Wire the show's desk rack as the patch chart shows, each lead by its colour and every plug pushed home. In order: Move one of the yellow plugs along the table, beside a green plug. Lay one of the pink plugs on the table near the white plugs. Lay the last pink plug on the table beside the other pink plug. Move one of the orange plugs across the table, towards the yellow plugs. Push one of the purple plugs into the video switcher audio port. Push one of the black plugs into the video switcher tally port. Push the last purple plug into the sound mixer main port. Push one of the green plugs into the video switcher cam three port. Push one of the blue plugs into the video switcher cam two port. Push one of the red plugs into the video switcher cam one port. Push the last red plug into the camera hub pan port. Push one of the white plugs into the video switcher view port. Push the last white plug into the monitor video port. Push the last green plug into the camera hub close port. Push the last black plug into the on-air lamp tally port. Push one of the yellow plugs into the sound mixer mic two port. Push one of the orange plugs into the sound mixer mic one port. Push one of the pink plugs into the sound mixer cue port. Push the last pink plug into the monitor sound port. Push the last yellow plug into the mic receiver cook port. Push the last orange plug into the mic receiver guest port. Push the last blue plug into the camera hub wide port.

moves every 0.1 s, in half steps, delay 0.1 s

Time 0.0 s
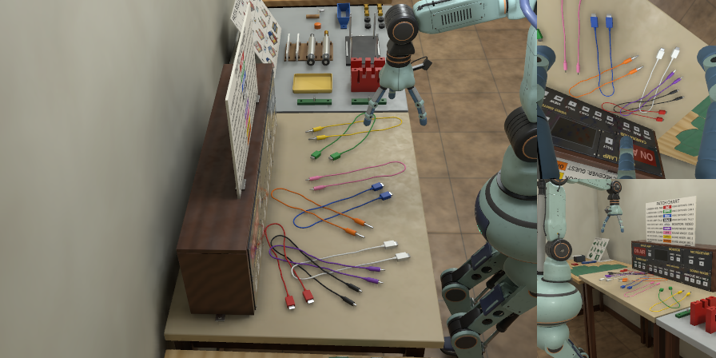C540 R569735599500600500493500400142t500418647i571541647m429541647e655662598

hold
E503491
E511469
E519448
E521441
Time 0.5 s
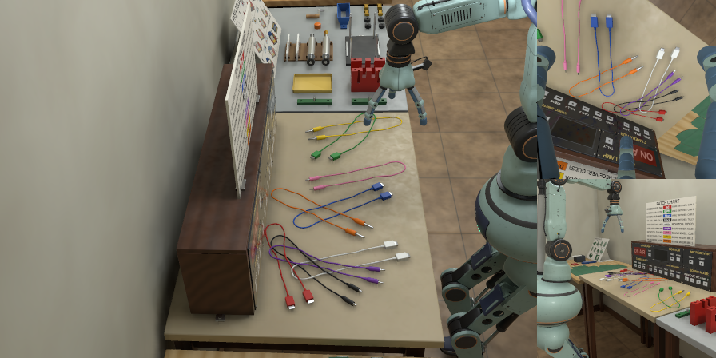C540 R569735599500600500493500400142t500418647i571541647m429541647e655662598

E516455
hold
hold
hold
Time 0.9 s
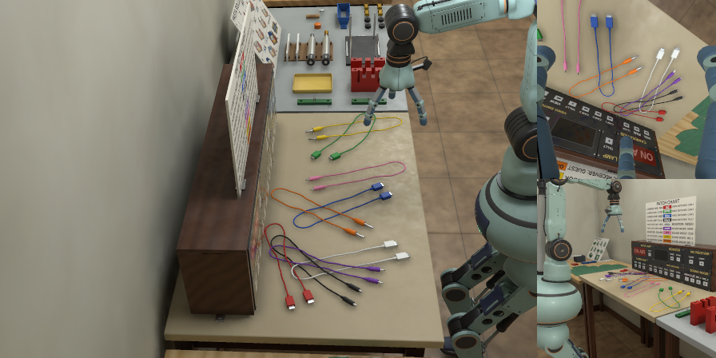C540 R569735599500600500493500400142t500418647i571541647m429541647e655662598

hold
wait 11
R498486513t500504500i496498500m504498500
R495472532t500512500i490494500m510494500
R489466553i490494500m510494500
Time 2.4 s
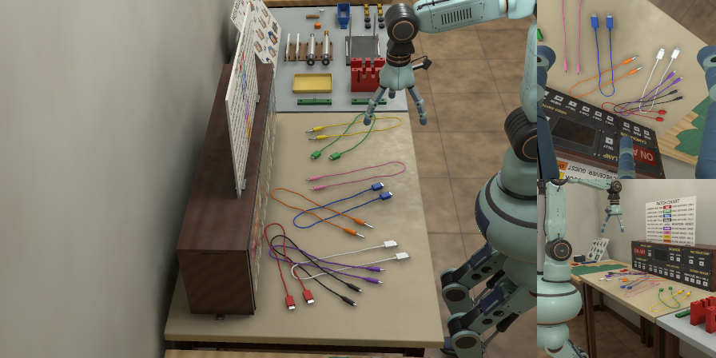C540 R569734600500600500493500400142t500419647i570540647m430540647e655662598

R487466569t500510499i491495499m509495499
R486472578t500506500i491495500m509495500
R485480582t500505500i490495500m510495500
R485488582t500505500i490494500m510494500
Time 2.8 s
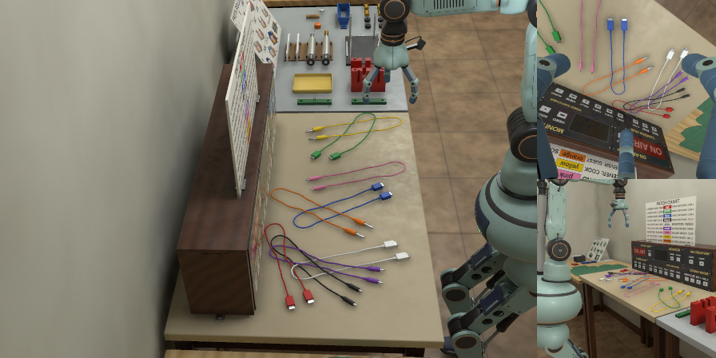C540 R566727613500600499493499400117t500433647i557533647m443533647e651663597

R485492582502500499500t500507500i490494500m510494500
R486496584t500508500i490494500m510494500
R486502584t500508500i490494500m510494500
R484510585t500508500i490494496m510494496
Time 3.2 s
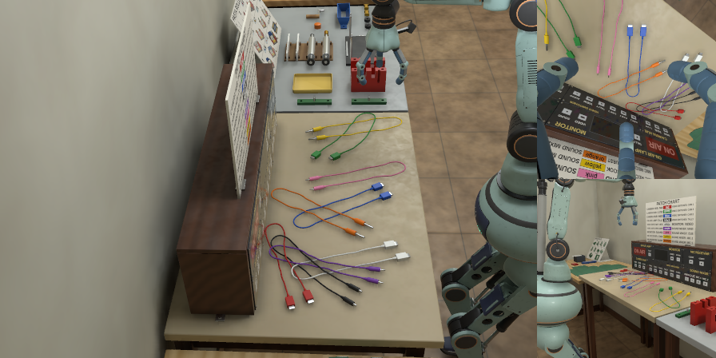C540 R563725631501600499493499400093t500441647i545526647m455526647e643664600

R485514582t500508500i490494491m510494491
R486520579t500509500i488493487m512493487
R487526575t500511497i490494490m510494490
R488530566t500512492i491495494m509495494
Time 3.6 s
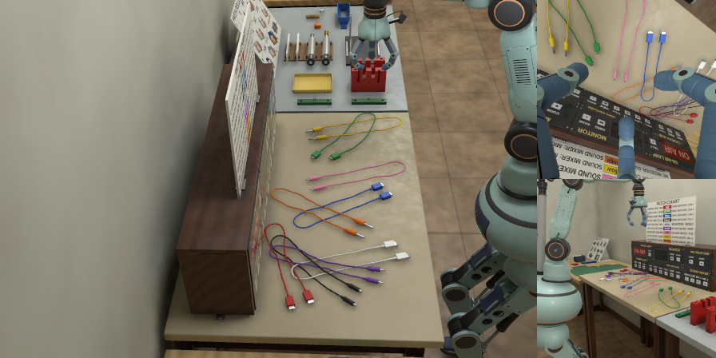C540 R560727649501600499493499400065t500451647i531518639m469518639e634666607

R489530553t500512489i493496498m507496498
R493526534t500512489
R497520520t500510493
R499512509t500508497
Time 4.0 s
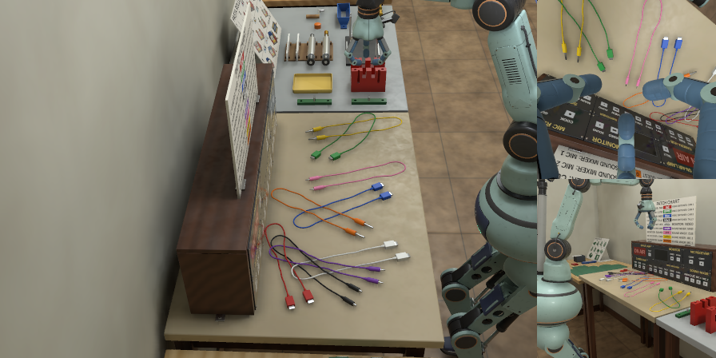C540 R557733661501600499493499400040t500467636i522513633m478513633e628669612

Rt500506499
Rt500495503i496498498m504498498
Rt500501499i489494493m511494493
Rt500502499i501500500m499500500
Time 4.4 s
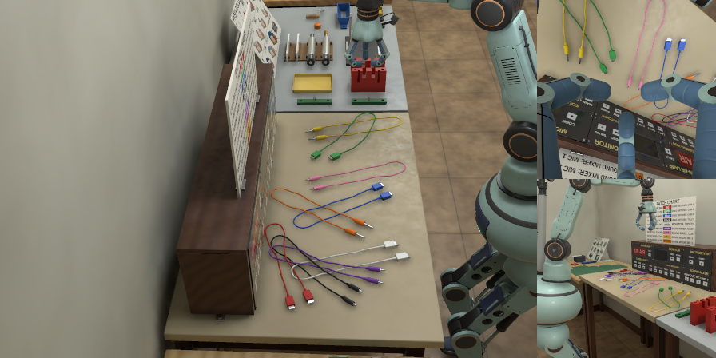C540 R557735662501600500493500400033t500474633i520512632m480512632e628670613

R500506500i504502502m496502502
R500516500e500518500
R500526500t500501500e500532500
R502534499e500546500
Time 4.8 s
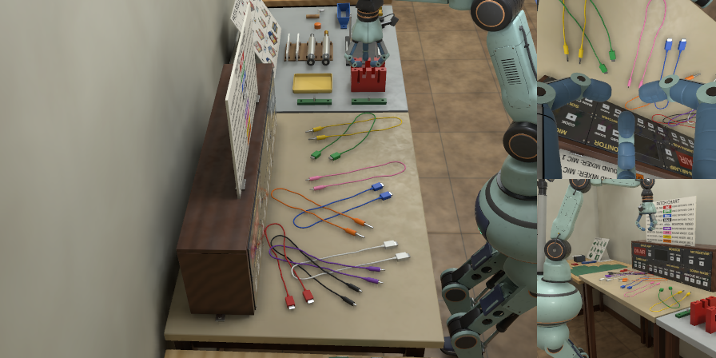C540 R557737662501600500493500400031t500475632i520511632m480511632e628670613

R502538499e500546500
R500548500e500548500
R498550501e500546500
R500546500e500544500
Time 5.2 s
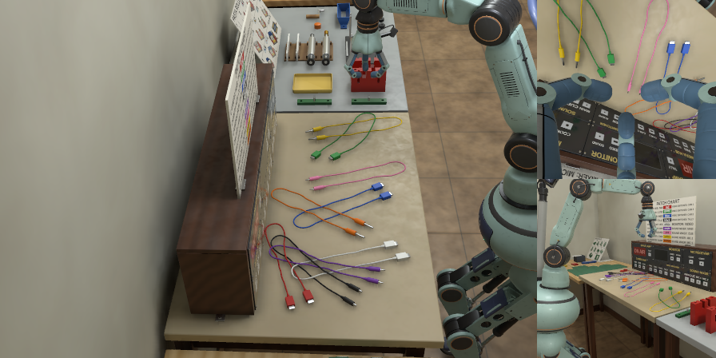C540 R558746662501600500493500400032t500476633i521512632m479512632e628680613

R500540500e500542500
R500538500e498540501
R498542501e498540501
R498540501e497540499
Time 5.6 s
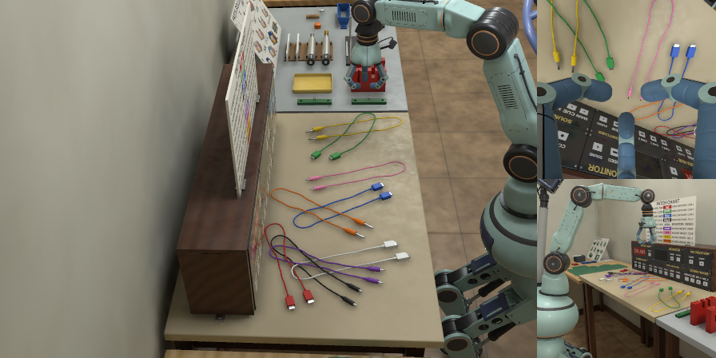C540 R557755662501600500493500400032t500476633i521512632m479512632e628690613

R500540500e497540499
R500540500e499540498
R500542500e497540499
R498542501e497540499
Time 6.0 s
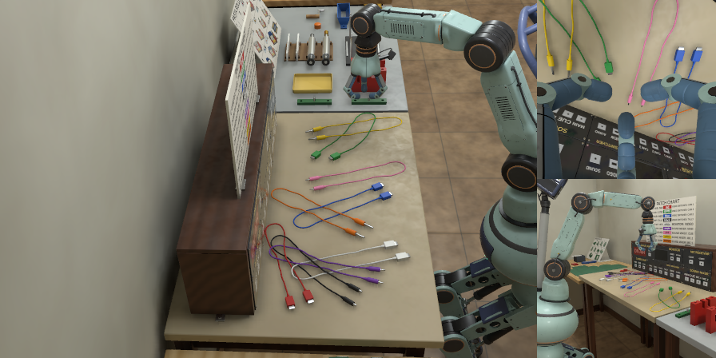C540 R557764662501600500493500400032t500476633i521512632m479512632e627699612

R498542501e497540497
R500540500e497540497
R500542500e497542497
R500540500e497542497
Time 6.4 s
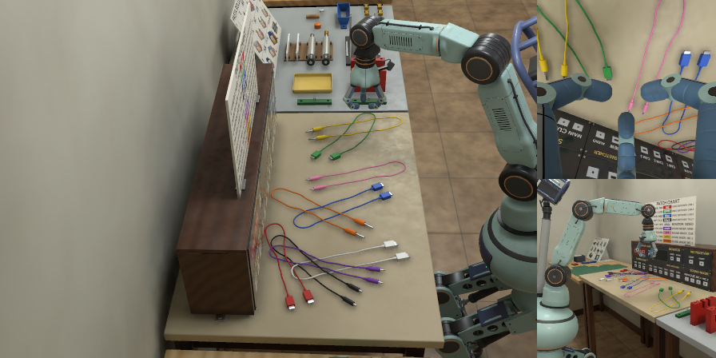C540 R557774662501600500493500400032t500476633i521512632m479512632e627707612

R498544501e494544496
R498542501e494544496
R500542500e496544495
R500540500e495542493
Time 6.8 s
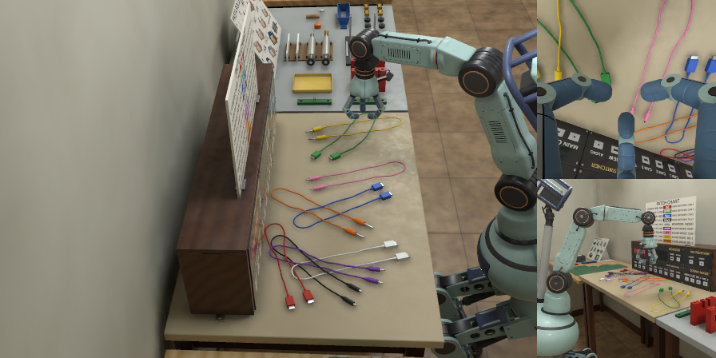C540 R557783662501600500493500400032t500476633i521512632m479512632e626717611

R500538500e495542493
R502536499e495542493
R502532499e497542492
R502524499e498536494
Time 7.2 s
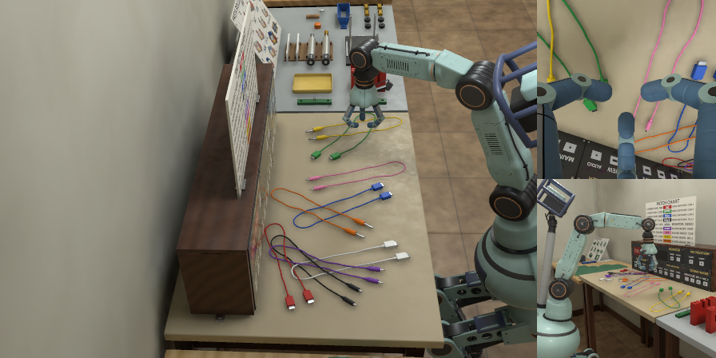C540 R557791662500600500493500400032t500476633i521512632m479512632e625726610

R502514499e499520496
hold
hold
hold
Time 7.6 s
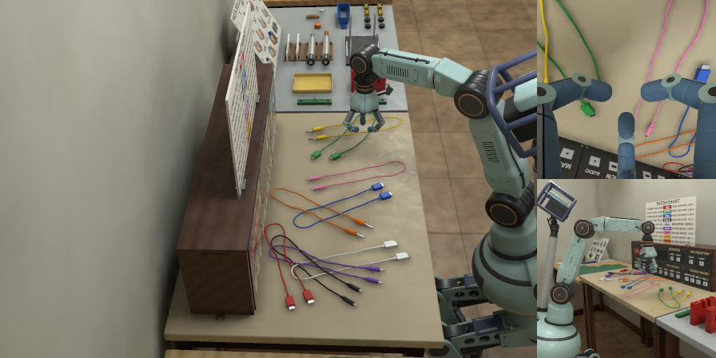C540 R557794662500600500493500400032t500476633i521512632m479512632e625731609

hold
hold
R498498501509498501500
R496496501518494502500
R496492499526490501500
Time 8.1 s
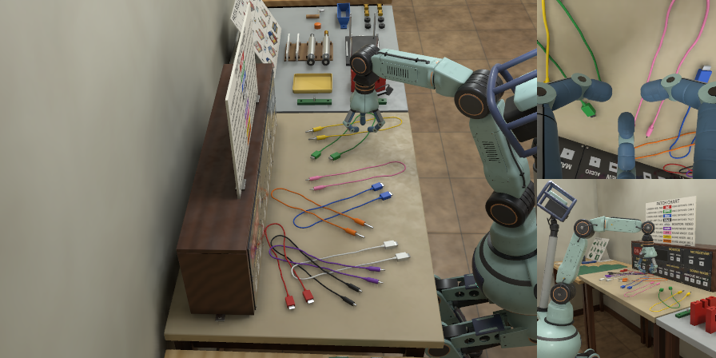C540 R557794662500600502494502400032t500476633i521512632m479512632e625730608

R494492502531488504500
R492490503534486505500
R493492505534486505500
R491494505534484505500
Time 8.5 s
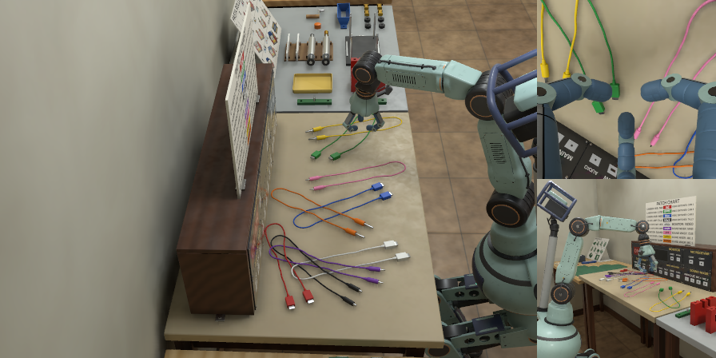C540 R556792663497597523502524403032t500476633i521512632m479512632e631728603

R490496508533482503500
R490496508531480504500
R488498509530480506500
R489500510532478505500
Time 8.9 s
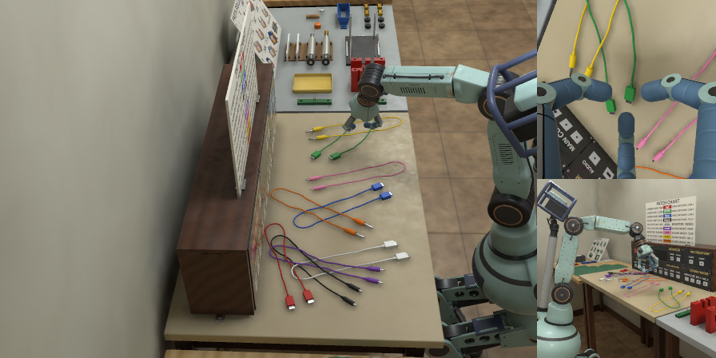C540 R554791666489589545513546412032t500476633i521512632m479512632e637726599

R488504513531478504500
R488504513529476504500
R486504516527476505500
R486506516525474504500
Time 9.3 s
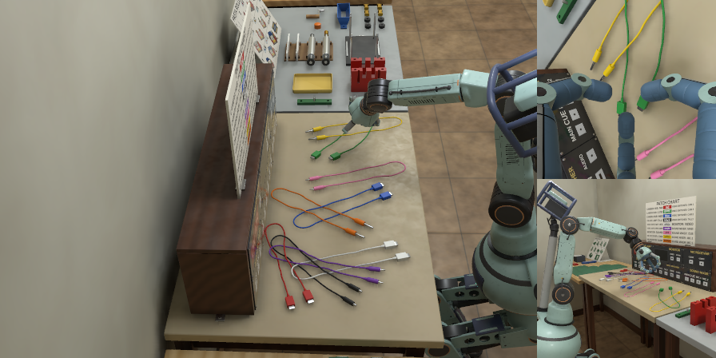C540 R551791669477576561525565428032t500476633i521512632m479512632e642725597

R485510516524472502500
R485512518524472502500
R484512521522470501500
R483514523521468499500
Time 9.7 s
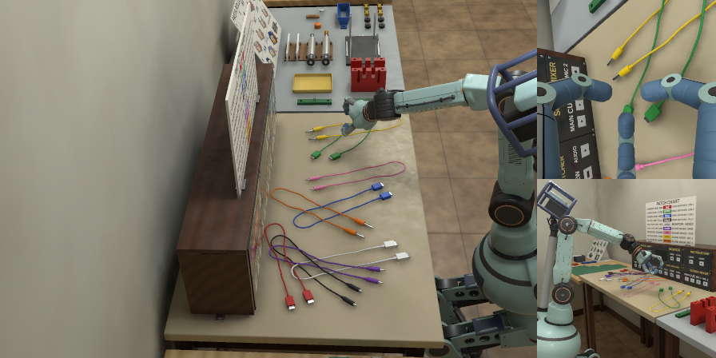C540 R547793673463563568536577448032t500476633i521512632m479512632e644725595

R481516524517468500500
R482518521510468503500
R484518521502468506500
R490514519493472511500
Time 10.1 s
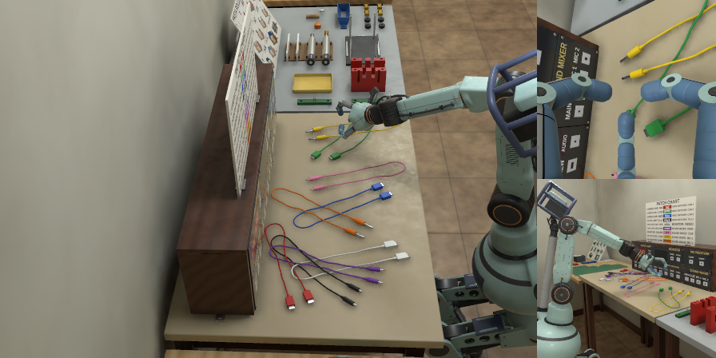C540 R542796678446555564546582468032t500476633i521512632m479512632e642725596

R493512517486474516500
R492510518486474514500
R488514519491472505500
R484518521495468498500
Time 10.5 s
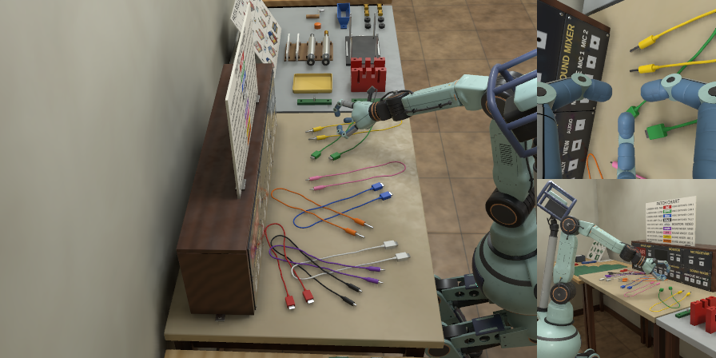C540 R540799681430554547545584471032t500476633i521512632m479512632e638726598

R484522521497468492500
R484524521498468488500
R483524519499468485500
R485522518499470485500
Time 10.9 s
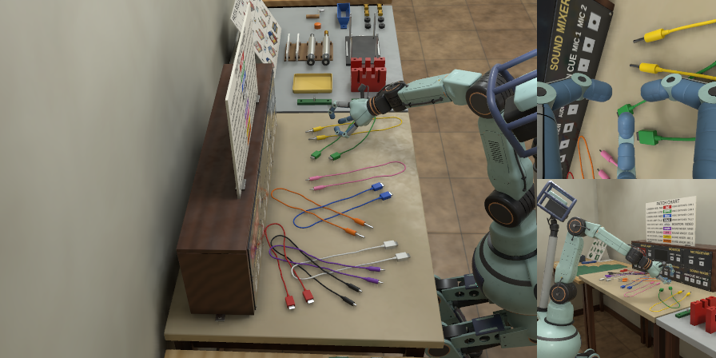C540 R536803684424558531554582479032t500476633i521512632m479512632e631728606

R487522517497470486500
R488522515496470484500
R490522512498470482500
R490522512498470482500
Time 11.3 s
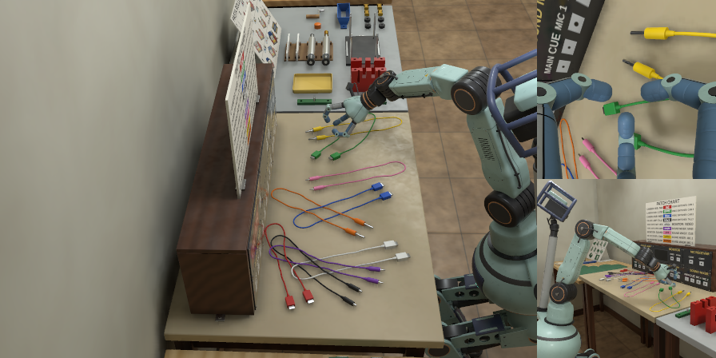C540 R533809687427568510567574493032t500476633i521512632m479512632e624732616

R490522512498472482500
R493520509498476482500
R496516506498480484500
R495512504500486489500
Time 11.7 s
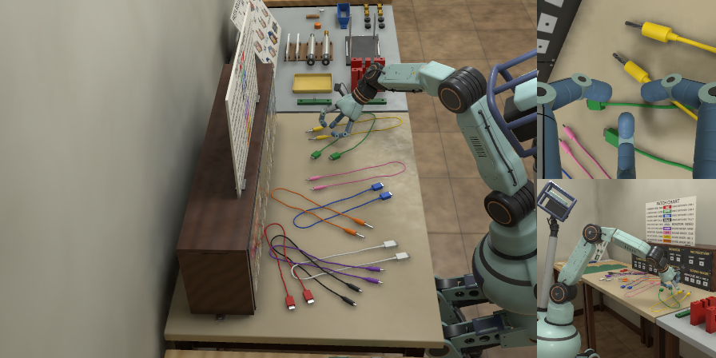C540 R531814689437577494577563507032t500476633i521512632m479512632e618738626

R497508503502490493500
R498504501501494496500
R500500500
hold
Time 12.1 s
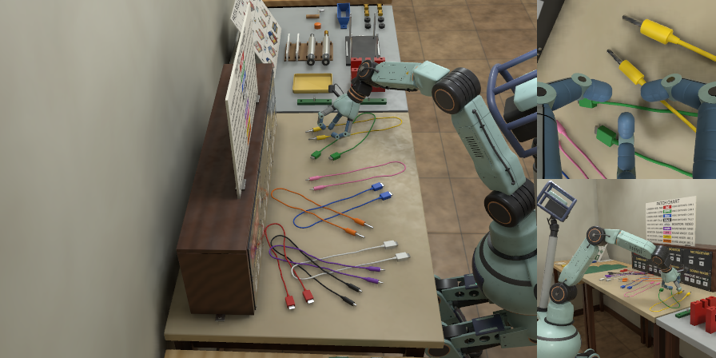C540 R531815690443581490580558514032t500476633i521512632m479512632e615741629

hold
R482514509500504500500
R465528515500506500500
R465532510
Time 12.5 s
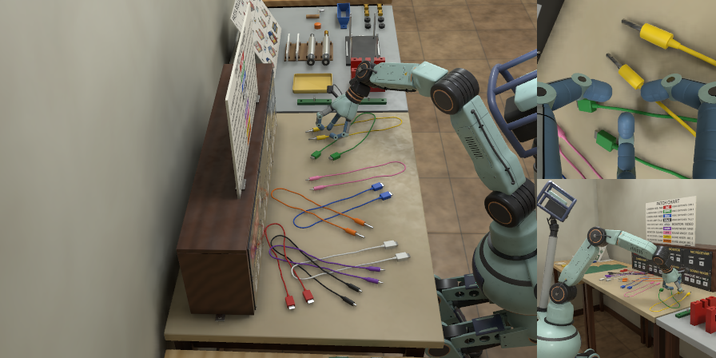C540 R528817691443581491580558512032t500476633i521512632m479512632e615741630

R477526502
R489518498
R496516499
R500512500
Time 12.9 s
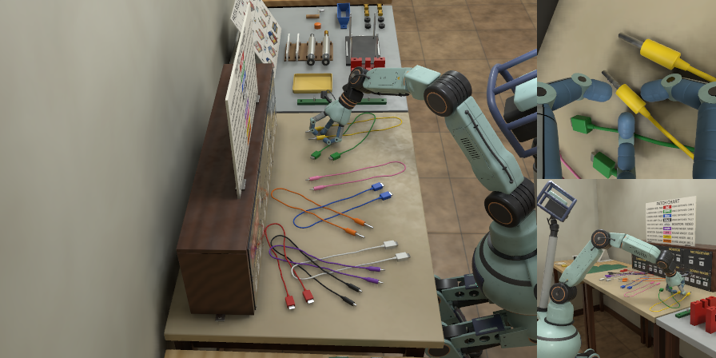C540 R524822692443581491581558512032t500476633i521512632m479512632e611745633

R498510501
R497510499m500502501
hold
Rm500503501
Ri499502501
Rm500504502
R496506499501502502500
Rt500505500i495499500m504501501
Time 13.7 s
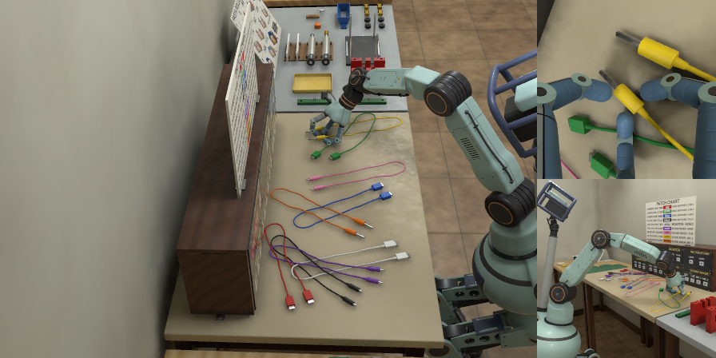C540 R524823692443582491581558512031t500476633i521511632m479510632e611745633

R497508499m504499500
R497510499t500505500i495498500m504498500
R496510501t500504500i496498500m504498500
R496510501t500503500i496498500m504499500
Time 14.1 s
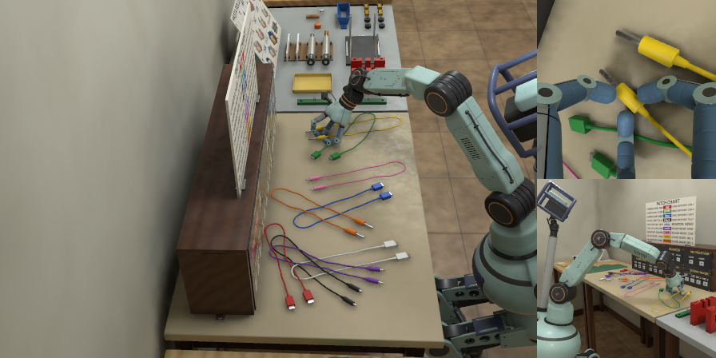C540 R524823691443582491581558511024t500481632i517510632m481509632e611745633

Rt500503500i496498500m505500500
R496510499t500504500i496498500m505500500
Rt500499500i500501500
Rm502501501
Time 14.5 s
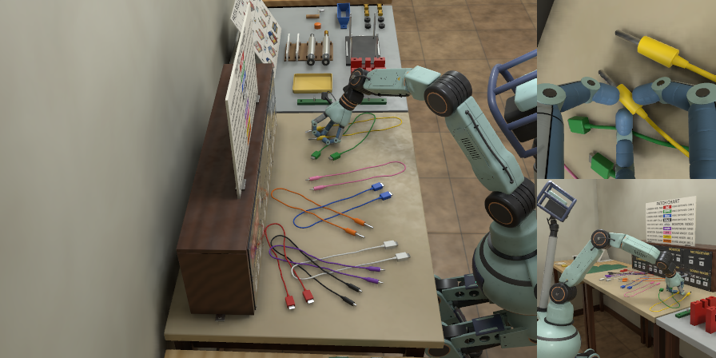C540 R524823691443581491581558511017t500484633i514507633m484507632e611745633

R496512501t500501499i496498498m503501499
Rt500504498i494498497m505500497
Rm505500498
hold
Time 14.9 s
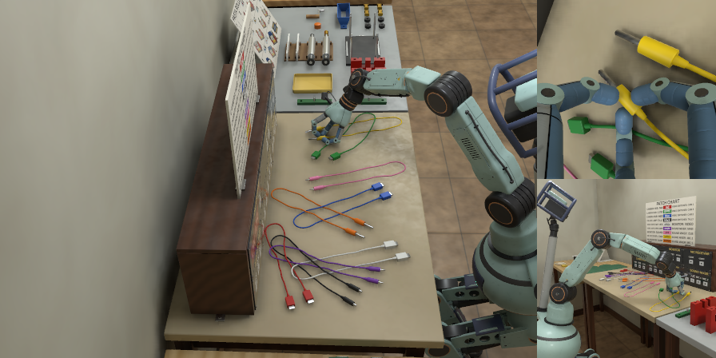C540 R524823691442581491581558511015t500484632i512506632m485506631e611745633

hold
Rt500502500
R496504499
R496498499
R496488501
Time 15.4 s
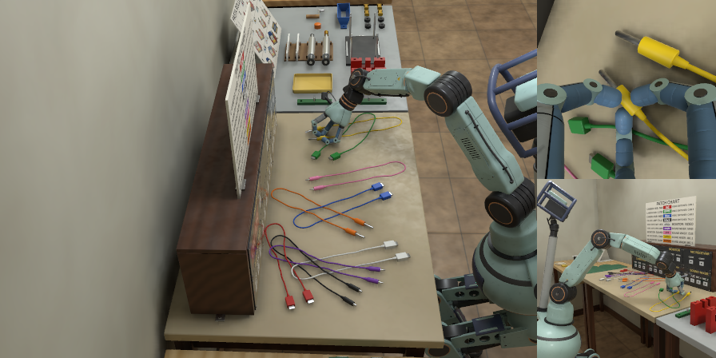C540 R524823691442581491581558511014t500486630i512506632m485506631e611745633

R498480501t500502500i494497497m506499498
R500474500m507499497
R500472500t500500501i496498498m504500498
R500480500t500501500i495499497m505500497
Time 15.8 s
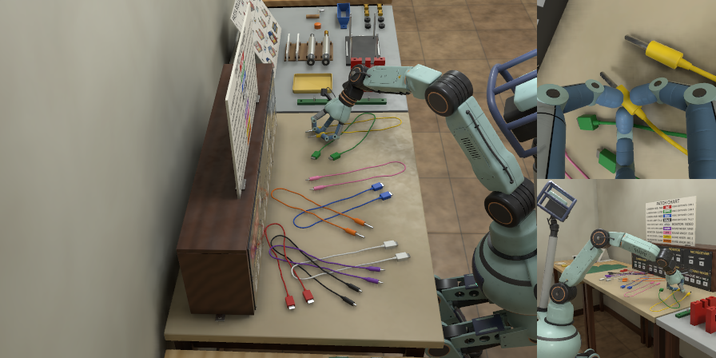C540 R524819691442581492580558511012t500488631i512505632m485506632e612744632

Ri494499497
Rm505499497
hold
R502498499500498500500
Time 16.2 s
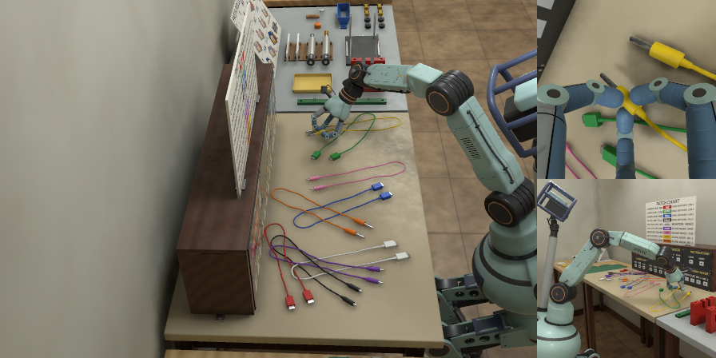C540 R524817691442581492580558511012t500488631i512506632m485507632e612744632

R506486498500492500500
R513474495501484497500
R526470490501474496500
R537470484501466496500
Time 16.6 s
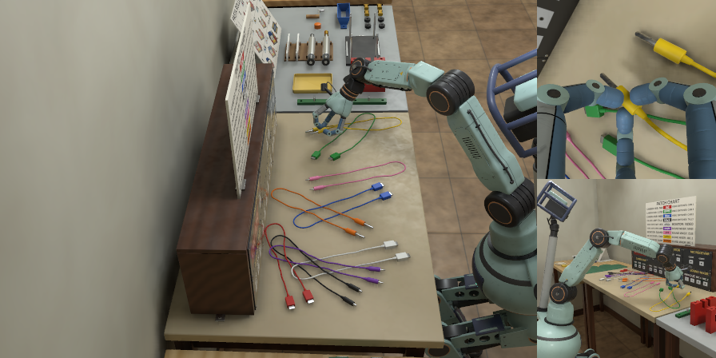C540 R526813691444582487580557519012t500488631i512505632m485507632e613743632

R544482482499464498500i494498496
R548494480499462498500t500501499i493498496m506498497
R550512480497462499500i492497495m507498496
R546526481498464501500m508497496
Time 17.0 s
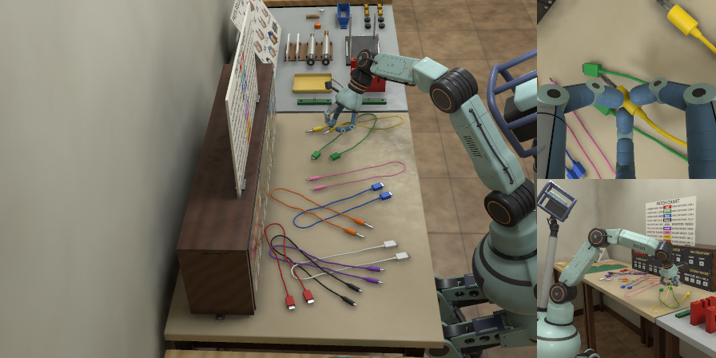C540 R536810686451583473573556540012t500488631i512505632m485507632e615743633

R541542483497464503500
R534552488497464503500
R519546495496478501500i492499495
R506532498
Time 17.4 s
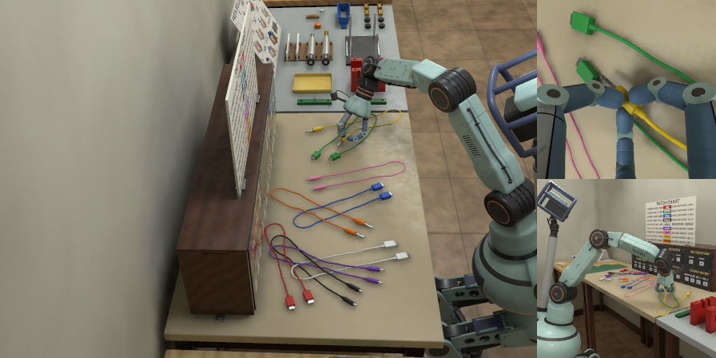C540 R544819683457581460559559556011t500488630i512504632m485506632e615744637

R499520498i493500496m506498496
R500514500t500499501i495500498m504499498
Rt500499500i498500499m501500499
R500506500i501500500m499501500
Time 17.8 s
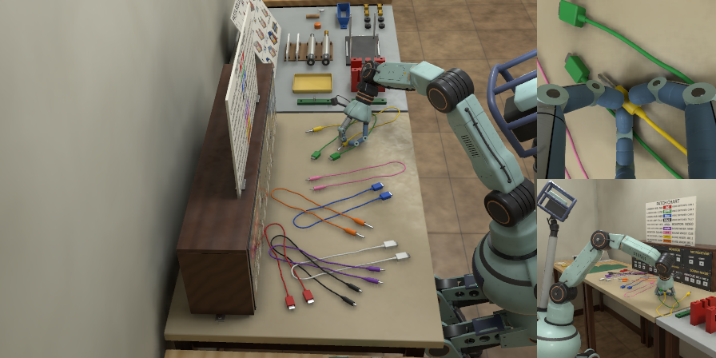C540 R545823682458581459559559556011t500488630i512504632m485506632e614746638

Rt500497500i503502500m497503500
Rt500495501i505503500m495504501
Rt500488503i509507500m491508501
Rt500491502i507506500m491509502
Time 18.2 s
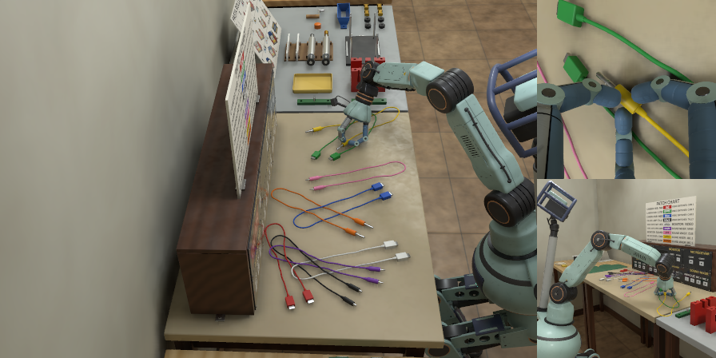C540 R545823682458581459559559556015t500485630i515506632m485505631e614746639

Ri505506500m492510502
Rm493509503
Ri502504501m494509503
Ri502504501
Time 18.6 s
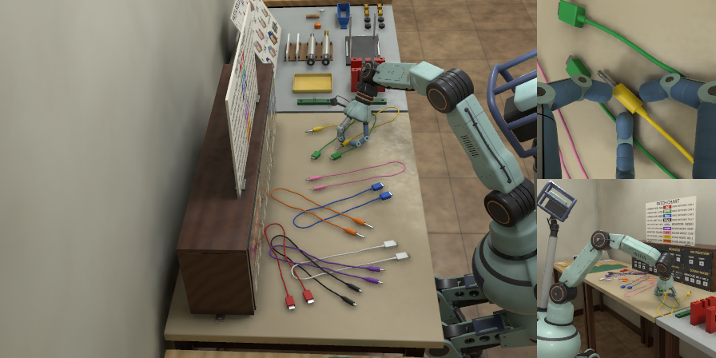C540 R544823682458581459559559556031t500476632i521511632m479510631e614746638

Rm496508503
Rt500500501m496508504
R501504502i501504502
R501500502m497508504
R502492499
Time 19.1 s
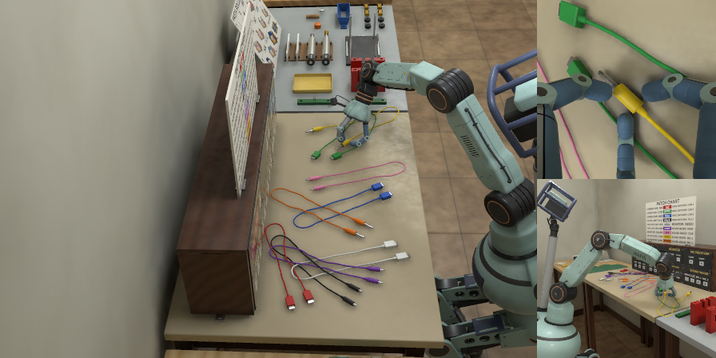C540 R544823682458581459559558556034t500476633i521513632m478512633e614746638

R506484500i500502501
R524472506i499499500m499505501
R539464509i499497499m501498499
R530474506m503494498
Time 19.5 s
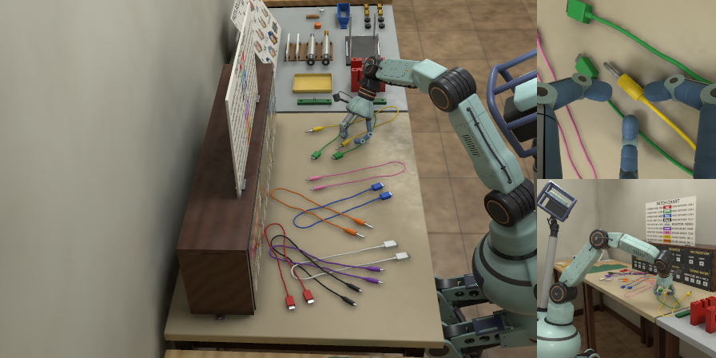C540 R548818683458581459559559556038t500476633i522515634m476519635e615745637

hold
R500500500
Rm501498499
R499498498t500499500m501499499
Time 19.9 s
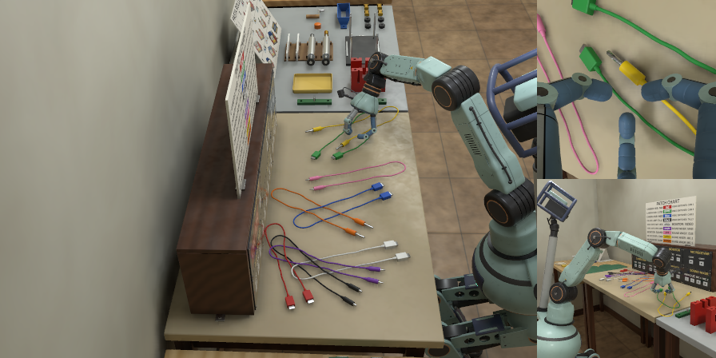C540 R550816684458581459559559556033t500476633i521512633m479513633e617743637

R493486486502506495500t500501498i497498498m504497497
R486470467503512490500t500500499i499500500m501499500
R475462443505516490500t500502499i497498499m503498499
R467462427505520490500t500504499i495497498m504497498
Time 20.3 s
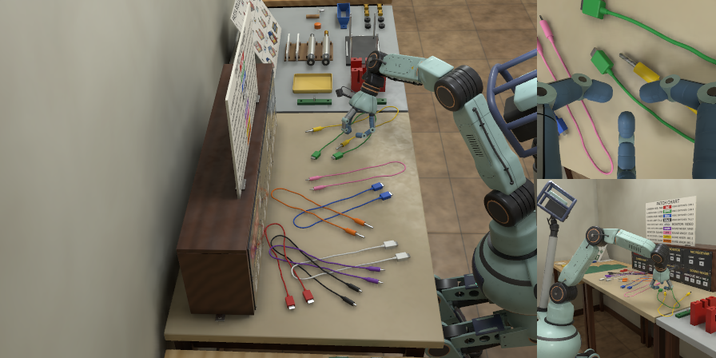C540 R548812679459583463565555553030t500476632i520512632m481511632e618741632

R462470414505520490500t500505498i493496496m507496496
R461478410504520492500t500500501i499500500m501500500
R461488410503520497500i504502503m497502503
R462494412504518499500i505502503m495503503
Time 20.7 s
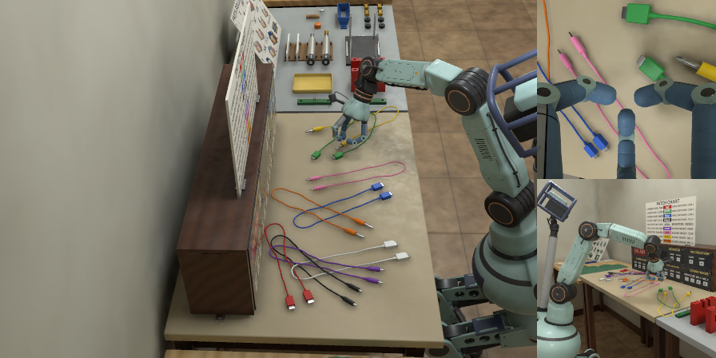C540 R540806660460587472575549544021t500480631i515509630m485509630e621734617

R461502410504518499500
R460510408502518499500
R462518412501518502500
R464524417500518506500
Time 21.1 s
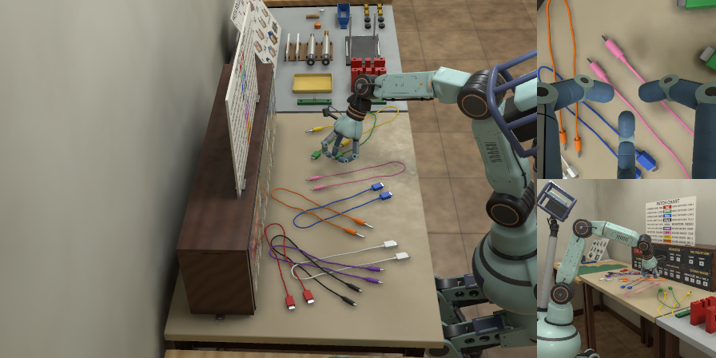C540 R533807643458588479581547536028t500478633i519511633m481511633e626730607

R469530426500518506500
R477532442500516506500
R484528461498512507500
R492522477498508505500
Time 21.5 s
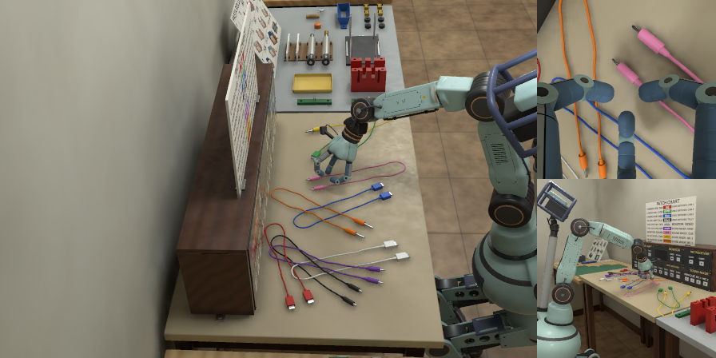C540 R526813628452586485583550525029t500478633i519511633m481511633e629729603

R497512491499504503500
hold
R500500500
hold
R496504501
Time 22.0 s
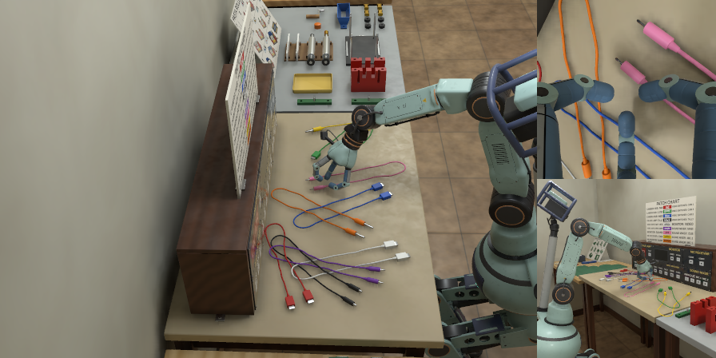C540 R525816625449585486582553521029t500478633i519511633m481511633e629728602

R484516508
R471526515
R472530510
R481524501501500502500
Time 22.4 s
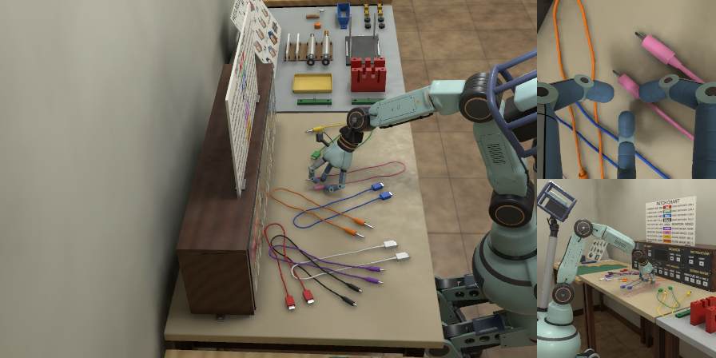C540 R521820627450585486583552521029t500478633i519511633m481511633e625730604

R490520497
R496516499t500506500i495498500m504497500
R498512501
R500510500m504498501
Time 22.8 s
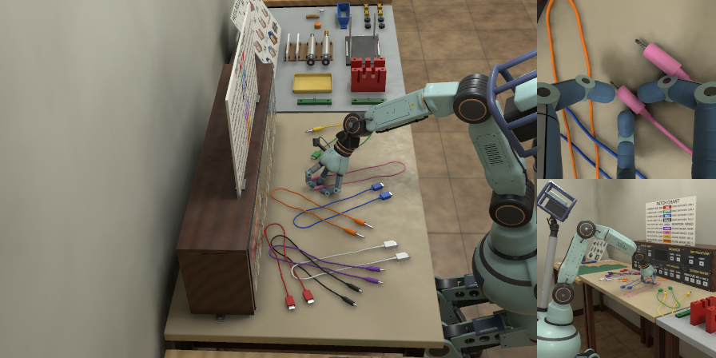C540 R519823627449585486582553521026t500479633i518510632m481510632e622732605

Rt500504500i496499501m504499501
Rt500498500i496499500m505499500
R498510501t500498500i495499500m505499500
Ri495499500m505499500
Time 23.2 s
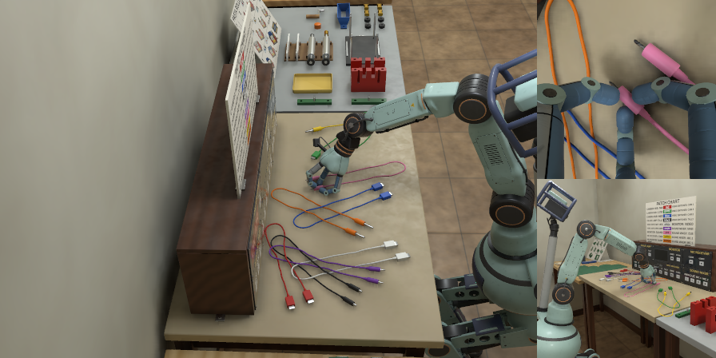C540 R519824627449585486582553521015t500483632i513506632m486506632e621732605

Ri500501500m505499500
Rt500502499i498501499m503501499
Rt500504498i496500497m504500497
hold
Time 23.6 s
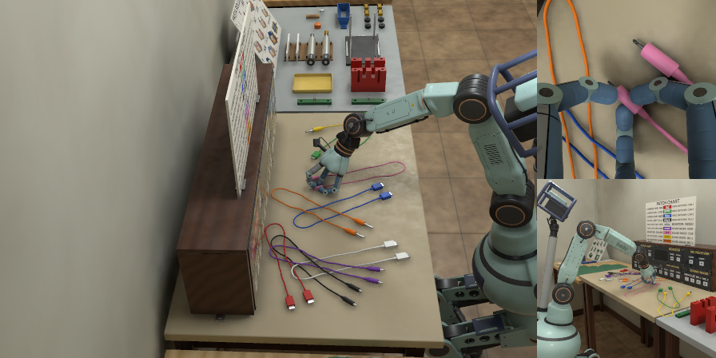C540 R519824627449585487582553521013t500482632i513505632m488504632e621732605

hold
hold
Rt500501501m504500498
hold
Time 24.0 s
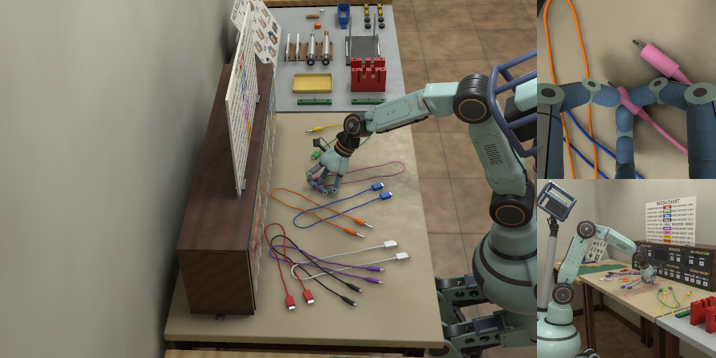C540 R519824627449585487582553521012t500485630i512505631m488504632e621732605

R499502498
R499496498
R500486500
R500478500i495499497m505499497
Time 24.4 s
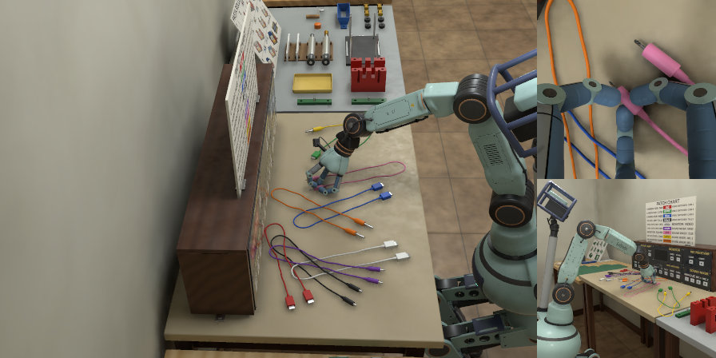C540 R519823627449585486582553521012t500485631i512505632m488505632e622732605

R500472500t500501499i494498496m506499496
R500472500i493498496m507498496
R500480500m507498495
R500492500i492498496
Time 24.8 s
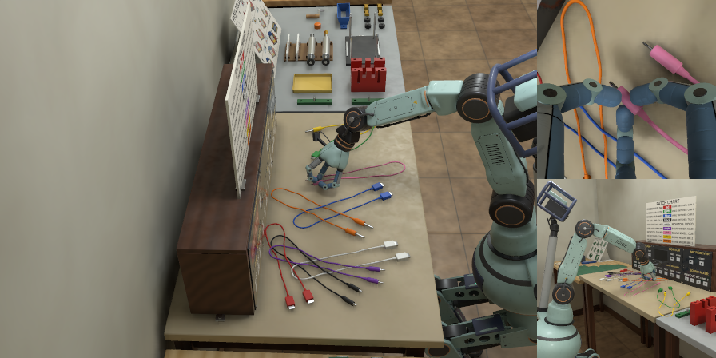C540 R519818627449585486582553521011t500486631i512505632m488505632e624731604

hold
hold
R503480490499494498500m508499495
R505458479501486497500
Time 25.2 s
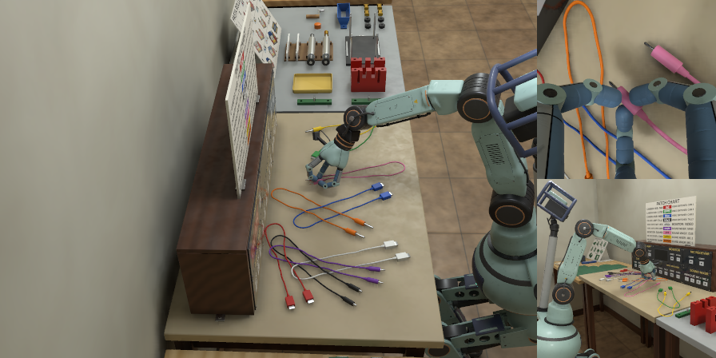C540 R519817626449585486582553522011t500486630i512505632m488505632e624731604

R511440466503480497500
R518430455502476495500
R524426449501474496500
R531430446501472496500t500500501i492499495
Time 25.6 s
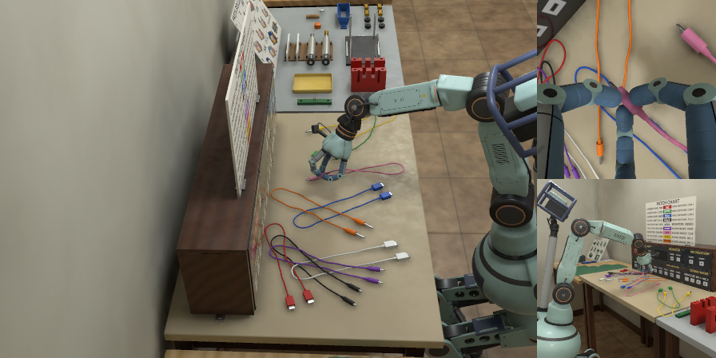C540 R522804618454587480579550535011t500486630i512505632m488505632e628729602

R539436443501470496500
R544442439501470497500
R550450437501470497500
R558460436501470496500
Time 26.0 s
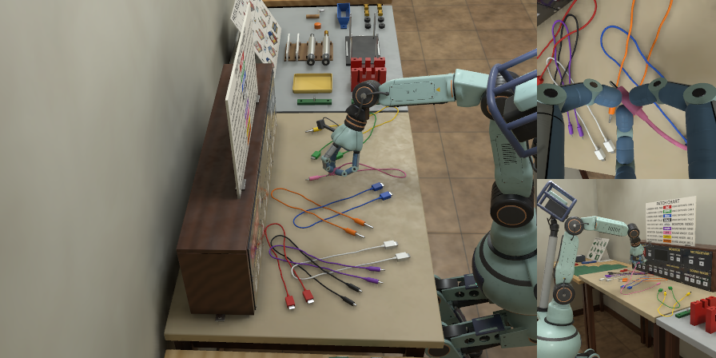C540 R531790605461588472570548552011t500486631i512505632m488505632e636726599

R563472439499468496500m509499495
R569484439499468496500
R572496442497468499500
R576508445497468499500
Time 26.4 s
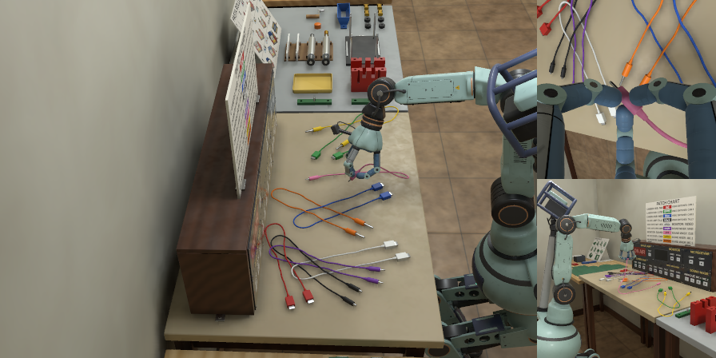C540 R546785592470588464558547567011t500486631i512505632m488505632e647724596

R576520451497468499500
R575532454497468497500
R573542461497470497500
R571550468496472499500
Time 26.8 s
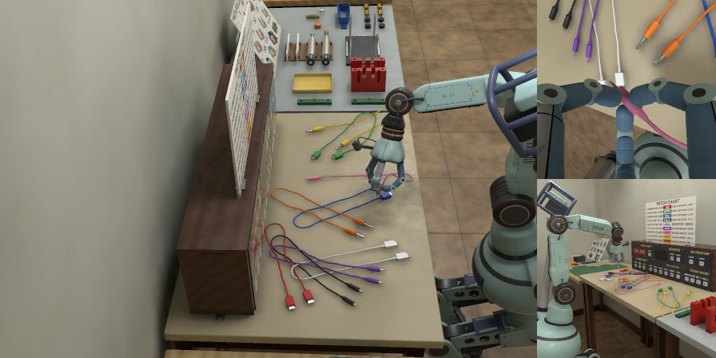C540 R562790581479588457541548578011t500486631i512505632m488505632e658723595

R569558473496472501500
R565564479496472501500
R560570484496472499500t500499501m509499494
R556574490496472499500
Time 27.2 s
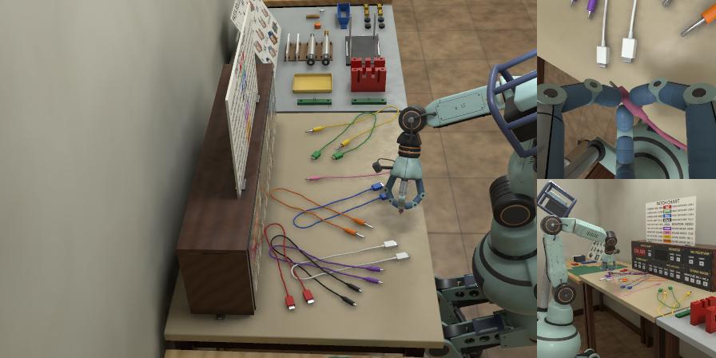C540 R577803576488586451523550583011t500486631i512505632m488505632e666724595

R549578495496474501500
R542578500496476501500i491500495
R526560501496484499500
R509536501m509499495
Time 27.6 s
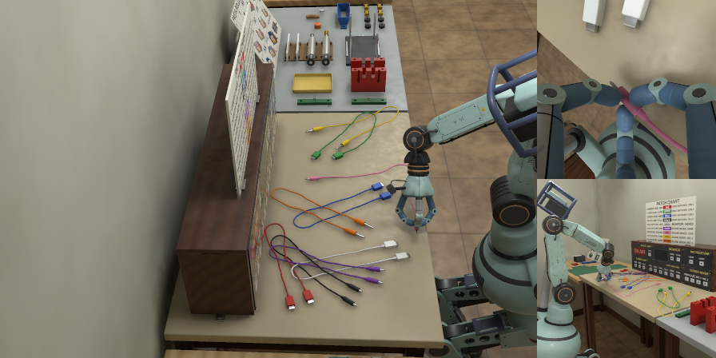C540 R588820575496585447507553584011t500485631i512505632m488505632e664724594

R500520500i492499495
R500512500i494499496m506499496
R500506500i498500499m502500499
Rt500499500i501501500m499501500
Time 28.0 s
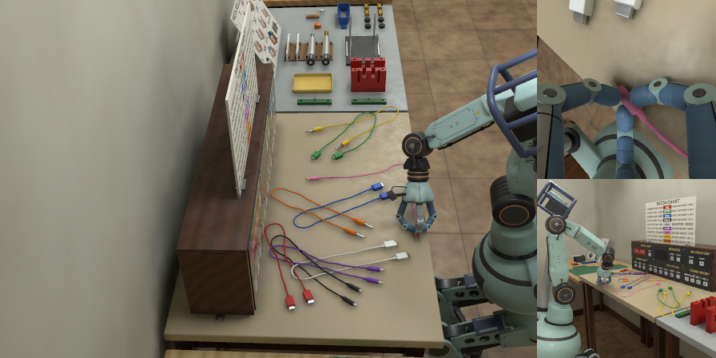C540 R588824575497584446506554584011t500485632i512506632m488505632e660723594

Rt500496500i503502500m497502500
Rt500494500i504503500m496503500
Rt500494500i507505500m493505500
Rt500496501i505504501m495504501
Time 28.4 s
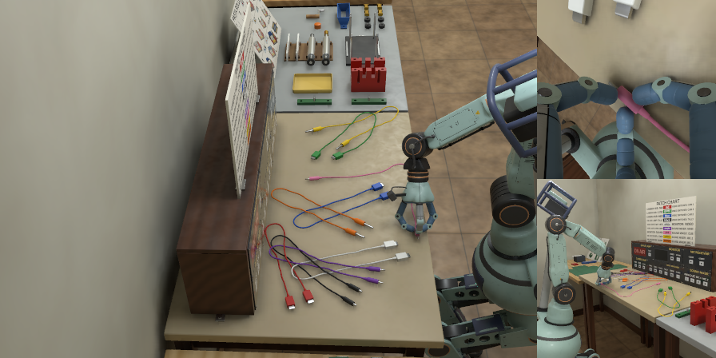C540 R588824575497584446506554584019t500481632i515508632m485507632e660723594

Ri504503501
Ri503503501
hold
Ri502503501m499502500
R500500500m499502501
R500498500i502503502
R500490500
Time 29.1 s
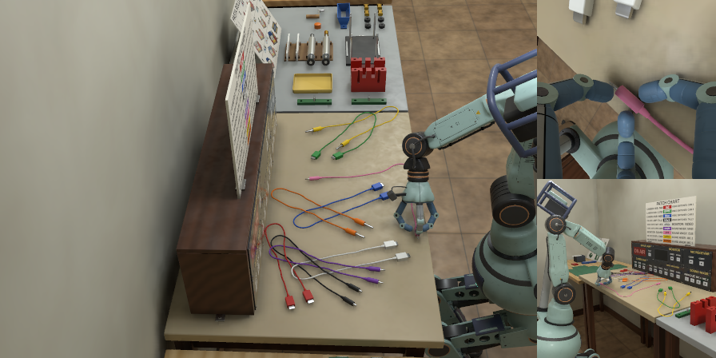C540 R588824575497584446506554584029t500478633i519511632m481511632e660723594

R501478504
R513468519i499499500
R524464532m500499499
R519476523
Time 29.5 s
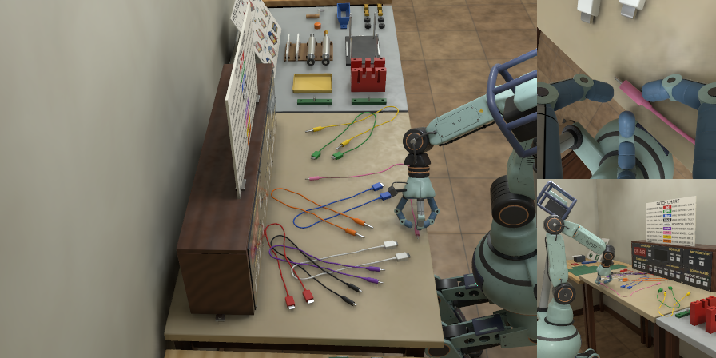C540 R588820576497584446506554584031t500478633i521513634m480512633e664724593

R507492508i499499499
hold
hold
R493492505504508499500
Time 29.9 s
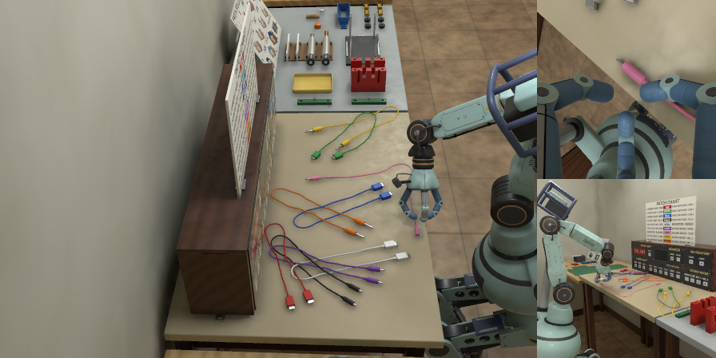C540 R591816579497584446506554584029t500478633i519512633m481511632e666724590

R483484512506516498500
R472476523506524498500
R461474533506532498500
R451474541508536497500
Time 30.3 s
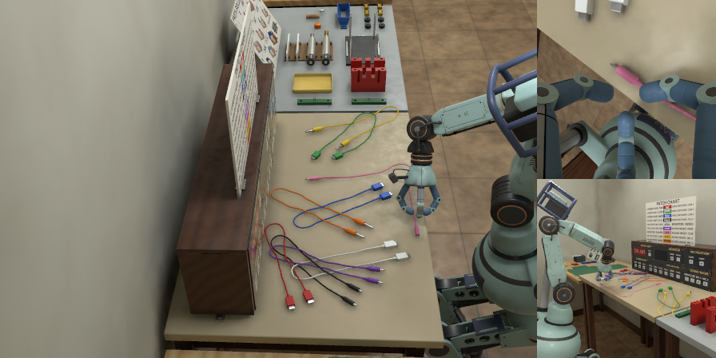C540 R588813582493586449516551584029t500478633i519511633m481511632e667724589

R442478546508536497500
R437482550506534498500
R432484554504534499500
R432488554504534501500
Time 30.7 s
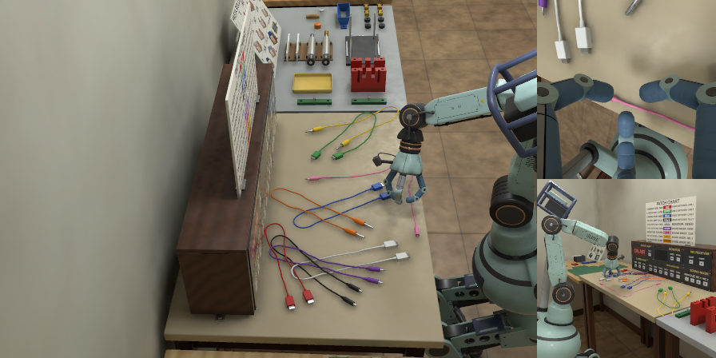C540 R577809591483588456536547580029t500478633i519511633m481511632e662724589

R429492558504536501500
R426496561504536501500
R426498561503534503500
R426502559501534504500
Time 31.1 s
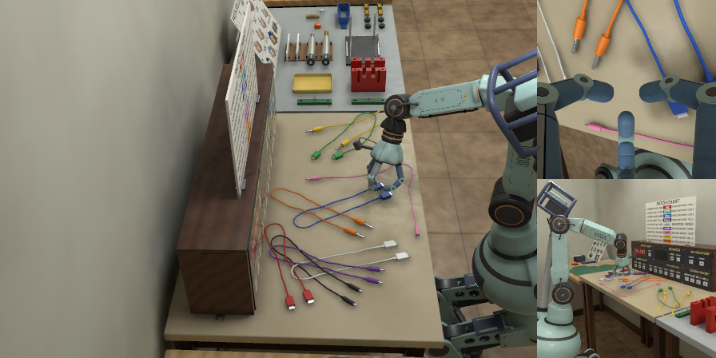C540 R560806605473590465559544568029t500478633i519511633m481511632e651724592

R426506559501536504500
R428510558501536504500
R429512558501536504500
R432514554500534506500
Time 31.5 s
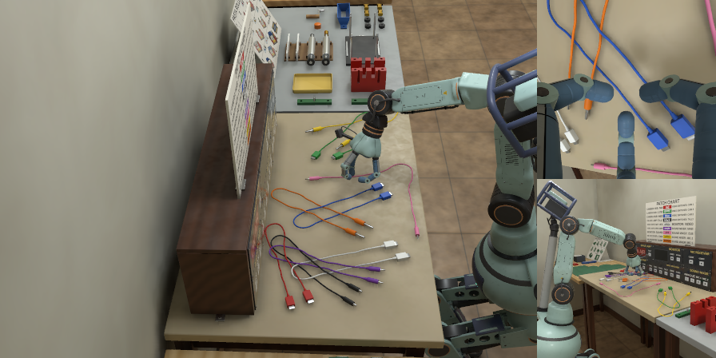C540 R544807618463589474574545550029t500478633i519511633m481511632e640725597

R436518551500536506500
R442522546500536506500
R447526543498534507500
R459526534499530509500
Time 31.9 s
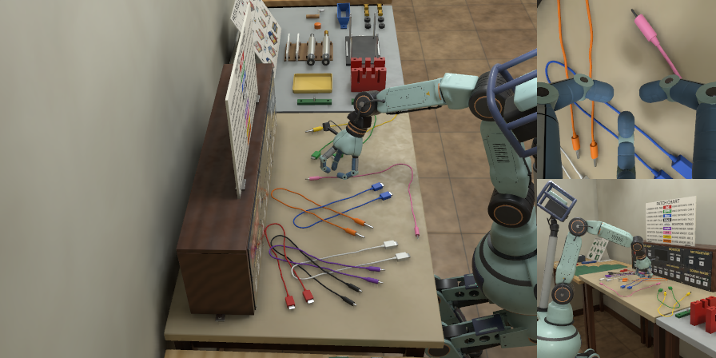C540 R530811630455588484583547530029t500478633i519511633m481511632e630728602

R470524524498526507500
R481518513499520504500
R488512509499514504500
R494506502
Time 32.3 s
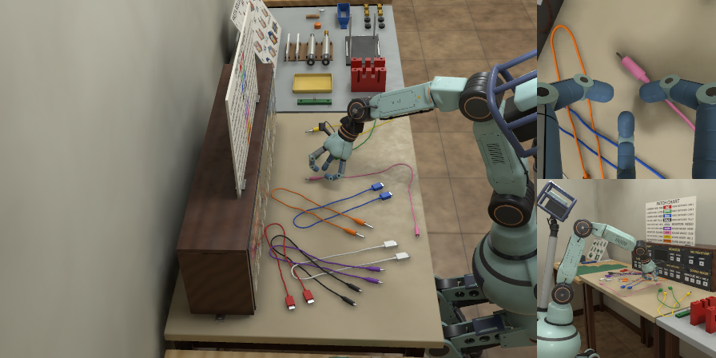C540 R522816636449586492585551512029t500478633i519511633m481511632e625730605

hold
hold
hold
R487514511500502500500
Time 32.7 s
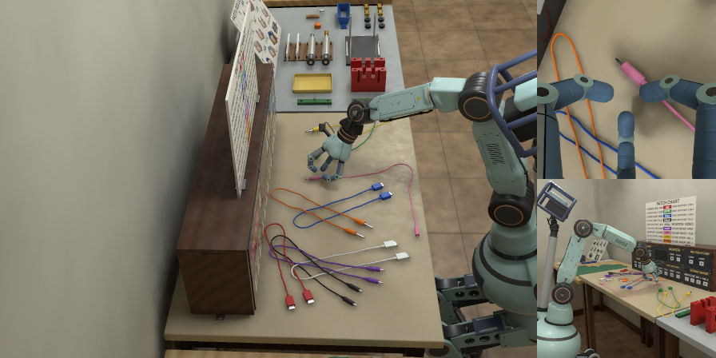C540 R521816636448585493585552510029t500478633i519511633m481511632e625730605

R475528520500504500500
R475532513
R482524502
R491518499501500502500
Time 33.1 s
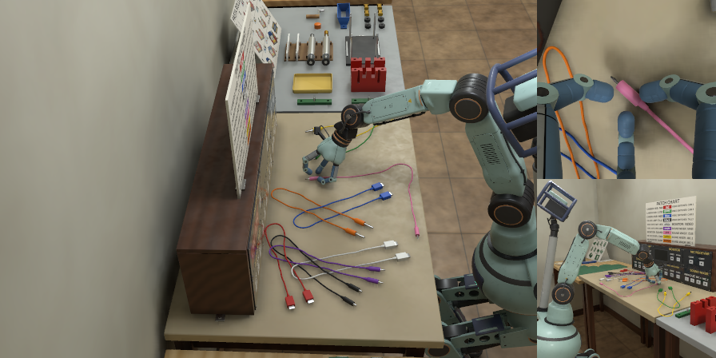C540 R517822639448585494585552508029t500478633i519511633m481511632e620732607

R496518499t500505500i496497500m504498500
R498512501
Ri496499501m504499501
R497508499t500504500i496499501m504499501
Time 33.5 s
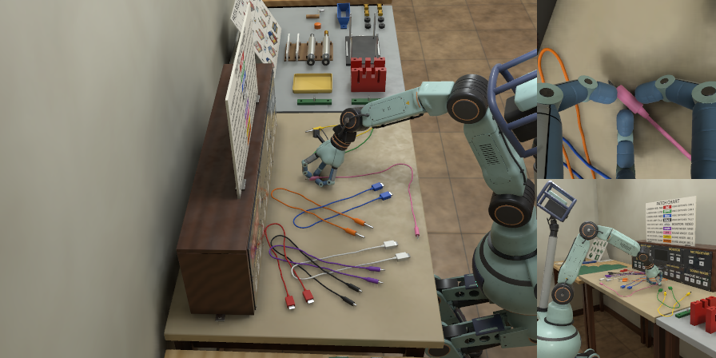C540 R516824639448585494585553509021t500482633i517508632m483508632e618733608

R497510499i496499501m504499501
Rt500499500i495499501m504499501
Ri495499500m505499500
R500510500i497500500m505499500
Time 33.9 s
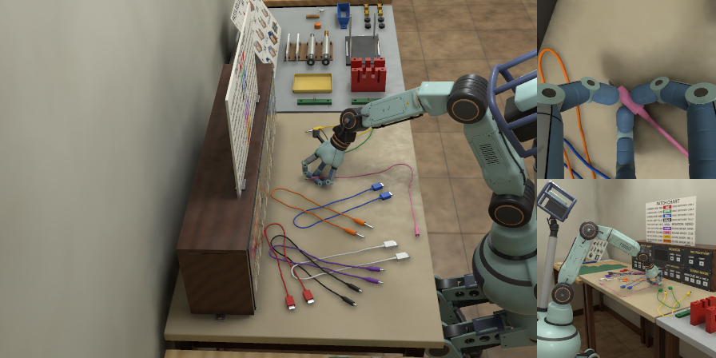C540 R516824639447585494584553509015t500483632i513506633m487506633e618733608

Ri499501500m501502500
Rt500503499i496500498m503501498
Rt500504498i494500497m504500497
hold
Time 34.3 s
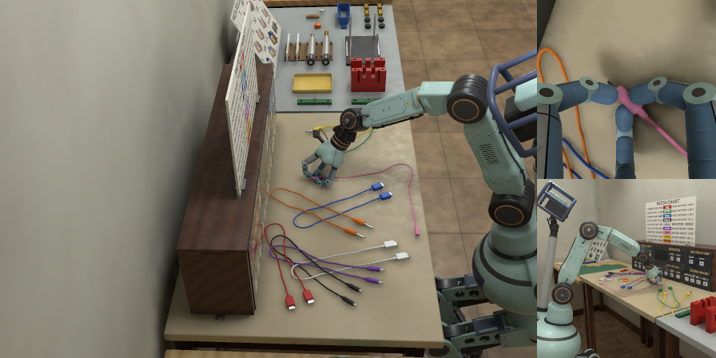C540 R516824639447585494584553508013t500482632i512504632m488505632e618733608

hold
Rt500502500m505500498
hold
R497502499
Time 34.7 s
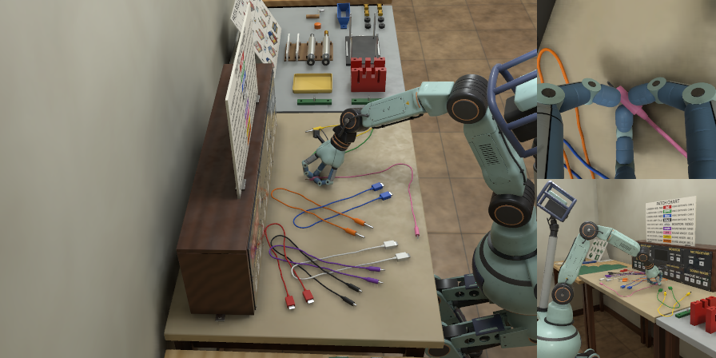C540 R516824639447585494584553508011t500485630i512504632m488504632e618733608

R497496499
R500488500
R500478500i493498496m506499496
R500472500m507498496
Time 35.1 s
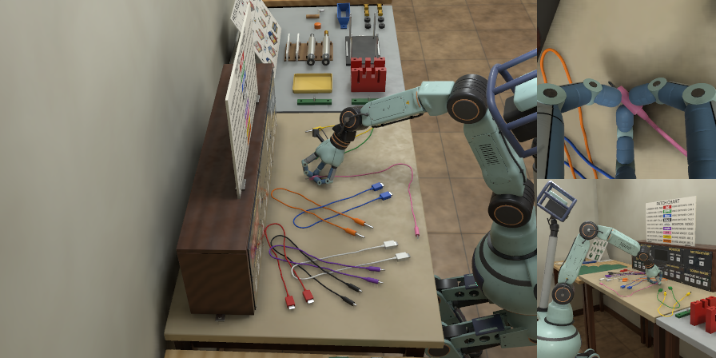C540 R516822639448585494585553508011t500486631i512505632m488505632e619733608

R500472500t500501500i492498495m508498495
R500480500
hold
hold
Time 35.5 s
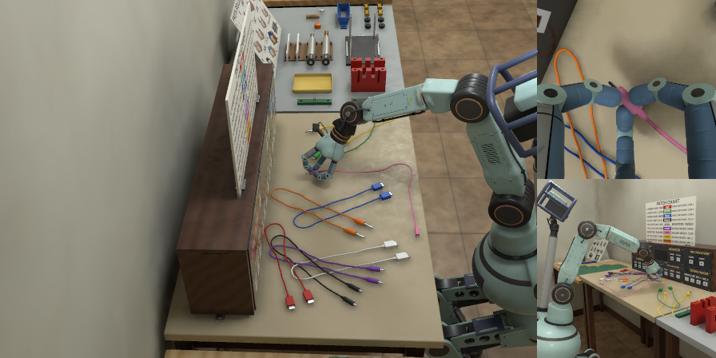C540 R516817638447585494584553508010t500486631i512505632m488505632e621732607

hold
R501482491501494497500
R506462481501488497500
R510442469501480497500i491498495
R515430458502476495500i491498494
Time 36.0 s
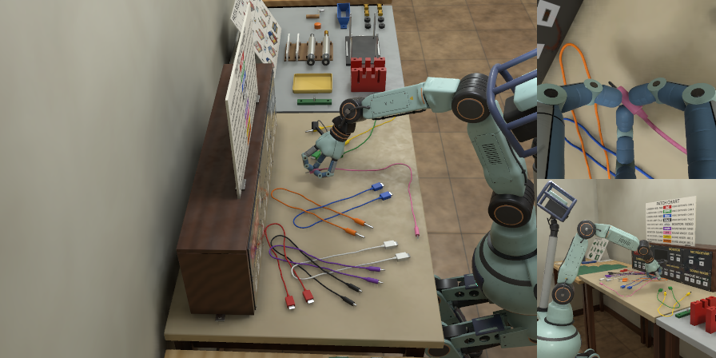C540 R516815637449585493585552511010t500486631i512505632m488505632e622731606

R518430451502474493500
R523434445501472496500m509498495
R527438446501472496500
R532442442501470496500i491499494
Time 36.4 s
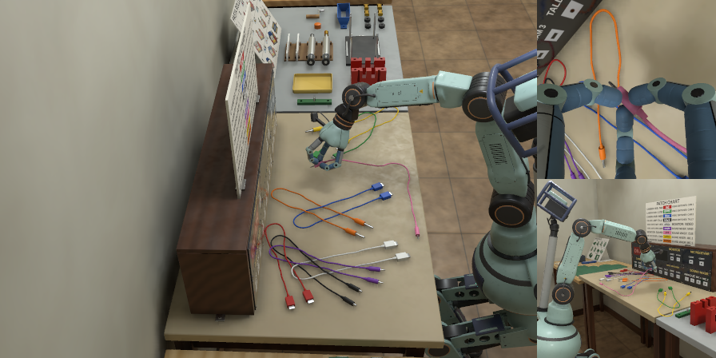C540 R521799626454587485582549529010t500486631i511505632m488505632e628729603

R537448438501470496500
R541456436501470496500
R544464435499468496500
R548472434499468496500
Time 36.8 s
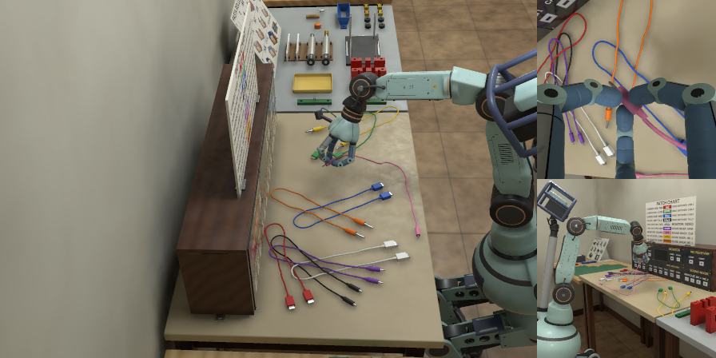C540 R529788613460589476575546547010t500486631i511505632m488505632e635727599

R554484432499468498500m509499494
R557494435497468499500
R560504436497466497500
R561516440497466497500t500500501m509499495
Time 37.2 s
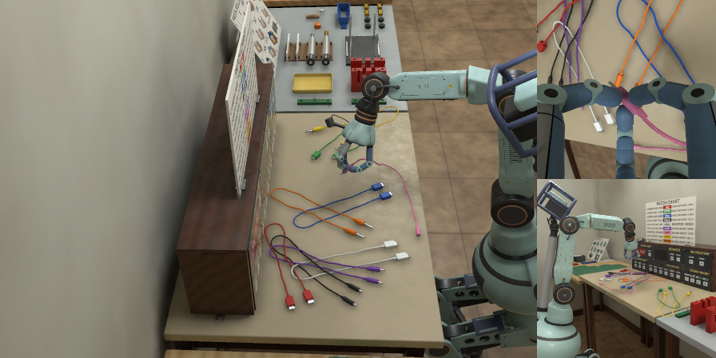C540 R541784598468589468563546563010t500486631i512505632m488505632e644725597

R561526446497468499500
R560536448496468499500
R559546453496468499500m509499494
R556552461496468501500
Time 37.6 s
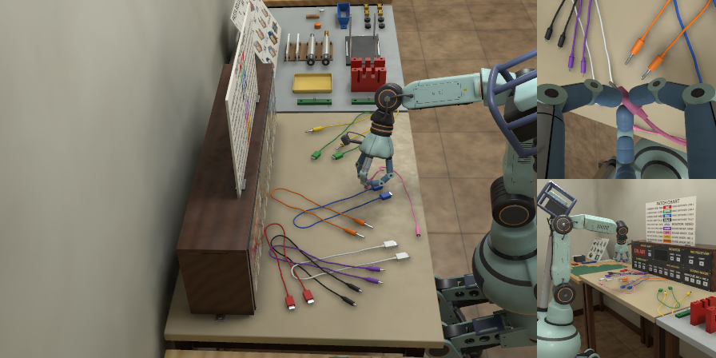C540 R554789586477589459546547576010t500486631i512505632m488505632e652724596

R554558468496470501500t500499500
R551564471496472499500i490499494
R549570476496470499500
R544572482494470502500
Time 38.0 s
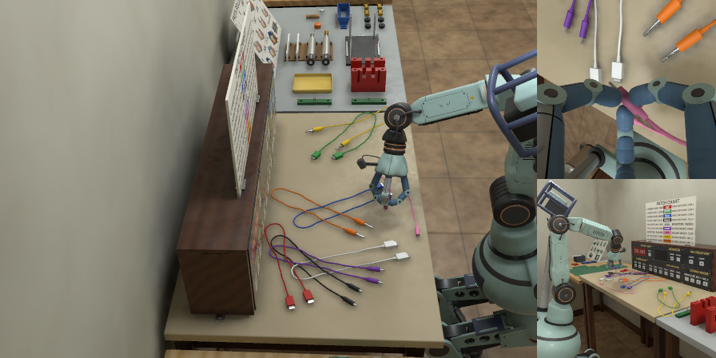C540 R567802578486587453527549583011t500486631i512505632m488505632e657723596

R538578488494472502500t500500501
R533576492494476502500
R520556497496484501500
R509536501
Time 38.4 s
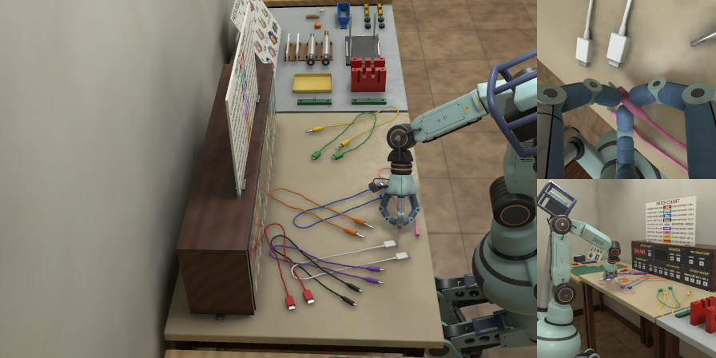C540 R575818575495585447509553584011t500486631i511505632m488505632e653724596

R501520502
R498514501i493499495m507499496
Ri497500499m502500499
Rt500499500i501501500m499501500
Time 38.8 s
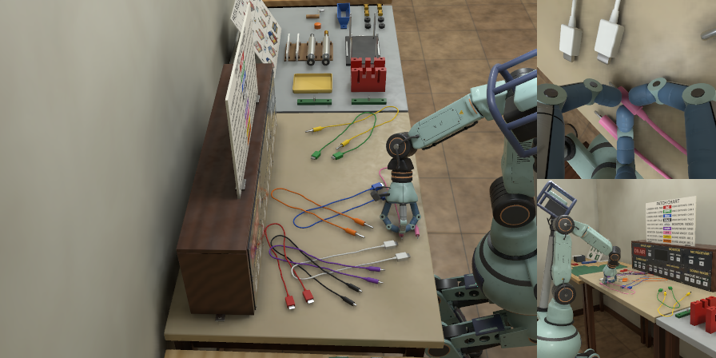C540 R576824575497585447506553584011t500486631i511505632m488505632e650724597

Rt500496500i503502500m497502500
Rt500494500i505503500m496503500
Rt500494501i508505500m493505500
Rt500496501i506505500
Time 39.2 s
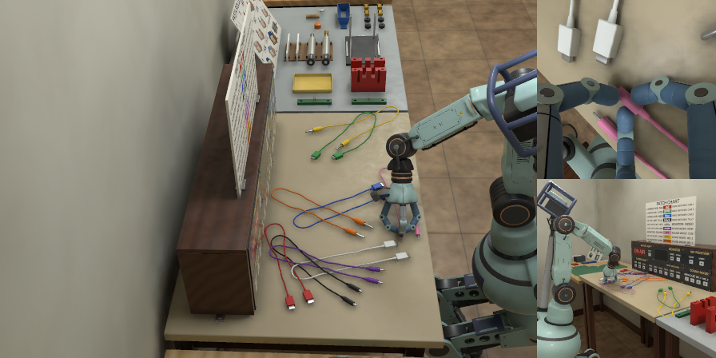C540 R576824575497585447506553584015t500484631i513506632m486507632e650724597

Ri505504500m495504501
Ri503504501m497503501
Rt500499500m498503501
Rm498503501
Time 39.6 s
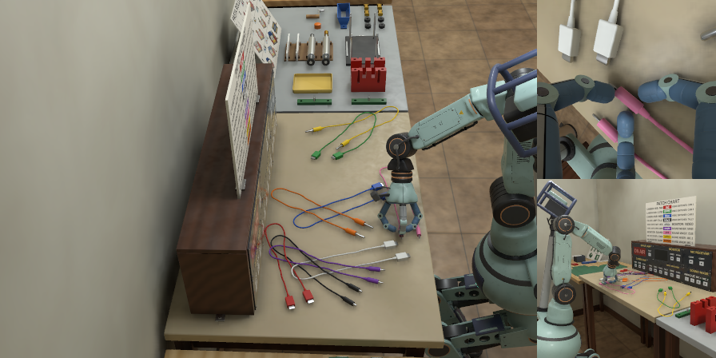C540 R576824575497585447506553584027t500479632i519510632m481510632e650724597

Ri501503501
Rm498503502
R500500500i501503502m499503502
R500498500
R500490500
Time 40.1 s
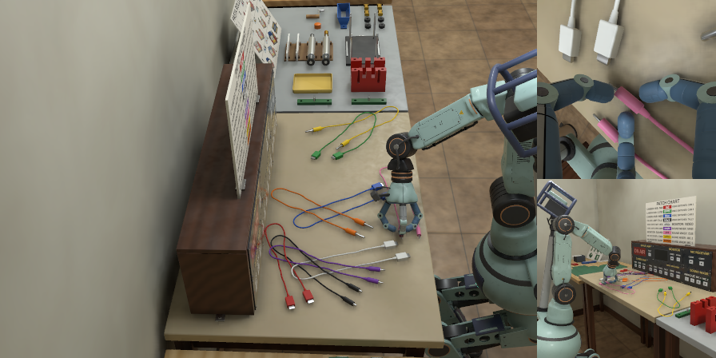C540 R576823575497585447506553585029t500478632i520511632m480511632e650724597

R503480503
R515470518i499499500m501499500
R524464532i499498499m501498499
R519476523
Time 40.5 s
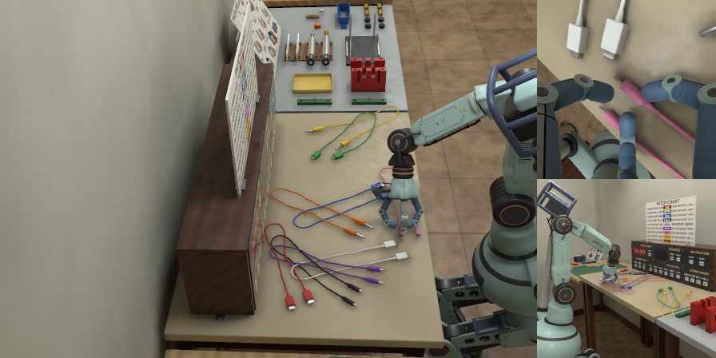C540 R577820576497585447506553585031t500478632i520513634m479513634e653724596

hold
hold
hold
R494498502498508501500t500498501i501501500m499500500
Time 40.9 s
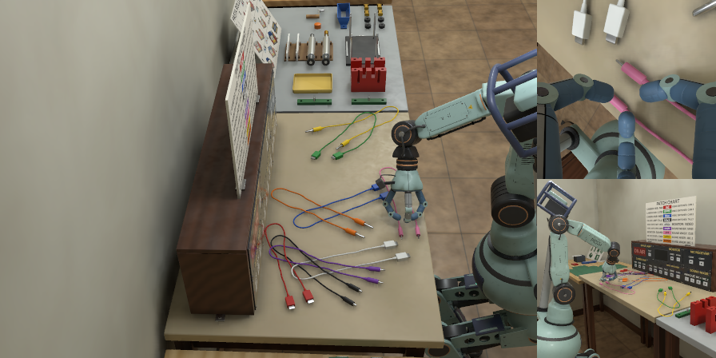C540 R580816579496585447506553584029t500478632i520511633m480512633e656724594

R490494502497518503500
R485492501496526506500t500499500
R482492502496532506500
R480492503494536506500
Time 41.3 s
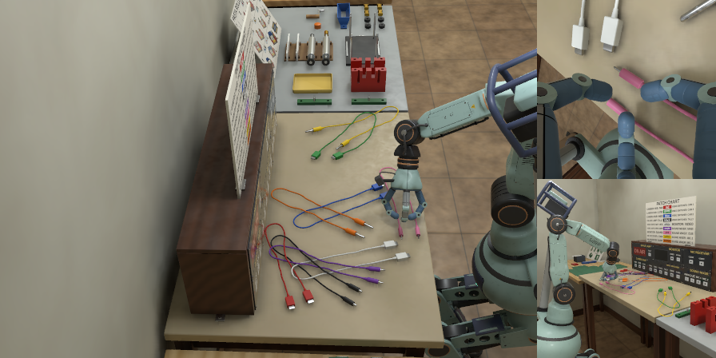C540 R578815579488583446515555582032t500476633i520512633m480512633e659724593

R479490501492536507500
R477490502491536505500
R475492503489536504500
R475490503489536504500
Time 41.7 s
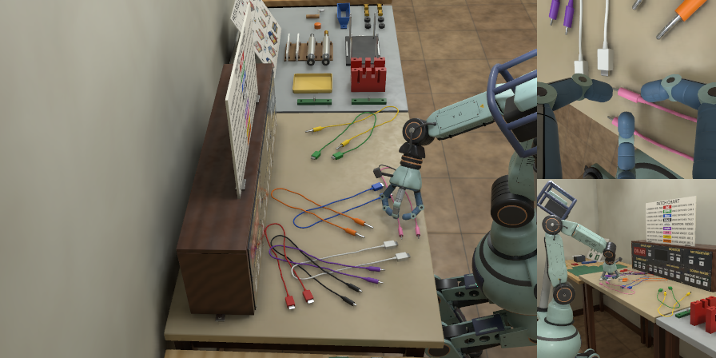C540 R573813580471580447534561572032t500476632i521512633m479512633e664724591

R477490502489536504500
R477492500486534503500
R475492501486534503500
R473490501485534501500
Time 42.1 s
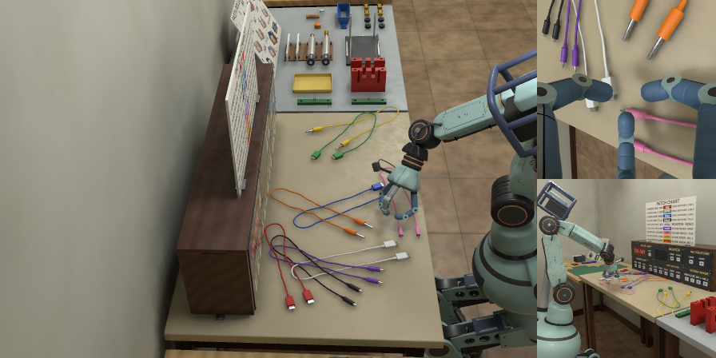C540 R567811580455574449549567555032t500476632i521512633m479512633e667724590

R475490501484534502500
R475494501484534502500
R473494501483534500500
R473492501482532498500
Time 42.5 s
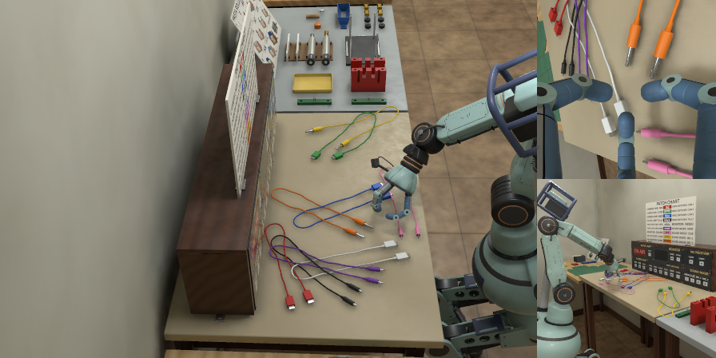C540 R561809581442568454560573532032t500476632i521512633m479512633e669724591

R473492501480530499500
R475492501480532499500
R475494501480532497500
R475494501480530497500
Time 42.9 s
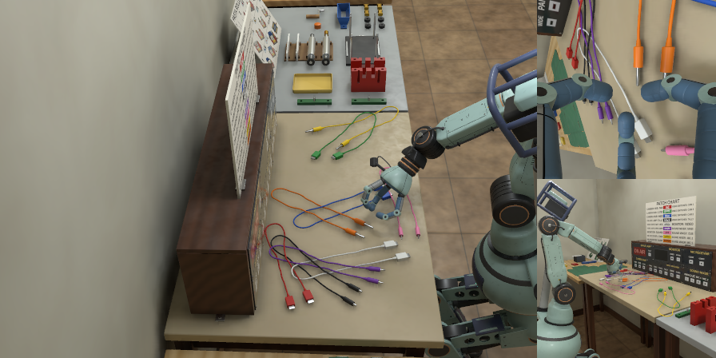C540 R554808581433563460566575507032t500476632i521512633m479512633e669724593

R473494501480530497500
R475494501480530497500
R477494502478530497500
R477494500477530496500
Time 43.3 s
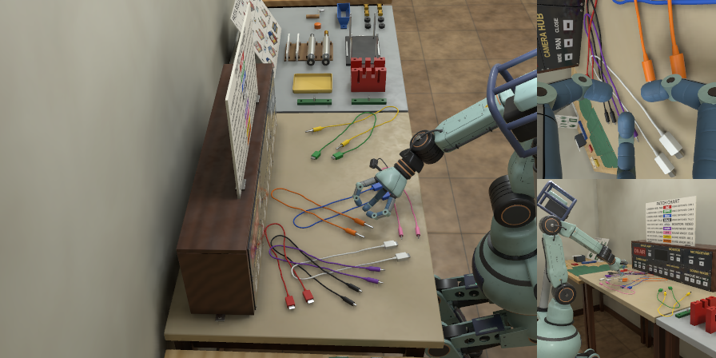C540 R549806582427559467567571480032t500476632i521512633m479512633e668724596

R475494501479530495500
R475494501483532495500
R477494500490532495500
R478494497498534494500
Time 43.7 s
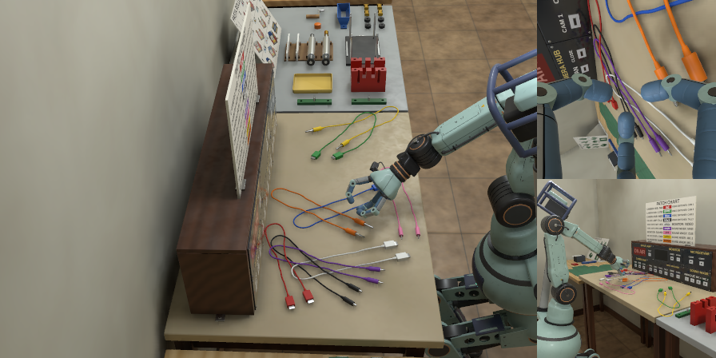C540 R543805582422558475562564454032t500476632i521512633m479512633e665724599

R478494497502536495500
R478496499501536496500
R478496499494534496500
R480496499486532497500
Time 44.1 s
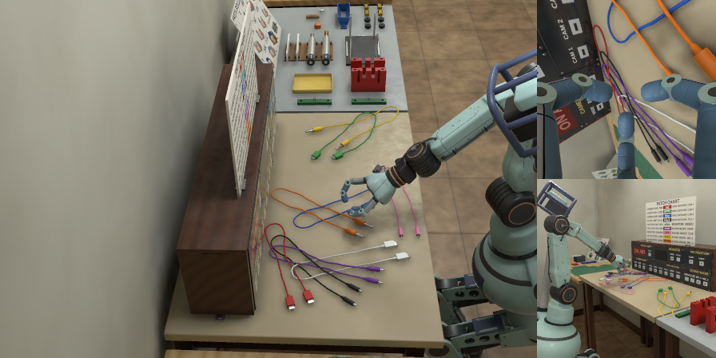C540 R538805583421561495550561439032t500476632i521512633m479512633e661724604

R483496500482532496500
R483496500479532495500
R483498500479532495500
R485500499480530497500
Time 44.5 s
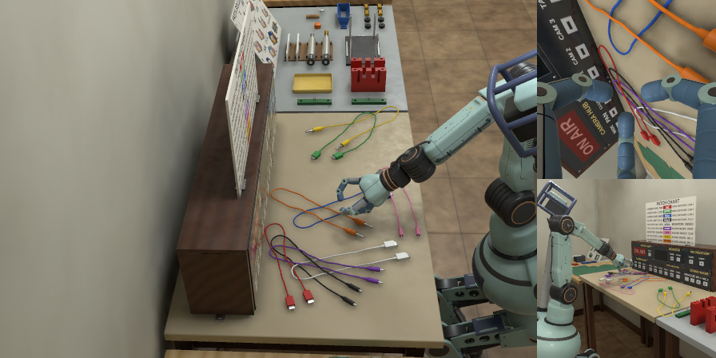C540 R535804583423563505537552423032t500476632i521512633m479512633e655724604

R485500499480530497500
R485498501479532495500
R487500500481530494500
R494500500489518498500
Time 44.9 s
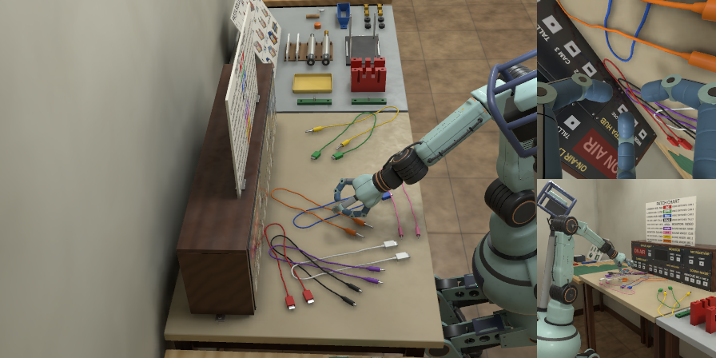C540 R531804583428568514516536408032t500476632i521512633m479512633e649724603

hold
R500498500
R500500500500500500500
R500500500497502499500
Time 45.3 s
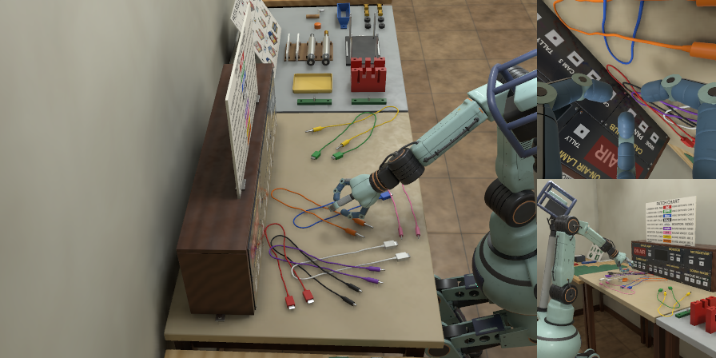C540 R530804583430569516509531405032t500476632i521512633m479512633e647724603

R496500499493514498500
R489500500486526497500
R489500500481532494500
R491502499481532494500
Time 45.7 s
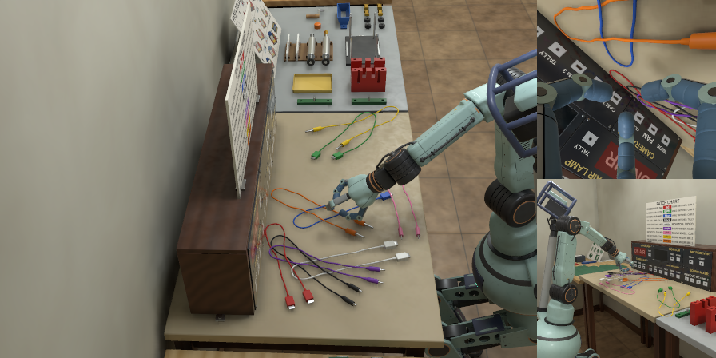C540 R529804583434572520497524403032t500476632i521512633m479512633e645725602

R491502499481534494500
R492502501483532493500
R492502501483532493500
R494502500483534493500
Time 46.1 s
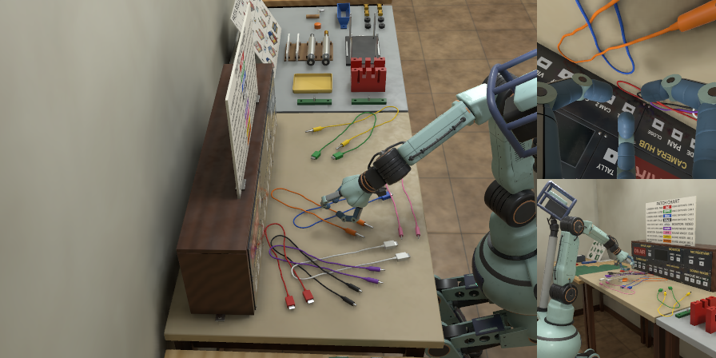C540 R528804584443578525474511404032t500476632i521512633m479512633e639726600

R494502500483534493500
R496502499483532495500
R496502499483532493500
R496502499483532493500
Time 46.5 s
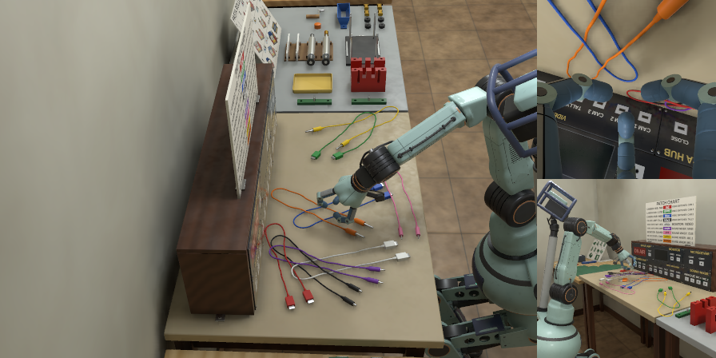C540 R527805584453584527451501413032t500476632i521512633m479512633e634727598

R498504501485534493500
R498504501484534491500
R498504501484534491500
R498504501484534491500
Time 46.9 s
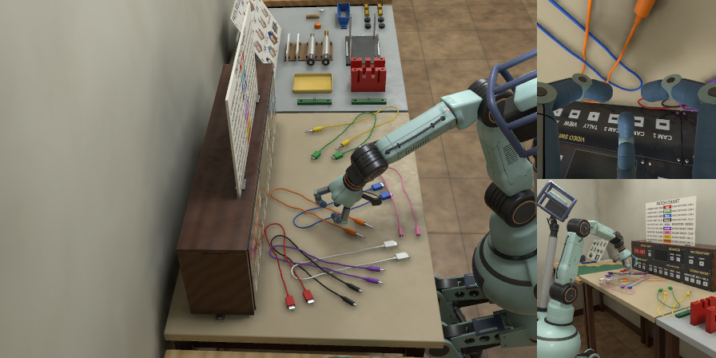C540 R527805584464589527433495426032t500476632i521512633m479512633e628729596

R500506500486532490500
R501506502486532490500
R503506501486534490500
R502504499485534488500
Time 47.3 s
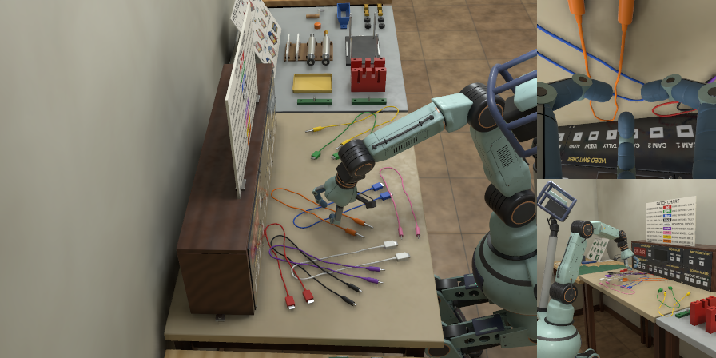C540 R527807584478595524414493449032t500476632i521512633m479512633e622731594

R503506501485532488500
R503506501487532488500
R504508501486534486500
R504508501486534486500
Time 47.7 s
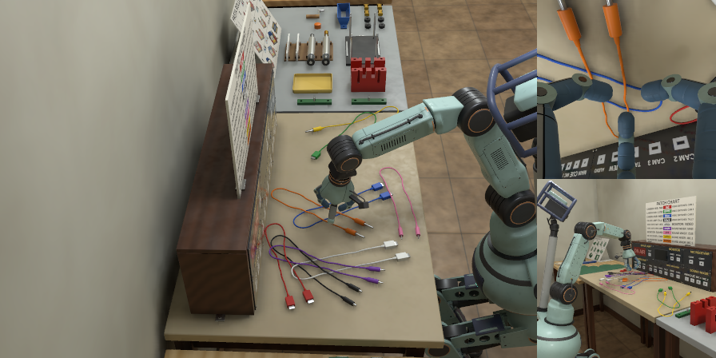C540 R528808583492598517404497473032t500476632i521512633m479512633e617734593

R505508502488532485500
R507508502488530485500
R506508500488530483500
R509508501487532481500
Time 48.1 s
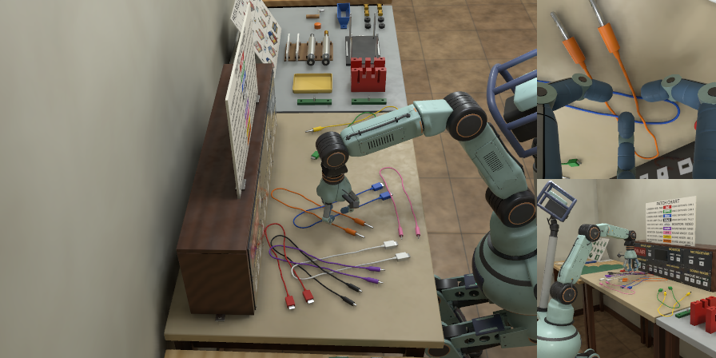C540 R530810583506599508400507496032t500476632i521512633m479512633e611737594

R509510501487532481500
R509510501489530481500
R509510501488530479500
R511512500487528477500
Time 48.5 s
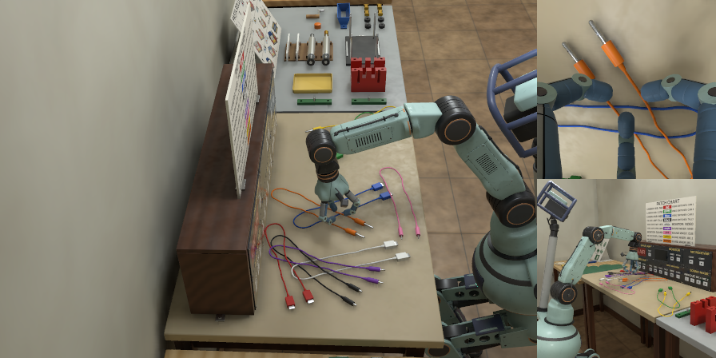C540 R533811583521598496404522518032t500476632i521512633m479512633e605740595

R511512502489528476500
R511512502489528476500
R511512502489526474500
R511512502489524474500
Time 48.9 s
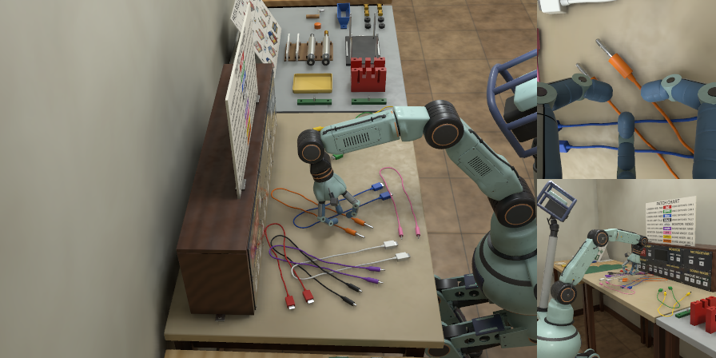C540 R535814583536592482415540535032t500476632i521512633m479512633e599745597

R511512500491522476500
R509510501492518479500
R506506500495512485500
R506504500497508491500
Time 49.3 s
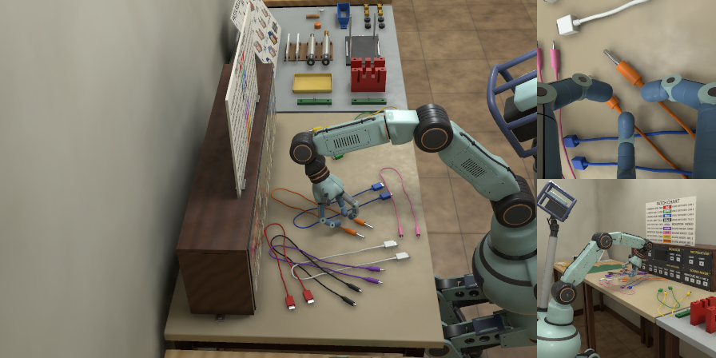C540 R538815583547583470429556544032t500476632i521512633m479512633e594750600

R504504501498504494500
hold
hold
hold
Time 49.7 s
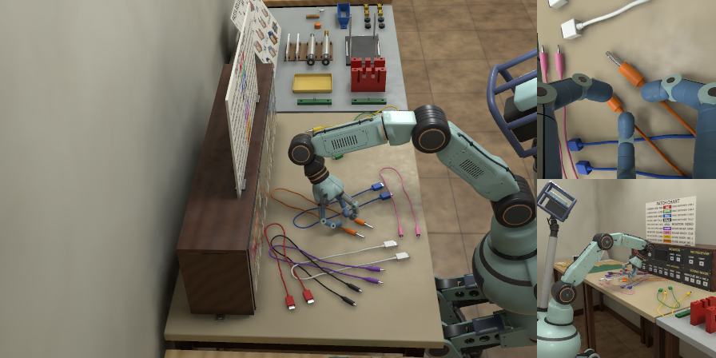C540 R538816583549581468432559545032t500476632i521512633m479512633e593751600

R507512483500502500500t500501500i499499500m501500500
R514524467t500503499i496497498m504498498
R515526471500502500500t500501500i500499500m501500500
R514522484t500502499i497498498m503498498
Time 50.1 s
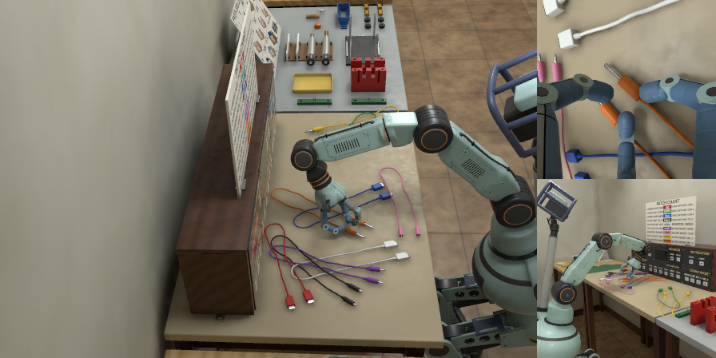C540 R540818579549581468433559545029t500477632i520511633m480511632e594750599

R509520495t500500501i501500501m499500501
R504516499t500504501i496498501m504498501
R500510500
R500508500t500505500i496498500m504498500
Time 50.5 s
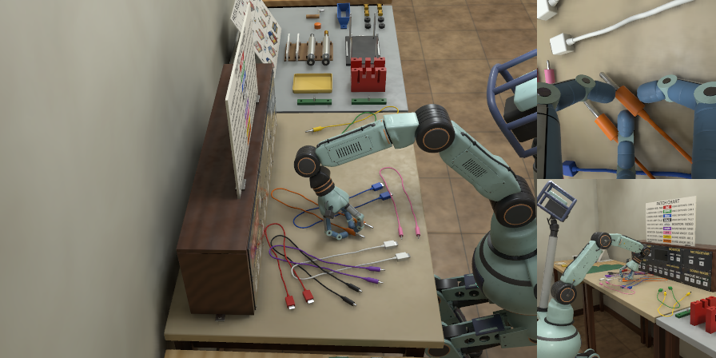C540 R542823577548581467433559546024t500480633i518509633m482509633e594749598

R500508500t500504500i495498500m505498500
Rt500499500i495499500m505499500
R500508500i495499500m505499500
Rt500500499i499500499m502500499
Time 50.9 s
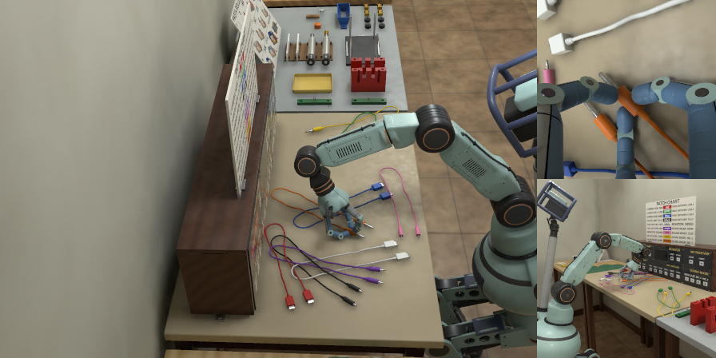C540 R542823577548581467433558546016t500482633i514506633m486506633e594749598

R502508499t500503498i496500497m504500497
Rt500504498i495500497m505500497
hold
hold
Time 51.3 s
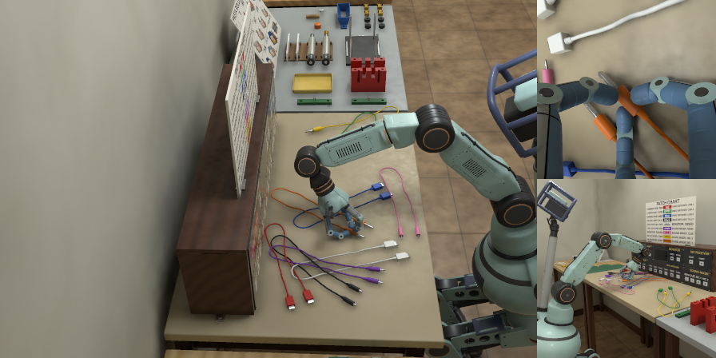C540 R542823577548581467433558546015t500483631i513506632m487506632e594749599

Rt500502500
hold
hold
hold
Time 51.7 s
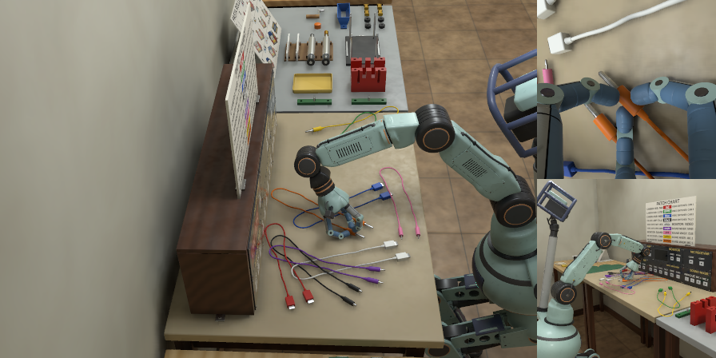C540 R542823577548581467433558546014t500484631i513506632m487506632e594749599

R499502498
R499494498
R502486499
R502478499i494498497m506499497
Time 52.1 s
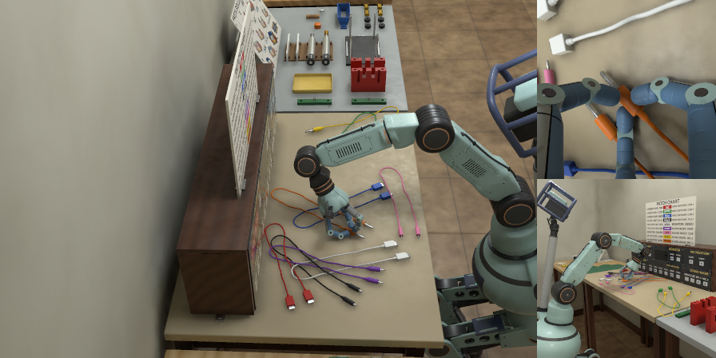C540 R542822577548581467433558546014t500485631i513506632m487506632e594749598

R500472500t500501500i494498496m506498496
R498472501i493497496m507498496
R500482500i493498496
hold
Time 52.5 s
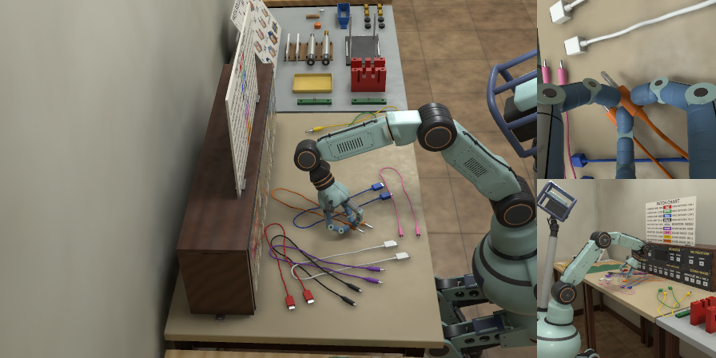C540 R542817577548581467433558546013t500485631i513506632m487506632e596748598

R500500500i494499497m505499497
hold
R499496503
R498482511501496504500t500500501m506499497
R498464524501490508500
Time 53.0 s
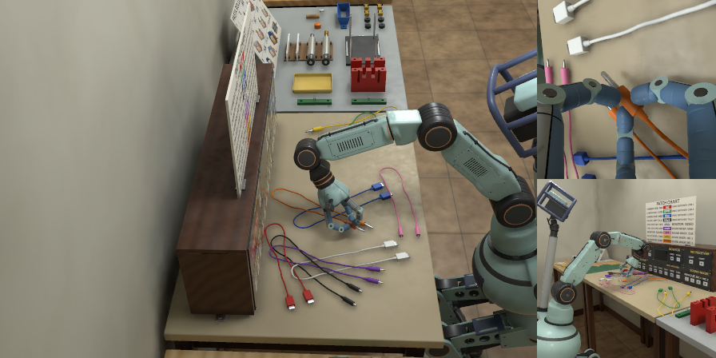C540 R542816577548581467433558545013t500485631i513506632m487506632e596748598

R500446540502486512500
R503434554505482513500
R505432562505480513500
R507436566505478513500t500500499i493499496
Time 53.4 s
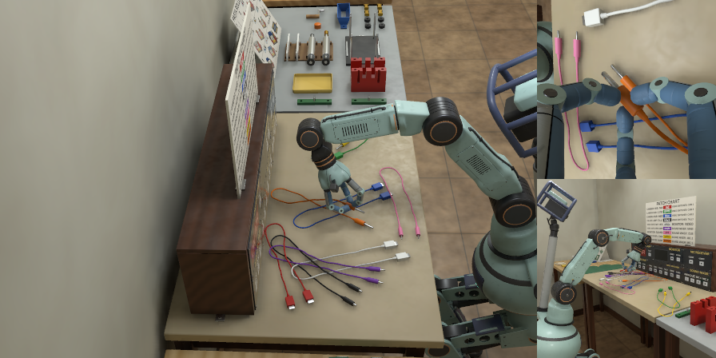C540 R542804587544586474423551538013t500485632i513506632m487506632e599745600

R511442571506478511500t500501499i492499495m507498496
R514448574508478510500m508498495
R517454577507476508500
R522458577507476508500i491498495
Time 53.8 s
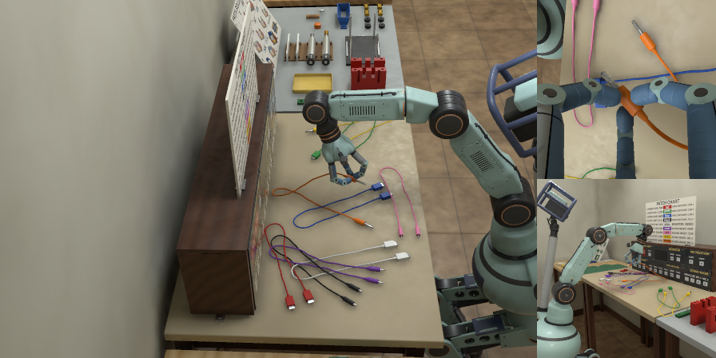C540 R544793601540590483414543528013t500485631i513506632m487506632e604741603

R525466580506476506500
R527472582508474504500
R528478583508474504500i491499495
R532484582508474504500
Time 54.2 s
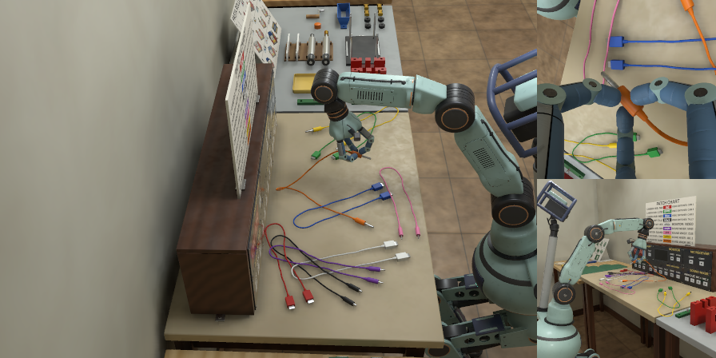C540 R549785621537593495408537512013t500485631i513506632m487506632e609738605

R537490584509472501500
R539496584508472499500
R538504582508472497500m509498495
R542512581508470497500
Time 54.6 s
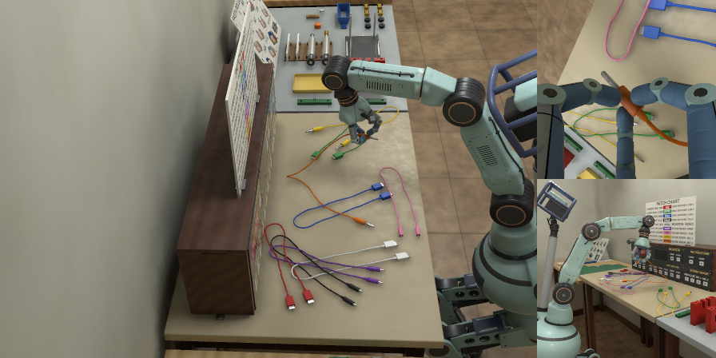C540 R557783639535593507407536495013t500485631i513506632m487506632e615735607

R545518577508470497500
R546524573507470495500
R545532571506470494500
R547538570505470492500i491499494
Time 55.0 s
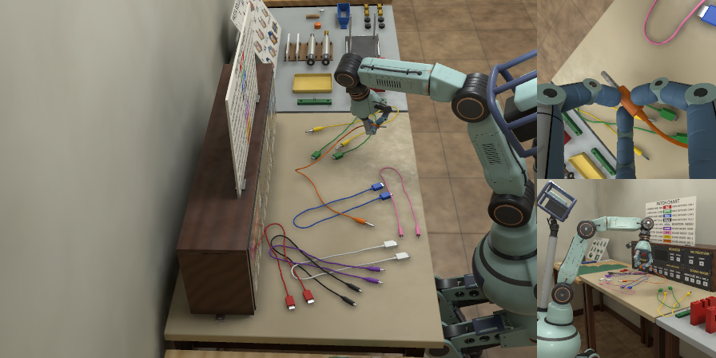C540 R567787656535592518411539476013t500485631i513506632m487506632e621732607

R549546565507468491500
R550552561507468491500t500500501
R549556552505470490500
R548562551504468488500
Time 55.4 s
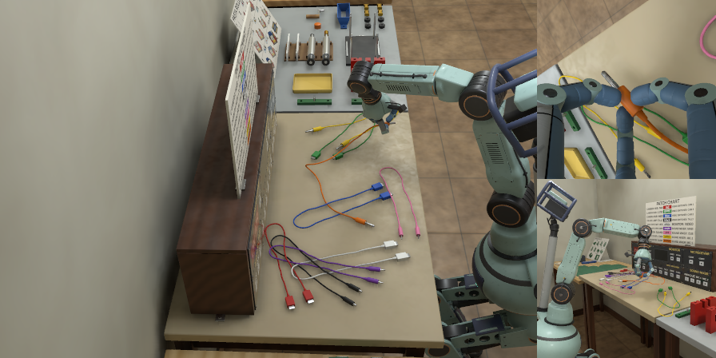C540 R577797670536589530421546458013t500485631i513506632m487506632e626730606

R545566543503468486500
R546572539503468484500m509499495
R543578531503468484500
R540578524503470484500
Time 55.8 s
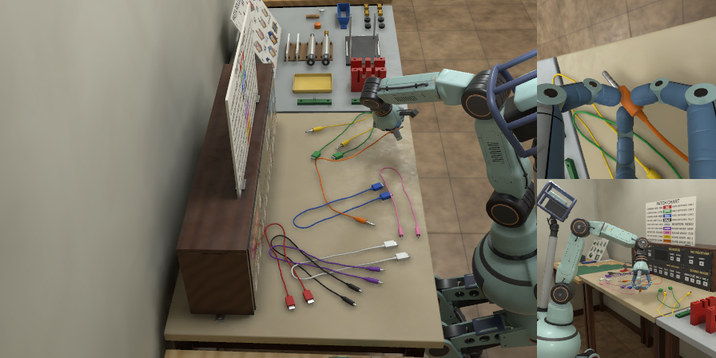C540 R587811680537584540439554442013t500485632i513506632m487506632e628729605

R523558511501480491500
R507538502
R502522499
R500514500i493499496m507499496
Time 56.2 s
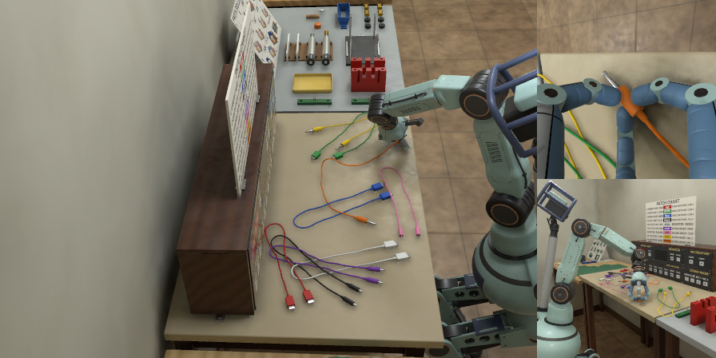C540 R592822682536582545449558436013t500485632i513506632m487506632e627729606

Ri498500499m502500499
Rt500499500i501501500m499501500
R500504500t500496500i503502500m497502500
Rt500494500i504503500m496503500
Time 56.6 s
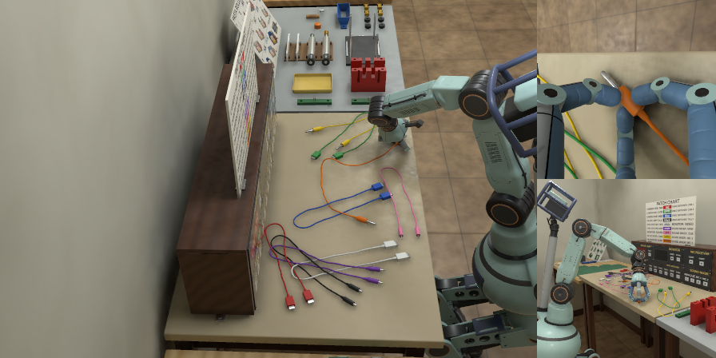C540 R592823682536582545449558436015t500485631i514507632m486507632e627730606

Rt500490502i508505500m493505500
Rt500494501i508506501m492506501
Ri508506501m493506501
Ri506505501m495506501
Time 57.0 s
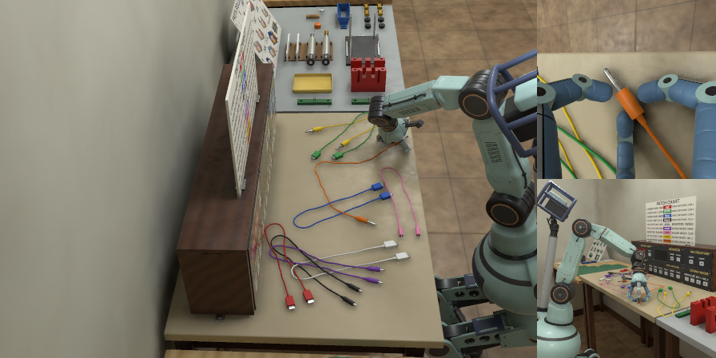C540 R592823682536582545449557436030t500476633i520510631m480510632e627730607

Ri504505501
hold
Ri502504502m498504502
R499502498
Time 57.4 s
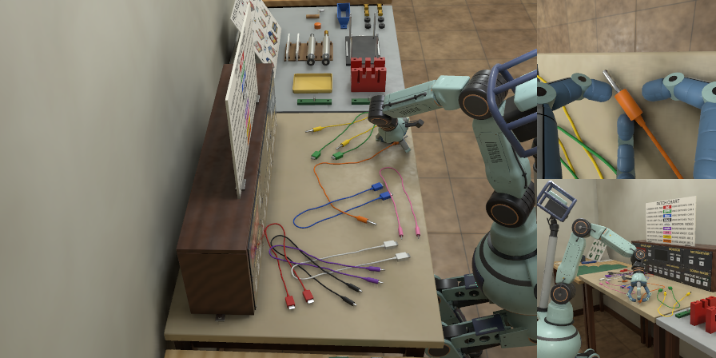C540 R592823682536582544449557436034t500476632i523512631m478512631e627730606

Ri501504502m499504502
R500500500i500503502
R500490500i500503502m500504502
R495480498i500502502m500503502
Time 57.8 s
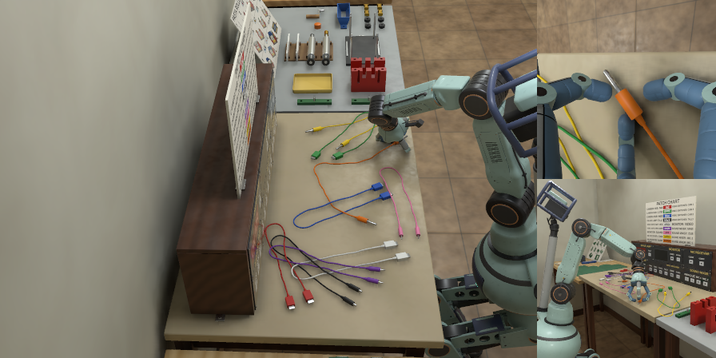C540 R592823682536582544449557436036t500476632i523514633m477514633e627730606

R478470493i499499500m501499500
R462466488i498497499m502497499
R471476491m502497499
Rm501498499
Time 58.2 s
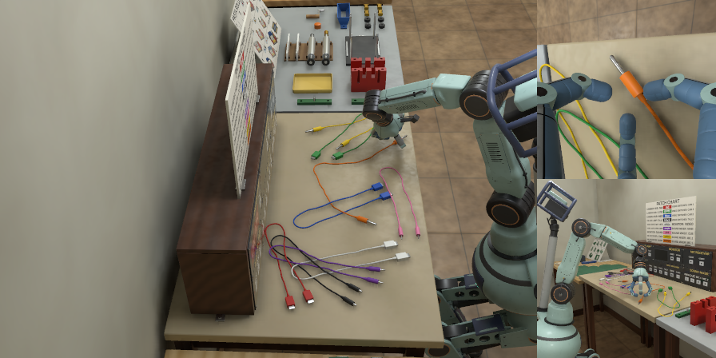C540 R586817680536582545449557436035t500476632i522513633m478514633e627729606

R500500500
hold
R499498496500502500500t500499500
R492490479500508500500t500501499i497498498m503498498
R487480458500516500500t500502500i498499500m502499500
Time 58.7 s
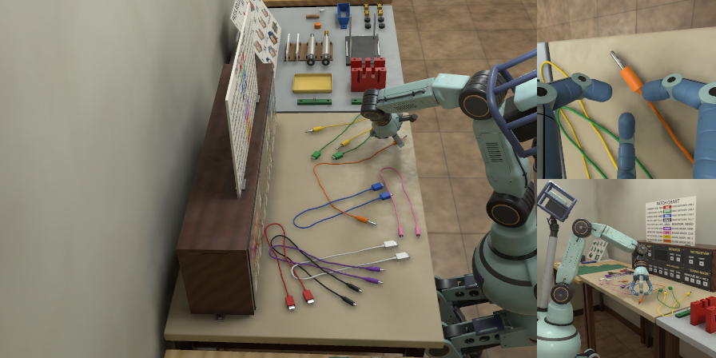C540 R586816680537582544449557436033t500476632i521512633m479513633e627730606

R480474433500524500500t500502499i497498499m502498499
R473474414500526500500t500503499i495497498m504497498
R472478404498526501500t500501500i499499500m501499500
R471482402498524501500t500502500i497498499m503498499
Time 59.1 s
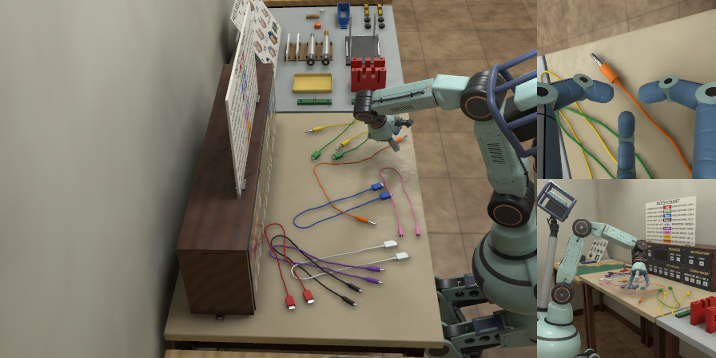C540 R582811667543582539439558445027t500478631i518510632m482510631e626730604

R471484402498522501500t500499501i503501502m498501502
R469488398498522501500
R471492398498522501500
R471494398498522501500i501501500
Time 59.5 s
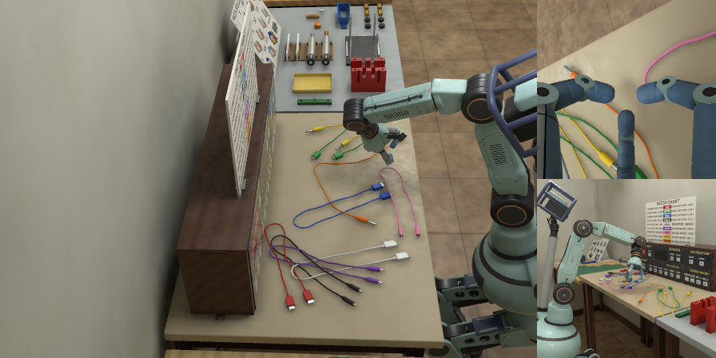C540 R576807645548582531431557456026t500478632i518510632m482510632e625730602

R469496398498520501500
R470498400496520501500
R472498400496520501500
R471500398498518501500
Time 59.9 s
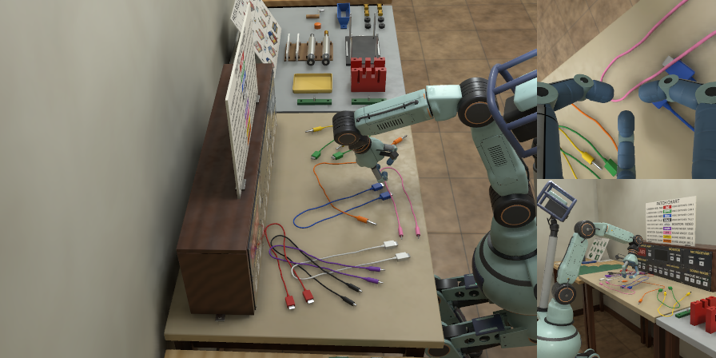C540 R570806623551583524425556466028t500478632i519511632m481511633e621732600

R469502398498518501500
R469504398498520501500
R472506400498520501500
R472508400498520501500
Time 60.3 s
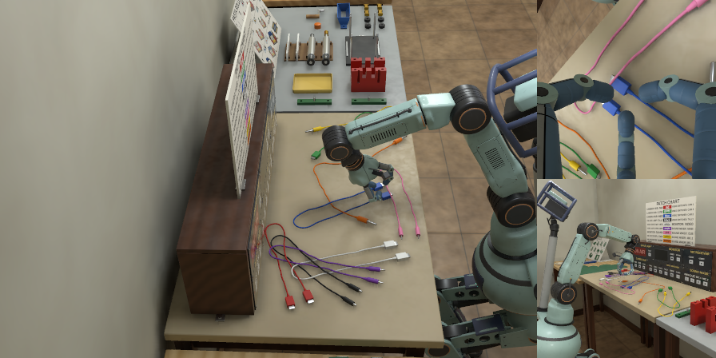C540 R565806604553583518421556475028t500478632i519511632m481511633e614735597

R469510398496520501500
R470512400496520501500
R472514400498522501500
R471516398498524501500
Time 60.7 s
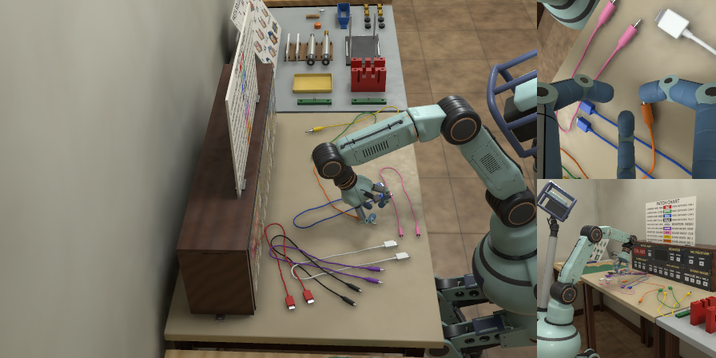C540 R559807582554583510418555486028t500478632i519511632m481511633e606740592

R470520400499524503500
R472524406499526503500
R476526415496526501500
R479526429496524501500
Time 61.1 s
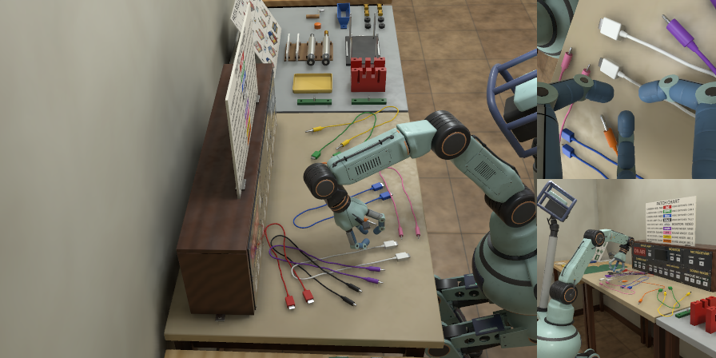C540 R552811558555584500416555503028t500478632i519511632m481511633e599746585

R486522450499518503500
R490518467499514503500
R495510485
hold
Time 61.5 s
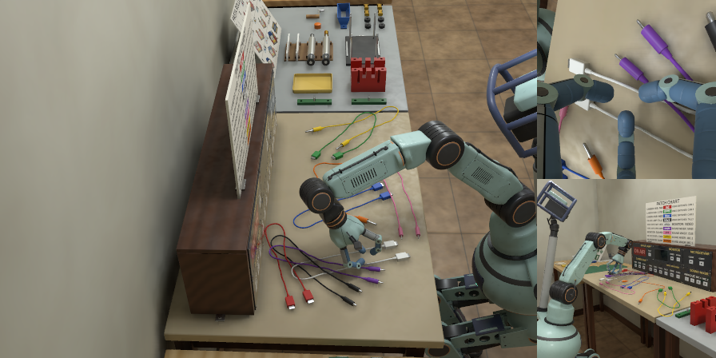C540 R549816546553584492417554514028t500478632i519511632m481511633e595750582

hold
hold
R507510489t500502499i498499499m502499499
R514520480t500504499i495497498m505498498
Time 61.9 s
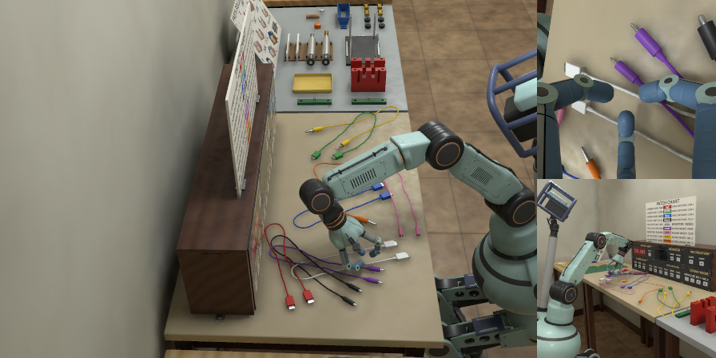C540 R548816545553584490417554515028t500478632i519511632m481511633e595750582

R514526484t500501500i499499500m502499500
R509526495t500502499i497498498m503498498
R504518499t500499501i502501501m498501501
R502508499
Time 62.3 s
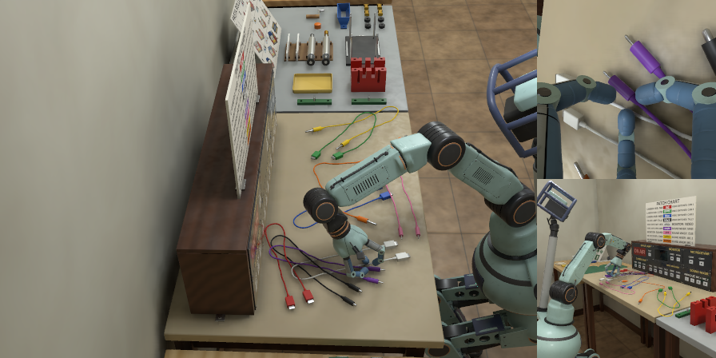C540 R551822543553584491417554515021t500480631i516509631m484509631e596750581

R508502499i502502502
R516500498i502501502
R522500496
R519500495
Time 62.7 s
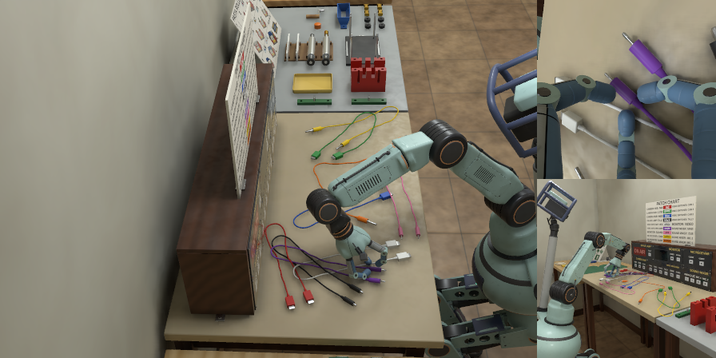C540 R553822542553584490417553514025t500480633i518510633m482510632e597749581

R512500498
hold
hold
hold
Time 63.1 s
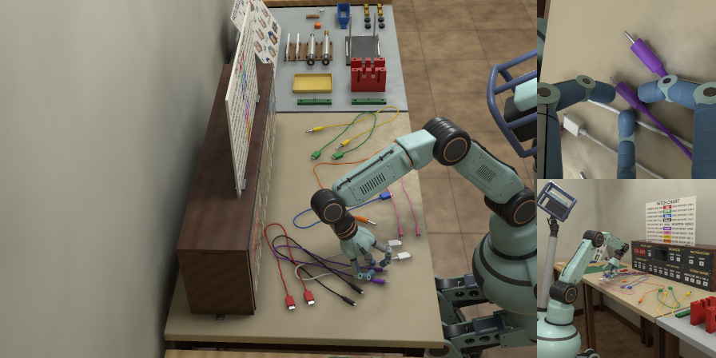C540 R555822542553584490417553514025t500480633i518510633m482510632e599747581

hold
hold
Ri499500500
hold
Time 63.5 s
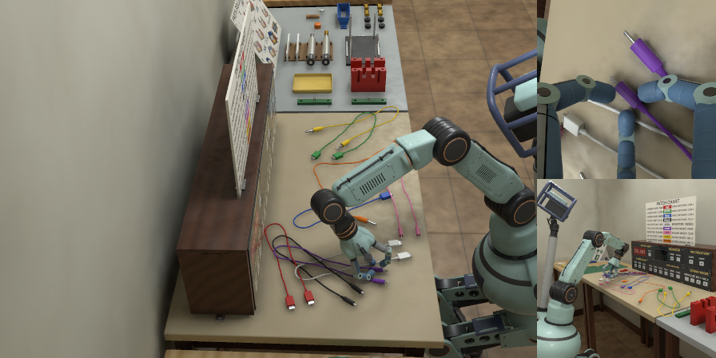C540 R555822542553584490417554514025t500480633i518510633m482510632e599747581

R502502499
R506506498500502500500i500500499
R509508497500504500500
R509508497500504500500
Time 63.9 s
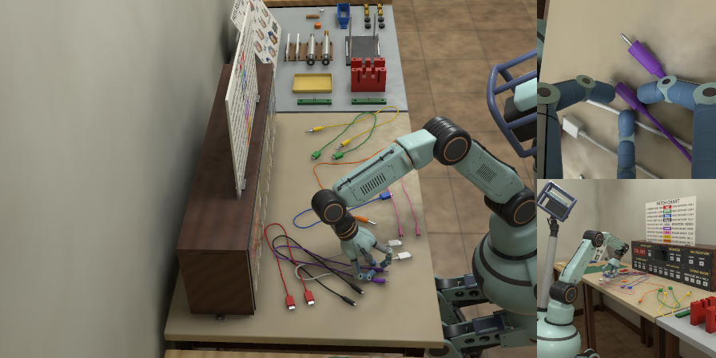C540 R556823542552585490417553515025t500479633i517510632m482510632e599747582

R509510497502504499500t500505500i496498501m504498501
R506512498i497498501
R504512499t500505500i497498501
R504512499t500504500i496499500m504499501
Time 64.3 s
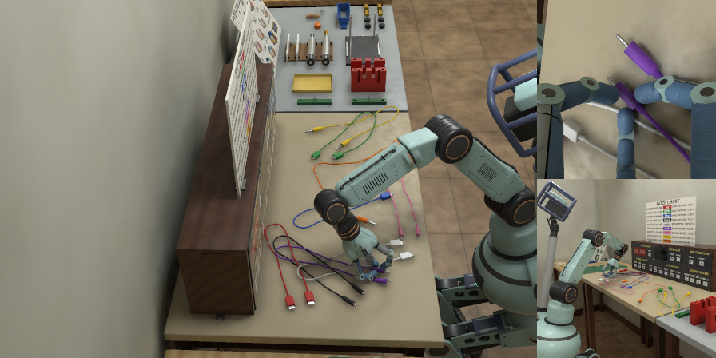C540 R557823541551585489417553518018t500484633i516508632m485507632e600746582

Rt500499500i495499500m504499501
Rm504499501
Ri495499500m504499500
Ri499502500m500501500
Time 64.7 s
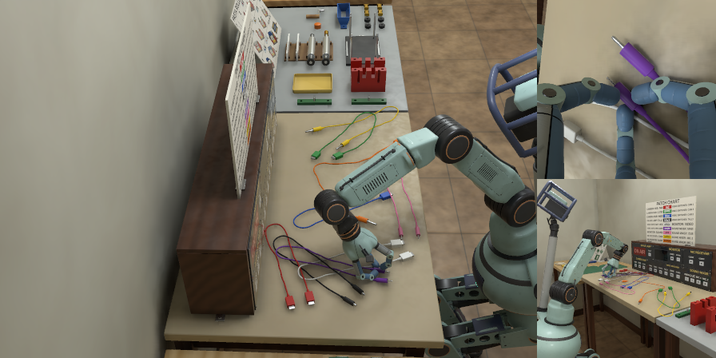C540 R557823541551585488417553517013t500484632i514506632m489505632e600746582

Rt500502499i496500498m503500498
Rt500504498i495499497m505499497
R504510501
Ri494499497
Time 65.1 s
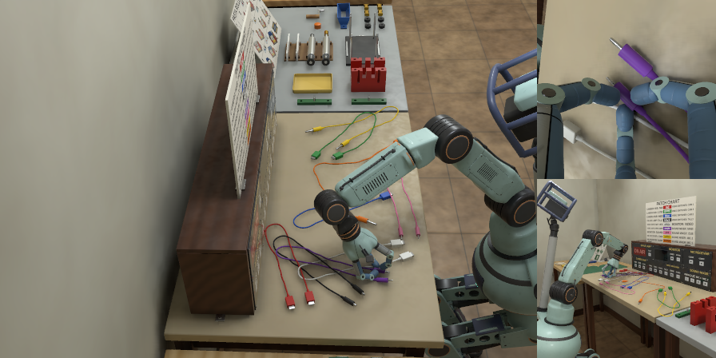C540 R557823541551585488417553517012t500485631i514505632m489505632e600746582

Rt500503499i493499497m506498497
Ri492498496
R504508499t500503500m507498496
R504502499
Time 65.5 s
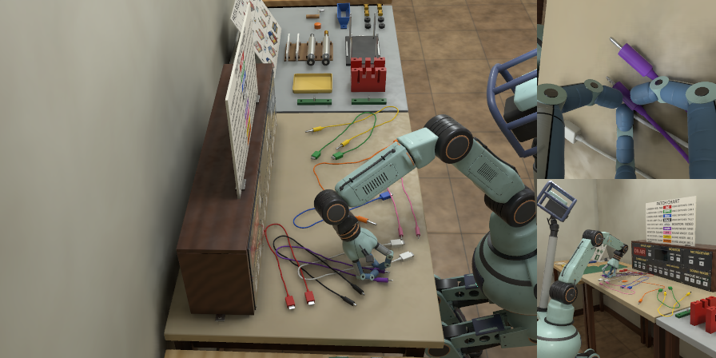C540 R557824541551585488417553517010t500487630i514505632m489504632e600746582

R504494501
R504488501
R502480499t500502500i491497496m508498496
R500472500
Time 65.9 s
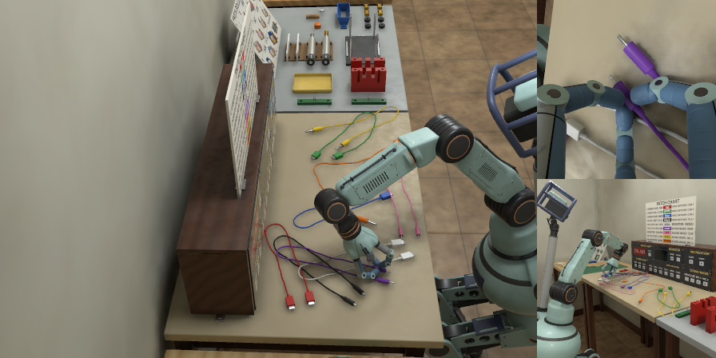C540 R557821541552585489417553518009t500489630i513505632m489504632e600746582

R500472500
Rm509498495
hold
R500500500
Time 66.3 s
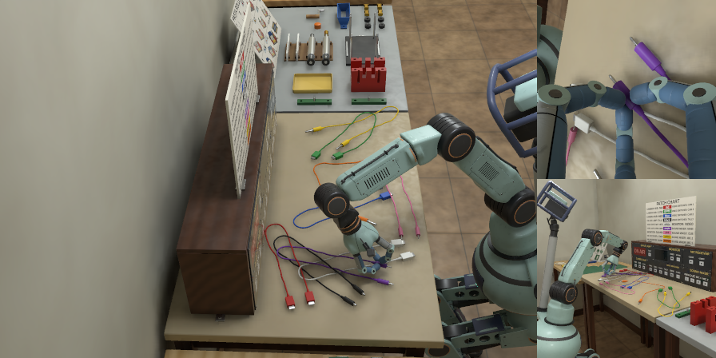C540 R557817541552585489417553518008t500490630i513505633m489504633e601745582

Ri491497494
R499496503500502500500
R496488508501510502500
R493476515501520504500
R490464525502530506500
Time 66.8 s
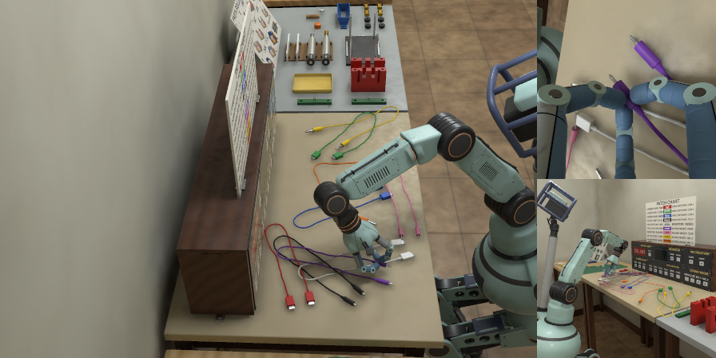C540 R557816542551585488418553520008t500490630i513505633m489504633e602744583

R487460535504536505500
R486460539504536505500
R486462539504536505500
R485464542504536505500
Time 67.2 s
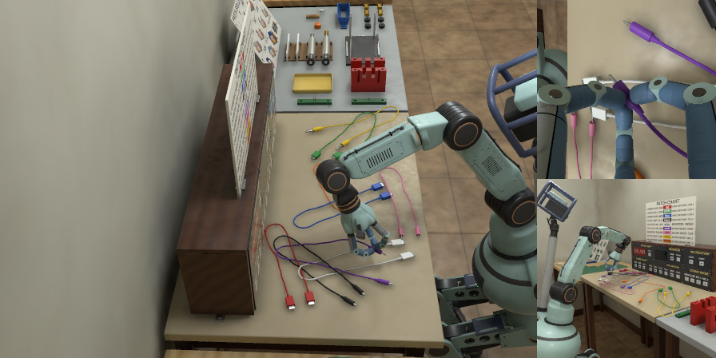C540 R554808548544587478423549541008t500490630i513505633m489503633e607739589

R482466545504536505500
R481468547501536504500
R482470551501538504500
R483472553503538503500
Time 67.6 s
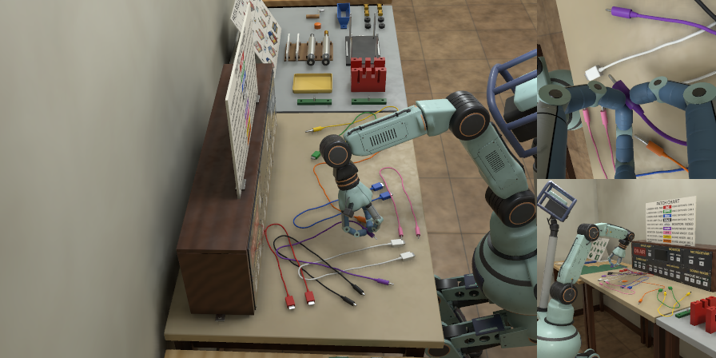C540 R550801557534589469436546562008t500490630i513505633m489503633e613736594

R481476554503538503500i491498494
R479478554503536503500
R480480556501536504500
R479482559501536504500
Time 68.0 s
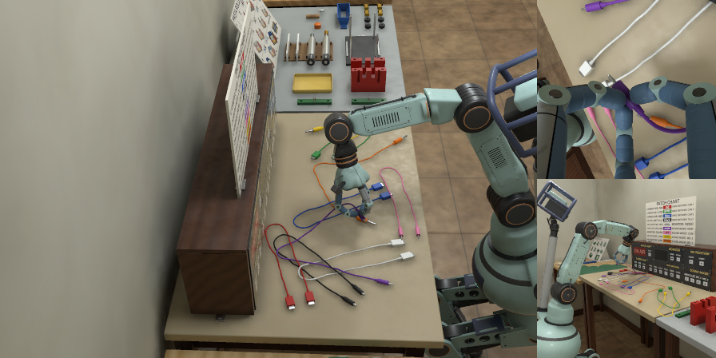C540 R546795569522590463455543578008t500490630i513505633m489503633e618733598

R479484559501536504500
R479488559501536504500
R478490561501538504500
R478492561501538502500
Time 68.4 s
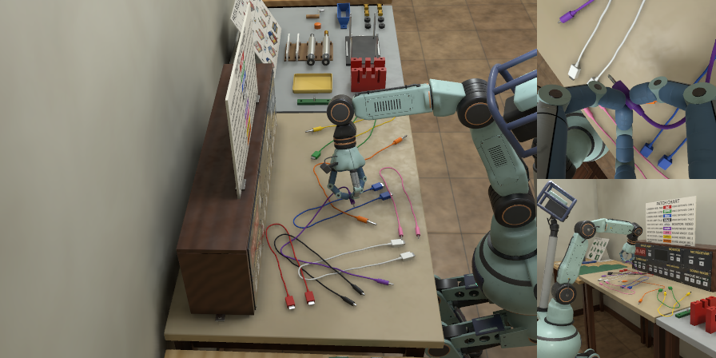C540 R541792581509591459477542588007t500490630i513505633m489503633e621732600

R478494561501538502500i491498495
R475498560499538504500
R477500559499536504500
R476502562499536503500
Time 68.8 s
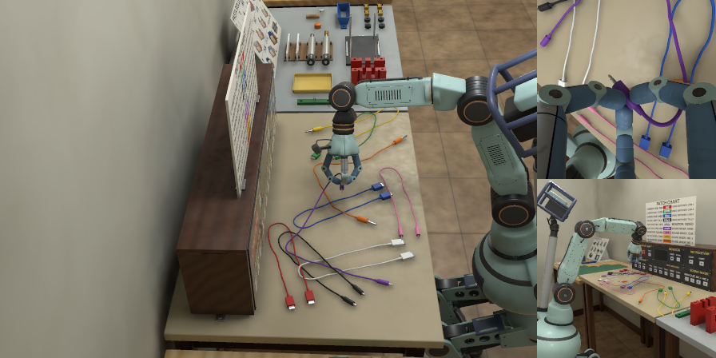C540 R535791594495590458502543590008t500490630i513505633m489503633e622731602

R476504562499538503500m509498494
R474506558499538503500
R476510558499538503500
R476512556497536503500
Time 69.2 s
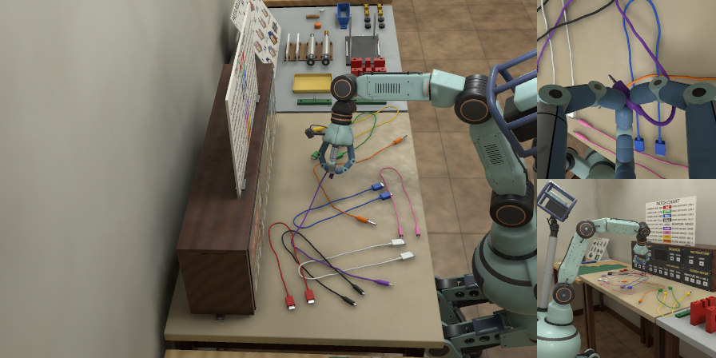C540 R529791607482590459526544586008t500490630i513505633m489503633e622731604

R476512556498536505500
R475514554498536505500
R475516554498538505500
R474518552497538503500
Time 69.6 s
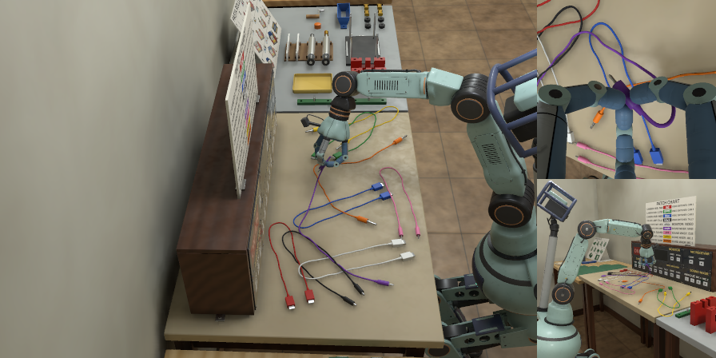C540 R523794620469588464547547574008t500490630i513505633m489503633e621732607

R475520549495536504500
R475522547496536506500
R474522546496536506500
R473524544496538506500
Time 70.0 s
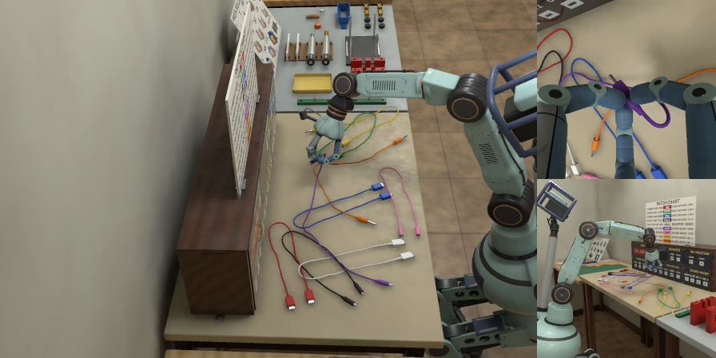C540 R517799631458586471564551557008t500490630i513505633m489503633e619733609

R475526543496538506500
R476526539495536508500
R474526535495536508500
R475528530494536506500
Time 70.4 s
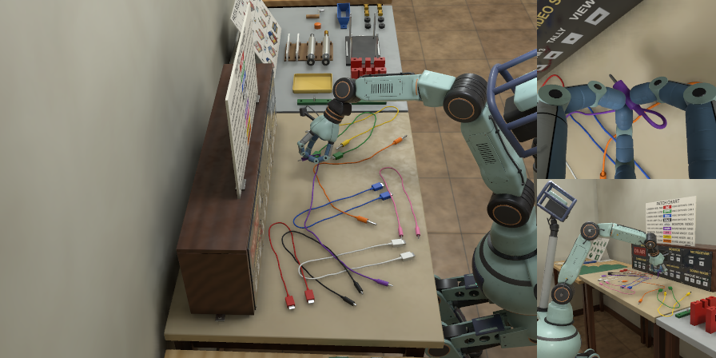C540 R511804640447583480575556535008t500490630i513505633m489503633e617734610

R474528529495536508500
R475530526495536508500
R470528522496530508500
R454526514498516505500
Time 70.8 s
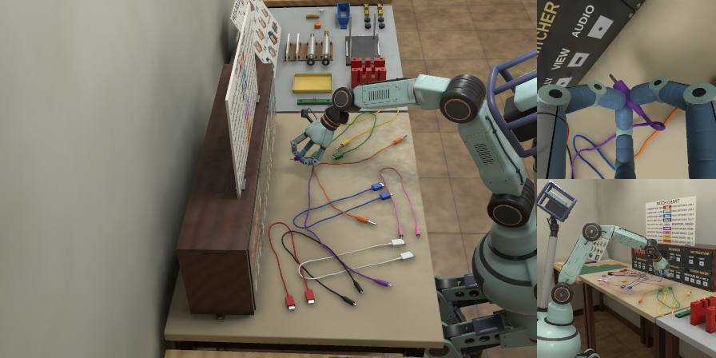C540 R505810647439579492578561511008t500490630i513505633m489503633e615736611

R447522506
R454516502
R468508501
R485502501
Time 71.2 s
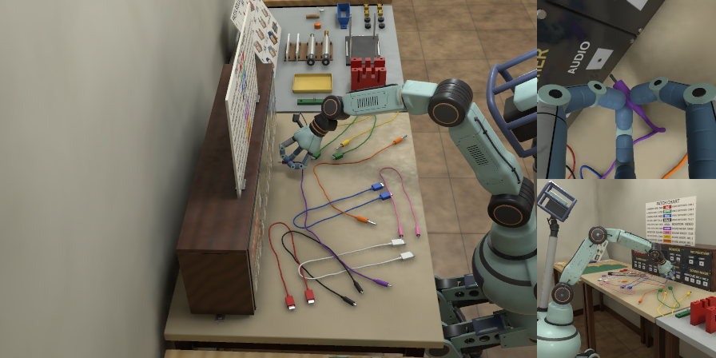C540 R495815649437578495578563505008t500490630i513505633m489503633e608741614

hold
R500500500
hold
Rm510499494
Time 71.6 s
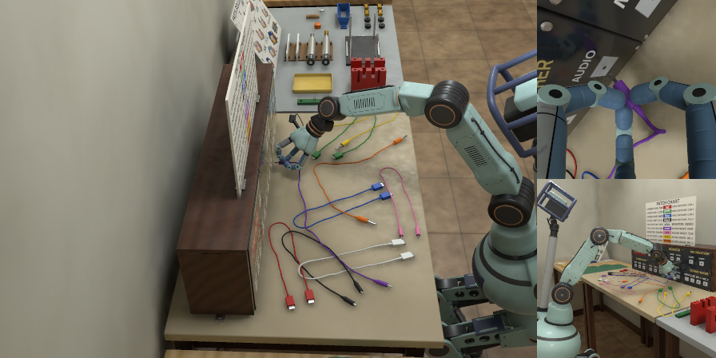C540 R493815649437578495577563505008t500490630i513505633m489503633e606742615

hold
hold
R494498502
R489496504
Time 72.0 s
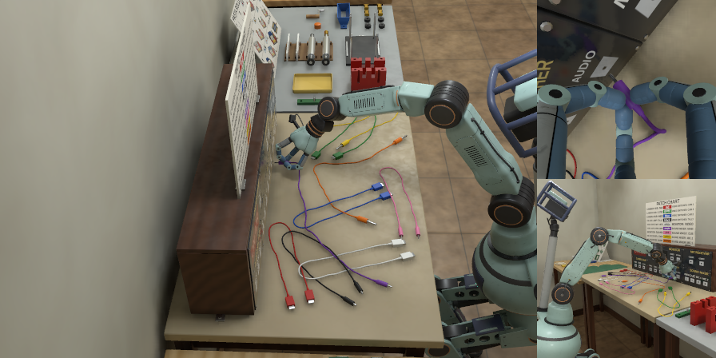C540 R493815649437577495577563505008t500490630i513505633m489503633e606742615

R489498504500498500500i491497494
R492500501
R495502498
R497502497
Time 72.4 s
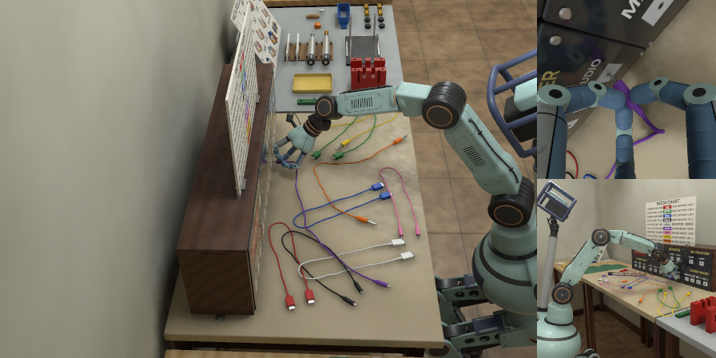C540 R491815650437578495577563506008t500490630i513505633m489503633e605743616

R497502499
R497504499
hold
R499502496
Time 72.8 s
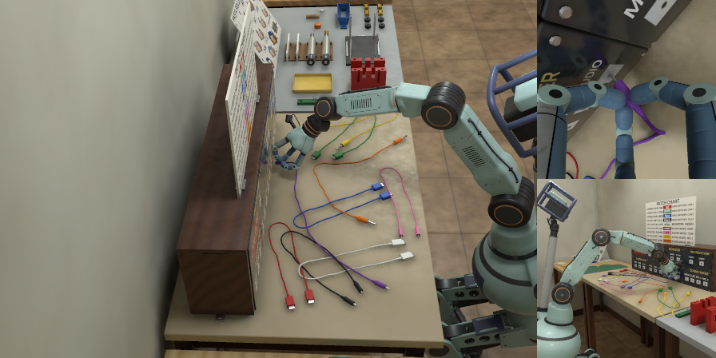C540 R491815650437577495577563506008t500490630i513505633m489503633e604743616

R497500499
hold
R496498501500500511500t500499501m510499493
R498498501497500522500
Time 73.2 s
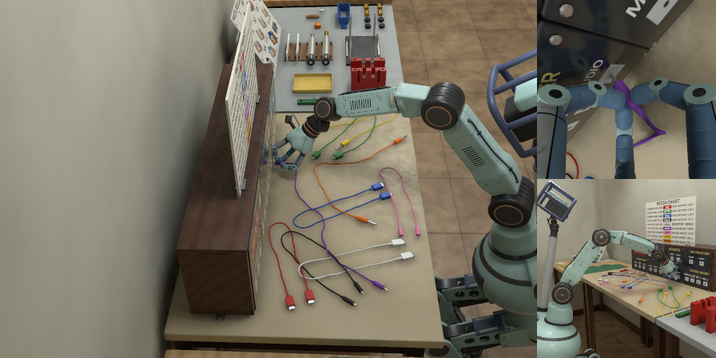C540 R490815649437577495577563506008t500490630i513505633m489503633e604743616

R499498503497500522500
R499498503500500517500
R498498501499500515500t500501499m508498495
R500500500499500515500
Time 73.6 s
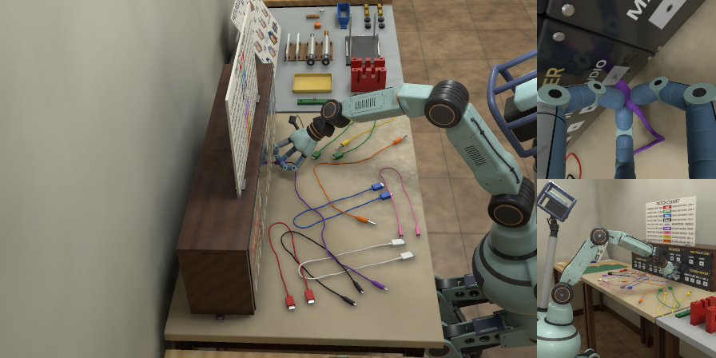C540 R490815649426568494567574505008t500489630i513506633m489503632e607742615

R500500500499498515500
R498500501499498515500
R498500501498500513500i492497495
R498502501498500513500m509499495
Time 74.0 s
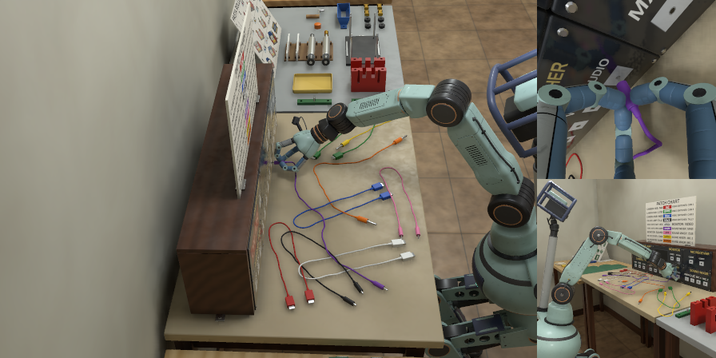C540 R490814649419559493559581505008t500490630i513506633m489502632e608741615

R498500501499500509500
hold
hold
R498500501
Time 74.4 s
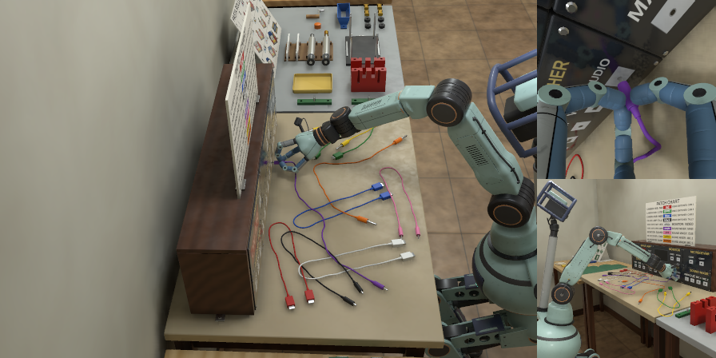C540 R489814650416554493553584504008t500490629i513506633m489502632e608741616

hold
hold
hold
R497502499t500501500i491496494m510498494
R497504499t500503498i488495492m513497492
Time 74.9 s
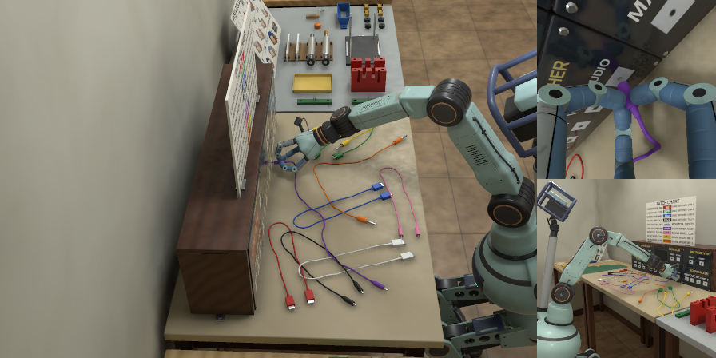C540 R489814650416554493553584504008t500490629i513506633m489502632e608741616

R495504498i488495491
R493502498
R491500499i488494491m513497491
R490500502
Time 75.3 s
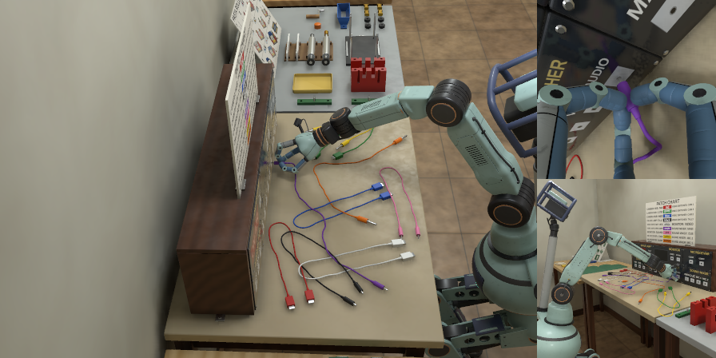C540 R489815649416554493553584504007t500491628i512506632m488501632e608741616

R492500501
hold
Rm514498492
hold
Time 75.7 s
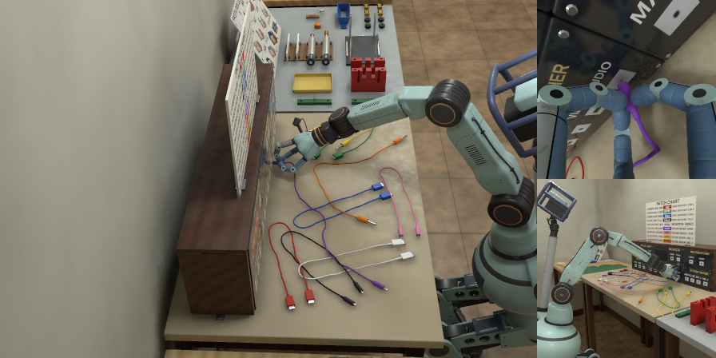C540 R488815650416554493553584504007t500491628i512506632m488501632e607741616

Rt500501500i491495494m510498494
Ri497498498m504500498
R498500501500502500500t500499500i501500500m499500500
R497502499499506504500t500496500i503502500m497502500
R499504498501510508500i503502500m497502500
R501504497501512508500i503502500m497502500
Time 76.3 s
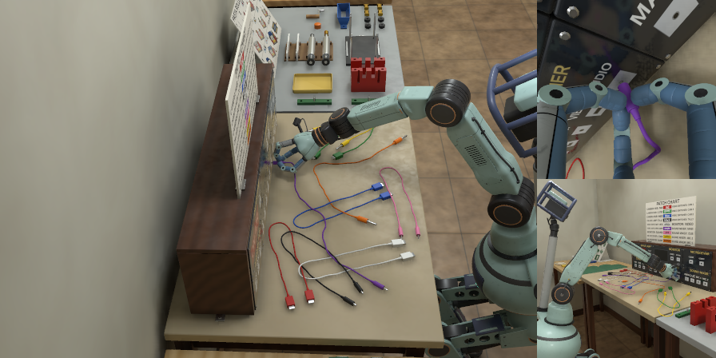C540 R488815650415552494552585503009t500490629i513507632m487501632e607741615

R502504499499512509500t500498501i501501500m497503500
R500504500500512511500t500497502m499504500
R500504500502512510500t500496503m500504500
R502506499500508506500m501503501
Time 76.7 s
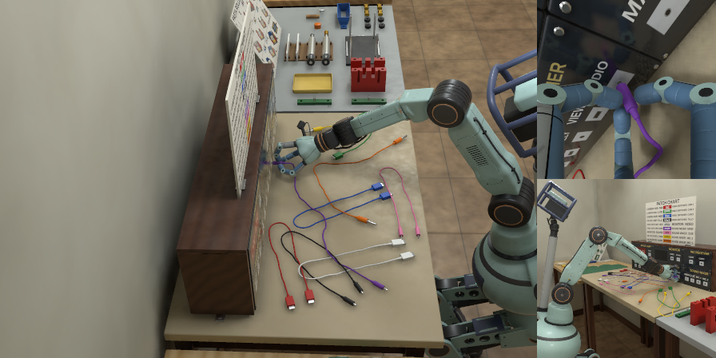C540 R488815650412547501547588499015t500487629i515508632m484504632e608740614

R501508502499506504500t500498502m500502501
hold
R500502500t500499501m500501500
hold
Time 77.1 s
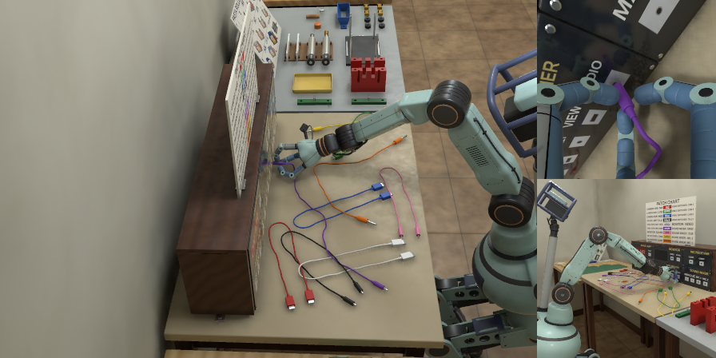C540 R488817650410543507543590496019t500483632i515509632m485508633e607741613

Ri496498501m505498500
hold
Ri496498500
Ri495497500m505497500
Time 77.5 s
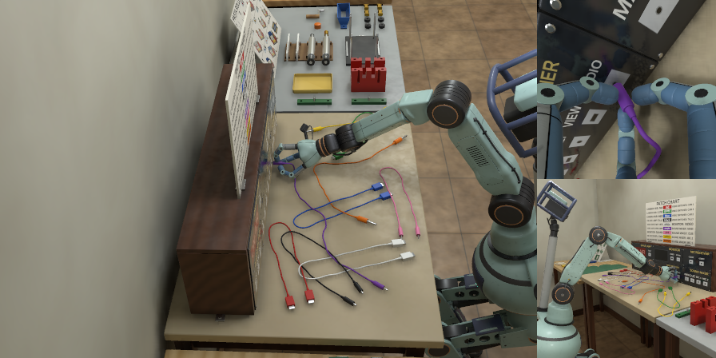C540 R488817650410543507543590496015t500483633i513507633m487507633e607740613

Ri495497500m505497500
Rt500503498i496498497m504498497
Rt500511493i488493488m512493488
R497500499t500517488i481489480m520489480
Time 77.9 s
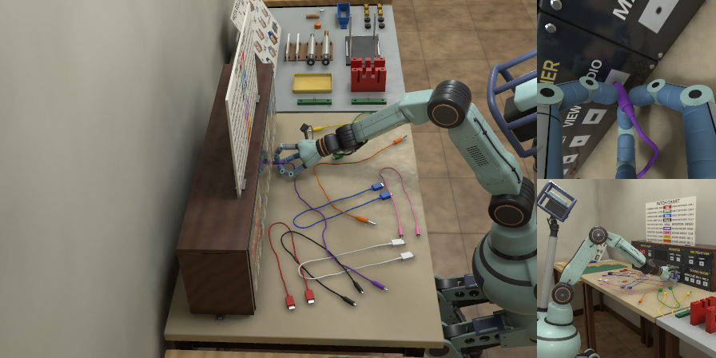C540 R488816650410543507543590496011t500482633i510506633m490505633e608740613

Rt500519487i479488479m521488479
Ri480489481
Rm519489482
R500502500i481489482m519489481
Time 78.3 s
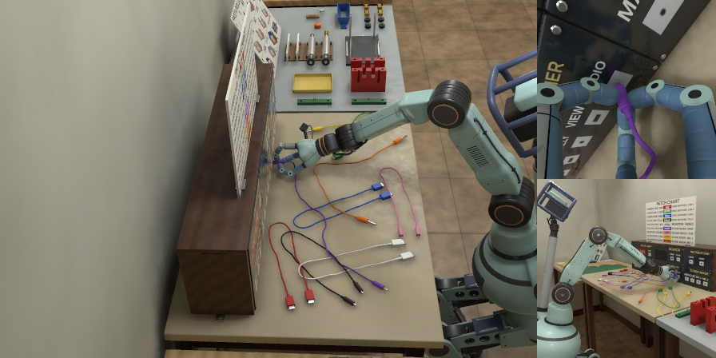C540 R488816650410542507542591496008t500483632i509505631m492505631e608740613

hold
R500502500
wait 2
R496506501
R492508501
R487510500
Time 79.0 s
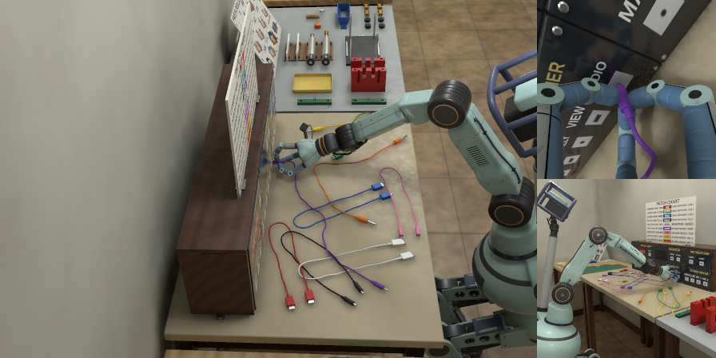C540 R488816650410542507542591496008t500484632i509505631m492505631e607741613

R484510502
R479512501t500517488i481487482m519487482
R477514502i480488481m520488481
R475514503
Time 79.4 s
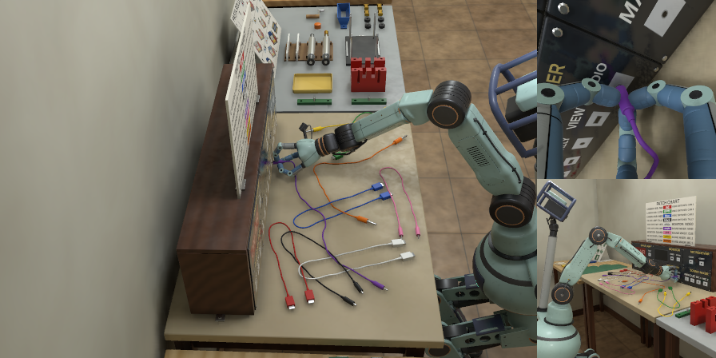C540 R487816650409542507542591496008t500485630i509506630m492506630e607741614

R475516501
R477516500
R481518501
Rt500516492
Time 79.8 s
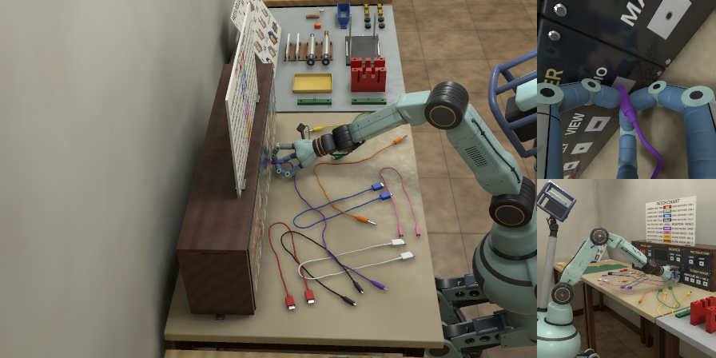C540 R485816650409542507542591496009t500485629i509507630m492507630e605742614

hold
hold
R492514501
R498510501t500512494i484489487m516489487
R500510500t500505497i494496496m506496496
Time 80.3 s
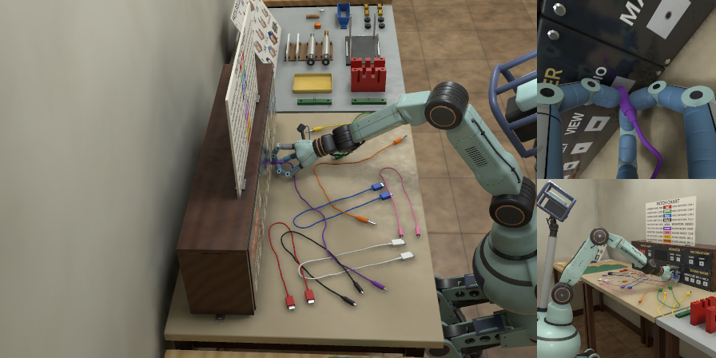C540 R486816650409541507541591496009t500484630i509507630m492506630e606742614

R497508499t500499499i500501500m500501500
Rt500498499i502502500m498502500
Rt500496499i503503499m497503499
Rt500497500
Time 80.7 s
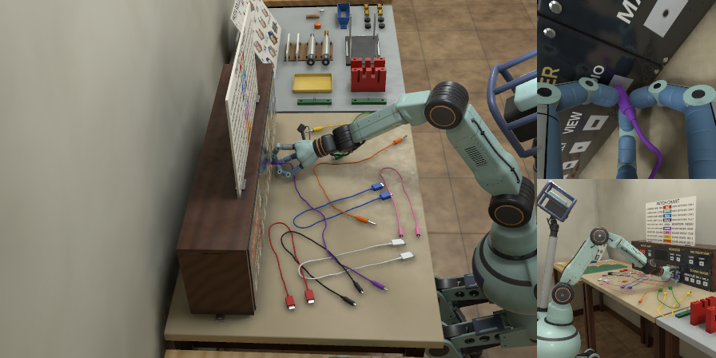C540 R486817650410542507542591496012t500482629i510507631m490507631e606742614

Rt500498500
Rt500498500
hold
R500500500t500498501
hold
Rt500498501
Rt500498501
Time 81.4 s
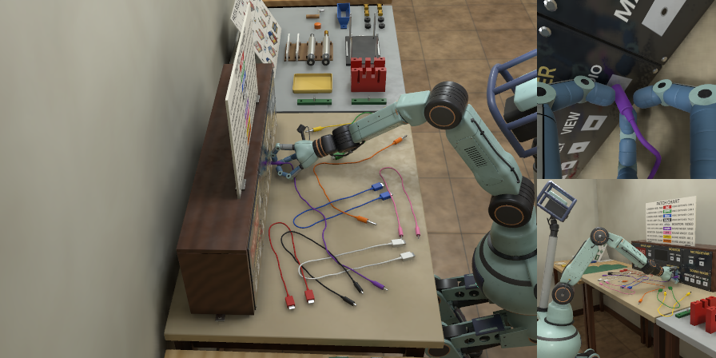C540 R486817650410543507543590496019t500479629i513509630m488509630e606742614

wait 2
R506496500
R515492499
R523486498t500501501i503501501m496502501
R529480498t500502502i504501502m495502502
R533470498i505501502m495501502
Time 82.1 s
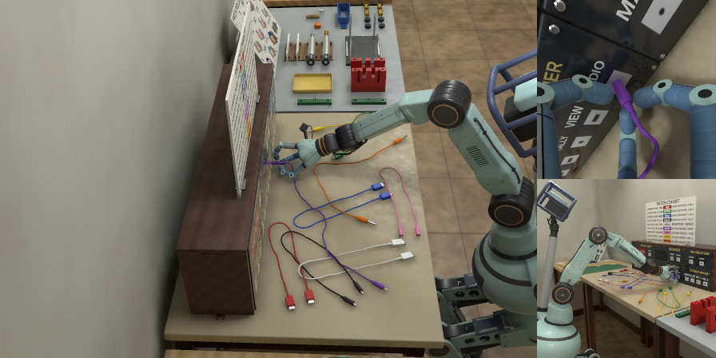C540 R489815650410543507543590496020t500478630i513509630m487509630e608740613

R537462495500498500500t500500501i504501501m496501501
R536470483503484501500t500499501i503501501
R531484469507470502500
R531492461507462502500m499500500
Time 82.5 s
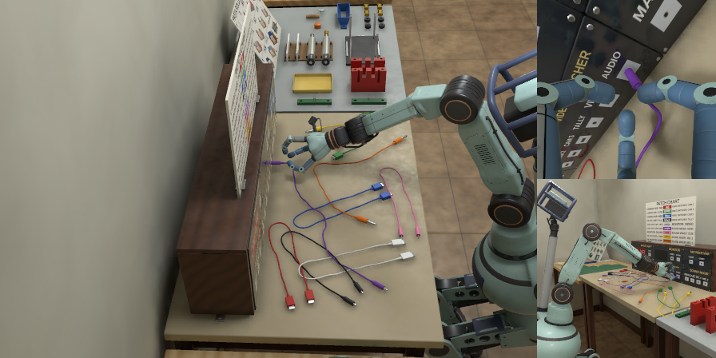C540 R496808648409542503542591499026t500479632i518510632m482511632e616735610

R532492454505460502500
R534492447505460502500
R530492442507462502500
R531494438506460500500
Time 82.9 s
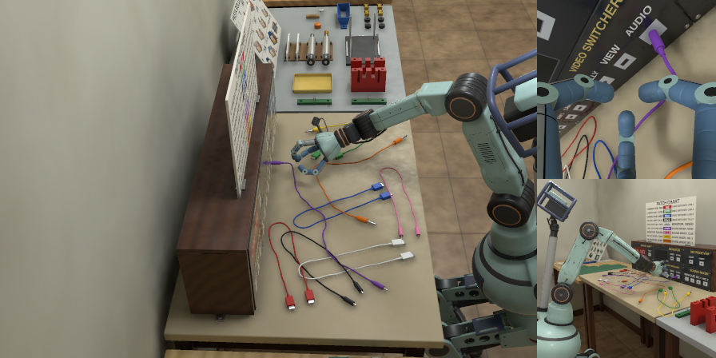C540 R503806637411541480538591515028t500478632i519511633m481511632e619733610

R531494433506460500500
R531494427506460500500
R530496423506460500500
R529496421506460498500
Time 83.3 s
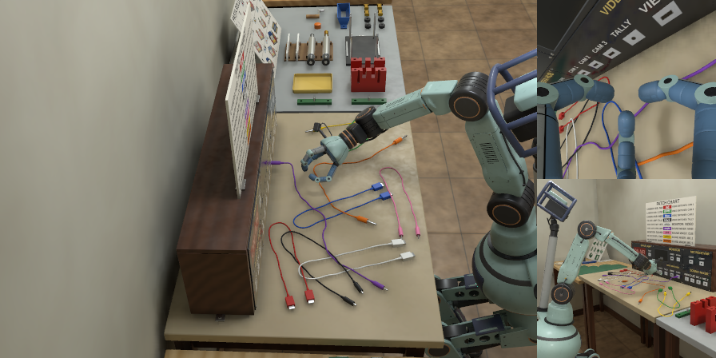C540 R511805622420542458531590530028t500478632i519511633m481511632e621732609

R528496420508460497500
R529498415508460497500
R528500413508460497500
R527500411509460495500
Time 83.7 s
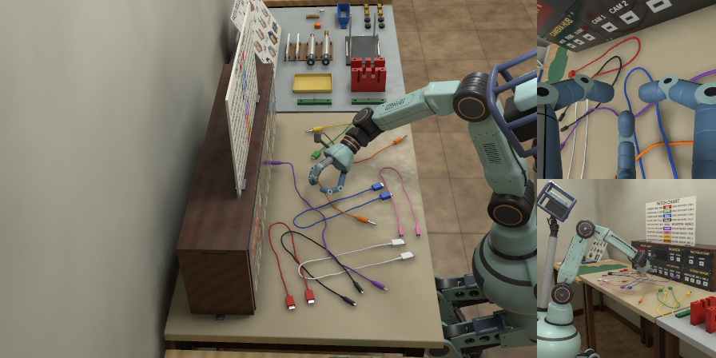C540 R518804605435546439522588543028t500478632i519511633m481511632e623731606

R527500409509460495500
R526502408509462495500
R527504409511462496500
R525504410513462495500
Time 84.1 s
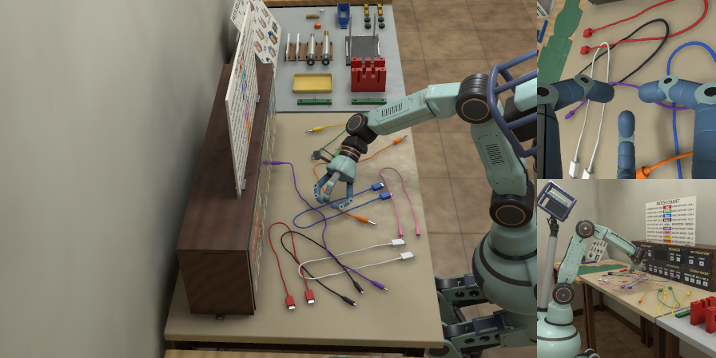C540 R524805585456553427511584554028t500478632i519511633m481511632e623731604

R525504410512464493500
R523508411512464493500
R524510413515464495500
R522512415515466495500
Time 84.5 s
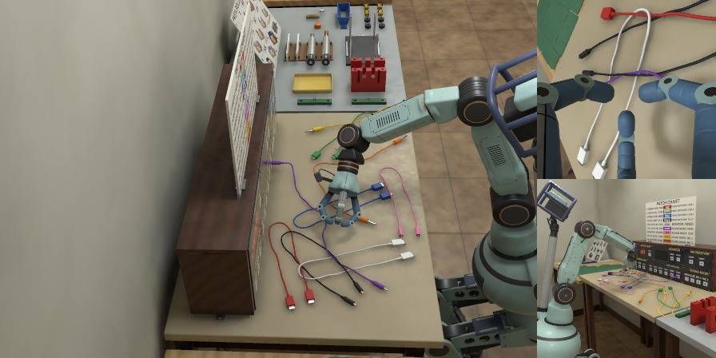C540 R531806565479562424498577563028t500478632i519511633m481511632e621732601

R523512417517466494500
R521514422517466494500
R520516425519466495500
R519518429521468494500
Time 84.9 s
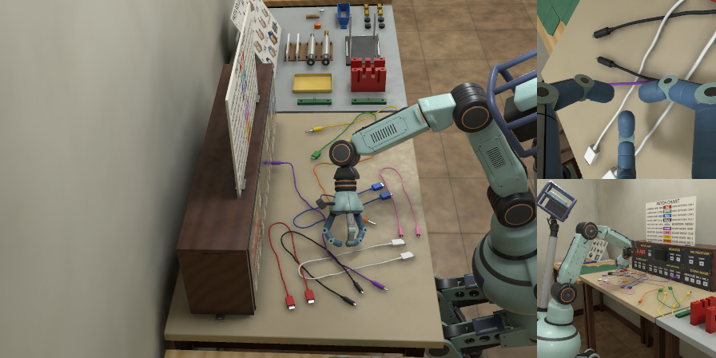C540 R536810548501572430484569571028t500478632i519511633m481511632e616734598

R518520438521470494500
R513520448518474496500
R510518462516480498500
R508514476513484500500
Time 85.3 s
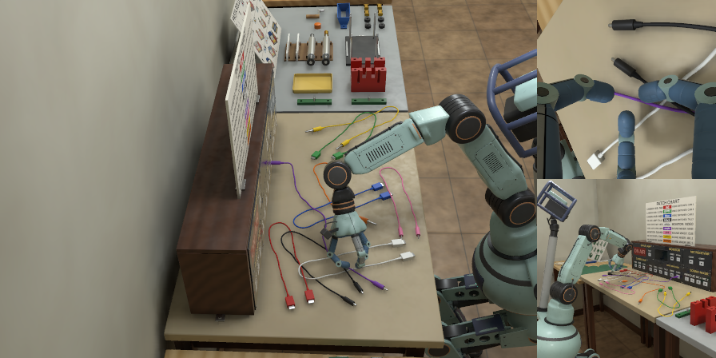C540 R541814535518581444470558575028t500478632i519511633m481511632e609738591

R507510483508490499500
R502504493504494499500
R499500498
R500500500500500500500
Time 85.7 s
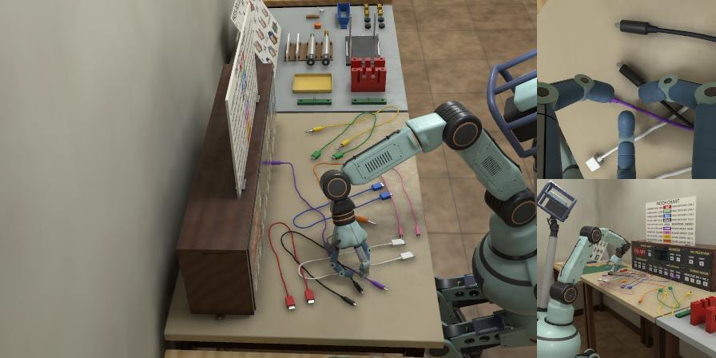C540 R542816531523585452463553576028t500478632i519511633m481511632e606740588

hold
R499502498
R496514484
R494526472
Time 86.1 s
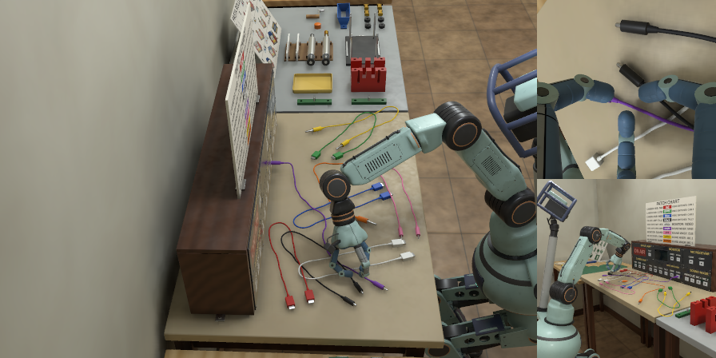C540 R542816531523585452463553577028t500478632i519511633m481511632e606740588

R499528473
R504524482
R505518492
R503516497t500505500i496497500m504498500
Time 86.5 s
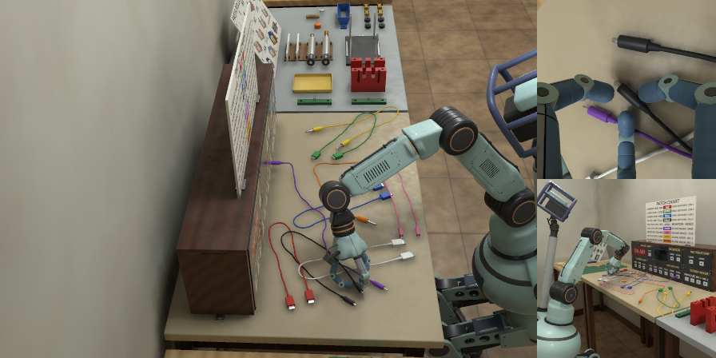C540 R542822526523585452463553577028t500478632i519511633m481511632e604742586

R499512498
R499510498t500505500i495498500
R499510498t500504500i495499500m504499501
Rt500503500i495499500
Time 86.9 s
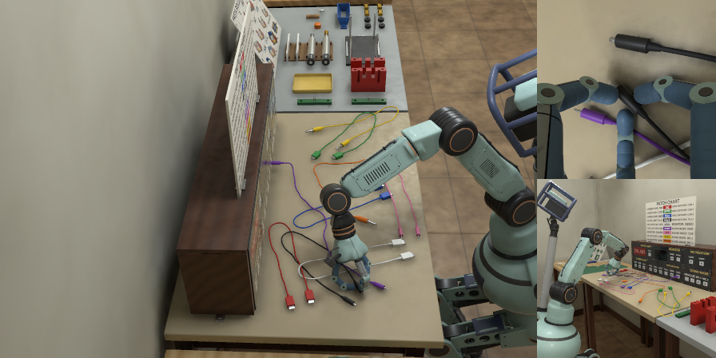C540 R542823526523585453463553577019t500483632i515508632m483508632e603743586

R499510496t500498500i496498500m504499501
Rt500498500i500501500m504499500
Ri501501500m505499500
Ri500501500m501502500
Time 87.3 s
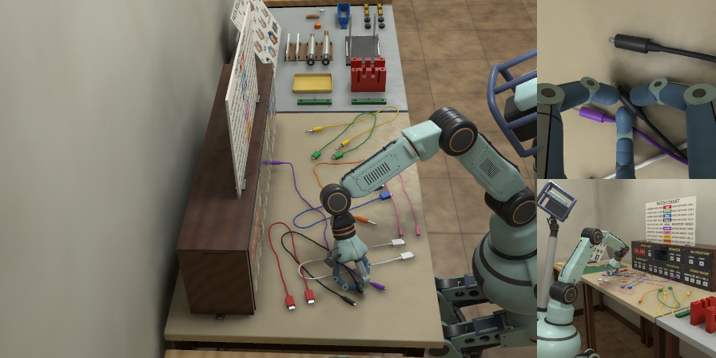C540 R542824526523585453463553577015t500483632i512506632m486506632e603743586

Rt500502500i497499499m503501499
R499510496497500499500t500504498i495498497m505500497
Ri495498498m505500498
hold
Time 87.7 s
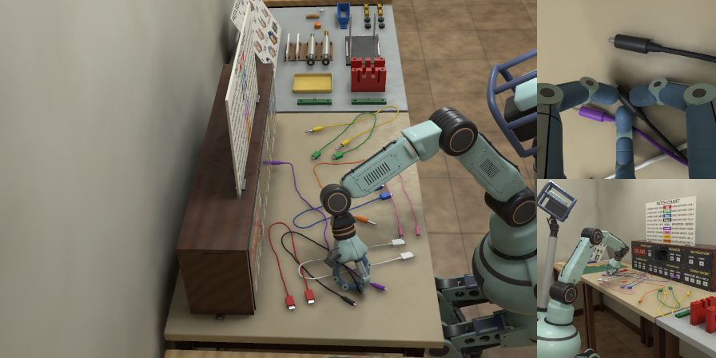C540 R542824526523585452463553576013t500483632i511505632m487505631e603743586

hold
R501508497t500502500i494498497m506500498
R501504497t500503499m507500497
R501496497i493497496m508499497
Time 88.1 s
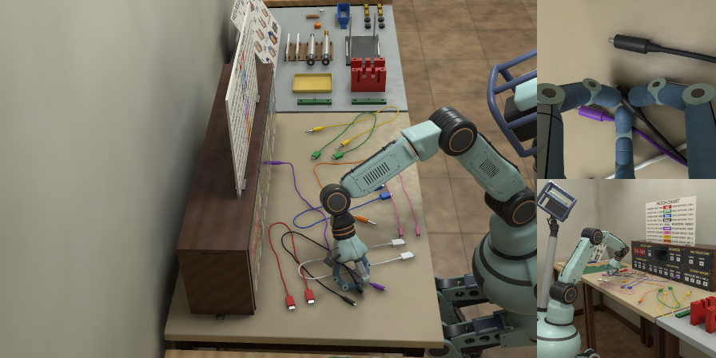C540 R542824526523585452464553576011t500485630i511505632m487504631e603743586

R501488497t500503499i492497495m508499496
R499480498500500500500
R500472500t500502500m508498496
R500470500
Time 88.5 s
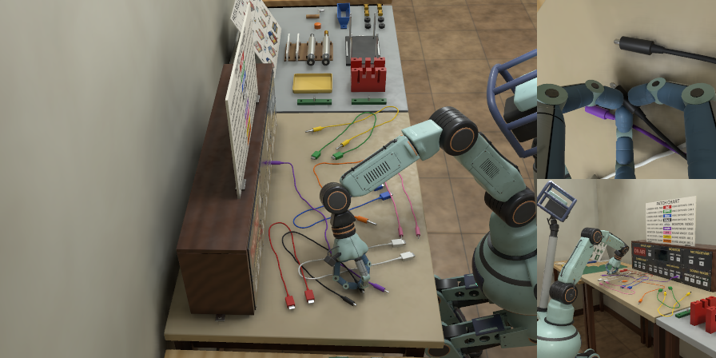C540 R542821526523585452464553576009t500488629i511504632m487505632e604742586

R500480500
hold
hold
Ri491497495
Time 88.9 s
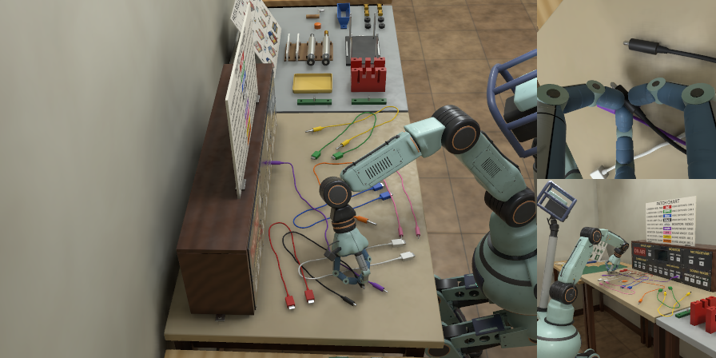C540 R542817526523585452464553576009t500489629i511504632m487505632e605741586

R499498503
R496486508498508501500
R493472517496518501500
R492460531496528499500
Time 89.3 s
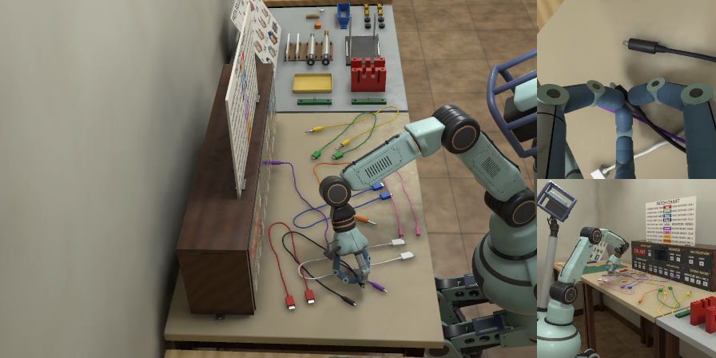C540 R542816526522584451465554577009t500489630i511504633m487505632e605741587

R489450540494534500500
R485450548494538500500
R483452553494538500500
R483458557494538500500
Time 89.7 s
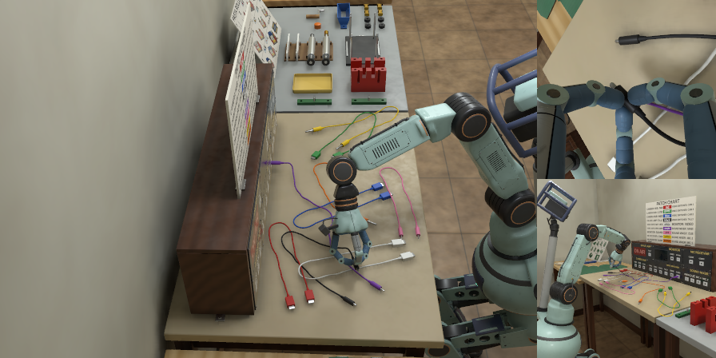C540 R539806534509582444484557581009t500489630i511504633m487505632e614735592

R482462562496538499500
R483466564496538499500
R480470567494538500500
R478476570494538500500
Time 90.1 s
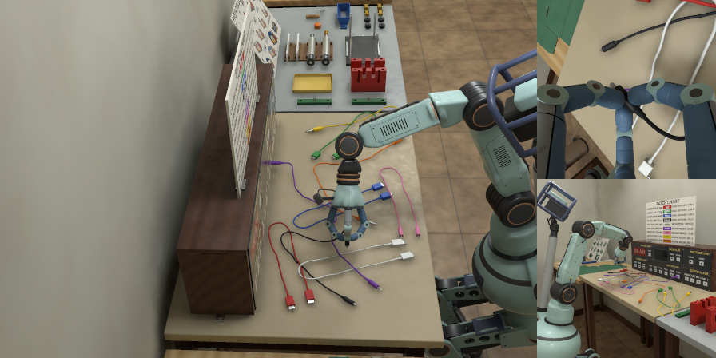C540 R534798547493579440508561579009t500489630i511504633m487505632e623731597

R477482572494538500500
R478486574494536500500
R476490575494538500500
R477496572496538499500
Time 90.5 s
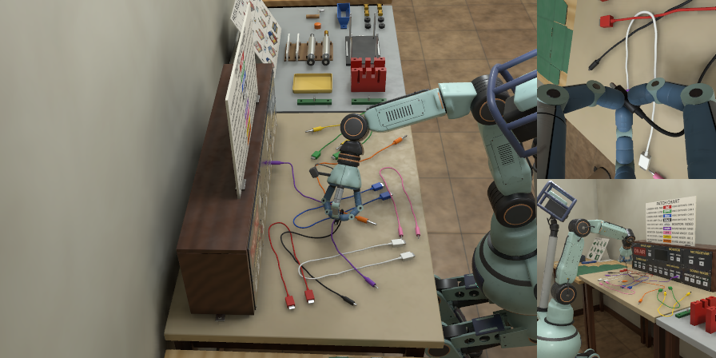C540 R529793563476576440529565570009t500489630i511504633m487505632e629728599

R475500573496538499500
R473504573494538502500
R475508571494538502500
R475512571494538500500
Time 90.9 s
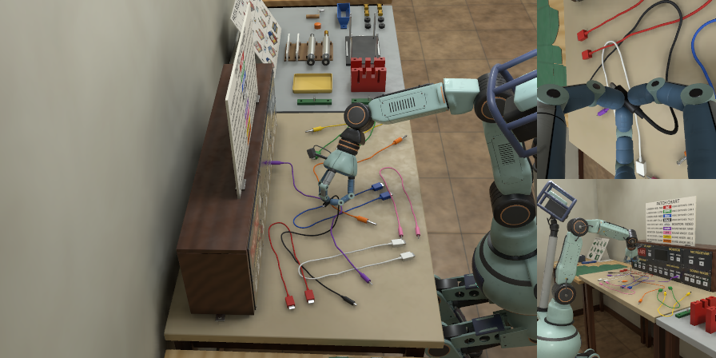C540 R523793578459573446547568556009t500489630i511504633m487505632e631728600

R472516570494538500500
R471522568494538500500
R472522563494538502500
R471524560494538502500i491498494
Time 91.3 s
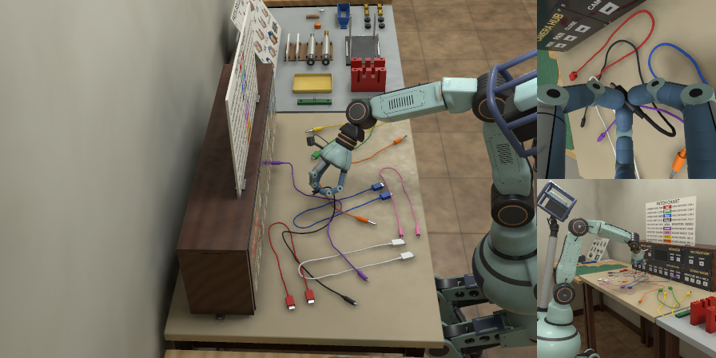C540 R517797594445571455561570537009t500489630i511504633m487505632e631728600

R470528558494538502500
R471532555494538502500
R471534549492538503500
R470534545492538503500i491497494
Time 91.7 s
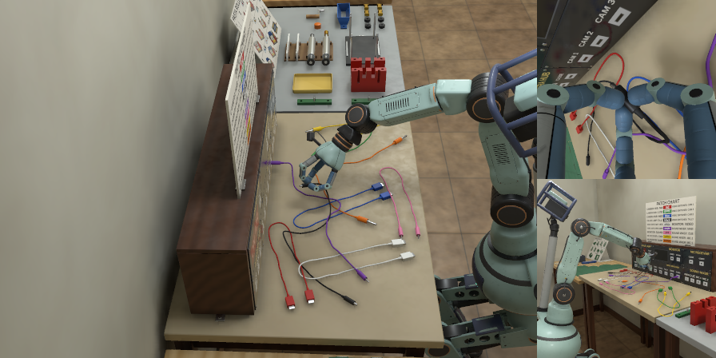C540 R510802607434568469567572515008t500489630i511504633m487504632e628729602

R468536541494538502500
R468538535494538502500
R466538529494536502500
R456534518497522503500
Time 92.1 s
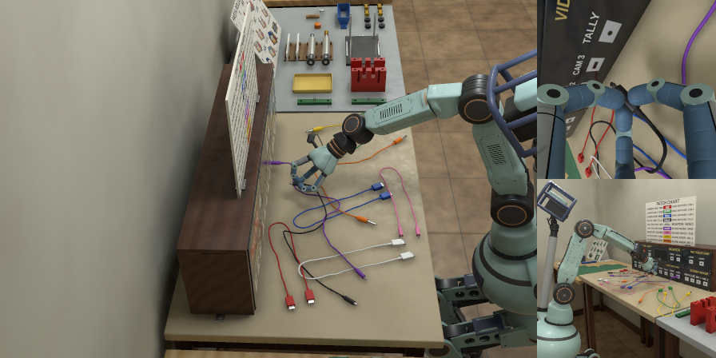C540 R503809616427566483568573495008t500489630i511504633m487504632e623731603

R446528509
R450518503500502500500m509499495
R462508501
R481502501
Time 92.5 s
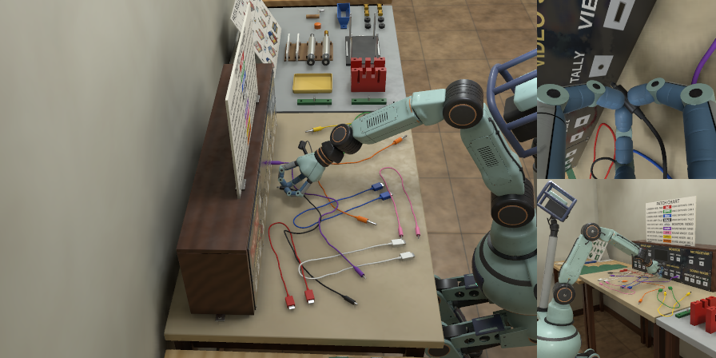C540 R492816620425565492566574484008t500489630i511504633m487504632e613736605

hold
hold
hold
hold
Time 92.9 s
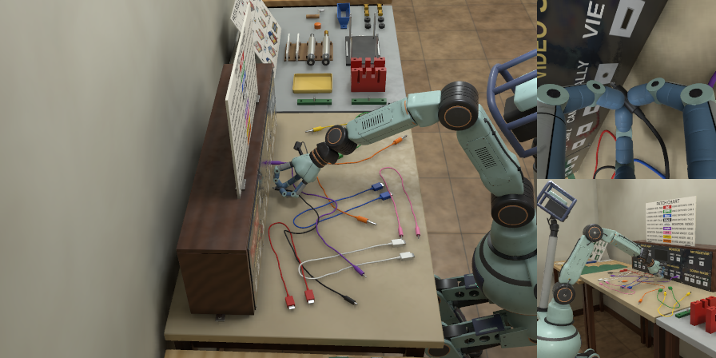C540 R490817620425565492565574484008t500489630i511504633m487504632e611737605

Rt500500501
hold
hold
hold
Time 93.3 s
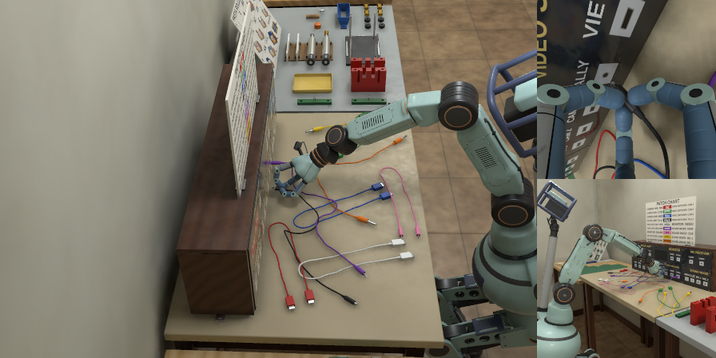C540 R490817620425565492565574484008t500489630i511504633m487504632e611737605

hold
R491498505501500502500
R486496507i491497493
R487498505501498502500
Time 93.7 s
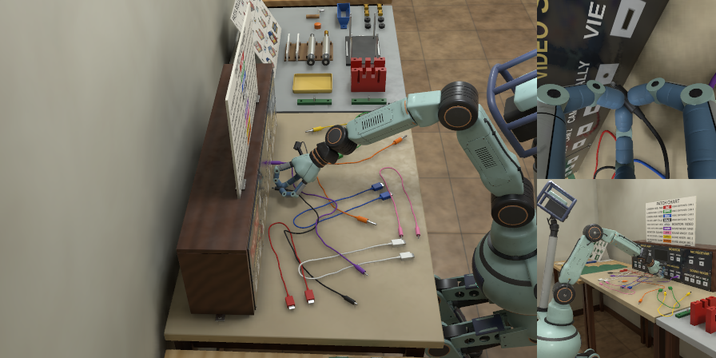C540 R489816620424565492565574484008t500489630i511504633m487504632e611737606

R490500502
R493500498
R497502497
R497502497
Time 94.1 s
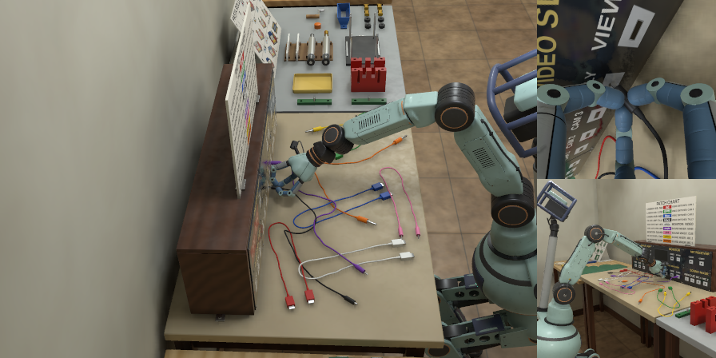C540 R487816620424564491565575484008t500489630i511504633m487504632e609738606

R497504497
hold
R497502497
R496502499
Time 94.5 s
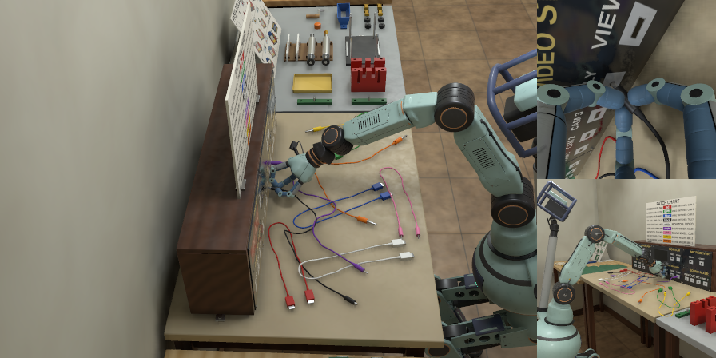C540 R486816620424564492564575484008t500489630i511504633m487504633e609738606

hold
R496498501499502504500
R496498501499502509500
R498496501500502511500m509499495
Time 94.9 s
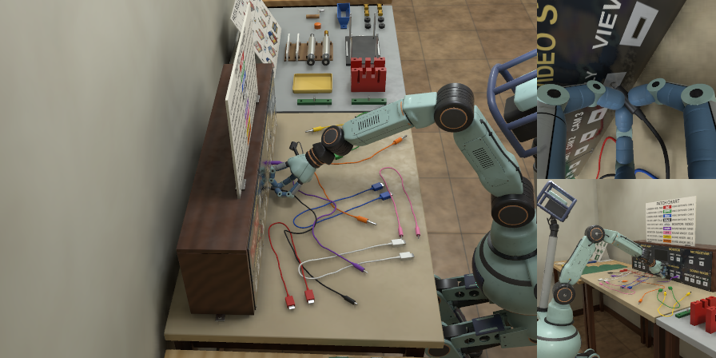C540 R486816620423563492563576484008t500489630i511505633m487505633e609738606

R496496501502502510500
R496496501502502510500
R496496501500502511500t500501499i492497495m508498495
R498496501500502511500
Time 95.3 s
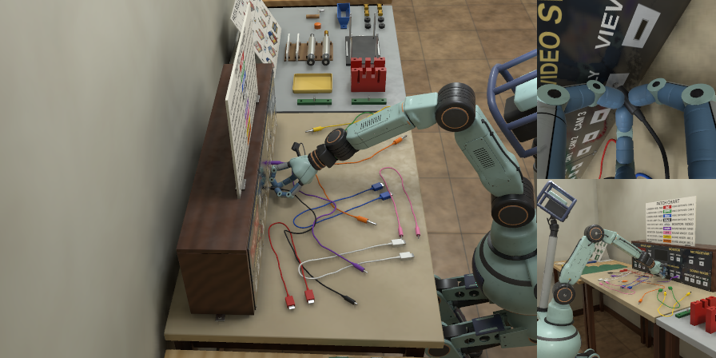C540 R486816620418557493558580483009t500489630i511505632m487505632e610738606

R498496501502502510500
hold
hold
hold
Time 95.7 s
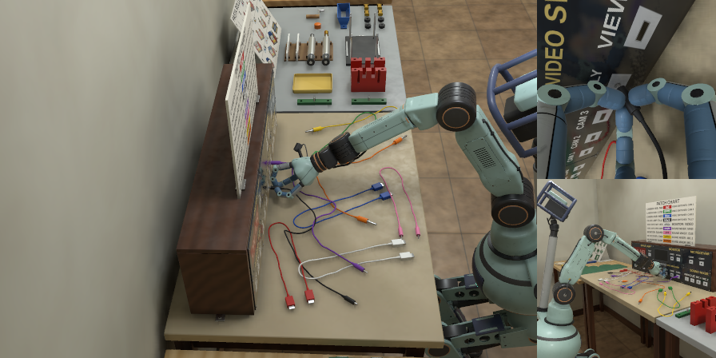C540 R486815620415552494552583483008t500490630i511505633m487505632e610738606

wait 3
R496494501t500502498i488495491m512496492
R496492499t500505497i485493489m515494490
R494494500
R491496499i485493489
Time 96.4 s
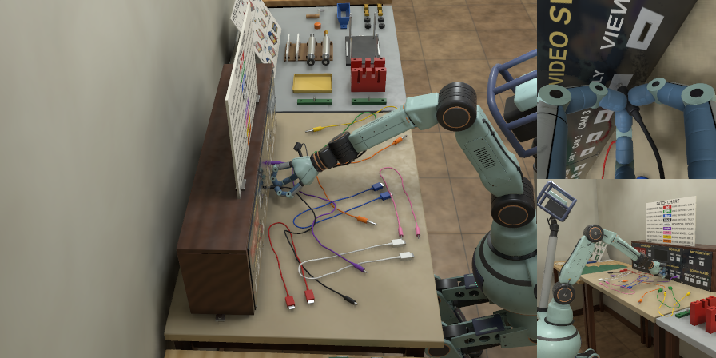C540 R486815620415552494552583483007t500491628i511505632m487504632e610737606

R487498500t500502499m515495489
R487498500
hold
hold
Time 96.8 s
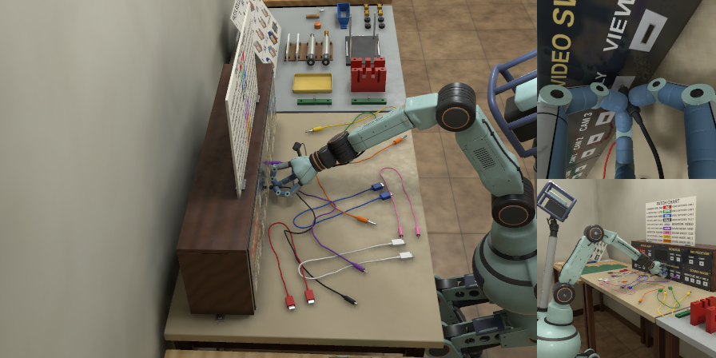C540 R485815620415552494552583483007t500492627i511505632m487504632e610738606

R496498499t500501500i488494492m512496493
R500500500i496498498m504498498
R499500498499500504500t500499500i501501500m499501500
R501502497501502508500t500497500i503502500m497502500
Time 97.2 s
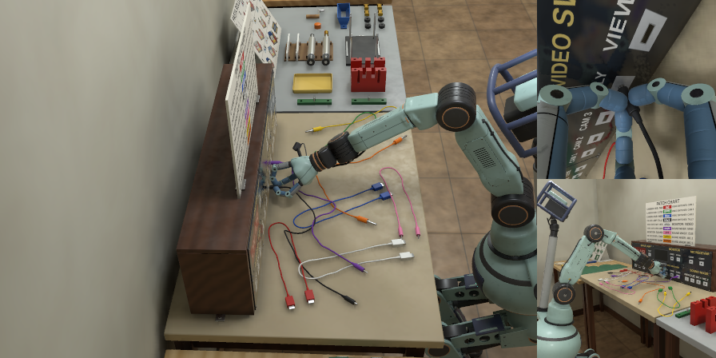C540 R485815620415552494552584483007t500492628i511505633m487504632e610738606

R502504499502504510500t500496500i503502500
R502504499502504510500m498502500
R502504499499504509500
R502504499499504509500t500498501i502501500m500501500
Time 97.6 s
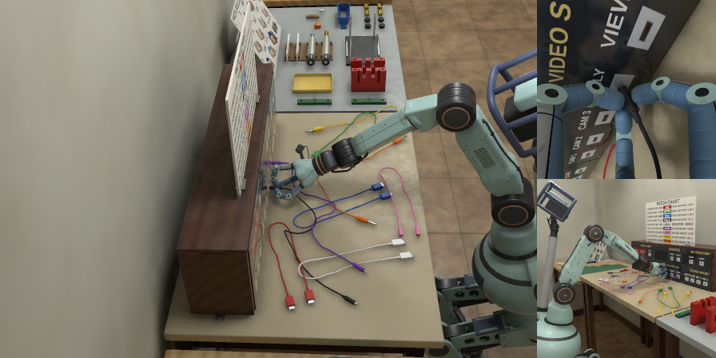C540 R485815620411546497545587482014t500488628i514507633m484506632e610738605

R502506499500504506500t500497503i501502500m501501500
R502506499501502504500t500496504m501502500
Rt500496503
R500502500501500502500
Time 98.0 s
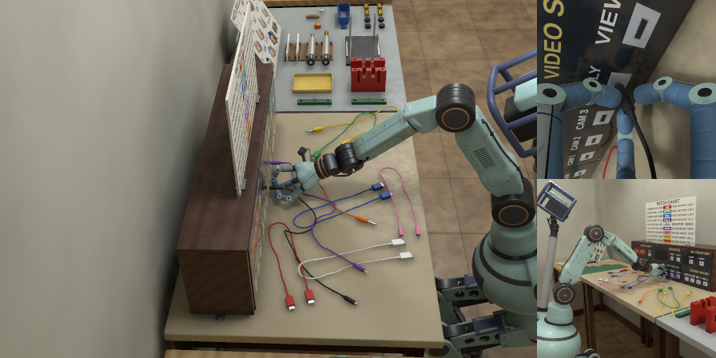C540 R486816620409542499542589481017t500485631i515508633m485508632e610738605

hold
Rt500504501i496497500m504498500
hold
Rt500505501i495497500
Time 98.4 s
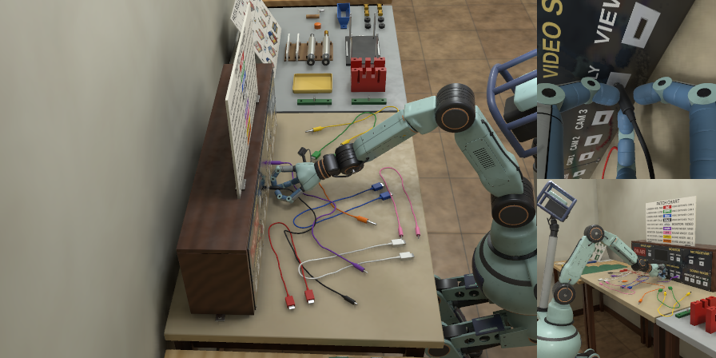C540 R486816620409541499541589482017t500484632i514508633m485508632e609738605

Rt500498500i495498500m499500500
Rt500501499i499500499m501499499
Rt500508494i491495492m511494492
Rt500514491i485492486m518490486
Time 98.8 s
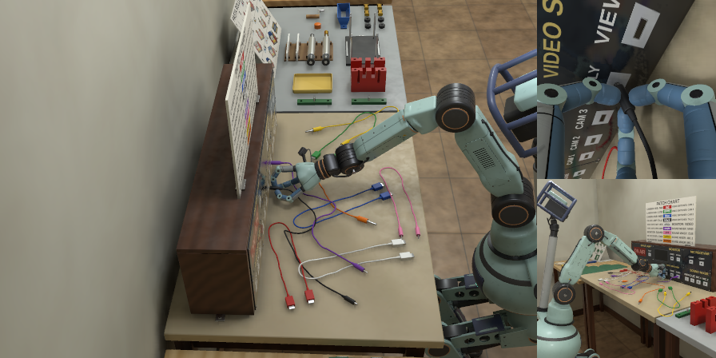C540 R486816620409541499541589482012t500485633i510506633m486507633e609738605

Rt500514491i484491487m518490486
Rt500515490i483491486m518490485
Rt500516488i481490484m520489483
R500504500t500518486i479490481m521488481
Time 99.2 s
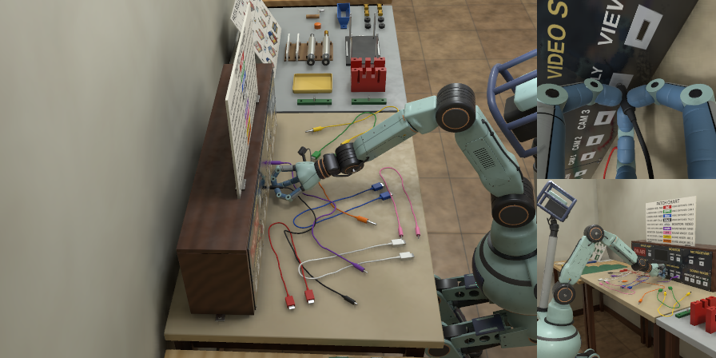C540 R486816620409541499540590482009t500486632i510504631m489506632e610738605

R499502498499500498500
R497500499
R493500498
R489502500
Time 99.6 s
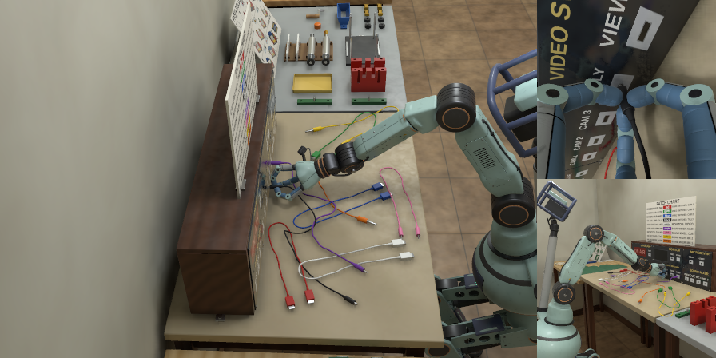C540 R485815620409541499541589481008t500487633i510504631m489505631e610738605

R487506498
R483506500
R480508499
R478510499
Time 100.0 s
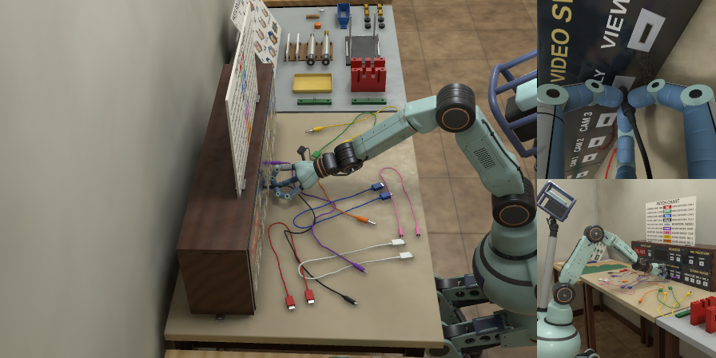C540 R485815621409541499541589481008t500487632i510505631m489506631e609738605

R478510499
R478512499
hold
R482512498
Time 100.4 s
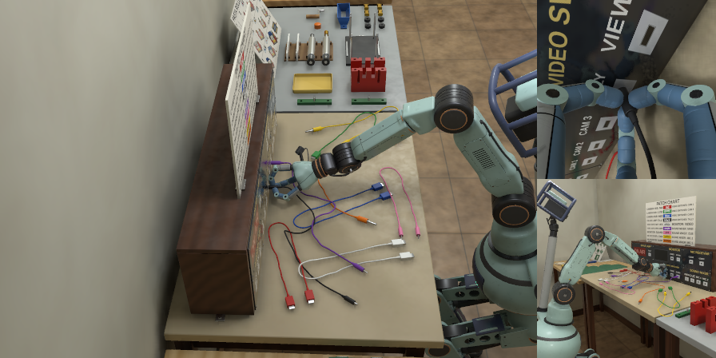C540 R484815621409541499540590481008t500488631i510506631m489506630e608739605

hold
hold
R493508498
R499506498t500512492i483490486m517490487
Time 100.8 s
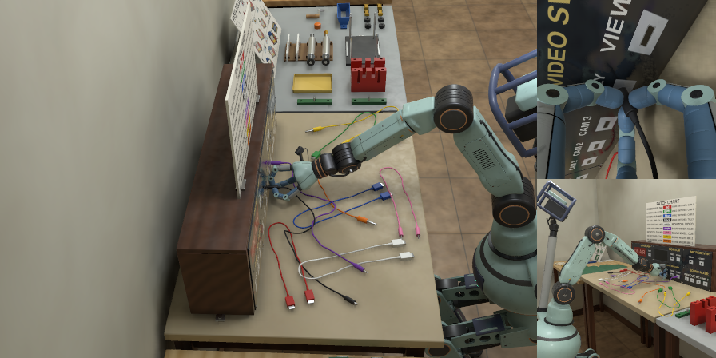C540 R484815621409541499540590481008t500488631i510506631m489507631e608739605

R499506498t500504497i493496496m507496496
R499504498t500499499i500501500m500501500
Rt500497499i502502500m498502500
Rt500496500i503503500m497503500
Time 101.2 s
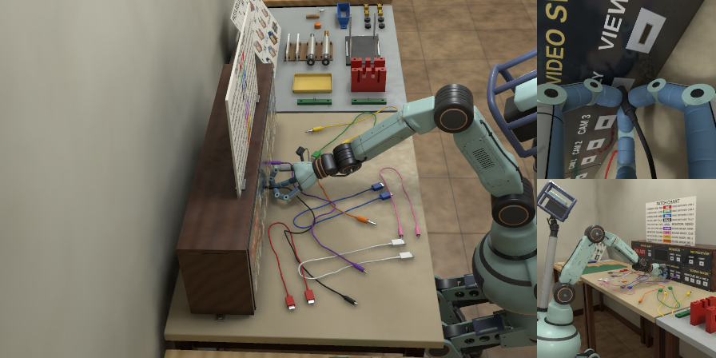C540 R484816620409541499541589481011t500486631i511505632m488507631e608739605

R497502499t500493501i507505500m494504501
Rt500495501i507505501
Rt500496501i505503501
Rt500497502i502501501m499500501
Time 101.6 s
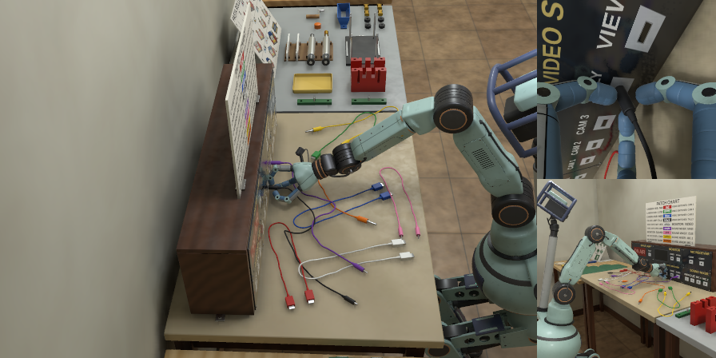C540 R484816620409542499541589481024t500481631i517510632m483511632e608739605

hold
R500498500t500497502
Rt500497502
hold
hold
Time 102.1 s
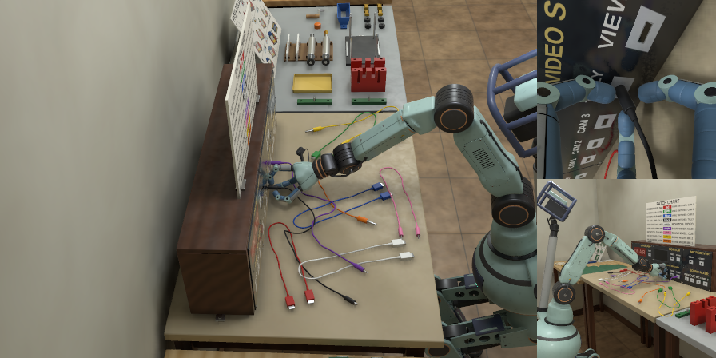C540 R484816620409541499541589481026t500479633i518511632m482510633e609739605

R504496499
R513492500
R523486498
R529480498t500501499
R533470498
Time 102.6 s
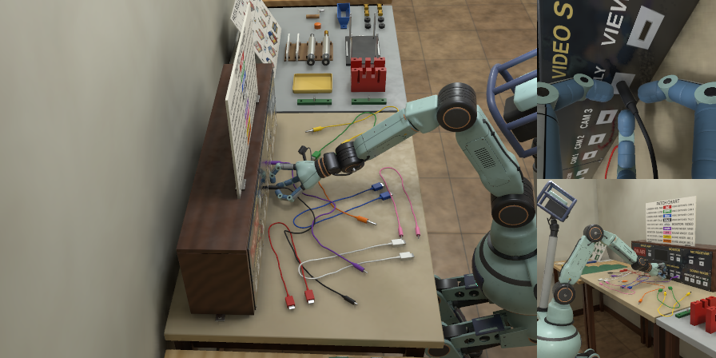C540 R487814620409541499541589481027t500477634i518511632m482510633e611737605

R537462497500498500500t500500499i501501500m499501500
R533468490504486501500
R528484483508472499500
R527492482512464498500
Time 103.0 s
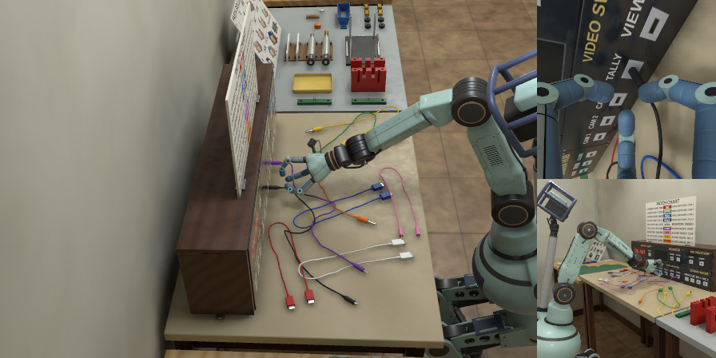C540 R493808619409541498541590482027t500478633i519511633m482511633e619732603

R528492477512464498500
R529494475512464498500
R528496473509464497500
R528494471509464497500
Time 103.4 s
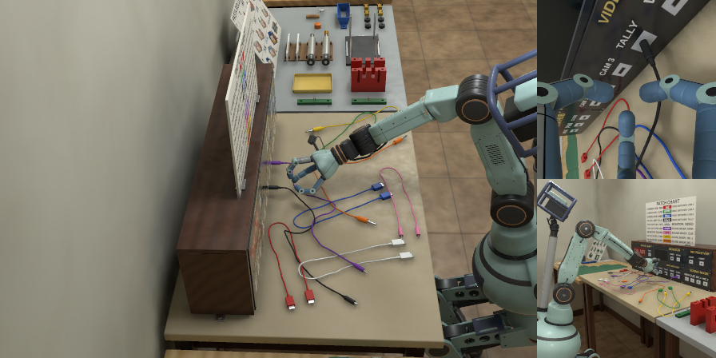C540 R500806613413543476544590504029t500477633i519511633m481511633e623731604

R526494467512462498500
R528494466512462498500
R528494464510464498500
R527494463510464498500
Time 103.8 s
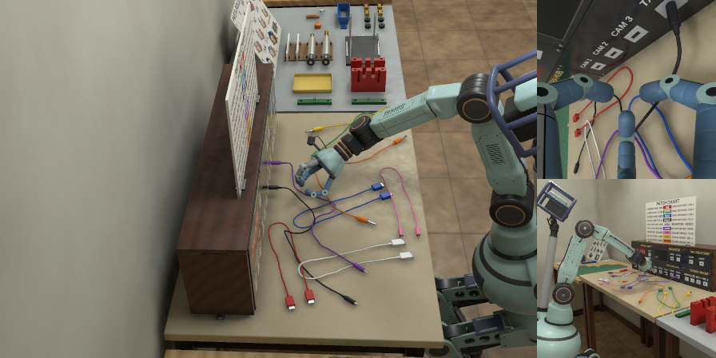C540 R507805606423548458542588523029t500477633i519511633m481511633e624731604

R526496461510462498500
R525498459510462498500
R525498457512464498500
R525498457512464498500
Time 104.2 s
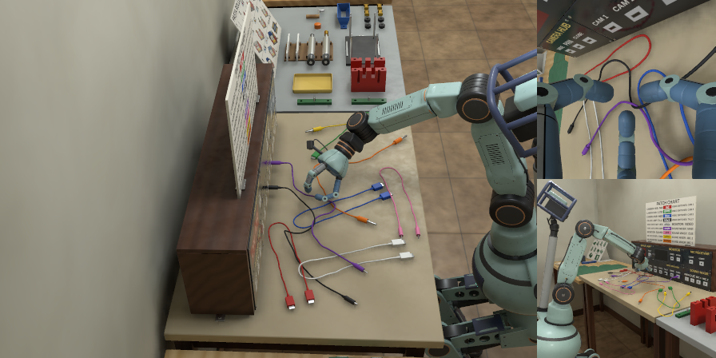C540 R513804597437552443534585540029t500477633i519511633m481511633e623731604

R527498456510464498500
R524500455510462498500
R524502455510464498500
R522502456510464498500
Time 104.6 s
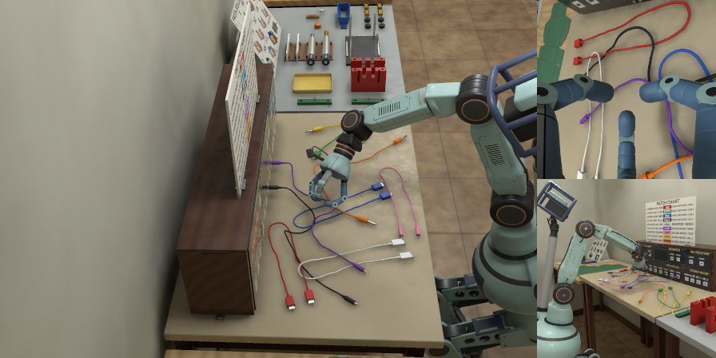C540 R520804587455559433522580555029t500477633i519511633m481511633e622731604

R522502456510464498500
R524506455512464498500
R523506453512464498500
R522504454510464498500
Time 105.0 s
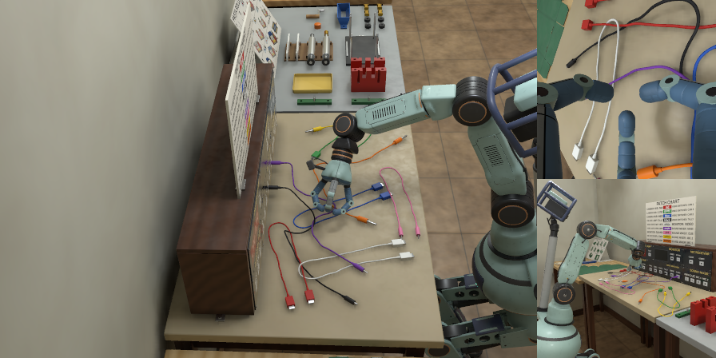C540 R525805577474565429506575566029t500477633i519511633m481511633e619732603

R520506456510464498500
R519508459512464498500
R519510459512464498500
R518512457510462498500
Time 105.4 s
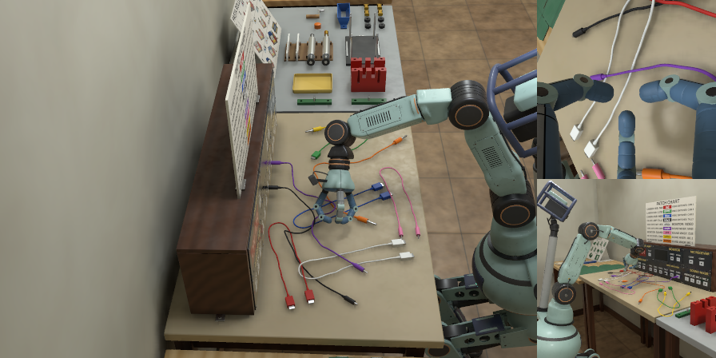C540 R530806569491570429491570571029t500477633i519511633m481511633e615734602

R519510459510464498500
R518512462512464498500
R517514464512464498500
R515516465510464498500
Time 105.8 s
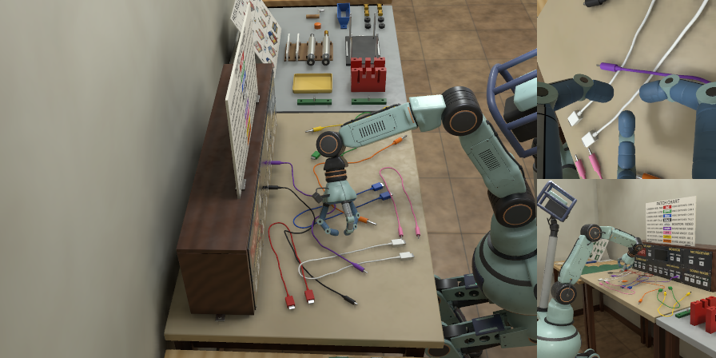C540 R535809560513577438469563571029t500477633i519511633m481511633e610737599

R514516467510464498500
R514518469512464498500
R513518472512466498500
R511516477510470498500
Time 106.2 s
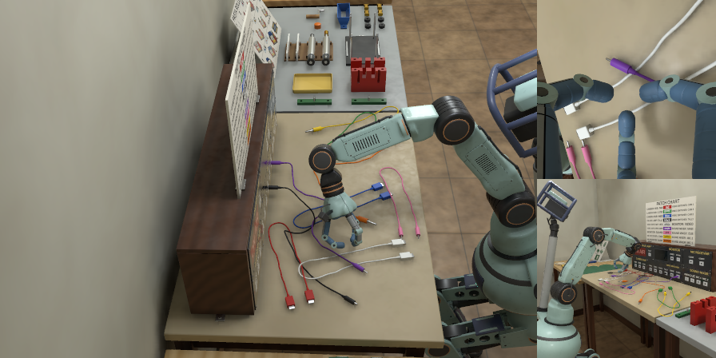C540 R539812553529582450451557566029t500477633i519511633m481511633e604741595

R508514482508474499500
R504512488506480498500
R504508492504488499500
R501504497500494500500
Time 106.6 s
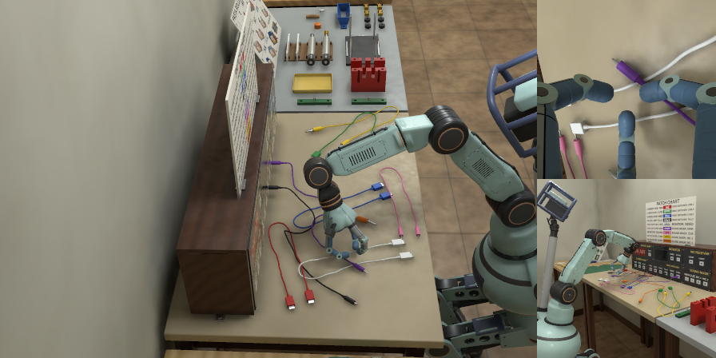C540 R541815549539584463439554558029t500477633i519511633m481511633e599745590

R502500499500498500500
hold
hold
R513506483t500502499i498499499m502498499
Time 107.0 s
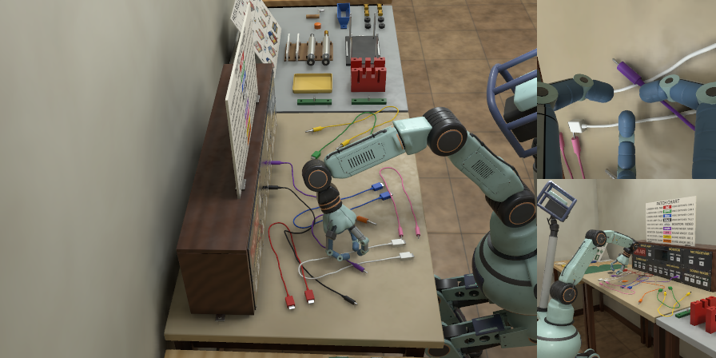C540 R541816549540584464438554557029t500477633i519511633m481511633e599746590

R525512463t500504498i495497497m505497497
R530512455t500501500i499499499m502499499
R528512460t500502499i497498498m503498498
R518520474500502500500t500499502i501501502m498501502
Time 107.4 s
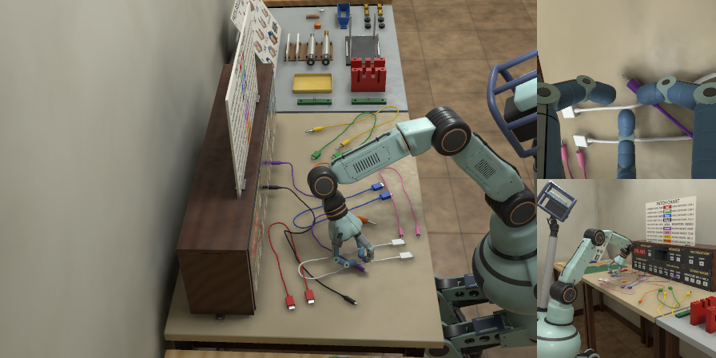C540 R546818543540584464438554557022t500480631i516510631m484509631e601744588

R509526488t500500501
R503522497
R499512503
R493504509
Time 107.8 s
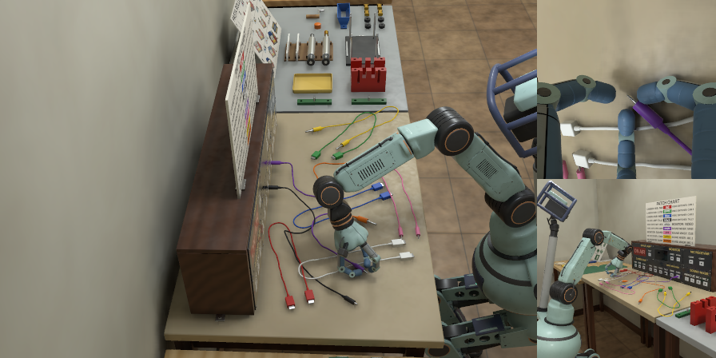C540 R548822539540584464438554558024t500480633i517510632m483510632e602744587

R486504514
R481502518m499503500
R481502518
R487502511m499504501
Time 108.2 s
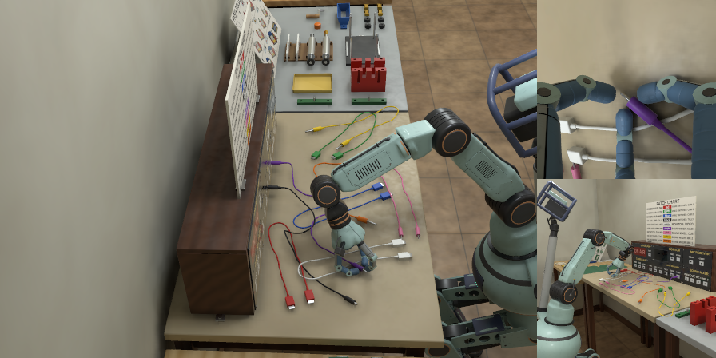C540 R546823542540584464438554558024t500480633i517510633m483508632e600745588

Rm499504501
Rm499505502
hold
hold
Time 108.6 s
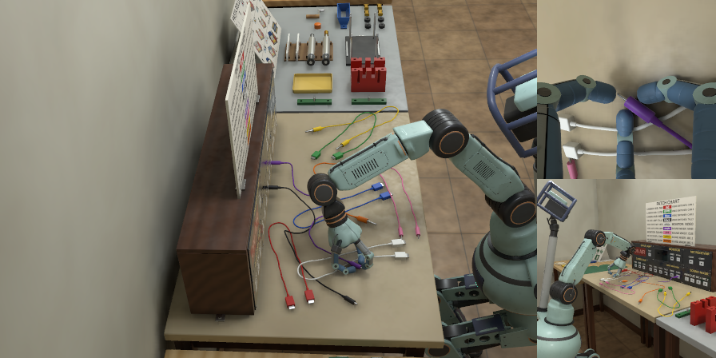C540 R544823543540584464438554558024t500480633i517510633m482508632e599746588

Rm499505502
Rm500506502
hold
R496502506498494501500
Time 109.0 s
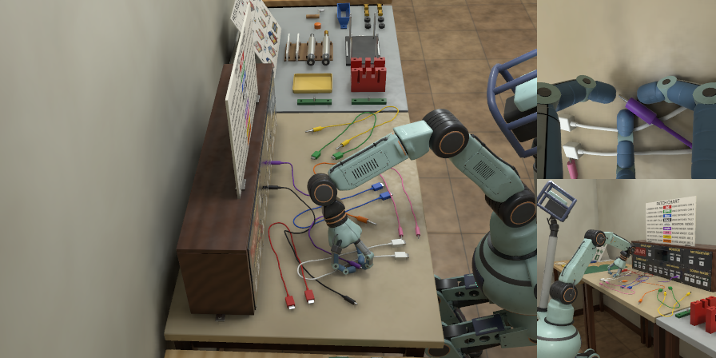C540 R544823543540584464438554558024t500480633i517510633m482509633e599746588

R491504510498486501500
R487508511500482500500
R485508512501480502500m499506501
R489510510498484501500t500505500i496497500m505500500
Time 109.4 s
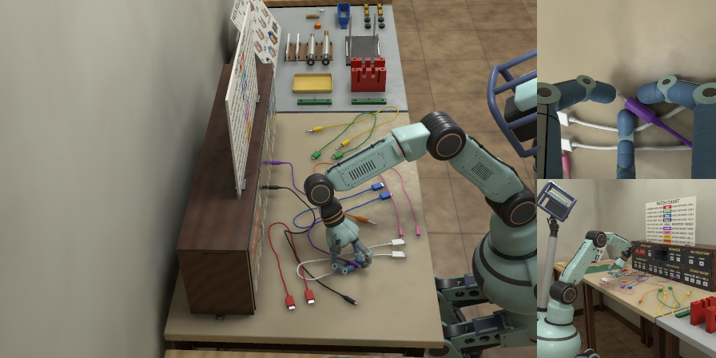C540 R544823544542584466435554554024t500480633i517510633m483509633e597748587

R494510506m505499500
R495510504t500505500
R497510499t500504500i495499500m506501500
Rt500504500i495500500m506502500
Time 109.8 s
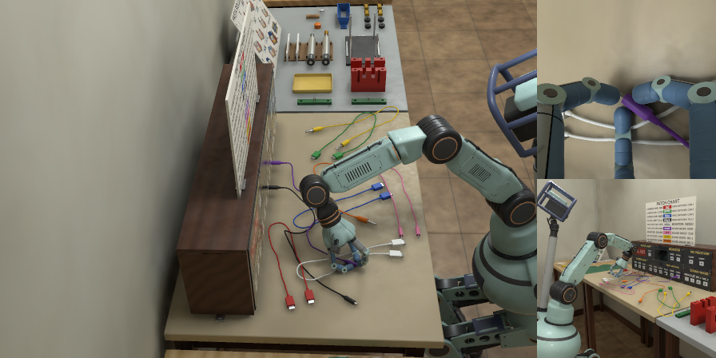C540 R542823546544585470430553548016t500485633i515506632m484504632e595750587

Rt500504500i495500500m506502500
Rt500504500i495500500m506502500
Rt500500499i498501500m503503500
R499510498t500502498i495499498m507502498
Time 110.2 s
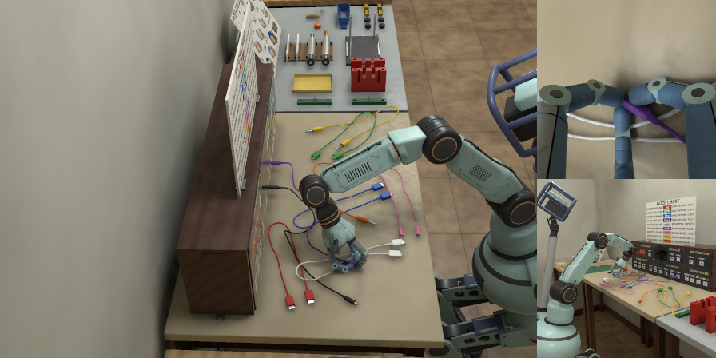C540 R542824546544585470430553548010t500488633i512505632m486503633e595750587

Rt500505497i493498496m510500496
R501510497500500500500t500506497i492497495m511499495
hold
hold
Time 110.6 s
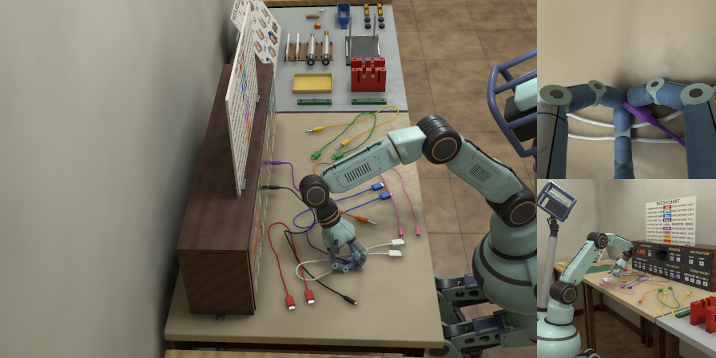C540 R542824546544585470430553548008t500490632i510504632m486503633e595750587

hold
R499506498
R499500498
R499492498
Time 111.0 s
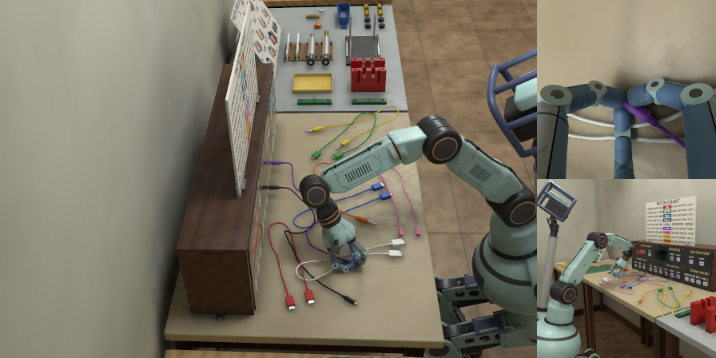C540 R542824546544585471430553548007t500490632i510504632m486503633e595750587

R499484498
R500476500
R500470500
R500474500
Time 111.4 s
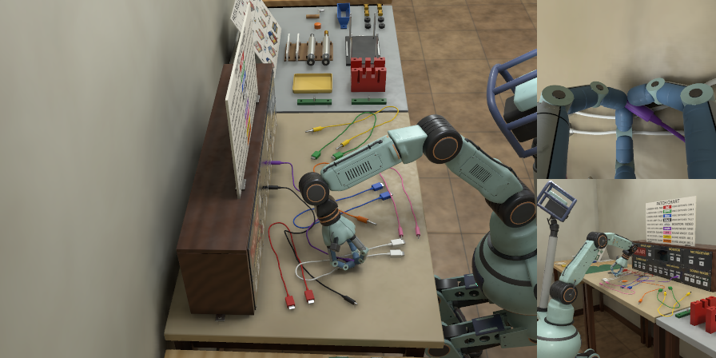C540 R542820546544585470430553548006t500491631i511504633m487504633e595749587

hold
hold
R500500500
hold
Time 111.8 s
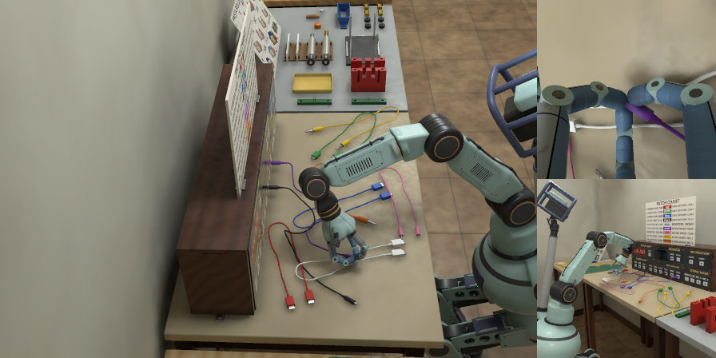C540 R542817546544585470430553548006t500491631i511504633m487504633e596748587

R500506500
R502516499499500498500
R501520497
R499520498
R500518500
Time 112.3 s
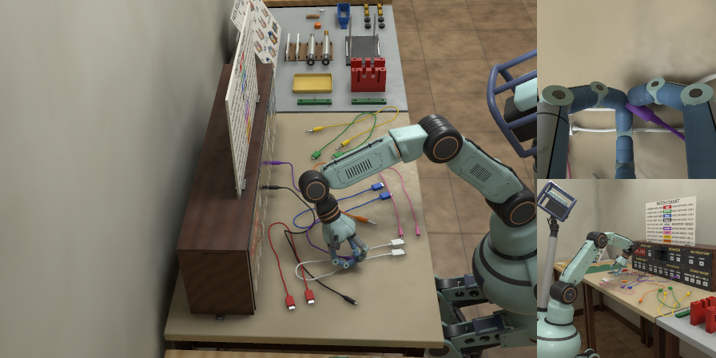C540 R542820546545584470431554548006t500491631i511504633m487504633e595749587

R500512500
R500508500t500502499i496499497m505498497
Rt500500499i499500500m501500500
Rt500498500i502501500m498501500
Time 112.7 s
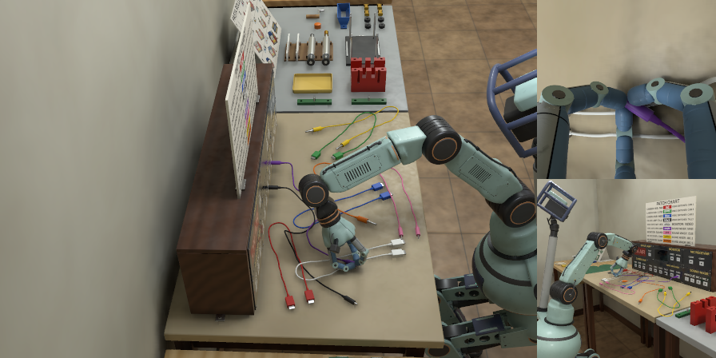C540 R542822545545584470431554548006t500491631i511504633m487504633e595750587

Rt500496500i504503500m496502500
Rt500488501i509506500m491506499
Rt500489501i508507500m491508499
Ri505505500m493507500
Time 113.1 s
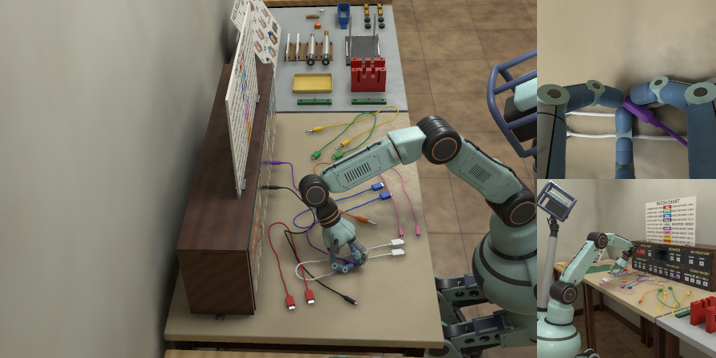C540 R542823546545584470431554548016t500486631i515506632m484506633e595750587

Rm496506501
Rm498505501
Rm498505502
Rm499505502
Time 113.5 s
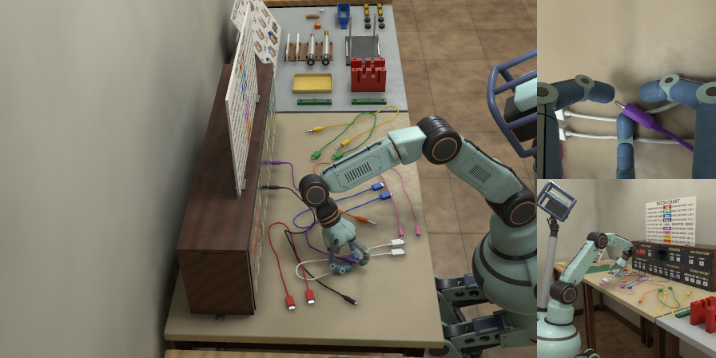C540 R542823545545584470431554548029t500478632i520511633m479510631e595750587

hold
hold
R498500501t500499501m500505503
R498494501
R498486501
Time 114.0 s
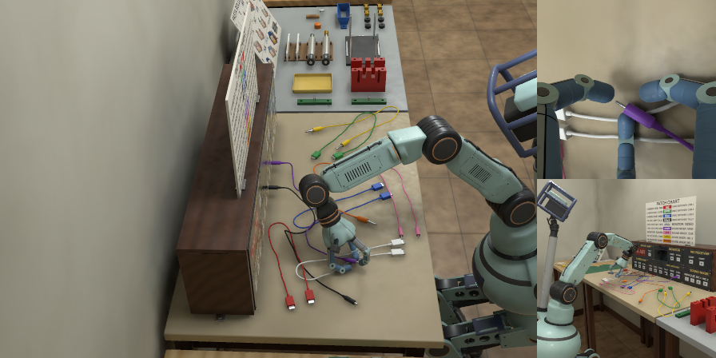C540 R542822545545584470431554548030t500478633i520511633m479512632e595750587

R496478512
R488468532m501498500
R487472535m501496499
R493486517
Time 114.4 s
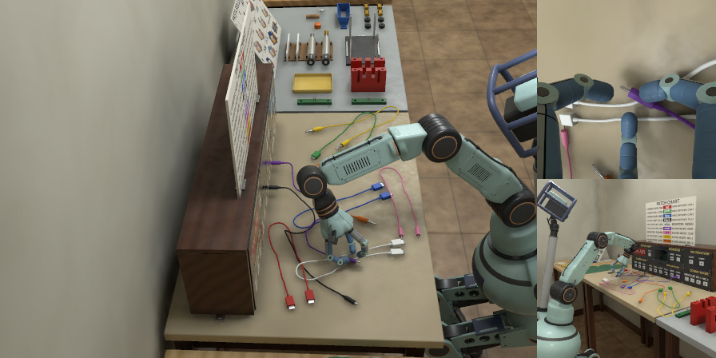C540 R540817550544584470431554548031t500477633i520511633m480514634e595749588

R499498503
hold
hold
R495508498500486500500
R490514495500474500500
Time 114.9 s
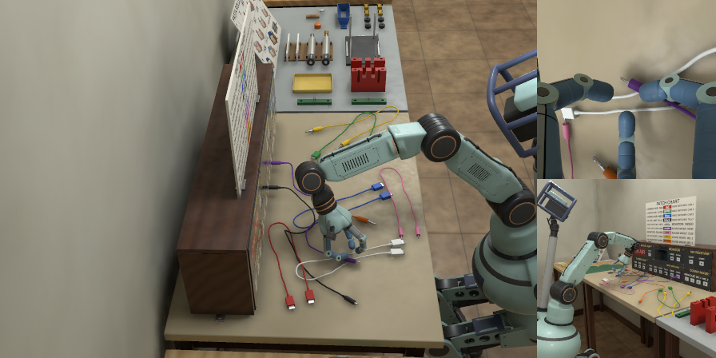C540 R540816551545584470431554548030t500477633i520511633m480512633e595749589

R487518494501470502500
R490518495501470502500
R502520495500480500500
R509522495
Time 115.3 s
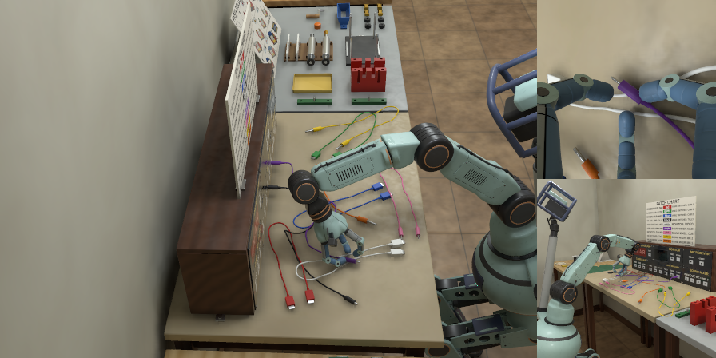C540 R538819550549585480422553532030t500477633i520511633m480512633e589755585

R509518497
R506516498t500505499i496498500m505497499
R502512499
R502510499i496498500
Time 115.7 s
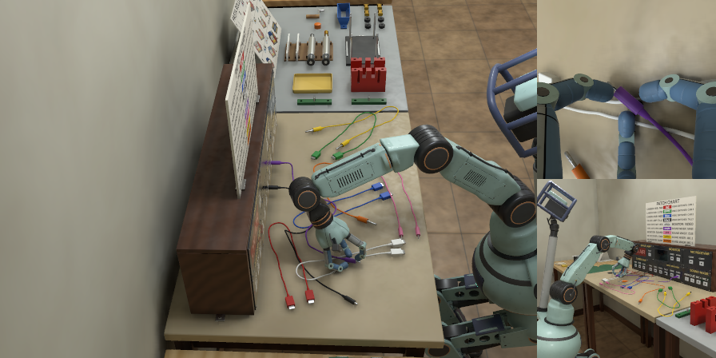C540 R539823550550585481421553530028t500478633i519511632m481510632e590755584

R502510499t500503500i496499500m504499501
Rt500503500i496499500
Rt500498500i496499500m504499501
R501510497i496499501m504499501
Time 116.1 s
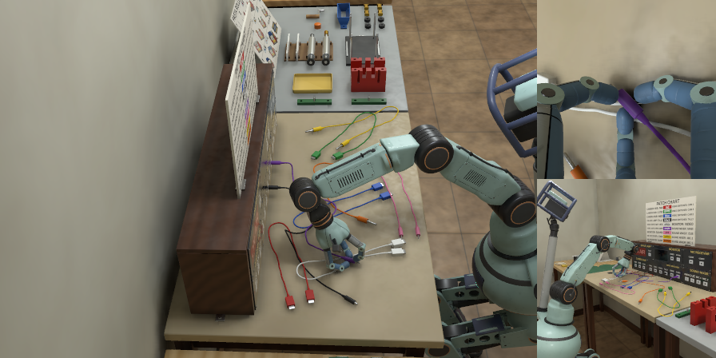C540 R539823550549585481420553530018t500483633i516507632m486507632e590755584

Ri496499501m504500501
R502508499i495500501m504500501
Rt500503499i497501499m503501499
Rt500506498i495500497m505500497
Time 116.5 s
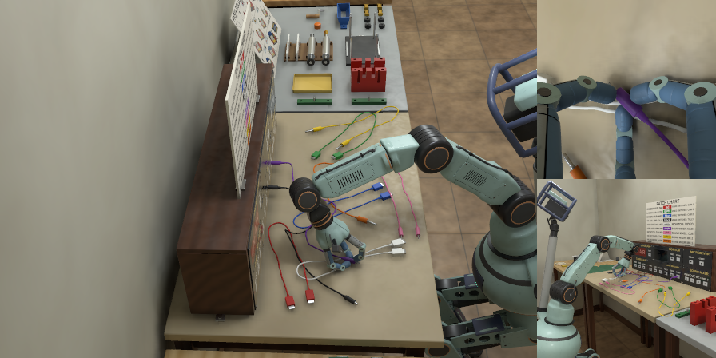C540 R539824550549585481420553530015t500480632i513505633m488504632e590755584

Rt500508497i492498495m508498495
hold
hold
hold
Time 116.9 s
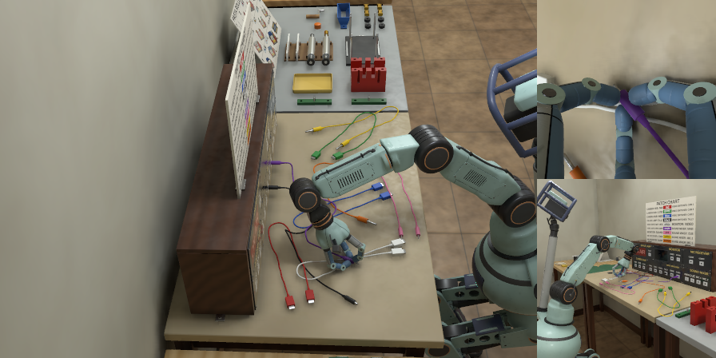C540 R539824550549585481420553530011t500484632i513504631m489503630e590755584

R502500499
R502494499
R502486499
R500478500
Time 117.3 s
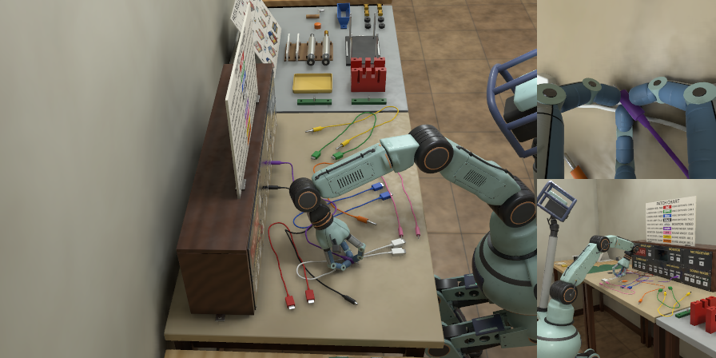C540 R539823550550585481421553530011t500485632i512505631m489504631e590755584

R500472500
R500472500
R499482498
hold
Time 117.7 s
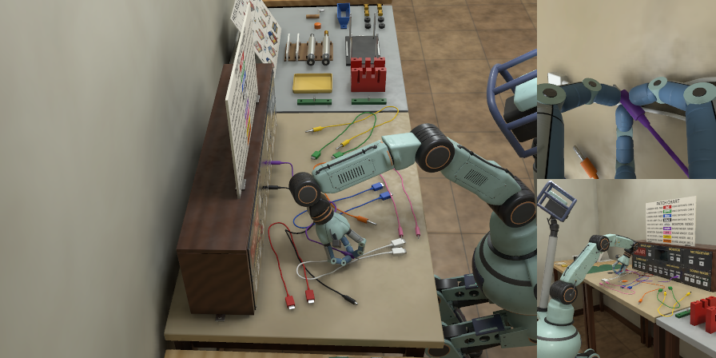C540 R539818550550585481421553530011t500485632i512505632m489504631e590754584

R500498500
hold
R500500500
hold
R498496505500504500500
R496484512498512501500
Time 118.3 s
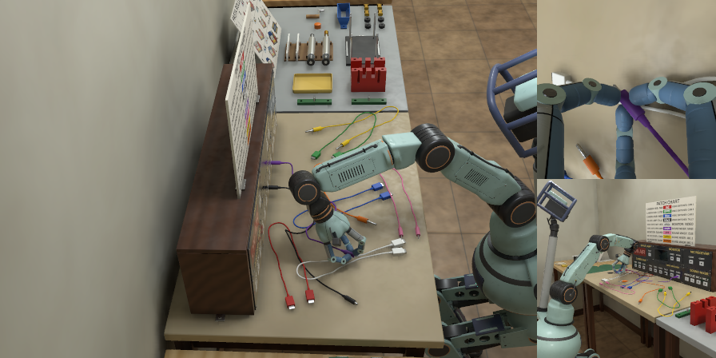C540 R539817549550585481421553530011t500485632i512505632m489504631e590754584

R492472526494522502500
R488464538491532505500
R487462547491536505500
R487462552491538503500
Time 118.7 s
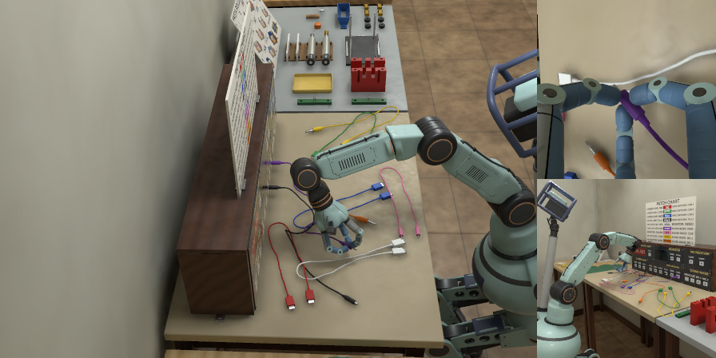C540 R537812554545585471425553540011t500485632i512505632m489504631e594750589

R486466554491538503500
R485468559491536503500
R486472560492536503500
R486474562492536503500
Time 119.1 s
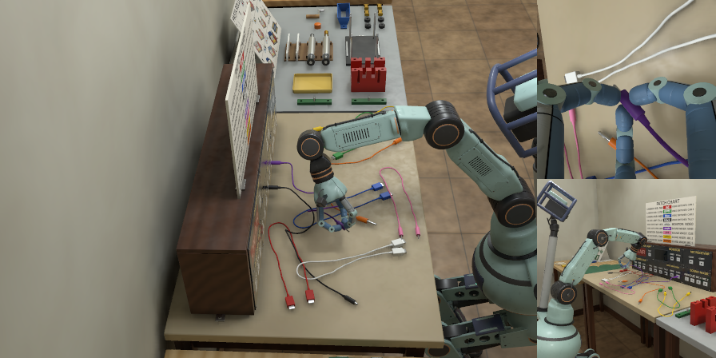C540 R534804565532583454437555555011t500485632i512505632m489504631e600744597

R487476564492536503500
R487478569492538503500
R487482569492538503500
R487486569494538502500
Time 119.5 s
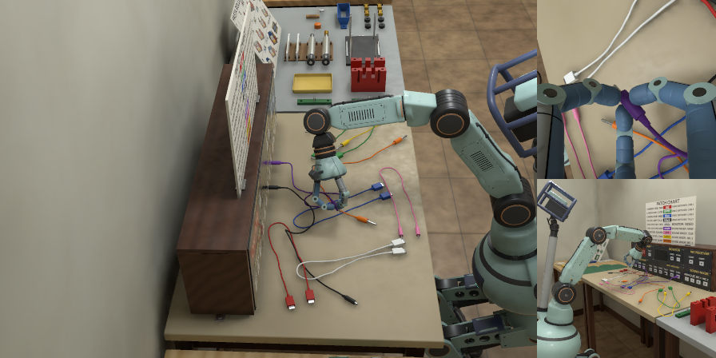C540 R530799579516580442454558567010t500485632i513505632m489504631e606740603

R485488569494536502500
R485490569492536501500
R485494569492538501500
R487494571494538502500
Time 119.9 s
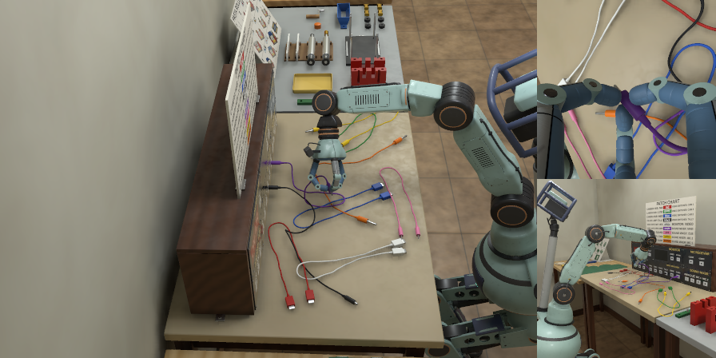C540 R527796594497577436473561574010t500485632i513505632m489504631e610738608

R487496571494538502500
R487500571494536500500
R485502569494536500500
R485504569494538500500
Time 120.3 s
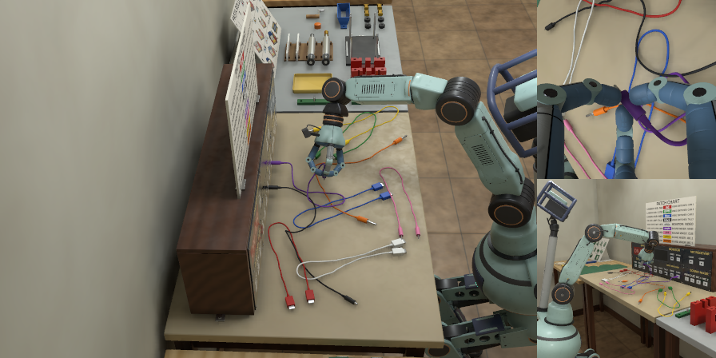C540 R523795607481574435492565576010t500485632i513505632m489504631e613737612

R486504567492538501500
R485506565492538503500
R485510565494538502500i491498495m508498496
R485510563494538500500
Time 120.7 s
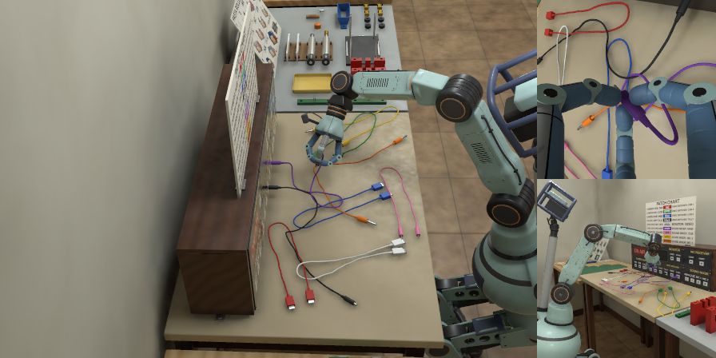C540 R519796622463570439512569571010t500485632i512505632m489504631e614737615

R486512560492536501500
R486514560492536501500
R485516559494538500500
R484516557494538502500
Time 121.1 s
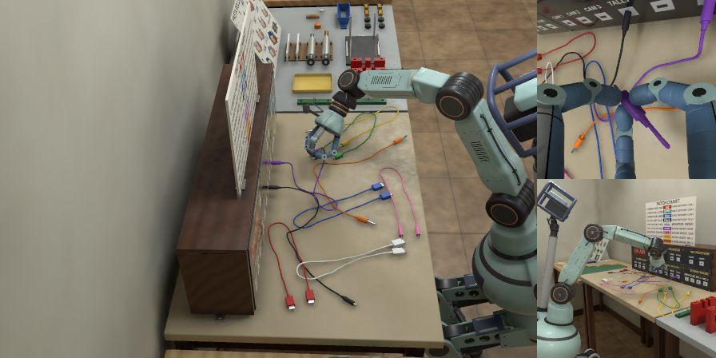C540 R515799638445566448533574559010t500485632i512505632m489504631e615737617

R485518552492538503500i492498496
R484518550492538501500
R484520549492538501500
R485520546494538502500
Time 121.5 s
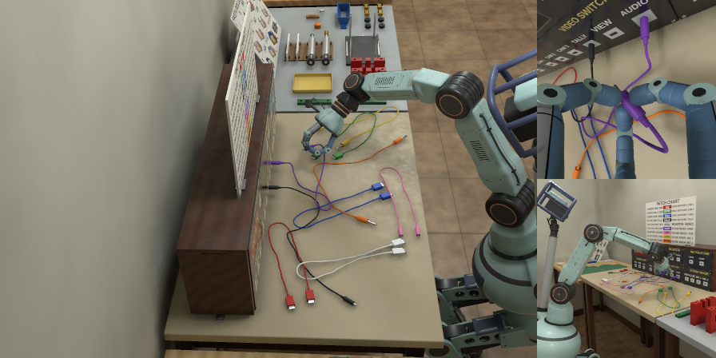C540 R511802650432563462547577543010t500485632i512505632m489504631e615737619

R484522544492538501500
R484522538492538501500
R483524536492538503500
R482522532492538503500
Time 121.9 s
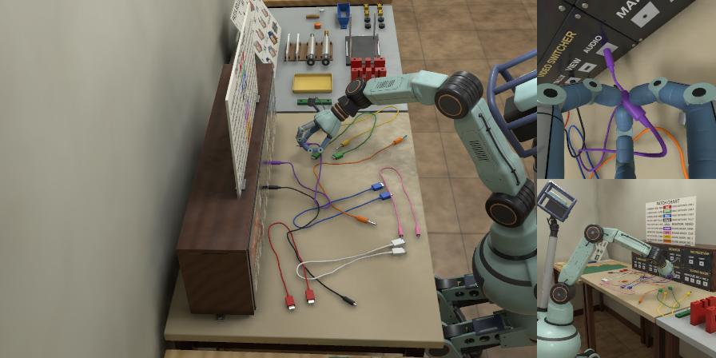C540 R507807660423560479556580523010t500485632i512505632m489504631e615737619

R481524530492538501500
R482522528492538503500
R473522520494528502500
R455524510498514501500
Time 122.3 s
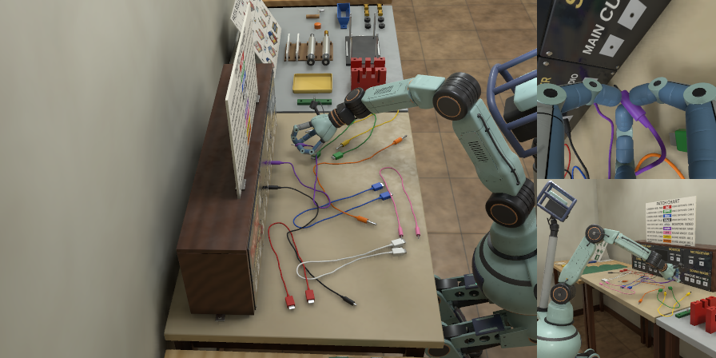C540 R503812667419558497558581502010t500485632i512505632m489504631e613738618

R446522505
R455514504
R471506502
hold
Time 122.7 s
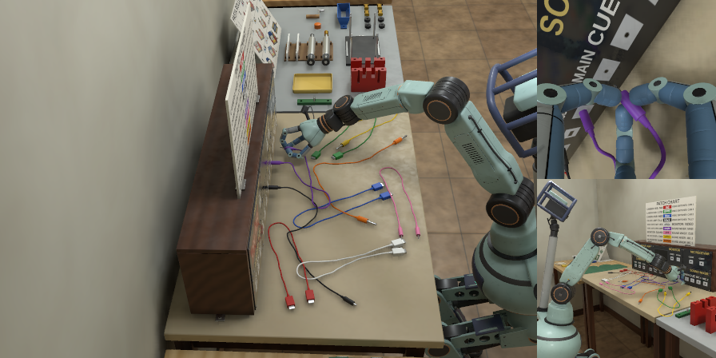C540 R494816669419558502558581497010t500485632i512505632m489504631e607743621

hold
hold
hold
R491498503501502504500t500503499m509499495
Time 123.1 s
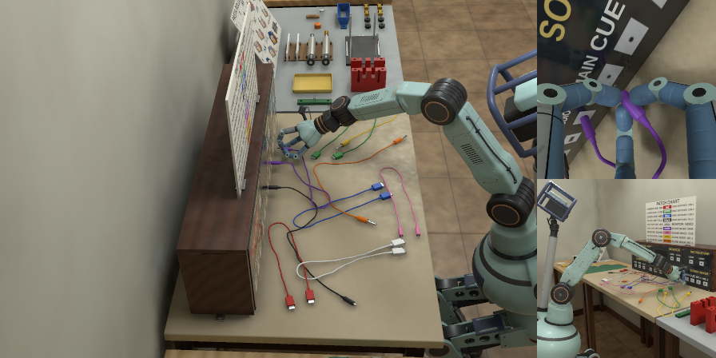C540 R492817669419558502558581497010t500485632i512505632m489504631e606744622

R483498506501502508500
R484500504
R492502501i492497495
R496500499
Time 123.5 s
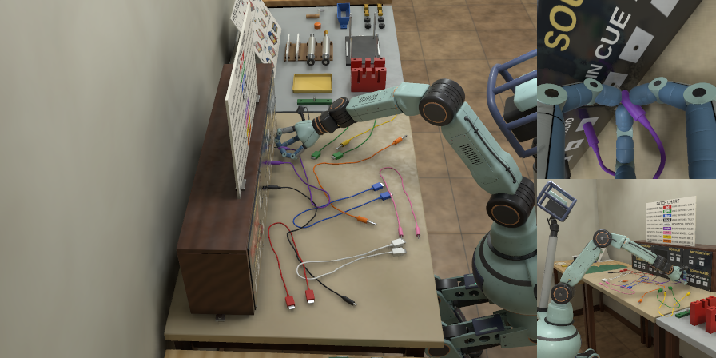C540 R489816670417555503555583497010t500486632i512505632m489504631e605745622

R497502497
R497502497
R497502497i491498495
R497502499
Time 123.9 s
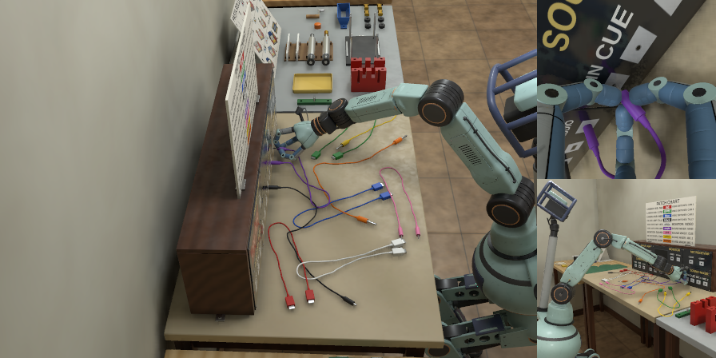C540 R489817669417555503555583497010t500486632i512505632m489504631e604745622

R496502499
hold
R496500499
R496498499499500504500
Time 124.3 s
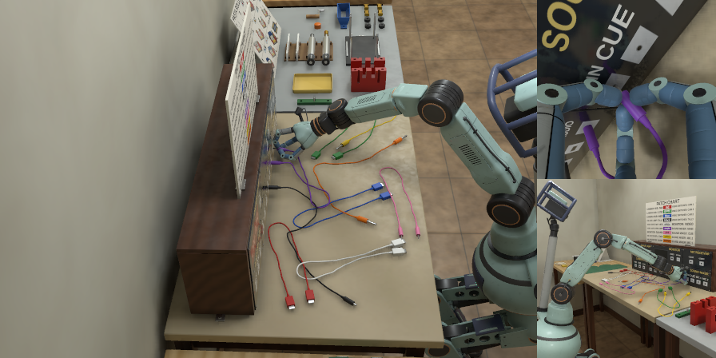C540 R488817669417555503555583497010t500486632i512505632m489504631e604746622

R496496501502500510500
R496496501502500512500
R496496501500500513500
R496494501500500513500
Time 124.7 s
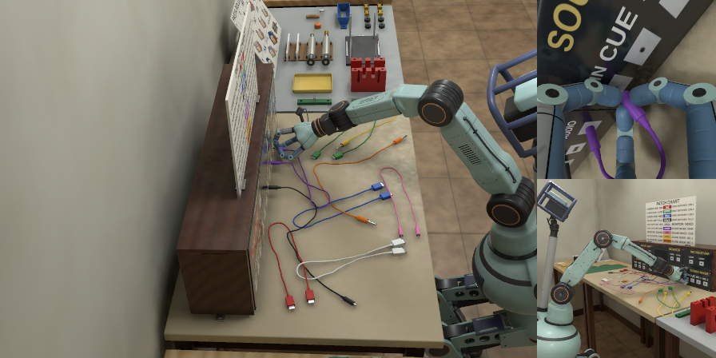C540 R488816669414550503550586498010t500487632i512505631m489504631e604745622

R494494502500500513500
Rt500502498i492497496m508497496
R496498501
hold
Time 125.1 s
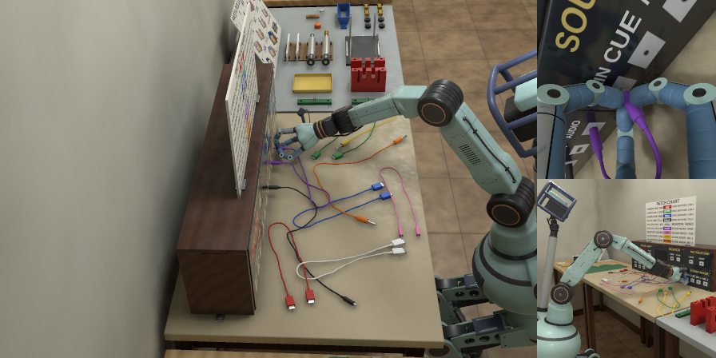C540 R487815670410544503544590498009t500488630i512505631m489505631e604746623

hold
hold
R497498499
Rt500502499i490496494m511495494
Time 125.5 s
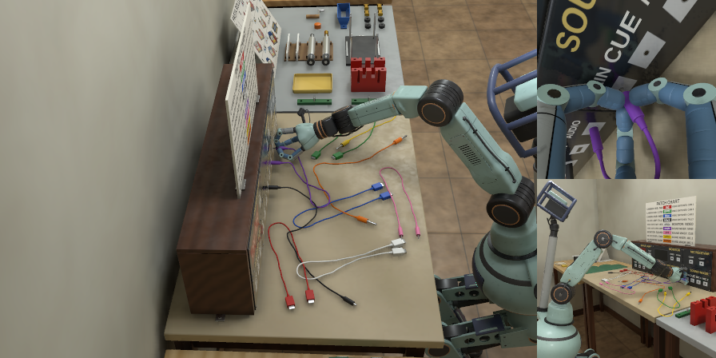C540 R487815670410544503544590498008t500489629i512505631m488505632e604746623

R493498498t500503498i489495492m512495492
R491498499
R489498500i488495492m513495492
R492496501
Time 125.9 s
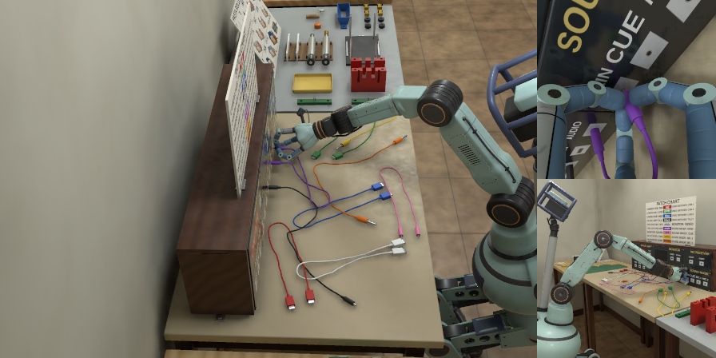C540 R487815669410544503544590498008t500490629i512505631m489504632e604746623

R492498501
hold
Rt500502499
hold
Ri491496494m510497494
R496498501t500501499i497499498m504499498
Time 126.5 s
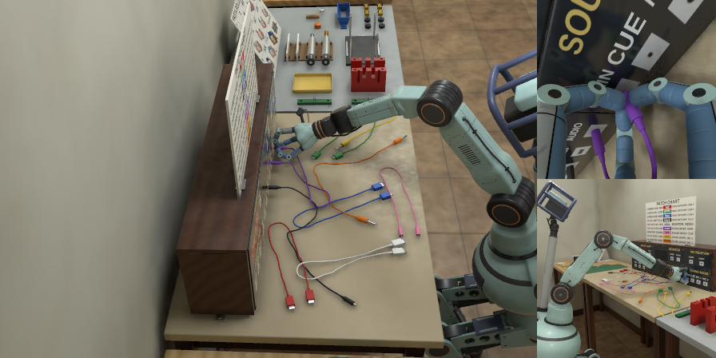C540 R486815669410544503544590497008t500490629i512505631m488504632e604746623

R500500500t500499500i501500500m499500500
R504500501t500496500i503502500m497501500
R506500500500502500500
R511502500501504502500m499502500
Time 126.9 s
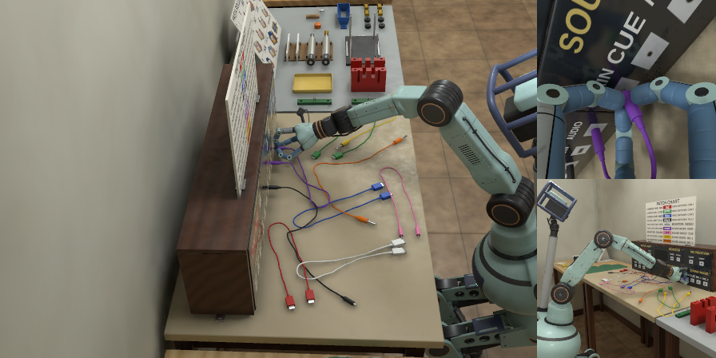C540 R487815669410543503543590498010t500489629i513506632m487504632e604746623

R515504499501504502500
R511506500
R504506501500502500500
hold
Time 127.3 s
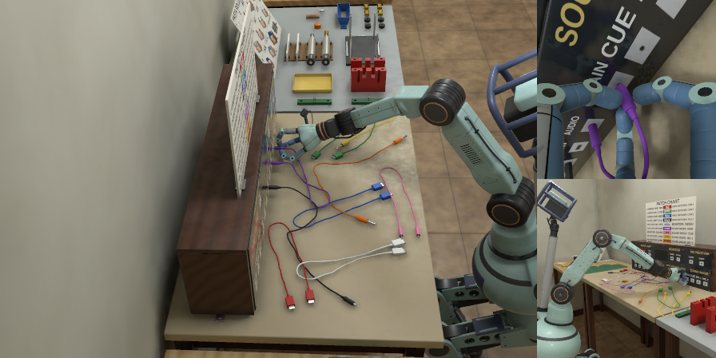C540 R489816669410543506542590497015t500486629i515507631m486506632e605745622

hold
hold
Rt500501504i496499501m505500501
hold
Rt500497503m502500500
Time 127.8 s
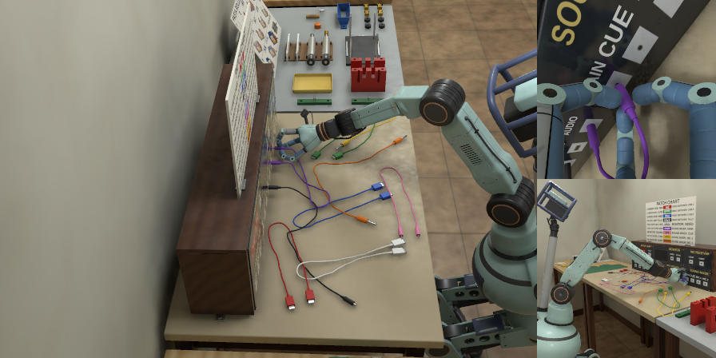C540 R489816669410543506542590497014t500486630i514507632m486506632e605745622

Rt500499501i499500500m501500499
Rt500506496i491495493m510495492
Rt500514491i483491486m518490485
Rt500518486i478488479m523487478
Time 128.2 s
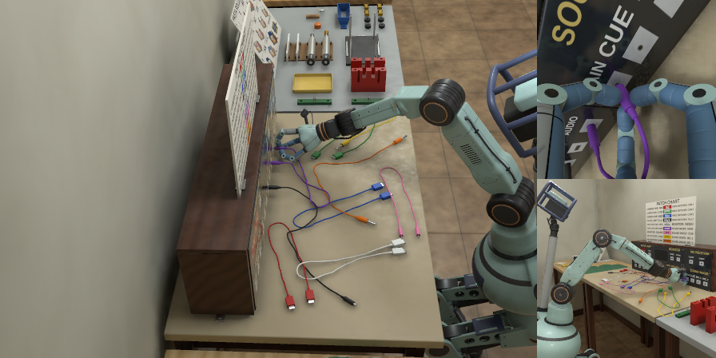C540 R489816669410543506542591497010t500486632i511506632m489506632e605745622

Ri479489481m522488480
hold
Ri480490482m521489481
R500504500
R500502500
hold
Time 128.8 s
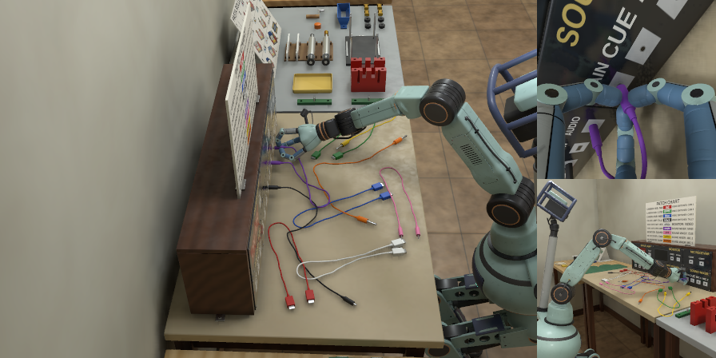C540 R489815669409542506542591497008t500486632i511505631m490505631e605745622

hold
R496506499
R492508501
R487508500
R484510502
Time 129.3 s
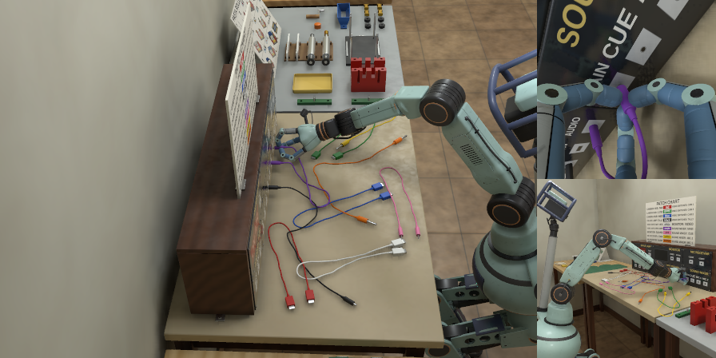C540 R489815669409542506542591497008t500487631i511505631m490505631e605745622

R481512501
R479512501
R479512501
R484514502
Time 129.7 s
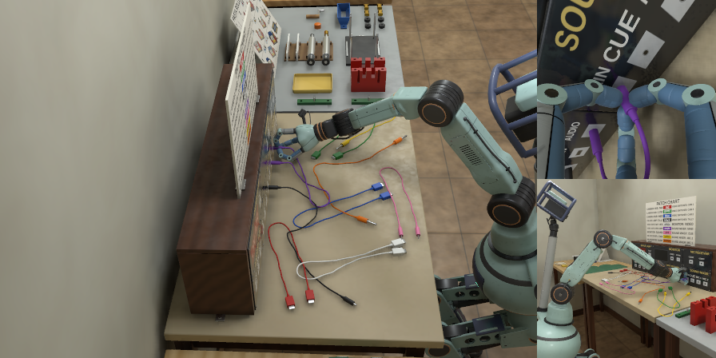C540 R487816670409542506542591497008t500487630i511506631m490506631e604746622

R484516502
R483516500t500516489
hold
R484516502
hold
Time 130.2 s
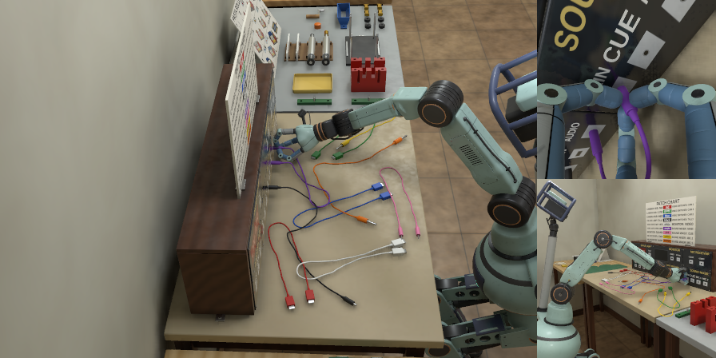C540 R487816670409541506541591497009t500487630i511506630m490506631e603746623

hold
R492514501
R498512501t500512493i484491488m517490487
R500510500t500505497i494497496m507496496
Rt500500499i500501500m500501500
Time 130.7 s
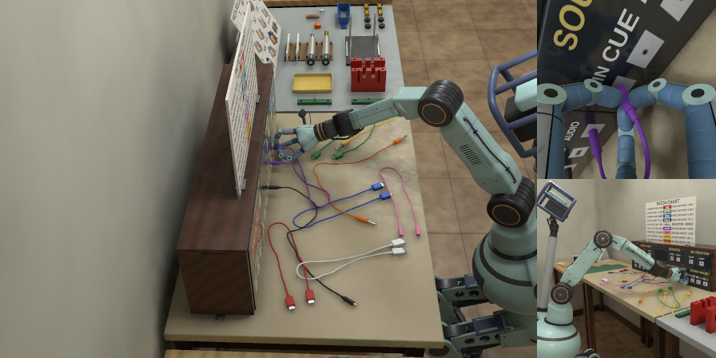C540 R487816669409542506541591497009t500486631i511505631m490505631e604746622

Rt500498499i502502500m498502500
Rt500496500i503503500m497503500
Rt500494501i506505501m493505500
Rt500494502m494504501
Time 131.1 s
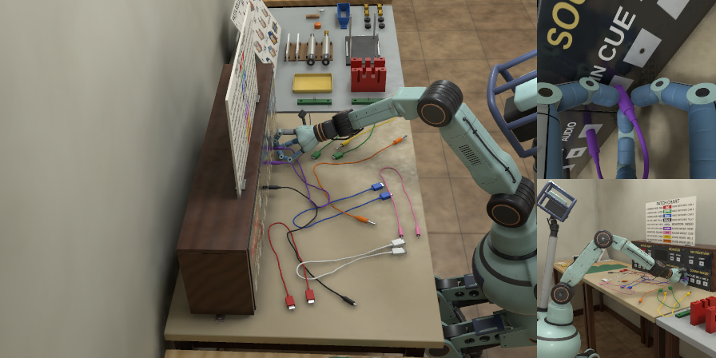C540 R487817670410542506542591497016t500482631i513507631m487507631e604746622

Rt500494502
Ri502501501
R499498498t500495502
hold
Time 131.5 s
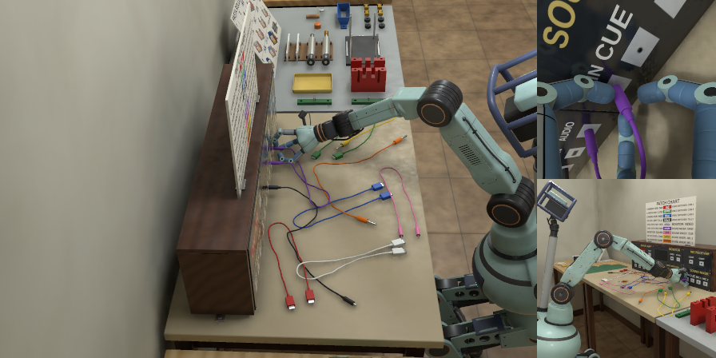C540 R487817670410542506542591496026t500478631i518510632m482510632e603746622

R497498499t500496502
Rt500497502
hold
Rt500497502
R497498499
R504496499
R512492498t500498502
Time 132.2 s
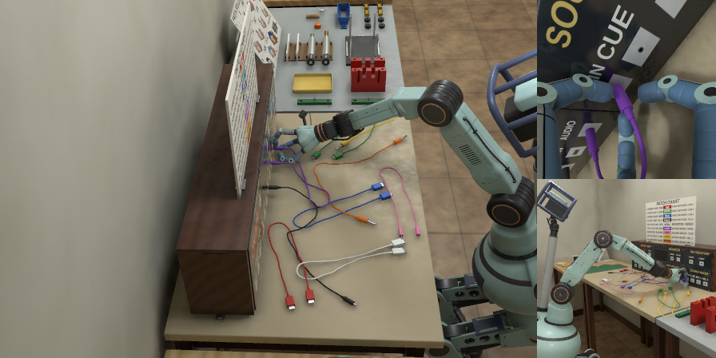C540 R488817669410542506542591496028t500476633i518510632m482510632e604746622

R523486498t500500501
R529478498t500504499
R533470498
R542462498
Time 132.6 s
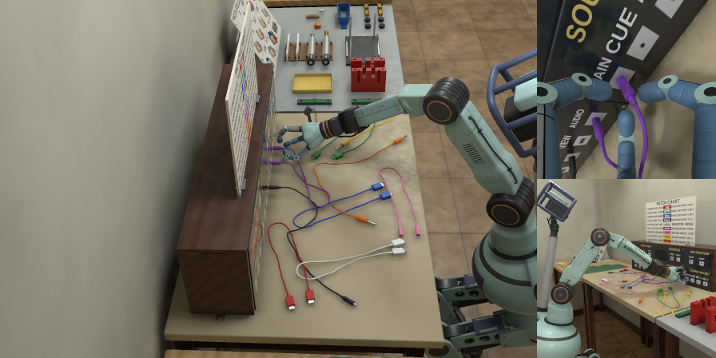C540 R493813669410542506542591497027t500477634i518510632m482510632e607743621

R560462491
R577468485
R589470482
R589472481
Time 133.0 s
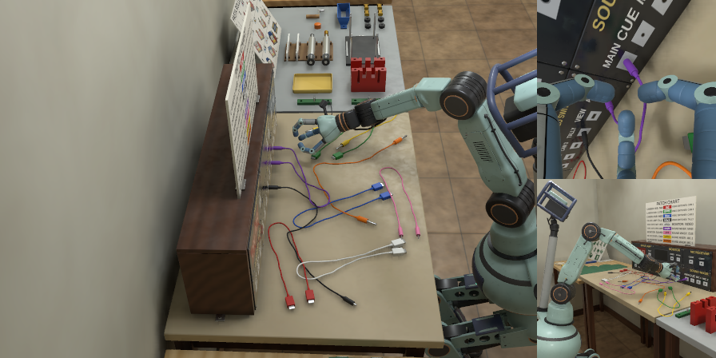C540 R504806667410542506542591497026t500478633i518510632m482510632e617735615

R589472481
R586472484
R572476487
R552484490
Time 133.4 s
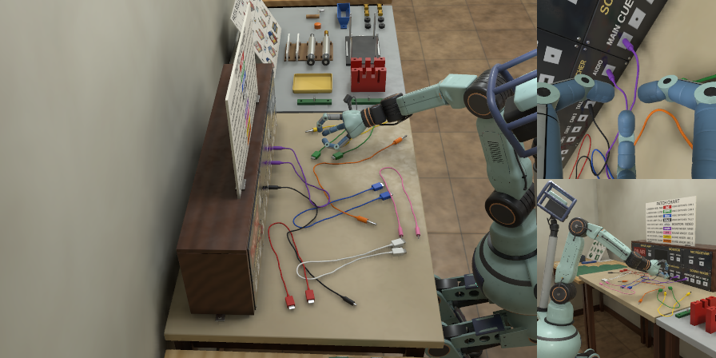C540 R526799663410542506542591497026t500478633i518510632m482510632e630728605

R528492494
hold
hold
hold
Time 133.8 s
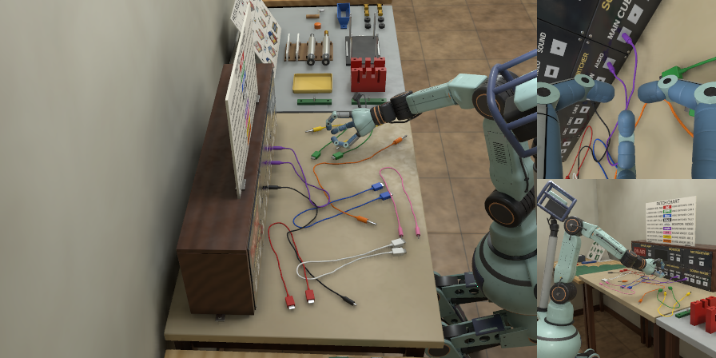C540 R531798662410542506542591497026t500478633i518510632m482510632e635727601

hold
B503495500
B508487500
B512479500
B513476500
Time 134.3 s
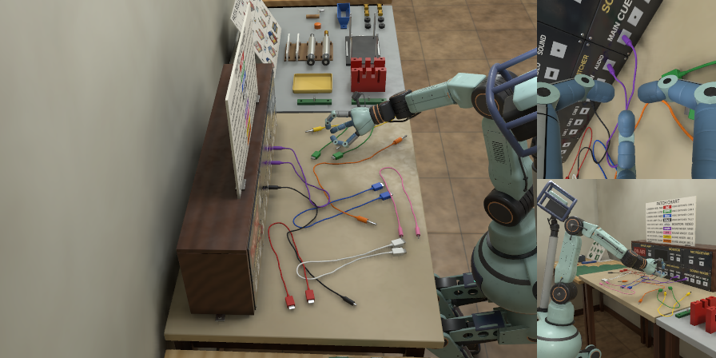C540 R530797664410542506542591497026t500478633i518510632m482510632e633727603

B512478500
B509485500
hold
hold
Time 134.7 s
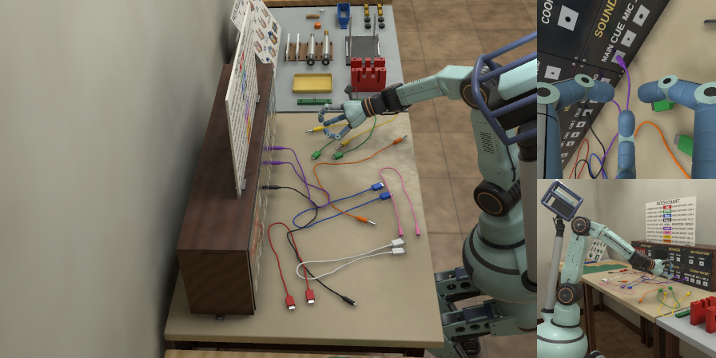C540 R525798674410543506543590496026t500478633i518510632m482510632e629727613

hold
hold
hold
hold
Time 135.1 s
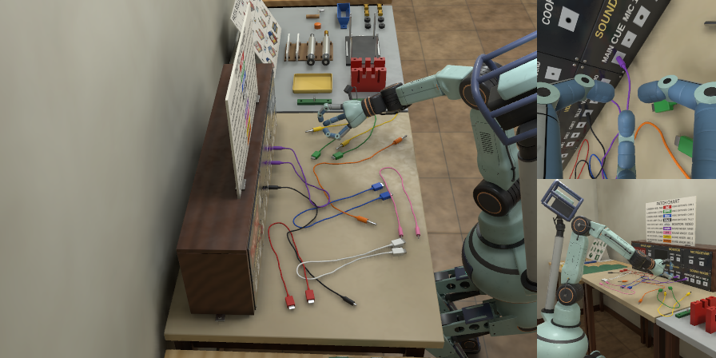C540 R525798674410543506542590497026t500478633i518510632m482510632e629727613

hold
Rt500498502i503502503m497502503
Rt500484511i515509512m485509512
Rt500465516i534520517m466520517
Rt500451512i541524512m458524512
Rt500459503i535520503m465520503
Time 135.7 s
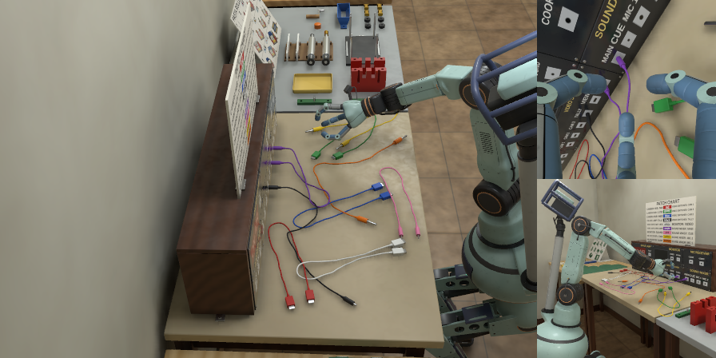C540 R525798674410543506542590497059t500462644i533519645m468519644e629727613

Rt500473497i523513497m477513497
hold
hold
Rt500499500i500500499m499500500
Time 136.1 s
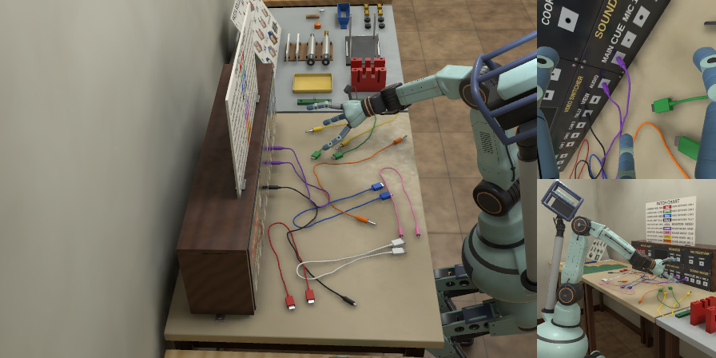C540 R525798674410543506542590497142t500420647i569540647m431540647e629727613

R500498500500498500500t500514500i490495500m510494500
R502496499501498497500i490494500
R502494499501498497500i491495499m509495499
R502494499501496497500t500506499i491495499m509495499
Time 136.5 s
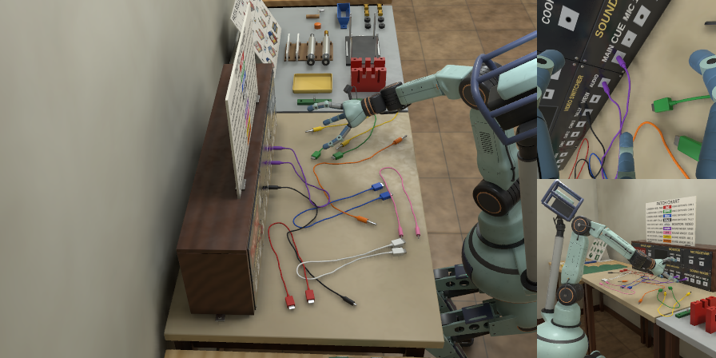C540 R525797674410543505543590497127t500430647i562536647m438536647e629727613

R503494501499496498500t500504500i490495500m509495500
R503494501499496498500t500505500i489494500m510494500
R502494499501496497500t500506500i489494500m511494500
R502496499501496497500t500507500i490494500m510494500
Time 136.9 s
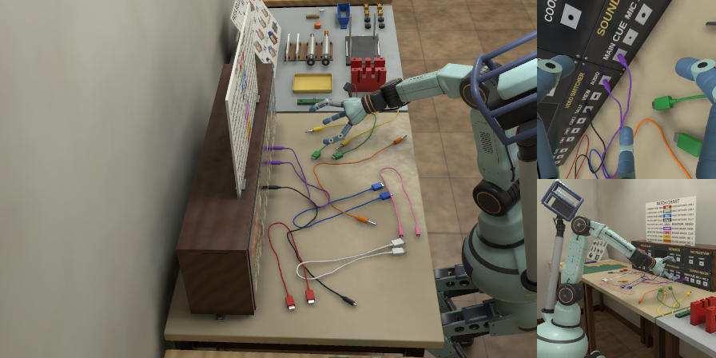C540 R526796674411545503545590499106t500436647i551530647m448530647e629727613

R502496499501496497500t500508500i490494500m510494500
R504494499501496496500t500508500i490494500m510494500
R511486496503486490500t500508500i490494500m510494500
R523484492505474483500t500509500i490494500m511494500
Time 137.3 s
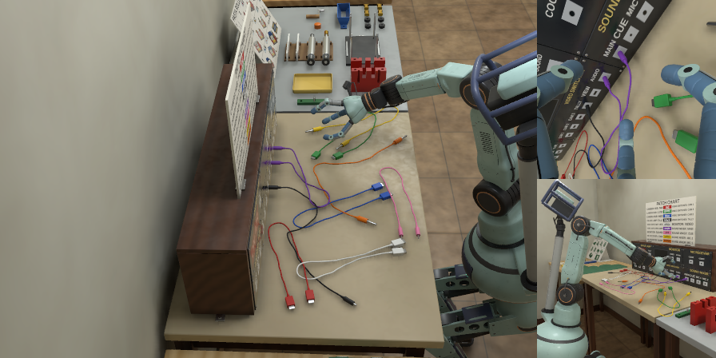C540 R526795673412547501547588501081t500446647i539523647m460523647e629727612

R533494490504468477500t500511500i490494500m511494500
R537508491504468477500t500512500i490494500m510494500
R537520491506470476500t500512500i496497500m505497500
R538532488506468476500t500512500i496498500m504498500
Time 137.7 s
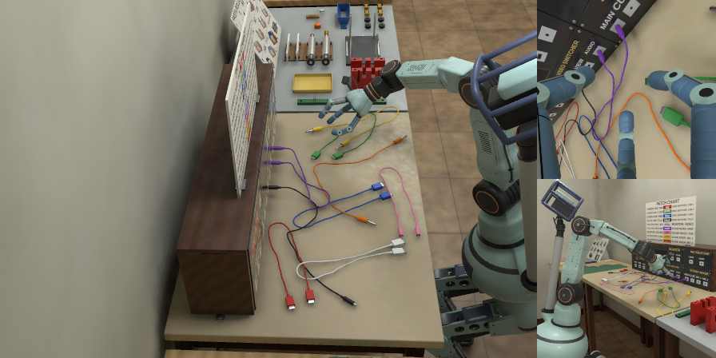C540 R532794671419557487556582513058t500456647i529517647m471517647e628727614

R536546487504468477500t500503500
R531554491505470479500t500503499i492495498m508495498
R525554493504472482500t500505500i499499500m501500500
R519548493505476483500t500506499i495497498m506497498
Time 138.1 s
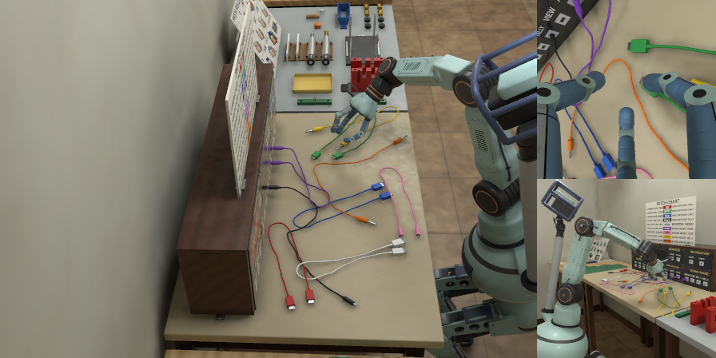C540 R540802668434571473564571530043t500467647i524514647m476514647e625728619

R511538496503482486500t500503501i503502501m497502501
R506526498501488491500t500501501
R502514499501494496500t500501500
R500504500
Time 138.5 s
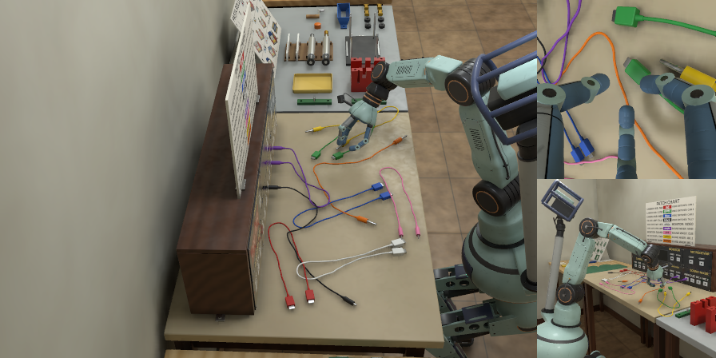C540 R544812667448578465565562543037t500472647i522513646m478513646e622730623

hold
hold
R484514502500506500500
R471528502500508500500
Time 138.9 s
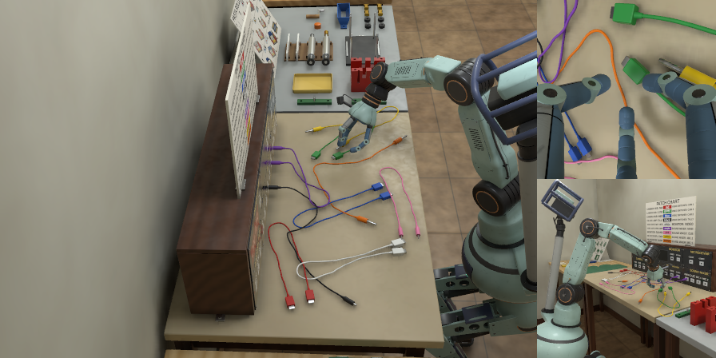C540 R544813667449579465565562543038t500473646i524514647m477514647e621730624

R472530499500506500500
R482522496
R492518495
R497516497t500504500i495497500m505497500
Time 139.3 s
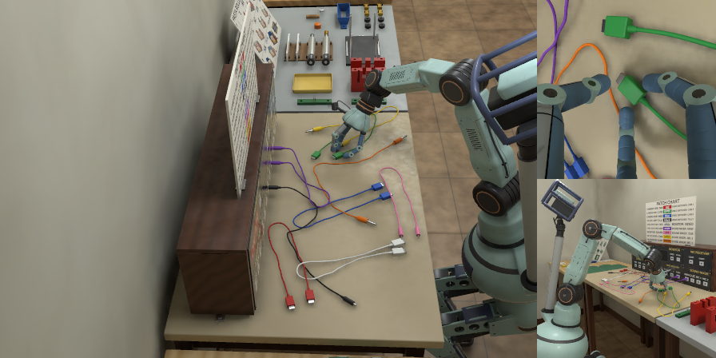C540 R539819667448579467567562541038t500473646i524514647m477514647e619732626

R499512498
R500508500t500504500
R500508500t500504500i495499500m505498500
Rt500504500i496499500m504499500
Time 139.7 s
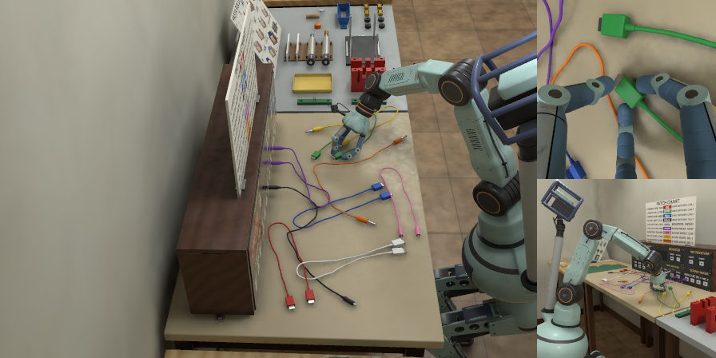C540 R539820666448579467567562541027t500477646i518509646m481509646e618732626

Rt500504500i496500500m504499500
Rt500504500i500503500m500503500
R498504501t500504500
Rt500504500
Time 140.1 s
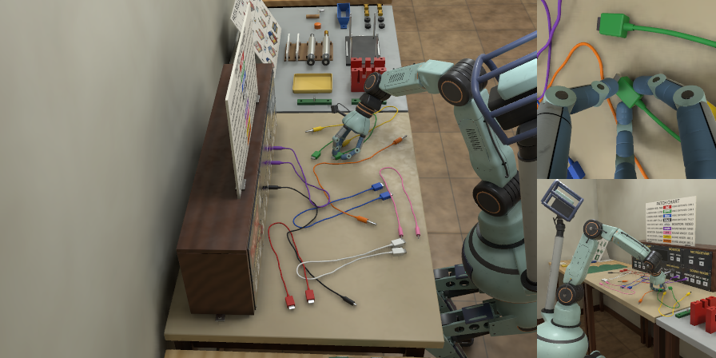C540 R539821666448579467567562541021t500482646i517507646m483507646e618732626

R500504500t500504501
Rt500504501m500503501
R500504500t500505500
Rt500506500
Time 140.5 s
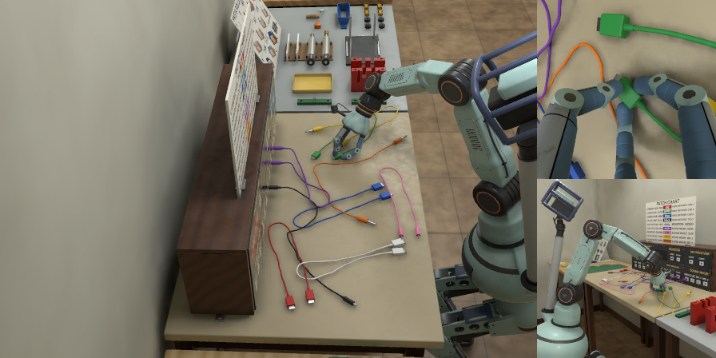C540 R539821666448579467567562541018t500487647i517507646m482508646e618732626

Rt500503498i497501499m503501499
Rt500508496i489496496m510497496
Rt500505496i492498497m507498497
Rt500505497m507498497
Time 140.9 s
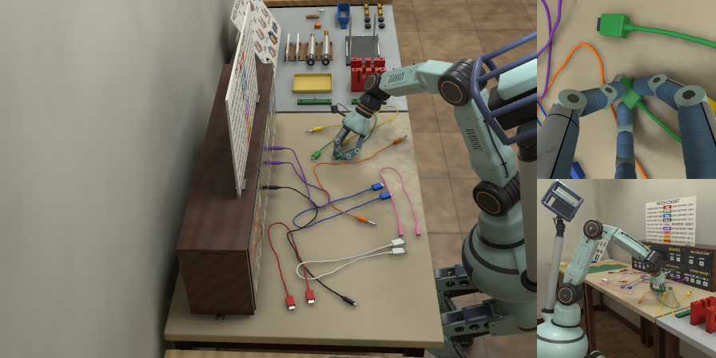C540 R539821666448579467567562541015t500490647i516507645m483508645e618732626

R500498500t500506497i492498497m508498497
R500490500i491497496m510497496
R500482500t500505497i489496495m511496495
R500478500i487496494m513496494
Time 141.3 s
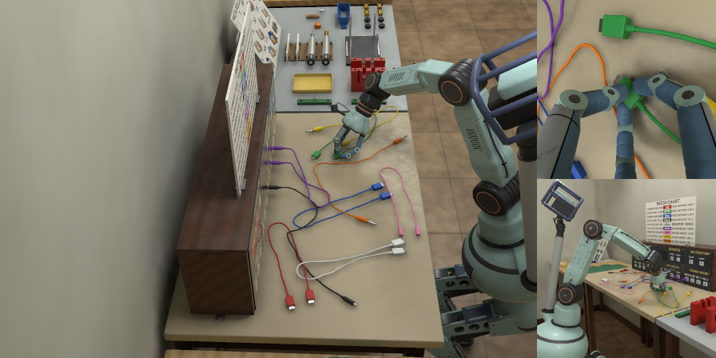C540 R539820666448579467567562541012t500493645i516507645m483507645e618732626

R500474500t500504498i486495493m514495494
R500472500i485495493m515495493
R500480500t500504498i484495491m516495492
Rt500505498i483495491m517495492
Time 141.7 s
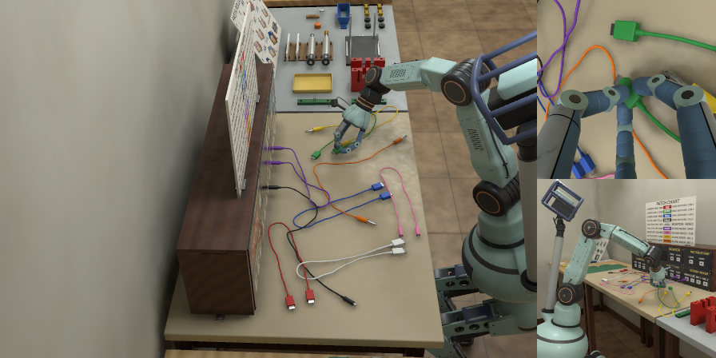C540 R539814666448579467567562541011t500494644i516506645m484507645e620731624

Rt500504498
Ri483495491m517495491
R499500496
R491498480498502505500i482496491m518495491
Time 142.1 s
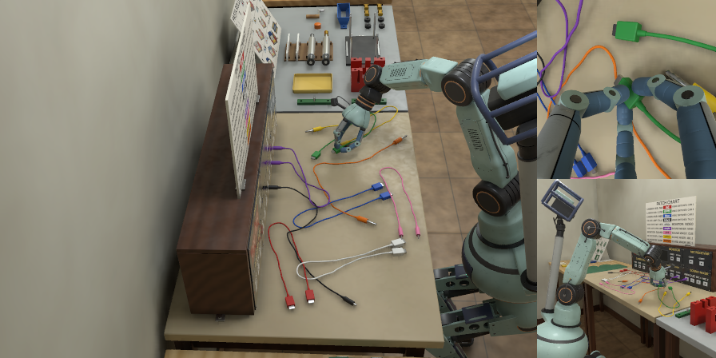C540 R539814666448579467567562541010t500495644i515506645m484507645e620731624

R479498459496504512500
R470494436496506518500
R466490419495508521500t500503499m518496491
R472482410494510524500i481496490m519495490
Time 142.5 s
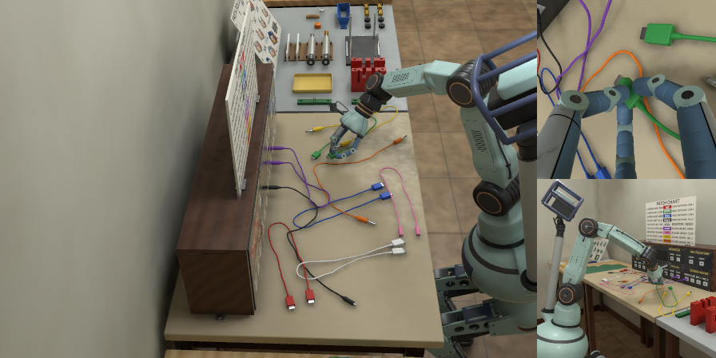C540 R534813658441573467563568538010t500495644i515507645m484507645e622729620

R481472411494512525500t500505498i479495489m521495489
R499460415497514527500
R517450419499516526500i478495489
R531442427498516524500t500504498i479496489
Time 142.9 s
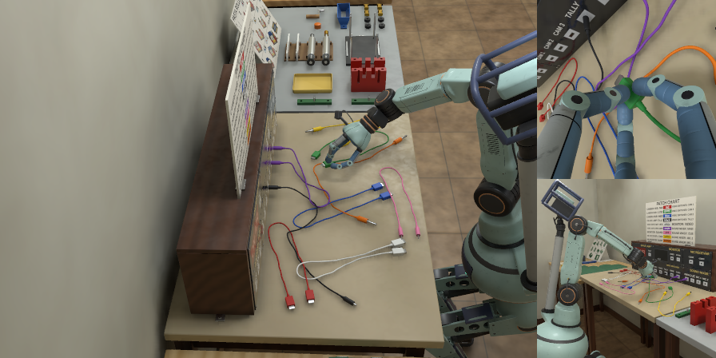C540 R531805637424558472551581529010t500495644i515507645m484507645e633726609

R538438435500514523500m521495489
R541438436500514523500t500503498
R539440433498510524500
R528448426492506520500
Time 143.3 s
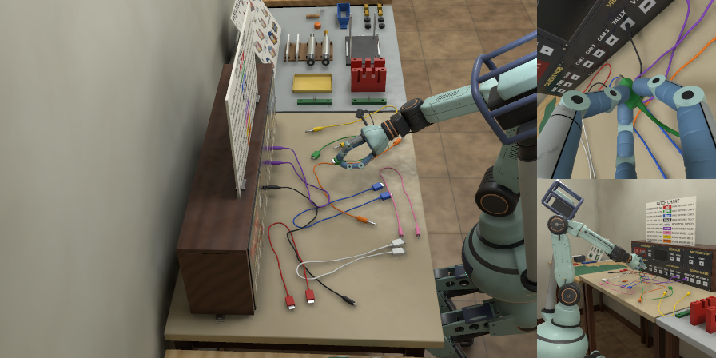C540 R539792623412543481539589524010t500495644i515507645m484507645e656724596

R512460421486502516500t500502499
R485482418481498507500i478496489m521496489
R461506421478496497500
R439526433480498490500t500502499
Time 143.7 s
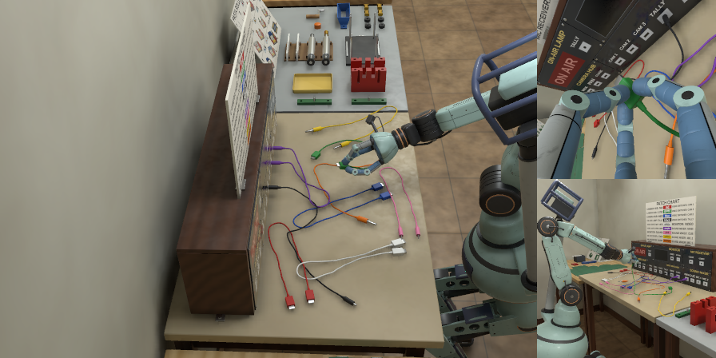C540 R539785606408533479531594513010t500495644i515507645m484507645e672726600

R430538449482504485500
R426548472485510482500t500501500
R421554494490516478500
R424552513497522475500i478497488
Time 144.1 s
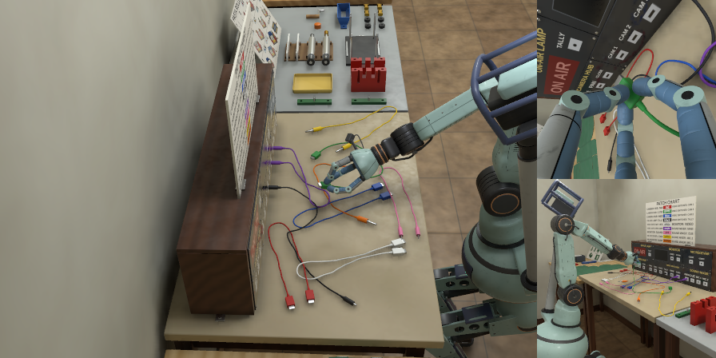C540 R524794597412542478543591500010t500495644i515507645m484507645e656723610

R432548523504522475500m522496488
R442538523512518474500
R449528523518514474500
R444526522516516475500i477497488
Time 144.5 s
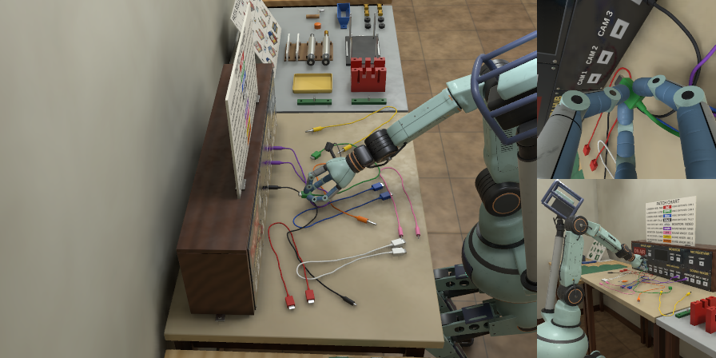C540 R510804601419558493559581497010t500495644i515507645m484508645e638725611

R438530523508516476500
R433530516503510486500
R438524510501504496500
R449516506
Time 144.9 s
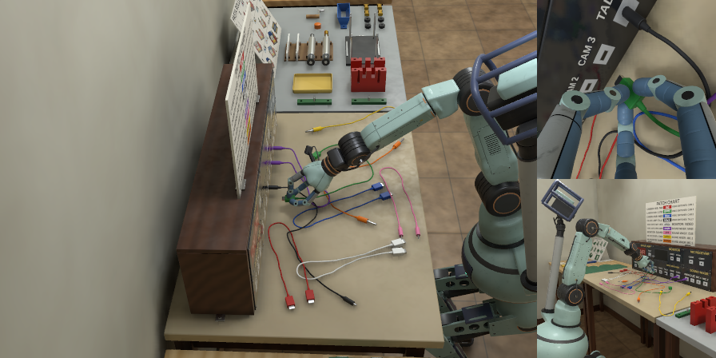C540 R497811605428569504569572496010t500495644i515507645m484508645e622729610

R463508505
R480502503
hold
hold
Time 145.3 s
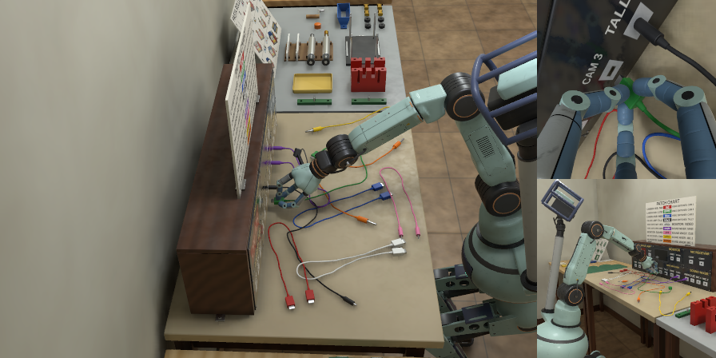C540 R491812605428569504569572496010t500495644i515507645m484508645e614732609

hold
R492500501501502504500
R485498501502504506500
R485498501
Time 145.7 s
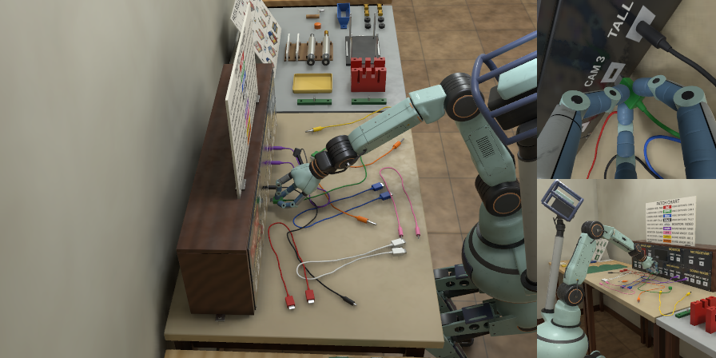C540 R490812605427568504568573496010t500495644i515507645m484508645e613732609

R490500502
R494502502
R496500501
R496500501
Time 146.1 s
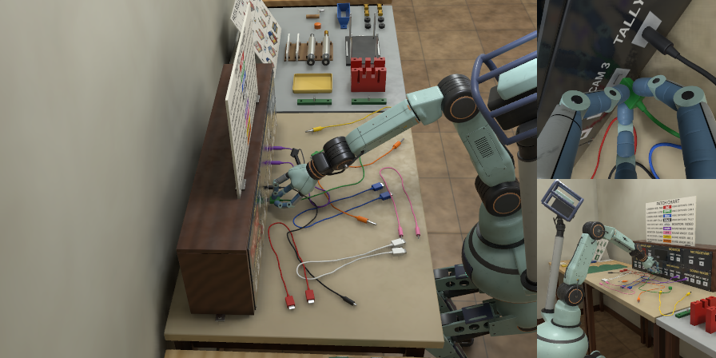C540 R488812606426567506567574496010t500495644i515507645m484508645e611733609

R496502501
R496502501
R496502499
Ri478496488
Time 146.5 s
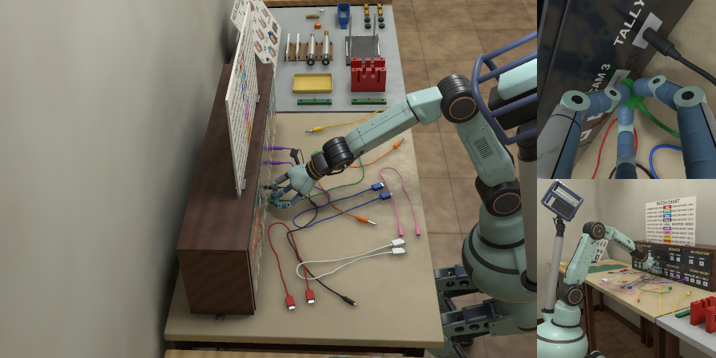C540 R487812606426568506567574496010t500495644i515508645m484508645e611734609

R496502499
R492500501
R490498502501500502500
hold
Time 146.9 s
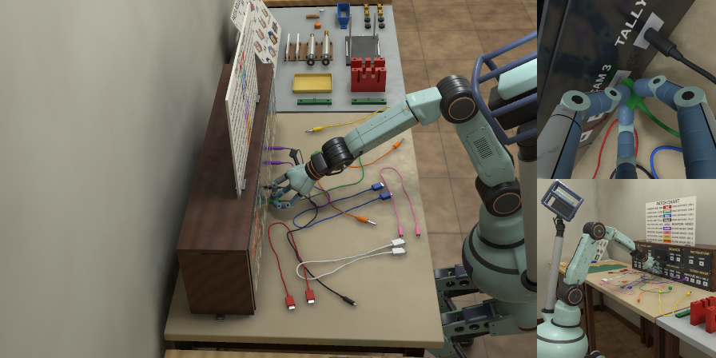C540 R487812606426568506567574496010t500496644i515508645m484509645e610734609

hold
hold
R492502501496500501500t500501499i474493484m525493485
R488502502494500502500i473493484m526493485
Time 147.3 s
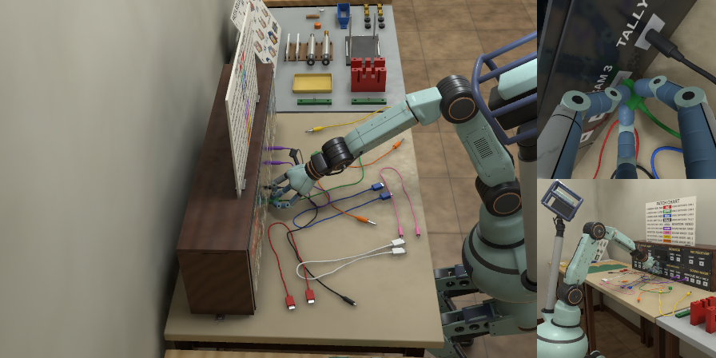C540 R486812606426567505567574495010t500496644i515509645m484509645e610734609

R487502500500500500500i474494485
R487502498508500499500
R485502501504500501500
R485502501494500502500
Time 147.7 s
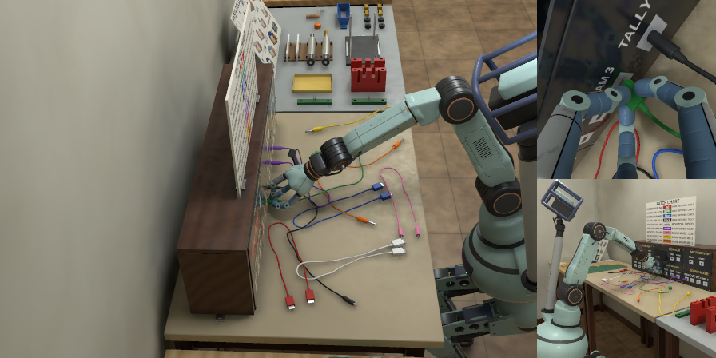C540 R486812606426567506567574496010t500497643i515509645m484510645e609734609

R484502502
R484502502501500502500
Rm526492485
hold
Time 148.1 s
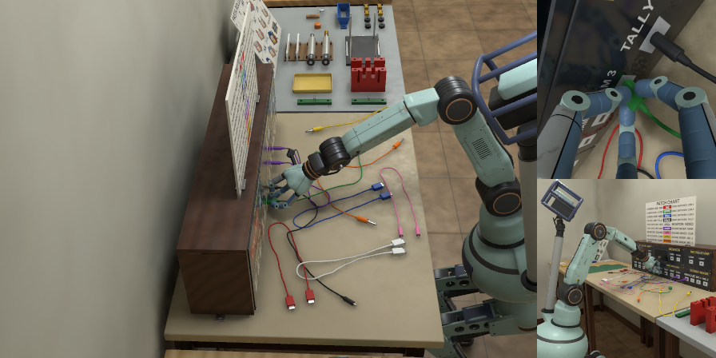C540 R485812606426567505567574495010t500497643i515509645m484510645e609735609

hold
R496502501
R500502500i480494489m519492489
R500500500i493498497m508498497
Rt500499500i501501500m500501500
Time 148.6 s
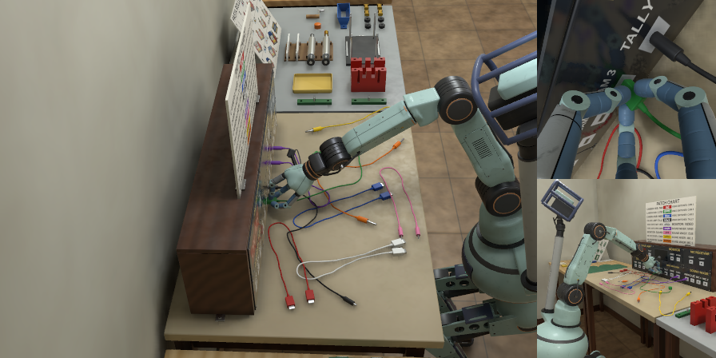C540 R485812606426567505567574495010t500496643i515509645m484509645e609734609

Rt500497500i502503500m498503500
Rt500495500i504503500m496503500
Rt500484502i508506501m491506501
Rt500484502i509505501m491506501
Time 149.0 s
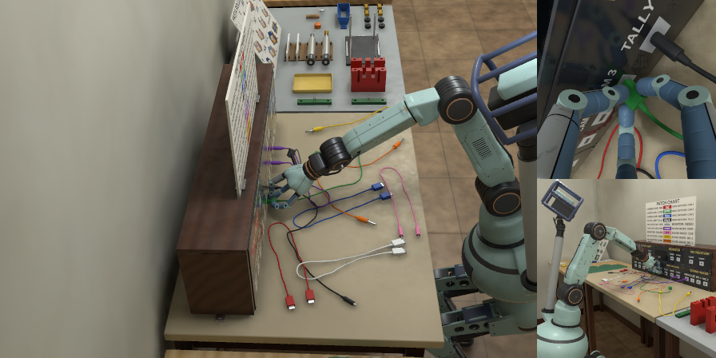C540 R485812606426567505567574495017t500493643i518511645m482511645e609734609

Rt500487502i504502501m496502501
Rt500488503i498499501m502498501
R498498501t500488504m504497501
Rt500487504
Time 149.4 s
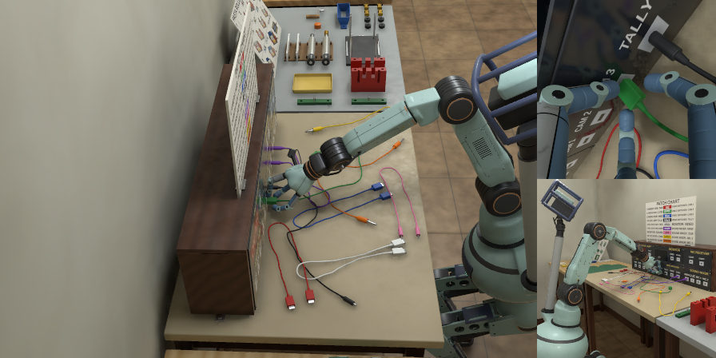C540 R485812606426567505567574495033t500483643i524514646m475515646e609734609

Rt500485505i499499500
R496498499t500484505
Rt500483506
Rt500482506
R496498499t500481506
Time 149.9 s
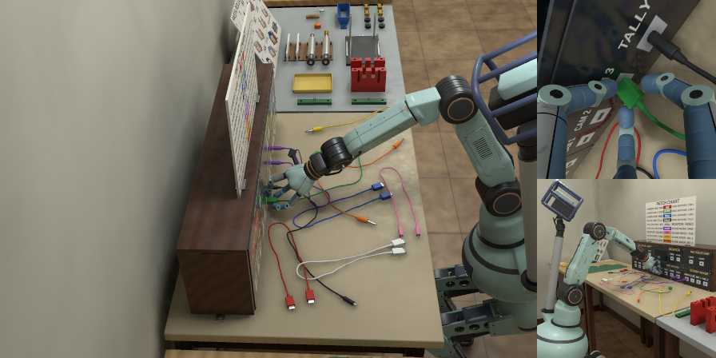C540 R486812606426567505567574495030t500481644i522513647m478513647e610734609

R502494499t500480506
R508490499t500480505
R516484498t500481504
R522478496t500484503
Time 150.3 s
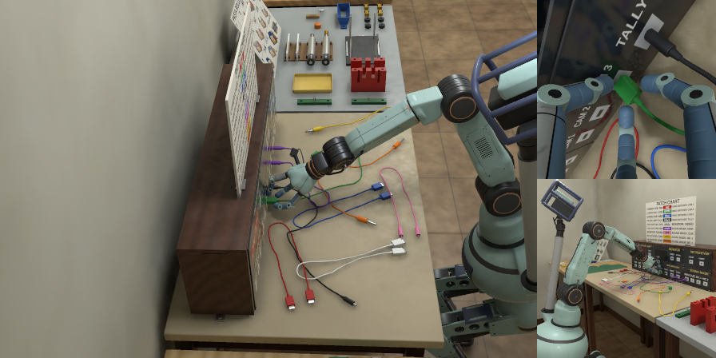C540 R487811606426567505567574495035t500475647i522513647m478513647e611733609

R530468495
R535462496502498499500t500494500i502501500m498501500
R530474500510492503500t500509498
R522488501515484507500t500513497
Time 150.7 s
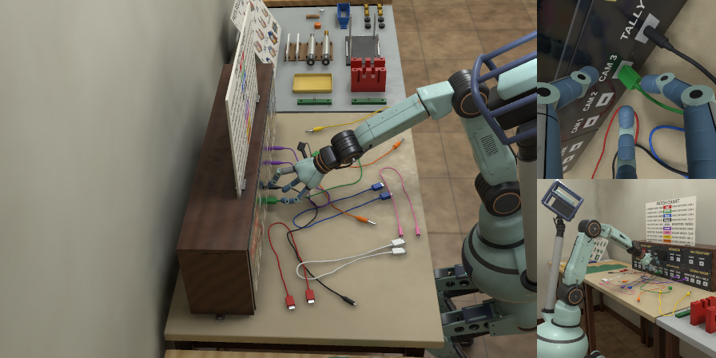C540 R493805605426567505566575496045t500459650i522513647m478513647e619730610

R518496502514480510500
R518496502509480514500t500506499
R516500498501482515500
R511500502498488513500
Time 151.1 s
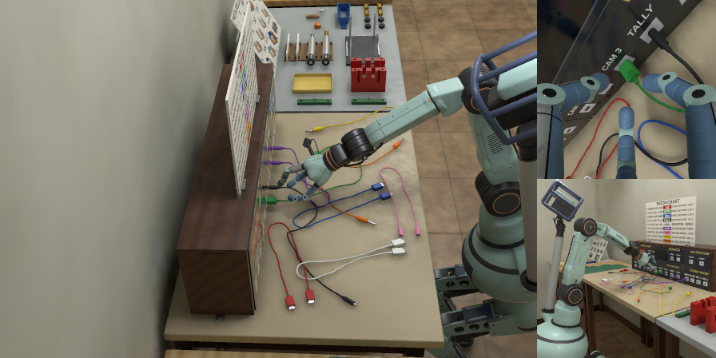C540 R498803606420560501560579511039t500472647i524514647m476514647e625728610

R510498509499492515500
R512498509499492515500
R518496504506484517500
R523496504516476515500
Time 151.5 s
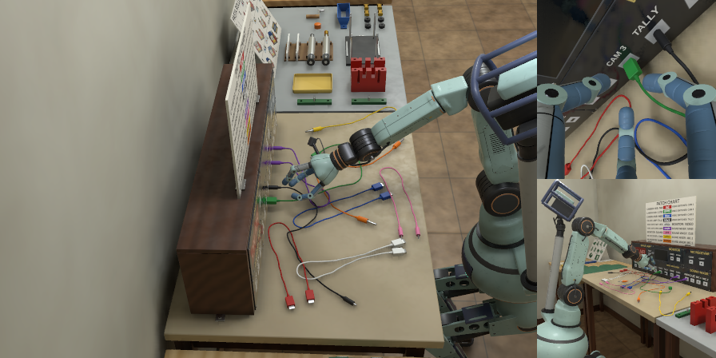C540 R500803606415553494552584515039t500473647i524514647m476514647e628727611

R527498505522474513500
R527498505525474510500
R526496508529474509500
R526496508529474509500
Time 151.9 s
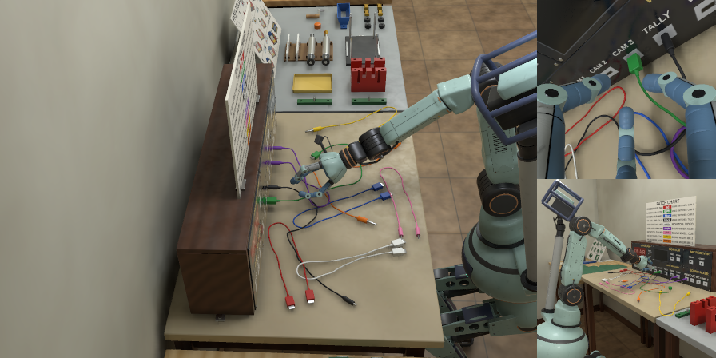C540 R506801607412544485537586536039t500473647i524514647m476514647e632726611

R527496509528474507500
R527498509528474507500
R527498509528474507500
R527498509528474507500
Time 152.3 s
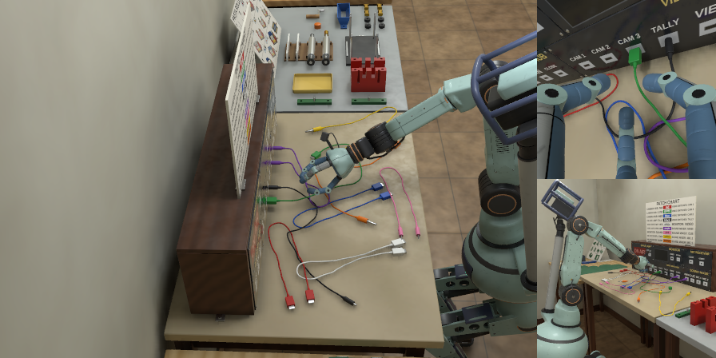C540 R511801609413543477522577560039t500473647i524514647m476514647e636725610

R529498511527472505500
R528498511527472505500
R528498511527472503500
R528498511529472502500
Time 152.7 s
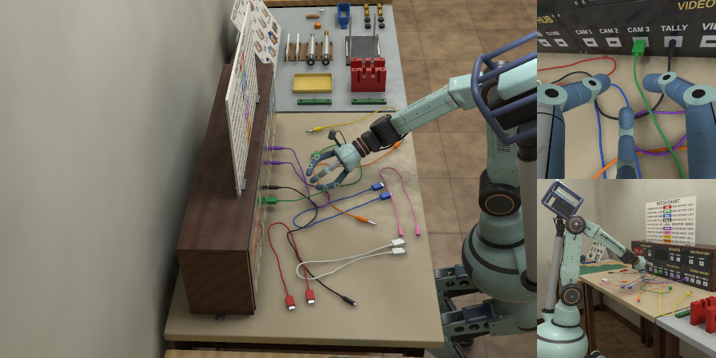C540 R518800611416544468505564577039t500473647i524514647m476514647e639725608

R528500511527472503500
R528500511526472501500
R525500510525472499500
R525500510527470499500
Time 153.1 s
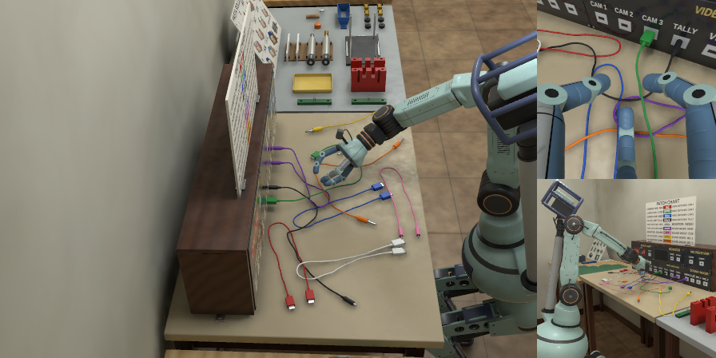C540 R523800612422549462488549587039t500473647i524514647m476514647e640724607

R526500512525470499500
R525500510525470497500
R523502511525470497500
R523502511524470496500
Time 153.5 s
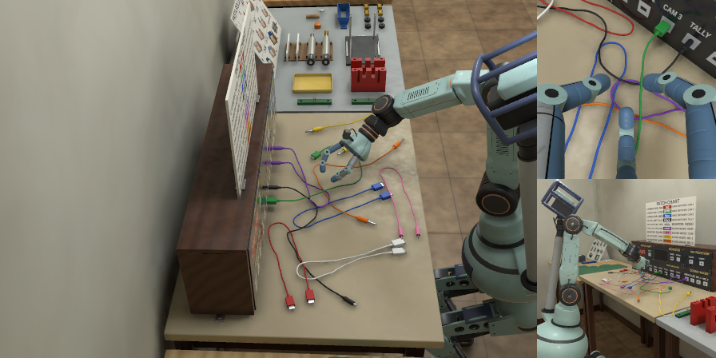C540 R529800615431557456469531590039t500473647i524514647m476514647e640724606

R522502509523468494500
R520502510521468494500
R520502510521468494500
R520502510523468492500
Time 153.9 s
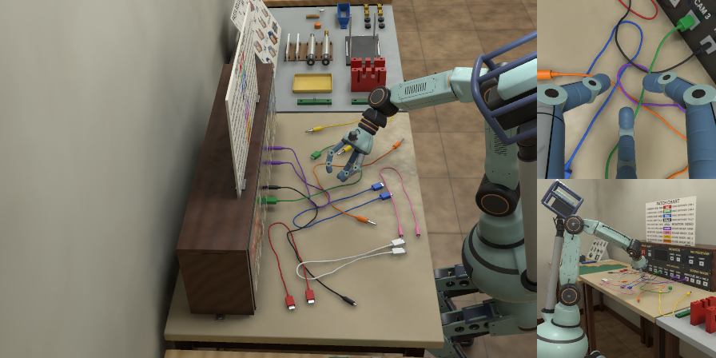C540 R535801617445568452446515583039t500473647i524514647m476514647e638725607

R520504510521468492500
R518504508520468491500
R518504508519468489500
R517504507519466489500
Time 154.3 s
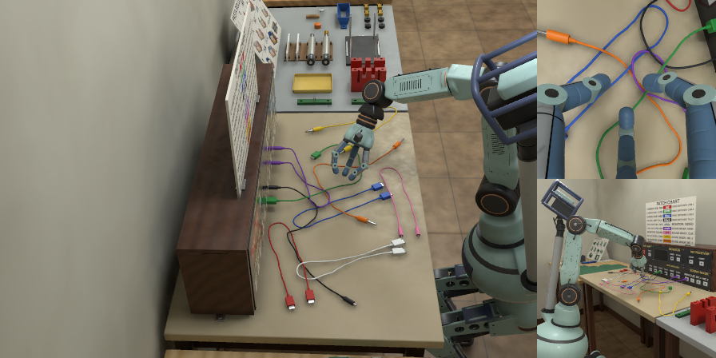C540 R540802619461579452428506569039t500473647i524514647m476514647e635725608

R517506507519466489500
R517506507517468488500
R517506507517468488500
R515506507517466488500
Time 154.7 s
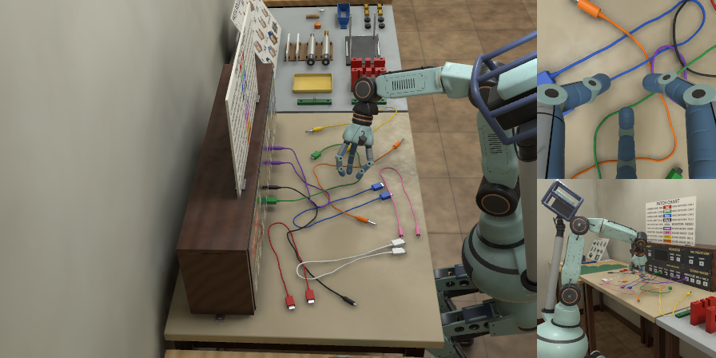C540 R545803621479588456414505550039t500473647i524514647m476514647e632726610

R515506505516466486500
R515506505515468484500
R515508505515468484500
R512508504515468484500
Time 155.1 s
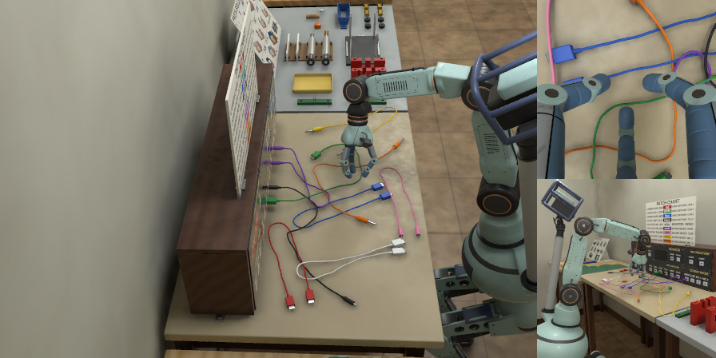C540 R549805622498594465405509528039t500473647i524514647m476514647e627727612

R512510504515468482500
R512510504515468482500
R511510502515468482500
R511510502515470482500
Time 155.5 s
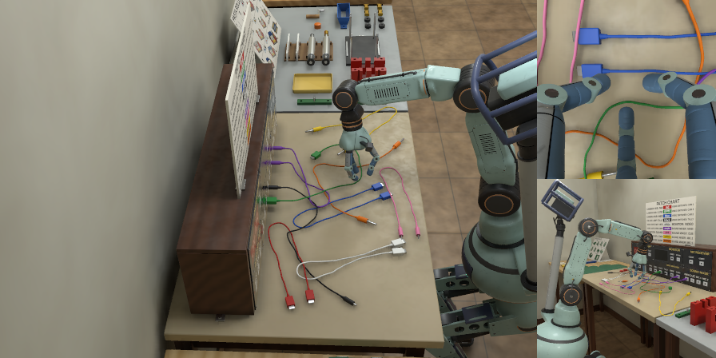C540 R552807624518596477402519506039t500473647i524514647m476514647e622729614

R510512503516470479500
R510510503515470477500
R510512503515470476500
R509512501513472478500
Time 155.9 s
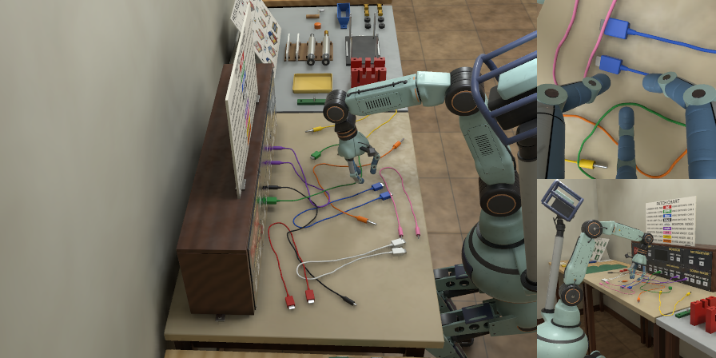C540 R555809625533594492406532489039t500473647i524514647m476514647e616731614

R508512499515472477500
R508512499515472476500
R506512500513476478500
R504510501510482481500
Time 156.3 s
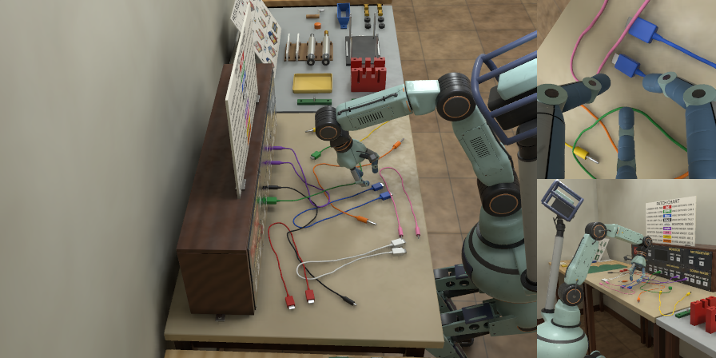C540 R557811626550586513419551472039t500473647i524514647m476514647e609735612

R504506501508486487500
R503506501505490492500
R502504499502496495500
hold
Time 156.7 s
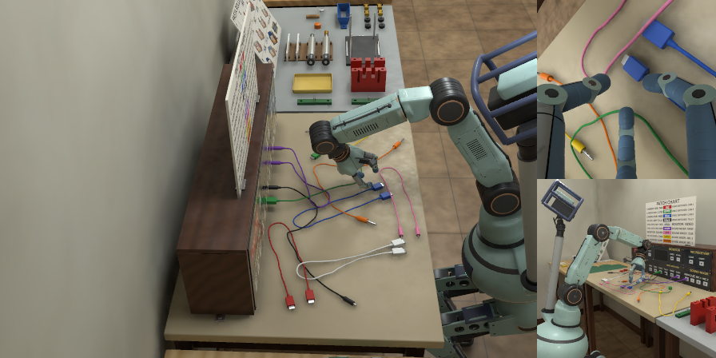C540 R558812626556579524428561468039t500473647i524514647m476514647e605737611

hold
hold
R516512492501498502500
R531524485501496502500
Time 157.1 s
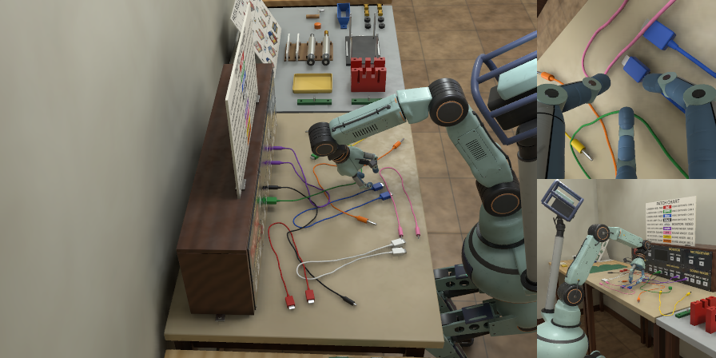C540 R558813626557578525429562467039t500473647i524514647m476514647e605737611

R531526491
R520524501
R510520503
R503514501t500506500i495497500m505497500
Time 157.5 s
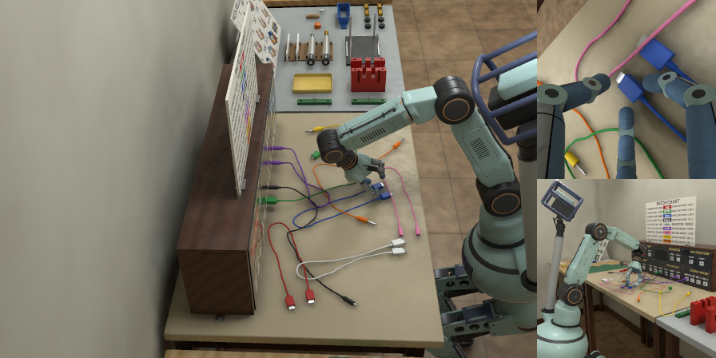C540 R564818625556579526429562466039t500473647i524514647m476514647e608735610

R501510502
R501508502t500506500i495498500m505498500
Rt500506499i495498500m505498500
R500506500t500506499i495499500m505499500
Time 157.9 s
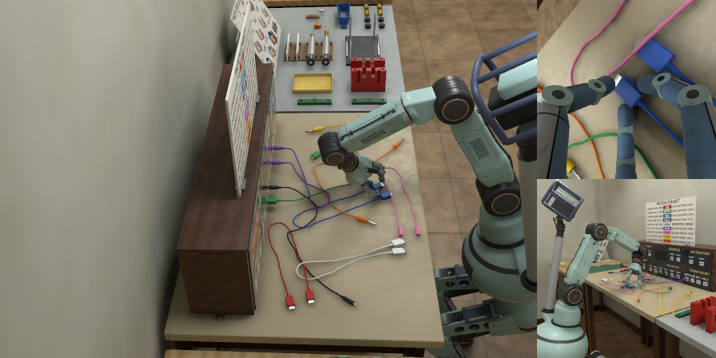C540 R564820625556579526429562466027t500479647i519510646m481509646e608735610

Rt500506499i496499500
Rt500505500i500502500m500502500
Rt500504500
Rt500504500
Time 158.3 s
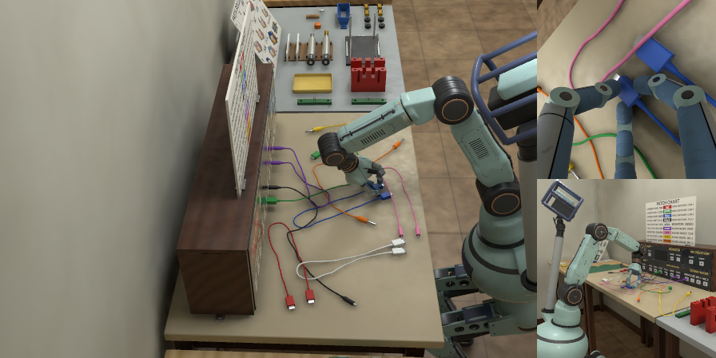C540 R564820625556579526429562466019t500485646i517507646m483507646e607735610

Rt500504500
Rt500504501
Rt500501499i497501499m503501499
Rt500506496i490496496m510496496
R500504500t500504497i493498497m508498497
Ri492498497m508498497
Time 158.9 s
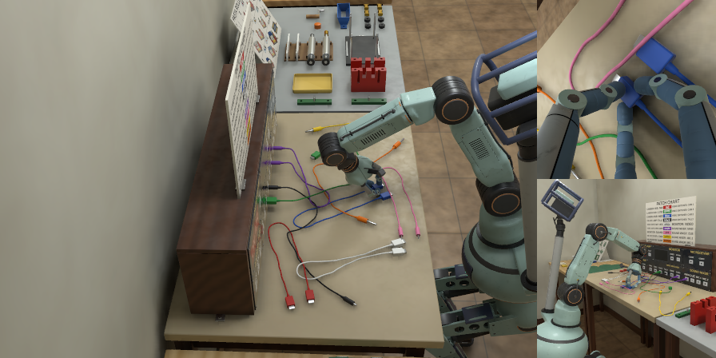C540 R564821625556579526429562466015t500490646i517508646m483507646e607735610

Rt500505498i492497497m508498497
R500502500t500506497i490497496m510497496
R500496500i489496496m511496496
R500490500t500507496i488496495m512496495
R500482500i487495494m513495494
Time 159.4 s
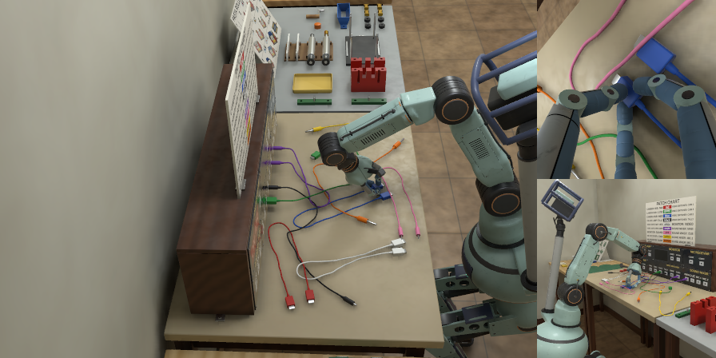C540 R564820625556579526429562466012t500493644i516507646m484507646e608735610

R500478500i485495493m515495493
R500472500i484494492m516494492
R500472500t500504498i483494491m517494491
R500482500t500505498i482494490m518494490
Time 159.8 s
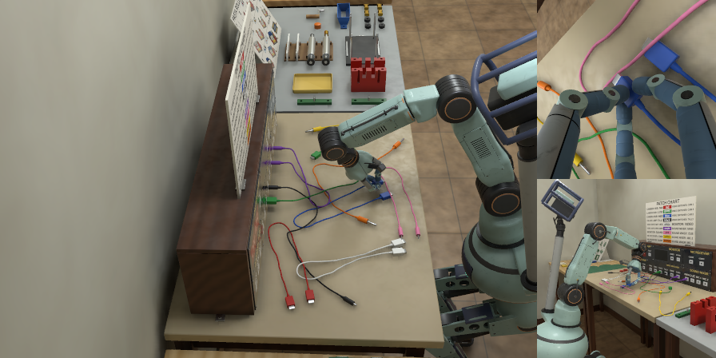C540 R564815625556579526429562466010t500495643i516506646m484506646e609734610

R500494500t500506497i481494489m519494489
Ri480494489m520494489
Rt500505497
hold
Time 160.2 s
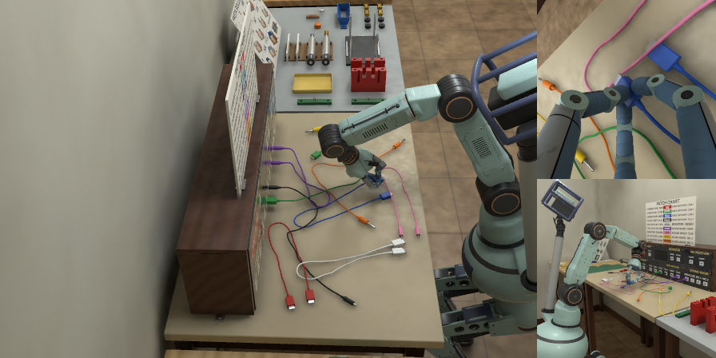C540 R564813625556579526429562466010t500495643i516506645m484506645e610734610

R498494501501496502500
R496480499499488504500t500504498m520495489
R491464499496480508500i479495489
R487452500495470510500m521495489
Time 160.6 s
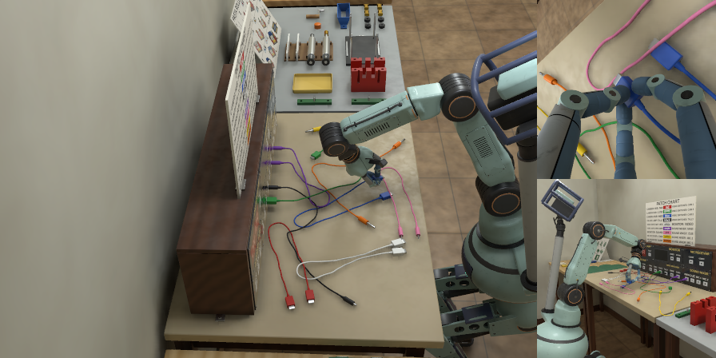C540 R564810625552580529430560462010t500495643i516506645m484506645e612733610

R483446500495466510500
R480446497498464511500
R478450493498464511500i479496489m521496489
R478454491497464510500
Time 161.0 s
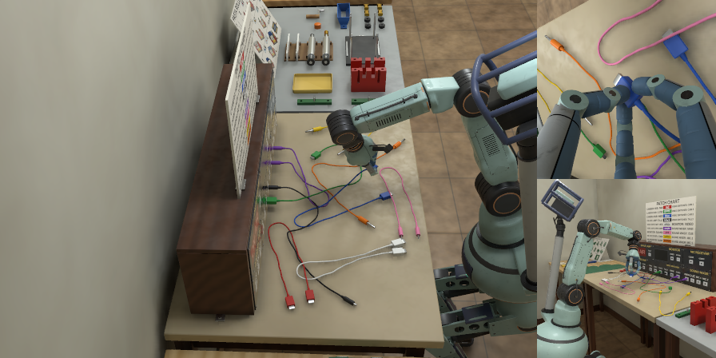C540 R559799625537585538437553443010t500495643i516506645m484506645e619730610

R476458492498462507500t500503499
R475462490501462508500i479496489
R474466488501462508500m521496489
R474470486500462506500
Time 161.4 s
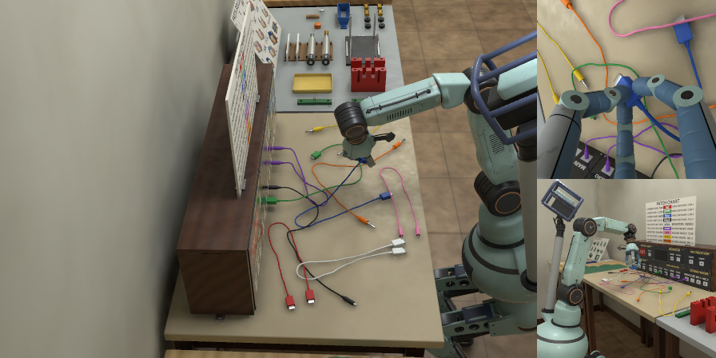C540 R553791623520587545453549427010t500495644i515507645m484506645e625728610

R472474487500462506500t500502499
R471478485500464506500
R470480483502462506500
R470484481503462508500
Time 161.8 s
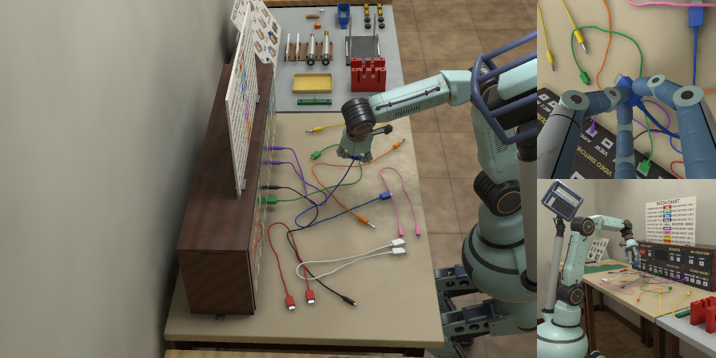C540 R547785620503587548473547416010t500495644i515507645m484507645e628727610

R469488479502462506500t500501499
R469492479504462505500i478497488
R467496480504462505500
R469500479504462505500t500501500m522497488
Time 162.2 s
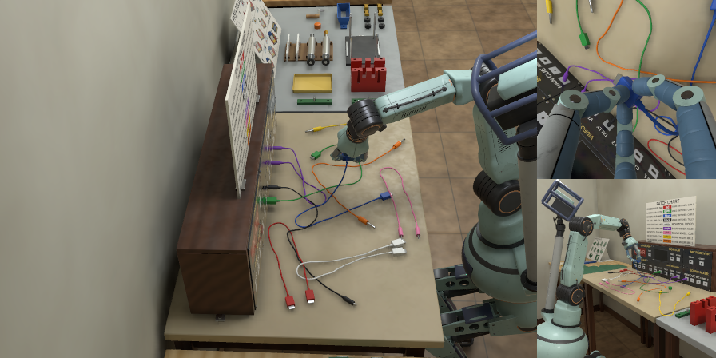C540 R539783616485586549496549413010t500495643i515507645m484506645e631726611

R468502477506462506500
R466506476506462506500
R466510476506462504500
R468512477508464504500
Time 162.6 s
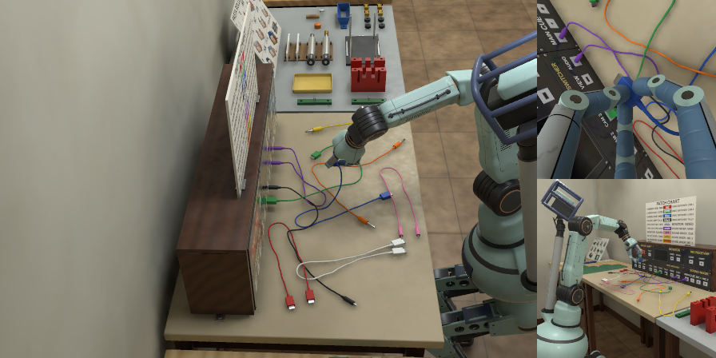C540 R532784611469583546519553417010t500495644i515507645m485507645e632726611

R468514476508462504500
R466518476508462505500
R466522476508464505500i477497488
R467524474508462505500t500500501
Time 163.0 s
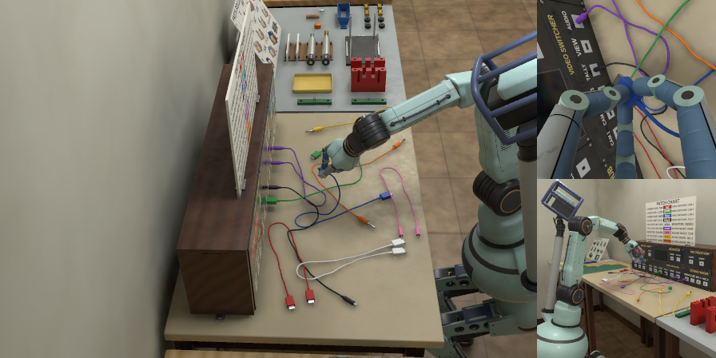C540 R524787606454579541539559429010t500495644i515507645m485507645e632726611

R465526474508462505500m523497488
R468528477508464505500
R467530478510464505500
R467532478510462505500
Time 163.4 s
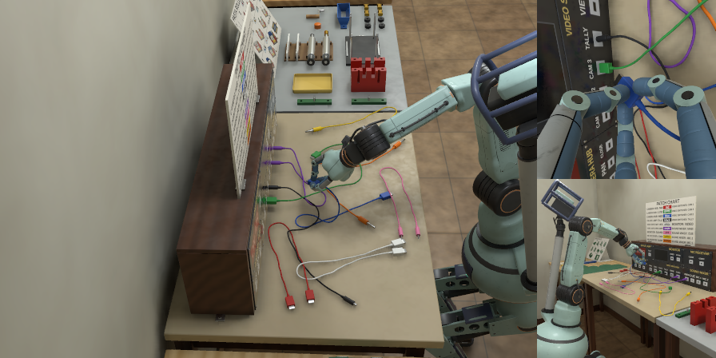C540 R516793600442575531554565446010t500495644i515507645m485507645e631726611

R468534477510462505500
R469534479510464505500
R469536479511464507500
R468536482511464507500
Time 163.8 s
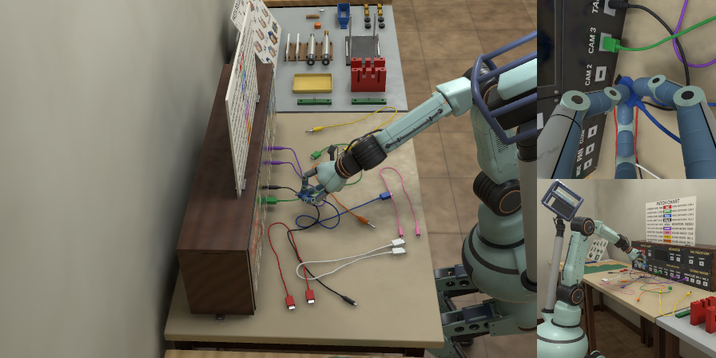C540 R509800595432571520564570469010t500495644i515507645m485507645e628727610

R470536483511464507500
R470538483511464507500
R464536488510472505500
R450530497506486504500
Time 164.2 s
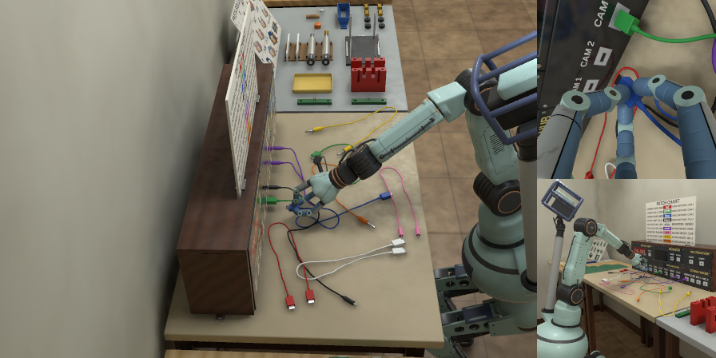C540 R503807591426567508566574490010t500495644i515507645m485507645e623728609

R446522505501496502500
R455514504
R469506503
hold
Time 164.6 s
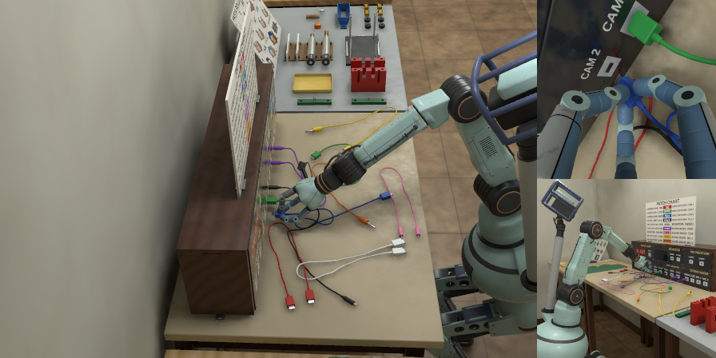C540 R491813591425566505566575496010t500495644i515507645m485507645e614732607

hold
R500500500
hold
R496500499
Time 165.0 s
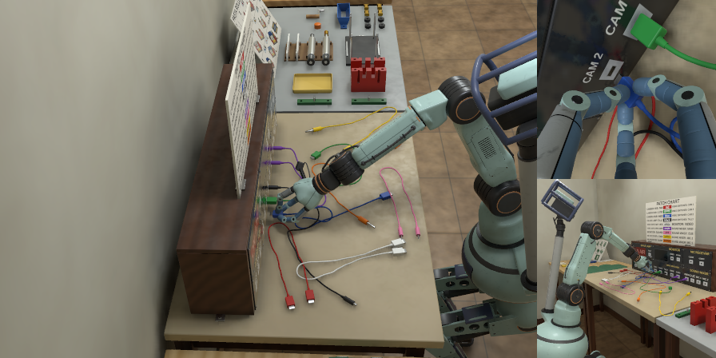C540 R491812591425566505566575496010t500495644i515507645m485507645e612733606

R487498500
R483498500
R485498501
R492498501
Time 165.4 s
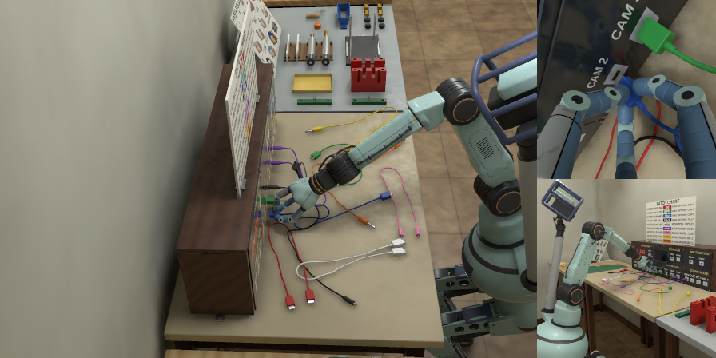C540 R488812591425566505566575496010t500495644i515507645m485507645e611734606

R494498500
R494500500
R496502499
R496502501t500508494i483492490m517491490
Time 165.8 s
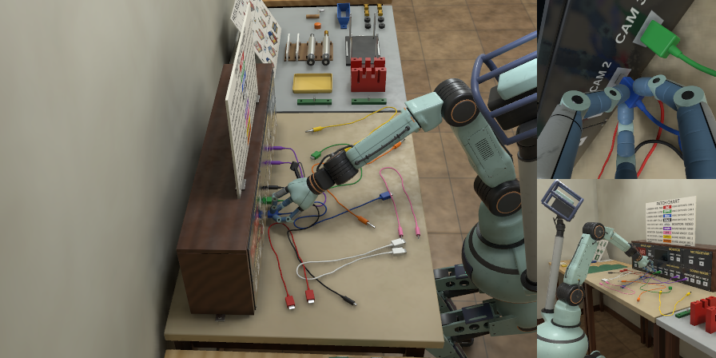C540 R487812591425566505566575496010t500495644i516507645m485508645e610734606

R496502501
R496502499t500507495
R496502499t500505496i482493490
R494502500t500505497
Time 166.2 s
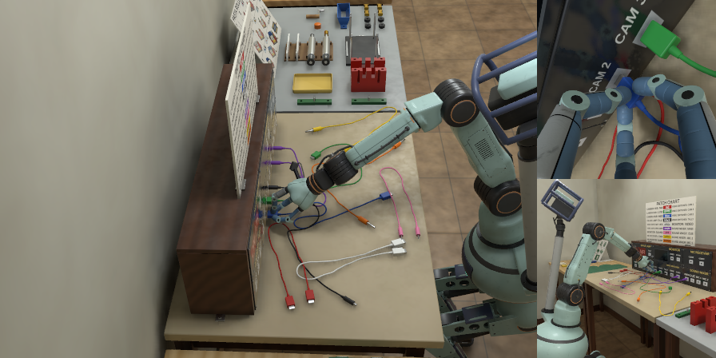C540 R486813591425566505566575496009t500497642i516507645m484507645e609734606

R492500501m518493490
R490498502
Rt500504498
hold
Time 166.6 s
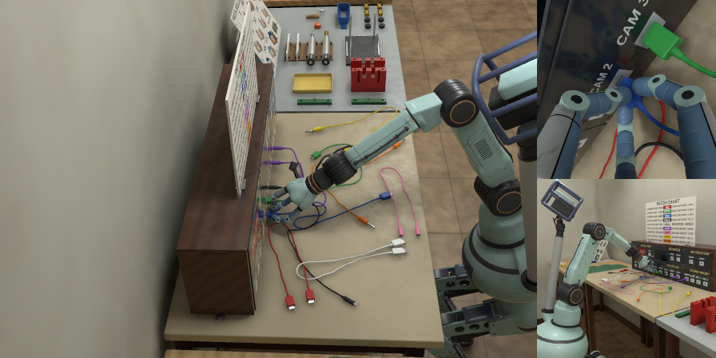C540 R486812591425566505566575496009t500497642i516507645m484507645e609735606

R494500500500500500500i481493490
Rm519493490
hold
R492502501498500501500t500506497i478491488m521491488
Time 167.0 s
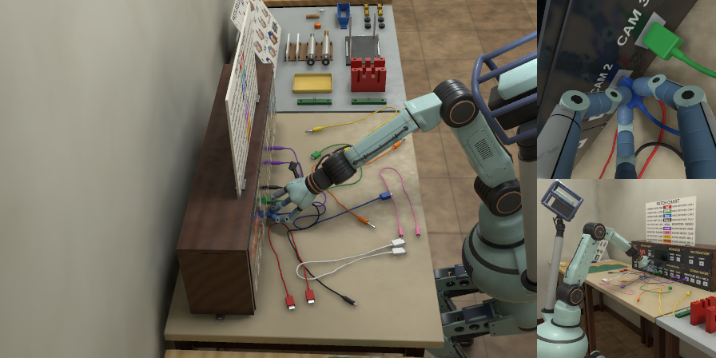C540 R486812591425566505566575496009t500497642i516507645m485507645e609735606

R490502502494500500500i477491487m522491487
R487502500496500501500
R485504499506500500500
R485504499508500499500t500505497m523490487
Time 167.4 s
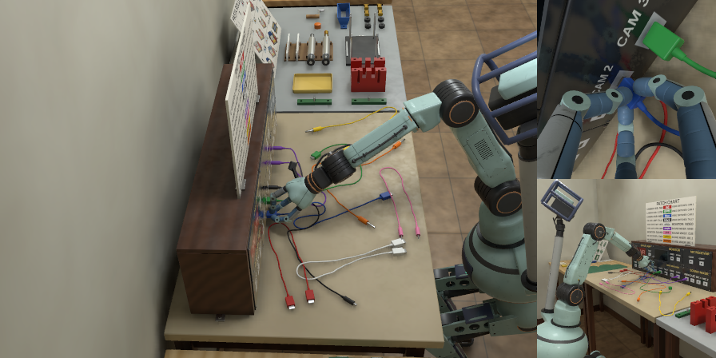C540 R485812591425566503566575494008t500498642i515507645m485508645e608735606

R485504501498500501500t500504497
R486506503494500502500m523490486
R488504502498500501500
R487504500503500501500t500504498i477491486
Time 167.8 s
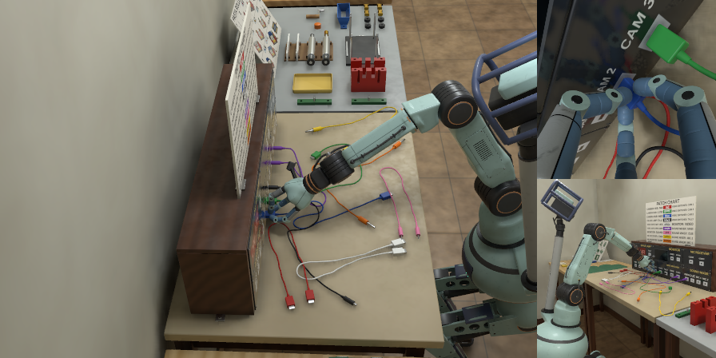C540 R484812591425566504566575495008t500498642i515507645m485508645e607735606

Rm523491487
hold
Ri477491487
hold
R492504501t500503499
R496502501
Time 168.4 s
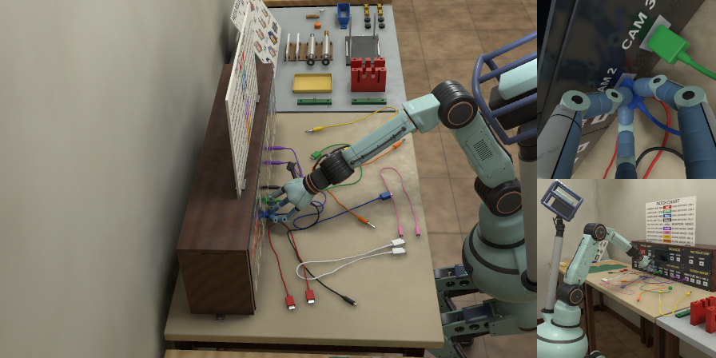C540 R484812591425566505566575495008t500498642i515508645m485508645e607736605

R498500501t500502499i486495494m513495494
R498500501t500501499i498500499m502500499
Rt500498499i501501500m499501500
R498500501t500496500i503502500m497502500
Rt500484502i507505500m493505500
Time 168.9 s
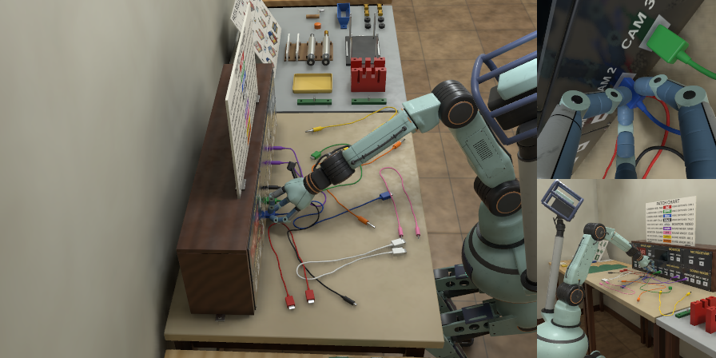C540 R484812591425566505566575496011t500497642i517508645m483509645e608735606

Rt500483504i509506501m491506501
Rt500485503i506504501m494504501
Rt500491502i500500501m500500501
Rt500491503m503499501
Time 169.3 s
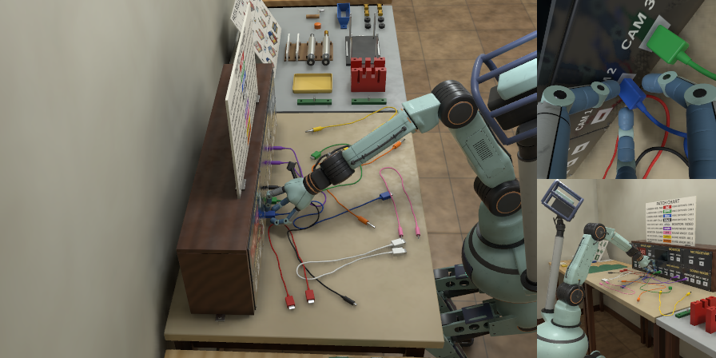C540 R484812591425566505566575496031t500484644i524513646m476513646e608735606

R497498499t500490503i497499500m503499500
Rt500489504
Rt500487504
Rt500486504
Rt500485505
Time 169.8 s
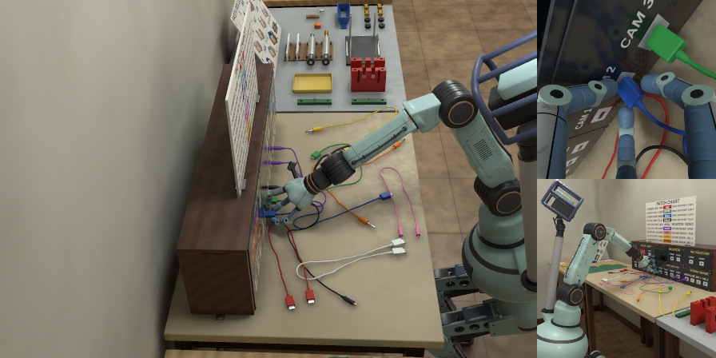C540 R485812591425566505566575496031t500481644i522513647m478513646e608735606

R496498499500500500500t500484505
Rt500484505
Rt500483505
R498496501t500482505
R504492501500500500500t500481505
R512488498t500481505
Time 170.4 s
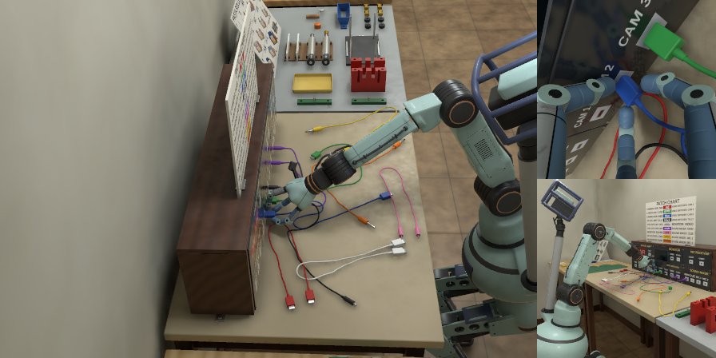C540 R486812591425566505566575496033t500477646i522513646m478513646e608735606

R520482497
R526474497
R533464498t500494501
R532466495496506499500t500505498i502501500m498501500
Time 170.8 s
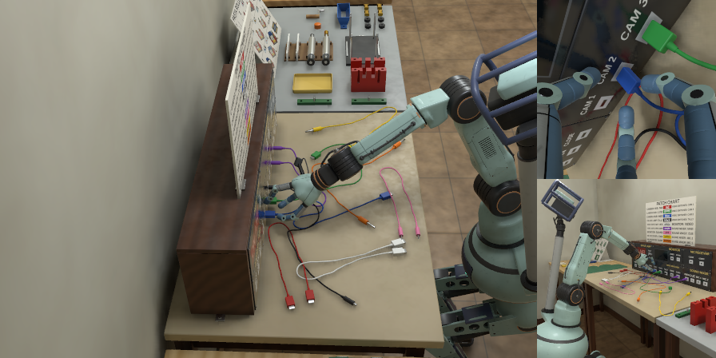C540 R490807590425566505566575496044t500461650i522513646m478513646e613732606

R524476491484516497500t500511497
R514488484477524496500t500511497
R509494484475528494500
R508494482473528495500
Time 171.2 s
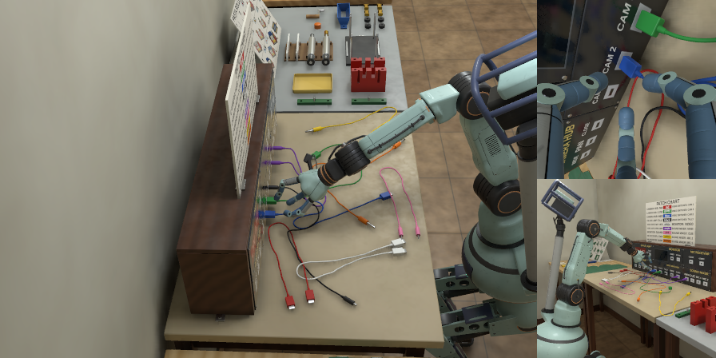C540 R495803588427568507565572478040t500471647i524514647m476514646e618730607

R508494480473528497500
R505494479475526496500
R505496479475526494500
R504496477475528494500
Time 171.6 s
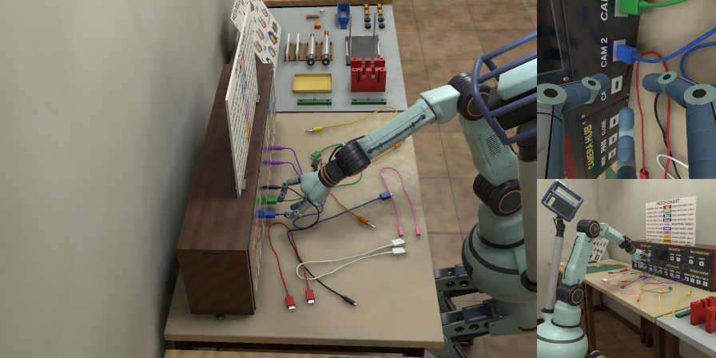C540 R497802585430571508561565454039t500473647i524514647m476514646e618730606

R504494475475528494500
R503494473475526494500
R504496475475526494500
R501496474475526494500
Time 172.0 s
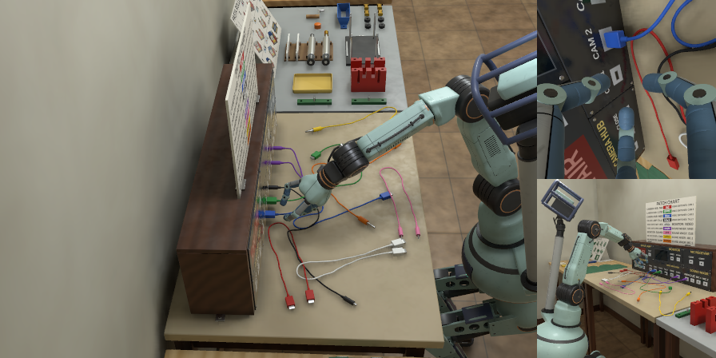C540 R498801579435576507550549429039t500473647i524514647m476514646e616731605

R501498472475526494500
R500498470475528494500
R500496470474528492500
R499498468474526492500
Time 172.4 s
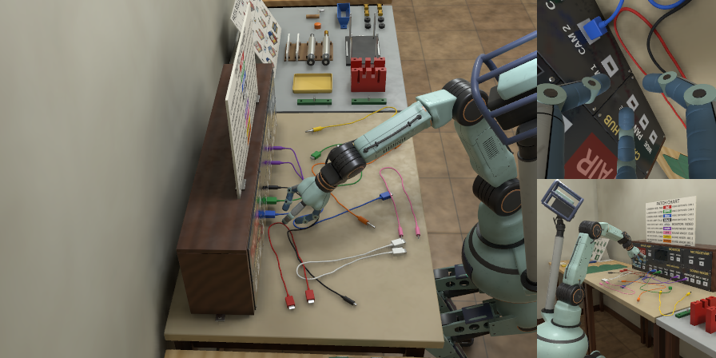C540 R498800572440580505535532412039t500473647i524514647m476514646e614732603

R499500468474526492500
R497500469474526492500
R497500467476526492500
R497498467475526490500
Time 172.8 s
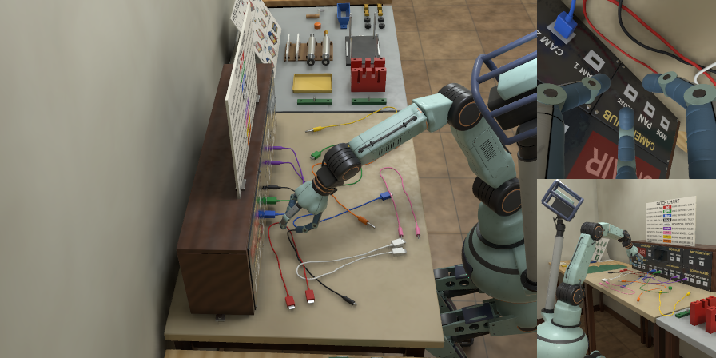C540 R498800566445584501520515403039t500473647i524514647m476514646e610734601

R496500465475528490500
R494502466475526490500
R494504466475526490500
R495502468475526490500
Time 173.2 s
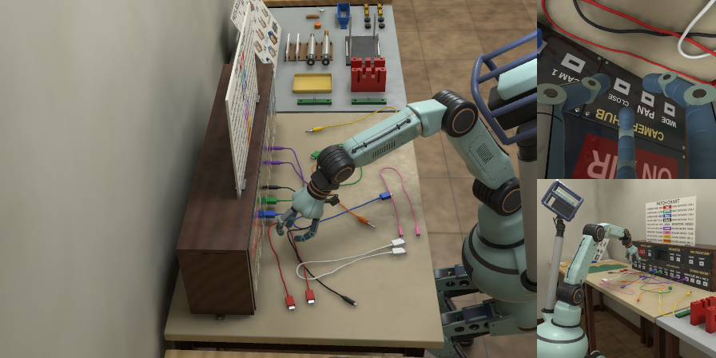C540 R497800558452588495497493400039t500473647i524514647m476514646e606737598

R497504467476526487500
R494504466476526487500
R493504464476526487500
R494504466476526485500
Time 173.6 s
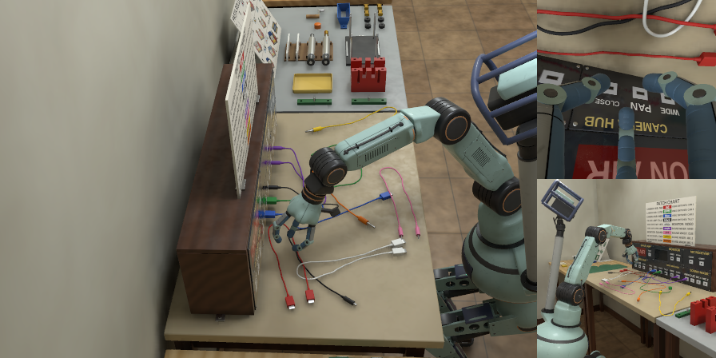C540 R496801550459590489476477406039t500473647i524514647m476514646e601741595

R494506466476526485500
R492508467476524485500
R492508467476524485500
R493510469477524483500
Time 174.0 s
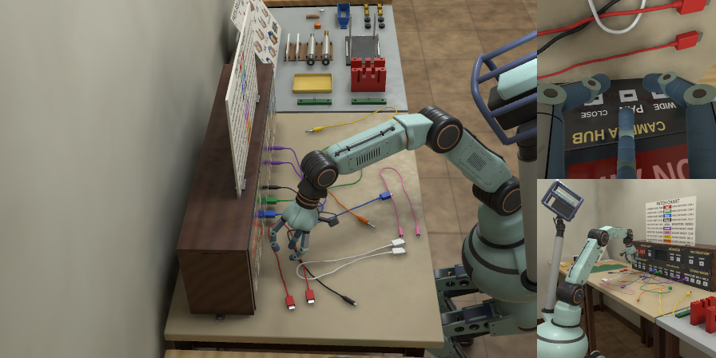C540 R495802542466592480455465418039t500473647i524514647m476514646e596745592

R493510469477524483500
R494510470477524483500
R494512470476524481500
R494512470478524480500
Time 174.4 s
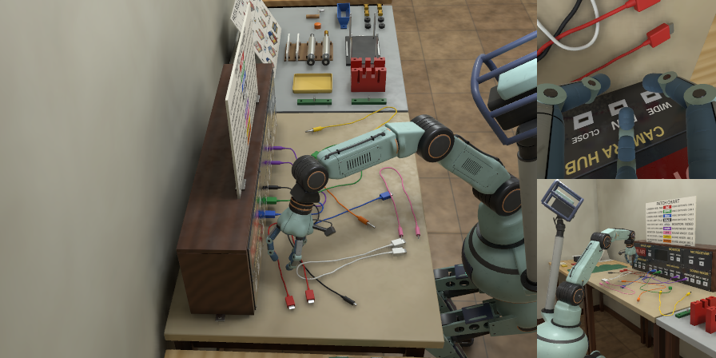C540 R494804535473592470436460434039t500473647i524514647m476514646e590750590

R494514470477522478500
R495516474479522478500
R494516477479522478500
R496516476479520478500
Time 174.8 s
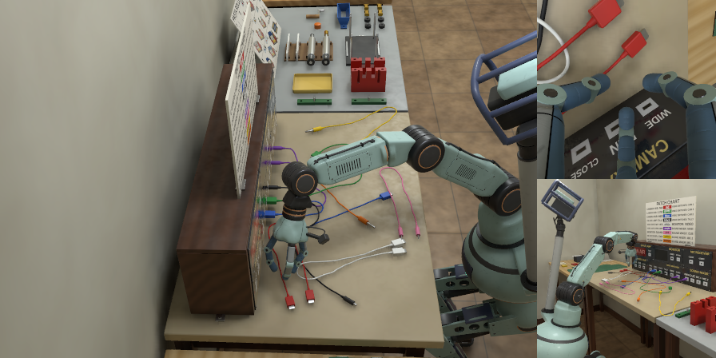C540 R493807529482590459420463453039t500473647i524514647m476514646e585757588

R496518478478520476500
R495518481480518475500
R496516484484516478500
R498514490488512483500
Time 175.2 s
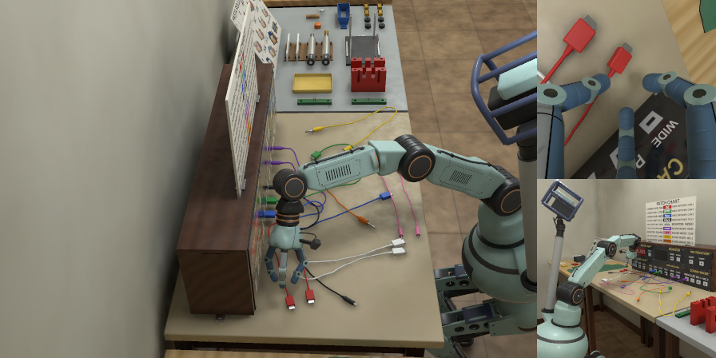C540 R492810524490586450409471469039t500473647i524514647m476514646e579764587

R500510494491508488500
R499508496493506492500
R499504498497502497500
hold
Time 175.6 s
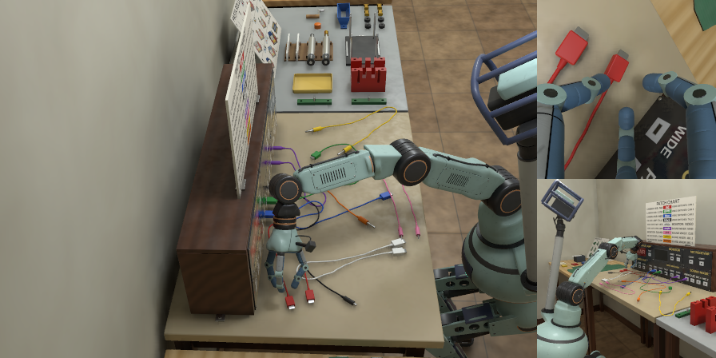C540 R492813523495583444405479478039t500473647i524514647m476514646e577768587

hold
hold
R508514487500496500500
R514526474500490500500
R511530472
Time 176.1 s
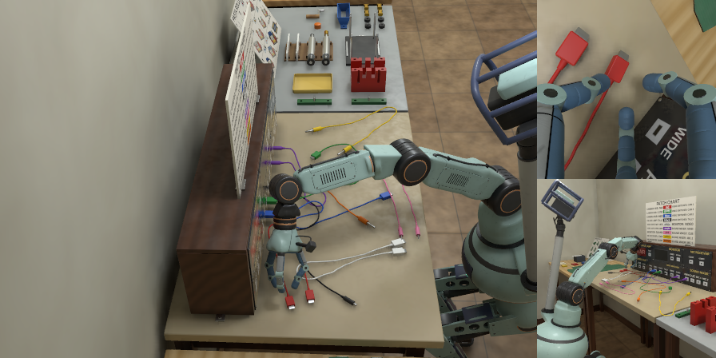C540 R493813522495583444405479476039t500473647i524514647m476514646e577768586

R506524481
R503520490
R502516495t500505500i496498500m504498500
R501510497
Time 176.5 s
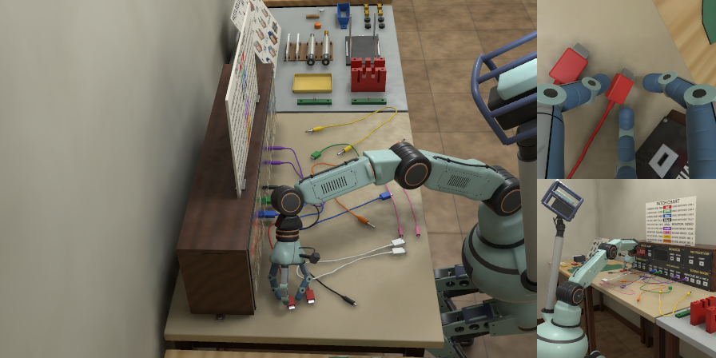C540 R495819517497583444406479473039t500473647i524514647m476514646e577769584

R500510500t500505500i496498500
Rt500505500i496498500m502497501
R499508498t500505500i496498500m502497501
R499508498t500505500i496497500
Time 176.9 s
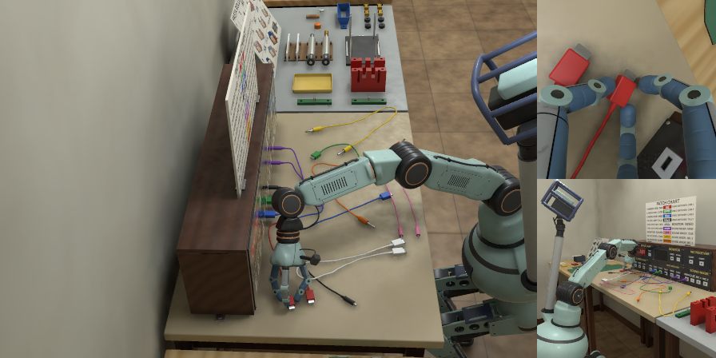C540 R495820517497583444406479473028t500479647i520511647m482513646e577768585

R499510498t500499500i496497500m497499501
Ri496497500
Ri495498500
Ri495498500
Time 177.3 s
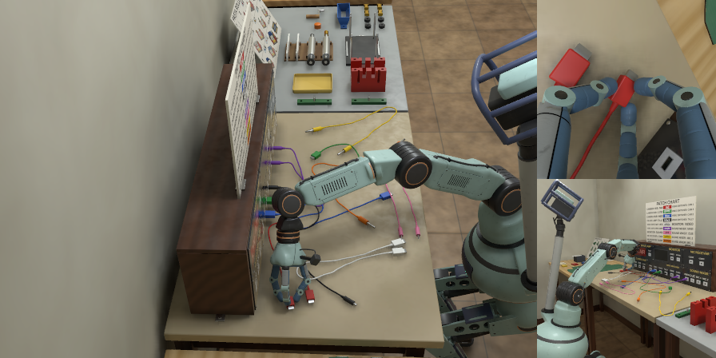C540 R495820517497583444406479473022t500480646i515508647m483512646e577768585

Ri495498500m497499501
Ri495497500
Rt500501500i497498499m500497500
Rt500506498i493495496m505495498
Ri493496495
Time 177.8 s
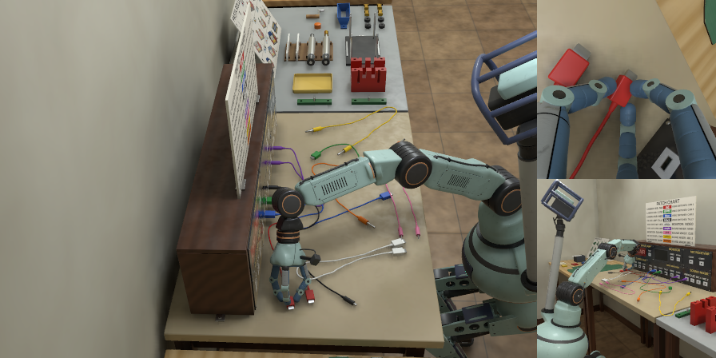C540 R495820517497583444406478473020t500480647i511506647m483512646e577768585

Rt500505498
hold
R500502500i494496497
R500496500
R500488500
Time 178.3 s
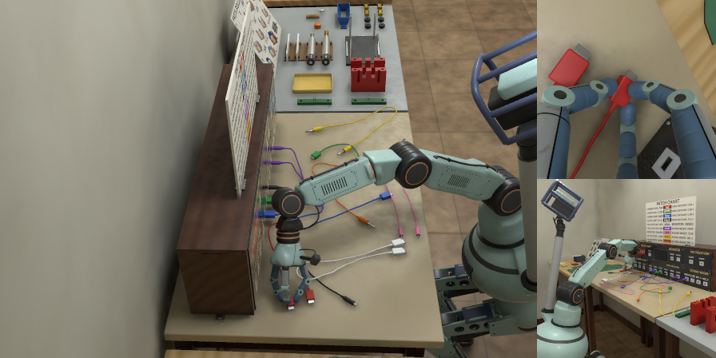C540 R495820517497583444406479473017t500481646i509505645m484512646e577768585

R500480500t500506498i497499499m506494497
R500472500t500508497m508492496
R500470500i498499500m509491495
R500480500t500509496i497498499m511490494
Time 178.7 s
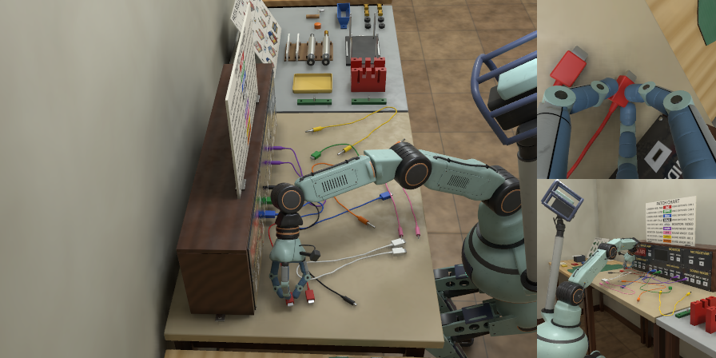C540 R495815517497583444406479473014t500482646i505504644m484511646e577769584

Rt500510496
hold
hold
R509492501500504500500m510489493
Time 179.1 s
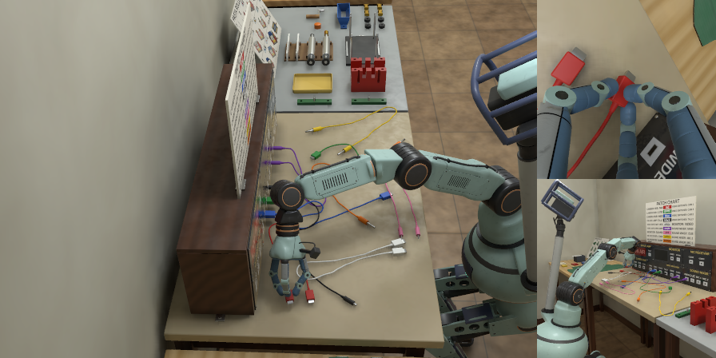C540 R495813517497583444406479473012t500482646i504503644m485511646e577769584

R520484503498508501500
R537470508499516503500t499510495m511488493
R549462512499522503500i499500500m509488494
R562454518499528503500t499511495m510487493
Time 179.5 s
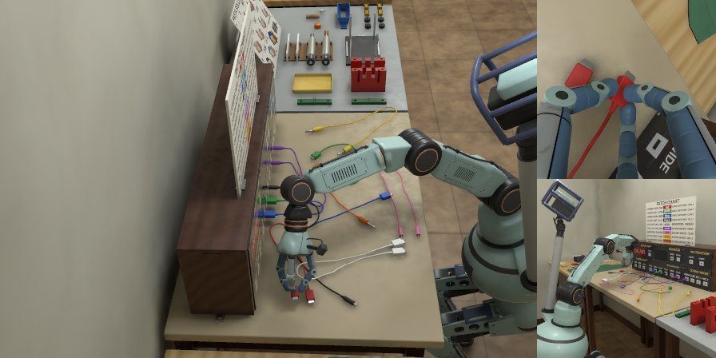C540 R500809518491582444404478482012t500482646i504503644m485511645e583759587

R566452525499532503500t499512494i497499499m512486492
R569448530499534504500t499513493i496498497m514485490
R568452535499536504500t499514493i496497497
R562456537499536503500t499514493
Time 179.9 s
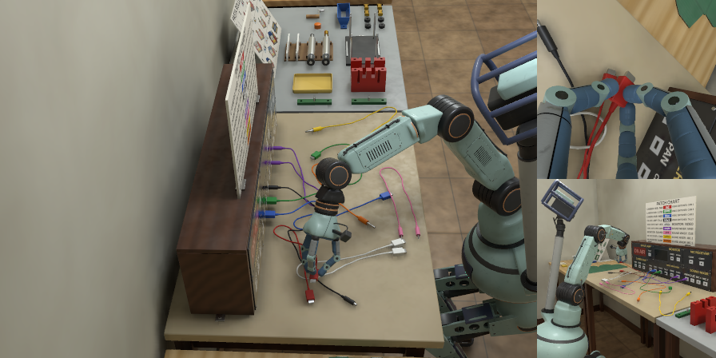C540 R512800523478581446403475502012t500482646i504503644m484510646e603739595

R557460539499536503500t499514493i498498499m514485490
R549466542499536503500
R542472544499536503500t499514493i499499500m514484489
R534478547497536503500
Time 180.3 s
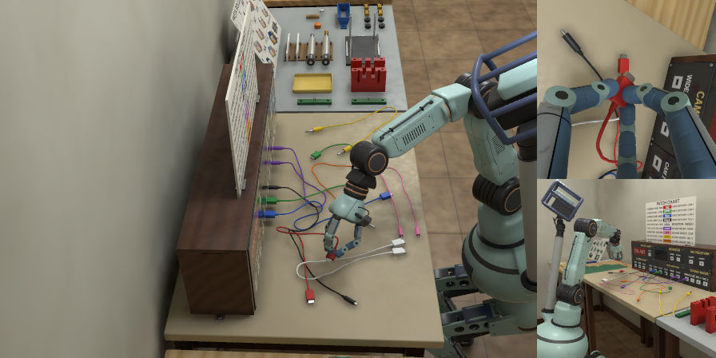C540 R525791533460579454409472532011t500482646i503502643m484510646e622729605

R526484548497536503500
R518490549499538503500t499512495i501500501m511486492
R508496550499538503500t499510495i502501501m510487493
R499502551499536503500t499512494i501500501m512486492
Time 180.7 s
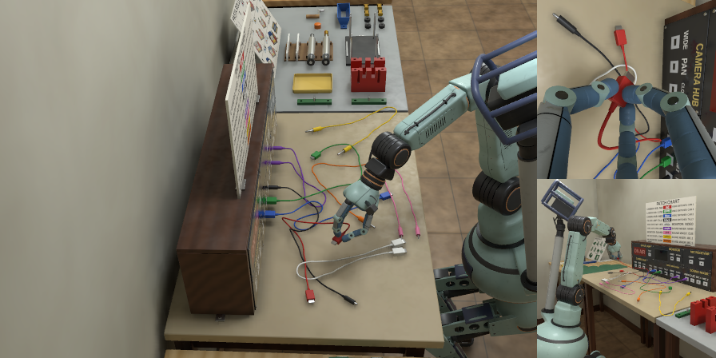C540 R530788544446577466423471556011t500482646i503502644m484510645e633726612

R491506552499536503500t499515493m515484490
R482512551499538503500t499515492i498499499m516484488
R475520547499538504500t499515492m515484489
R466526546499536504500t499514493m514484490
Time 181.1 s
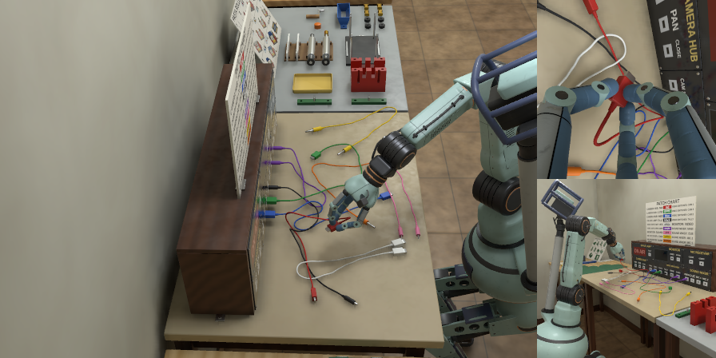C540 R527790556437575481441470575012t500482646i504503644m485510645e637725615

R458530547498538505500
R451534546497538503500
R445538541497536503500
R437542538499538504500
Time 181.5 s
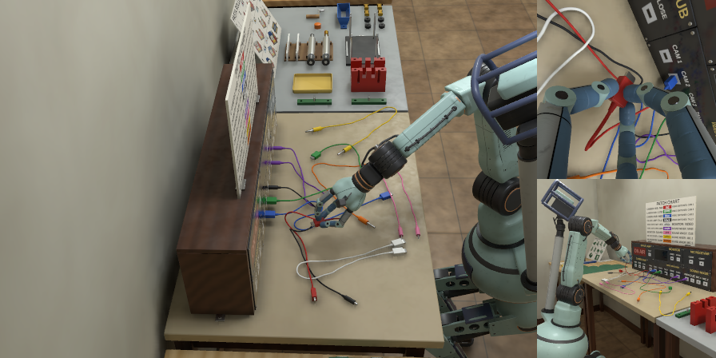C540 R517797566432573497465471589012t500482646i504503644m484510645e632726611

R432546535499538504500
R428546530498536505500
R427546527498532505500
R430540517499520504500
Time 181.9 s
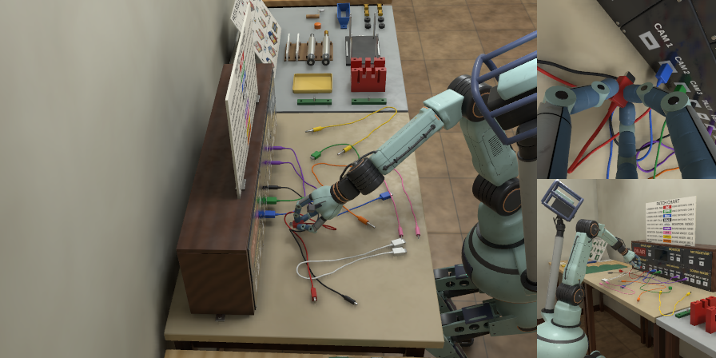C540 R503806574432572515490471595012t500482646i504503644m484510645e618730604

R437530508501508502500
R450518503
R462510501
R479504501t499512495i500499500m511486492
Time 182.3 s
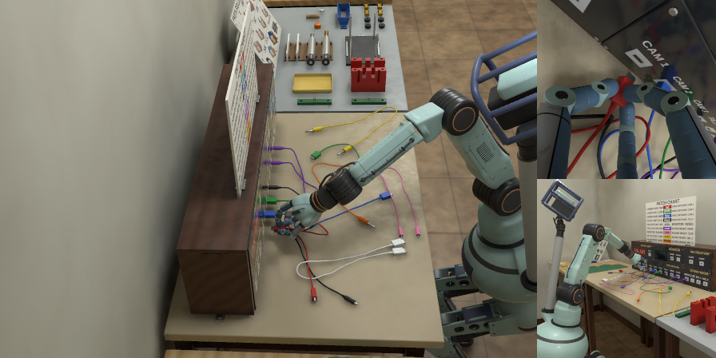C540 R490812576432571519497471596011t500482646i504503644m484510645e606737599

Rt499509496i501500501m509488494
Rt499509495i501500500
Rt499511495m511488493
Rt499511495
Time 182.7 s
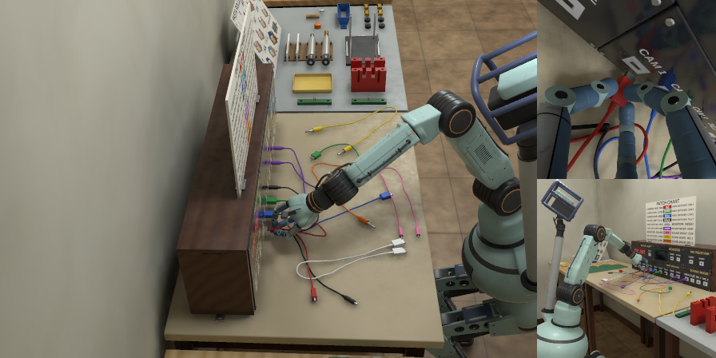C540 R489812576432571519497471596012t500481646i505502645m484510645e604738598

R494498502498494501500
R489496504496490501500
R487498505496492501500t500508496i496498497m509492495
R490500502t500507497i497499498m507494496
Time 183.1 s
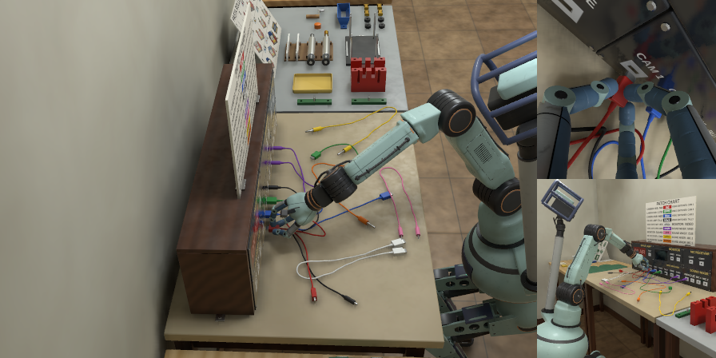C540 R487812576431571515493473596013t500481646i505503644m484510645e605738599

R494500500i499499499m507493496
R496500499t499509496i499499499m508491495
R496502501t499510496i497498499m510490494
R496502501t500508497m508492496
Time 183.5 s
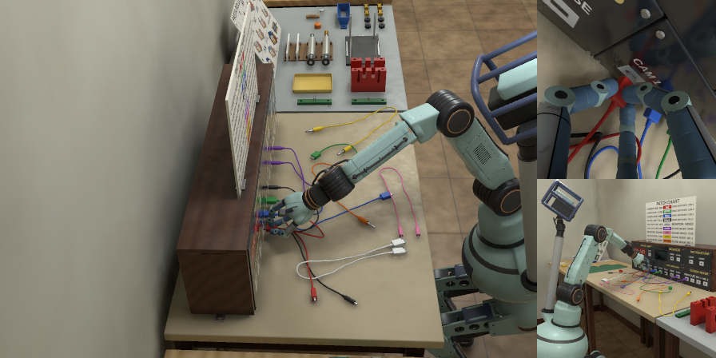C540 R486812576431571514492473596011t500482646i503502643m485510645e604738599

R496502499t500506498i502501502m505493497
R496504499t499507497i501500500m507492496
Rt499509496i499499499m509491495
R496502499t499510495i495497496m511490493
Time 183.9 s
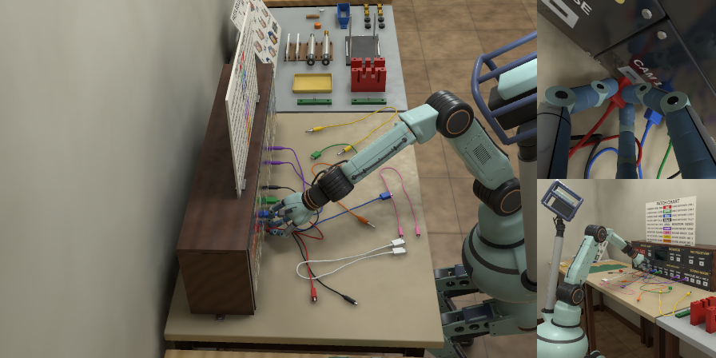C540 R485812576431571514492473596011t500482646i503501643m484510646e603738599

R492500501499500504500t499511495i493496496m513490493
R492498501500500506500t499512494i492496494m514489491
R492500501t499513494i492495494m515489491
Rt499513494i493496495
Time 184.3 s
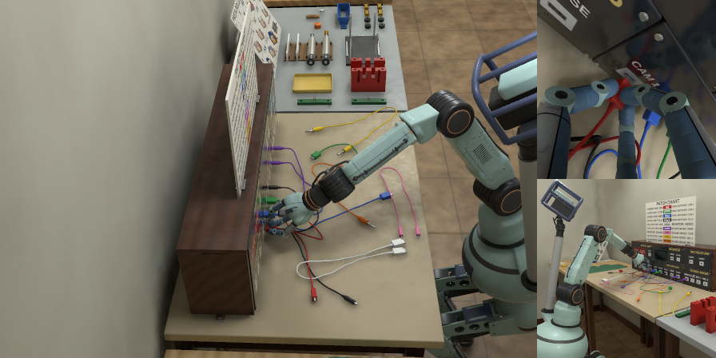C540 R485812576429569514492473596009t500482646i501501642m484509645e603738599

Rt499513494
hold
hold
R496504501499500498500
R498506501501500496500
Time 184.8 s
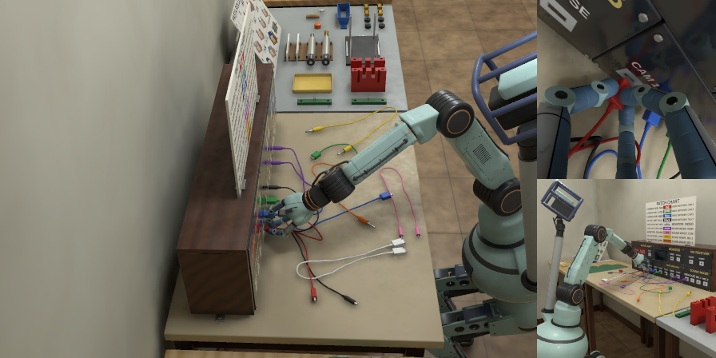C540 R485812576429569514493473596009t500482646i501500641m484509645e603738599

R501504502
R501500502499500498500
R503498501
R508500499
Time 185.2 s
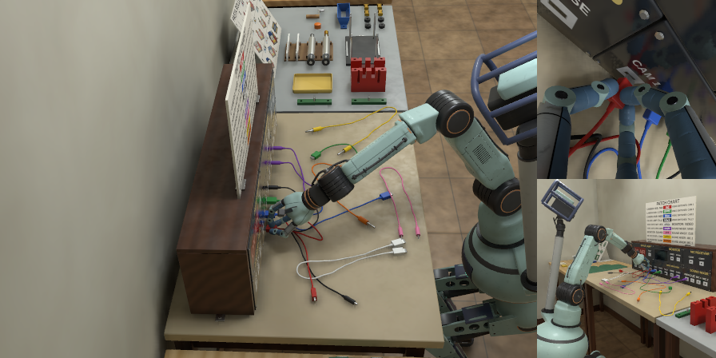C540 R485812576430570514492474596009t500482646i501500642m485510645e603738599

R516502498t499509496i500499500m510492495
R519502499t499509496
R513500500t499509496
Rt499509496
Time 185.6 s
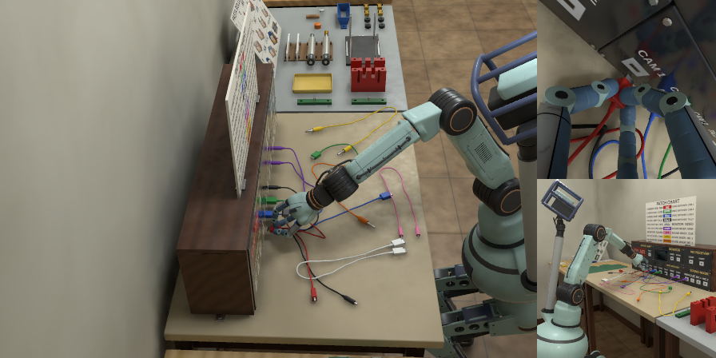C540 R488812576430570514492474596009t500482646i501500642m485510645e605737600

hold
R500500500
hold
R500500500505496507500
R500500500507492512500
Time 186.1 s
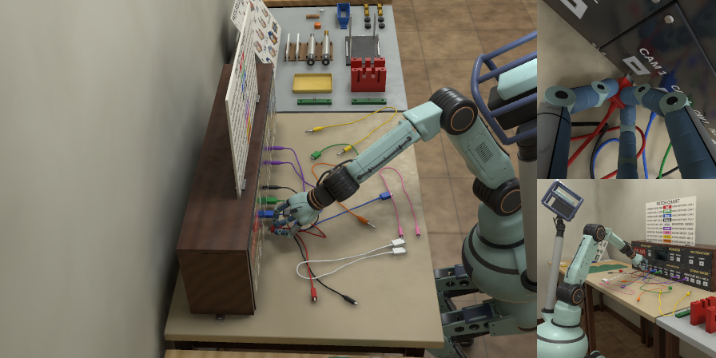C540 R489812576430570514492473596009t500482646i501500642m485511645e606737600

R502502499508492516500
R502502499508492516500
R499502498508490516500
R499500498507490514500
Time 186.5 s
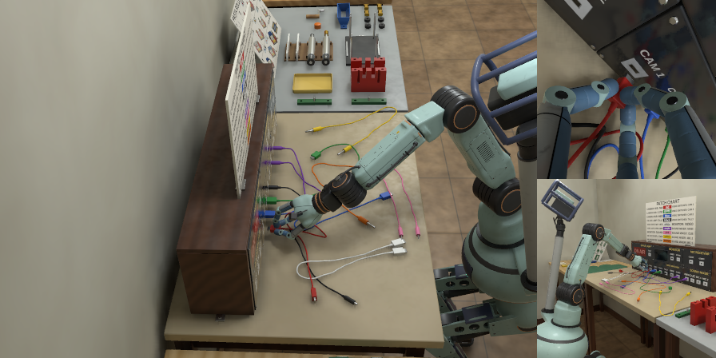C540 R488812576421560513489466594009t500482646i501500642m485511645e608736600

R496500499505494509500
R492498501
R490498502
R492498501
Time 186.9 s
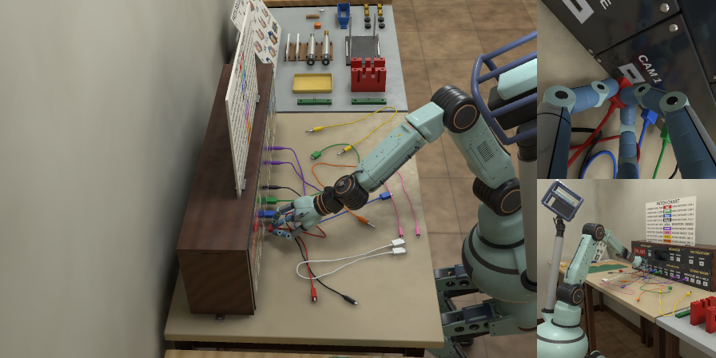C540 R487812576418556512488463592009t500482646i501500642m485511645e608736601

R494500500t499510496m510490494
R494500500
R496502499
R496502501
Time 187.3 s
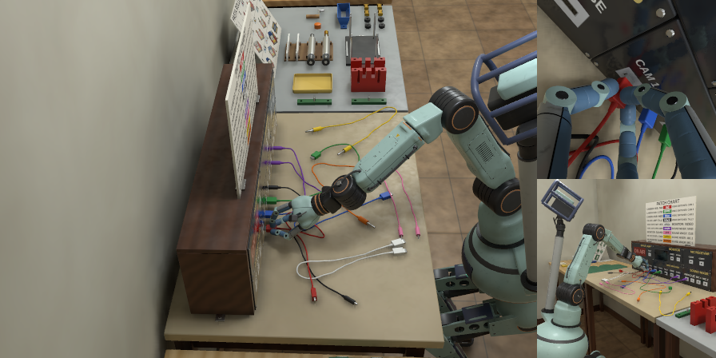C540 R486811576418556512488463592009t500482646i501500642m485511645e607736600

R496502501t499507497i502502501m507491496
R496504499t499506497i503503502m505492497
Rt499507497i500501500m506491496
R496502499t500508496i496498498m508491495
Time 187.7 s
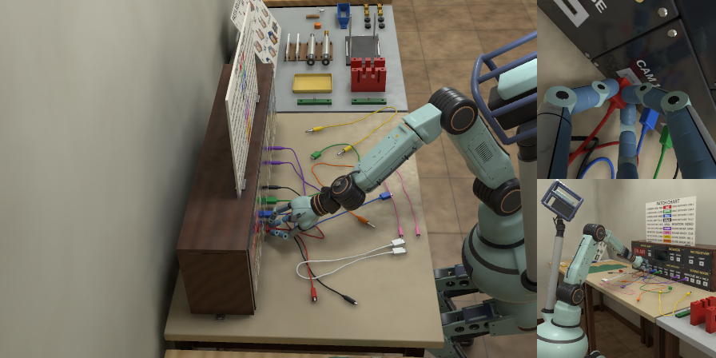C540 R485812576418556512488463592010t500482646i504502643m485510645e606737600

R494500500t499510495i494497496m510490494
R492498501t499511495i494496496m511489494
Rt499512494i494496495m512489492
Rt499512494i494496495m513488492
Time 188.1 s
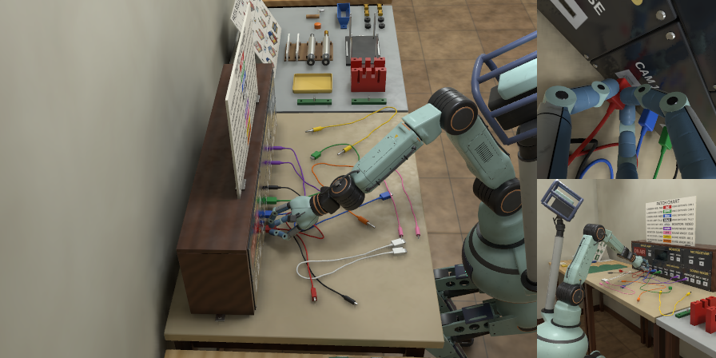C540 R485812576418556512488463592008t500483646i501501642m485510645e606737600

Rt499513494i494496496
Rt499513494
R494502502
R490502502504500501500
R487504500506500500500t499513494i496497497
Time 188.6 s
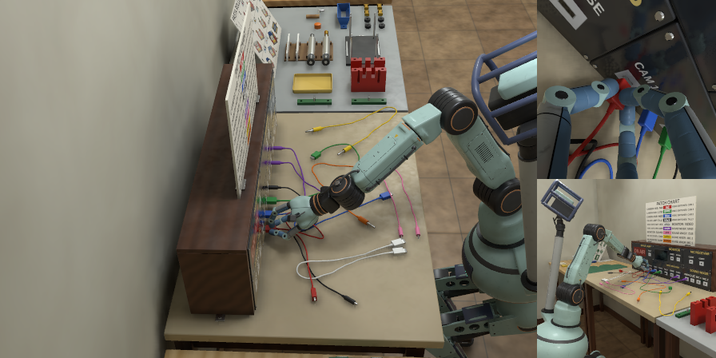C540 R485812576418556512488463592008t500482646i500500641m485510645e606737600

R488506502498500501500
R487504505490500502500
R486504503496500501500
R485506501506500500500
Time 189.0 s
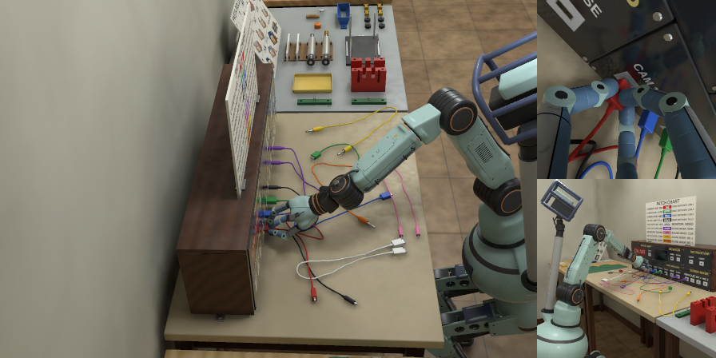C540 R484812576418556510488464593008t500482646i500500641m485509645e605737600

R484506502
R482506502498500501500t499514494i498498499m514489492
R484506504t500513494i495497496m515492492
hold
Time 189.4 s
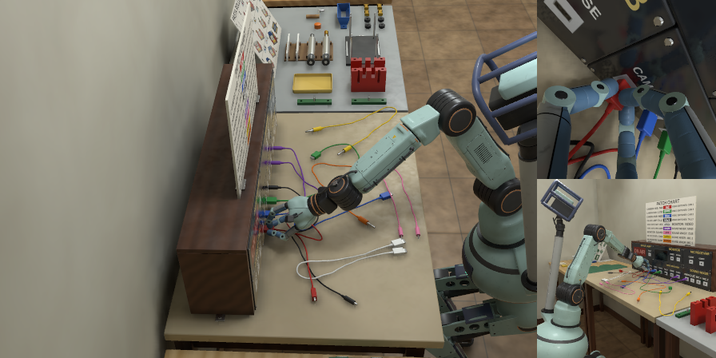C540 R483812576418556511488463592008t500482646i500500640m485509645e604738600

hold
R496502501
R501500502t500509496i495497497m510492495
R501500502t500503499i498499499m503497499
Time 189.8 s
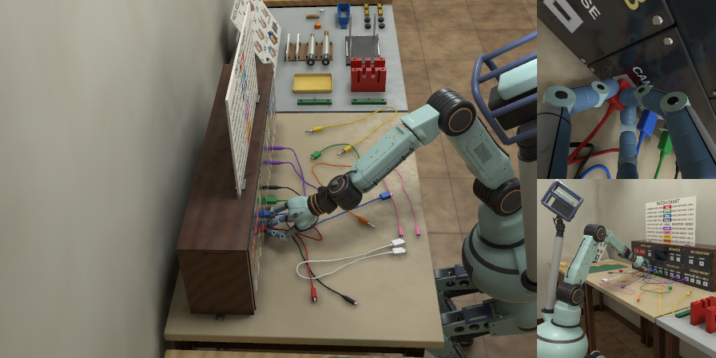C540 R483812576418556511487463592008t500482646i500500641m486511645e605738600

Rt500499500i501500500m499500500
R500498500t500497500i503502500m497501500
Rt500495500i505503501m496502500
R500500500t500493500i515509504m492503500
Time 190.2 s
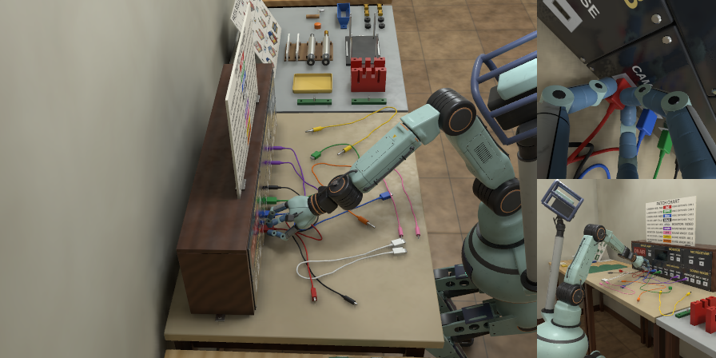C540 R483812576418556511488463592011t500480646i501501640m484512646e605737600

Rt500495501i516509505m494502501
Rt500499500i514508504m498500501
Ri509505503m500499501
Rt500501500
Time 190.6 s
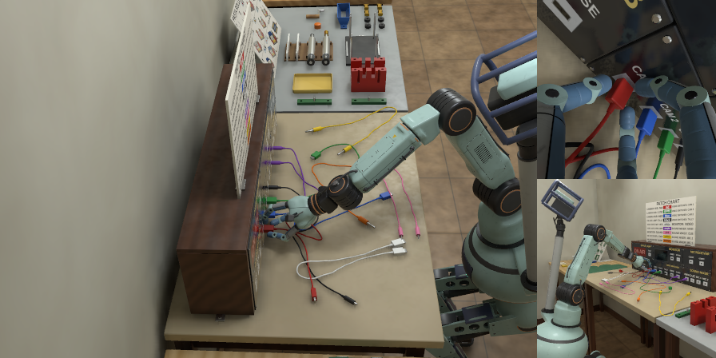C540 R483812576418556511488463592031t500475646i516510645m478514646e605737600

R500498500i506503502
Ri507504502
Ri508504502
Ri508504502
Ri508505503
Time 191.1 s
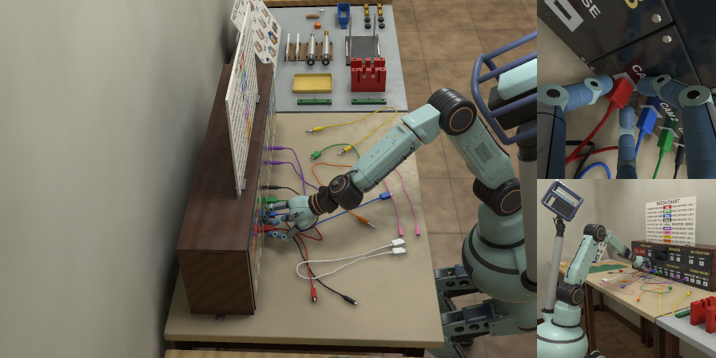C540 R484812576418556511488463592032t500475646i519511645m478513647e605737600

Ri509505503
R506496500
R513492500i510505503
R521486499i508504503
R527482499i503501501
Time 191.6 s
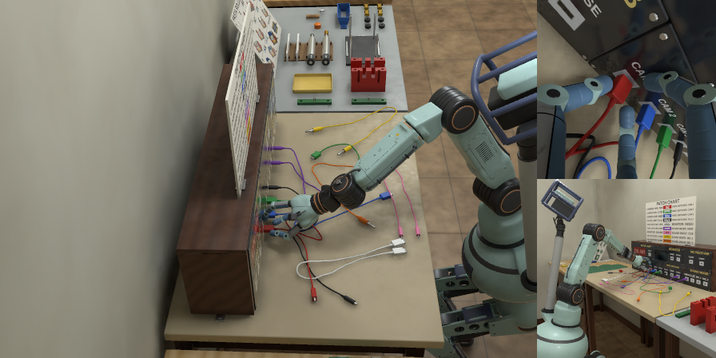C540 R486810576418556511488463592037t500475646i526515648m478513647e607736600

R535468498i496498499
R537462497499500498500t500498500i496498498m498501500
R535468490492500490500
R530480483486498479500t500498500
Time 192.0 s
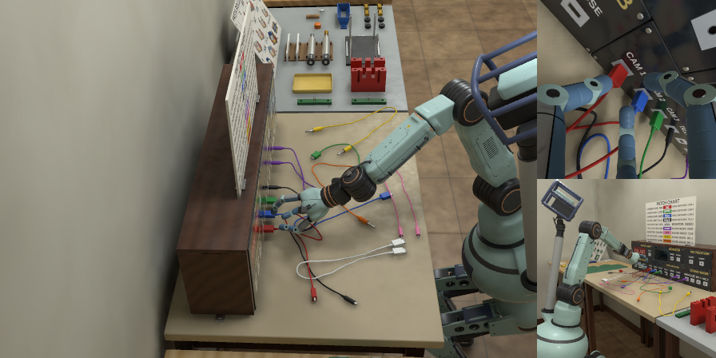C540 R493804575418556511487464592037t500474647i524514647m478513647e614732603

R527486475482498475500
R525488470480496473500
R524488461480496473500
R525490457479496471500
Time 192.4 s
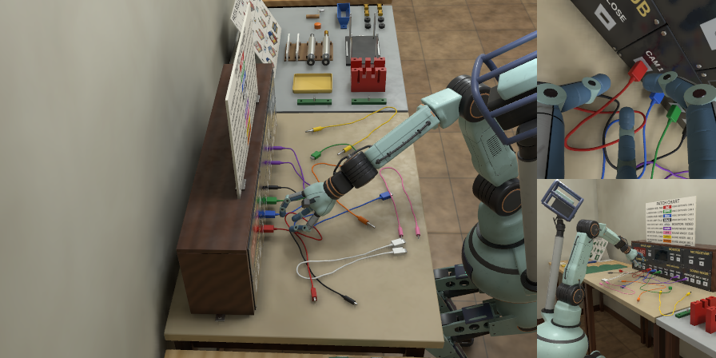C540 R499801569430571501480480596039t500473647i524514647m477514647e617731604

R523494451476494470500
R520496448476494468500
R518498444476496468500
R516502443476496468500
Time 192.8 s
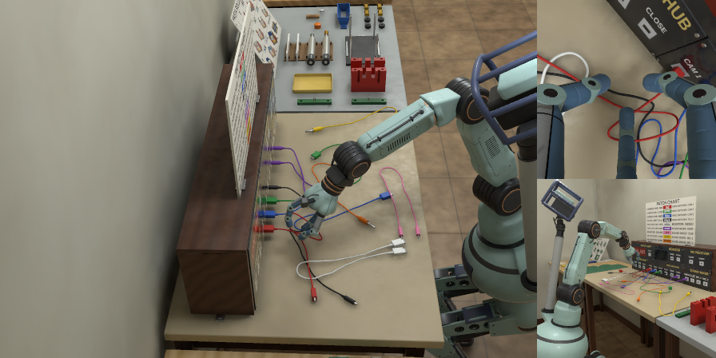C540 R505800558447584485475501597039t500473647i524514647m477514647e615732603

R514506444476494468500
R512508445478494470500
R511514447478496470500
R509518448476496468500
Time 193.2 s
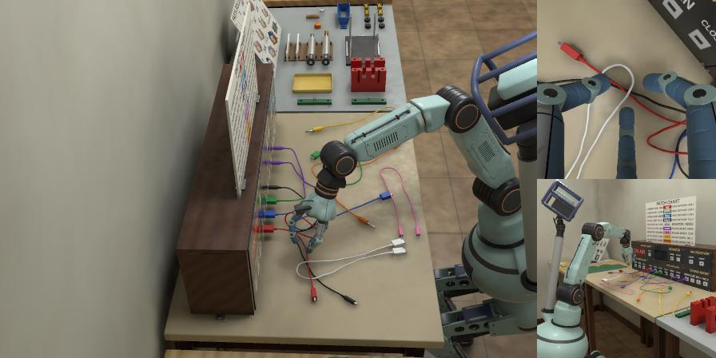C540 R509801545468590469474523594039t500473647i524514647m477514647e608735600

R506522451476496468500
R506524453476496470500
R506528457476496470500
R505532462476496470500
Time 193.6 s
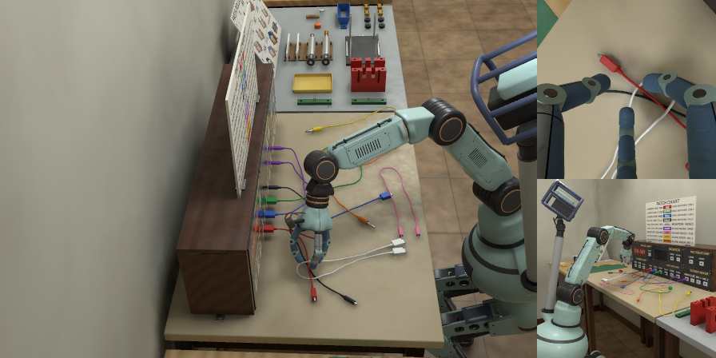C540 R511805534489588453479544587039t500473647i524514647m477514647e598742596

R504532471480496473500
R504528477483496476500
R503520486486498484500
R502516493490498491500
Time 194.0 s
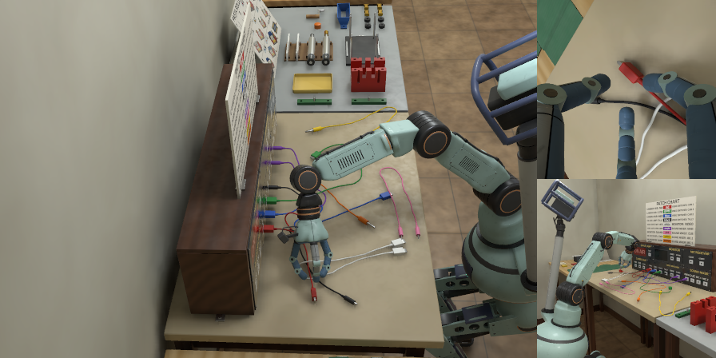C540 R512811528507581442486559580039t500473647i524514647m477514647e589750594

R501508497496498495500
hold
hold
hold
R499506485500504500500
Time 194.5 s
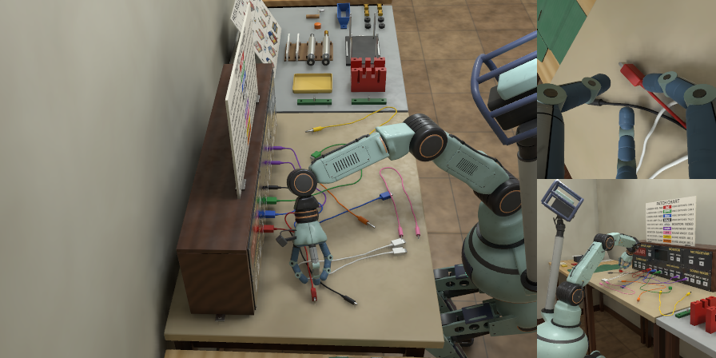C540 R513812527510579439488562578039t500473647i524514647m477514647e587752594

R498508471499506498500
R498510465499506498500
R495510468500506500500
R494514479
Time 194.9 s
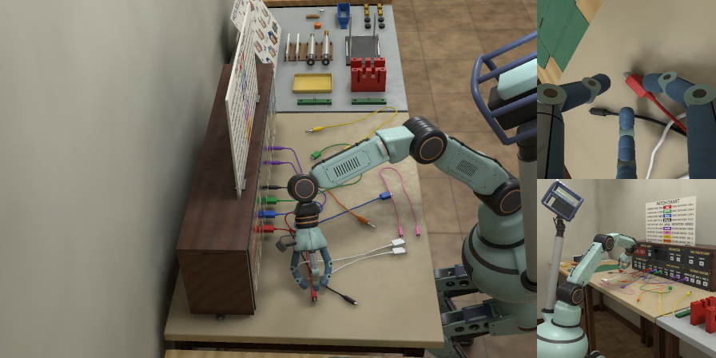C540 R512814522509579439491562578039t500473647i524514647m477514647e587754591

R493518492
R485514499
R478506499
R476500498
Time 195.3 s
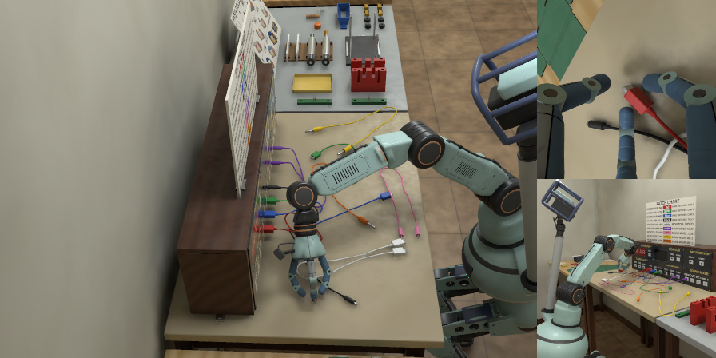C540 R510817519508579439492562578039t500473647i524514647m477514647e585756590

R474500499
R473500497
R478500499
R501492515
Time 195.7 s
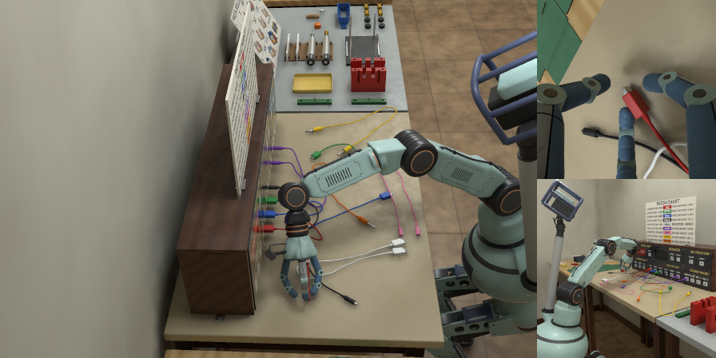C540 R505817519508579439492562578039t500473647i524514647m476514647e580762588

R522484530
R531478540
R528482537
R519488523
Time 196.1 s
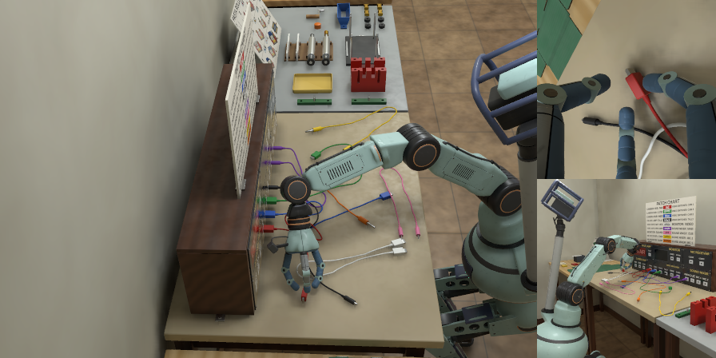C540 R507814524507579439492562578039t500473647i524514647m476514647e584757592

hold
hold
R500502500500500500500
R500500500
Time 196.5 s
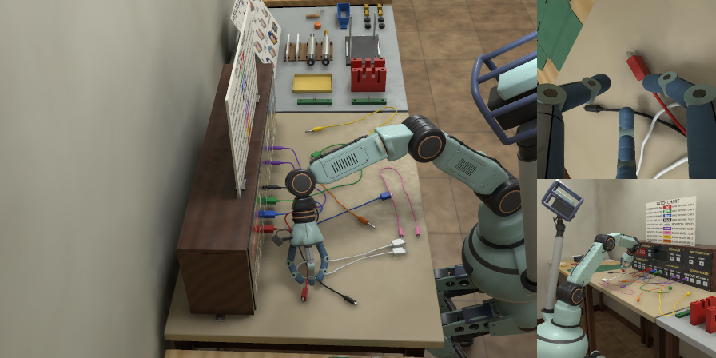C540 R510813527507579439492562578039t500473647i524514647m476514647e586753593

R499500498500502500500
R494502489500512500500
R489504483500520500500
R488504479500524500500
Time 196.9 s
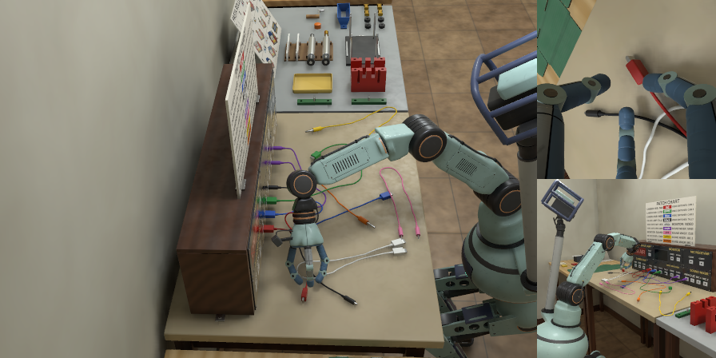C540 R509813526505579438495562578039t500473647i524514647m476514647e587753593

R487504477500528500500
R487504477501528502500
R490506478501524502500
R495512487500516500500
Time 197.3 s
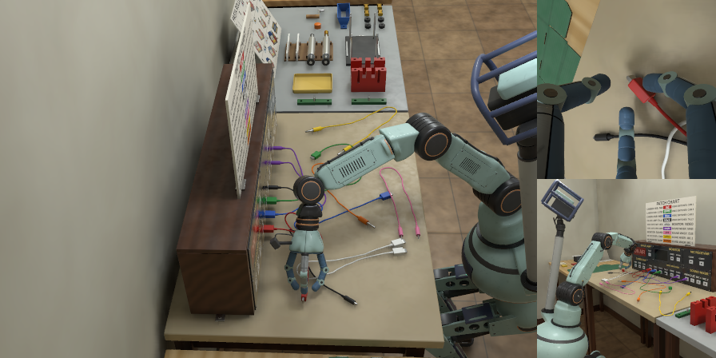C540 R506814521492579439512562578039t500473647i524514647m476514647e589751592

R504518494
R514512497
R522504496
R526500495
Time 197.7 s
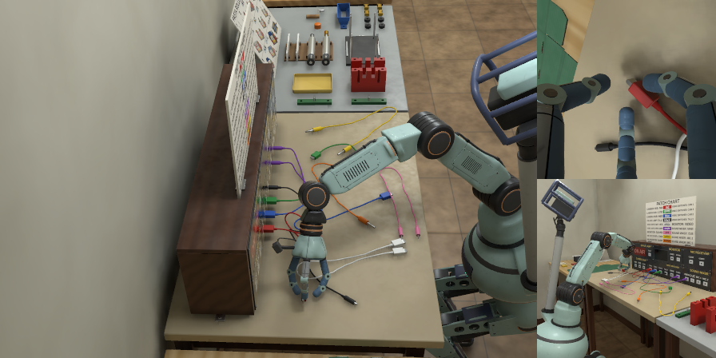C540 R507817519489579439515562577039t500473647i524514647m476514647e591749592

R526500495
R524500496
R523498498
R515492512
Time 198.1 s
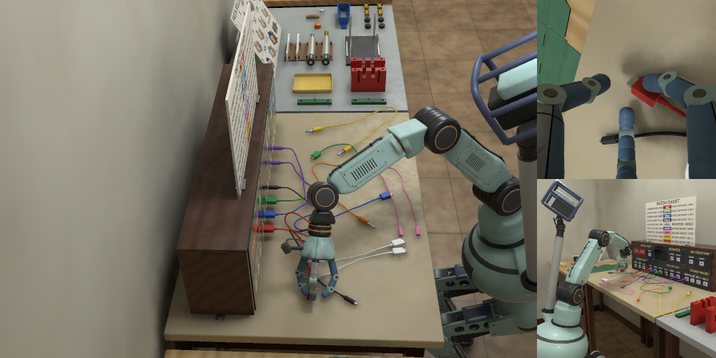C540 R512817518489579439515562577039t500473647i524514647m476514647e595746592

R506484528i499500500
R500480536
R500482536
R502490523
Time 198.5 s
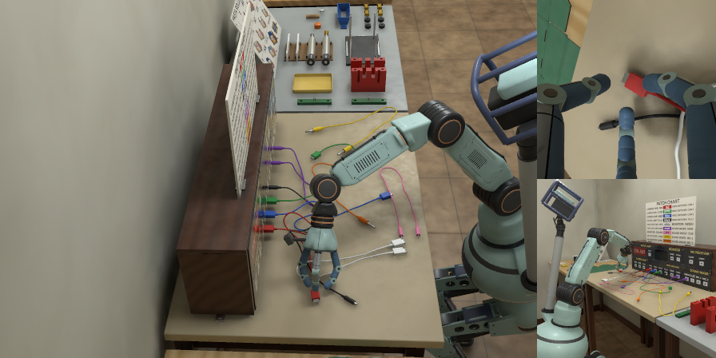C540 R514814523488579439515562577039t500473647i523514647m476514647e597743595

hold
hold
hold
R497504497500490500500
R494508496500478500500
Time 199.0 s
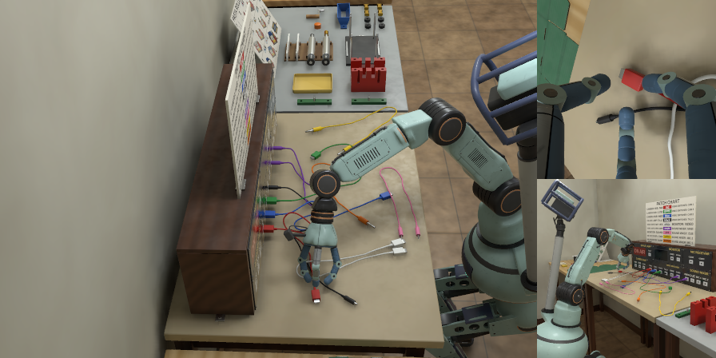C540 R514813526489579439515562577038t500473647i523513647m476514647e598742596

R492512495500474500500
R494510494500474500500
R494510494500474500500
R494512494500476500500
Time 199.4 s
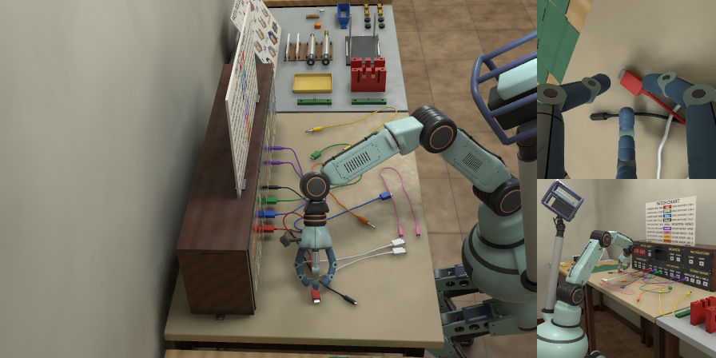C540 R513814525498579438503562579038t500473647i523513647m476514647e592748594

R497518491500486500500
R500520487
R502518489
R502516495t500505500i496498500m504497500
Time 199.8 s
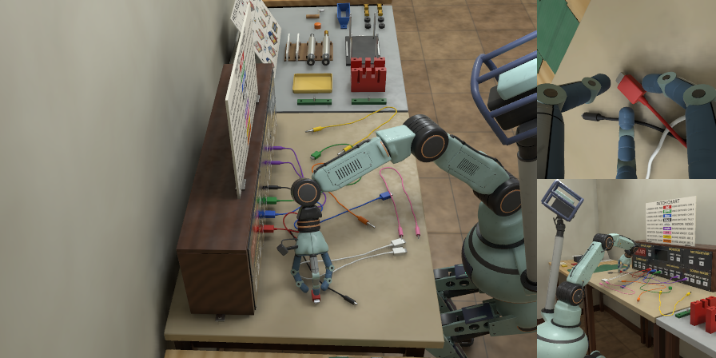C540 R513818523506579439492561579038t500473647i523513647m476514647e588752592

R500512500
R500508500t500505500i496498500m504498500
R499506498t500505500i496499500m505499500
R499506498t500505500i496499500m504499500
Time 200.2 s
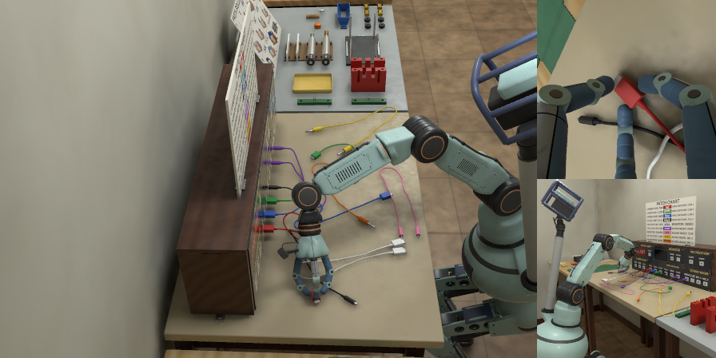C540 R513820522506579439492562578029t500478647i520510646m480510646e587753592

Rt500505500i496499501m504499501
Rt500505500i501502501m500502501
Rt500505500
R499506498t500505500
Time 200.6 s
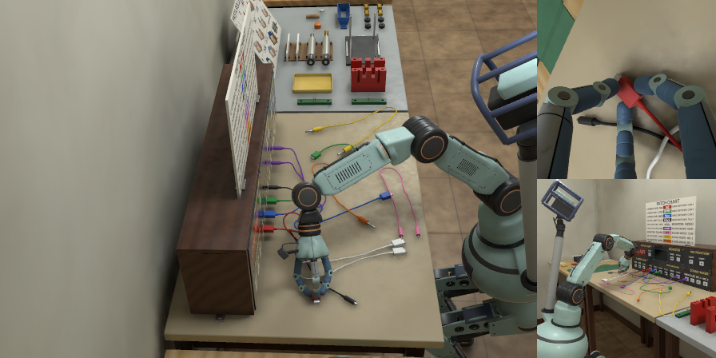C540 R513820522506579439492562578020t500484647i517508646m483507647e587753592

Rt500505500
Rt500505500
Rt500505500
Rt500503498i495499498m505499498
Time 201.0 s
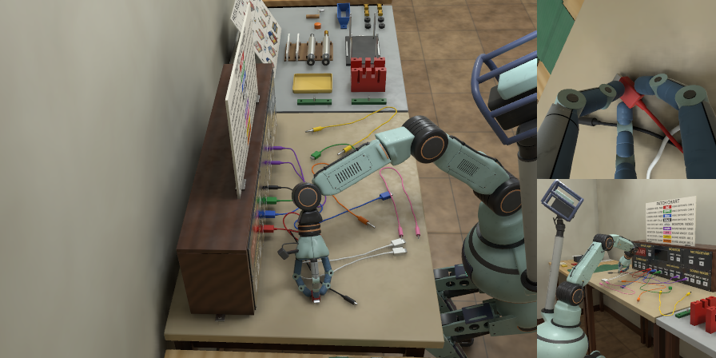C540 R513820522506579439492562578017t500489647i518508646m483508646e587753592

Rt500507495i489496495m511496495
Rt500504497i492497497m508497497
Rm508498497
Rt500505498i492497497m509497497
R500498500t500506497i491497496m510497496
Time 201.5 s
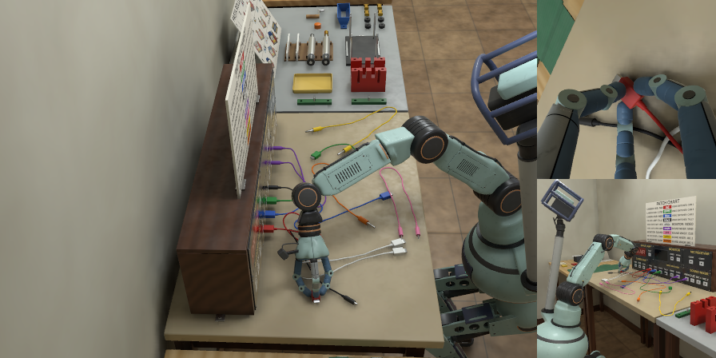C540 R513820522506579439492562578014t500491646i516508646m484507646e587753592

R500490500i490496495m511496495
R499482498t500506497i488496495m512495495
R500478500i487495494m514495494
R500474500t500505497i485495493m515495492
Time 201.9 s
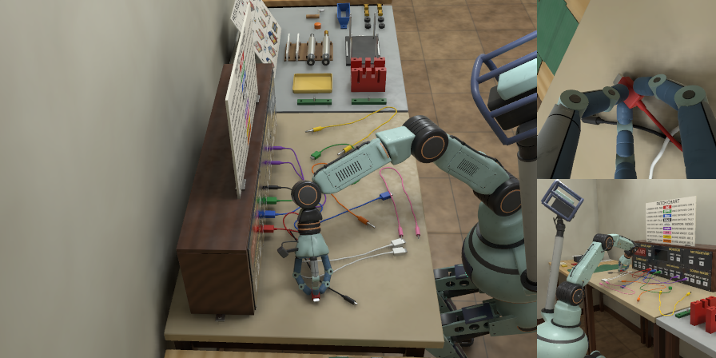C540 R513818522506579439493562578012t500494644i516507645m484507646e587753592

R500470500i484494492m516495491
R500480500t500506497i483494492m517494491
Ri482494491m518494491
Rt500506497i481493490m519494490
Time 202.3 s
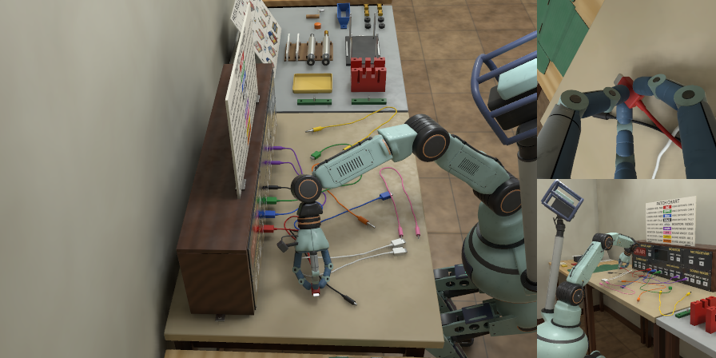C540 R513813522506579439493561579010t500495644i516507645m485506645e588752592

R500500500i480493489m520493489
hold
R499494503496506499500m520494489
R497488503489512500500i479494489
R498482505484520502500
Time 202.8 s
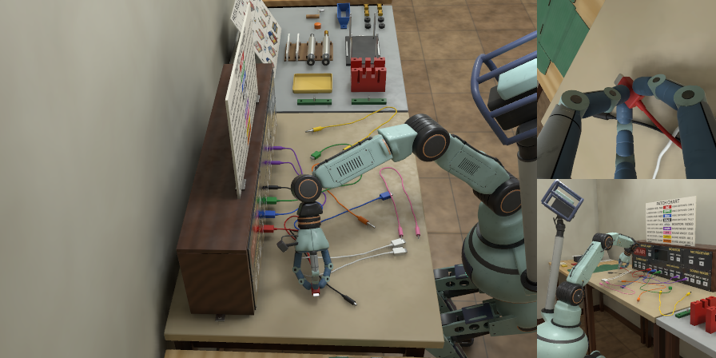C540 R513813522505578438494562578010t500495644i516507645m485506645e589751592

R496482508480526503500m521494489
R495480510480530503500
R495482510479532501500i479494489
R495486510481532501500m521495489
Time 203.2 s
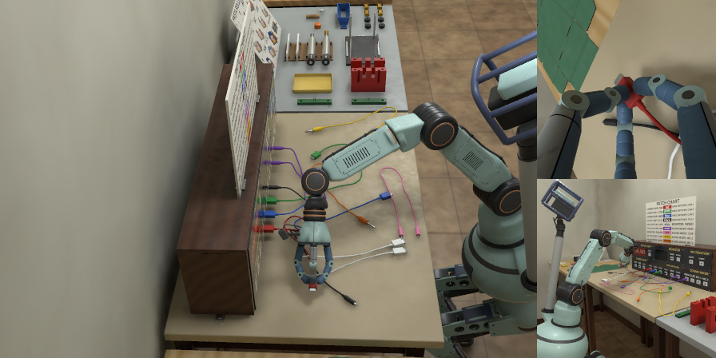C540 R511809523492569428506572569010t500495644i516507645m485506645e595745597

R495488510484532502500t500505497
R493490511485534501500i478495488m522495488
R494492513487534500500t500504498i478495489
R492494513489534500500
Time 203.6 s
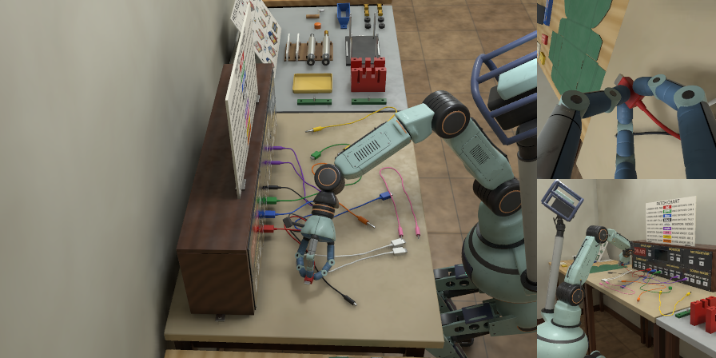C540 R510806525473559424521581555010t500496643i516507645m485507645e602739600

R491496512489536500500i479496489m521495489
R491498512491536499500t500503499
R491500512493536498500
R488502513492536496500
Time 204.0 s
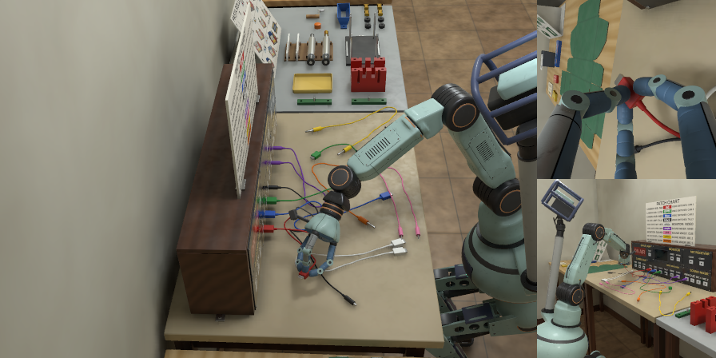C540 R507805528454553429535584541010t500496644i516508645m485507645e609735602

R488502513495534498500m522496488
R487504511502534499500
R488504509509534501500t500502499i478496489
R491504503517530505500
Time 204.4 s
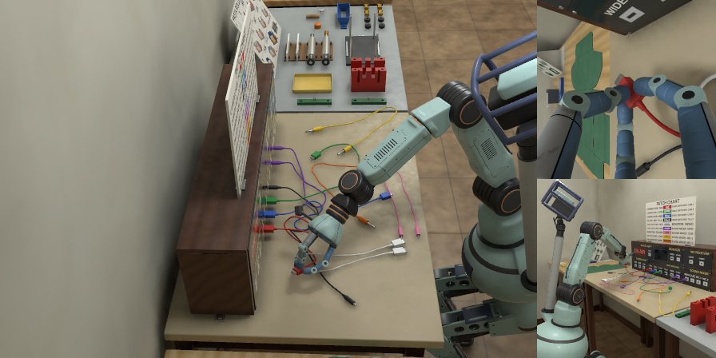C540 R504805532438552442545585528010t500496644i516508645m485507645e612733602

R492500503520526510500
R492502503519526506500t500501499
R489506504515528501500i478496488
R485508505508530497500
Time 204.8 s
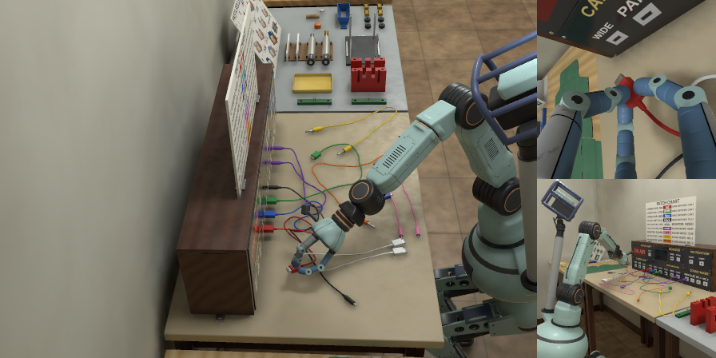C540 R502806533425555463547583529010t500496644i516508645m485507645e613733599

R481508507502532495500t500501500
R478508510499532492500
R477510508497532491500
R475510507497532491500m523496488
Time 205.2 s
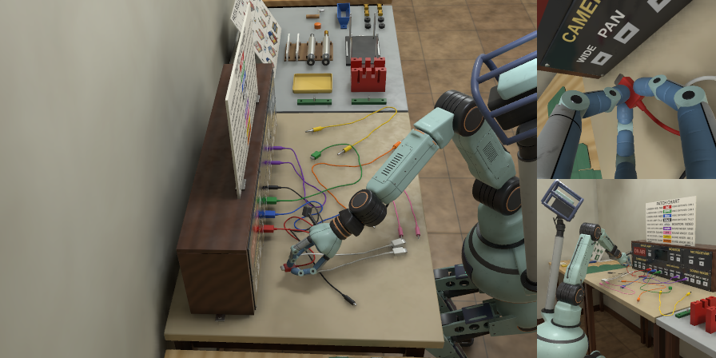C540 R498808535421559483556580519010t500495644i516508645m485507645e609736595

R474508505497530491500
R474510505496530489500i477496488m523497488
R474510505496528489500
R474510503497518492500
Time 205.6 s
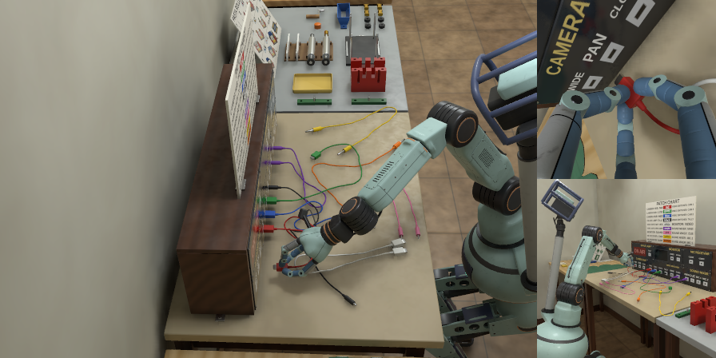C540 R492810537424565499565576503010t500495644i516508645m485507645e603740589

R475508503
R480506503
R485504501
hold
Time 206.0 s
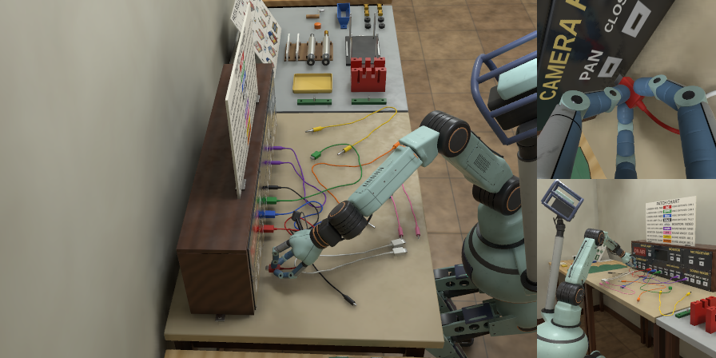C540 R487812538427568504568573497010t500495644i516508645m485507645e599745586

hold
R500500500
hold
R497500499
R492498501
R484498502
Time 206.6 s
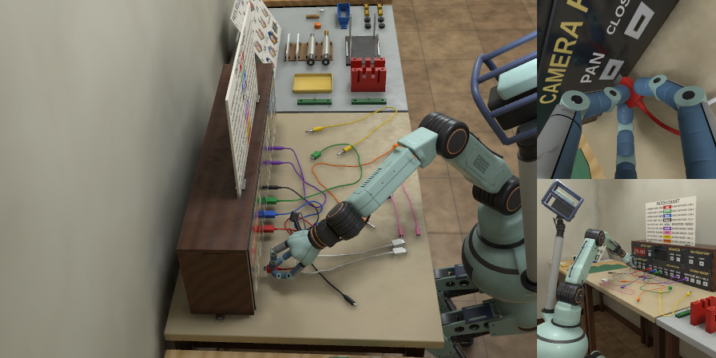C540 R486812538427568504568573497010t500495644i516508645m485507645e598745585

R484498502
R489498500
R494498500
R494500502
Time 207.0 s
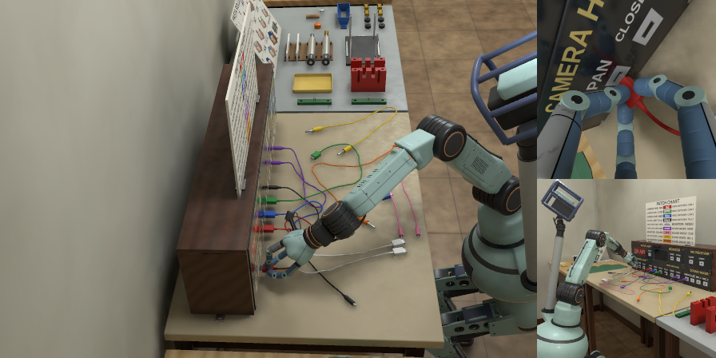C540 R483812538427568504568573497010t500495644i516508645m485507645e596747585

R496502501
R496502499
hold
R496504499
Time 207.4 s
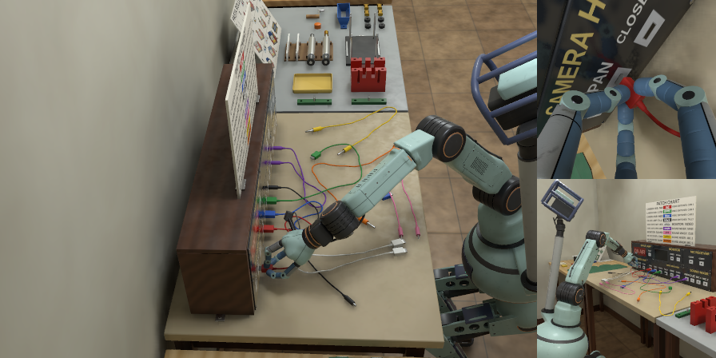C540 R482812538427568504568573497010t500496644i516508645m485507646e596747584

hold
R494504500
R492502501501502502500
R490500502
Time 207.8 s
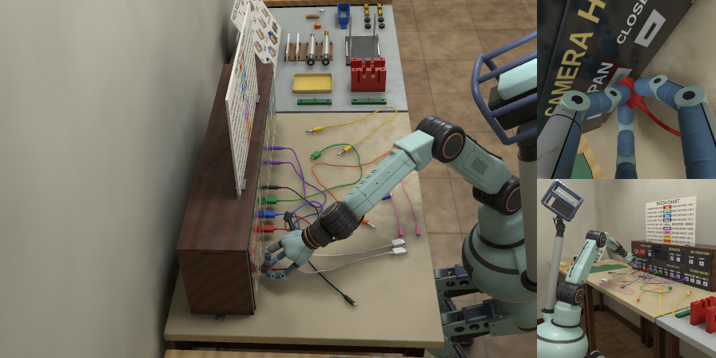C540 R482812538427568504568573497010t500496644i516509645m485508646e596747584

R492500501501500502500
Rt500499500
hold
hold
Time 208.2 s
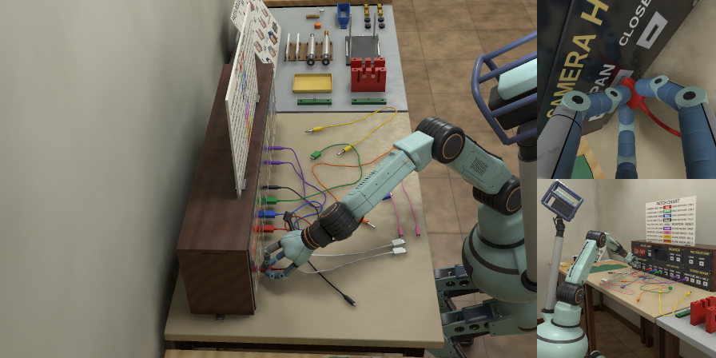C540 R482812538426567504567574497010t500496643i516509645m485509646e595748584

R490500502496500501500t500501500i474492485m526493485
R488500502494500500500i474492484m526492484
R488502502502500499500
R485504501509500501500
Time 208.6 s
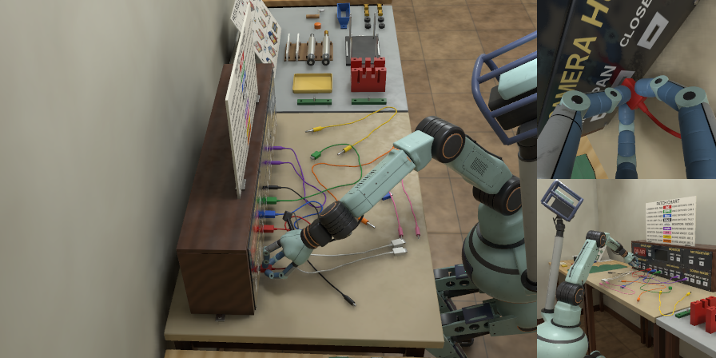C540 R481812538426567503567574495010t500496643i516509645m485509645e595748584

R485504501503500501500
R485502501494500502500i474492485m527493485
R486504503496500501500
R488504502503500501500
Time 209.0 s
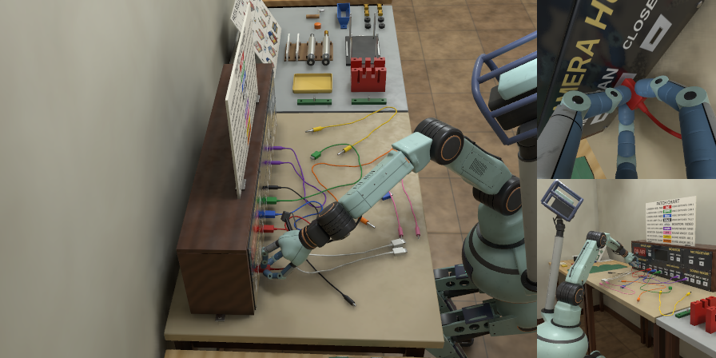C540 R480812538426567504567574496010t500497643i516510645m485509645e594749584

hold
R490504502m527493484
hold
hold
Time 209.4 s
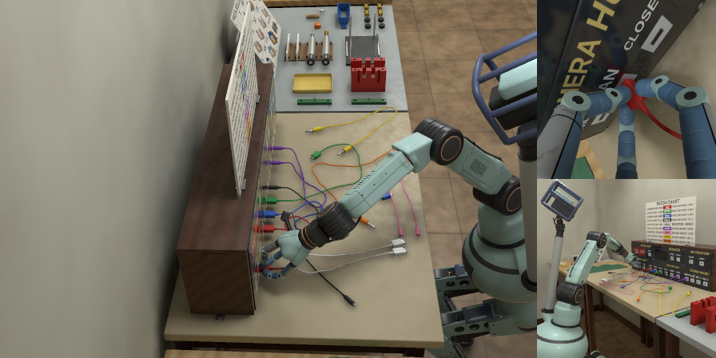C540 R480812538426567504567574496010t500497643i516510645m485509645e594749584

R494502500
R498500501i479494489m521494489
R500500500i492498497m508498497
Rt500499500i501501500m499501500
R498498501t500497500i502502500m498502500
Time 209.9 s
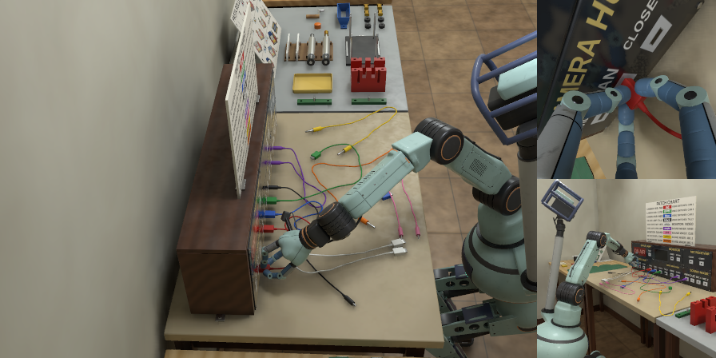C540 R480812538426567505567574497011t500496644i516509645m484509645e595748584

Rt500495500i504503500m497503500
Rt500483502i509506501m492505501
Rt500483502i509505501m490506501
Rt500486502i504502501m494503501
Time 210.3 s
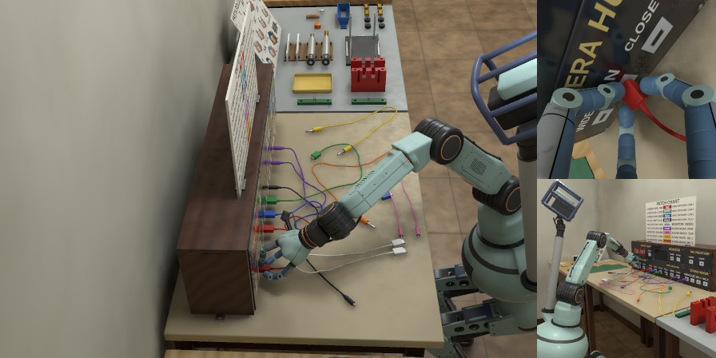C540 R480812539426567505567574496022t500489644i521513645m480512646e595748584

Rt500488503i498498500m501499500
Rt500488504i496497500
R498498501t500487504
Rt500485504m502499500
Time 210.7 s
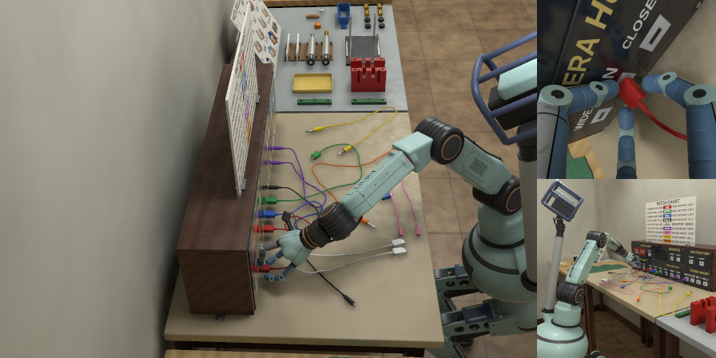C540 R480812538426567505567574497031t500482644i523513646m477513646e595748584

Rt500484505
Rt500484505
Rt500483505
R496496499t500482506
R502494499t500481506
R508492499t500480506
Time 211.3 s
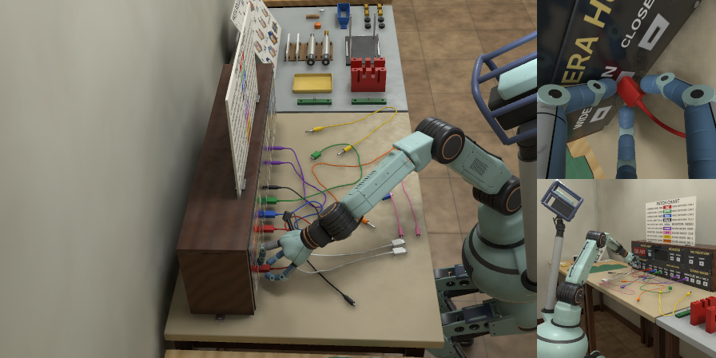C540 R481812538426567505567574496031t500480644i522512646m478513646e595748584

R515486499
R523478498t500484503
R530468500t500489502
R536464500502498499500t500494500i502501500m498501500
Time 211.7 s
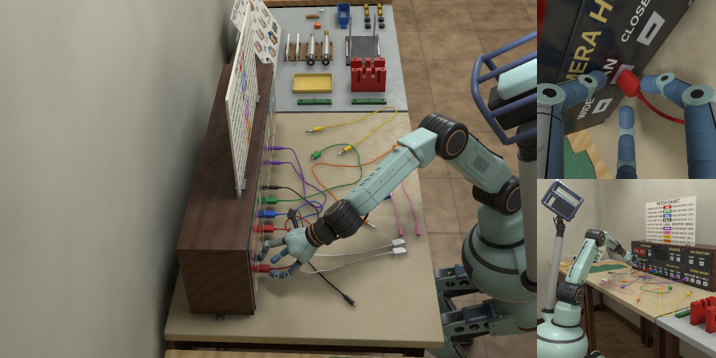C540 R484809538426567505567574496039t500468649i522512646m478513646e598745585

R534472500508486504500t500508498
R529486502513474508500t500512497
R526494508518468508500t500511497
R526494508518466508500t500506498
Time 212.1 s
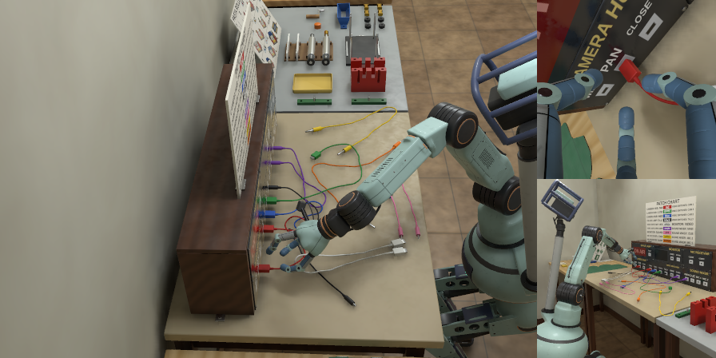C540 R492803538423564500564576507042t500467648i523513646m477513646e605739589

R529494509518466508500
R529496509516468509500t500501500
R529496509516468509500
R531496510516466509500
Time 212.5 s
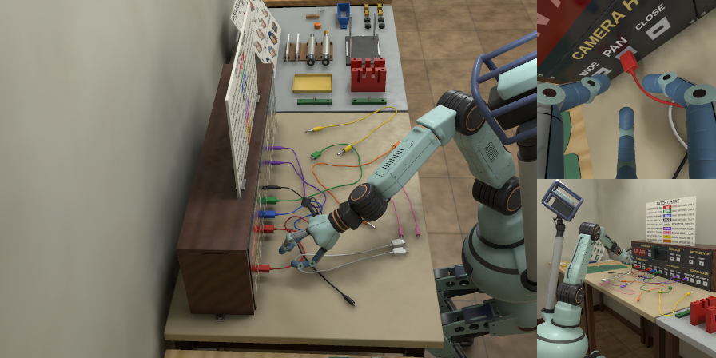C540 R497802540420560491555578530039t500472646i523513646m476514646e611734596

R532496512516466509500
R532496512516466509500
R530498512511466507500
R528498513503466503500
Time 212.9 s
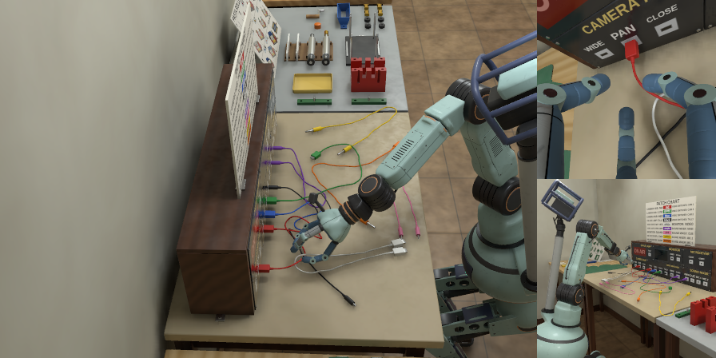C540 R505801541420555476537576553039t500473647i523514646m476514646e618730602

R526498512494464500500
R524500513487466498500
R526500514492466501500
R531500514499466504500
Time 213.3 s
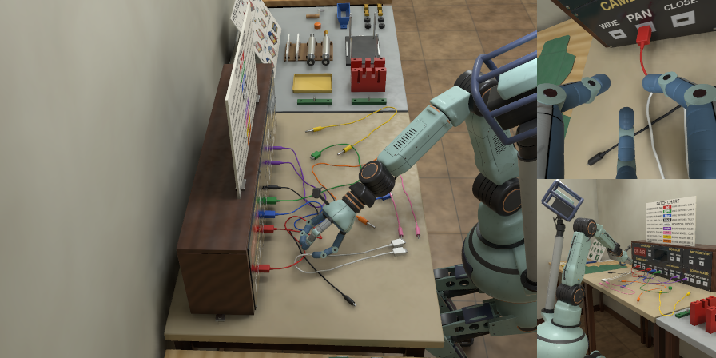C540 R510800543427554458523578559039t500473647i524514646m476514646e624728607

R533500514506466506500
R535500513513466508500
R535500515516468509500
R534500517516468509500
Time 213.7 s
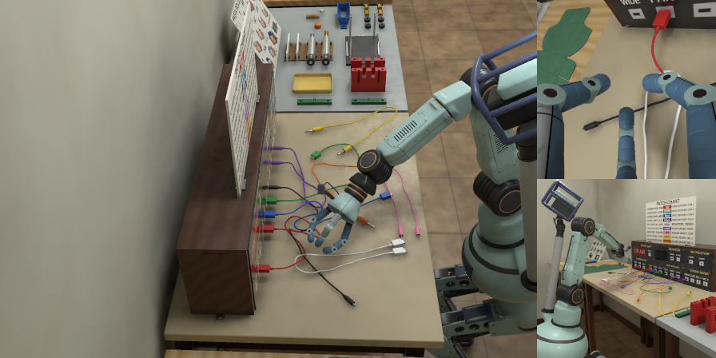C540 R517800546438552441504577563039t500473647i524514646m476514646e628727610

R533502516516468509500
R533502514516466509500
R533500516515466507500
R533500516517466507500
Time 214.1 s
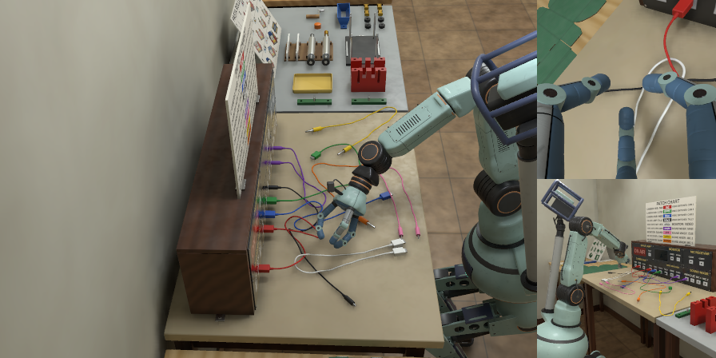C540 R526800549451556433479567571039t500473647i524514646m476514646e631726611

R533502514517468507500
R531502514517468505500
R531502514517466505500
R531504514517466505500
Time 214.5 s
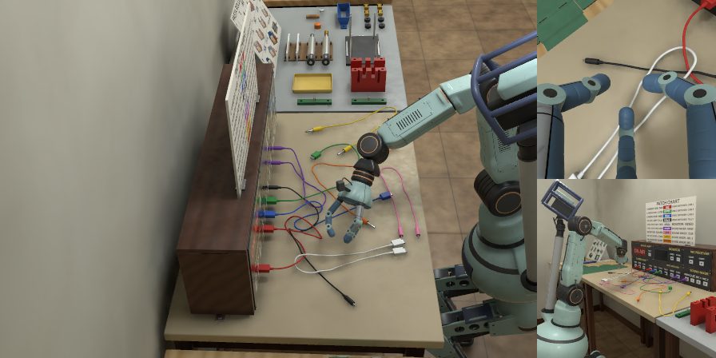C540 R534800552465562430458557571039t500473647i524514646m476514646e633726611

R528504513516466503500
R528504513515466501500
R528504511515466501500
R526504512515466501500
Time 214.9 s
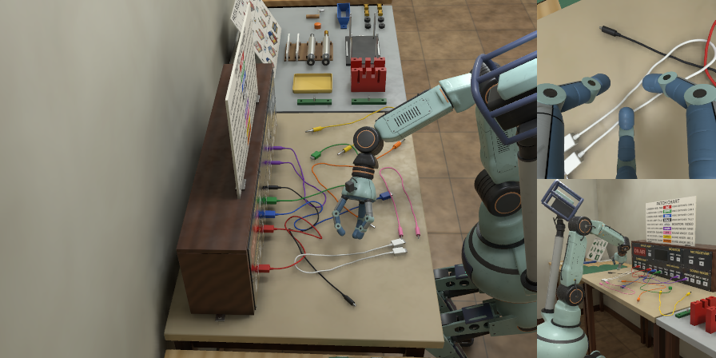C540 R541801555481569431439547564039t500473647i524514646m476514646e632726611

R526506512515466499500
R526506512516464498500
R525506510516464496500
R522506509514466497500
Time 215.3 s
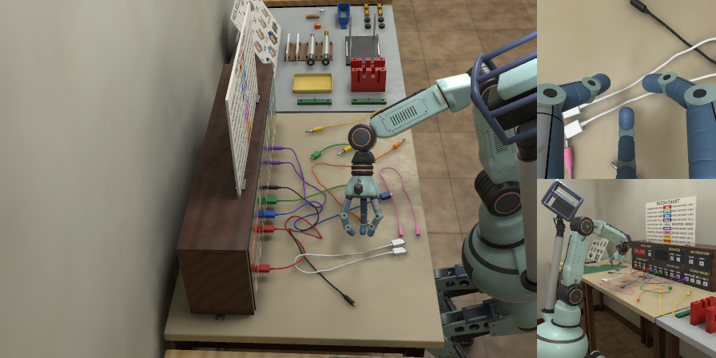C540 R547803558498577436424540551039t500473647i524514646m476514646e629727610

R522508509514466497500
R520508508515466495500
R520508508514466493500
R520508508514466493500
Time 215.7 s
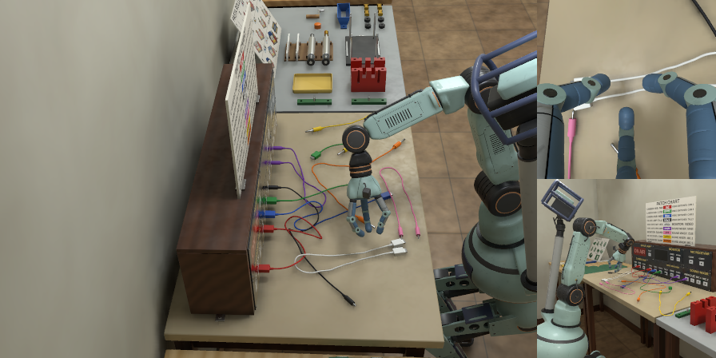C540 R552804561515583447414537534039t500473647i524514646m476514646e624728609

R519508506514466493500
R517508505514466493500
R517510505514466491500
R517512507516466490500
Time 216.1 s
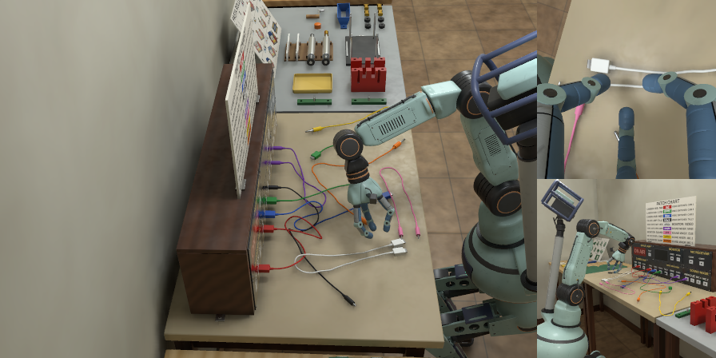C540 R557806563531587462409539516039t500473647i524514646m476514646e618730608

R515512505516466490500
R514512503515468488500
R514512503515468488500
R514512503517468488500
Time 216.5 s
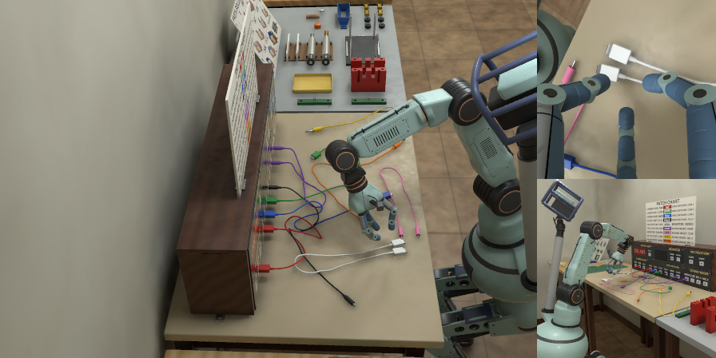C540 R560808564543588478410544499039t500473647i524514646m476514646e612733604

R513512502518468485500
R511512500516470486500
R509512501514474486500
R509510501513478489500
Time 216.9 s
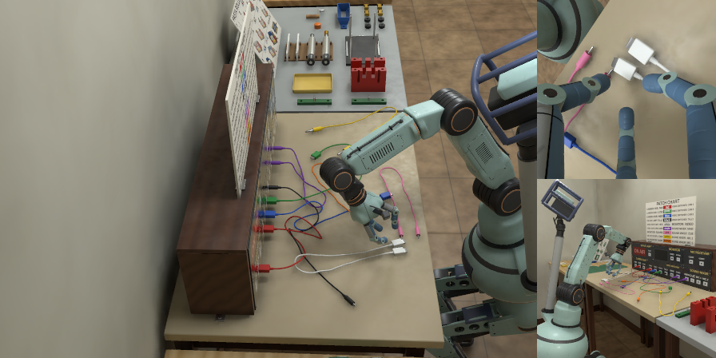C540 R564811566555583503418555483039t500473647i524514646m476514646e605737599

R504508501510486492500
R503506501506490494500
hold
R502500499502498499500
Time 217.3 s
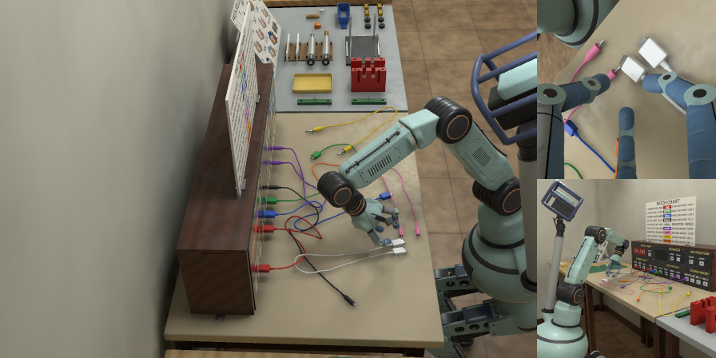C540 R565812567559579516424561478039t500473647i524514646m476514646e601740595

hold
hold
R507502502t500494500i506503500m494503500
R515504505t500493500
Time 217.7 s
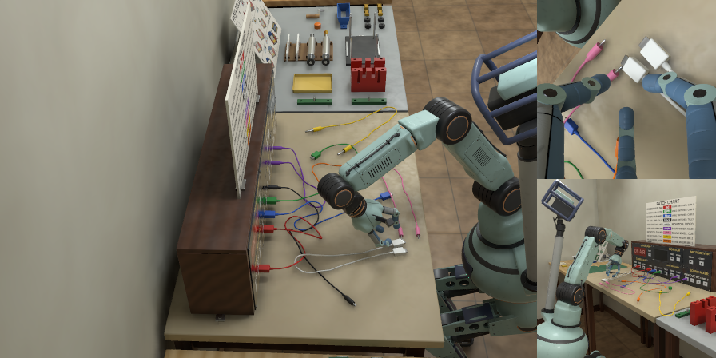C540 R565812567559579518425562478039t500473647i524514646m476514646e601740595

R517504507m495503500
R517504505
R517506505
R517506505
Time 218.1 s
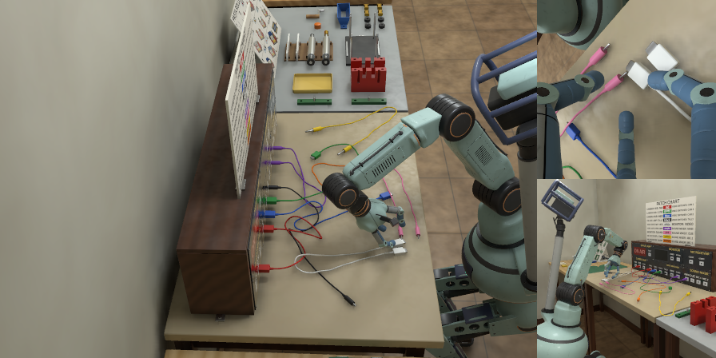C540 R568813568559579517425562478051t500466647i529516646m471517646e604739596

R517504505
R515504505
R510502505
hold
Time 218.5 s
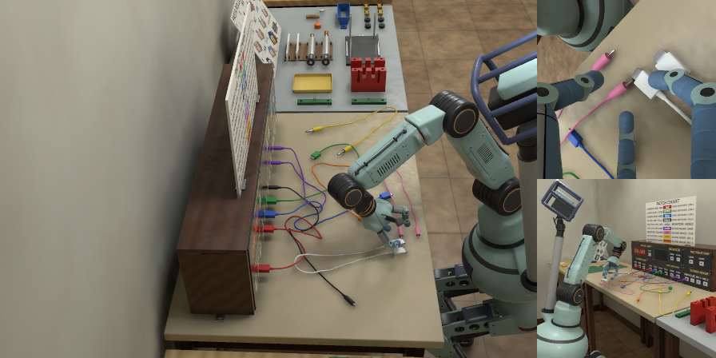C540 R572814569559579517425562478052t500466647i529517646m471517646e606737597

hold
hold
R499508498500498500500
R501516497
R501514497
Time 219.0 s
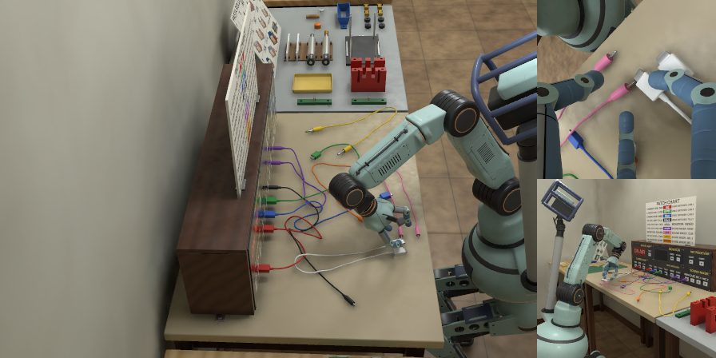C540 R573815569559579518425562478052t500466647i529517646m471517646e606737597

R499510498
R501508496i500501501
R502510493
R505510490i503504502
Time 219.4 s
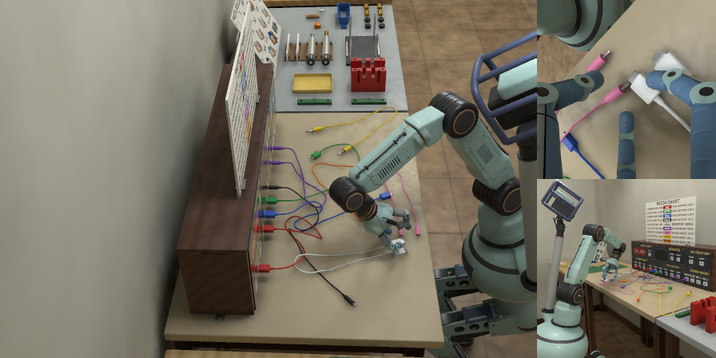C540 R573817568559579518425562477050t500466647i527514645m471517646e606737597

R507512485i505506502
R508510480i508508503
R508506480i511511504
R504492488502498499500i513513504
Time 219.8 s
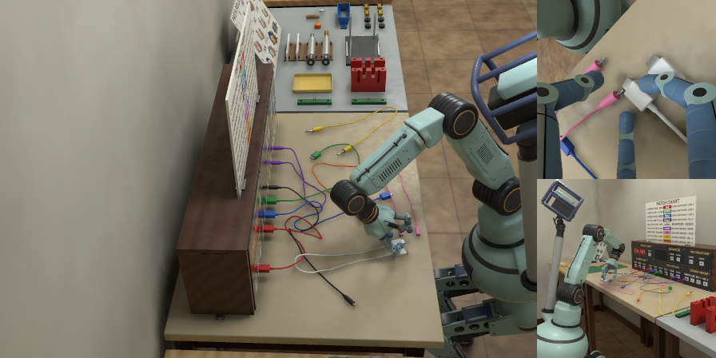C540 R573818566559579517425562477046t500466647i522510644m471517646e605738596

R499478498t500505500i505507504m504498500
R483478506i499501501
R467484510t500505500m504498500
R461488510t500501500i498497499m501500500
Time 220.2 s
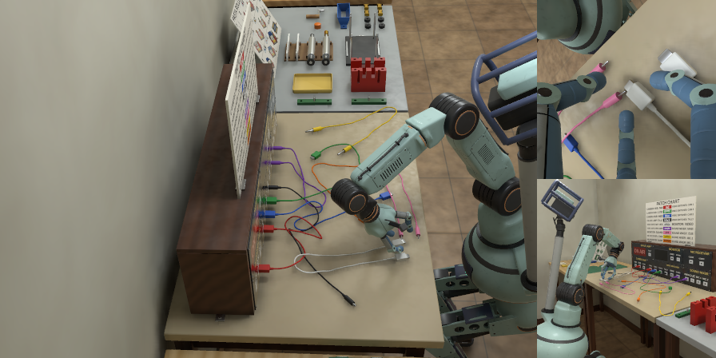C540 R573815564559579518425562476050t500468647i529519648m472516646e605738595

R462488507t500505498i494495497m506497498
R479494506t500502500i498498500m502499500
R492498503t500505499i493496498m506496498
R500500500t500509498i488494496m511493496
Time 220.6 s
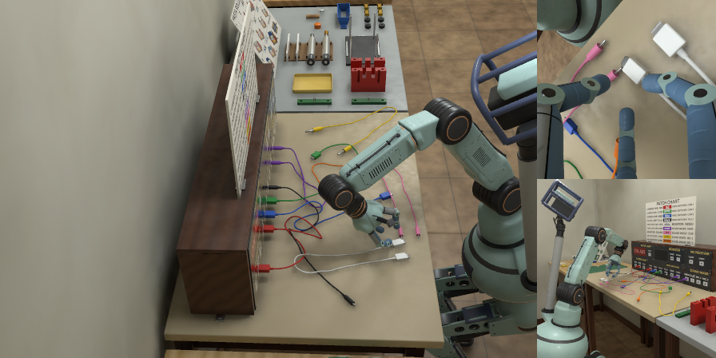C540 R565812566559578518425562477037t500474646i523513645m477514645e601741594

Rt500499501i501501501m499500501
hold
hold
R516514492500502500500
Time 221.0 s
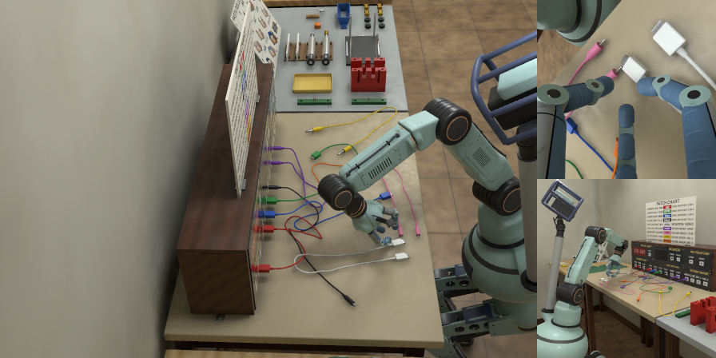C540 R565812566559578518425562477032t500475646i520512646m480512646e601741594

R529526485
R526528490500502500500
R518524498
R511518502
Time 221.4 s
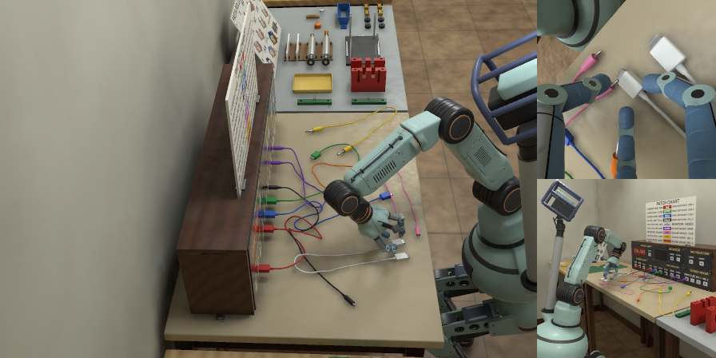C540 R570817565560578518425562478037t500473647i523513647m477513647e603740594

R505514502t500505500i495497500m504498500
R501512502
R500508500t500506500m504498500
R500506500t500506500i495498500m504499500
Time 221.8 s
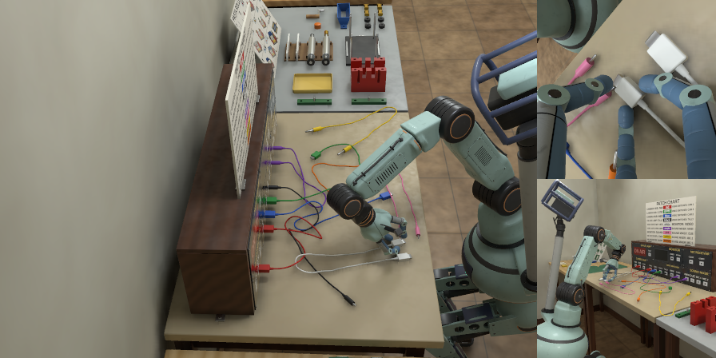C540 R571820565560578518425562478033t500476647i521511647m478512646e603739594

R500506500t500505500m504499501
Rt500506500i496499501m504499501
Rt500505500i500502501m499503501
Rt500505500i500503500
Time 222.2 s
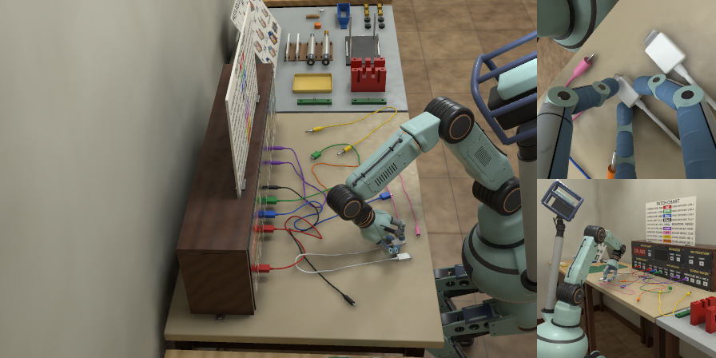C540 R571820565560578518425562478020t500483647i517507647m482507646e603740594

Rt500506500
Rt500505500
R500504500
Rt500505497i492498497m507498497
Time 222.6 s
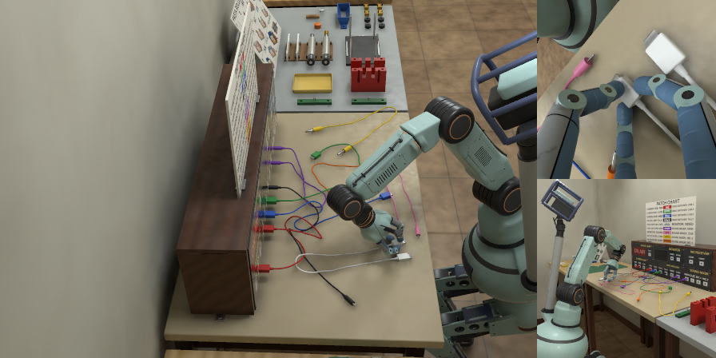C540 R571820565560578518425562478016t500490647i517508646m482508646e603740594

Rt500510494i485493493m515494494
Rt500514491i480490489m520491490
R500504500
Ri481492490
Rt500511494
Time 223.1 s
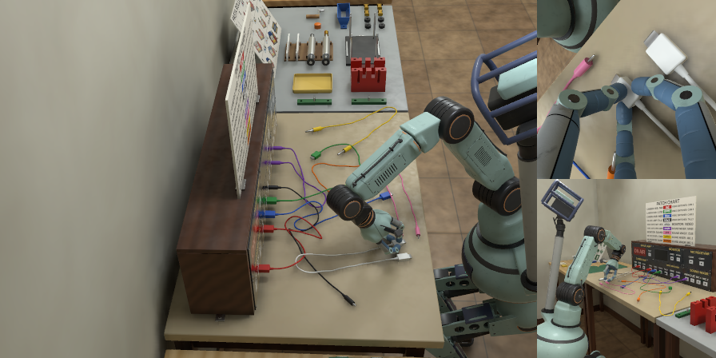C540 R571820565560578518425562478012t500492645i515506645m484506645e602740594

R500498500
R500492500
R500484500t500509495i480493489
R500478500t500506496m520494489
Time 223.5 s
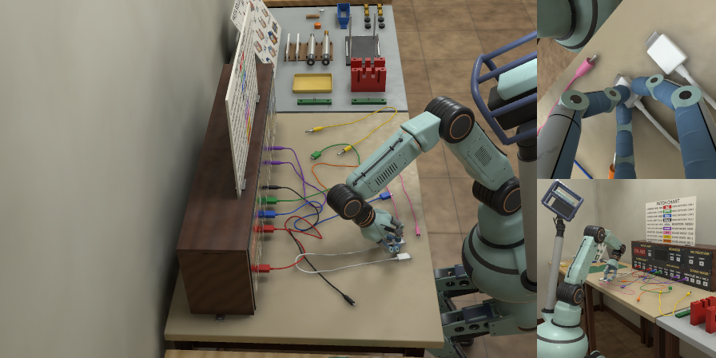C540 R571819565560578518425562478009t500495643i515506646m484506645e603739594

R500472500t500506497
R500472500i479494488
R500482500t500505498m521494489
hold
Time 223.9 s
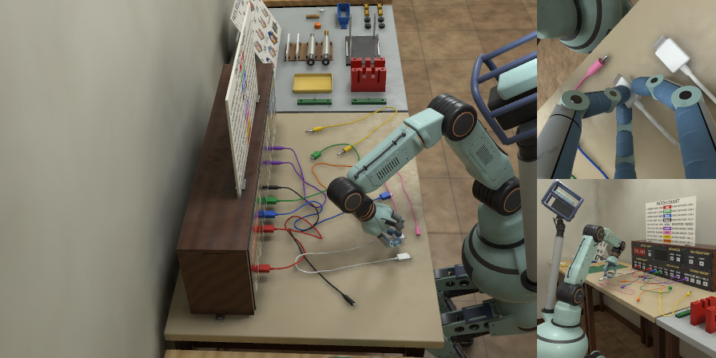C540 R571814565559578518425562478009t500496643i515506646m484506645e604738595

hold
hold
R496492501498494507500i478495488m521495489
R495486504498488513500t500504498
R496480508497482522500
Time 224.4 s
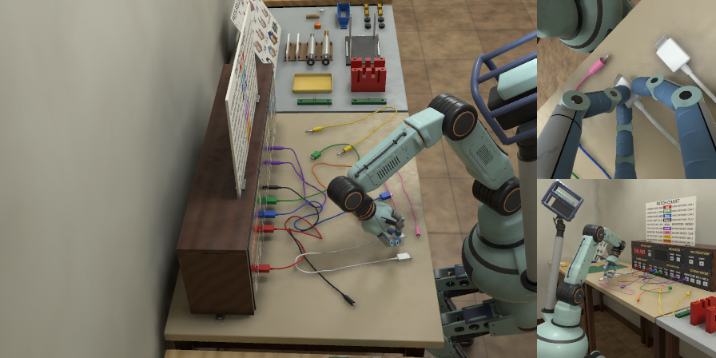C540 R571813565559579518425562477009t500496644i515506646m484506645e605738595

R493476511497478527500i479496488m521496489
R492472513498474529500
R490472514498472530500t500503498
R490474514500472530500i478495488
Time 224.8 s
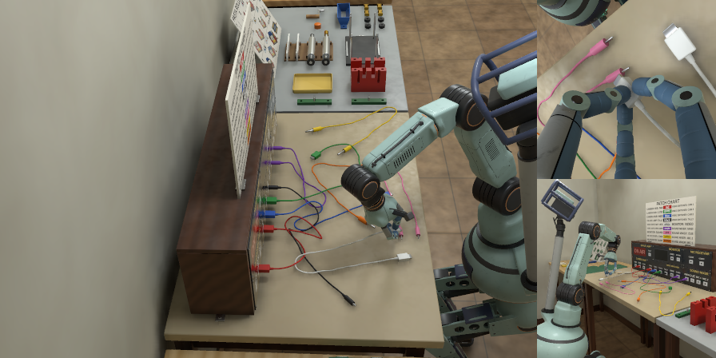C540 R569808568539589524419546463009t500496643i515507646m484507646e614733599

R489474517499472528500t500502499
R487476517499472528500
R486476520501472527500i478496488m522496488
R486476520503472526500t500501500
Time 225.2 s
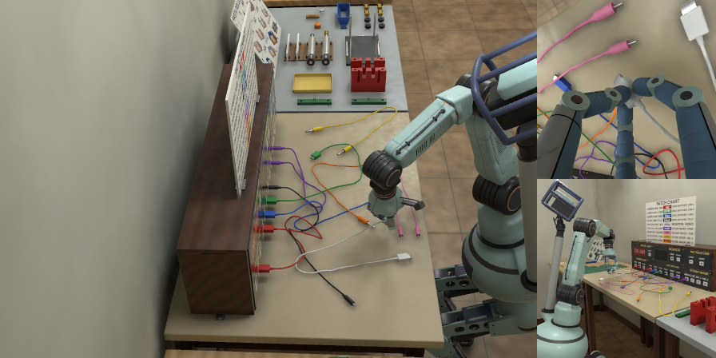C540 R565803571513595529421528445010t500496643i515507646m484507646e624728605

R485478523505472526500
R484478525505470526500i477496488
R482480526507470525500
R482480526509470524500
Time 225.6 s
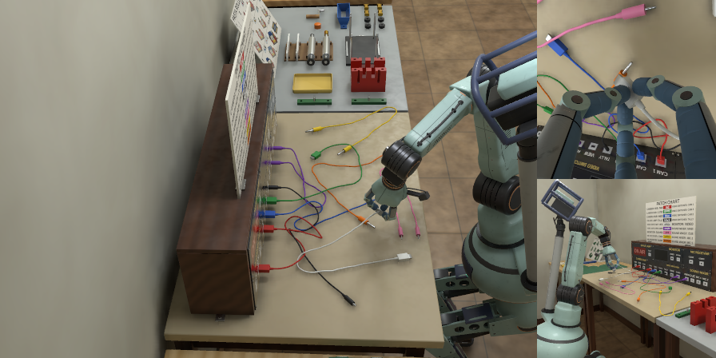C540 R561798576488594532431515430010t500496644i515507646m484507646e633726612

R481482528509470524500t500501500
R479484531510472522500t501500500i477496487m523496488
R477486532514472521500
R476488532516470522500
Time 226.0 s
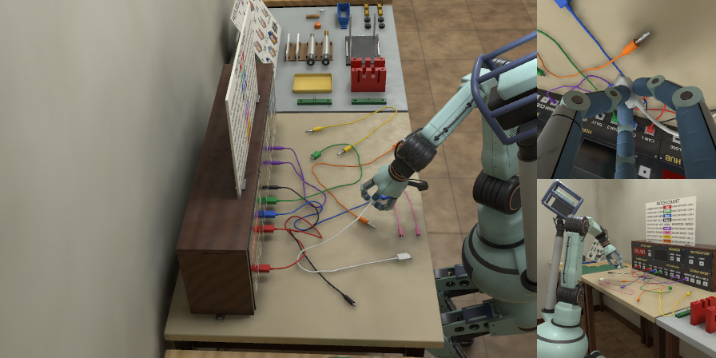C540 R556794583465588533446509416010t500496644i515507646m484508646e641725620

R474488535518472521500
R475488537519472518500
R472492536523472517500t500508494i482492490m518492490
R471494536524474515500
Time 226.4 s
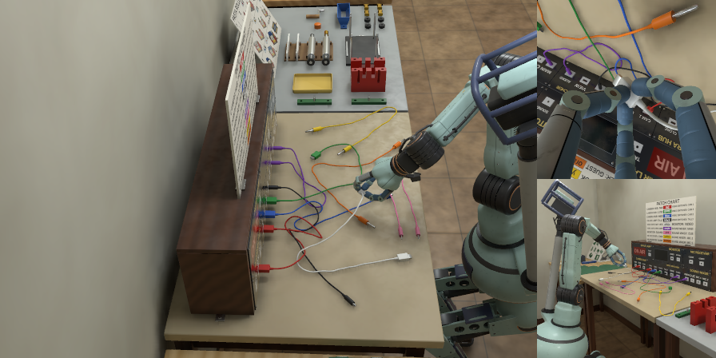C540 R550792590445577534464514408010t500496644i515506645m484507646e648725624

R469496539526474514500t500506496
R470498541528476511500t500503499i481494490m519494490
R469500539531476508500
R468502539532478507500m520494490
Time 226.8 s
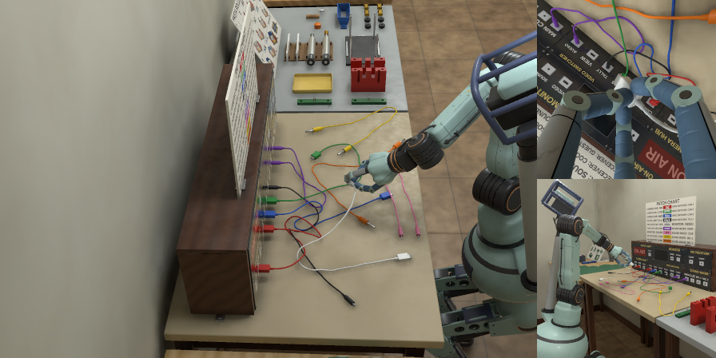C540 R543791598431564535480529407007t500499641i515505645m483506645e652725625

R466506540532478505500t500502499i480495490m520495490
R466508540533478503500
R467508538532480501500i480495489
R468510539533480497500
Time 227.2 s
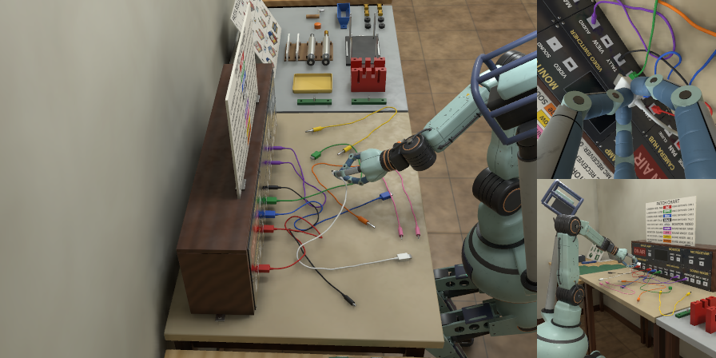C540 R535791607423553536494551414007t500499641i515505645m484506645e653724621

R465510538532480495500m521495489
R465512538532480495500t500501499i479495488m521496489
R465514538531478493500
R466516536531478491500i479496488
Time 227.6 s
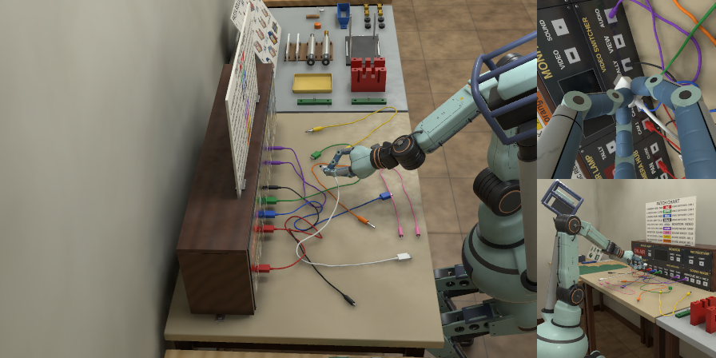C540 R528793615419547536509570429007t500499641i515505645m484506645e651724616

R465516534531478491500t500501500
R465518534530478489500
R467518533529480487500m522496489
R469520531529478487500i478497488
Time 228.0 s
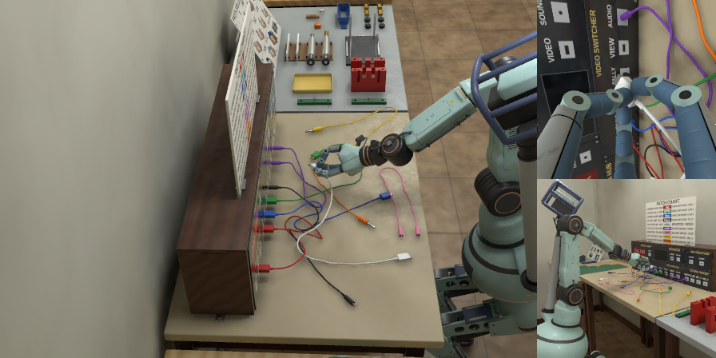C540 R520797622417545532525582449007t500499641i515505645m484506645e645724612

R468522529529476487500t500500501
R470522528527476486500i479497489
R469522526524476485500m521497489
R468520524521476482500t500499500
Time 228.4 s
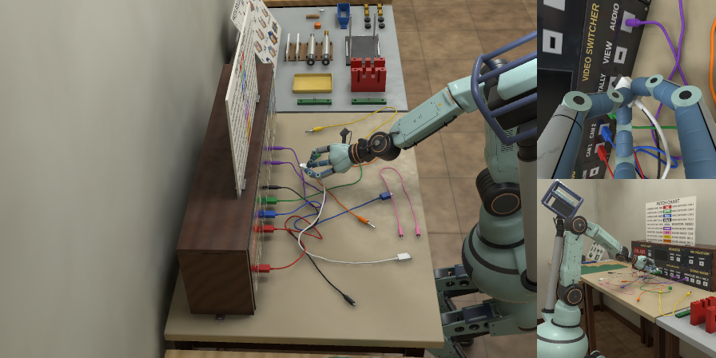C540 R514801627416547528539587471007t500499642i515505645m484506645e638725611

R470520522514474480500i478497488m522497489
R473520518501476480500
R478516516492480479500t500499501
R481512513493480481500
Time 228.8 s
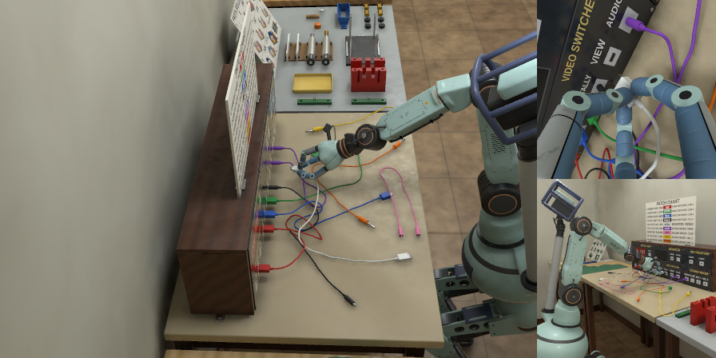C540 R507806633419557517556582491007t500499642i515505645m484506645e630726611

R481512511497482486500
R464518507499488492500t500499501
R449522506
R450518503t500498501
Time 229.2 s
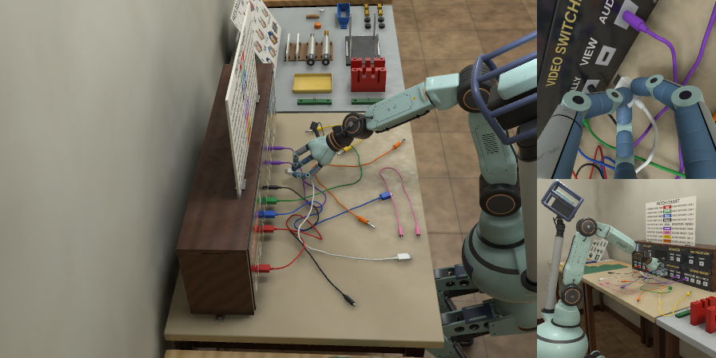C540 R501810635425566505566575496007t500498642i515505645m484506645e622729613

R462508501
R480502499t500498501
R494500500
Rm523497488
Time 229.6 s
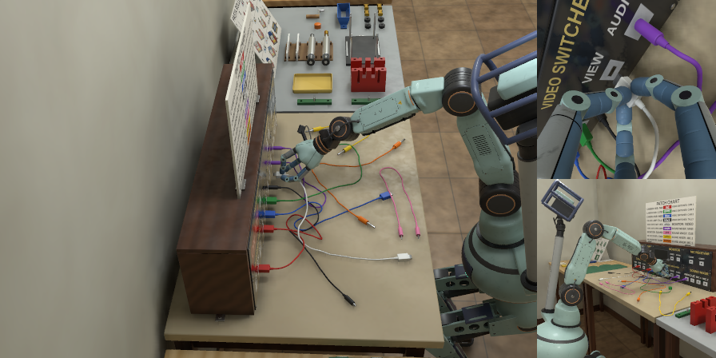C540 R493812635425566505566575496008t500497643i514505645m484506645e615732614

hold
Rt500499501i477498488
R496498499497502499500
R492498501497504497500
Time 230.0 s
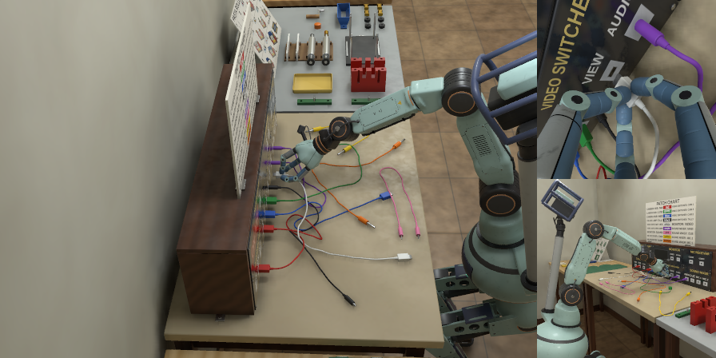C540 R493812635425566505566575496008t500497643i514505645m484506645e615732614

R492498501498504494500
R492498501
R492498501499502498500
R492500501
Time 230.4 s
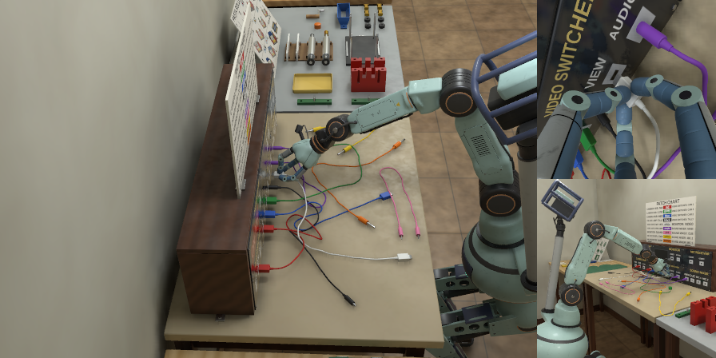C540 R491812635427568506568573493008t500497643i514505645m484506645e613733615

R494500500
R494500500t500499501
R496500499
R496502499m523497488
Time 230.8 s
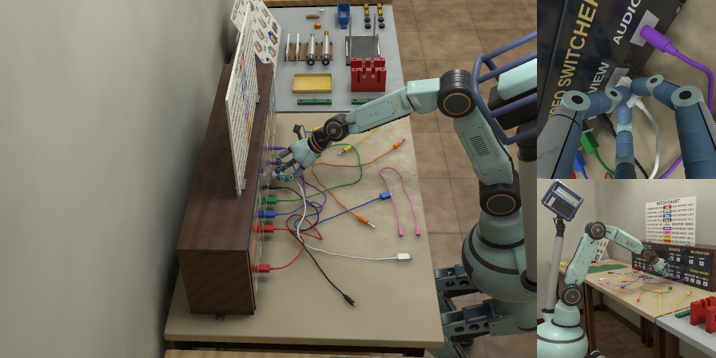C540 R490812635427568506568573493009t500496644i514505645m484507645e612733615

hold
R496502499
R496502499
R494502500m523497488
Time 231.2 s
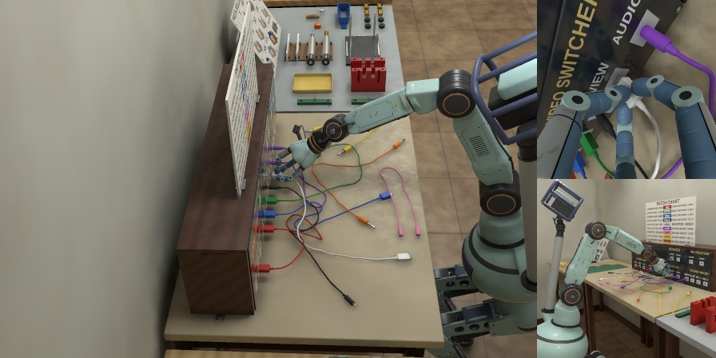C540 R490812635427568506568573492009t500496644i514506645m483507645e611733615

R492500501501500502500
R492498501499500504500
R492498501i478496488
R492500501501500502500t500508494i483491490m518491490
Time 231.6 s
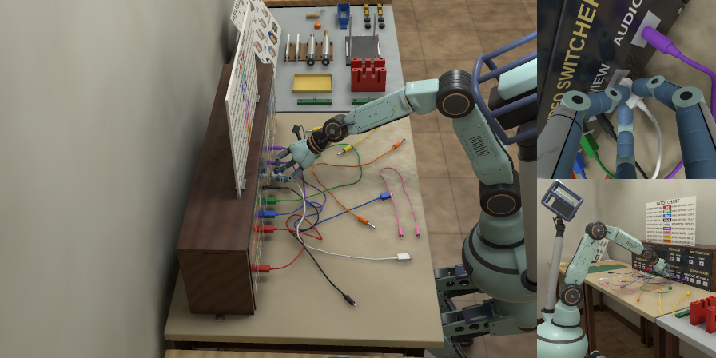C540 R489812635427568506568573493010t500496644i514507645m483508645e611734615

hold
Ri483492491
Rt500503498i482493490m519493490
R492500501496500501500t500502499
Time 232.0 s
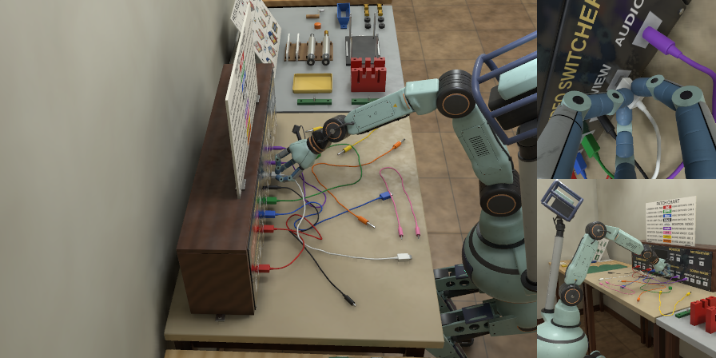C540 R489812635426567506567574492007t500500641i514506645m483507645e611734615

R488500502494500502500
R486502503503500501500i481493490m520493490
R485504501510500498500
R485504501504500501500t500501500i482494491m519494491
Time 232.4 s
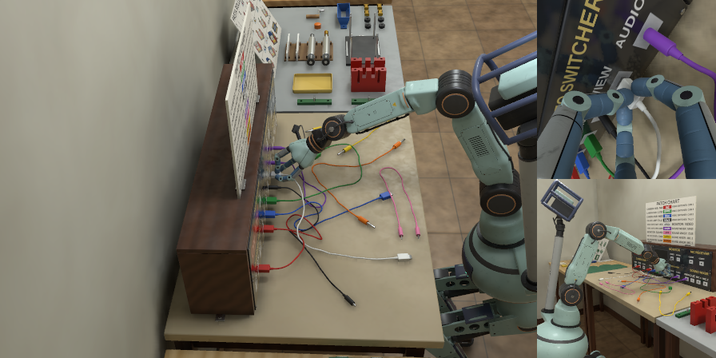C540 R488812636426567505567574492007t500500641i514506645m483507645e611734615

R484504502494500502500
R486504503
R487504500501500502500i481494490
R487504500m520494490
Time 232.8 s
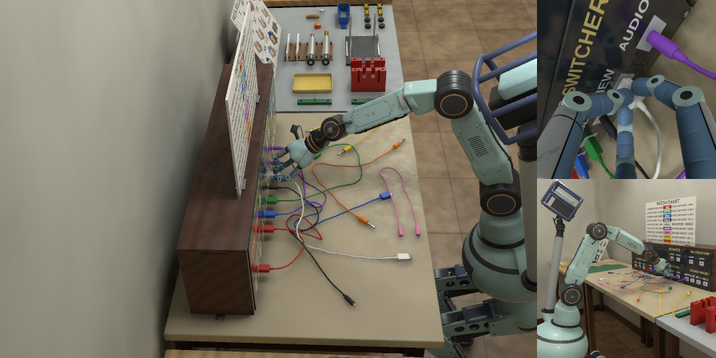C540 R487812636426567505567574492007t500500641i515506645m484507645e610734615

hold
hold
R494502500
R500500500i485495493m515495493
R500500500t500501500i495498498m505498498
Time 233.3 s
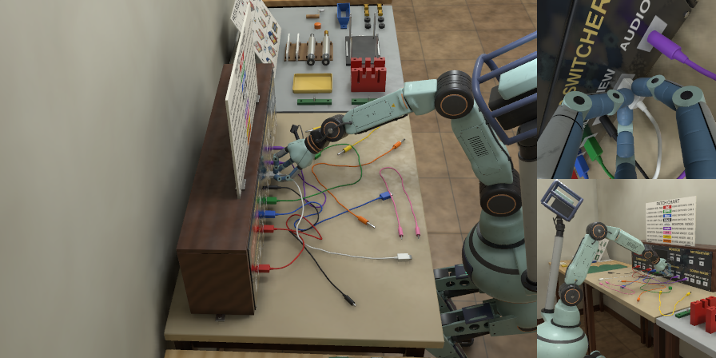C540 R487812636426567506567574492007t500500641i515506645m484507645e610734615

R500498500t500499500i501501500m499501500
Rt500497500i502502500m498502500
Rt500495500i504503500m496503500
Rt500482503i509507500m491507500
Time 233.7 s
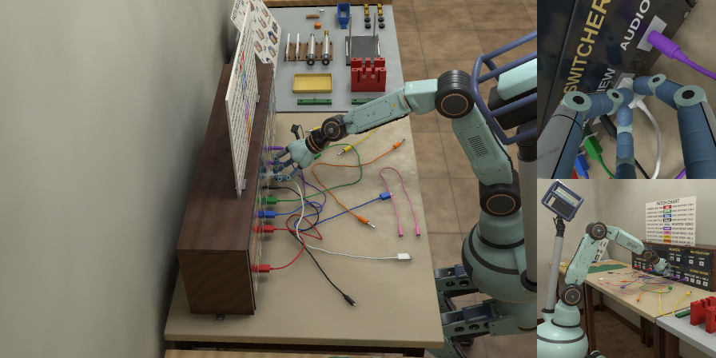C540 R488812636426567506566574492011t500499641i517507645m482508645e611734615

Rt500481504i508507501m492506501
Rt500484504i503503501m497503501
Rt500492502i499500501m503499501
Rt500493502
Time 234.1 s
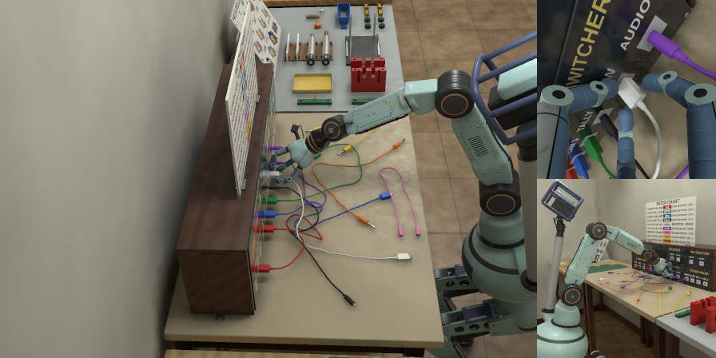C540 R488812636426567506566574492034t500482644i524513646m474514646e611734615

R498498501t500492502
Rt500491503i499500500
Rt500490503
Rt500489504
Rt500489504
R498498501t500488504
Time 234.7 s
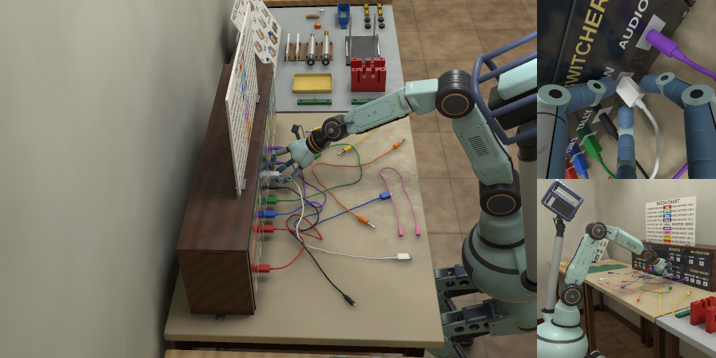C540 R488812636426567506566574492031t500479645i522512647m478512647e611734615

R503496501t500487504
R511490500t500487504
R519484499502500499500t500488503
R525478497t500491502
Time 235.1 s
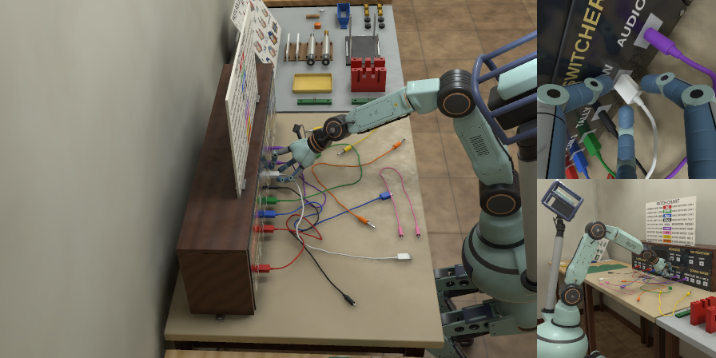C540 R490811635426567506566575492035t500474647i522512647m478512647e612733615

R533468497t500497500
R537462497498502501500t500504498i502501500m498501500
R532474495491508503500t500507498
R521488492486514507500
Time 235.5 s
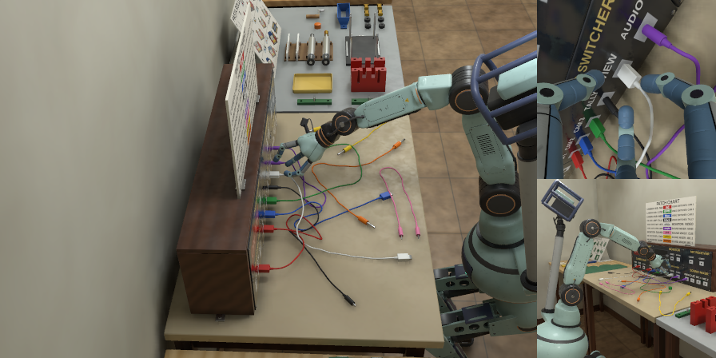C540 R496805635426567506566575492040t500467648i522513647m478512647e620729613

R517496488488518513500
R518498485492518518500
R522496484497518522500
R524498483502518523500
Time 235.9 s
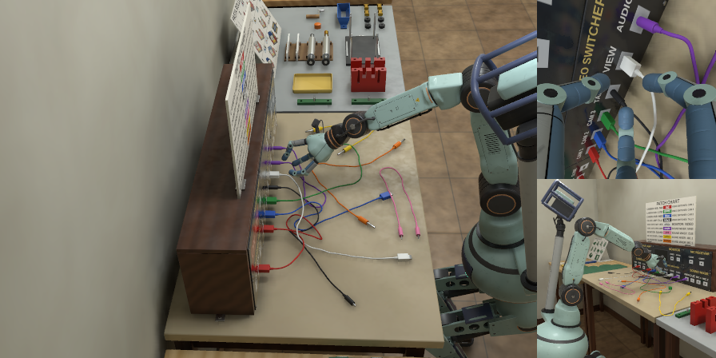C540 R500803633422561509559578479039t500472647i524513647m476513647e626727612

R526496478496520523500
R527498475484522521500
R529496475476524517500
R529496475473524514500
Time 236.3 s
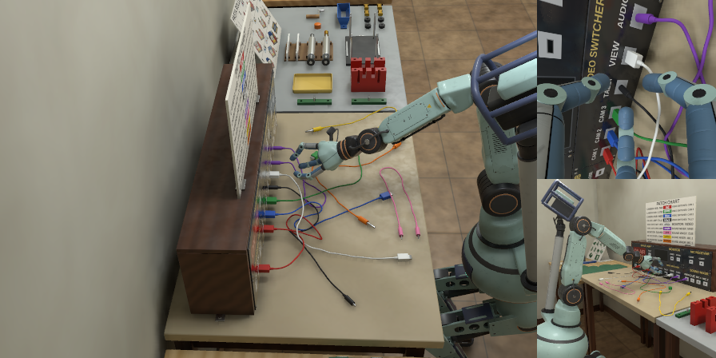C540 R506801628414547520539586466039t500472647i524513647m476513647e632726611

R528496473470522511500
R528498471470520511500
R530496470470522511500
R529498468471522508500
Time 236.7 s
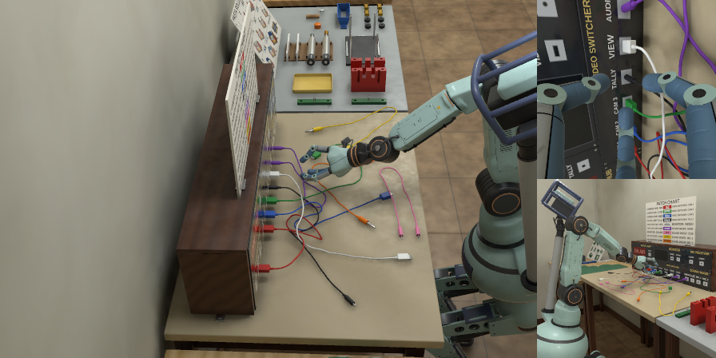C540 R512801624414544525525580446039t500472647i524513647m476513647e638725611

R529498468470520506500
R530498466469520507500
R532498465469522507500
R531498463468522505500
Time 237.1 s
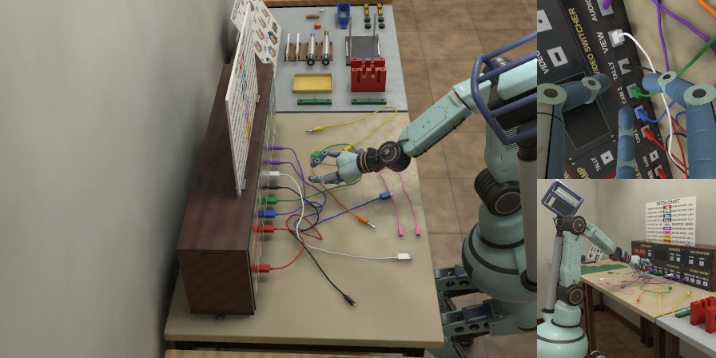C540 R519800616415545529508565424039t500472647i524513647m476513647e642724613

R531498463468522505500
R531498463469522503500
R531500461468522501500
R530500459468522501500
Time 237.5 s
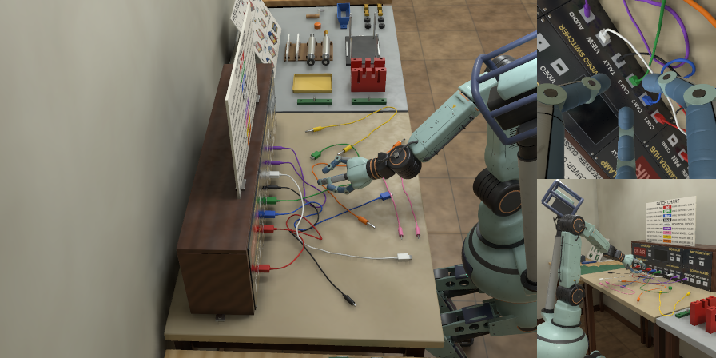C540 R526800609418548532493547412039t500472647i524513647m476513647e645724616

R531500461470522500500
R531500461470522498500
R531500461469522496500
R531500461470524494500
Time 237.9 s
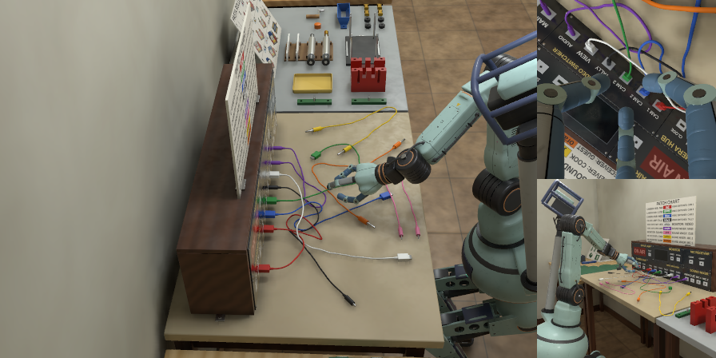C540 R534800600425556534475523406039t500472647i524513647m476513647e646724619

R529502462471524491500
R526502461473524491500
R526502461472526489500
R527502463474526488500
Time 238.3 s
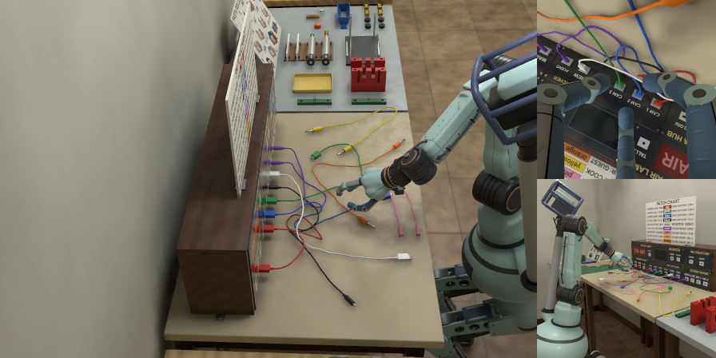C540 R540800592433566533461507408039t500472647i524513647m476513647e644725620

R526504465476526487500
R524504466476528485500
R524504466477528483500
R524504466479528482500
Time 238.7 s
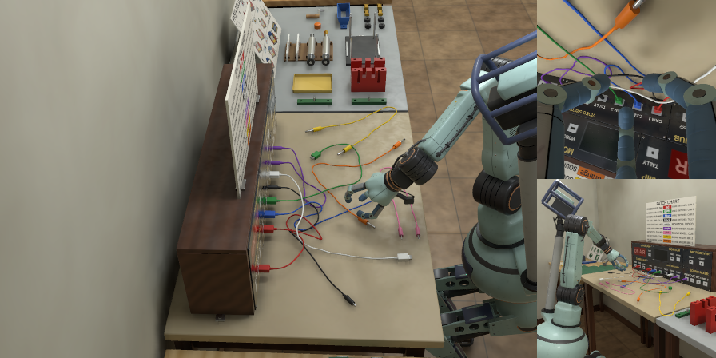C540 R547801583448579532441493420039t500472647i524513647m476513647e640725618

R523506468481528482500
R521506469482530481500
R519506472484530480500
R519506472484530480500
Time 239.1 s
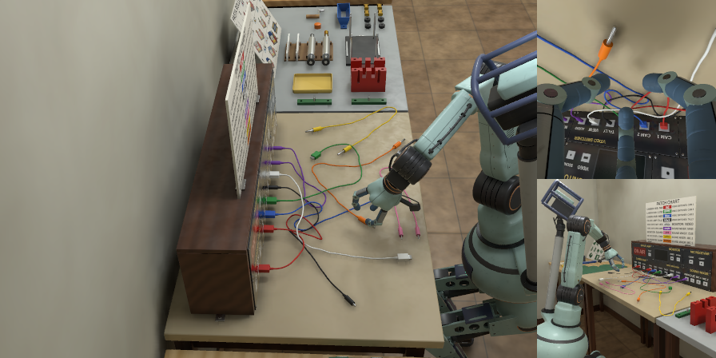C540 R552803576466589529424492436039t500472647i524513647m476513647e635725615

R518508472484530480500
R518508472485528478500
R516508475487528477500
R515508477487530477500
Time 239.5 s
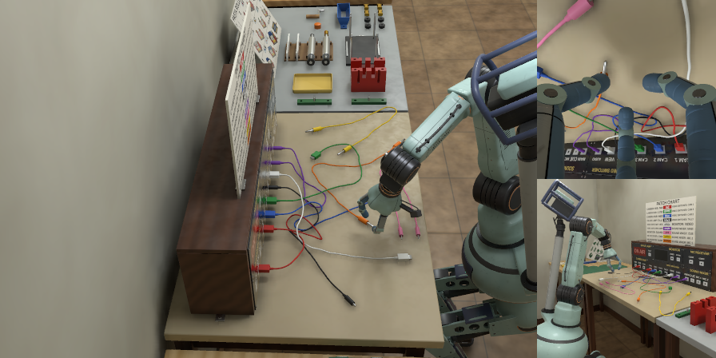C540 R557804570486596524411498455039t500472647i524513647m476513647e630726610

R515510477489528476500
R515510477490528474500
R513510478490528474500
R513510483490528474500
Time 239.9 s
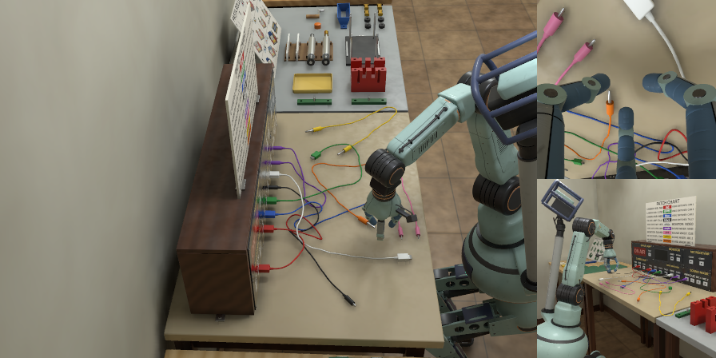C540 R561806565508598517404512475039t500472647i524513647m476513647e624728605

R513512483492526473500
R511512483492526473500
R509512484492526473500
R510514486494526470500
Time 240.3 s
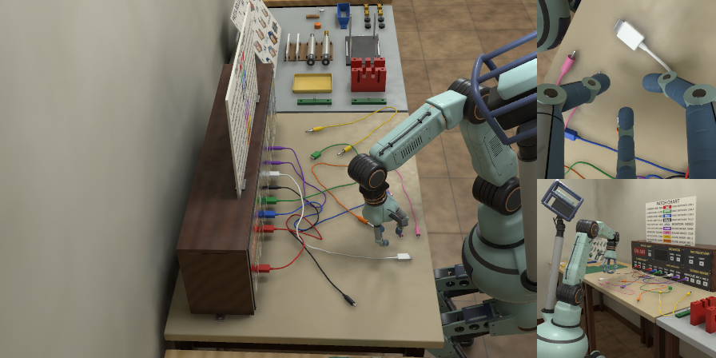C540 R565808560530595507405530493039t500472647i524513647m476513647e617731601

R510514488494524470500
R509514488494522470500
R507512491495520474500
R504510494498518477500
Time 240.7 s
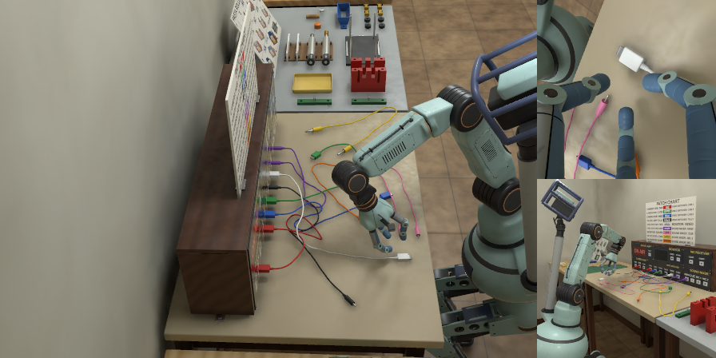C540 R567811557550586495414551508039t500472647i524513647m476513647e609735599

R504506494498512482500
R503506497498508488500
hold
hold
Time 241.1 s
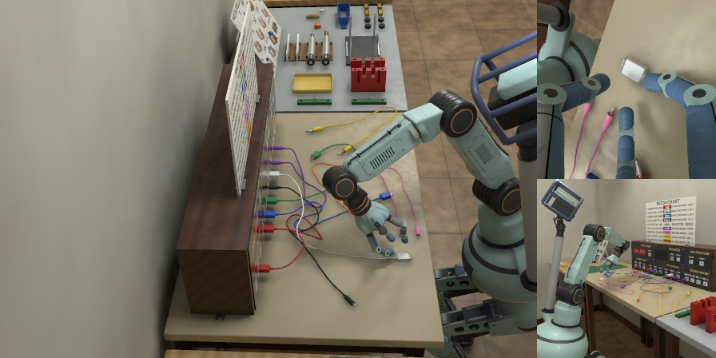C540 R569812555561579489423562515039t500472647i524513647m476513647e605738598

hold
R509514484
R519528470
R521530475
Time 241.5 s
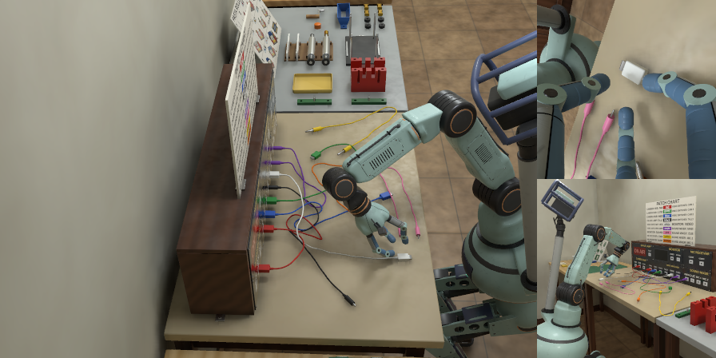C540 R569813554561579488423562515039t500472647i524513647m476513647e605738598

R516524492
R511520500
R506516500t500506500i496498500m504498500
R502510499
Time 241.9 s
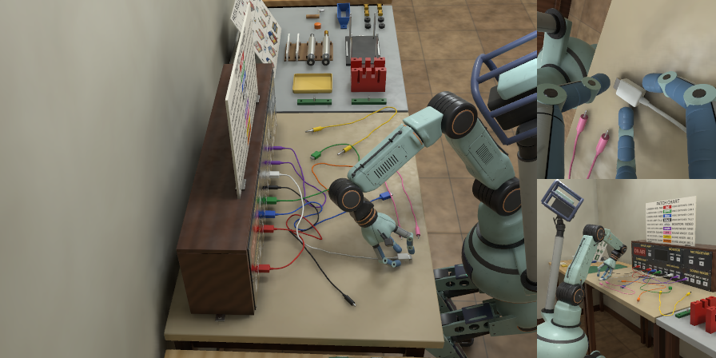C540 R573819551561578488423562515039t500472647i524513647m476513647e605738597

R500508500t500506499i496499500m504499500
Rt500506500i496499501m504499501
R500506500t500505500i496500501m504500501
Rt500505500i496500501m504500501
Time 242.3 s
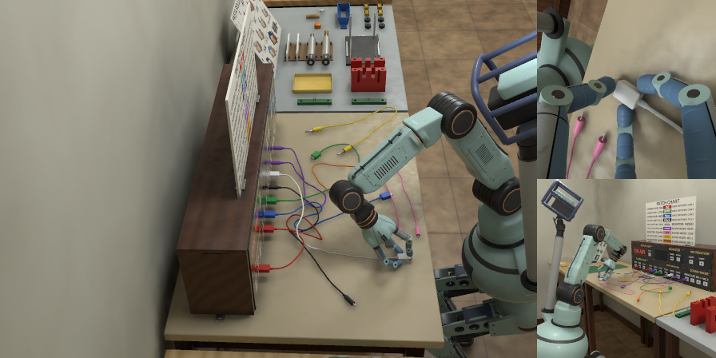C540 R573820551561579488423562515026t500480646i519509646m480509646e605738597

Rt500505500i495500500m505500500
R502506499t500505500i500503500m501503500
Rt500505500i500503500
Rt500505500
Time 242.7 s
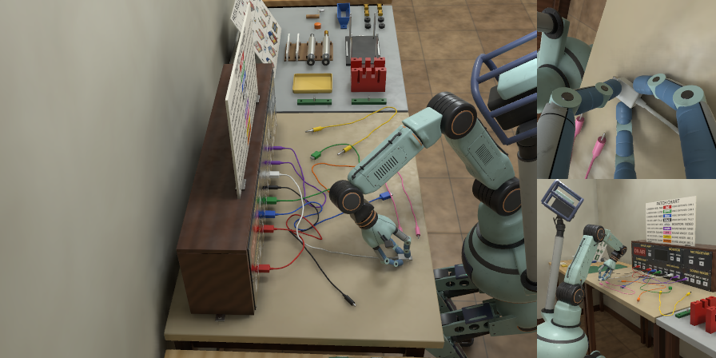C540 R573820551561579488423562515018t500486647i517507646m483506646e605738597

Rt500501500m501503501
Rt500505497i492499497m508498497
Rt500510494i485494493m515494493
Rt500514492i480492490m520492490
Rm519492490
Ri482493491
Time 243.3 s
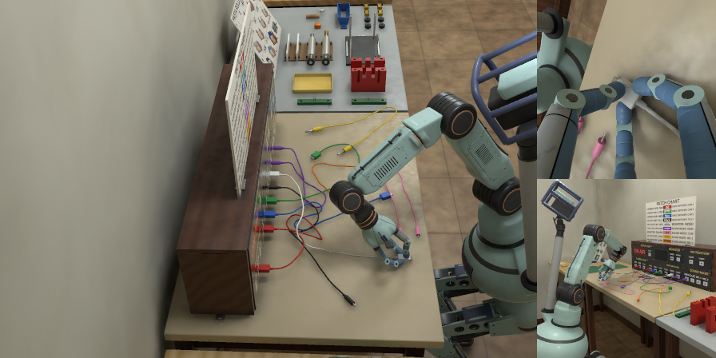C540 R573821551561578488423562515014t500490646i516506645m484506646e605738597

Rm519493490
R500498500t500511494
R500492500
R500484500t500508496i482493490m520493489
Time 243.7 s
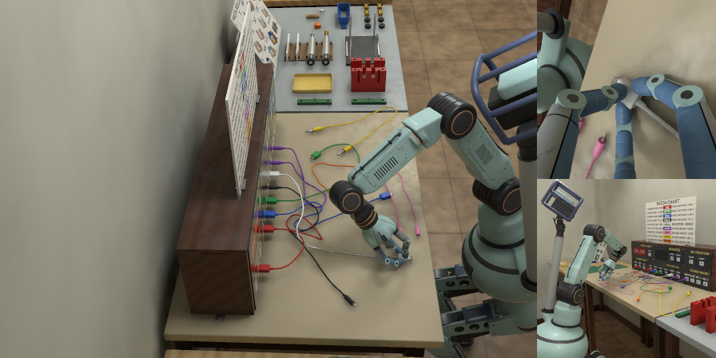C540 R573820551561578488423562515011t500493644i515506645m484506645e605738597

R500478500t500505497i481493489m521493488
R500472500
R500470500i480494489
R500480500t500504498m522494488
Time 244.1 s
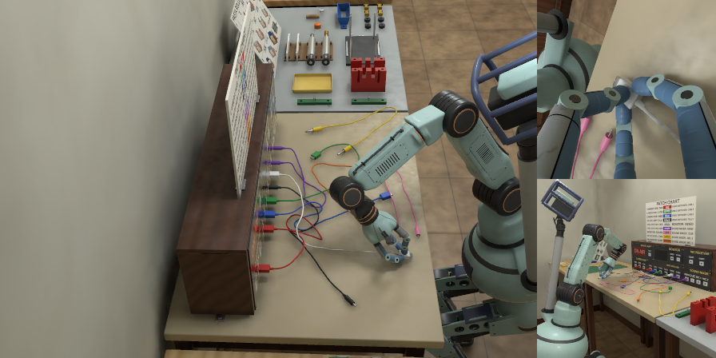C540 R573816551561579488423562515010t500495643i515506645m484506645e606737597

hold
hold
hold
R499500503i479495489m523495488 B500501500
R500500506 B500503500
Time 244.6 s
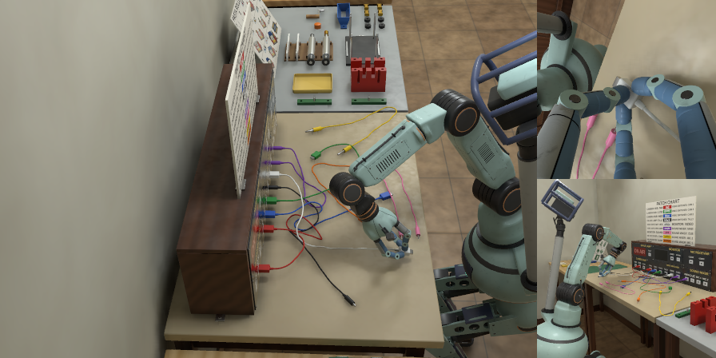C540 R573813551561579488423562515010t500495643i515506645m484506645e607737598

R501500508t500503499 B500505500
R500500513m522496489 B500507500
R501500519i479495489 B500509500
R502500523m523496488 B500512500
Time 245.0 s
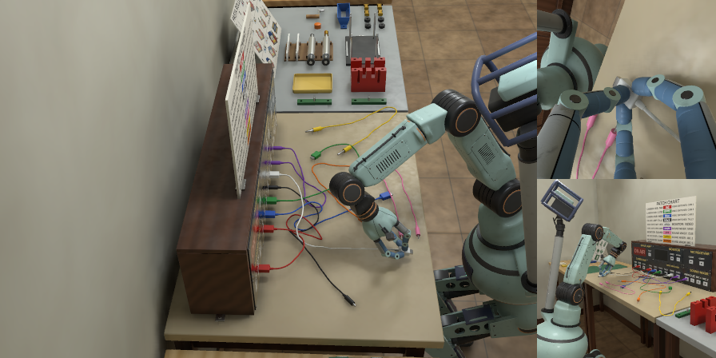C540 R573813551561579488423562515010t500495643i515506645m484506646e607736596

R503500526i479496489 B500513500
R502500529t500502499 B500514500
R503500531 B500515500
R502500529m523496488 B500516501
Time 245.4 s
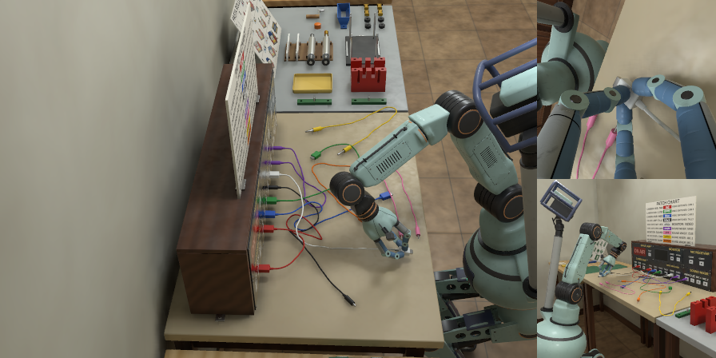C540 R573813552561579488423562515010t500495643i515507645m484506646e609735593

R501500527t500501500 B500515501
R501500527 B500514500
R502500529 B500513500
R503500525t500501500 B500512500
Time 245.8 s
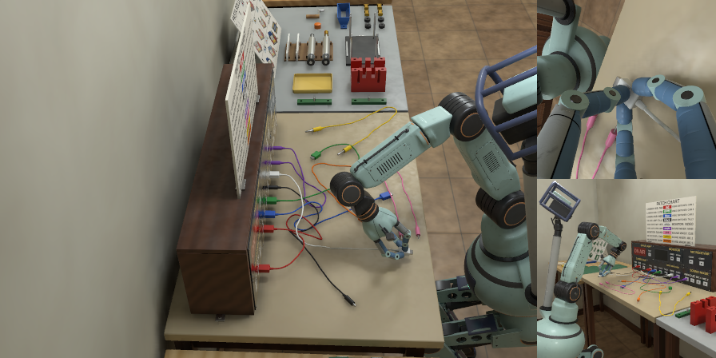C540 R573813551561578488423562515010t500495644i515507645m484506646e610734589

R500500519 B500510500
R501500515t499500500i478496488m524497487 B500508500
R500500511 B500506500
R500500506
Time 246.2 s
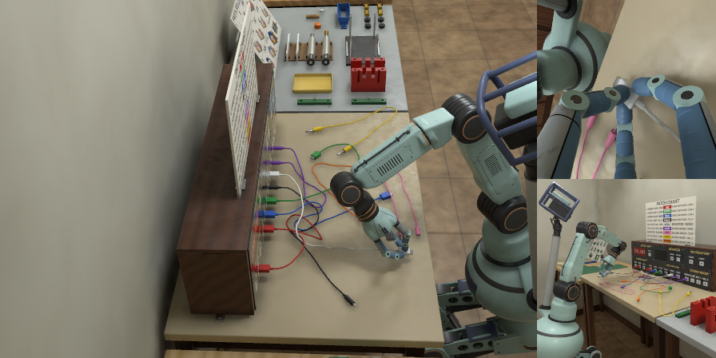C540 R573813551561578488423562515010t500495644i515507645m484507646e611733586

hold
R501500502
Ri478497488
hold
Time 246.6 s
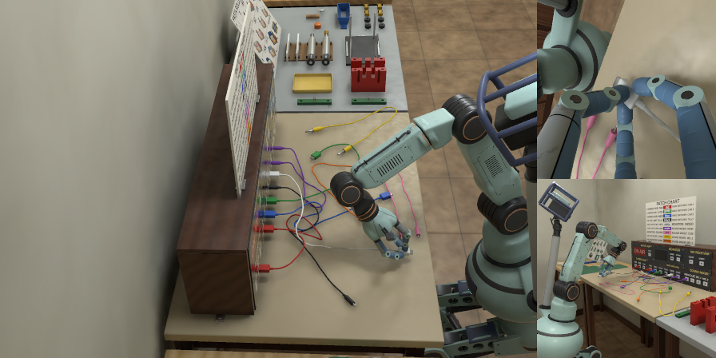C540 R573813551561579488423562515010t500495644i515507645m484507646e611733585

Ri477497488
hold
hold
R499496503501494508500
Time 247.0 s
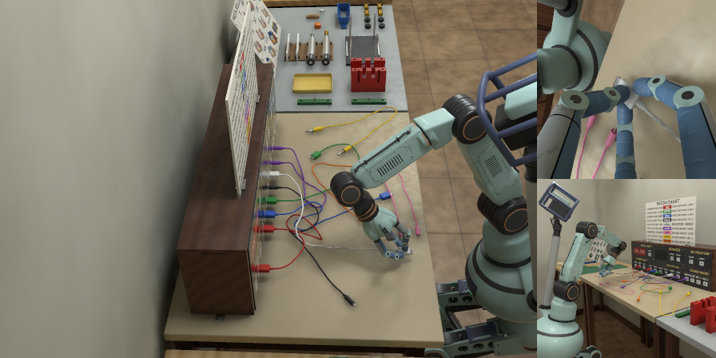C540 R573813551561579488423562515010t500495644i515507645m484507646e611733585

R498492505504488516500
R496488508504484522500
R493484509504480528500
R493482511505476530500
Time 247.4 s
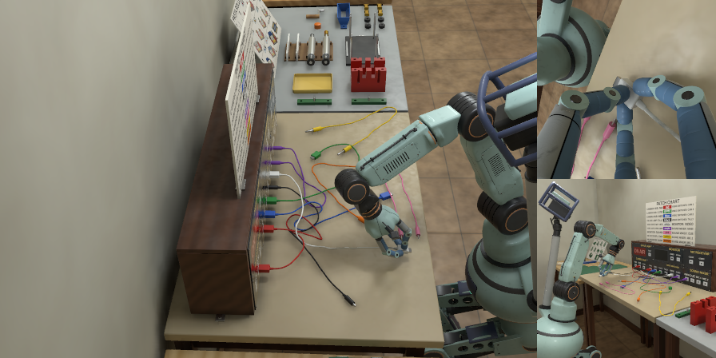C540 R572812552553584494416554510010t500495644i515507645m484507646e615731586

R493484511505476530500
R492484513506476530500
R490482514506476530500
R491484516506474530500
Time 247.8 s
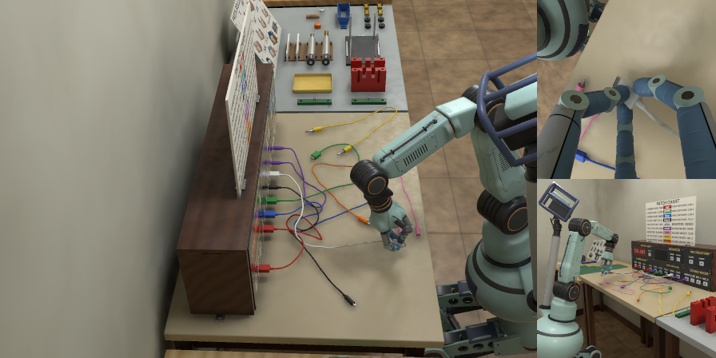C540 R570809555533594505406533496010t500495644i515507645m484507646e624728589

R489484517506474528500
R488484519508474527500
R488484519508474527500
R489484521508474527500
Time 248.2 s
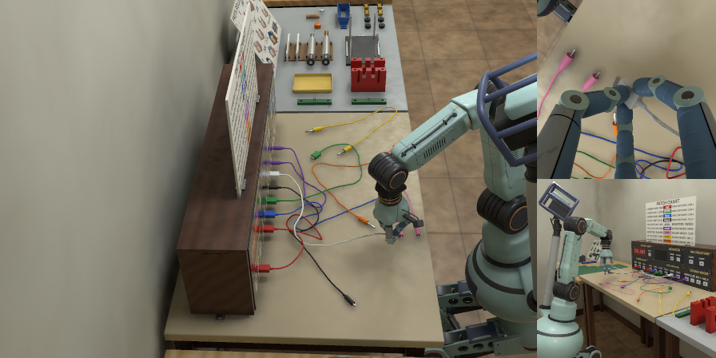C540 R567806559511598514403513478010t500495644i515507645m484507646e633725593

R487484522508474527500
R487484524510474526500
R485484524511474526500
R484484527511474526500
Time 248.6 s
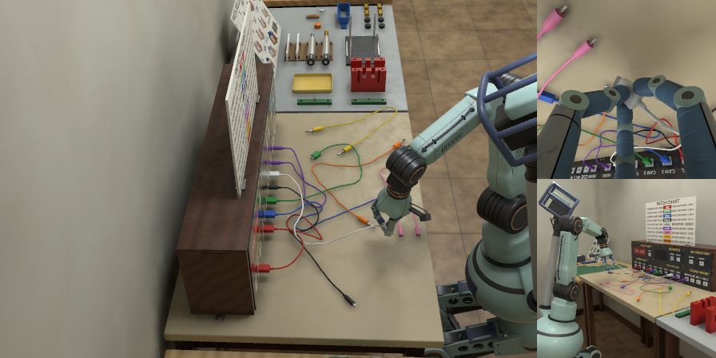C540 R564803564488597519409496459010t500495644i515508645m484507646e641724599

R484484527511472526500
R483484530513472525500i477496488
R482486532515474524500
R480486533517476524500
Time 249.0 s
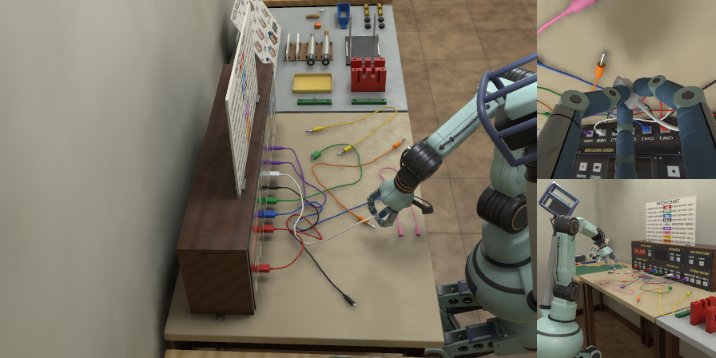C540 R560800570468592522419485443010t500495644i515508645m484507646e650725605

R478484533519476523500
R477484536521474522500
R477486536523476522500
R477486536525478521500
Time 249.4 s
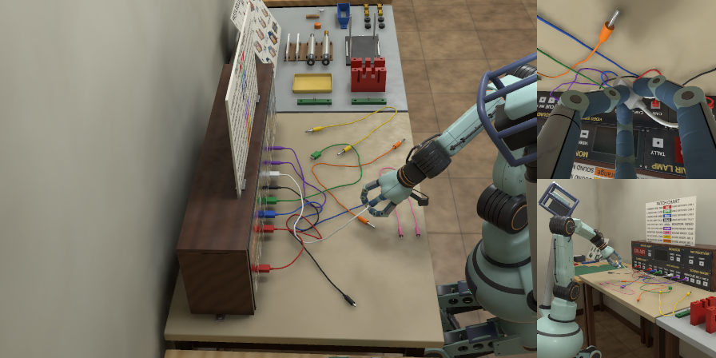C540 R554796577448582526435481427010t500495644i515508645m484507646e657725609

R476486539526478518500
R473484542527478516500
R472486540531478514500
R472486540532480512500
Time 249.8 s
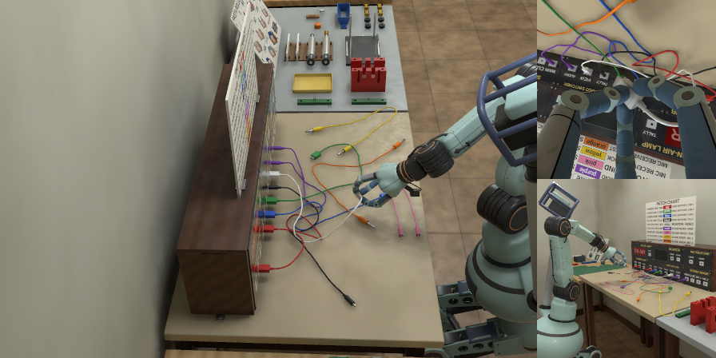C540 R548792586431567529453489412010t500495644i515508645m484507646e663726609

R471486542531482510500
R469486543532482507500
R469488543534482505500
R469488543534482505500
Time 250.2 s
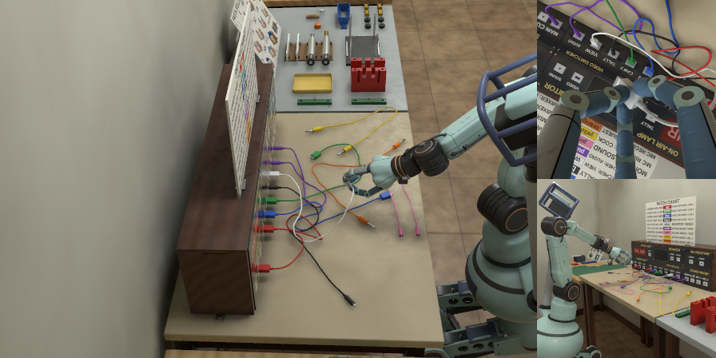C540 R541789595422554532467508406010t500495644i515508645m484507646e665725604

R470488541535482502500
R470488541533484499500
R468488541533484497500
R468488541535482496500
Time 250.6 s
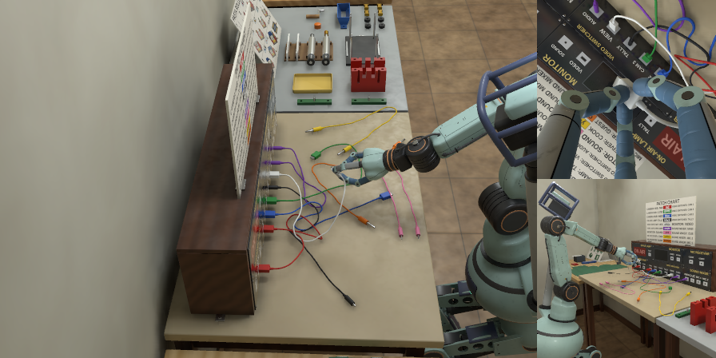C540 R534786604417545534480532407010t500495644i515508645m484507646e664724597

R469490539535482496500
R469492539533484492500
R469490539533482490500
R469490537530480489500i477495487
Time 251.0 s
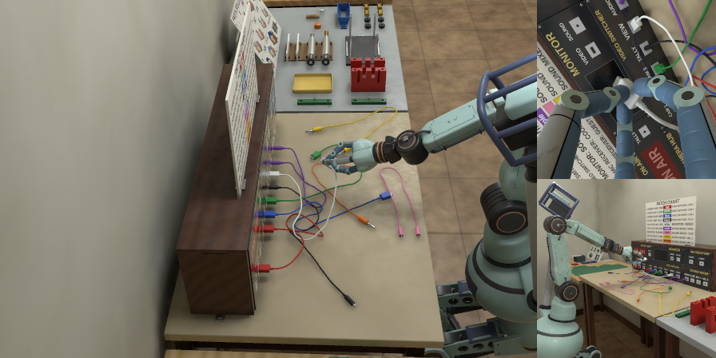C540 R527784613415540533494555417010t500495644i515508645m484507646e659724591

R467490538523478487500
R468492535510476486500
R470490534500474483500
R473490531505476483500
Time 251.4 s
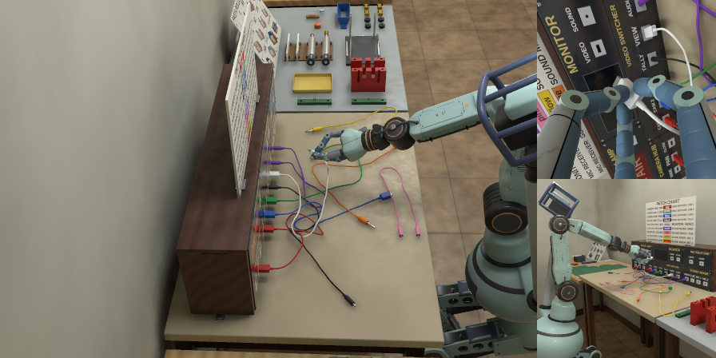C540 R520782620414544525513567427010t500495644i515507645m484507646e652723586

R474492528512476485500
R475494524519478487500
R477496523523480487500
R478496521523482487500
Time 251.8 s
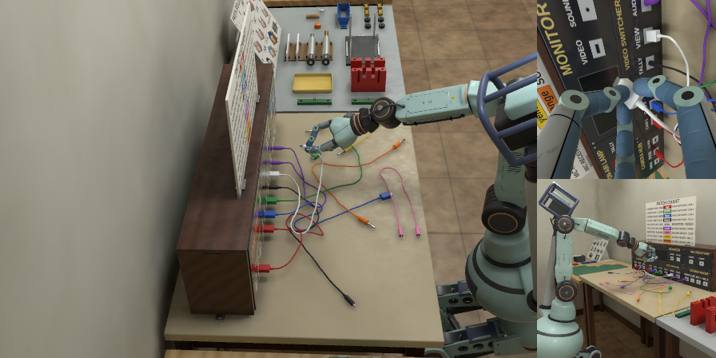C540 R514781626416552513534570437010t500495644i515508645m484507646e643724586

R478496521523482487500
R477498519523480487500
R478498516523480487500
R478498516523480487500
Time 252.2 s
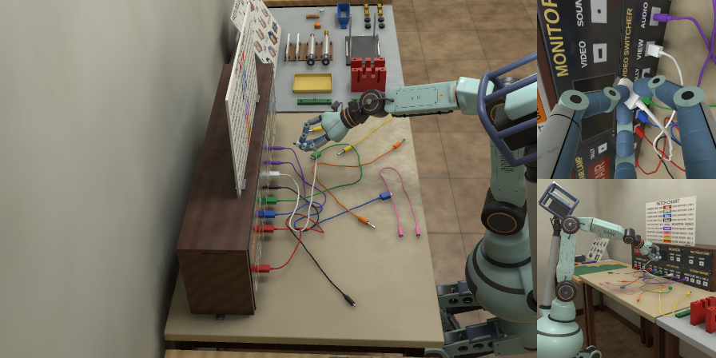C540 R509780630420558511549575456010t500495644i515508645m484507646e636725589

R480498516523480487500
R479500514524480485500
R477500513522482486500
R461510510514490493500
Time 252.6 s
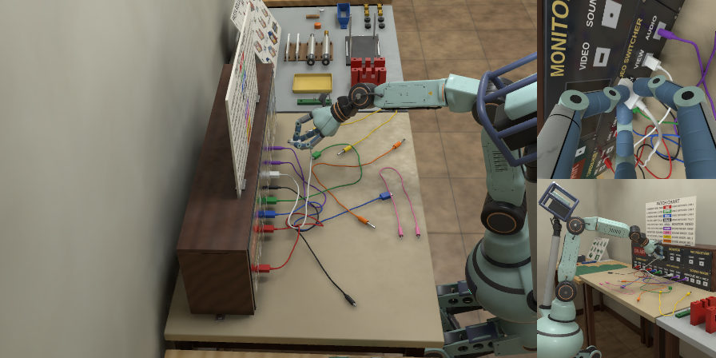C540 R505780633423564510560576475010t500495644i515508645m484507646e629726592

R449518506
R450518503500500500500
R463510503
R479504501
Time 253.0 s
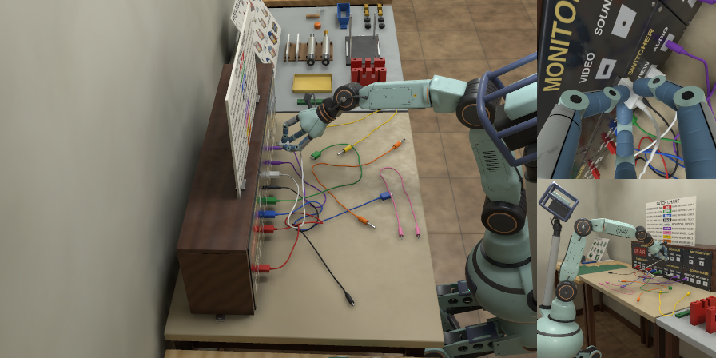C540 R495783635427567511565574485010t500495644i515508645m484507646e620729596

hold
hold
hold
R491498499501494497500
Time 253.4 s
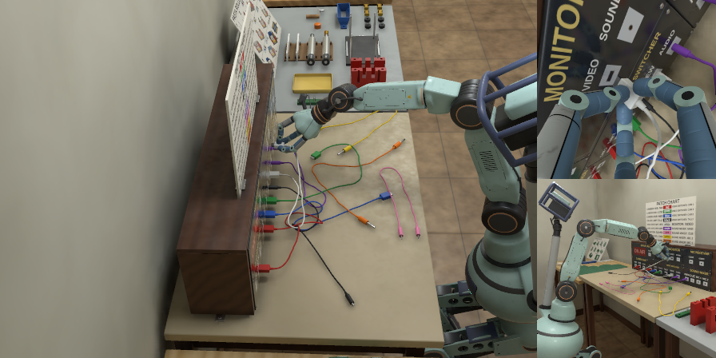C540 R493784635426567511565574485010t500495644i515508645m484507646e618730596

R485498499501490496500
R485500501
R490498502
R494498500
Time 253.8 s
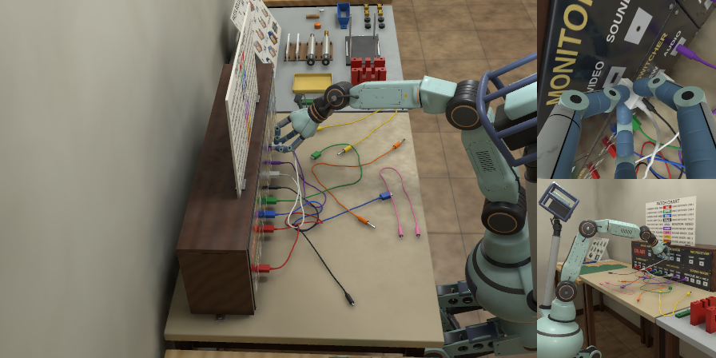C540 R490783635427568508567573488010t500495644i515508645m484507646e615731598

R494500500
R496502499
R496502501
R496502501
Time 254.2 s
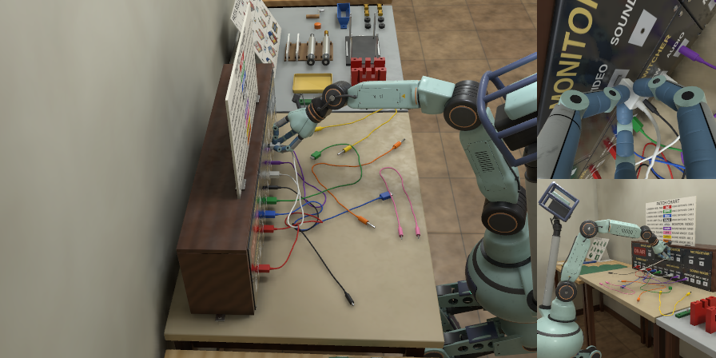C540 R489783635427568508567573488010t500495644i515508645m484507646e614732598

R496502501
R496502499
R494502500
R492500501501500502500
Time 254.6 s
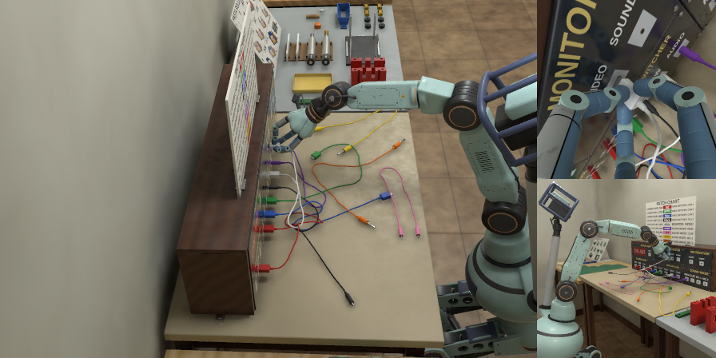C540 R489784635427568508567573488010t500495644i515508645m484507646e614732598

R492498501
R492500501501500502500
hold
Ri478493488
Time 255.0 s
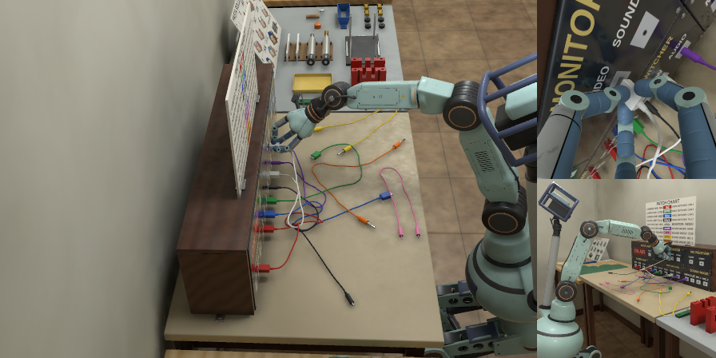C540 R488783635427568508567574488011t500496643i515509645m484508646e613732598

R494500500
Ri476492486m526494486
R490500502496500501500t500501499i475491484m527494484
R488500502494500502500m528494484
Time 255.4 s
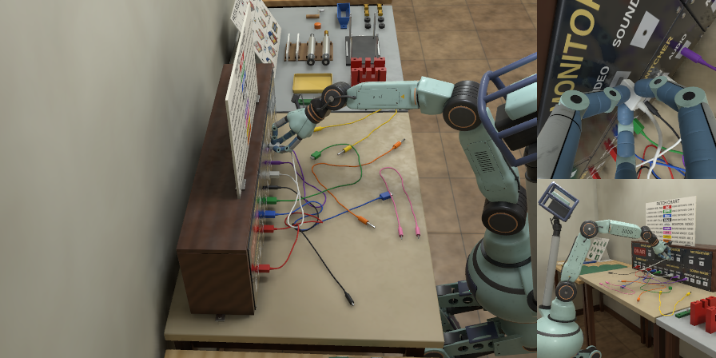C540 R488783635427568508567574488011t500496643i515509645m484508646e613732598

R488502502501500502500
R485502501509500501500
R485504501504500501500m528493483
R486504503494500502500
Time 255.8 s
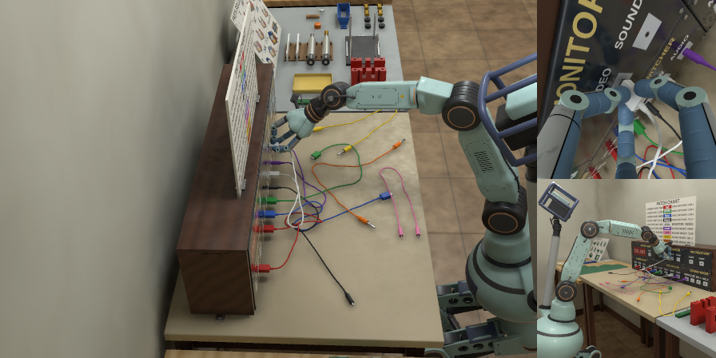C540 R487783635427567508567574489010t500496643i515509644m484509645e613732599

R484504504496500501500
hold
R489502500503500501500t500500501
hold
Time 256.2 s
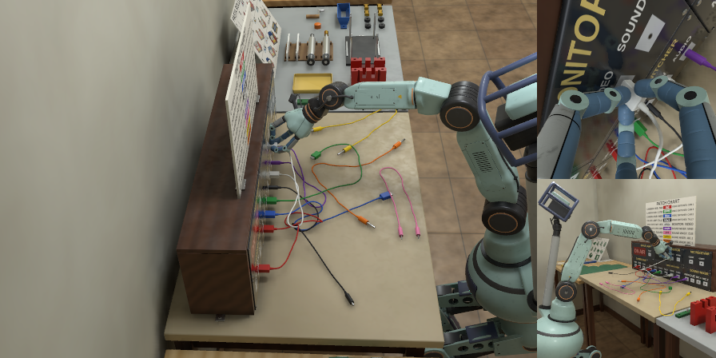C540 R487783635427568507567574488010t500496643i515509644m485509645e612733599

hold
Ri474492485
R492502501
R496502501
R500500500i481492490m521494489
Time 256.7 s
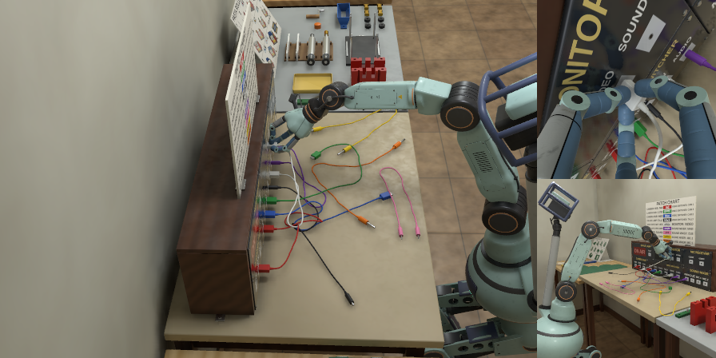C540 R486783635427567508566574489010t500496643i515509644m485509645e612733599

R500500500i493498497m508498497
R500498500t500499500i501501500m499501500
Rt500497500i502502500m498502500
Rt500495500i503503500m496503500
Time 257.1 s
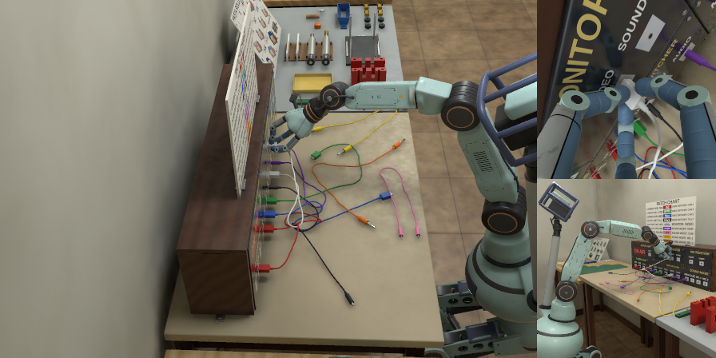C540 R487783635426567508566574489013t500495644i517510645m483509646e613732599

Rt500484502i509506501m492506500
Rt500484503i510506502
Rt500487502i505503502m497502501
Rt500489503i499499501m502499501
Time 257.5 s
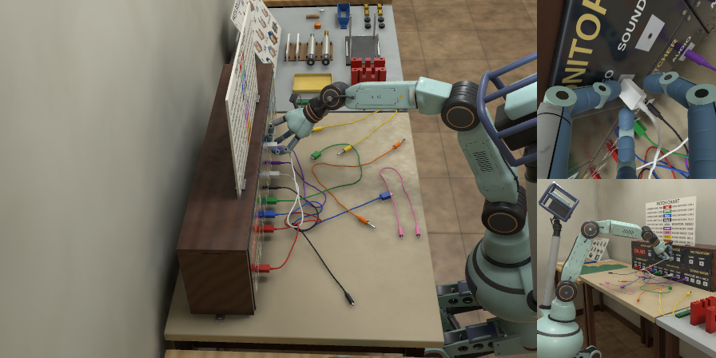C540 R487783635426567508566574489031t500485644i524514646m477514646e613732599

Rt500488503i496497500
R498498501t500487503
Rt500486504
Rt500485504
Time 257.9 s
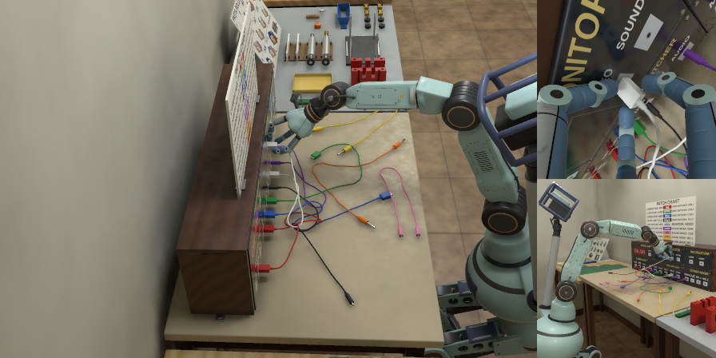C540 R487783635426567508566574489031t500482644i523513646m478513647e613732599

Rt500485505
Rt500484505
Rt500483505
R502496499t500482505
R510492498t500481505
R516484498t500482505
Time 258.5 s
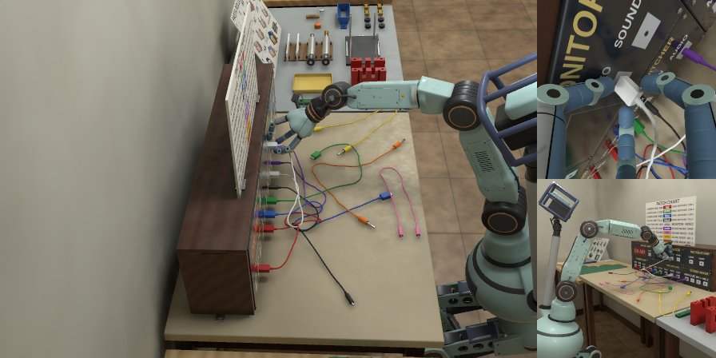C540 R489783635426567508566574488034t500476646i522513646m478513647e614732598

R523478498
R532468499
R539462501501500497500t500497500i501501500m498501500
R544474510504490488500t500509498
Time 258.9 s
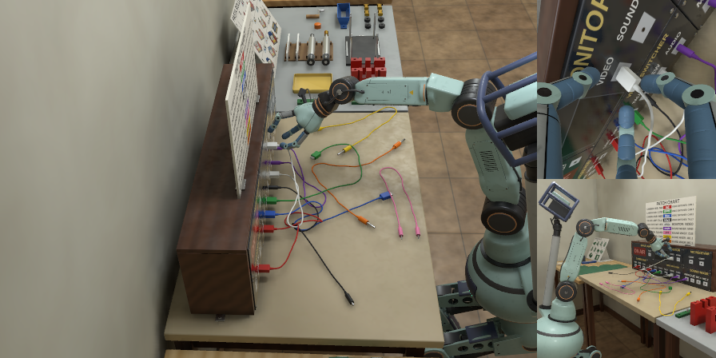C540 R494777635426567508566574489044t500460650i522513646m478513647e619730596

R545492520508480480500t500511497
R545506531508474476500t500510498
R546514539508470476500i501500500
R544524546505468479500
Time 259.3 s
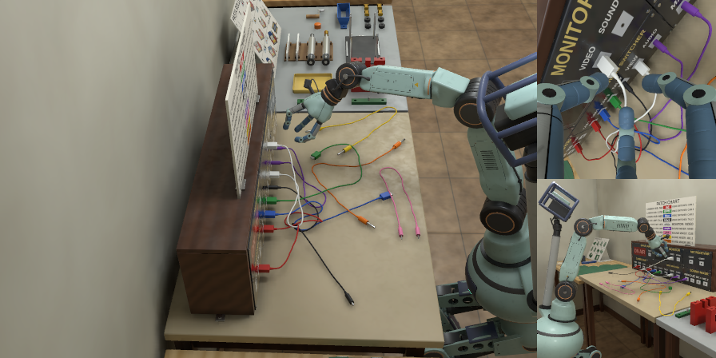C540 R505776639436576501576564503039t500471647i523513646m477514647e621729596

R539532550504468482500
R536538553501466485500
R537544555500466487500
R536552559498464490500
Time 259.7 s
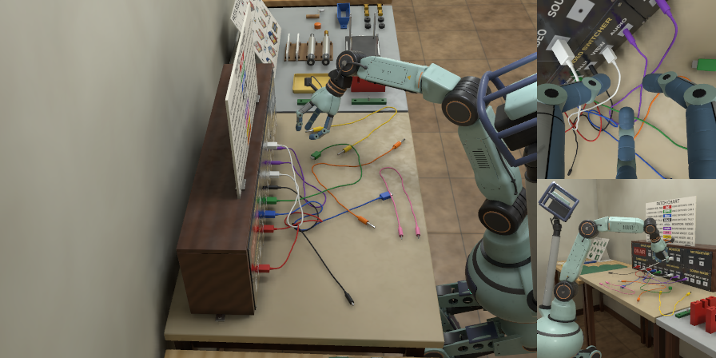C540 R512782648446583490580555522038t500473647i524513646m477514647e616732603

R532556559495464493500
R529560556494464496500
R527562552494462500500
R523564547493464505500
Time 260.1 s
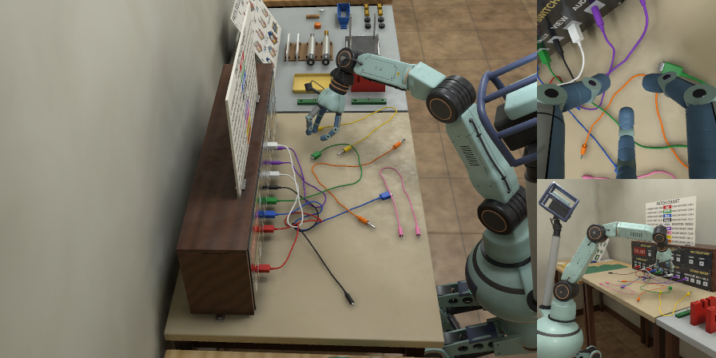C540 R520796662456585472573552544039t500473647i524513646m477514647e609738615

R522566543492466507500
R516558532493470509500
R513548523493474509500
R509534514496482506500
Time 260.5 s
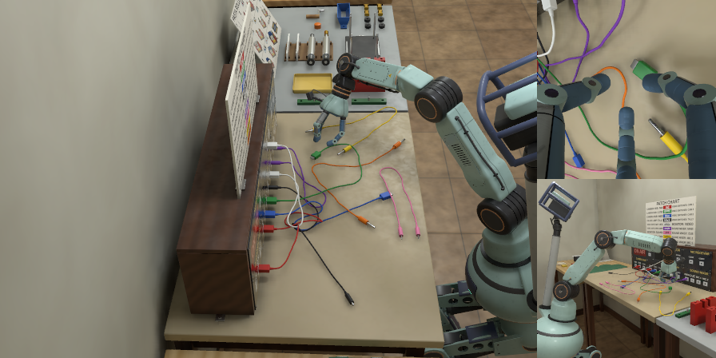C540 R525808669459581457557559557038t500473647i524513646m477514647e604746628

R506524511498488505500
R503510503
R501504502
hold
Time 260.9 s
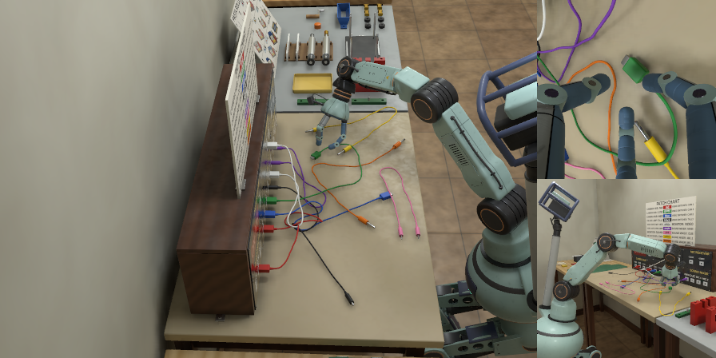C540 R526812671460579453551562560038t500473647i524513646m477514647e602750633

hold
R484514497500506500500
R470528494500510500500
R473530491
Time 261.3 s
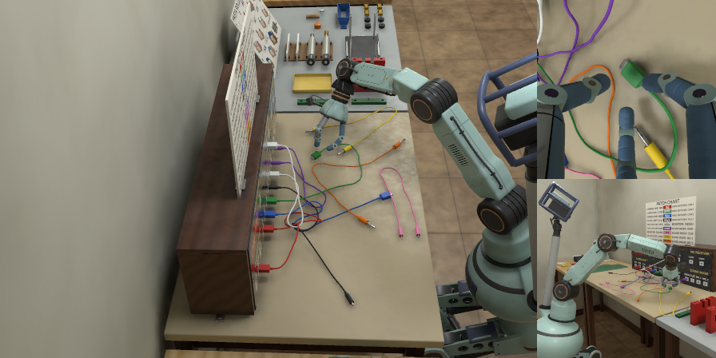C540 R523814671459579454552562559038t500473647i524513646m477514647e602750633

R483524489
R493518492
R497516497t500506499i496498500m504497500
R497510499
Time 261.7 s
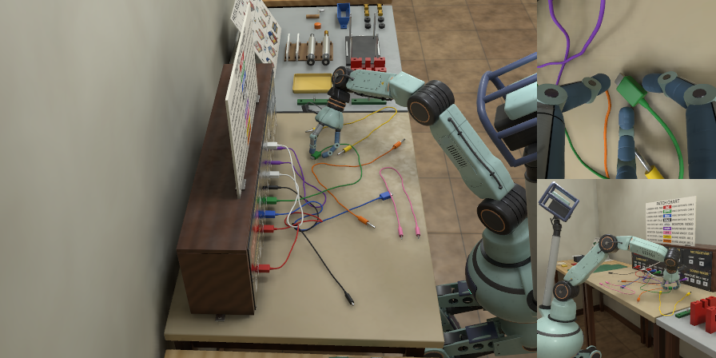C540 R520819669458579454553562558038t500473647i524513646m477513647e600752632

R500508500t500506499m504499500
R500508500t500505500i496499500m505499500
Ri496500501
Rt500504501m504500501
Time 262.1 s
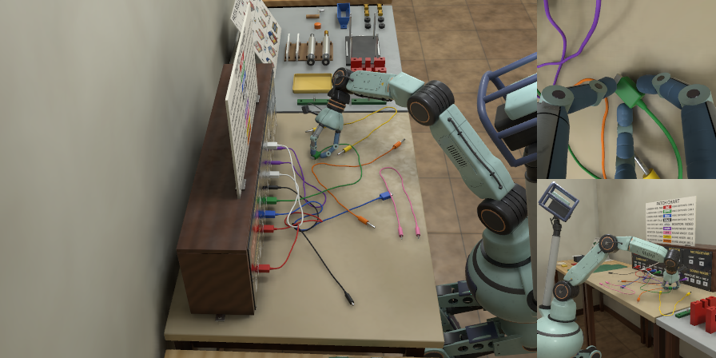C540 R520820669458579455553562558024t500481646i519509646m482508646e600752632

R499506498t500504500i496500501m504500501
Rt500505500i501503500m500503500
Rt500505500i501503500m499503500
Rt500505500
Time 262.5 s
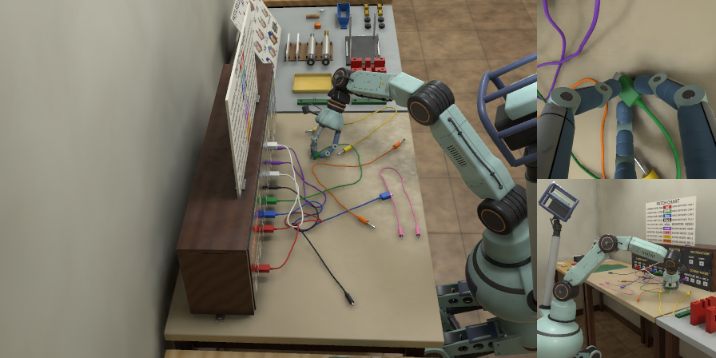C540 R520821669458579455553562558018t500486647i518507646m483507646e600752632

Rt500505500
Rt500501499i500502500m501502500
Rt500506496i492498497m508498497
Rt500511494i485494494m515494493
Rt500514492i481492490m519491490
Rt500512493i482492491
R500504500t500511494m518493491
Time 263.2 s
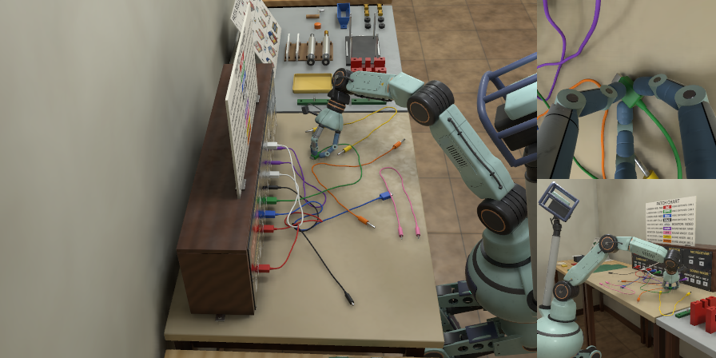C540 R520821669458579455553562558013t500491645i516507645m485506645e600752632

R500500500
R500492500m518494490
R500484500
R500478500t500505497i481494490m519494489
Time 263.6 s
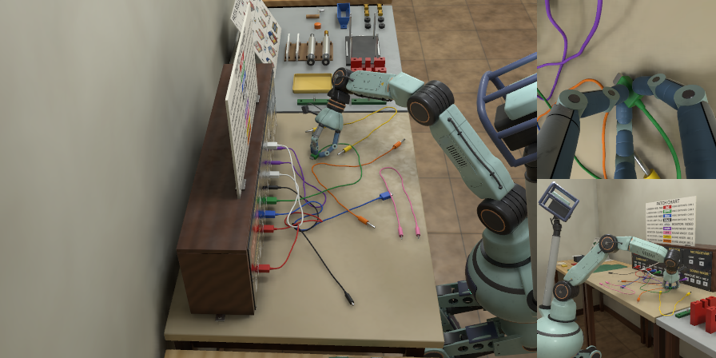C540 R520820669458579455553562558011t500494644i516506645m485506645e600752632

R500472500
R500470500t500504498i480494489
R500482500
Rm520494489
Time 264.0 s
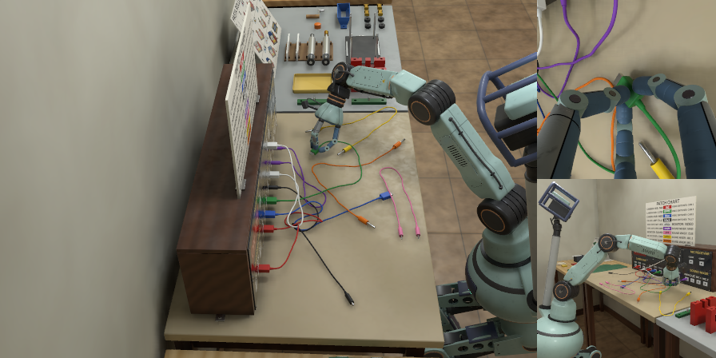C540 R520814669458579455553562558010t500495643i516506645m485506645e600751632

R500500500i480495489m520495489
Rt500504498i479495489
R501498497498502501500
R503486490498508505500t500503499i479495489m521495489
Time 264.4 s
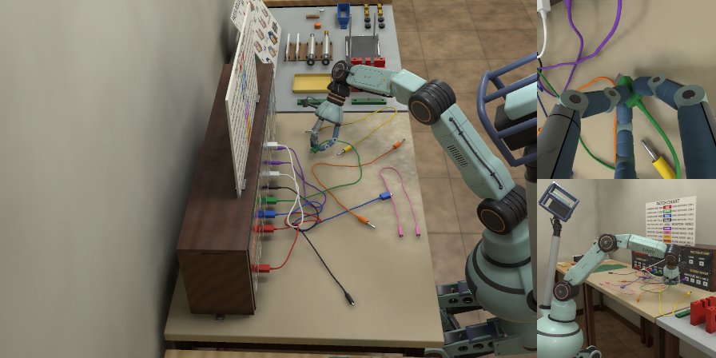C540 R520814669458579455553562558010t500495643i516507645m485506645e601751632

R503472480500514511500m521496489
R505456462500522517500i479496489
R506446447499528520500
R508444433499530522500
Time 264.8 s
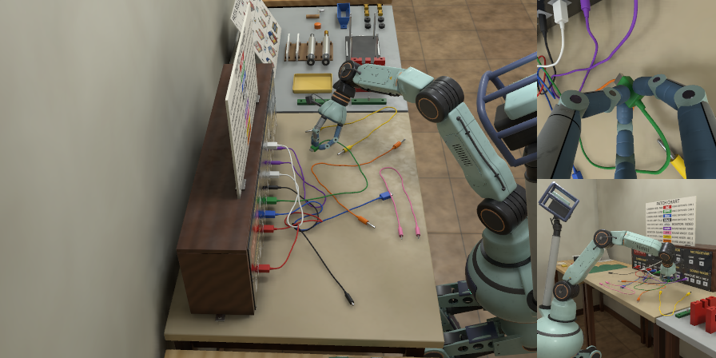C540 R520808664448575459554566552010t500495643i516507645m485506645e606743624

R506446423499528522500t500502499m521497489
R506452417499526520500i479496489
R505458413499522520500
R503464414498518518500t500501500
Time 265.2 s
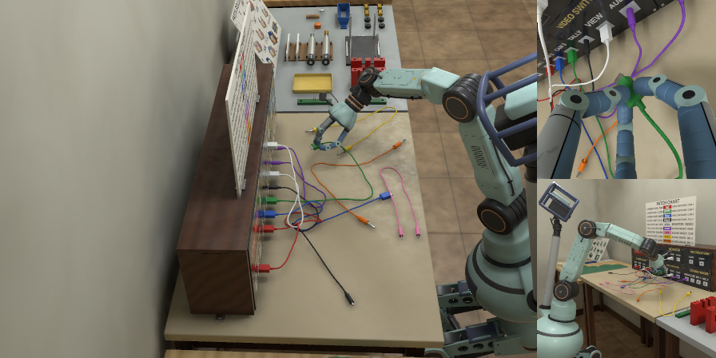C540 R521798651431566470553574541010t500495643i516507645m485507645e619731604

R500468411497516516500
R499474409497514514500i479497489
R498478407495512515500
R496484408491508512500t500500499
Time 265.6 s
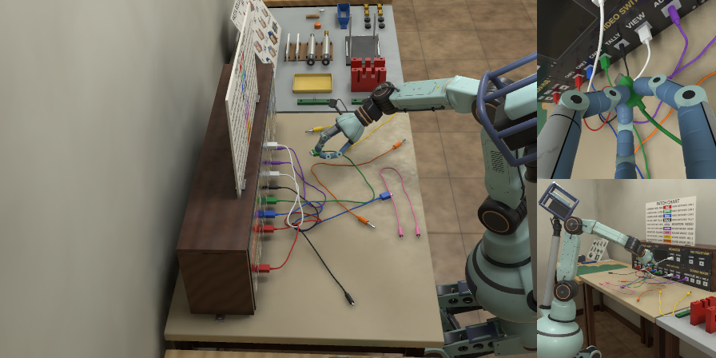C540 R521789630419555480548582531010t500495644i516507645m485507645e633725589

R494488407491506510500t500499500m522497488
R492492407490504508500
R490494408488502507500i478497488
R488500409487502505500
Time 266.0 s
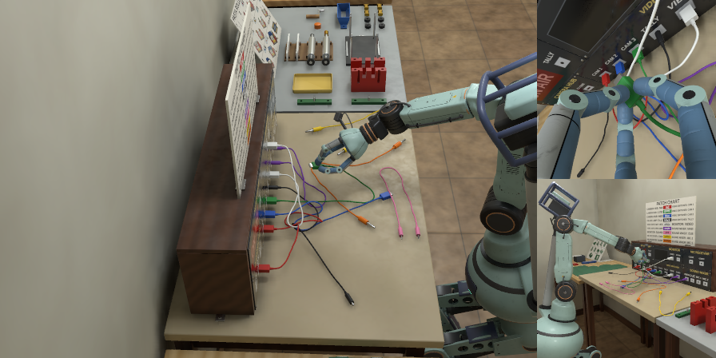C540 R520787610413547482543587523010t500495643i516507645m485507645e645724584

R486506407485502501500
R484510408485500499500
R481512411486500497500
R478516410488504491500
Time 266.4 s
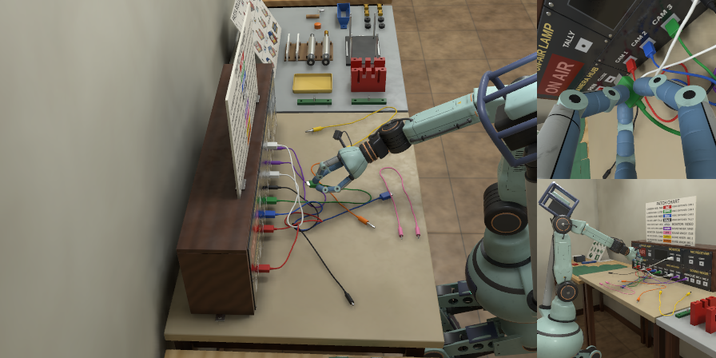C540 R517788590413544479542590513010t500495643i516507645m485507645e649723588

R476520415494508489500
R479520431509510488500
R481518441518514485500
R480518444514516486500
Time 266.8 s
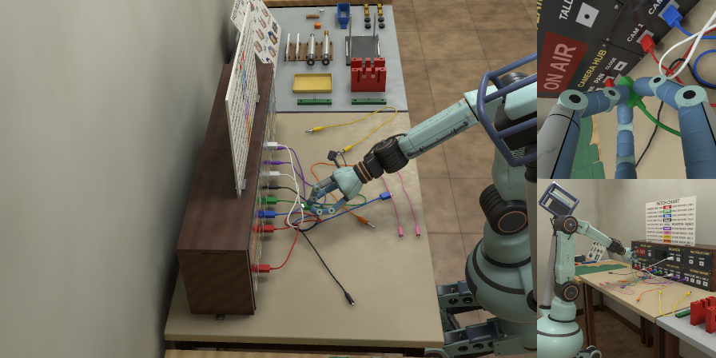C540 R513792573415550483549587509010t500495643i516507645m485507645e644724593

R475524443508514487500
R469530443501514485500
R467534444496516482500
R465534449494518483500
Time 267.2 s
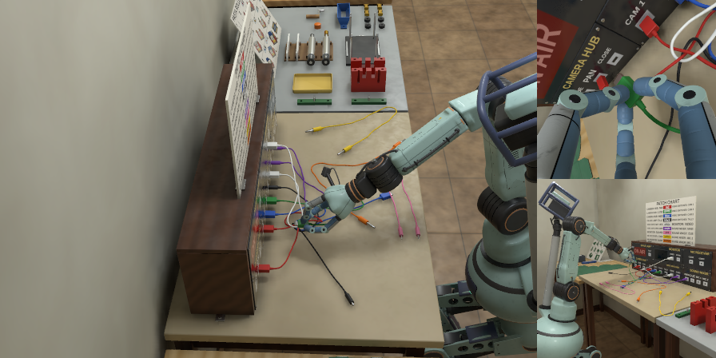C540 R508797561420560496559580509010t500495643i516507645m485507645e632726592

R460532459495518485500
R446522479497512491500
R435508498
R444504505
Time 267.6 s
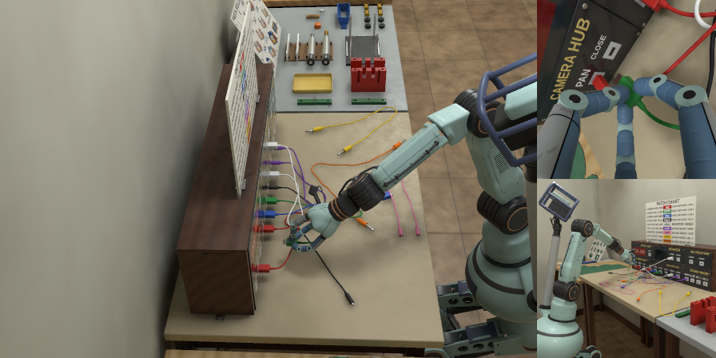C540 R498803553427568503568573498010t500495643i516507645m485507645e617730586

R459506504
R475514503
R487520500
R494526500
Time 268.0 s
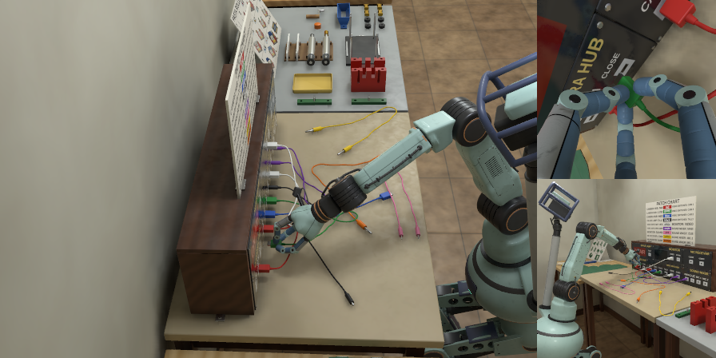C540 R489805553427569503568573498010t500495643i516507645m485507645e609734583

R494530500
R496526501
R498520501
R500510500
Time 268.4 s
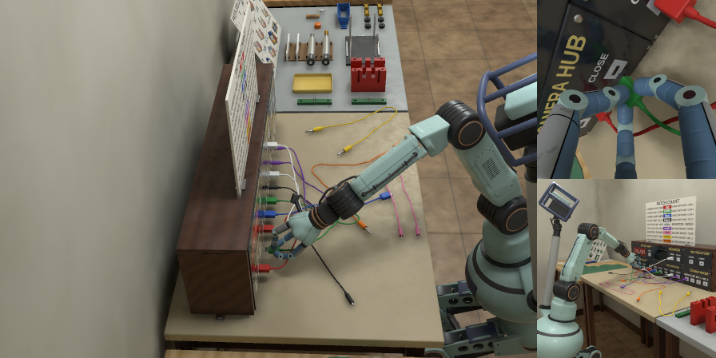C540 R488811553427568503568573498010t500495643i516507645m485507645e607735582

hold
hold
hold
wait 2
R490498502501500497500
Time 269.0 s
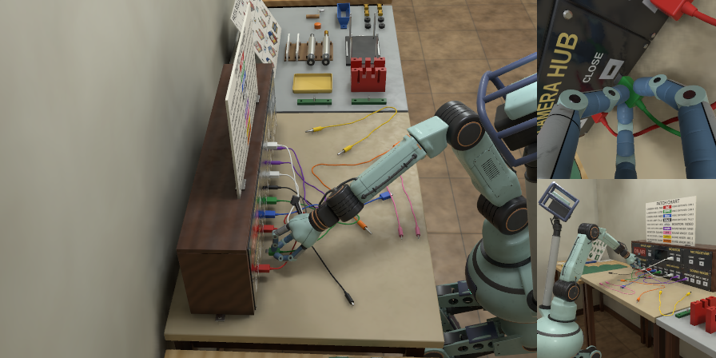C540 R488812553427568503568573498010t500495643i516507645m485507645e606736582

R483496500502500495500
R485500499
R490500502
R492500503
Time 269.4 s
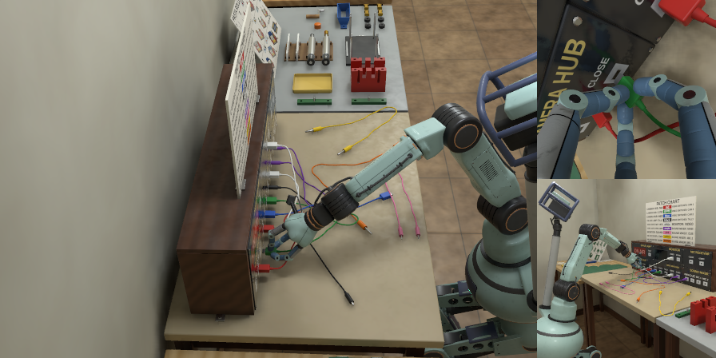C540 R485812553429570504570571499010t500495643i516507645m485507645e604737581

R494500502
R496502499
hold
R496502501
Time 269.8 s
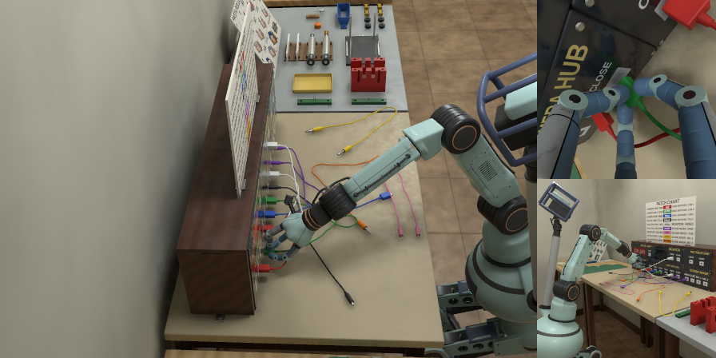C540 R484812553429570504570572499010t500495643i516508645m485507645e603738581

R496502501
R496504501
hold
R494500500499500504500
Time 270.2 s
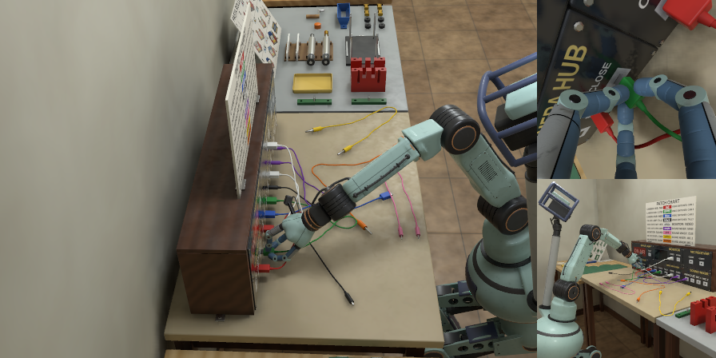C540 R484813554429570504570572499011t500495643i516508645m485507645e603738581

R492498501500500506500
R492500501500500506500
R494500500
Rt500508495i484491492m517491491
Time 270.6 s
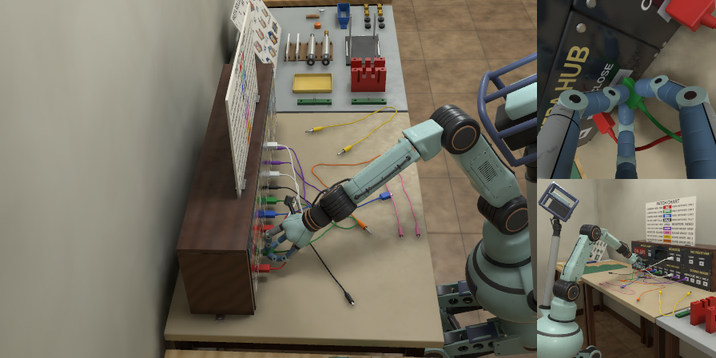C540 R483812553426568504568574499011t500495643i516509645m485508645e603738581

hold
hold
Rt500503498i483492491m518492490
R491500503496500501500t500505497i480490489m521490488
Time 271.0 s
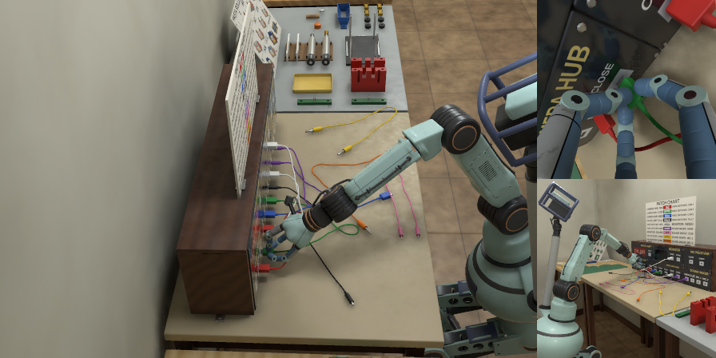C540 R483812553426567504567574499009t500498641i516508645m485507645e603738581

R489500504494500500500i479490488m522490487
R488502502502500499500
R487504498511500500500
R485504499504500501500i478491488
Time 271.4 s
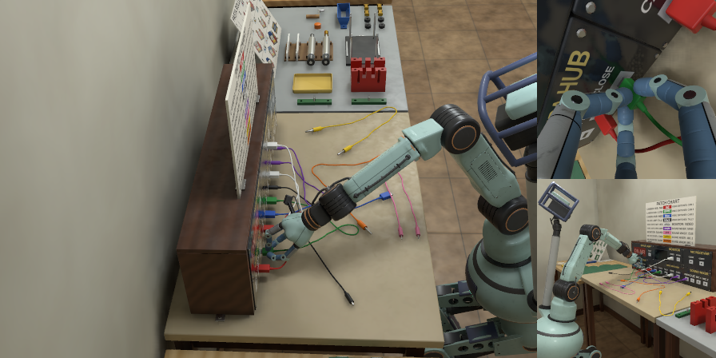C540 R483812554426568503568574498008t500498641i516508645m485507645e603738581

R484504504494500502500
R484504504t500504498
R485506501500500500500m523491487
hold
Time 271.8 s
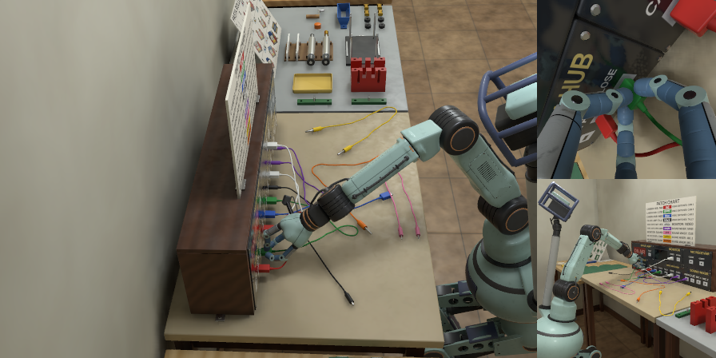C540 R481812554426567503567574498008t500499641i516508645m485508645e602738581

R490504502503500501500i478491487
Rm523491487
Rm523492487
Rt500503499
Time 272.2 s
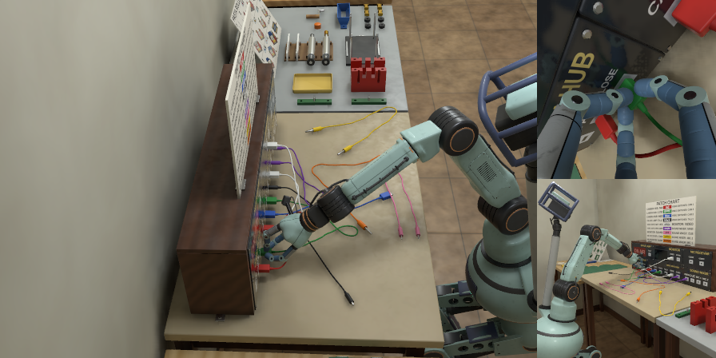C540 R481812554426567504567574499008t500499641i515509645m485508645e602739581

R496502501i477491487
R501500502t500502499i482493491m518493491
R501498502t500501499i494498497m506498497
Rt500499499i501501500m499501500
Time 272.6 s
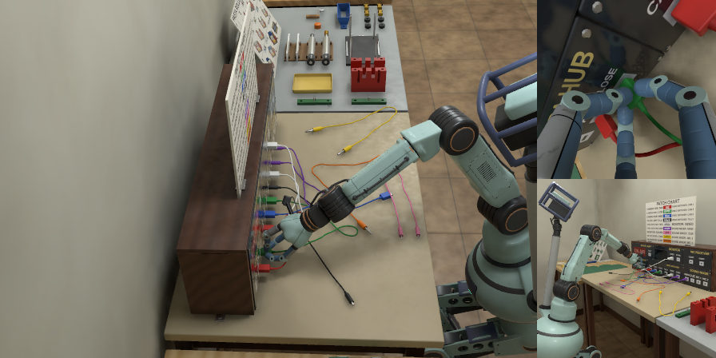C540 R481812554426567504567574499009t500498642i515509645m484507645e602738581

Rt500497500i503502500m498502500
Rt500495500i504502500m497503500
R500500500t500483504i508505501m493505501
Rt500482504i506503501m492506500
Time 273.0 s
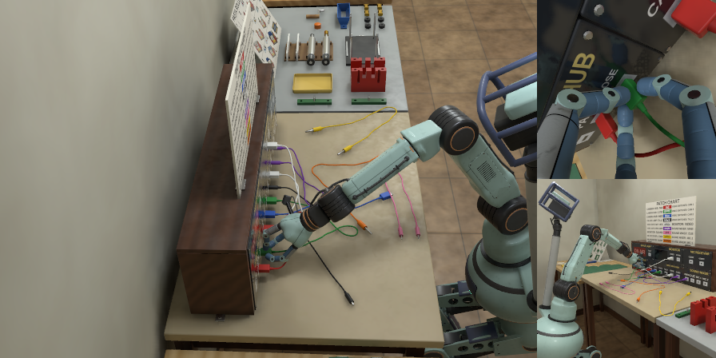C540 R481812554426567504567574499017t500494641i519511645m481510646e602738581

Rt500485504i501501501m496504501
Rt500491503m502500501
Rt500490504
R498498501t500489504m503498500
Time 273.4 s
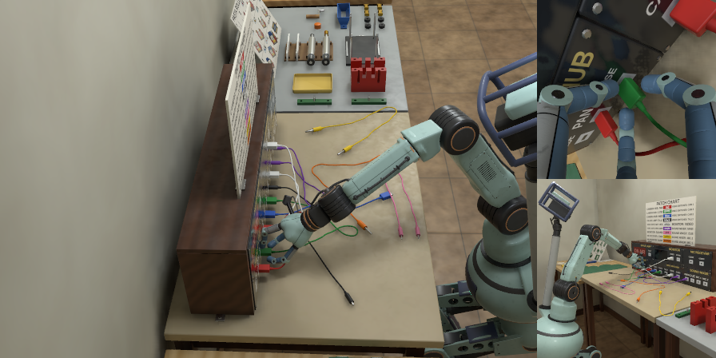C540 R482812554426567504567574499031t500482644i522513646m476514647e602738581

Rt500488504
Rt500486504
Rt500485504
Rt500484505i500500501
R497498499t500484505
R502496499t500483505
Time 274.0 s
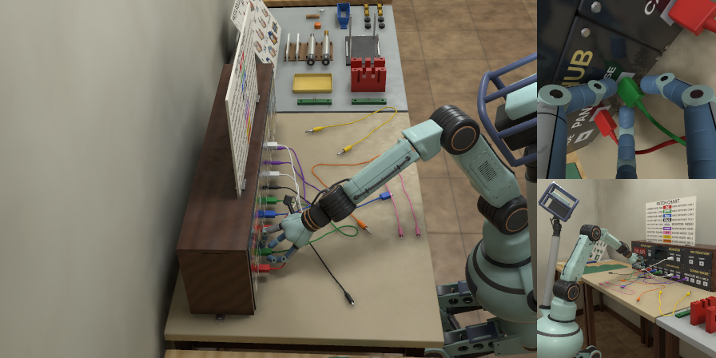C540 R482812554426567504567574499030t500480644i521513646m478513647e603738581

R510492498t500482505
R518484498t500483504
R525476497
R531468497t500492501
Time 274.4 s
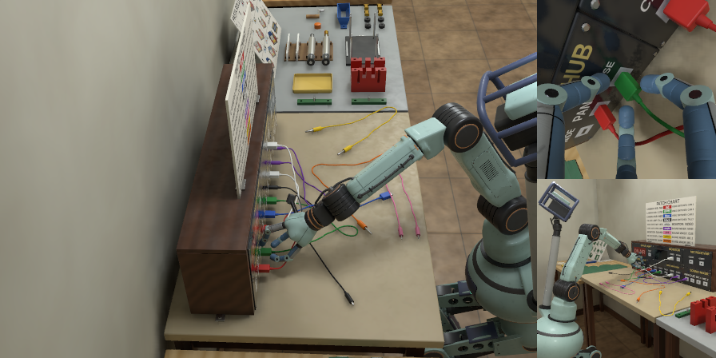C540 R485810554426567504567574499038t500469648i521513647m478513647e605736582

R538462495t500504499
R551464488t500511498
R561470480t500512498
R567474474t500508498
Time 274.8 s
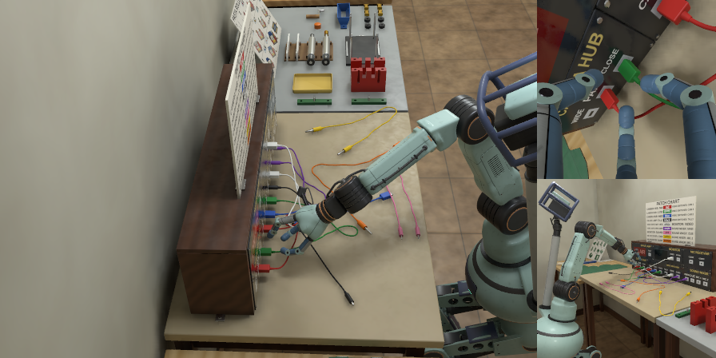C540 R493803552426567504567574499039t500467649i521513647m478513647e613732584

R567476474
R567476474
R566476476
R555480480
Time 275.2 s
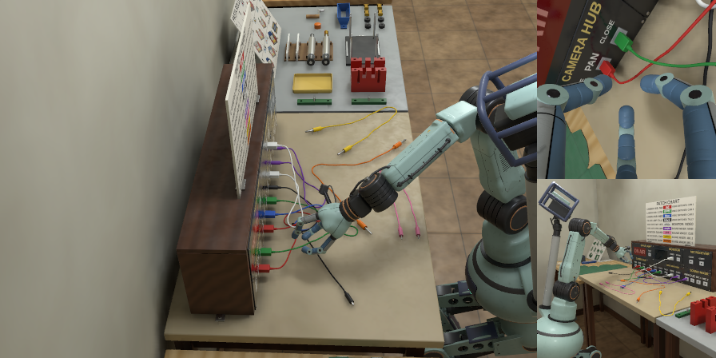C540 R508797547426567504567575499034t500475647i521513647m478513647e624728588

R539486486
R518494491
hold
R500500500
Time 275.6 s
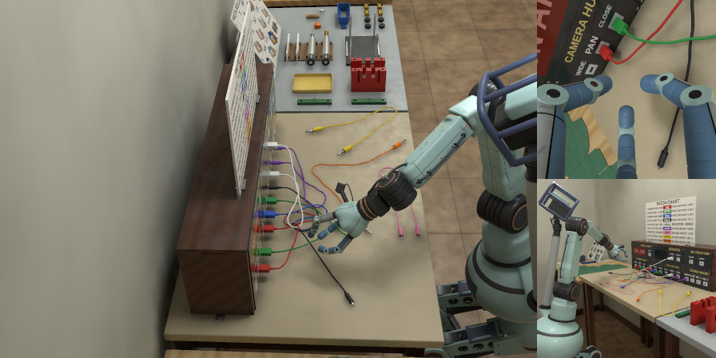C540 R517794544426567504567574499034t500475647i521513647m478513647e629726591

hold
Ri501500500
Rt500492503i507504502m493504503
Rt500474506i523513505m477513505
Rt500455502i539522502m461522502
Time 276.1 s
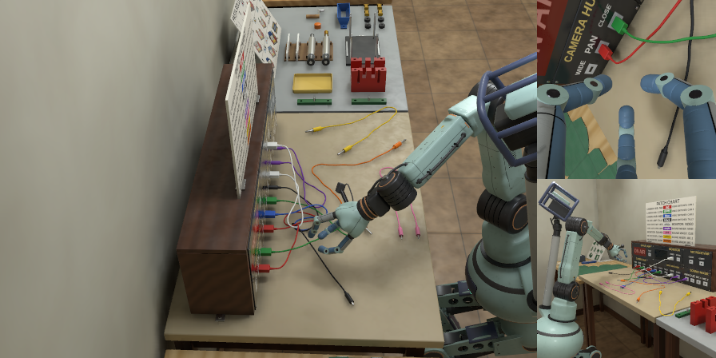C540 R517794544426567504567574499037t500473647i523513647m477513647e629726591

Rt500456498i541524497m459524497
Rt500469495i529517495m471517495
Rt500484496
hold
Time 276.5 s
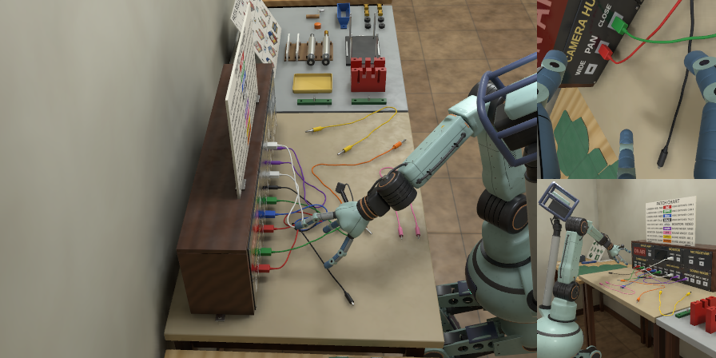C540 R517794544426567504567574499135t500424649i565538649m435538649e629726591

Rt500498499i502501499m498501499
R500500500500498500500t500505500i496497500m504498500
R501496497501492504500t500513500i490494500m510494500
R503492497503486508500
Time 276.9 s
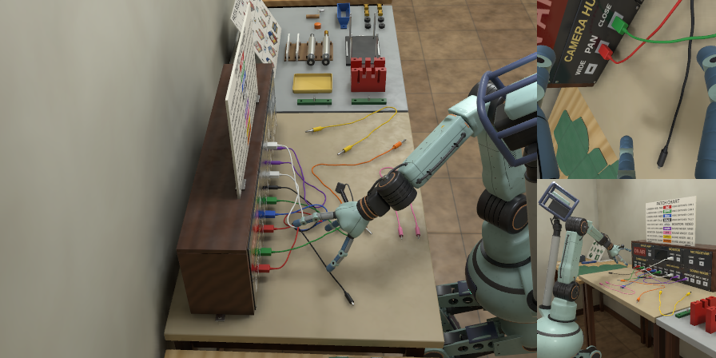C540 R517794544426567504567574499142t500419647i569540647m430540647e629726591

R505490496505478513500t500509499i492495499m508495499
R507490495507472514500t500506499i492495499m509495499
R509492495507470514500t500505500i491495500m509495500
R510494492509470514500t500506500i490495500m510494500
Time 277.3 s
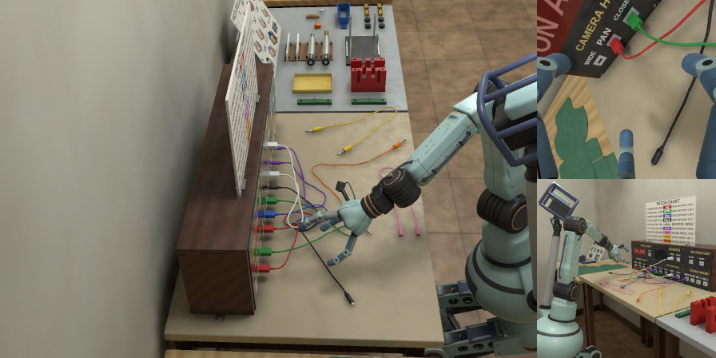C540 R518792543421561495560579512117t500433647i557533647m443533647e633725594

R511496490509468514500t500507500i490494500m510494500
R513498489509468512500t500508500i490495500m510494500
R513500489503468508500t500508500i490494500m510494500
R512506491499468504500t500508500i490494496m510494496
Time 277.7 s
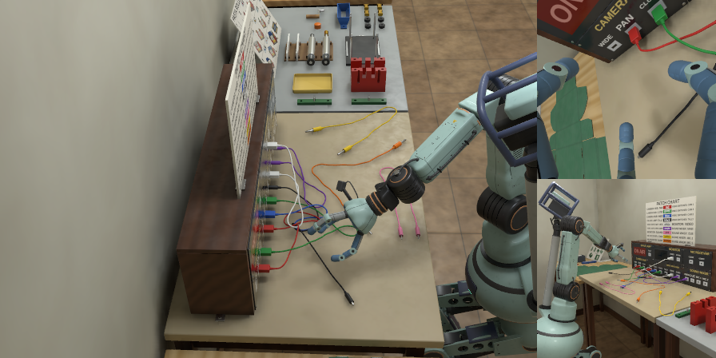C540 R520791540418554481548583528096t500440647i547527647m453527647e638725597

R508506493494472500500t500508500i490494492m510494492
R503502497491484499500t500508500i489494488m512493487
R500498500496496499500t500511495i490494489m510494489
Rt500512492i490494493m509495493
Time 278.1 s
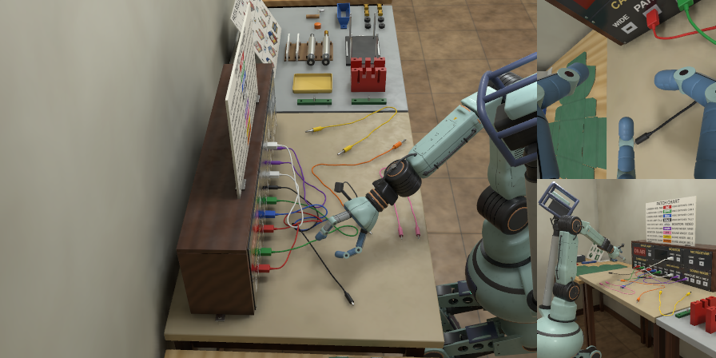C540 R522791538423551462539585535066t500451647i532519639m468518639e641724597

Rt500512489i491495497m509495498
Rt500513490i495497499m505498499
Rt500510494i496498500m504498500
R500500500497500499500t500507497
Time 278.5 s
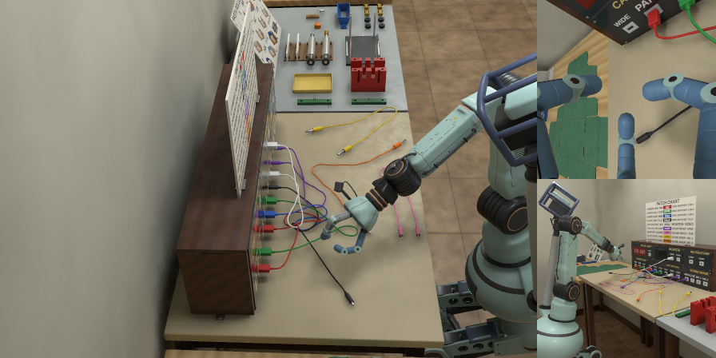C540 R522791538423551462539585535039t500467636i522512632m479512633e641724597

R502502499491496499500t500505499
R501502497487492498500t500504500
R503504497487486498500t500493502i498499500m501499500
R506506494493480498500t500502500i499500500
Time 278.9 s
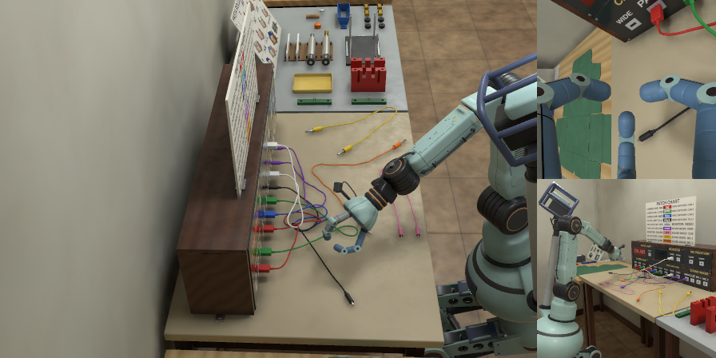C540 R522792538424550459539586532031t500475633i520511633m480511632e641724596

R508506493502476499500
R507508491509474501500
R510512488513468502500
R514516484513464502500t500501500
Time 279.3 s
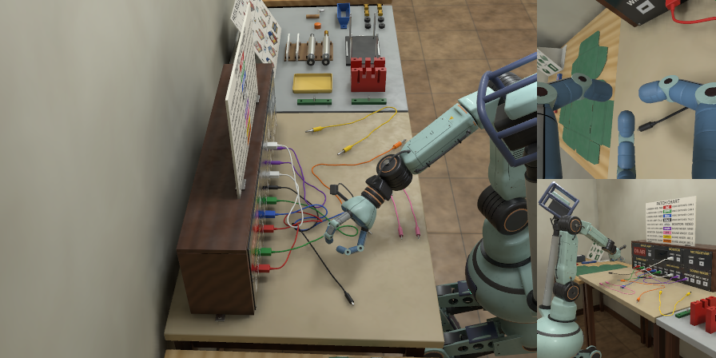C540 R524793536433550445533587537029t500477633i519511633m481511632e640724595

R514520484513464500500
R512520485513464500500
R514520484514462497500
R512522485513464495500
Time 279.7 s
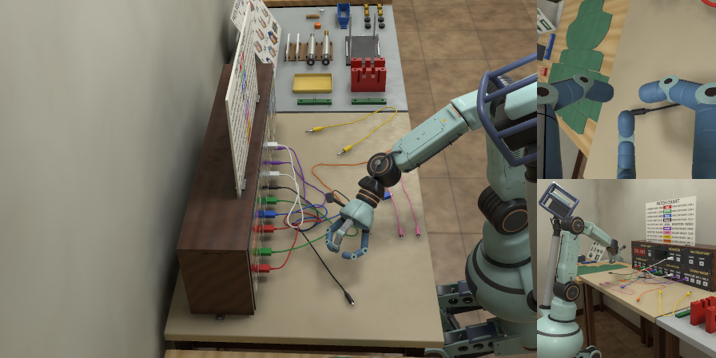C540 R527797532448555435520582553028t500477633i519511633m481511632e635725593

R510522486513464495500
R509522484513464495500
R509524484515464495500
R510524486514464493500
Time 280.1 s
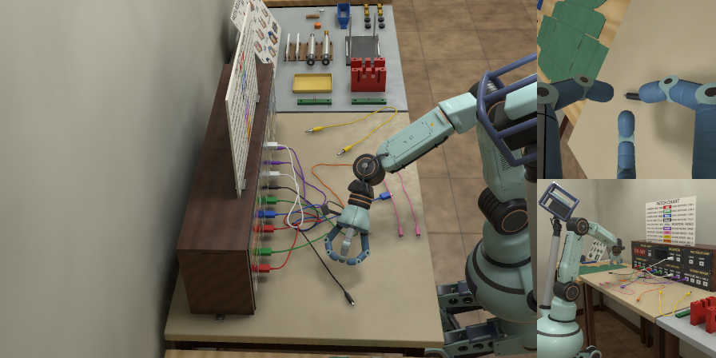C540 R530802528469564429507576565028t500477633i519511633m481511632e626727591

R508526487514464493500
R506526487516466492500
R507526489516466492500
R507524489516466492500
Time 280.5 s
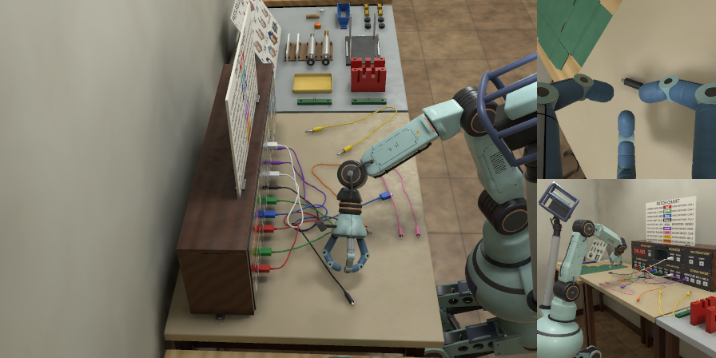C540 R533807525491573432492567573028t500477633i519511633m481511632e616731588

R505526490517466494500
R503526490517468494500
R504522492515472495500
R502518493513478495500
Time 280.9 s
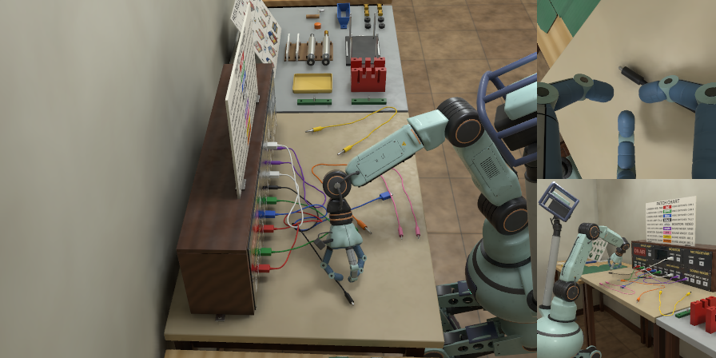C540 R535813524511581442476558577028t500478633i519511633m481511632e606736584

R501514496509486497500
R501508496506492498500
hold
R500500500502498499500
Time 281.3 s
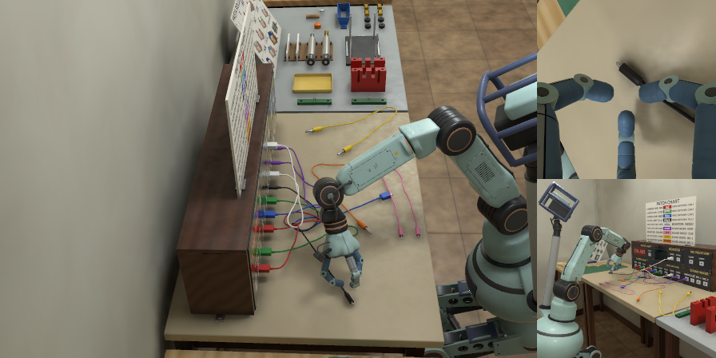C540 R535816523520585450468553578028t500478633i519511633m481511632e601739581

hold
hold
R496514484497500499500
R491528469
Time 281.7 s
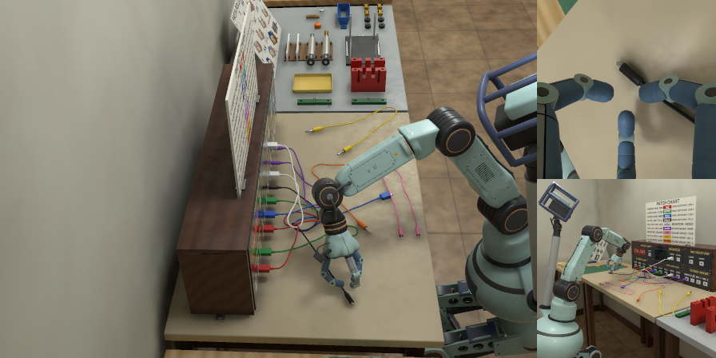C540 R535816523521585451467553578028t500478633i519511633m481511632e600739581

R494530470
R501524480
R505520492
R503516497t500505500i496497500m504498500
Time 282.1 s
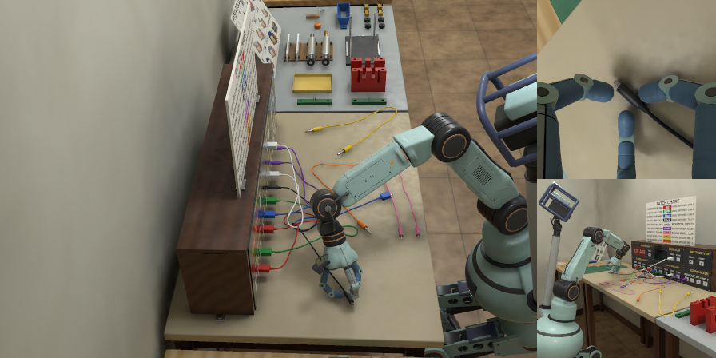C540 R534822517521584451467554578028t500478633i519511633m481511632e597742579

R502510499
R499510498t500505500
Rt500504500i496499501m504499501
R501510497t500504500i496499501m504499501
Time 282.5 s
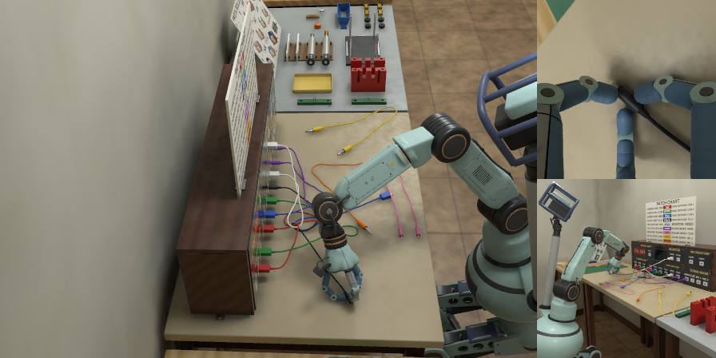C540 R535823517521584451467554578019t500482633i516508632m484507632e597742578

Rt500499500i496499501m505499501
Ri495499500m505499500
Ri499501500m505499500
Rt500501500i498501499m502501499
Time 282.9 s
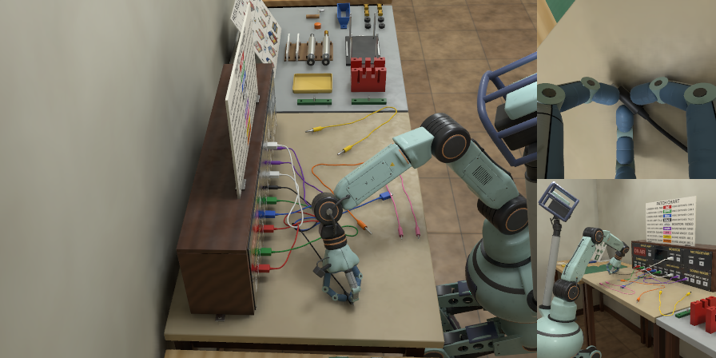C540 R535824517521584451467554578014t500483632i513505633m487505633e597742578

Rt500503498i496500497m504500497
Rt500504498i494499497m505500497
hold
hold
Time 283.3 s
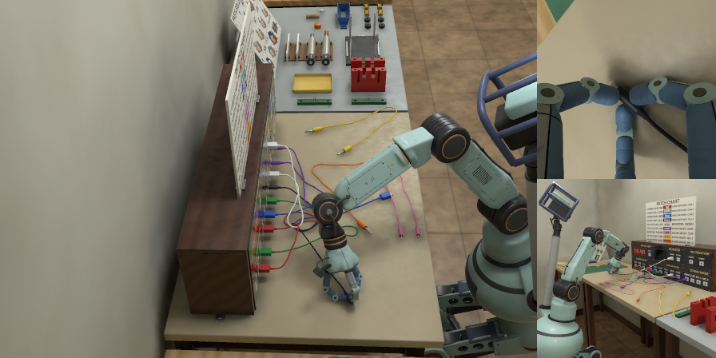C540 R535824517521584451467554578012t500483632i512505632m488504632e597742578

Rt500501500
hold
R499502498
R499496498i494499497m506499497
R501488497t500502500i493498496m507499496
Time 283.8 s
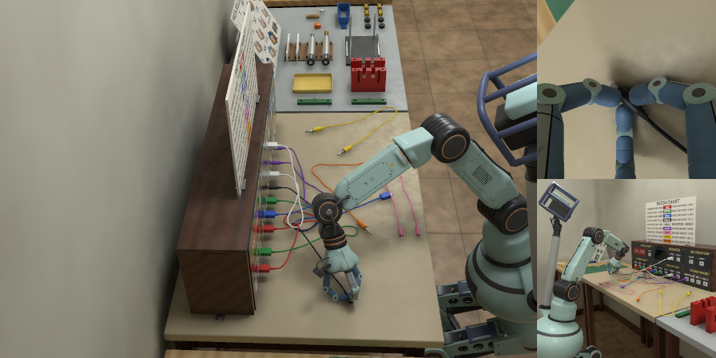C540 R535824517521584451467554578011t500486631i512505632m488504632e597742578

R502478499i492498495m508498495
R501472502
R500470500
R498480501
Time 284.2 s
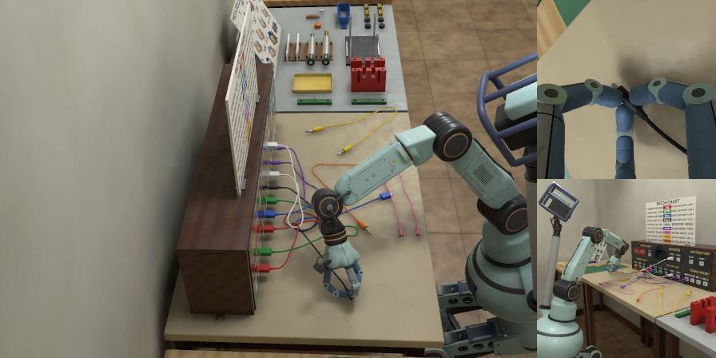C540 R535820517521584450467554578010t500487631i512505632m488504632e598741579

R500494500
Rm509498495
Ri491498495
hold
R499492504494506502500
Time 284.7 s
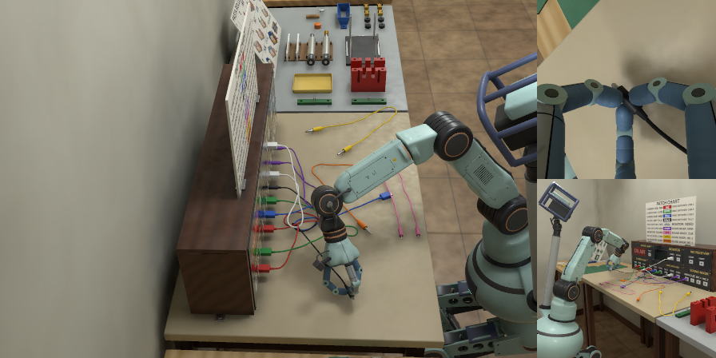C540 R535817517521584450467554578010t500487631i512505632m488504632e598741579

R501482508488514502500
R503472514484520504500m509499494
R502468518481526505500
R502466523479530506500
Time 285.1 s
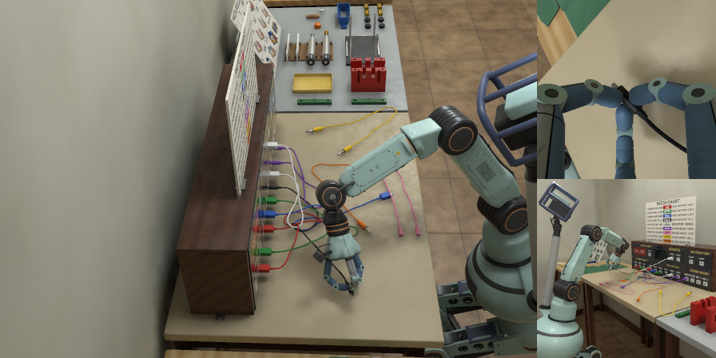C540 R535814518515581443473559576010t500487631i512505632m488504632e603738582

R501464525479532506500i491499494
R499466526481532507500
R499468526481532507500t500500501
R497468527483532506500
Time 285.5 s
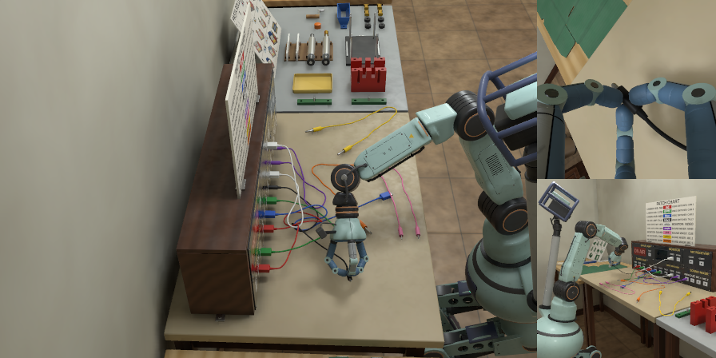C540 R534807522499572431486569571010t500487630i512505632m488504632e614731588

R496468529484532508500
R494470530486534507500
R494472532486534507500
R491472535486534507500t500499501
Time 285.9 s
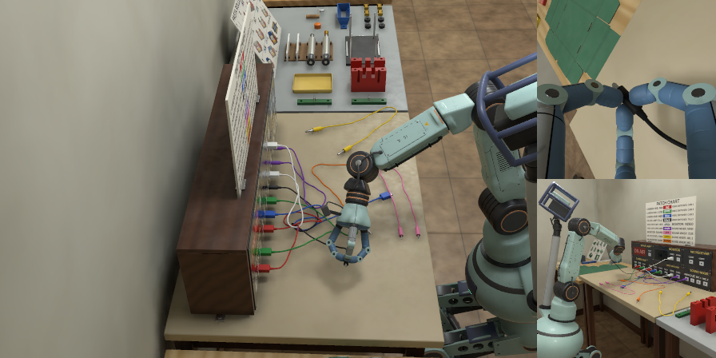C540 R533799529475561425500578563010t500487631i512505632m488504632e626727591

R490472536488534507500
R489474534488534507500
R488476536488534507500
R484476538489536506500
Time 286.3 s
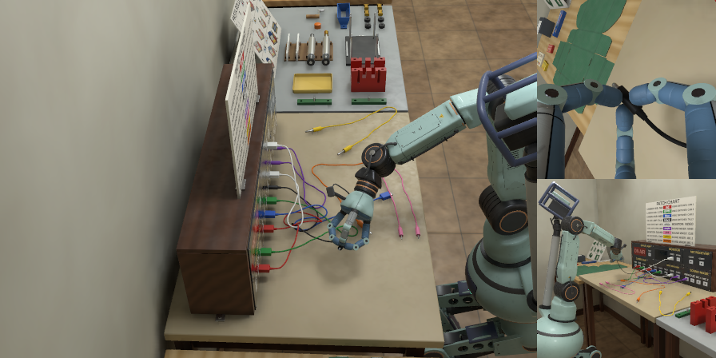C540 R530793537453551428511584553010t500486631i512505632m488504632e637725592

R482476538489536504500
R478478540489536504500
R477482542488536502500
R474482541489536500500
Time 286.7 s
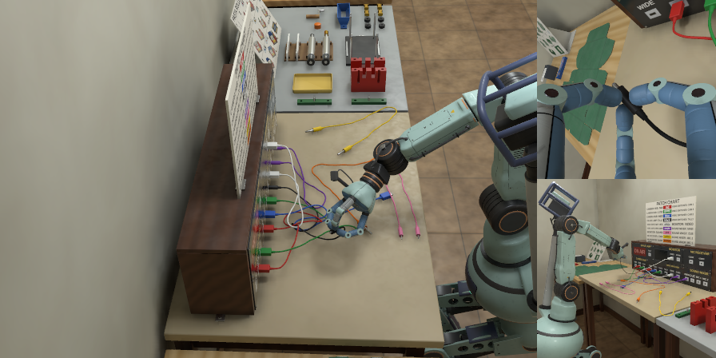C540 R525788545434544439521589541010t500486631i512505632m488504632e644724593

R471484542489536500500m510499493
R466486542489536500500
R464488541490536497500
R462490537494536494500i490499494
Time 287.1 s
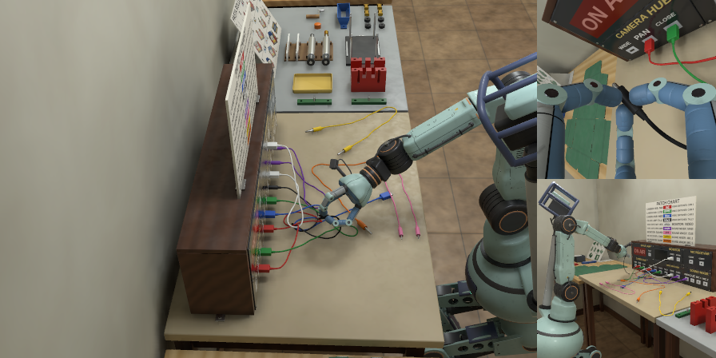C540 R519784555420539455531592526010t500486631i512505632m488505632e646724593

R465494534501534491500
R475498524509526490500
R478492516513522495500
R479490514515518495500
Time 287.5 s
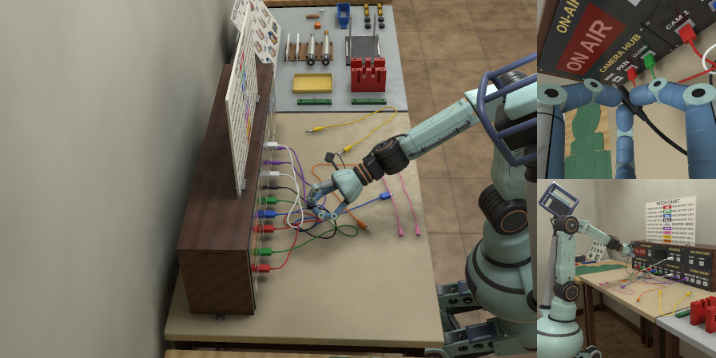C540 R511784563414544475541589518010t500486631i512505632m488505632e644724594

R476496517511520490500m510500494
R471500521505524485500
R463502522497526486500
R458502524491528488500
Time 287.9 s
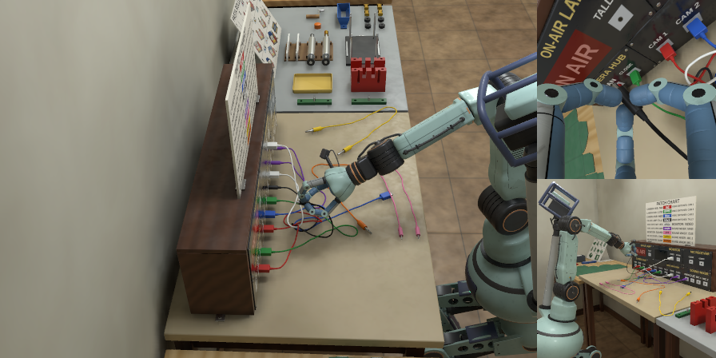C540 R506783567415552492550585517010t500486631i512506632m488505632e639724594

R458506524487528488500
R456508520485524488500
R449514512491514493500
R445520507
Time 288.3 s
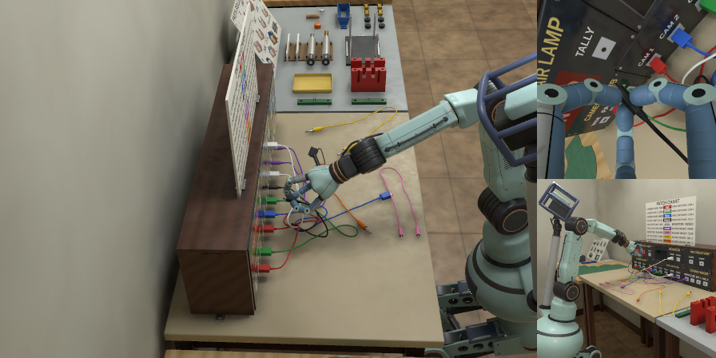C540 R497785572420560503560580499010t500486632i512506632m488505632e628726591

R451518505500502500500
R463508503
R479502501t500499501
hold
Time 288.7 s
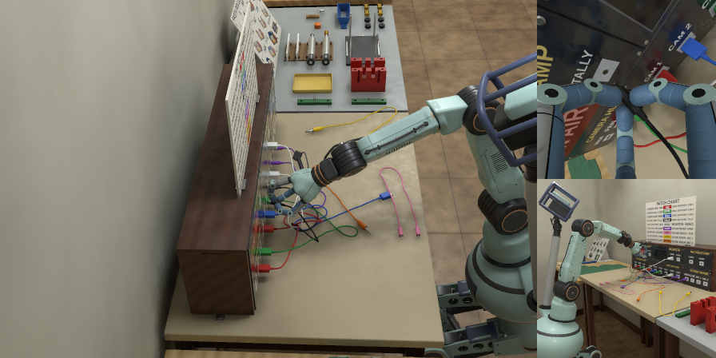C540 R487788573421561505561579497011t500486632i512506632m488505632e618730589

hold
hold
R493498505501496504500
R486494507500494506500
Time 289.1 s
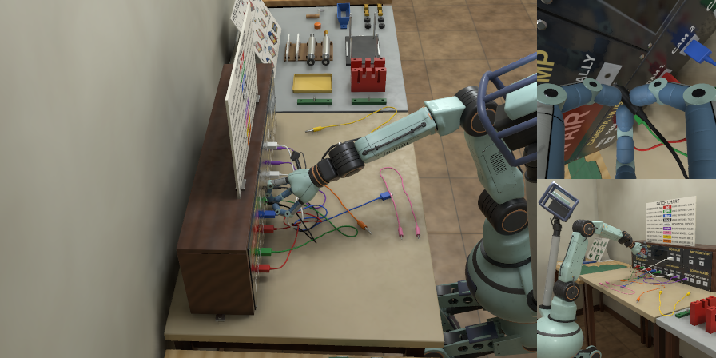C540 R486788573421561505561579497011t500485632i512506632m488505632e617730589

R487496505
R490500502i491498494
hold
R497502499
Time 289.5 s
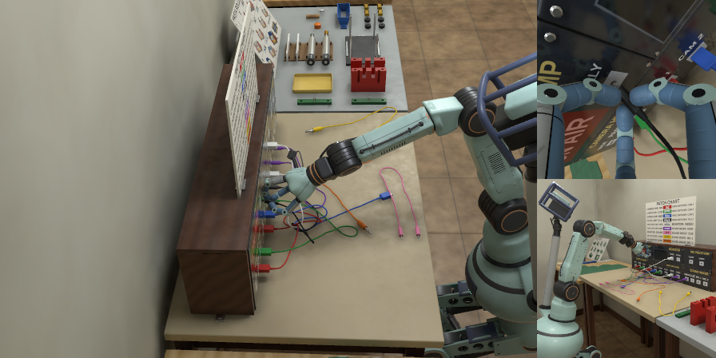C540 R484787574419559502559581498011t500485632i512506632m488505632e616730589

R497502499
R497504497t500501500
R497502497
R497500499
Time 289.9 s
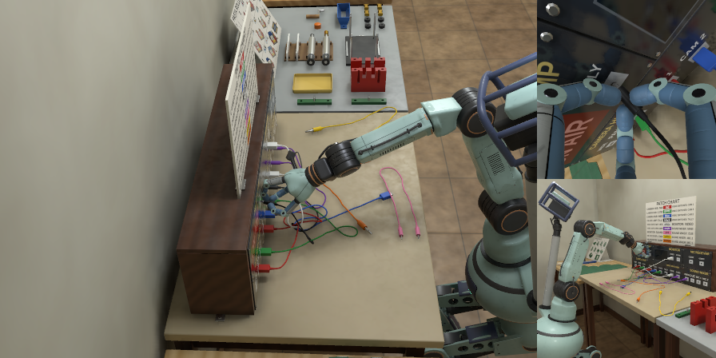C540 R483788573419559503559581498011t500485632i512506632m488505632e615731589

hold
R496500501
R496496501501500502500
R498494501499500504500
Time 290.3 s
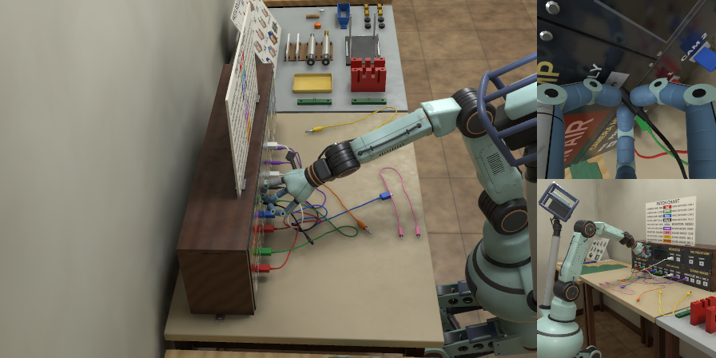C540 R482788573419559503559581498011t500486632i512506632m488506632e615731589

R498492501500500506500t500502497i492496495m507496495
R498494501500500506500
R498494501500500506500t500502498
R498494501500500506500m508497495
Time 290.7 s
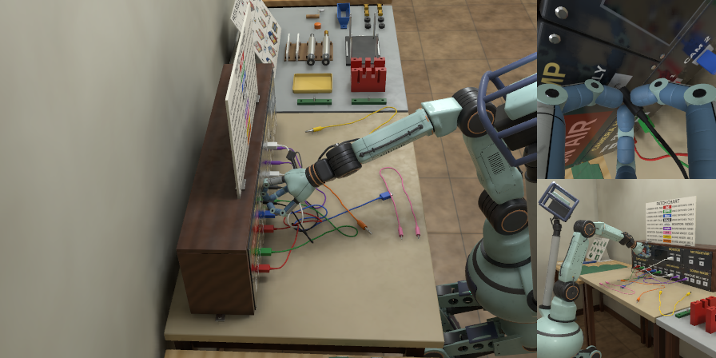C540 R482787573417556503556583498010t500488630i512506632m488505632e616731589

hold
hold
hold
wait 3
R496498499t500502498i489495492m512495492
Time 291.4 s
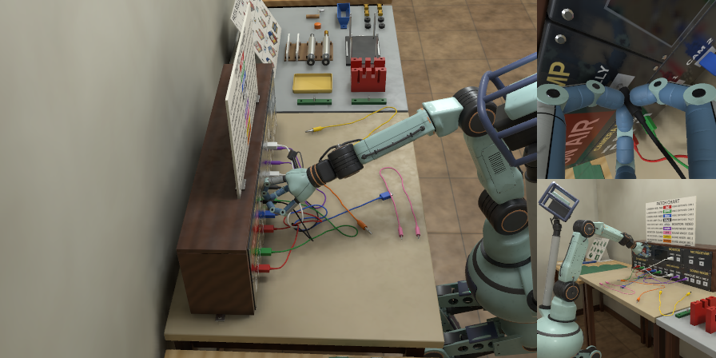C540 R482786574416554503554584498009t500488629i512506632m488505632e617730589

Rt500505497i486493489m515494489
R494498500
R492498501
R489498500t500502499
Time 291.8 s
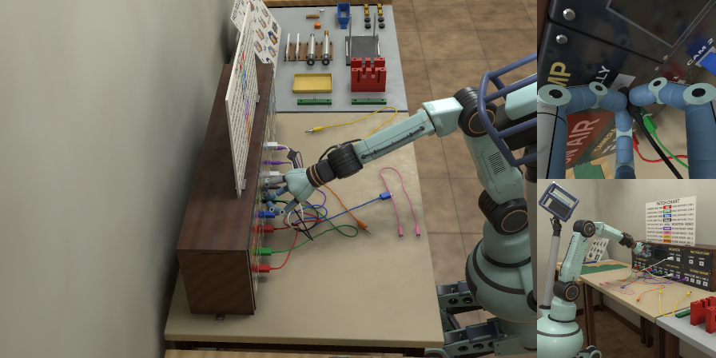C540 R482786573416554503554584498007t500491627i512505632m488504632e616730589

R487498500
hold
Rt500501500i486493490
hold
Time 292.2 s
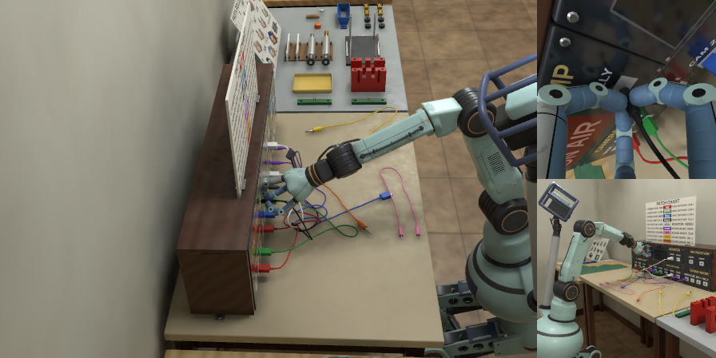C540 R481786573416554503554584498007t500492627i512505631m488504632e616731589

hold
R496500501i492496495m508497495
R500500500t500500499i499500500m501500500
R503500501499502504500t500498500i502501500m498501500
R504502501501502508500t500496500i503502500m497502500
R504504501502502510500t500497501
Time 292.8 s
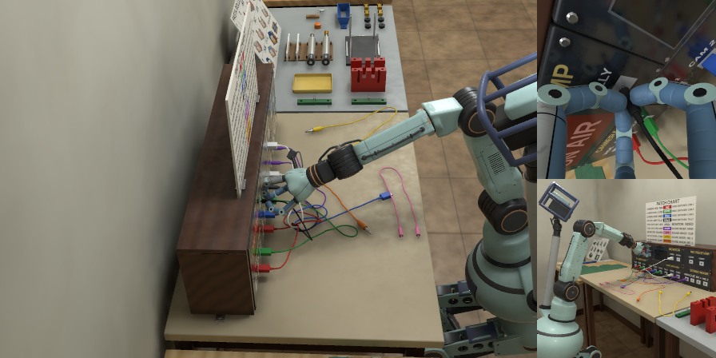C540 R482786574414552503552586498009t500491627i513506632m486505632e616730589

R504504499502504510500
R504504499502504510500
R504504499499502509500t500499501m500501500
R504506499498502507500t500497502i500501500m500502500
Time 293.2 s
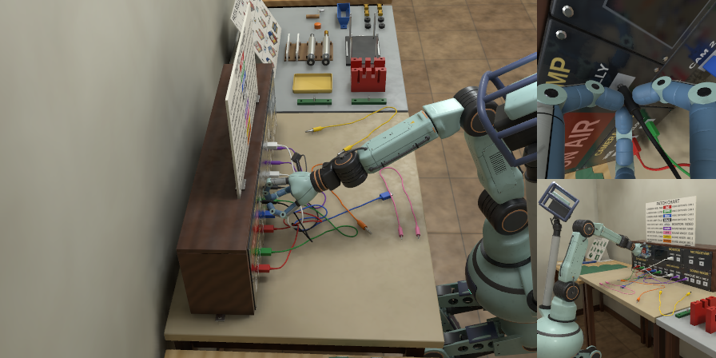C540 R482786574411545506545589498014t500488628i515507632m485506632e617730589

R502506499499502504500t500496503
R502506499501500502500t500496503m500502500
Rt500497503i501501501
hold
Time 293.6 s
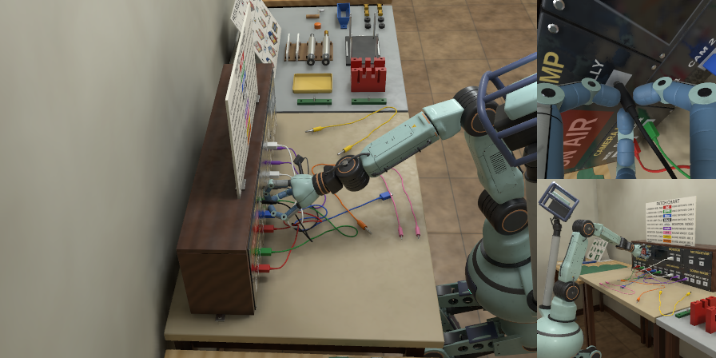C540 R483788573410543506543590497017t500484631i515508632m485508632e618730589

Rt500504501i496498500m504498500
Ri496498500
R498500501t500505500i496498500m504498500
Rt500500499i499500500m501500500
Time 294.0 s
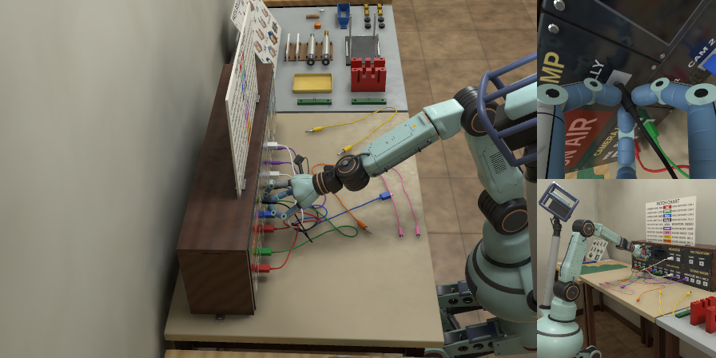C540 R483787573410543506543590497013t500486633i513507633m487507633e618730589

Rt500506495i491495493m509495493
Rt500513490i483490485m517490485
Rt500517487i478487479m522487479
Ri479488481m521488481
R500502500i480490482
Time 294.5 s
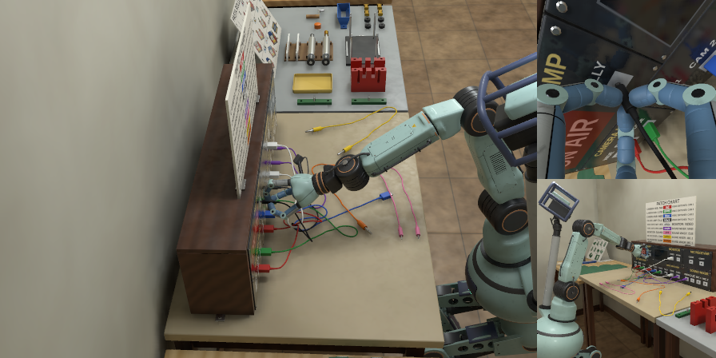C540 R483787574410542506542591497009t500487632i511505631m489506631e618730589

R500502500m520490482
R498500501t500517487
R496500499
R492502501
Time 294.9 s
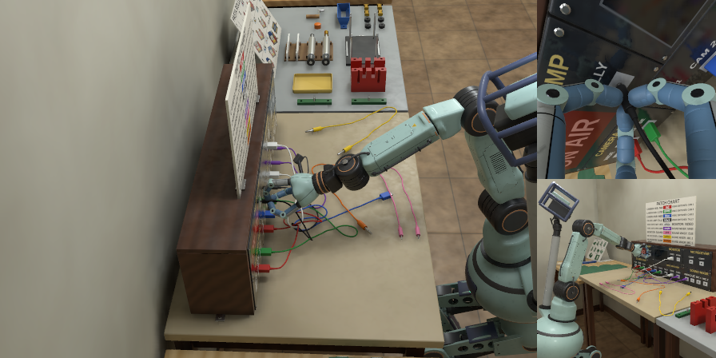C540 R483786574410542506542591497008t500487632i511505631m489505631e618730589

R487504500
R485506501
R482508502t500514489m520489482
R481510500
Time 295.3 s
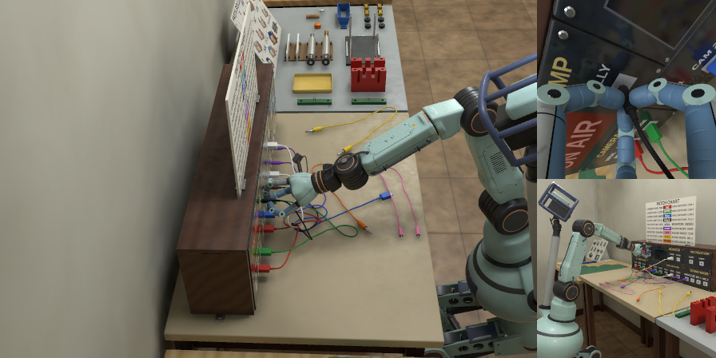C540 R482786574410542506542591497008t500489630i511506631m489506631e617730589

R481510500t500513491i479489481
R482510502
R485512501t500512493
Rt500513492
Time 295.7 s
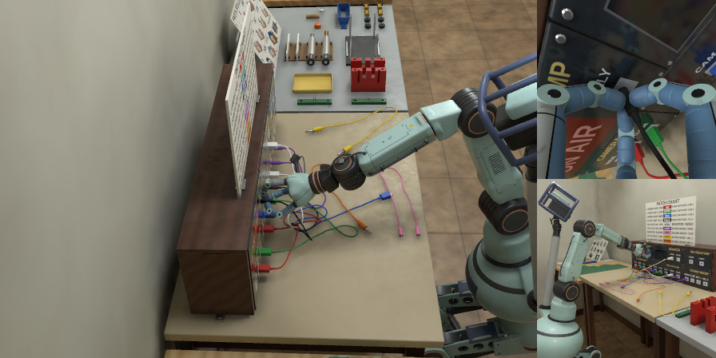C540 R480786574410542506542591497007t500490628i511506631m489506631e615731588

hold
hold
R494510500
R500508500t500510495i483491487m516491487
R502506499t500504498i494497496m506497496
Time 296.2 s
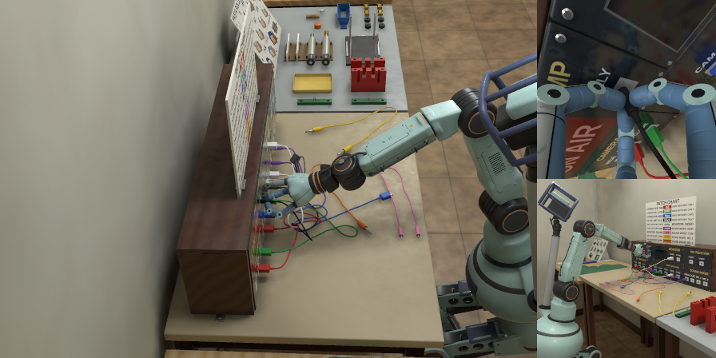C540 R480786574409542506542591497008t500490629i511506631m489506631e616731588

Rt500499499i500501500m500501500
Rt500497499i502502500m498502500
Rt500495499i504503500m496503500
Rt500492502i506505500m494504500
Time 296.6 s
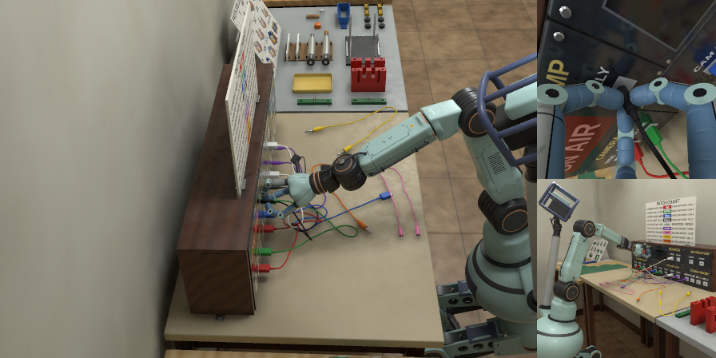C540 R481787574410542506542591497011t500488629i512506631m487506631e616731588

Rt500492503i506504501m495504501
Rt500496503i503502501m497502501
Rt500498502i501501501
R500500500t500499502
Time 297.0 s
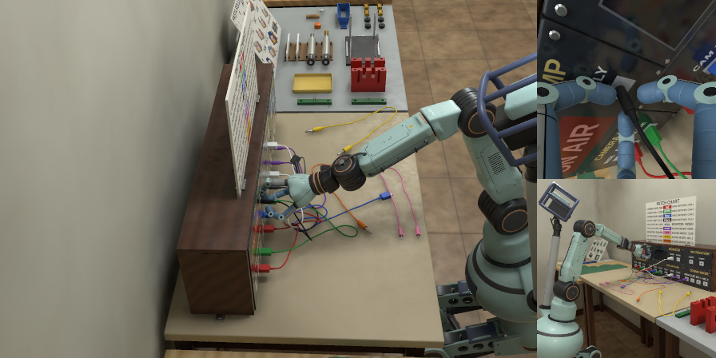C540 R481787574410543506543590497024t500480631i518510632m483510632e616731588

R500500500t500498502
hold
hold
R506496500t500498501
R515492499
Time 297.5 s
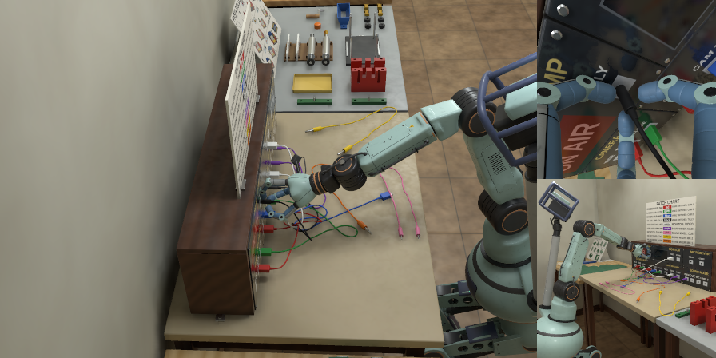C540 R481787574410542506542591497025t500480633i518511633m482510632e616730588

R525488497
R529480498t500501499
R533468499
R537462503t500498499i503501500m497502500
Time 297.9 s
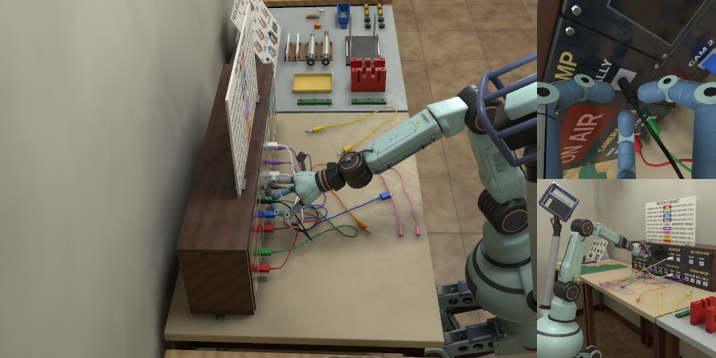C540 R485785573410543506542591497027t500478633i518511633m482510632e621729589

R540472528503492501500
R541482555503482503500
R538492565494476502500i501501500
R531496563487476500500
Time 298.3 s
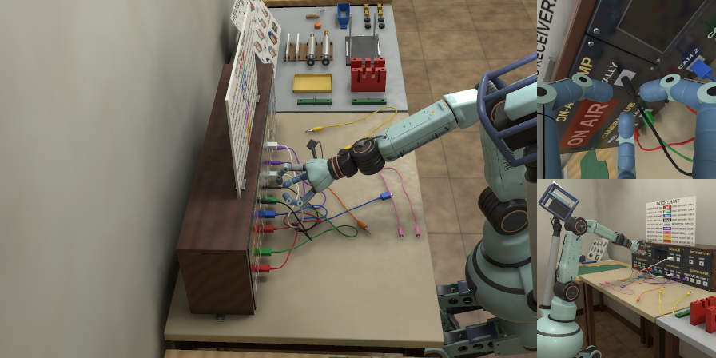C540 R494778579409541501541591501031t500476632i521511633m479512632e632726592

R530502572493482498500
R533506586501490497500
R533506592508498497500
R530508595511502494500
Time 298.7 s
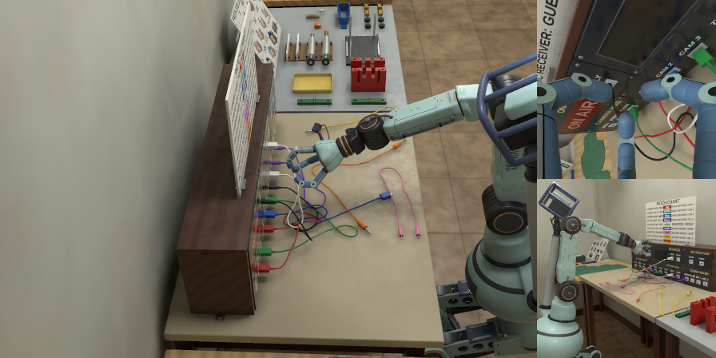C540 R501777594410541487541591502032t500476632i521512633m479512632e638724590

R528512596512502491500
R528514594510504492500
R526516595510504492500
R524518596509504490500
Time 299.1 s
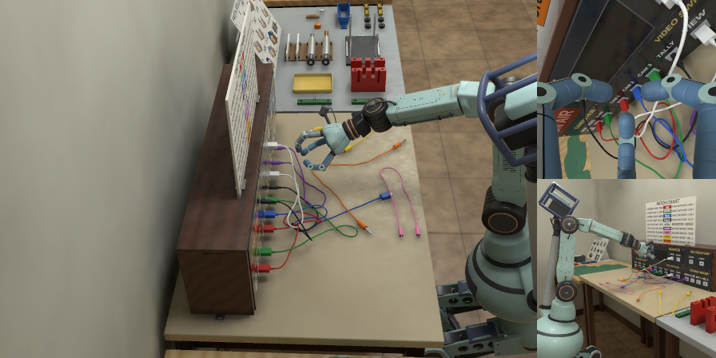C540 R508780615412546491545589508032t500476632i521512633m479512632e638724588

R521520594507504489500
R523522594506504487500
R521524594506504487500
R521524594504502488500
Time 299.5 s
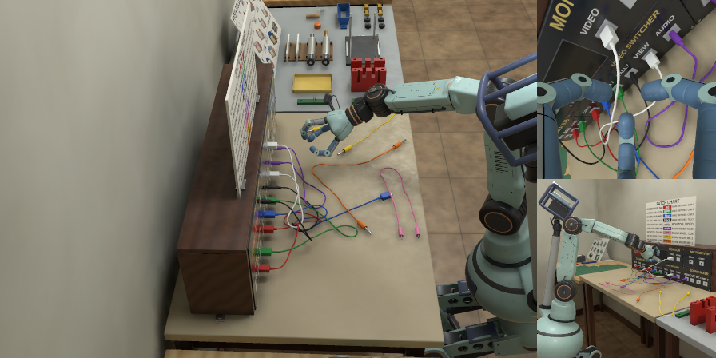C540 R513784635415553495552584512032t500476632i521512633m479512632e632726590

R521526592502500489500
R519528595502500487500
R519530593502500487500
R519534593502498487500
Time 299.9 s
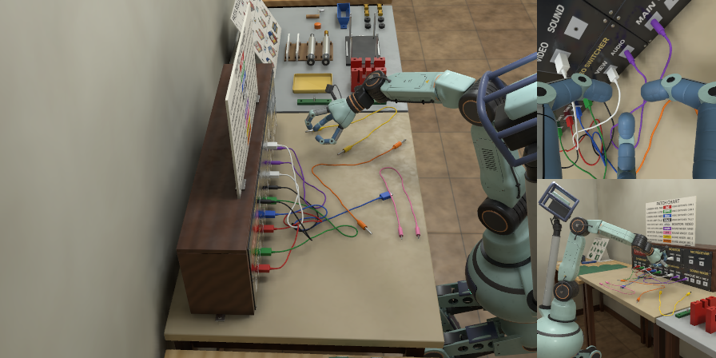C540 R517789653420560496559580514032t500476632i521512633m479512632e624728598

R518536591500496487500
R518538591499494485500
R518540591499492485500
R517544589499490485500
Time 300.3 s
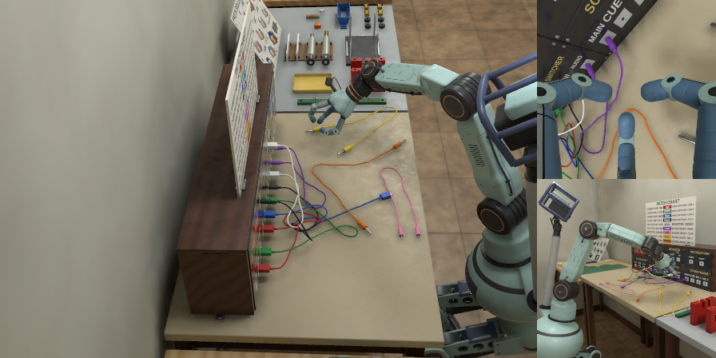C540 R521797675428569494567572516032t500476632i521512633m479512632e615734612

R518548585496488484500
R517550583496486484500
R513550572499486485500
R512546557500486487500
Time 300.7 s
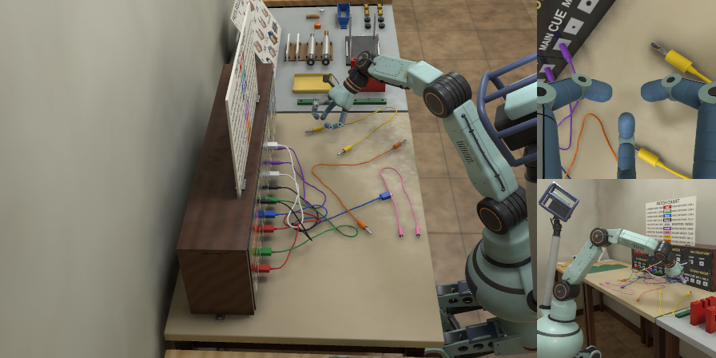C540 R525807694437576486573565521032t500476632i521512633m479512632e609744630

R507534538500488489500
R505524526500490494500
R502512512
R501504504
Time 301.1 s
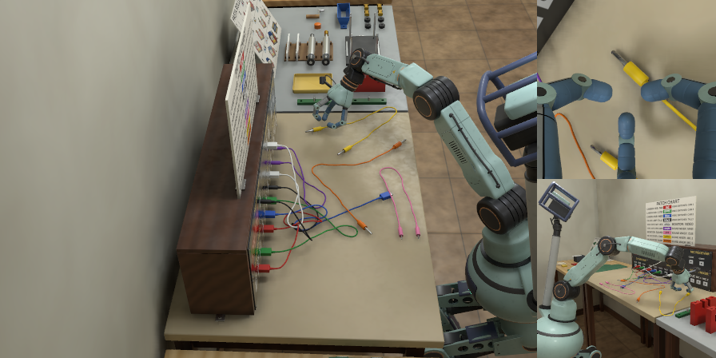C540 R527815703445581480576559527032t500476632i521512633m479512632e605755642

hold
R500500500499500498500
hold
R500500500500500500500
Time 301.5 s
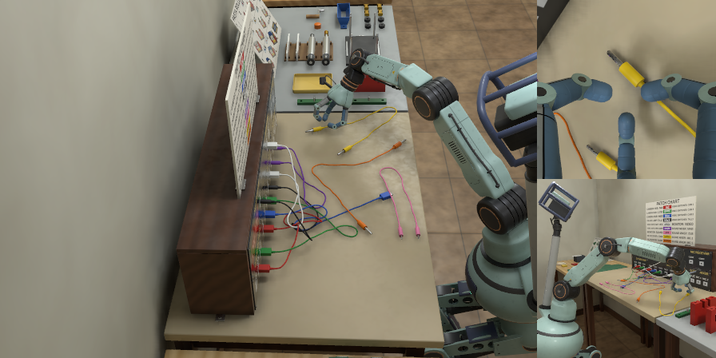C540 R527816704445581479576558528032t500476632i521512633m479512632e605755643

hold
R497502499500502500500
R482514502500508500500
R468524505502512499500
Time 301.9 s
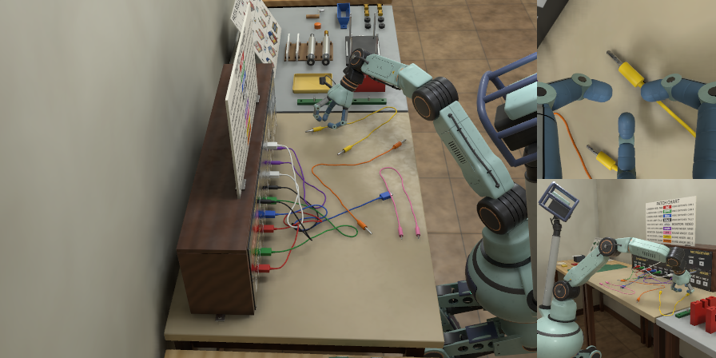C540 R527816704445581480576558528032t500476632i521512633m479512632e605755643

R471528502
R480524497
R490520497501502502500
R496516499t500505500i496498500m504498500
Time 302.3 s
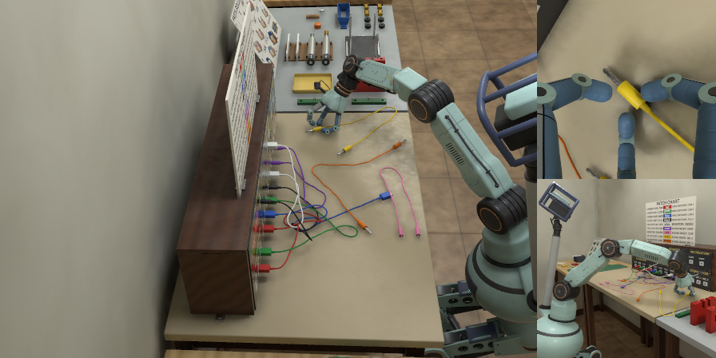C540 R522821704445582483578558524032t500476632i521512633m479512632e602758643

R499510498
R498508501t500505500i496498500
R498508501t500503500i496498500m504499500
R498510501t500503500i496498500m504499500
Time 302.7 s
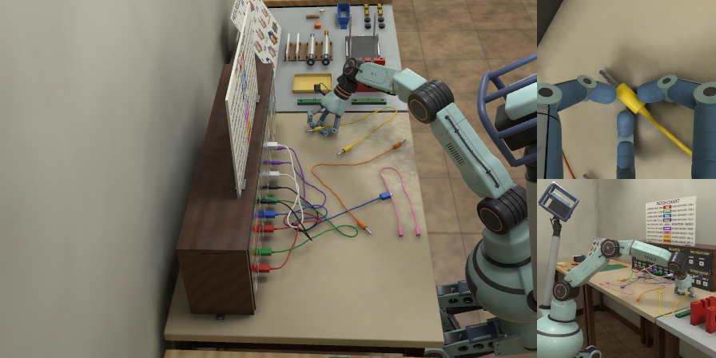C540 R521823704444581484578558523024t500481632i518510632m482509632e602758643

Rt500503500i496498500m504499501
Rt500501500i495499500m504500501
Rt500498500i500501500m504500501
Rm505499500
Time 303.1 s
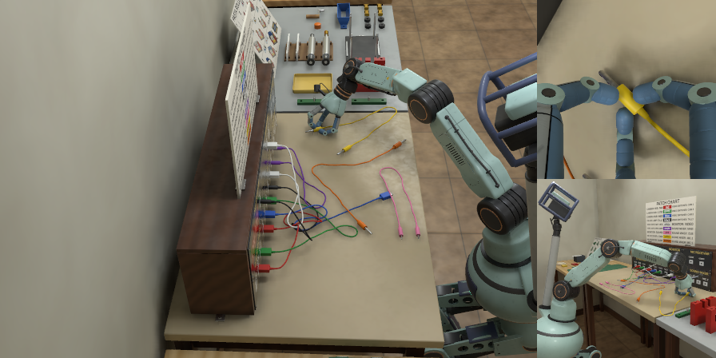C540 R521823704444581484578558524017t500483632i515507633m485507632e602758643

Rm503501500
Rt500502499i496499498m503501498
Rt500505498i493498497m505500497
Rt500506498i491497496m507498496
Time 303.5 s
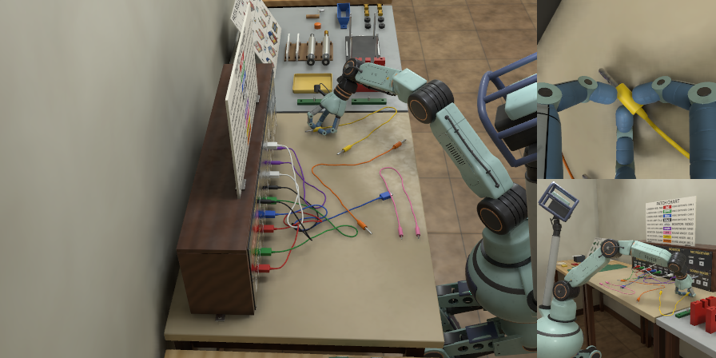C540 R521823704444581484578558524017t500481632i515507632m487505632e602758643

R498508501t500503499i495499498m505500498
hold
R498502501t500501500m505500497
R497494499i495499497
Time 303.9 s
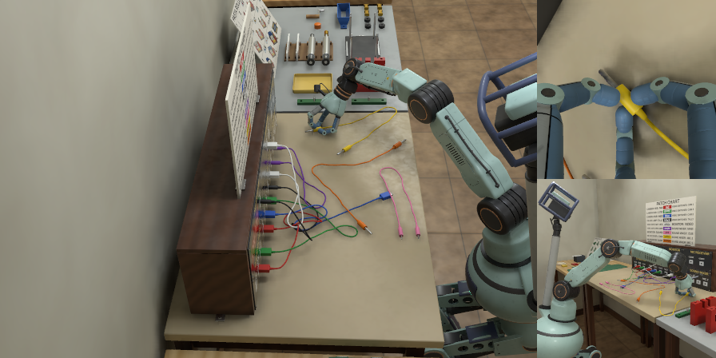C540 R521823704444581484578558524014t500484631i513506632m487505632e602758643

R497486499i494498497m506499497
R500478500t500501500i493498496m507499496
R501472502t500502500m508498496
R500472500i492498495m508498495
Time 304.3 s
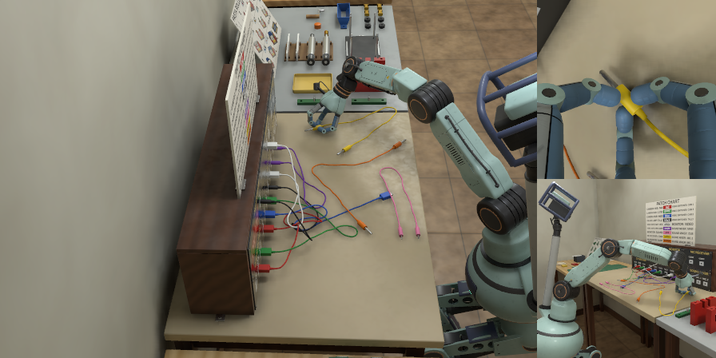C540 R521821704444581484578558524013t500485631i513506632m487505632e602757642

R500482500
R500492500
hold
Ri491498495
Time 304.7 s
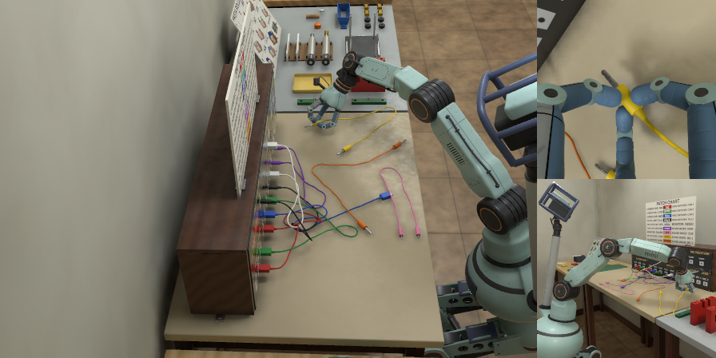C540 R521817704444581484578558524013t500486631i513506632m487505632e603757642

R500498500
R498480501501504502500
R492460501499508504500m508499495
R480444499499516509500
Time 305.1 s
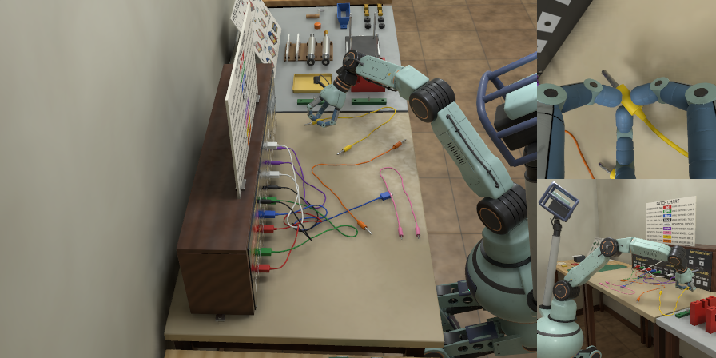C540 R521814704443581485578559522013t500486631i513506632m487505632e603756642

R470444500498524513500i491499495
R457474499497528516500
R447514500497530516500
R441546502497528514500t500499500m509499495
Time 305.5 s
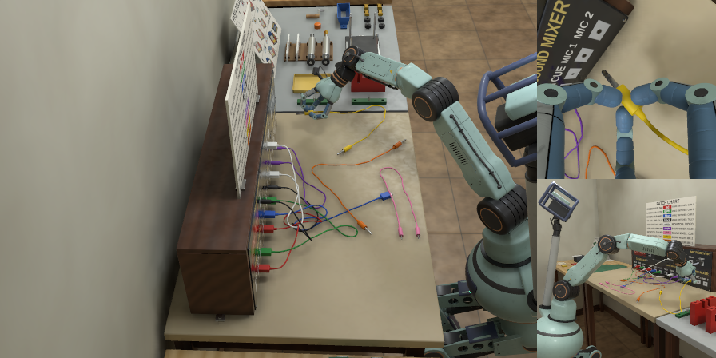C540 R513806704434575494574567507013t500486631i513506632m486506632e604752638

R446556503498524511500
R458542502501514508500
R472522499501504504500t500500501
R483510500
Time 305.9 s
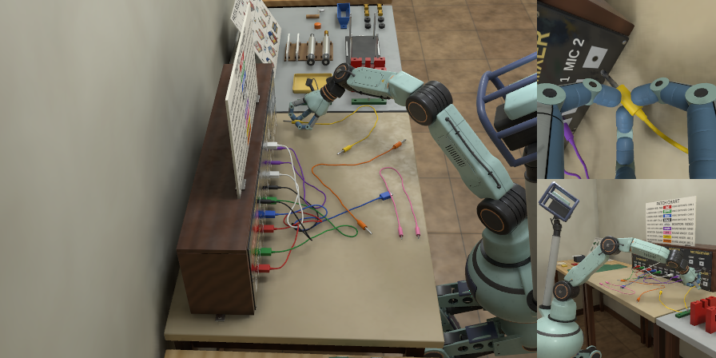C540 R502815705428570503570572496013t500485631i513506632m487506632e600754636

R487504500
R492502501i491499494
hold
R500500500m509500495
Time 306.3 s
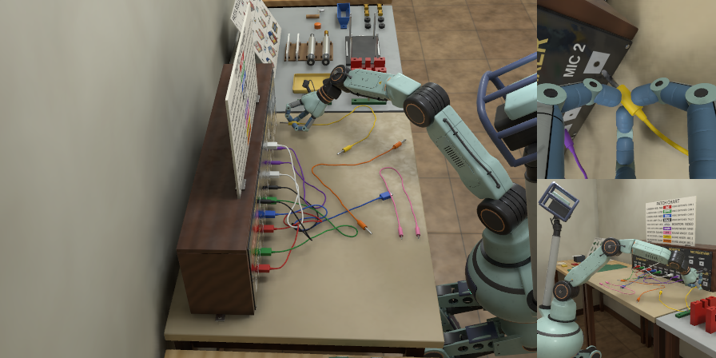C540 R500816705428570503570572497013t500486631i513507632m487506632e598756637

hold
hold
R492496503
R485494505499498498500t500499500
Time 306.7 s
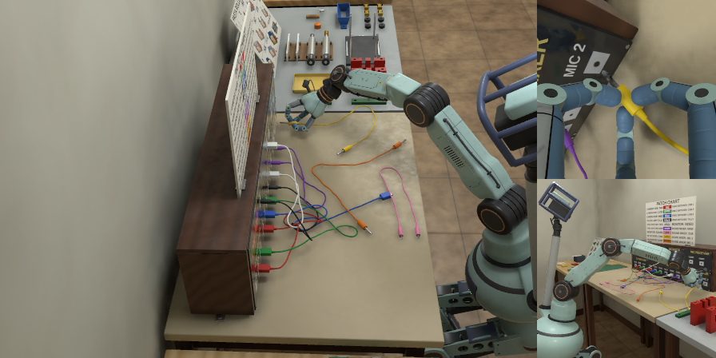C540 R500816705428570503569572497013t500486631i513507632m487506632e598756637

R486498503
R492500501
R496500499t500500501
R496502499
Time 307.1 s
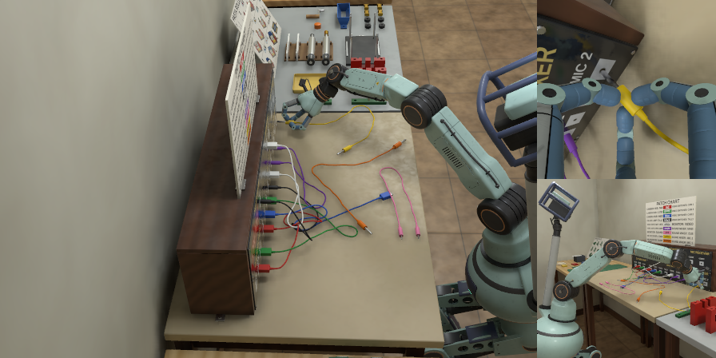C540 R497815706429570502570571497014t500485631i513507632m487506632e597759638

R495504498
R497504497
R497502499
R497502499
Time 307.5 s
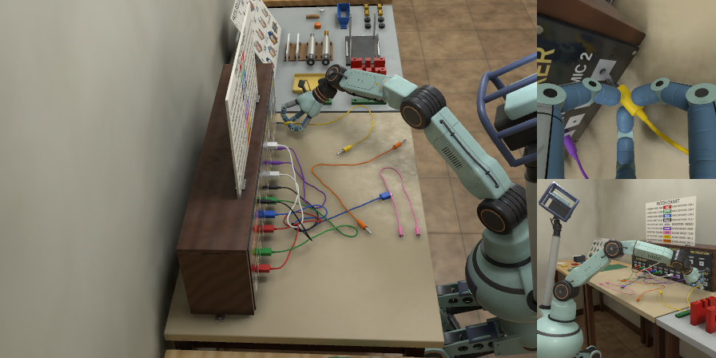C540 R497816705429570502570571497014t500485632i513507632m487506632e596759638

R497500499
R498498501
R494496502
R492494501
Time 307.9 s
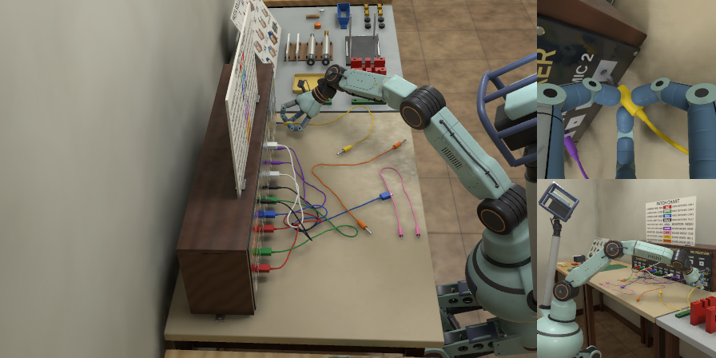C540 R496816705429570502570571497014t500485632i513507632m487506632e596760639

R490494502
R490496502t500503497i493497496m507497496
hold
Rt500502498
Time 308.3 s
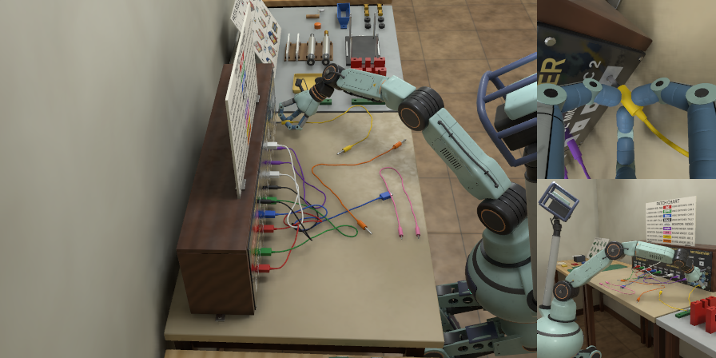C540 R494815706429570502570571497013t500486631i513507632m487506632e595761639

Ri493497496m507498496
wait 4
R497502499
R497502497t500502499i490496494m510496494
R495502498t500503498i489495493m511496493
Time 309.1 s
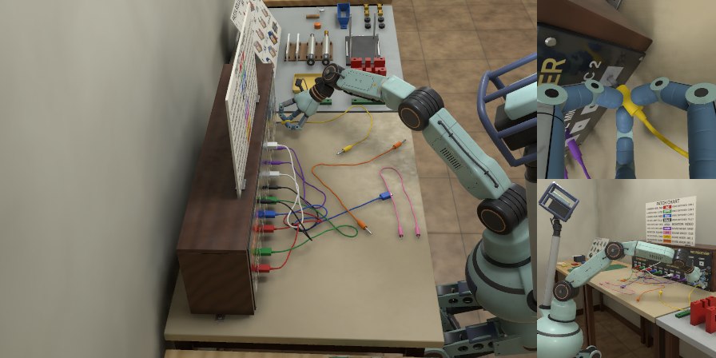C540 R494815706429570502570571497012t500487630i513506632m486506632e595761639

R489502500
R487502500
R485500499i489495492m512496492
Rt500501500
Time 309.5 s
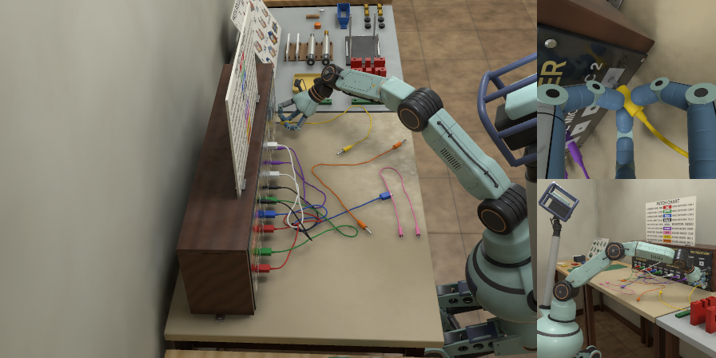C540 R493815705429570502570571497011t500489628i513506632m487505632e594762640

hold
hold
R498500501i491496494m509497494
R500500500i497498498m503499498
R502500499500502511500t500499500i501501500m499501500
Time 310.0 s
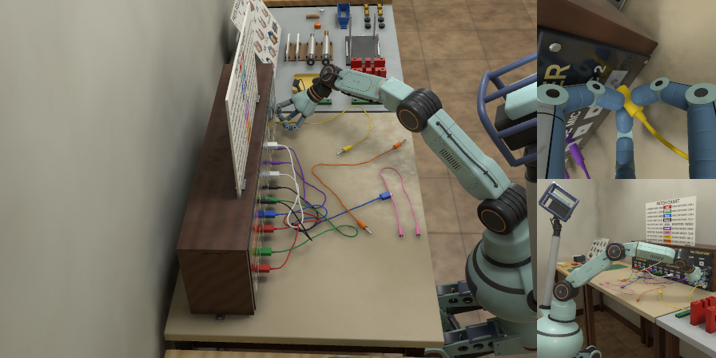C540 R492815705429570502570571497011t500489628i513506632m486505632e594763640

R504502499502502523500t500497500i503502500m497502500
R504502499501502527500
R504504501501502527500
R504506501501504527500t500499500
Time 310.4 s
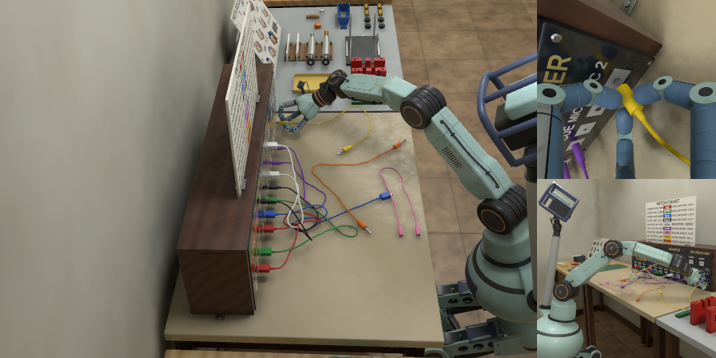C540 R492815705419558504558581497016t500486628i516508632m484507632e596759638

R504506501501504525500
R503504501502502518500t500497502i501501500m500501500
R503504501502500512500t500496504i501501501m500502501
R502502499500500506500
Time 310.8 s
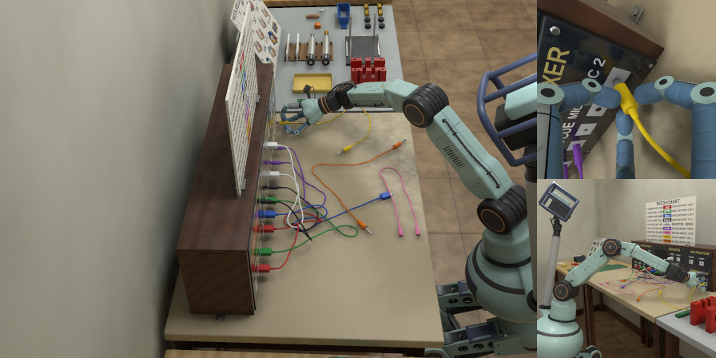C540 R493816705411544506544590497019t500484629i516508632m484508632e598757637

R500502500t500497502
Ri500501500
Rt500505501i495498500m505498500
Rt500505501
Rt500505500m505498500
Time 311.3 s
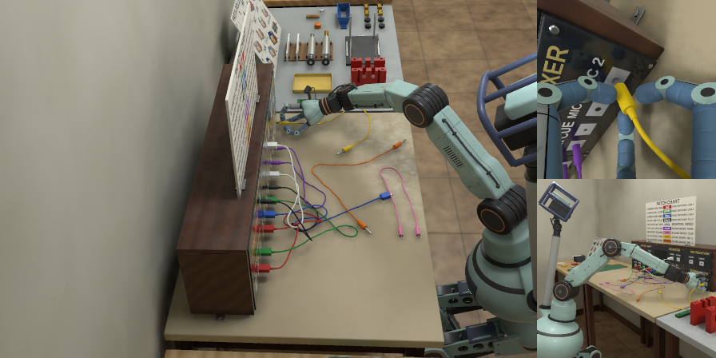C540 R493816705410543506543590497020t500482632i516509633m484509633e598757637

Rt500499500i496497500m501500500
Rt500507495i492495494m509495493
Rt500513490i484491486m517490485
Rt500516488i481490482m520488482
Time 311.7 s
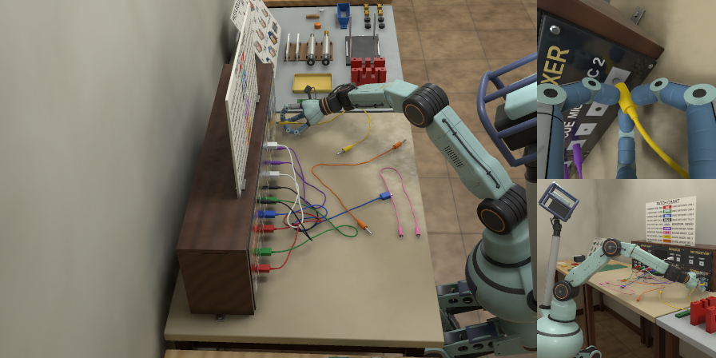C540 R493816705410543506543590497013t500485633i512507633m488507633e598757637

R500502500t500517488i481489482m520488482
R498504501t500518487i479489481m521487480
R494504502
R490506502m520487481
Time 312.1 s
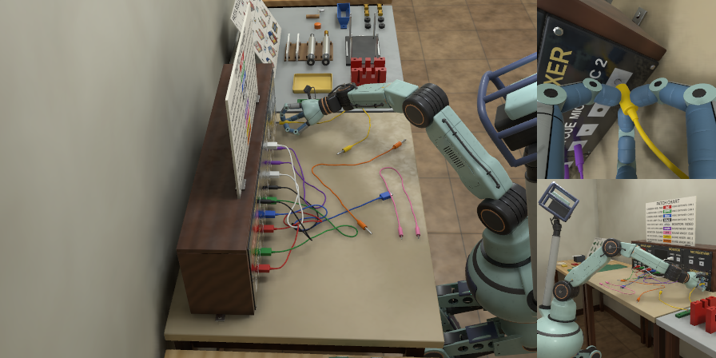C540 R493815705410542506542591497011t500485632i512506631m489507631e597757637

R484506502
R479508501
R475508501
R473508501t500516490
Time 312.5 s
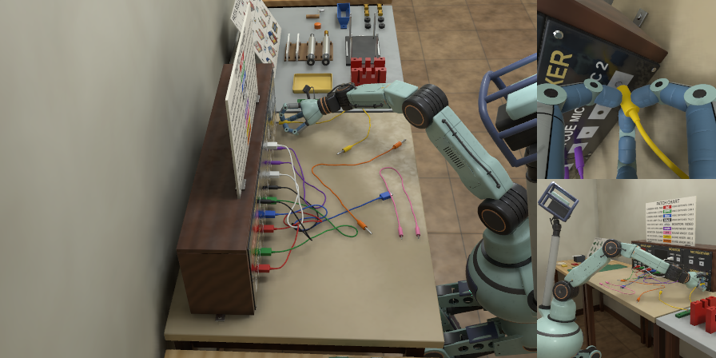C540 R491815706410542506542591497011t500486630i511507631m489508631e597758638

R475508501
R479508501
R483510500
R483510500
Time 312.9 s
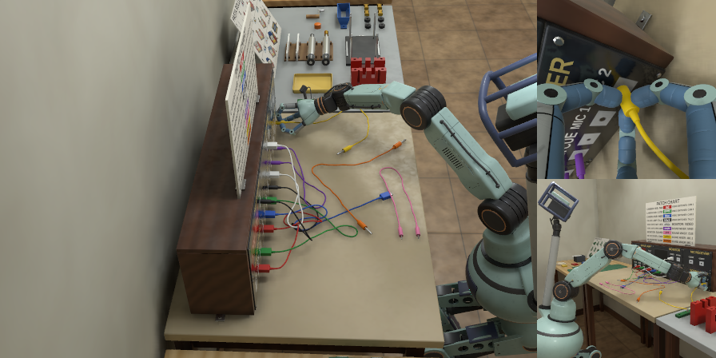C540 R489815706409542506542591497011t500486631i511507631m489507631e596760638

hold
R483510500
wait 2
R492508501
R500506500t500512492i484490487m517490487
R502504499t500504497i493496496m507496496
Rt500499499i500501500m500501500
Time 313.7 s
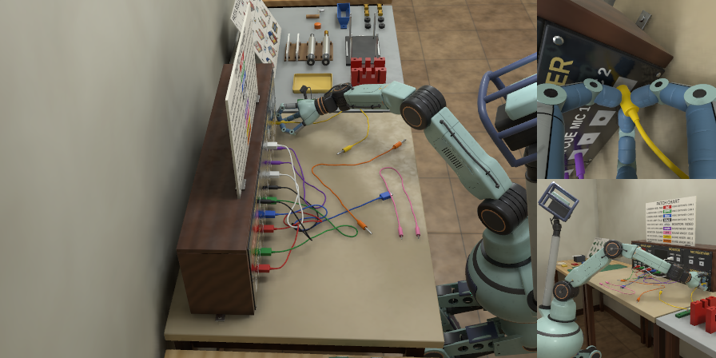C540 R489815706409542506542591497011t500486631i512507631m489507631e596759638

Rt500497499i502502500m498502500
Rt500496500i503503500m497503500
Rt500493501i507505500m493504500
Rm493504501
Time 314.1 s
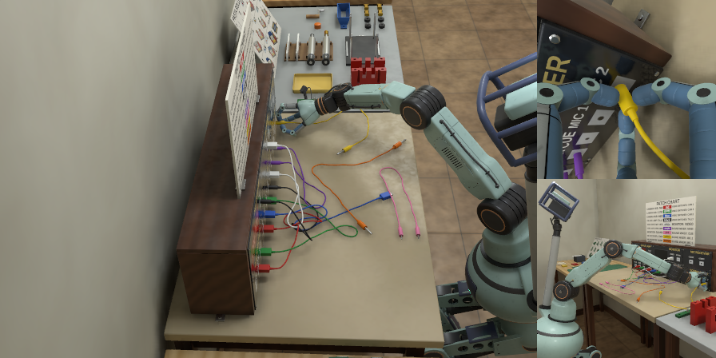C540 R489816706410543506543590497017t500483631i514508631m487509631e596759638

Rt500496501i505503501m495502501
Rt500497502i502501501
hold
Rt500497502
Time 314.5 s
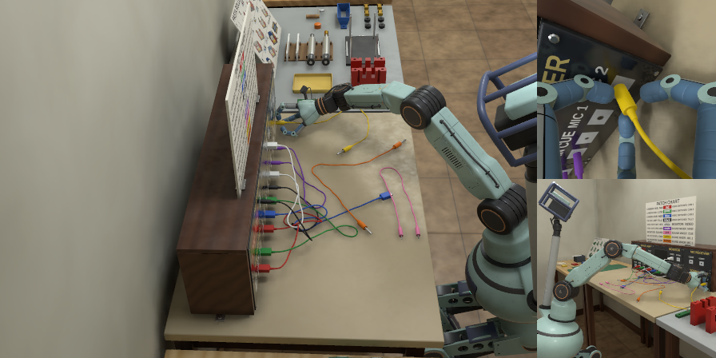C540 R490816706410543506543590497029t500478632i520512632m480512632e596759638

hold
R499498498
hold
Rt500497501
R498500501
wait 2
R504498499
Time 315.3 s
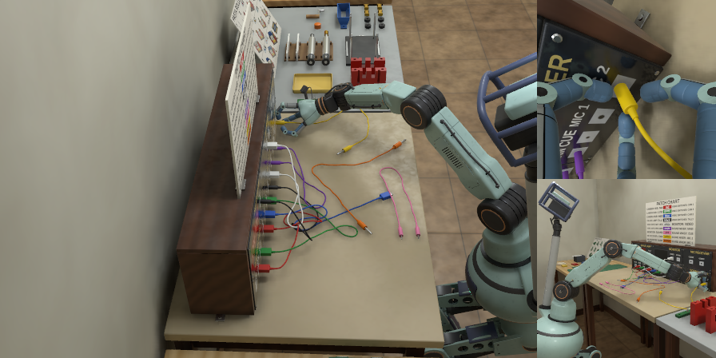C540 R490815706410543506542591497030t500477633i520512632m480512632e596759638

R514494497
R523486498t500500501
R530478500t500502499
R533468499t500502499
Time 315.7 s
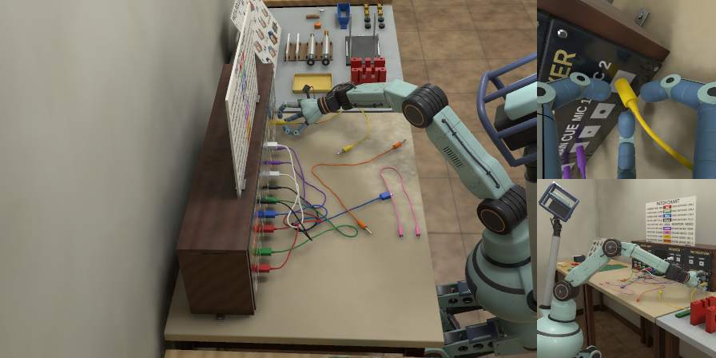C540 R492814705410543506543590497032t500475634i520512632m480512632e598757637

R537464497500502500500t500501499i501500500m499500500
R540472492494516500500
R541482489487528498500
R541488485484534497500
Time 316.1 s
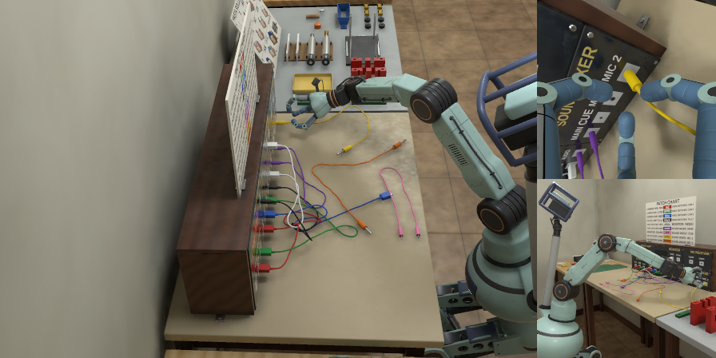C540 R501808705410542510542590493031t500476633i521512632m480512632e603749632

R544490486485536499500
R548492485485536499500
R549492482485536499500
R551494482487536498500
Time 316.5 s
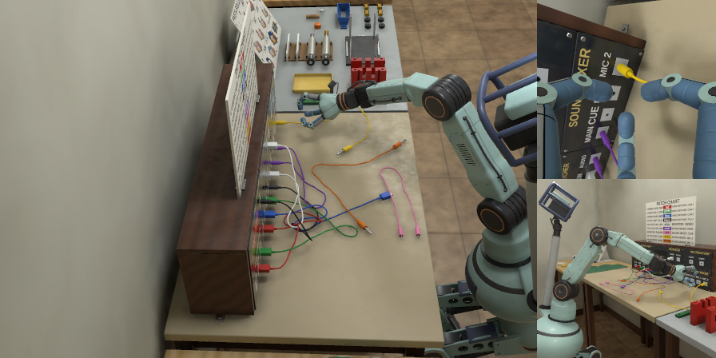C540 R511805702415545528538588472032t500476633i521512632m479512632e608740621

R553494481487536498500
R556494478485536499500
R556496478487536498500
R552498479492536495500
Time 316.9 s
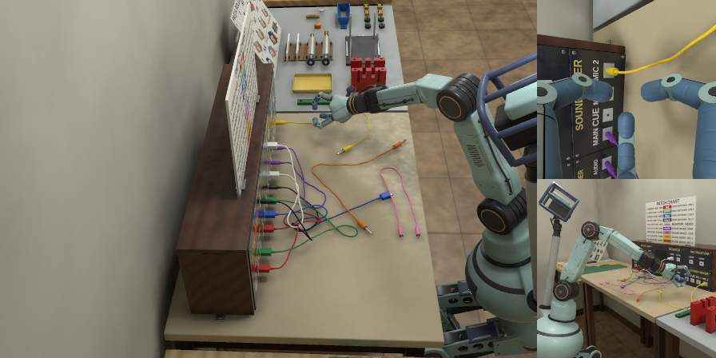C540 R523804698425549544527584453032t500476633i521512632m479512632e615733609

R546498481495536491500
R537498485501534485500
R529498487506532481500
R532502484502532482500
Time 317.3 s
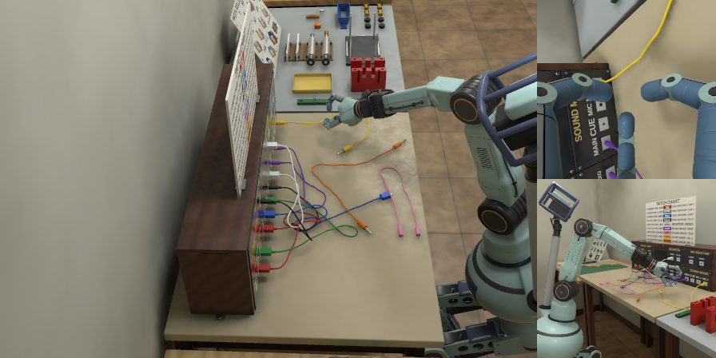C540 R533804695439554558519581444032t500476633i521512632m479512632e621729600

R542504481498534488500
R550504480494534494500
R554502478489534500500
R554504478488536502500
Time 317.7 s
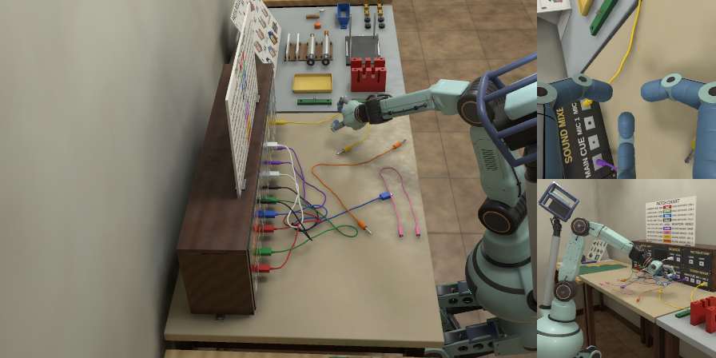C540 R543804691463560571511579440032t500476633i521512632m479512632e624728596

R554504478488536502500
R552506479489536500500
R551508482489536500500
R547510483487534500500
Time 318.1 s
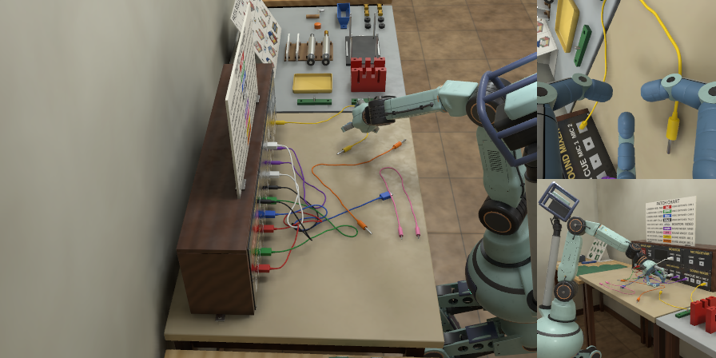C540 R556805687481565573493574433032t500476633i521512632m479512632e628726592

R545510484487534500500
R545510484487536498500
R541512485488536496500
R538514486488536496500
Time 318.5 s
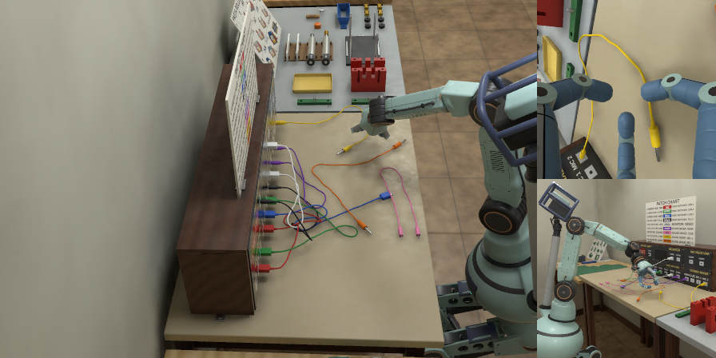C540 R567807683500572570475568431032t500476633i521512632m479512632e629726592

R534514488488534496500
R532516488488534496500
R528516490488534496500
R528518490487534494500
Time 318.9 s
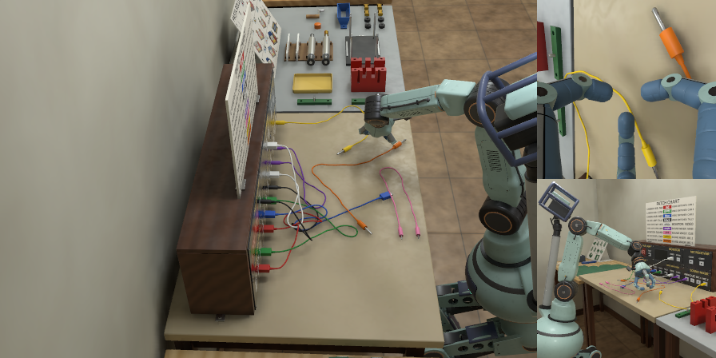C540 R575811679519577561459562433032t500476633i521512632m479512632e626727594

R525518493487534494500
R519516495489530493500
R516514496491526493500
R510512498492518496500
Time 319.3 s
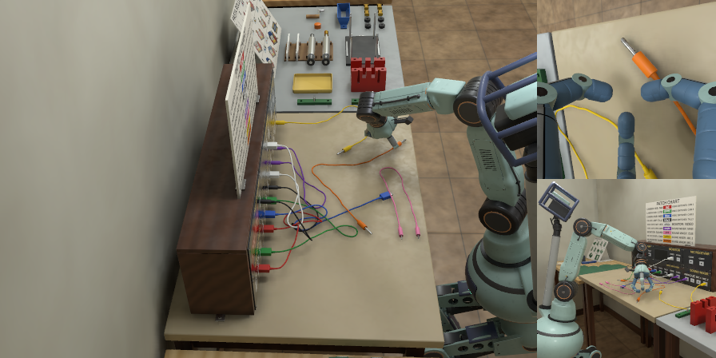C540 R581814677536581547446559440032t500476633i521512632m479512632e621729598

R506508500495512498500
hold
hold
R500500500
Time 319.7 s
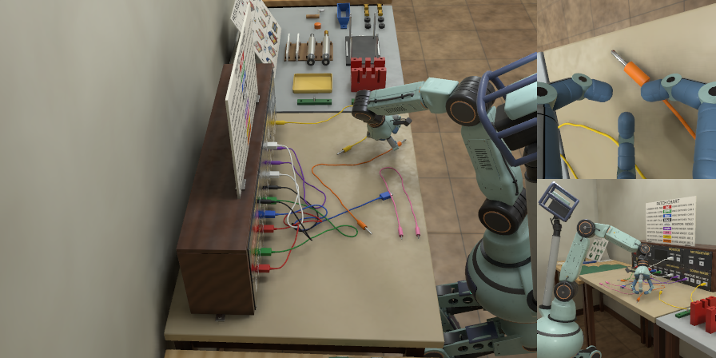C540 R583816677542582540442558443032t500476633i521512632m479512632e618731601

hold
R502502499500502500500
R516514496500506500500
R530526495500508500500
R528528501
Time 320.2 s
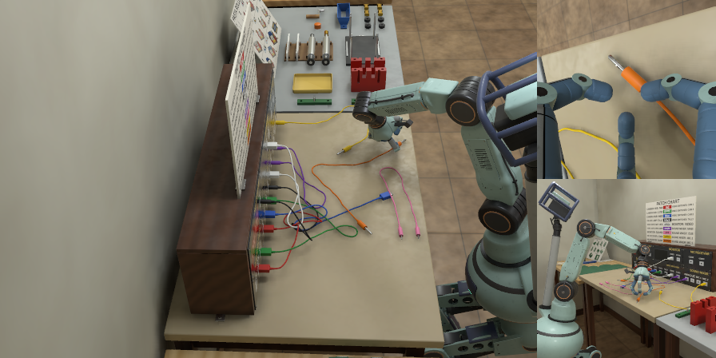C540 R585818676543582539440558445032t500476633i521512632m479512632e618731601

R517524507
R508520505
R503516503t500505500i496498500m504498500
R501510502
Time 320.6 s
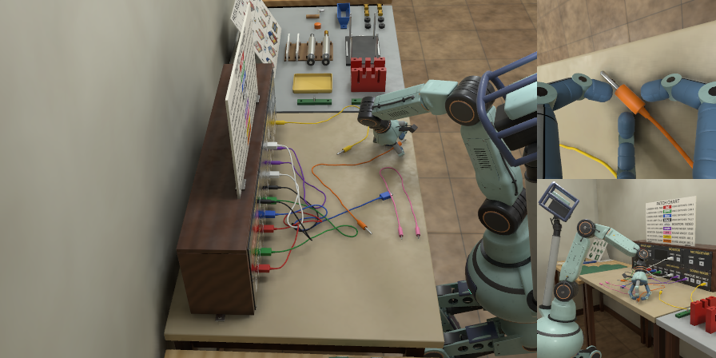C540 R589823677544582538439558446031t500477633i521512632m479512632e618731602

R500508500i496498500
R503508501t500503500i496499500m504499500
R503508501t500503500i495499500m505499500
R503508501t500503500
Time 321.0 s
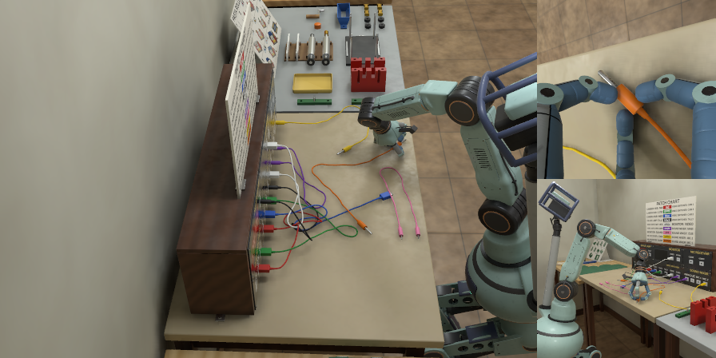C540 R589824677543582538439558445021t500482633i517508632m483508632e617731602

R501510502t500499500i495499501m504499501
Rt500498500i496499500m504499500
Ri500502500m505499500
Rt500501499i498502499m502501499
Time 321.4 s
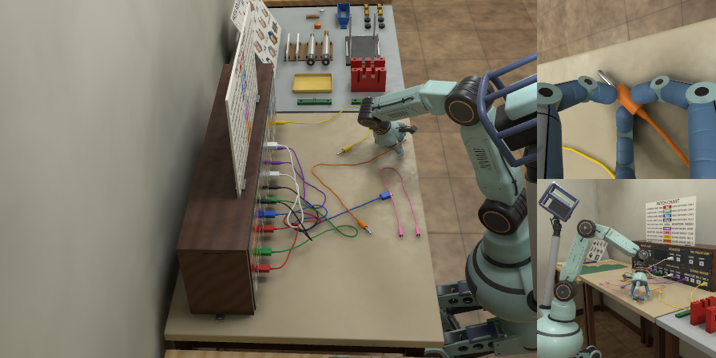C540 R589824677543582538439558445017t500481632i514505632m486505632e617731602

Rt500504499i495501498m504501498
Rt500504499
Ri495500498m504500498
hold
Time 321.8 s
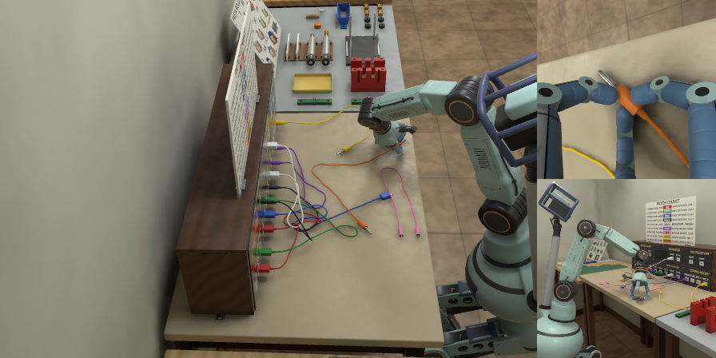C540 R589824677543582538439558445016t500482632i514506632m487505632e617731602

hold
R503502501
R503494501
R501486502i495499498
R500478500i494498497m505499497
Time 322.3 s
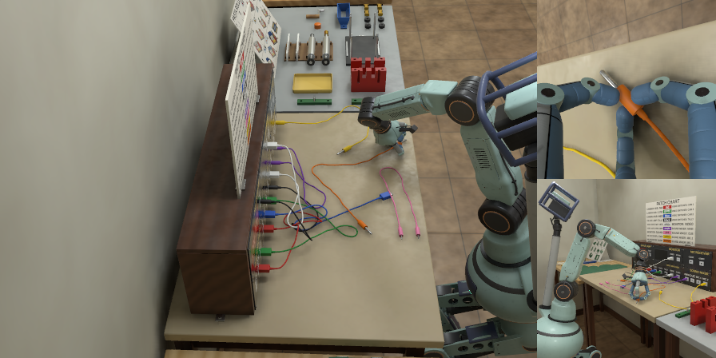C540 R589823677543582538439558445014t500484631i514506632m487506632e617731602

R500472500t500501499m506498497
R500472500t500502499i493498496m507498496
R500482500
hold
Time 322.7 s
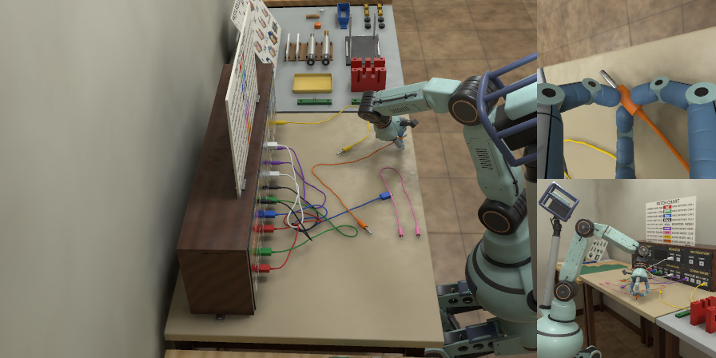C540 R589817677543582538439558446013t500485630i513506632m487505632e619730601

Ri492498496
Rm508498495
R498498501
R494486502505494502500
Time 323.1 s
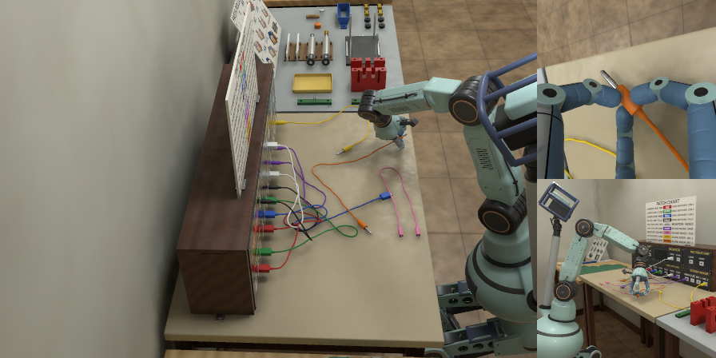C540 R589817677544582538439558446013t500486630i513505632m487505632e619730600

R488474507510488505500
R481458511515480507500m508499495
R473448514520476510500t500500501i492498495
R469446515523474511500
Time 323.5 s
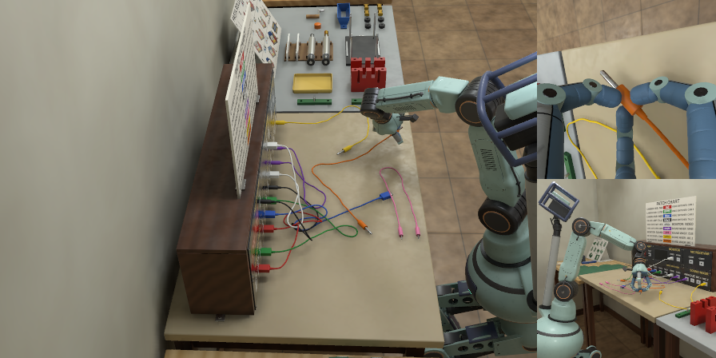C540 R585810679535579550443560444013t500486630i513505632m487505632e623728597

R466446517522472509500
R464446519522472509500m509499495
R463444520522472509500
R460444519524470506500
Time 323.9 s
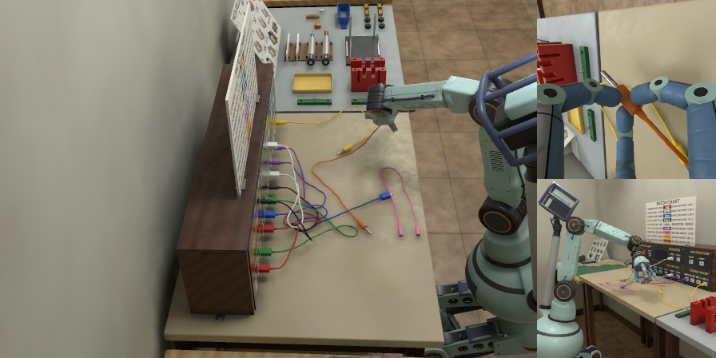C540 R577798684518571568450566444013t500486631i513505632m487506632e630726591

R456448520523470504500i492499495
R454450521523470504500
R452452521522470503500
R452454520522470501500i491499495
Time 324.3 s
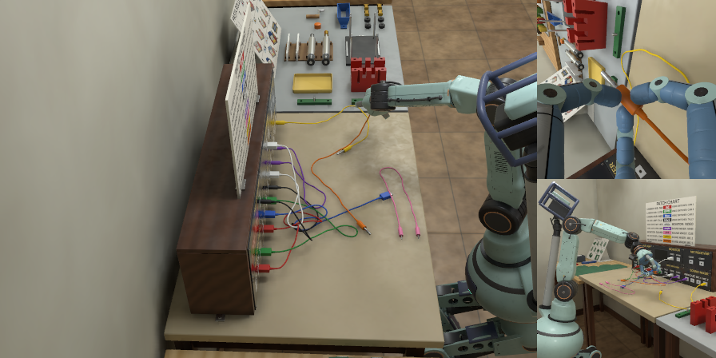C540 R567787689499560580460573445013t500486631i513505632m487506632e633725589

R450456520522470501500
R448462521521470499500
R446468522520468497500t500499501
R445474520519468493500
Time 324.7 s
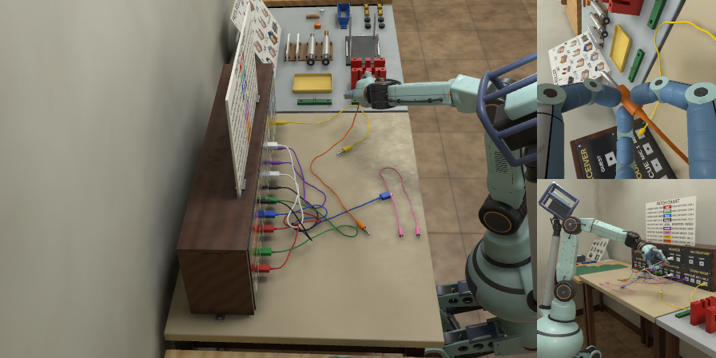C540 R556778693481547586473582449013t500486631i513505632m487506632e633725589

R445478518516468492500
R446484515516468492500
R445490513516468490500
R447498513515468488500
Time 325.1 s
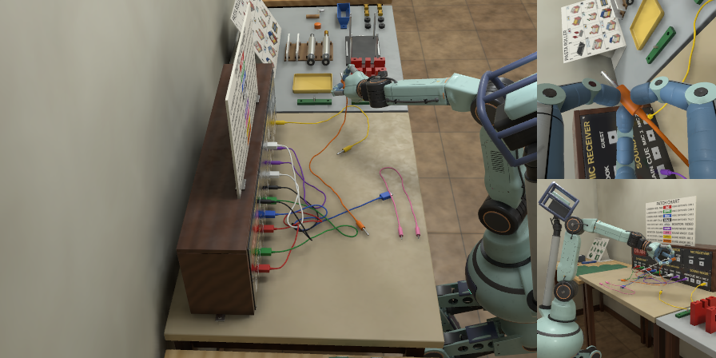C540 R543773697463538585490589455013t500485631i513505632m487506632e630726591

R447504513513468489500
R450510509507466491500m509499494
R458514507500466494500
R468514505494466500500
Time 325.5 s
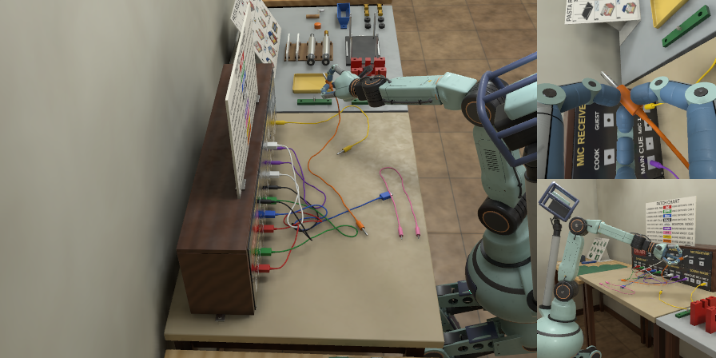C540 R531774699446536576507592461013t500485631i513505632m487506632e626727595

R474514505489466504500i491500495m509499495
R474516503490468502500
R467522503494466496500
R464530500498466490500
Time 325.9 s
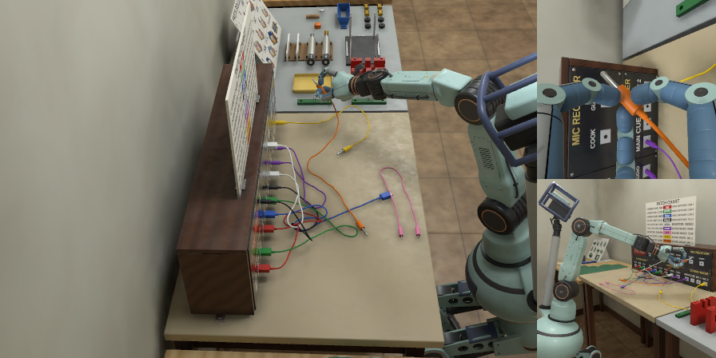C540 R524778699430541559517589458013t500485631i513506632m487506632e623728599

R463540498502468487500
R463544497505470483500
R463546497504470482500
R466550495502468482500
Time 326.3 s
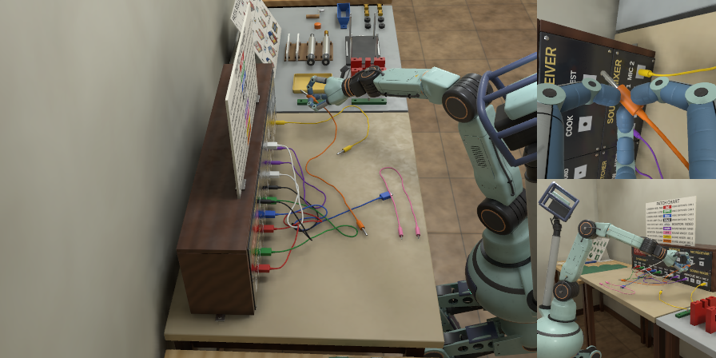C540 R516787698423548542536587466013t500485632i513506632m487506632e617732607

R468552494502468482500
R469554492502470482500
R471556489500470481500
R474560488500470481500
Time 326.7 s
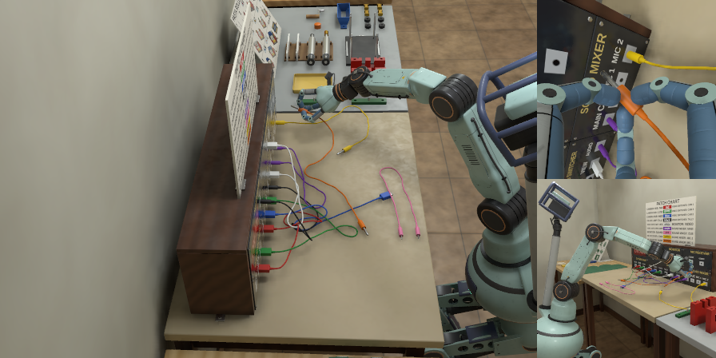C540 R509799696423558525554581478013t500485632i513506632m487506632e611737615

R477560489500470481500
R477558489501470480500
R477556489502472482500
R478538493500482489500
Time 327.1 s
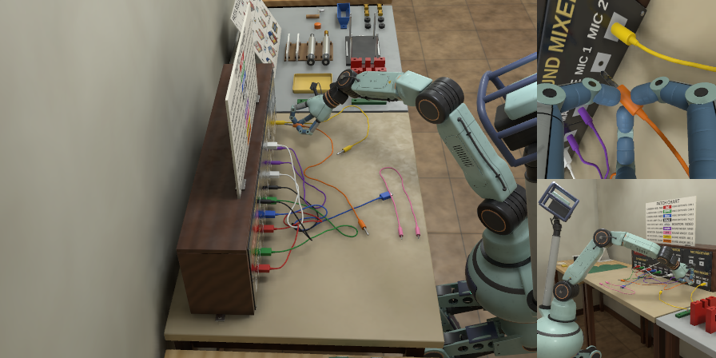C540 R504812693429570508569572492013t500485632i513506632m487506632e604744624

R480518499
R483506500t500499500m509500494
R485504501
hold
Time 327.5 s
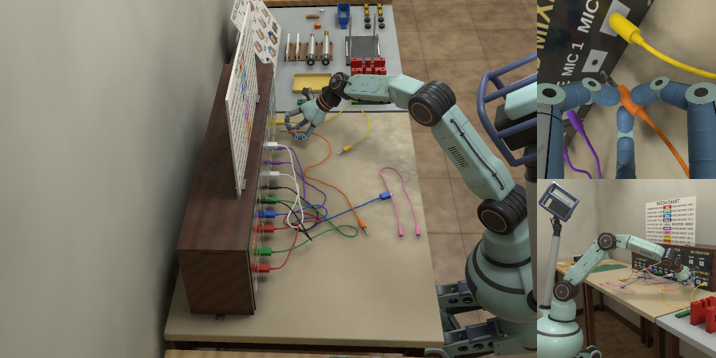C540 R500816692431572504572570496014t500484632i513506632m487506632e599749628

Rt500503498i493498496m507497496
hold
hold
Rt500501500
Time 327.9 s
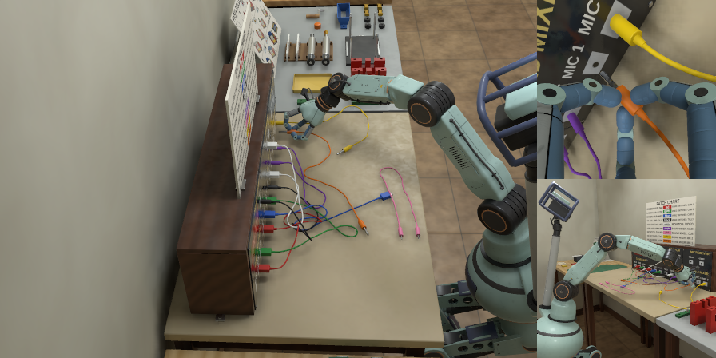C540 R499816692430572504572570496013t500486630i513506632m487506632e599750628

R496498501
R489494504499504498500i492498496
R485496505
R488500502m508499495
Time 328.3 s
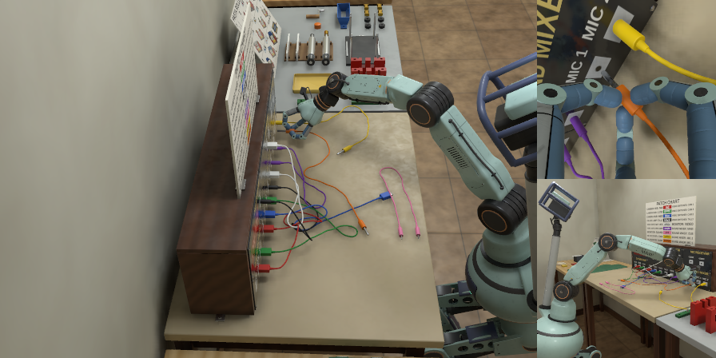C540 R498815693431572505572569495012t500486630i513505632m487505632e598750628

R492502501i492498495
R495502498
R497502497
R497502497t500499500
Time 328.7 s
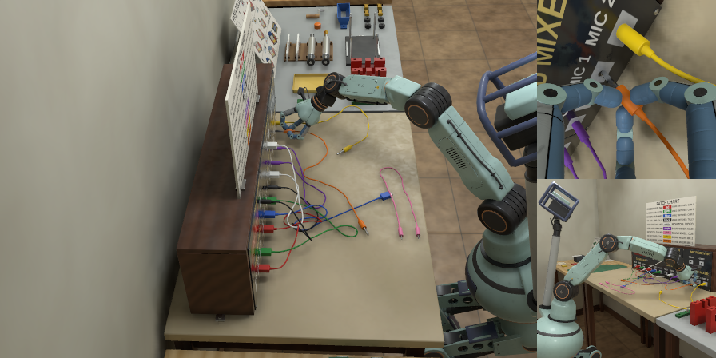C540 R496816693431572505572569494012t500486630i513505632m487505632e597752629

R497502499i492499495
R497502499m509499495
R497502499t500500501
R498500501
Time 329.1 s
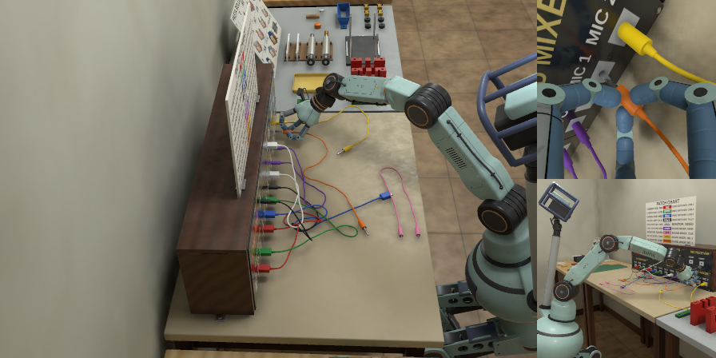C540 R495816693431572505572569494013t500485630i513505632m487505632e597752629

R496498501
R492494503m509499495
R490494502
R490496502t500501499i493498496m507498496
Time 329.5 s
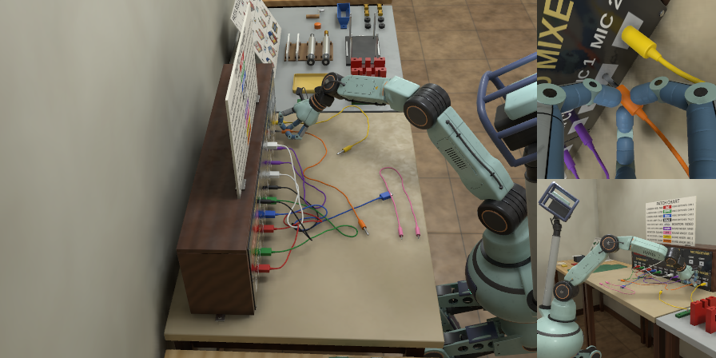C540 R494815693431572505572569494013t500486631i513505632m487506632e597752629

R492498501
hold
hold
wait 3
R497502499
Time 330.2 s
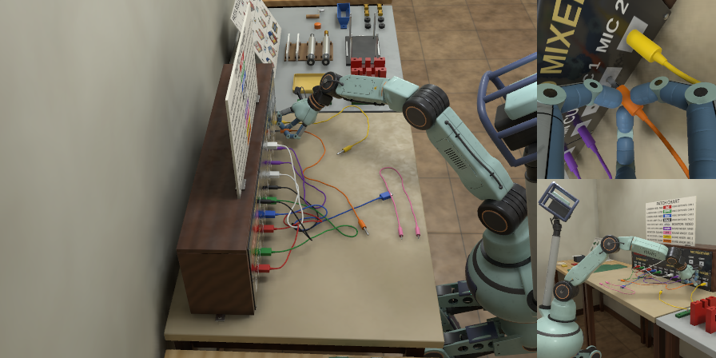C540 R493815693431572505572569494012t500486630i513505632m487506632e596753630

R497504499t500503498i490496493m510496493
R493504498i489496492m511495492
R489502500
R485500501
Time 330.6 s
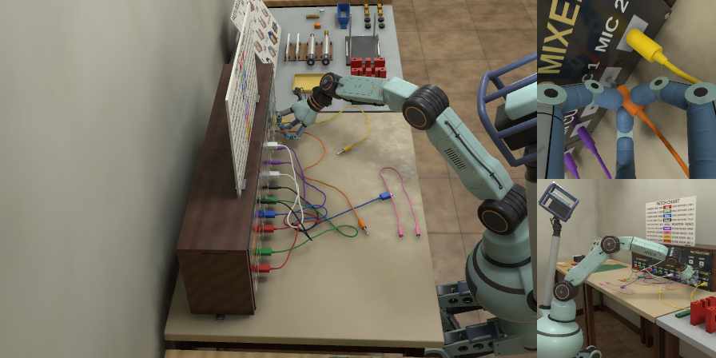C540 R493815693431572505572569494011t500488628i513505632m487506632e596753630

R485500501
Rt500501500i488496492
hold
hold
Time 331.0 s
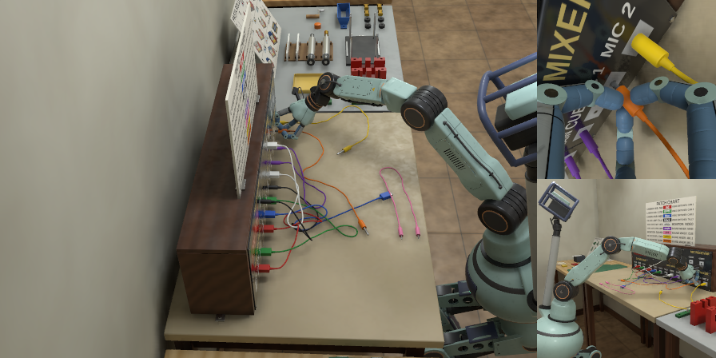C540 R491815693431572505572569494011t500488628i513505632m487505631e595755630

R498500501i494498496m506498496
R500500500501500502500t500500501i499500500m501500500
R502500499500500513500t500498500i502501500m498501500
R502502499501500525500t500497500i503502500m497502500
R504504501502500529500i502501500m498501500
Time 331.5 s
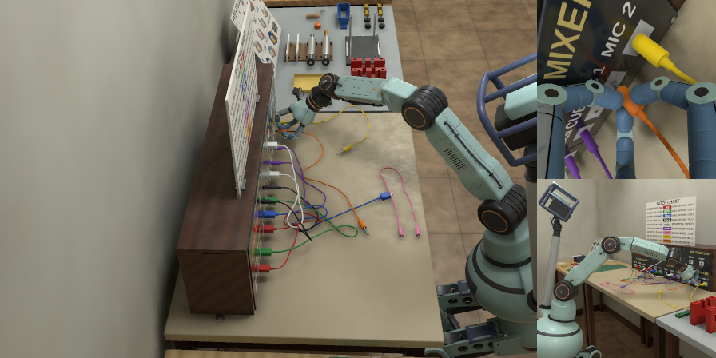C540 R491815693428570505569572494012t500488629i514506632m486506632e596753630

R504504501502500529500
R504504501502498529500t500499501i501502500m499501500
R504506501504498528500t500497503i501503501m499502501
R503506501502500523500t500497503i502504501
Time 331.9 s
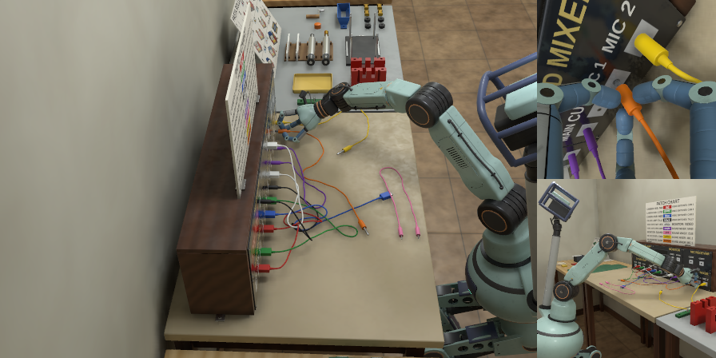C540 R492815693415552506552585496017t500485629i516507632m484507632e598751629

R503504501501500515500t500497502
R500502500500500506500t500498501i501503501m500501500
R500500500t500499501
Rt500499501
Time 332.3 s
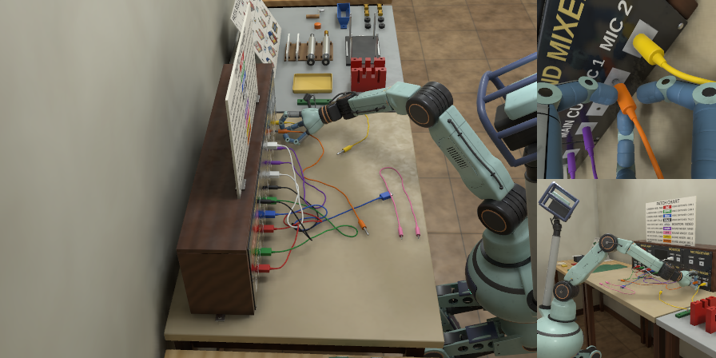C540 R492816693410542506542591497022t500482632i517510633m484509632e598751630

Rt500505501i496498500m504498500
Ri496497500
R498500501i496496500m504498500
Rt500499500i496496500m501500500
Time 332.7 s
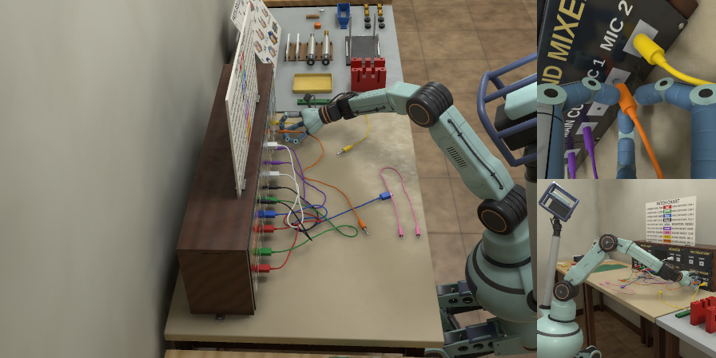C540 R492816693410542506542591497016t500485633i514509633m486508633e598751630

Ri495497500
Rt500501499i499499499m501499499
Rt500508495i491495492m510494493
Rt500514491i485491486m517490487
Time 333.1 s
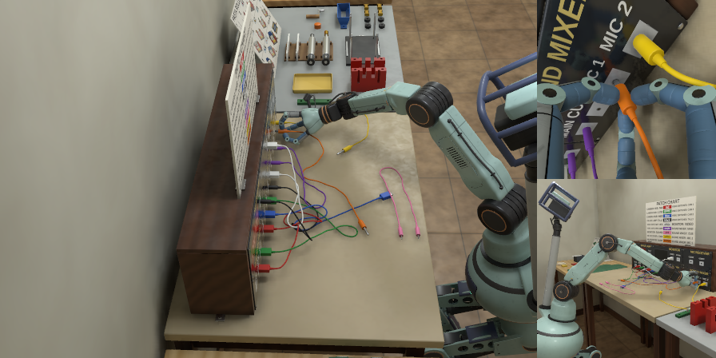C540 R492816693410542506542591497015t500484633i512507634m486508633e598751630

Rt500514491i484491486m517490486
Rt500514491i483490486m517490486
R498504501t500516489i481490484m519489484
R494504500t500518487i480489481m521488481
R489506500i479488480m522487480
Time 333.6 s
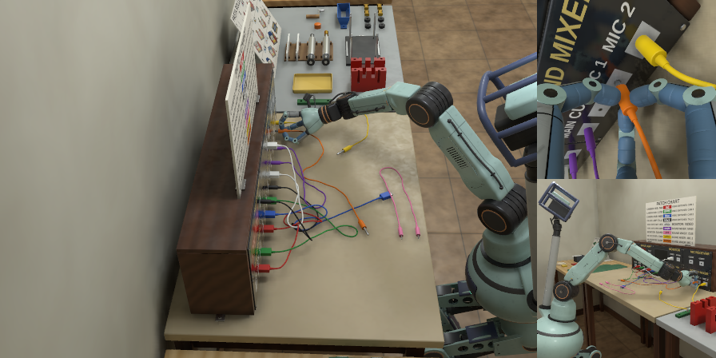C540 R492815693409542506541591497012t500485632i511506631m488507632e598751630

R483506500
R479506501
R475508501
R471508502
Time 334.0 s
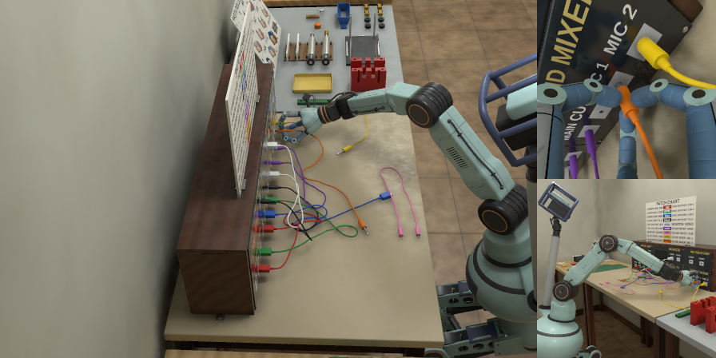C540 R491815693409541506541591497011t500486631i511507631m489508631e598752630

R471508502
R477510500
R483510500
R483510500
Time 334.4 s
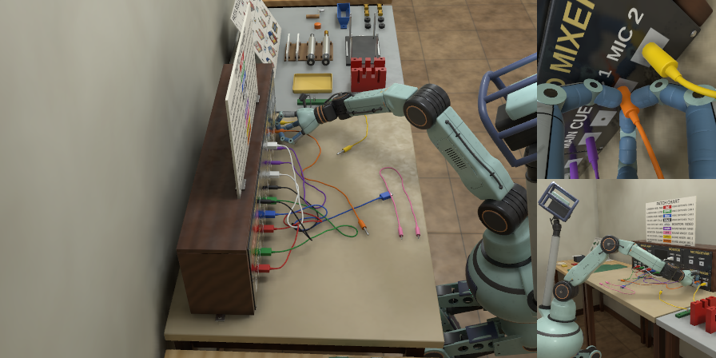C540 R488815693409541507541591497011t500486630i511507631m489508631e596754631

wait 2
R491508499
R499506498t500516490i479487482m521486482
R500504500t500511493i485491488m515490488
Rt500500499i498499497m502497497
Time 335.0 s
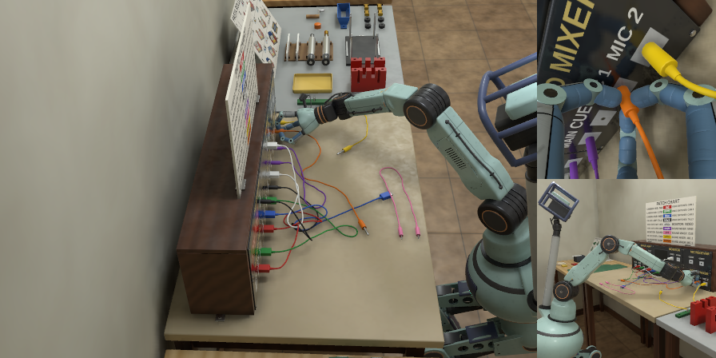C540 R488815693409541506541591497011t500486631i511507631m489508631e597753630

R497504499t500492502i508504501m492503501
Rt500491502i509505501m491504501
Rt500491502i510506502m491505502
Ri508505502m496502501
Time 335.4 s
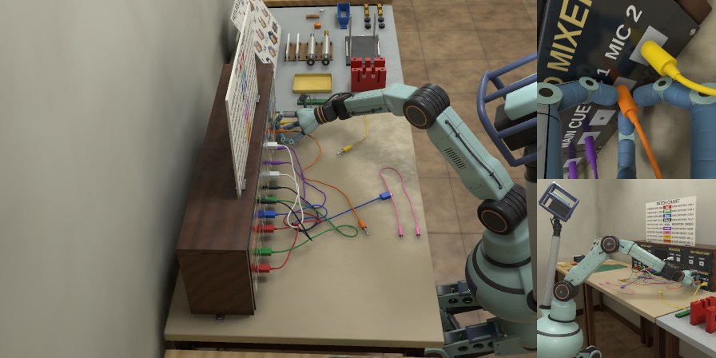C540 R488816693409542506542591497021t500482632i516509631m484510631e597753631

Rt500494501
hold
R498498501t500495502
Ri500500501
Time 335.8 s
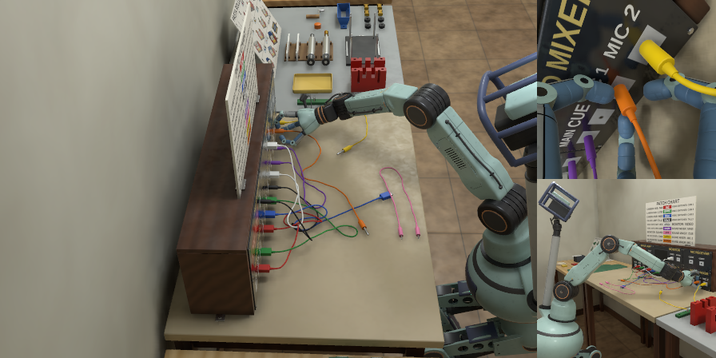C540 R489816693409542506542591497033t500478631i523514633m479512632e597753631

Rt500495503i499499500
Ri498499500
Ri498498500
hold
R497498499i498498499
R504496499
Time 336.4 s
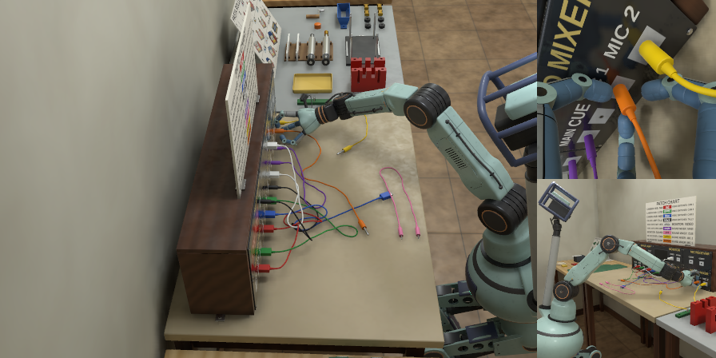C540 R489816693409541506541591497032t500476632i522512633m480512632e597753631

R510494498t500497502i498499499
R520486497t500499501
R529478498t500503499
R535468498
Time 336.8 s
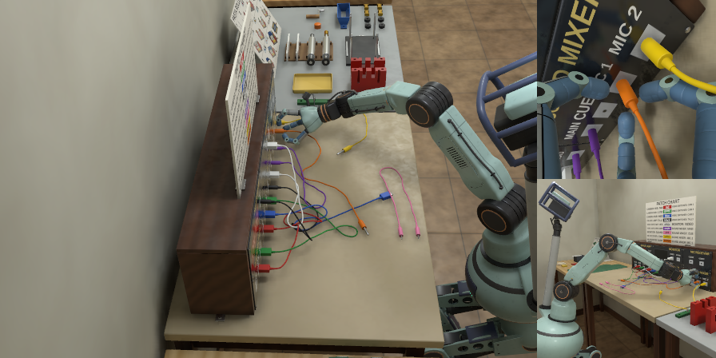C540 R492813693409542506542591497033t500473634i519511632m480512632e598751629

R537462495501498497500t500502498
R536466487502490487500t500503498i497498498m503498498
R534476477504482475500t500500499i499500500m501500500
R533482469506480470500t500502499i497499499m503499499
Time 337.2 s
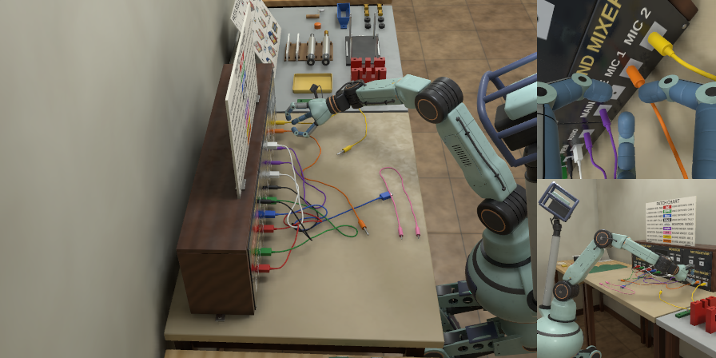C540 R500807691412548502548588500028t500477632i518510632m481511632e603745626

R534484464508478469500t500504499i496497498m504497498
R537482461508476469500t500505498i495497497m506496497
R540484458506476470500t500500501i503501501m498501501
R542484453507476472500
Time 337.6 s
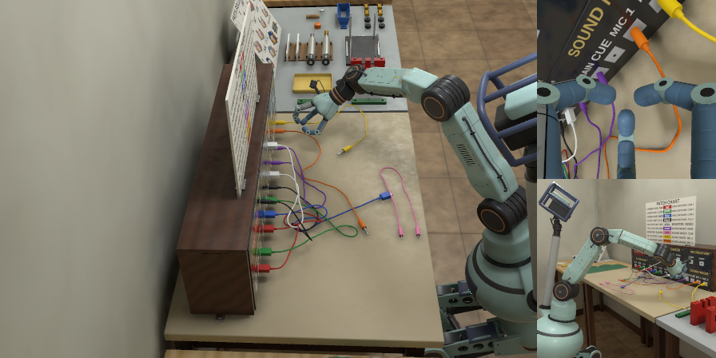C540 R508803682425566492564575514019t500481631i514508630m485508630e607742622

R542486446509474471500
R546486439509472473500
R546486434509472473500i501501501
R550488427510472475500
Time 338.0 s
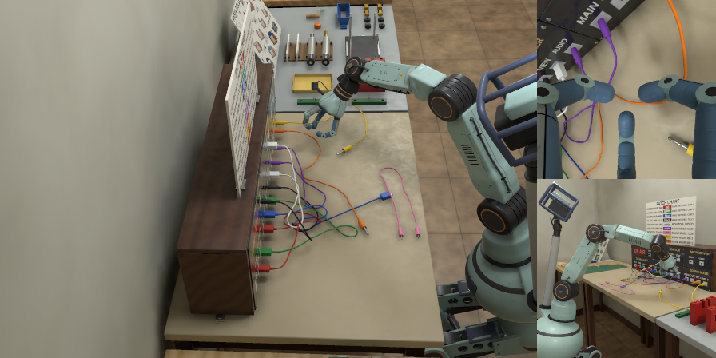C540 R519801670441580485573560532028t500478632i519511632m481511632e610737616

R552490422509470478500
R556492418508470480500
R557494416508468482500
R555496412507468485500
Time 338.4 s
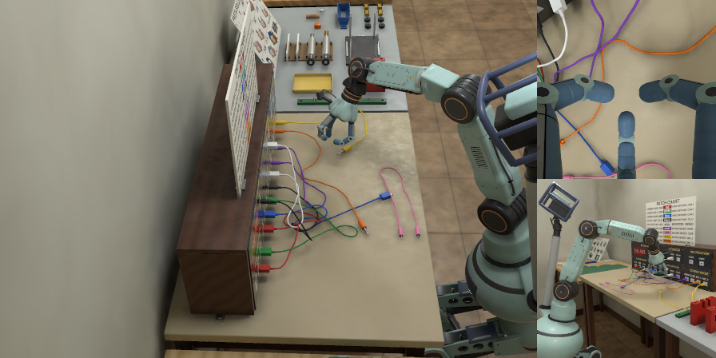C540 R531799654458589481573545552028t500478632i519511633m481511632e616732606

R555500412507470489500
R555502412505470492500
R555504412502470493500
R555506412501470496500
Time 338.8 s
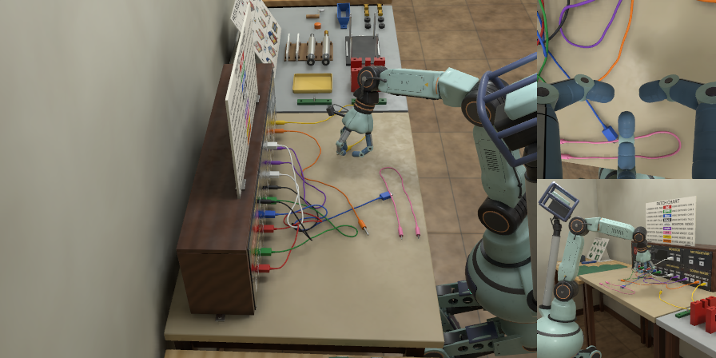C540 R544799635469593478562537569028t500478632i519511633m481511632e626727595

R553508413499472498500
R553510413497472499500
R553514413496470499500
R553518413494468502500
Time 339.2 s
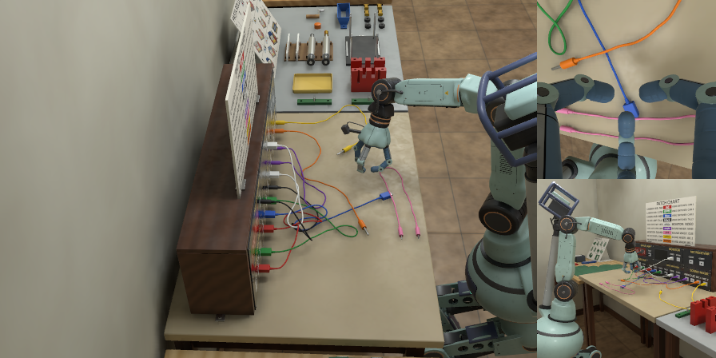C540 R556801616475593473547536581028t500478632i519511633m481511632e638725585

R553520413492468503500
R552524415488468502500
R550528416485468501500
R548534421485466499500
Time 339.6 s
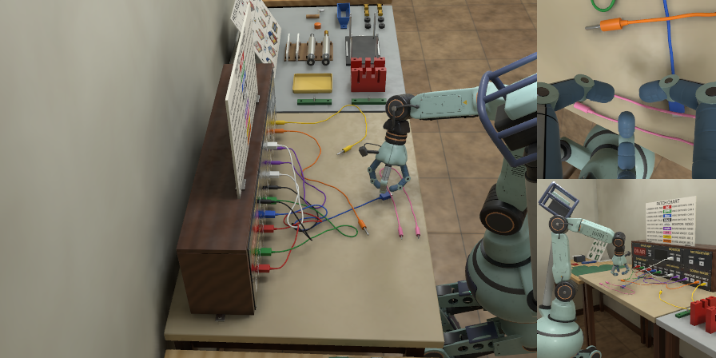C540 R568806598481591463527541587028t500478632i519511633m481511632e650724580

R544538429484466497500
R535534443483470495500
R527532456485474495500
R518524472490480495500
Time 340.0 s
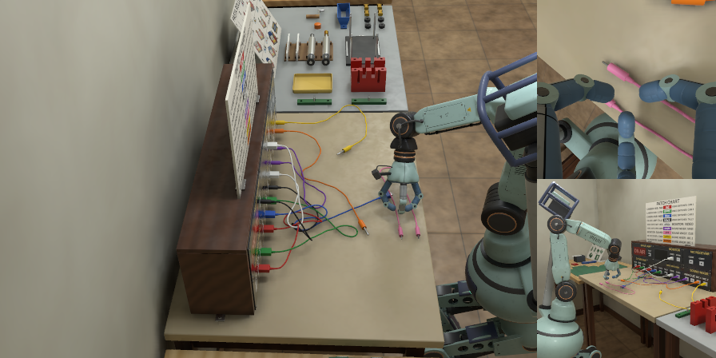C540 R577814584493587450507550586028t500478632i519511633m481511632e653724581

R511516483492488496500
R505508492
R501502497500498500500
hold
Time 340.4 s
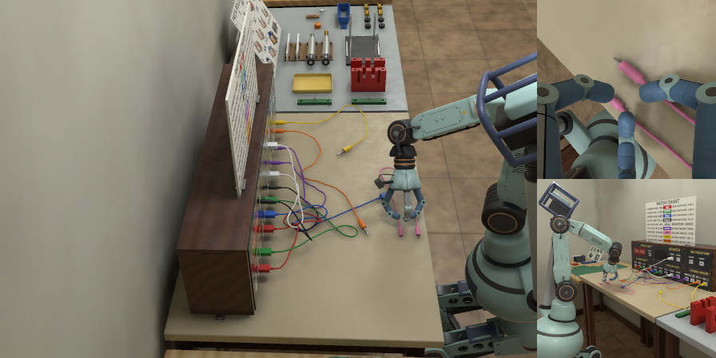C540 R579817580499585447502553584028t500478632i519511633m481511632e650724583

hold
R486514484
R476528470
R482532473
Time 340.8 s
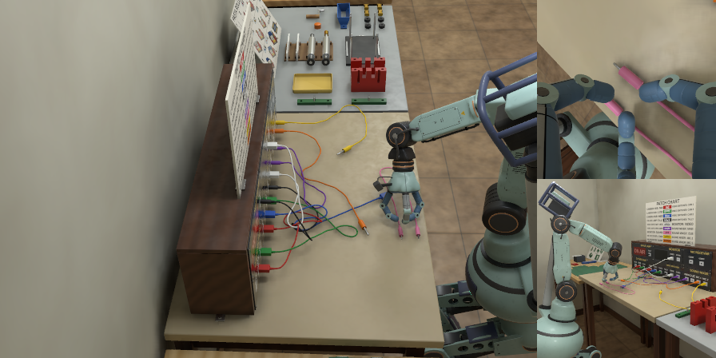C540 R578818578499585447501553585029t500478632i519511633m481511632e649724584

R493524481498500501500
R500520489
R501516496t500505500i496497500m504498500
R499510498
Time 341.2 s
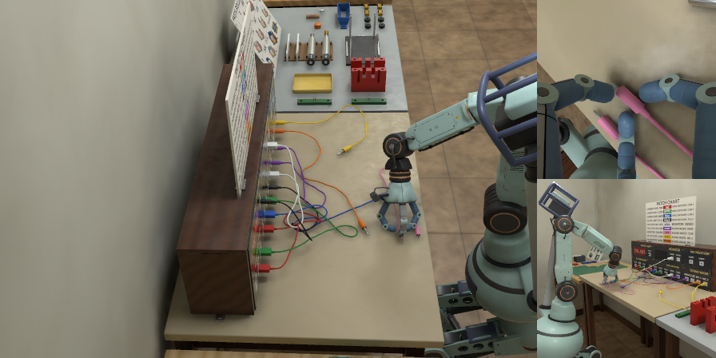C540 R576824575499584446501554584028t500478632i519510632m481511632e646724587

R499508498t500505500i496499501
R499508498t500504500i496499500m504499501
Rt500503500i495499500
R501508497t500498500m504500501
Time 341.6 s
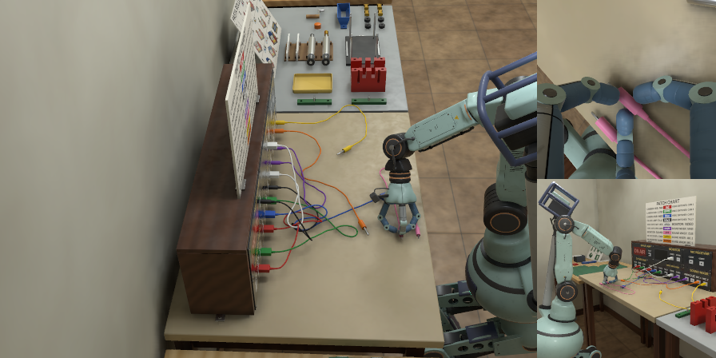C540 R576824575499585447501553585018t500484632i515507632m484507632e645724587

Ri495499500m505499500
R499510498i496499500
R499508498i496499500m505500500
Rt500502499i498501499m502502499
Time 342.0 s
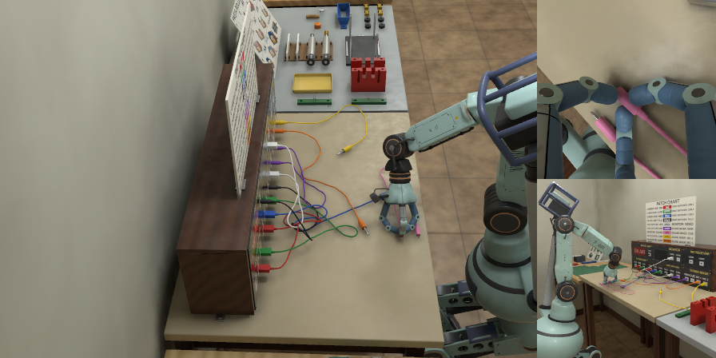C540 R576824575499585447501553585014t500482632i511504632m486505632e645724587

Rt500504498i496500497m505501497
hold
Rt500503499m504501498
Rm505500498
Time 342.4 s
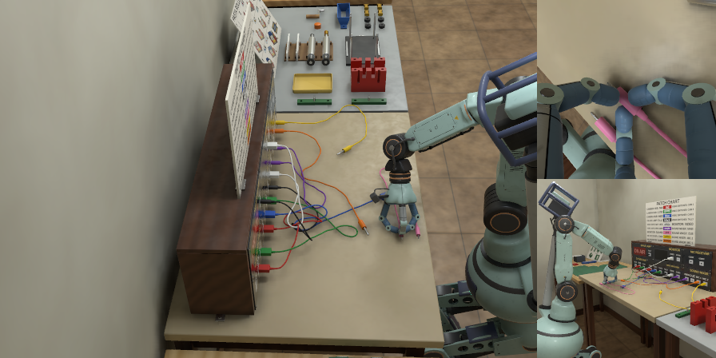C540 R576824575499585447501553585012t500484631i511504631m487505631e645724587

Rt500502500i495499497m506500498
R499502498t500502500i494499497m507499497
R499494498i493498496
R501486497t500502500m507499496
R502478499
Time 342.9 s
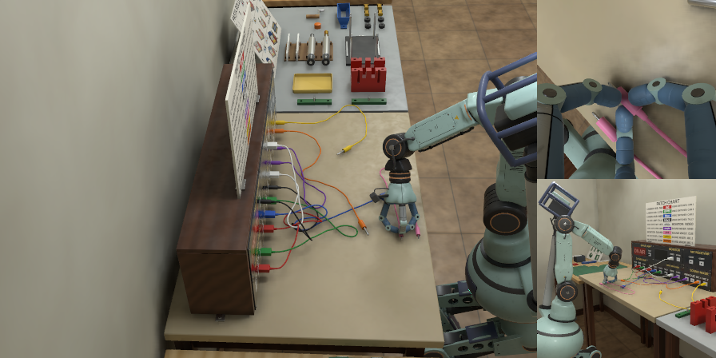C540 R576823574499585447501553584011t500486631i511504632m487505632e645724587

R500472500i492498495m507499496
R498472501
R500482500
hold
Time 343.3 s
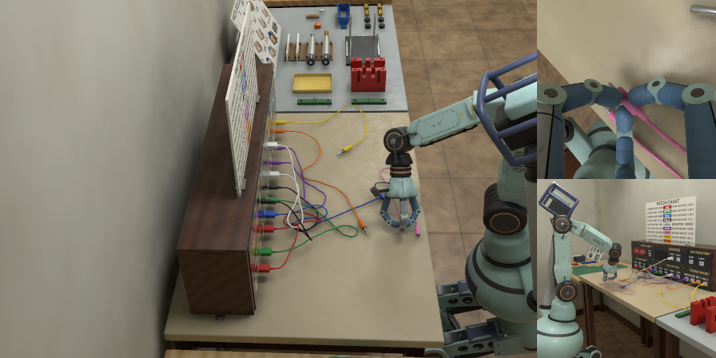C540 R576818574499584446501554584010t500486630i511504632m487505632e649724586

Rm508499495
hold
R498496501i492499495
R492480507502506499500
R485462512504514501500
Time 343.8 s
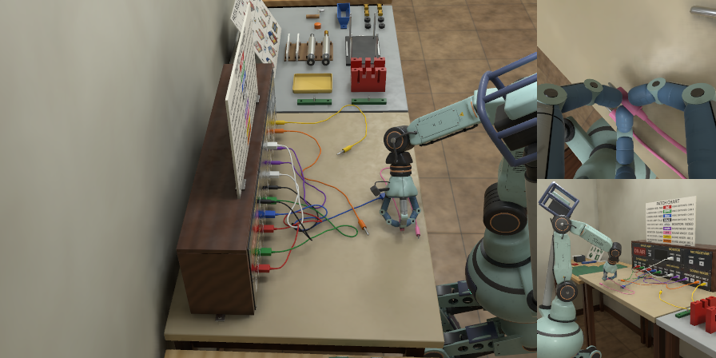C540 R576817574499584446501554584010t500486630i511504632m487505632e649724586

R475442520507520502500
R466430529509526501500i491499494
R462428537509528501500
R460432542508528499500
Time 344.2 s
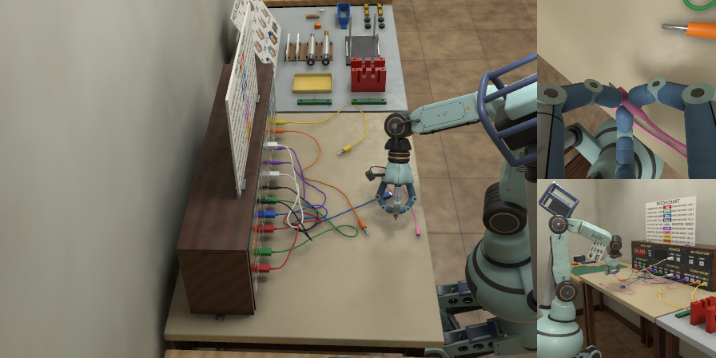C540 R571806579491587451513550586010t500486630i511504632m487505632e653724584

R458436547508528499500t500500501
R455440552506528500500
R456446556504528501500t500499501
R454452561504528501500
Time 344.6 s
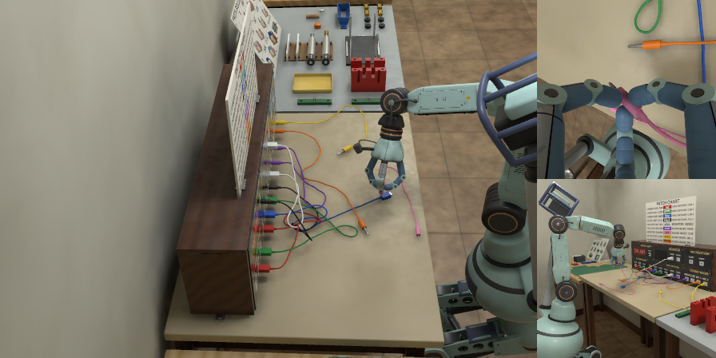C540 R561792589482589459531545584010t500487631i511505632m487505632e651724583

R453458564504528501500
R452464566504528499500m509499495
R451470571504528499500
R452476573503528501500
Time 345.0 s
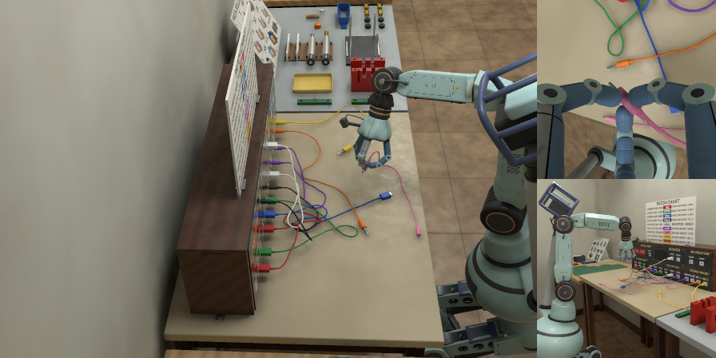C540 R551782603475591466549542576011t500486631i511505632m487505632e643724584

R454484574501528504500i491500494
R453490575499528504500
R453498576499526503500
R454504578499528503500m508500495
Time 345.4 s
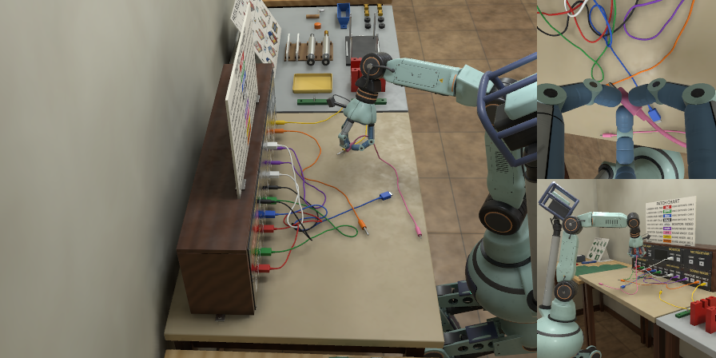C540 R540778619467590472563543565011t500486631i511505632m487505632e632725589

R456510578499528504500
R456516578498528507500
R457522575496528508500m509499495
R459528574496528508500
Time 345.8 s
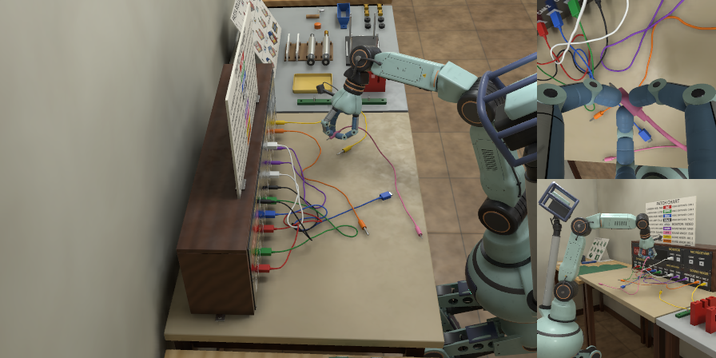C540 R530780637460589478574545550011t500486631i511505632m487506632e623728597

R461534574497526510500
R461538574498526511500
R461544569496528512500
R463548569497528514500
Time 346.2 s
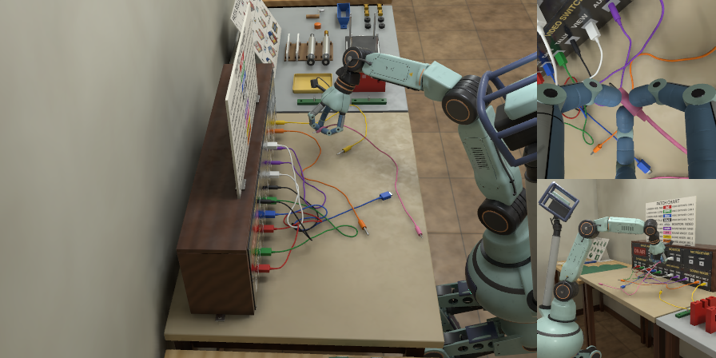C540 R521786653451586484579551533011t500486631i511505632m487506632e616732605

R466552563497528514500
R467556561497528514500
R466560559497528516500
R467562556496528518500
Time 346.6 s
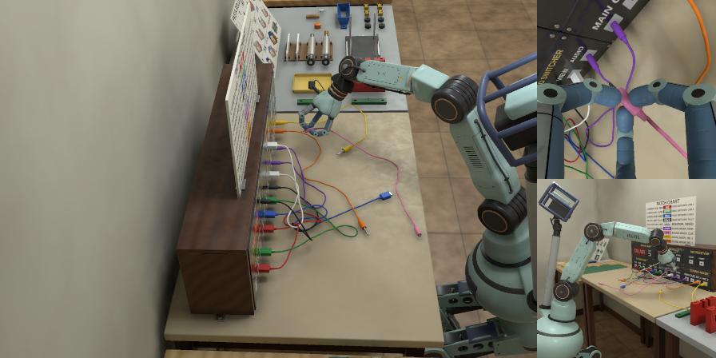C540 R512797668441580492579560514011t500486631i511505632m487506632e610736612

R468568552497530520500t500499501
R467568544499528520500
R458554526500518513500
R448536510
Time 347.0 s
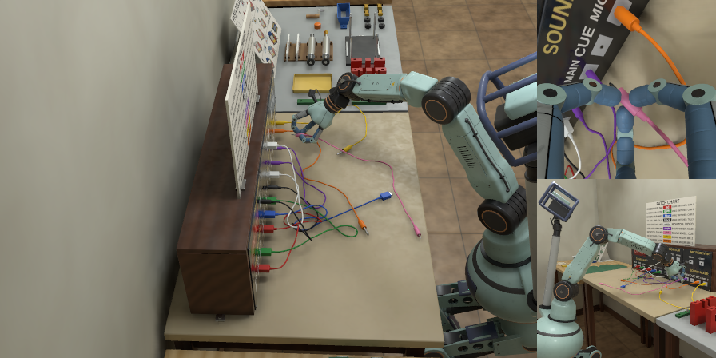C540 R506809678431572502572569498011t500485631i511505632m487506632e605741618

R450520503
R462510501t500504498i492496496m508497496
R478502499
hold
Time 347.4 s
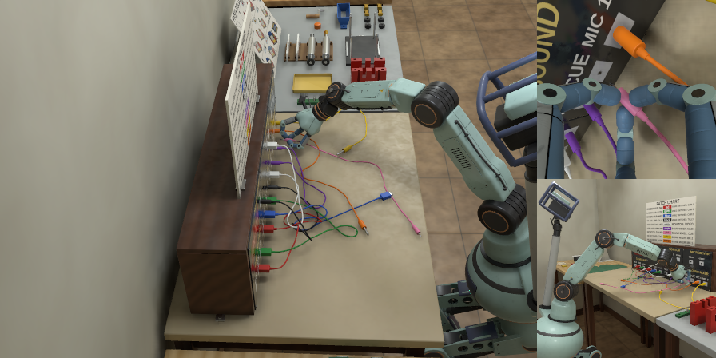C540 R495816681429570506570571494011t500485632i511505632m487506632e599746621

R500500500t500503498m509497495
hold
Rt500502500i491497495
hold
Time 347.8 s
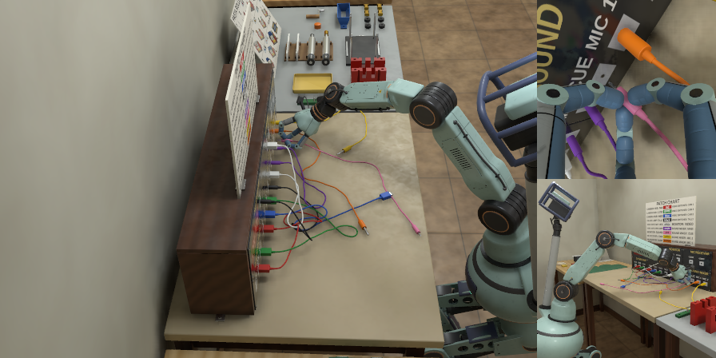C540 R494816681429570506570572495008t500489629i511504633m488505632e599746622

R496498501
R489496504t500502500m509497495
R487496505497500499500
R488498502
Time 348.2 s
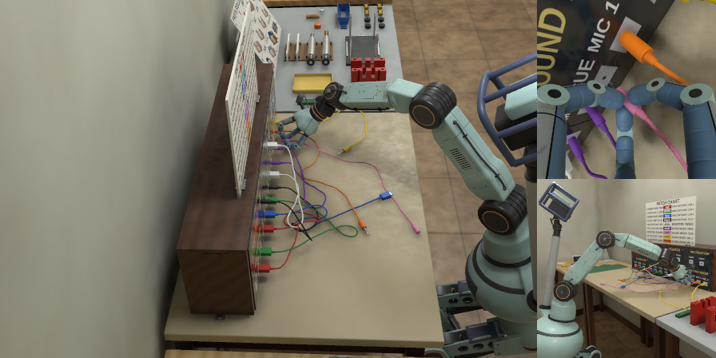C540 R493816681429570506570572495008t500489630i511504633m487505633e598747622

R494502500m510497494
R495502498i490496494
R497504497
R497504497
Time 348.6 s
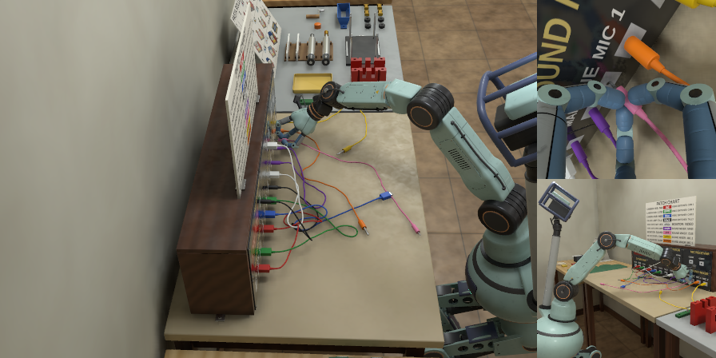C540 R491816682429570505570571494008t500489630i511504633m488505633e597748623

hold
R496504499
hold
R496500499
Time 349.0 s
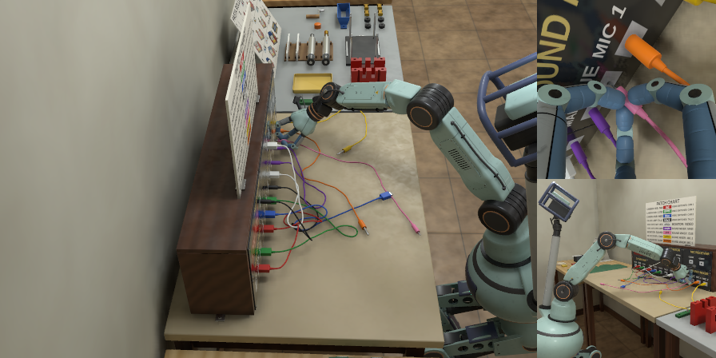C540 R491816681429570505570571494008t500490630i511504634m488505633e597748623

R494498500501498508500
R494496500502498518500
R496494501503500526500i490496493m510496494
R494496500502500529500t500502500
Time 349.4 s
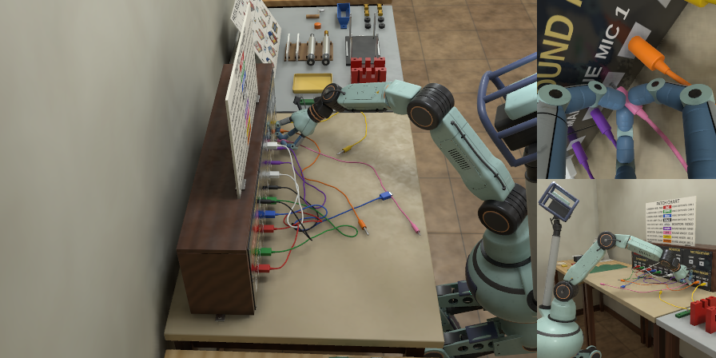C540 R490816681425566505565575495007t500490630i511505634m488505633e598748623

R494498502502500523500
Rm511496494
hold
Ri489496493
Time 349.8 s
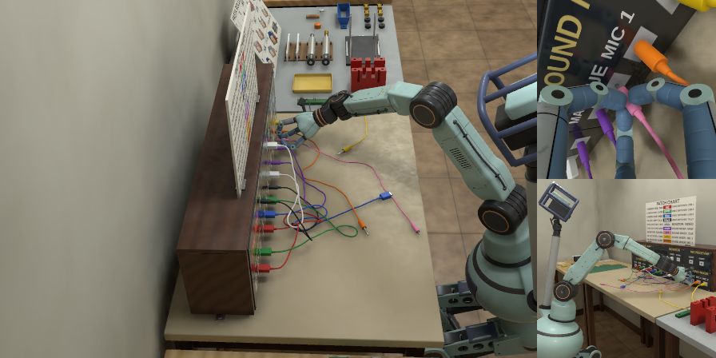C540 R490815681416554506554584496007t500492630i511504634m487505633e599747622

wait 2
R495496498
R492496496
R490498497501500502500
R489498498i489495493
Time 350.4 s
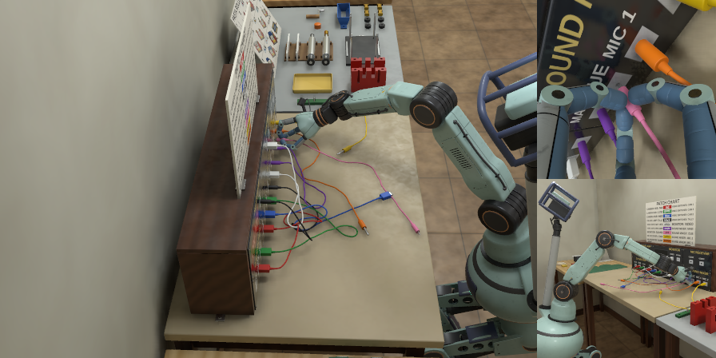C540 R490815681416554506554584496006t500492630i511505634m487505634e599747622

R487498498
hold
hold
hold
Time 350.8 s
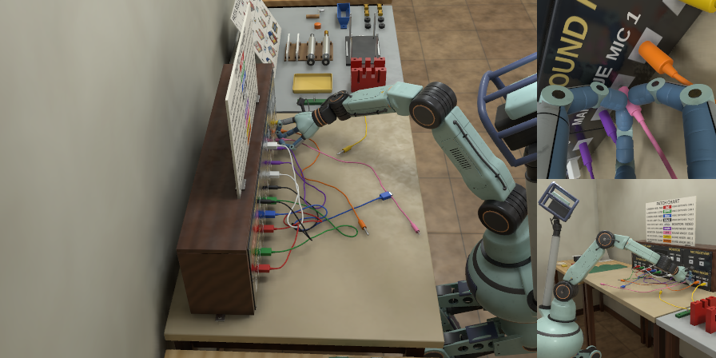C540 R489815681416553506553584496006t500492630i511505634m487505634e599747622

R496500501i490496494m510497494
R501500502t500496501i496499496m505499496
R500502500499500504500t500492502i502503498m500503498
R502502499499500509500t500491503i504505499m497504499
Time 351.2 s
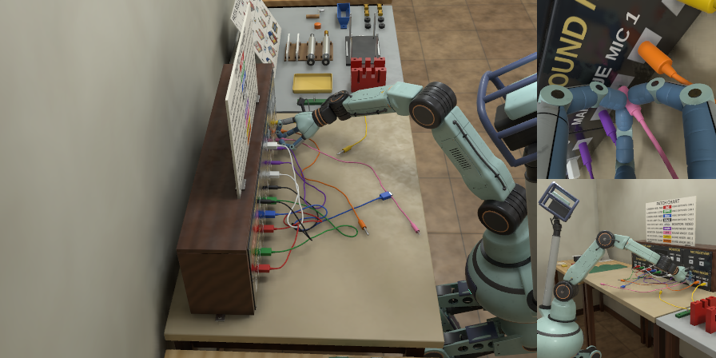C540 R489815681415553506553585496008t500490630i511504634m487505633e599747622

R504506501501500515500t500494502i504505499m497504500
R506508500502500516500i504505500m497504500
R504510501500500513500
R503510501501500508500m498503500
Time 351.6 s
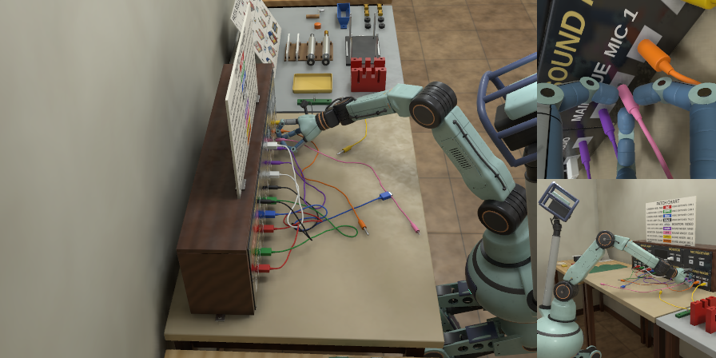C540 R490815681411546506545589496018t500483633i514508632m485508632e599747623

R501508502
Rm500500501
Rm501498501
Rt500505500i497499501m504497500
Ri496498501m505497500
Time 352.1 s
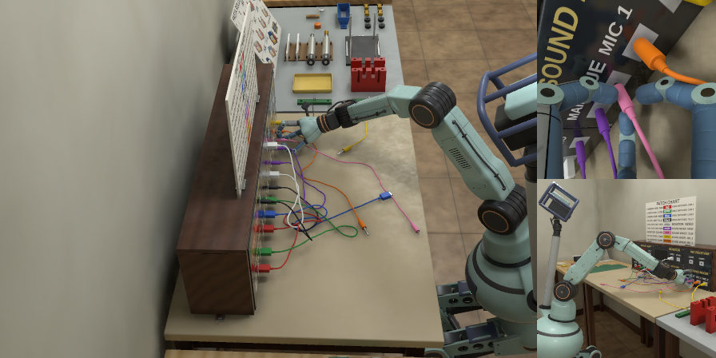C540 R490816681410542506542591497021t500482633i516510632m484510633e599747623

Rt500505499i496497500m505497499
Rt500499499i495497499m505497499
Ri495497499m500500499
hold
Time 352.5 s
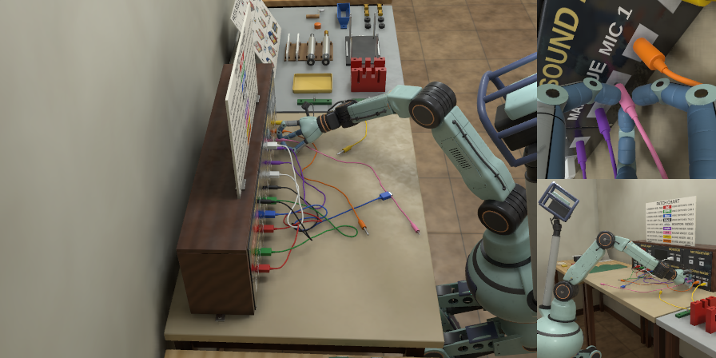C540 R490816681410542506542591497013t500485633i512507633m488507633e599747623

Rt500505497i496497496m505497496
Rt500511493i488493489m515492489
Rt500514491i485491486m518489485
Rt500515491i484491486m518489485
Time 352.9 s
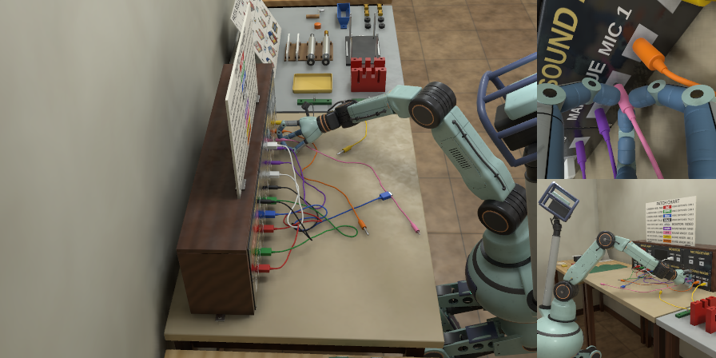C540 R490816681410542506542591497011t500485632i509506631m489507632e599747623

Rt500516489i483491485m519489483
R500502500t500518488i481490483m521488481
R498502501t500519487i480489482m522487480
hold
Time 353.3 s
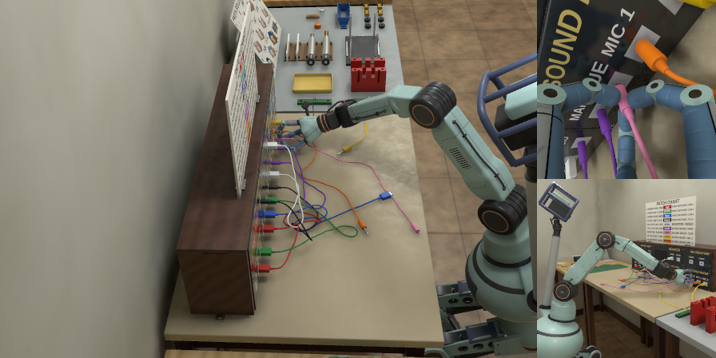C540 R490816681409542506542591497009t500485632i509504630m490506631e599747623

Ri480489481
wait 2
R496506499
R491510499
R485512499
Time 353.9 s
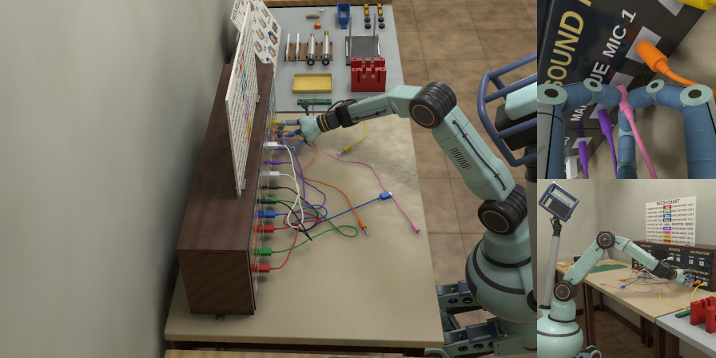C540 R490815681409541506541591497008t500486632i509504631m490506631e599747623

R481512500
R478514499
R477514500
R477514500
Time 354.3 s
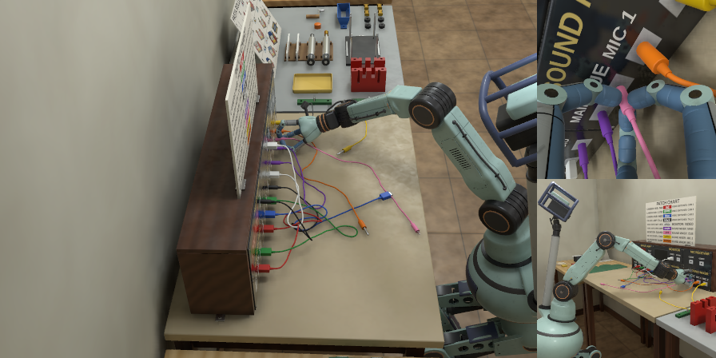C540 R489816681409541507541591497008t500486631i509505630m490507631e598748624

R477516500
R480516499
R480518499
hold
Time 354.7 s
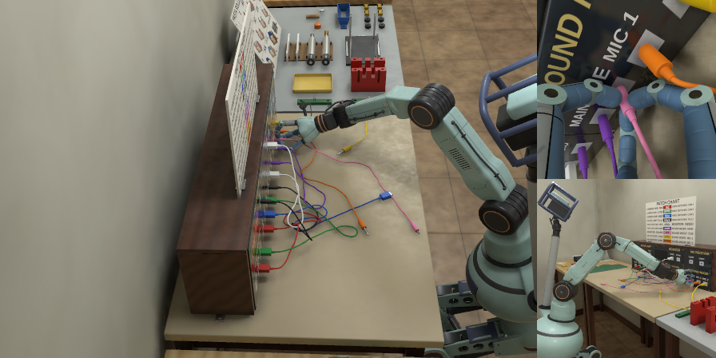C540 R488816682409541507541591497009t500486631i509506630m490508631e597749624

R481518500
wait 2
R491514499
R499512498i480488482
R499512498t500512493i486492488m516489487
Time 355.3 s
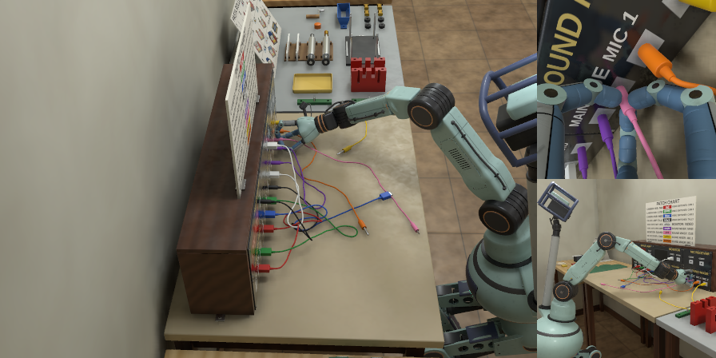C540 R488816681409541507541591497009t500486631i509505630m490508631e597749624

R497510499t500502498i498499497m503497496
Rt500494501i508505502m493503501
Rt500494501i510507502m492504501
Rt500494501i510507502m491505501
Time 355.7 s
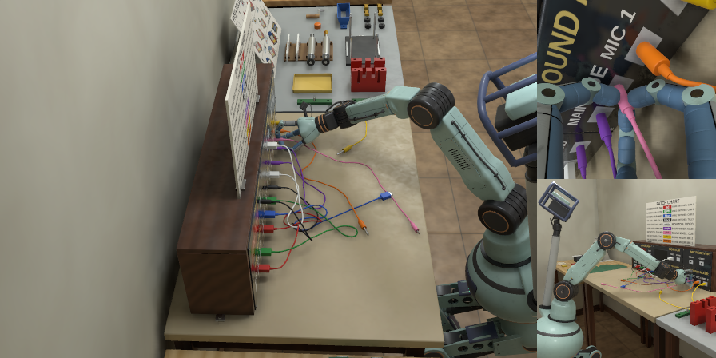C540 R488816681409542506541591497012t500484631i511505631m488507631e598748624

Rt500496501i508506502m496502501
R500500500t500499500i505504501
hold
hold
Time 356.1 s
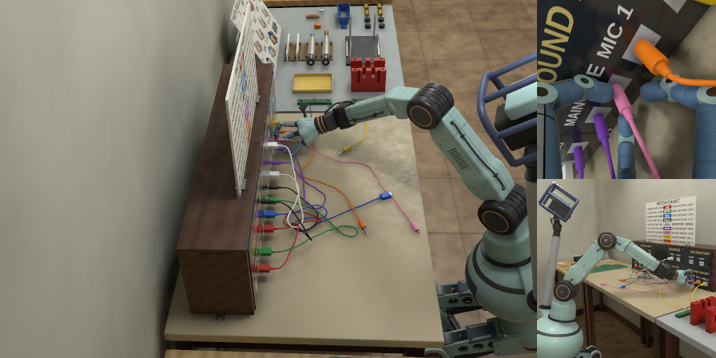C540 R488817681410542506542591497029t500478632i520512633m481511633e597749624

R500498500t500500501i501500500
Ri500499500
Ri499499500
Ri498498500
hold
R500500500i498498499
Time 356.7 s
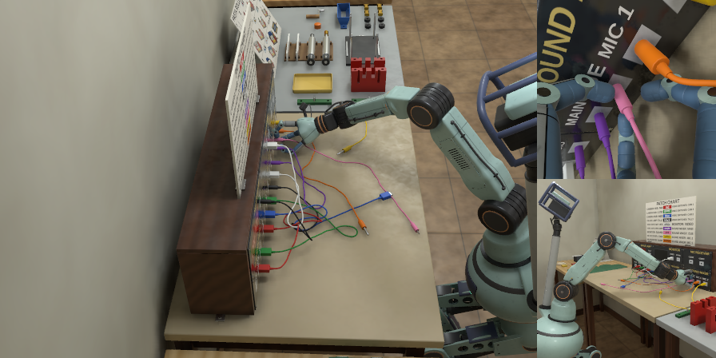C540 R488817681410542506542591497028t500479633i520512633m481511633e598748624

R506498500i498498499
R515494499
R523486498
R529480498i499500500
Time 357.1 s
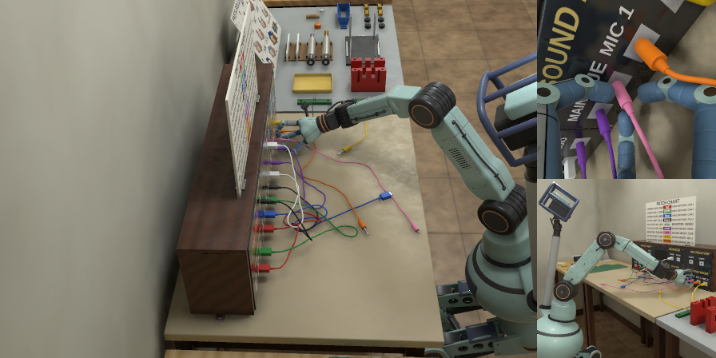C540 R490816681410542506542591497026t500478633i518510632m481511633e599747623

R535468498
R537464497501498497500t500499499i501501500
R529468487503486490500
R524478479505474485500m499500500
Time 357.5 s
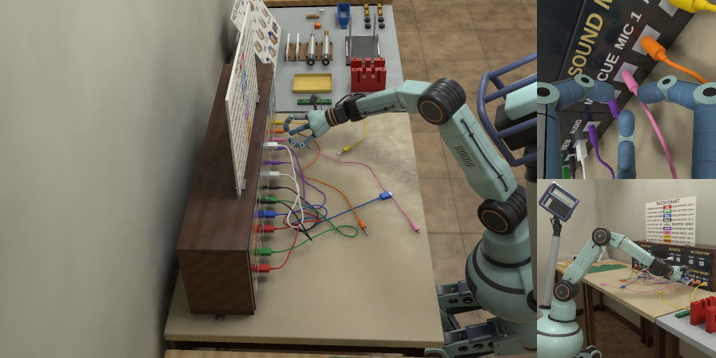C540 R498809680410543505543590498027t500478633i518510632m481511633e604742620

R523484470508470480500
R526486465510470480500i501500500
R529486462510468480500
R530486459508468482500
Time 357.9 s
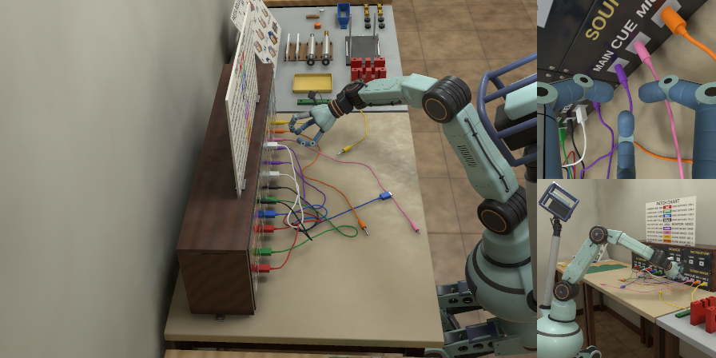C540 R503806673417555489554583514028t500478632i519511632m481511633e607740619

R534488454508468482500
R537488448511466483500
R540490445511466483500
R541492443510468486500
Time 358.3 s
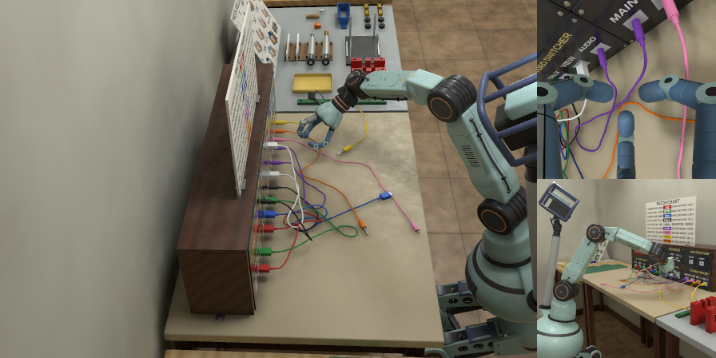C540 R511804662429566476558574534029t500478632i519511632m480511633e609738616

R545492437510466486500
R548492434510464488500
R553494430509464488500
R555496429509466488500
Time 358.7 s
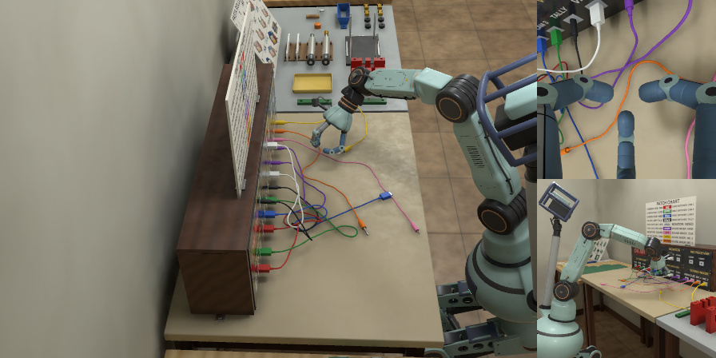C540 R522802648443575466554565554029t500478632i519511632m480511633e613734610

R558500426509464490500
R561500423508462493500
R564502424506464494500
R566504425506464494500
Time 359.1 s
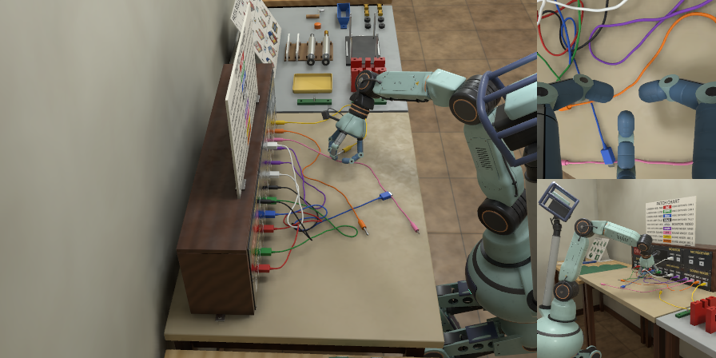C540 R536802632458581458541558571029t500478632i519511632m481511633e620730601

R566506425504464494500
R567508427502466495500
R567512427502466495500
R570512428502464495500
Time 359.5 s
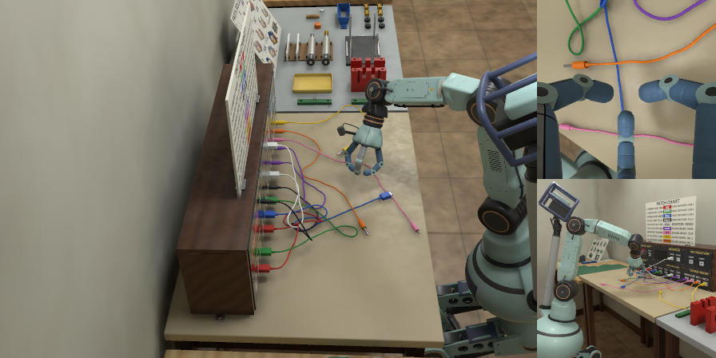C540 R549804618471583453526554580029t500478632i519511632m481511633e629726592

R570514430501464496500
R571518432501464496500
R572522434500462494500
R571522436497462492500
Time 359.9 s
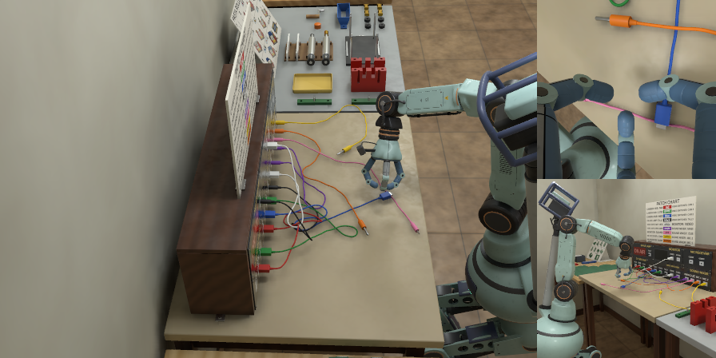C540 R567808602488585449503552586029t500478632i519511632m481511633e638725585

R567526439497462492500
R563528445499464492500
R553526458499468492500
R544522469498472494500
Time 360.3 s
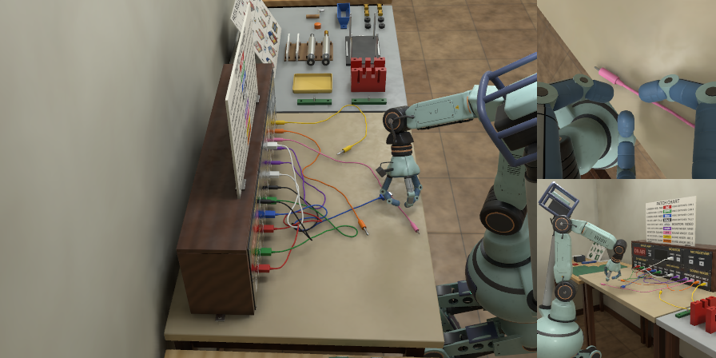C540 R582813590507585448484552584029t500478632i519511632m481511633e645724583

R529516479498480494500
R519512487501486496500
R508506493
hold
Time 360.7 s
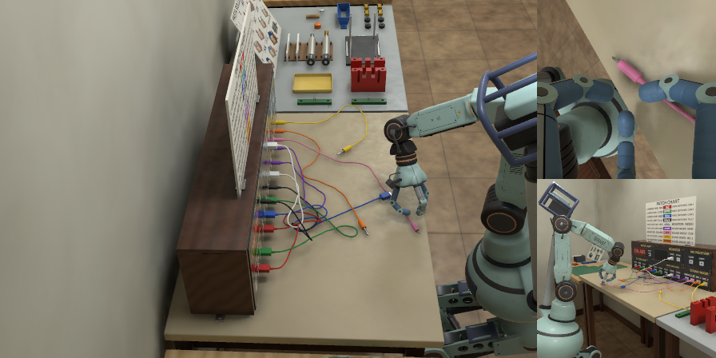C540 R588817586516585450474553581029t500478632i519511632m481511633e647724584

hold
hold
R491514482500498500500
R485528465
R492528467497498499500
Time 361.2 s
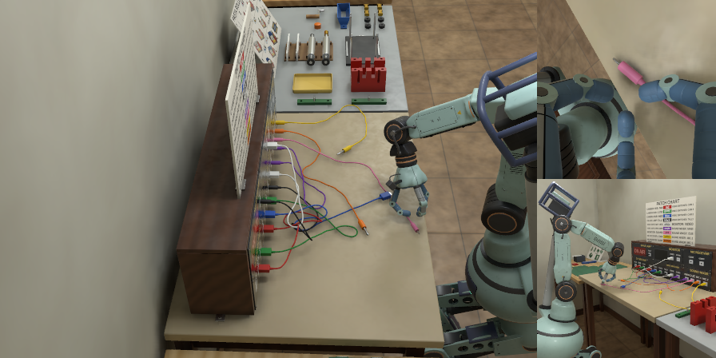C540 R588818584517585450473553581029t500478632i519511632m481511633e646724584

R501522478498500501500
R503518490
R502516495t500505500i496498500m505498499
R499512498
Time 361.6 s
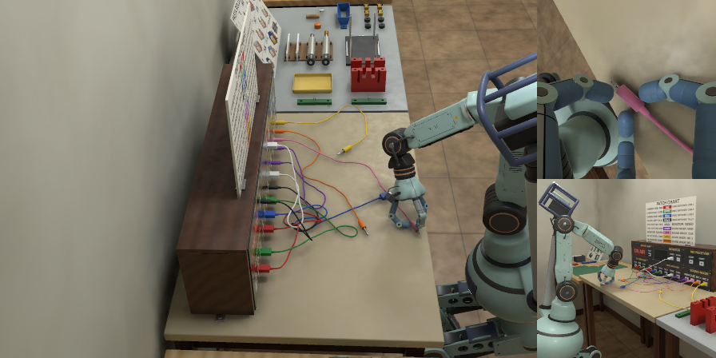C540 R587823579517584449473554580029t500478632i519511632m480511633e645724586

R500508500
R500508500t500503501i496499501m504499501
Rt500503501i496500501m504500501
Rt500501501i495500501m504500501
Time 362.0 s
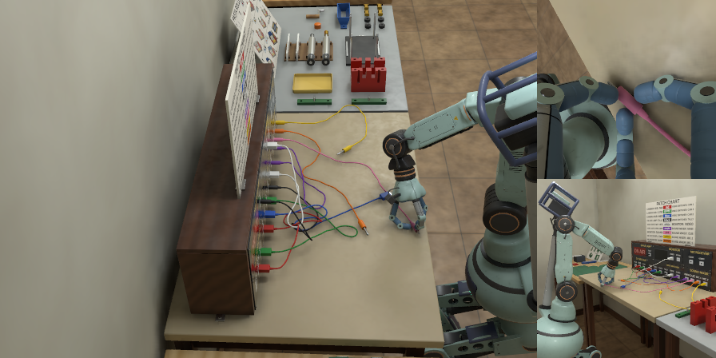C540 R587824579517585450473553580020t500482632i517507632m484507632e644724587

Rt500499500i495499500m505499500
Rt500498500i495499500m505499500
R502508499i495499500m501502500
R501508497t500502499i497501498m503501498
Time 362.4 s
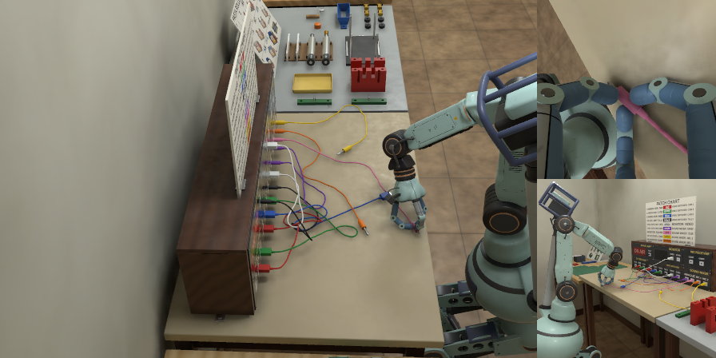C540 R587824579517585450473553580014t500482632i512505633m487505633e644724587

R501508497t500505498i495500497m505500497
Ri495500497m506499497
Rt500503499i496500498m505500498
hold
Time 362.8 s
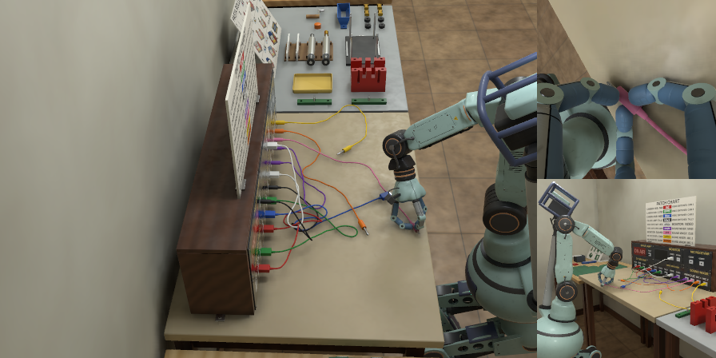C540 R587824579517585450473553580012t500484631i512505632m488505632e644724587

hold
R501502497t500501501
R501494497
R502486499i495499497m506499497
R500478500t500501500i494498496
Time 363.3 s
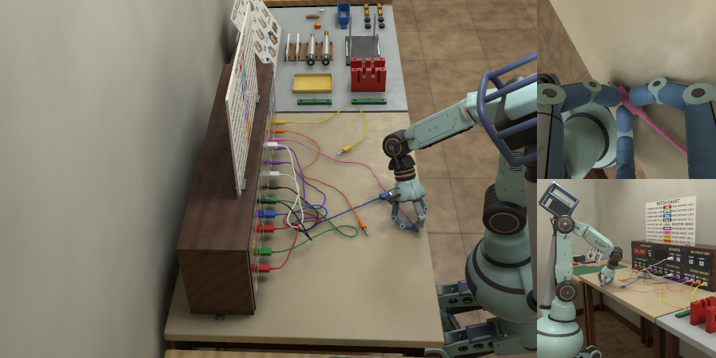C540 R587824579517585450473553580011t500485631i512505632m488505632e645724587

R500472500i493498495m507498495
R500472500t500502499i492498495m508497495
R500482500
Rm508498495
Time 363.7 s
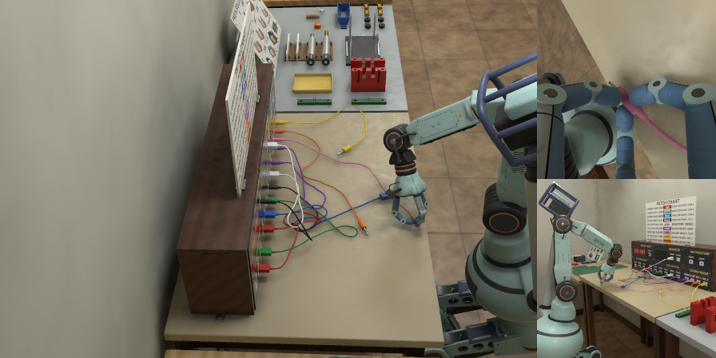C540 R587818579517585449473553580011t500486631i512505632m488505632e648724585

Rt500501500
hold
hold
hold
R499498504i491498494
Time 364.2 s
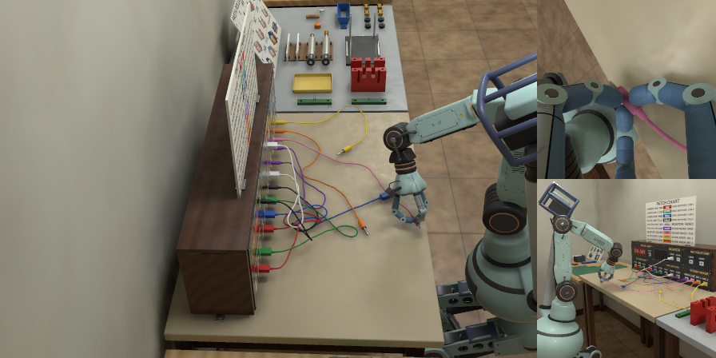C540 R587818579517584449473553580010t500487631i512505632m488505632e648724585

R497496522500506500500
R494492543497512499500m509498495
R490486565497518499500t500500501
R484482585497524499500m509499495
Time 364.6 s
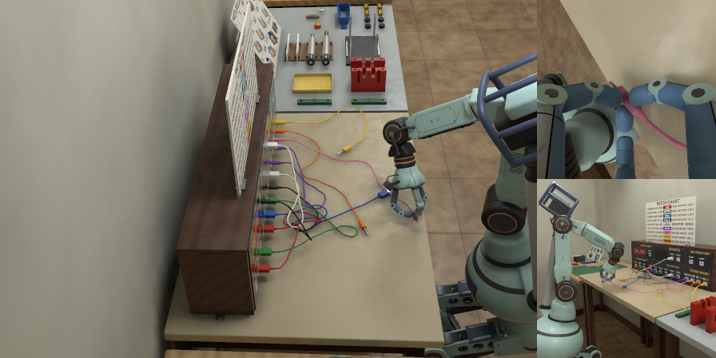C540 R586817583515584448477554581010t500487631i512505632m488505632e646724584

R479478588497524499500i491499494
R472476587499524498500
R463472581500524500500
R458468577498524501500
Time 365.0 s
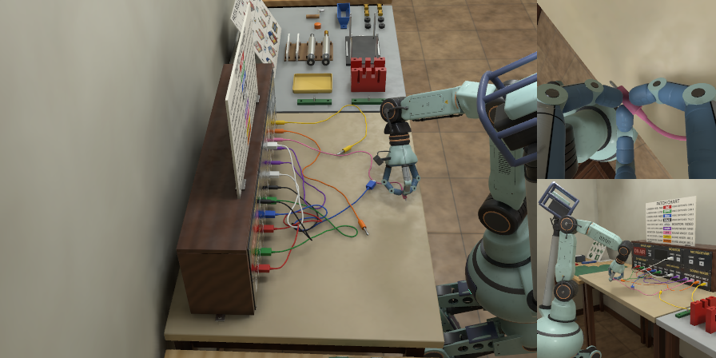C540 R580811604504583444494556582010t500487631i512505632m488505632e637725585

R453464570497528499500t500499500
R451464558497532499500
R455464546496534501500
R457464539496536501500i490499494
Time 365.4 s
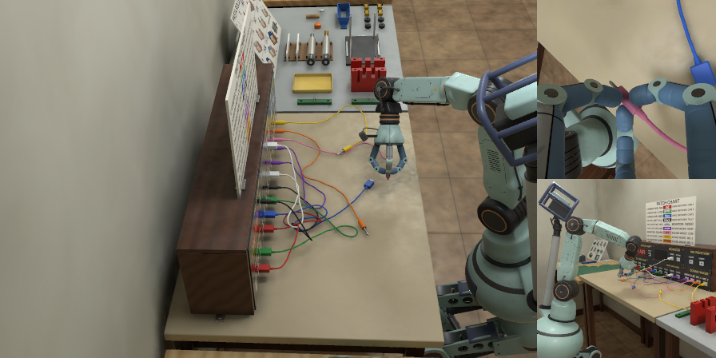C540 R570803618492581442512558580010t500486631i512505632m488505632e629726592

R458464532496536501500t500500501
R458464530496536501500
R459466528497536503500
R458468526497536503500i491499494
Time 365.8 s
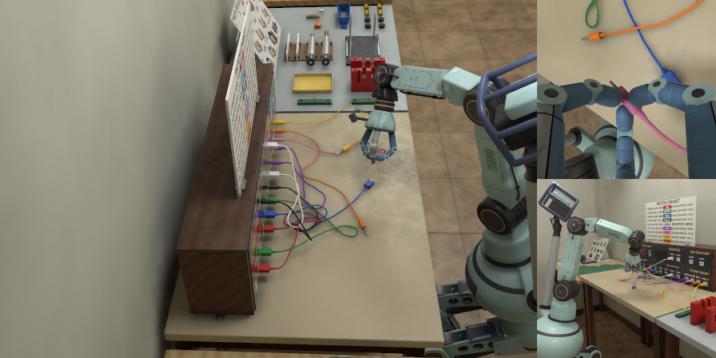C540 R560795625476580444532561573010t500486631i511505632m488505632e627727594

R458468524497536503500
R458468524497536503500
R459470523497536503500
R459472523497536503500
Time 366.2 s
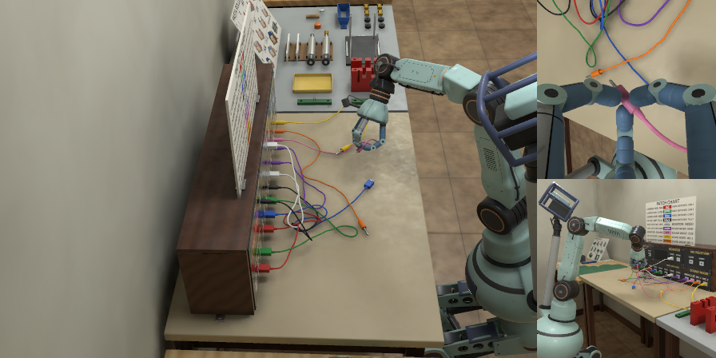C540 R550788631461578451549563560010t500486632i511506632m488505632e627727594

R458474524498536505500
R458478524498536505500
R455480523498536505500m509500494
R451482524499538504500
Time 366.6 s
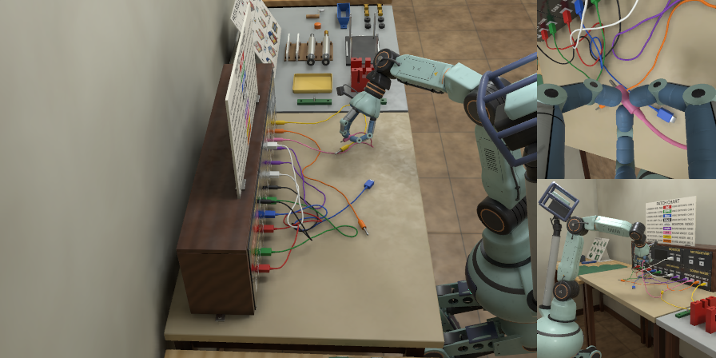C540 R541783636447576462562566543010t500486632i511506632m488505632e628727594

R445486524499538504500
R441488526499536504500
R435494526499536504500
R430500525499536504500
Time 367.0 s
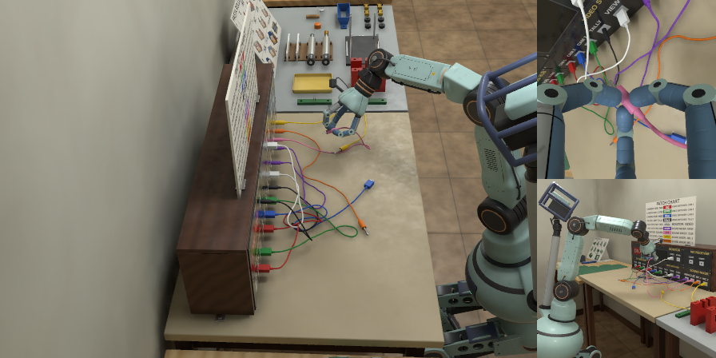C540 R528780642437574477570567525011t500486632i511506632m488505632e627727594

R425506523499536504500
R420512520500536506500i492498495
R417518517502536506500m510500495
R416524514501534504500
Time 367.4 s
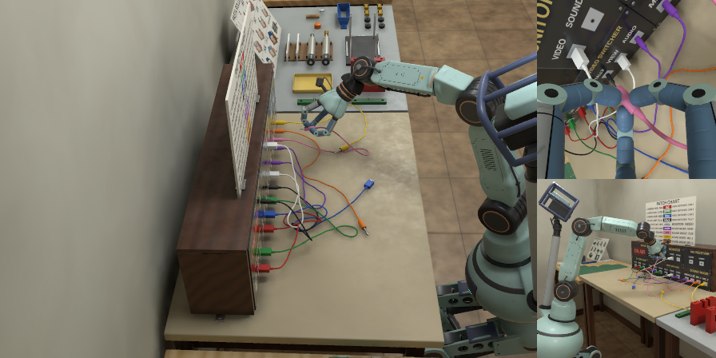C540 R514781647431572492572569507011t500486632i511506632m488505632e623728597

R422526509501520504500
R434526507501508502500
R449520506
R462512501
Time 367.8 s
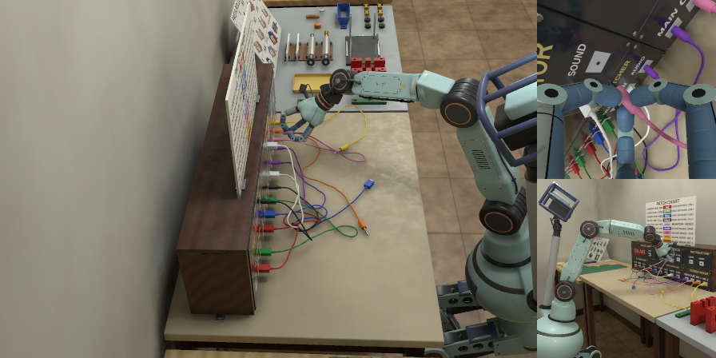C540 R496786650430571503571570496011t500486632i511506632m488506632e614732602

R479504501
R494502500501500502500
hold
hold
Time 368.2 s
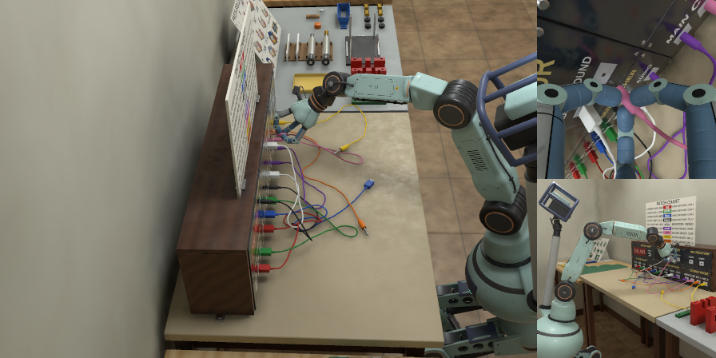C540 R492787650429571503571571496011t500486632i511506632m488506632e610734604

R494496500501502497500
R488492502500504494500
R488494502
R492500501
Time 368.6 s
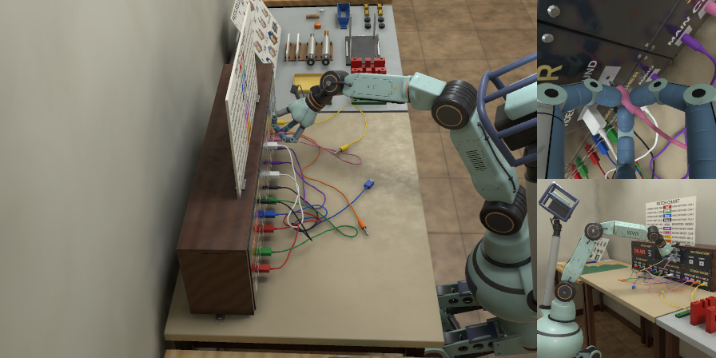C540 R491786650431572504572569495011t500486632i511506632m488506632e609735604

R496502499
R496504499
R497504499
R497502497
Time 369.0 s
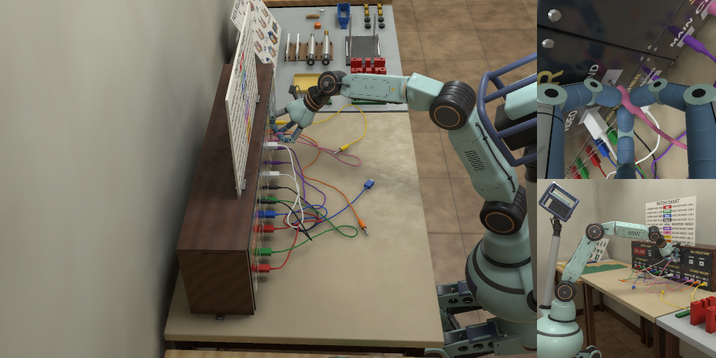C540 R489787650431572504572569495011t500486632i511506632m488506632e607736605

R497502497
hold
R497502499i491498495
R496500499
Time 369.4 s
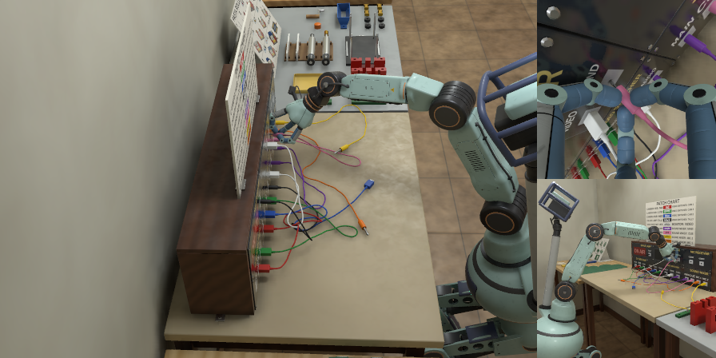C540 R489787650431572505572569495011t500486631i511506632m488506632e607736605

R496498501501500508500
R496498501502500518500
R498498501502500523500
R498498501502500523500t500502498i493496496m507496496
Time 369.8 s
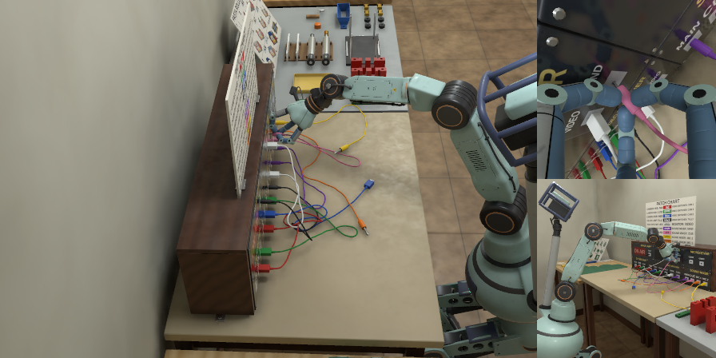C540 R488787650427568505568573495011t500486632i511507632m488506632e609735604

R496500501502500523500
R496500501501500521500
R496500501500500513500
hold
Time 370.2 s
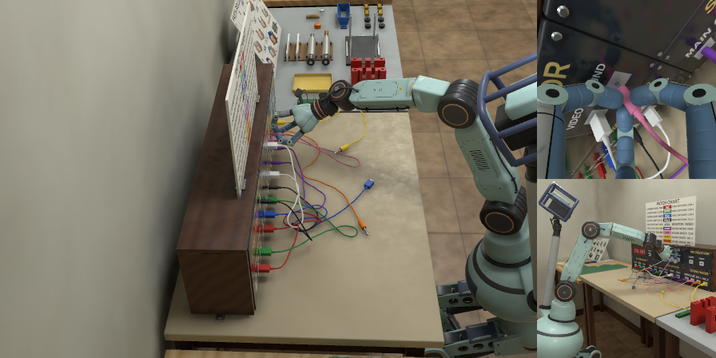C540 R488786650416554506554584496010t500488630i512506632m488505632e612733603

R496498499501500502500
hold
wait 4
Rt500501499i492496494m509497494
R495500498t500503498i489495492m511495492
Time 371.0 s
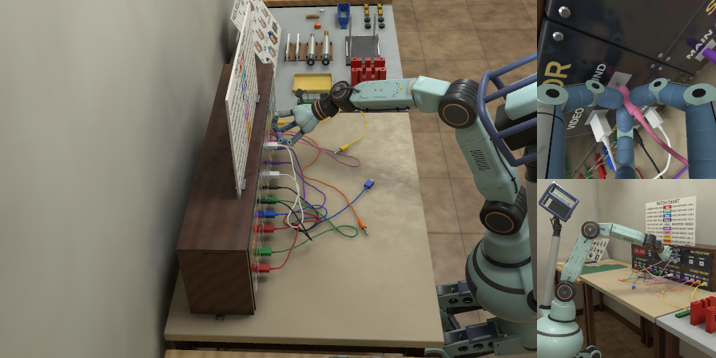C540 R488786650416553506553585496010t500488630i512506632m488505632e612733602

R493500498m512495492
R491500499i489495493
R489500500
R491498499
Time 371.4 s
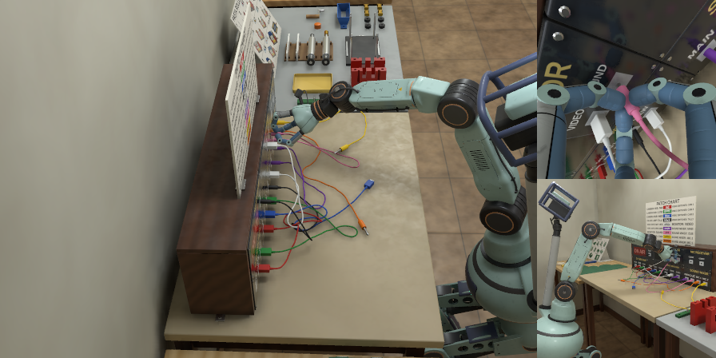C540 R488786650416553506553585496008t500490628i512505631m488504631e612733603

hold
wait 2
R496500499m511496494
R500500500i495498497m505498497
R500500500501500504500t500499500i501500500m499500500
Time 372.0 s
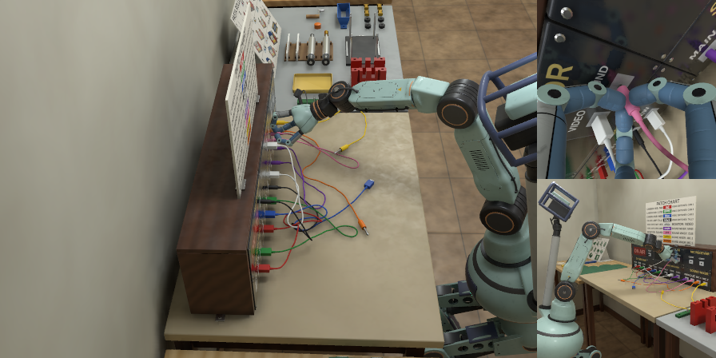C540 R487786650416553506553585496008t500490628i512505631m488504631e612733603

R502502499501500508500t500497500i502502500m498502500
R504504499501500515500i502502500m498502500
R504506499502500516500
R504506501502500512500
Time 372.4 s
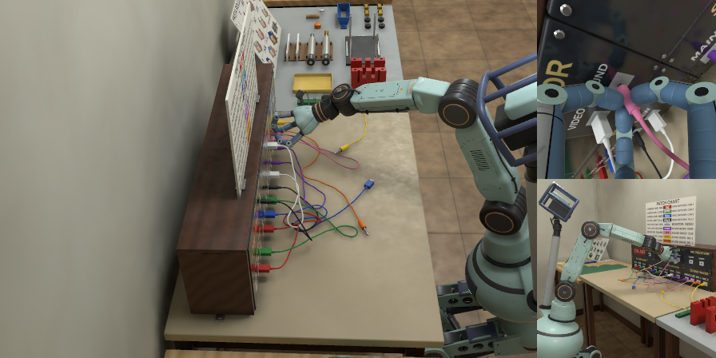C540 R488786650412548506548588496012t500488628i514506631m486505632e613733602

R503506501500500506500
Rt500499501i501501500m499501500
Rt500497503i501501501m499502501
hold
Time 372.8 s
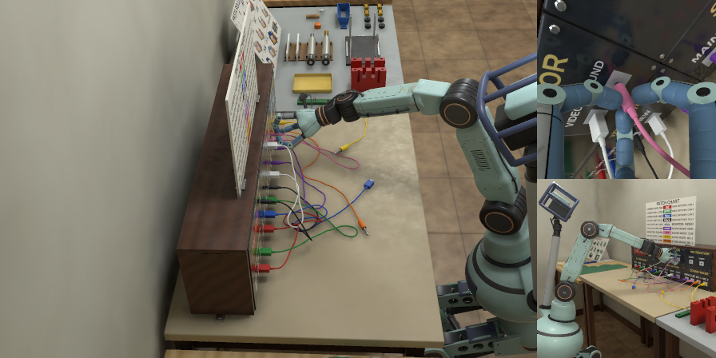C540 R488787650410543507543590497014t500487628i514506631m486506632e613733602

Rt500496503i496499501m504500501
Rt500498502
Ri495499500m505498500
Ri495498500m505498500
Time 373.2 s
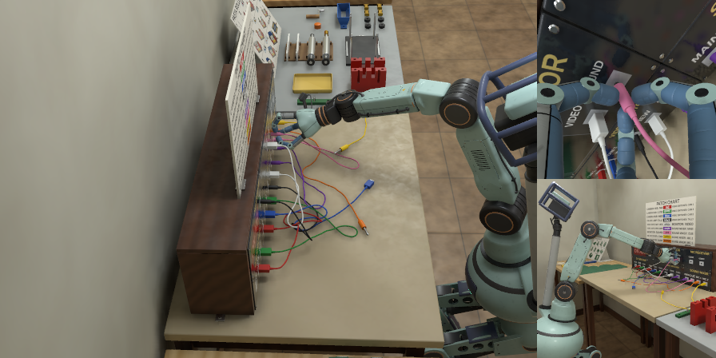C540 R488787650410543507543590497014t500483632i512506633m487507633e613733602

Rt500502499i497499498m503498498
R497500499t500508496i490495492m510494492
Rt500514491i483491484m517490484
R500502500t500517488i478488479m522488478
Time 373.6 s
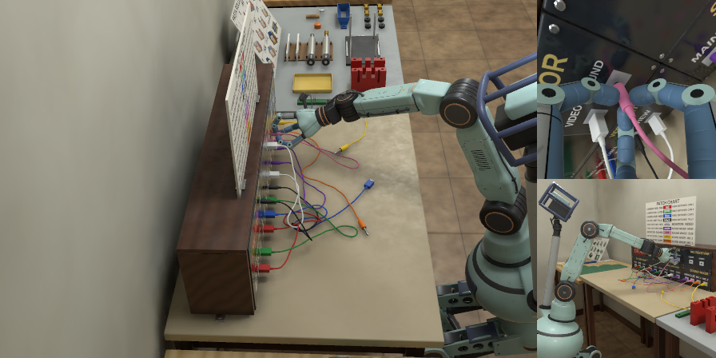C540 R488787650410543507543590497011t500484632i511505633m489506633e613733602

R500504500i479489480m521489479
R500504500i480489481m520489480
R500504500m520489481
R500502500
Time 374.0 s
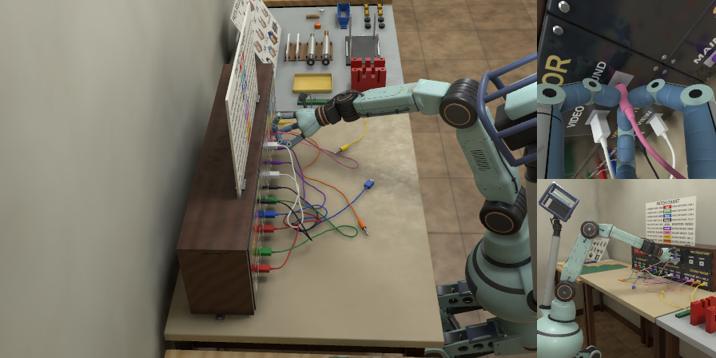C540 R488787650410542507542591497008t500485631i510505631m490505631e613733602

hold
R500502500
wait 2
R496506499
R492508501
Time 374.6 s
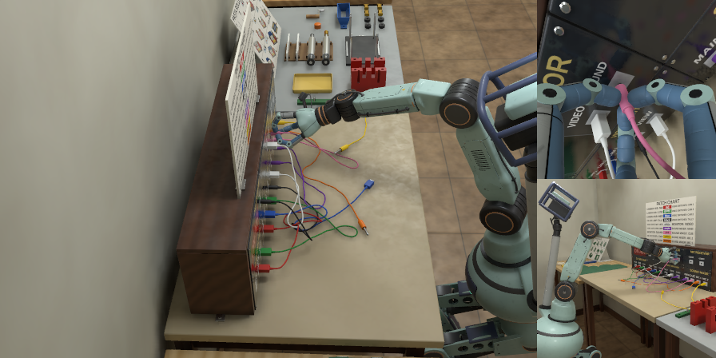C540 R488787650410542507542591497008t500485631i510505631m490505631e613733602

R487510500
R484510502
R479512501
R477512502
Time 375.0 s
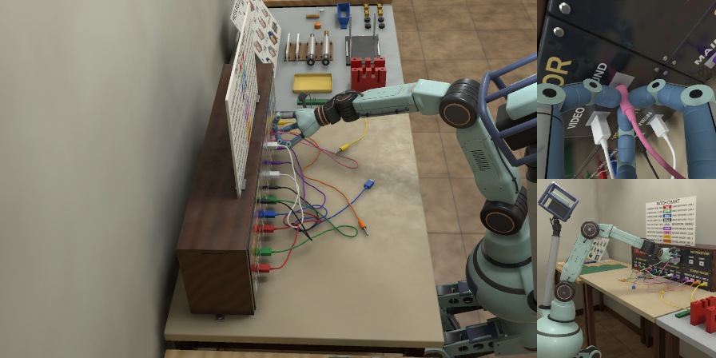C540 R487787650409542507542591497008t500486630i510505631m490506631e612733602

R477514502
R479516501
R484516502t500514492
R483516500
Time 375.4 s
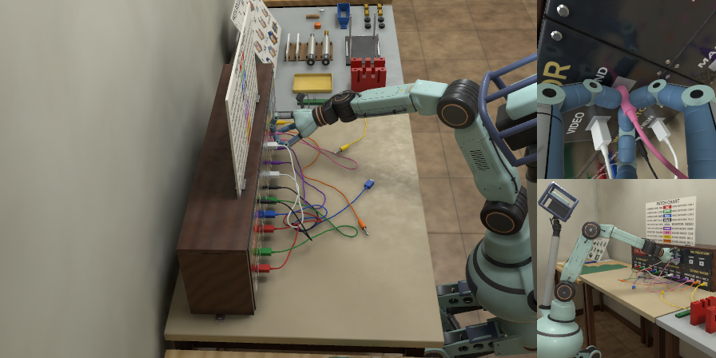C540 R486787650409542507541591497008t500486629i510506630m491506631e611734603

R483516500
hold
hold
R492514501
R500512500t500511494i484491487m516490487
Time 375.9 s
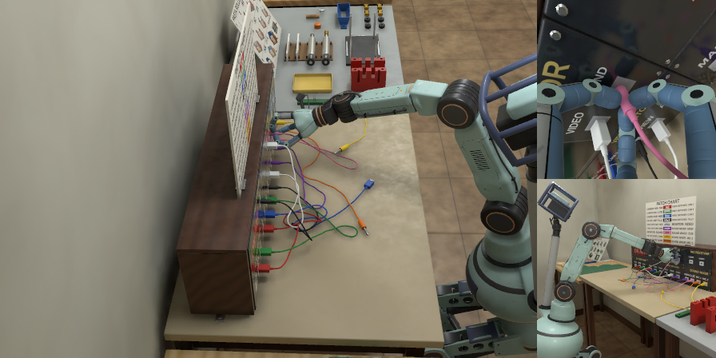C540 R486787650409541507541591497009t500486629i510506630m491506630e611734603

R500510500t500504497i494497496m506497496
R497508499t500500499i500501500m500501500
Rt500498499i502502500m498502500
Rt500496500i503503500m497503500
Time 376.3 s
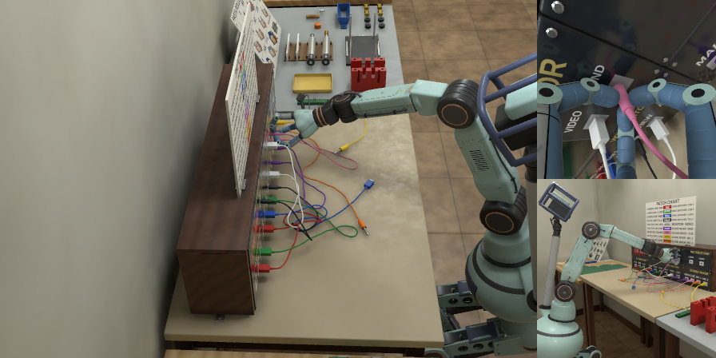C540 R486788650410542507542591497011t500484629i511505631m489506631e612733603

hold
hold
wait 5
R500498500
hold
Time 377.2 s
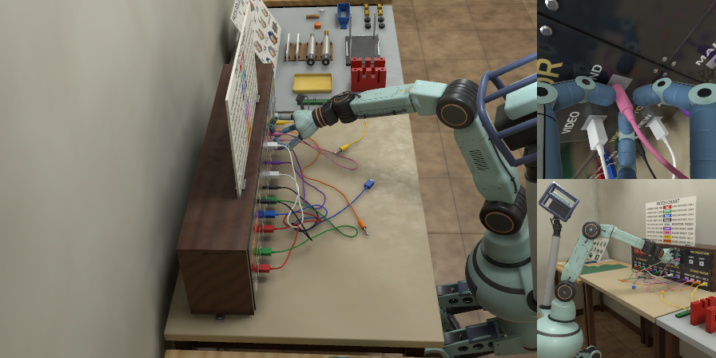C540 R486788650410543507543590497018t500480629i514508631m487508631e611734603

hold
hold
R508498499
R517494500
R525486499t500501501i503502500m497502500
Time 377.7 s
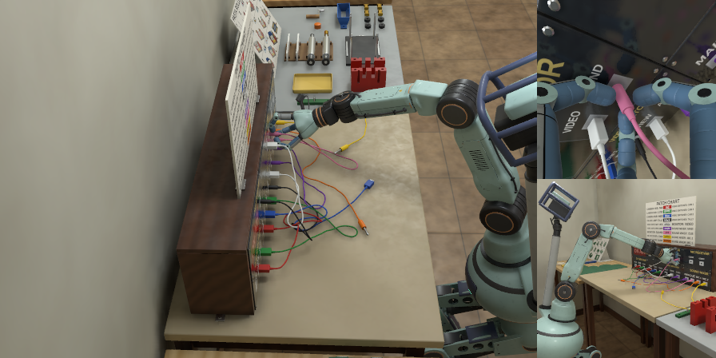C540 R486788650410543507543590497018t500480630i514508631m487508631e612733603

R528478496t500500502i504502501m496502501
R533468497m496502501
R540464500499498498500t500496502i505503501m495502501
R557474511499486492500m496502501
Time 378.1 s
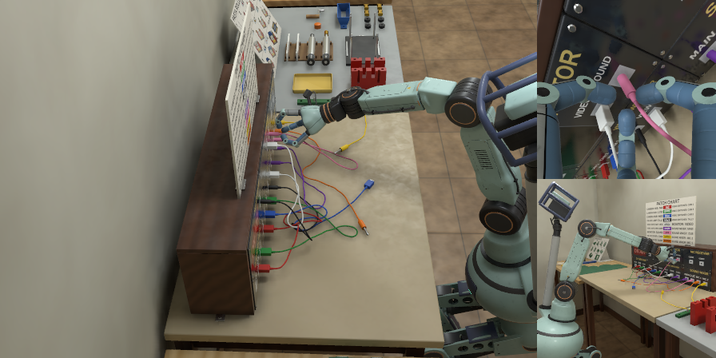C540 R493783650410543507542590497023t500480631i517510632m484510632e617731600

R574494522500476483500
R584512533501472478500
R586522539501470478500
R581530543501472480500
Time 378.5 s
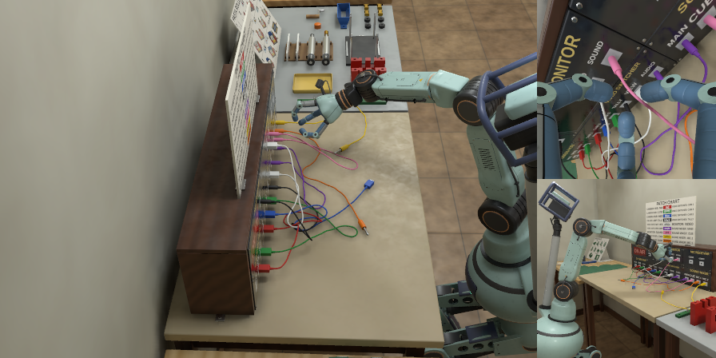C540 R505781652413549496549587502031t500477632i520512632m480512633e622729599

R580540545503472480500
R576546545505472479500
R572550546506472481500
R568556546506474481500
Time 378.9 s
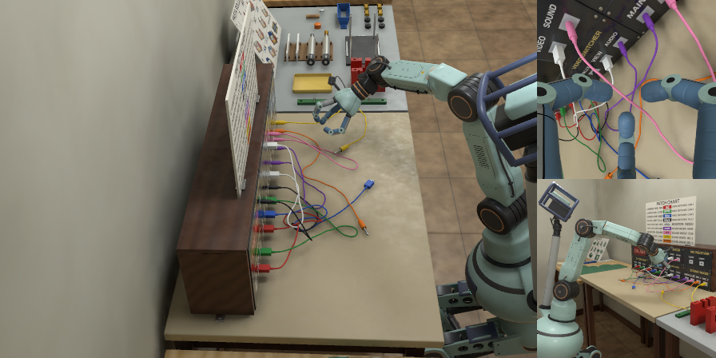C540 R525789662425563479560578517031t500476632i520512632m480512633e620731606

R565560545506474481500
R561566544507472483500
R557570539508472482500
R545564531509476484500
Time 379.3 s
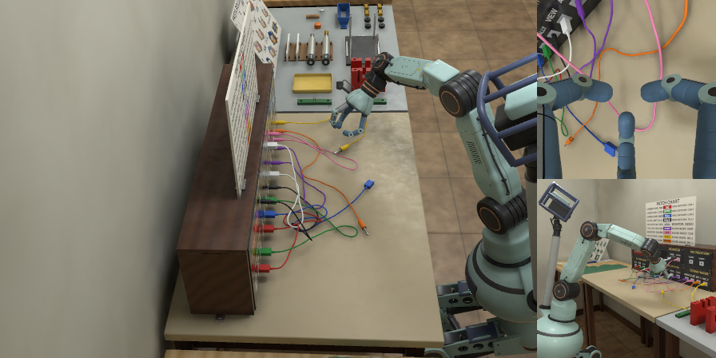C540 R538800670437572470565570531031t500476632i520512632m480512633e616735617

R536556523508480487500
R523542515507484489500
R513528508505488492500
R505514502
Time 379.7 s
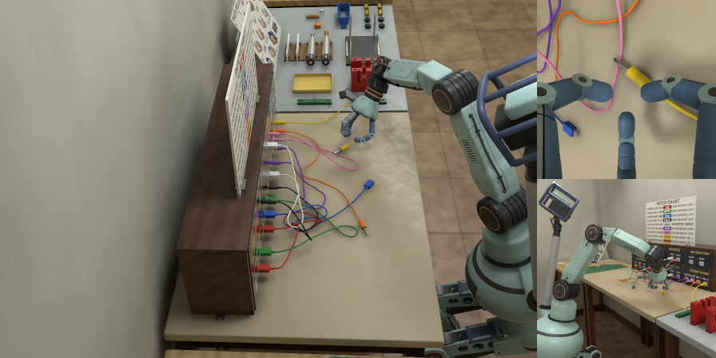C540 R548814677452580465565560547031t500476632i520512632m480512633e614739624

hold
hold
hold
R481514500500496500500
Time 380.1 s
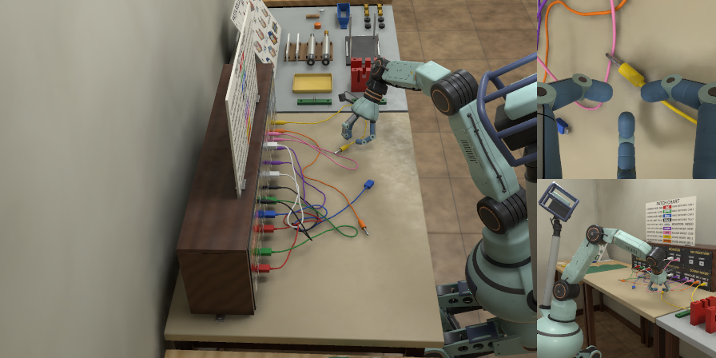C540 R549816677454581465564558550031t500476632i520512632m480512633e614739625

R466526500500492500500
R469530496
R483524493
R494518494500500500500
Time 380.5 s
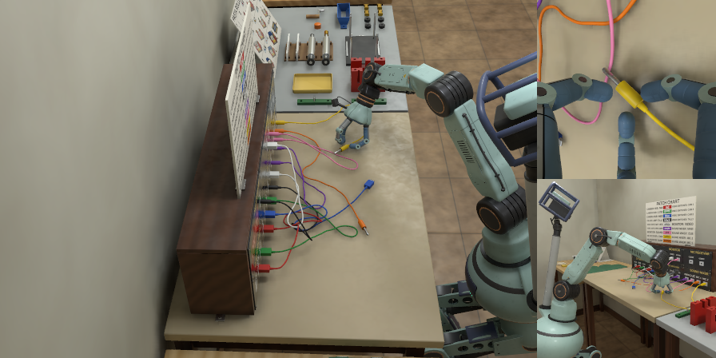C540 R543821676455581463563558552031t500476632i520512632m480512633e611742628

R497514497t500506500i496498500m504497500
R497510499
R500508500i496498500m504498500
R499508498t500504500i496498500m505498500
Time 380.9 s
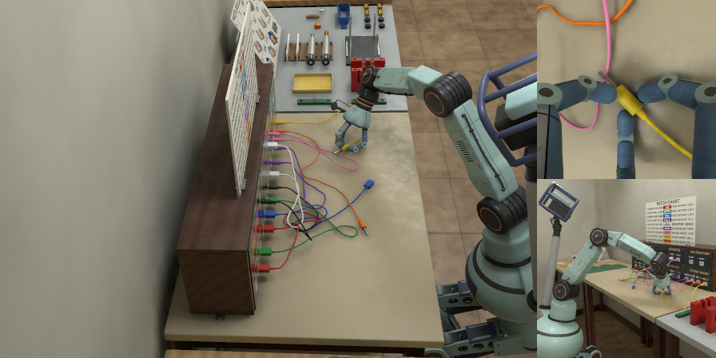C540 R543823676456582463563558552023t500482633i518510632m482509633e610743628

R499508498t500503500i496499500m505499500
Rt500498500i496499500m505499500
Ri496499500m500501500
R498508501i496499501m500502500
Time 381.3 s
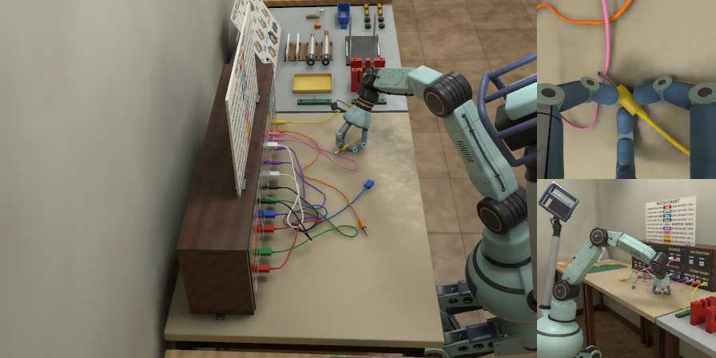C540 R543823676456582463563558552017t500482632i515507632m486507633e610743628

Rt500501500i499501500m503501499
R499508498t500504499i497500498m506499498
Rt500506497i495498496m509498496
Rt500503499i496500498m505499498
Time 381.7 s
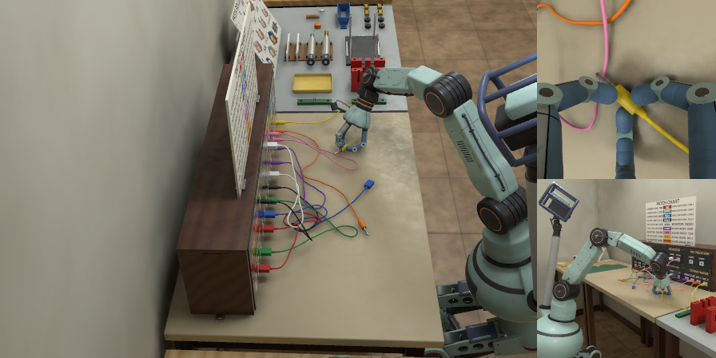C540 R543823676456582463563558552016t500482632i513506632m486506632e610743628

Rt500503499
Ri496500498
Rt500501500
R498502501
R498494501
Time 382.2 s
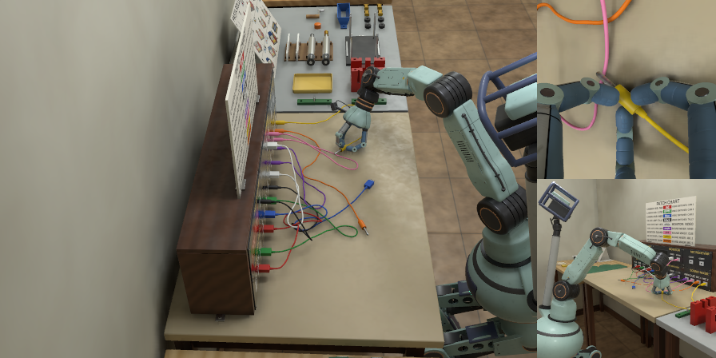C540 R543824676456582463563558552015t500484631i513506632m486505632e610743628

R500486500m505500497
R500478500t500502499i496499498m506499497
R500472500i495499497
R500470500t500503499i494498497m507498496
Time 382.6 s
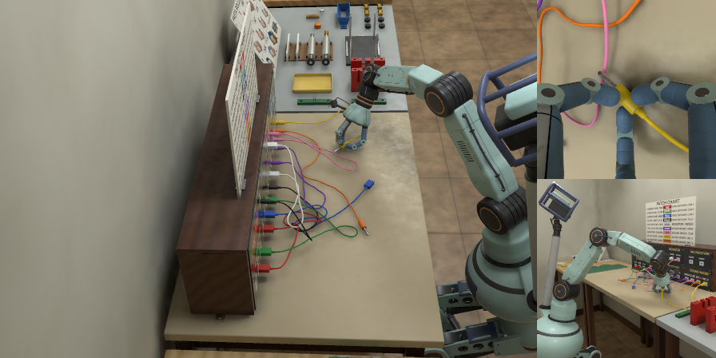C540 R542820676456582463563558552014t500485631i513506632m487506632e610742628

R500480500i494498496
hold
Rm508498496
Ri493498496
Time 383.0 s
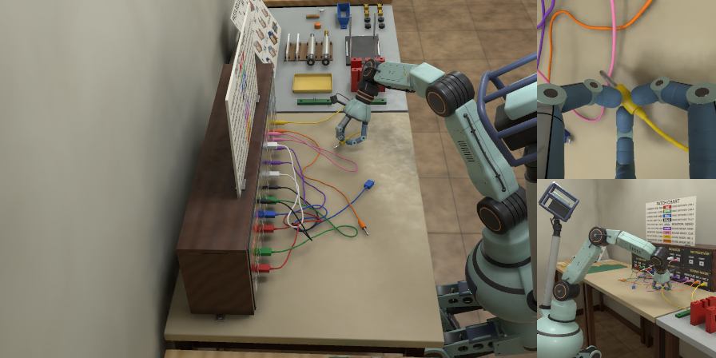C540 R542817676456582463563558552013t500486630i513506632m487506632e611741627

R499498498500502500500
R493480498499508503500t500500501
R487458498498516505500m508498495
R477436500498528505500
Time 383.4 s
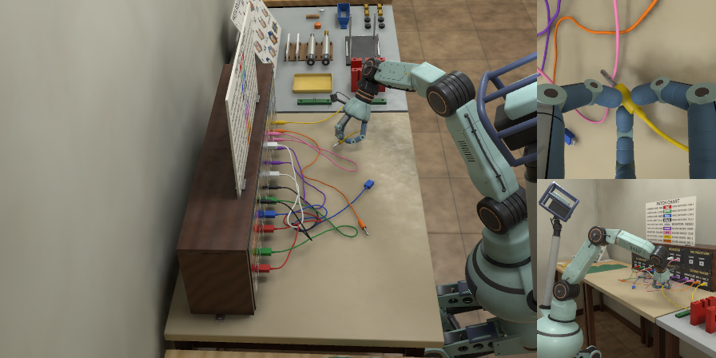C540 R541814676453581464564559549012t500486630i514506632m487505632e611741626

R466424500498534507500t500500499
R456420497499536509500
R450428497499538509500i492499496m507499496
R444438499496538508500t500501499i494499496
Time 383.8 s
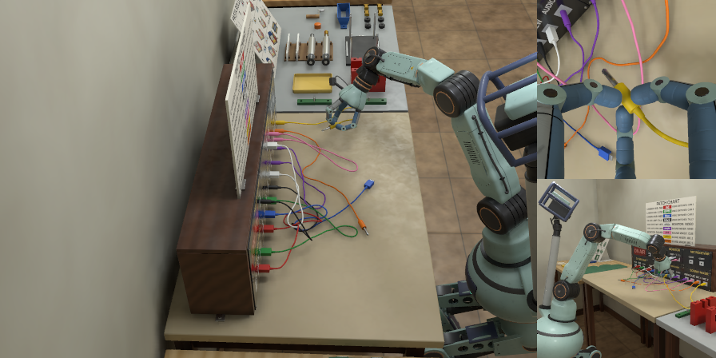C540 R533798676442578476571563531012t500486630i514506632m487505632e614736619

R440444498497538510500t500501500
R434454499499538509500
R429464498499536509500
R422478501497536510500
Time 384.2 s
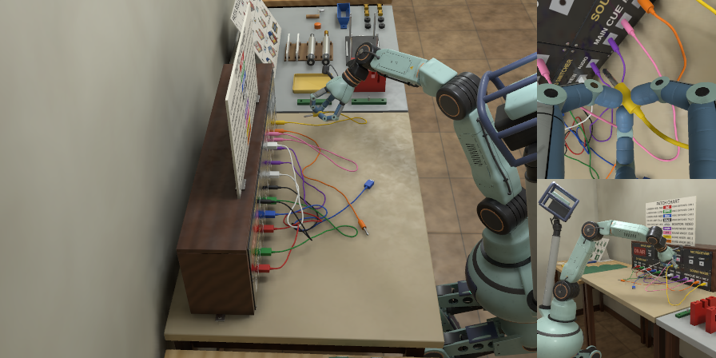C540 R519787676433574493573567509012t500487630i514506631m487505632e615734613

R422490501499536509500m506498496
R432504501500522506500
R446516503501508502500
R457516505
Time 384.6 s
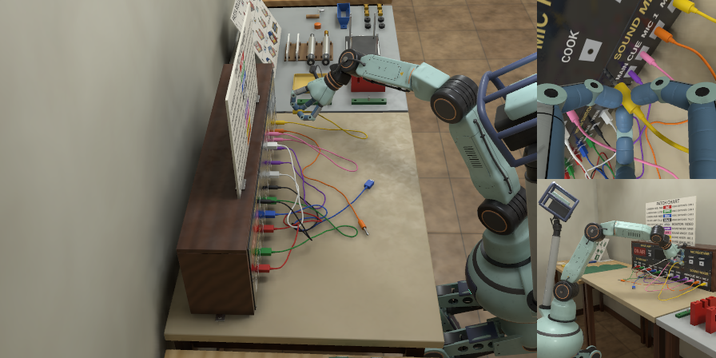C540 R504785676429571505570571494012t500487630i514506631m487505632e611736612

R469510503
Rm507499496
R496502501
hold
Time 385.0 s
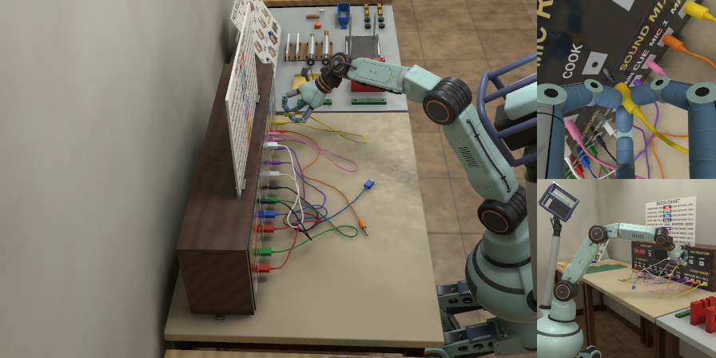C540 R499787677430571506570571494012t500487630i514506631m487505632e606739615

hold
R497502499500494513500
R496502499501490521500i494499497
R495498504501494515500
R491496505
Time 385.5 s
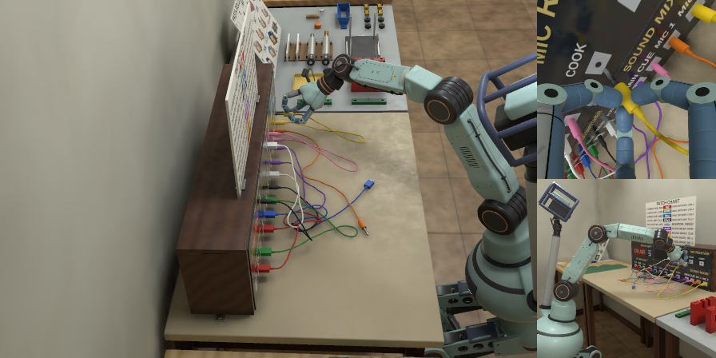C540 R498787677425566504566575496012t500487630i514506631m487505632e607739615

R491498503
R492500501
R495502498
R495502498
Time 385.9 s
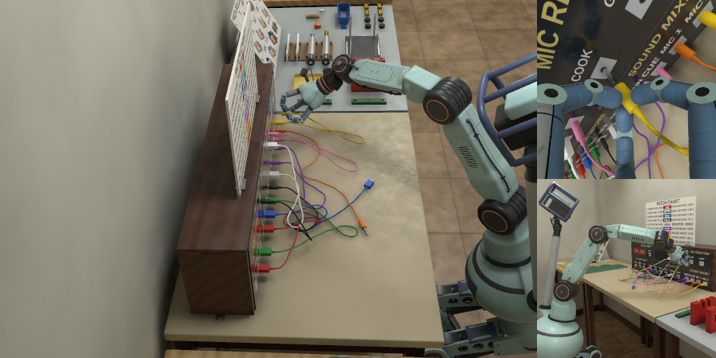C540 R496787677423563503563577497012t500487630i514506631m487505632e606739616

R497502497
R497504497
hold
R497502499t500501499
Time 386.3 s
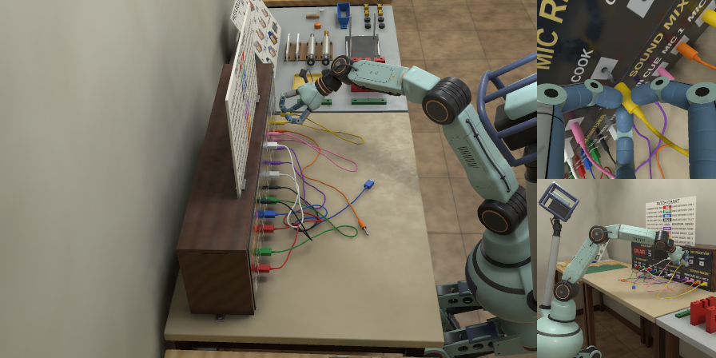C540 R495787677423563503563578497012t500487630i514506631m487505632e606740616

R496500501
R496498501
R494496502
R492494501
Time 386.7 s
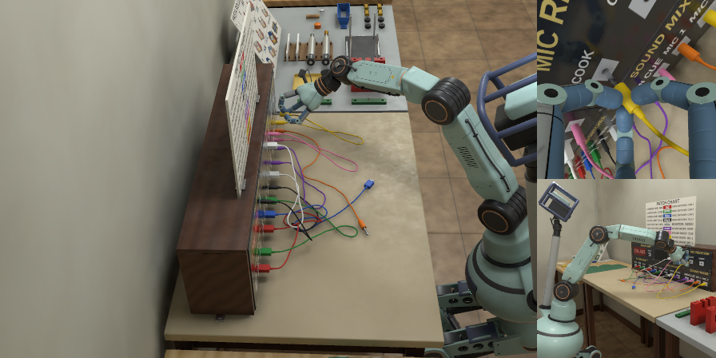C540 R495787677423563503563578497012t500487629i514506631m487505632e606740616

R490496502
R492496501t500499500
R494498500t500499501
hold
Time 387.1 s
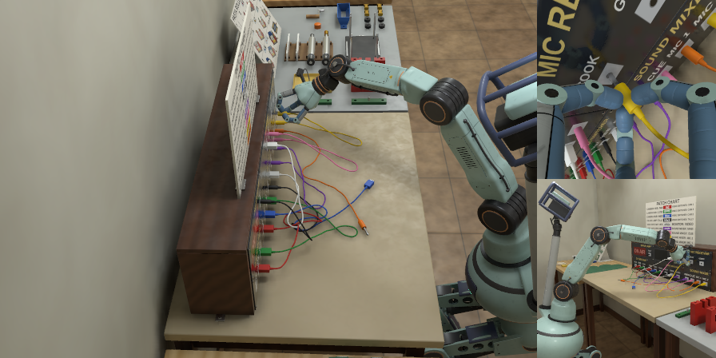C540 R493786677423563503563577497012t500488629i514506631m487505632e605741617

R498500501
hold
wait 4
Rt500501499i492498495m508497495
R497500499t500503498i490496493m510496493
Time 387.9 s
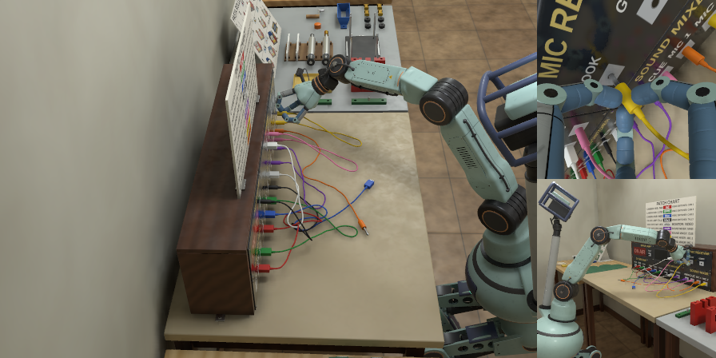C540 R493786677423563503563577497012t500487630i514506631m487505632e605741617

R493500498t500504498i489496493
R489500500m511496493
R487500500t500502499
R485500501
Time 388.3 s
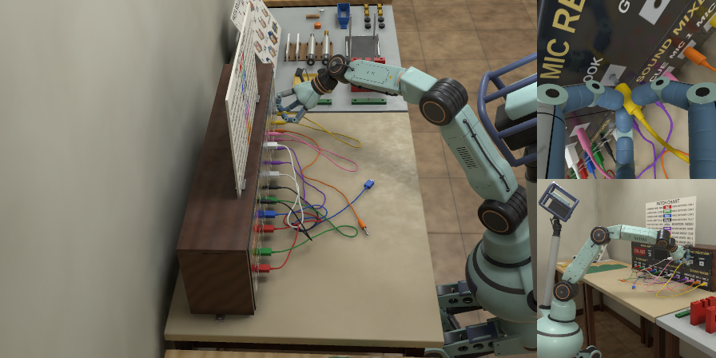C540 R492786677423563503563578497011t500488629i514506631m487505631e604741617

hold
hold
hold
R498500501t500501500i494498497m506498497
R500500500501500502500t500500501i499500500m501500500
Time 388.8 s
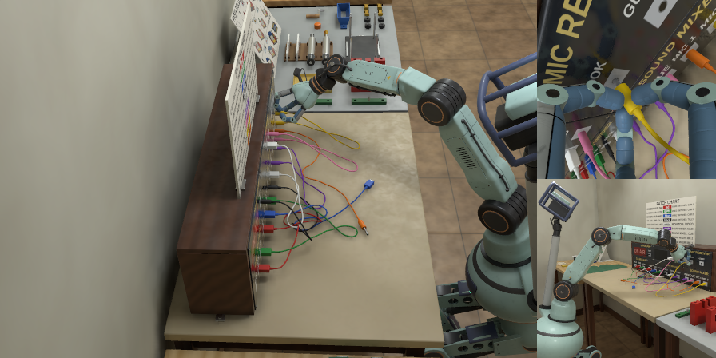C540 R491786677423563503563577497011t500489629i514506631m487505631e603742618

R500502500501500508500t500498500i502501500m498501500
R502504499501502515500t500496500i503502500m497502500
R502504499500502519500
R502504499501502521500
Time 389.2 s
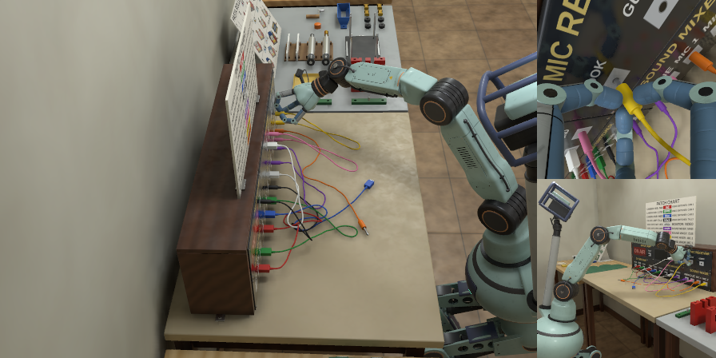C540 R491786677418557504557582497016t500486629i516507631m485506632e605741617

R503504501500502519500
R503504501500502519500t500498501m499502500
R503504501501502515500t500497503i500501501
R503506501501502508500t500497503m499502501
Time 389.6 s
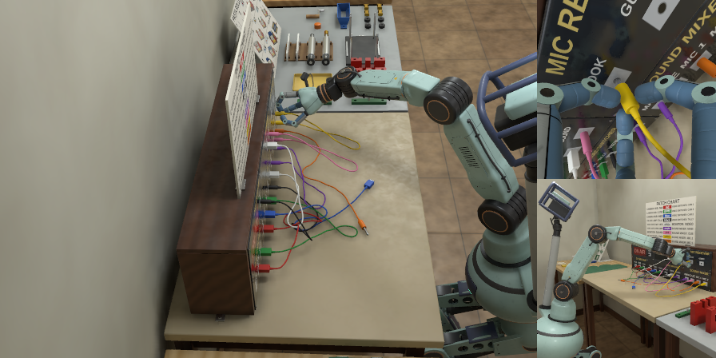C540 R491787677411545506545589497019t500484629i517508631m484508632e607739615

Rt500498502i500501501
R500502500501500502500t500498501
Rm500501500
Rt500505501i496498500m505498500
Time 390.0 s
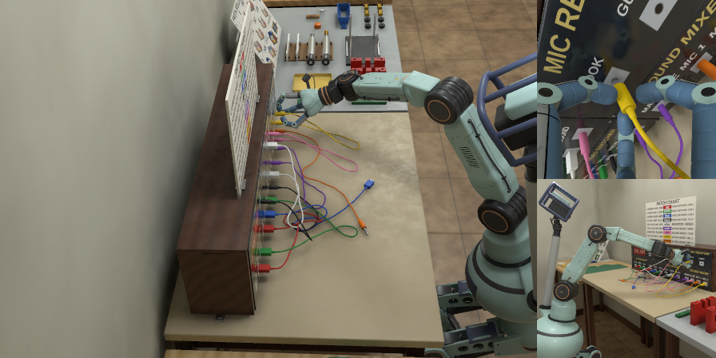C540 R491787678410542506542591497022t500481632i517509632m483509633e607739615

Rt500505500
R497500499t500505500i496498500
Rt500499500i496498500m500500499
Rt500500499i499500500m501499500
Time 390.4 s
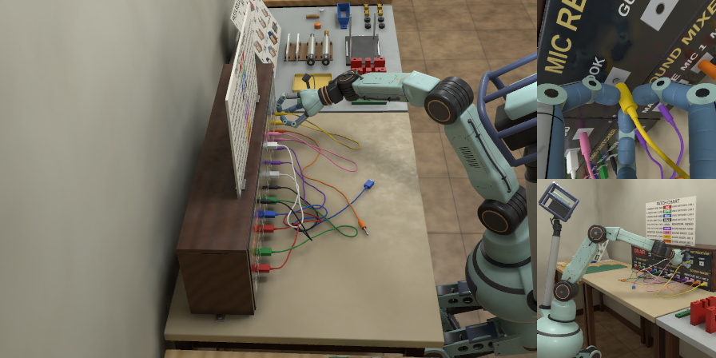C540 R491787677410542506542591497015t500485633i513507633m487508633e607739615

Rt500506495i491495493m510494493
Rt500513492i485492488m517490488
R500502500t500513492i484491487m517490487
Rt500514491i484491487m517490486
Rt500515490i482490485m519489484
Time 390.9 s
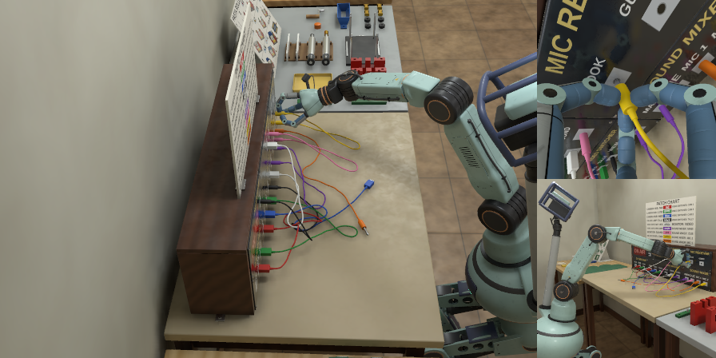C540 R491787677409542506542591497012t500485632i512506631m488507632e607739615

R496504501t500517488i481489482m520488481
R492504501t500518487i480489481m521487480
R485506501t500517488i480489482
R479508501
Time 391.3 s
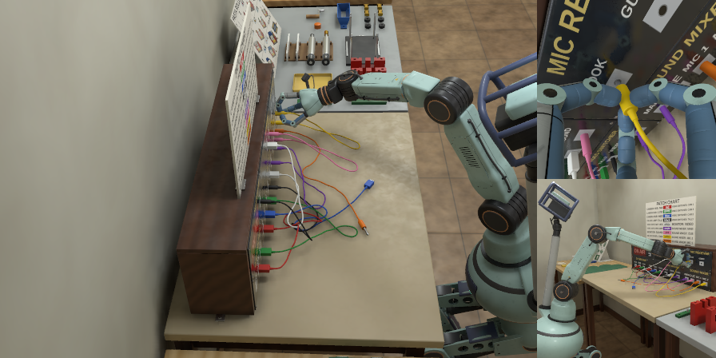C540 R491786677409542506541591497011t500486631i511506631m489507631e607739615

R475508503
R473508501
R475508501
R481508500
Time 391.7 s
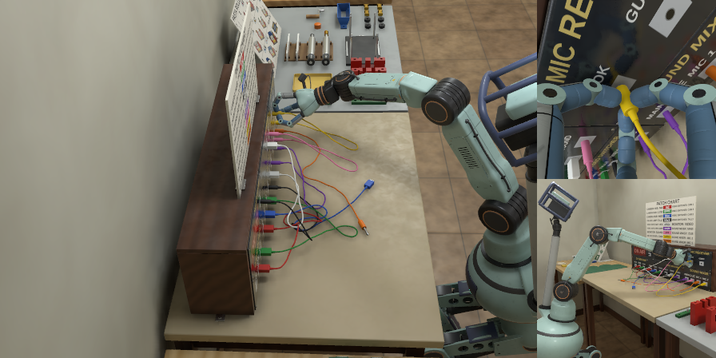C540 R488787678409542506541591497011t500486630i511506631m489507631e605740616

R483510500
R481510500
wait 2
R492508501
R500506500t500512493i484490487m517490487
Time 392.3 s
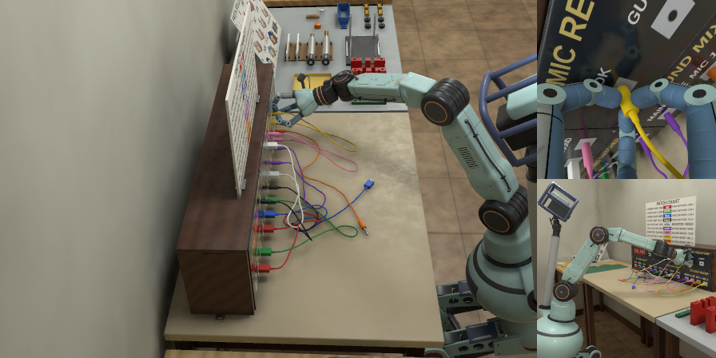C540 R487787678409541507541591497011t500486630i511507630m489507631e605741616

R500504500t500504497i494496496m507496496
R499504498t500499499i500501500m500501500
Rt500497499i502502500m498502500
Rt500496500i503503500m497503500
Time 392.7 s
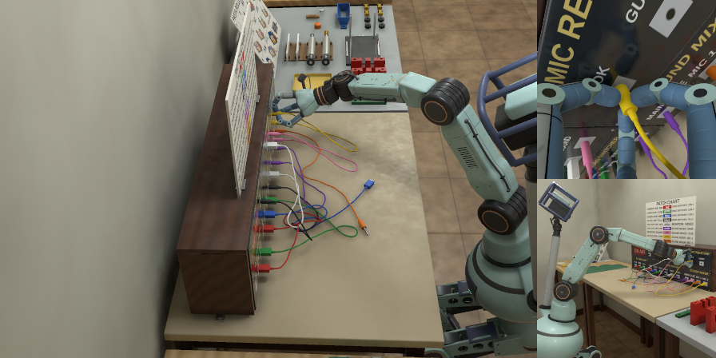C540 R488787678409542506542591497013t500485631i512506631m488507632e605740616

R498500501t500492501i507505500m493505500
Rt500495502i507505501m493503501
Ri505503501m495502501
Rt500498502i502501501
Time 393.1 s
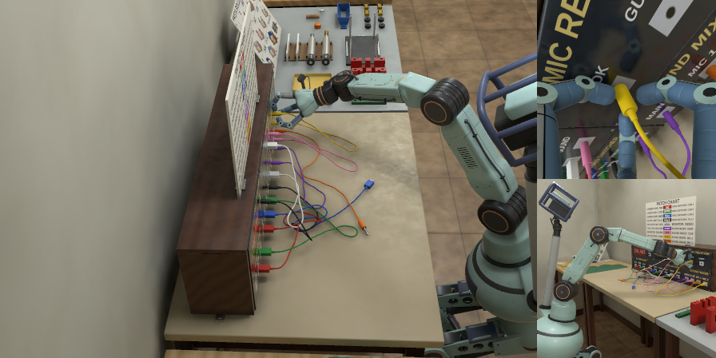C540 R488787678410542506542591497026t500479631i518511631m482511632e605740616

Rt500498502
Rt500497502
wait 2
R498498501t500497501
hold
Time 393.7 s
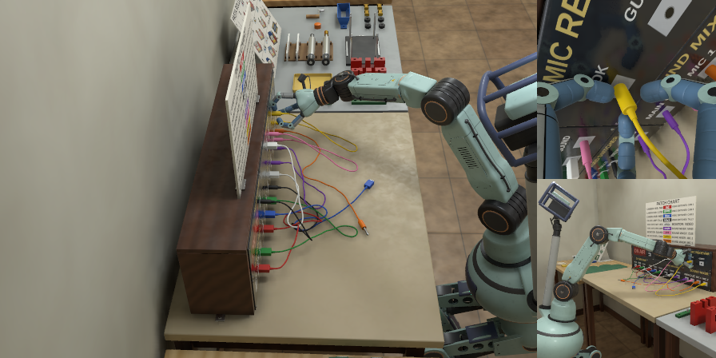C540 R488787678409542506542591497030t500478632i520512632m480512632e605740616

Rt500496501
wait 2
R504498499
R514494497t500497502
R523486498t500500501
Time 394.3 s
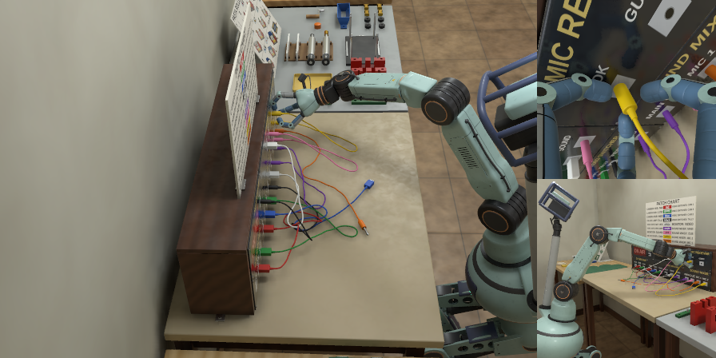C540 R488787678409542506542591497032t500475633i520512632m480512632e606740616

R530478500t500502499
R533468499
R537464495501498497500i501500500m499500500
R540474486506486494500
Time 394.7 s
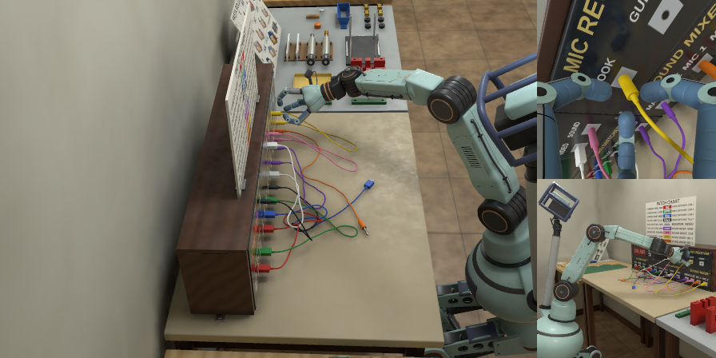C540 R494782677409542506542591497031t500476633i520512632m480512632e610737613

R537490474511474490500
R536500466512468487500
R536502459512466487500
R539504454512464487500
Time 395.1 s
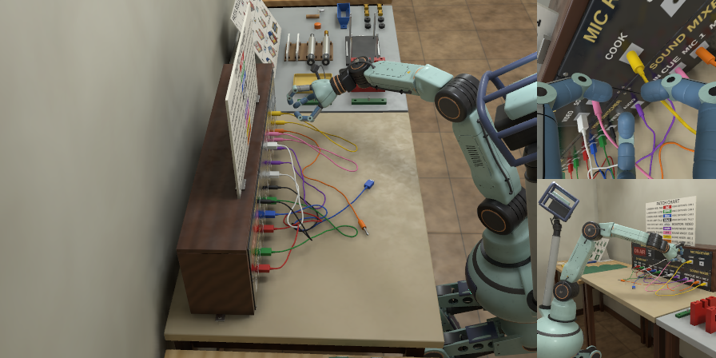C540 R503779672412548496547588510032t500476632i521512632m479512632e614734611

R540508452512464487500
R539512448512464487500
R538514441512464487500
R540516439510464488500
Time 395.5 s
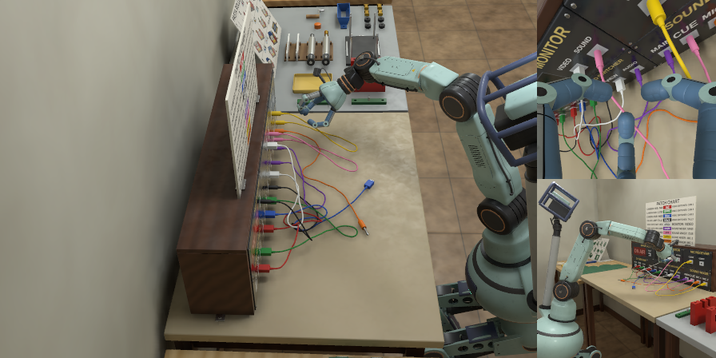C540 R510780663419555481549582529032t500476632i521512632m479512632e616733609

R539516437510464488500
R538520433511464490500
R537522431509464490500
R539524431509462488500
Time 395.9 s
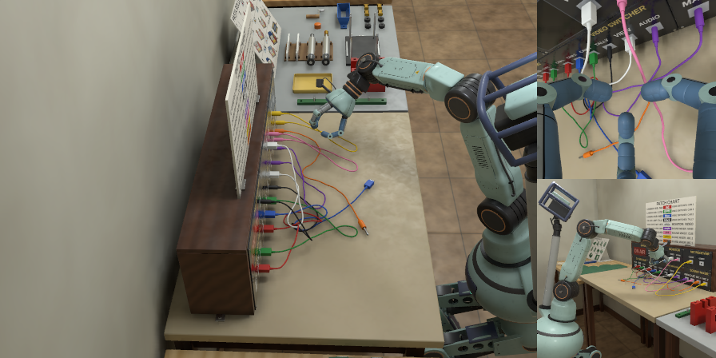C540 R520785647432565465545574550032t500476632i521512632m479512632e619731605

R538526429509462488500
R536526428509462490500
R534528430507464491500
R536530428507462489500
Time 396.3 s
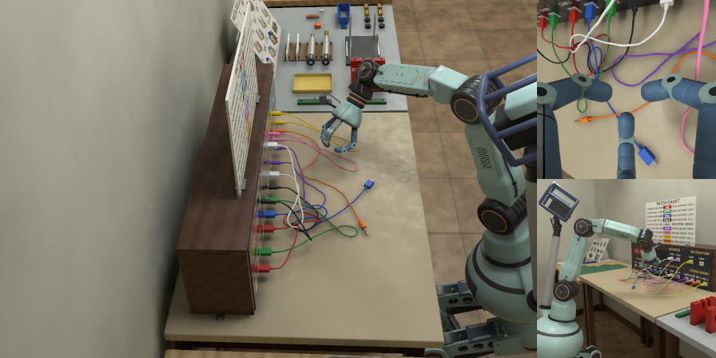C540 R529790631448572454534567566032t500476632i521512632m479512632e621729600

R534532430505462490500
R532532431505462490500
R531534433505462492500
R530534436505462492500
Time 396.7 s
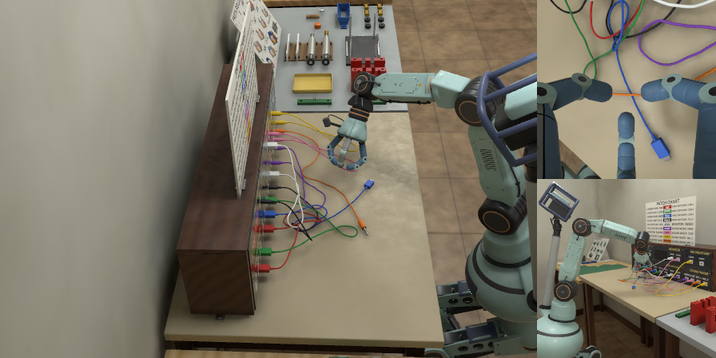C540 R536796618465577446520562575032t500476632i521512632m479512632e623728597

R529536439503464490500
R526536442503464490500
R525538444503462490500
R522538449503462490500
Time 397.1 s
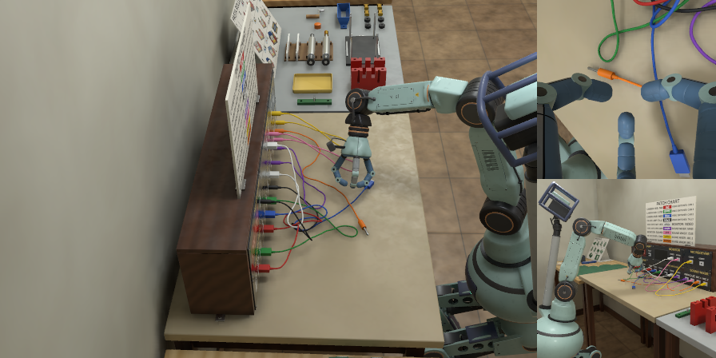C540 R544805602488581442500558581032t500476632i521512632m479512632e622729596

R520536455501464491500
R517532464501468491500
R514528474499474492500
R508522482500480494500
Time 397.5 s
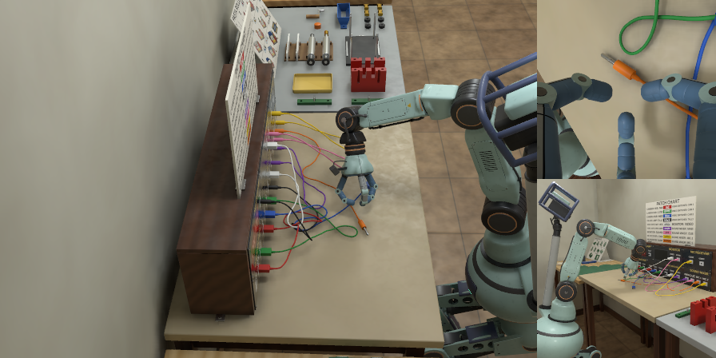C540 R549813593509582443482557580032t500476632i521512632m479512632e618730597

R504514488501488496500
R502506493499494498500
hold
hold
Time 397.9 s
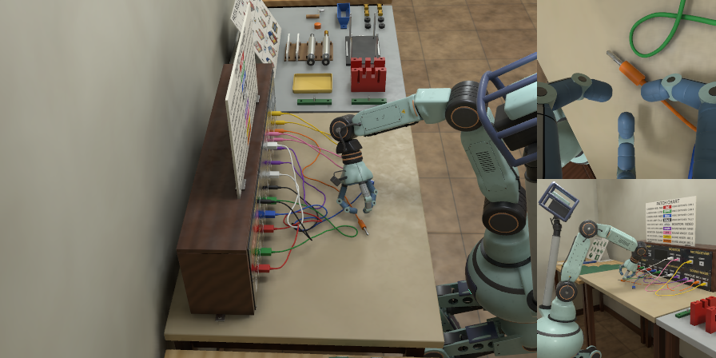C540 R551816590517581444476558578032t500476632i521512632m479512632e614732597

hold
R494514483
R488526466
R492528467
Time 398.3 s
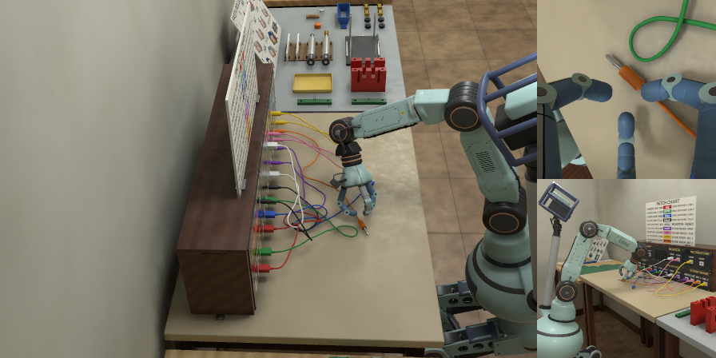C540 R550818587518581444476558577032t500476632i521512632m479512632e614732597

R500524481
R503520490
R501516496t500505500i496498500m504498500
R499510498
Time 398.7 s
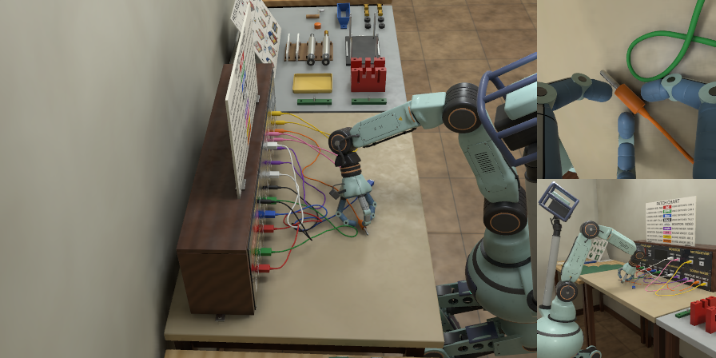C540 R550823583518581444476558577032t500476632i521511632m479511632e612733597

hold
R501508497t500503500i496499500m504499500
R501510497t500503500i496499500m505499500
Rt500503500i496500501m504500501
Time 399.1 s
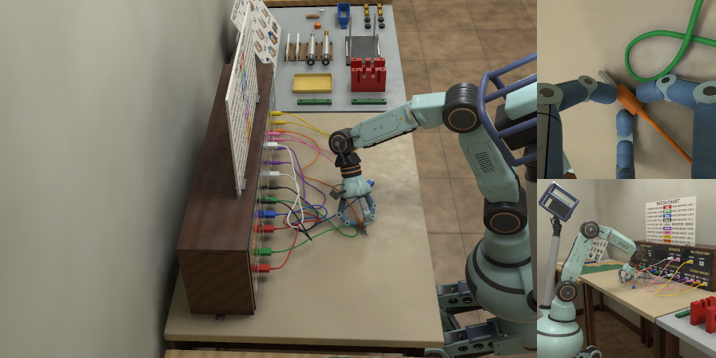C540 R550823584517582445475558578022t500482633i518508632m483508632e612733597

Rt500499500i496500501m504500501
Ri495500500m505500500
Ri495499500m505499500
Ri495499500m501502500
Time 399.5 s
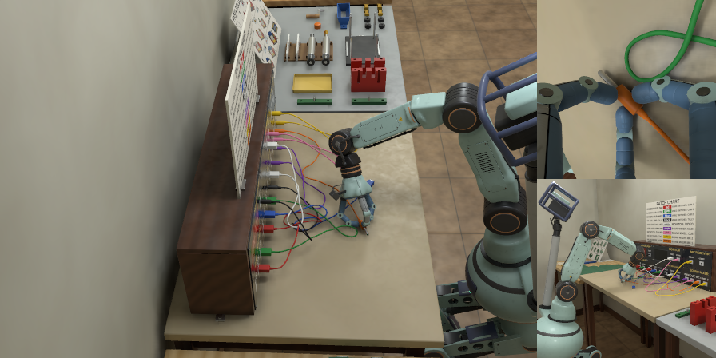C540 R550824584517581445475558578017t500481632i515506632m486505632e612733597

Rt500502500i497501499m503501499
Rt500504498i495500497m505500497
hold
hold
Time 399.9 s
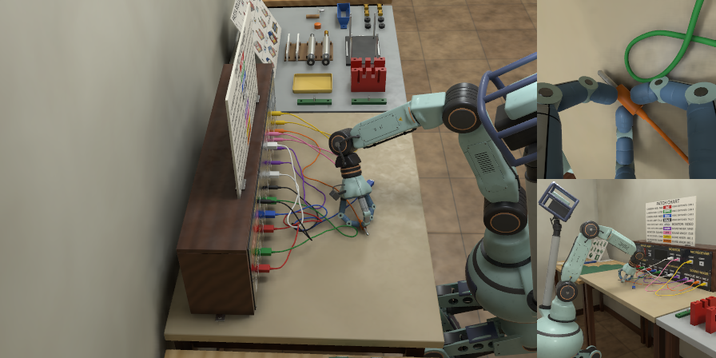C540 R550824583517581445475558578015t500482632i514505632m487505632e612733597

hold
R500502500
R500494500
R499486498t500502500i494499497m506499497
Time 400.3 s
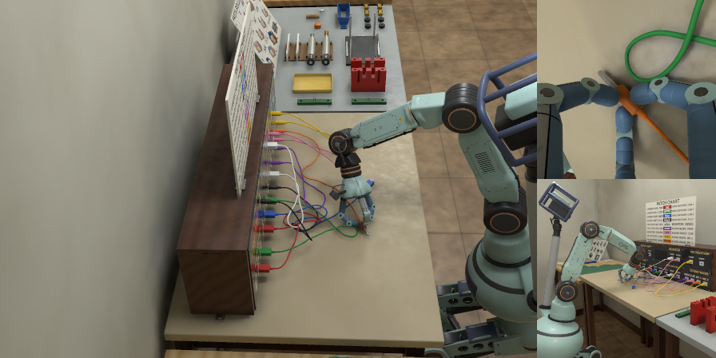C540 R550823583518581445476558578014t500484630i513505632m487505632e612733597

R502478499t500502500m507498497
R500472500i493498496m507498496
R500472500t500502499m508498495
R500482500i492498495
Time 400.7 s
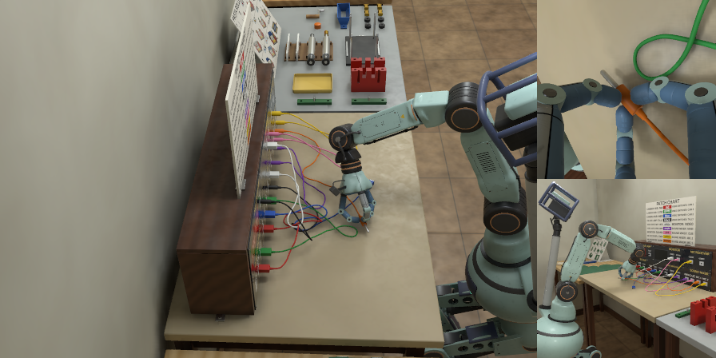C540 R550819583517581444476558577013t500486630i513505632m487505632e614732596

hold
Rt500501500
hold
R501498502500502500500
R510490509503510501500
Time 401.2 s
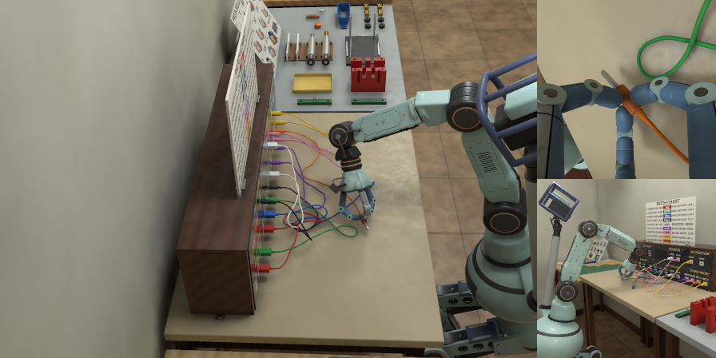C540 R550817583518581444476558577012t500487630i513505632m487505632e614731596

R521480522504518501500
R531468538504526501500
R535462551506534500500
R537460561506536500500
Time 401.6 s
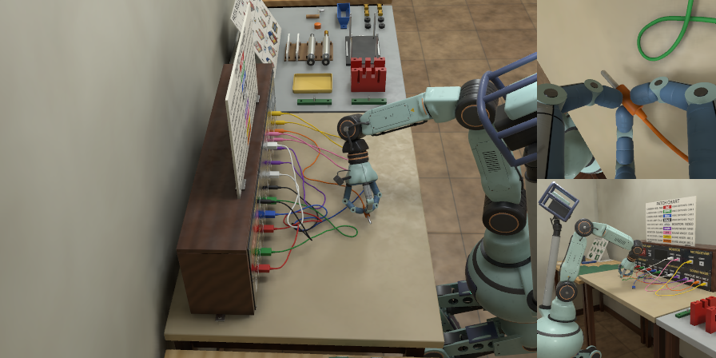C540 R553813588510582444485557581012t500487630i513505632m487505632e622729595

R533460567506536500500
R526462571506536500500
R523464577504538501500m508498495
R519464582504538501500
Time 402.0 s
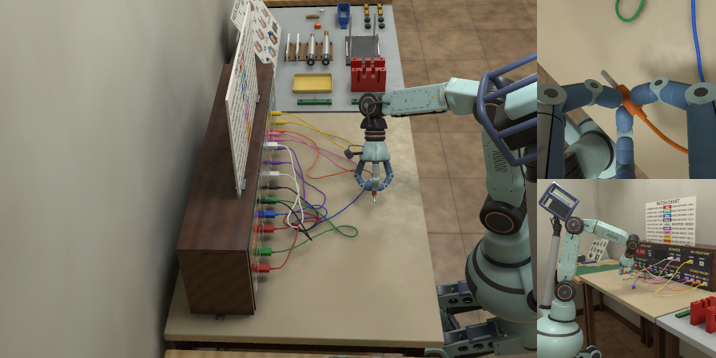C540 R559806600496584447505554584012t500487630i513505632m487505632e632726590

R514466584504536501500
R509468588503536501500m509499495
R502470589503536501500
R494472589503536501500
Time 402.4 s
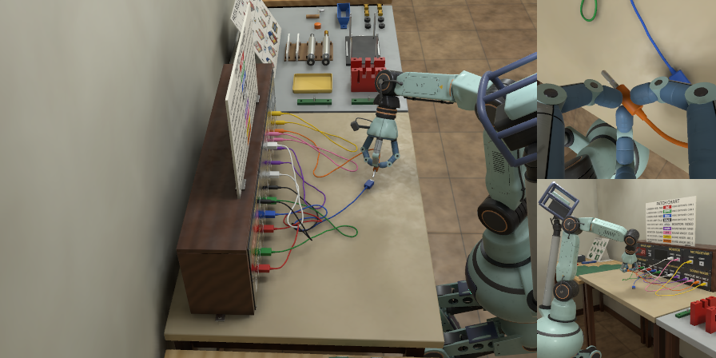C540 R563797621479585453531552580012t500487630i513505632m487505632e633725588

R490474589501536502500
R484476586501534504500i491499495
R478478587501534504500
R472480587499534504500
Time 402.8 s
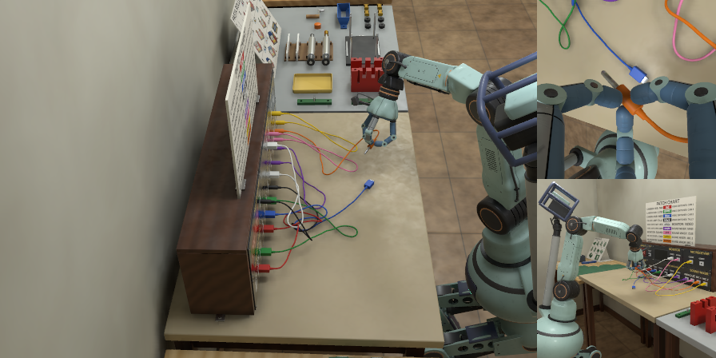C540 R560791640466585460550552569012t500487630i514505632m487505632e628726593

R467482586498534505500
R462482582498534505500
R456484580498534505500t500500501
R449488578498534507500
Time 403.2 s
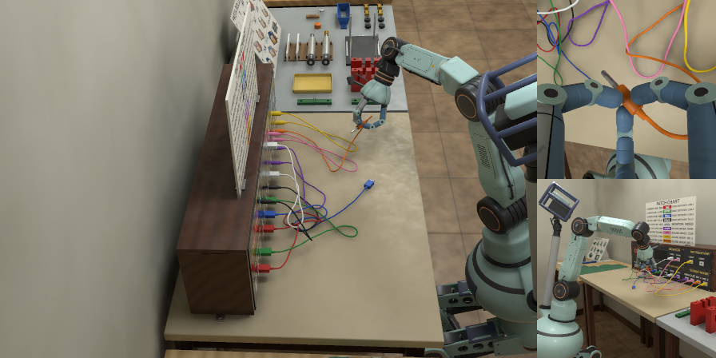C540 R553787659454583469564555553012t500487630i513506632m487505632e623729603

R446490573498534507500
R440490570499534509500
R436492565497534510500
R431494563497534510500
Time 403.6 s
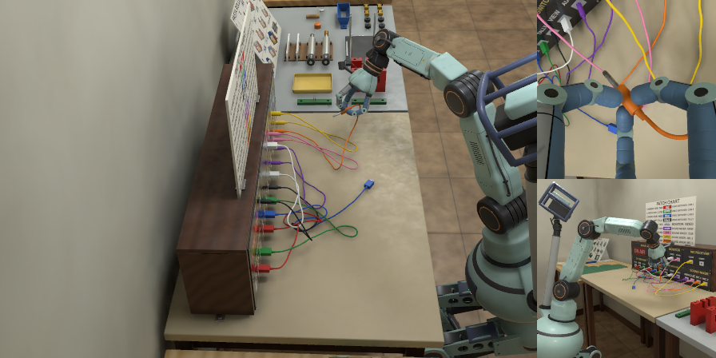C540 R541784675444581480573559535012t500487630i513506632m487505632e619733613

R427498558497534510500
R423500551495534510500
R420500548496534512500
R415502541496534512500i491499495
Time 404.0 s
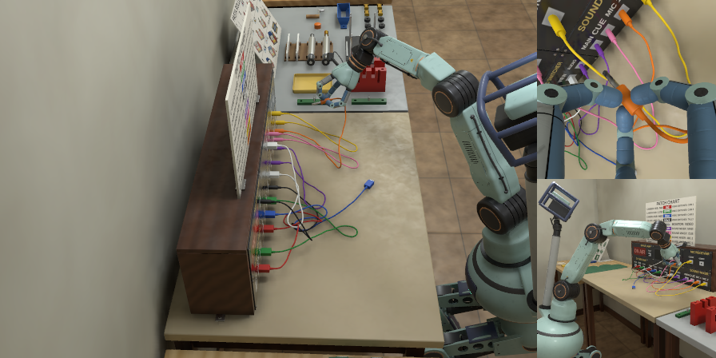C540 R526783688436577492575564514012t500487631i513506632m487505632e613738622

R414506533496532512500
R422516520497520510500
R433522509m509499495
R446518505
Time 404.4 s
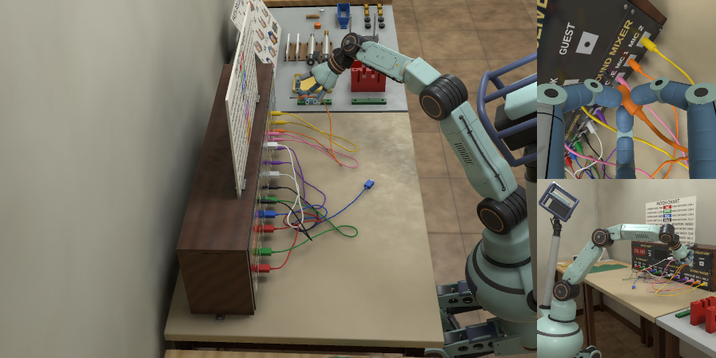C540 R508784696431572503572570496012t500487631i513506632m487505632e606745627

R460510502
R478504499
hold
hold
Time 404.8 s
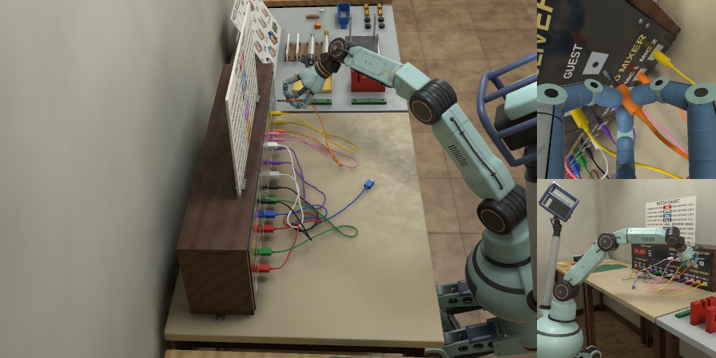C540 R499787697430571504571570496012t500487631i513506632m487505632e601750631

R498500501502500510500
R496500499502500516500
R494498502
R491496503501500504500
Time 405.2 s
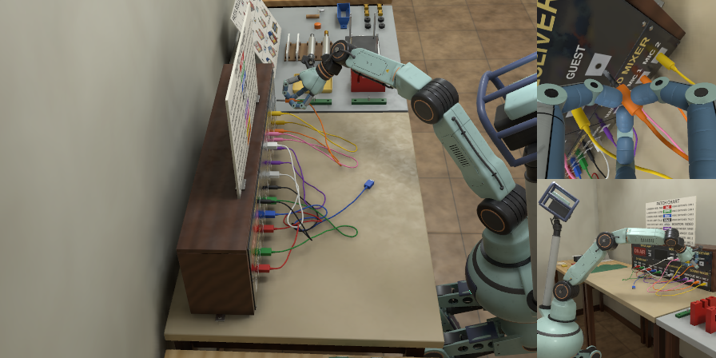C540 R499787697426567504567574496012t500487631i513506632m487505632e602748629

R491498503
R492500501
R495502498
R495504498
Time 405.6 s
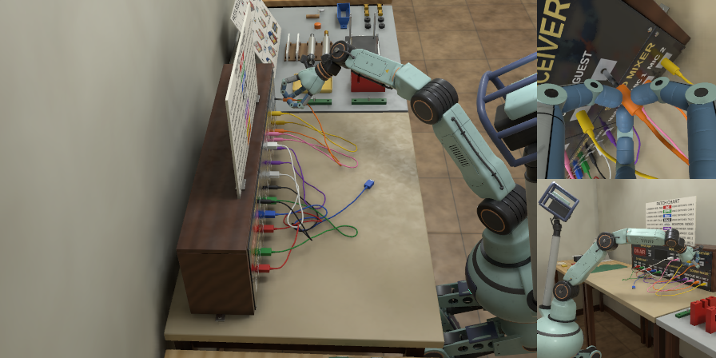C540 R497786697425566505565576496012t500487631i513506632m487505632e601749630

R497502497
R497502499
R497502499
R497502499
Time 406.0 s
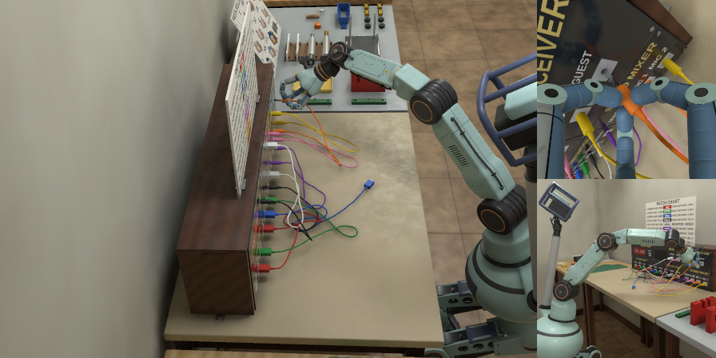C540 R496787697425566505565576496012t500487631i513506632m487505632e601749630

R497500499
R496498499
R494496502
R492494503m510500495
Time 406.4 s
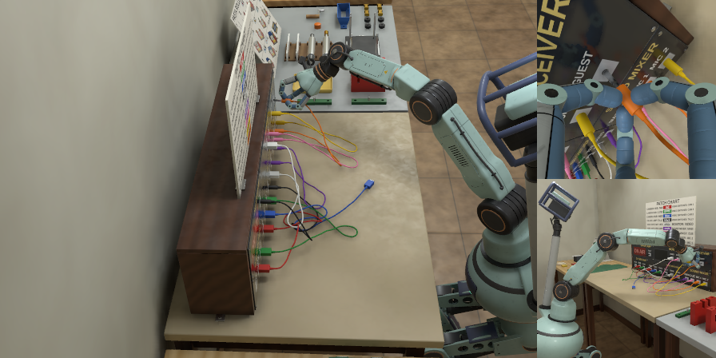C540 R495787697425565505565576496012t500487631i513506632m487505632e601750630

R490496502
R489498500t500501499i493497496m508497496
R494498500
R498498501500500500500
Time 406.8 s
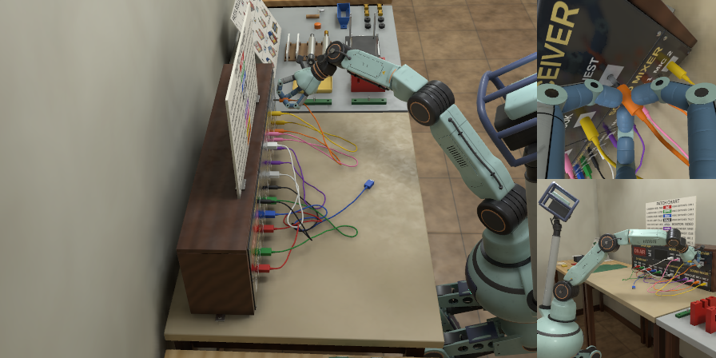C540 R494786697425566504566575496012t500487631i513506632m487506632e600751631

R498500501
hold
hold
Rt500502498i489496493m510496493
R497500499t500503498i488495492m511496492
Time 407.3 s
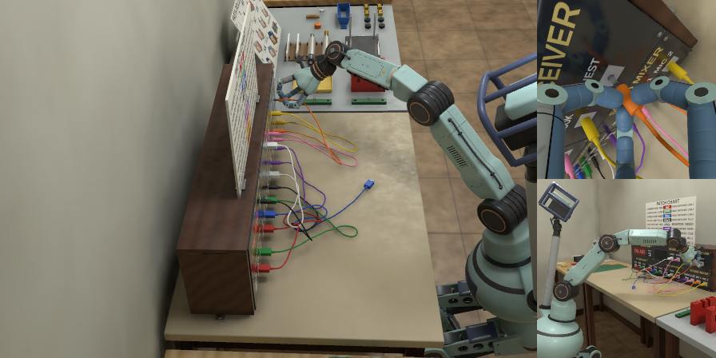C540 R493786697425566504566575496011t500487630i514506632m487505632e599752632

R493500498m512496492
R489500500
R485500501i488495492
R485500501
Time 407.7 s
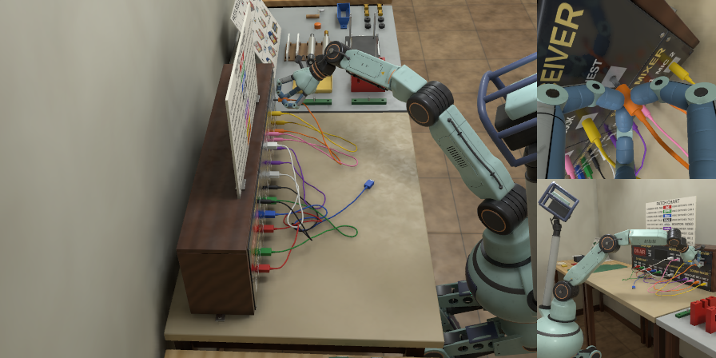C540 R493786697425566504566575496010t500489629i513506632m487505632e599752632

Rt500501500
hold
hold
R498500501i493497496m507498496
R500500500501500502500t500501500i499500500m501500500
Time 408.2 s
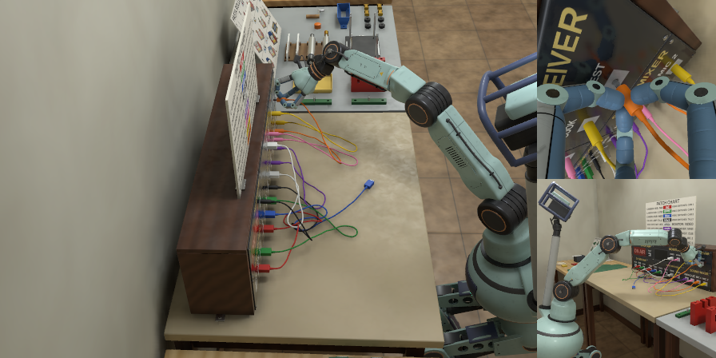C540 R492786697425566504566575496010t500489629i513506632m487505632e598753632

R502500499502500510500t500498500i502501500m498501500
R502502499502500518500t500496500i503502500m497502500
R504504499502500523500m497502500
R504506501500502523500
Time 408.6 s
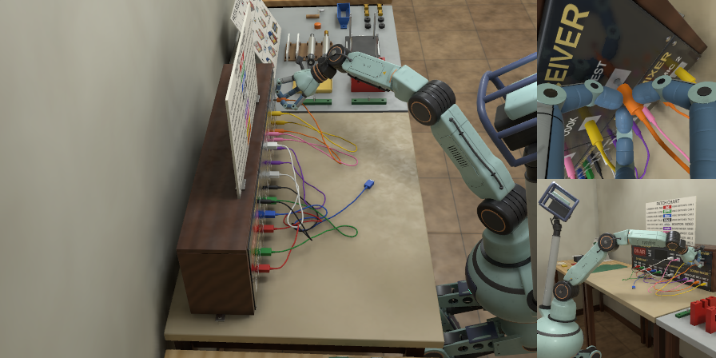C540 R492786697419559505559581497015t500486629i516507632m485506632e600750630

R504504501500502523500i501501500
R504504501501500521500t500498502m499502500
R503504501501500515500t500497503i500501500
R503506503502502510500t500497503i500502500
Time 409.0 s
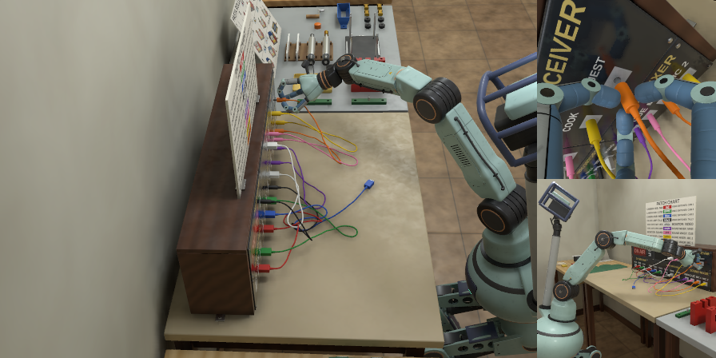C540 R492786697411546506546589497019t500485629i517508632m484507632e603747628

Rm500501500
Rt500498501
Rm500501500
Rt500505500i496498500m504498500
R497500499t500505500
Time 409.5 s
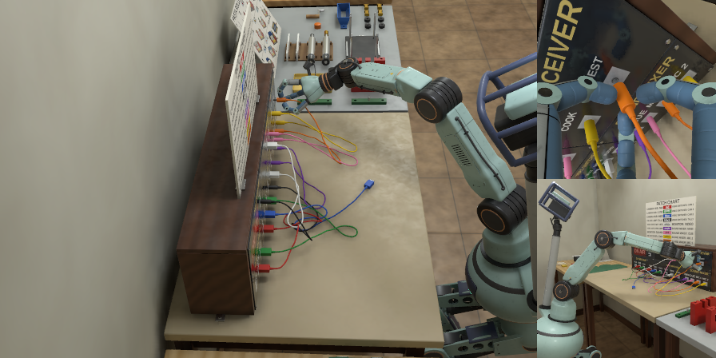C540 R493787697410542507542591497022t500481632i517510632m484509632e603746627

Ri496498500m504498500
Rt500498500i496498500m504498500
Rt500499500i499500500m501500500
Rt500507496i491495493m509495493
Rt500514491i483490485m517490485
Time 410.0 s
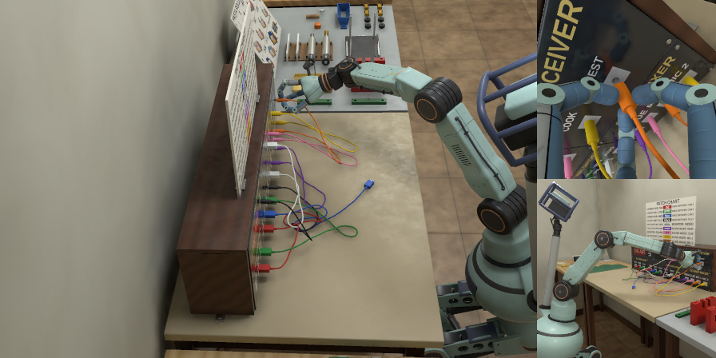C540 R492787697410542507542591497015t500484632i513507633m487507633e603746627

Rt500518487i478488479m522488479
Ri479488481m521488480
Rm520488481
R498504501i480488482
R492504501
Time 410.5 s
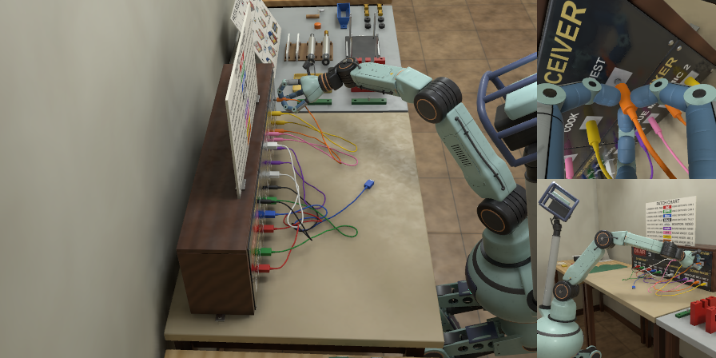C540 R492787697409542507541591497011t500485632i511507631m489506631e603746627

R485506501
R479506501
R475508503
R473508501
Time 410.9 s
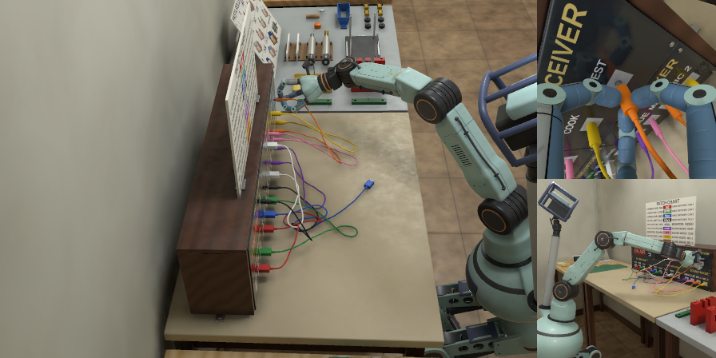C540 R491786697409541507541591497011t500486630i511507631m489507630e602747628

R471508502
R475508501
R481510500
R483510500
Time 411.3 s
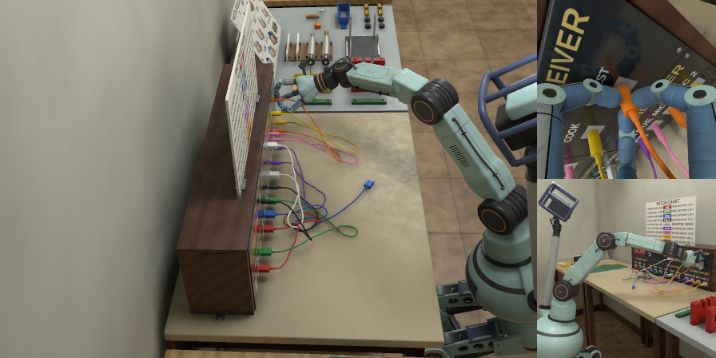C540 R489786698409541507541591497011t500486630i511508630m489507630e601749629

R481510500
hold
hold
R491508499
R499506498t500512493i485490488m516490488
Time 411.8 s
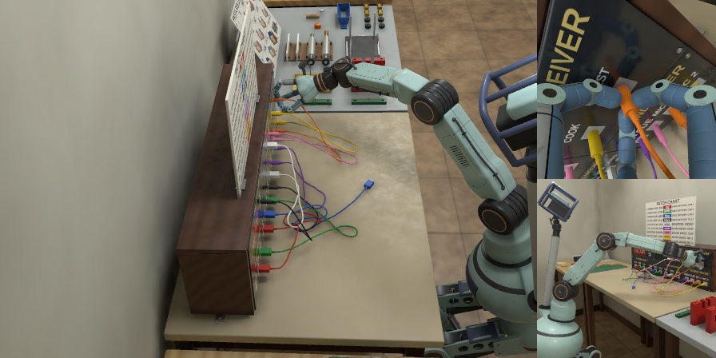C540 R488786698409541507541591497011t500486630i511508630m489507630e601749629

R502504499t500504498i494496497m506496497
Rt500499499i500501500m500501500
Rt500497499i502502500m498502500
Rt500495499i503503499m497503499
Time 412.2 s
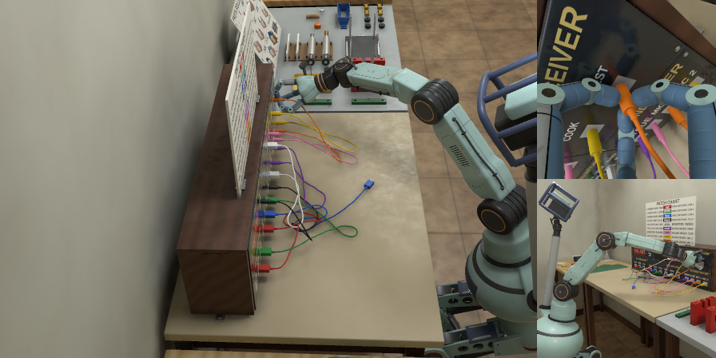C540 R489787698409542507541591497013t500485631i512508631m488507631e601748629

Rt500493501i507504500m493504500
Rt500495502i507503501m494504501
Rm495502502
Rt500498502i502500501
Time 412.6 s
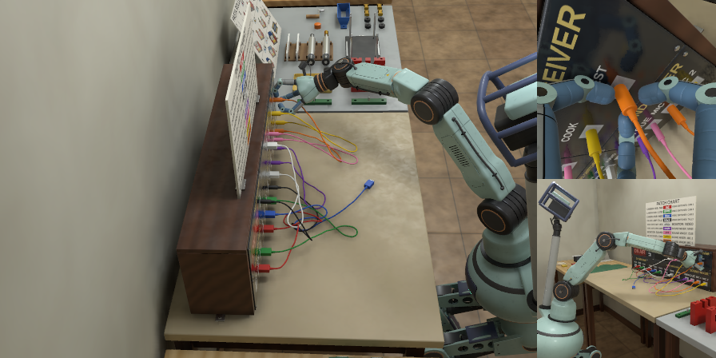C540 R489787698410542507542591497027t500479631i518512631m482511631e601748629

R500498500t500498502
Rt500497502
hold
hold
R506496498
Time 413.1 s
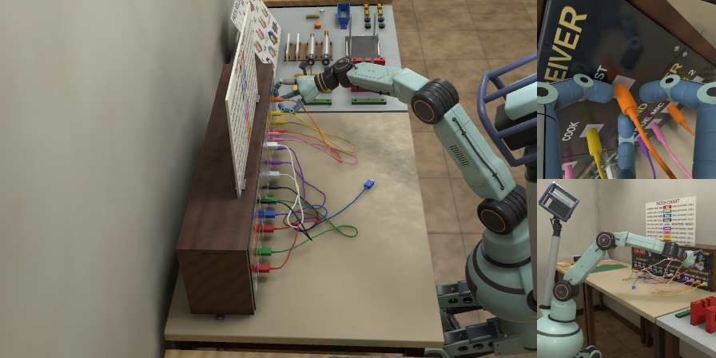C540 R489787698409542507542591497029t500478632i520512632m480511632e602748629

R514492497
R523486498
R529478498t500501499
R533470499
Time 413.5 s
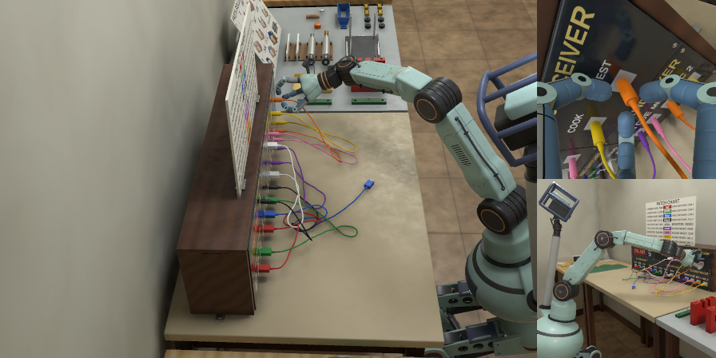C540 R493784697410542507542591497031t500476633i520512632m480511632e603746627

R541464496
R559474481
R577484466
R587492458
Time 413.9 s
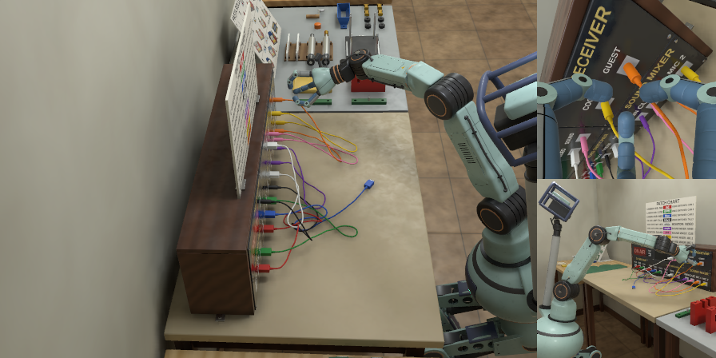C540 R502779695409542507542591497030t500477633i520512632m480511632e609740622

R591494457
R589496457
R585496459
R569496467499498498500
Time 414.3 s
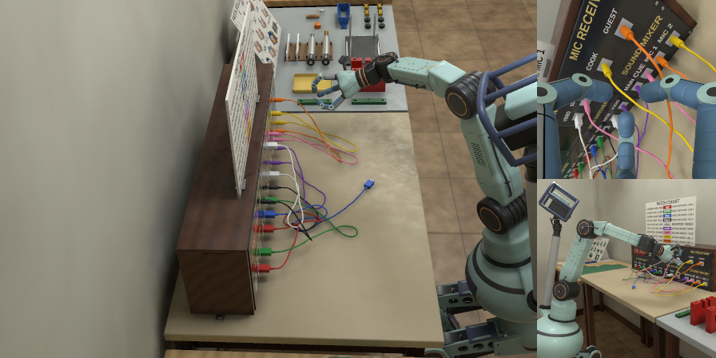C540 R523777685409541507541591497030t500477632i520512632m480511632e619731609

R551496475
R527500486
R509500495
hold
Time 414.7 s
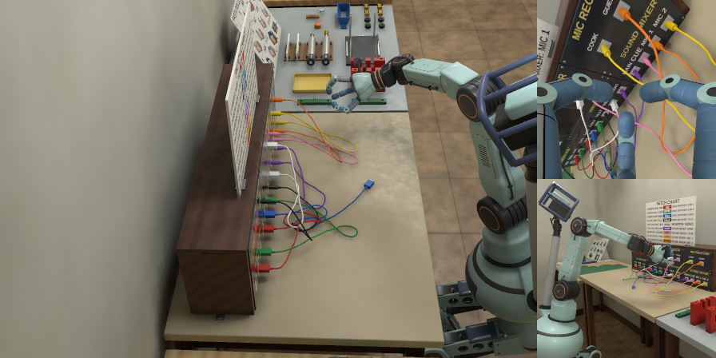C540 R532777680409542507542591497030t500477632i520512632m480511632e625728601

hold
Ri501500501
Rt500493506i506504506m494504506
Rt500478514i522513515m478513515
Rt500459515i536521515m464521515
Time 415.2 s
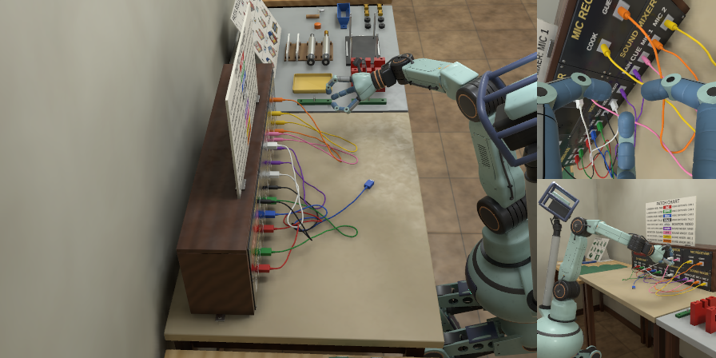C540 R532777681410542507542591497038t500473636i523513636m477513636e625728601

Rt500455509i543524508m458525508
Rt500465501i529516501m471517501
Rt500480497i517510497m482510497
Rm493504498
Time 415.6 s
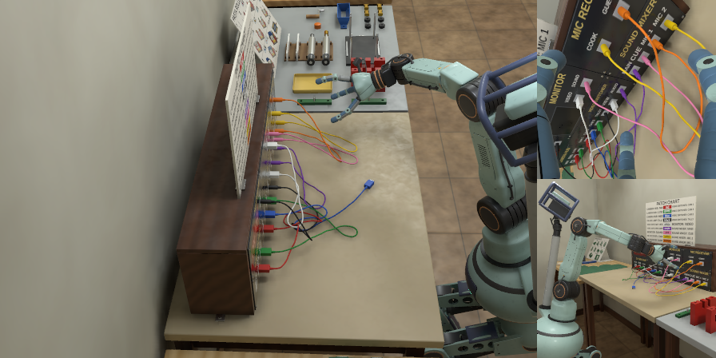C540 R532777681410542507542591497132t500427649i564537649m436537649e625728601

hold
Rt500499500
hold
R495498498498504501500t500513500i490494500m510494500
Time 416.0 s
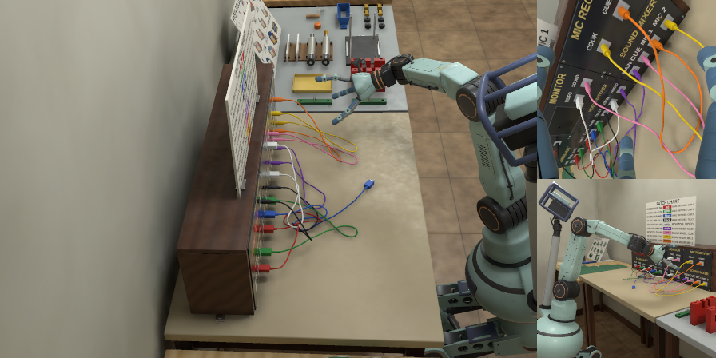C540 R532777681410542507542591497142t500418646i570541647m429541647e625728601

R483494495495510504500t500513500
R471492489492518507500t500511500i491494500m509494500
R462490482489524510500t500506499i491495499m509495499
R458488477485528512500t500505500i491495500m509495500
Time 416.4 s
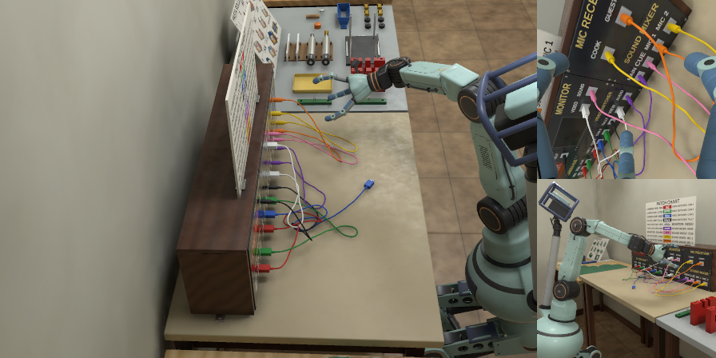C540 R528775679409539513538592489122t500431647i560534647m440535647e625728599

R459494474483528511500t500505500i490495500m510495500
R464498471482528509500t500506500i490494500m510494500
R467502467480526509500t500507500i490494500m510494500
R473502465479526507500t500508500i490494500m510494500
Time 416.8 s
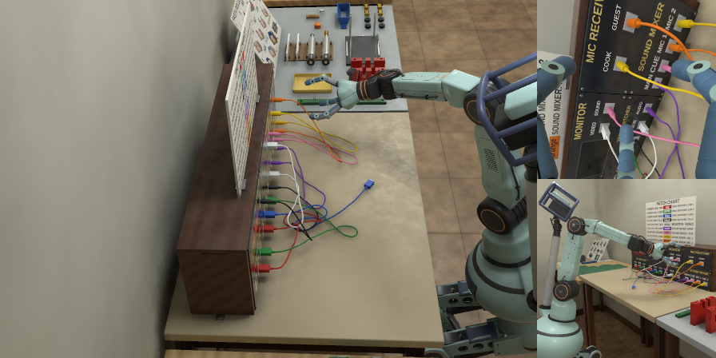C540 R519774674411535527527591470099t500438647i548528647m452528647e627727594

R477508466479526506500t500508500i490494500m510494500
R481510464481526505500t500508500i490494500m510494500
R485512465484528502500t500508500i490494500m510494500
R491512469490530495500t500508500i489494500m511494500
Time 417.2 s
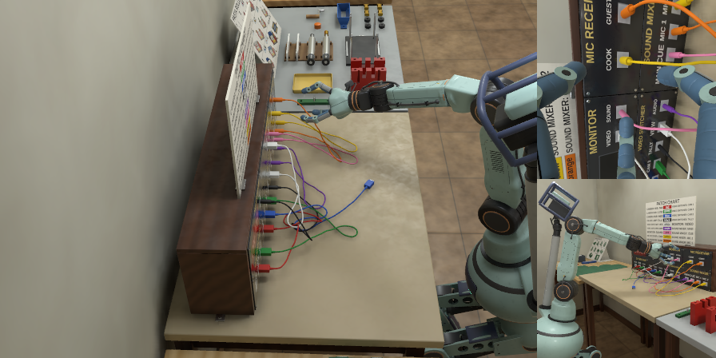C540 R515776667416537539515587452074t500448647i536521647m464521647e630726591

R495510474498530488500t500512500i489494500m511494500
R496512472498532488500t500512500i495497500m505497500
R500518464489532493500t500512500i495497500m505497500
R505522460482530498500t500512500
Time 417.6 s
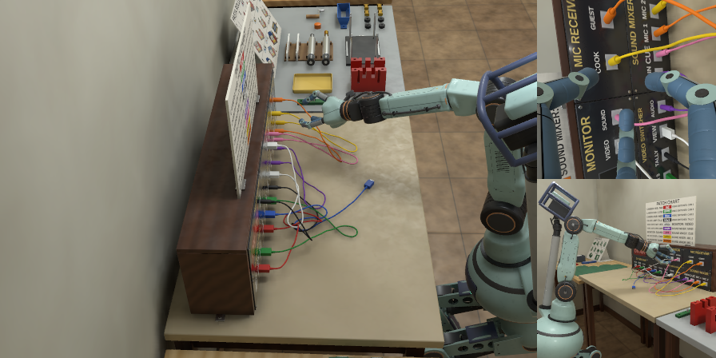C540 R514779661429544556509584446050t500462647i526515647m474515647e632725590

R512526455478530497500t500502499i495497498m505497498
R515530454478530497500t500506498i489494496m511494496
R520532455477530496500t500503499i498499499m503498499
R526534454477532496500t500509498i494496498m506496498
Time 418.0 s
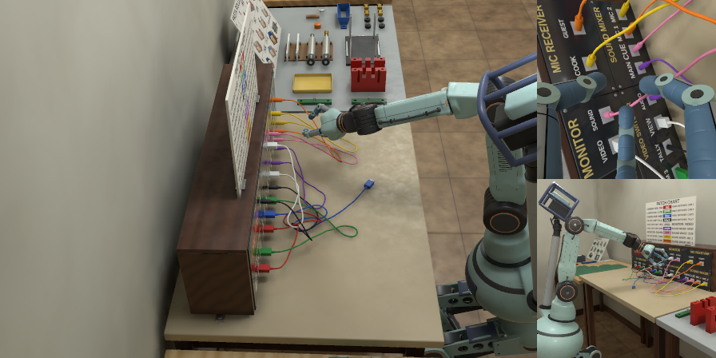C540 R518785652444554563496574433033t500470646i518511645m481511645e633725591

R531534457478532493500t500502501i506503502m494503502
R534534458480532490500
R537534461479530489500
R541536462481532488500
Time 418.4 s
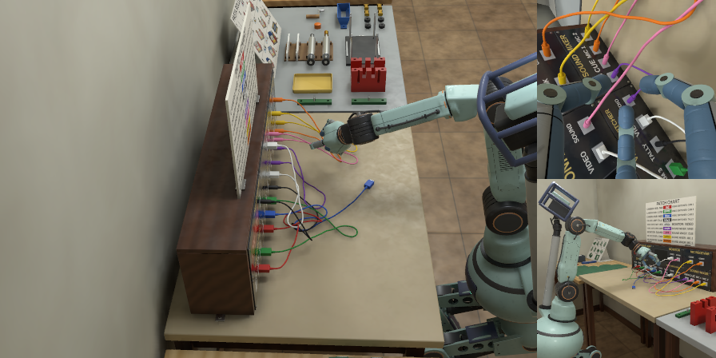C540 R524791644459565565484565425034t500474646i521512646m479512646e631726591

R543536465484532485500
R542536468486532484500
R544536469487532481500
R546536473489532481500
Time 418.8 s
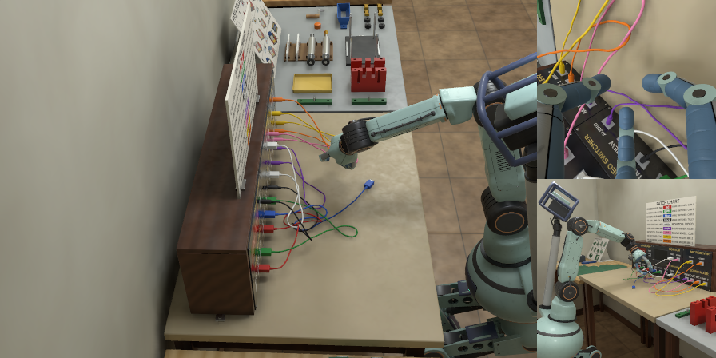C540 R535800635484576563471557423038t500473646i523513646m476513646e628727592

R542534476491532480500
R541534479490532478500
R542534481492532477500
R537530485494530479500
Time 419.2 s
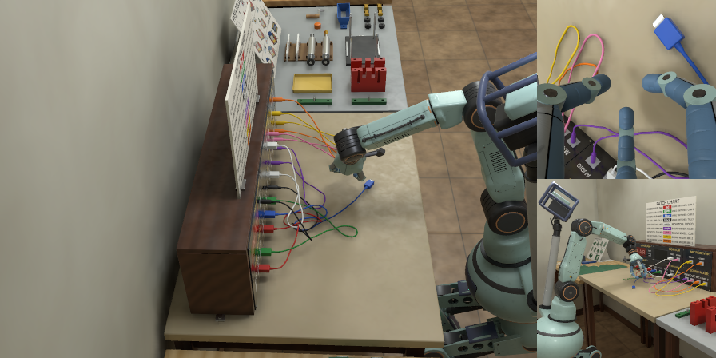C540 R546808629511581558462557427038t500473646i523513646m476513646e622728592

R530524489497526480500
R523518494498520484500
R516514496498514488500
R510508498498508494500
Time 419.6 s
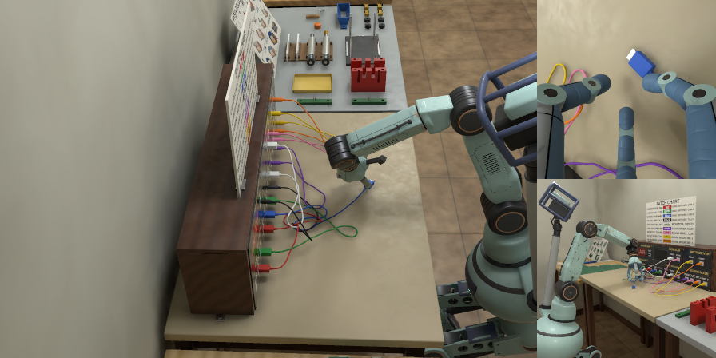C540 R553812627531579553457561433038t500473646i523513646m476513646e614731592

R504504499
hold
hold
hold
R517512500499500498500
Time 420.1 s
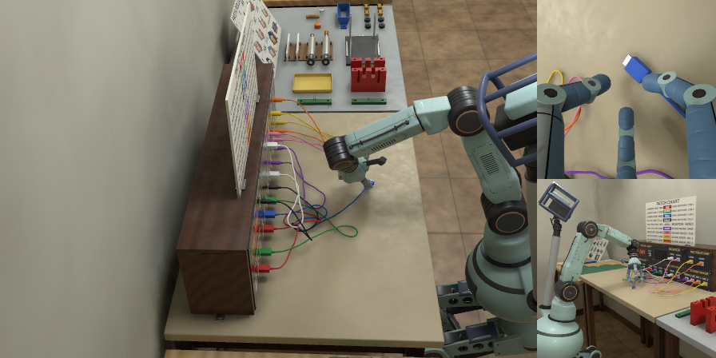C540 R554813626533579552457561434038t500473646i523513646m476513646e613732592

R532526501
R527528505499502498500
R514524510
R505520509500500500500
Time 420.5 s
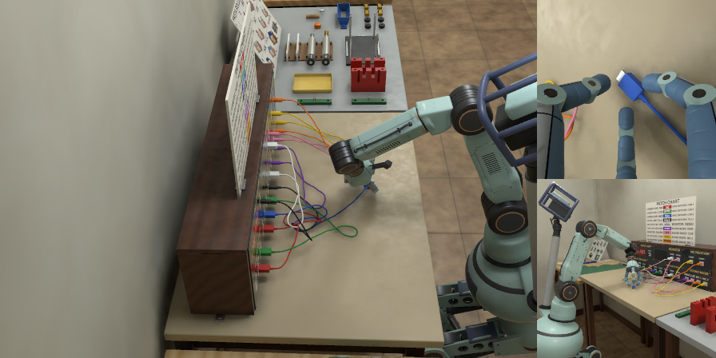C540 R559818627535579551457562434038t500473646i523513646m476513646e614731592

R503514503t500504500i496498500m504498500
R503510501
R500508500t500504500
Rt500504500i496499500m504499500
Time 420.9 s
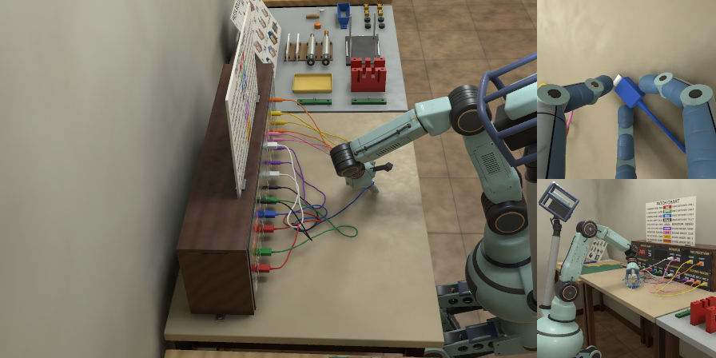C540 R559820628534579551457562434030t500477646i520510646m479510646e614731592

Rt500504500
R501504502t500504500i497500501m503500501
R501504502t500504500i497500501m503500501
Rt500504500i501502501m499502501
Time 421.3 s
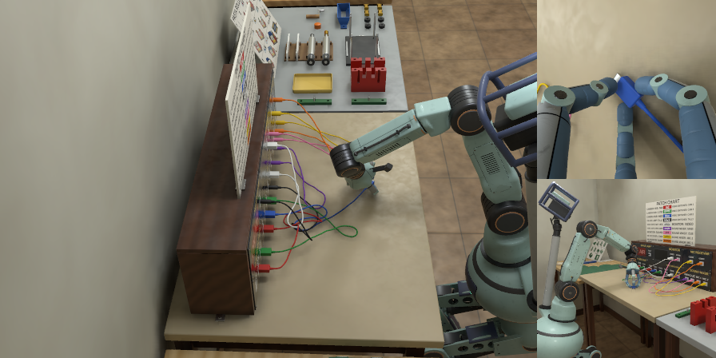C540 R559821628534579551457562434022t500481646i517508646m482508646e614732592

Rt500504500
Rt500504500
Rt500504501
Rt500504500m499503501
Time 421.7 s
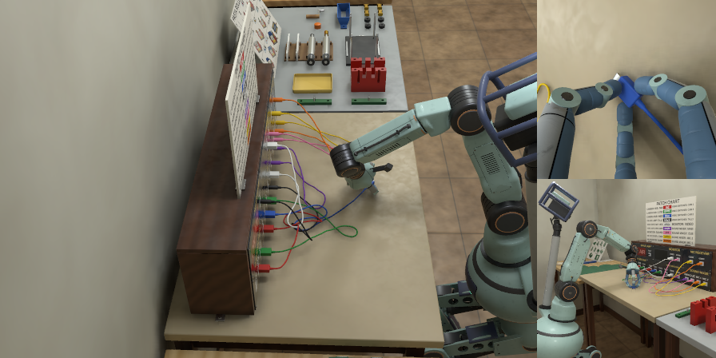C540 R559821628534579551457562434019t500486646i517508646m482508646e614732592

R500504500t500505500
Rt500506500
Rt500503498i497500499m503501499
Rt500505496i493498497m507498497
hold
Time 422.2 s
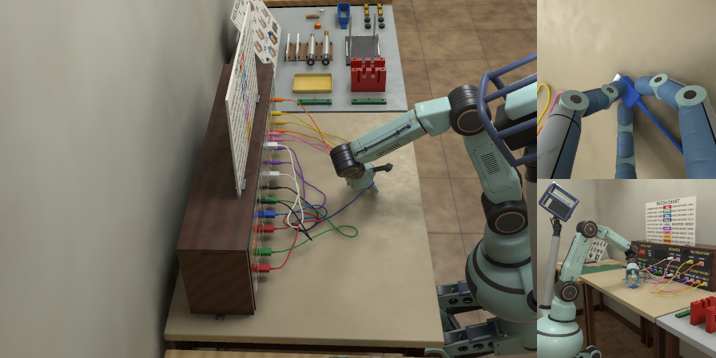C540 R559821628534579551457562434016t500490647i517508646m482508646e614732592

R498498501t500506498i492497498m508498498
R498490501t500506497i492497497m509497497
R500482500t500505498i490496496m510496496
R502478499t500504498i488496495m512496495
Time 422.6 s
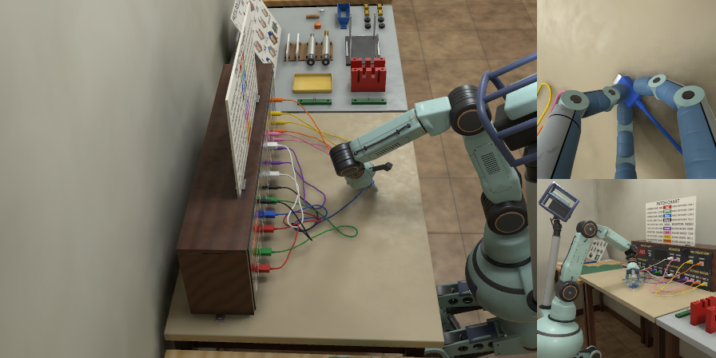C540 R559819628534579551457562434012t500494644i516508646m484508646e614731592

R500472500i487495494m513495494
R498472501t500504498i486495493m514495493
R500482500i484495493m515495493
Rt500505498i483495492m516495492
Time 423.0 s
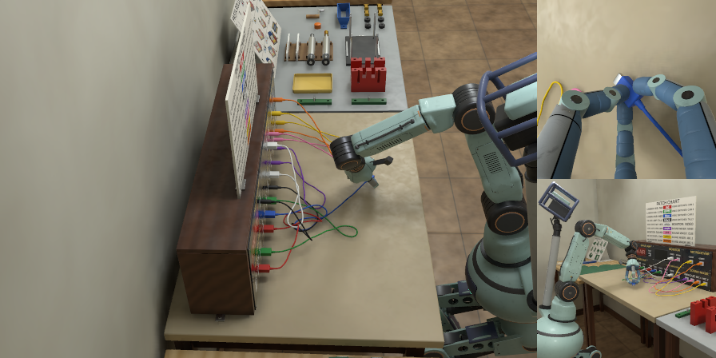C540 R559814628534579551457562434011t500495644i516507646m484507645e616730592

Rt500506497i482494491m518494491
R500500500i481494490m519494490
Rt500506496i480493489m520493489
R499496498498506505500t500507496i479493488m521493489
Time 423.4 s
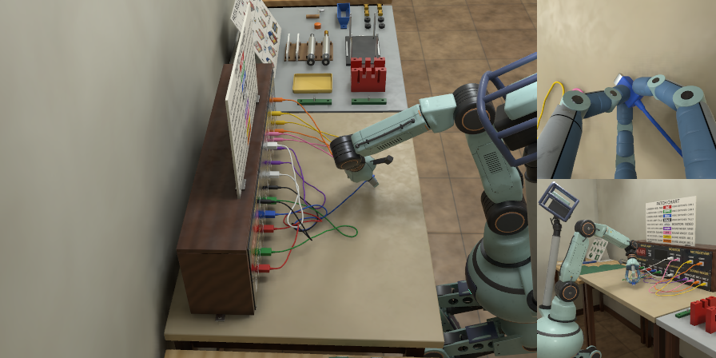C540 R559814628534579551457562434010t500495644i516507646m484507645e617730592

R501494496495512515500
R502490493493516522500t500505497
R502488489490520525500i478494488m521494488
R502488487489522527500m522494488
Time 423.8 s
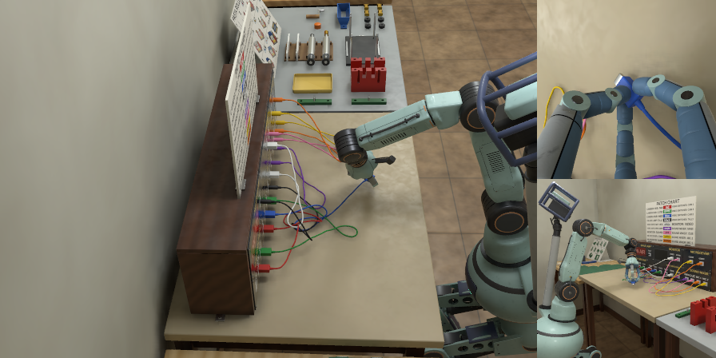C540 R559812626529584545444553436009t500496644i515507645m484507645e620729592

R501488485489524527500t500505498
R501486485487524528500i479495489m521495489
R498488484487524528500t500504498i478495488
R498490484486524526500m522495489
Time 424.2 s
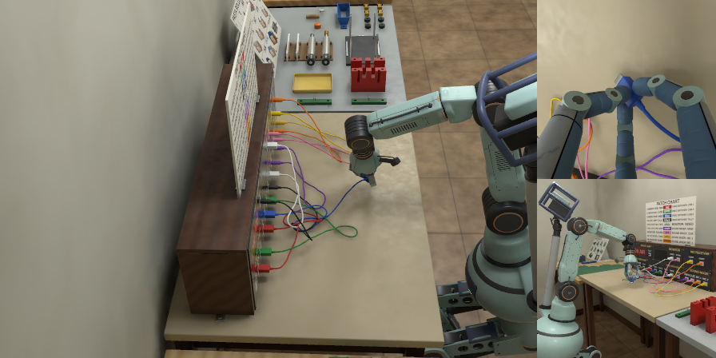C540 R559810623520592534427537443009t500496644i515507646m484507645e628726592

R500490481487524524500
R499488479485526524500i478495488m521496489
R499490479485526524500t500503498
R496490478485526524500m522495488
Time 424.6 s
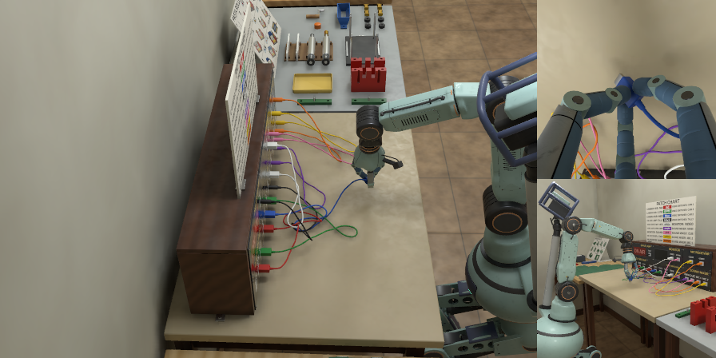C540 R558808618505598521410513458009t500496644i515507646m484507645e636725590

R496490476485526524500t500502499i478496488
R496490476485526523500
R497492474482526521500m522496488
R495492474482528521500
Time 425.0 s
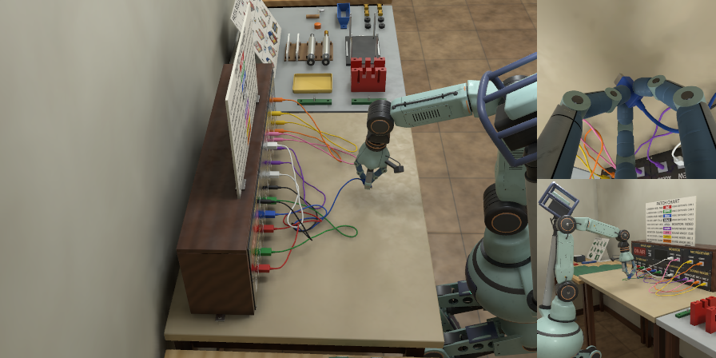C540 R557806613493599512404496473010t500496644i515507646m484507645e643724589

R494492472482528519500t500502499
R494492470480526520500t500501500i477496488
R493494469480526520500
R493494469481526518500m523496488
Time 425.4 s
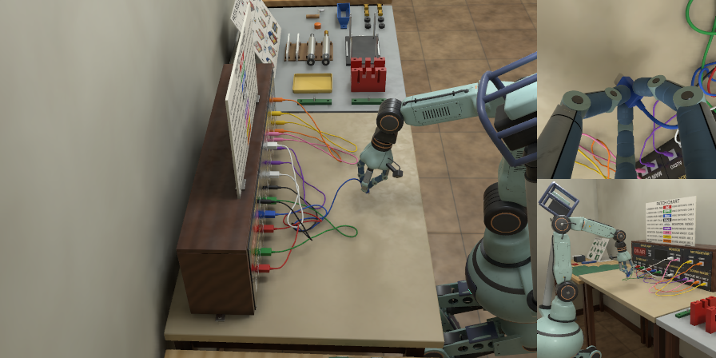C540 R555805606477597500403477498010t500496644i515507646m484507645e650723587

R491494469478526516500i477496487
R490494467476526515500
R490496467476526515500
R490496465476526515500
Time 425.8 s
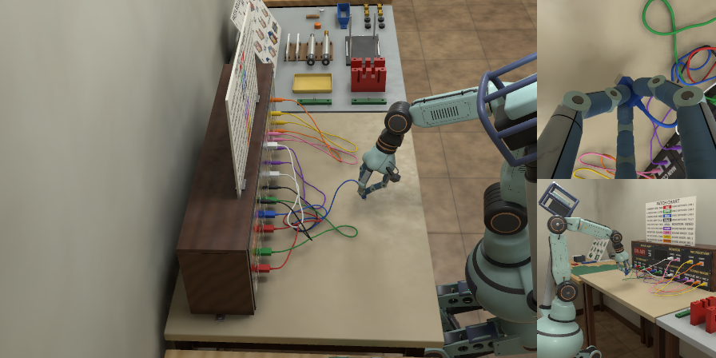C540 R553803599465593490408468522010t500496644i515507645m484507645e655724585

R489496464475526513500
R486496462474524511500
R485496463474524510500
R485498463473524508500
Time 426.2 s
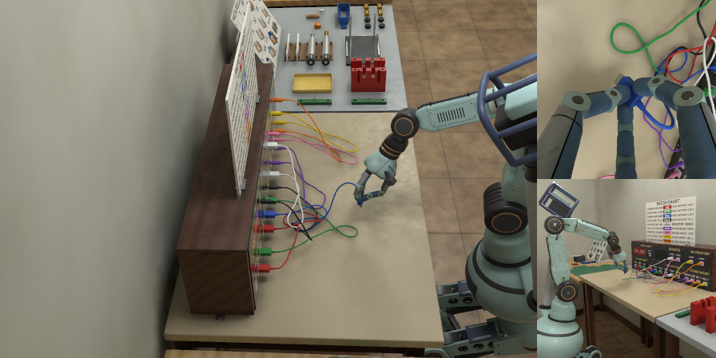C540 R550802591454587481418466546010t500496644i515507645m484507645e659724585

R485498463471524508500
R484498461470524506500
R484498461470524505500
R484500461472522504500
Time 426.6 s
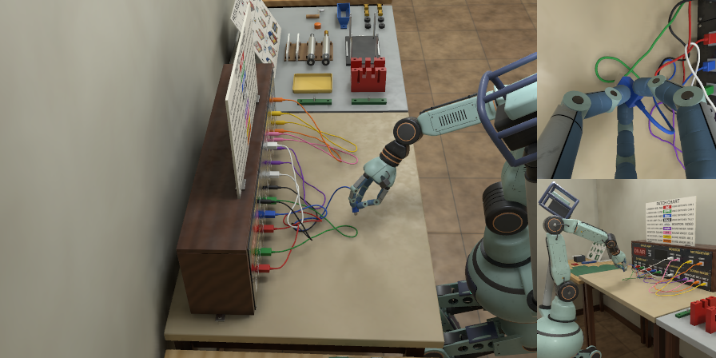C540 R546802582446580473430475566010t500496644i515507645m484507645e661724587

R481500460471522502500
R479500459470524500500
R479502459468524501500
R479502459470522498500
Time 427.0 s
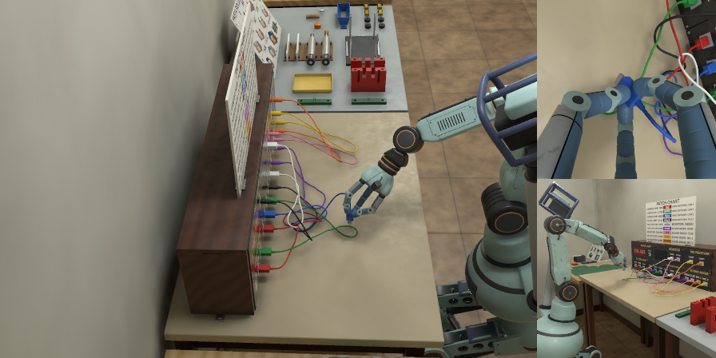C540 R542802573440573467443491582010t500496644i515507645m484507645e659724589

R479500461470522498500
R478500461469522496500
R477502459470522494500
R475502460470522494500
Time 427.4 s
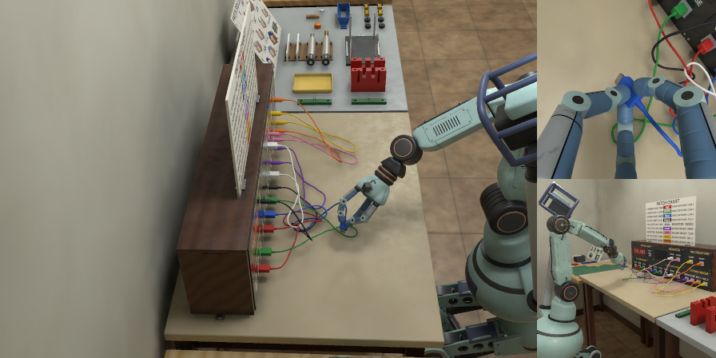C540 R537802565436566462458512590010t500496644i515507645m484507645e656724592

R477502459470522494500
R475502460472524493500
R473502461472524493500
R472502459475526494500
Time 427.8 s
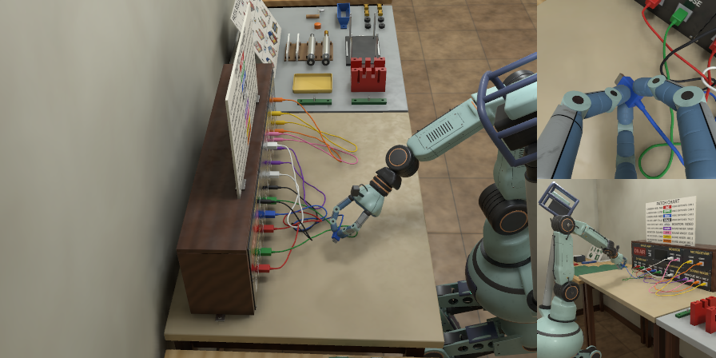C540 R531802556432562460476533591010t500496644i515507645m484507645e649724594

R469502456480528497500
R468504454488532502500
R469506456496532506500
R470502458493532505500
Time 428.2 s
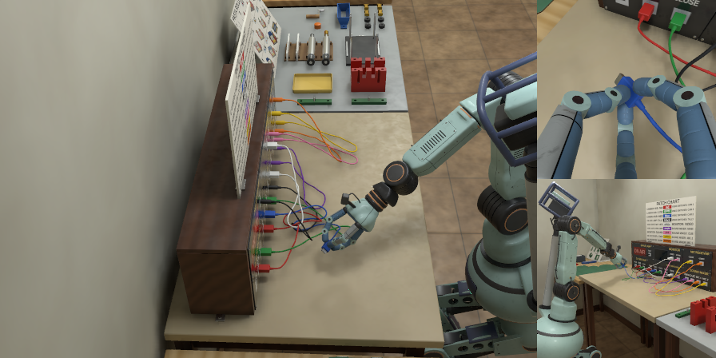C540 R524804547425558469497544590010t500496644i515507645m484507645e641724595

R468498458483530500500
R469502462477530496500
R471504466476528494500
R472504470476528494500
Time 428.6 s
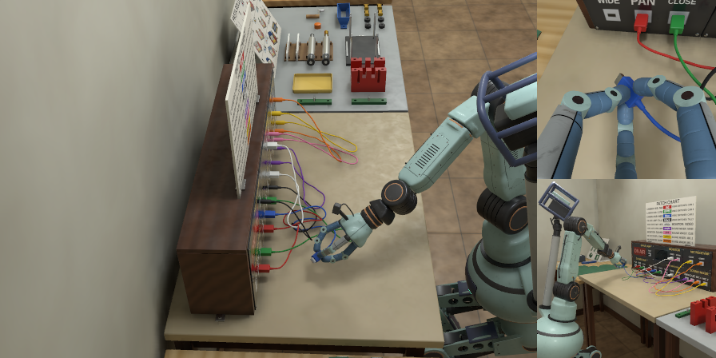C540 R517804539420557480518555582010t500496644i515507645m484507645e631726593

R473504472476526494500
R473504472475526494500
R473504473475528494500
R472506476476528494500
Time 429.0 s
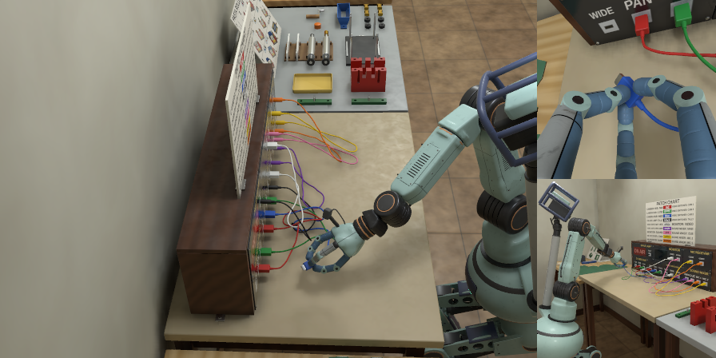C540 R512805534420557485534565568010t500496644i515507645m484508645e624728588

R473506478478528493500
R473506478476528494500
R473504478476528494500
R474504480476530494500
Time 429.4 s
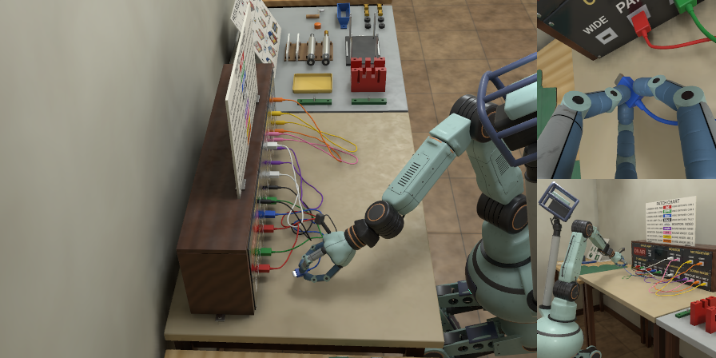C540 R506806529420560492550573546010t500496644i515507645m485508645e616731582

R474506482477530496500
R474506482477528496500
R475504484476528494500
R474504486478530493500
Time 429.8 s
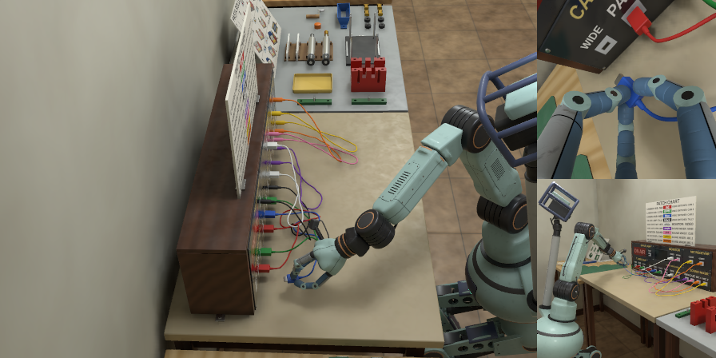C540 R500808525422563499562576517010t500496644i515507645m485508645e610734576

R473506489481528494500
R459514493489516498500
R448520502
R450518503
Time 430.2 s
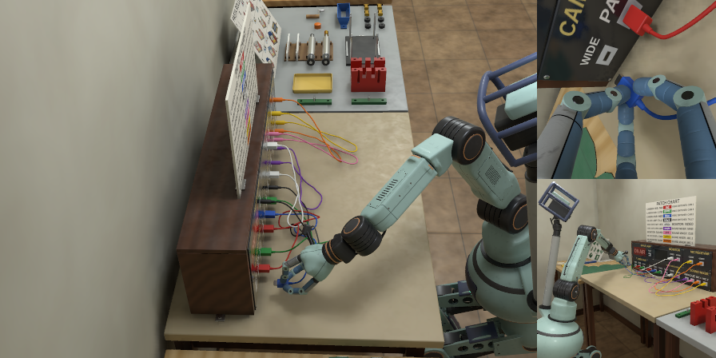C540 R492810523425566504566575498010t500496644i516507645m485508645e604739571

R463510503498500501500
R482504502
R494502500
hold
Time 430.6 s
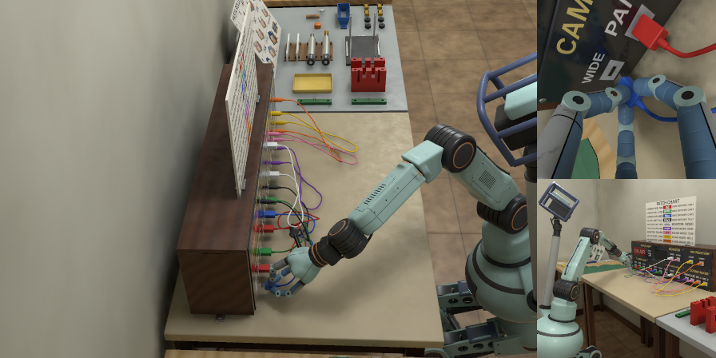C540 R485812523425566504566575498010t500496644i516507645m485508645e598743569

Rm523495487
hold
hold
hold
hold
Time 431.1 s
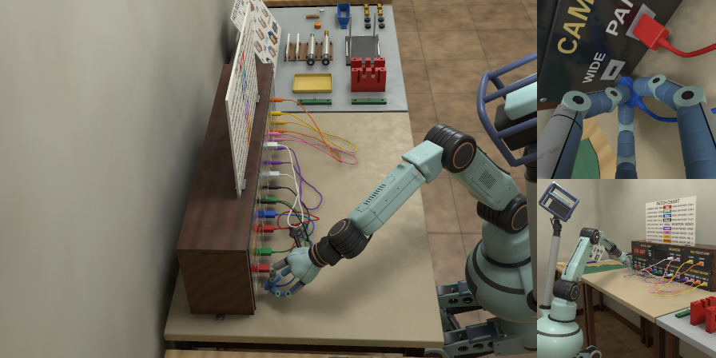C540 R485812523425566504566575498010t500496644i516507646m485508645e598743569

hold
hold
Ri476497487
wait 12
R494498500499502498500
R485496501499504498500
R485498501
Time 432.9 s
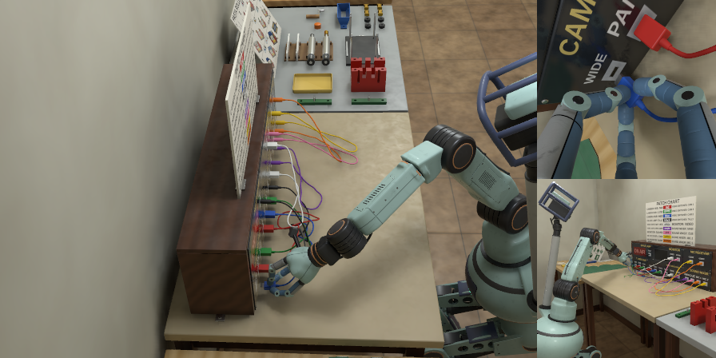C540 R484812523425566504566575497010t500496644i516507646m485508645e598743569

R490500502
R494498502
R494498502
R494500500
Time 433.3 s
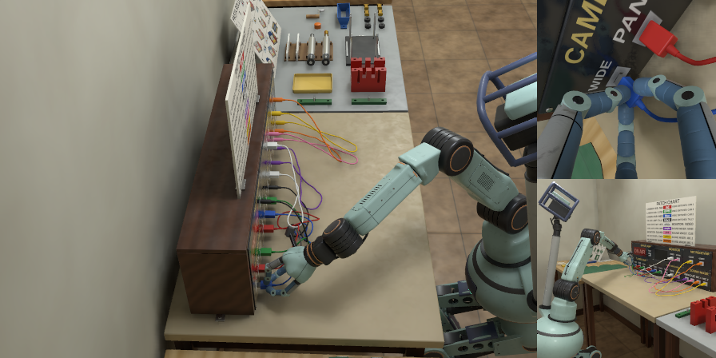C540 R482811524426567505567575496010t500496644i516507646m485508645e597745568

R496502499
R496504499
hold
R496504501
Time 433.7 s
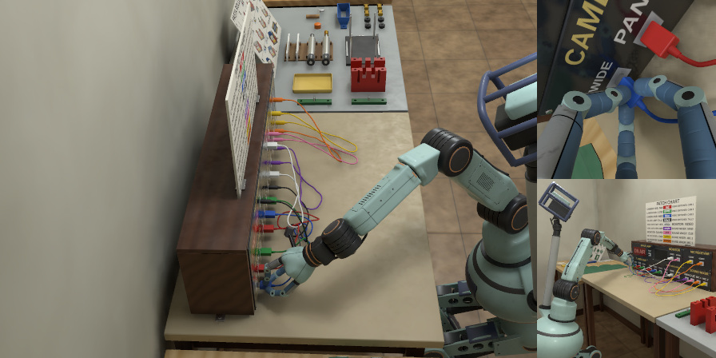C540 R482812524426567505567575496010t500497644i516508646m485509645e596745568

R494504502
R492500501
R492498501
R492500501
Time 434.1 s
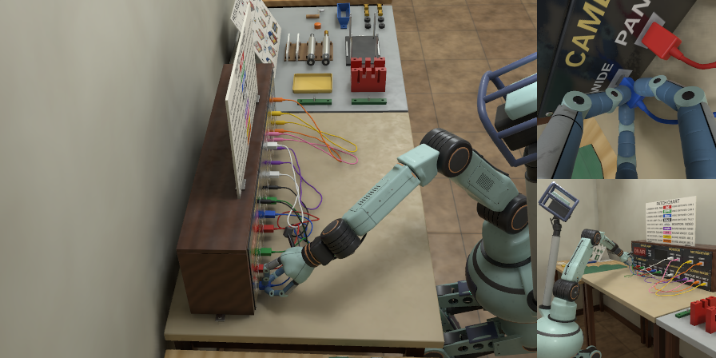C540 R481812524426567505567575496010t500497644i516508646m485509645e596745567

hold
hold
R492502501496500501500t500501500i475494486m524492486
R488504502494500500500i473494485m526492485
R488504502502500499500t500501499i473494484m526491484
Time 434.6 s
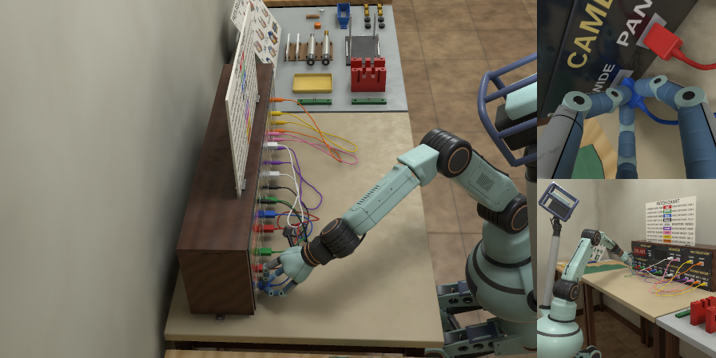C540 R481812524426567504567575496010t500497644i516509645m485509645e596746568

R487504500509500501500
R487504498504500501500i472494484
R485504501494500502500
R486504503496500501500
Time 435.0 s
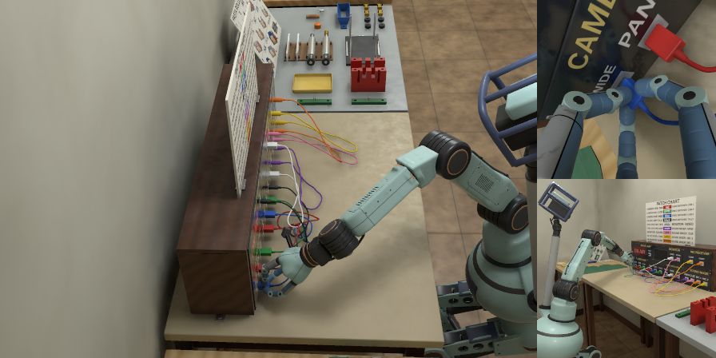C540 R480812524426567505567574497009t500498643i516509645m485510645e595746567

R486504503
hold
Rm526492484
R492504501
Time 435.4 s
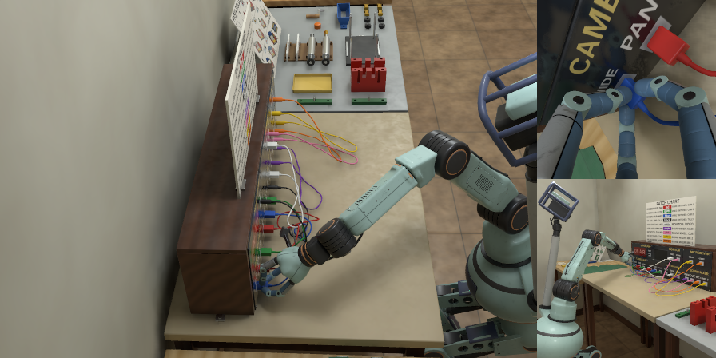C540 R479812524426567504567574496009t500498643i515509645m485509644e594747567

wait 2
R496502501
R500500500i479494489m520492489
R500498500i492498497m508498497
R500498500502500499500t500499500i501501500m499501500
Rt500497500i502502500m498502500
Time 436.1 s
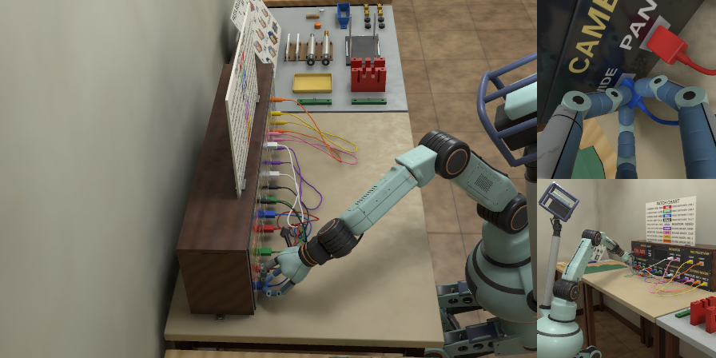C540 R479812524426567504567574496010t500497643i516509645m484509645e595746567

Rt500495500i504503500m497503500
Rt500483502i509505500m491506500
Rt500482503i509505501m490506501
Rt500486503i503502501m494503502
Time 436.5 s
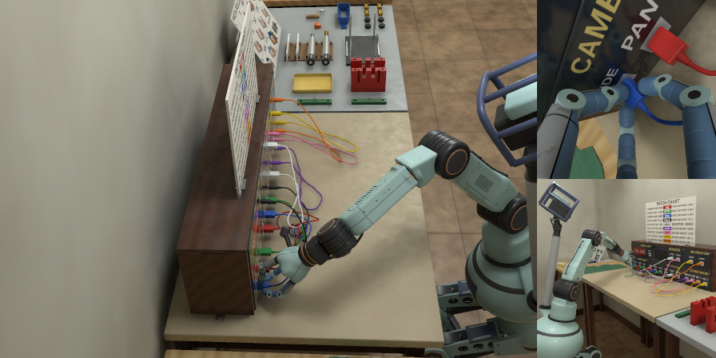C540 R479812524426567505567574497022t500491644i520512646m480512645e595746567

Rt500491502i498499501m501499501
R498498501t500490503m505497501
R498498501t500489503m504497500
Rt500488504i499499500
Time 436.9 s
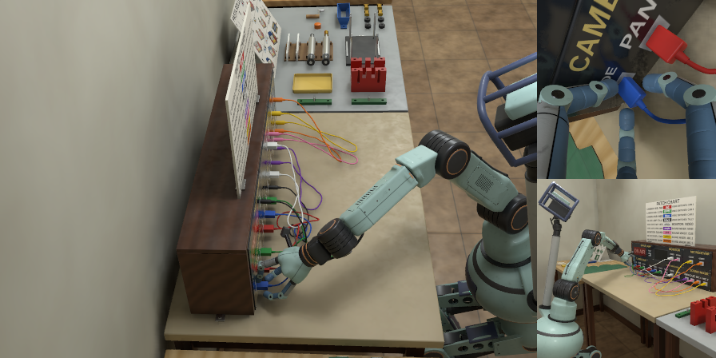C540 R480812524426567505567574497034t500482644i524514647m475515647e595746567

R498498501t500487504
Rt500487504
Rt500486504
R496498501t500486504
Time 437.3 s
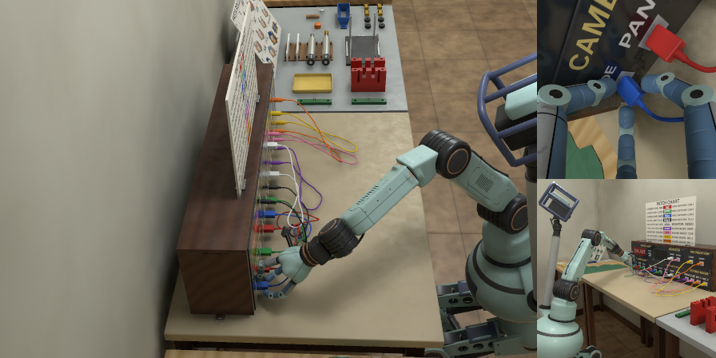C540 R480812524426567505567574497032t500479645i522513647m478513647e595746567

R503496501t500485504
R511492500t500484504
R518484498
R525478497
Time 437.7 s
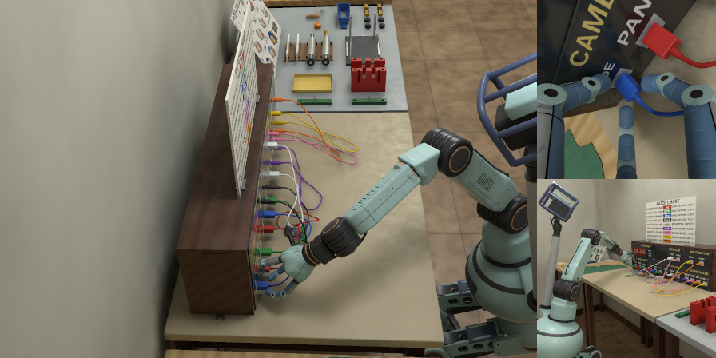C540 R482811524426567505567574497038t500471647i522513647m478513647e596745568

R532468499t500495502
R540460500502500499500t500507499
R559458515510496498500t500511498
R574462535519492495500t500502498i506503500m494503500
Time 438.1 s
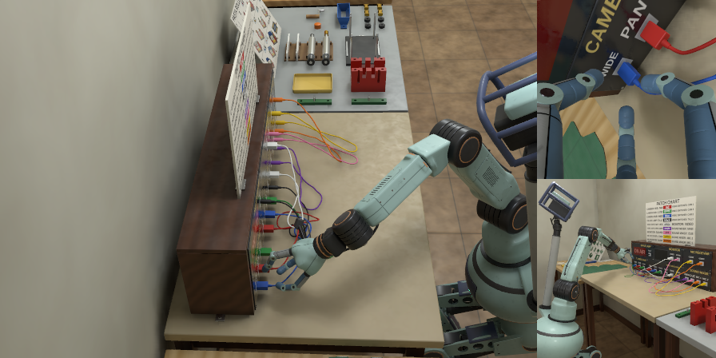C540 R490803524426567505567574498040t500467649i522513647m478513647e602740570

R580462550524490491500t500490499i513507500m487507500
R575464560526490490500t500488499m488507500
R566468570526490490500
R558468577526490490500
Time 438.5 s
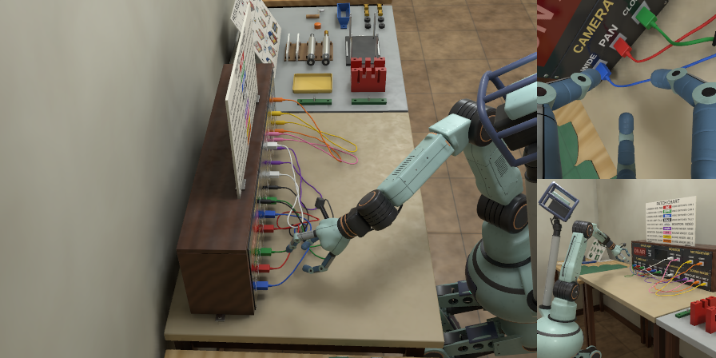C540 R506795535428569512570570516061t500461647i533519647m467519647e614732579

R546470586526488489500
R536472593526488489500
R525474597523488487500
R514476597521488488500
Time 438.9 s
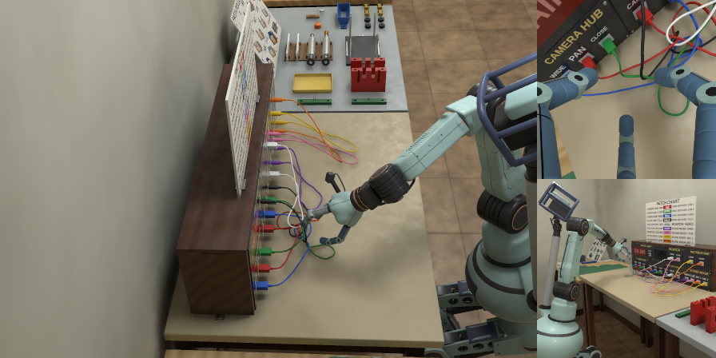C540 R516789554432571518572560535065t500460646i535520647m465520647e627727590

R502478599522488490500
R493480598522488490500
R485482599523486487500
R482482596521486488500
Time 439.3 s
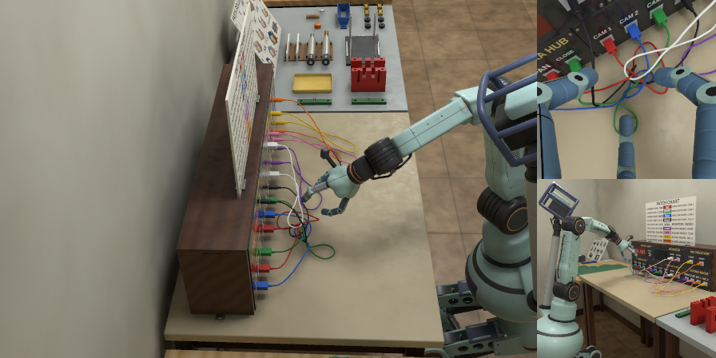C540 R516785576435573522572548551065t500460646i535520647m465520647e635725594

R478486587518488491500
R480490573516488492500
R485492552513492495500
R489494534509494497500
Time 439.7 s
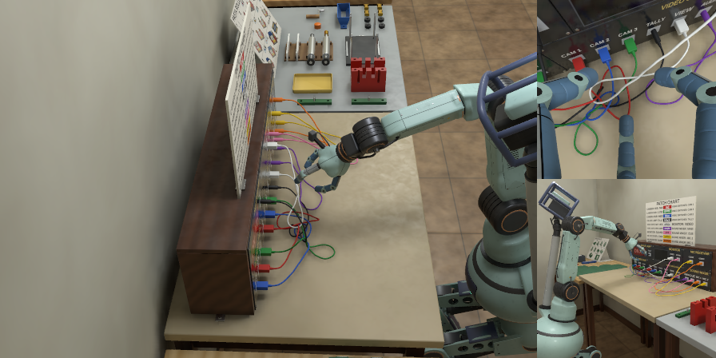C540 R512782592438574525569537562065t500460646i535520647m465520647e635725593

R493496517
hold
hold
hold
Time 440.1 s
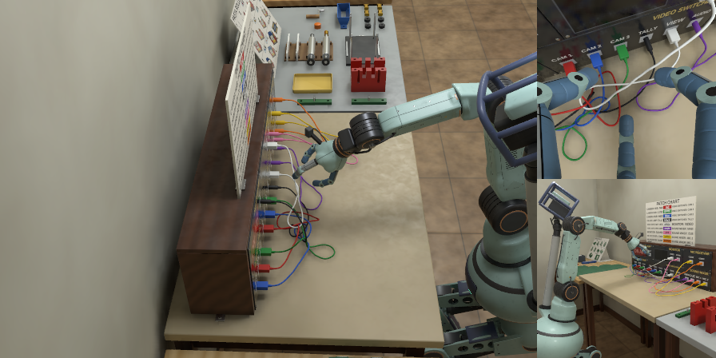C540 R510781596438574526568533565065t500460646i535520647m465520647e634725592

hold
hold
hold
hold
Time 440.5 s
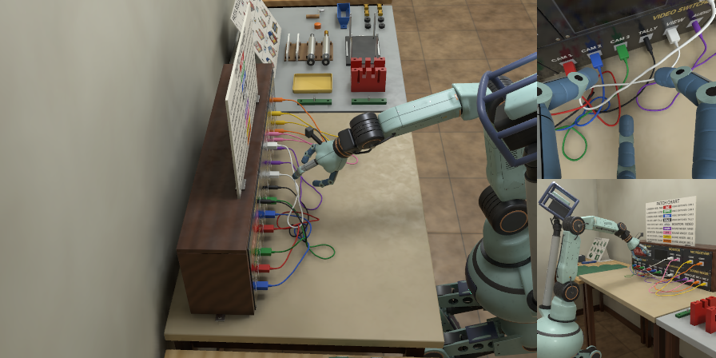C540 R510781596438574527568533565065t500460646i535520647m465520647e634725592

hold
hold
hold
hold
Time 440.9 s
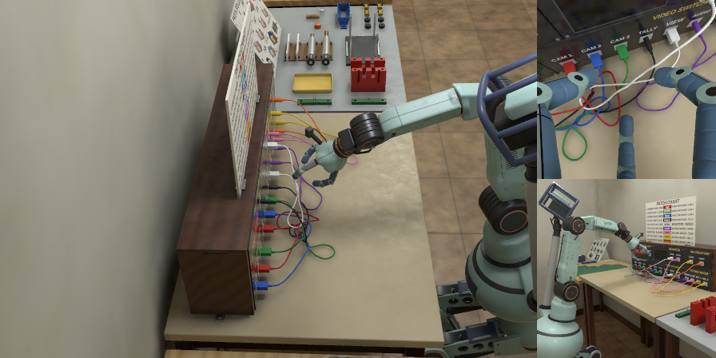C540 R510781596438574527568533565065t500460646i535520647m465520647e634725592

done
